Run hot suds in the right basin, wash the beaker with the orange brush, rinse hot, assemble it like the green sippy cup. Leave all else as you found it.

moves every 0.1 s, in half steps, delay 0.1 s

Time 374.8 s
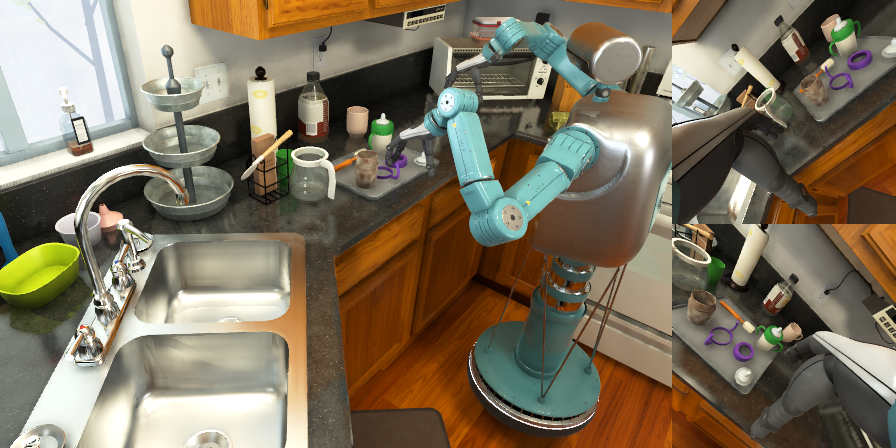C534 R600617620500600500422500563096t515488623i521606624m504606625e670583656 L549635528500600500578500437096t515512623i521394624m504394625e588637465

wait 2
L498502502500498500500
L494506506502496500500
L493512513502494500500e495510508
L489516519502492500500e491516515
L488520525504492500500e489518519
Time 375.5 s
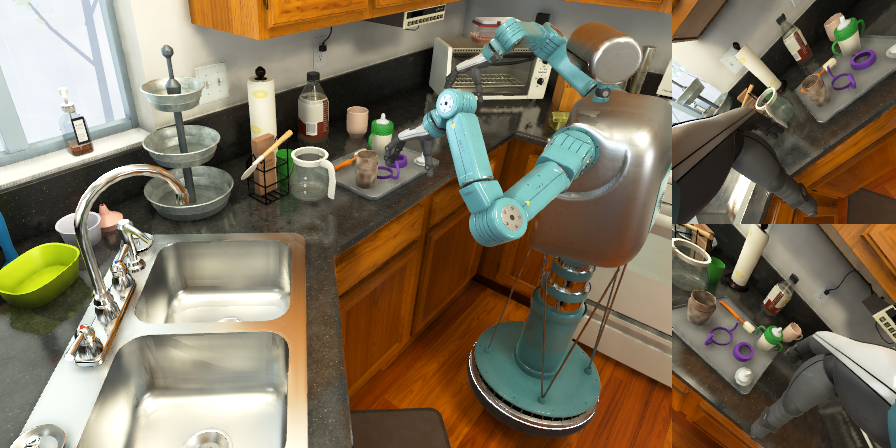C534 R600617620500600500422500563096t515488623i521606624m504606625e670583656 L548637529500600501580501439096t515512623i521394624m504394625e588638466

L486522529504490500500e489518519
L485524537504488502500e486520523
L483524545506488504500e484520527
L486524555508488505500e482522533
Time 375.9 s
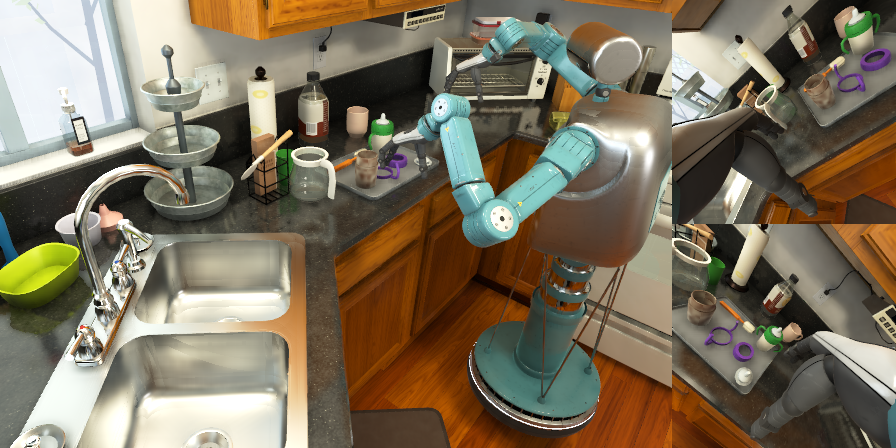C534 R600617620500600500422500563096t515488623i521606624m504606625e670583656 L545641536500600504584502445096t515512623i521394624m504394625e585641470

L486522563508490505500e479518540
L489518571507490508500
L494516579509492511500
L498510586511494515500e476510552
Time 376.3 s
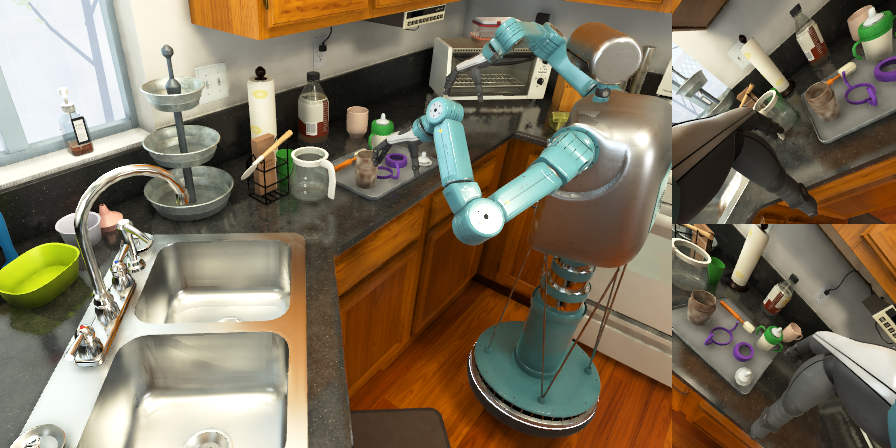C534 R600617620500600500422500563096t515488623i521606624m504606625e670583656 L542646549495600508588508453096t515512623i521394624m504394625e580645478

L505504592511496515500e474502554
L511496597511498519500e472496558
L517490601514500521500e474492560
L523484601514502523500e474486560
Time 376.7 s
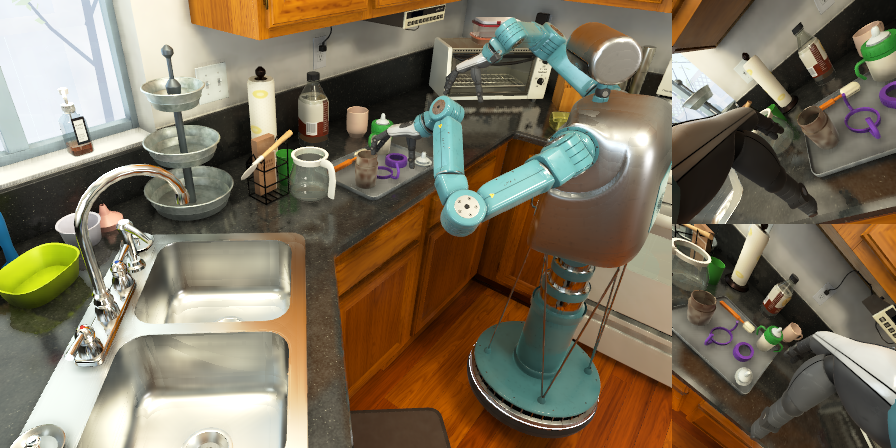C534 R600617620500600500422500563096t515488623i521606624m504606625e670583656 L542647568483597515588522457096t515512623i521394624m504394625e575646490

L531478598514504525500e476478560
L537476594514508527500e480476558
L542472589516510527500e482470553
L546472583516512527500e484466551
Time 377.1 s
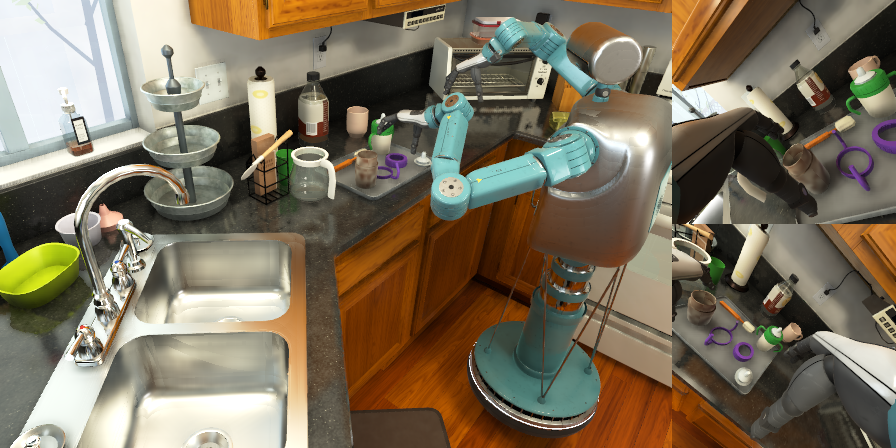C534 R600617620500600500422500563096t515488623i521606624m504606625e670583656 L548642590467591525581541458096t515512623i521394624m504394625e570642503

L550472577514512527500e485464549
L551474569514514527500e489462547
L550474561514516525500e493462541
L548478551512516523500e494462534
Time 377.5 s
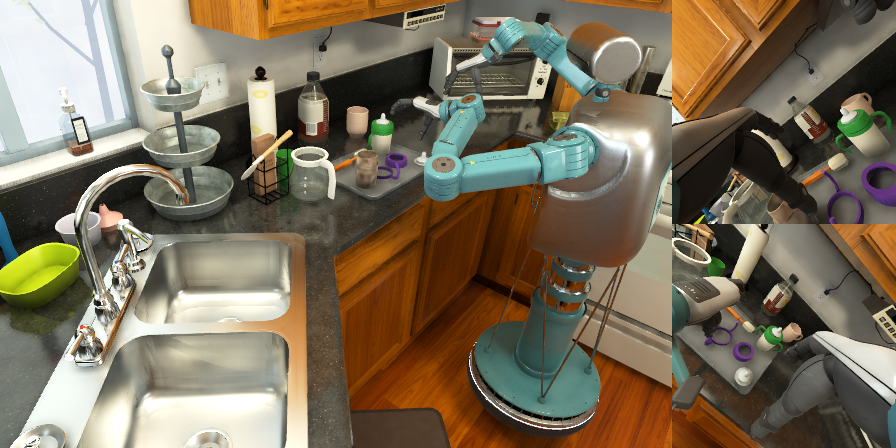C534 R600617620500600500422500563096t515488623i521606624m504606625e670583656 L557635607452579538566561457096t515512623i521394624m504394625e566634514

L545480543510514521500e496464532
L543486535509514519500e500468528
L536488530507512516500e500470522
L530490522507510514500e499474516
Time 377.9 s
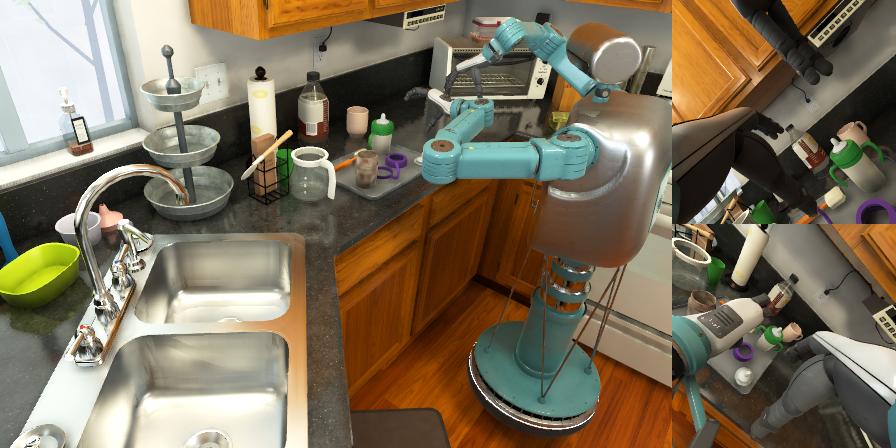C534 R600617620500600500422500563096t515488623i521606624m504606625e670583656 L567631617445567549551574456096t515512623i521394624m504394625e566627521

L523494516505508510500e501480516
L517496511503506508500e501486510
L508498505e500492504
L504498502500502502500
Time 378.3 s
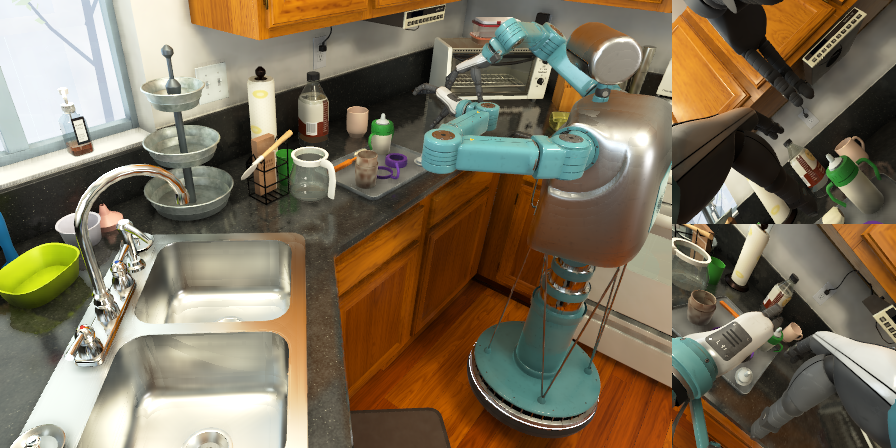C534 R600617620500600500422500563096t515488623i521606624m504606625e670583656 L572629621443561555542579456096t515512623i521394624m504394625e566622524

hold
hold
hold
R515500519502500502500t500502501i500498501m500498500 L506504496491500489500t500498501i500502501m500502500
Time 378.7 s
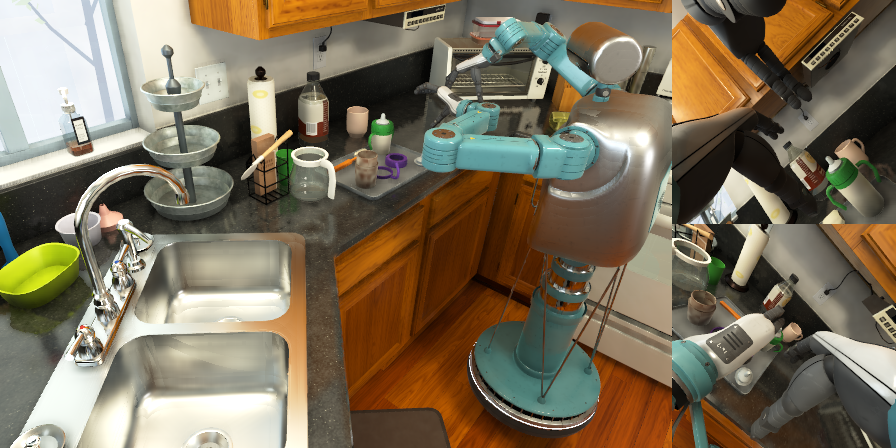C534 R600617620500600500422500563096t515488623i521606624m504606625e670583656 L573629621442560555541580455096t515512623i521394624m504394625e566622524

R531502542504502506500t500507501i500493501m500492500 L511510489482500477500t500493501i500507501m500508500
R547504565507504508500t500511501i500489501m500488500 L515510489478500471500t500489501i500511501m500512500
R556504576507504508500t500512500i500487500m500488500 L515508489480500473500t500487500i500513500m500512500
R558504580509502509500t500512500i500489500m500488500 L510506493487500483500t500488500i500511500m500512500
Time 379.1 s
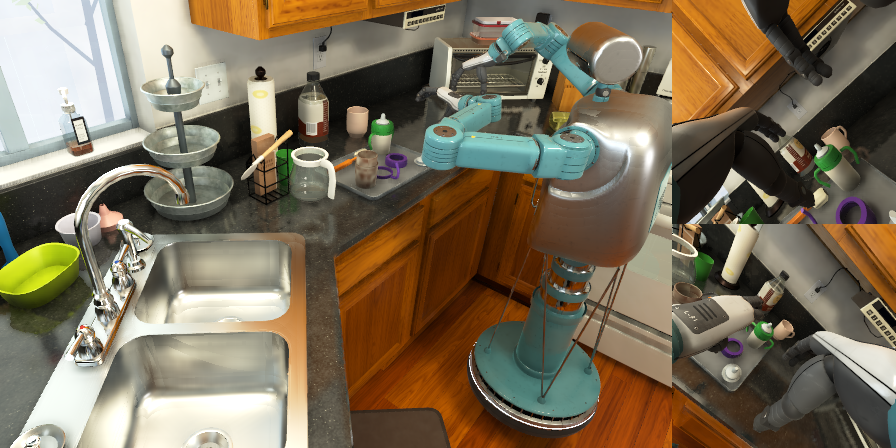C534 R607618630496600504423494564085t515497624i521596626m504597625e677584663 L575631619453575547552566446085t515503624i521404626m504403625e566620524

R560504580509502509500t500512500i500489500m500488500e584516552 L504502498t500488500i500511500m500512500
R560506582509504507500t500514500i500488500m500488500e587518546 Lt500486500i500512500m500512500e500492500
R560504582509504507500t500513500i500489500m500488500 Lt500487500i500512500m500512500
R560504582509504509500t500511500i500489500m500488500 Lt500499500i500503500m500504500
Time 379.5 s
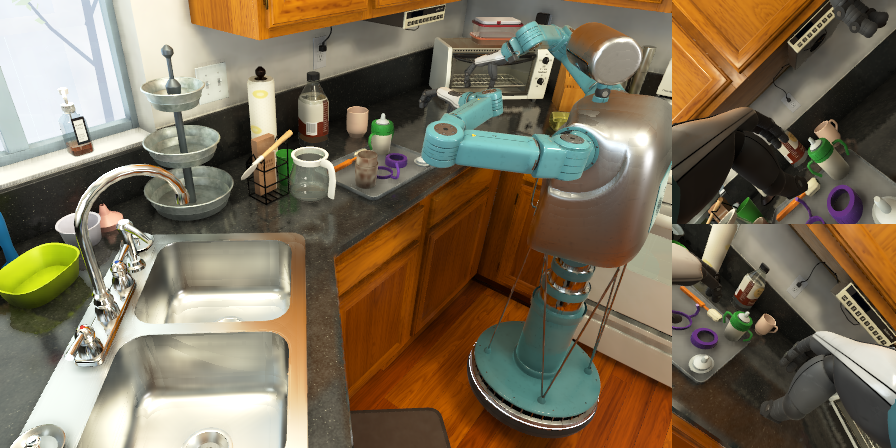C534 R619619647489599510425485565055t515512624i521581625m504582625e694588674 L576632618457579544555562444054t515488624i521419625m504418625e566618525

R560506582509504509500t500503500i500497500m500498500 Lt500490499i500506499m500504499
R558506582509504507500t501517497i500488498m500494499 Lt500501500i500503500m500502500
R558504580511504507500t500501500i500498500m500498500e595538517 Lt500497500i500505500m500505500
R560504580511504509500t500506499i500494499m500496499e597538507 Lt500492499i500505500m500503500
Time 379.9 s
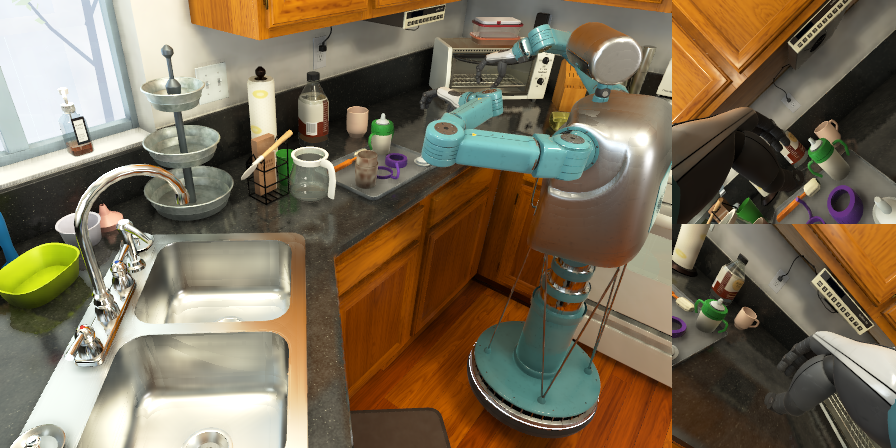C534 R631619665483597516428476566033t516525623i521570625m504574625e714596681 L576632618457579544555562444043t515482624i521425625m504423625e566618525

R560504580509504509500t499495501i500503501m500499500e600542501 Lt502475494i500516497m500508498
R558506582509504509500 Lt499500500i500501500m500501500
R558506582509504509500 Lt499507502i500496501
R560506580509504509500
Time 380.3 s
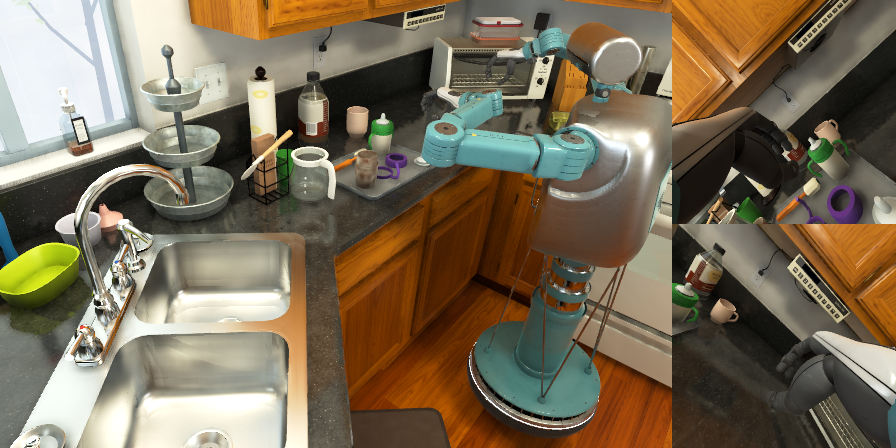C534 R644620683476594523432467566035t515522624i521572625m504572625e734605682 L576632618457579544555562444025t516471623i521433624m504428624e566618525

R558504578509502509500 Lt500505501
R549504569509502507500
R538504553506502506500 Li500499500
R520502529
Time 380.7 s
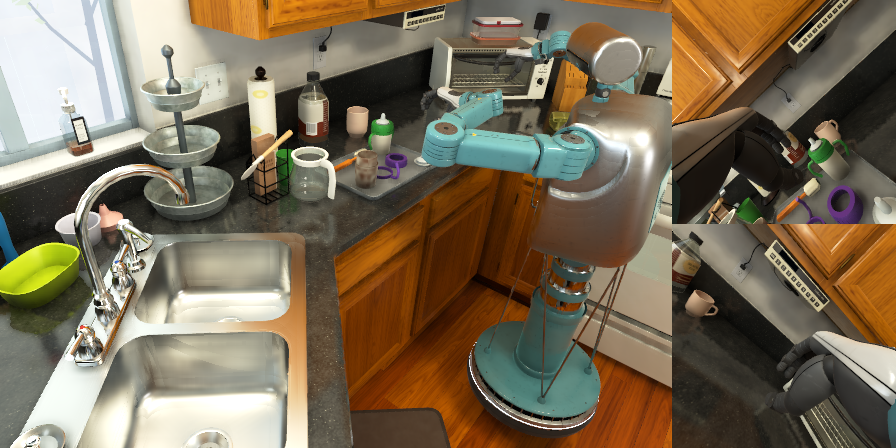C534 R655621698471591529436459564036t515522624i521572626m504572625e751614677 L576632618457579544555562444037t515480625i521427626m504427625e566618525

R507500510
hold
hold
E492499
E469498
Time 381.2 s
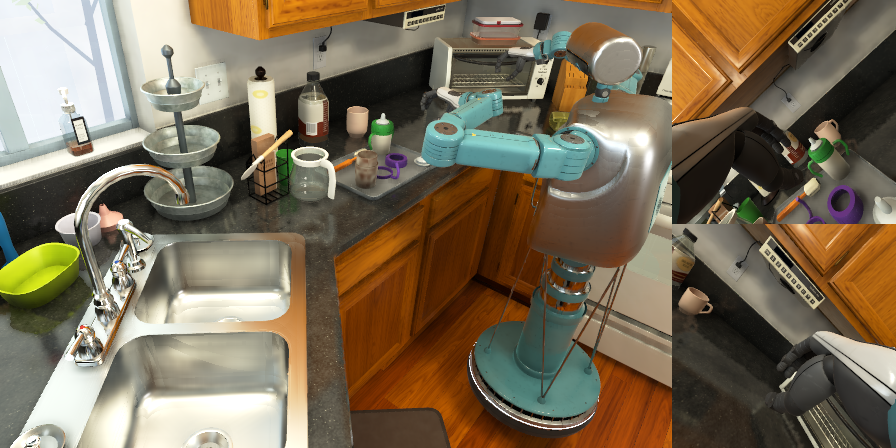C534 R657621700470591530436458564036t515522624i521572626m504572625e754616675 L576632618457579544555562444038t515479625i521427626m504427625e566618525

E436496
R500500500 E404494
E383492
E380492
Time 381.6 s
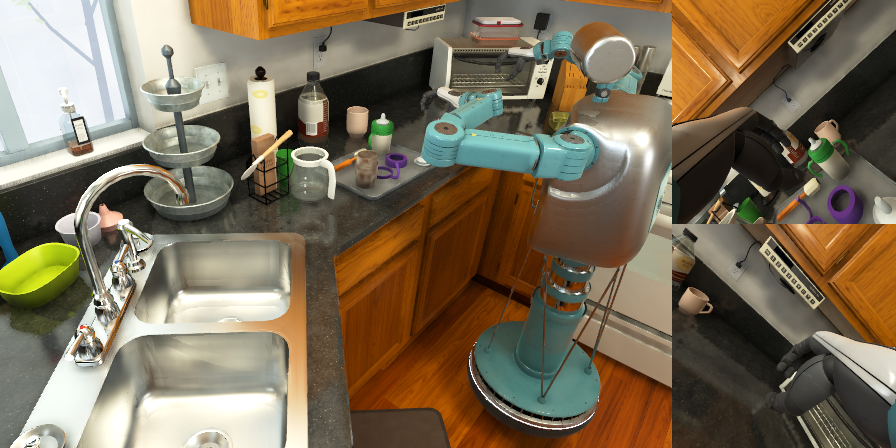C534 R656621700471591530436458564036t515522624i521572626m504572625e754616675 L576632618457579544555562444038t515479625i521427626m504427625e566618525

E395493
E425495
hold
hold
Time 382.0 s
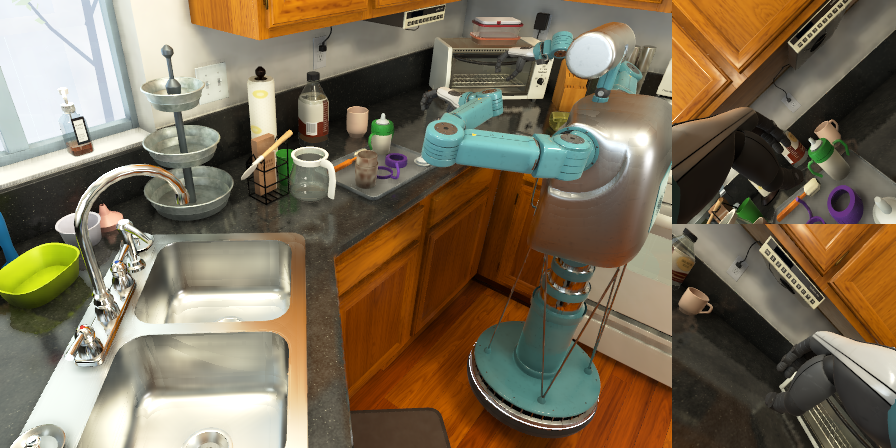C534 R657621700470591530436458564036t515522624i521572626m504572625e754616675 L576632618457579544555562444038t515479625i521427626m504427625e566618525

hold
hold
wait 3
B501501501
B503505504
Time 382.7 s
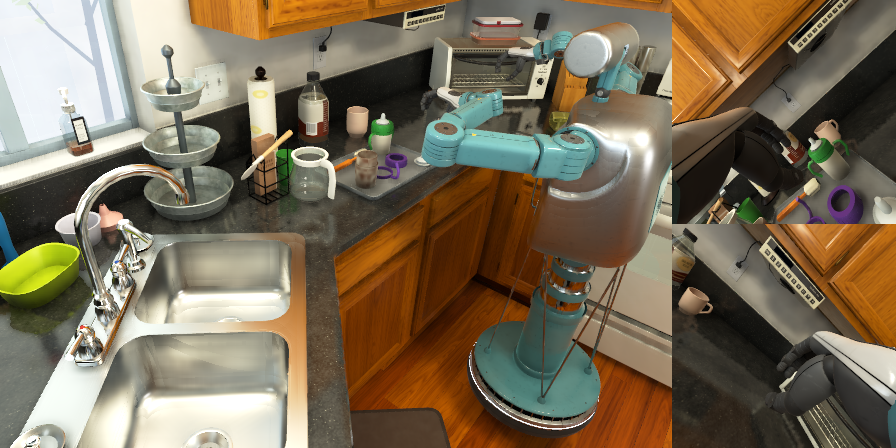C534 R657621700471591530436458564036t515522624i521572626m504572625e754616675 L576632618457579544555562444038t515479625i521427626m504427625e566618525

B506510508
B510516513
B513522517
B516527521
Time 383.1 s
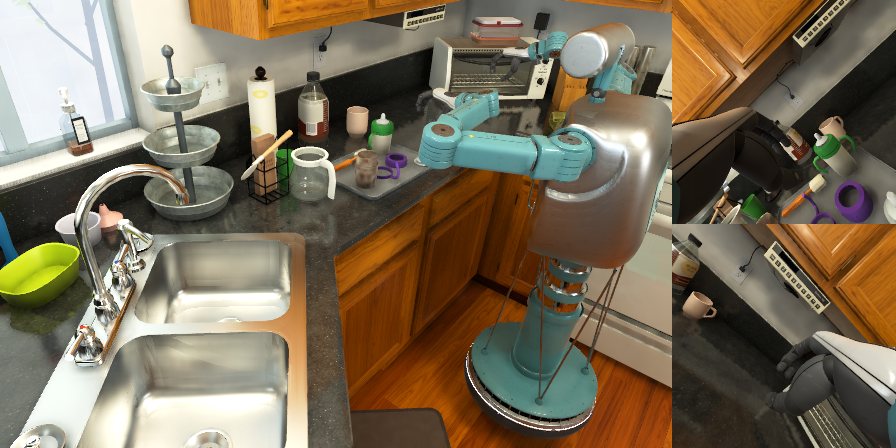C534 R649621698470591529435458563036t515522624i521572626m504572625e747616675 L571632614456579543557562445038t515479625i521427626m504427625e562618520

B518532525
B521537530
B524541533
B526545536
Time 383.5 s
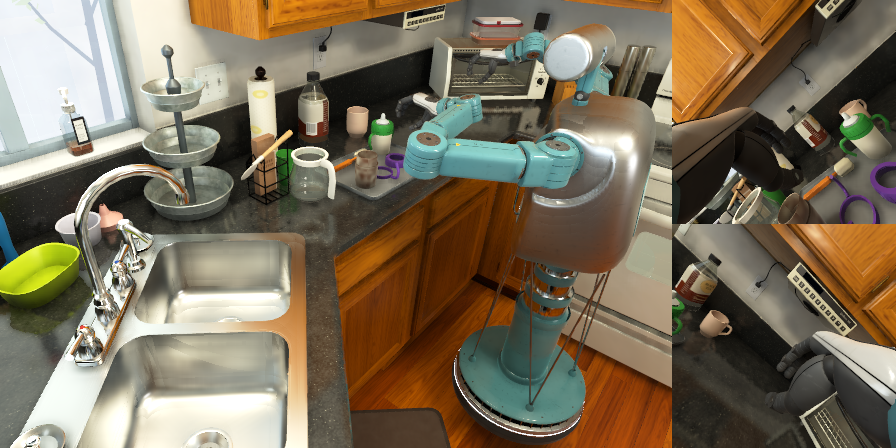C534 R624621689468591527430458558036t515522624i521572626m504572625e723616673 L552632599453579540560562450038t515479625i521427626m504427625e550618505

B528549539
B529553542
B531556544
B532558546
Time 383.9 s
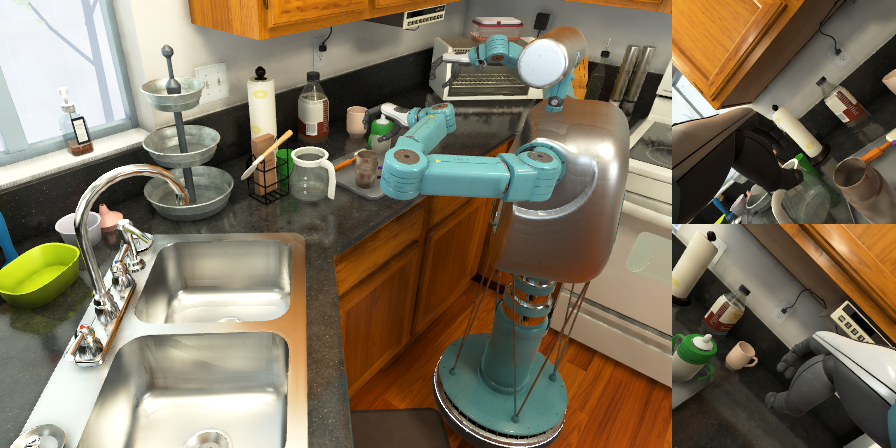C534 R585622670465591523424458549036t515522624i521572626m504572625e686616666 L525632572449579534566562457038t515479625i521427626m504427625e534618479

B534560547
B534562548
B535564550
L501500497 B535564551
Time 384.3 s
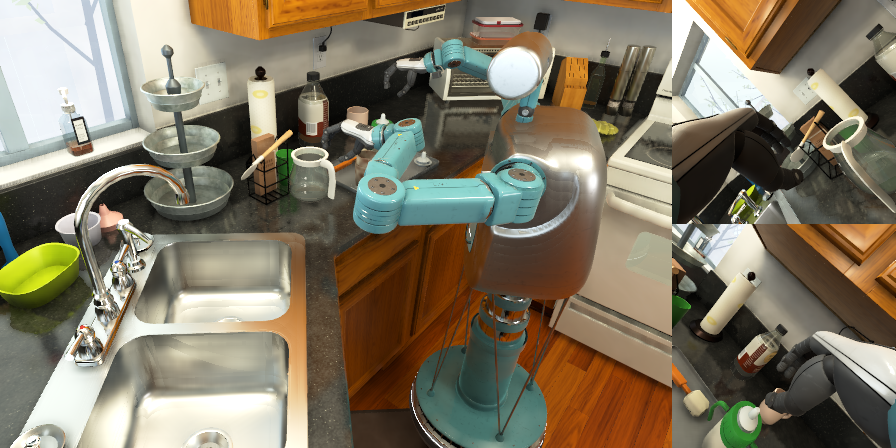C534 R542622641462591518418458538036t515522624i521572626m504572625e643616652 L496632536444579526571562467038t515479625i521427626m504427625e519618445

B535564550
B535563549
B534562549
B534561548
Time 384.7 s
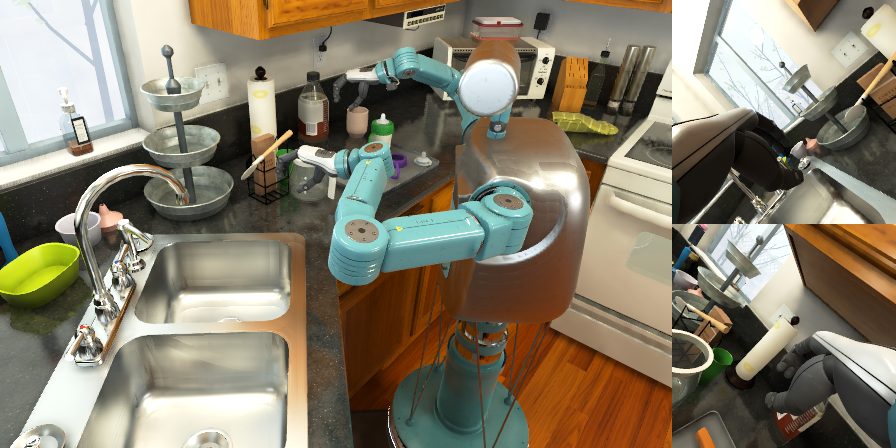C534 R501622604460591512413458525036t515522624i521572626m504572625e599616630 L472632493441579517576562478038t515479625i521427626m504427625e508618406

B533559547
B532557545
B530554543
B528550540
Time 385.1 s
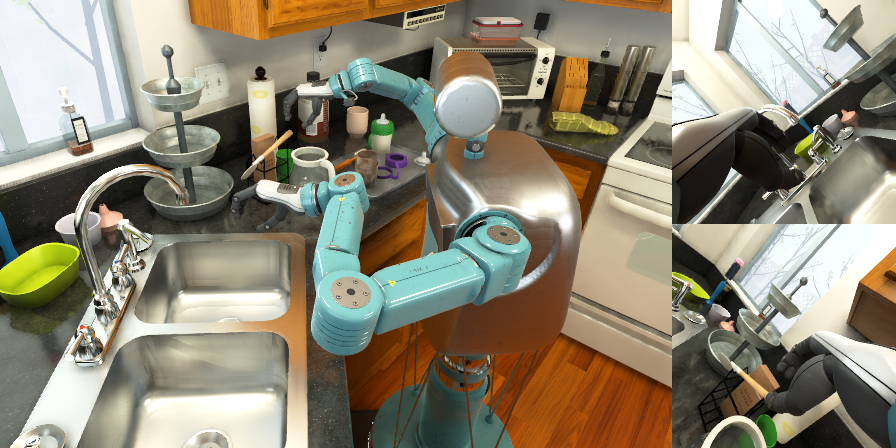C534 R468622564458591506410458512036t515522624i521572626m504572625e561616604 L455632450439579509578562489038t515479625i521427626m504427625e504618369

B526547537
B524543534
B522538530
B520533526
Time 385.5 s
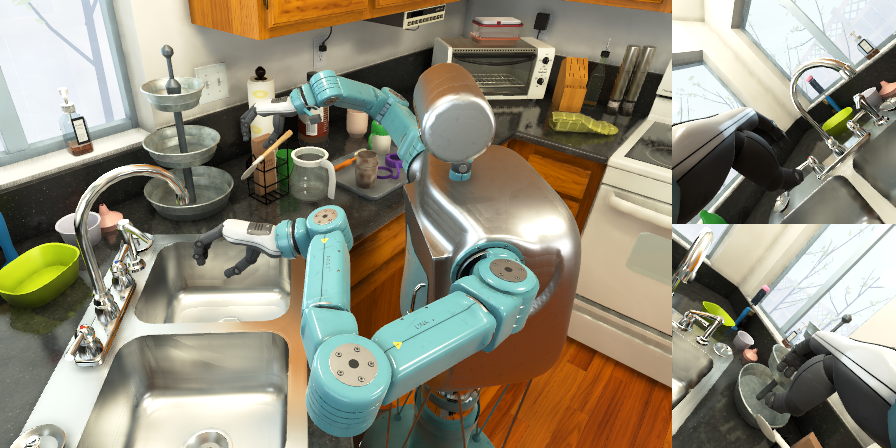C534 R446621529458591501409458502036t515522624i521572626m504572625e534616579 L446632413438579502579562498038t515479625i521427626m504427625e504618339

B517528523
B514524519
B511518515
B507513510
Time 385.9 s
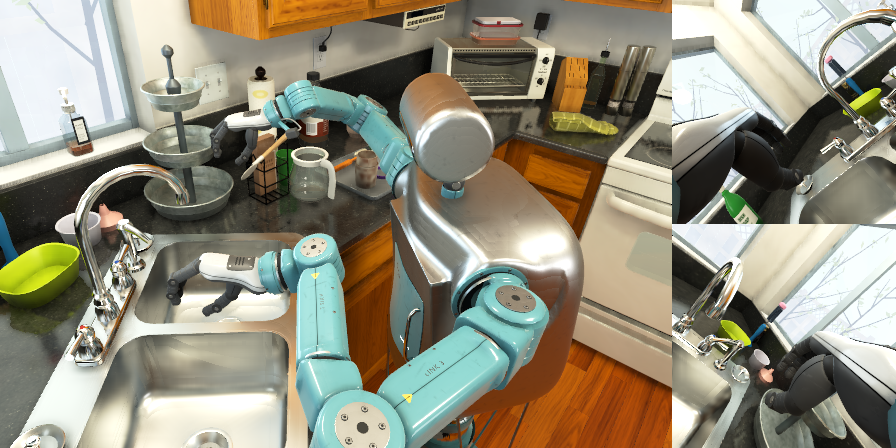C534 R435621505458591498409458495036t515522624i521572626m504572625e519616562 L443632391438579497579562504038t515479625i521427626m504427625e506618321

B504507506
hold
hold
hold
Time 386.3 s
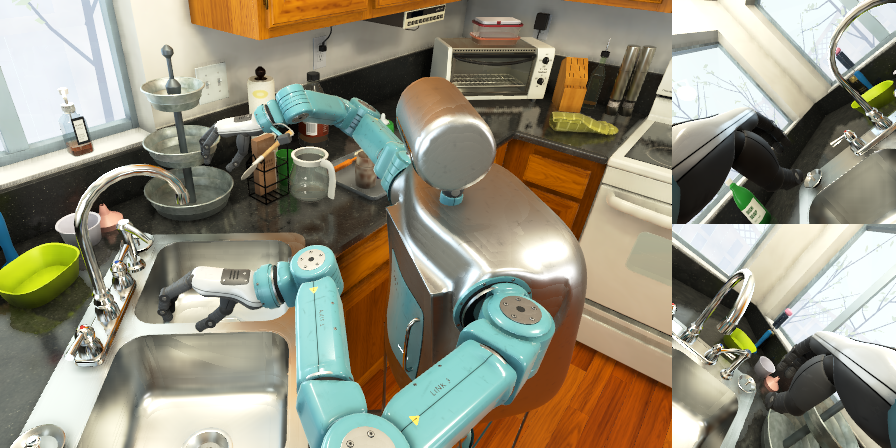C534 R432621499458591497410458493036t515522624i521572626m504572625e514616557 L442632384439579496579562506038t515479625i521427626m504427625e507618315

hold
hold
R500502500 L500502500
Re504494500 Le502498500
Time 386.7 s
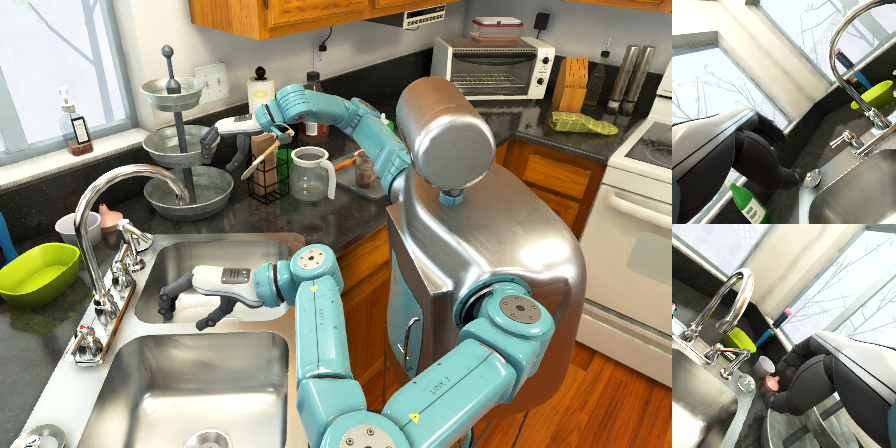C534 R432621499458591497410458493036t515522624i521572626m504572625e515616557 L442632384439579496579562506038t515479625i521427626m504427625e507618316

R500502500e506486502 L500502500e506492500
Re510478502 Le508488500
Re512474503 Le510486500
Re512470503 Le512484501
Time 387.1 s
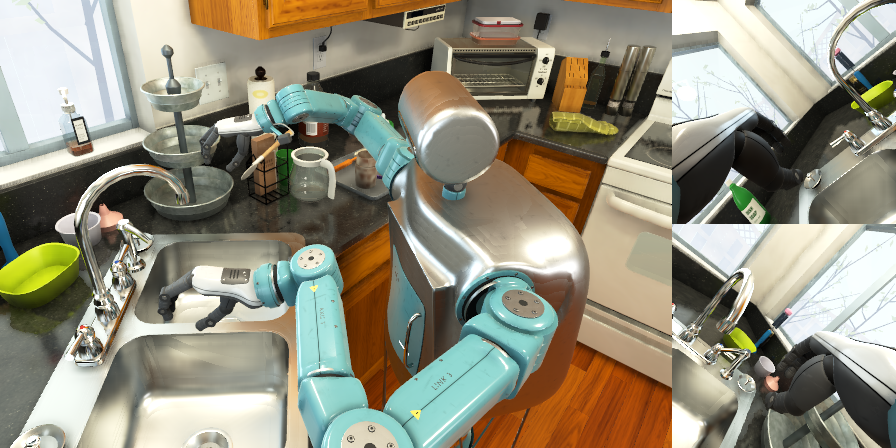C534 R432622499458591497410458493036t515522624i521572626m504572625e516613557 L442632384438579496578562506038t515479625i521427626m504427625e507616316

Re512468503 Le512482501
R500500500e512470503 Le512482501
Re508474502 L500500500e510484500
R500500500e506478502 Le508486500
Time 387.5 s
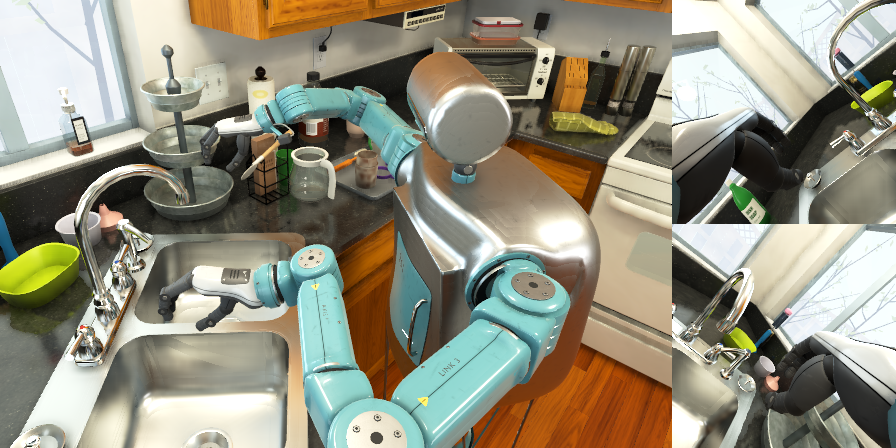C534 R432621499458591497410458493036t515522624i521572626m504572625e518607558 L443632384438579496579562506038t515479625i521427626m504427625e510613316

Re504486500
hold
hold
L500498500
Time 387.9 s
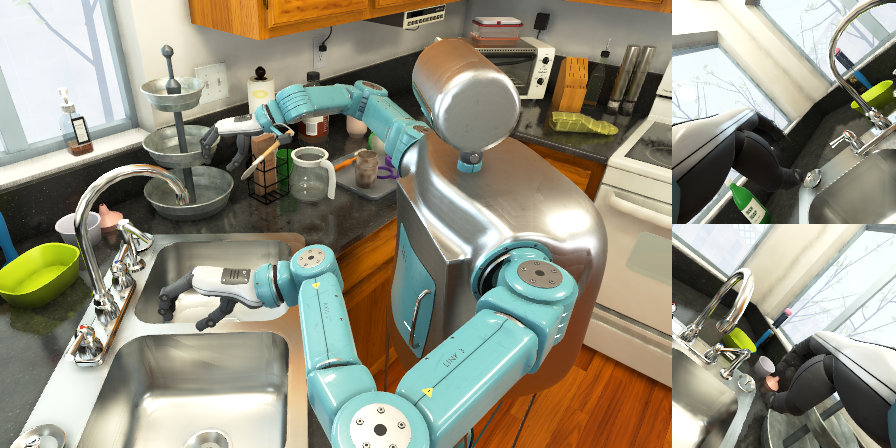C534 R432622499458591497410458493036t515522624i521572626m504572625e519604558 L442632384439579496579562506038t515479625i521427626m504427625e511611316

hold
hold
R482520503500500496500 L486506497
R462542506500500492500 L474514497
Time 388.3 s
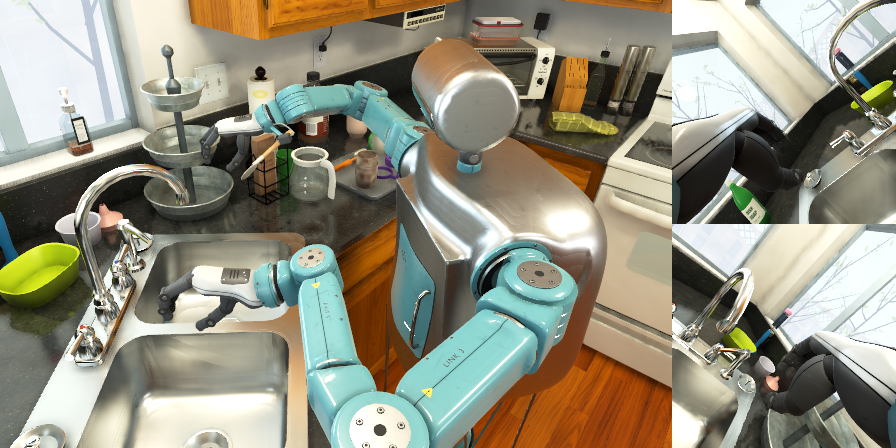C534 R432621499458591497410458493036t515522624i521572626m504572625e519604558 L442632384439579496579562506038t515479625i521427626m504427625e511611316

R442562509501500488500 L478514497
R429574511501500484500
R425578513501500484500
R423578513501500486500e443498471
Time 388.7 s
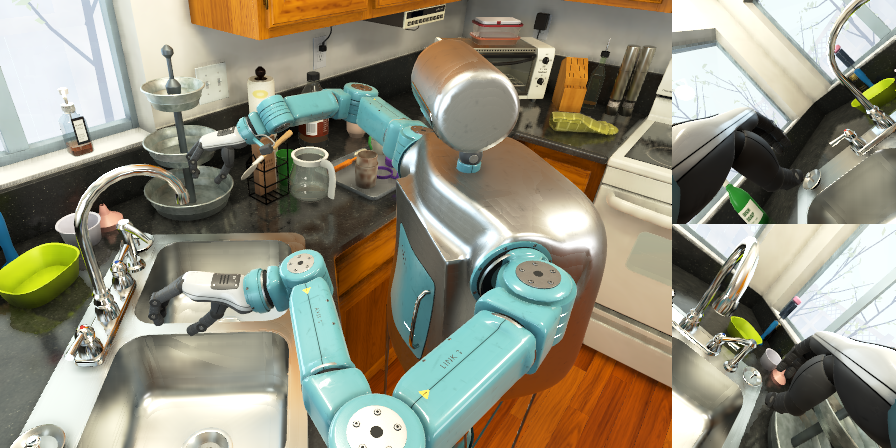C534 R421633501466594497406466493036t515522624i521572626m504572625e512604556 L439634384439579496579562506038t515479625i521427626m504427625e511612317

R420574508501500488500
R414562504502500492500
R408556498500500494500
R402546492
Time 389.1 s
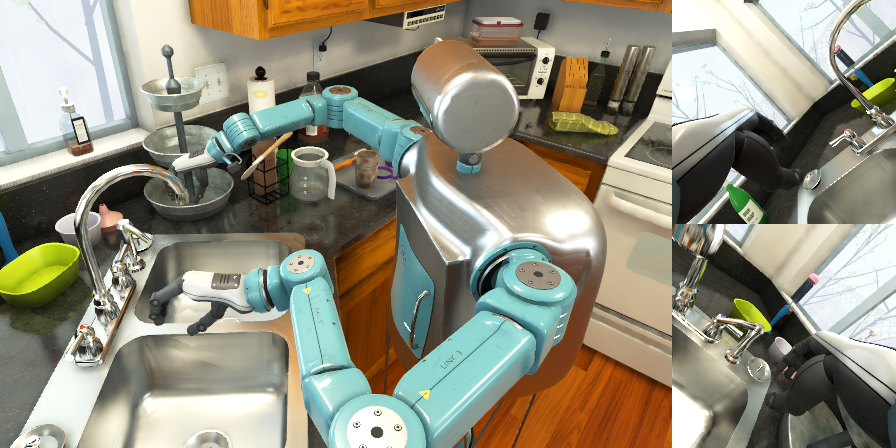C534 R405649503475597498403475493036t515522624i521572626m504572625e500605548 L439634384439579496579562506038t515479625i521427626m504427625e511612316

R398542490
R400538490
R414532492
R434524493
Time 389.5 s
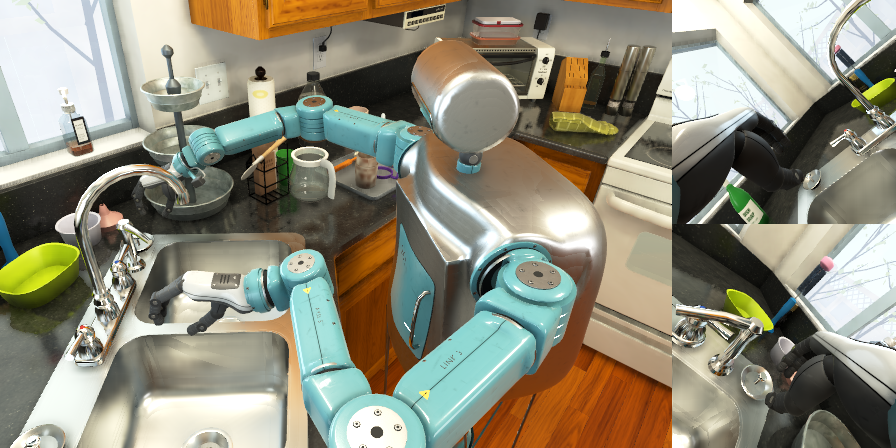C534 R384659501477597498403477493036t515522624i521572626m504572625e485608534 L439634384439579496579562506038t515479625i521427626m504427625e511612317

R462514496
hold
hold
hold
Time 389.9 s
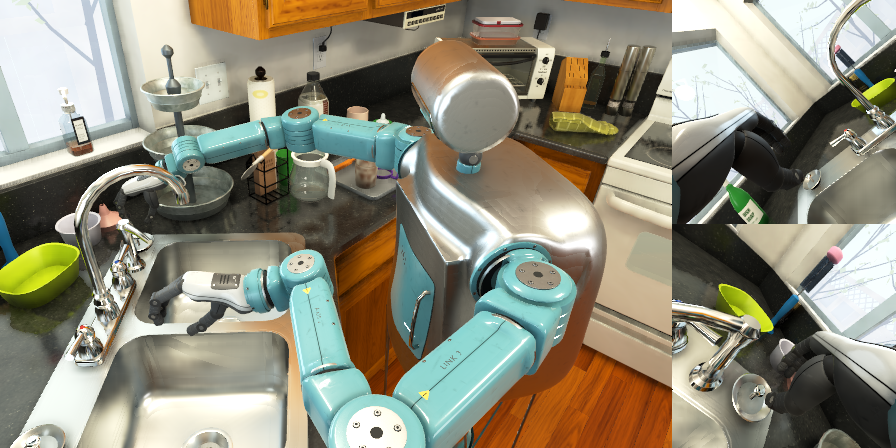C534 R375662500476597498403476493036t515522624i521572626m504572625e478611525 L439634384439579496579562506038t515479625i521427626m504427625e511612317

L500500500
hold
hold
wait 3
R492532496e493508484
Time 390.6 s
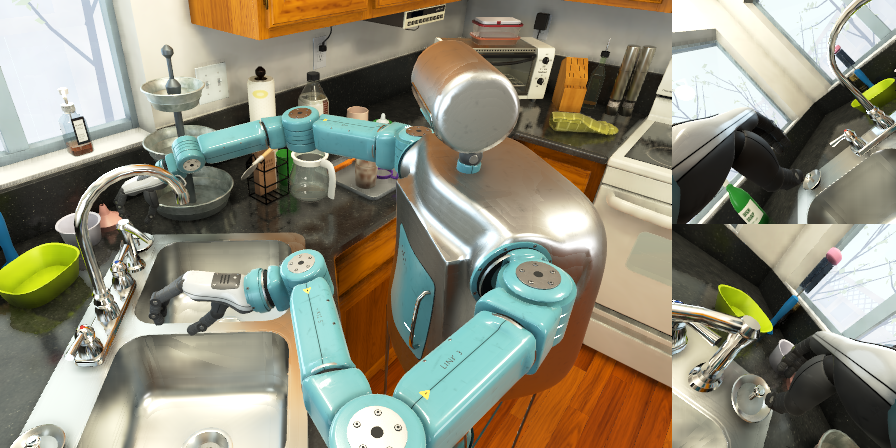C534 R375662500476597498403476493036t515522624i521572626m504572625e479611525 L439634384439579496579562506038t515479625i521427626m504427625e511612317

R486562493
R484568495
R488554499
R492530500
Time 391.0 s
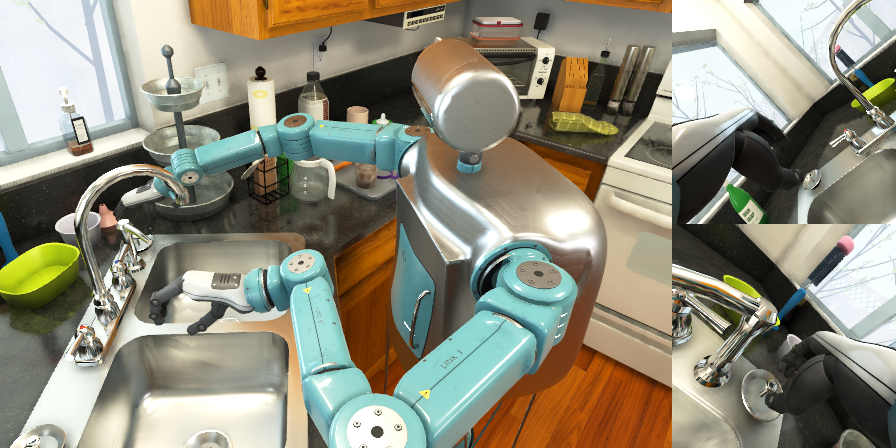C534 R373672499476597498403476493036t515522624i521572626m504572625e476615520 L439634384439579496579562506038t515479625i521427626m504427625e511612317

hold
hold
Rt500503500i500496500m500498500
Rt500508500i500491500m500492500
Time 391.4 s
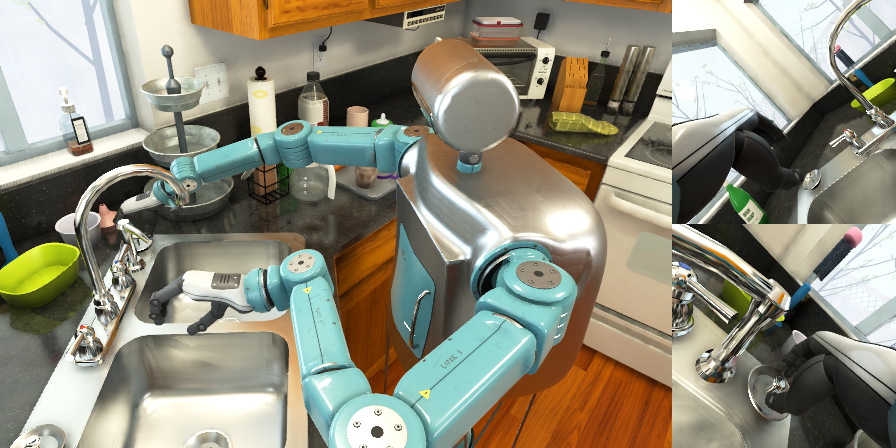C534 R372675499476597498403476493036t515522624i521572626m504572625e475618518 L439634384439579496579562506038t515479625i521427626m504427625e511612317

Rt500512500i500487500m500489500
Rt500511500i500488499m500489500
Rt500509500i500493499m500495500
Rt500498500i500499499m500495500
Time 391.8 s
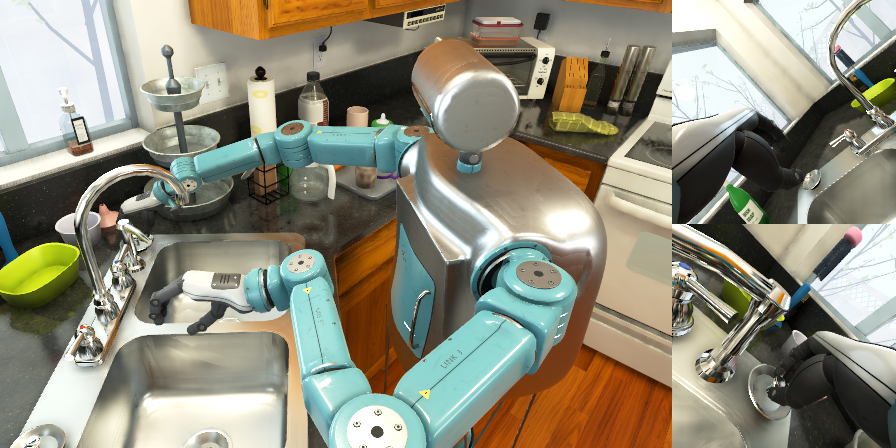C534 R372675499476597498403476493015t515531625i521561626m504561625e475618518 L439634384439579496579562506038t515479625i521427626m504427625e511612317

Rt501503499i500496499m500500499
Rt501507497i499494498m500499499
Rt501511496i499493498
Rt501508498i499495499
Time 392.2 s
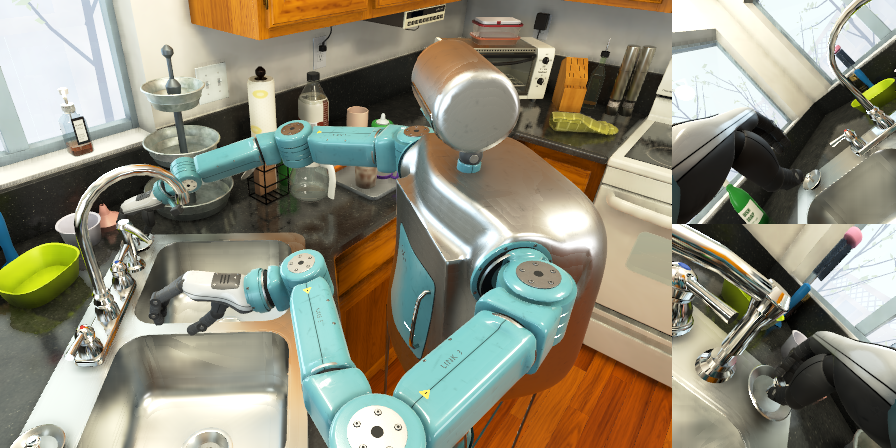C534 R372675499476597498403476493014t515531624i521560625m504560625e475618518 L439634384439579496579562506038t515479625i521427626m504427625e511612317

R502498500
R504482498i500494498m500498499
R508462496
R508448492t500506498m500497499
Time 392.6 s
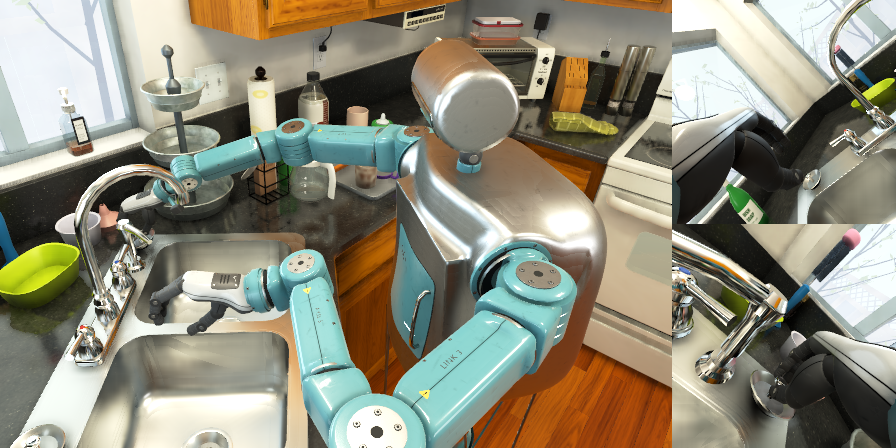C534 R372673499476597498403476493011t515533624i521558625m504560625e476617519 L439634384439579496579562506038t515479625i521427626m504427625e511612317

R510452492
R506470494t500507498i500495499
R502488498t501508498
Ri499494498m500497499
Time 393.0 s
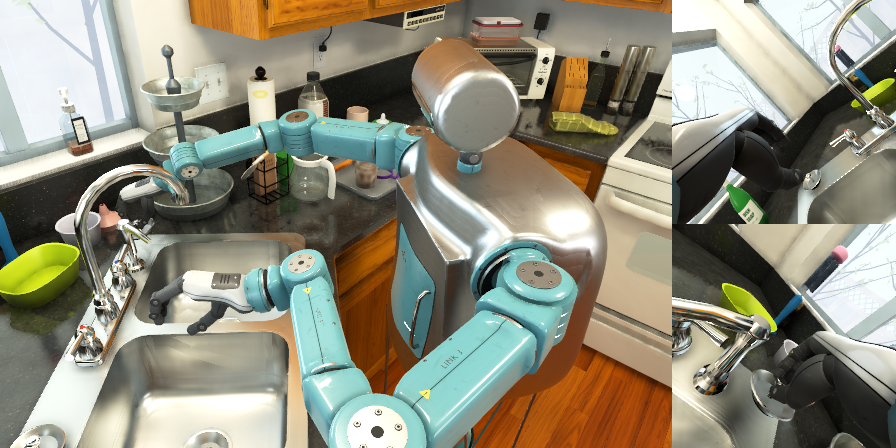C534 R374665498476597498403476493011t515534624i521558625m504560625e477612523 L439634384438579496579562506038t515479625i521427626m504427625e511612317

Rt501509498
R504500500
R526500497
R554500492
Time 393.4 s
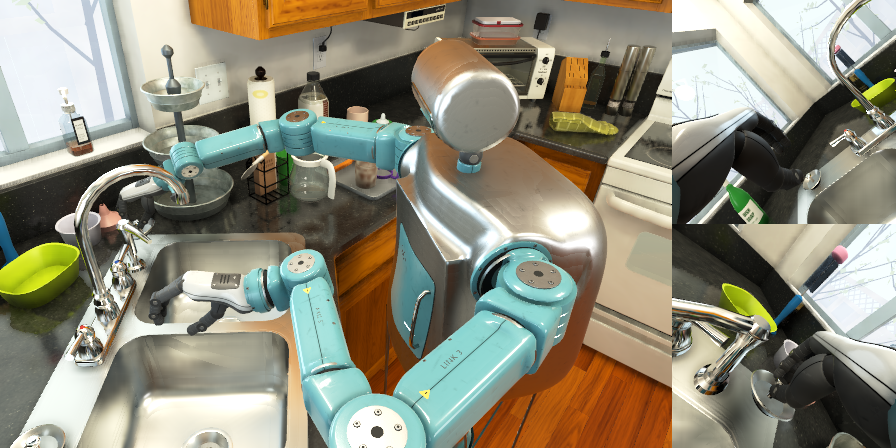C534 R375665498476597498403476493010t515534624i521558625m504560625e477612523 L439634384439579496579562506038t515479625i521427626m504427625e511612317

R583500490e545486568
R599502486e553488570
R603508482500504498500e551496560
R599518476500508496500e542504544
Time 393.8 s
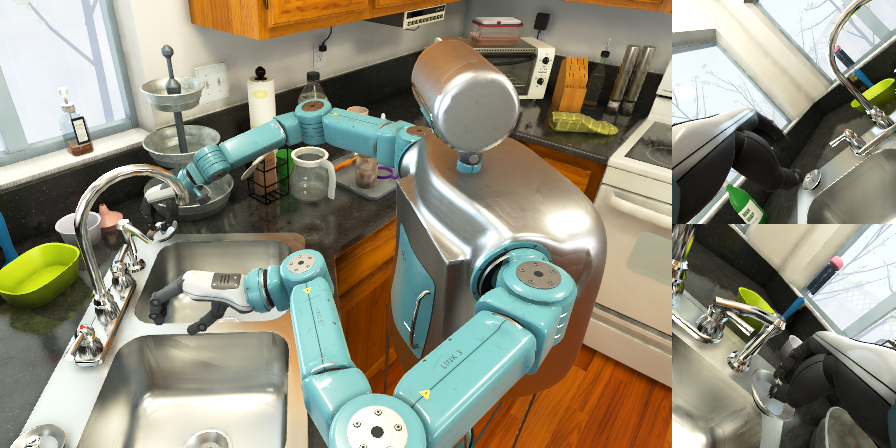C534 R392665495475597498403475493010t515534624i521558625m504560625e486610536 L439634384439579496579562506038t515479625i521427626m504427625e511612317

R585536470498514492500
R574556463499520486500 L496502500
R566570459499526484500 L478512505500502498500
R562576457499528484500 L456520510500504498500
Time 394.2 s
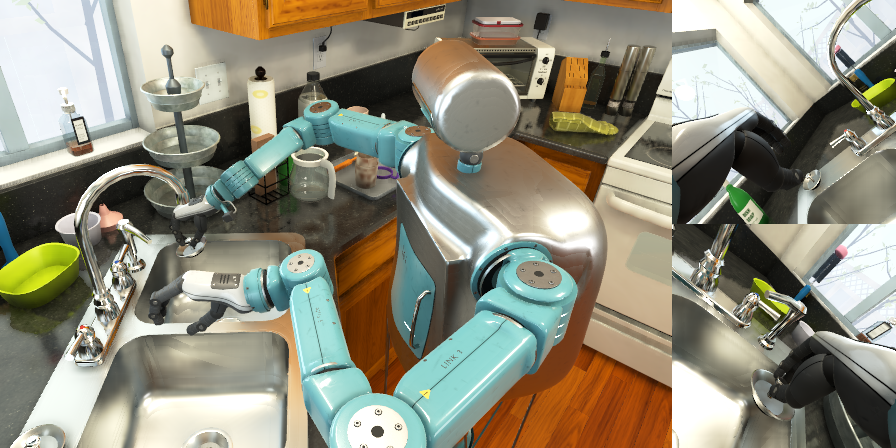C534 R410674489482598500402482505010t515534624i521558625m504560625e491612541 L438634384439579496579562505038t515479625i521427626m504427625e511612317

R558580456499528484500 L435530515500506496500e481508523
R552582456499524484500 L421538519500508496500e475508531
R544586458499518488500e472538455 L415542518500508496500e472512537
R534592459500512492500t500508497i500494498e476542455 L413542518500508496500e472516543
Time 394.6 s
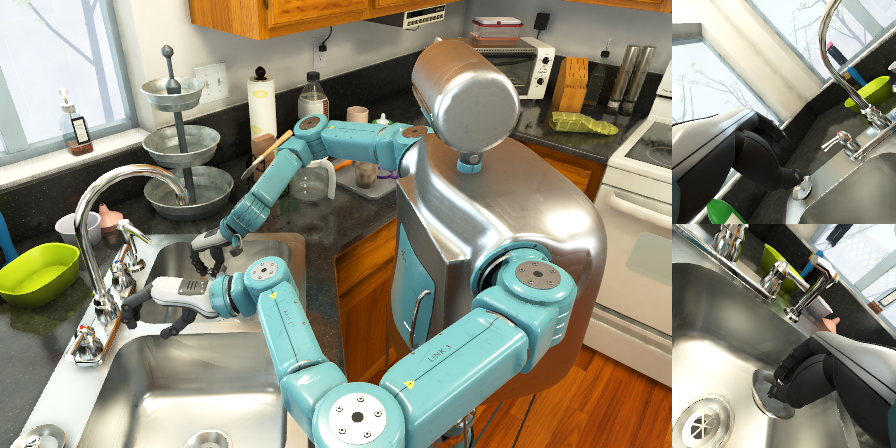C534 R422691480493600501403493524010t515534624i521558625m504560625e486620534 L424641387441581499581559502038t515479625i521427626m504427625e507614321

R526596461e482550453 L413540520500508496500e470514547
R522598465e488554455 L413542520500508496500e470514553
R515588473e494550462 L413542520500508496500e469514559
R511574482e499542468 L413540520500508496500e469514567
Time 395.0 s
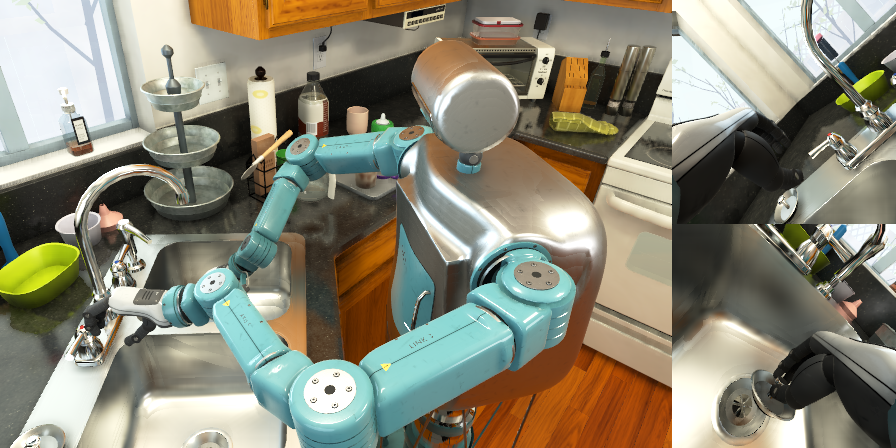C534 R428711472495600502404495527010t514534623i521557625m504560625e482630525 L406650392444583502583556497038t515479625i521427626m504427625e500617331

R508558490e503532478 L413542520500508496500e471512577
R508544496e503522486 L415540520500508498500e472510589
R508528498 L427534517500508498500
R508516500t500506499i500496499 L443526512500506498500
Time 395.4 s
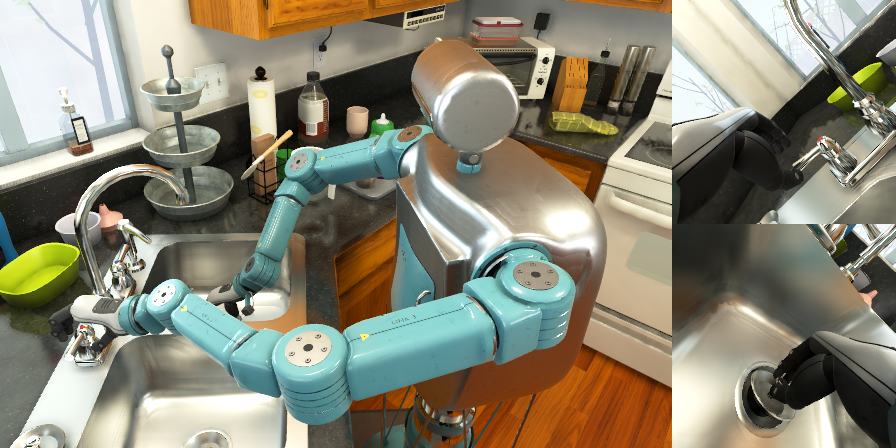C534 R430723470495600502404495527010t514534623i521557625m504560625e482637519 L388658396447584505584554492038t515479625i521427626m504427625e494619347

R506508500t500502500i500499500m500499500 L468512507
Rt500499500i500501500m500501500
Rt500499500i500502500m500502500 L498502500
Rt500498500i500503500m500502500
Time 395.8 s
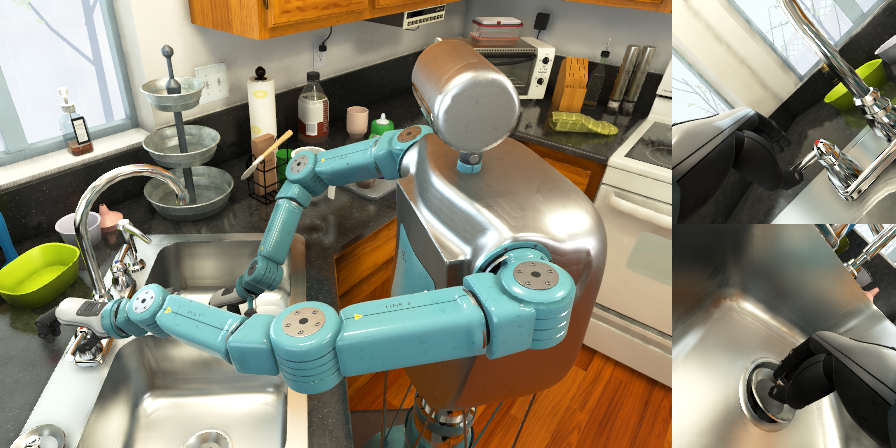C534 R431724470495600502404495527012t514532624i521558625m504561625e483638519 L382661397447585506584553491038t515479625i521427626m504427625e492620359

Rt500498500i500503500m500503500
Rt500494500i500508500m500505500
Rt501489500i500511500m500508500
hold
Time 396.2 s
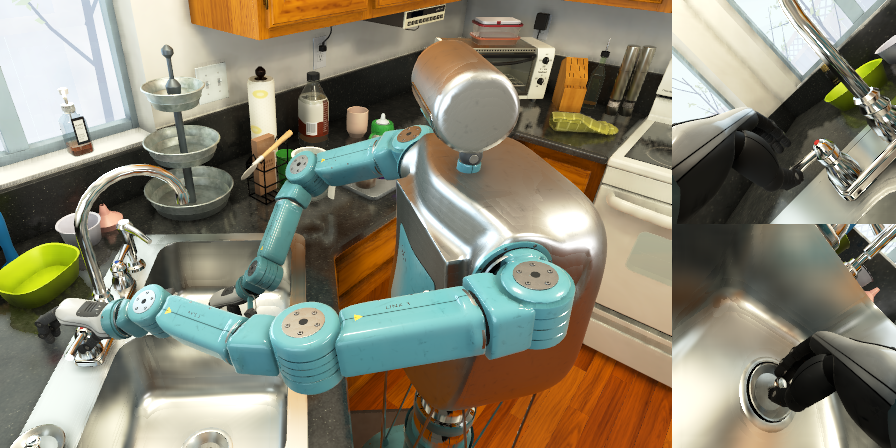C534 R431725470495600502404495527022t514528624i521564625m504565625e483638519 L382661397447585506584553491038t515479625i521427626m504427625e492620359

Rt501496500
Rm501502500
hold
R500496500
R500474502
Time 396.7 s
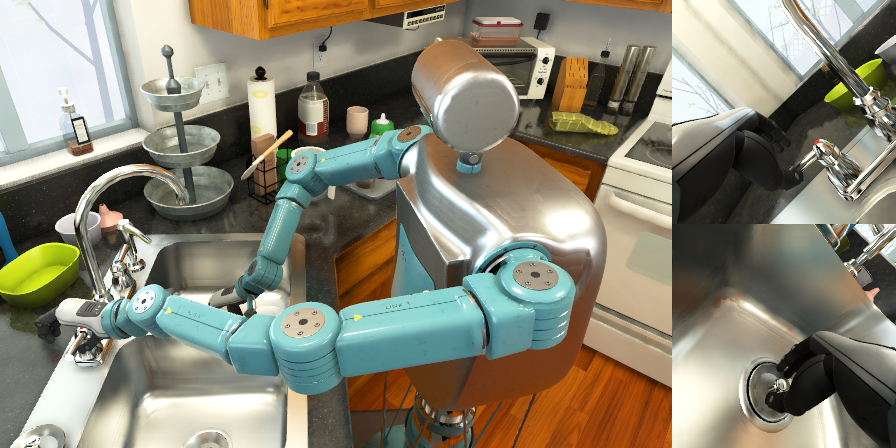C534 R431724470495600502404495527034t515522624i521571625m504571625e483638519 L382661397447585506584553491038t515479625i521427626m504427625e492620359

R502448504
R504436504
R504440504
R502462502
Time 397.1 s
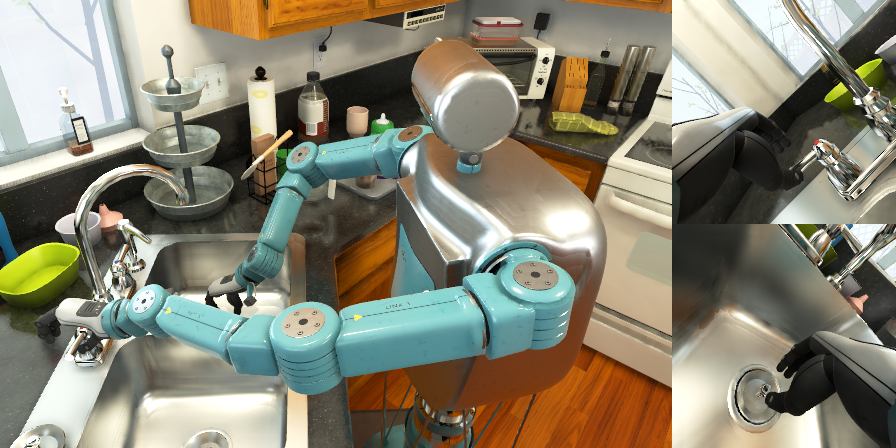C534 R431714471495600502404494527034t515522624i521571625m504571625e483634523 L382661397447585506584553491038t515479625i521427626m504427625e492620359

hold
hold
hold
R497476512e499480512 L500514500
R491448526e505464528 L500530500
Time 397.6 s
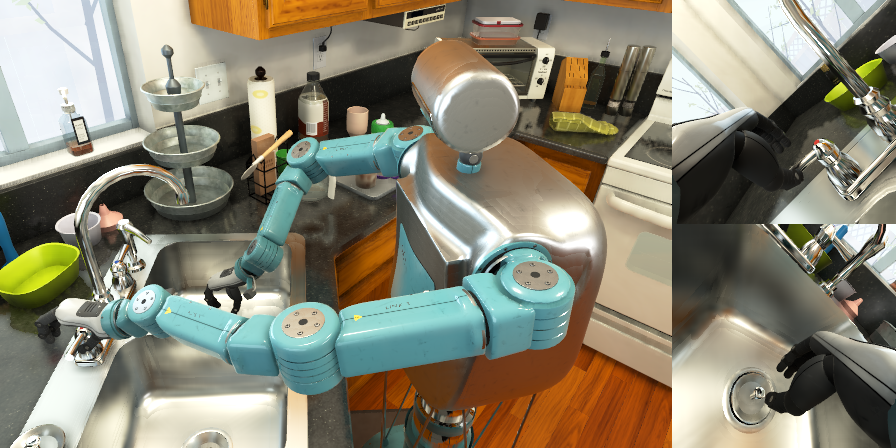C534 R431711471495600502404495527034t515522624i521571625m504571625e483632525 L382661397447585506584553491038t515479625i521427626m504427625e492620359

R486422539e512452541 L500544500
R484410545e520448547 L504548500
R482408545500498502500e524450547 L516536497500494500500
R482414541500494504500e528456545 L528516497500488500500
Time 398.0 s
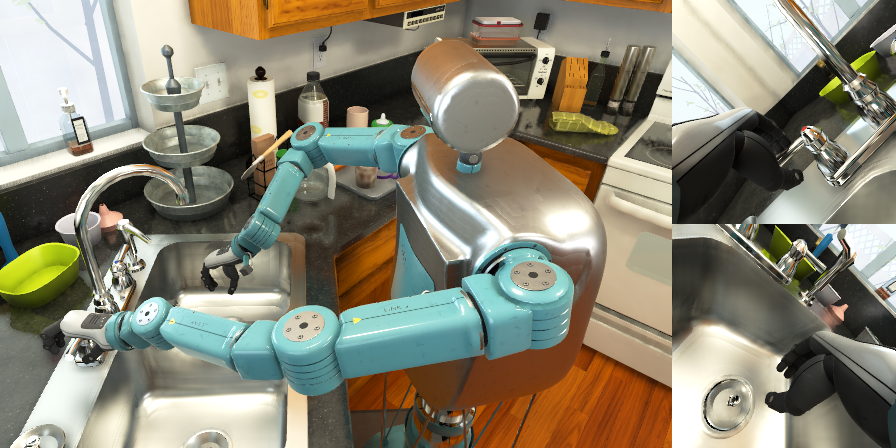C534 R429696478495600502404494527034t515522624i521571625m504571625e485623532 L382669397447585506584553491038t515479625i521427626m504427625e492625362

R482426535500484508500e532464543 L534502499500486500500
R481438529499476514500 L536500504500486500500
R481450525499472518500 L538498512500484500500i500506499
R483454521497470520500 L541496518500484500500i500510499
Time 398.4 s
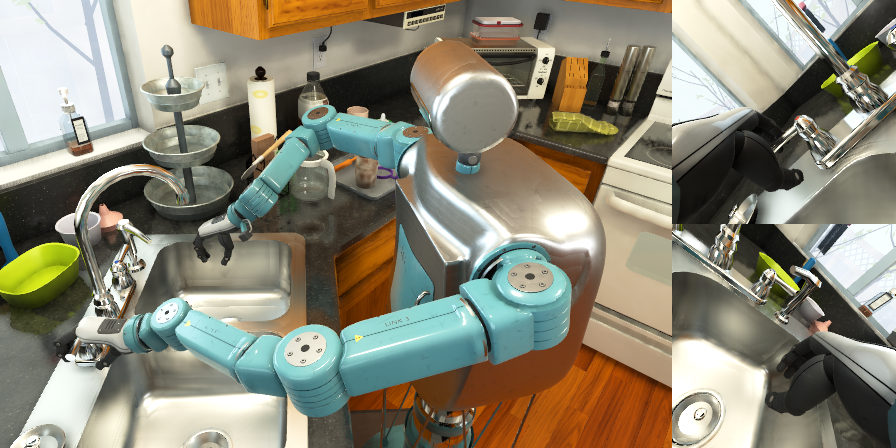C534 R424680486489599501402489517034t515522624i521571625m504571625e492615542 L388671397447585501585553499042t515479625i521419626m504425625e494628355

R483454521497468520500 L541496524500486500500i500512499m500501500
R483456521499466520500 L537496532500488502500i500514498
R483456523499466520500 L532498539500488502500i500516498
R483456523497466520500 L528498543500490500500i500517497
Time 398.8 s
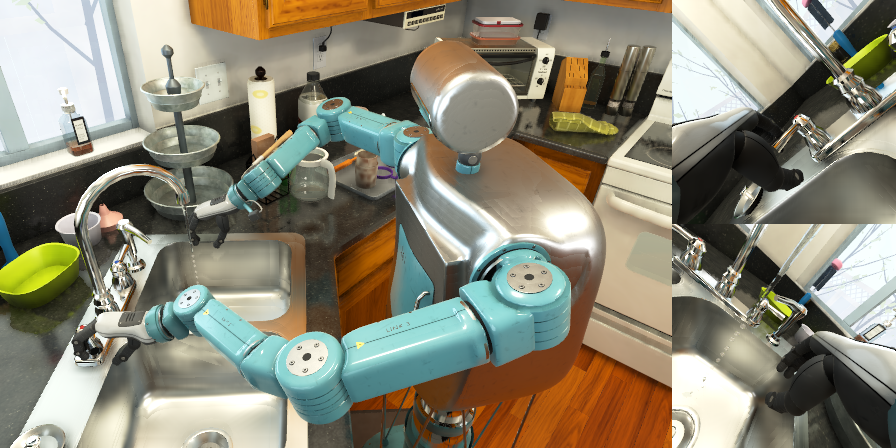C534 R420671490475597495403475494034t515522624i521571625m504571625e501612549 L395671399448585494585553509042t515480625i521418626m504427625e494630355

R483456523497468520500 L522500543500492500500i500517497e497498530
R483460523497468518500 L518500539500494500500i500516497
R483466521499472516500 L513500529i501515498
R485472515499478514500
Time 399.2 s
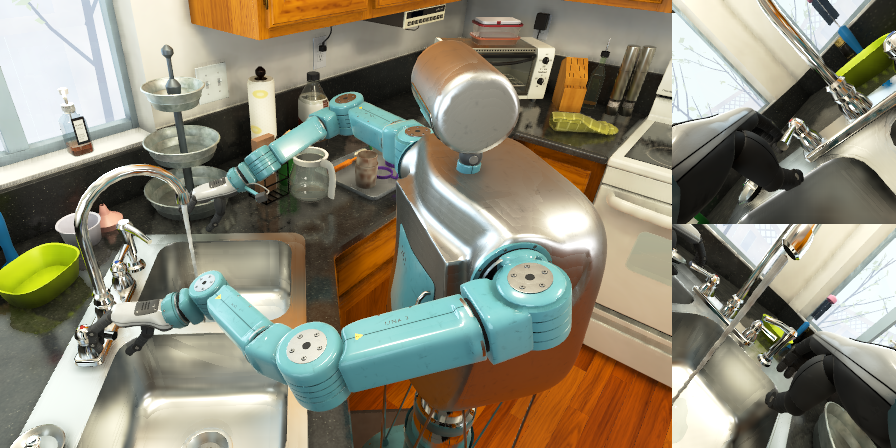C534 R416661494464592487412462472034t515522624i521571625m504571625e508610554 L399671404448585490583553517038t515480625i520427625m504427625e494630360

R494484508
R498496504498496502500 L503502514i502507499
R500500502 Li502505499
hold
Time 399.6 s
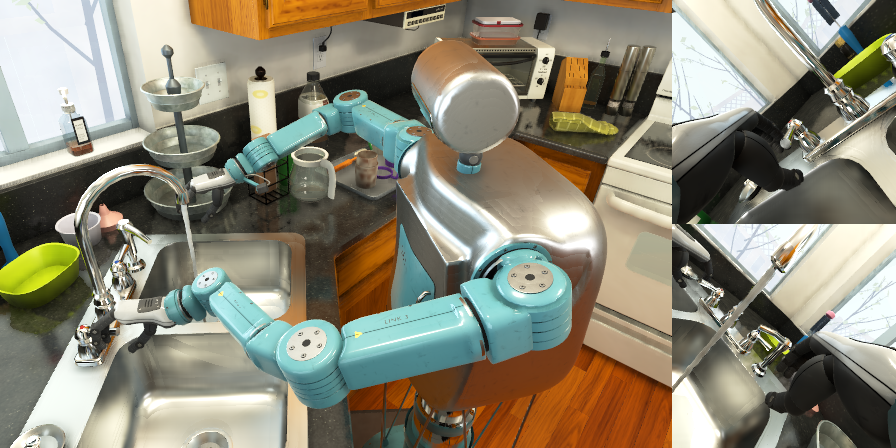C534 R413658496460590482418456464034t515522624i521571625m504571625e510609554 L399671405448585490583553518035t515480625i520432624m504427625e494630361

Li501503500
Rt506503501i500506501m500501501 Li501502500
Rt530517497i501520500m499512503 Li502501500
Rt548537485i503550489m499545501 Li502501500
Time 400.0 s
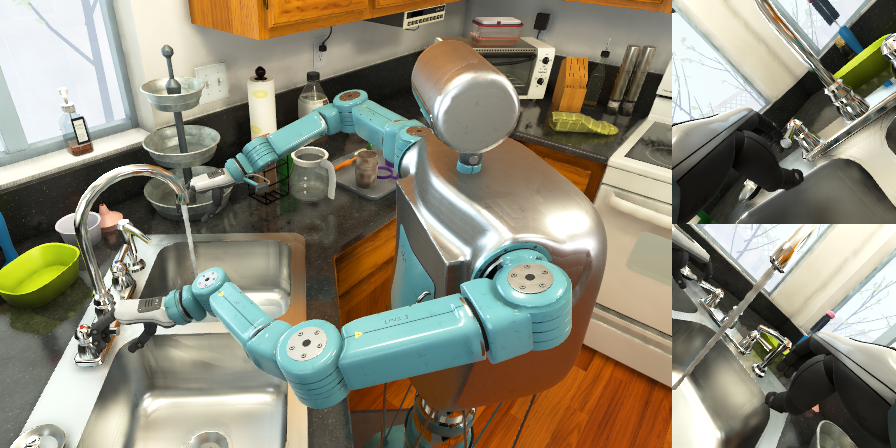C534 R413657496460590482418456464034t516523624i521572625m504571625e510609554 L399671405448585490583553518036t515480625i521431625m504427625e494630361

Rt546554467i504559477m500565488 Li502501500
Rt519562456i504549474m501564475 Li502500500
Rt490551462m501539476
Rt486528479i501510490 Li501499500
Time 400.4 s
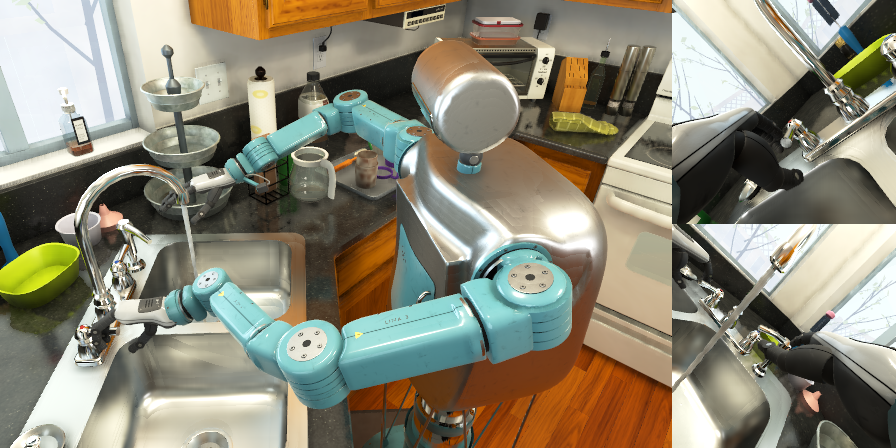C534 R413657496460590482418456464045t572575595i525633607m504635618e510609554 L399671405448585490583553518036t515480625i521430625m504427625e494630361

Rt490510494m500506494
Rt496503499i500500499m500503497 Li501499500
R484504495i500499500 L504492508i502499500
R463506482500500502500t498501499i501503496 L506480498i502499500
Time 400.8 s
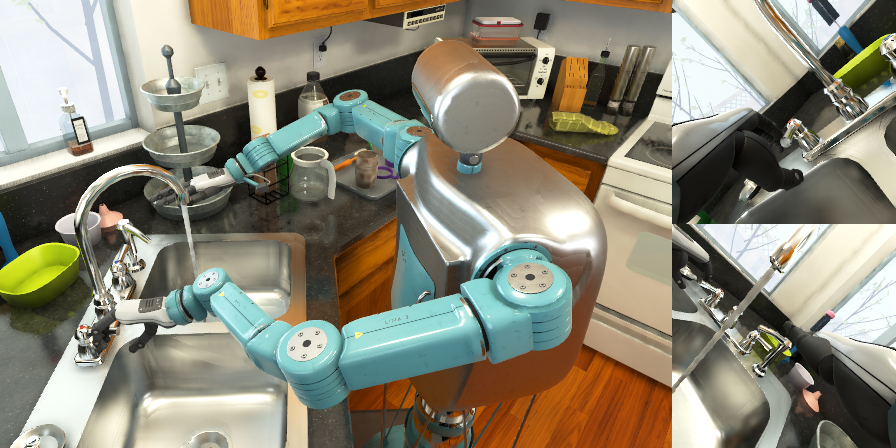C534 R414657496460590482418456464029t558603575i526640601m504653603e510609555 L399671405448585490583553518037t515480625i521429625m504427625e494630361

R437510467500498502500t499501499 L509462486i502499500
R418512458500498502500e422502449 L513448475
R408512454500498502500e417496436 L516444465i499499500
R404512452500498502500i500503496e415494424 L516444463
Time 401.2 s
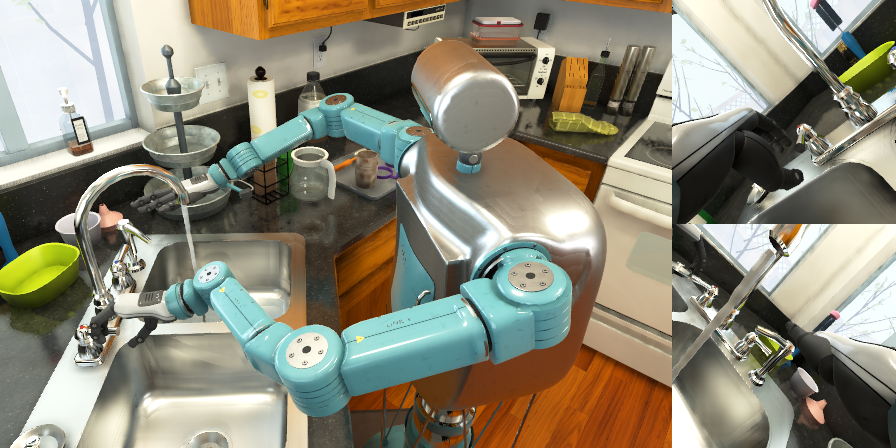C534 R402660490460590481418455463028t556604574i527640601m504653602e499610548 L401664403448585490583553516038t515479625i523427625m504427625e494627355

R406514452500498502500e422490417 L518446465
R410516454500498502500e424482405 L519448467
R418512458498498504500t501500500 L525450467
R427506467e439466387 L536448466
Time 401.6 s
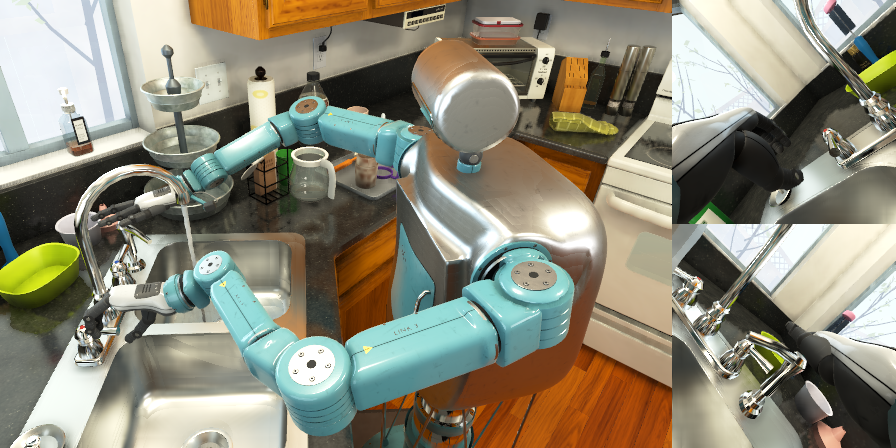C534 R382663480460589480419455462028t556604574i526640601m504653602e481607530 L405652395448585490583553516038t515479625i522427625m504427625e495622344

R445506478500500504500e458486406 L546450466
R472516489t497501500e480518455 L553448468
R492530498t496501500 L557450468
R498536504t497501500 L557454470500500500500
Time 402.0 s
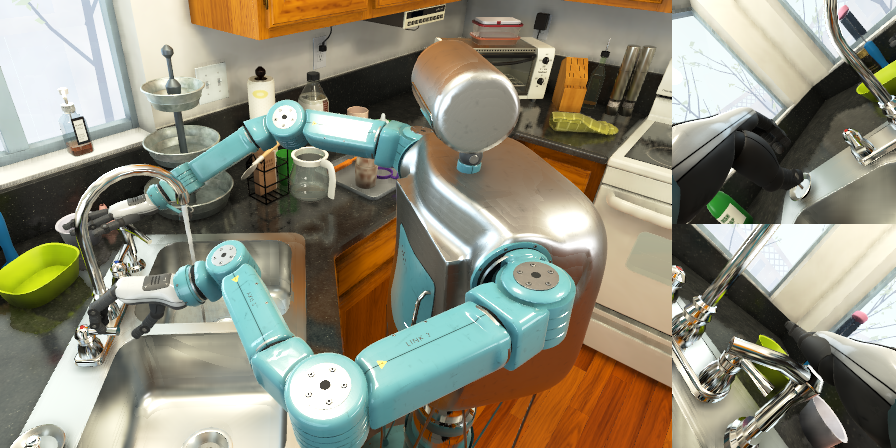C534 R371665474458588479421453461029t557604574i526640601m504653602e472604512 L414641388448585491583553516038t515479625i522427625m504427625e499617334

R500538502t502499500 L551456470506500500500t500505500i500495500m500495500e528478451
R502554500t502499500 L543464470512502501500t500511500i500490500m500490500e532482449
R500562502504498500500t503499500 L535470472520504501500t500516500i500485500m500485500
R500562500 L527478475526506501500t500518500i500483500m500483500
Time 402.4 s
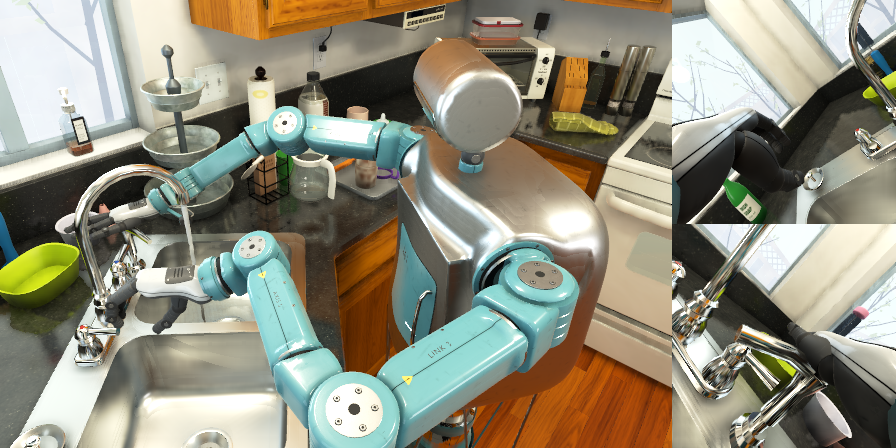C534 R371667474458588478420453463027t553605574i526640601m504653602e472607511 L426632381447584495583553518046t515484625i522422625m504422625e505613323

R494504500500500500500 L488508505496500500500t500515500i499485500m500485500
Rt505498501
L485506515
L502496498498498500500
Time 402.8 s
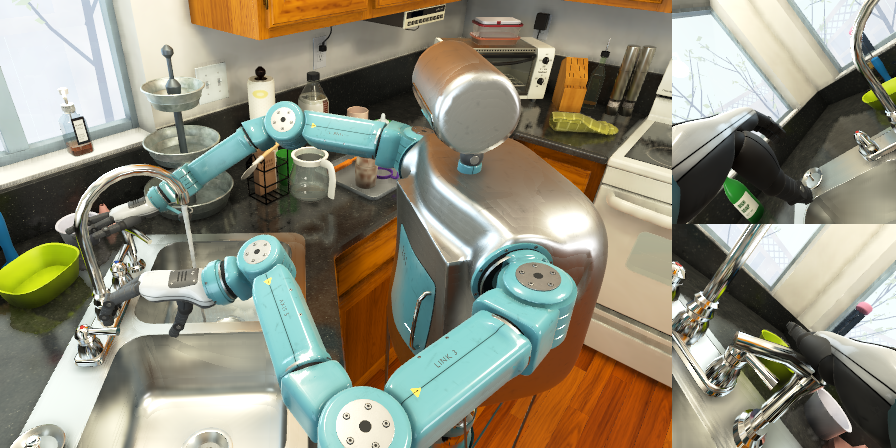C534 R372668475462590479418457464028t556604574i526640601m504653602e471603509 L426632381447585498583553518084t515503625i521403625m504404626e507614321

hold
R496504504t498501500 L498502502502500500500
R498490502502498506500 L502498496508502500500
R498476500504496510500 L511492488514504501500
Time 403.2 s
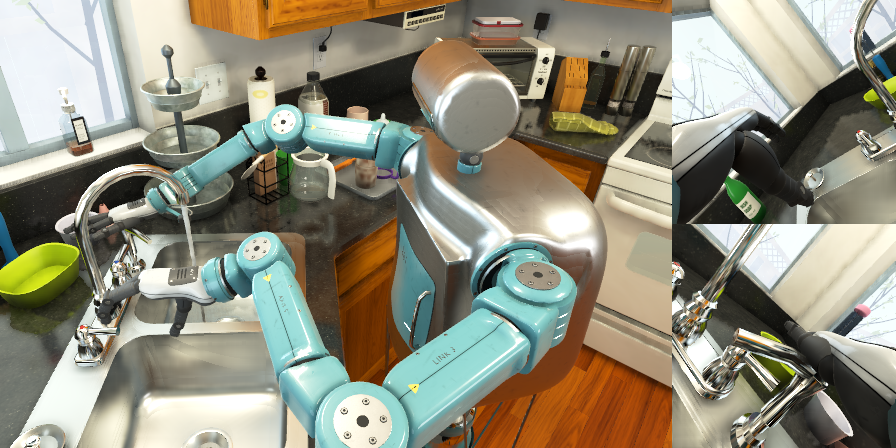C534 R371667474460589478419454464029t558603575i526640601m504653602e472605510 L427631381446584497583553519086t515504625i521402625m504403625e506613321

R500478500 L519488483522504503500
R500490500 L523486479528504503500e540504460
Rt501500500 L523488477530506503500
L521486477530506503500
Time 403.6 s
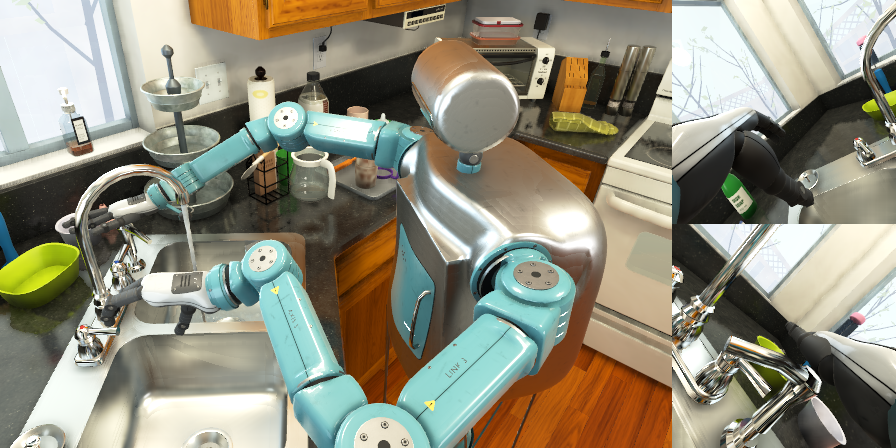C534 R371664475456587479422451461028t556604575i526641601m504653602e473605513 L430629378445583511583551524086t515504625i521402625m504403625e512615315

L523488477530506503500
L523486477530504503500
Rt498501500 L519490481526504503500
L515492487520504503500
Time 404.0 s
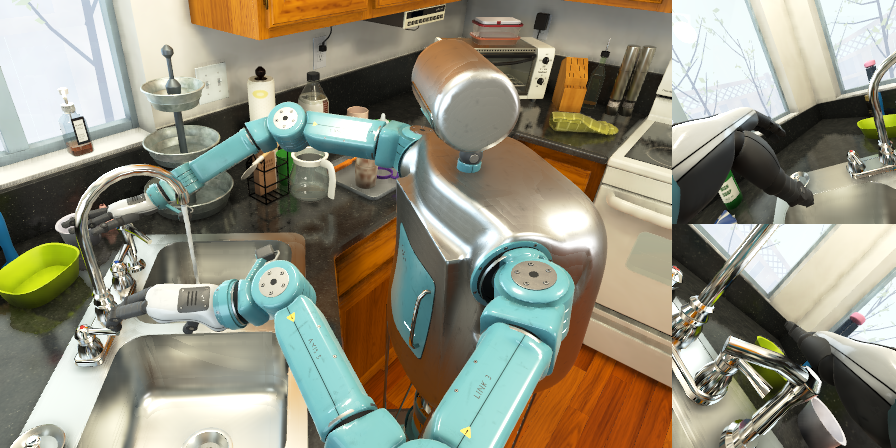C534 R371664474456587479422451461029t557603574i526641601m504653602e473605513 L435625374444577531582547532086t515504625i521402625m504403625e522617307

L506496492
Rt501500500
L500500500
hold
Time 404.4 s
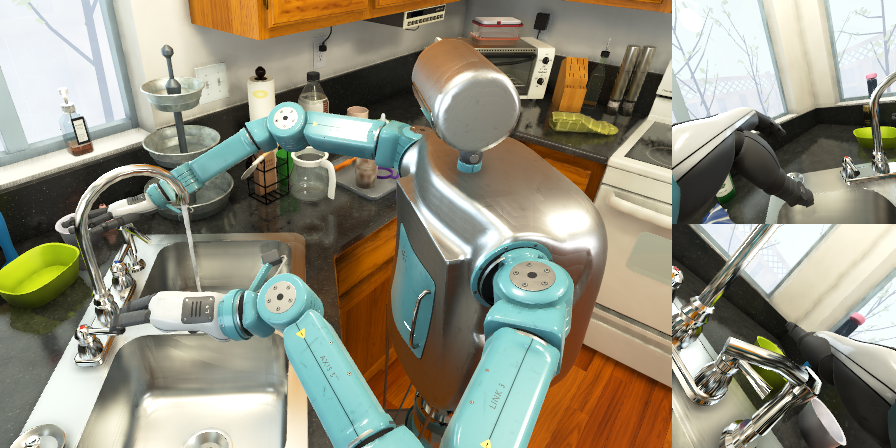C534 R371664474456587479422451461028t556604574i526641601m504653602e473605513 L437624372444573538582545534086t515504625i521402625m504403625e527618304

Rt499500500
Rt498501500
hold
Rt500501500
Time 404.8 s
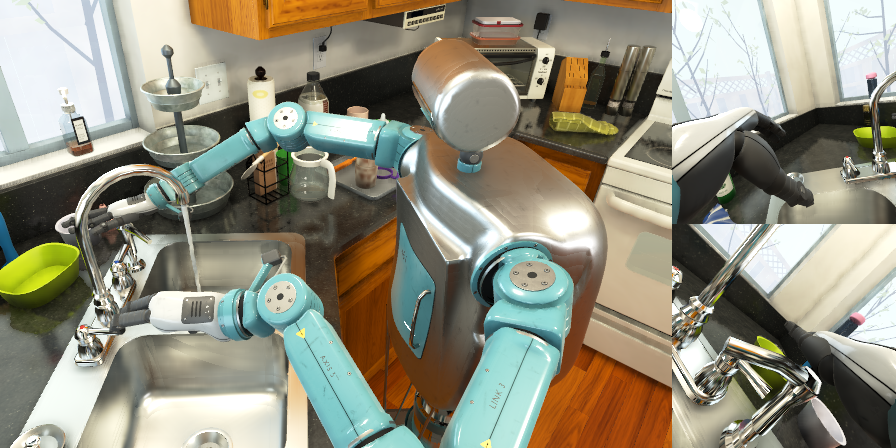C534 R371664474456587479422451461029t557603574i526641601m504653602e473605513 L437624372444573538582545534086t515504625i521402625m504403625e527617304

Rt499500500i500499500
Rt501500500i500503496
hold
hold
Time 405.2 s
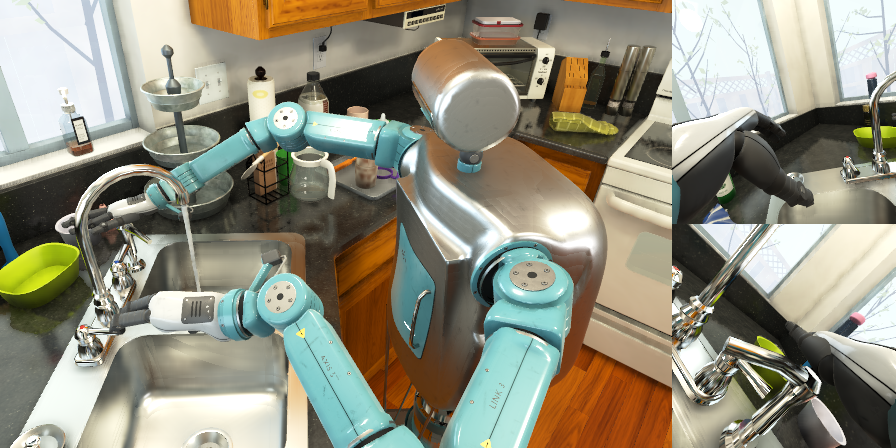C534 R371664474456587479422451461028t556604574i526639603m504653602e473605513 L437624372444573538582545534086t515504625i521402625m504403625e527617304

R502504500502500498500
R504512500502500496500t499500500
R504528498i500499500
R502542500i501503496
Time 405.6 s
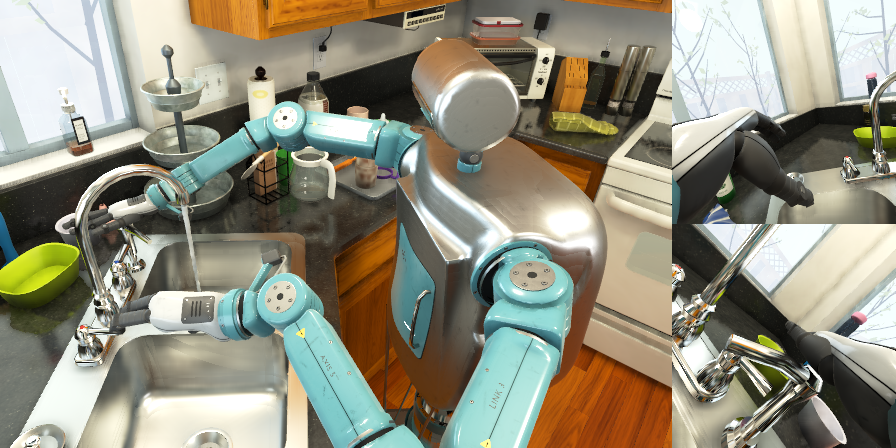C534 R371665474457588479421453461029t556604574i526641601m504653602e472605512 L437624372444573538582545534086t515504625i521402625m504403625e527617304

R500546502
R500556502t499500500
R500558502
R498552502t499500501i500503496
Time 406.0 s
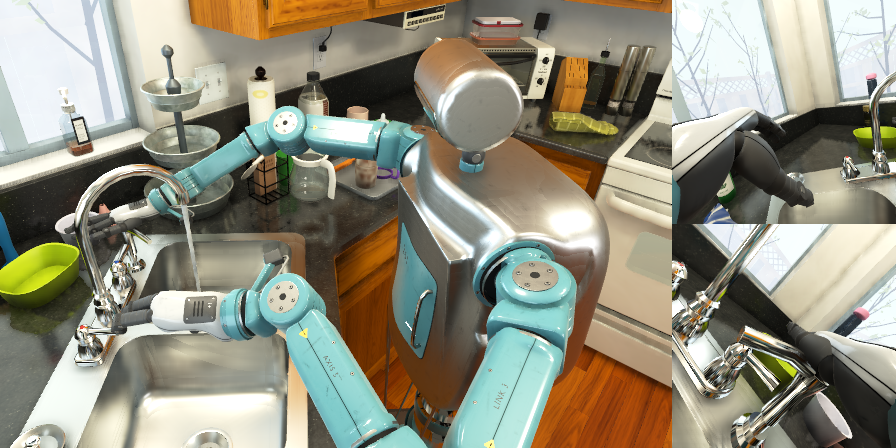C534 R371667474458588478420453463028t554605574i527641601m504653602e472607511 L438624372444573538582546534086t515504625i521402625m504403625e527617304

R496532500i500499500
R496510500504496506500i500503496
R492494500t504499501
R492488500t504498500
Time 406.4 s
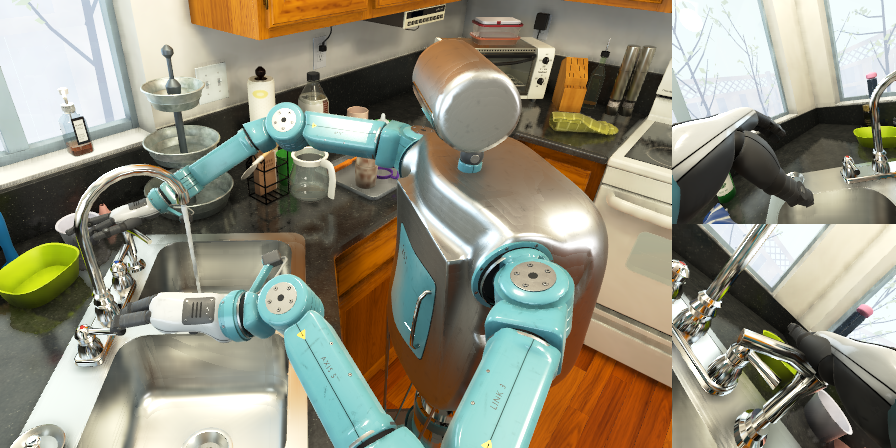C534 R372667474461590480418457462026t552605574i526639602m504653602e472604511 L437624372444573538582545534086t515504625i521402625m504403625e527618304

R492504500t504498500
R496528502t496502500i500499500
R498542502t493503500i500503496
R498554502t499501500
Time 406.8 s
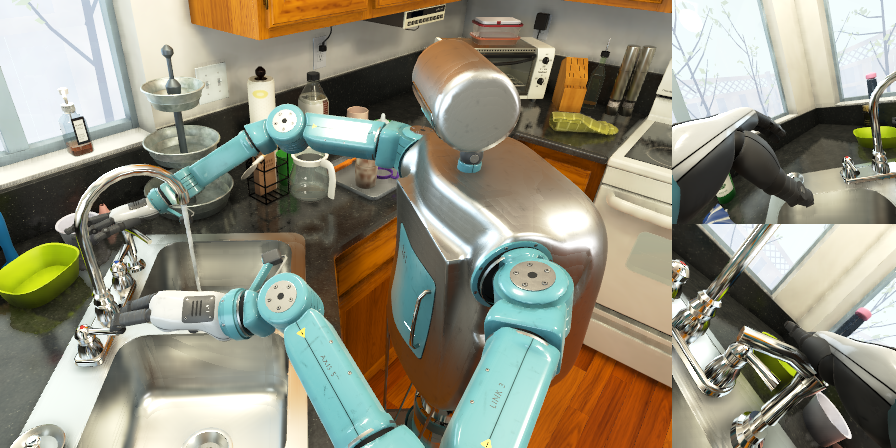C534 R371667474458588479420453462029t557603575i526640601m504653602e472606512 L437624372444573538582546534086t515504625i521402625m504403625e527617304

R498556502
Rt505498500
Rt506498500
R496504502500500500500t503499500i500499500
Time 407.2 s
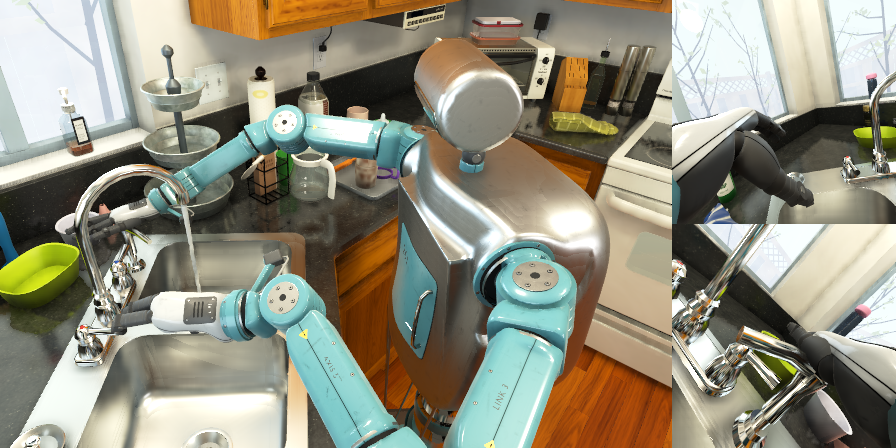C534 R372668475460589479419455463027t553605574i526641600m504653602e472606510 L437624372444573538582546534086t515504625i521402625m504403625e527617304

Rt503498500i501503496
Rt500499500 L498500500
Rt503499500
Rt501499500i500503496
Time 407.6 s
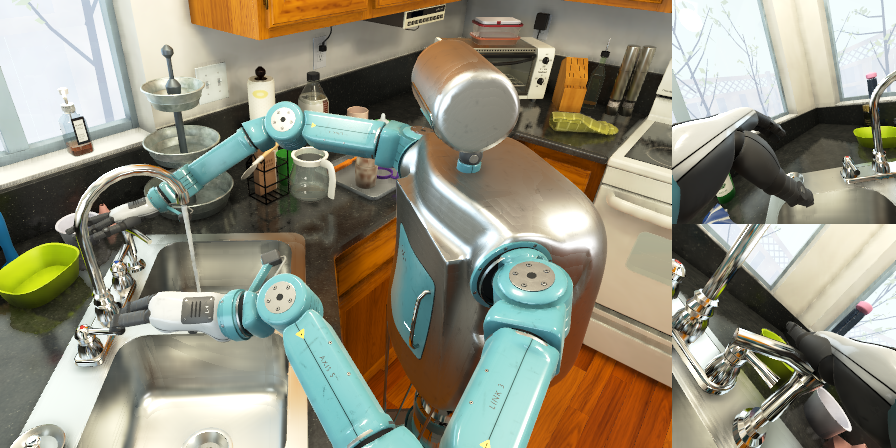C534 R372667475462590479417457464028t555604574i527640601m504653602e472604510 L437624372444573538582545534086t515504625i521402625m504403625e527618304

Rt501499500i500499500
R496504500t501500500i500503496
R496504500t505498500
R496502500t504499500
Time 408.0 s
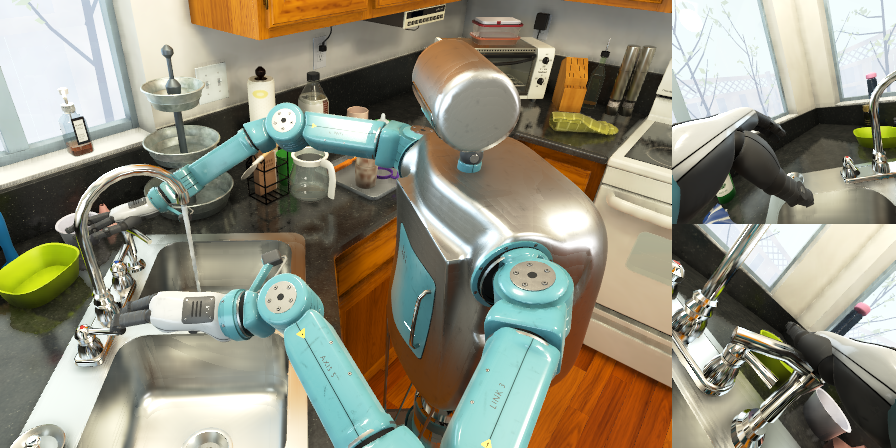C534 R372667475461590479418456464028t556603574i526639602m504653602e472604511 L437624372444573538582545534086t515504625i521402625m504403625e527618304

R496492498502498504500t499500500
R494478492504496508500t499500500
R496474492504496508500t496501500i500499500 L500500500
R498484496
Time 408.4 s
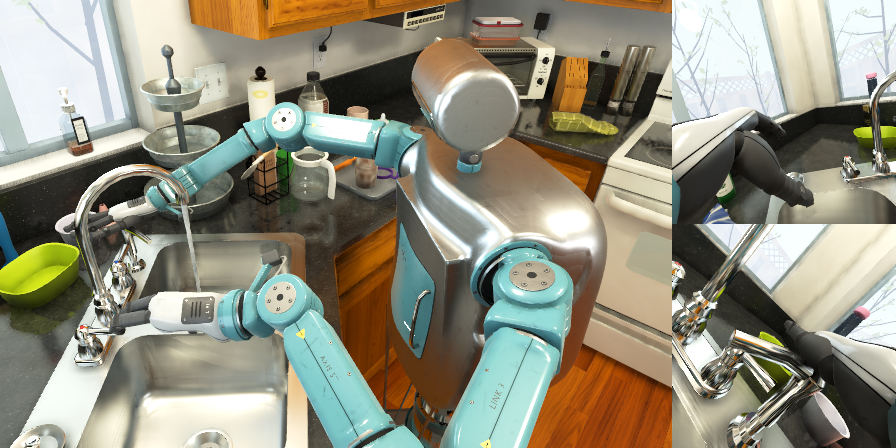C534 R371665474458589480420454462030t558603574i526641600m504653602e472604511 L437624372444573538582545534086t515504625i521402625m504403625e527618304

Rt498501500i500503496 L502500500502500500500
L500500500
R500500500
hold
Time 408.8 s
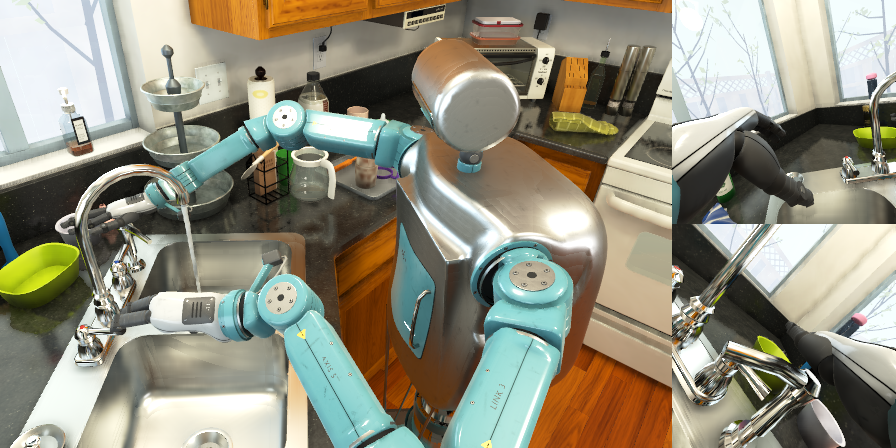C534 R370663474457588480421453461028t556603574i526640602m504653602e472604512 L437624372444573539582545535086t515504625i521402625m504403625e527618304

hold
hold
hold
R500500500
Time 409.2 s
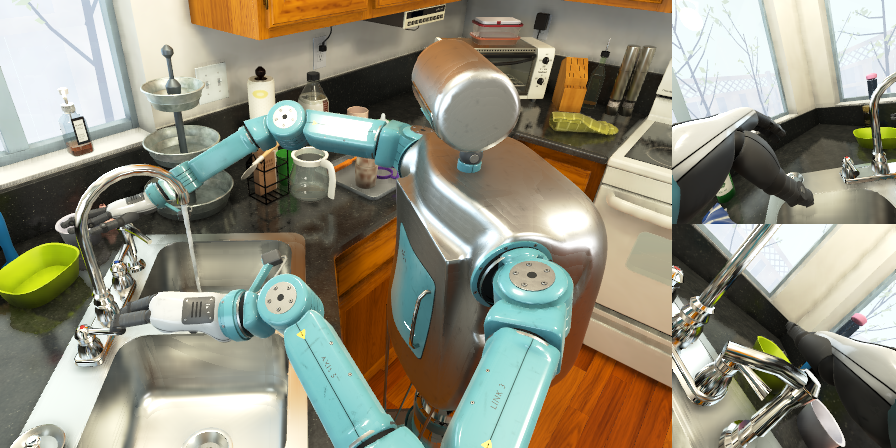C534 R371663474457588480421453461029t556604574i526640601m504653602e472604512 L437624372444573539582545535086t515504625i521402625m504403625e527618304

hold
hold
R502508500498500498500
R504516500
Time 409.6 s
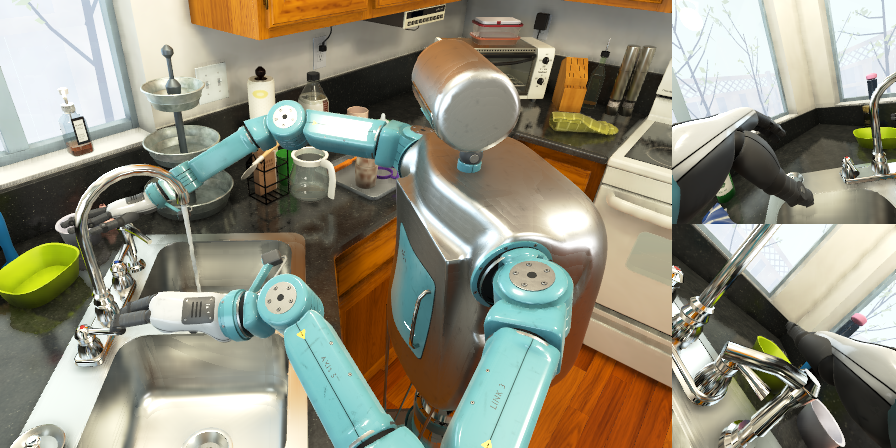C534 R371663474457588480421453461029t556604574i526641601m504653602e472603512 L437624372444573539582545535086t515504625i521402625m504403625e527618304

R504532502
R502544502
R500544500t499500500
R500552500
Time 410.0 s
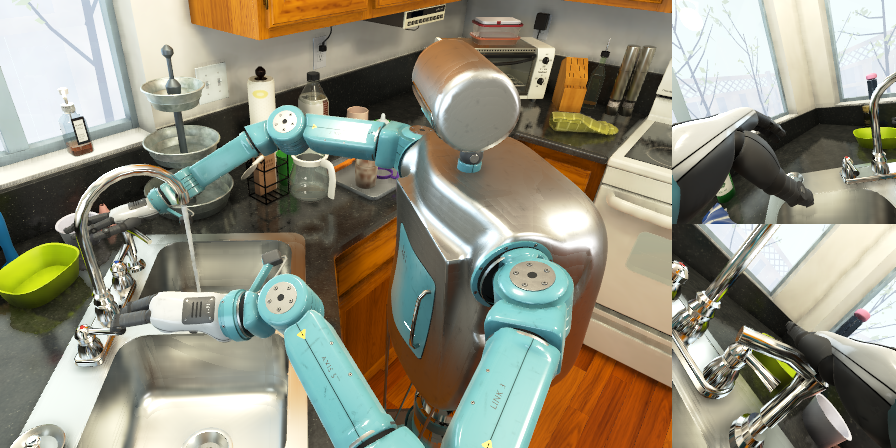C534 R371667474457588479421452462028t556604574i526641601m504653602e472607512 L437624372444573539582545534086t515504625i521402625m504403625e527618304

R498552502t501500500
R498548502
R496530500t502499501i500499500
R494510500t501499501i501503496
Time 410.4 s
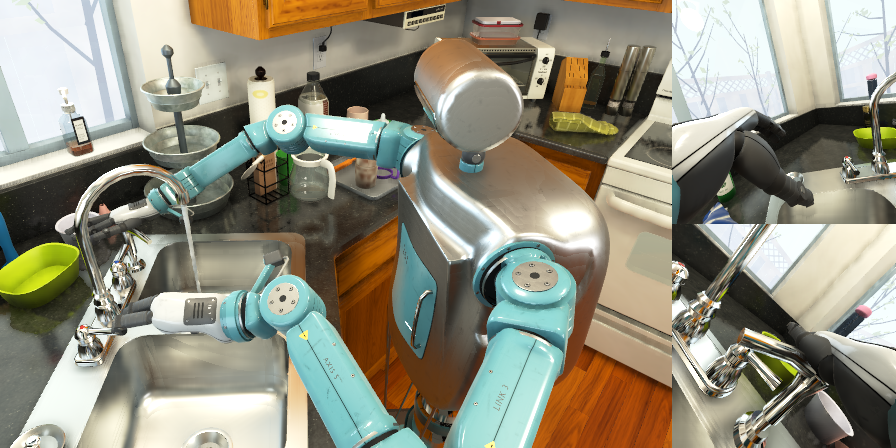C534 R372668474460589479419455463028t554605574i526641601m504653602e472606510 L438624372444573539582545535086t515504625i521402625m504403625e527618304

R492494500t502499501
R492488500
R494504500
R496530500i500503496
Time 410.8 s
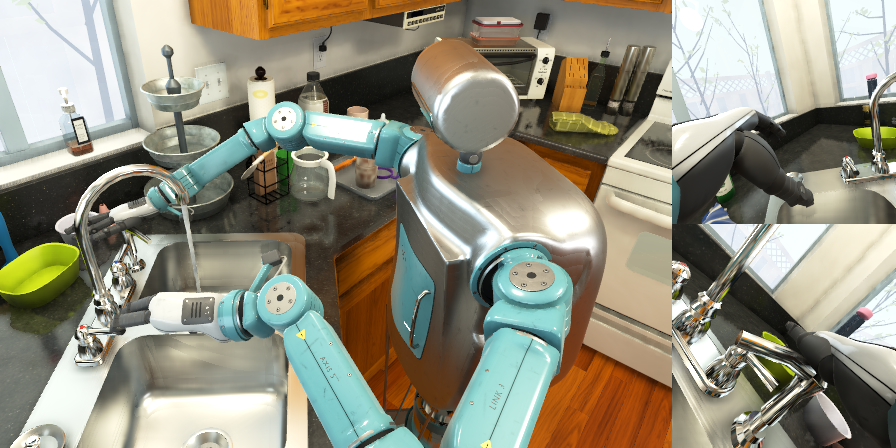C534 R372666474460589480420455461029t556604575i527640601m504653602e472604511 L437624372444573539582545534086t515504625i521402625m504403625e527618304

R498542502
R498550502i500499500
R498552502i500503496
hold
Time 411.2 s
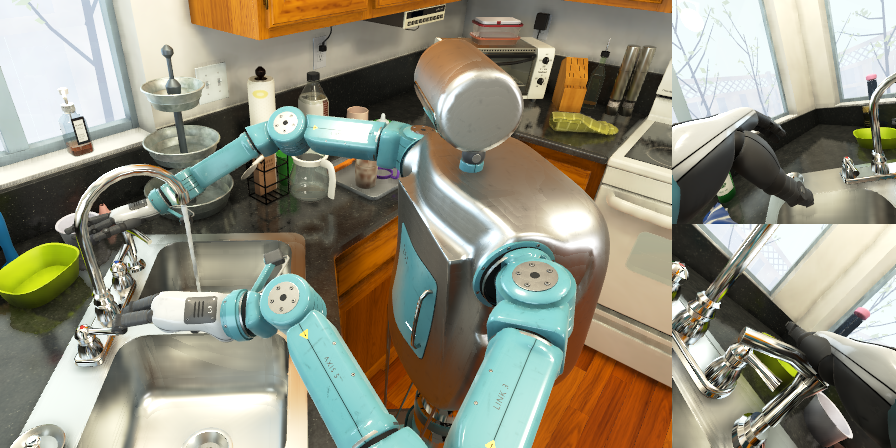C534 R372667474458588478420453463028t556604574i526640601m504653602e472607511 L438624372443573539582545535086t515504625i521402625m504403625e527617304

Rt501499500
hold
hold
Rt501500500i500499500
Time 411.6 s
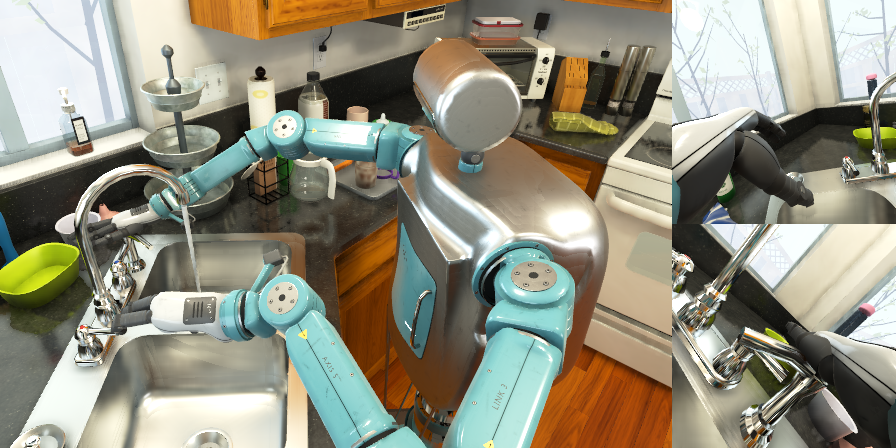C534 R372671474459589479420454462028t555604574i526641600m504653602e472609511 L437624372444573539582545535086t515504625i521402625m504403625e527618304

R496518498t502500500i501503496
R496498498t501500500
R494478500
R494468500t501499500
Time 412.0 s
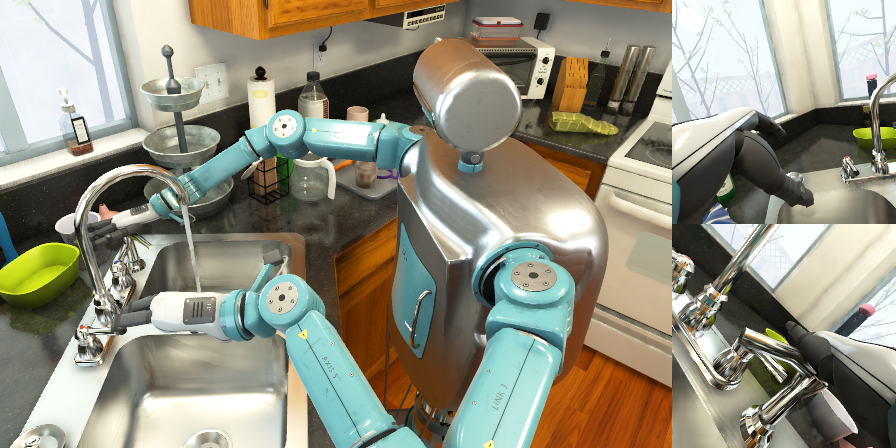C534 R372670474459589479420454462028t556604574i527640601m504653602e472608511 L437624372444573539582545535086t515504625i521402625m504403625e527618304

R494470500t501499500i500503496
R496478500t500499500i500499500
R500492500t499500500i500503496
R500514500t499501500i500503496
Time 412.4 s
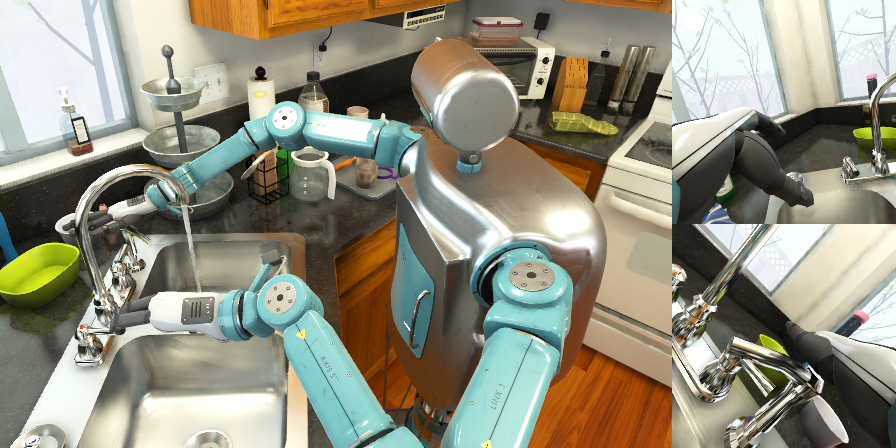C534 R371664474458588479421453461029t557603574i527640601m504653602e472604512 L437624372444573539582545535086t515504625i521402625m504403625e527618304

R500534500t499501500
R498540500
R500540500
R500550502
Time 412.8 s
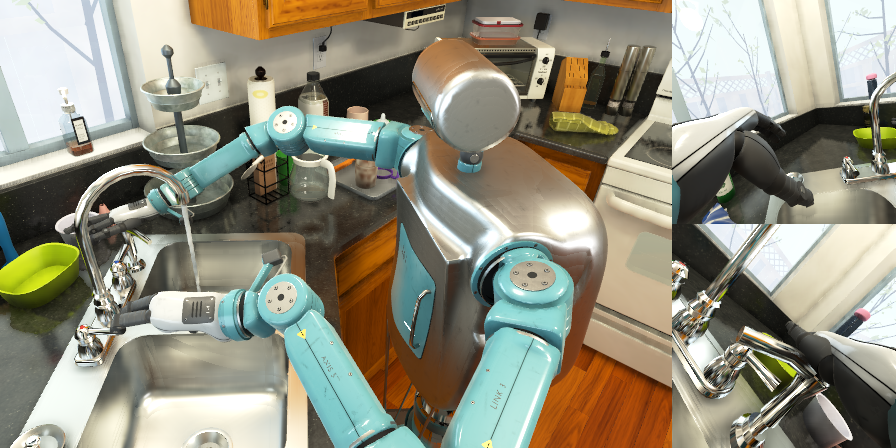C534 R371667474458588479421452462028t555604574i526640601m504653602e472607512 L437624372444573539582545535086t515504625i521402625m504403625e527617304

R498540500 L496502502
Rt501499500
R498526502
R496502500t502499501
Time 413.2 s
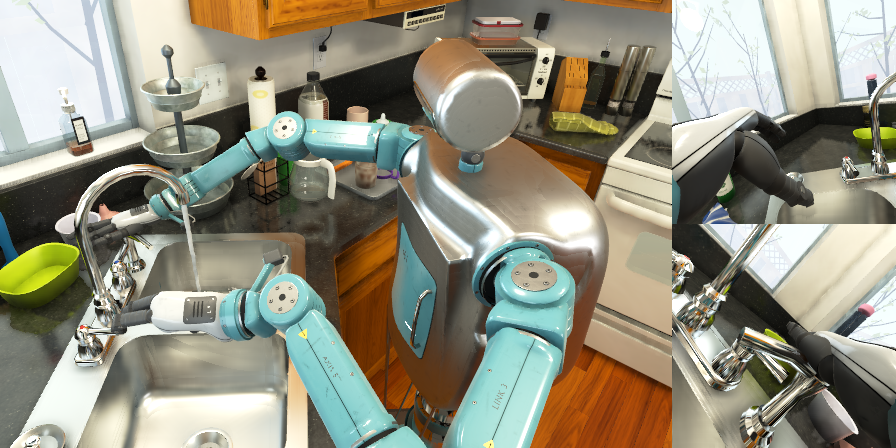C534 R372671474459589479420454462028t554605574i526640601m504653602e472610511 L437624372444573539582545535086t515504625i521402625m504403625e527618304

R498478500t500500501
R496464500t500500501
R496468502t501499500
R494478500t502499500
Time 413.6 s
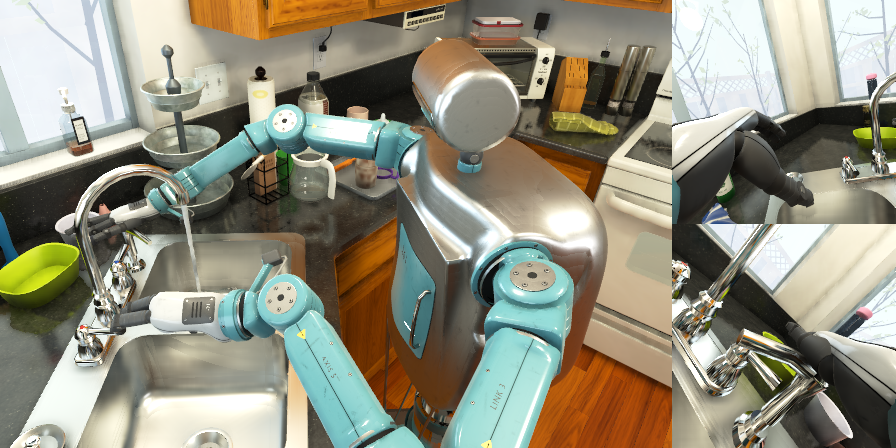C534 R372667474459589480420454461028t555604575i526640601m504653602e472605512 L437624372444573539582545535086t515504625i521402625m504403625e527618304

R498492500
R500514500t500500499
R500532500t499501500
R498538500
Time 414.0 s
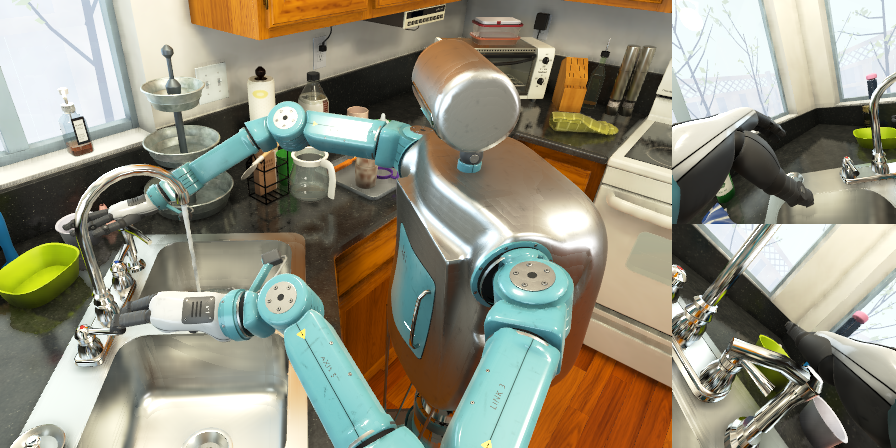C534 R371665474458588479421453461029t556603575i526640601m504653602e472605512 L437624372444573539582545535086t515504625i521402625m504403625e527618304

R500538500
R498542500
R498538502
R498532502
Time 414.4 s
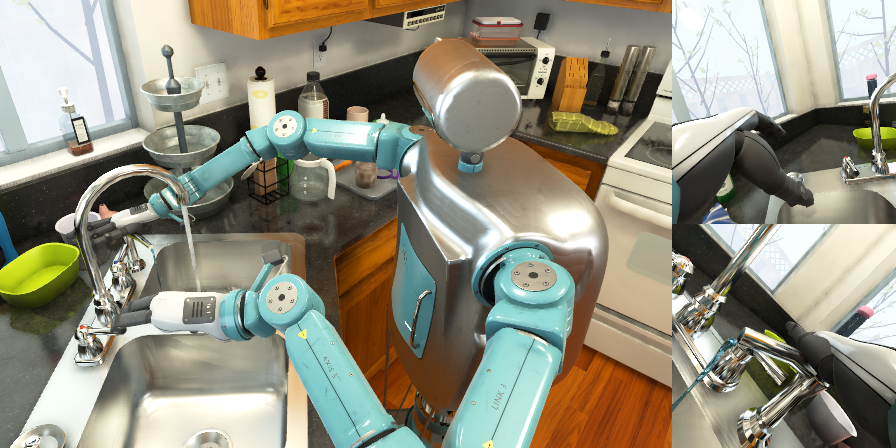C534 R371671474458588479421453461028t555604574i526640601m504653602e472610511 L437624372444573539582545535086t515504625i521402625m504403625e527618304

R498526502
R496504502
R496482502t501499500
R496464502500500504500
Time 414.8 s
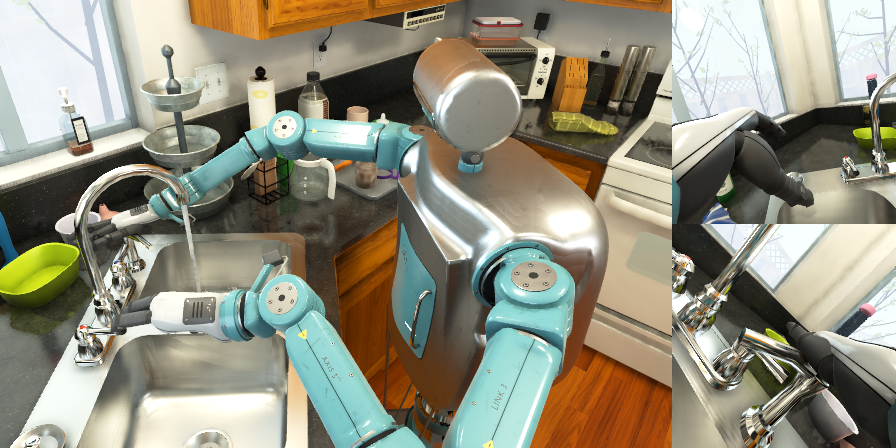C534 R372671474459589479420454461028t555604574i526640601m504653602e472609511 L437624372444573539582545535086t515504625i521402625m504403625e527618304

R502464504
R521464513
R549466526
R576476537
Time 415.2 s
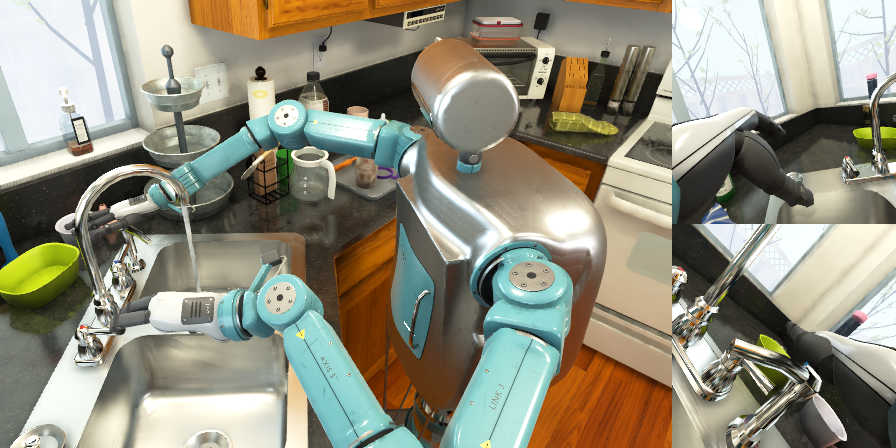C534 R373663475458588479420453461029t555604574i526640601m504653602e474604516 L437624372444573539582545535086t515504625i521402625m504403625e527618304

R590486544
R596490546
R598492546
R600492546
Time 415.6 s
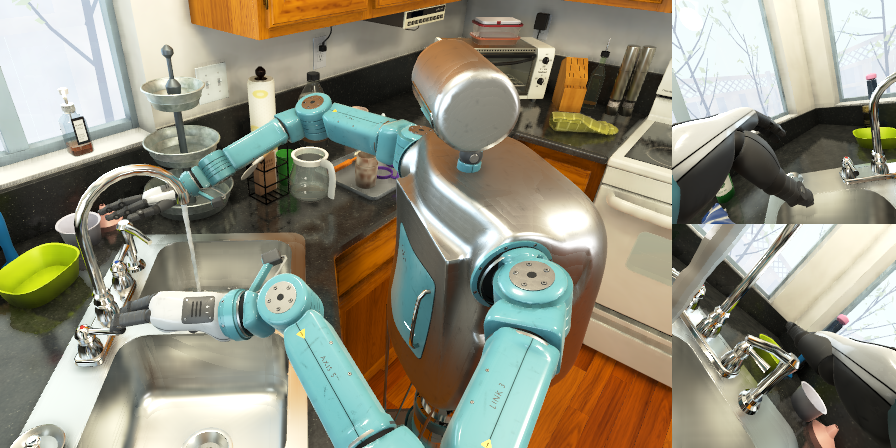C534 R391659484457588480421453462029t556603574i526640601m504653602e489607539 L437624372444573539582545534086t515504625i521402625m504403625e527618304

R600492544
R601488532
R599482518
R596470500
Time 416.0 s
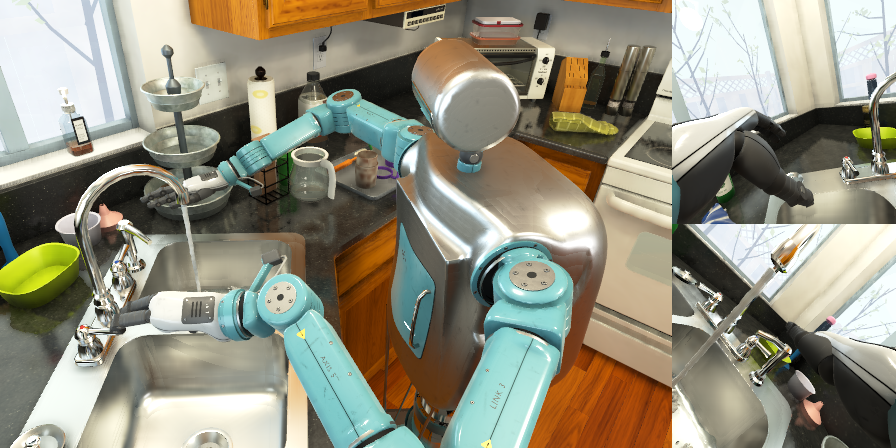C534 R412657494457588480421452461029t556603574i526641601m504653602e508608554 L437624372444573539582545534086t515504625i521402625m504403625e527618304

R593460484
R581456476500502492500
R565454475503504488500
R543456476505508480500
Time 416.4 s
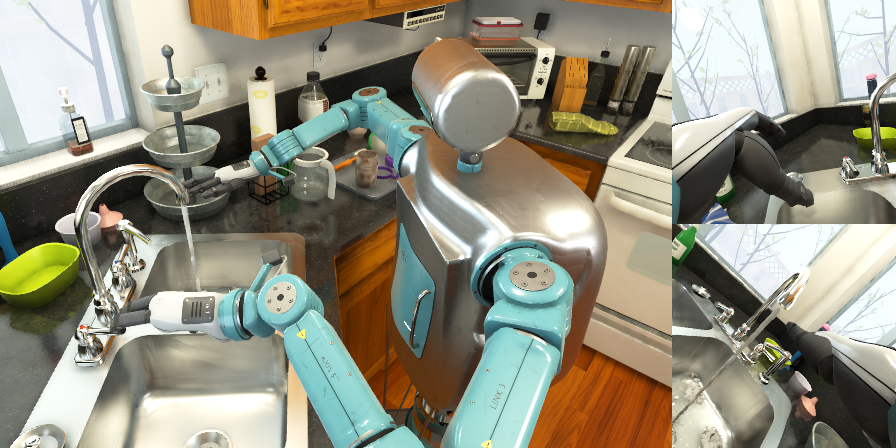C534 R431648492458589480420454462029t556603574i526641601m504653602e523608560 L437624372444573539582545534086t515504625i521402625m504403625e527618304

R525456481509510472500
R515458483511512468500i500499500
R511458484511514466500i500503496e443470479
R507456484511516466500e439462473 Le500496500
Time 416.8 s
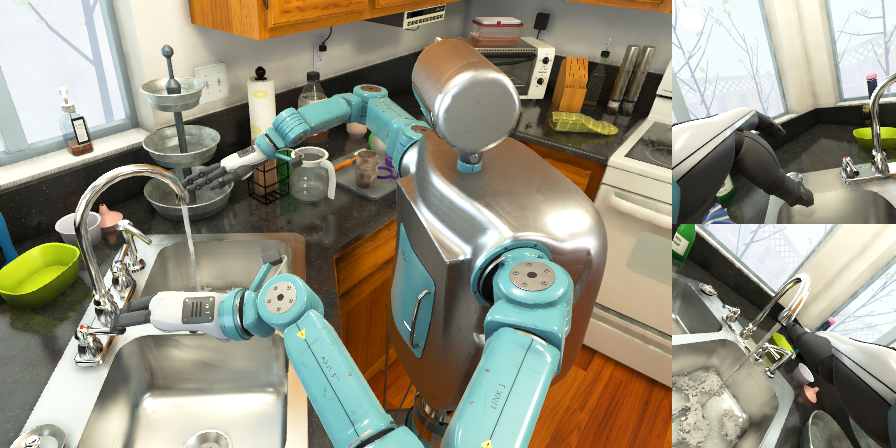C534 R438639488473596488411471466029t556603574i526640601m504653602e520605558 L437624372444573539582545535086t515504625i521402625m504403625e527618304

R507456486511514468500
R506464490511512472500
R504472490507510478500
R504484494505506488500i500499500
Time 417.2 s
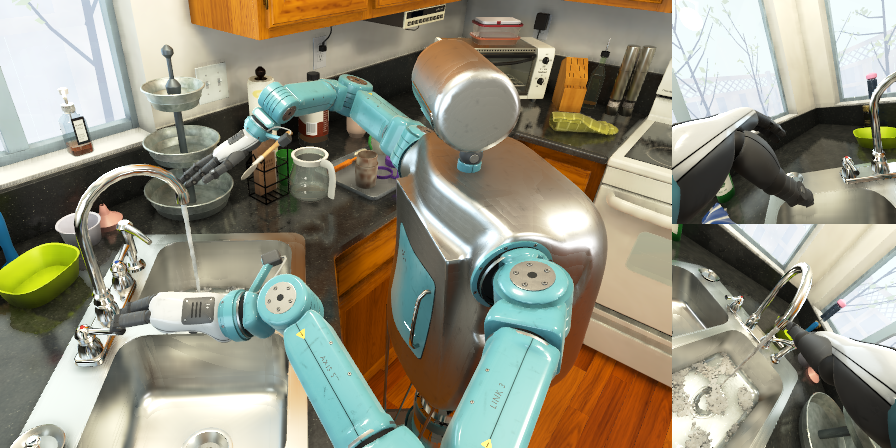C534 R440631486495600498404494474029t556603574i526641601m504653602e508598553 L437624372444573539582545535086t515504625i521402625m504403625e527617304

Ri501503496
hold
R498502500500500500500
Ri500503496
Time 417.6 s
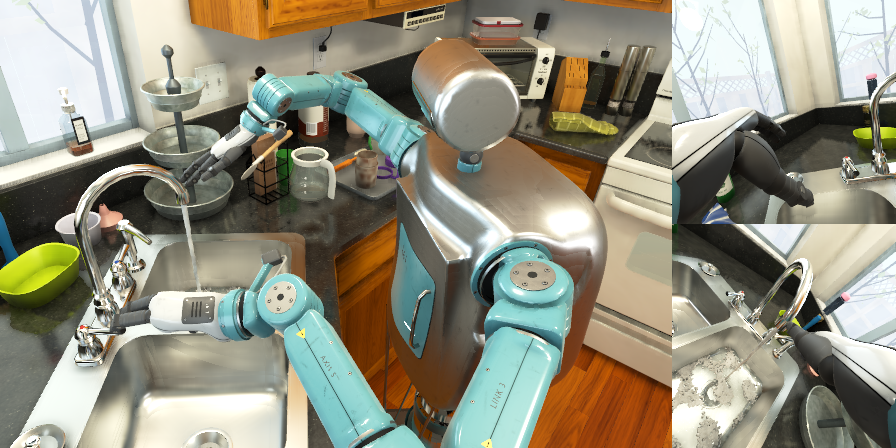C534 R441629485500600500403500476029t556603574i526640601m504653602e505596551 L437624372444573539582545534086t515504625i521402625m504403625e527617304

R500500500t510493504i499498502m500498502
Rt523468520i497487512m500487511
Rt514438539i496478518m500475519
Rt480414545i496471518m500462519
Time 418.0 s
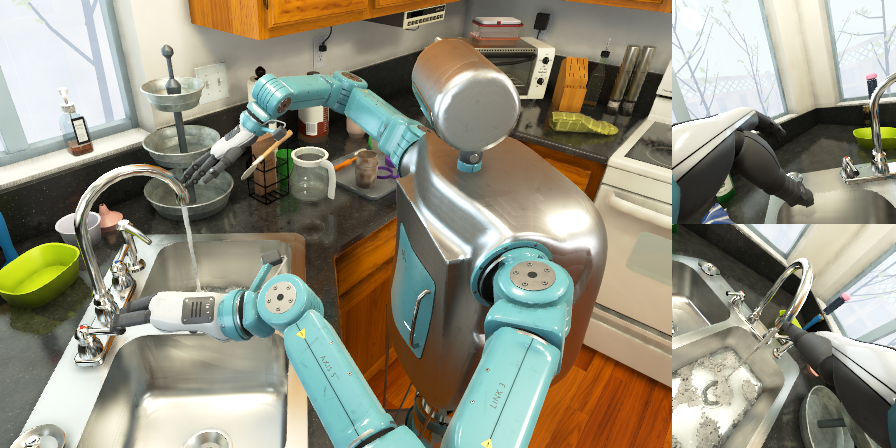C534 R441629485500600500403500476033t566596579i525636606m504650605e505596551 L437624372444573539582545535086t515504625i521402625m504403625e527617304

Rt441412532i497477513m500465513
Rt445442513i499487506
Rt465469499
hold
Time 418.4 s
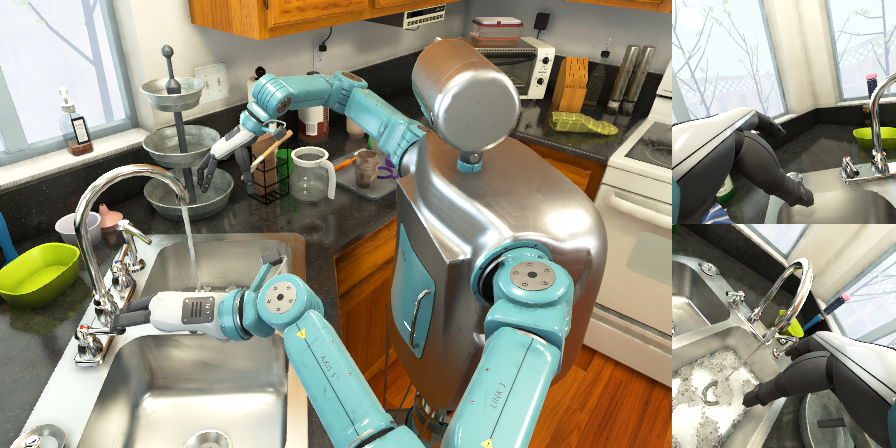C534 R441629485500600500403500476093t529500626i521607624m505608625e505596551 L437624372444573539582545535086t515504625i521402625m504403625e527617304

Rt495495498
B499497495
B497492486
B494486476
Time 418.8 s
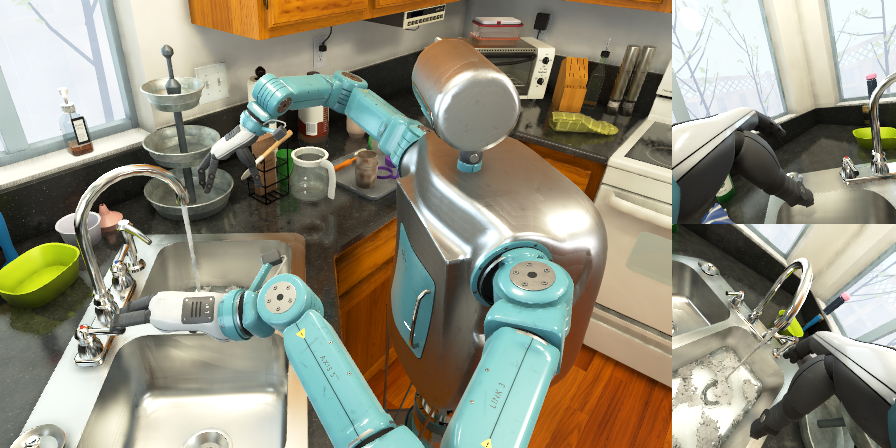C534 R441629486500600500403500477096t516488623i521603625m505606626e506596552 L437624373444573539582545534086t515504625i521402625m504403625e526617305

B492481467
B489476458
B487472449
B485468441
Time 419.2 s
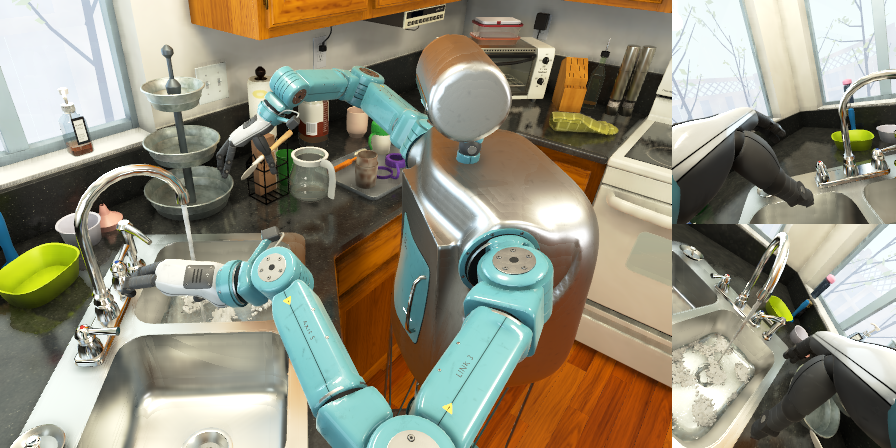C534 R449629506500600500401500486096t515488623i521603625m505606626e519596565 L434624394448573544585545526086t515504625i521402625m504403625e517617318

B483464435
B481461430
B480458426
B479457423
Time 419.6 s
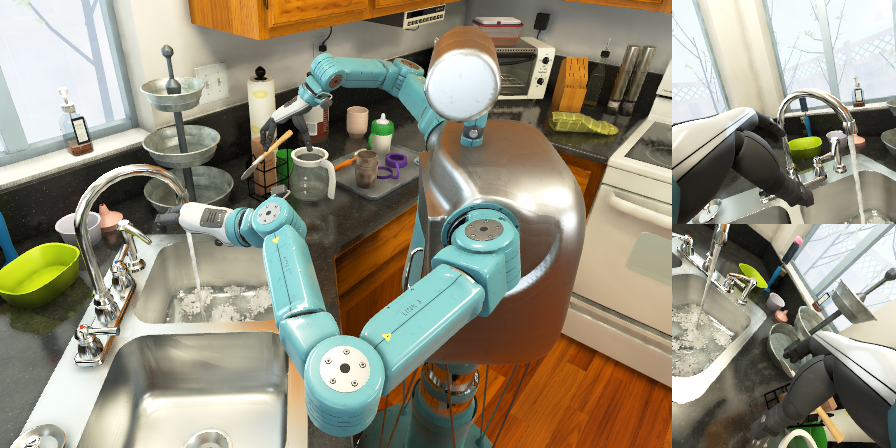C534 R471629544500600500400500505096t515488623i521603625m505606626e551596588 L434624437458573554589545509086t515504625i521402625m504403625e501617346

B479456420
B478456419
B478456420
B479457423
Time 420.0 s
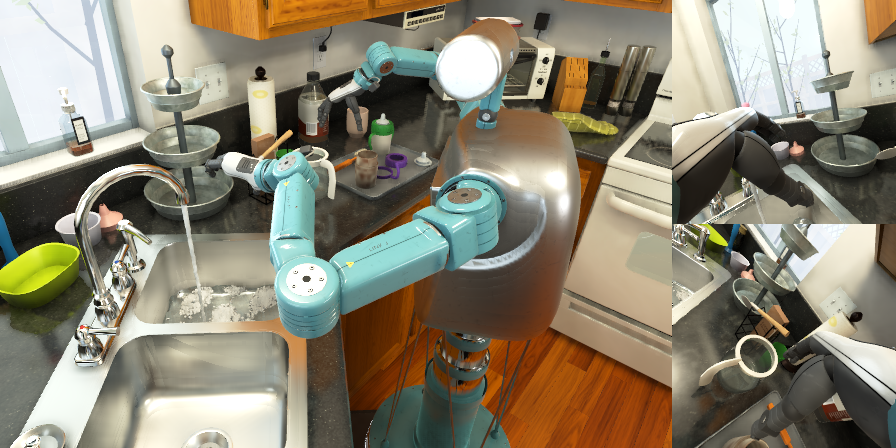C534 R508629585500600500404500529096t515488623i521603625m505606626e596596608 L446624490472573562588545488086t515504625i521402625m504403625e489617385

B480459426
B481461429
B483464434
B485468441
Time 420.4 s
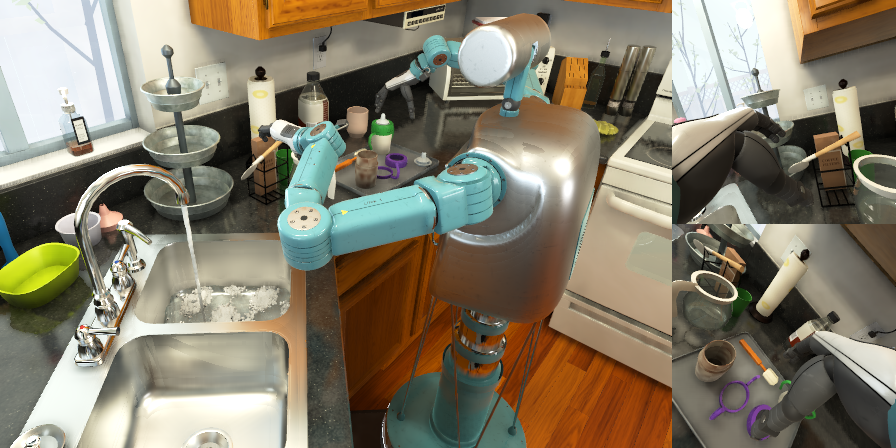C534 R551629614500600500413500550096t515488623i521603625m505606626e642596617 L469624535486573567583545468086t515504625i521402625m504403625e487617423

B487472449
B489476457
B492481466
B494486475
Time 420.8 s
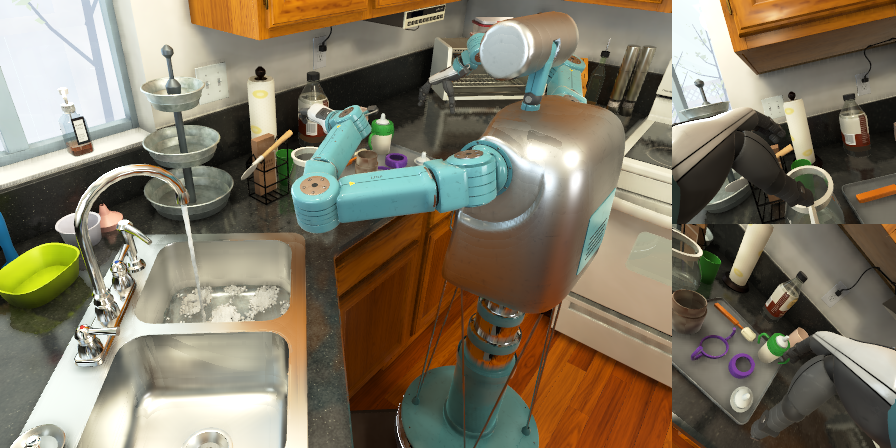C534 R584629628500600500423500563096t515488623i521604625m505606626e675596616 L492624563497573568577545455086t515504625i521402625m504403625e491617450

B496491485
hold
hold
hold
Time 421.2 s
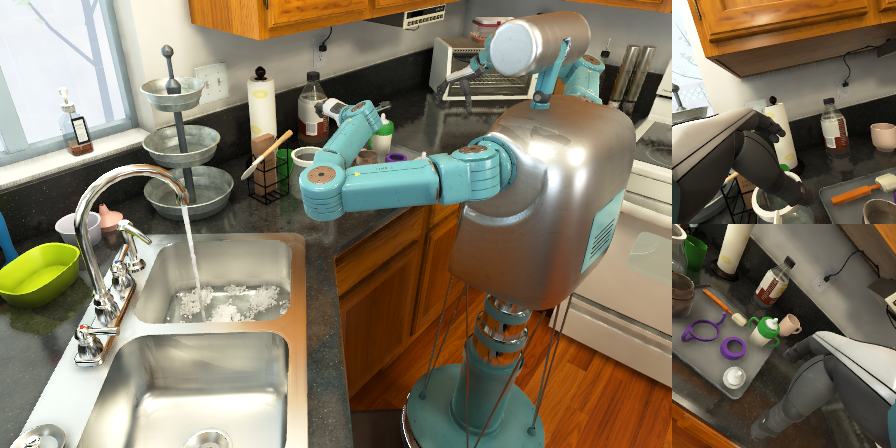C534 R596629631500600500426500567096t515488623i521604625m504606626e686596615 L500624571500573568575545451086t515504625i521402625m504403625e494617458

hold
hold
hold
hold
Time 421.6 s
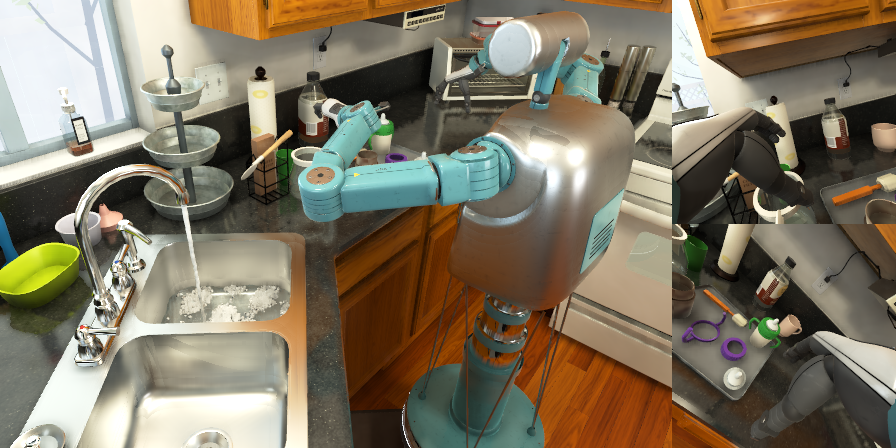C534 R595629631500600500426500567096t515488623i521604625m505606626e685596615 L499624571501573568575545451086t515504625i521402625m504403625e493617458

hold
hold
hold
hold
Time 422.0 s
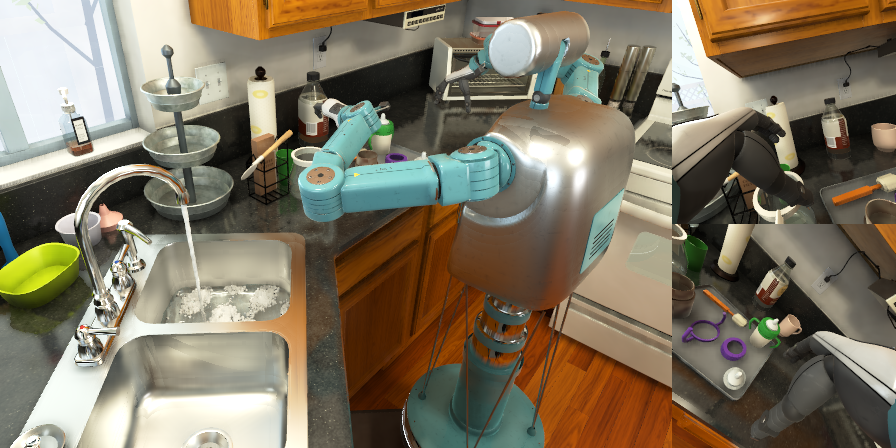C534 R595629631500600500426500567096t515488623i521604625m505606626e685596615 L499624571501573568575545451086t515504625i521402625m504403625e493617458

hold
hold
hold
hold
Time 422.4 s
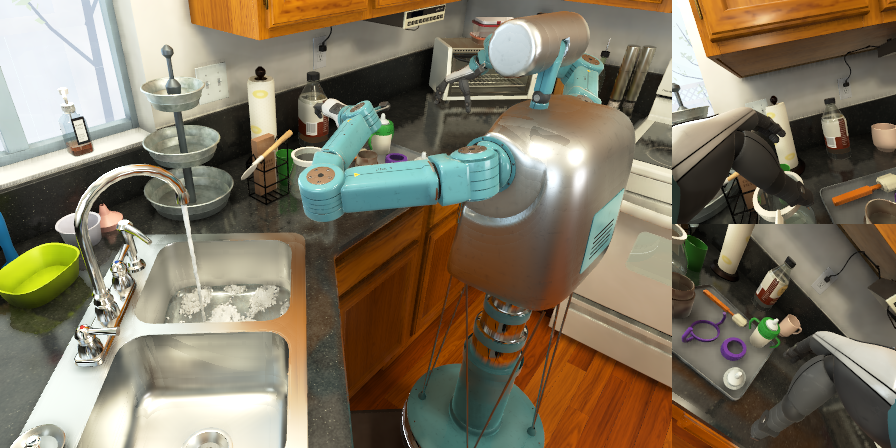C534 R595629631500600500426500567096t515488623i521604625m505606626e685596615 L499624571501573568575545451086t515504625i521402625m504403625e493617458

hold
hold
hold
hold
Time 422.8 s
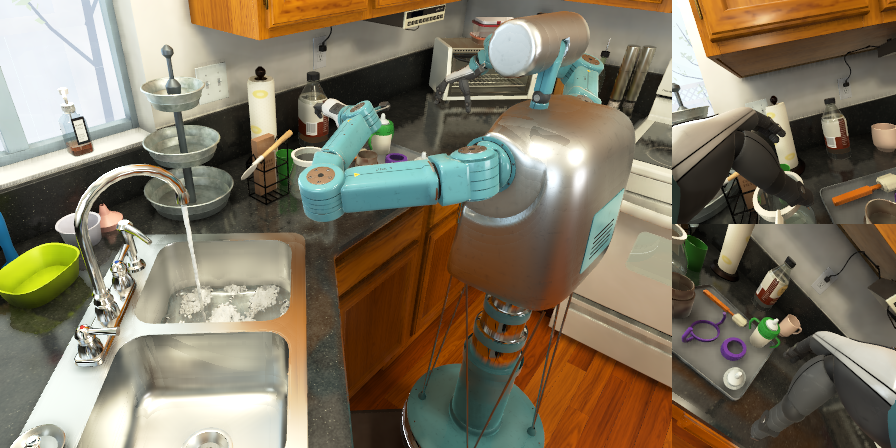C534 R595629631500600500426500567096t515488623i521604625m505606626e685596615 L499624571501573568575545451086t515504625i521402625m504403625e493617458

hold
hold
hold
hold
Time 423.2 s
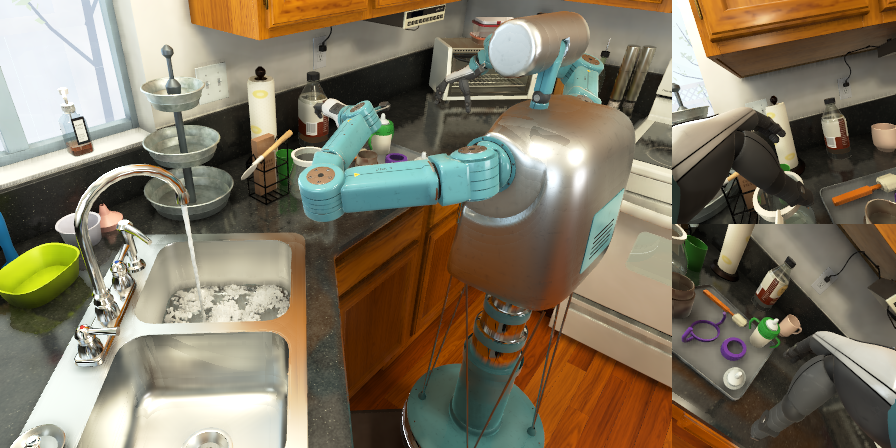C534 R595629631500600500426500567096t515488623i521604625m505606626e685596615 L499624571501573568575545451086t515504625i521402625m504403625e493617458

hold
hold
hold
hold
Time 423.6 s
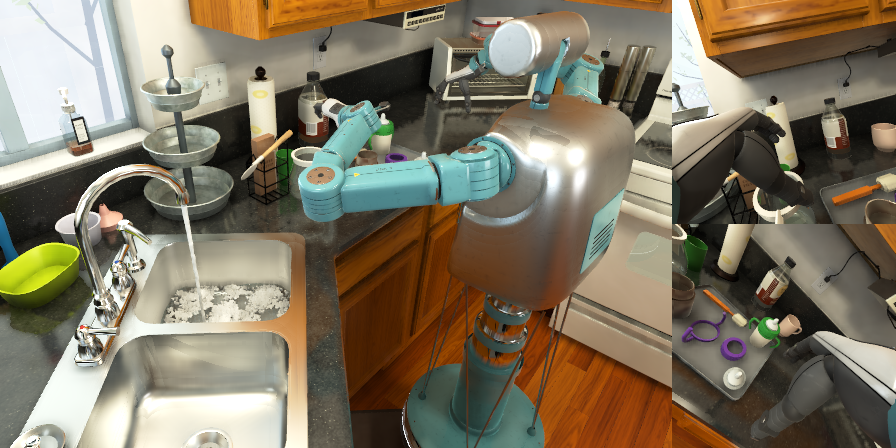C534 R595629631500600500426500567096t515488623i521604625m505606626e685596615 L499624571501573568575545451086t515504625i521402625m504403625e493617458

hold
hold
R475504496t500508502i500498501m500498500 L511508496506496495500
R448508493t500514502i500492501m500492500 L520518493513490490500
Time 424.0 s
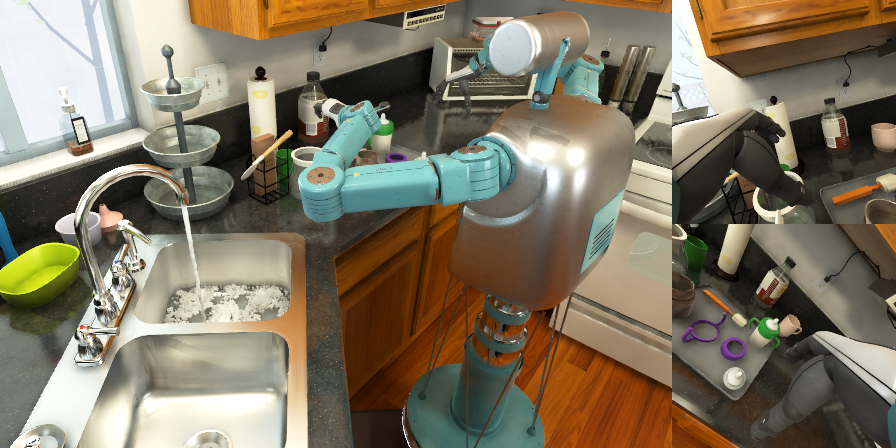C534 R595629631500600500426500567096t515488623i521604625m505606626e685596615 L499624571501573568575545451086t515504625i521402625m504403625e493617458

R420514490t500517502i500489501m500489500 L528530489518484486500
R404516488t500513500i500489500m500489500 L535536486522482481500
R398516486t500510500i500491499m500488500 L539538484523482480500
R396514485t500511500i500491500m500488500e399484512 L539538484523480480500
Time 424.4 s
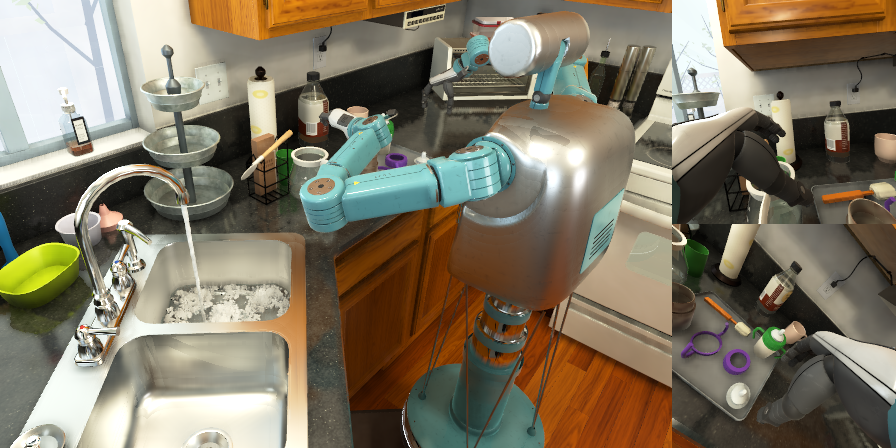C534 R580631629500600500426500567075t515504625i521593626m505596625e671593619 L505629569500564577583542464086t515504625i521402625m504403625e495625458

R396516485t500512500i500490500m500488500e399486505 L539538484524480481500
R398516486502502501500t500505500i500488500m500488500e400488498 L539538484526480479500
R398516486t500503500i500490500m499493500 L541538485526482479500
R398516486t500502500i500495500m499495500 L542538487523482480500
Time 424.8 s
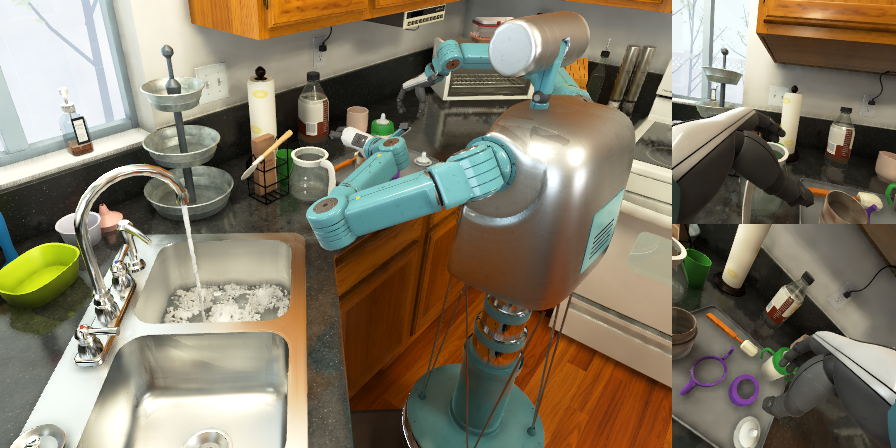C534 R558635626500600500426500568050t515516625i521580626m505581626e649590620 L513637566497550587593533484086t515504625i521402625m504403625e499638460

R398516486i500498500m500496500 L540538487523480480500e536560522
R398516486t500501499i500498499m500498499 L540536487523480480500e539558521
R398514486t501508499i500493499m500496499 L541536485524480481500e546560519
R398516486t500501500i500500499m500499500 L541538485524480481500
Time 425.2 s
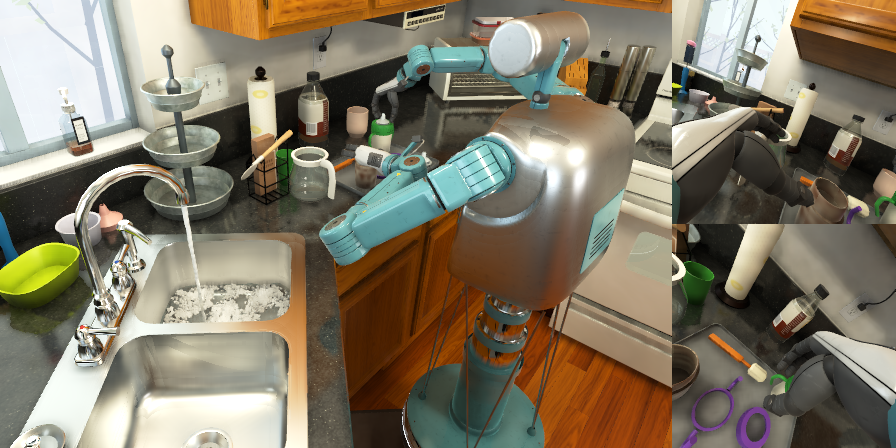C534 R537638623501600500426500568042t515518625i521574626m504575625e628591616 L521644563491535593598520502086t515504625i521402625m504403625e507651464

R398514489i500502500 L540540490523482480500e563566509
R401518489 L535544496520484483500e570566503
R413528490 L522554514514488488500e572560497
R427542491 L508564533510492493500e557542500
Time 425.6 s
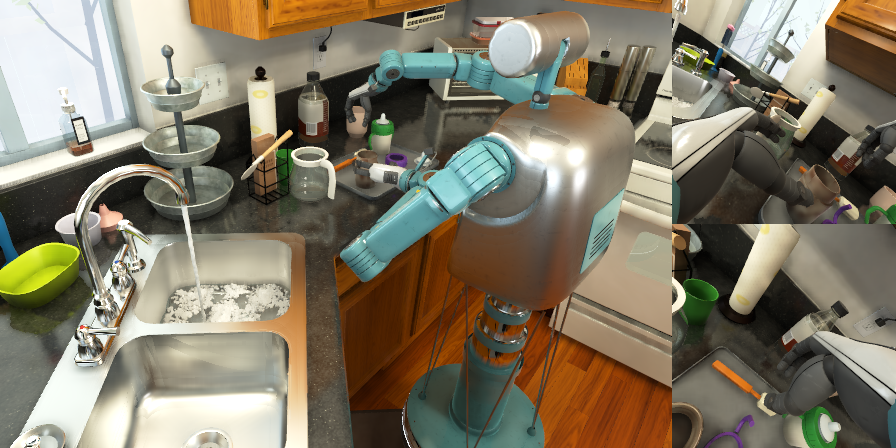C534 R515641620501600500426501568040t515520624i521574625m504574625e607595605 L529652561482521596598504518086t515504625i521402625m504403625e520665466

R452564497 L497564540
R476582499 L493552537
R493582502 L496532522
R499564502
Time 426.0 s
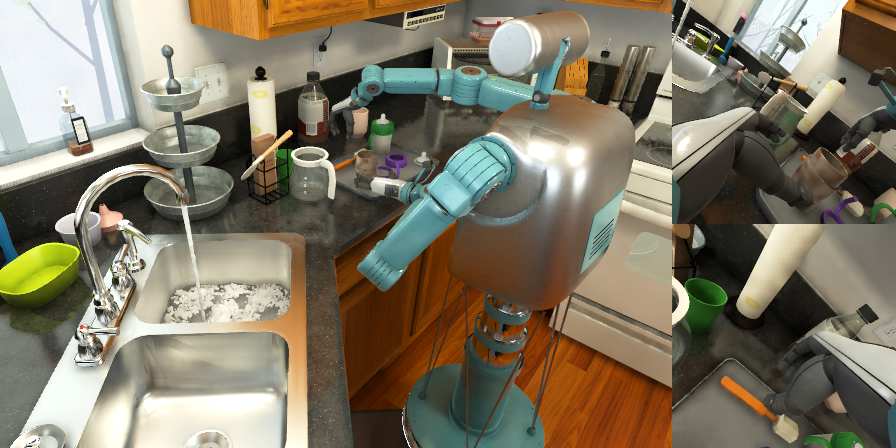C534 R504654619500600500426500568040t515519625i521574625m504574625e595603594 L530664568479517596598500521086t515504625i521402625m504403625e529671468

R500536503
R500514500500502500500
hold
hold
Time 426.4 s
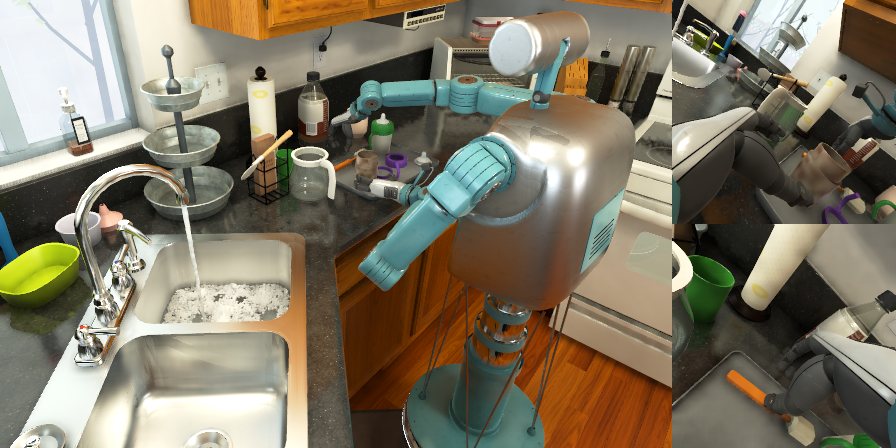C534 R504663619500600500427500568040t515519625i521574625m504574625e595608594 L530666569479517596598500521086t515504625i521402625m504403625e529671468

hold
hold
hold
R500520500 L494510521e512506511
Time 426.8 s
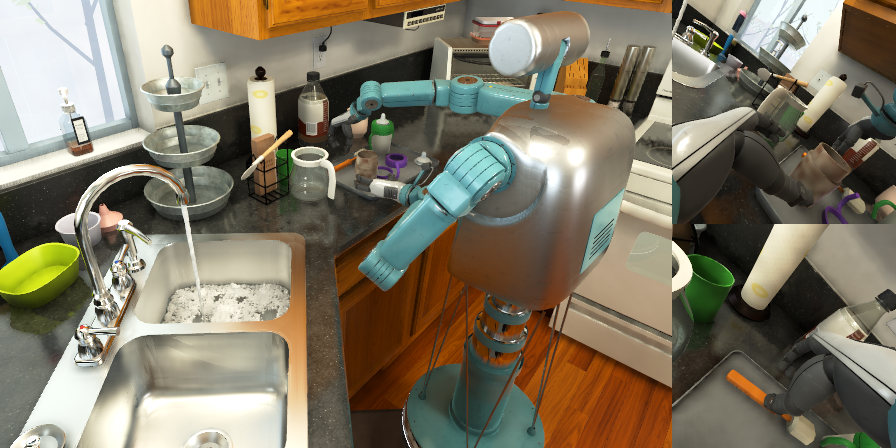C534 R504663619500600500427500568040t515519625i521574625m504574625e595608594 L530666569479517596598500521086t515504625i521402625m504403625e529671468

R500540500 L491520543e523512522
R500556500 L489524559e532514534
R500556500 L487524565e536512539
R500548497500498500500 L485522566e528506546
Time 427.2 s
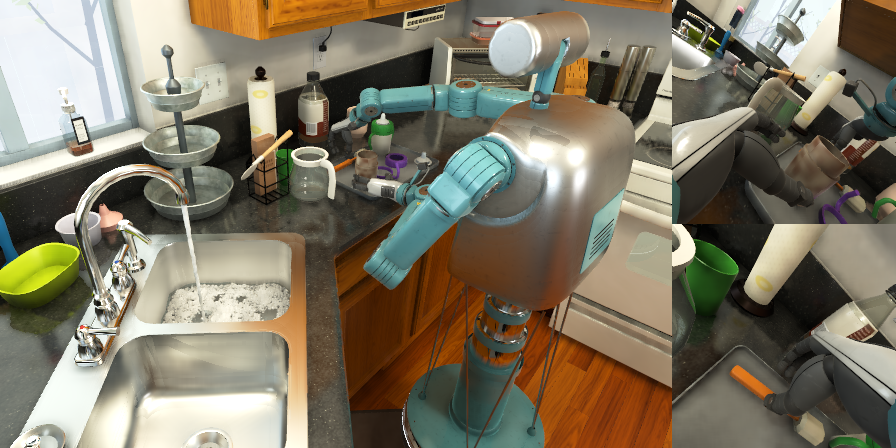C534 R504670619500600500427500568040t515519625i521574625m504574625e594612593 L528669577479517596598500521086t515504625i521402625m504403625e533673472

R500538500t500503500i500498500m500497500e499530492 L485518564t500498500i500503500m500503500
R500530500t500509500i500493500m500491500 L487514555t500493500i500509500m500508500
R500522500t500512500i500489500m500488500 L491512543t500489500i500512500m500512500
R498512499t500512500i500489500m500488500 L495506524t500490500i501512500m500512500
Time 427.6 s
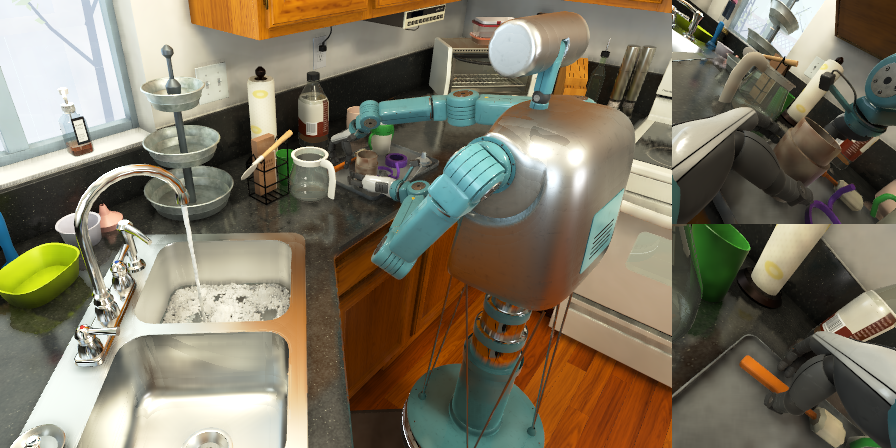C534 R504679619500600500426500568035t515522625i521572625m504571625e593618591 L525673590479517596598500521080t515501625i521406625m504406625e537673482

R500504500t500510500i500489500m500494500 L500502507498500499500t500490500i501505500m500506500
Rt500504500i500496500m500494500 Lt500501500i500501500m500499500
Rt500501499i500501500m500498499 Lt500489500i499507500m500503499
Rt501510497i500495498m500496498 Lt501476498i499516499m500508498
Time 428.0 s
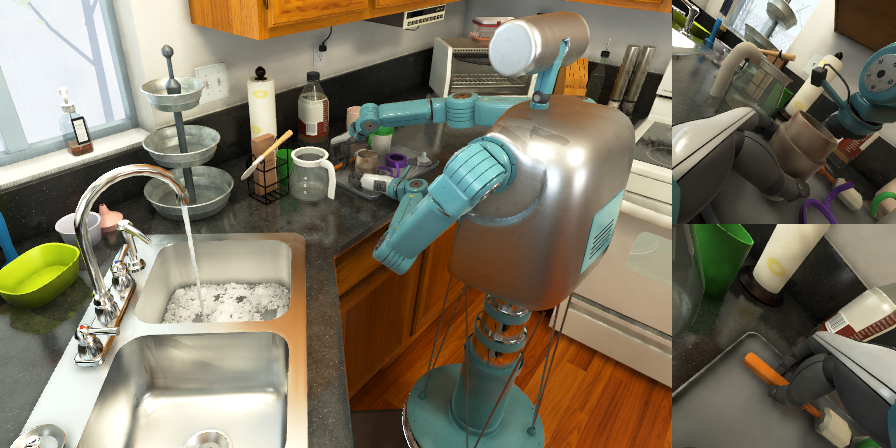C534 R504680619500600500426500568015t515532625i521562626m504561626e593619590 L524674593479518596598500521067t515495625i521413625m504413626e538672485

Rt502519493i499489496m500493496 Lt502467496i499521498m500511498
Rt502524491i499486495m501491496
Lt502467495i500522497m500512499
Ri499486494m501491496
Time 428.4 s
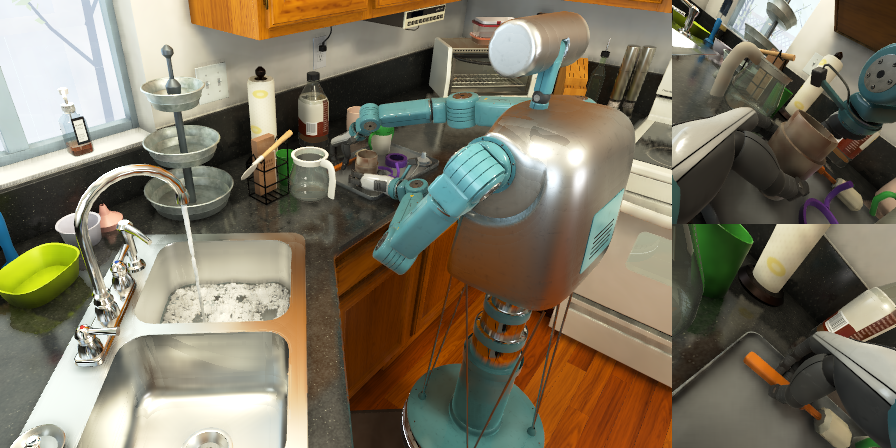C534 R504681619500600500426500568013t516533624i521561625m504561625e593619590 L524674593479518596598500521064t515494625i521415625m504414625e538672485

hold
Ri500486495
hold
hold
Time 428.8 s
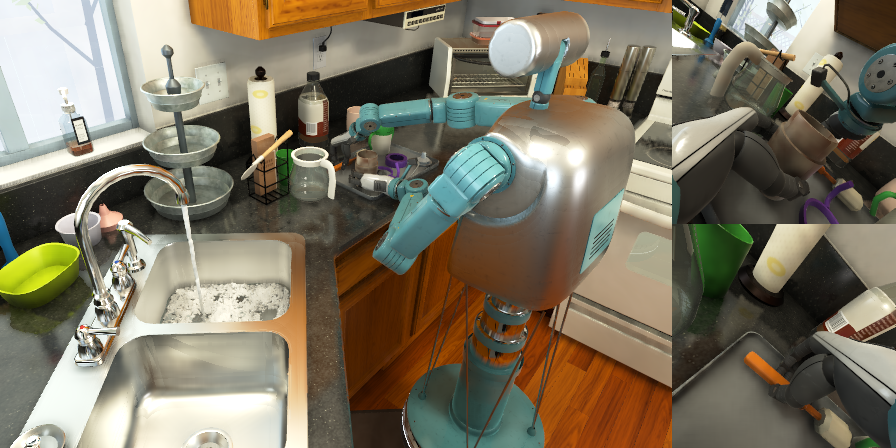C534 R504680619500600500426500568013t516533624i521561625m505561625e593619590 L524674593479518596598500521064t515494625i521415625m504415625e538672485

R500494500
R500472500
R500446500 L500496500
R500418500 L500482500
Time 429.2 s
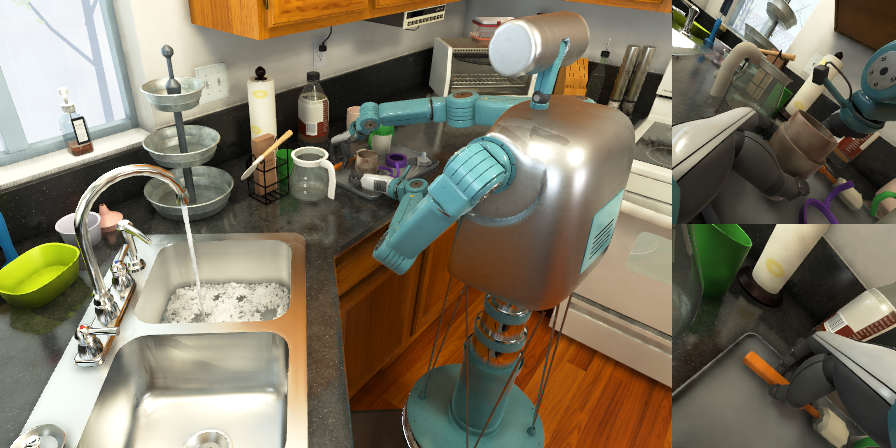C534 R504678619500600500426500568013t516533624i522561625m505561625e594618591 L524674593479518596598500521064t515494625i521415625m504415625e538672485

R500400500 L500466500
R500390500 L500448500
R501392498 L500436500e486488512
R502396497499502502500 L500430497e485486514
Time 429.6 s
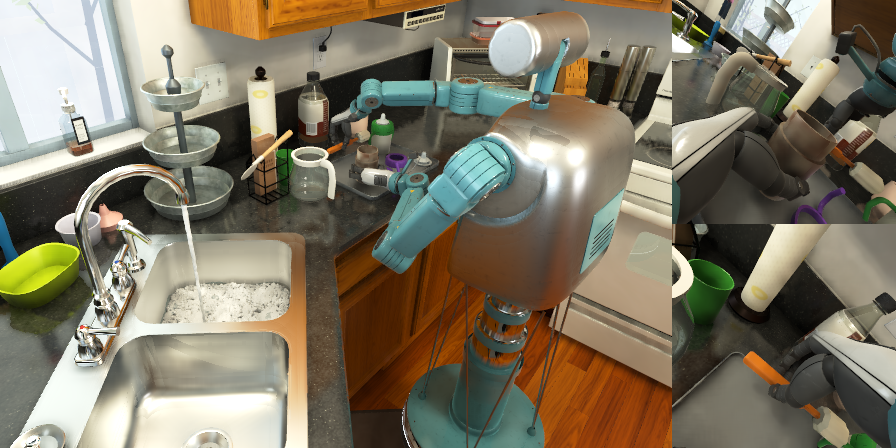C534 R504659619500600500426500568013t516533624i522561625m505561625e595608594 L524667593479518596598500521064t515494625i521415625m504415625e537672485

R505404494496502505500 L500428493e486488512
R516424485492506511500 L505422484e487490510
R525444476485510516500e548472546 L505418474e487490508
R533458469480512523500e559482554 L500420463502502501500e481490498
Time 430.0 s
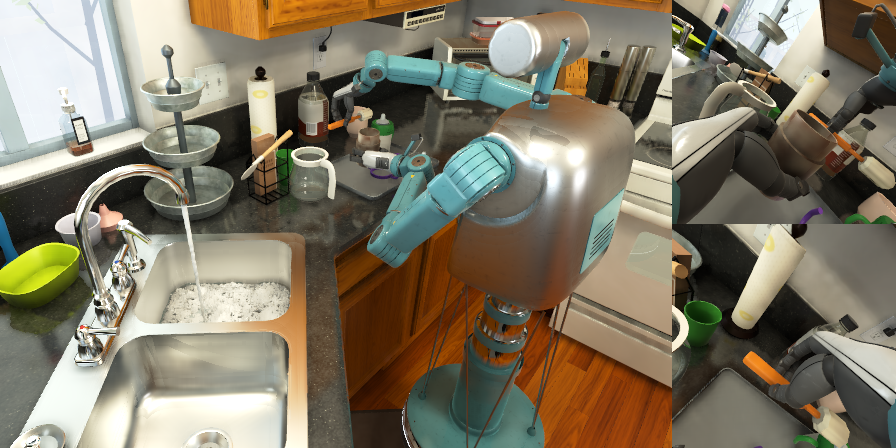C534 R505639617496600497428499569013t516533624i522561625m505561625e598598597 L525652591479518596598500521064t515494625i521415625m504415625e534669488

R536468465478514526500 L490428453e472490487
R539472461478514526500 L468444446500506500500e459488465
R540474460478514526500 L446460442500508500500e447486441
R538474459478514526500 L429474437500512500500e439480417
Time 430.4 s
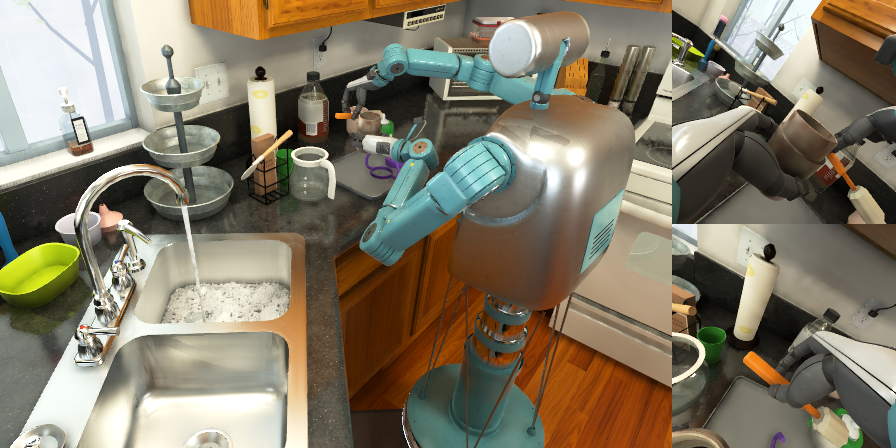C534 R512631609477596484436497576013t516533624i522561625m505561625e611596609 L522637582482518597598500519064t515494625i521415625m504415625e529667485

R538474459478514526500 L423482436500512500500e438474402
R537474460478514526500 L421484436500512500500e443464393
R537476463476514525500 L419486435500512500500e448454386
R532480467479512522500 L419484435500512500500e456442382
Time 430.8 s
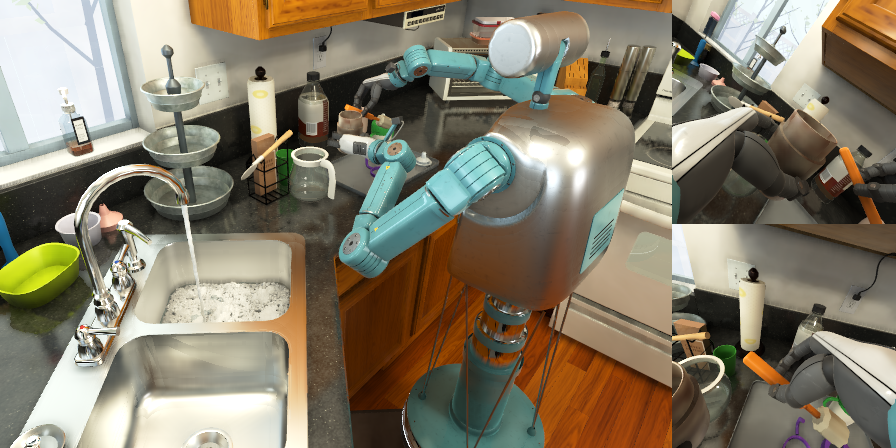C534 R519625601456586474445497583013t516533624i522561625m505561625e623598615 L507632569490518598599500510064t515494625i521415625m504415625e516661466

R525484474485508516500 L422484437500512500500e465434387
R512490484493504510500 L433486445500510500500e477436403
R504498495 L447490458500508500500e487448428
L470492477e493470460
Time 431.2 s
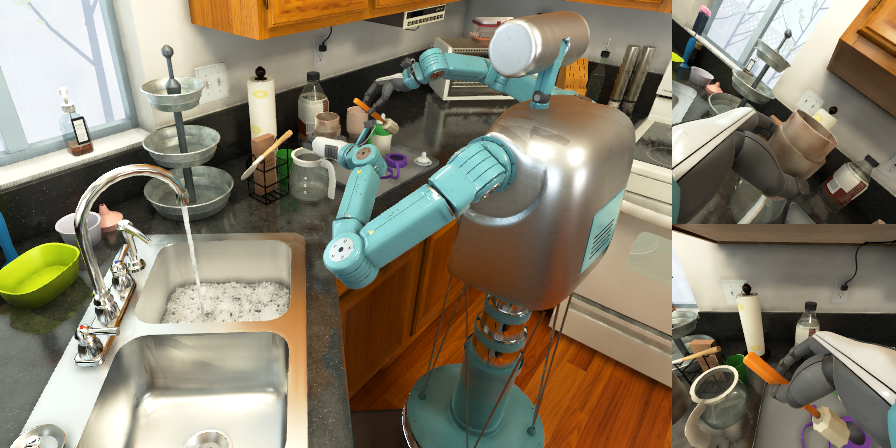C534 R524621595444577468450500587013t516533624i522561625m505561625e629601618 L491629556499518598600500501064t515494625i521415625m504415625e508648442

hold
L500500500
hold
hold
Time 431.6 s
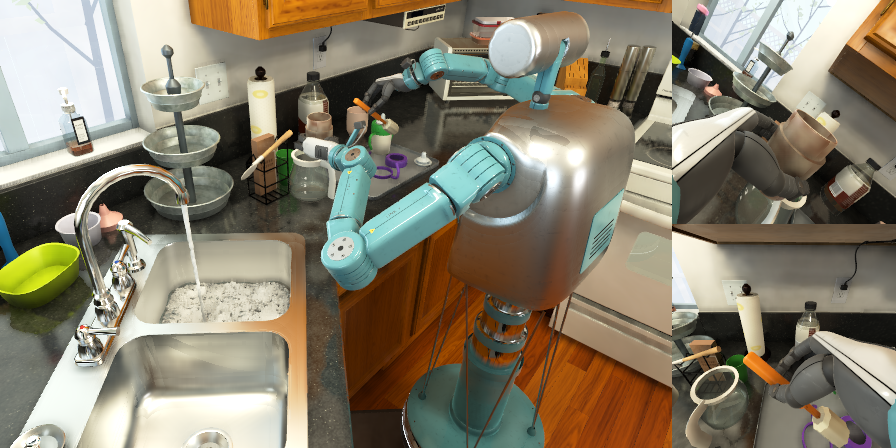C534 R524621595444576468450500587013t516533624i522561625m505561625e629601618 L488628553501518598600500499064t515494625i521415625m504415625e507644437

hold
B500501503
B501504511
B502508523
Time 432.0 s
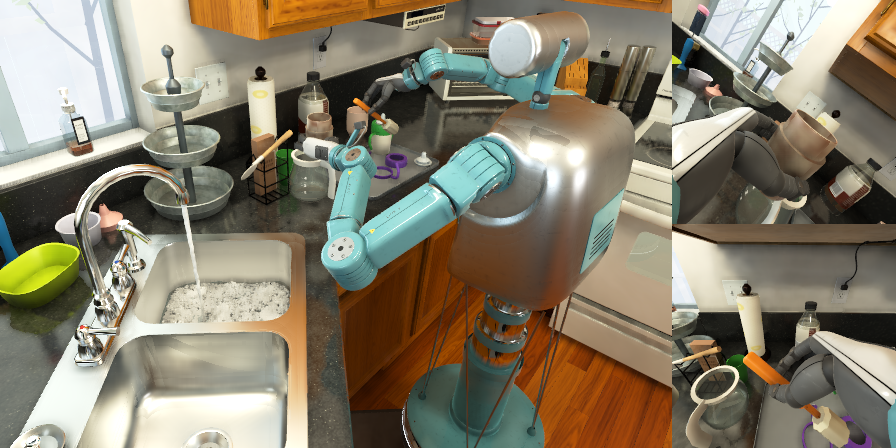C534 R524621595444576468450500587013t516533624i522561625m505561625e629601618 L488628552500518598600500500064t515494625i521415625m504415625e508644437

B503513536
B504517548
B504520557
B505522564
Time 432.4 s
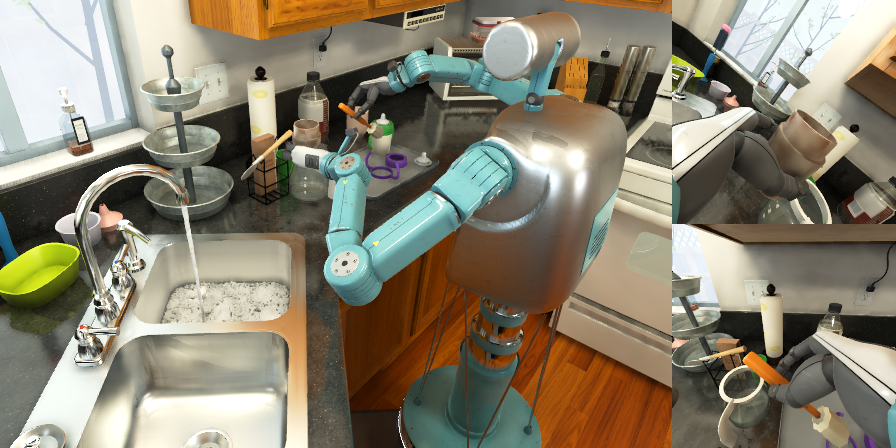C534 R510621581448576462442500581013t516533624i522561625m505561625e612601615 L478628536490518598600500510064t515494625i521415625m504415625e509644423

B505524570
B505526575
B505527577
B505526576
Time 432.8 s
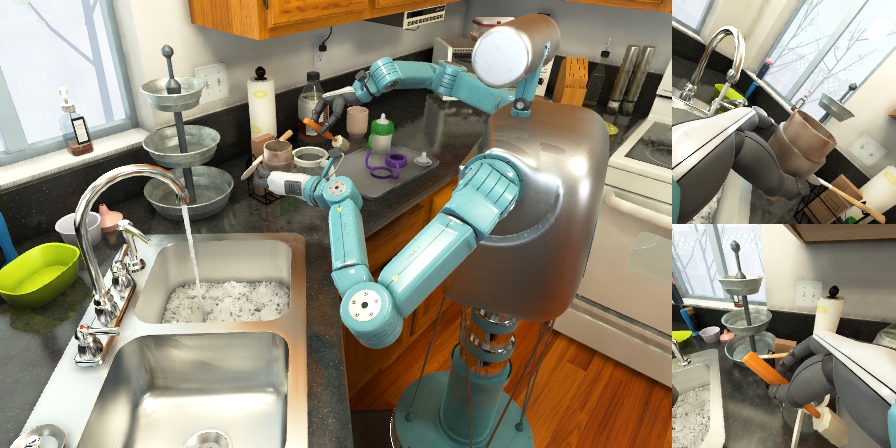C534 R485621550457577452426500567013t516533624i522561625m505561625e578601604 L464628499470518594595500530064t515494625i521415625m504415625e518644395

B505525574
B505524570
B505522564
B504519555
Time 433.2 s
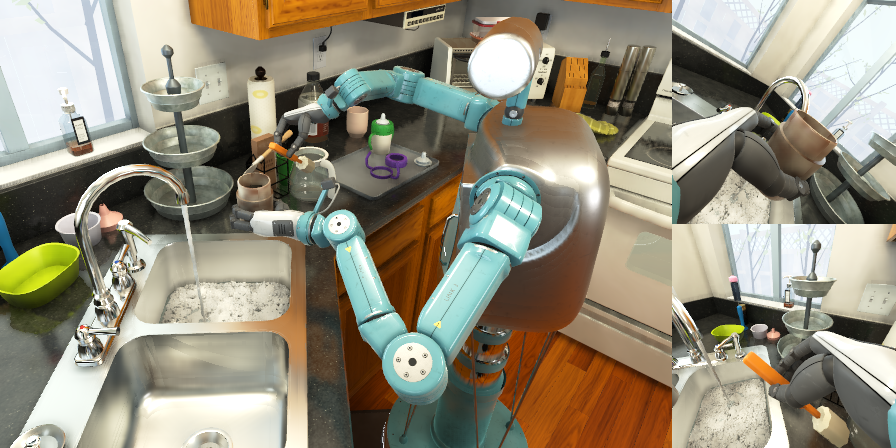C534 R467621512468577444413500549013t516533624i522561625m505561625e545601585 L457628457450518585586500551064t515494625i521415625m504415625e534644368

B503516545
Rt503523491m500490496 B502512535
B502507523
B501503510
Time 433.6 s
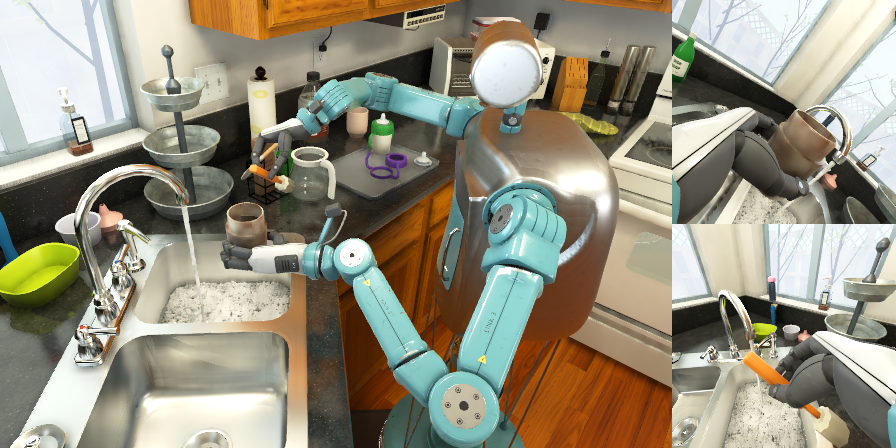C534 R460621485477577440407500536013t516533624i522561625m505561625e527601569 L458628429438518577578500563064t515494625i521415625m504415625e547644352

hold
hold
hold
hold
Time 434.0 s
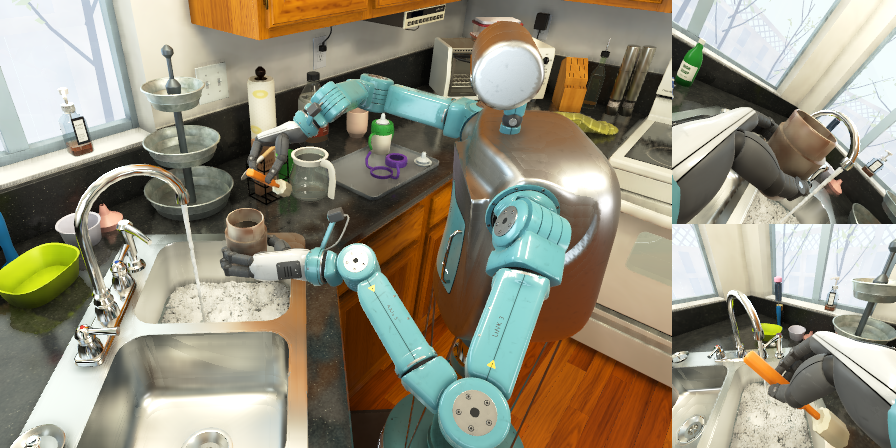C534 R460621482478577440406500534013t516533624i522561625m504561626e525601567 L459628426437518576577500564064t515494625i521415625m504415625e548644351

hold
hold
L495518515488502493500
L486540530476504483500
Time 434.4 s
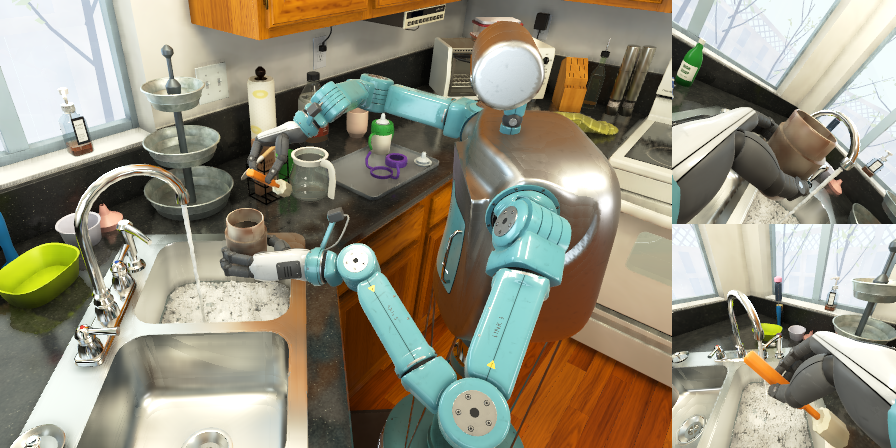C534 R460621482478577440406500534013t516533624i522561625m504561626e525601567 L459628426437518576577500564064t515494625i521415625m504415625e548644351

L478558546465506473500
L476570557457508467500
L475576561453508466500
L473578562451508466500e422494572
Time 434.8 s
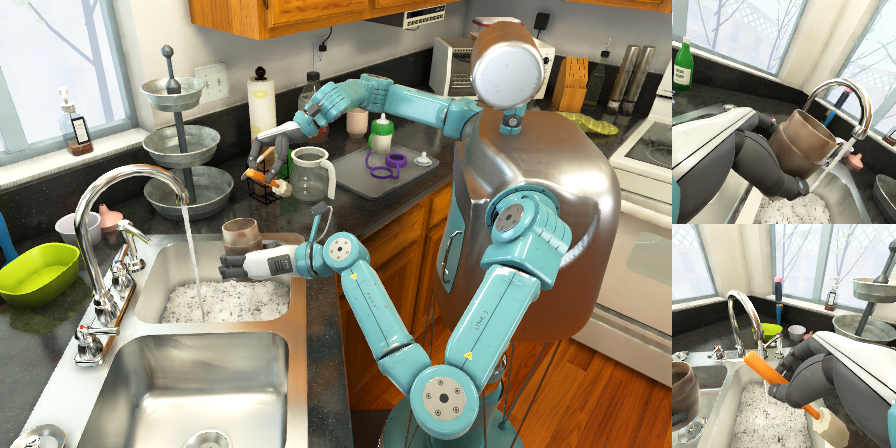C534 R460621482478577440406500534013t516533624i522561625m504561626e525601567 L455641435445545570579501561064t515494625i521415625m504415625e538645358

L473578562453508464500e424488579
L473578562453508464500
L477582559453508468500
L479586552456506469500
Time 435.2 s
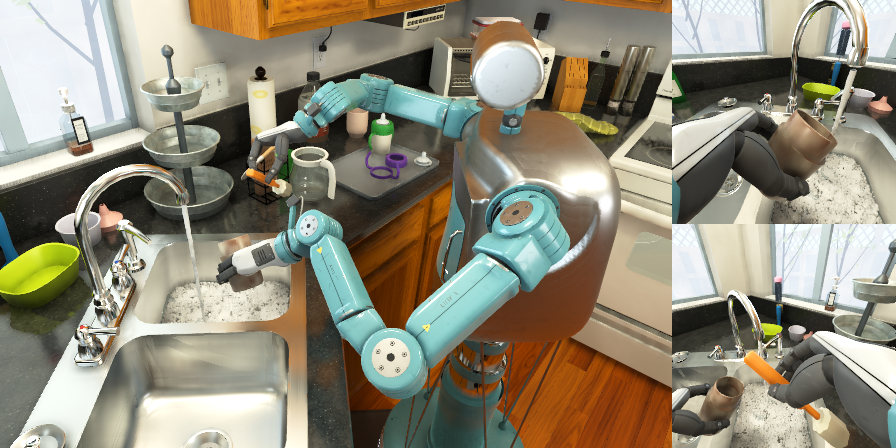C534 R460621482478577440406500534013t516533624i522561625m504561626e525601567 L450659447465579551583501556064t515494625i521415625m504415625e522643375

L483592543458502471500
L488596536461500474500e472496591
L491598533462500476500e479496593
L491600531462500476500
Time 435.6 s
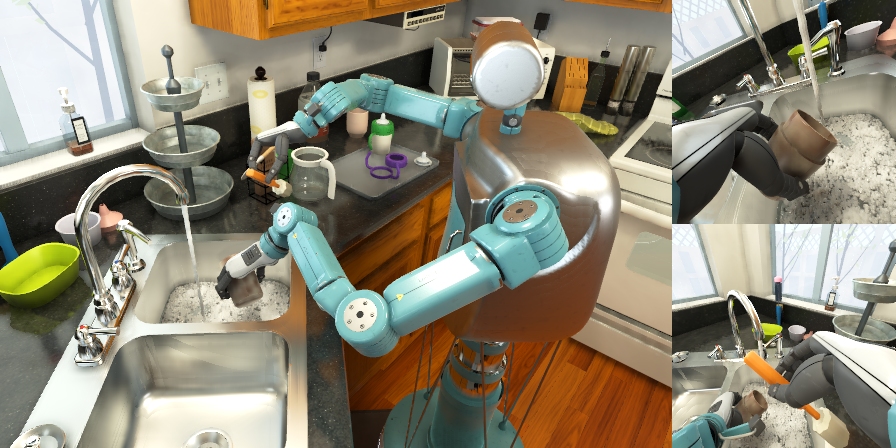C534 R460621482478577440406500534013t516533624i522561625m504561626e525601567 L447679456486596524585499553064t515494625i521415625m504415625e514643395

L490596529464500478500
L491592525467500481500
Rt502522492i498486495 L495584515474500486500e512492602
L497576507483500490500e517494589
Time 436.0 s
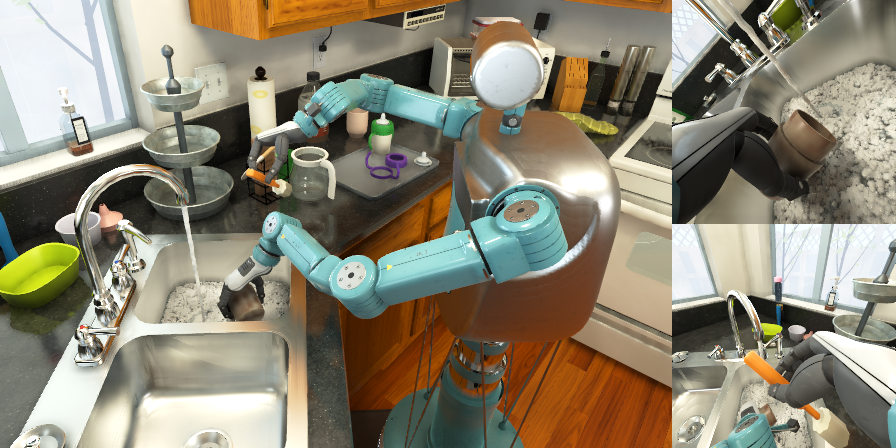C534 R459621482478577440406500534013t516533624i522561625m504561626e525601567 L446700461502600498585499553064t515494625i521415625m504415625e513642419

L496562501490500494500e522496575
L498552500493500497500t503467495i498522497m501512498
L500532500
hold
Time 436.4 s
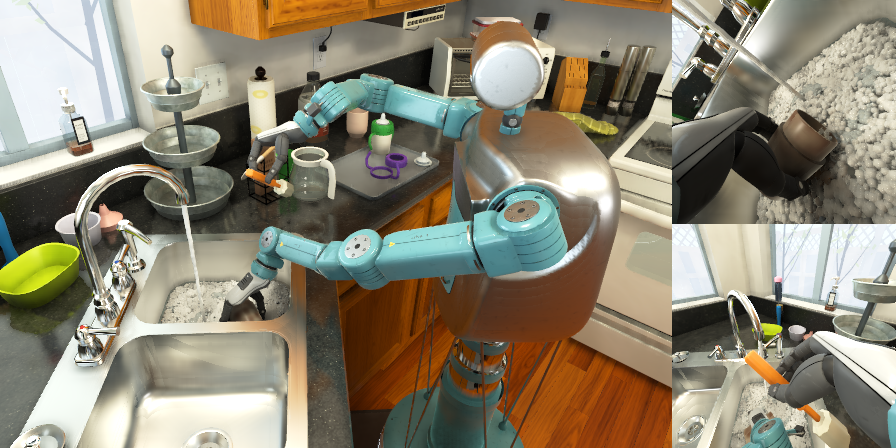C534 R460621482478577440406500534013t516533624i521561625m504560625e525601567 L446713462508599488585500553064t515494625i521415625m504415625e517640437

L499496496507500504500
L499484496514500507500
L501478494517500510500
L503472495522500513500
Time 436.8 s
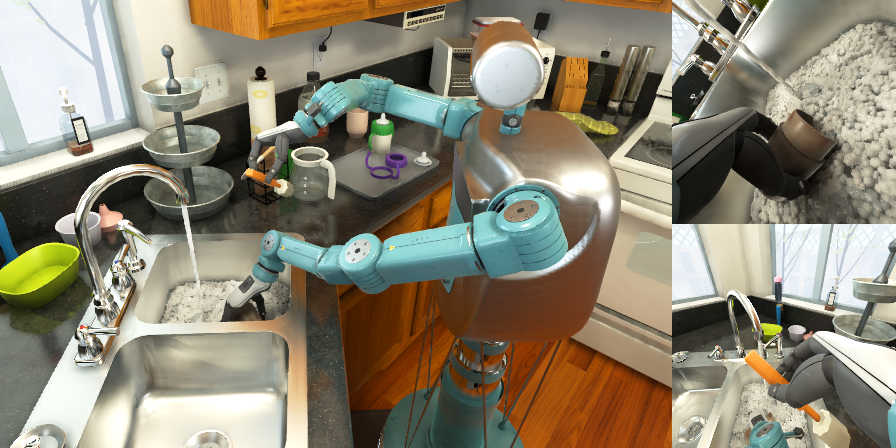C534 R460621482478577440406500534013t516533624i521561625m504560625e525601567 L446713462505600492585500553064t516494625i520415625m504415625e516643430

L504460493531498519500t500467495
R500502500t501522492 L504446491541498525500
R490518494 L506432488548500530500e511514378
R479542489502498500500 L507420486552502531500e519508380
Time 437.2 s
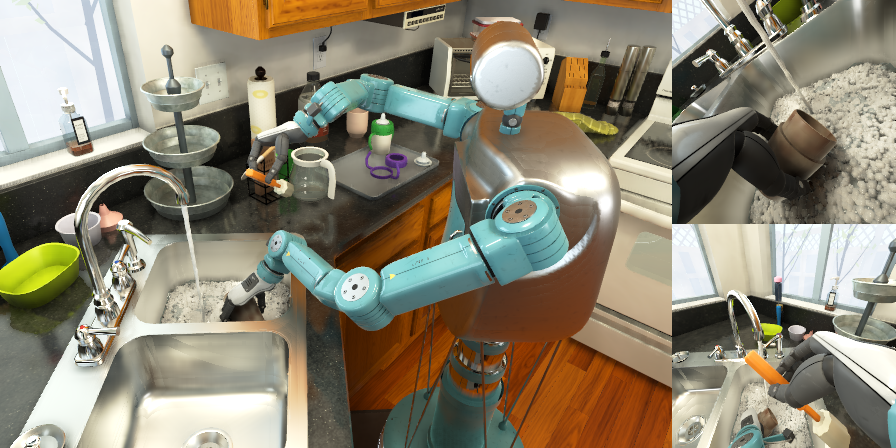C534 R459621482478576440406500534013t516533624i521561625m504560625e525601567 L446705461491599513584500554064t516494625i520415625m504415625e515647409

R467568483 L510410481552502531500e527506389
R458586479502498500500 L510400479550500531500e534506402
R455596476502496501500 L511398475550500531500e539504413
R453596476502496501500 L510402471550500531500e545504420
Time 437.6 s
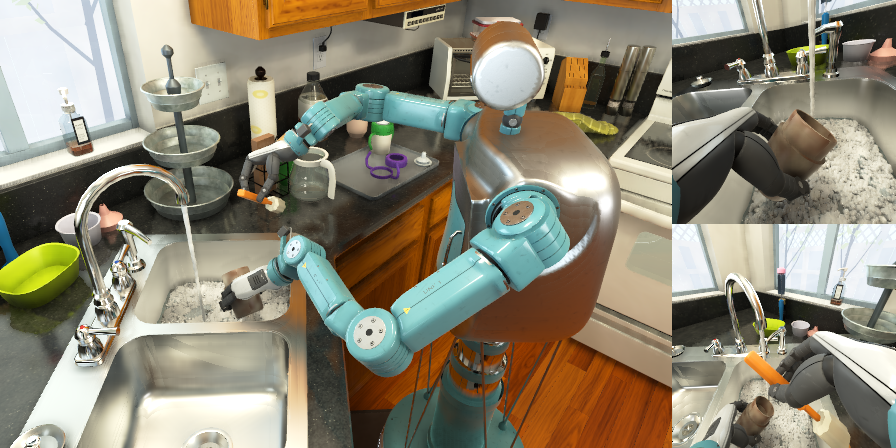C534 R453634479479577440406500533013t516533624i521561625m504560625e522607563 L447686458470582548585500553064t515494625i520415625m504415625e520649386

R453596476504498501500 L513416458548498530500e554506422
R453596476504498501500 L517432441544496529500e562508422
R453596476502496501500 L518450420542494529500e576508421
R453596476502496500500 L521464407541494527500
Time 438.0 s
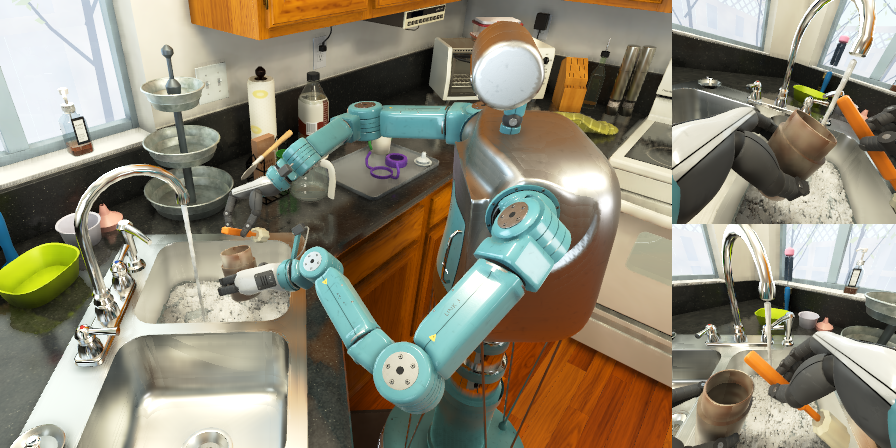C534 R443655473480579442405499530013t516533624i521561625m504560625e519617554 L449667450454553571584500555064t515494625i520415625m504415625e531650369

R460596479 L521474413534494523500
R470600485502500501500 L517482430527494518500e575518468
R482604492t500522492 L509490459517496512500e549520491
R491606498 Le522514499
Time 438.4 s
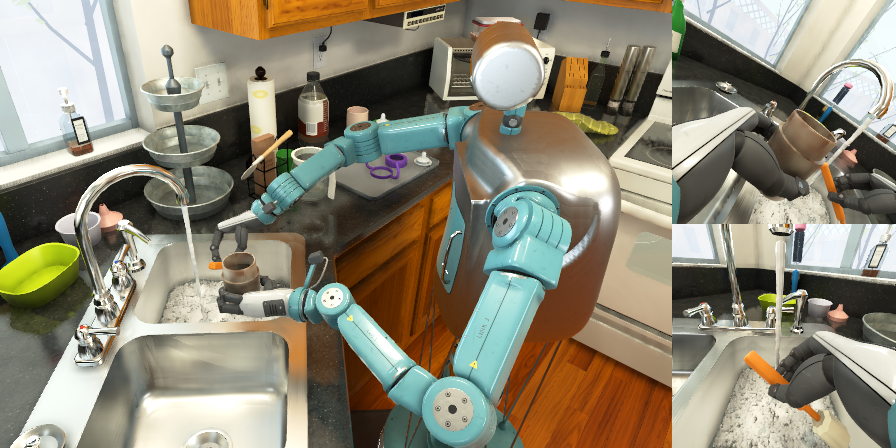C534 R435675469482580442404499528013t516533624i521561625m504560625e518627542 L453659433444525579581500558064t515494625i520415625m504415625e548652356

R498604500500500500500 L500500498
R500594500
R499574494
R499558486
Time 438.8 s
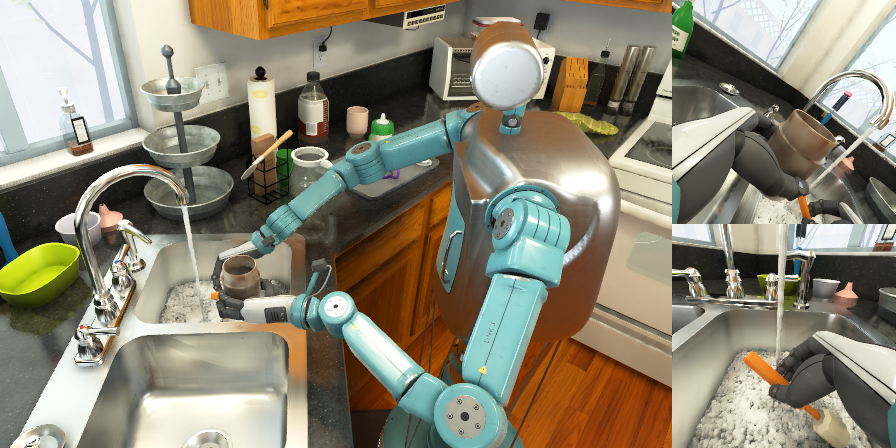C534 R434697469482580442404499528013t515533624i521561625m504560626e521638533 L453659431443522579581500559064t515494625i520415625m504415625e551653356

R496534474
R496512466
R498480474e494484483
R500452492
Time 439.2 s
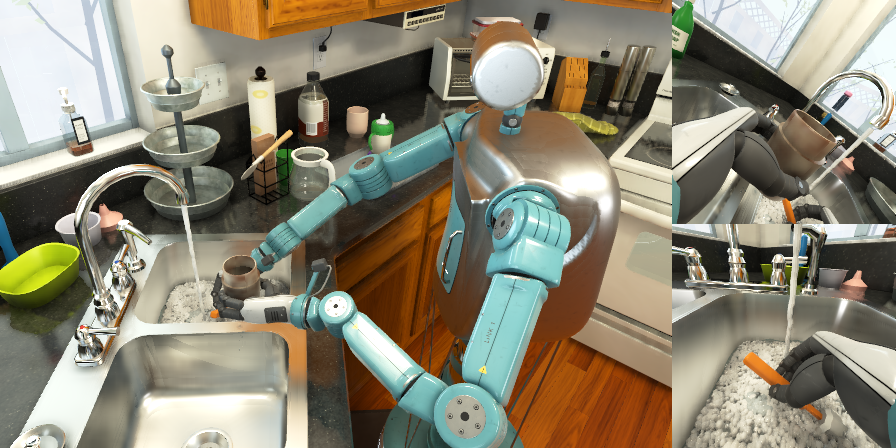C534 R434705464482580442404498528013t515533624i521561625m504560625e523641522 L453659431443522579581500559064t515494625i520415625m504415625e551653356

R501424506 Lt500467495i500522498
R503406505
R503396505498500500500e483450557
R504396509496500501500e486448553
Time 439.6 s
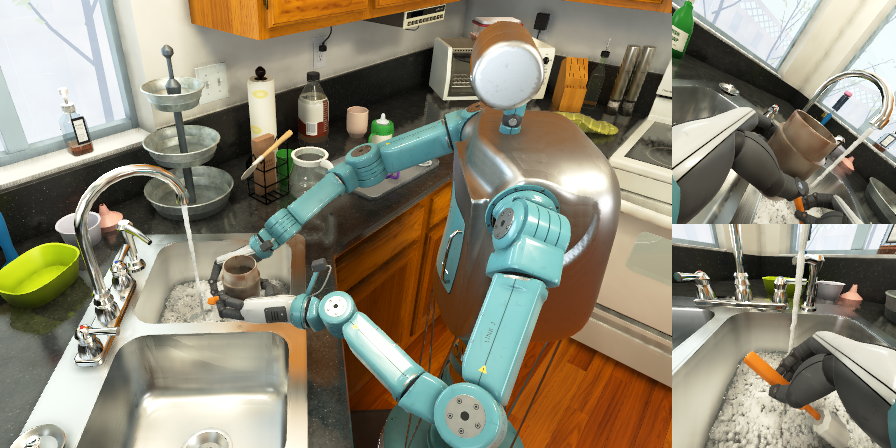C534 R434691463481580443404498529013t515533624i521561625m504560626e519635531 L453659431443522579581500559064t514494625i520416625m504415625e551653356

R507400519488502503500e494458561
R507402529481504507500
R507406539475506508500
R506404542474506510500
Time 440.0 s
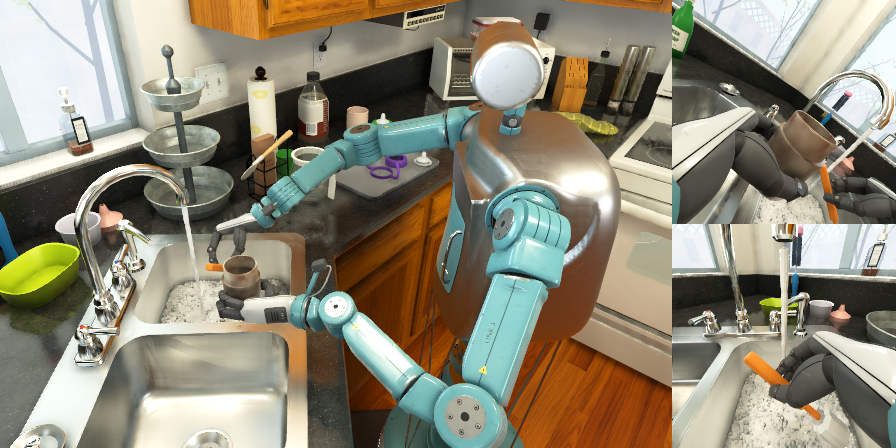C534 R435669467478575437405498531013t515533624i521561625m504560626e518627543 L453659431443522579581500559064t513494625i520416626m505415625e551654356

R506406542472506511500e519488565 L496502517503500497500e496514517
R506408542472504511500e520486559 L493504541505502497500t503467495i500521497
R506408542471504509500e521490555 L488508564509504496500
R506408542471506509500e522494548 L486512579511504495500
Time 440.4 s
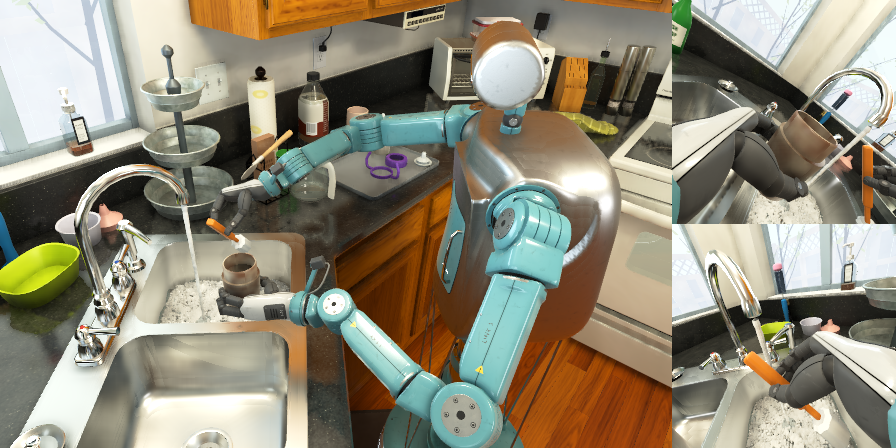C534 R436648475470559425406497535013t515533624i521561625m504560626e522624557 L452659435443521580581498558064t513494625i521416626m505415625e550656360

R506408542470506511500e521496544 L486514588513504493500
R508408541470506511500e522496540 L486510590515504492500
R507410537472506511500e518496533 L486512590515504494500
R505408532474506510500 L484510588513504495500t504466495m500511499
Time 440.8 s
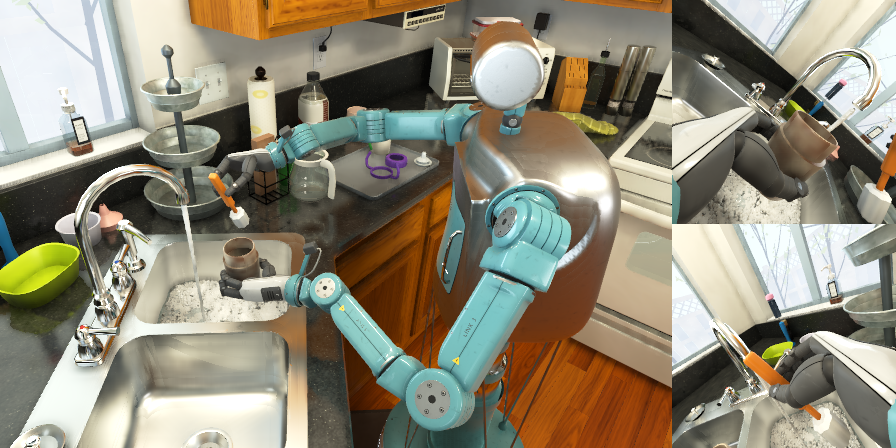C534 R437628484463539416408498540013t515533624i521561625m504560626e526623567 L450661453447515583583489555064t514494625i521416625m505415625e543663373

R507416513477506507500 L487510577511504495500
R509424486483504506500 L490508562509504496500
R511438450491502504500 L494506536505502497500
R509450426e468484450
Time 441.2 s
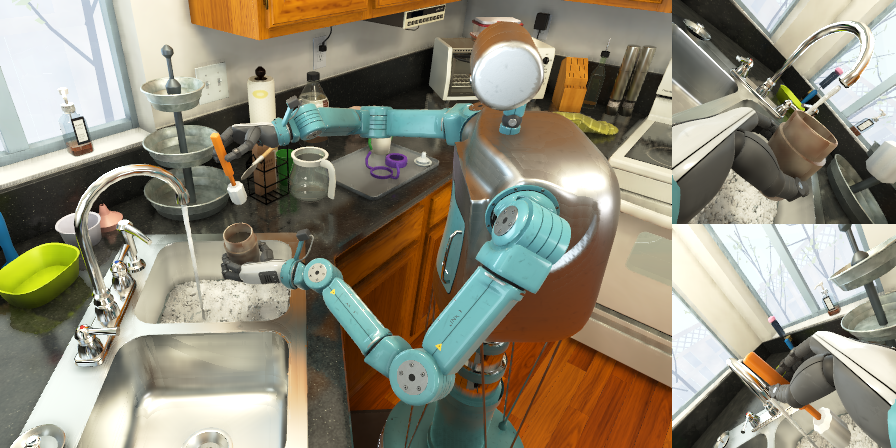C534 R438610486458522412410500544013t515533624i521561625m504560626e527622569 L447663469450510586584481551064t515494625i521416625m505415625e539668388

R510476411498500500500e467490440
R511500407e472504435
R509520418e480516439
R507526435
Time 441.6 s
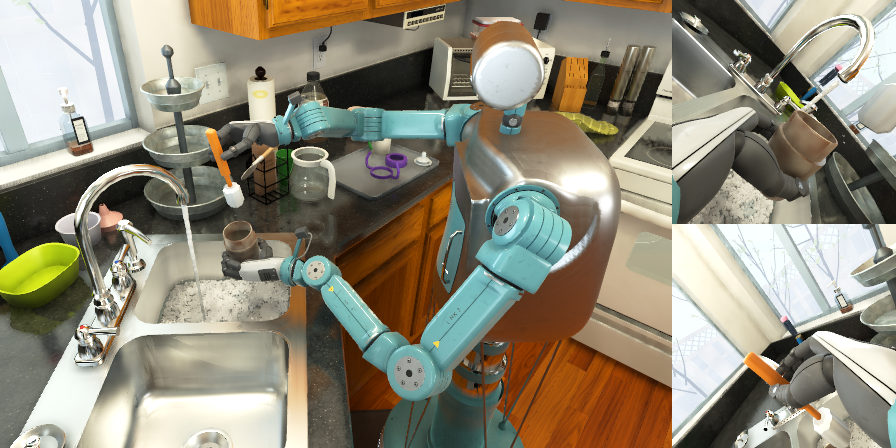C534 R441604469457520412410500544013t515533624i521561625m504560626e521620557 L446664471450510586584480551064t515494625i521416625m505415625e539668390

R503520462
R503508485
hold
Lt504466495
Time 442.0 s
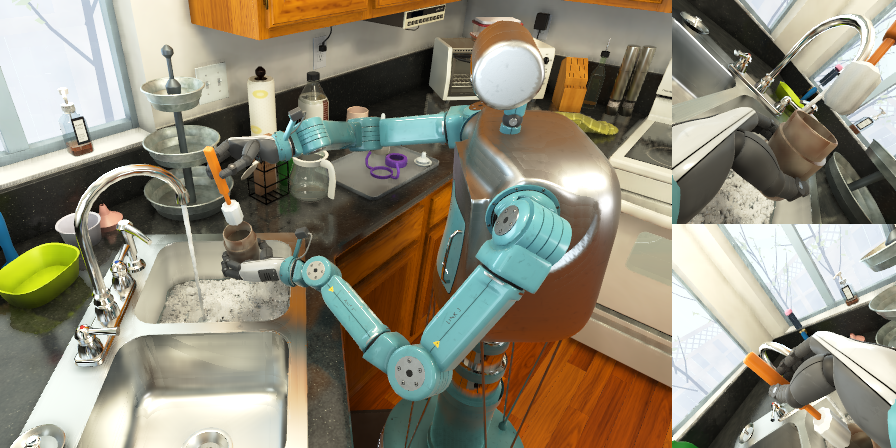C534 R441607460457520412410500544013t515533624i521561625m504560626e519623550 L446664471450510586584480551064t515494625i521416625m505415625e539668390

hold
hold
hold
hold
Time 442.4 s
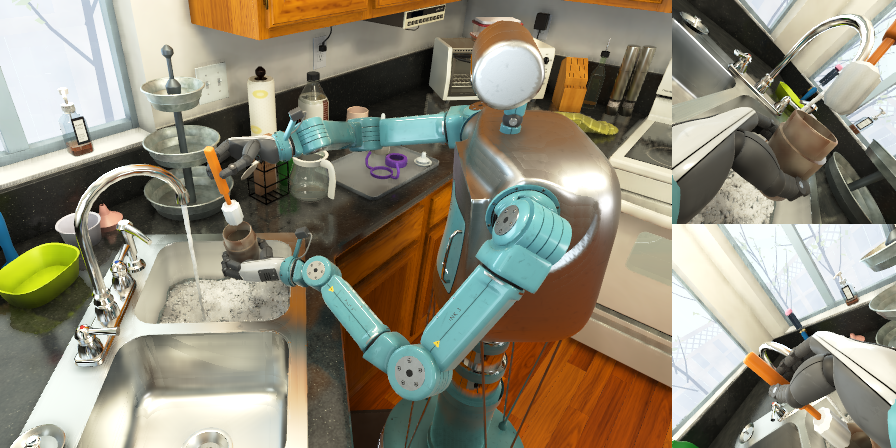C534 R442607460457520412410500544013t515533624i521561625m504560626e519623550 L447664471450510586584480551064t516494625i521416625m505415625e539668390

hold
hold
hold
hold
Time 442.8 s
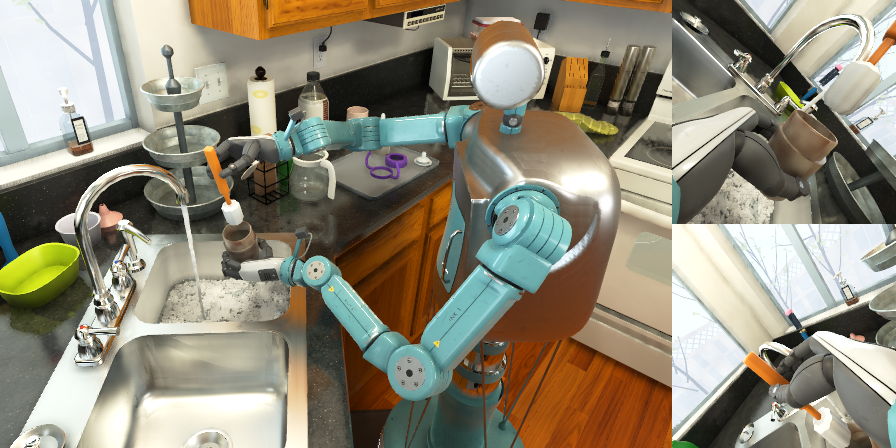C534 R442607460457520412410500544013t515533624i521561625m504560626e519623550 L446664471450510586584480551064t516494625i521416625m505415625e539668390

hold
hold
hold
hold
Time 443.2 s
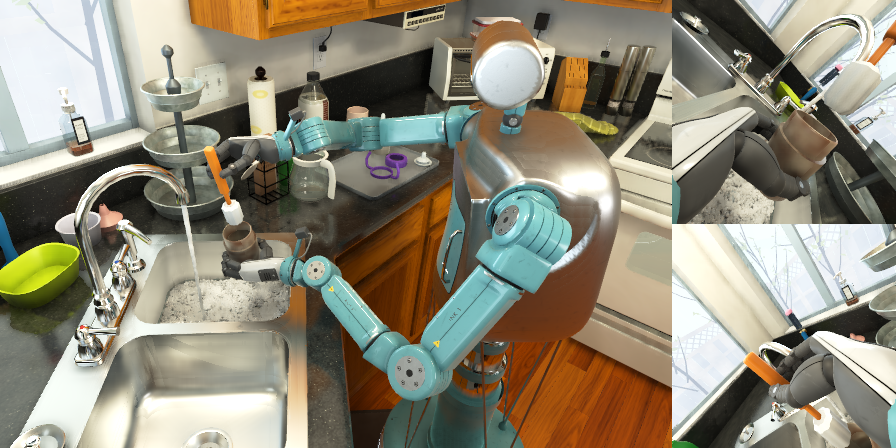C534 R442607460457520412410500544013t515533624i521561625m504560626e519623550 L447664471450510586584480551064t516494625i521416625m505415625e539668390

hold
hold
hold
hold
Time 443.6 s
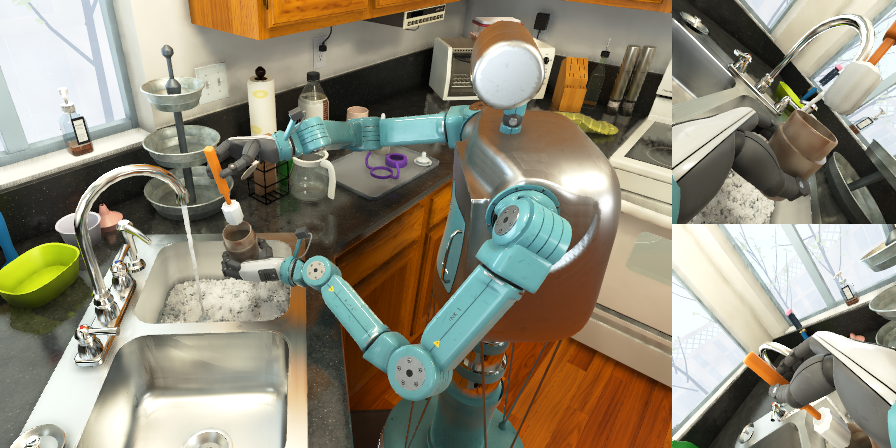C534 R442607460457520412410500544013t515533624i521561625m504560626e519623550 L447664471450510586584480551064t516494625i521416625m505415625e539668390

hold
hold
hold
hold
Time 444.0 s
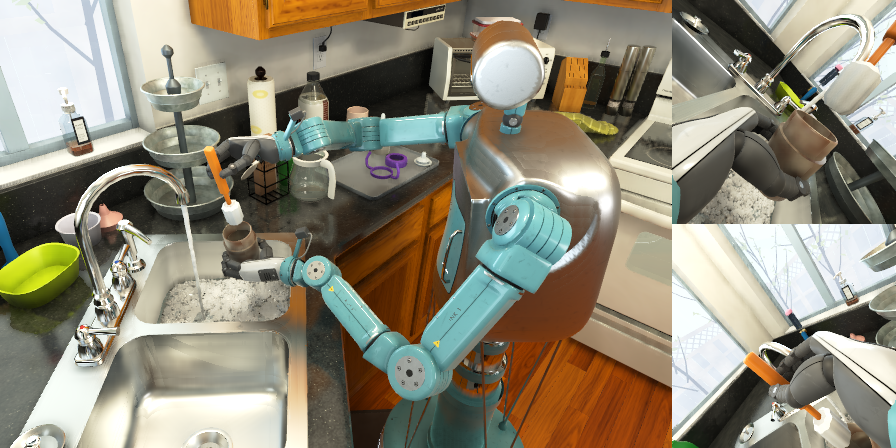C534 R442607460457520412410500544013t515533624i521561625m504560626e519623550 L447664471450510586584480551064t516494625i521416625m505415625e539668390

hold
hold
hold
R495514505498500500500 Lt501466495
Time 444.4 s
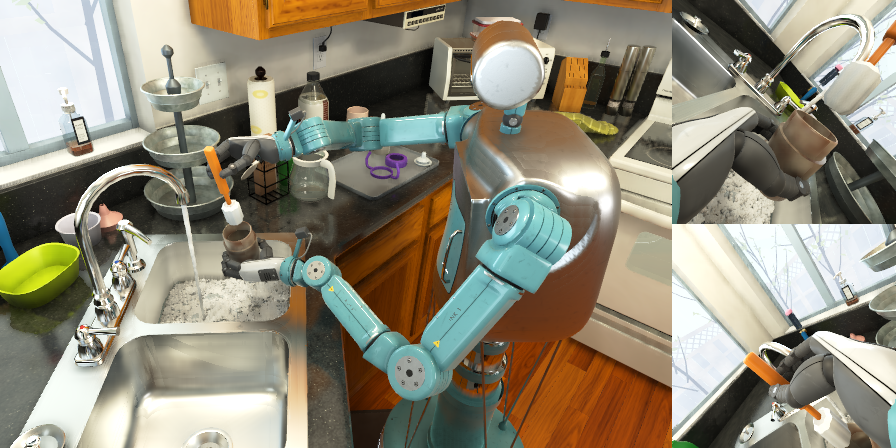C534 R442607460457520412410500544013t515533624i521561625m504560626e519623550 L447664471450510586584480551064t516494625i521416625m505415625e539668390

R490532511497500503500
R495560515
R506580517e523552517
R513596520e530558522
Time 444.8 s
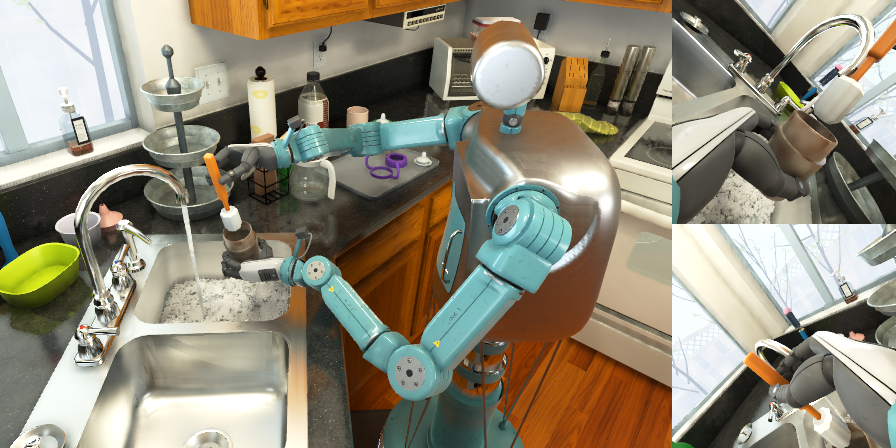C534 R440614462457518412410500544013t515533624i521561625m504560626e521629551 L446664471450510586584480551064t515494625i521416625m505415625e539668390

R513600522e533562519
R507592519e531556511
R499574515e524542505
R494548510
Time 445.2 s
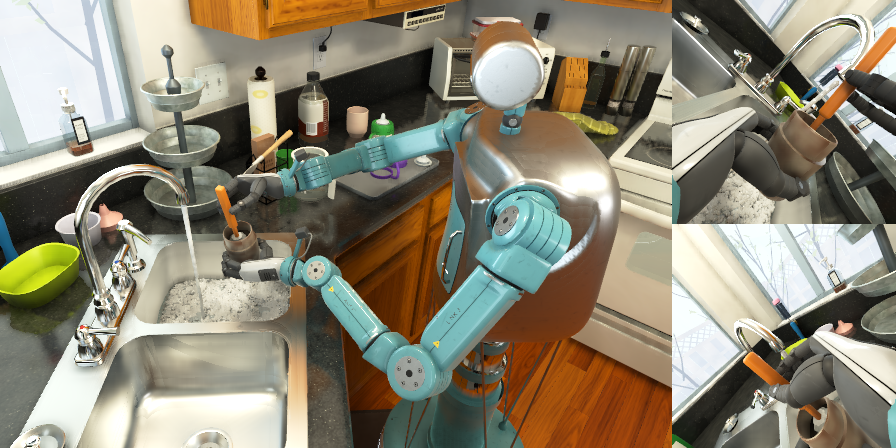C534 R443634466457518412410499544013t515533624i521560625m504560626e527641554 L447664471450510586584480551064t515494625i521416625m505415625e539668389

R494530501
R506518482
R524516470
R538506495i500487496m500490495
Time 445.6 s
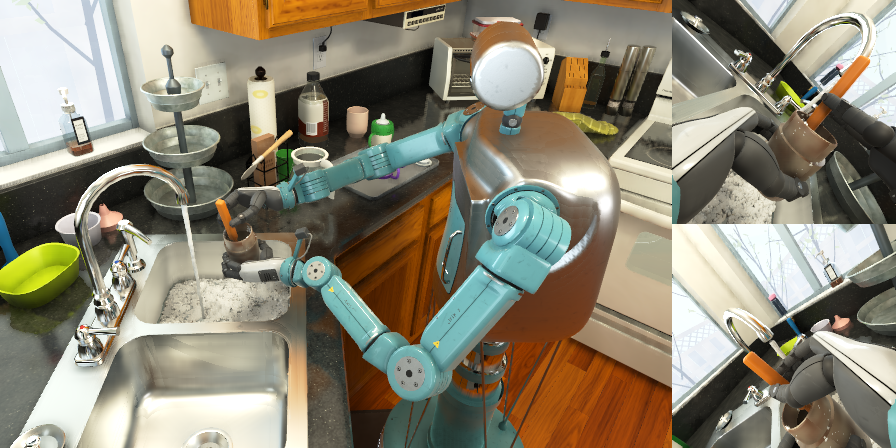C534 R442641466457518412410499544013t515533624i521560625m504560626e529646553 L447664471450510586584480551064t514494625i521416625m504415626e539668389

R538496532 Lt505467495
R506496552e513486546
R469502544t503522492i499489496m500487494e498476527
R451512509e485482489 Lt507466495
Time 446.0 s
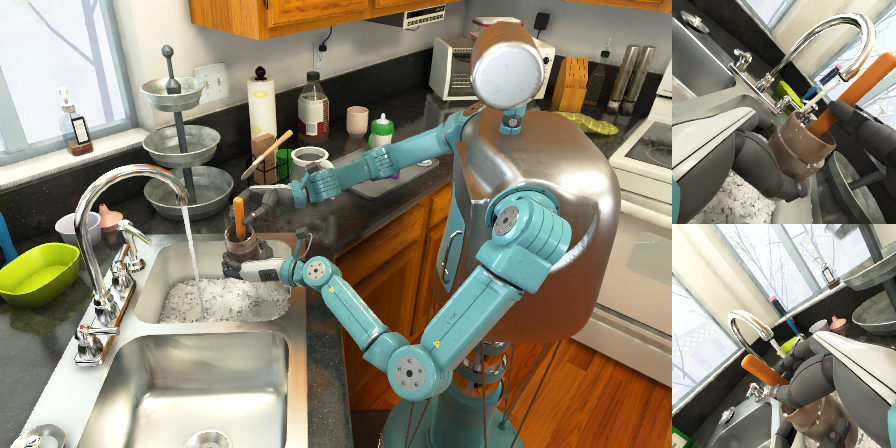C534 R448640469457517411410499544013t514533624i522560625m504562626e532647558 L447664471450510586584480551064t512494624i521416625m504415626e539668390

R456520471m500490495e478496458
R493518452
R531512458
R550502494
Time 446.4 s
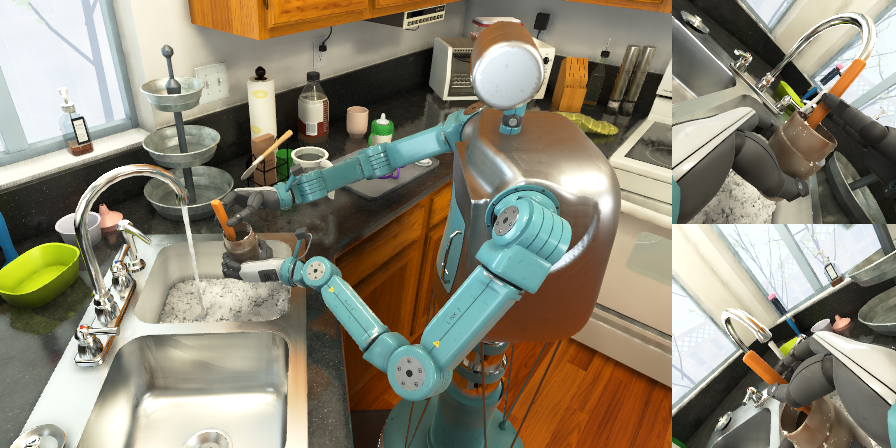C534 R441641466457518411410499543012t517533625i522560625m503559624e529645552 L446664471450510586584480551064t515494625i520416625m504415626e539668390

R546494530
R508496550
R470504546e498478527
R449512512
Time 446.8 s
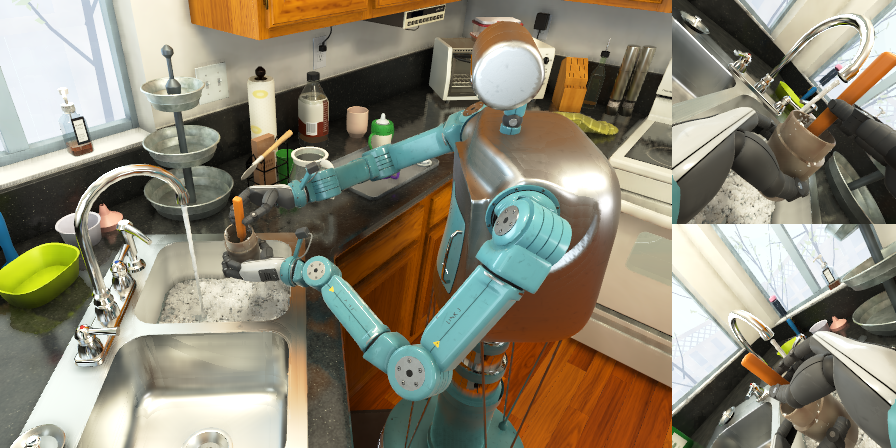C534 R448640469457518411410499544013t515533624i522560625m503561625e532647557 L447664471450510586584480551064t514494624i521416625m504415626e539668390

R457518473
R494518450t497522491i499487495m501492496
R531512456
R550502494e516514515
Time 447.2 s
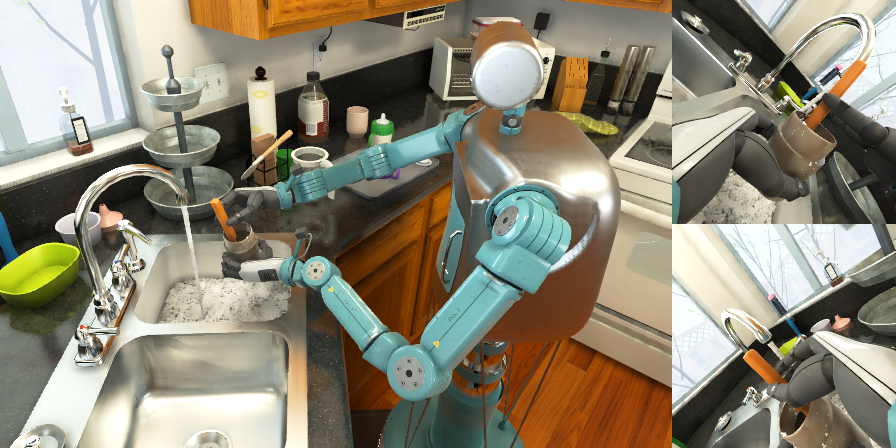C534 R441641466457518411410499543012t518533625i522561625m503559624e529646552 L446664471450510586584480551064t515494625i521416625m504415626e539668390

R544494531e521502544
R508496550e513488546
R469504544
R451512509 Lt507466495m500511498
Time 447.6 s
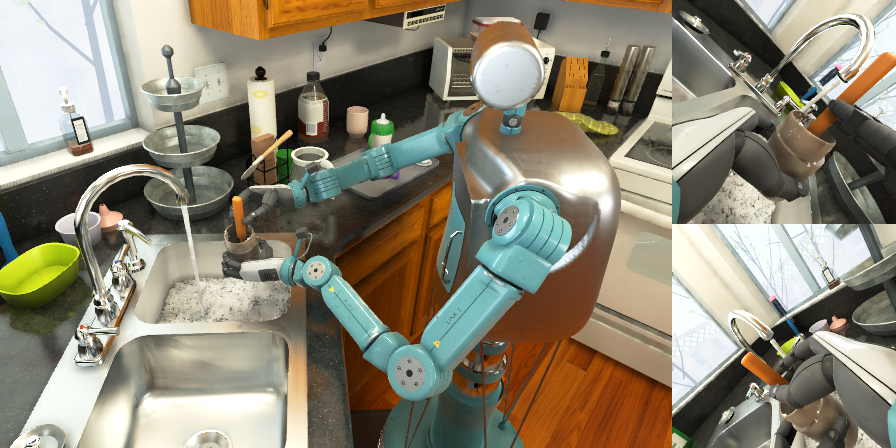C534 R448640469457518411410499544013t515533624i522560625m503561625e532646558 L447664471450510586584480551064t514494624i521416625m504415626e539668390

R457518473t497522492m501490496
R493518452
R531512458
R550502494e516514515
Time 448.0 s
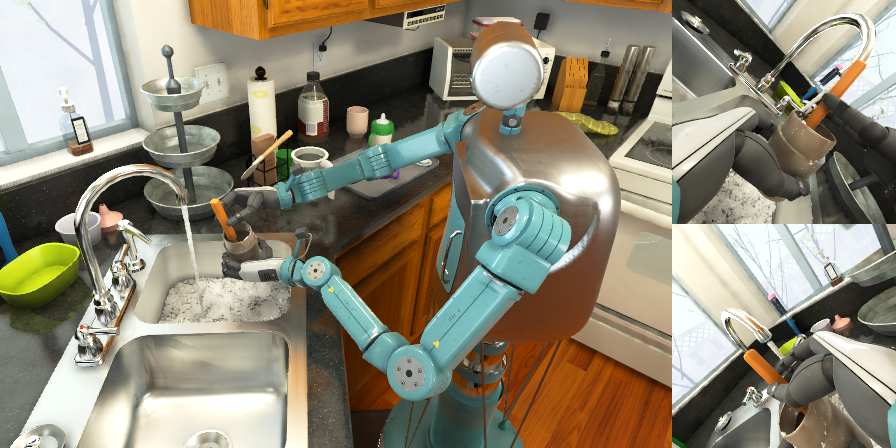C534 R441641466457518411410499543012t518533624i522561625m503559624e529646552 L446664471450510586584480551063t516494625i520416625m504415625e539668390

R544494531e521500544
R508496550e513488546
R470504546e500482525 Lt504466495
R451512509e485486489
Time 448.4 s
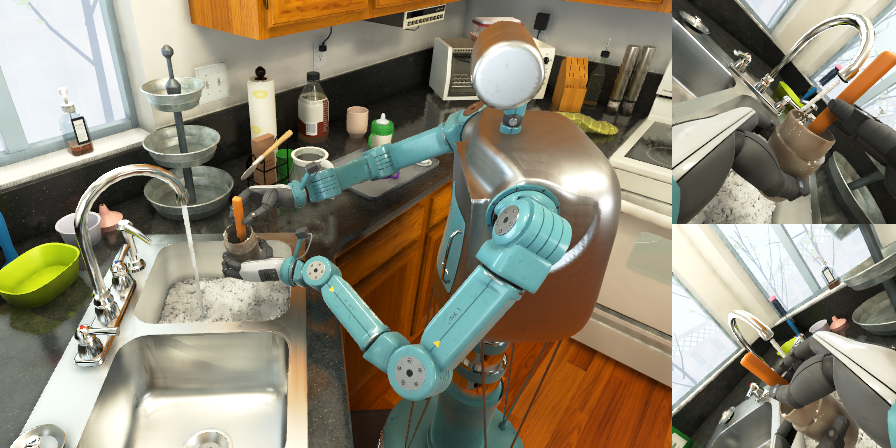C534 R448640469457518411410499544013t515533624i522560625m503561625e532646557 L447664471450510586584480551063t516494625i520416625m504415625e539668390

R457518473
R493518452t495523491m501492496
R531512458
R550502492
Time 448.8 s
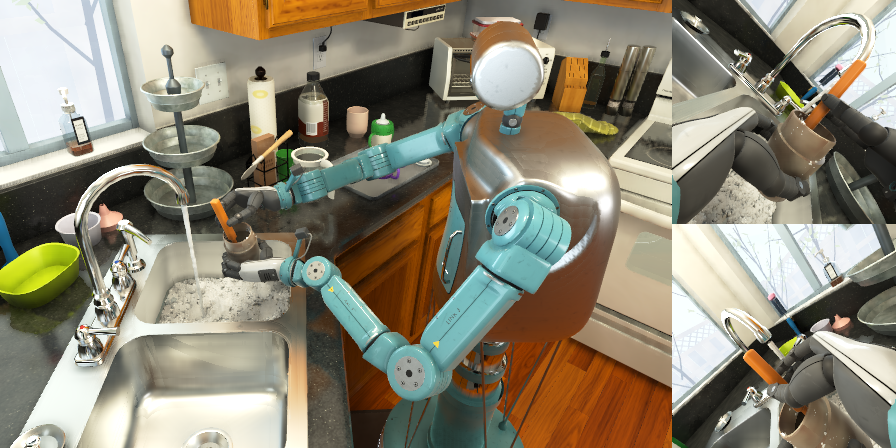C534 R441641466457518411410499543012t518533624i522560625m503559625e529646552 L446664471450510586584480551063t516494625i520416625m504415625e539668390

R544494531e520504543
R508494552e513486546
R470502546e500480527
R449512510e485486487
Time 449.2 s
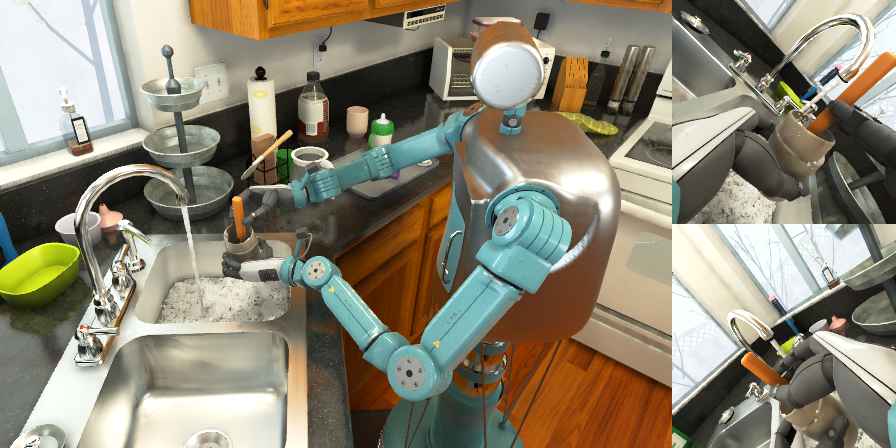C534 R448640469457518412410499544013t515533624i522560625m504561625e532647557 L447664471450510586584480551063t515494625i520416625m504415625e539668390

R454520472e478498458
R493518452e488512458
R531510458t494522492e505520476
R550500494e517516512 Lt503466495
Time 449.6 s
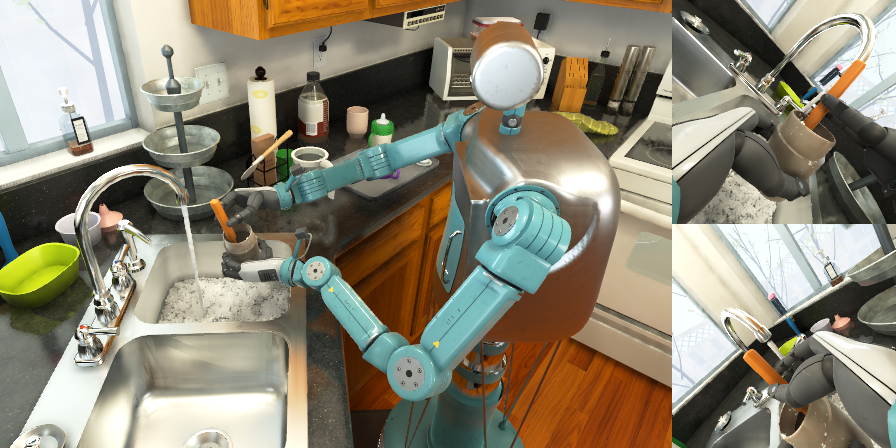C534 R441642466457518411410500543012t517533624i522561625m504559624e529646552 L446664471450510586584480551063t515494625i520416625m504415625e539668390

R544494531e522506542
R508496552e514492544
R470502546t499523492i499489496m501489496e500482525
R449512510e485486487
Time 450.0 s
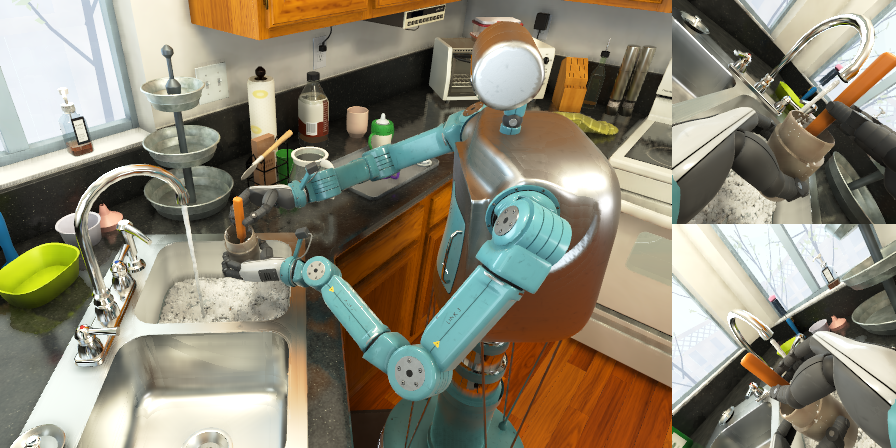C534 R448640469457518412410499544013t514533624i522559625m504561625e532647557 L447664471450510586584480551063t514494624i521416625m504415625e539668390

R454518472e478496458
R493516452
R533510457t495522491i499486495m500493496
R552500492
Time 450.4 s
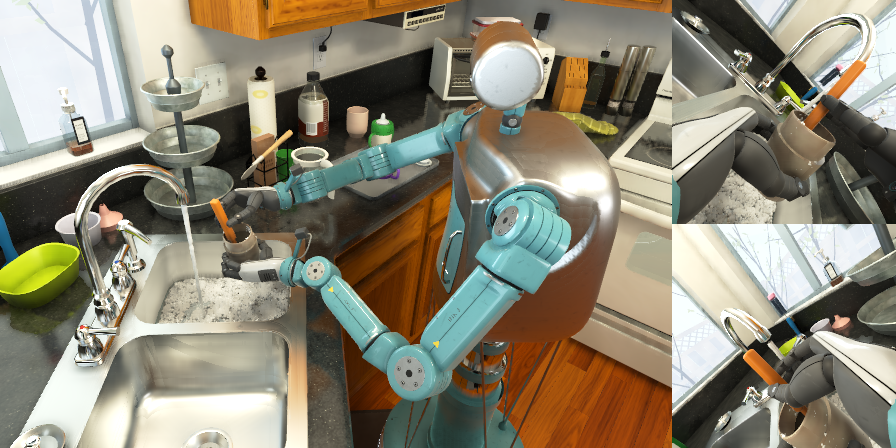C534 R441642466457518411410500543012t517533625i522561625m504559625e529646552 L446664471450510586584480551063t514494625i520416625m504415625e539668390

R544494531
R506494552e513488546
R468502547t500522492i499489496m501489496e498476527
R449510510e483482490
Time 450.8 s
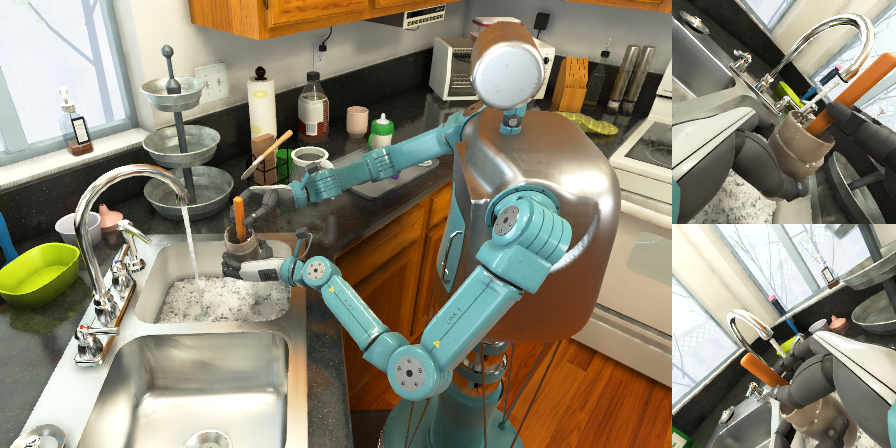C534 R448640469457518412410499544013t513533624i522559625m504561625e532647557 L447664471450510586584480551063t513494624i521416625m504415625e539668390

R451518475 Lt506466495m501512498
R471516472t497523491i499487495m500492497
R489510488
hold
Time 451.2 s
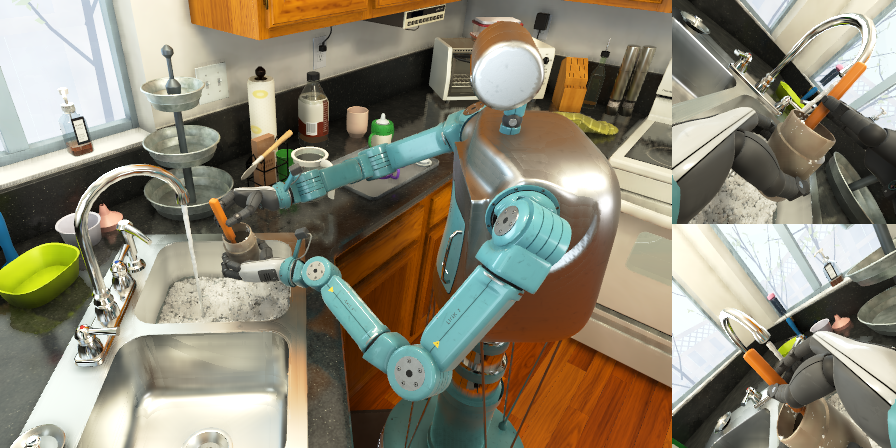C534 R439641467457518411410500543012t517532625i522560625m505558625e529645553 L446664470450510586584480551063t517494625i520416625m504415625e539668390

hold
hold
Lt501467495m501511498
Rt494523491m500494497
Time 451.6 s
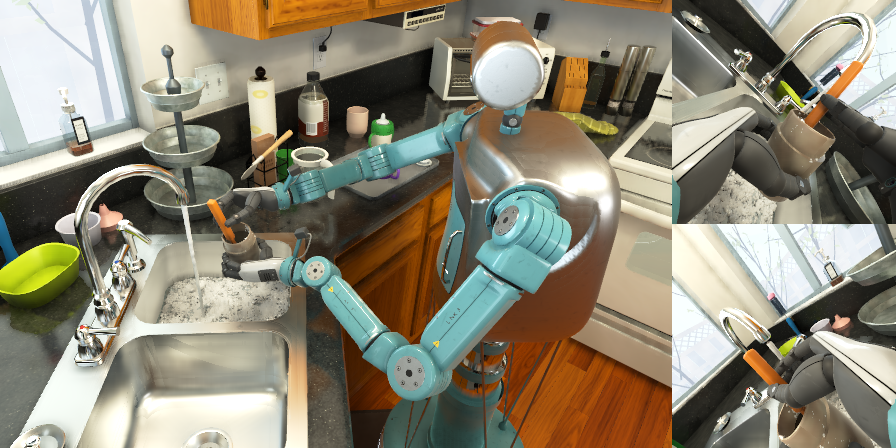C534 R439642467457518411410500544012t517532625i522561625m504558625e529645552 L446664471450510586584480551063t517494625i520416625m504415625e539668390

R502506500
R519506483
R540508470 Lt500467495
R551502490
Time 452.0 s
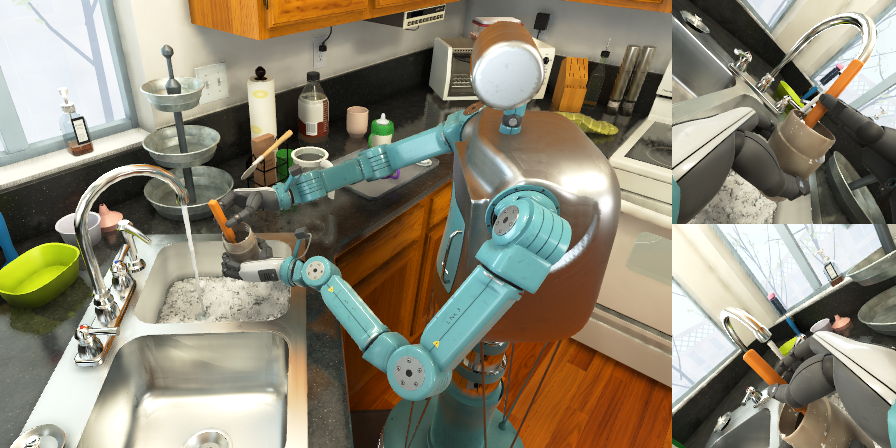C534 R440641466457518411410500544012t516533624i522560625m504559625e529646552 L446664471450510586584480551063t516494625i520416625m504415625e538668390

R547494526e522504542
R510494551
R471500550t500522492m501489496
R450510514 Lt506467495
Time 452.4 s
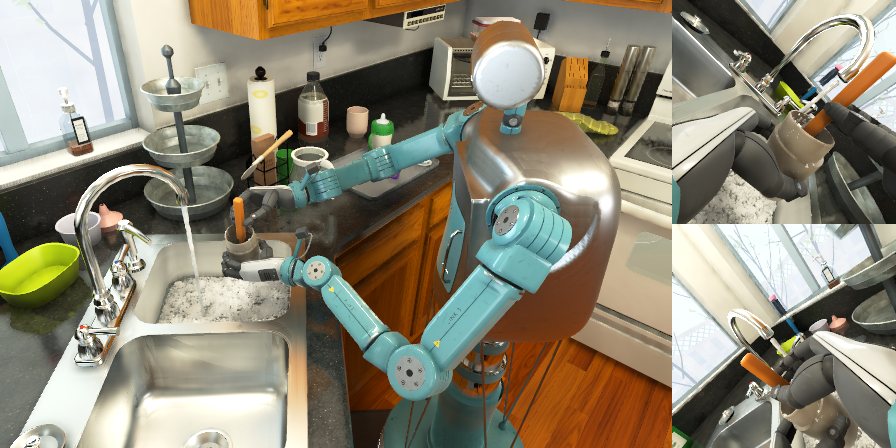C534 R448640469457518412410499544013t513533624i522560625m504561626e532647557 L447664471450509586584480551063t512493624i521416625m504414625e539668390

R453516474
R489516453
R529510456m500493497e500518475
R549502489e513514511
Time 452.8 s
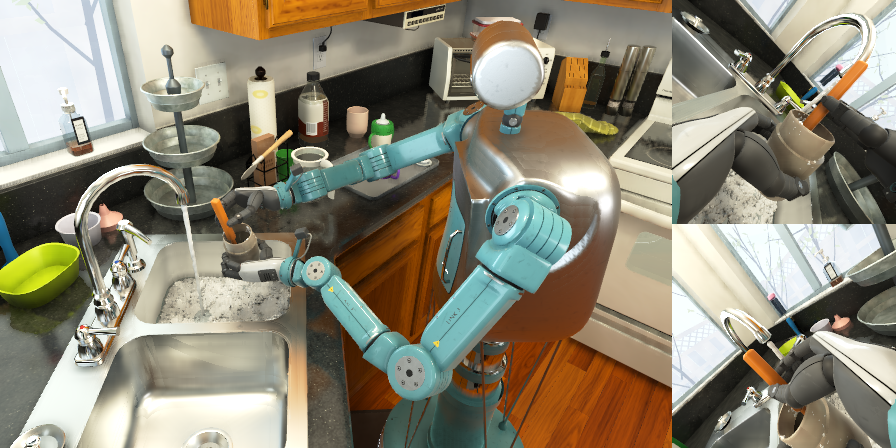C534 R441641466457518411410500543013t516533624i522560625m505559625e530646552 L446664471450510586584480551063t515494624i521416625m504415625e539668390

R547494526
R511494549
R470500548t501522491m500489495
R450508514
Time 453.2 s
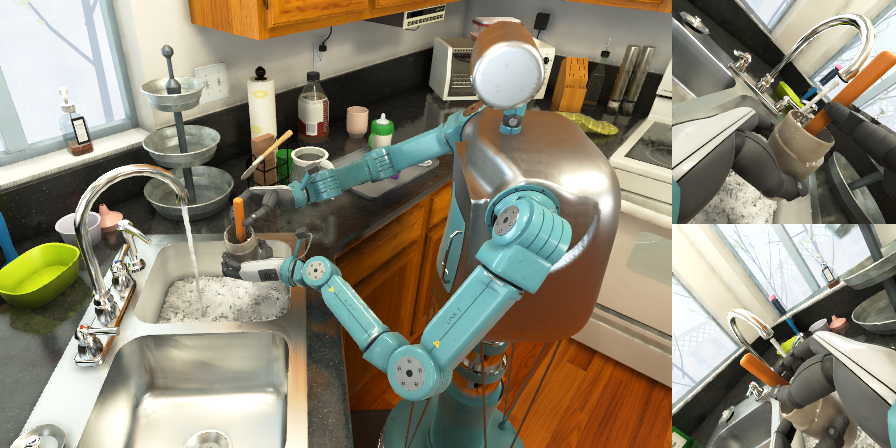C534 R448640469457518412410499544013t513533624i522560625m505561626e533648557 L447664471450510586584480551063t514493624i521416625m504414625e539668390

R453518476
R489516453m500492497e486506458
R529510456e500516475 Lt506467495i499521497
R549500489e514516509
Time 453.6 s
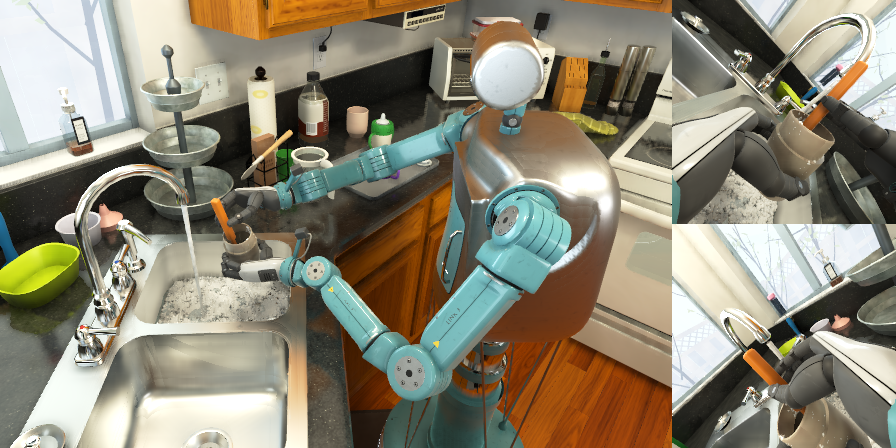C534 R441642466457518411410500543012t516533624i522561625m505559625e529646552 L446664471450510586584480551063t515494624i520416625m504415625e539668390

R547494526e522508540
R511494549e515492546
R470500548t501522492m500489495e502482528
R450508514e486484491
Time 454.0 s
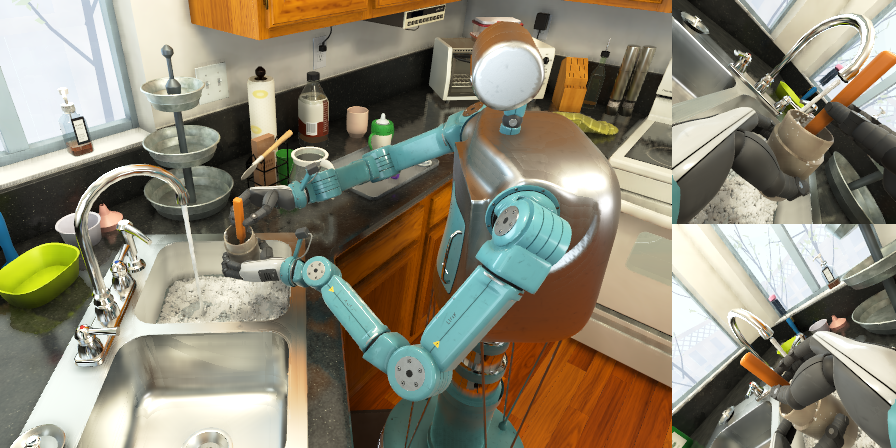C534 R448640469457518412410499544013t513533624i522560625m504561626e532648557 L447664471450510586584480551063t515494625i520416625m504415625e539668390

R453518476e478494460
R489516453
R528510454
R549500491 Lt502467495
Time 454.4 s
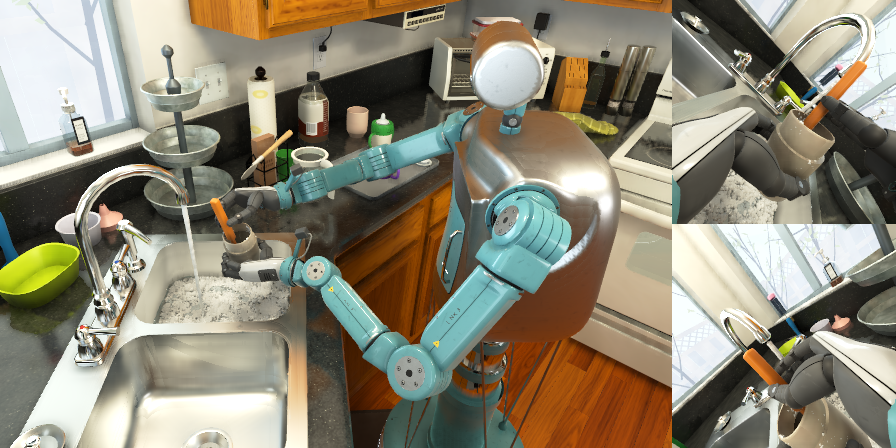C534 R440642466457518411410500543012t517533624i522561625m504559625e529646552 L446664471450510586584480551063t516494625i520416625m504415625e539668390

R548492528
R511494549
R472500548e499478531
R450510514e483480496
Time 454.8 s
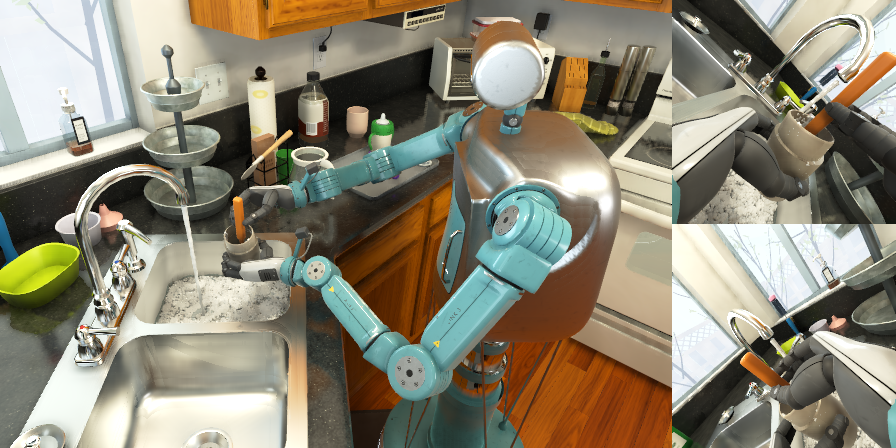C534 R448640469457518412410499544013t513533624i522560625m504561626e533648556 L447664471450510586584480551063t514494624i520416625m504415625e539668390

R453516476e476492460
R489514451e487508454
R528510454e502520473
R549502489e516520508
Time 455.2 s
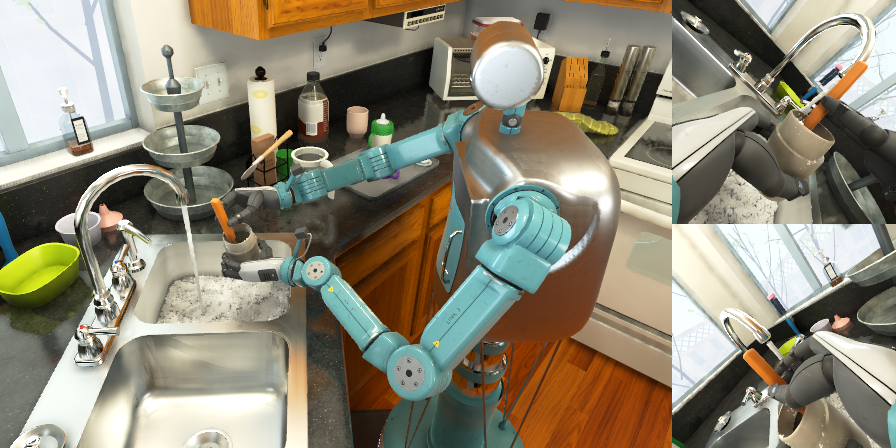C534 R441642466457518411410499543012t517532624i522560625m504559625e530646552 L446664471450510586584480551063t515494624i520416625m504415625e539668390

R548492528e522508540
R511492549e515492546
R472498548t502522492i498488495e501480529
R450508514e486484491
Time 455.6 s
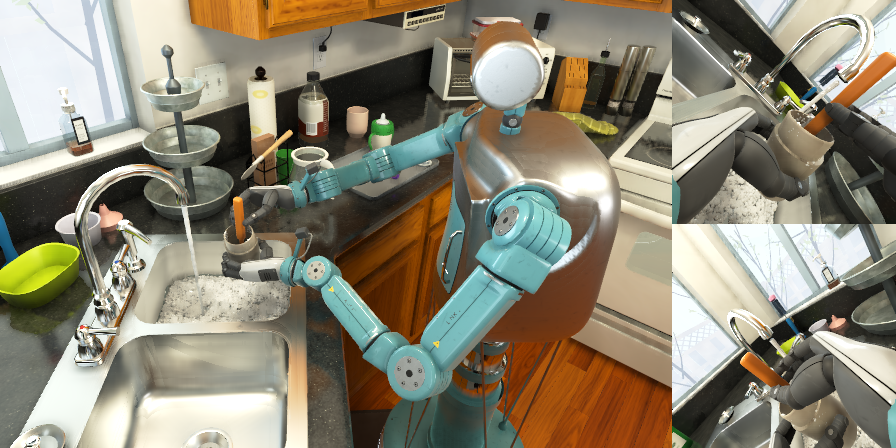C534 R448640469457518412410499544013t513533624i522560625m504561626e533648557 L447664471450510586584480551063t514494624i520416625m504415625e539668390

R453516474e478494458
R489516451e487510454
R528510454e502520473
R551500490e516518508
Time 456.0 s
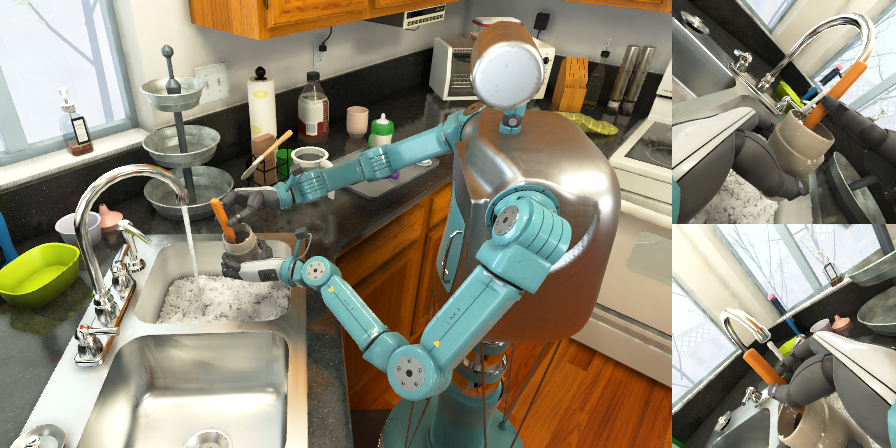C534 R440642466457518411410499543012t516533624i521561625m504559625e530646552 L446664471450510586584480551063t515494625i520416625m504415625e539668390

R548492528e522508540
R511492549e514492544
R472500546e501482529
R451508511e486484491
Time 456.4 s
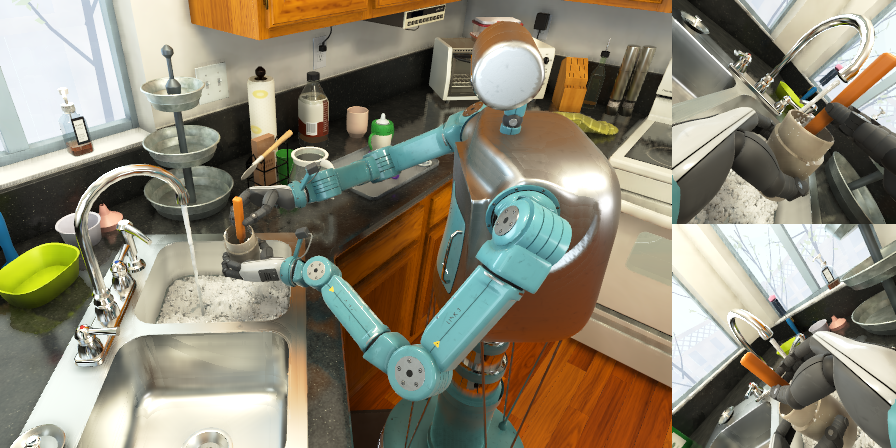C534 R448640469457518412410499544013t514533624i521560625m504561626e533648557 L447664471450510586584480551063t514494624i520416625m504415625e539668390

R453516474e478494460
R489516453e488508456
R528510454e502520473
R549500489e516518508
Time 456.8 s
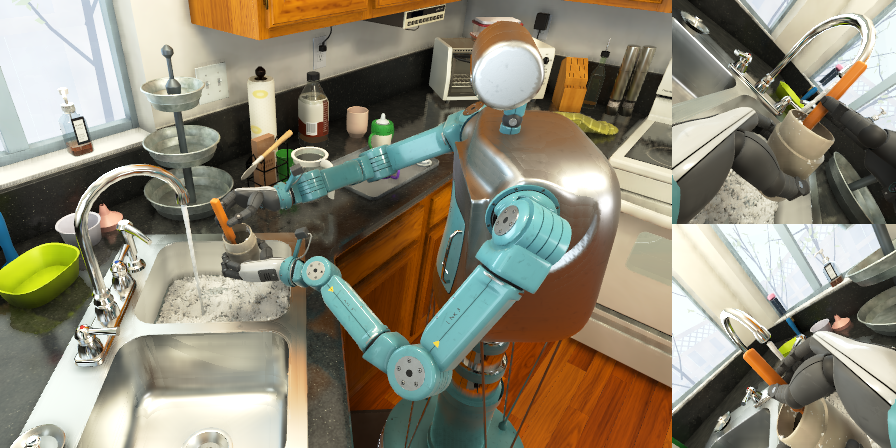C534 R441642466457518411410499543012t517533624i521560625m504559625e530647552 L446664471450510586584480551063t515494625i520416625m504415625e539668390

R547492526e522508540
R511492549
R472500548
R452508513
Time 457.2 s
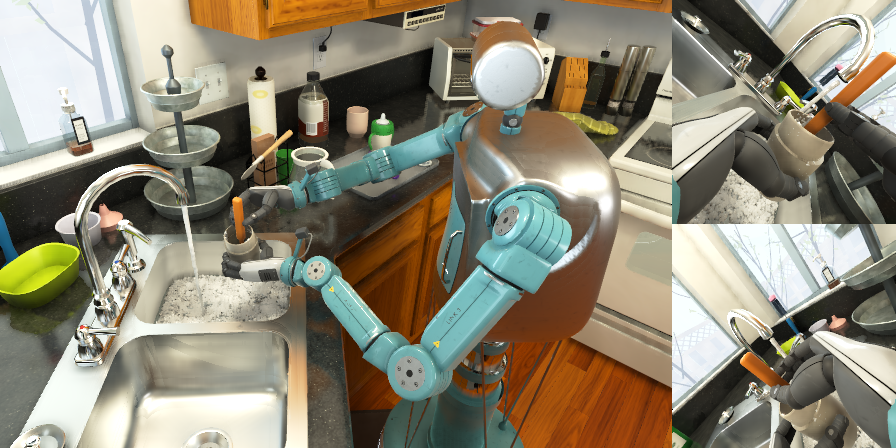C534 R448640469457518412410499544013t514533624i521560625m504561626e533648557 L447664471450510586584480551063t515494624i520416625m504415625e539668390

R453516474
R489514453
R528508454e502516475
R549500489e515514511
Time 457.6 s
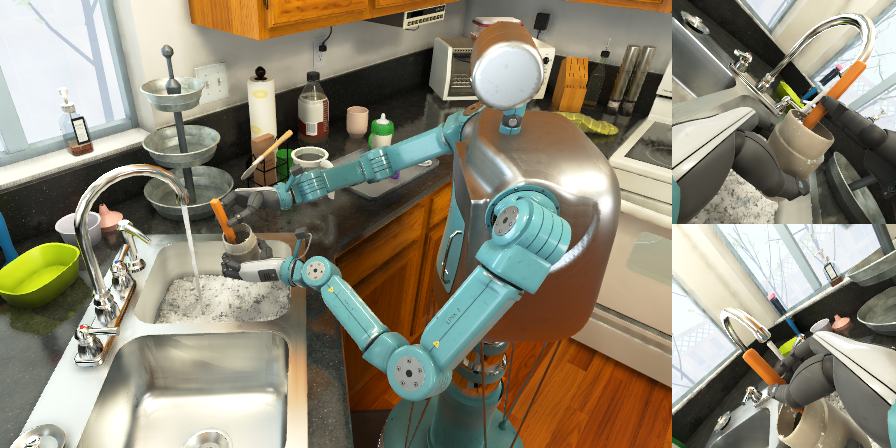C534 R441642466457518411410499543012t517533624i521560625m504559625e530647551 L446664471450510586584480551063t515494625i520416625m504415625e539668390

R547492526e522506540
R511494549e515492546
R472498548e501480529
R452508513e484484493
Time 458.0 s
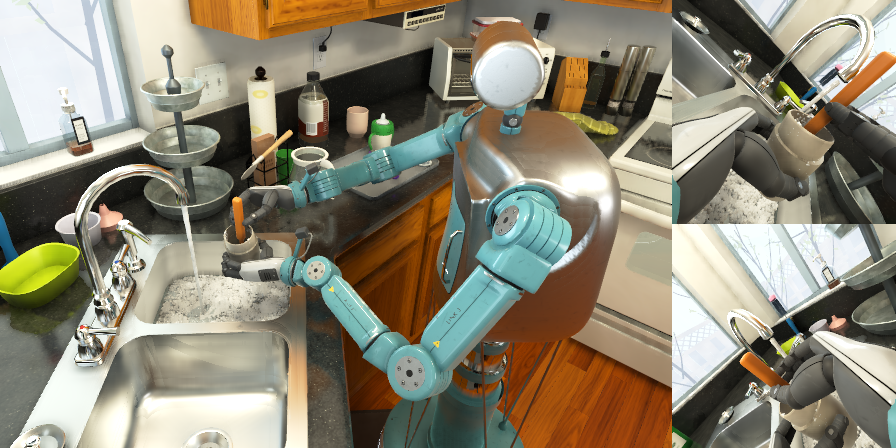C534 R448640469457518412410499544013t514533624i521560625m504561626e533648556 L447664471450510586584480551063t515494624i520416625m504415625e539668390

R453516474e476494460
R489516451
R528508454
R549500491
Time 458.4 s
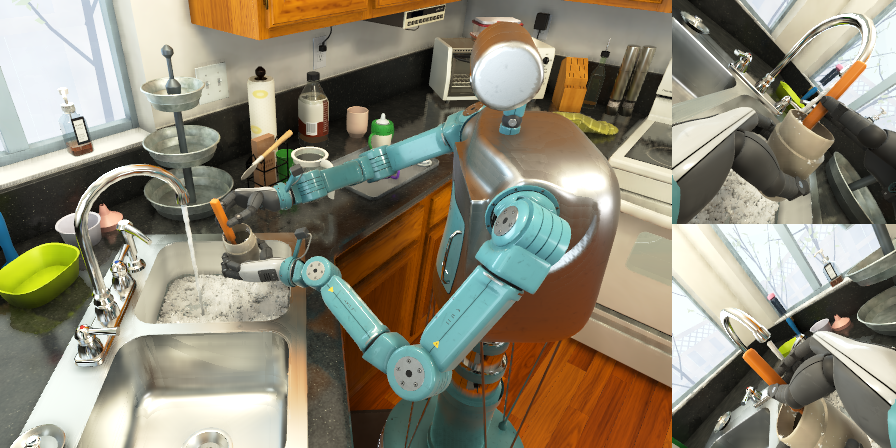C534 R440642466457518411410500543012t517532624i521560625m504559625e530647552 L446664471450510586584480551063t515494625i520416625m504415625e539668389

R548492528
R511492549
R472498546e499476529
R449508512e482478494
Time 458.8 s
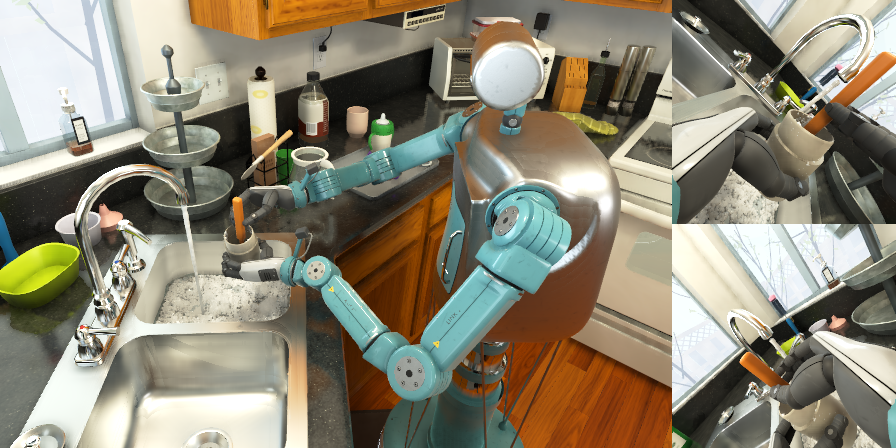C534 R448640469457518412410499544013t514533624i521560625m504561626e533649556 L447664471450510586584480551063t515494624i520416625m504415625e539668389

R451516476e477490462
R468514470
Lt502467495i501521497
Rt496523492m501493497
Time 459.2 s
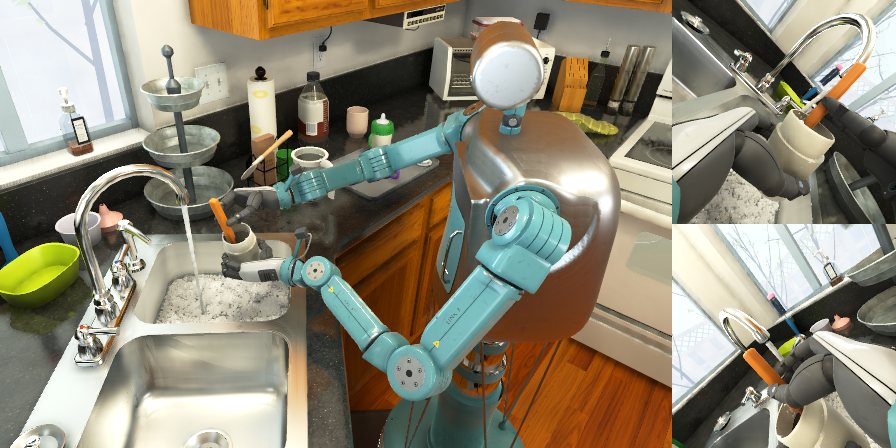C534 R439642467457518411410500543012t517532624i521560625m504558625e529646552 L446664471450510586584480551063t517493625i519415625m504415625e539668390

Lt498467495
hold
hold
hold
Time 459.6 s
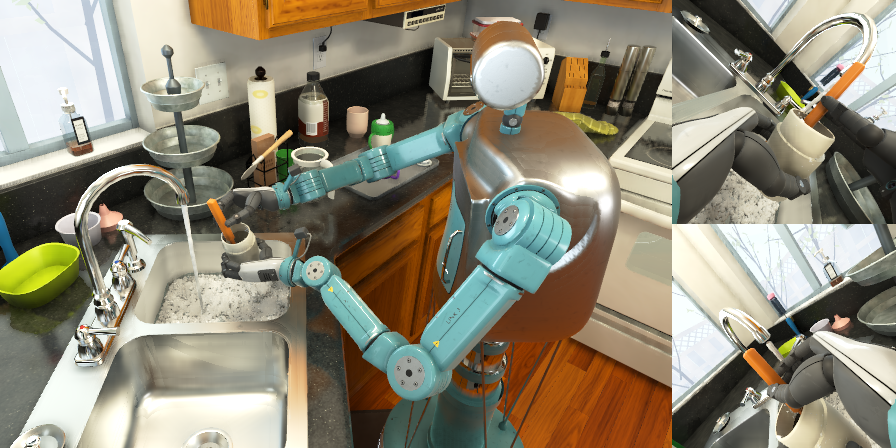C534 R439642467457518411410500544012t518532625i521560625m505558625e529646552 L446664471450510586584479551063t517493625i520415625m504415625e538668389

hold
hold
Rt495523491m500494497 Lt497467495
hold
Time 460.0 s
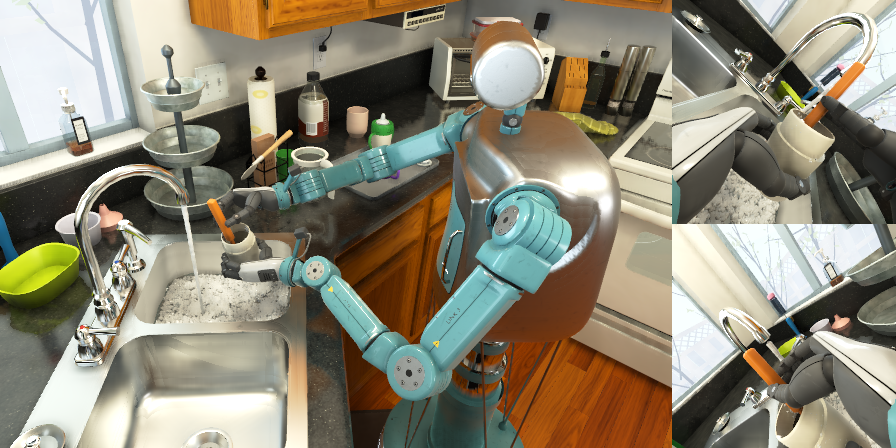C534 R439642467457518411410500544012t518532625i521560625m505558625e529646552 L446664471450510586583479551063t517493625i520415625m504415625e538668389

R497484495
R491456490
R488422482
R486400477e462438488
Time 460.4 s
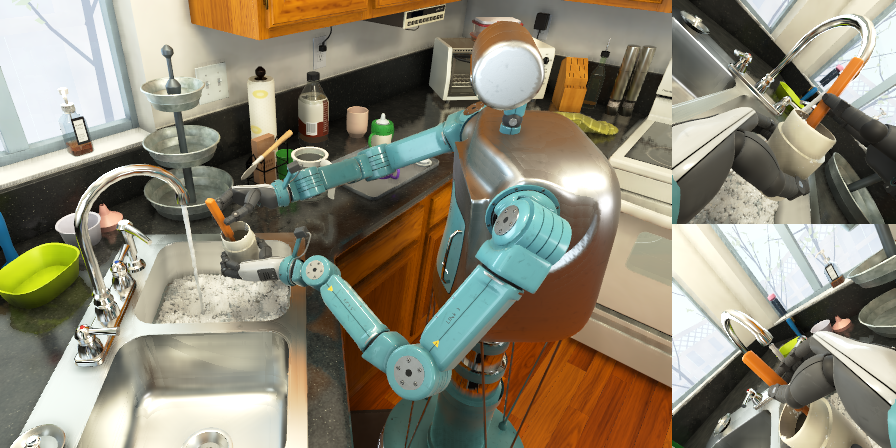C534 R438638467457518412410500544012t516532624i520560625m505559624e528644551 L446663471450509586584480551063t516493625i521415625m504415625e538667389

R485392481e462428488
R485396489e469428491
R485406514e481436507
R485422542e492444529
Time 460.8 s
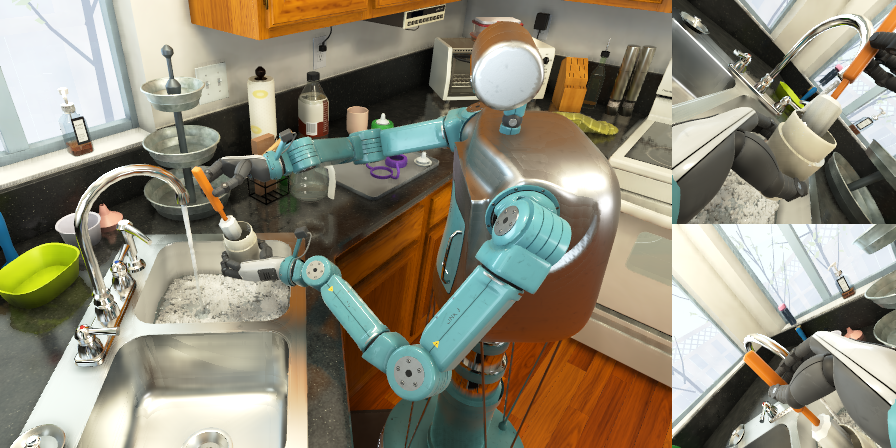C534 R435617463457518412410500544013t515532624i520561625m505559624e521630549 L446663471450510586584480551063t513493624i521416625m505414625e538668389

R492438570502500500500e506452550 L491498496496500507500t504467495
R502452586505500497500t503521492m500489495e517456566 L479494490490500517500
R519470592511502493500e526460574 L474492487485498524500
R539486589516504490500e535460580 L474494487487498522500
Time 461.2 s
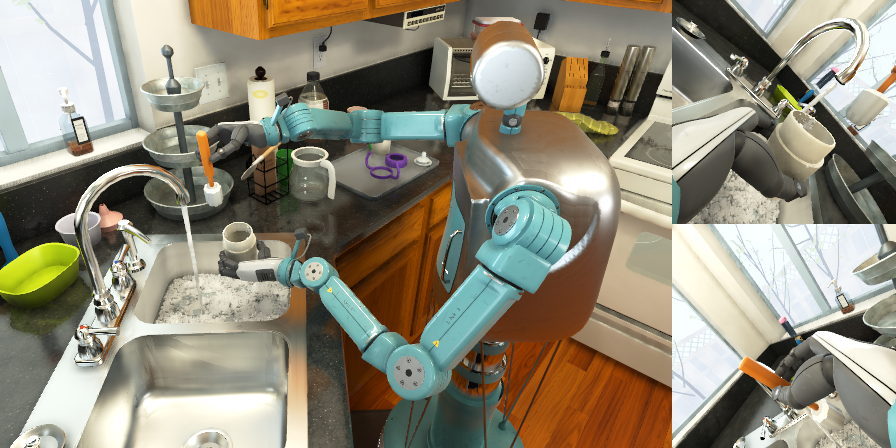C534 R434603476457520412410500544013t510533624i521560624m505562626e521619558 L444663470450510586585487551063t512494624i522416625m505414625e538667390

R554496588522504487500 L482496492507496488500
R561500586525504484500t505522493 L491496496534492445500e465472490
R565504585526504481500 L498500500549490419500t505467495e458466489
R565506585526504481500 L502502501552490414500
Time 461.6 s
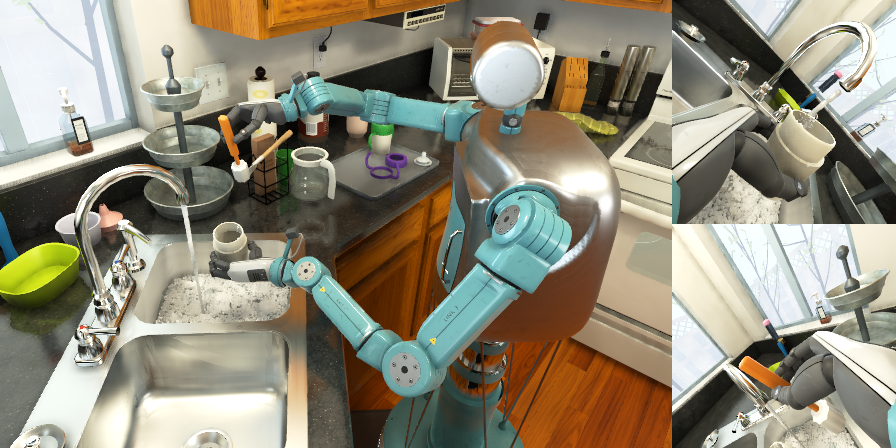C534 R444602495457536418412501547013t511533624i521559624m504561625e530612575 L440662468447509585581476553063t513494624i522416625m505414625e535665390

R564506588526504481500 L502500501554490413500e465470508
R563506586526504481500 L502498501554490413500
R563504586528504481500t505523492 L500498500554492413500
R563506586528504481500 L500500502554492413500
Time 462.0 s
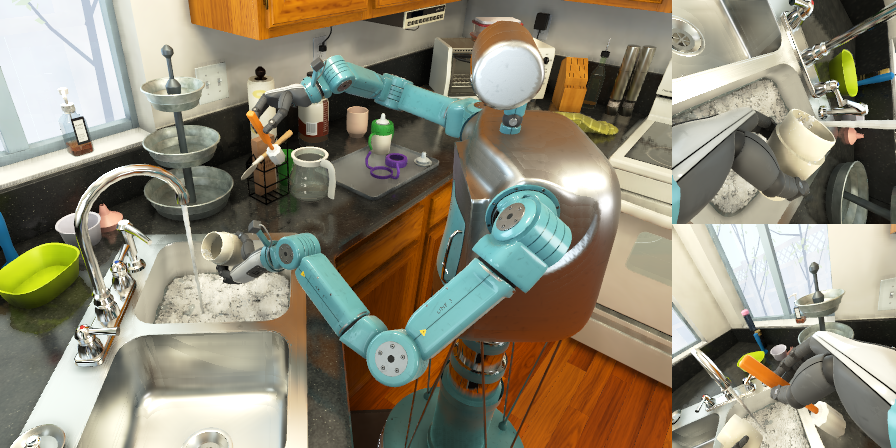C534 R458604514460556428414504551013t512533624i521560624m504561625e542605587 L440662468447510584542417536063t515494625i522416625m505415625e528659391

R561506586526504481500 L500500502552492414500
R559508587525504482500 L500500502552490414500
R552514591525504484500 L500498500554490415500
R544520592523504484500e560494529 L502498501553490418500
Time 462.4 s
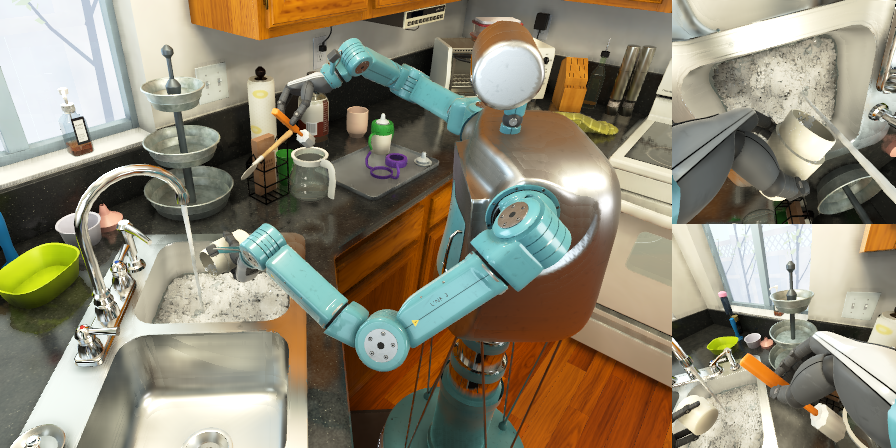C534 R471606532466574441416505554013t513533624i521560625m504561625e554602595 L440662468447510584480402500063t515494625i522416625m505415625e522655397

R538524594521504485500e559498525 L502500501536494442500
R535528597521504485500e554504520
R535528597522504487500t505523491m500490496e553504516
R535528597520504487500 L500500500
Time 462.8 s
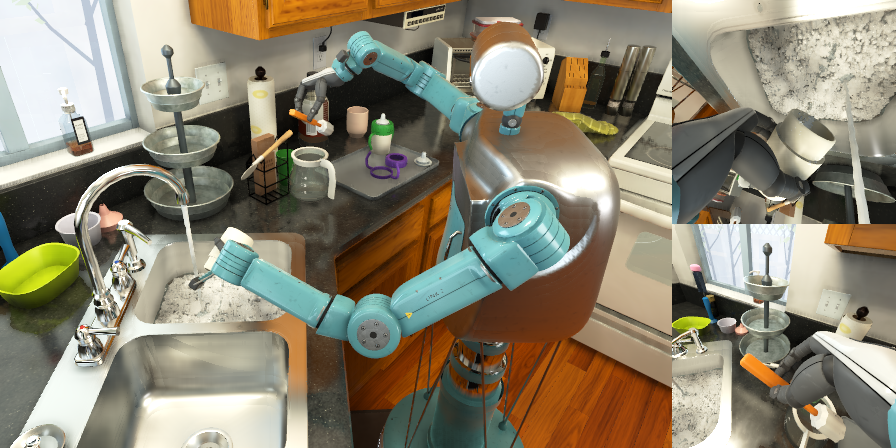C534 R480612553473585455418504557013t513533624i521560625m504561625e566601601 L441662468448510585444422474063t516494625i522416625m505415625e519652402

R533528597520504487500
R533530597521504485500 L500502500499500502500
R533530595521504485500 L498500500482504527500
R533530595520504487500 L500500498461508561500e514514470
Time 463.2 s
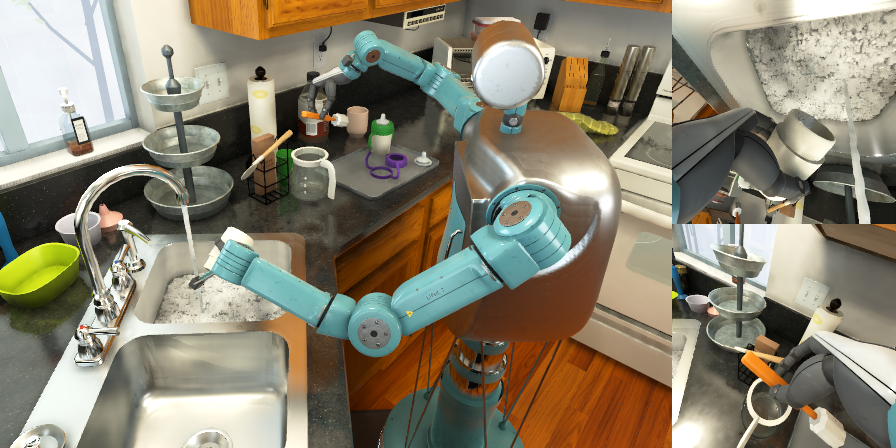C534 R487618574481593469420504560013t514533624i521560625m504560625e577603603 L441662468448510585444421475063t516494625i522416625m505415625e519652402

R535530597520504487500 L500500498449510582500
R535530597522504487500 L502500500448510586500
R533530595522504487500 L500498502448510586500
R533530595520504487500 L500500502446510587500
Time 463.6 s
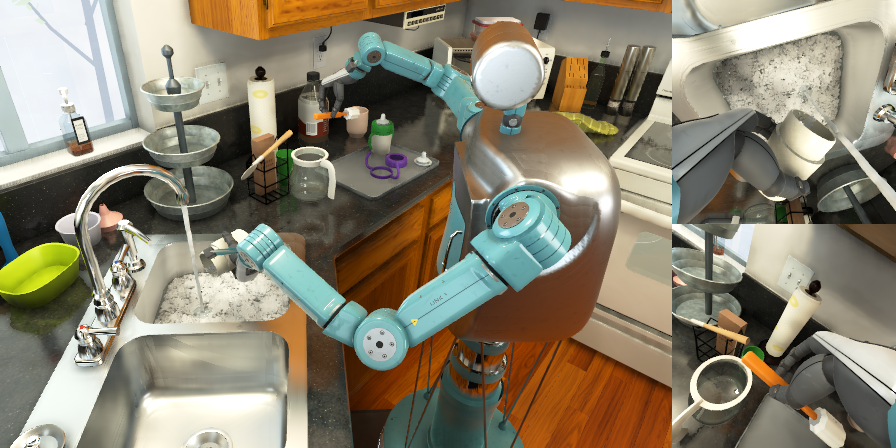C534 R495625595489598483422502563013t514533624i521560625m504560625e586604604 L440662468448510585492401507063t516494625i522416625m505415625e523656396

R531534589520504487500 L500500500446510587500e526518471
R529542581518504488500 L500500498448510586500
R520560559512504491500 L500500498448510584500t502465494i499523497m500514498
R513580536509502496500 L500500498448510584500
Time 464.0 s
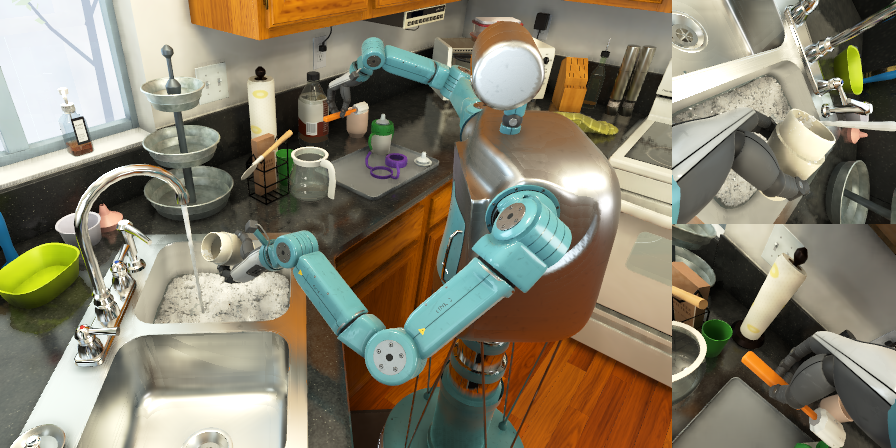C534 R502632614498600496424501565013t515533624i521560625m504560625e592604604 L441662468448510585552425541063t516494625i522416625m505415625e528660390

R506596517 L498498499448508586500e536528498
R501604504 L496498499448508584500
R500594500 L467496500458508557500
R500576500 L428496500470504521500
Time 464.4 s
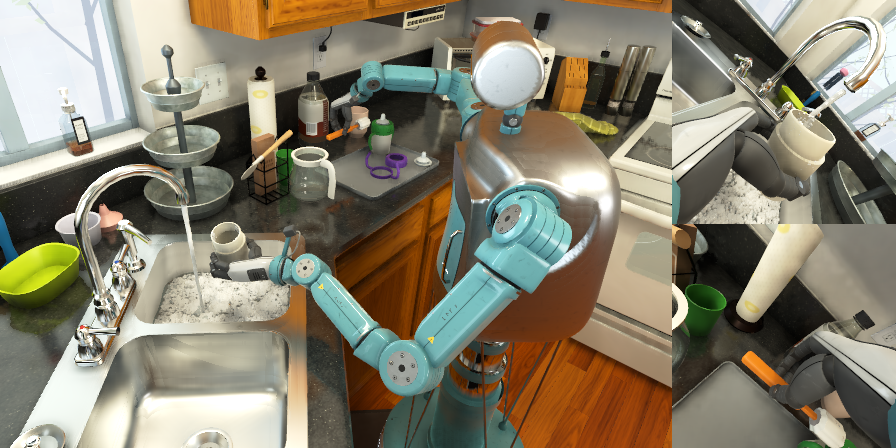C534 R504652619500600501425500566013t515533624i521560625m504560625e596605604 L440662468448510584584488553063t516494625i521416625m505415625e535665390

R500546500 L403490498477500499500e422438518
L401490499478498493500e421426521
L431490496485498495500
L470494497
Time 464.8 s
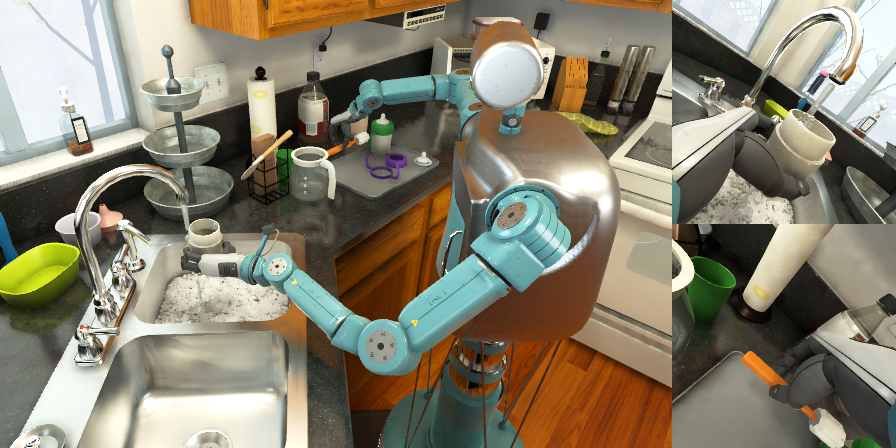C534 R504663619500600500425500566013t515533624i521560625m504560625e595606604 L423661468448523582585505552063t516494625i521417625m505415625e523656394

R500500500
hold
hold
R500500500500500498500 L500498500
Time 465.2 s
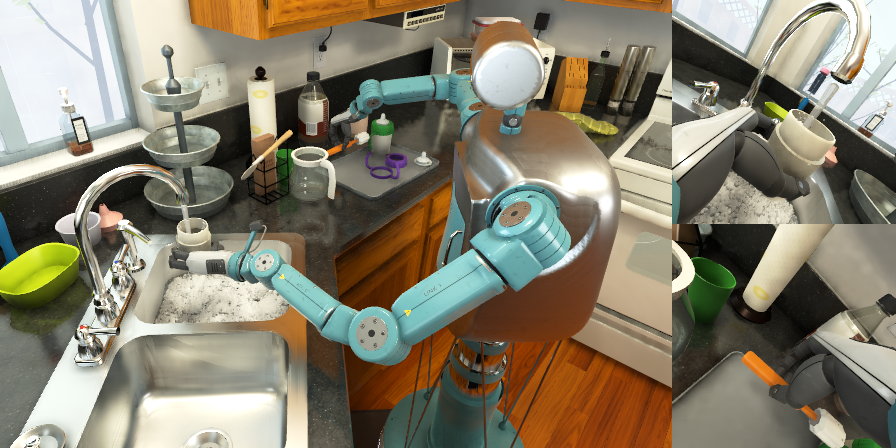C534 R504662619500600500425500566013t515533624i521560625m504560625e595606604 L419661468448526582585506552063t516494625i521417625m504415625e521653395

hold
hold
hold
hold
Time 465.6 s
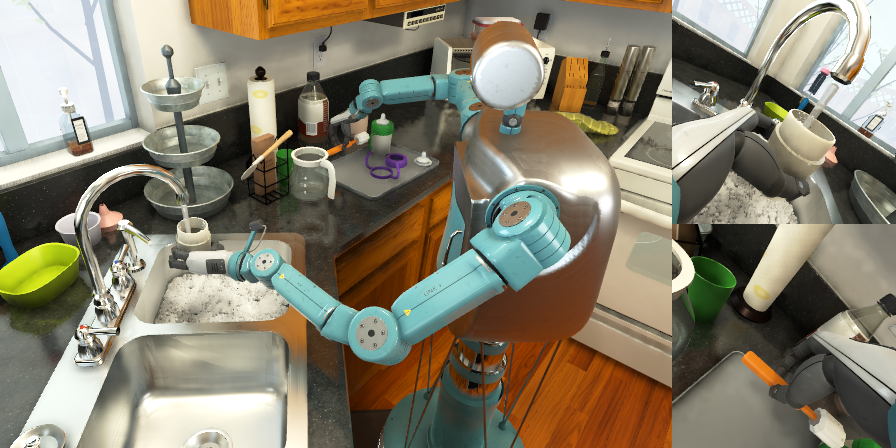C534 R504662619501600500425500566013t515533624i521560625m504560625e595606604 L419661468448526582585506552063t516494625i521417625m504415625e521653395

hold
hold
R501520498502500500500 L500500498
R503540497503500497500 L499502496500498498500
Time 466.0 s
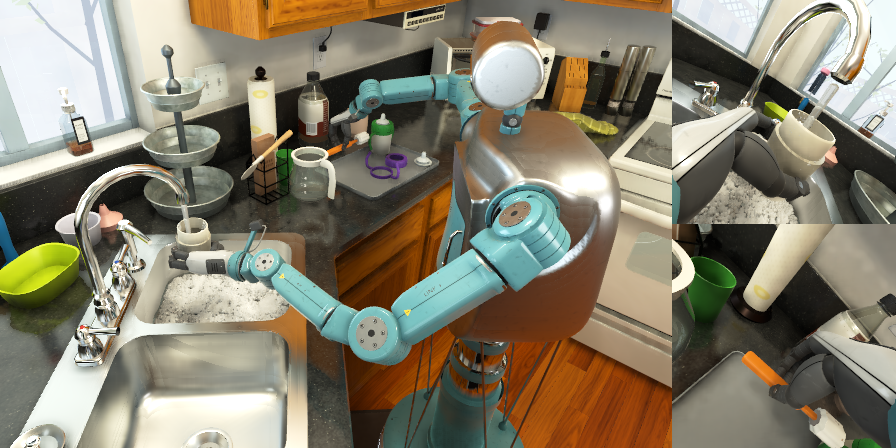C534 R504662619501600500425500566013t515533624i521560625m504560625e595606604 L419661468448526582585506552063t515494625i521417625m504415625e521653395

R503556497505500495500
R501560498507500494500t505523491m500491496
R501552498
R502538500
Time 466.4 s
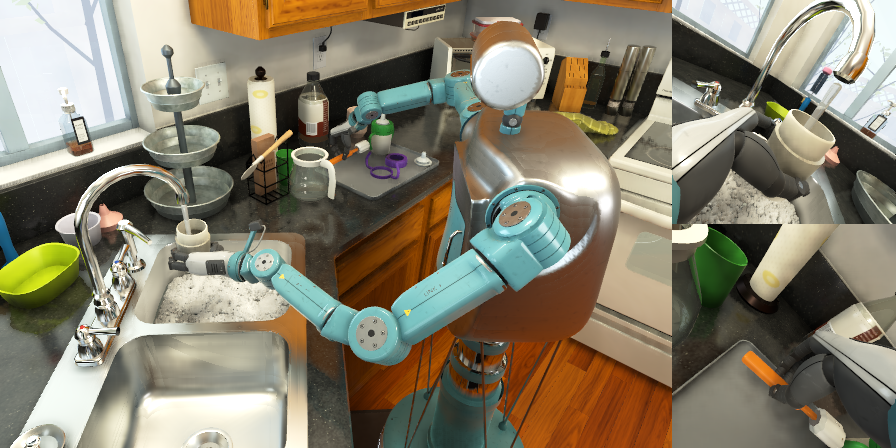C534 R504673619504600504425500566013t515533624i521560625m504560625e592607604 L419661467448526581585505553063t515494624i521417625m504415625e521653395

R500524500
R500518500t501517494i500490497m501494498
R500510500t500506498i500496499m500498499
Rt500499500i500501500m500501500
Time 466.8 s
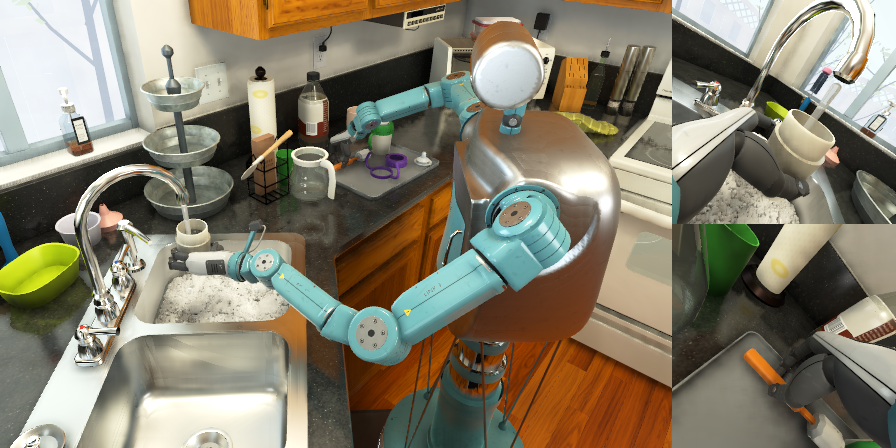C534 R504679619504600504425500566013t517533624i521561625m503559625e591608604 L419661467448526581585505553063t515494624i521417625m504415625e521653395

Rt500499500m500501500
Rt500499500i500502500m500502500
Rt500498500i500502500m500502500
Rt500494500i500506500m500507500
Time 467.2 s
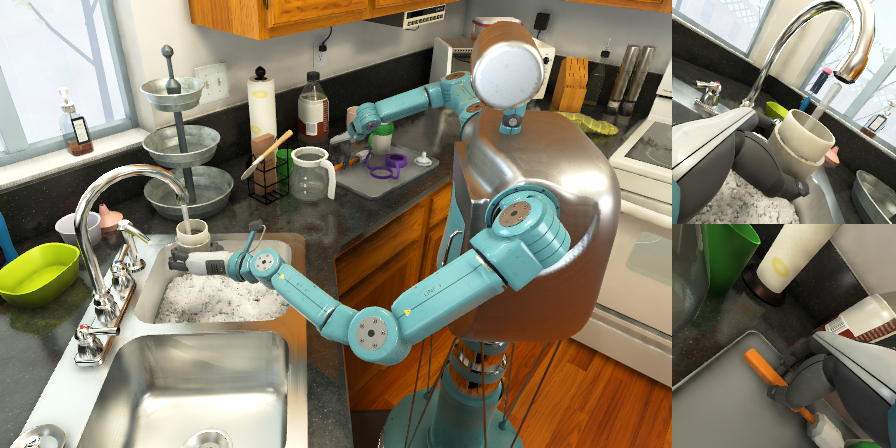C534 R504680619504600504425500566017t516531624i521563625m503561625e591608604 L419661467448526581585505553063t515494624i521417625m504415625e521653395

Rt499489500i500511500m500512500
Rt499488500i500513500m501513500
Rt499491500i500508500
hold
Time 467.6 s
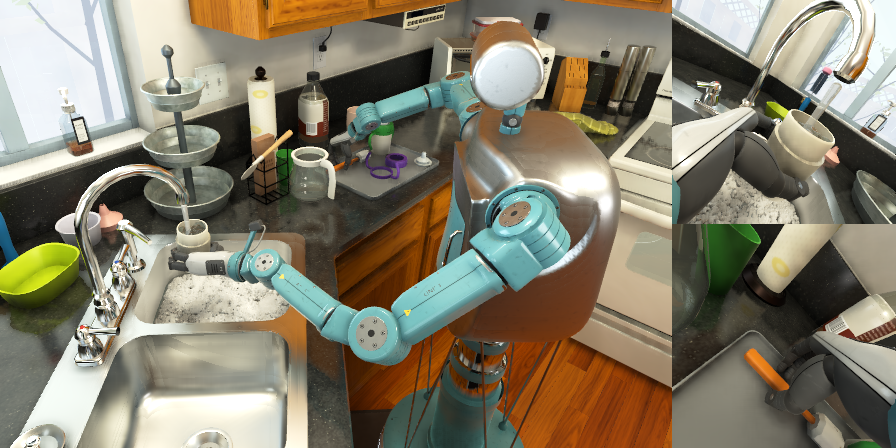C534 R504680619504600504425500566037t516521625i521573625m503572625e591608604 L419661467448526581585505553063t515494624i521417625m504415625e521653395

hold
Rm500501500
hold
hold
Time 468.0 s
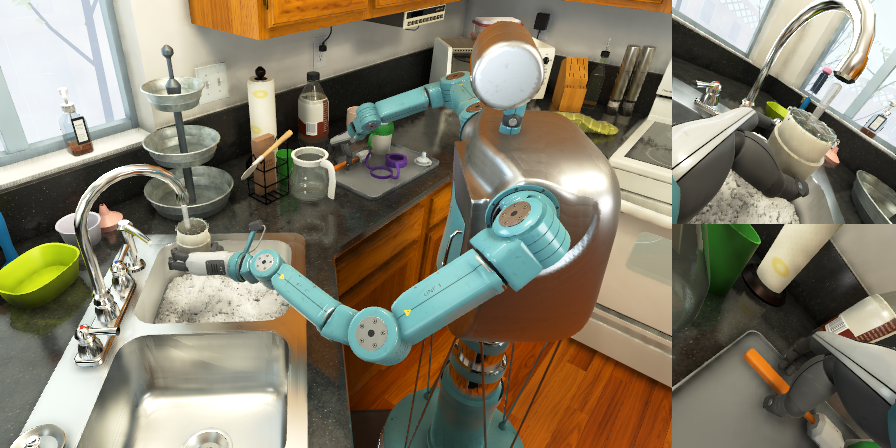C534 R504680619504600504425500566045t515517624i521577625m504576625e591608604 L419661467448526581585505553063t514494624i521417625m504415625e521653395

hold
R502496500
R502476500
R500448500
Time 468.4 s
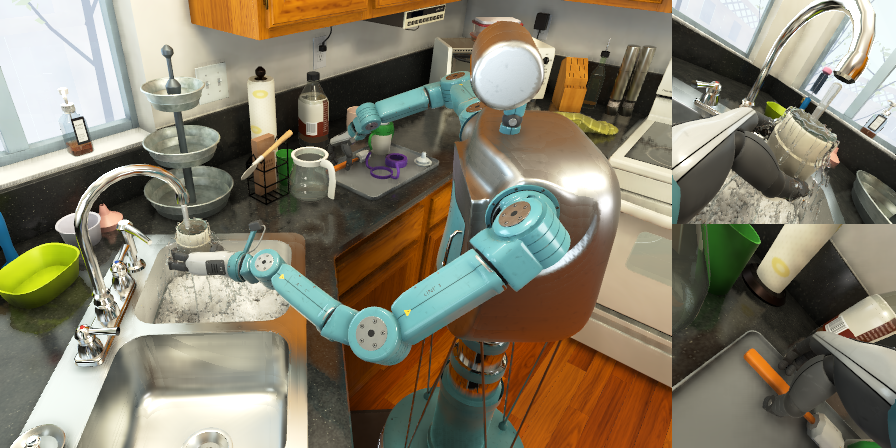C534 R504679619504600504425500566046t515517624i521577625m504577625e591608604 L419661467448526581585505553063t514494624i521417625m504415625e521653395

R500420500
R500404500
R500396502
R500396500
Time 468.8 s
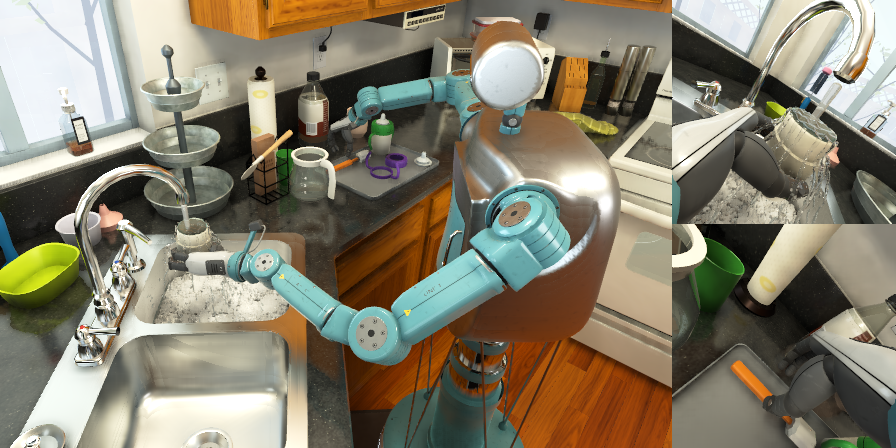C534 R504664619504600505425500566046t515517624i521577625m504577625e594606604 L419661467448526581585505553063t514494624i521417625m504415625e521653395

R501398498
R500402492t500503500i500498500m500497500
R495414477501496504500t500506500i500495500m500495500
R488430456501492506500m500495500
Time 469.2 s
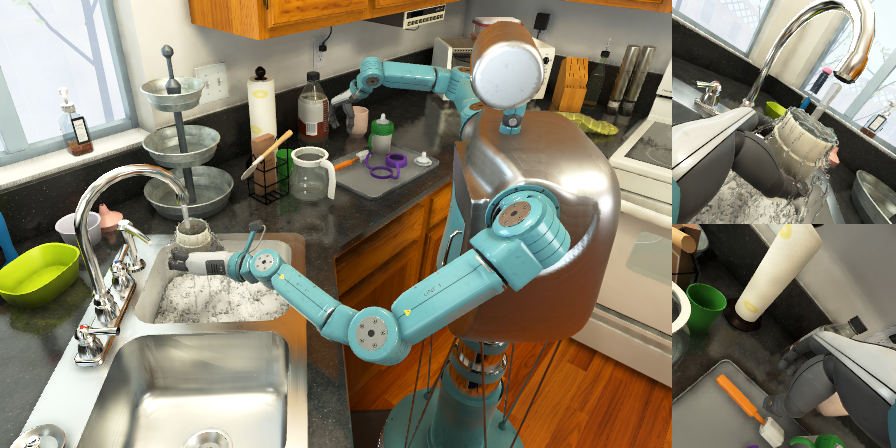C534 R504643618504600504425500566045t515517625i521576625m504577625e594604604 L419661467448526581585505553063t514494624i521417625m504415625e521653395

R483448434502486508500t500505500i500496500m500495500
R478462417502482510500t500504500i500496500m500495500
R478470405503480512500t500504500i500496500m500495500
R477472403503480512500t500504500i500496500m500495500
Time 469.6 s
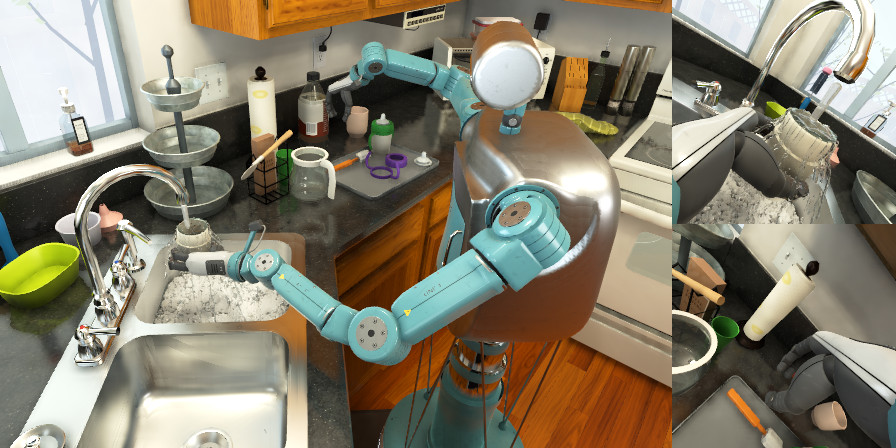C534 R501631605498600506419495558032t515523625i521571625m504570625e591604604 L419661467448526581585505553063t514494624i521417625m504415625e521653395

R475472403503480512500t500505500i500496500m500495500e463498500
R475472403503482512500t500505500i500496500m500495500e458492497 Le502498501
R475472403503480512500t500505500i500496500m500495500
R477472403503480512500t500505500i500496500m500495500
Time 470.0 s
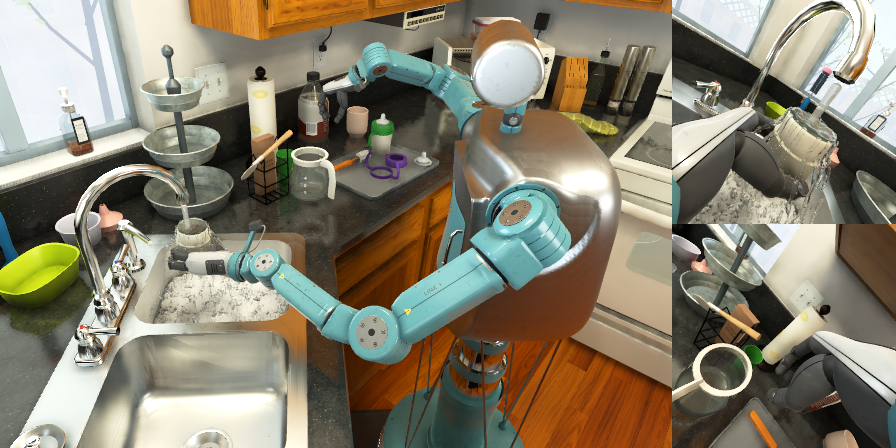C534 R495625585488599508412486546022t515528625i521566625m504564625e583604604 L419661467448526581585505553063t514494624i521417625m504415625e521653396

R477474403502480510500t500505500i500496500m500495500 L500498500
R476472407503480512500t500505500i500495500m500495500e440488487
R479476421502484510500t500505500i500495500m500495500
R485480438502488508500t500505500i500495500m500494500
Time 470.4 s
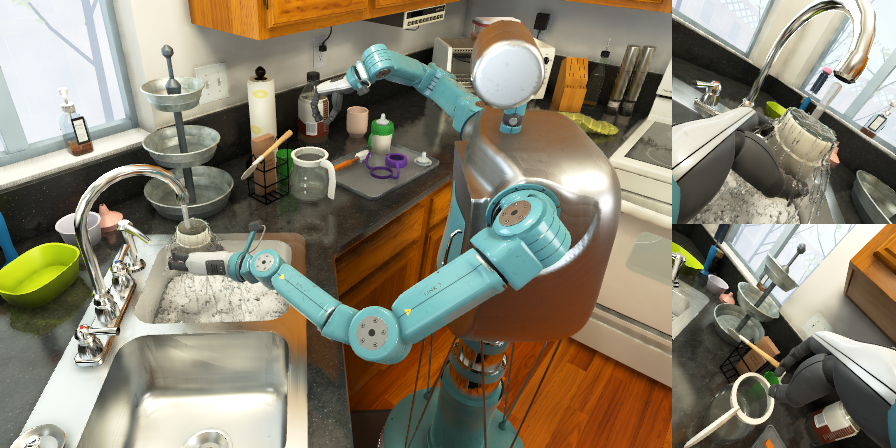C534 R490619565479597508408477532010t516534625i521561625m504558626e571602602 L419661467448526581585505553063t514494624i521417625m504415625e521653396

R492490465501492504500t499505500i500495500m500494500
Rt499505500i500495500
R500500500t500505500i500495500
Rt500504499i500498499m500498499
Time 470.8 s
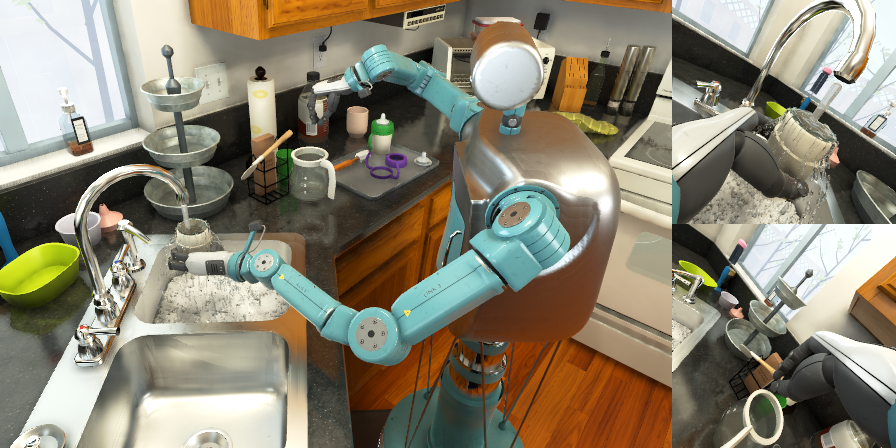C534 R487616556475597508407474527000t515540625i521555626m504551626e565601600 L419661467448526581585505553063t514494624i521417625m504415625e521653395

Rt501511496i500494497m500497498
Rt501512496i500493497m500496498
R502500501t500504499i500498500m500499500
Rm500499500
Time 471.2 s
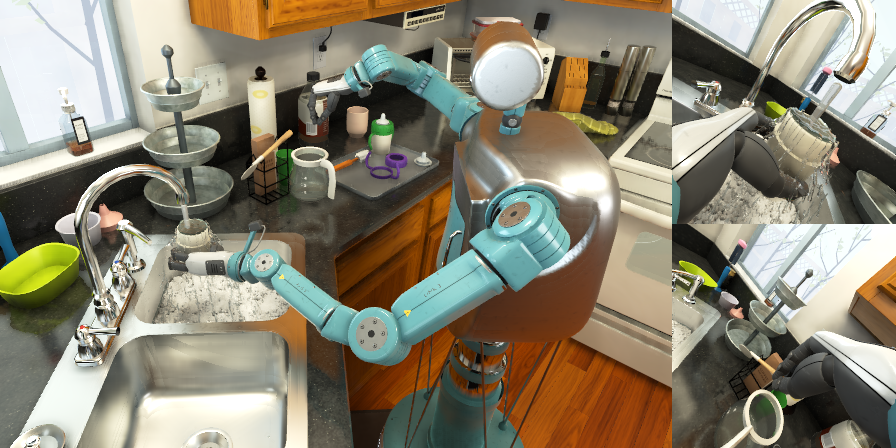C534 R487616556475597507407474527000t515544624i521553625m504550625e565601600 L419661467448526581585505553063t514494624i521417625m504415625e521653395

hold
Rt501503499
hold
hold
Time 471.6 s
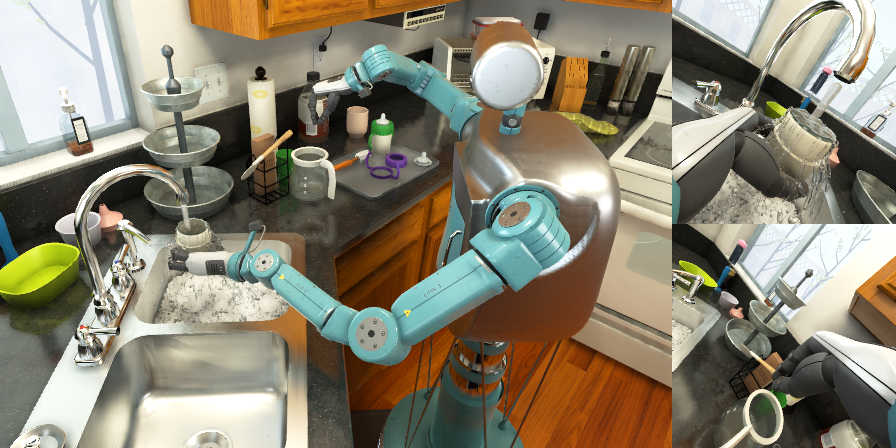C534 R487616556475597507407474527000t515543625i521553626m504550626e566601600 L419661467448526581585505553063t514494624i521417625m504415625e521653395

hold
hold
R500500500 L508498500502502500500
L542502503509502502500
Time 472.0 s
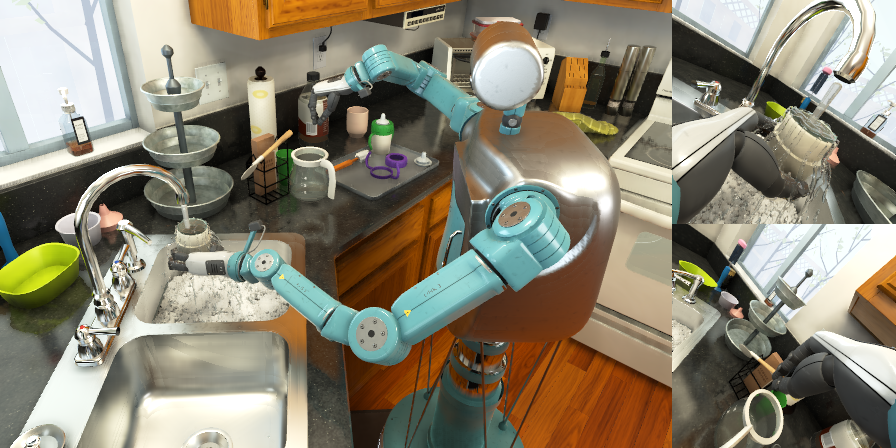C534 R487616556475597507407474527000t515543624i521553626m504550625e566601600 L419661467448526581585505553063t514494624i521417625m504415625e521653395

L581506502517500504500e558554474
L601508501522500505500e576564474
L595504500525500500500e574556481
L558502501536494471500e533522484
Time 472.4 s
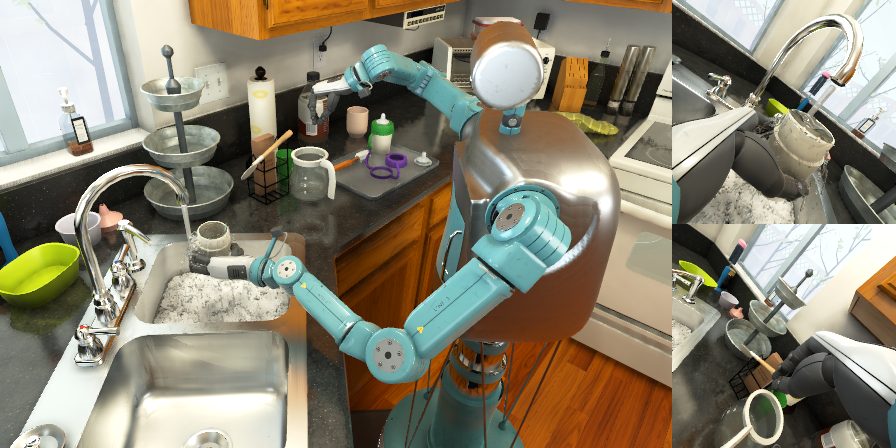C534 R487616556475597507407474527000t515543624i521553626m504550625e566601600 L433662468448517584585501553063t514494624i521417625m504415625e531662391

L521500501547490436500e487486489
L502498501553490418500e464468494
L502500501554490413500
L502498500552490414500
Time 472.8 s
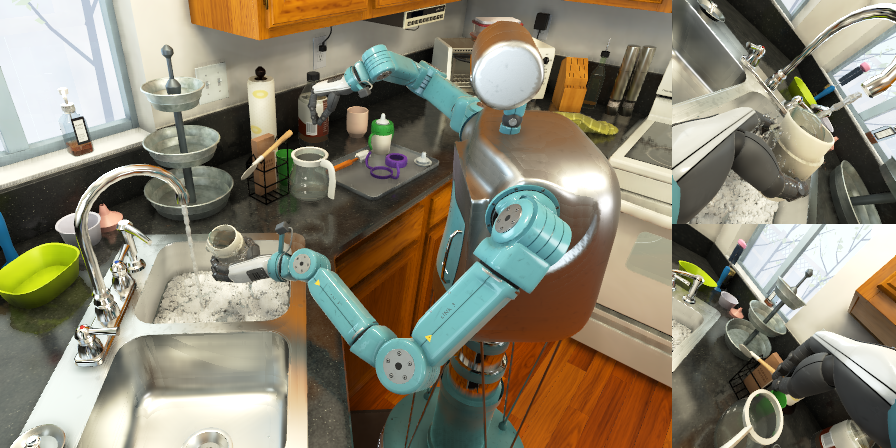C534 R487616556475597507407474527000t515543624i521553626m504550625e566601600 L440662468447510584573454551063t514494624i521417625m504415625e532663389

L502498501552492414500e466474514
L501498504554492413500
L500498502554490413500
L502498501554490415500
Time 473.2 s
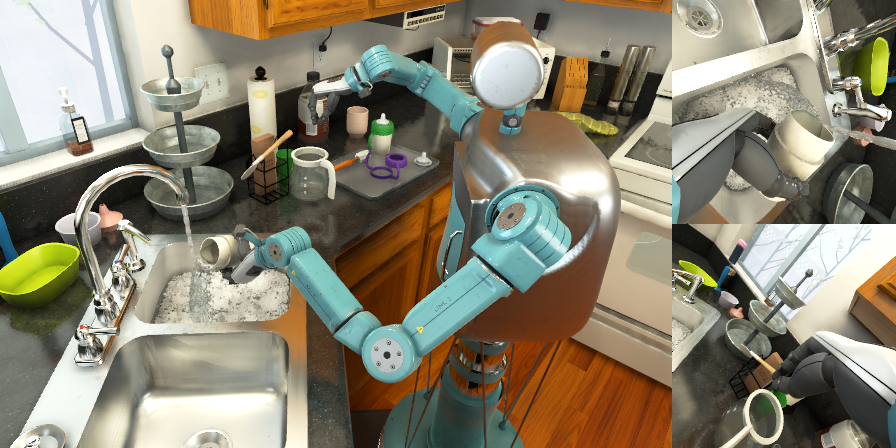C534 R487616556475597507407474527000t515543624i521553626m504550625e566601600 L440662468447511584524407527063t515494624i521416625m504415625e525658392

L502498500552490416500
L500500500552490414500
L500498502549490421500
L502500501531494450500
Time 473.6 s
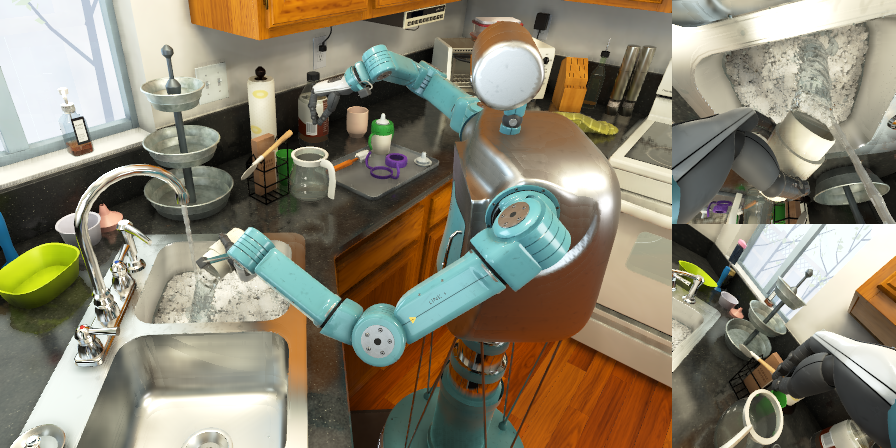C534 R487616556475597507407474527000t515543624i521553626m504550625e566601600 L440662467447511584462408488063t516494624i521416625m504415625e520653399

L502500501512498481500
hold
hold
hold
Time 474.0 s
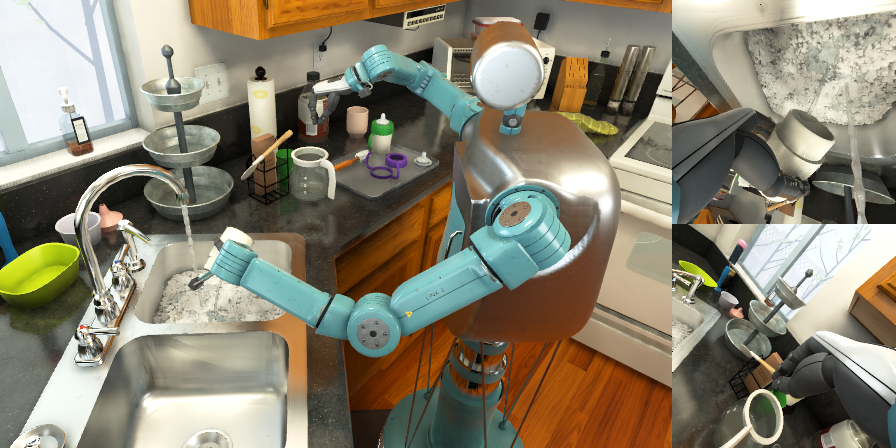C534 R487616556475597507407474527000t515543624i521553626m504550625e566601600 L441662468447510584443422474063t516494624i521416625m504415625e518652402

L500500500496502507500e500498490
L500500498478504536500
L498500499458508567500
L500502500447510582500
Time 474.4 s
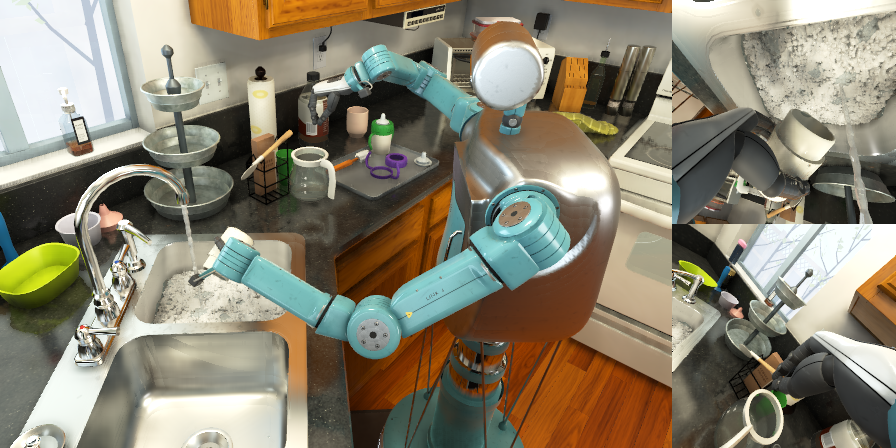C534 R487616556475597507407474527000t515543624i521553626m504550625e566601600 L440662468447510584451415480063t516494624i521416625m504415625e519652400

R500500498 L500500500446510585500
R491504488499494506500 L500500500448510586500
R482510475501490514500 L500500500448512586500
R473514463503484520500 L502500500446512585500
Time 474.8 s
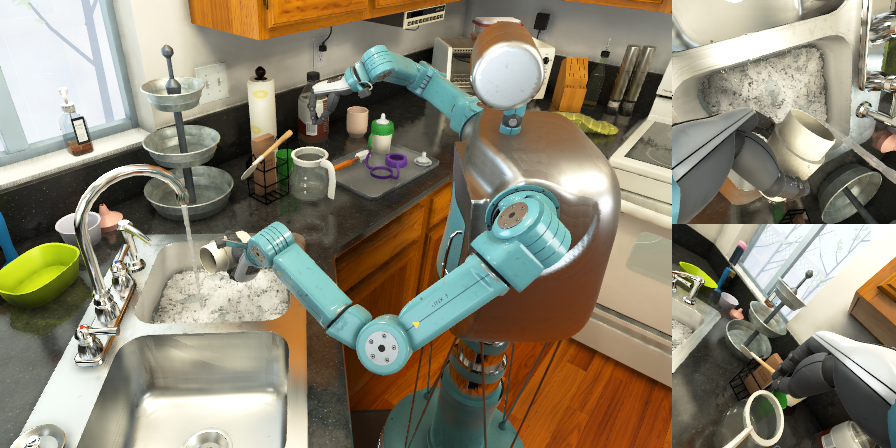C534 R487617555473596507407473525000t515543624i521553626m504550625e565601600 L440662468447511584510402519063t516494624i521416625m504415625e524656393

R467516454502480524500 L500498500448510586500
R464518453502478526500 L500500500448510586500e542536496
R464520453502478526500 L500500500448510586500
R464520453502478526500 L498498499448508586500
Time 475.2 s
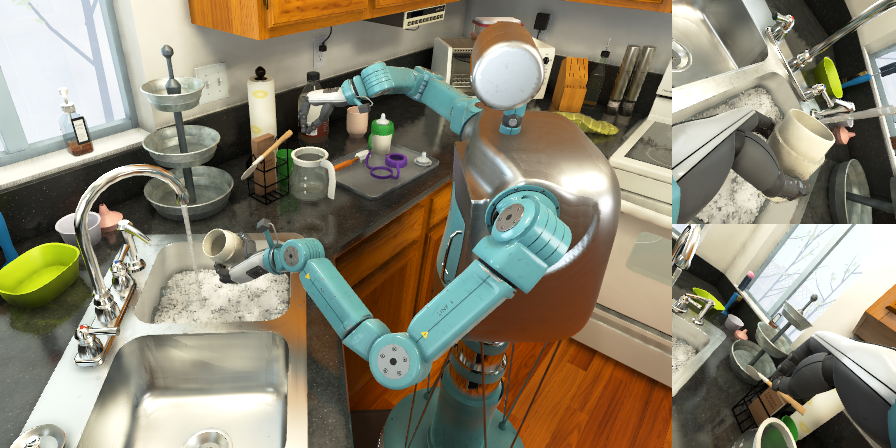C534 R479620546457590504411457513000t515543624i521553626m504550625e564605600 L440662468448511585565441547063t516494624i521416625m504415625e531662390

R464518453502480526500 L502496500449508580500
R470516460503482522500 L515480505464506549500
R479514470502486518500 L531456511484500518500e502498489
R488506484 L545432518492496502500e487486487
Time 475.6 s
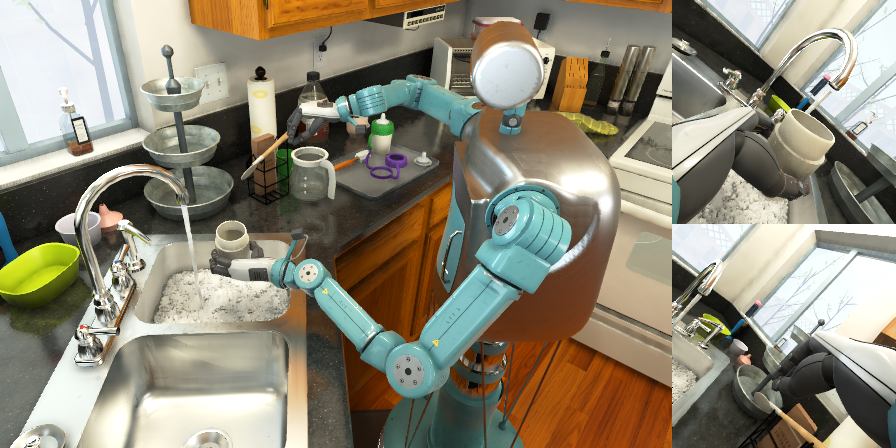C534 R472623537442581498419442499000t515543624i521553626m504550625e560610598 L442661468448512584585499553063t516494624i521416625m504415625e538668391

L556418522491496498500e480484492
L561412525489498496500e476484504
R500500500 L561412525489498496500e471482515
L562410527491498496500e466480529
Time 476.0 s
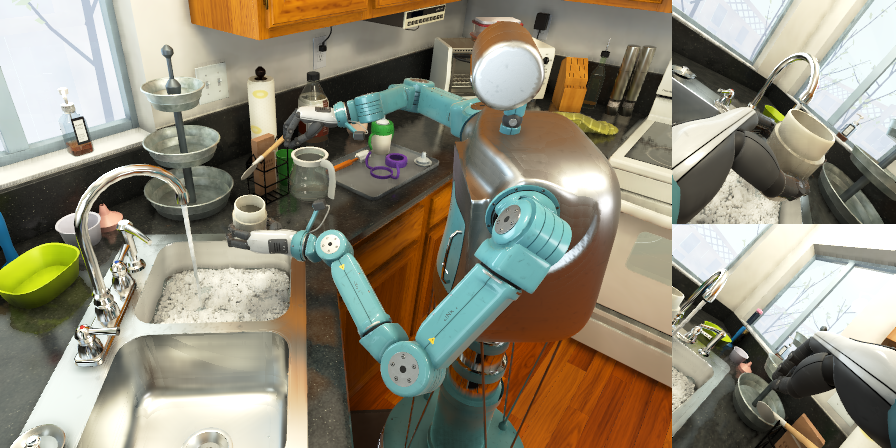C534 R470624534439579497421438496000t515543624i521553626m504550625e559611598 L453645472445518582583503555063t516494624i521416625m504415625e535665390

L559414525491496496500e462478540
L552426521491498498500e464478541
L541442517494498499500e471480535
L523468509496498499500e483488523
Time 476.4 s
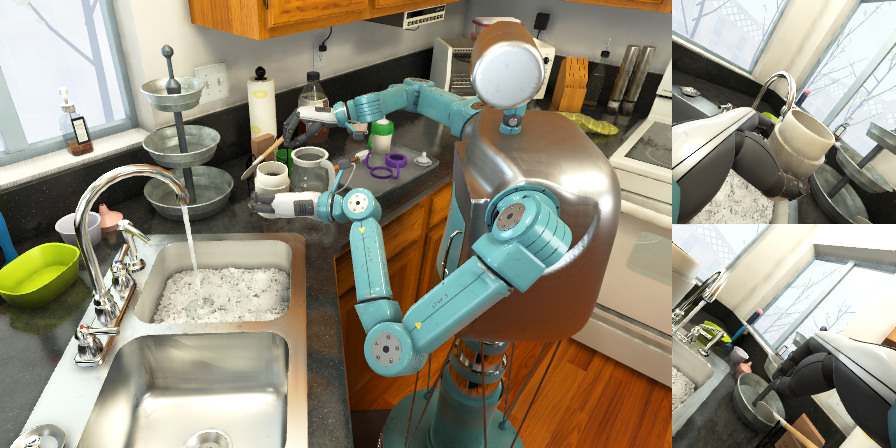C534 R470624534439579497421438496000t515543624i521553626m504550625e559611598 L465627477444525579582504557063t516494624i521416625m504415625e527661397

Le494496510
hold
hold
hold
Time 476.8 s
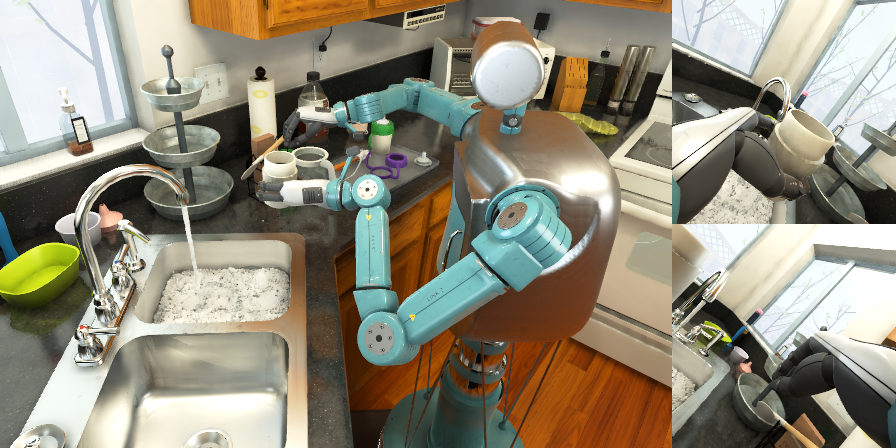C534 R470624534439579497421439496000t515543624i521553626m504550625e559611598 L468623478444526578582505557063t516494624i521416625m504415625e525659400

B501501502
B504505510
B509512525
B514521541
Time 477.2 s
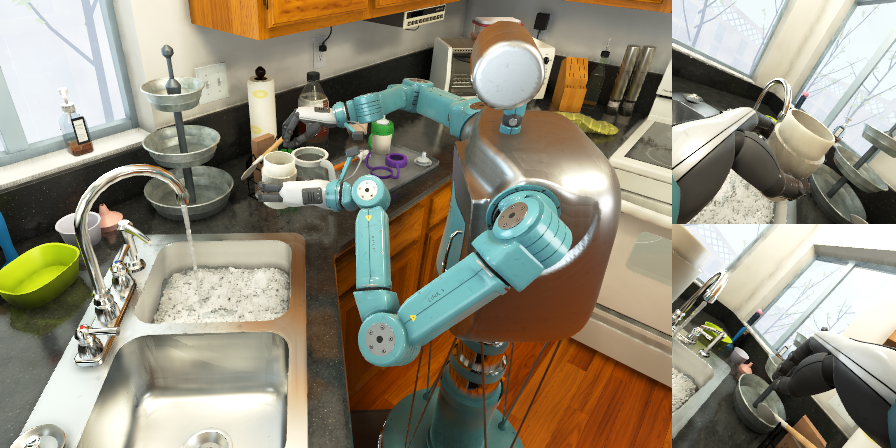C534 R469624533438579496421438496000t515543624i521553626m504550625e557611597 L468623477443526578581505558063t516494624i521416625m504415625e525659398

B518528554
B521532563
B523535569
B523536571
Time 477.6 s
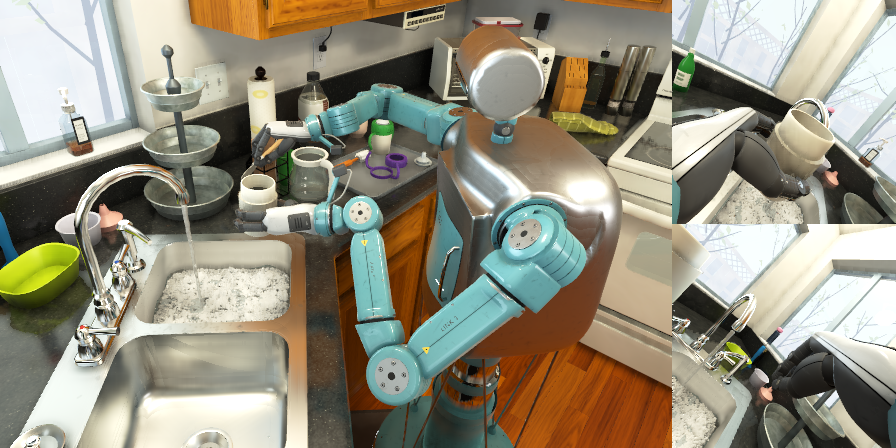C534 R452624501440579487423439484000t515543624i521553626m504550625e530611578 L459624446432526568571505570063t516494624i521416625m504415625e529659377

B522535568
B520532562
B517526552
B513519540
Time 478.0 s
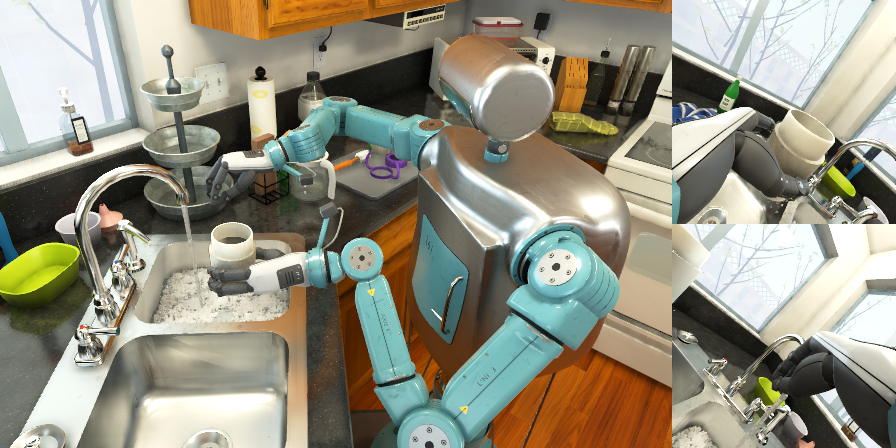C534 R438624455444579475428439468000t515543624i521553626m504550625e498611547 L456624402419526553556505583063t516494624i521416625m504415625e538659350

B508512525
hold
hold
hold
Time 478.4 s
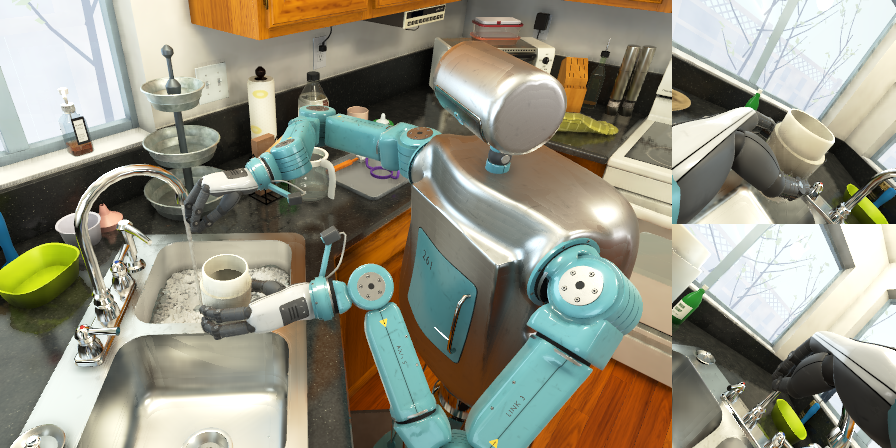C534 R435624436446579471431439462000t515543624i521553626m504550625e487611533 L458624385415526546549505587063t516494624i521416625m504415625e544659340

hold
hold
hold
hold
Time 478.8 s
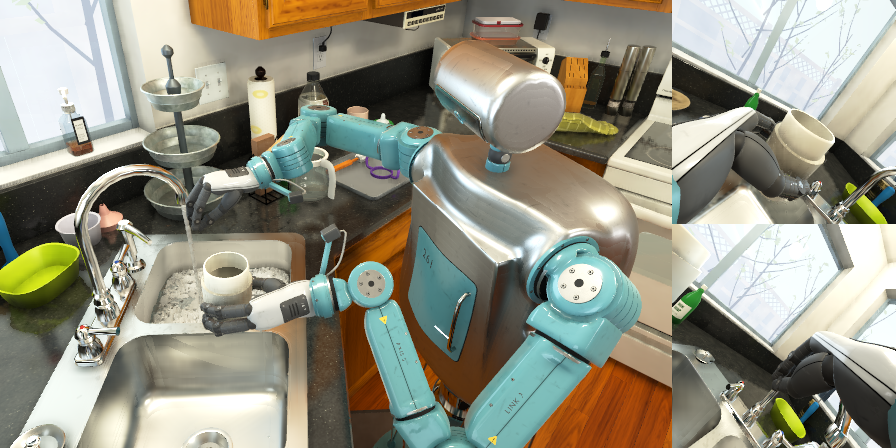C534 R435624437446579470431439462000t515543624i521553626m504550625e488611534 L458624386415526546549505587063t516494624i521416625m504415625e544659341

hold
hold
hold
hold
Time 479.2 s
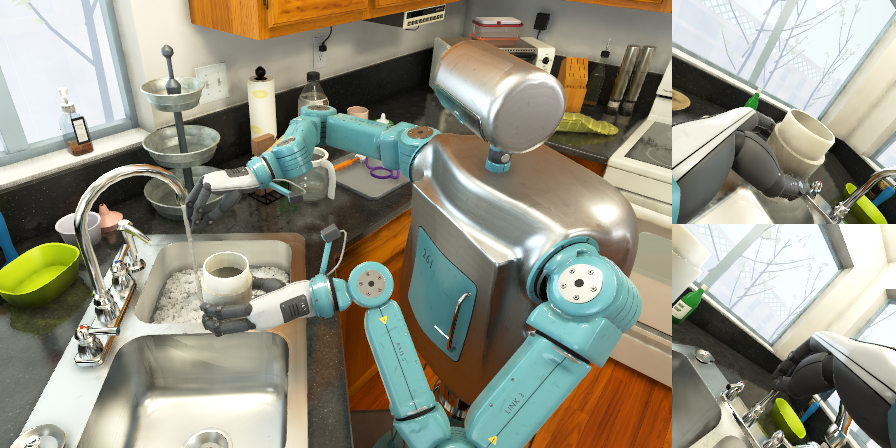C534 R435624437446579470431439462000t515543624i521553626m504550625e488611533 L458624386415526546549505587063t516494624i521416625m504415625e544659341

hold
R491524494497500505500
R482552488495500511500
R471580483493500515500
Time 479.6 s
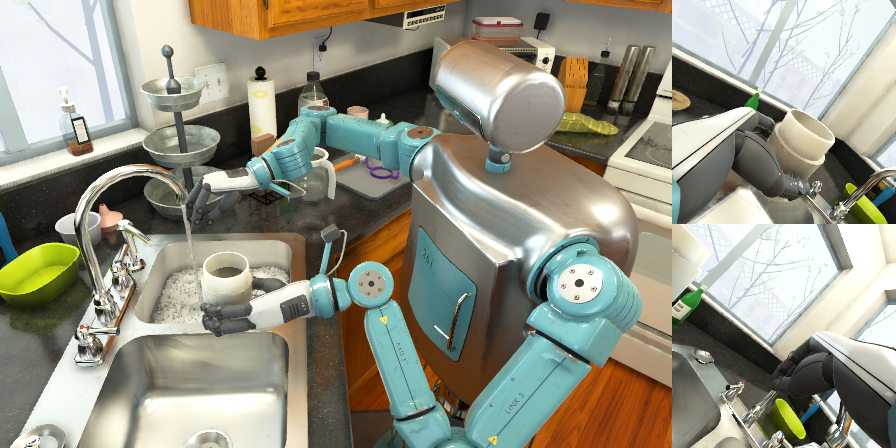C534 R434625437445578470432437463000t515543624i521553626m504550625e488612533 L458623386415526546549505587063t516494624i521416625m504415625e544659341

R462590479490500516500
R453590473493498515500
R443578469495498513500e486550460
R428562463e478538450
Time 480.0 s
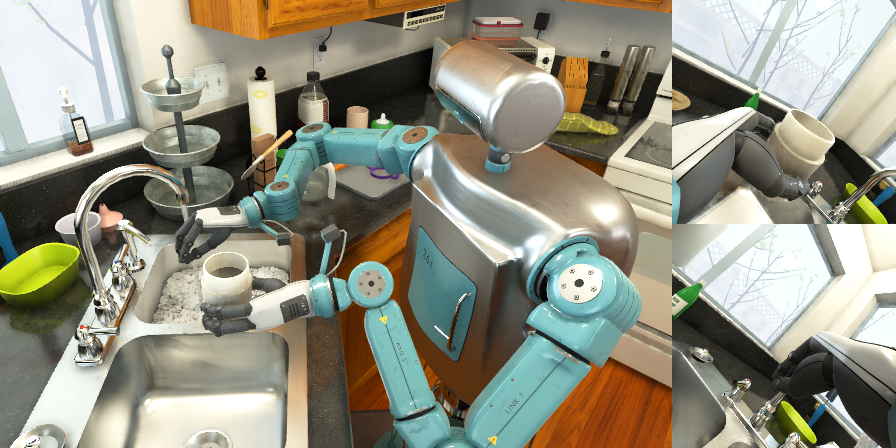C534 R426643432437570465439428466000t515543624i521553626m504550625e487624529 L458624386415526546549505587063t516494624i521416625m504415625e544659341

R417550459497500503500e473532439
R411546457e472528432
R413542458
R428538465
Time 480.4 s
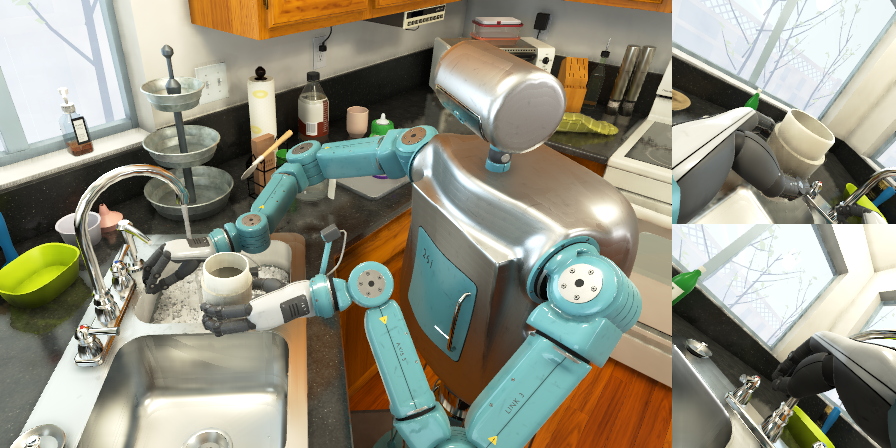C534 R410655424435567464441426467000t515543624i521553626m504550625e482632517 L458624386415526546549505587063t516494624i521416625m504415625e544659341

R447536472
R466534480
R479532485
R490524481
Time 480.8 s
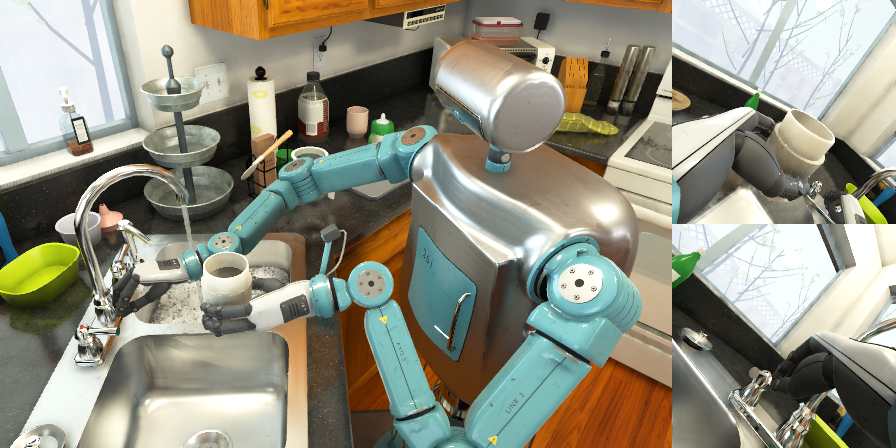C534 R398663417435567464441426467000t515543624i521553626m504550625e479637505 L458624386415526546549505587063t516494624i521416625m504415625e544659341

R497516475
R505508468
R506502464e492498472
R507502452
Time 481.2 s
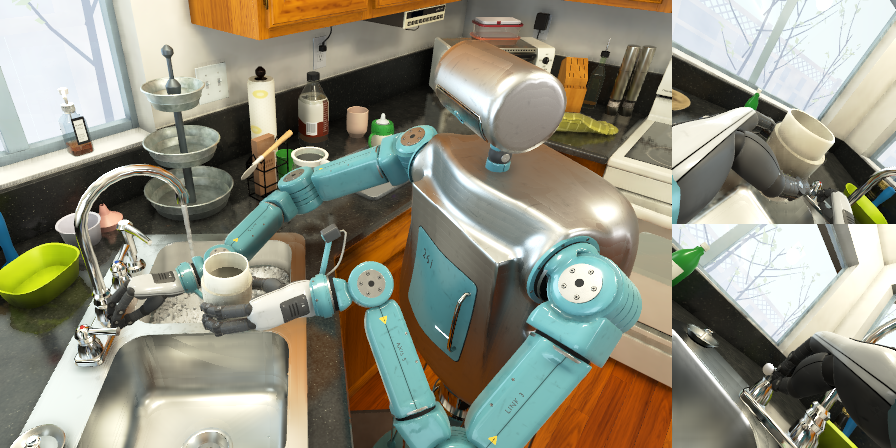C534 R396667414435567464441426468000t515542625i521552625m504550625e479640500 L458623386415526546549505587063t516494624i521416625m504415625e544659341

R504500448i500499499
R497500448
R488498454
R479498456t501504498
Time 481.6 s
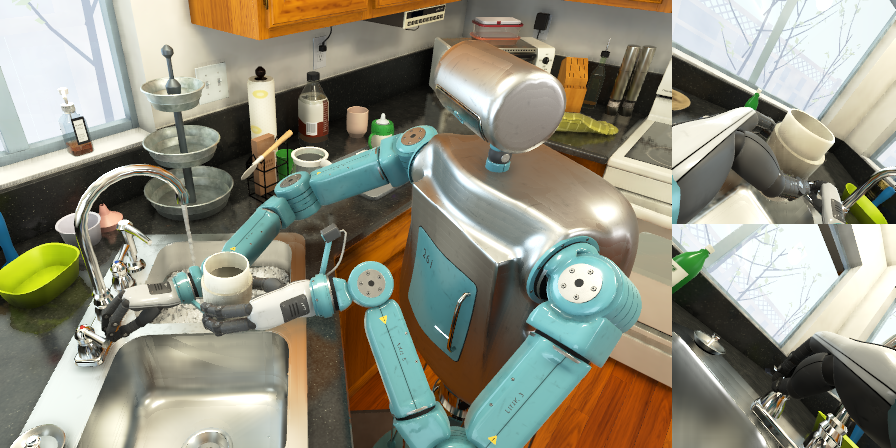C534 R396667405435567464441426468000t515541625i521550624m504550625e478640492 L458624386415526546549505587063t516494624i521416625m504415625e544659341

R474498461
R468498468
R464498476i501502501
R465498482
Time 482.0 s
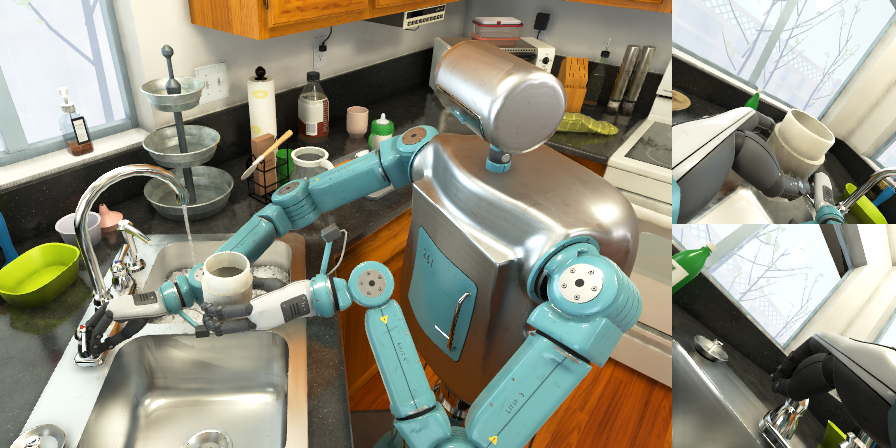C534 R392667398435567464442426468000t515541624i521550624m504547624e477640482 L458623386415526546549505587063t516494624i521416625m504415625e544659341

R470500487
R479502493
hold
Rm499507504
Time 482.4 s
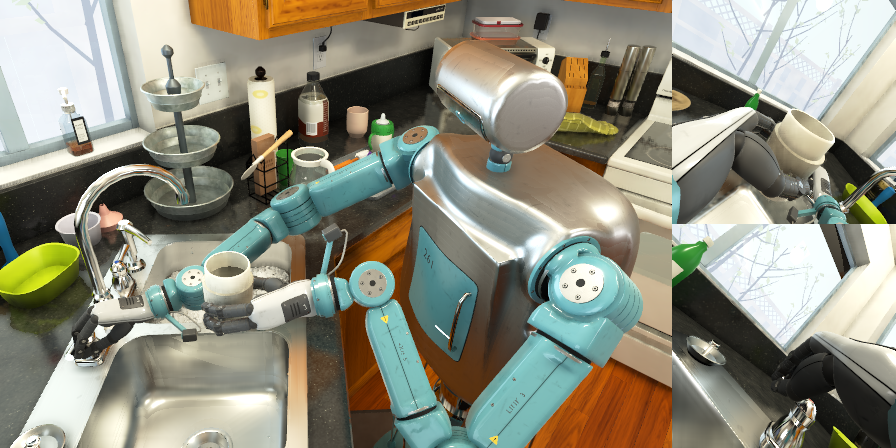C534 R387667396435567464442426468000t516541624i522551625m505542621e478639476 L458623386415526546549505587063t516494624i521416625m504415625e544659341

hold
Rt499504498
R491500504
R507490516t500504498
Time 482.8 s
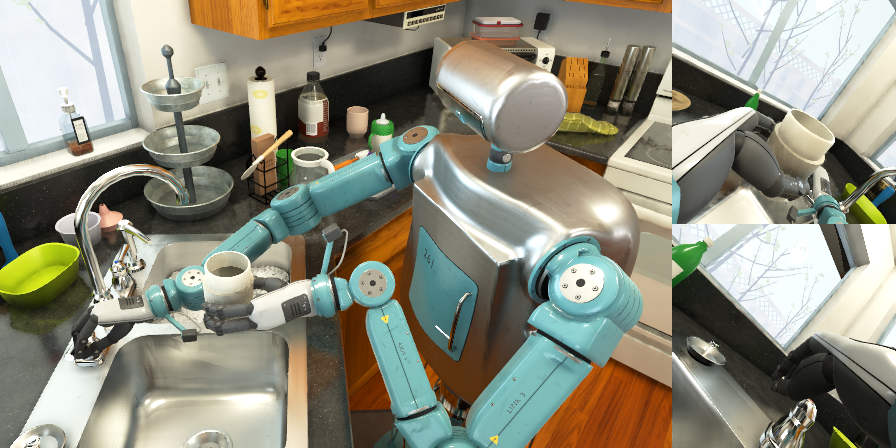C534 R387667396435567464442425468000t516540624i522551625m505542621e478639476 L458623386415526546549505587063t516494624i521416625m504415625e544659341

R526476530t500504499e489486565
R551460546e489478594
R570452555e497476604
R576450556i499498499e504476601
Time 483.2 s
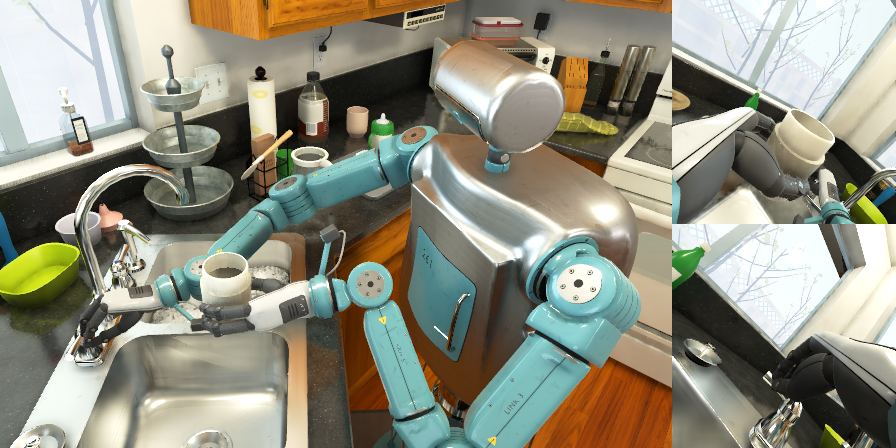C534 R392662401435567464442425468000t516542624i522553625m504549625e476637488 L458624386415526546549505587063t516494624i521416625m504415625e544659340

R576450556
R574446555502500498500t500497500i500503500m500505500
R571440557503500497500t500488501i500511501m500514501
R569436557504500493500t500482501i500516501m500519501
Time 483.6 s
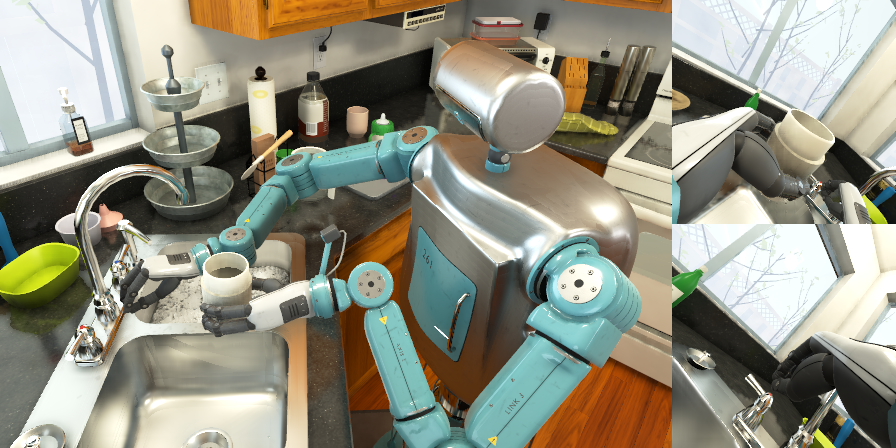C534 R408652413435567464441426468000t515542624i521553625m504550625e478632507 L458624386415526546549505587063t516494624i521416625m504415625e544659340

R565434556504500491500t500484500e516446567
R561430555507502489500i500508500e515440561
R561430555507502489500e520444556
R562430553507500489500t500499500e525448555
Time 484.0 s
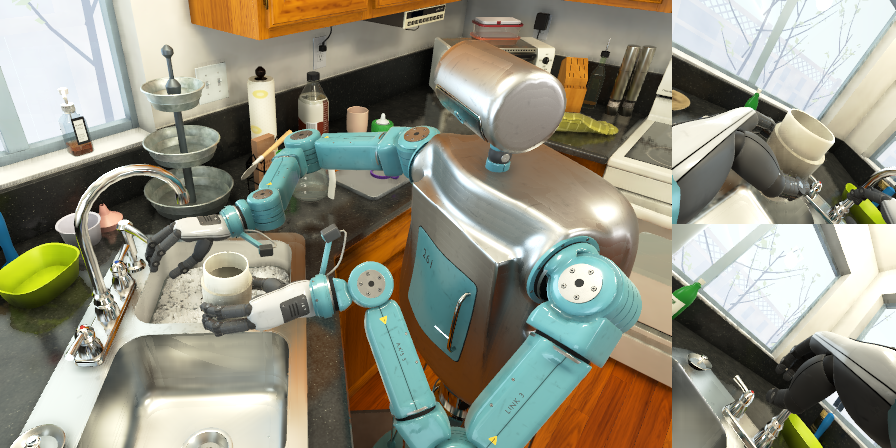C534 R422638424439572467437430466029t515525624i521569626m504568626e481622521 L458624386415526546549505587063t516494624i521416625m504415625e544659340

R560430552507500489500
R552440544507502489500t500501501i500499500
R539452535504502491500
R522474519
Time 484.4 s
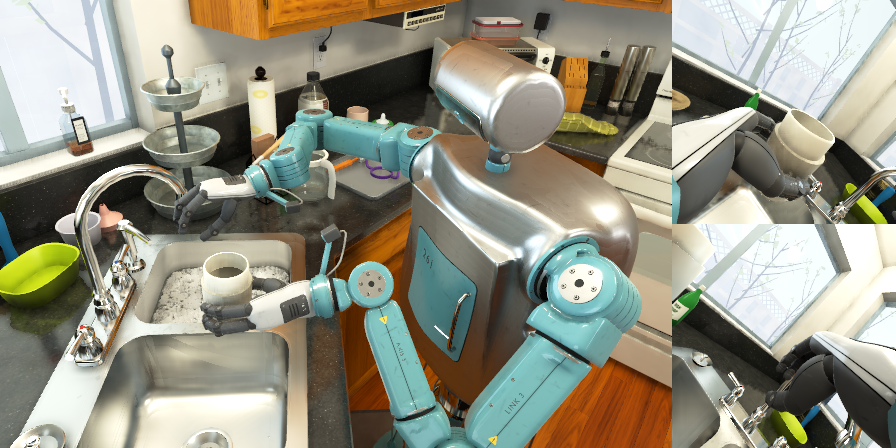C534 R435624435444577470432437463031t515523624i521570626m504569626e486612531 L458624386415526546549505587063t516494624i521416625m504415625e544659341

hold
hold
R500500500
hold
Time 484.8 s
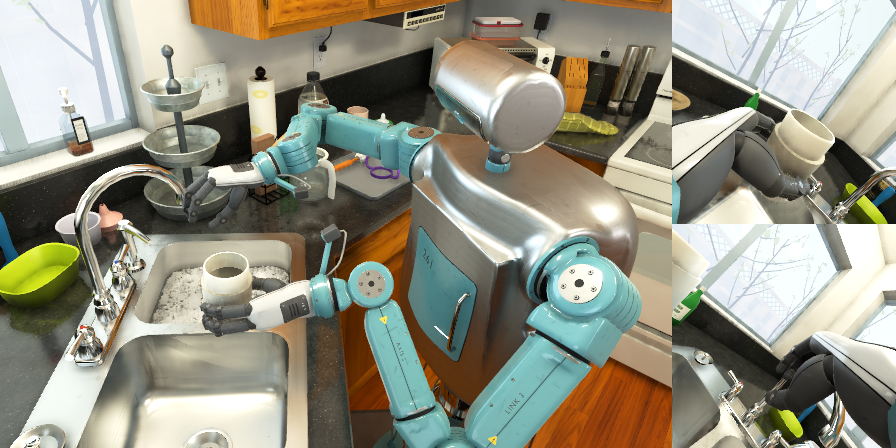C534 R437621438446579471430439463030t516524625i521569626m504569626e488610533 L458624386415526546549505587063t516494624i521416625m504415625e544659341

B499498495
B497494487
B494489478
B492485469
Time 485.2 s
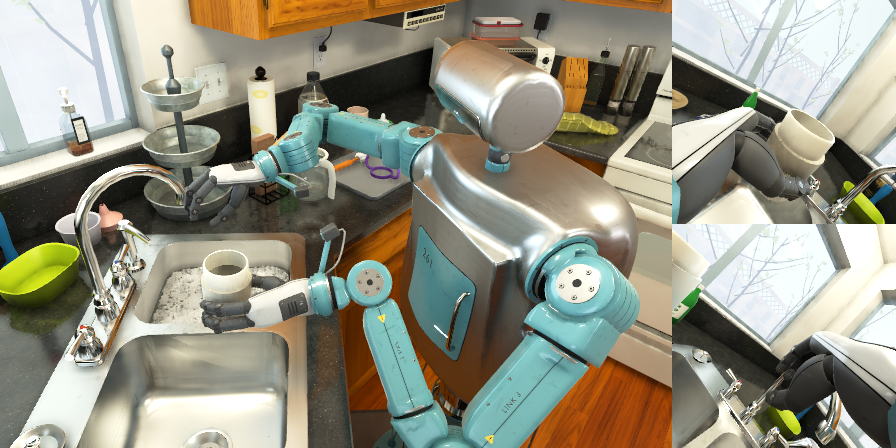C534 R438621441445579472430439464030t516524625i521569626m504569626e489610536 L457624389416526547550505586063t516494624i521416625m504415625e542659342

B490482461
B488478453
B486475446
B484472439
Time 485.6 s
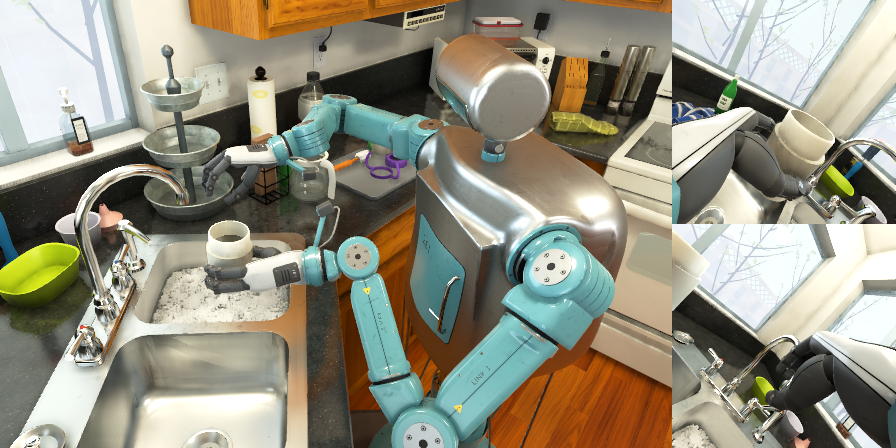C534 R441621466442579479426439473030t516524625i521569626m504569626e503610554 L454624412422526557560505580063t516494624i521416625m504415625e533659356

B482470433
B481467428
B480466425
B479464422
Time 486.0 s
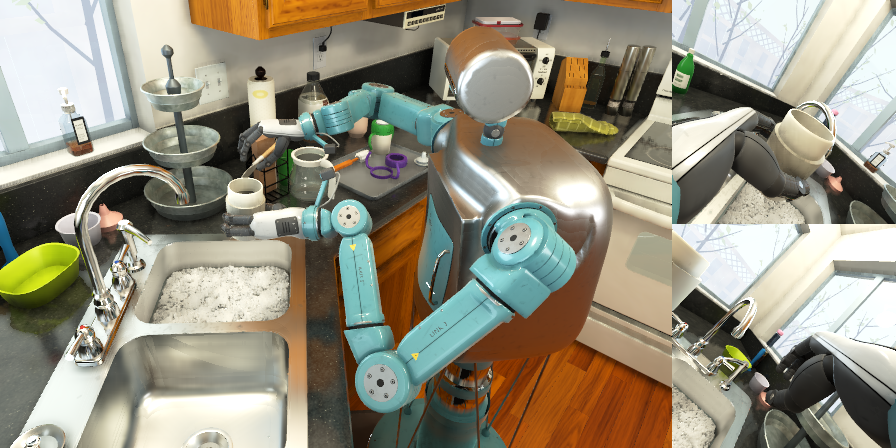C534 R453621508439579491422438488030t516524625i521569626m504569626e532610582 L456624453435526571574505567063t516494624i521416625m504415625e522659382

B478464419
B477463418
B477463419
B478464420
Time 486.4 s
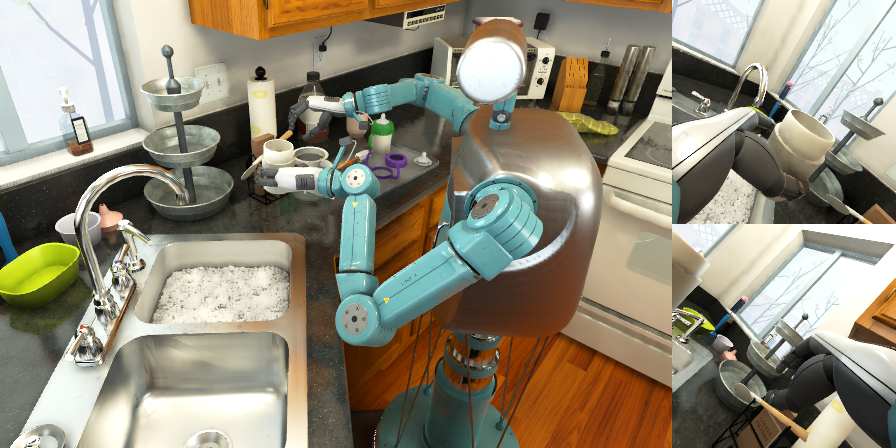C534 R479621555439579505421439507030t516524625i521569626m504569626e573610607 L468624500454526585588505547063t516494624i521416625m504415625e515659415

B479465422
B480466425
B481468429
B483470434
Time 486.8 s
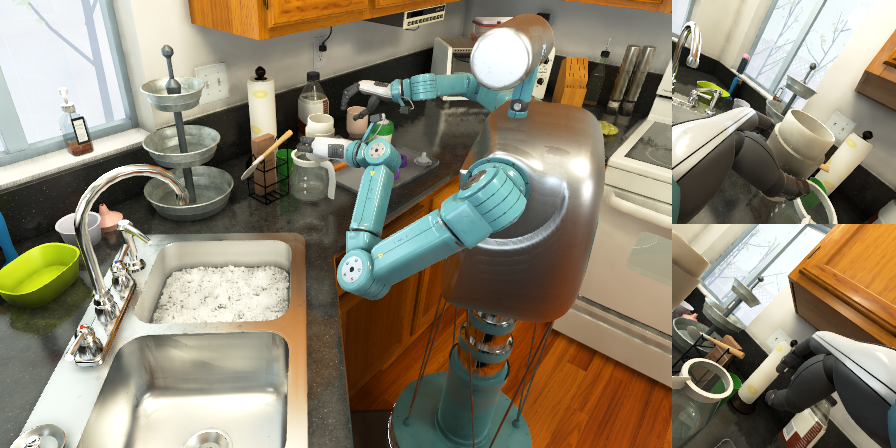C534 R515621593442579520425438525030t516524625i521569626m504569626e619610622 L491624542475526593597505524063t516494624i521416625m504415625e517659449

B484472440
B486475446
B488479454
B491483462
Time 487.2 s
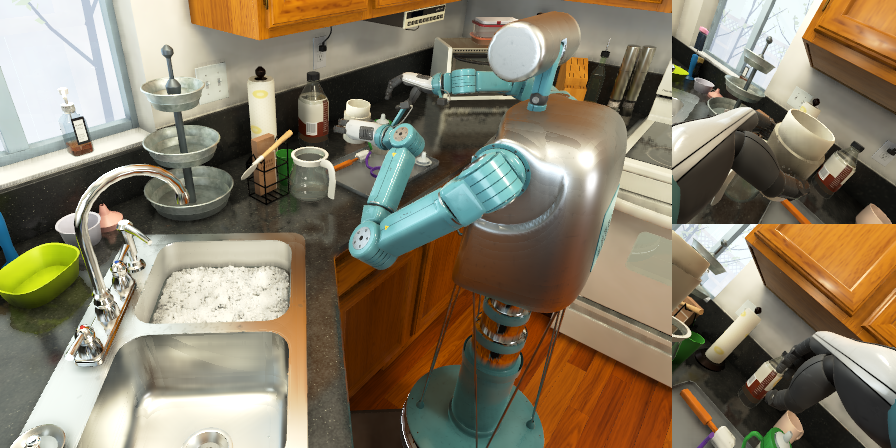C534 R548621616446579530431438539030t516524625i521569626m504569626e656610625 L516624571493526596600505506063t516494624i521416625m504415625e524659474

B493487470
B495490479
B497494488
hold
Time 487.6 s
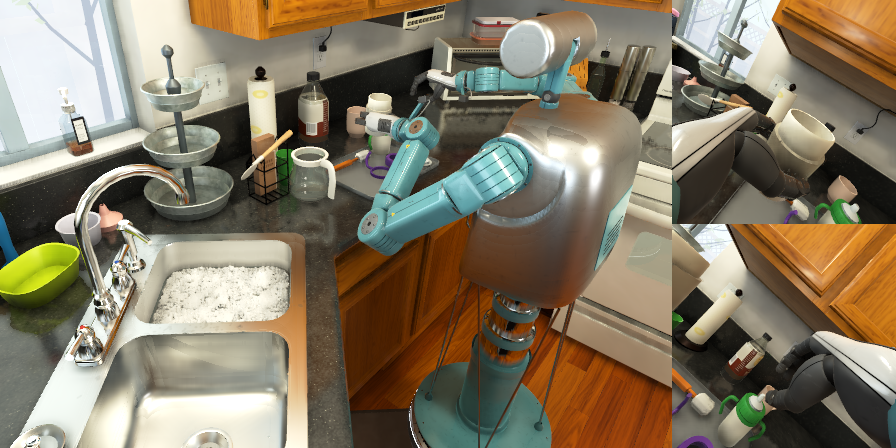C534 R567621625449579535435438545030t516524625i521569626m504569626e675610624 L530624584502526596600505497063t516494624i521416625m504415625e529659486

hold
hold
hold
hold
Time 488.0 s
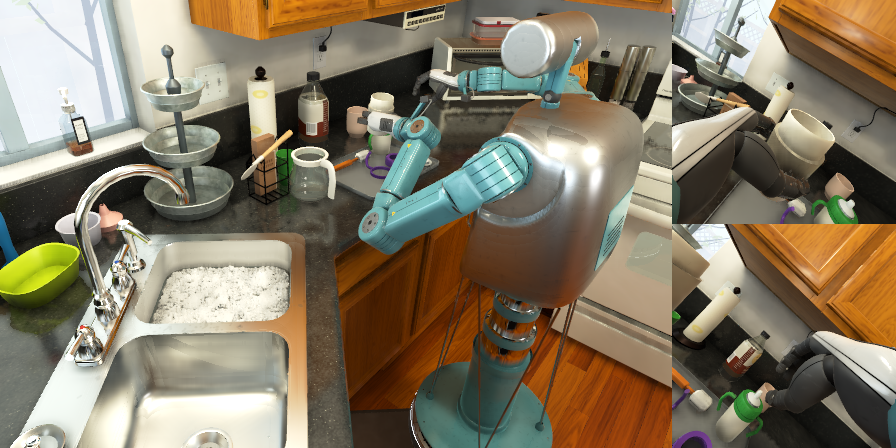C534 R568621626450579536436439546030t516524625i521569626m504569626e676610624 L531624584503526596600505496063t516494624i521416625m504415625e529659487

R493514484503502505500 L499502489501506496500
R484528466510504510500 L493508476503514490500
R471542453514506517500 L491512464504522485500
R461550447516508521500 L492512460507526482500
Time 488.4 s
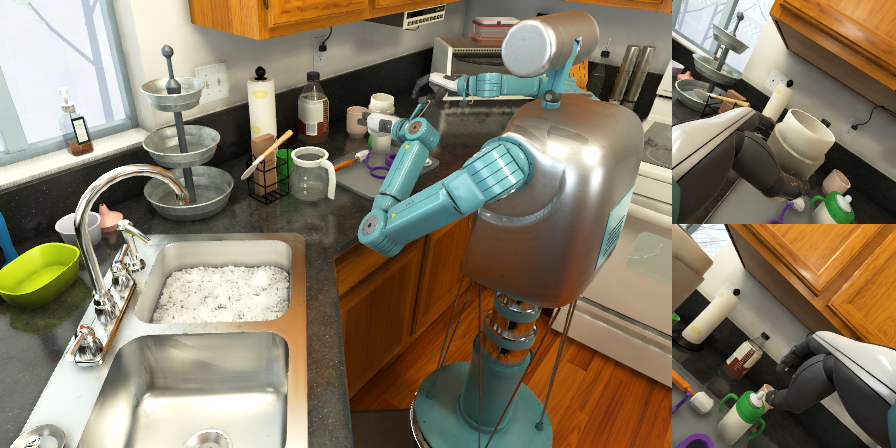C534 R567624623448576539439435545030t516524625i521569626m504569626e673613625 L531624582508525596600502491063t516494624i521416625m504415625e528660483

R464554437518508522500 L492512457505528481500
R473554429519508524500e420576484 L492514457505530481500e474488406
R484554425519508524500 L493514455507530479500e476480403
R489552426518508522500 L493514455507528479500e479474405
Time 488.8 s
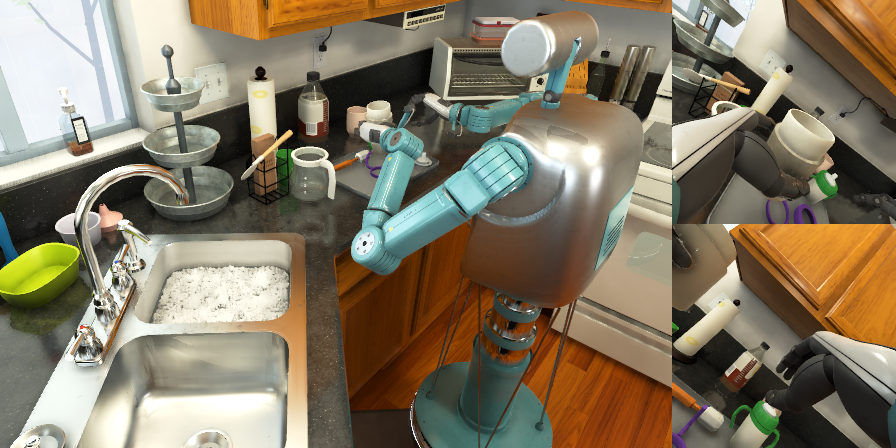C534 R559634610439561550452421539030t516524625i521569626m504569626e658628623 L530627573530519593595490471063t516494624i521416625m504415625e524660465

R488544439516506518500 L493512458507528482500
R487534456518502510500 L493514458507530482500
R491518477537484484500 L493514458505530481500
R495506491558464455500e542432537 L495514459505528481500
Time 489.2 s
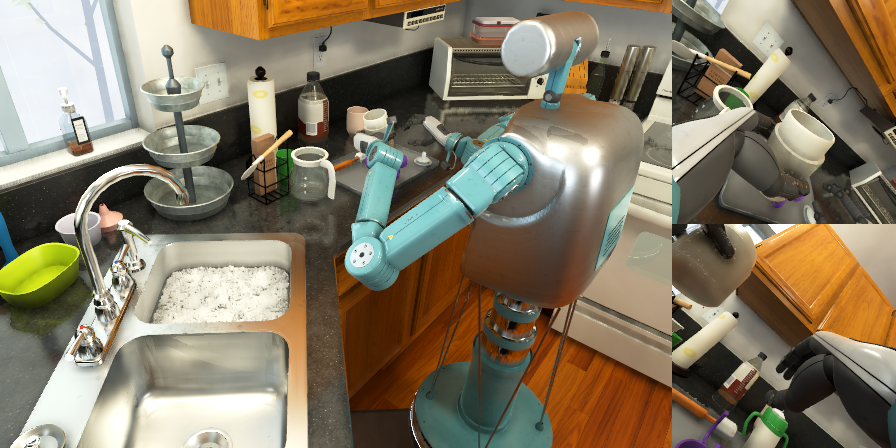C534 R557643598434546560464411530030t516524625i521569626m504569626e646641617 L530629564551509585585479451063t516494624i521416625m504415625e520653446

R500498500569452438500e563396546 L497510466506524484500
R503498503570452433500 L496506473504518485500
R502500501570452433500e551388526 L494504485
R502500501570452433500 L497502495
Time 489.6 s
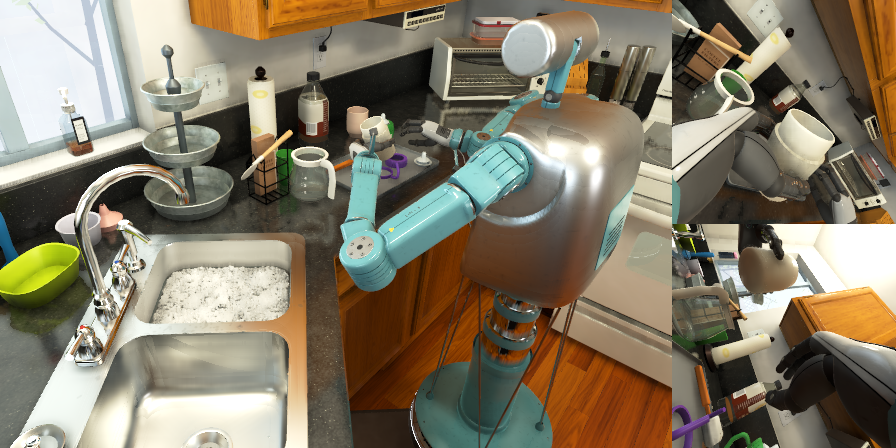C534 R556644596434544561432431476030t516524625i521569626m504569626e656625624 L529631556566499575572471437063t516494624i521416625m504415625e516640433

R502498501569452432500
R503502500564454438500e497374497
R505522494540470461500
R509548492516490484500
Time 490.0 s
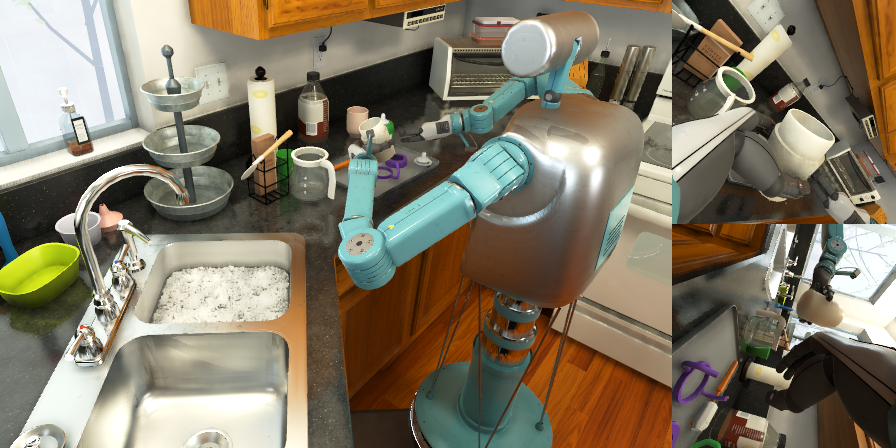C534 R556644596434544560430490430030t516524625i521569626m504569626e659600626 L529631555566498575571471436063t516494624i521416625m504415625e516639432

R513576487
R513590490
R505584497
R497566503e488544498
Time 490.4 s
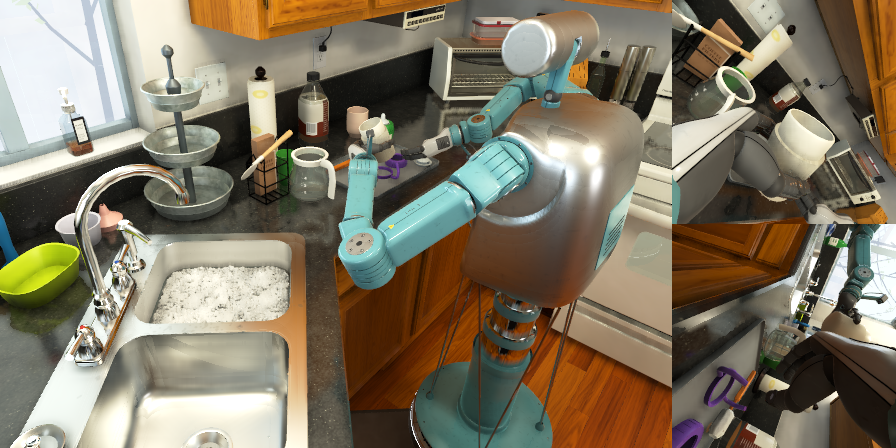C534 R559659594434545561432500426030t516524625i521569626m504569626e657607626 L529632555566498575571470436063t516494624i521416625m504415625e516639432

R495536503
R497512500
hold
hold
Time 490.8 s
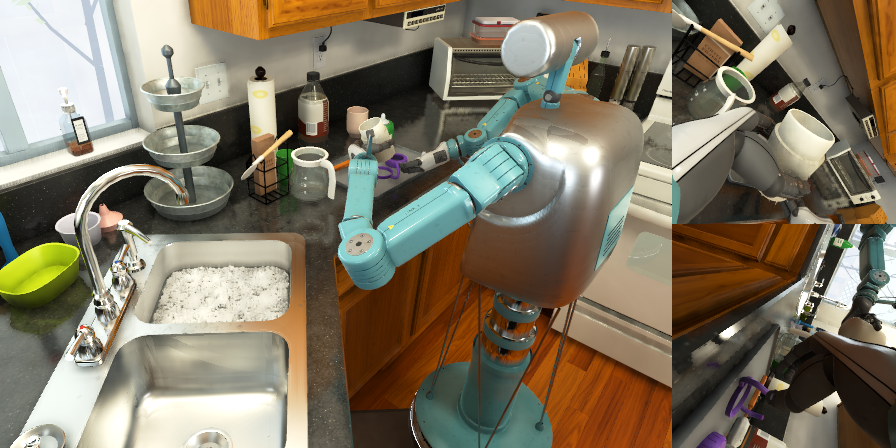C534 R558668595434544561432500426030t516524625i521569626m504569626e655613626 L529632555566498575571471436063t516494624i521416625m504415625e516639432

hold
hold
hold
R494506508
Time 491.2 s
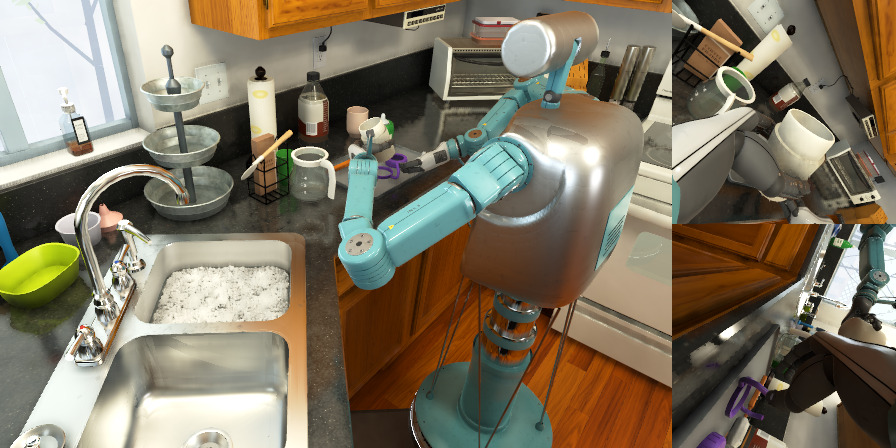C534 R558668595434545561432500426030t516524625i521569626m504569626e655613626 L529632555566498575571471436063t516494624i521416625m504415625e516639432

R486512514
R479516522
R477518525t500504500i500496500m500496500
R478516523t500506500i500493500m500494500
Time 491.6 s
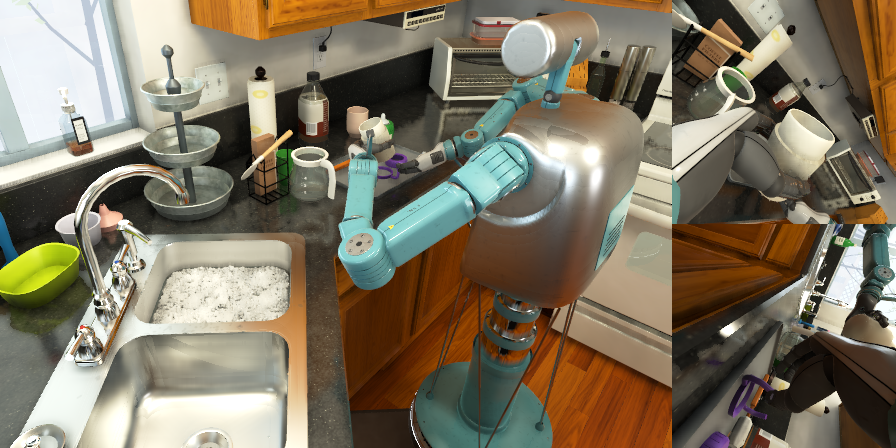C534 R556670597434545561432500426030t516524625i521569626m504569626e654614626 L529632555566498575571471436063t516494624i521416625m504415625e516639432

R483514517500498500500t500506500m500494500
R490508510t499506499i500493499m500494499
Rt499506499i500493499m500494499
Rt500505500i500494500m500494500
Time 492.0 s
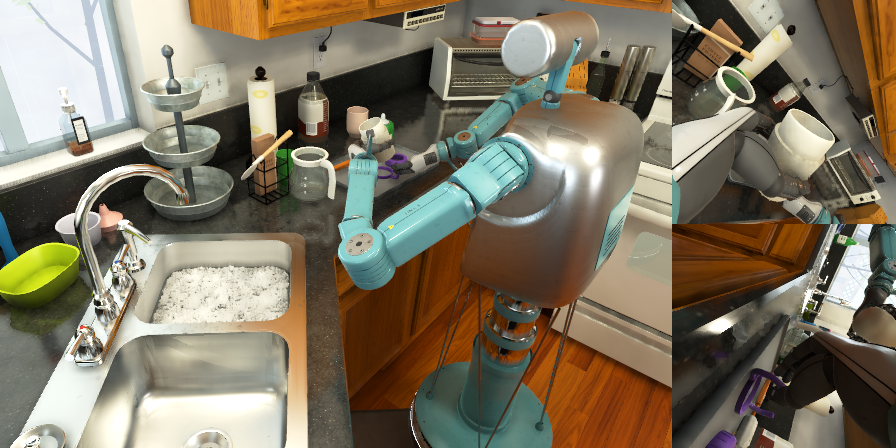C534 R552673601434545560433500426017t515531625i521562626m504562626e653615626 L529632555566498575571471436063t516494624i521416625m504415625e516639432

Ri500496500m500495500
Rt500504500i500495500m500495500
Rt500501500i500498500m501499500
Rt501507498i499496499m501498499
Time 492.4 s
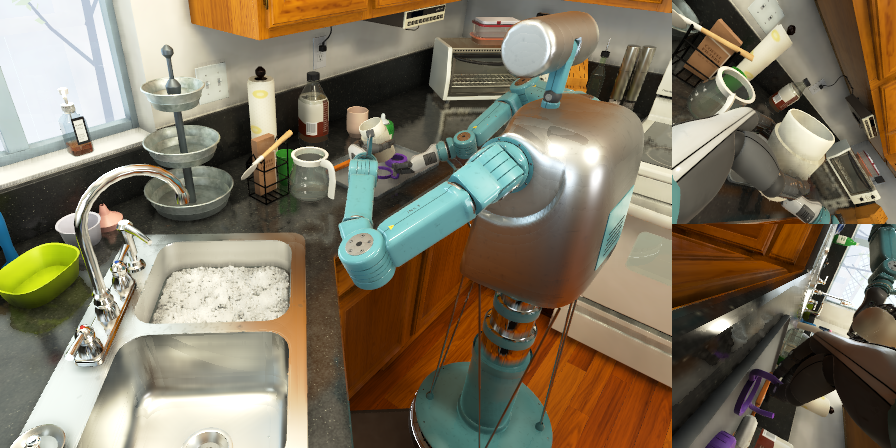C534 R552672601433544560433500426008t515534625i521556626m504556626e653615626 L529632555566498575571471436063t516494624i521416625m504415625e516639432

Rt501513495i499493496m501496497
Rt502517494i499490496m500495497
hold
Ri499489496m500494498
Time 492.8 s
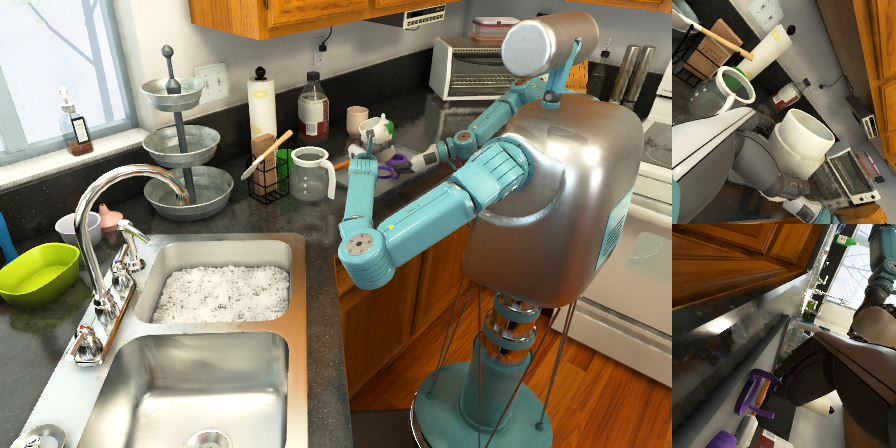C534 R552672601434545560433500426005t515536624i521555625m504556625e653615626 L529632555566498575571471436063t516494624i521416625m504415625e516639432

R500498500
R500486500
R499470502
R499450507e503456503
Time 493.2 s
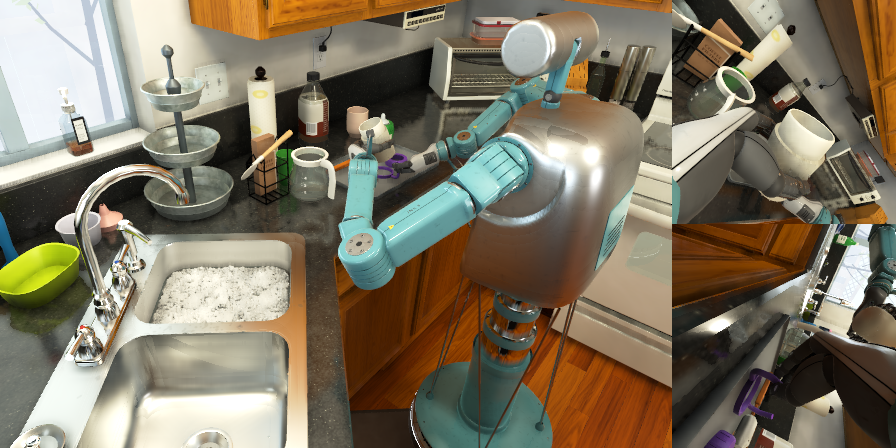C534 R552671601434545560433500426005t515536624i521555625m504555625e653615626 L529632555566498575571471436063t516494624i521416625m504415625e516639432

R497434516
R496418527
R495410537
R495416537
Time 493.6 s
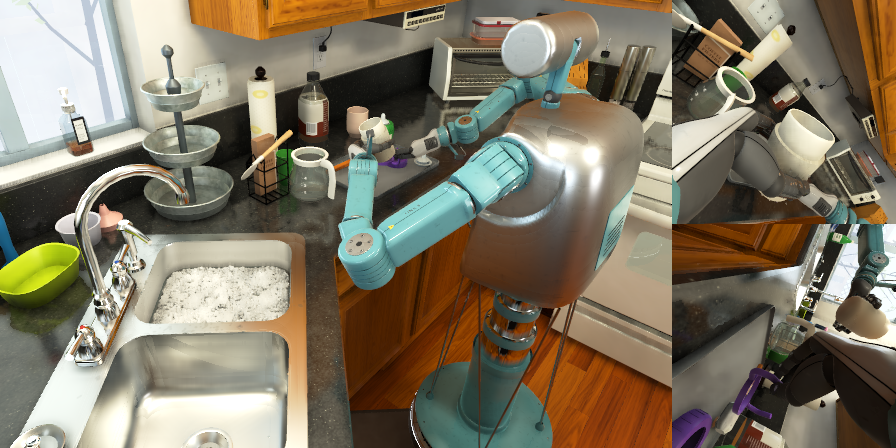C534 R551658604434545560433500426005t515536624i521555625m504555625e656604626 L529632555567498575571471436063t516494624i521416625m504415625e516639432

R495434532
R496464517
R498486506
hold
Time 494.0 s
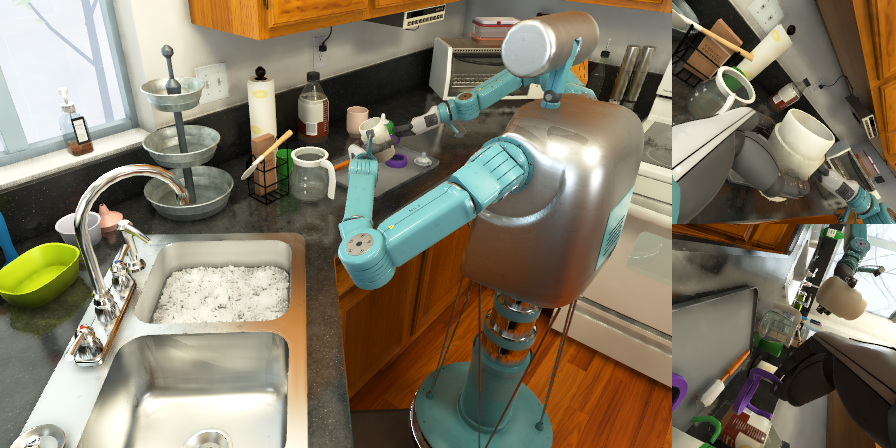C534 R551644611434545560433500426005t515536624i521555625m504555625e660593625 L529632555566498575571471436063t516494624i521416625m504415625e516639432

hold
R498502499477518522500e512550507
R500502500450534545500
R503502503436542559500e522626502
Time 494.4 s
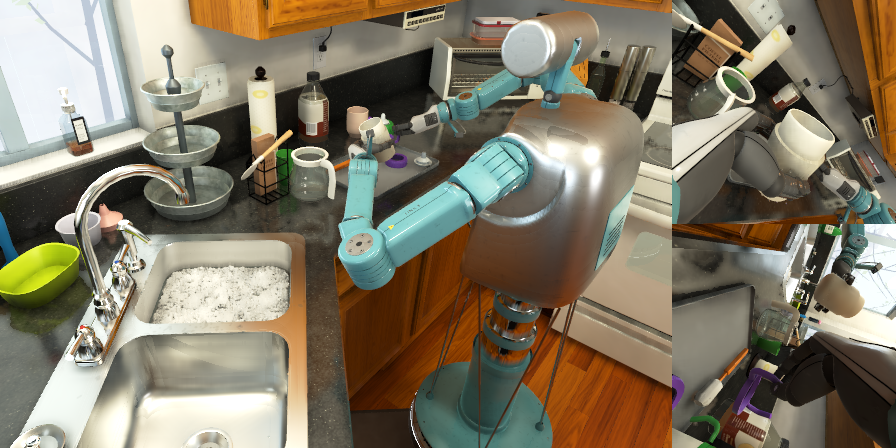C534 R550644610434545560430492429005t515536624i521555625m504555625e660597626 L529632555566498575571471436063t516494624i521416625m504415625e516639432

R503498503432546563500
R500498500428550568500
R498500499427550570500e460604480
R500500500427550570500
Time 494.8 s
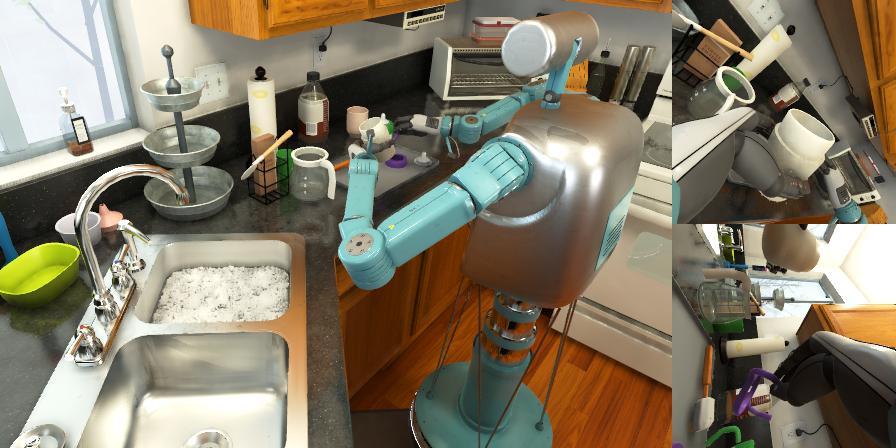C534 R550644611434545560429435472005t515536624i521555625m504555625e661621625 L529631555566498575571471436063t516494624i521416625m504415625e515639432

R501498498427550570500
R501500498427550567500e429590452
R500500500427550567500
R501492498440536554500
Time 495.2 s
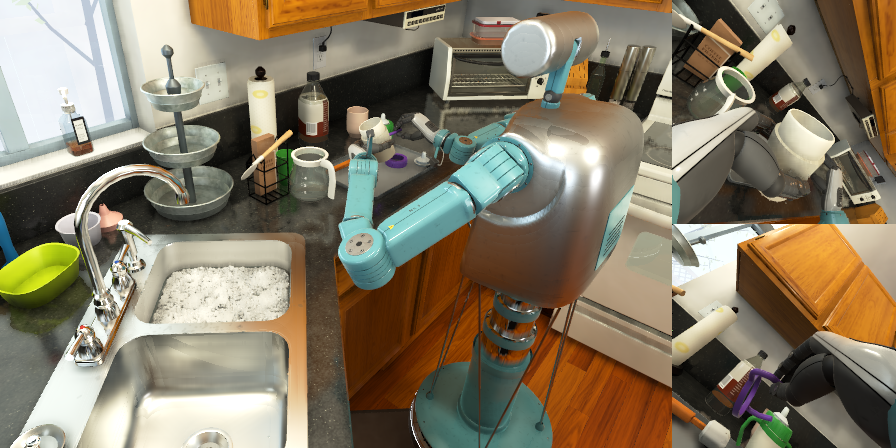C534 R550644611433545559470411534005t515536624i521555625m504555625e649641617 L529632555566498575571471436063t516494624i521416625m504415625e516639432

R502478494458514533500e474524481
R502460488468494523500e495496503
R501446486465484523500e505488509
R500440484461480525500e511490509
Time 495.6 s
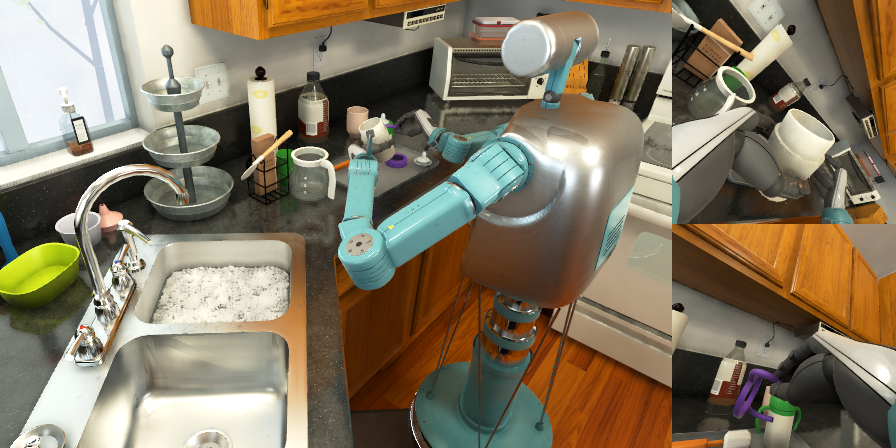C534 R550640609428546552501425567005t515536624i521555625m504555625e642648612 L529632555567498575571470436063t516494624i521416625m504415625e516639432

R501440483461480525500e509490508
R501442483463480526500e508492506
R500440484462480528500e505492507
R500440484460480527500e503494505
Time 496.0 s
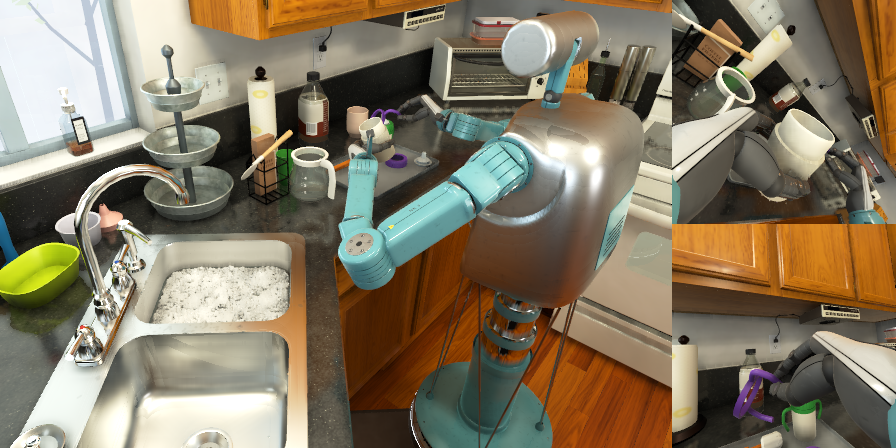C534 R550627605414542528502447585005t515536624i521555625m504555625e644646614 L529632555566498575571471436063t516494624i521416625m504415625e516639432

R500442484460480527500e500494503
R500444484461480525500e500498500
R498442483461480525500e496500499
R498444483461480525500e496500499
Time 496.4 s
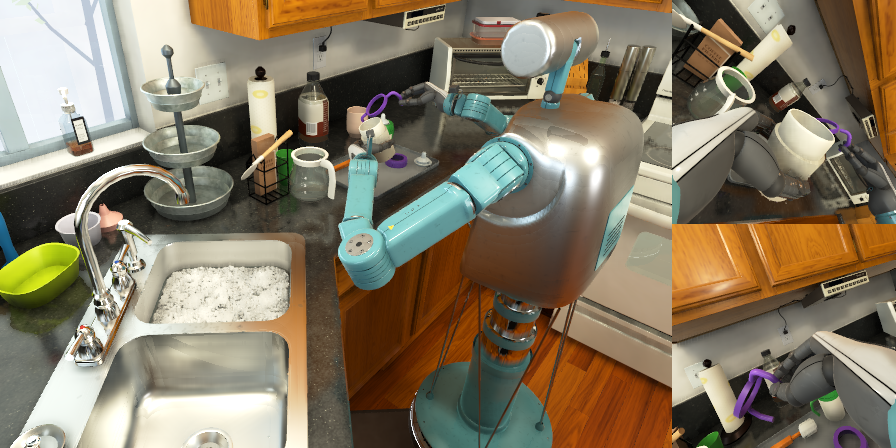C534 R550614601405530504496474597005t515536624i521555625m504555625e644645615 L529632555567498575571471436063t516494624i521416625m504415625e516639432

R498448483461480525500t500516494i500490496e498502499
R499458489464476522500
R499468492465472518500
R498480496469468513500 L511500512500502500500
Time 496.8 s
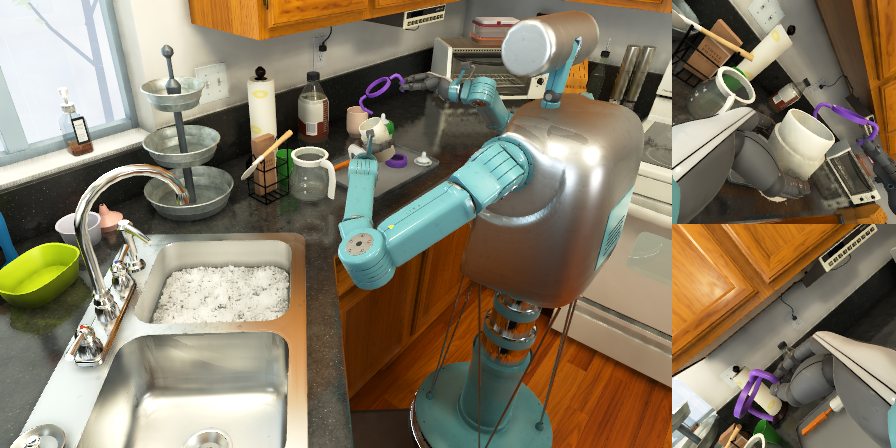C534 R549603596402511482482500598005t515536624i521555625m504555626e644645614 L529632555566498575571471436063t516494624i521416625m504415625e516639432

R496490499472464508500 L527500530
R496502502473458504500 L546500551497502500500
R498510506476456501500 L562498566496502499500
R499514507477454499500t502515495 L570496576496502499500
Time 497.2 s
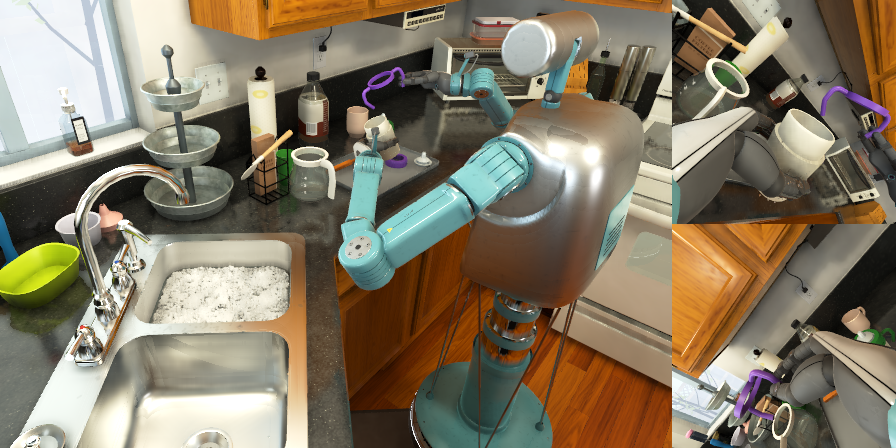C534 R548600595410498456457519588005t514536624i521555625m504556626e652645615 L534632561568499574570470435063t516494624i521416625m504415625e516646440

R498516506479452501500 L571498577494502501500e521550610
R496512505480458502500 L562500569494502501500e520534599
R496510505483466502500 L552500556e520522579
R497506503489478501500 L533500535e515514551
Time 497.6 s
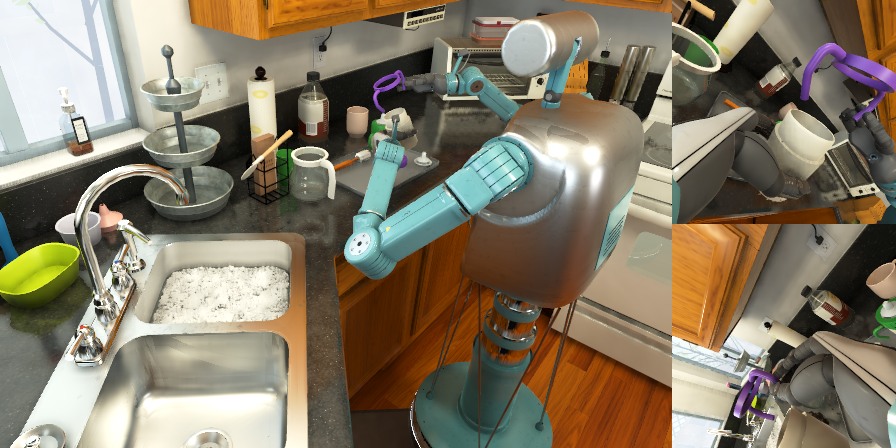C534 R549602595429489431431531566005t515536624i521555625m504555626e660640618 L549631577569501573569467435063t516494624i521416625m504415625e521657462

Re502492504 L514498514e508506522
R501502498498498499500 Le501500506
hold
hold
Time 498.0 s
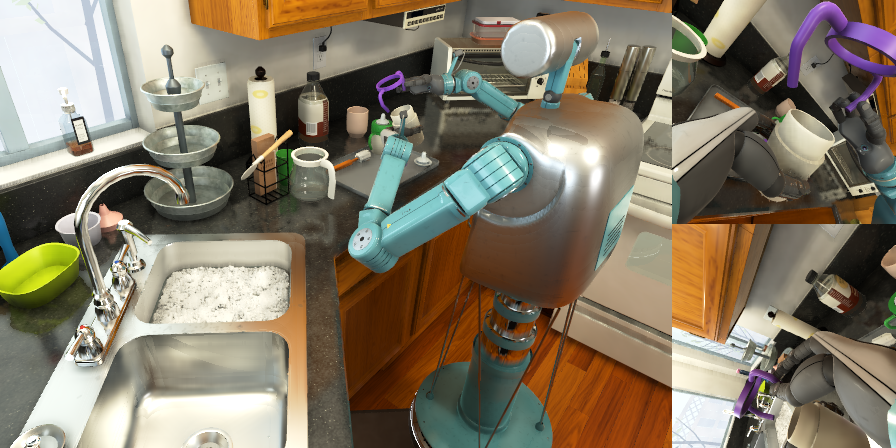C534 R549603595436484425425534557005t515536624i521555625m504555626e661639619 L553631581569501573569467435063t516494624i521416625m504415625e523659468

R498500499 L500500500
hold
hold
R500500500
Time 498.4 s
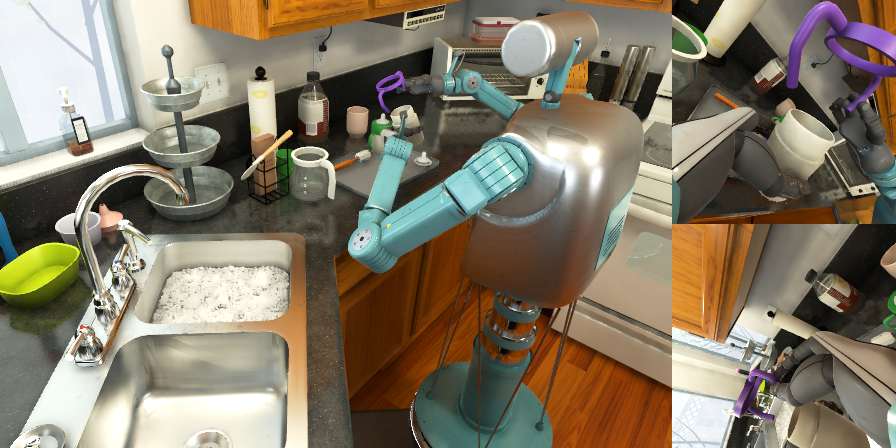C534 R549603595436485425425534557005t515536624i521555625m504555626e661639619 L553631581569501573569467435063t516494624i521416625m504415625e522659468

hold
hold
R507514498493504502500
R515530494487508503500
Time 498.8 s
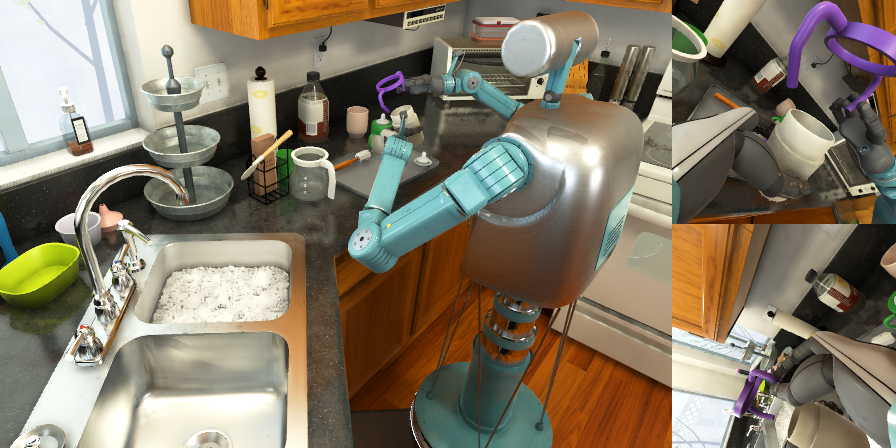C534 R549603595436485425425534557005t515536624i521555625m504555626e661639619 L553631581569501573569467435063t516494624i521416625m504415625e522659468

R524544493483508504500
R525552495485508506500
R527558496486506507500
R527558496488506508500
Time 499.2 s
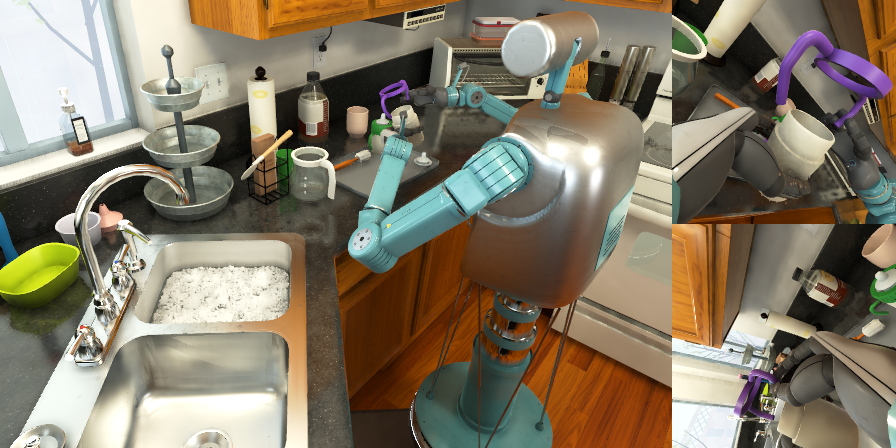C534 R553611594432475431428538557005t515536624i521555625m504555626e669645615 L553631581569501573569467435063t516494624i521416625m504415625e522659468

R524550496491504508500
R518538497493504505500
R508522499
R503508500499500502500
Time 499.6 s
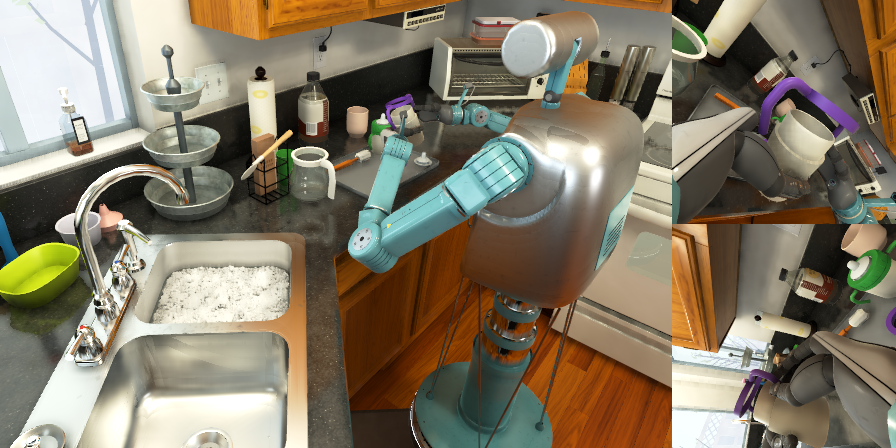C534 R558621594431467435428538557005t515536624i521555625m504555626e677650610 L553631581569501573569467435063t516494624i521416625m504415625e522658468

hold
hold
hold
hold
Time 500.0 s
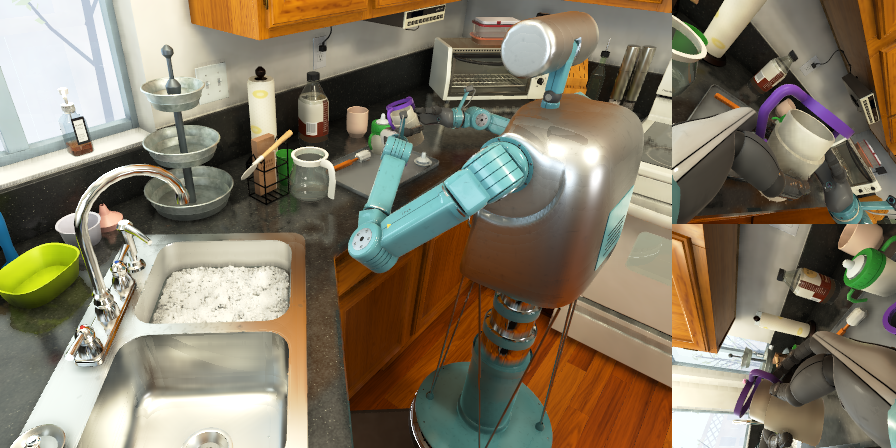C534 R558622594431466436427538557005t515536624i521555625m504555626e678650610 L553631581569501573569467435063t516494624i521416625m504415625e522659468

hold
R499494502507496495500
R496490505512494492500
R495484506516492487500
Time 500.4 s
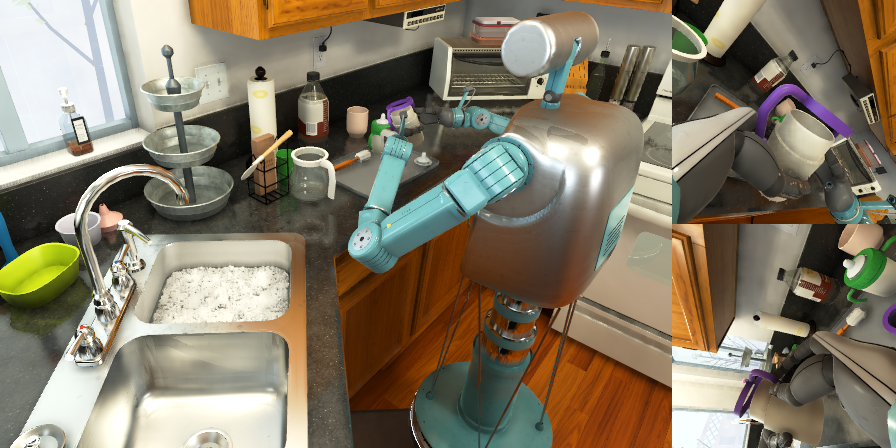C534 R558622594432468434427538557005t515536624i521555625m504555626e678648611 L553631581569501573569467435063t516494624i521416625m504415625e522659468

R495482506518488484500
R495478506522488482500
R494480508524488483500
R493484505519490487500
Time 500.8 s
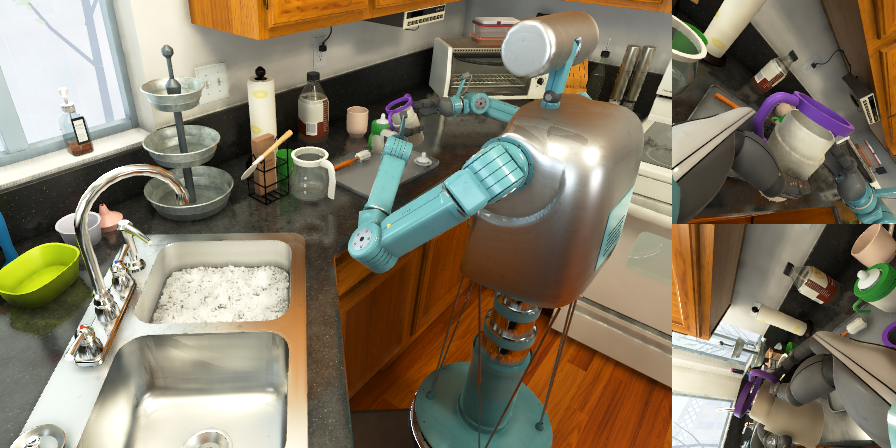C534 R557619595434485426427538557005t515536624i521555625m504555626e675640616 L553631581569501573569467435063t516494624i521416625m504415625e522659468

R495488503513492490500
R499492502508494494500
hold
hold
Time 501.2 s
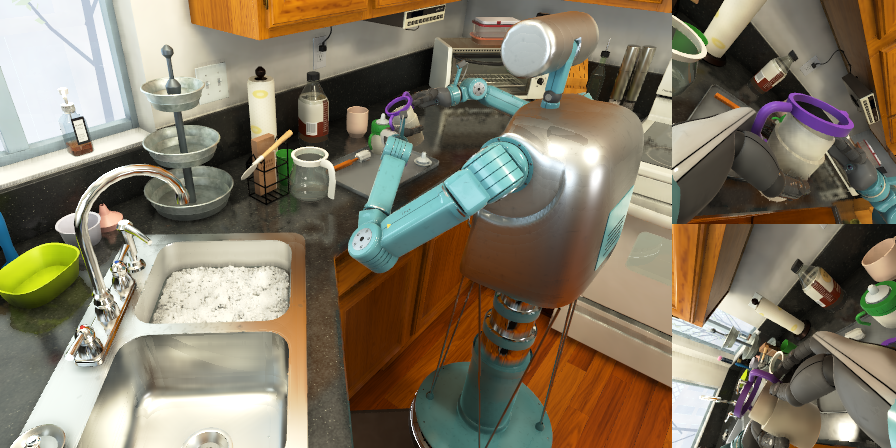C534 R556616595439498421427538556005t515536624i521555625m504555626e671636619 L553631581569501573569467435063t516494624i521416625m504415625e522659468

hold
R500504500
R502506501503498500500
R504508501
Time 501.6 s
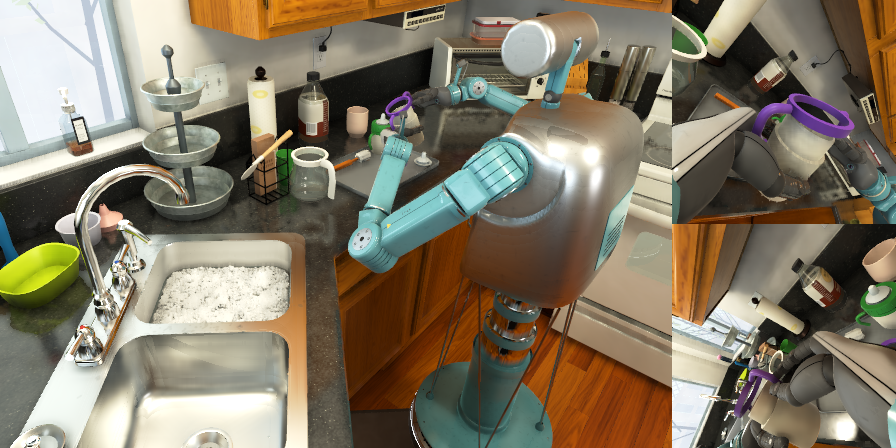C534 R556617595439498421427538556005t515536624i521555625m504555626e671636619 L553631581569501573569467435063t516494624i521416625m504415625e522659468

R506508502
R507510501499500502500
R507510501496502502500
R507512501495502503500
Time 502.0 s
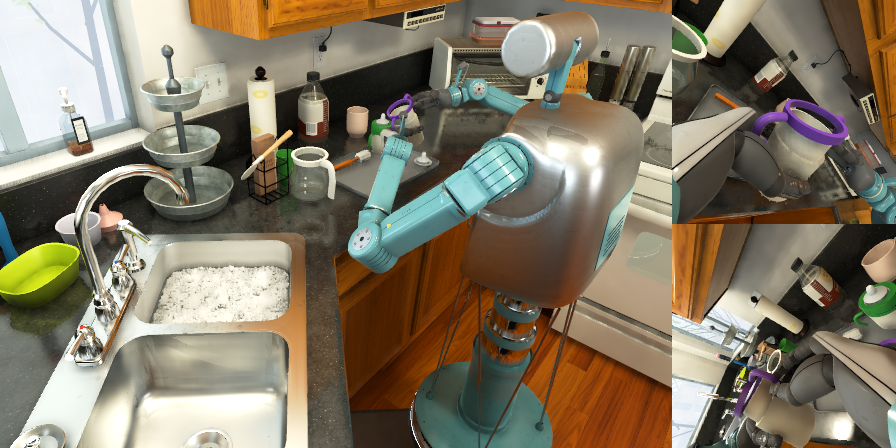C534 R557618596439499420426537556005t515536624i521555625m504555626e673637619 L553631581569501573569467435063t516494624i521416625m504415625e522659468

R507514501493502505500e517502496
R506516499493504505500e518502494
R506514499495504503500
R504508498t503515495m500494497
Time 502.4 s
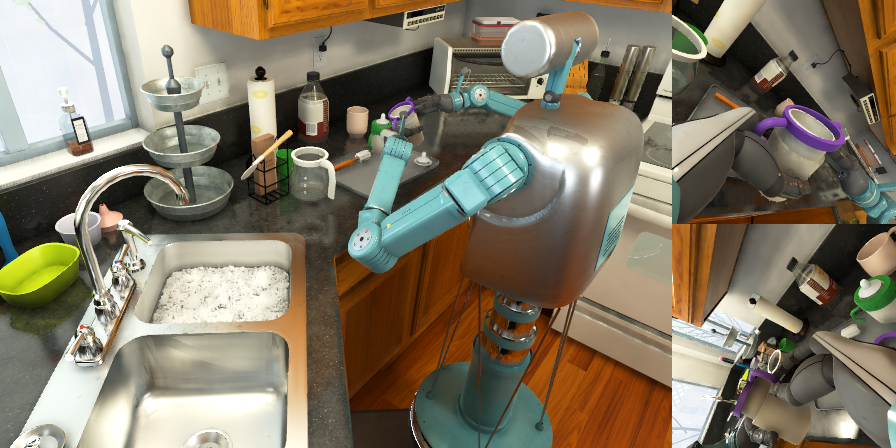C534 R559621596438494422426538556005t515536624i521555625m504555626e676637617 L553631581569501573569467435063t516494624i521416625m504415625e522659468

hold
hold
hold
hold
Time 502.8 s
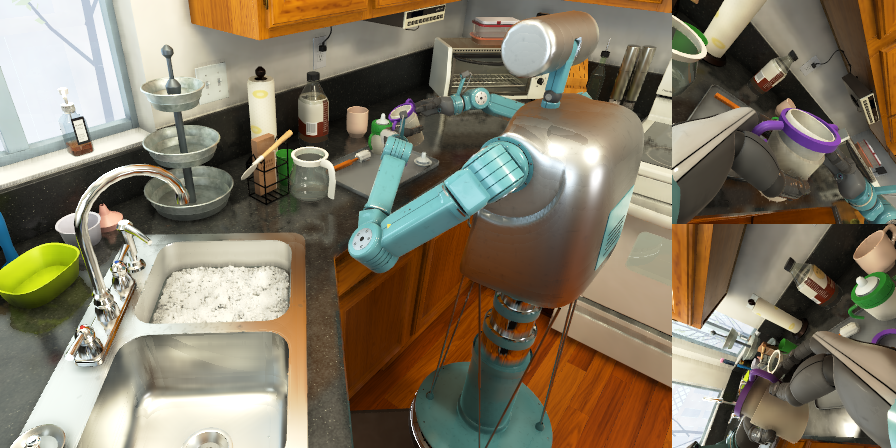C534 R559622596437493422426538556005t516536624i521555625m504555625e677638617 L553631581569501573569467435063t516494624i521416625m504415625e523658468

hold
hold
hold
R501510498498500509500
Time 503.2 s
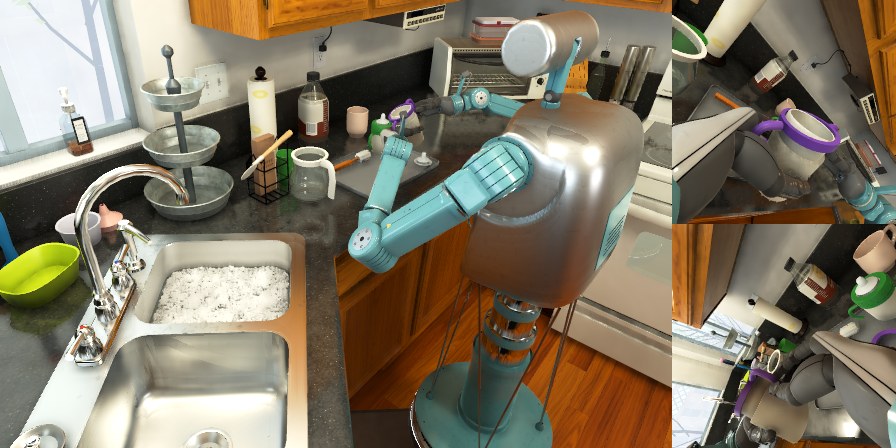C534 R559622596437493422426538556005t516536624i521555625m504555625e677638617 L553631581569501573569467435063t516494624i521416625m504415625e523658468

R505518497496502515500
R507522498493506512500
R508520496491506508500
R507520495492504506500
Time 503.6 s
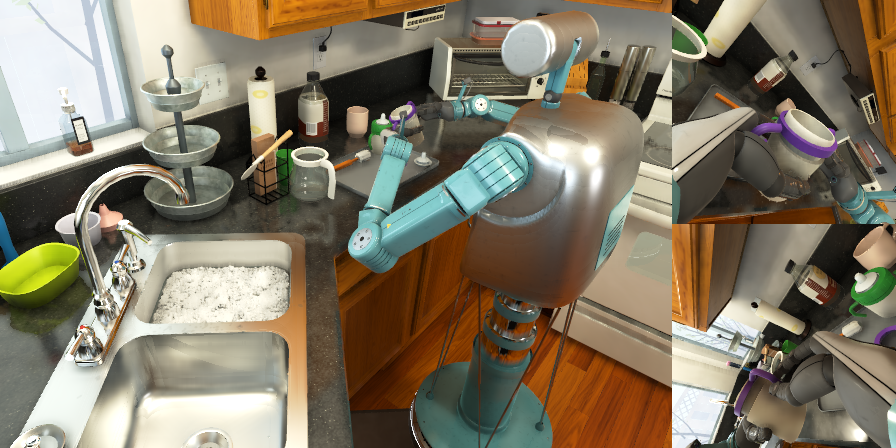C534 R560625595437486424425534556005t516536624i521555625m504555625e679641614 L553631581569501573569467435063t516494624i521416625m504415625e523658468

R505518497492504506500
hold
hold
R500500500
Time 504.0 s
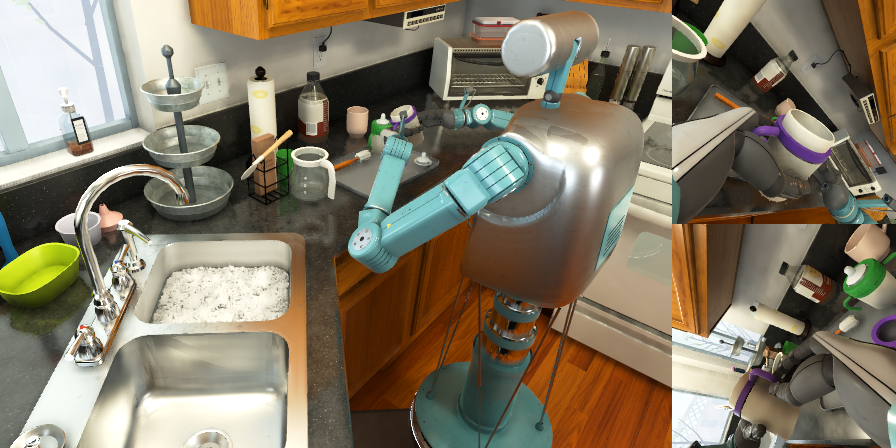C534 R561628595435479427425534557005t516536624i521555625m504555625e681645612 L553631581569501573569467435063t516494624i521416625m504415625e523658468

Rt501515495
hold
hold
hold
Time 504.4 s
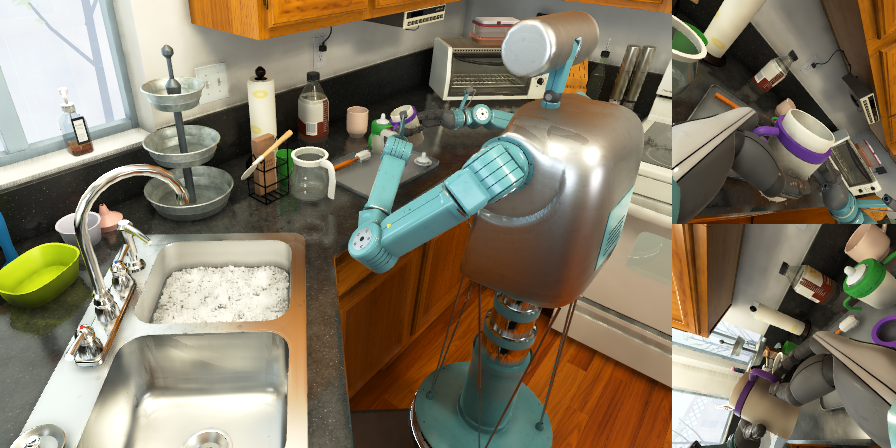C534 R561628595435480427425534557005t516536624i521555625m504555625e681645612 L553631581569501573569467435063t516494624i521416625m504415625e523658468

hold
hold
hold
R498500499
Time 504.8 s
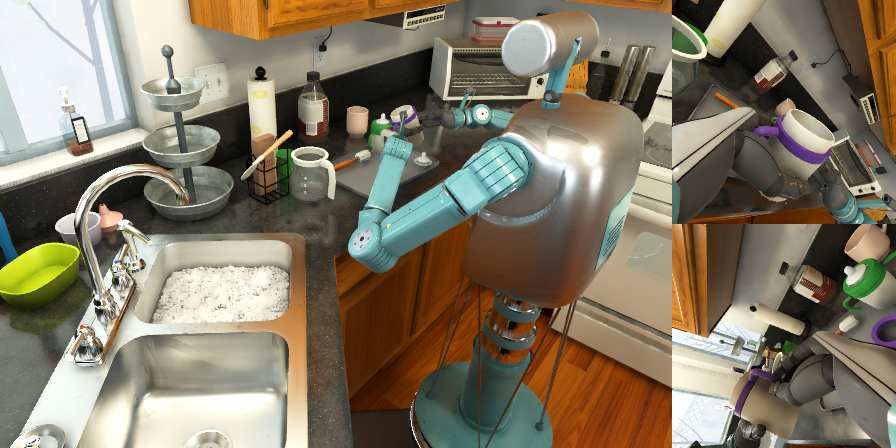C534 R561628595435480427425534557005t516536624i521555625m504555625e681645612 L553631581569501573569467435063t516494624i521416625m504415625e523658468

hold
hold
hold
Rt500511497i499493498m500497499
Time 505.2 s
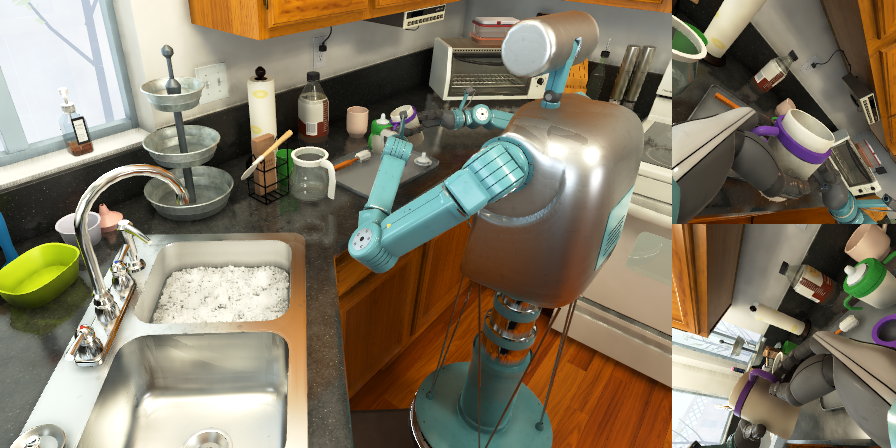C534 R561628595435480427425534557005t516536624i521555625m504555625e681645612 L553631581569501573569467435063t516494624i521416625m504415625e523658468

Rt500503499i500498499m500499499
Rt500499500i500501500m500501500
Rt500499500i500501500m500501500
Rt500498500i500502500m500502500
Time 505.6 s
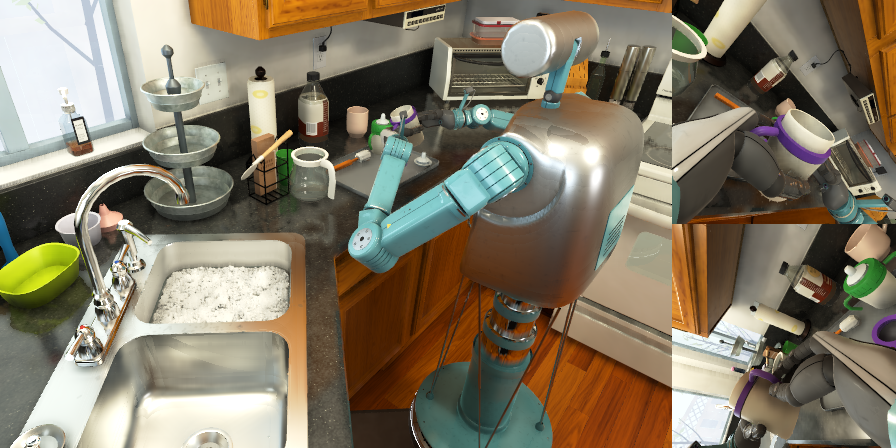C534 R561628595435480427425534557007t515534624i521556626m504556625e681645612 L553631581569501573569467435063t516494624i521416625m504415625e523658468

Rt500498500i500502500m500503500
Rt500494500i500508500m500507500
Rt500489500i500512500m500512500
Rt500490500i500513500m500512500
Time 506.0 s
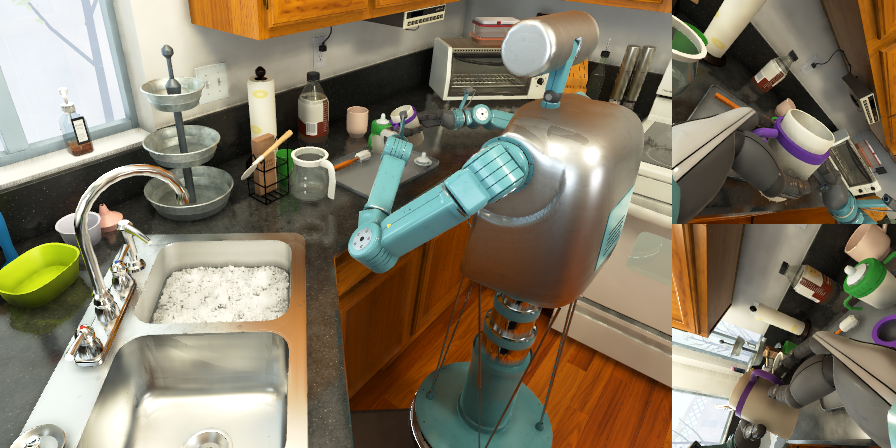C534 R561628595435480427425534557013t515531625i521559626m504560625e681645612 L553631581569501573569467435063t516494624i521416625m504415625e523658468

Ri500508500
hold
hold
hold
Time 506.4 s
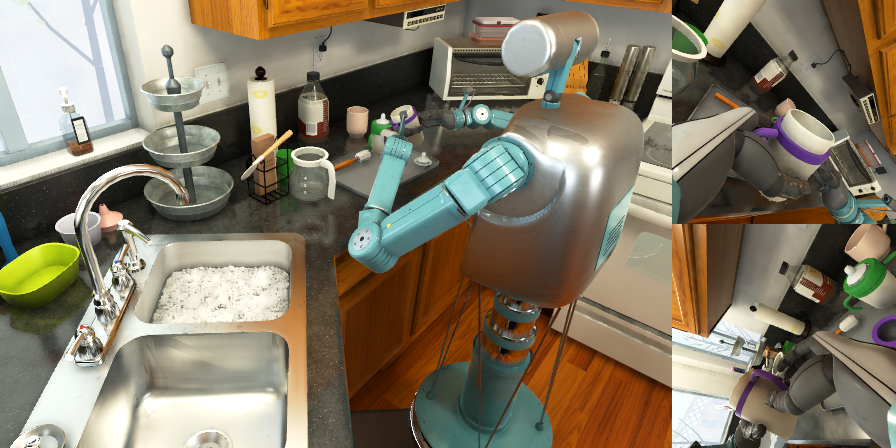C534 R561628595435480427425534557035t515522624i521571626m504571625e681645612 L553631581569501573569467435063t516494624i521416625m504415625e523658468

hold
hold
hold
R505500504
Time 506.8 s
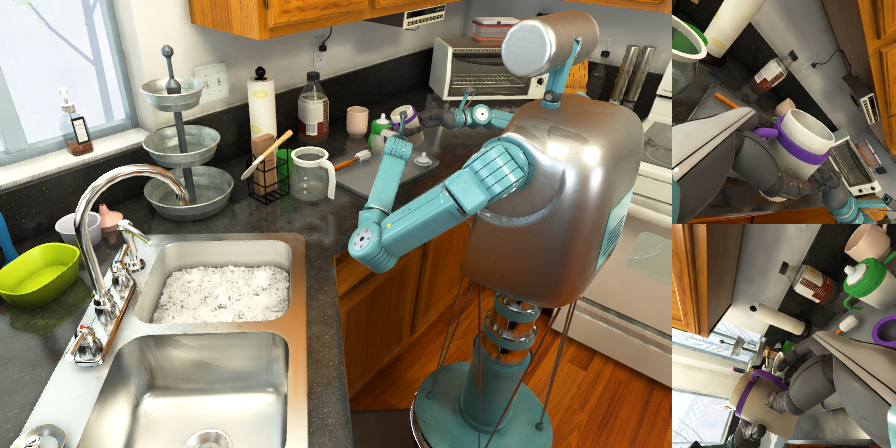C534 R561628595435480427425534557035t515522624i521571626m504571625e681645612 L553631581569501573569467435063t516494624i521416625m504415625e523658468

R518506520
R530510535
R538512542
R537512540504498498500
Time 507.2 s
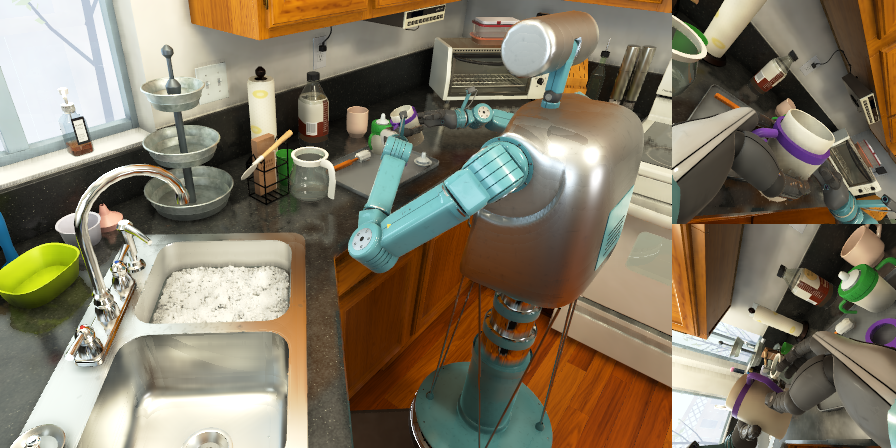C534 R564629599435480427425534557035t515522624i521571626m504571625e684646610 L553631581569501573569467435063t516494624i521416625m504415625e523658468

R523508532518496497500
R509502523536494494500 L499504502499498502500
R505502522554490490500 L495518509499492507500
R506504528565488487500t500498500i500503500m501503500 L493536518501486511500
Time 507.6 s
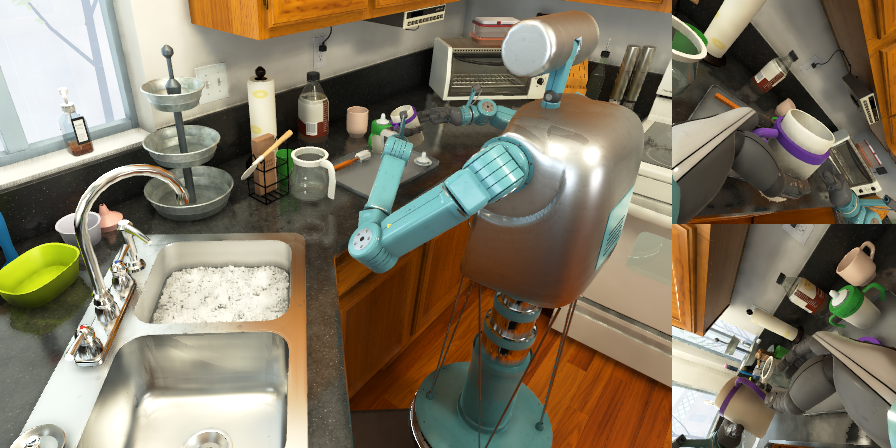C534 R569631605437491423424528559035t515522624i521571626m504571625e687645609 L553632581568502573569467436063t516494624i521416625m504415625e523659468

R509508536568488483500 L488554527500480516500
R513512541568488483500 L485564531502474520500
R514518545568486481500m500501500 L485568534502470520500
R513522547568484481500 L486568535502470520500
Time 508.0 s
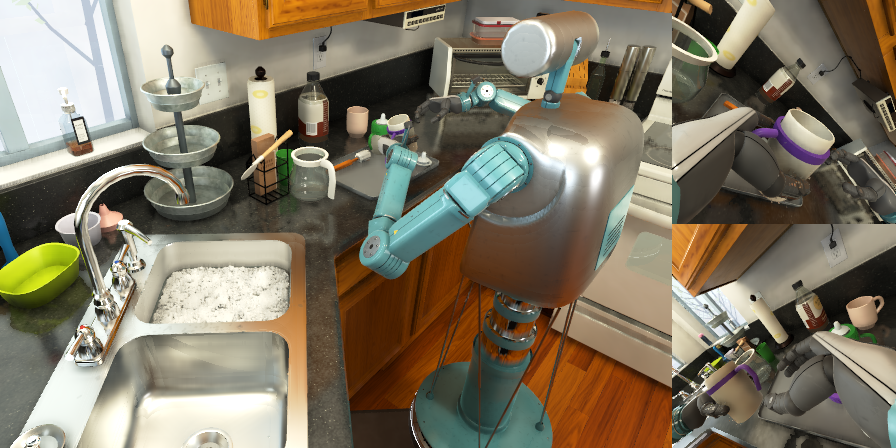C534 R572635613445535424421507561040t515520624i521574626m504574625e684638615 L550642587557508582581476446063t516494624i521416625m504415625e531666470

R510530547566482479500 L485568534502470523500
R508540543563478477500 L485568534502472523500e580536519
R507548539563474474500 L485568534502472520500e583530522
R506554536561470473500 L487566531503474518500e585524523
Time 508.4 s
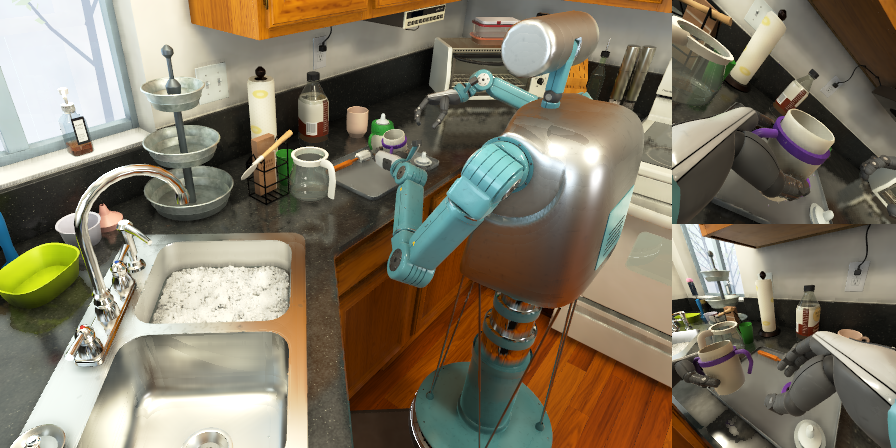C534 R575643623463575445413493549040t515520624i521574626m504574625e679633618 L546657595537514592593490464063t516494624i521416625m504415625e548675474

R506554531558468473500 L493556521501482514500e568518515
R504550524556466476500 L497544510499490507500
R500540516549468481500 L496538502
R500530510540470483500 L497534500
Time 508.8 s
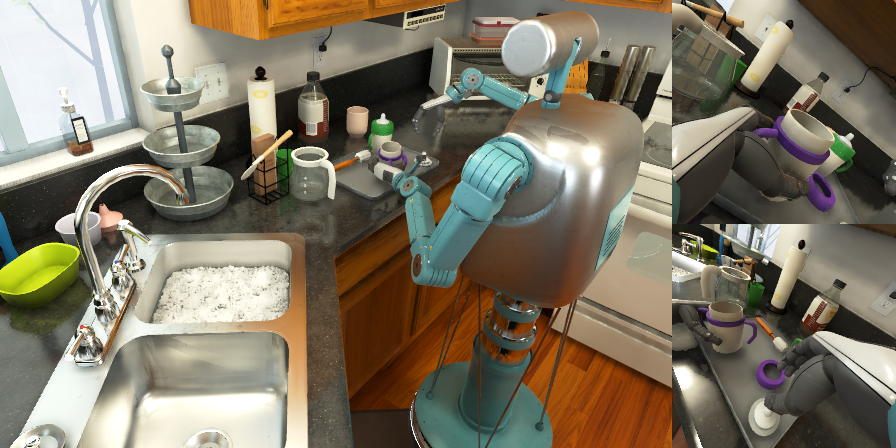C534 R577655631489597477403494524040t515520624i521574626m504574625e672632621 L544669600523516596597500476063t516494624i521416625m504415625e562679478

R501518506527478489500 L500528500
R500512503518486494500 L500522500
R502506501510492498500 L500518497
hold
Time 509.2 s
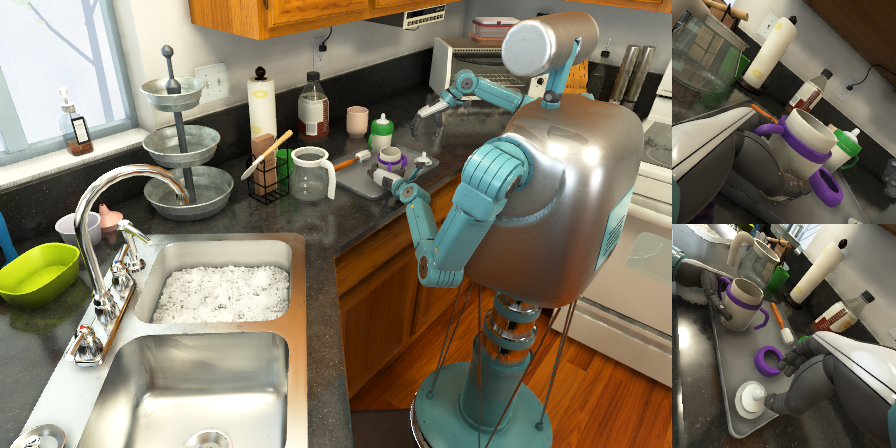C534 R577660634499600498400499507040t515520624i521574626m504574625e669632621 L544674600523515596597500476063t517494625i522416625m505415625e565680478

hold
hold
hold
Lt499465494
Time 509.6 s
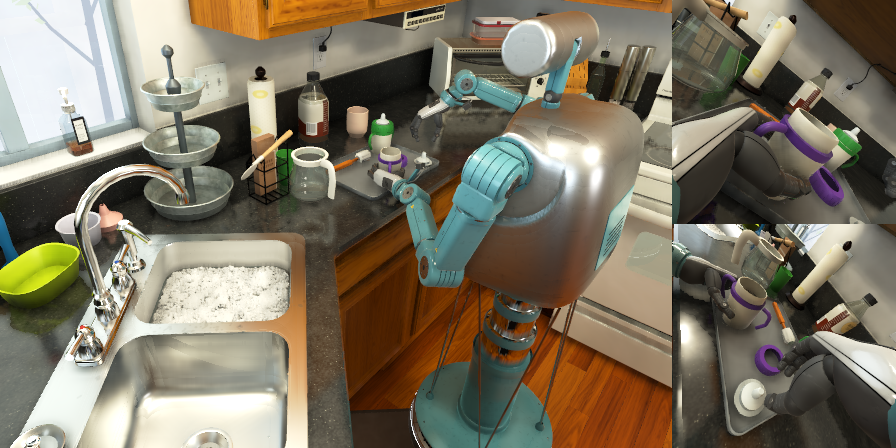C534 R578660634499600500400499505040t515520624i521574626m504574625e669632621 L544674600523516596597501476063t518494625i522416625m505415625e565680478

hold
hold
hold
hold
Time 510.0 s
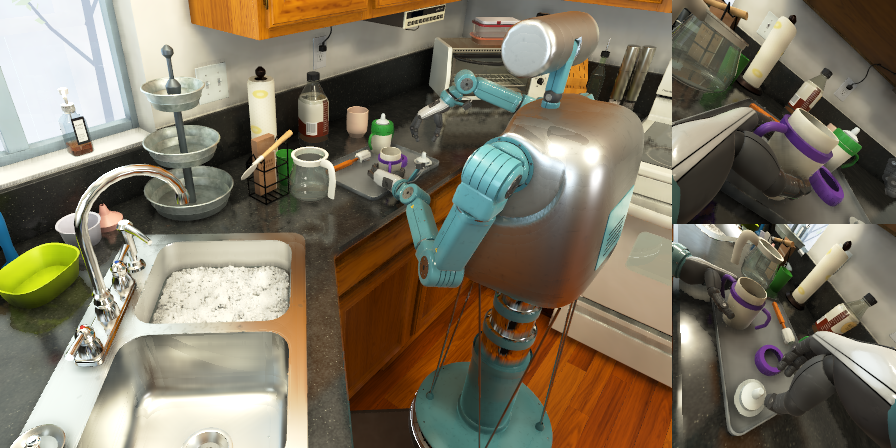C534 R578660634499600500400499506040t515520624i521574626m504574625e669632621 L544674600523516596597501476063t518494625i522416625m505415625e565680478

hold
hold
hold
hold
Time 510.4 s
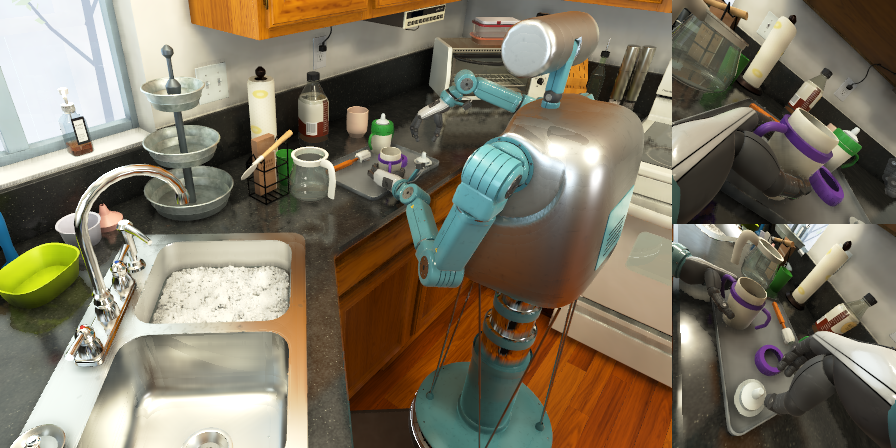C534 R578660634499600500400499506040t515520624i521574626m504574625e669632621 L544674600523516596597501476063t518494625i522416625m505415625e565680478

R500536500501500498500 L498512496t497467495i498522497m500513498
R500570503t500503500i500496500m500497500 L500512497t497471496i498519497m500511498
R502576501t500506500i500494500m500495500 Lt497474497i498517498m499510499
R500558500i500494500m500495500 Lt497476498i498516499
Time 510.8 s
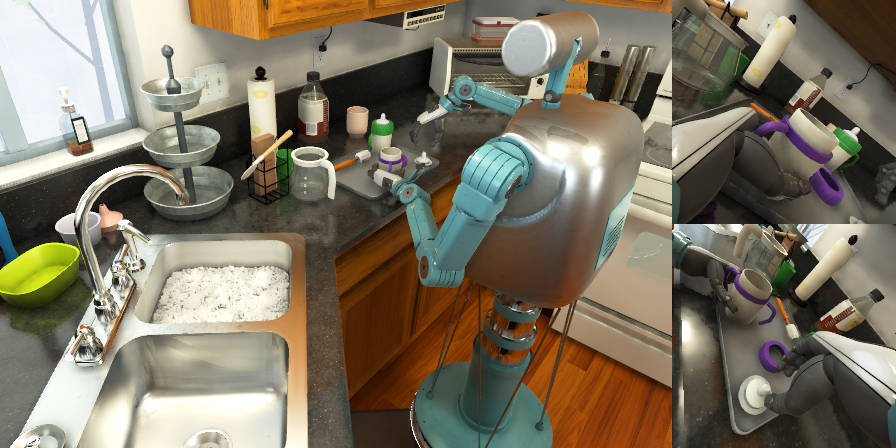C534 R578667634500600500400500506039t515520624i521574626m504574625e670634620 L544674601523516596597500476063t517494624i522416625m505415625e566680478

R500532500t500505500i500494500m500495500 Lt497478498i498515499m500509499
Rt500504500i500494500m500495500
Rt500504500i500494500m500495500 Lt497479498i499514499m500508499
Rt500505500i500494500m500495500 Lt497480498
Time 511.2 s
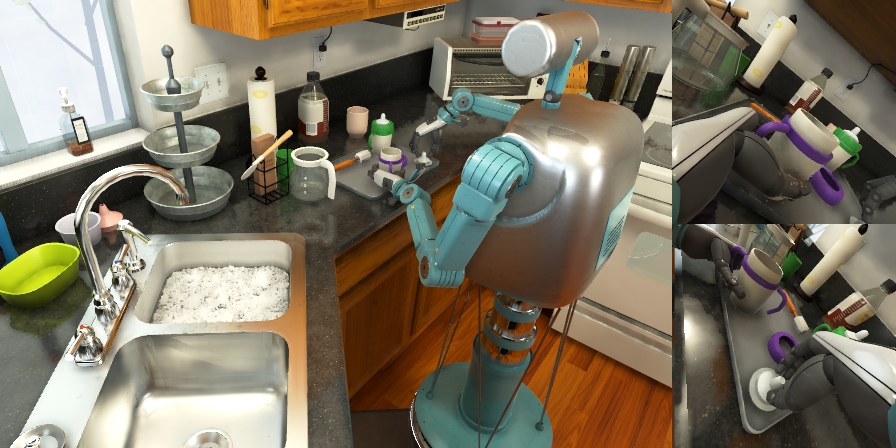C534 R578675634500600500400500506025t515527625i521566626m504567625e671637619 L544674600523516596597500477063t517494624i522416625m505415625e566680478

Rt500505500i500494500m500495500 Li499513499
Rt500505500i500494500m500495500
Rt500505500i500493500m500495500
Rt500500499i500498500m500495500 Lt497481499
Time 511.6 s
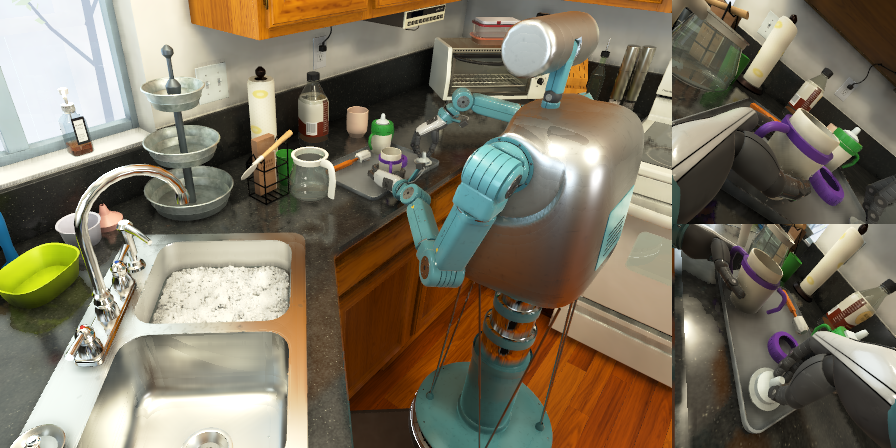C534 R578675634500600500400500506014t515532625i522559626m504561625e671637619 L544674600523516596597500477064t517494624i522416625m505415625e566680478

Ri499499499m500495500
Rm500495500
Rt500501500m500495500
Rt500502500i500496499m500499499
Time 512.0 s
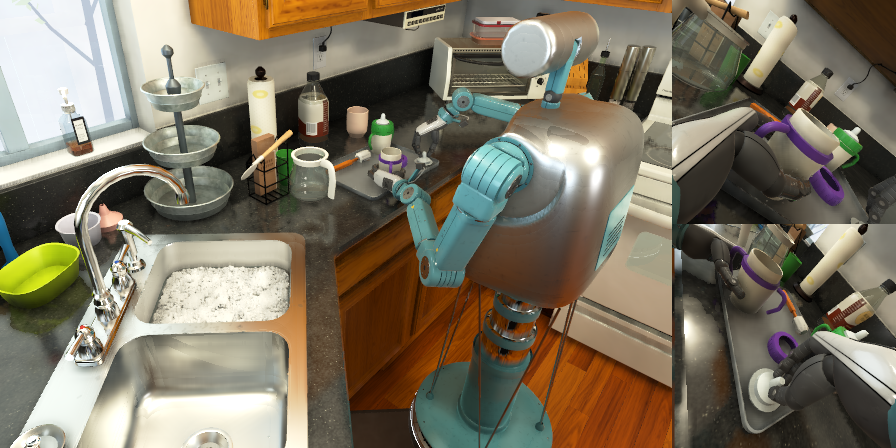C534 R578675634500600500400500506011t515531624i521558626m504555626e671637619 L544674600523516596597500477064t517495624i522416625m505416625e566680478

Rt501509498i500493498m500499498
R500498500t502515496i500490497m500498498
R498484499
R497464500t501511497
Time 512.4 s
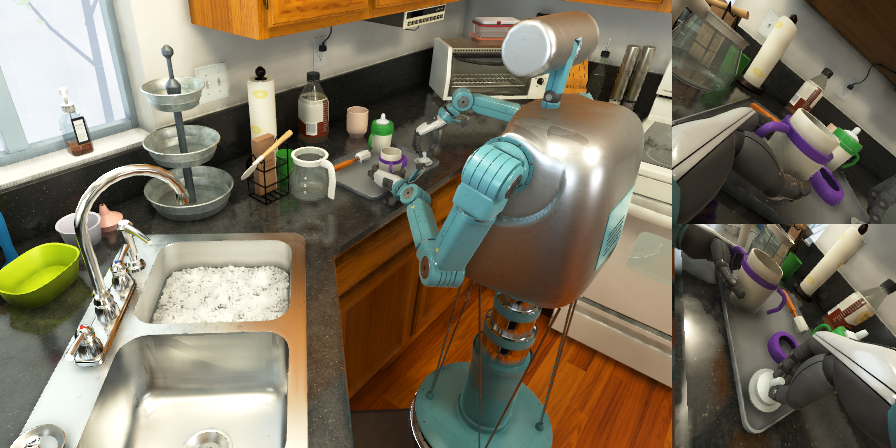C534 R578675634500600500400500506008t515532624i521557626m504554624e671637619 L544674600523516596597500477064t517495624i522416625m505416625e566680478

R494446498t501509497m500497499
R491436492e485474511
R477432478m500498499
R464430465
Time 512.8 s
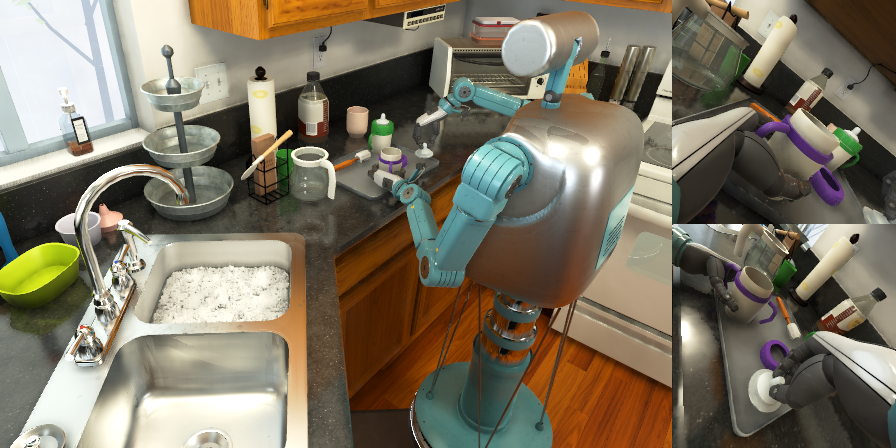C534 R577664633500600500400500506007t515533624i522556626m504553624e669633621 L544674600523516596597500477064t517495624i522416625m505416625e566680478

R453430453498500499500
R447432448
R443438443
R440448440
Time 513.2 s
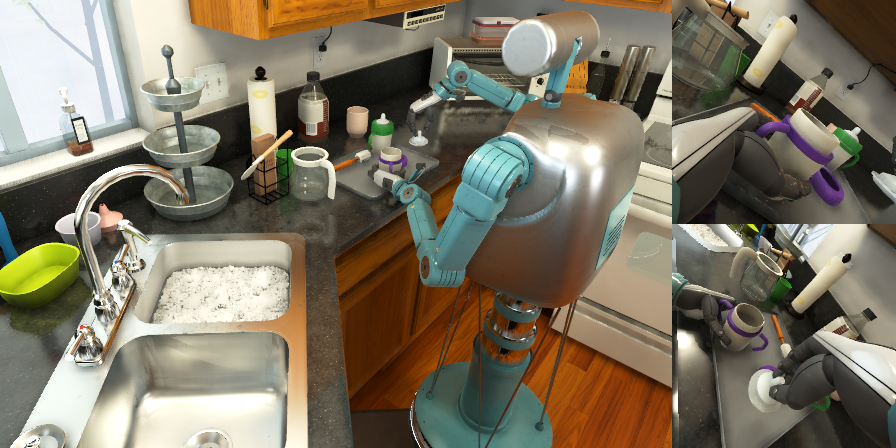C534 R568650624500600500400500506007t514533624i522556626m504553624e658629623 L544674600523516596597500477064t517495624i522416625m505416625e566680478

R436464437
R431482433
R428496430
R431504433
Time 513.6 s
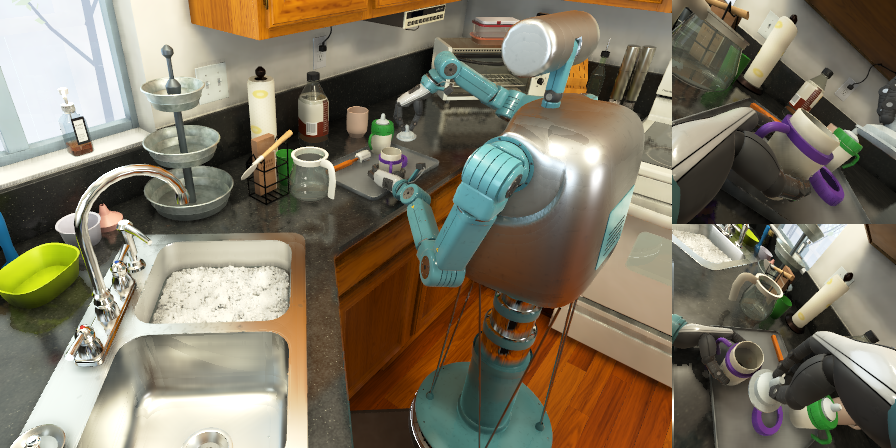C534 R555642611501600500400501506007t514533624i522556626m504553624e641627621 L544674600523516596597500477064t517495624i522416625m505416625e566680478

R453514451t502511497m500499500 Lt496481499
R476520475
hold
R498506499
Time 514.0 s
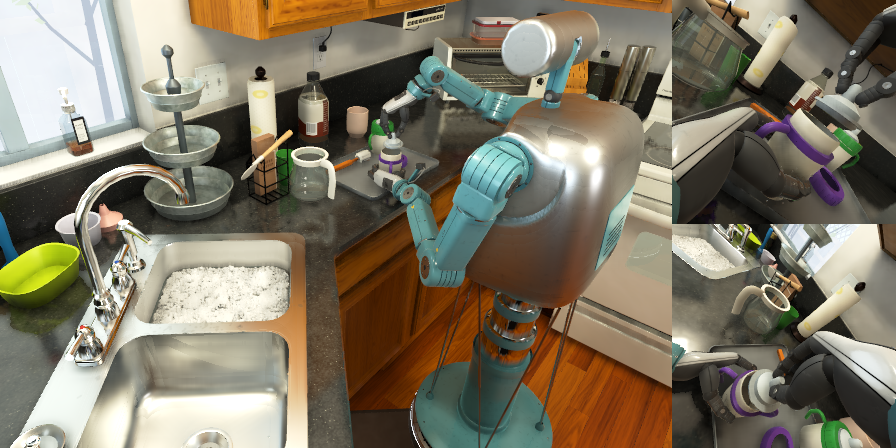C534 R544644600501600500400501506007t515533624i522556626m504553625e630628617 L544674600523516596597500477064t517495624i522416625m505416625e566680478

hold
hold
hold
hold
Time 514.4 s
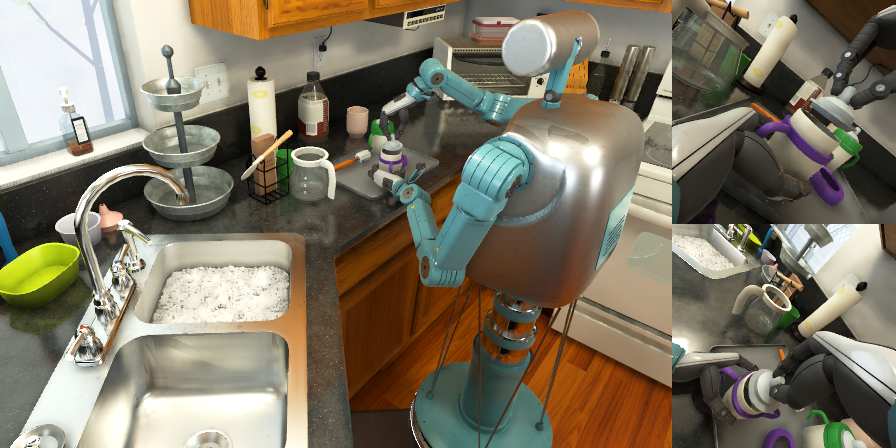C534 R544645600501600500400501506007t515533624i522557626m504553625e630628617 L544674600523516596597500477064t517495624i522416625m505416625e566680478

R500500503
R499500504
hold
hold
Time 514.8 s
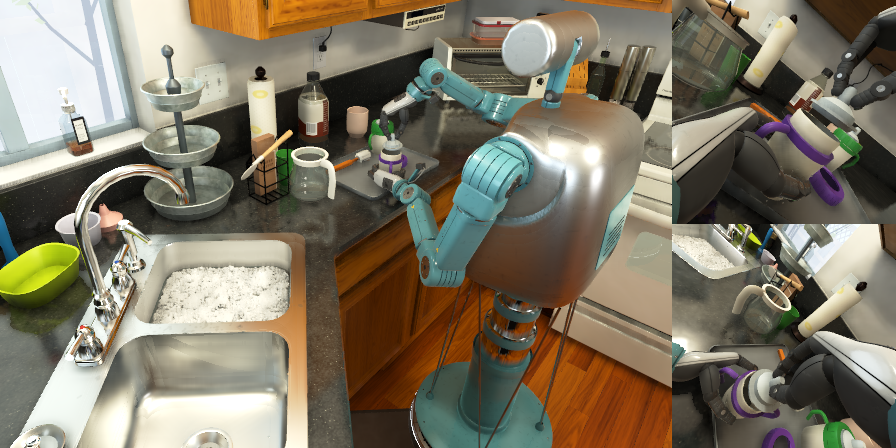C534 R544645601501600500400501506007t515533624i522557626m504553625e630628617 L544674600523516596597500477064t517495624i522416625m505416625e566680478

hold
hold
hold
hold
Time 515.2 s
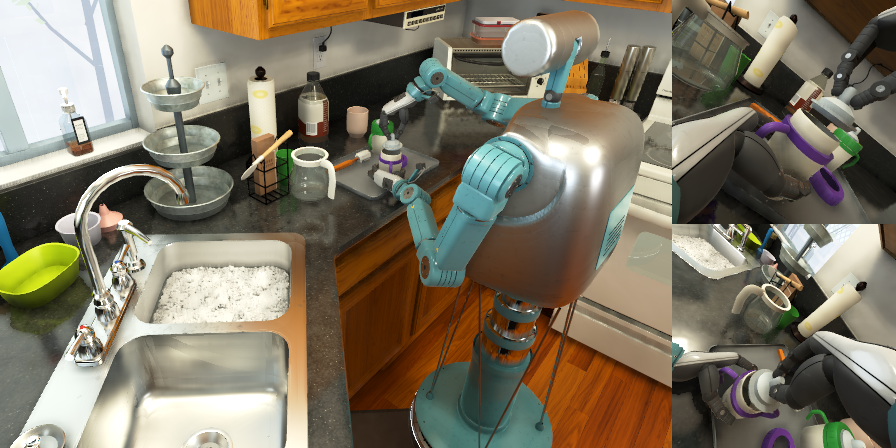C534 R544645601500600500400501506007t515533624i522557626m504553625e630628617 L544674600523516596597500477064t517495624i522416625m505416625e566680478

R500508497499500507500
R502516494499500514500
R504522495
R501520498t502508498i499493497m500499500
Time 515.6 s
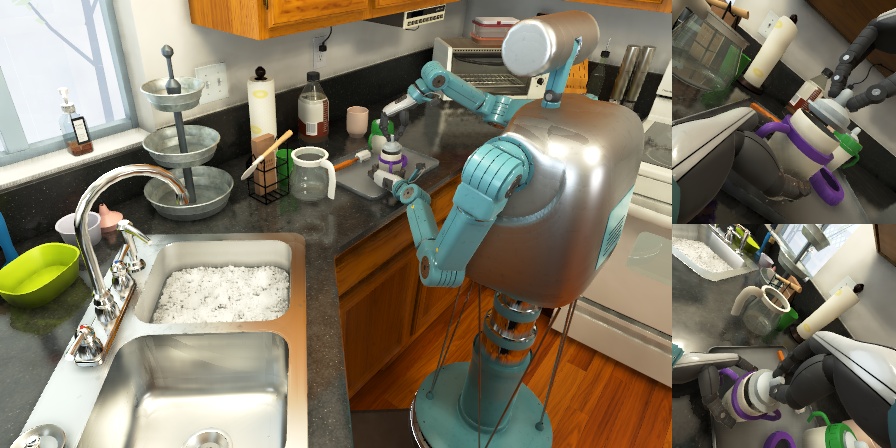C534 R544646600495600499400496506007t515533624i522557626m504553625e633631617 L544674600523516596597500477064t517495624i522416625m505416625e566680478

R498514499t501503499i499497499
Rt500499500i500501500m500501500
Rt500499500i500501500m500502500
Rt500498500i500502500m500503500
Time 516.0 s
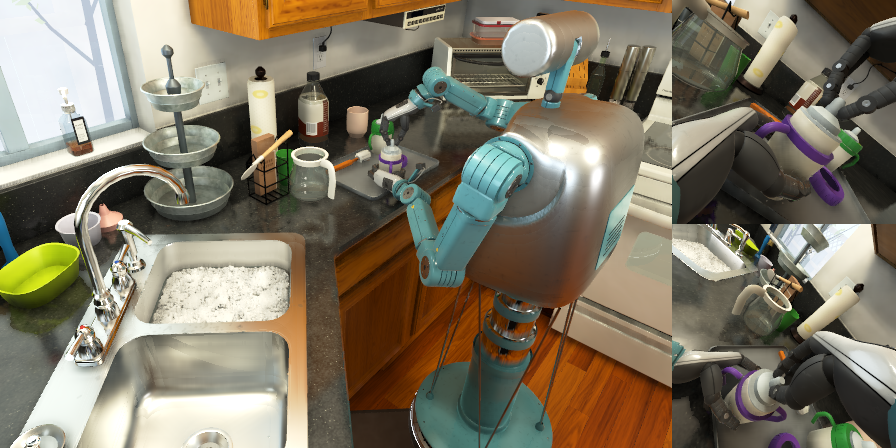C534 R544649600494600499400494506009t515532624i522557626m504553625e634633617 L544674600523516596597500477064t517495624i522416625m505416625e566680478

Rt500498500i500502500m500503500
Rt500494500i500507500m500507500
Rt500489500i500512499m500514500
Rt501485500i500516499m500517500
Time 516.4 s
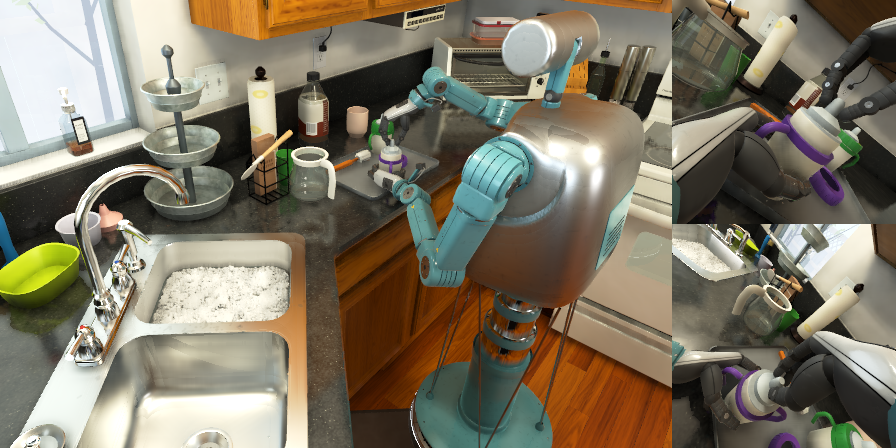C534 R544649600494600499400494506016t514529624i522561626m504558625e634633617 L544674600523516596597500477064t517495624i522416625m505416625e566680478

Rt501483500i499518499m500519500
Rt500482500i499518500m500519500
Rt500481500i500518500m500519500
Rt500481500i500517500m500519500
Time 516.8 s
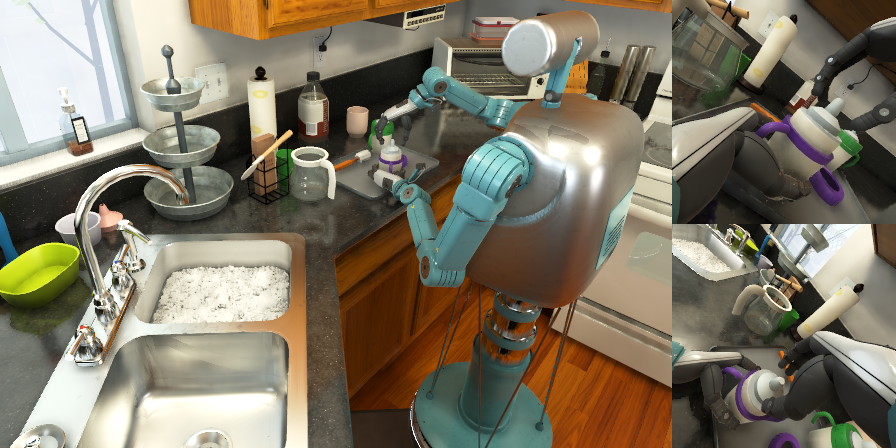C534 R544649600494600499400494506056t515510624i521581625m504580625e634633617 L544674600523516596597500477064t517495624i522416625m505416625e566680478

Rt500486499i500513500m500516500
Rt500493500i500508500
Rt500499500i500504500
hold
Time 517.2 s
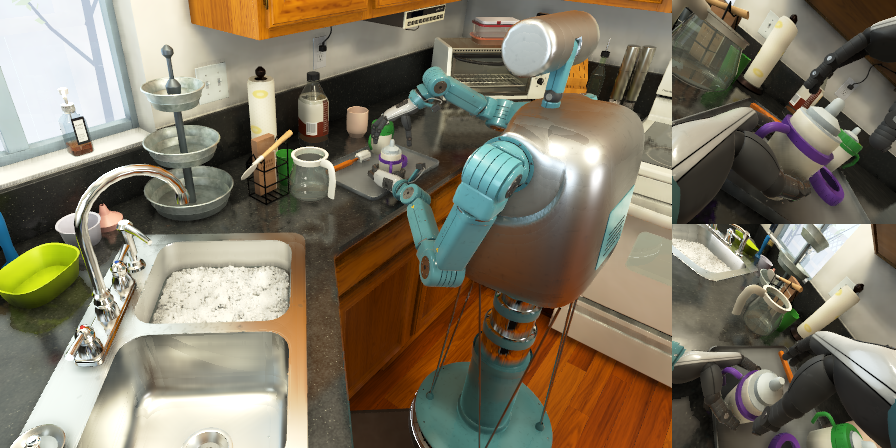C534 R544649600494600499400494506095t515491624i521600625m504600625e634633617 L544674600523516596597500477064t517495624i522416625m505416625e566680478

hold
R500498500
R500484500
R500470503
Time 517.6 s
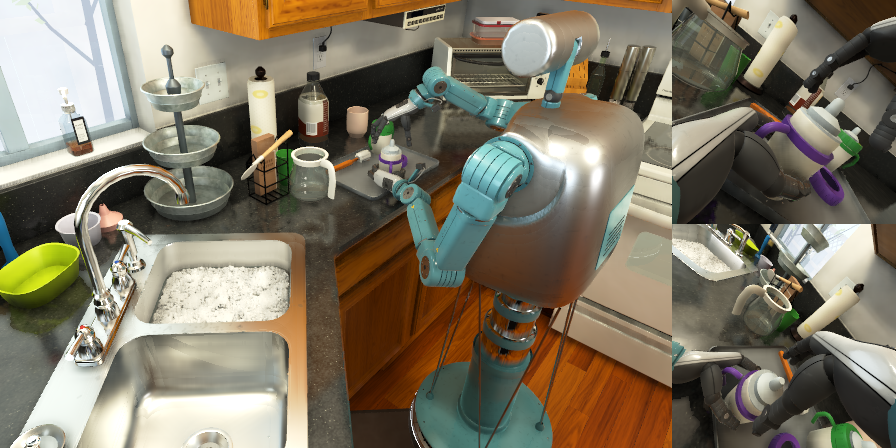C534 R544649600494600499400494506095t515492624i521602625m504602625e634633617 L544674600523516596597500477064t517495624i522416625m505416625e566680478

R503464515500498500500
R507468532500494500500
R516486560500490497500
R522504580501486496500
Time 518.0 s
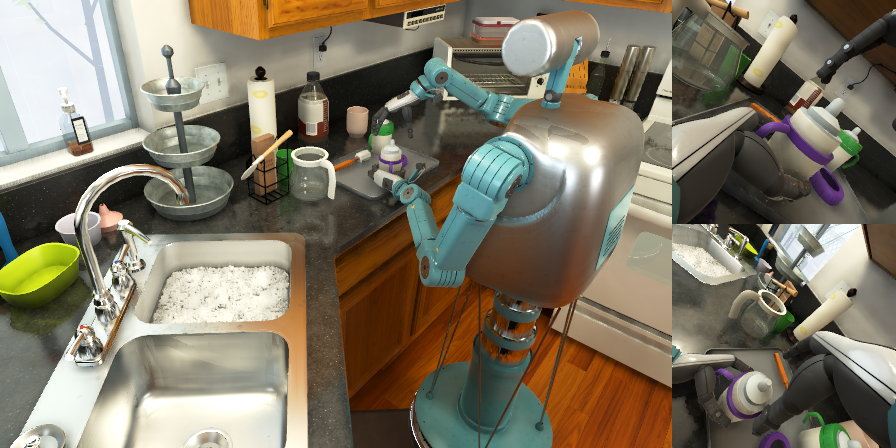C534 R545642603494600499400494504095t515492624i521602625m504602625e634629618 L544674600523515596597500477064t517495624i522416625m505416625e566679478

R526514591501484496500
R526518591501484496500
R524524587502484494500 Lt495480499m500507499
R520530579504486495500
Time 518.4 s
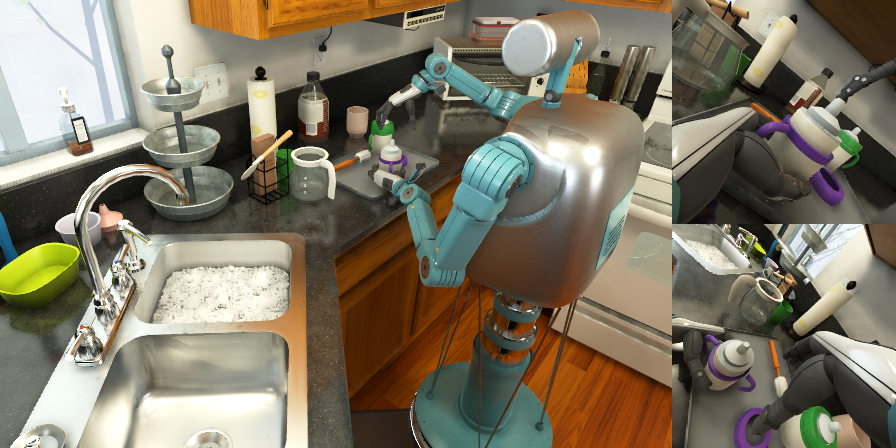C534 R550644621497600499400497493095t515492624i521602625m504602625e640627621 L544674600523516596597500477064t517495624i522416625m505416625e566680478

R515550557503490497500
R509570533501494498500e514520499
R501572514
R501560506
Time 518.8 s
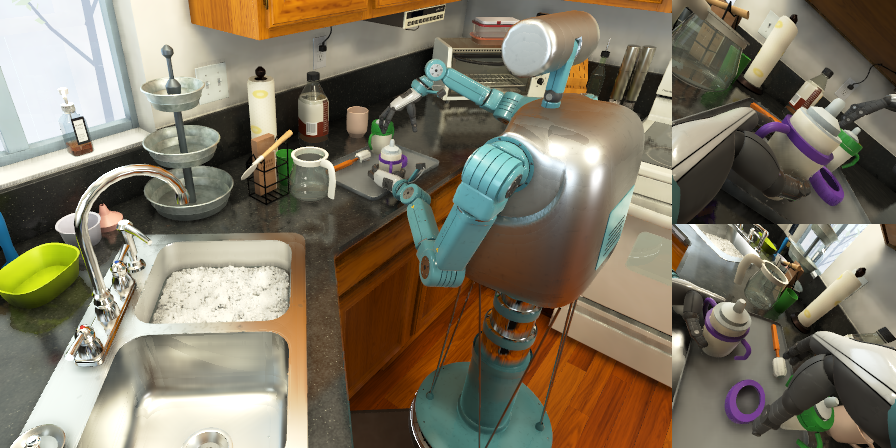C534 R554654633500600500401500485095t515492624i521602625m504602625e642629621 L544674600523515596597500477064t516495624i522416625m505416625e566680478

R500536500
hold
hold
hold
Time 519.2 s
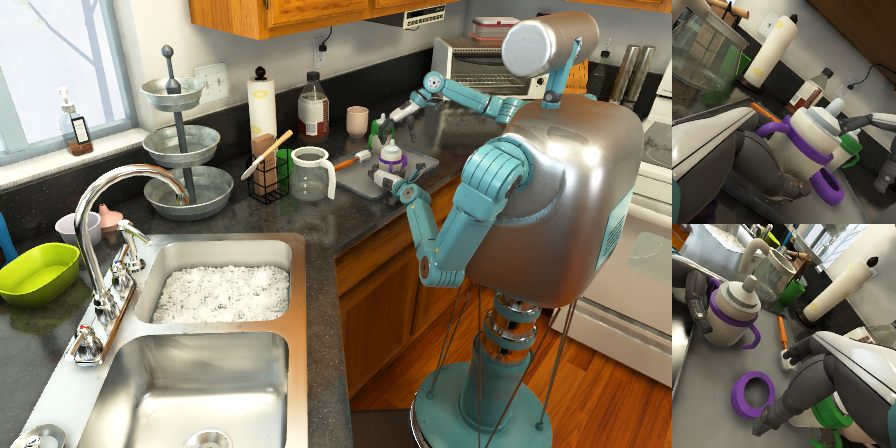C534 R554662634500600500401500485095t515492624i521602625m504602625e643632620 L544674600523515596597500477064t516495624i522416625m505416625e566680478

hold
hold
hold
hold
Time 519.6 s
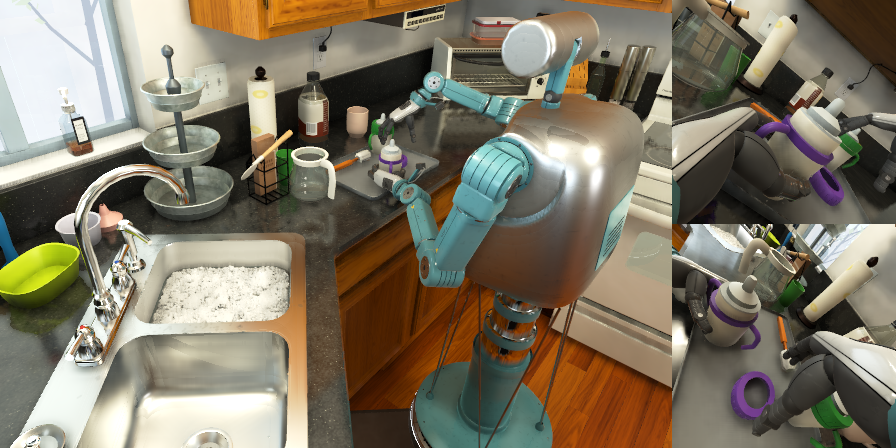C534 R554662633500600500401500485095t515492624i521602625m504602625e643632620 L544674600523515596597500477064t516495625i522416625m505416625e566680478

R499520502 Lt497471497i498518498m500510499
R499540502 Lt498463494i498523496m500513498
R500554500 Li498524496
R500556500
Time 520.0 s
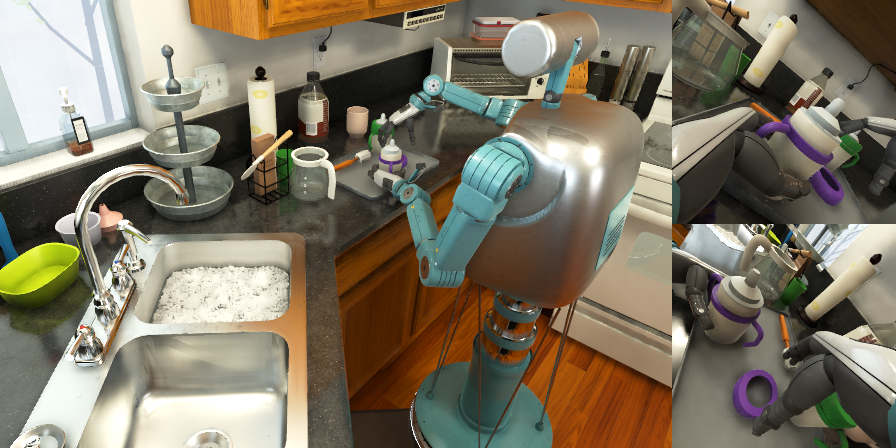C534 R554666634500600500401500485095t515492624i521602625m504602625e643634620 L544674600523515596597500477063t516494625i522417625m505416625e566680478

R500552500
R497542500t500502500i500497500m500497500
R497532500t500508500i500491500m500491500
R500526500t500512500i500488500m500488500
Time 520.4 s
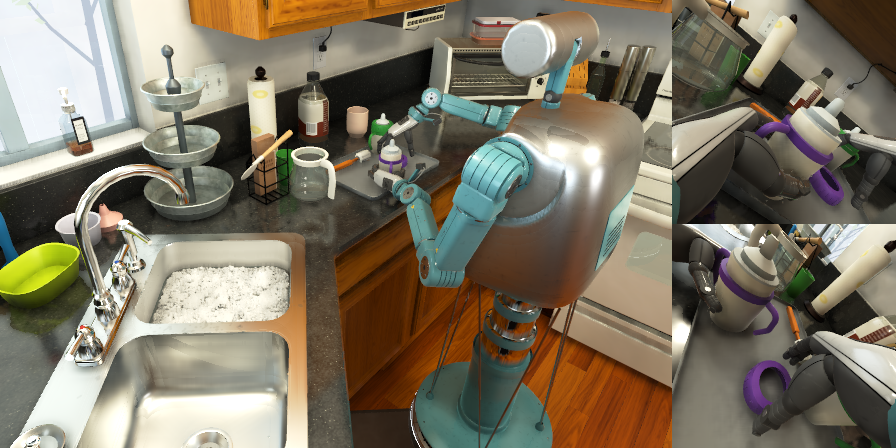C534 R554677634500600500401500485094t515492624i521601625m504601625e644638618 L544674600523516596597500477063t516494625i521417625m505416625e566680478

Rt500511500i500489500m500488500
R500506500t500504500i500495500m500495500
Rt500501500i500499500m501500500
Rt501514501i500492501m500497500
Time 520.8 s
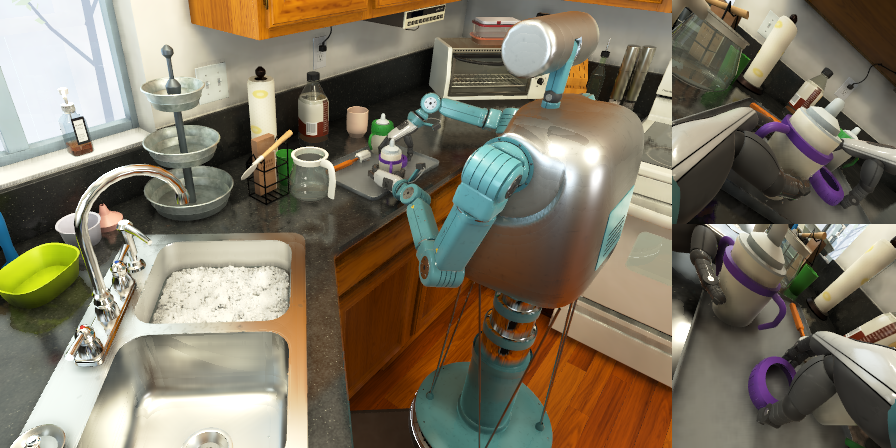C534 R554680634500600500401500485073t515502624i521590625m504589625e644640617 L544674600523516596597500477063t516494625i521417625m505416625e566680478

Rt501527499i499484500m500493500
Rt502536496i499477499m500489499
Rt502534496i499477498
Ri499476498m501488498
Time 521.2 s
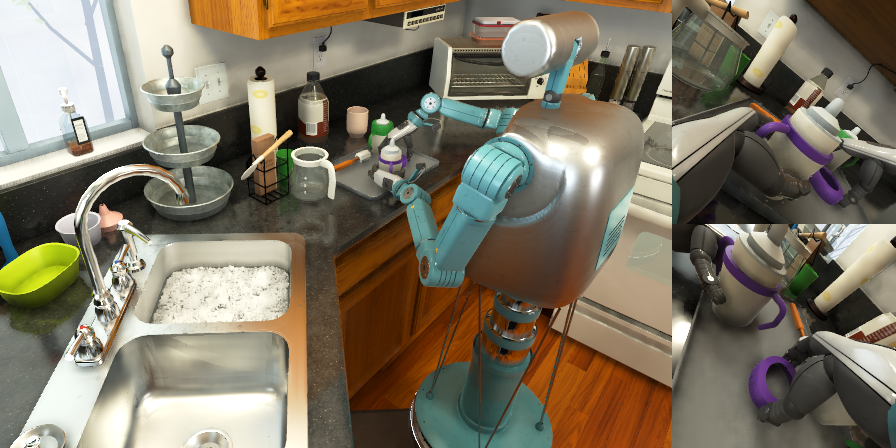C534 R554680633500600500401500485070t515505625i521590626m504589625e644640617 L544674600523516596597500477063t516494625i521417625m505416625e566680478

hold
hold
hold
R499498502
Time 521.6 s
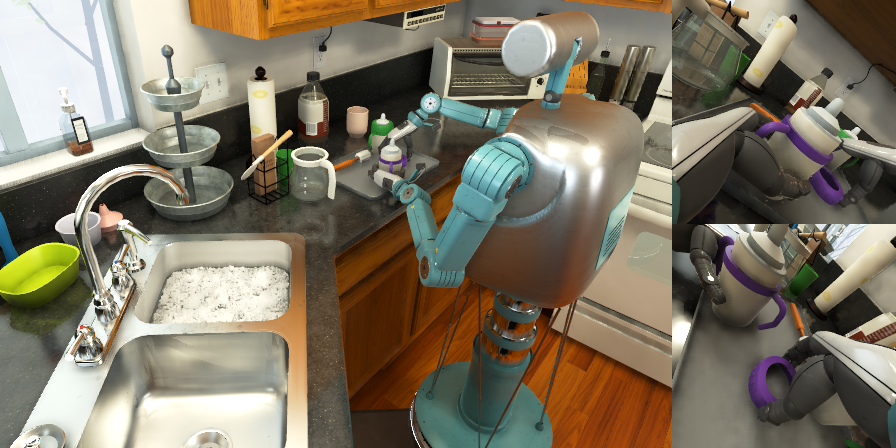C534 R554680634500600500401500485070t515505625i521589626m504588625e644640617 L544674600523516596597500477063t516494625i521417625m505416625e566680478

R499484502
R500464500
R498446499500496500500
R498434496500492500500
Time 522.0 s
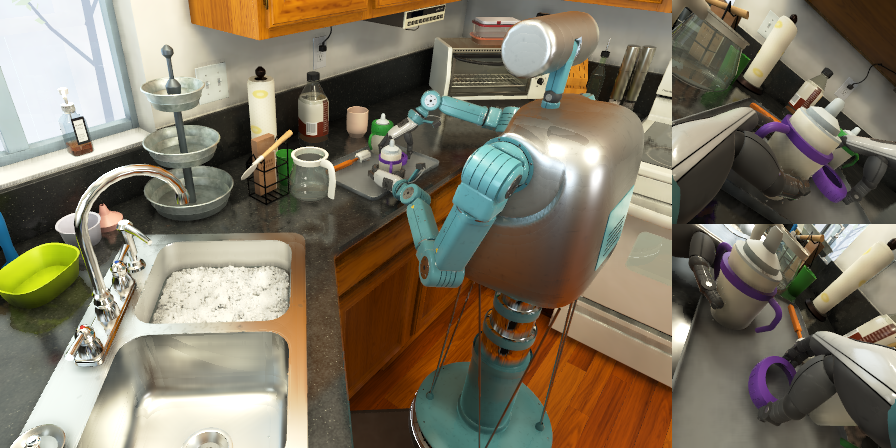C534 R554676634500600500401500485070t515504625i521589626m504588625e644638618 L544674600523515596597500477063t516494625i521417625m505416625e566680478

R495430488498484499500
R494430482498476499500
R492432478500470500500
R493432476500466500500
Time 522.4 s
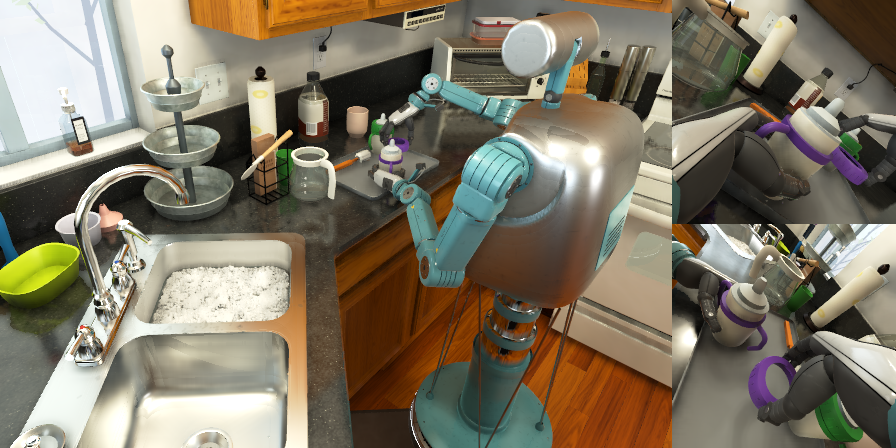C534 R553662631500600500403500474070t515504625i521589626m504588625e641632619 L544674600523516596597500477063t516494625i521417625m505416625e566680478

R492432475500464500500
R490434474498464499500
R490440471498464499500
R490450468500462500500
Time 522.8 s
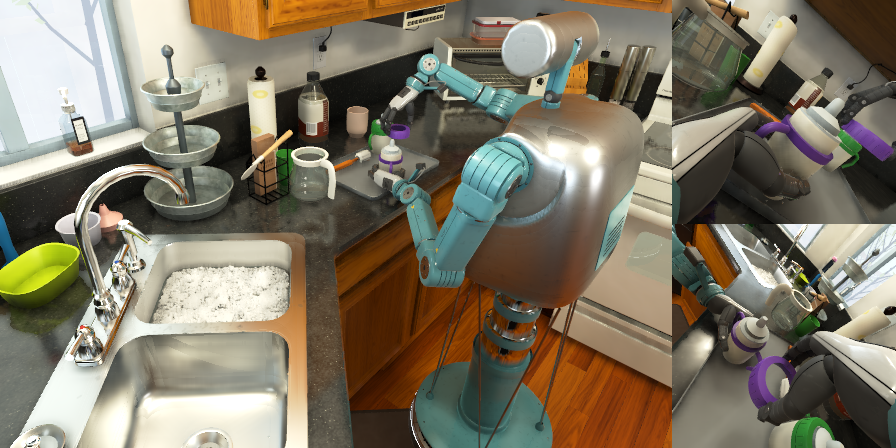C534 R552648626500600500413500450070t515504625i521589626m504588625e633625620 L544674600523516596597500477063t516494625i521417625m505416625e566680478

R490462465500464500500
R489474460500464500500
R486488455500464500500e469480487
R484498450498464499500e467486483
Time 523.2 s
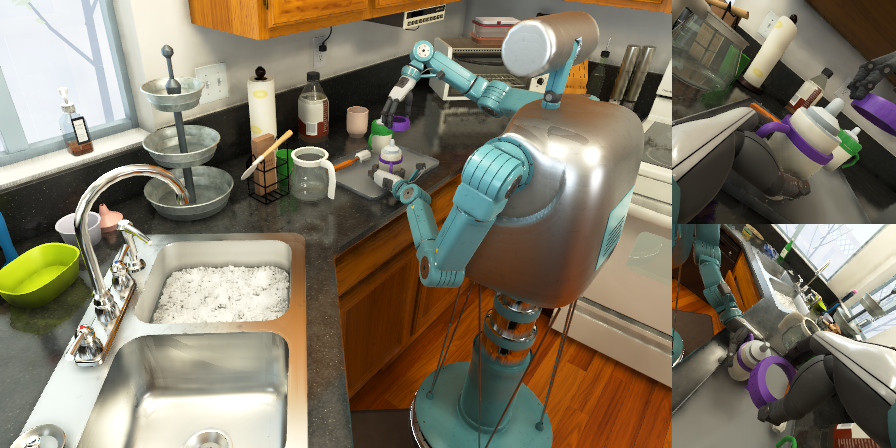C534 R550639618500600500430500429070t515504625i521589626m504588625e625619617 L544674600523516596597500477063t516494625i521417625m505416625e566680478

R484502450498464499500
R485504449500464500500
R485506449500464500500
R487510453500466500500
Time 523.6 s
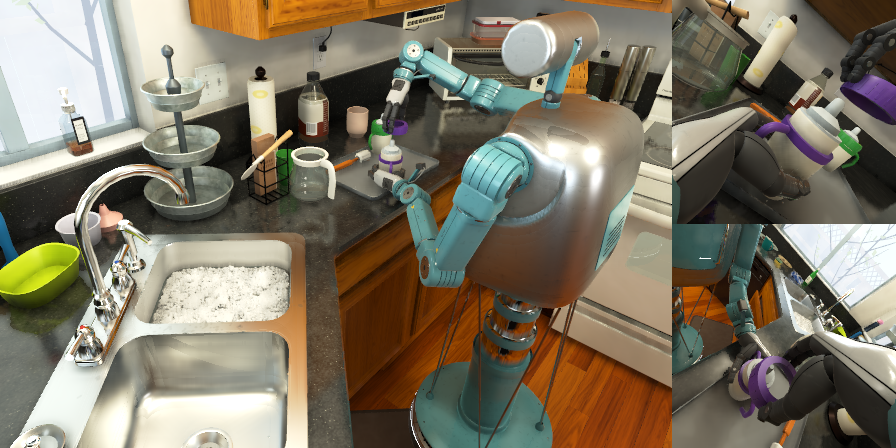C534 R546639608500600500451500413070t515504625i521589626m504588625e618617614 L544674600523515596597500477063t516494625i521417625m505416625e566680478

R488524464500476500500
R492538481500486500500
R496542492
R498536499
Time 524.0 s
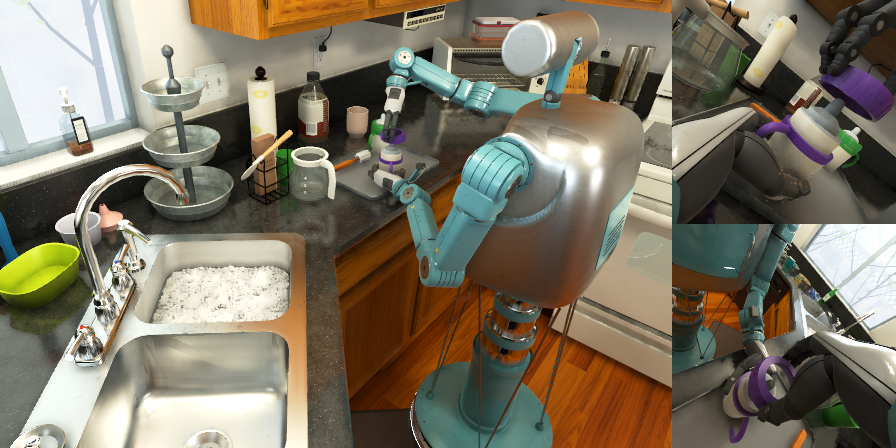C534 R544644600500600500468500405070t515504625i521589626m504588625e613618610 L544674600523516596597500477063t516494625i521417625m505416625e566680478

R500524500
hold
hold
hold
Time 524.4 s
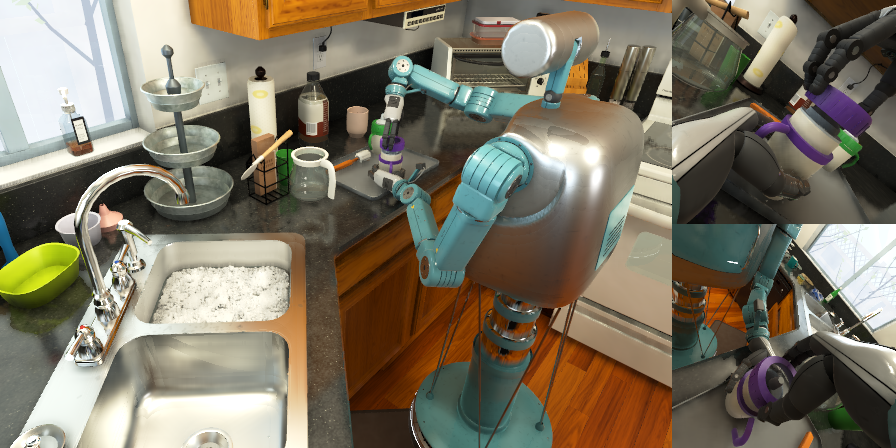C534 R544649600500600500469500405070t515504625i521589626m504588625e613621609 L544674600523516596597500477063t516494625i521417625m505416625e566680478

hold
hold
hold
R499508502
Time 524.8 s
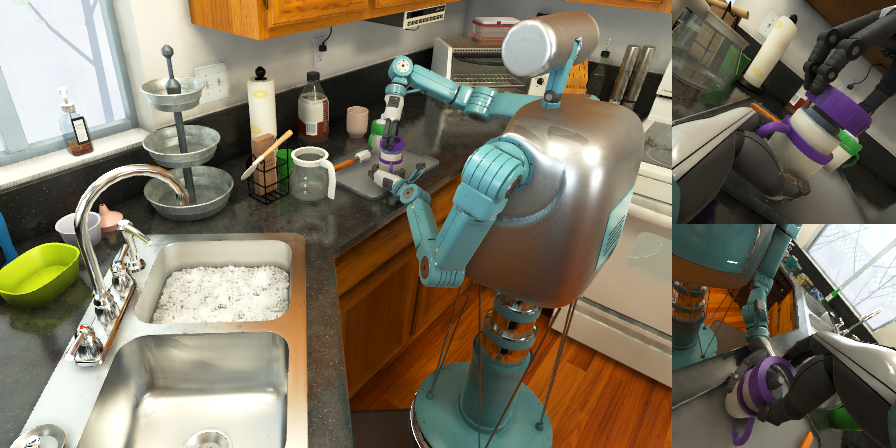C534 R544649600500600500468500405070t515504625i521589626m504588625e613621609 L544674600523516596597500477063t516494625i521417625m505416625e566680478

R499516502503498500500
R500524500
R498528499500500500500t501534495
R500526500
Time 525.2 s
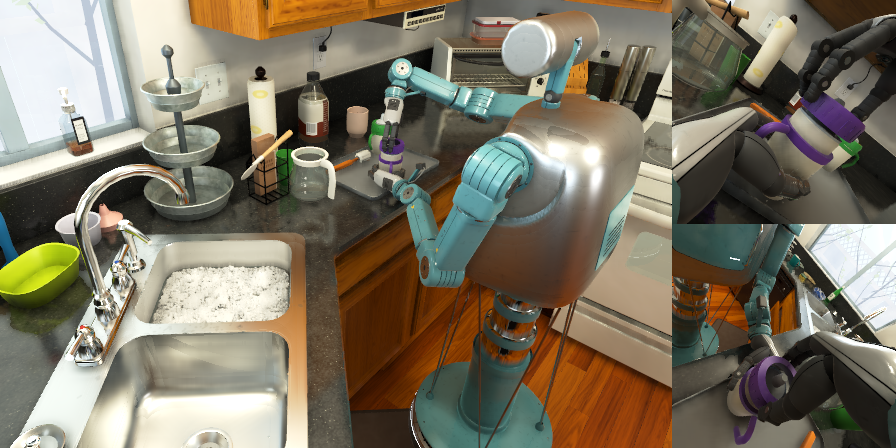C534 R544652600500600501469501405070t515504625i521589626m504588625e614623609 L544674600523516596597500477063t516494625i521417625m505416625e566680478

R500522500500508500500
R499514502500542500500
R499506502500580500500
R500504503502600501500e579536534
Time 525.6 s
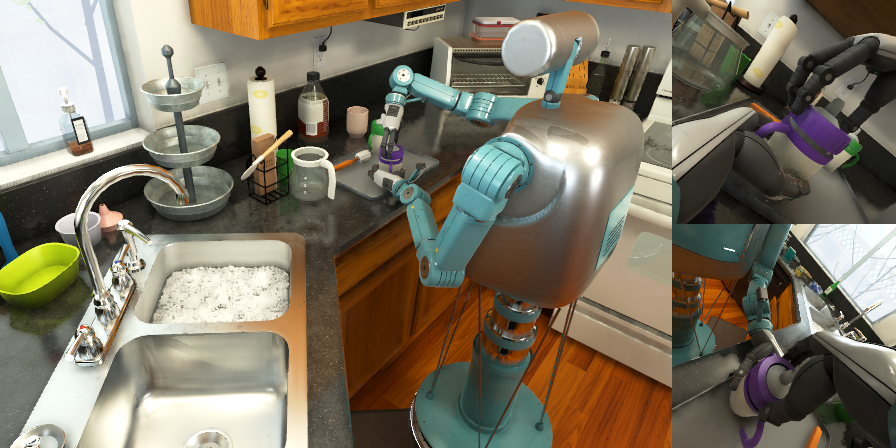C534 R544656599500600501458501409070t515505625i522589626m504588625e617627610 L544674600523515596597500477063t516494625i521417625m505416625e566680478

R500504503502604501500
R499504502500606500500t502532496i499478498m500489499
R499504502500606500500 Lt497463493i499523496
R499504502500606500500
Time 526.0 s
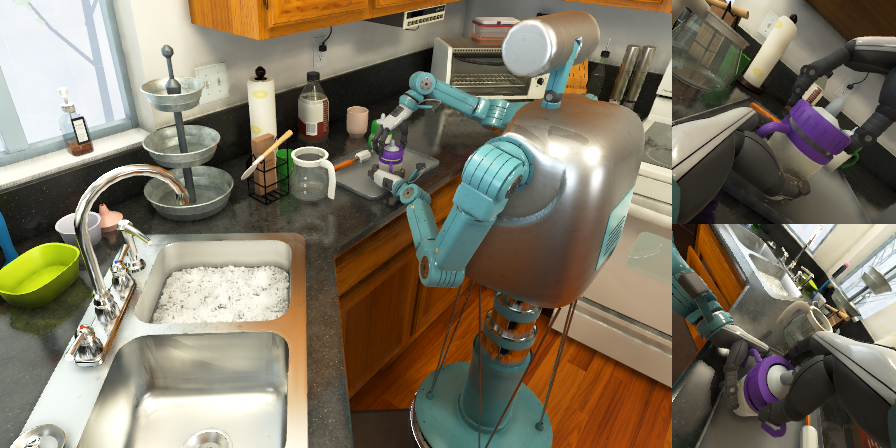C534 R544656600501600501408501461070t514504625i522589625m504588625e631633616 L544674600523516596597500476062t516494625i521417625m505416625e566680478

R499504502502606501500
R499504502502606501500t502530497i499480499m500491499
R499504502500606500500t503530497i499481499
R499504502500606500500t503529497i499482499m500492499
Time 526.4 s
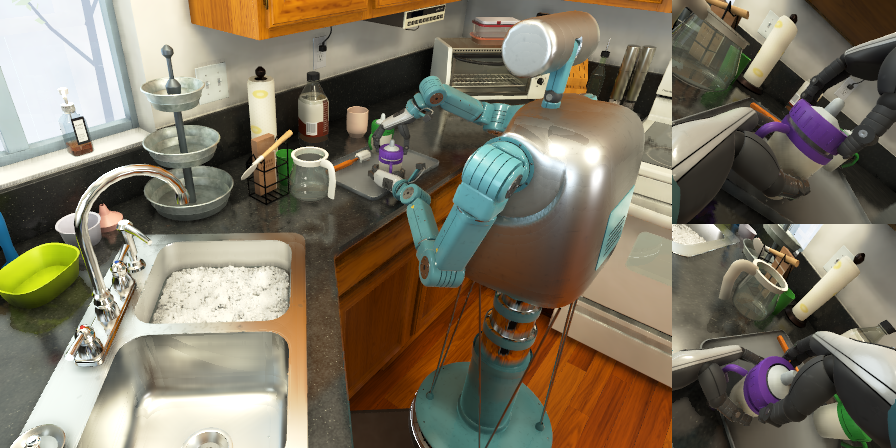C534 R544656600500600501406500534070t514504624i522588625m504588625e630635615 L544674600523516596597500476062t516494625i522417625m505416625e566680478

R499502502502604501500
R497502500502594501500t504528498e434482467
R496502499500584500500i498483499e446420497
R497504500500584500500t505527498e448372506
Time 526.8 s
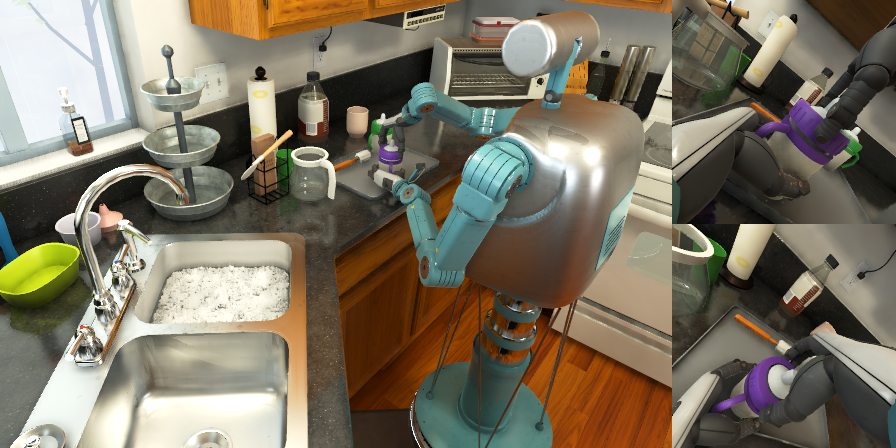C534 R544656599500600500452500588070t513504624i522588625m504588625e617635607 L544674600523515596597500477062t516494625i522417625m505416625e566680478

R499504502500594500500e445362488
R500502503500602500500e436378461
R499502504500606500500e436406442
R497500503500592500500t503516500i500490500m501495500e447438441
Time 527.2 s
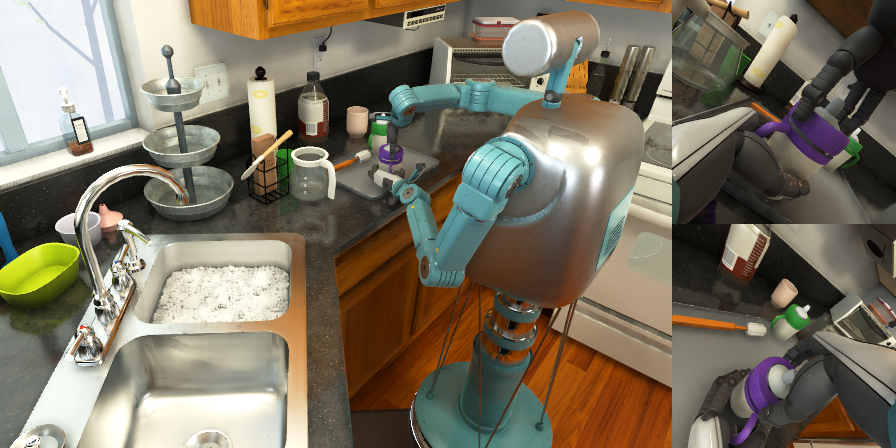C534 R544656599500600500515500599070t513504624i521589625m503588625e606610605 L544674600523516596597500477062t516493625i522417625m505416625e566680478

R497498503500552500500t500503500i500498500m500499500
R500496503498518499500t500499500i500501500m500501500e490482487
R500498503t500499500i500501500m500501500
R499498502499486502500t501499500i500502500m500502500e506472505
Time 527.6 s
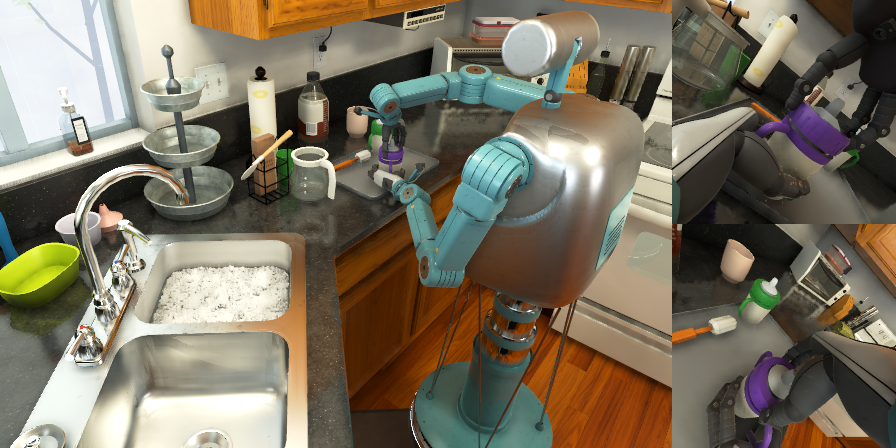C534 R544656600500600500554500584073t512502624i521590625m503589625e599601597 L544674600523515596597500477062t516493625i522417625m505416625e566680478

R499498502499446502500t501499500i500503500m500503500e528456526
R502498501500412500500t501495500i500506500m500507500
R502500501500398500500t502495500i500504500m500505500e559470554
R502502501499396502500
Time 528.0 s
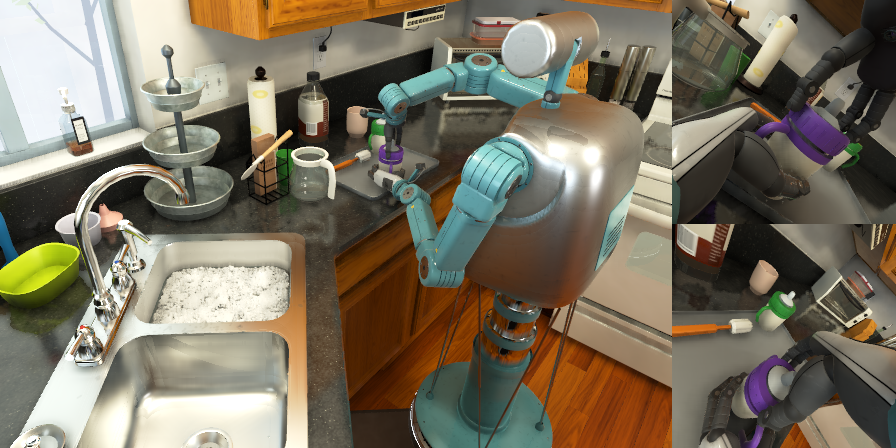C534 R544656600500600500523500597080t513499624i521594625m503593625e604594602 L544674600523516596597500477062t516493625i522417625m505416625e566680478

R500500500499398502500t501500500m501500500
R500500500500398500500t500502500
R500500500500396500500
R499502502498396499500e581506543
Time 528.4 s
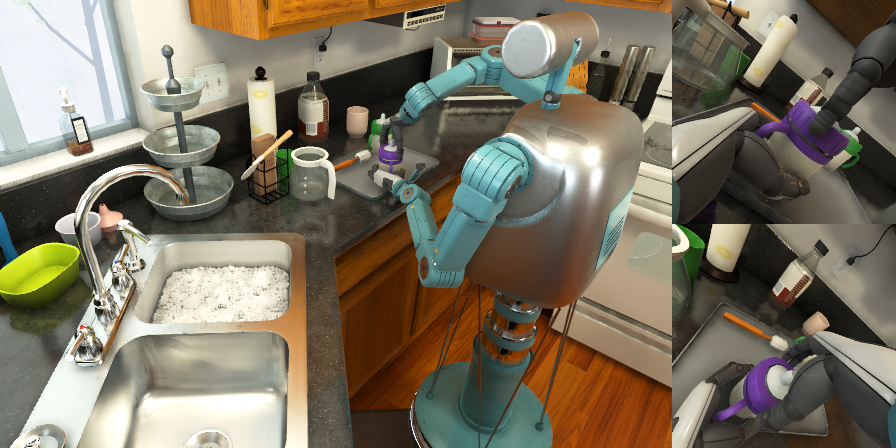C534 R544656600500600500450500586084t515497624i521596625m504596625e619592614 L544674600523516596597500477062t516493625i522417625m505416625e565680478

R500502503497398500500
R499500502499402502500
R499502502499410502500
R499500502499416502500
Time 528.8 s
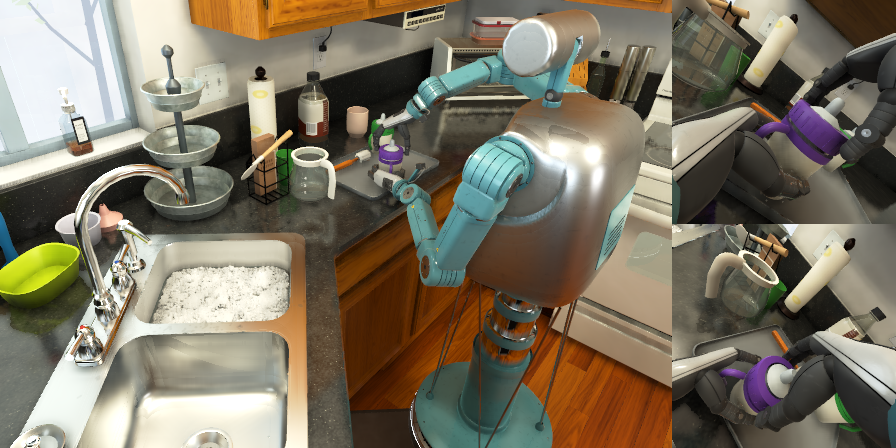C534 R545656599501600500404501529083t515498624i521596625m504596625e634594621 L544674600523516596597500477062t516493625i522417625m505416625e566679478

R499500502499420502500
R497500503500420500500
R497500503500418500500e478562498
R500502500500410500500
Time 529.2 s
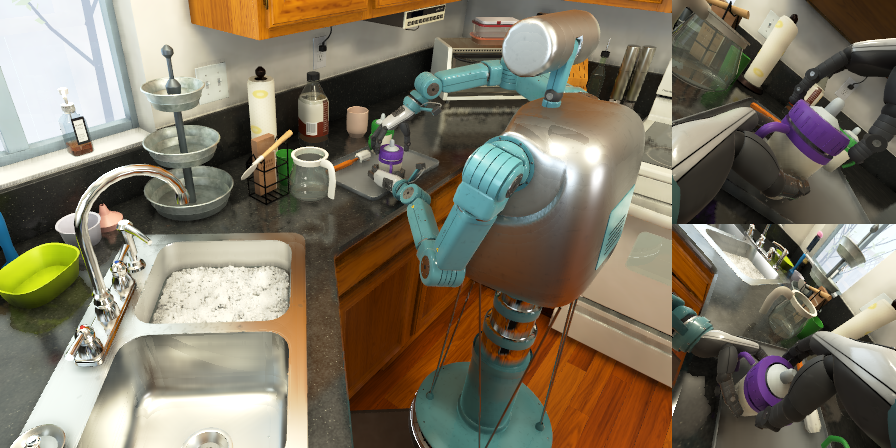C534 R544656600500600500404500471083t515498624i521596625m504596625e637600623 L544674600523516596597500477062t516493625i522417625m505416625e566679478

R502504501500404500500t500505500i500497500m500497500
R498500499499398502500t500510500i500491500m500492500
R498502499499402502500t500505500i500497500m500497500
R500502500502438501500t500507501i500495501
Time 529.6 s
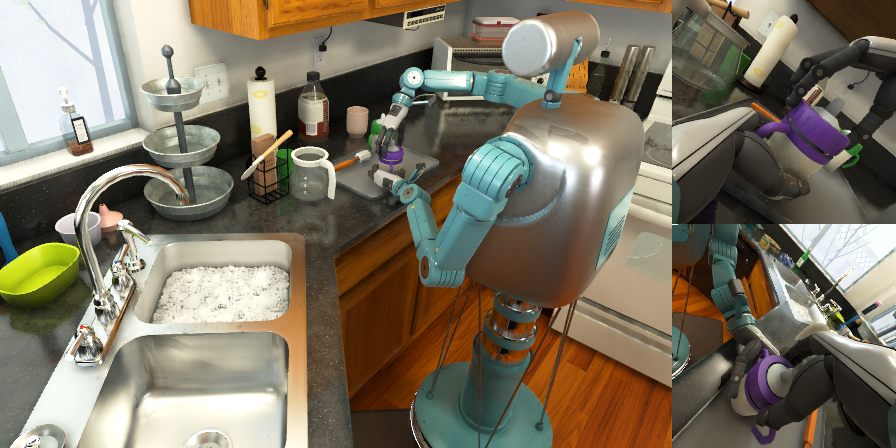C534 R544656600501600499444499417076t515502624i521593625m504593625e625610618 L544674600523516596597500477062t516493625i522417625m505416625e566680478

R502500501502476501500t501519500i500489501m500497500
Rt501532497i500480500m500491499
R499502502501506498500t501531497i500479500
R499502502501542498500t501533495i500475498m500487498e539494525
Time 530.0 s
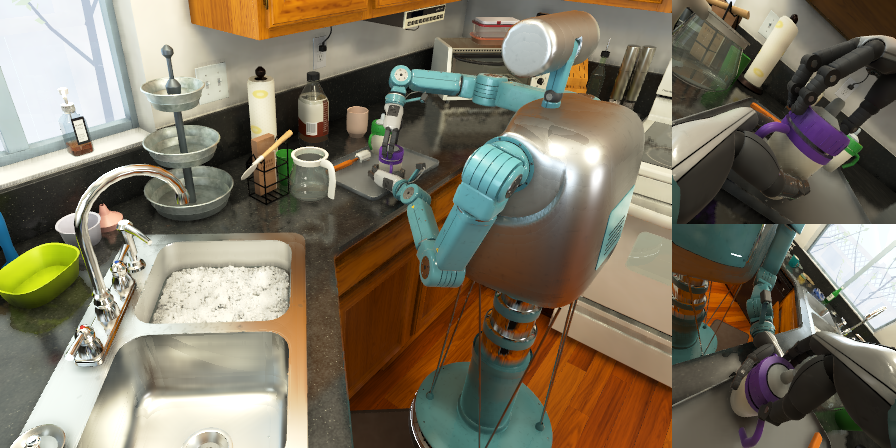C534 R544656600500600499469499405071t515506625i521592626m504591625e618611614 L544674600523516596597500477062t516493625i522417625m505416625e566680478

R499502502501580498500m500487499
R500502503500598500500t502534495
R500502503500600500500e573470531
R500502503500596500500
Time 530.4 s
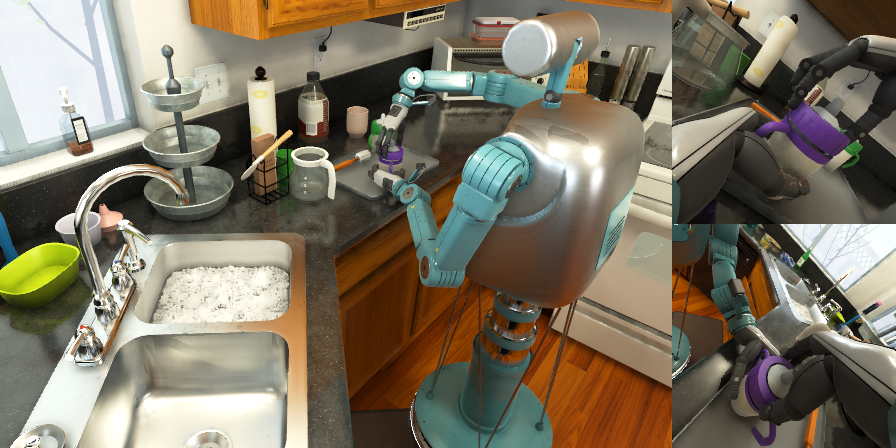C534 R544656599501600500430500429070t514506625i522590625m504590625e629609620 L544674600523515596597500477062t516493625i522417625m505416625e566680478

R500502503500590500500
R500502503500584500500
R499502502500584500500
R497502503500586500500
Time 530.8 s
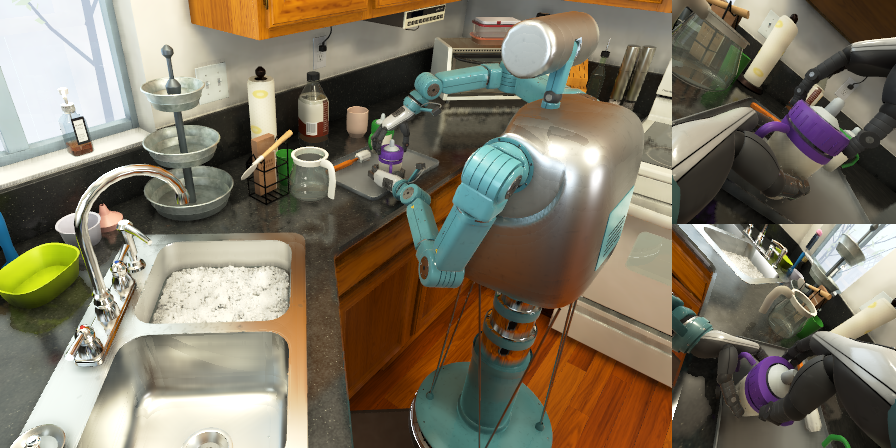C534 R545656599500600500401500486070t514506625i522590625m504590625e637601623 L544674600523515596597500477062t516493625i522417625m505416625e565680478

R497502503500592500500
R497502503500600500500t504535495i498477499m500489499
R497502503501604498500
R497502503500606497500
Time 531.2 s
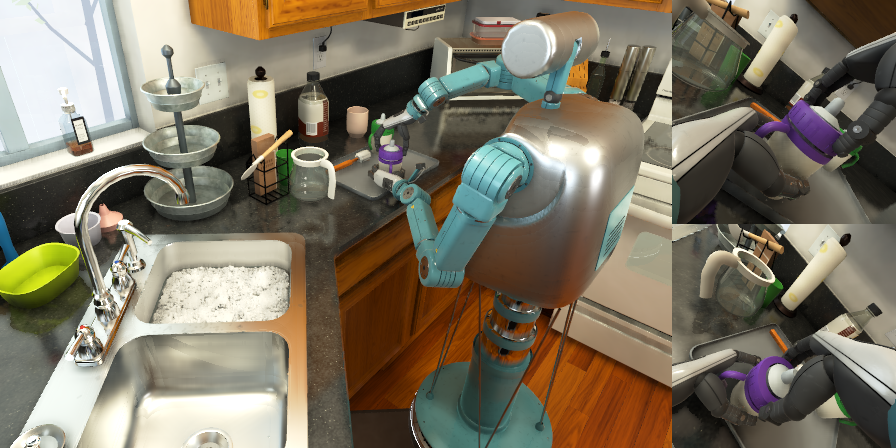C534 R545656599500600499413500550070t515505625i522590625m504589625e631598621 L544674600523515596597500477062t516493625i522416625m505416625e565680478

R497502503500606500500
R499502502500606500500e418504448
R499502502501606498500
R499502502500604497500e427494437
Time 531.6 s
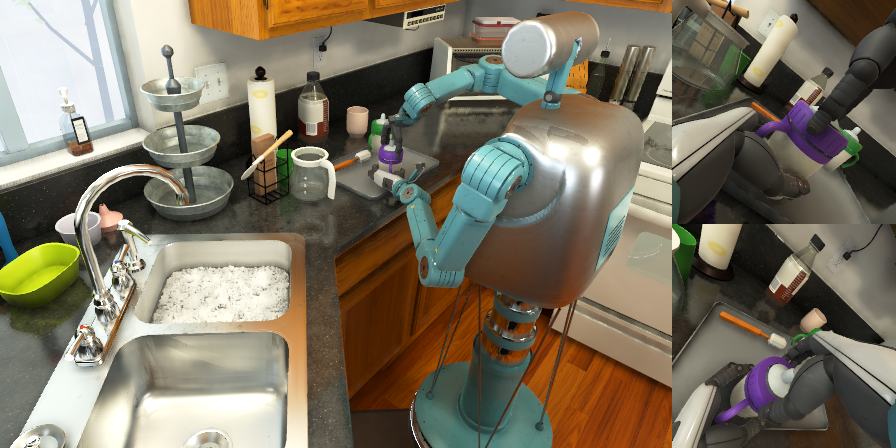C534 R544656599500600499471501596070t515505625i521590626m504589625e615598612 L544674600523515596597500477062t516493625i522416625m505416625e565680478

R499504502500604497500e433474430
R500502503501600498500e440468428
R499502502500568500500
R499502502500530500500
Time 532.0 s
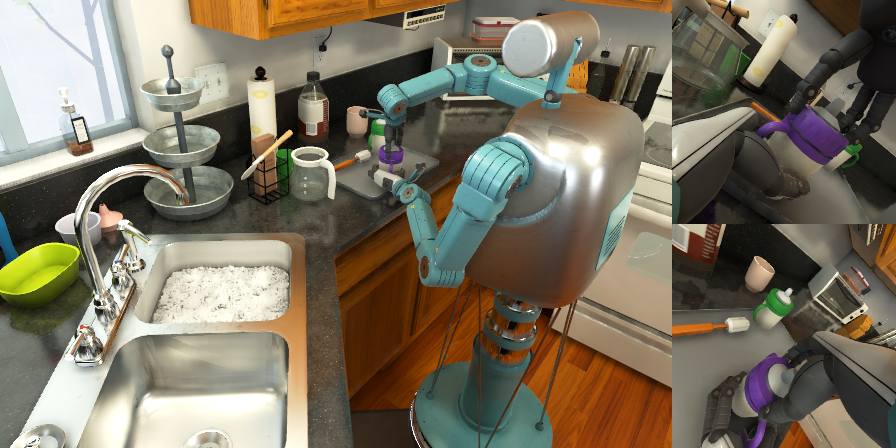C534 R544656599500600500543500590070t515505625i521589626m504589625e601595598 L544674600523515596597500476062t516493625i522416625m505416625e566680478

R500500503
hold
Rt503529497i499482499m500492499
Rt501511500i500493500m500497500
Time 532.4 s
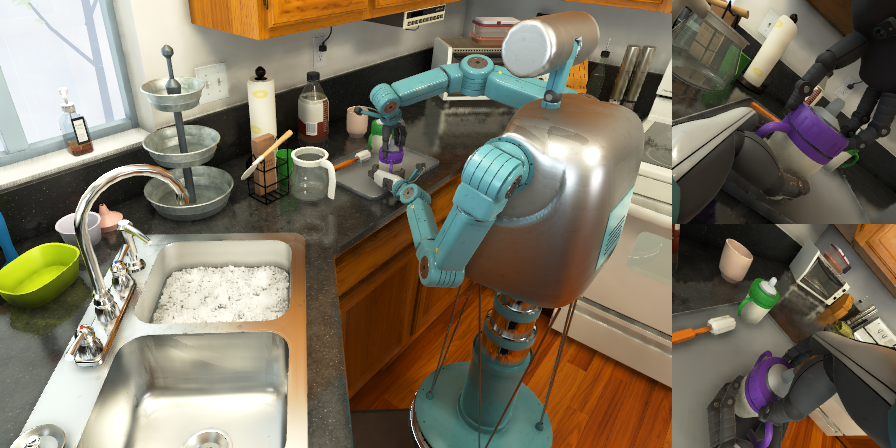C534 R544656599500600500555500584070t514505625i521590626m504589625e599595596 L544674600523515596597500476062t516493625i522416625m505416625e566680478

R500498503t500499500i500501500m500501500
R499500502t500499500
R499502502497496500500t500499500i500503500m500502500
R499502502497462500500t501500500i500503500m500503500e518484520
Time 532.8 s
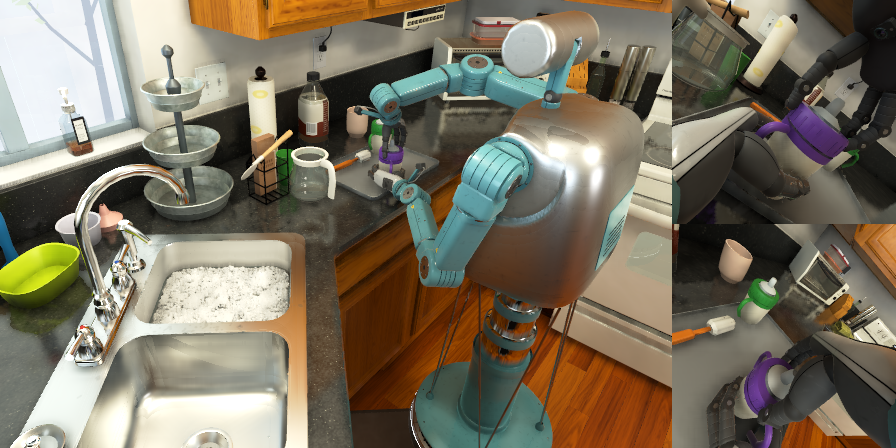C534 R544656600500600500555500584074t514501624i521590626m504590625e599595596 L544674600523515596597500477062t516493625i522416625m505416625e566680478

R499502502499422502500t501497500i500505500m500506500
R500500500500400500500t500496500i500503500e555466550
R500500500498396499500t500497500i500502500
R500500500498396499500t500499500
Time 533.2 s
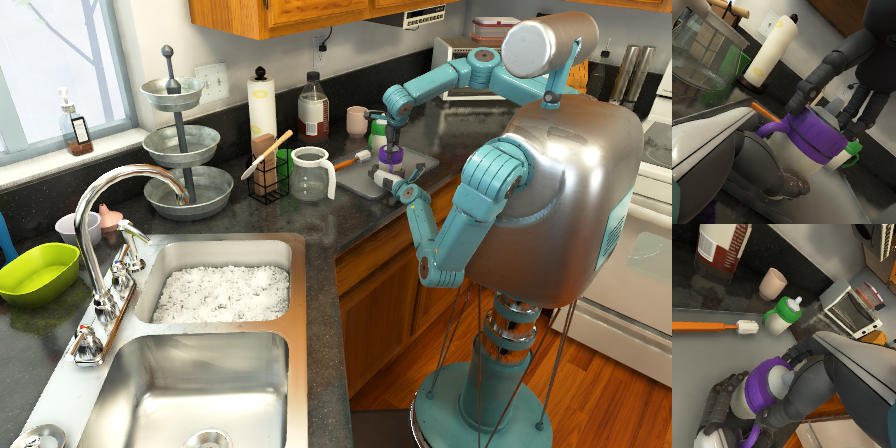C534 R544656600500600500512500599082t515498624i521595626m504595625e606590603 L544674600523515596597500477062t516493625i522417625m505416625e566680478

R500502500499396502500t500501500e576490555
R500502500499398502500
R500500500497398500500e577504545
R500500500497396500500
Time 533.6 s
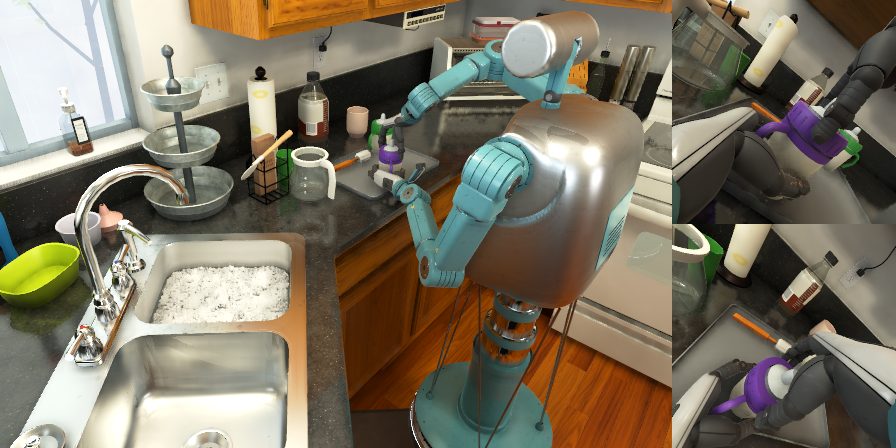C534 R544656600500600500440500580083t515498624i521595626m504596625e621588614 L544674600523515596597500477062t516493625i521416625m505416625e566680478

R500500500499398502500e564512532
R499500502499408502500e544502518 Le503500497
R497500503499420502500
R497500503499426502500
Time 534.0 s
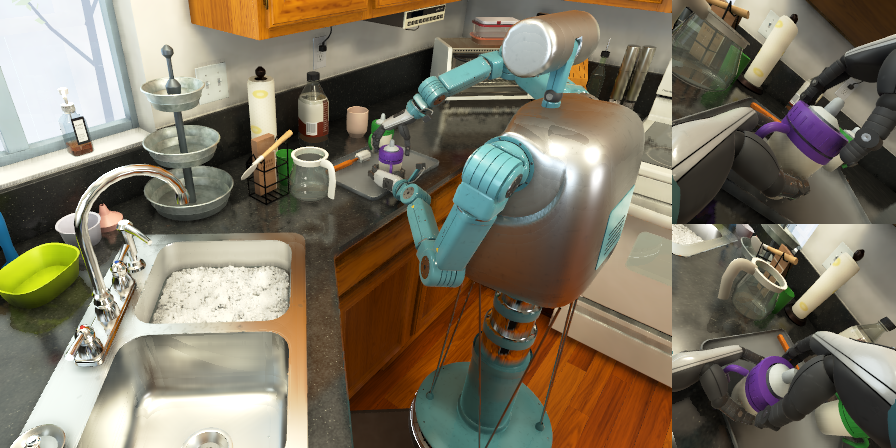C534 R545656599501600500402501520083t515498624i521595626m504596625e634589620 L544674600523516596597500477062t516493625i521416625m505416625e566679478

R499500502500426500500
R499500502500424500500e495568509
R499502502500420500500e482588503
R500504503500410500500
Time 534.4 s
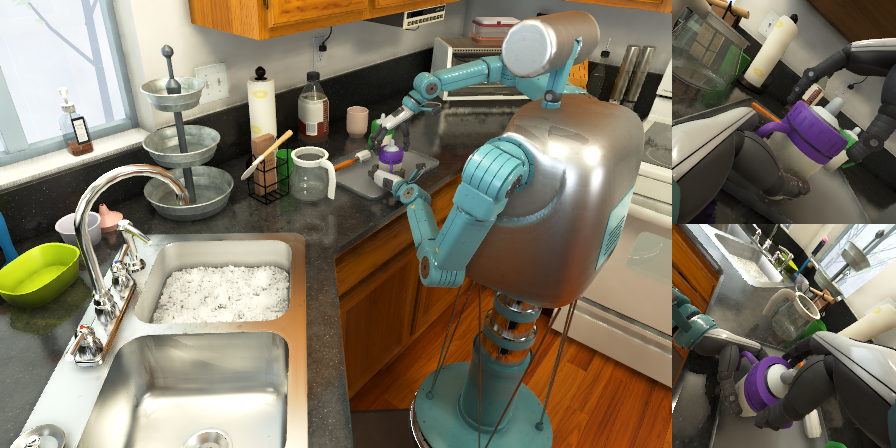C534 R544656600500600500406500467083t515498624i521595626m504596625e636598622 L544674600523515596597500477062t516493625i521416625m505416625e566680478

R500502500500400500500t500505500i500497500m500495500
R498500499500396500500t500510500i500491500m500490500 Lt498464493i500524496m499514497
R498500499499410502500t500511500i500489500m500488500
R500502500499448502500t500501500i500500501m500501500
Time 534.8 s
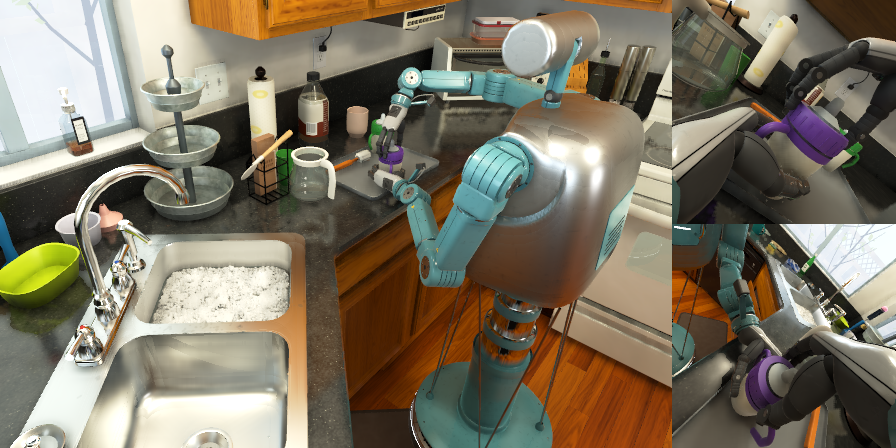C534 R544656600501600499448500414075t515502624i521593626m504592625e624609618 L544674600523516596597500477062t516493624i522417625m505416625e566680478

Rt500512501i500495501m501500500
Rt501526499i500486500m501495499
R502502501503516500500t501533497i500478499m501490499
R500502500503554500500m500489499e553492533
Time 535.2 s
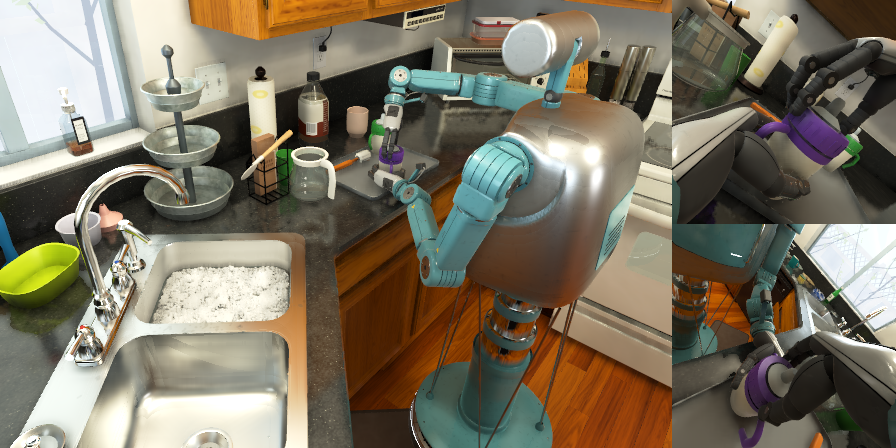C534 R544656600500600499469499405071t515506625i521592626m504591625e617610614 L544674600523516596597500477062t516494624i523417625m505416625e566680478

R500502503501588498500t503533495i499477499m500487499 L498508499
R500502503500600500500t504533495
R499502502500598500500e569464526
R499502502500590500500t504533495
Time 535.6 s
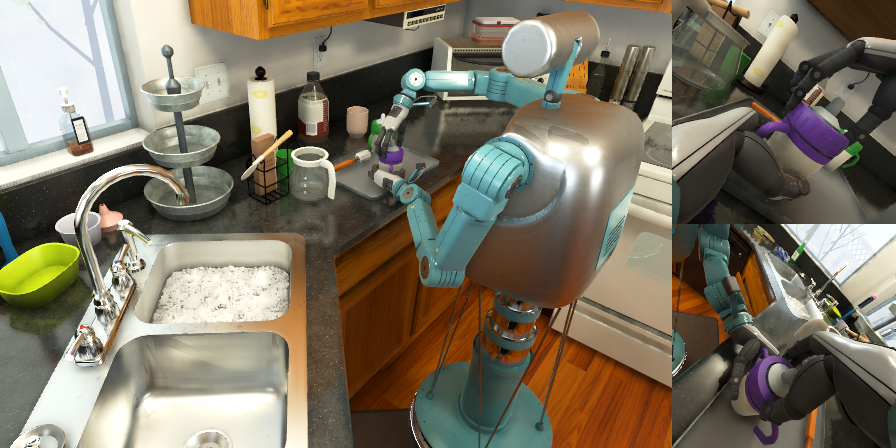C534 R544656600501600500426501433070t514506625i522591626m504590625e631608621 L544674600523516596597499477062t516494624i523417625m505416625e566680478

R499502502500584500500
R500502500500582500500
R500502500498582499500
R497502500498582499500
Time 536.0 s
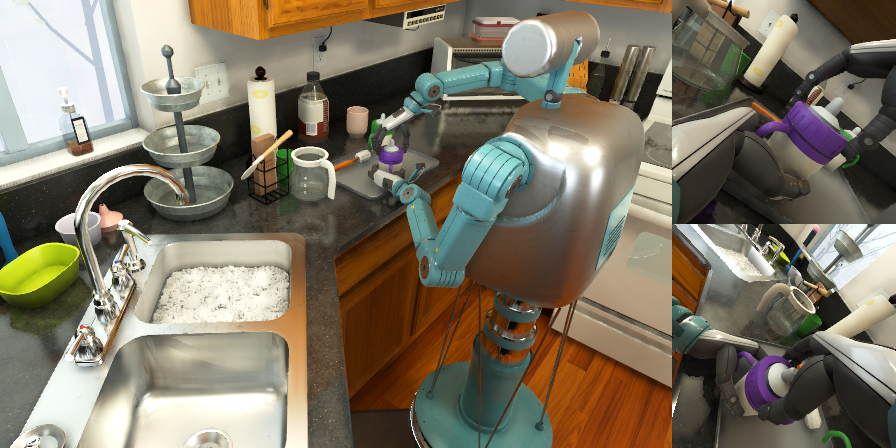C534 R545657600500600500401500489070t515506625i522591626m504589625e637599623 L544674600523515596597499477062t516494624i523417625m505416625e566680478

R497502500498590499500
R496502502501600498500
R496502502501606498500
R496502502501606498500
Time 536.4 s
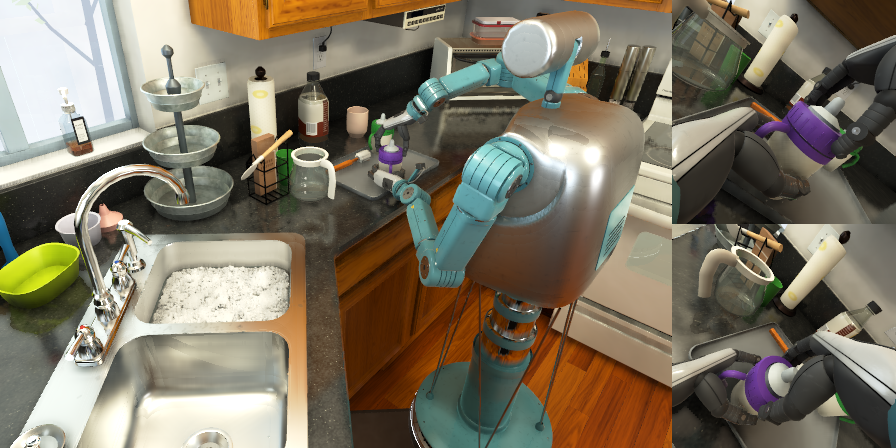C534 R545657600500600499414500551070t515505625i522590626m504589625e631596620 L544674600523516596597499477062t516494624i523417625m505416625e566680478

R497502503498606499500e417498453 L498508499
R497502503498606499500
R499502502500606497500
R499502502500606497500e426512439
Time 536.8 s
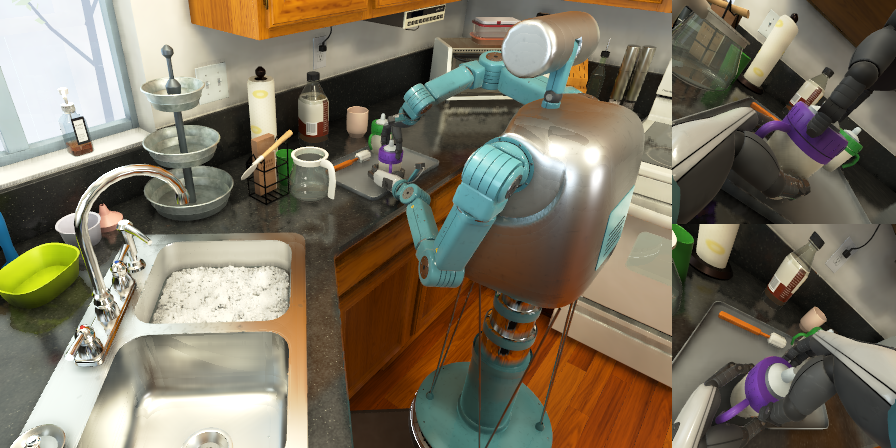C534 R544657600499600499473501596070t514505624i522589626m504589625e615596611 L544674600523516596597499477062t517494624i523417625m505416625e565680478

R499502502500606497500t506535495m500490499e432490431
R499502502500600497500e441484430
R499502502501564498500
R499500502500526500500
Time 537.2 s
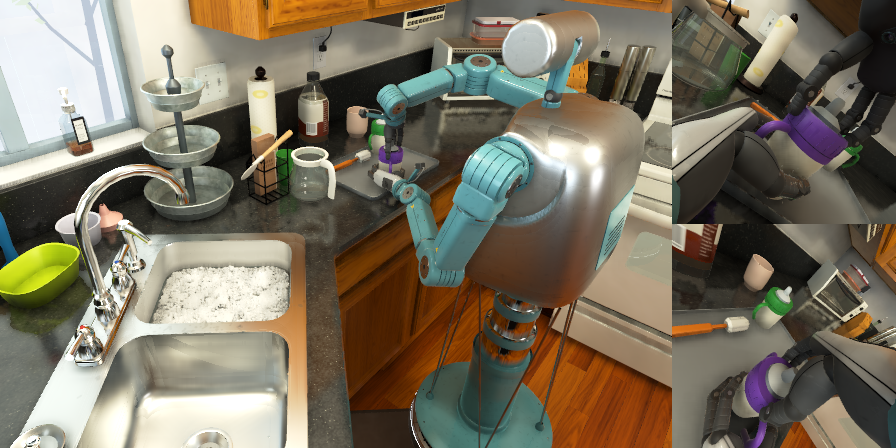C534 R544657600500600499545501590070t513505624i522589626m504589625e601595598 L544674600523516596597499476062t517494624i523417625m505416625e566679478

Rt510535496i498479499
hold
R500502500498506499500t512535495
R502502501498516499500
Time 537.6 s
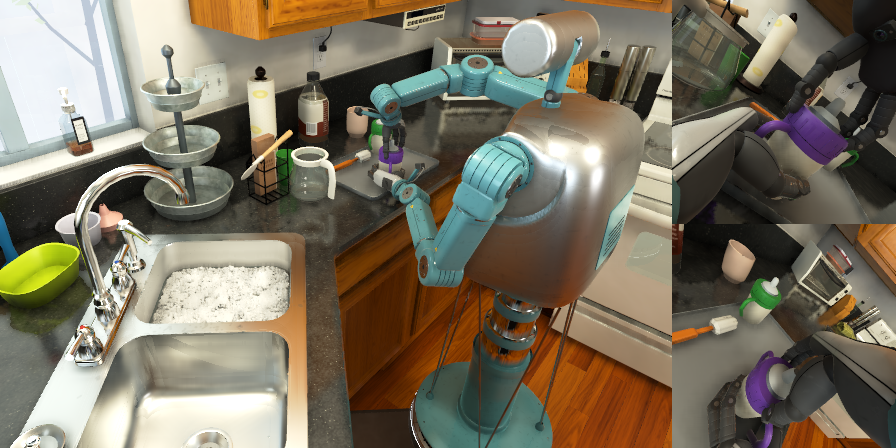C534 R544657600500600500553500585070t510505624i522589626m504589625e599595596 L544674600524516596597500476062t516494624i523417625m505416625e565679478

R502500501498524499500
R500500503498520499500t513535495i497479498
Rt511527498i497484499m500492499
Rt504509500i499495500m500497500
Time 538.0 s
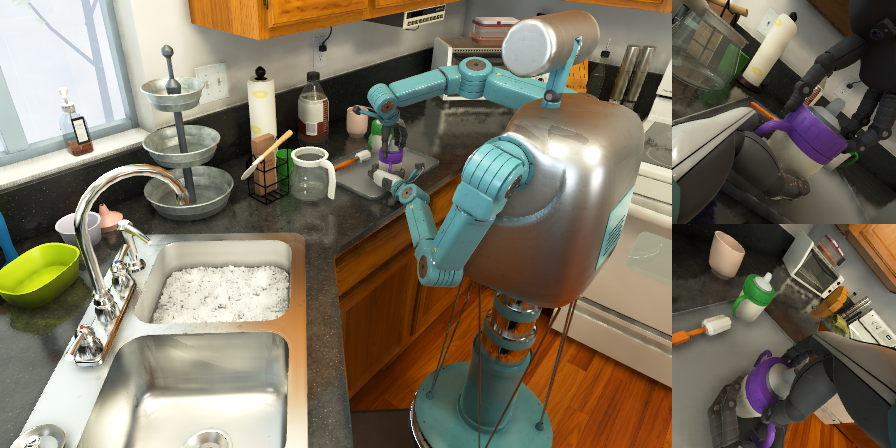C534 R544657600500600500561500579070t510505624i522589626m504589625e598597595 L544674600525515596597499475062t516493624i523417625m505416625e565679478

Rt500499500i500501500m500501500
Rt501499500i500502500m500501500
Rt502499500i500503500m500502500
Rt502499500i500503500m500503500
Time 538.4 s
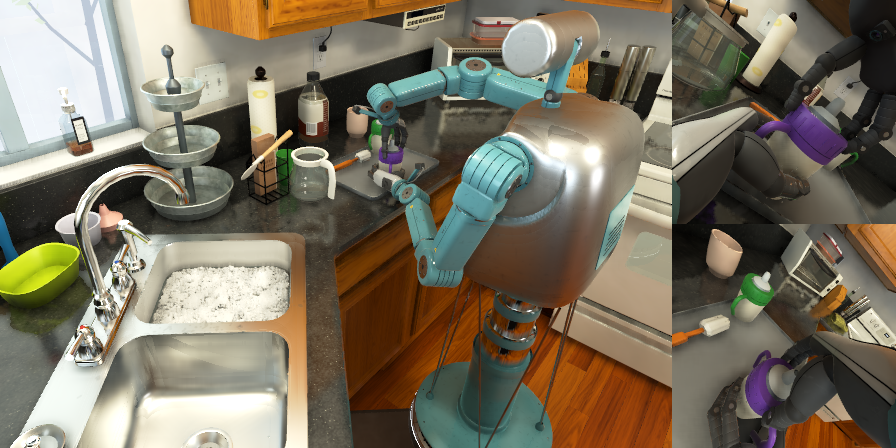C534 R544657600500600500562500578074t508502624i522590626m504590625e598597595 L544674600524516596597500476062t516494624i523417625m505416625e565679478

R500502500t503495500i500506500m500506500
Rt505489500i499508500m500510500
Rt506490500i499507500
Rt504496501
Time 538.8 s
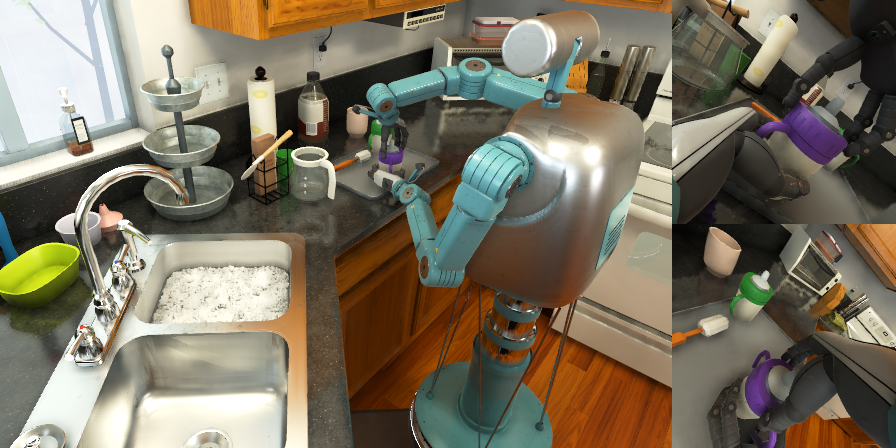C534 R544657600500600500563500577086t511496624i522597626m504596626e598597594 L544674600523516596597499476062t516494624i523417625m505416625e566679478

Lt499464494i498523496m500513498
hold
R500498500
R499484502
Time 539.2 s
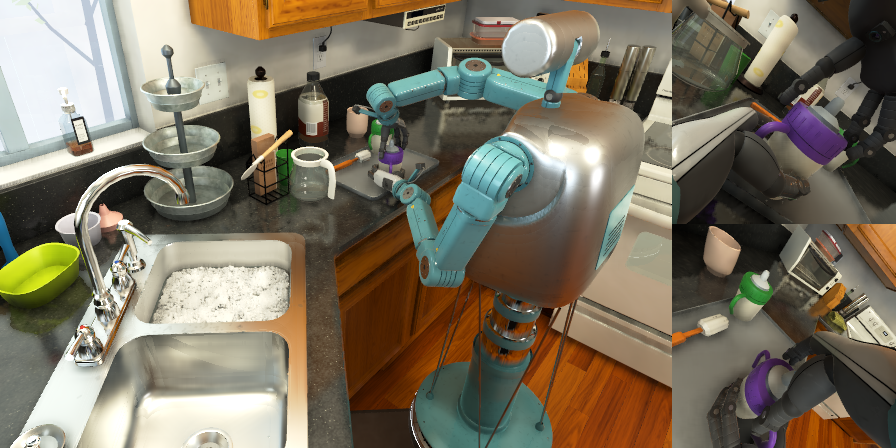C534 R544657600500600499563500577095t515492624i521601626m504601625e598597594 L544674600523516596597500477062t516494624i522417625m505416625e566679478

R499464502 Lt499472497i499518498m500510499
R499448502e507460495 Lt499491500i499506500m500503500
R502438501500498500500e506448492 Lt500501500i500499500m500499500
R509440505503492500500e516448500 Li500499500m500499500
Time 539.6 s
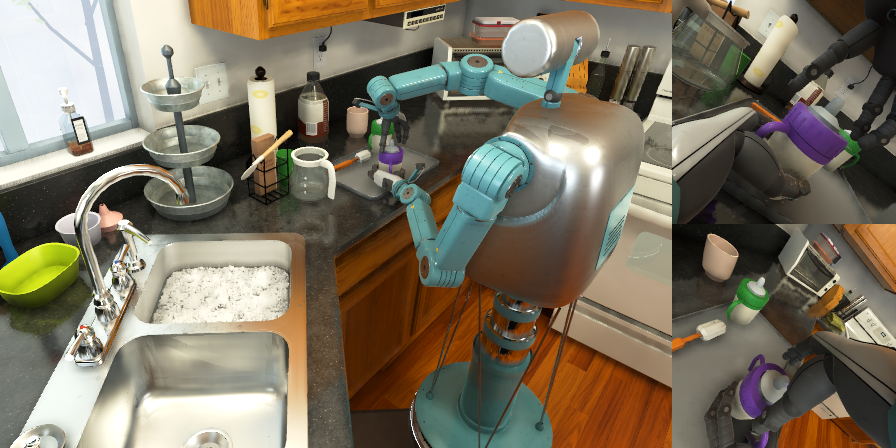C534 R544650600500600499563500577094t516492624i521601626m504601625e598593594 L544674600523516596597500477063t517494624i522417625m505416625e566680478

R518448510503486500500e530446511 Lt499501500i500498500m500498500
R532462518503480500500e538444521 Lt499501500i500498500m500498500
R541470523504474501500 L500500497t499504500i500494500m500494500
R548480527506470499500 L497498487t499509500i499490500m499489500
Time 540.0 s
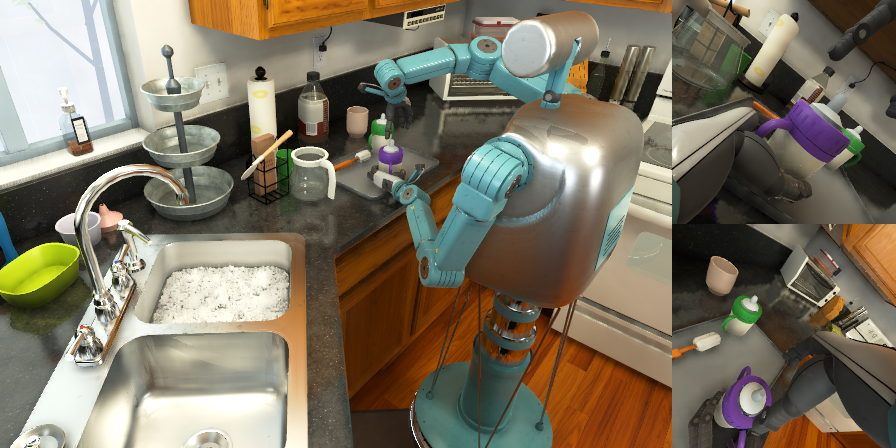C534 R548639602500600501556499583094t515492624i521601626m504601625e603581596 L544675600523516596597500477068t517497624i522414625m505414625e566680478

R551484529506466499500 L495494478t499510500i499488500m499488500
R554486529507464501500e573456534 L491492467t499506500
R554486529507464501500e576452527 L490490458
R555486527506466499500e578464528 L490488456t500499500
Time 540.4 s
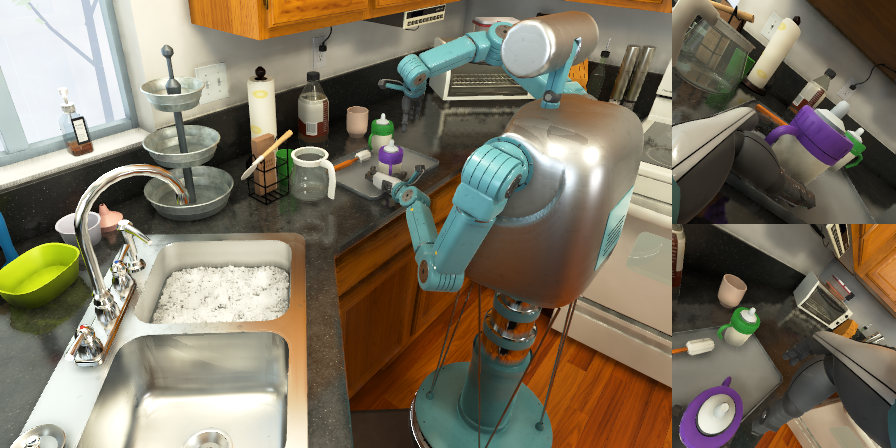C534 R559635608498600506534495594094t515492624i521601626m504601625e617573604 L543675596523516596597500477090t516507624i521402625m504402626e564680473

R554486529506466499500 L490488456
R554486529507464501500 L489488457
R554486529507464501500 L490484456e477496455
R554486529506466499500e594510533 L490472453
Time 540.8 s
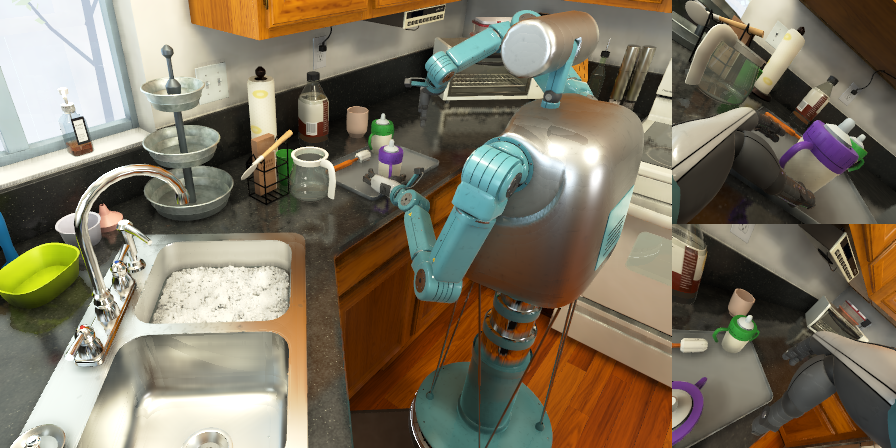C534 R570632614496599510509490599094t515492624i521601626m504601625e635567611 L541672586523516596597500477090t516506624i521401625m504401625e561680464

R553486530506466499500 L488456451
R545488527506470499500 L488442451
R536492519504478501500 L490432453
R519496508503488500500 L490436458e460482473
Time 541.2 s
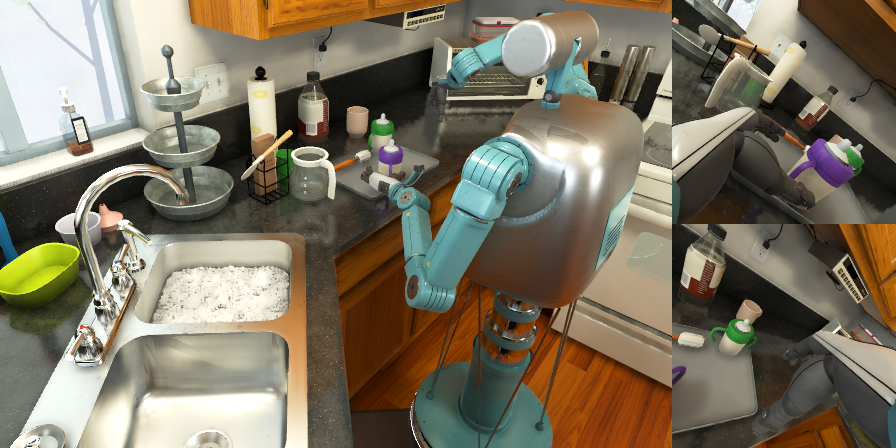C534 R581630620493599513484486598094t515492624i521601626m504601625e655570617 L538663576523517596597500477090t516506624i521401625m504401625e554678455

L493450468e465484479
R499500502 L494472482
hold
hold
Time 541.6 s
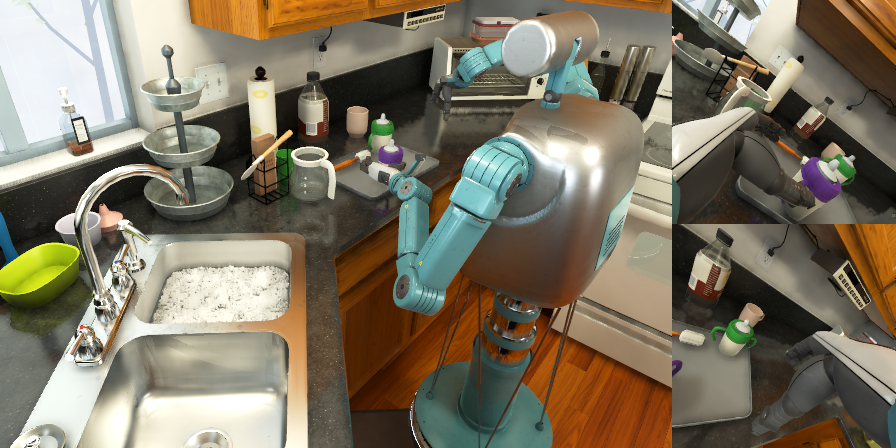C534 R583629621492599514479485596094t515492624i521601626m504601625e659571618 L537653569523516596597500477090t516506624i521401625m504401625e548675451

hold
L500500500
hold
L500500500
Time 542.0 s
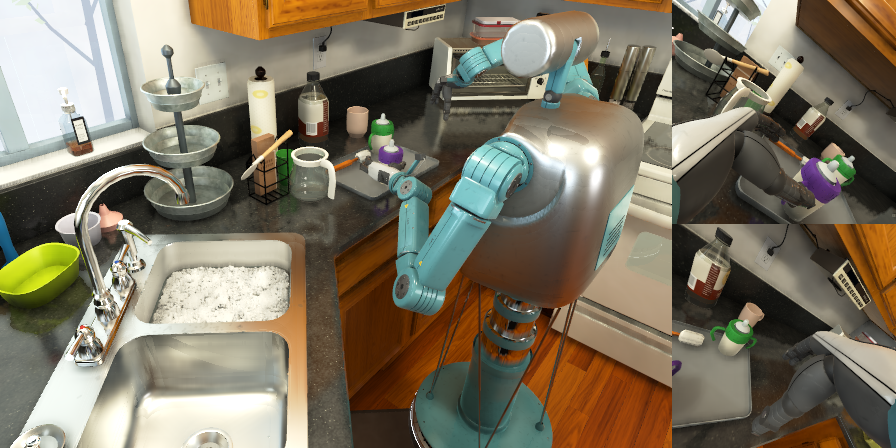C534 R583629622492599514479485597094t515492624i521601626m504601625e659571618 L537653569523516596597500477090t516506624i521401625m504401625e547675451

L498500499
hold
hold
hold
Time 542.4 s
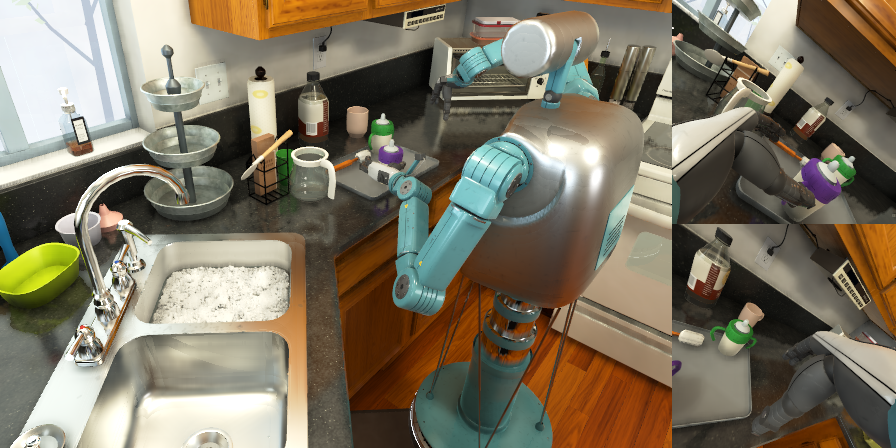C534 R583629622492599514479485597094t515492624i521601626m504601625e659571618 L536653569523516596597500477090t516506624i521401625m504401625e547675451

hold
hold
hold
hold
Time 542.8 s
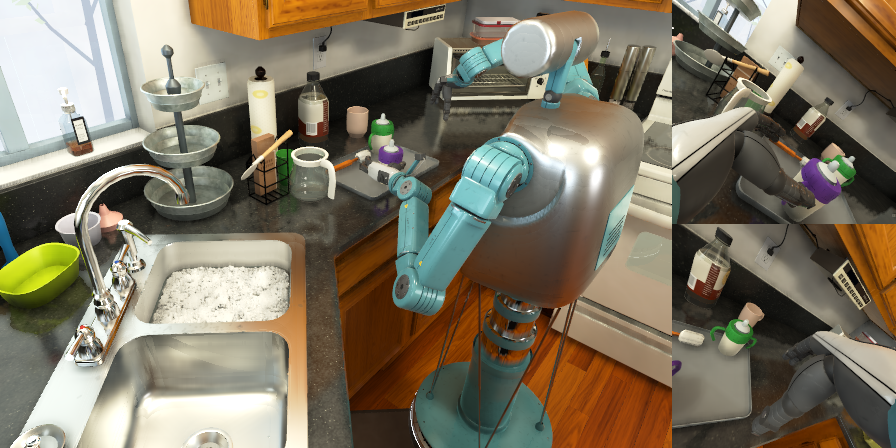C534 R583629622492599514479485597094t515492624i521601626m504601625e659571618 L536653569523516596597500477090t516506624i521401625m504401625e547675451

hold
hold
hold
hold
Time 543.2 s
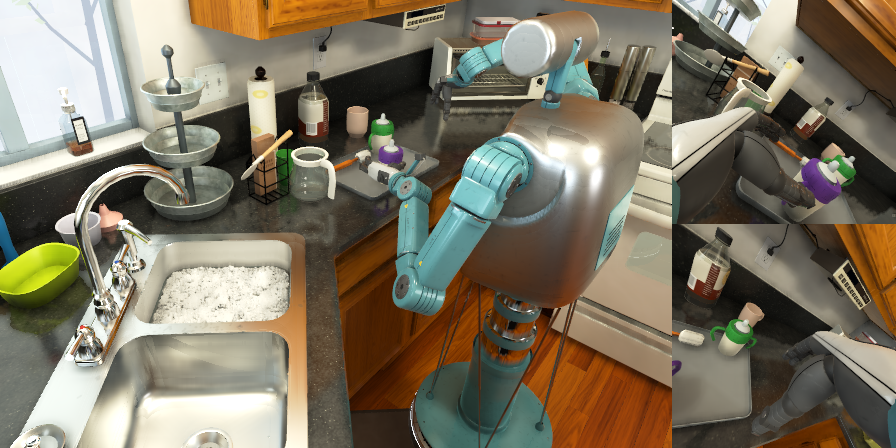C534 R583629622492599514479485597094t515492624i521601626m504601625e659571618 L536653569523516596597500477090t516506624i521401625m504401625e547675451

hold
hold
hold
hold
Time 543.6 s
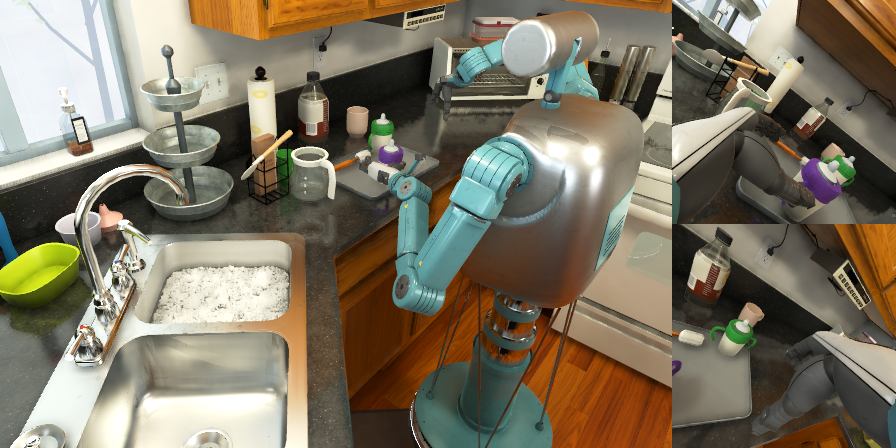C534 R583629622492599514479485597094t515492624i521601626m504601625e659571618 L536653569523516596597500477090t516506624i521401625m504401625e547675451

done
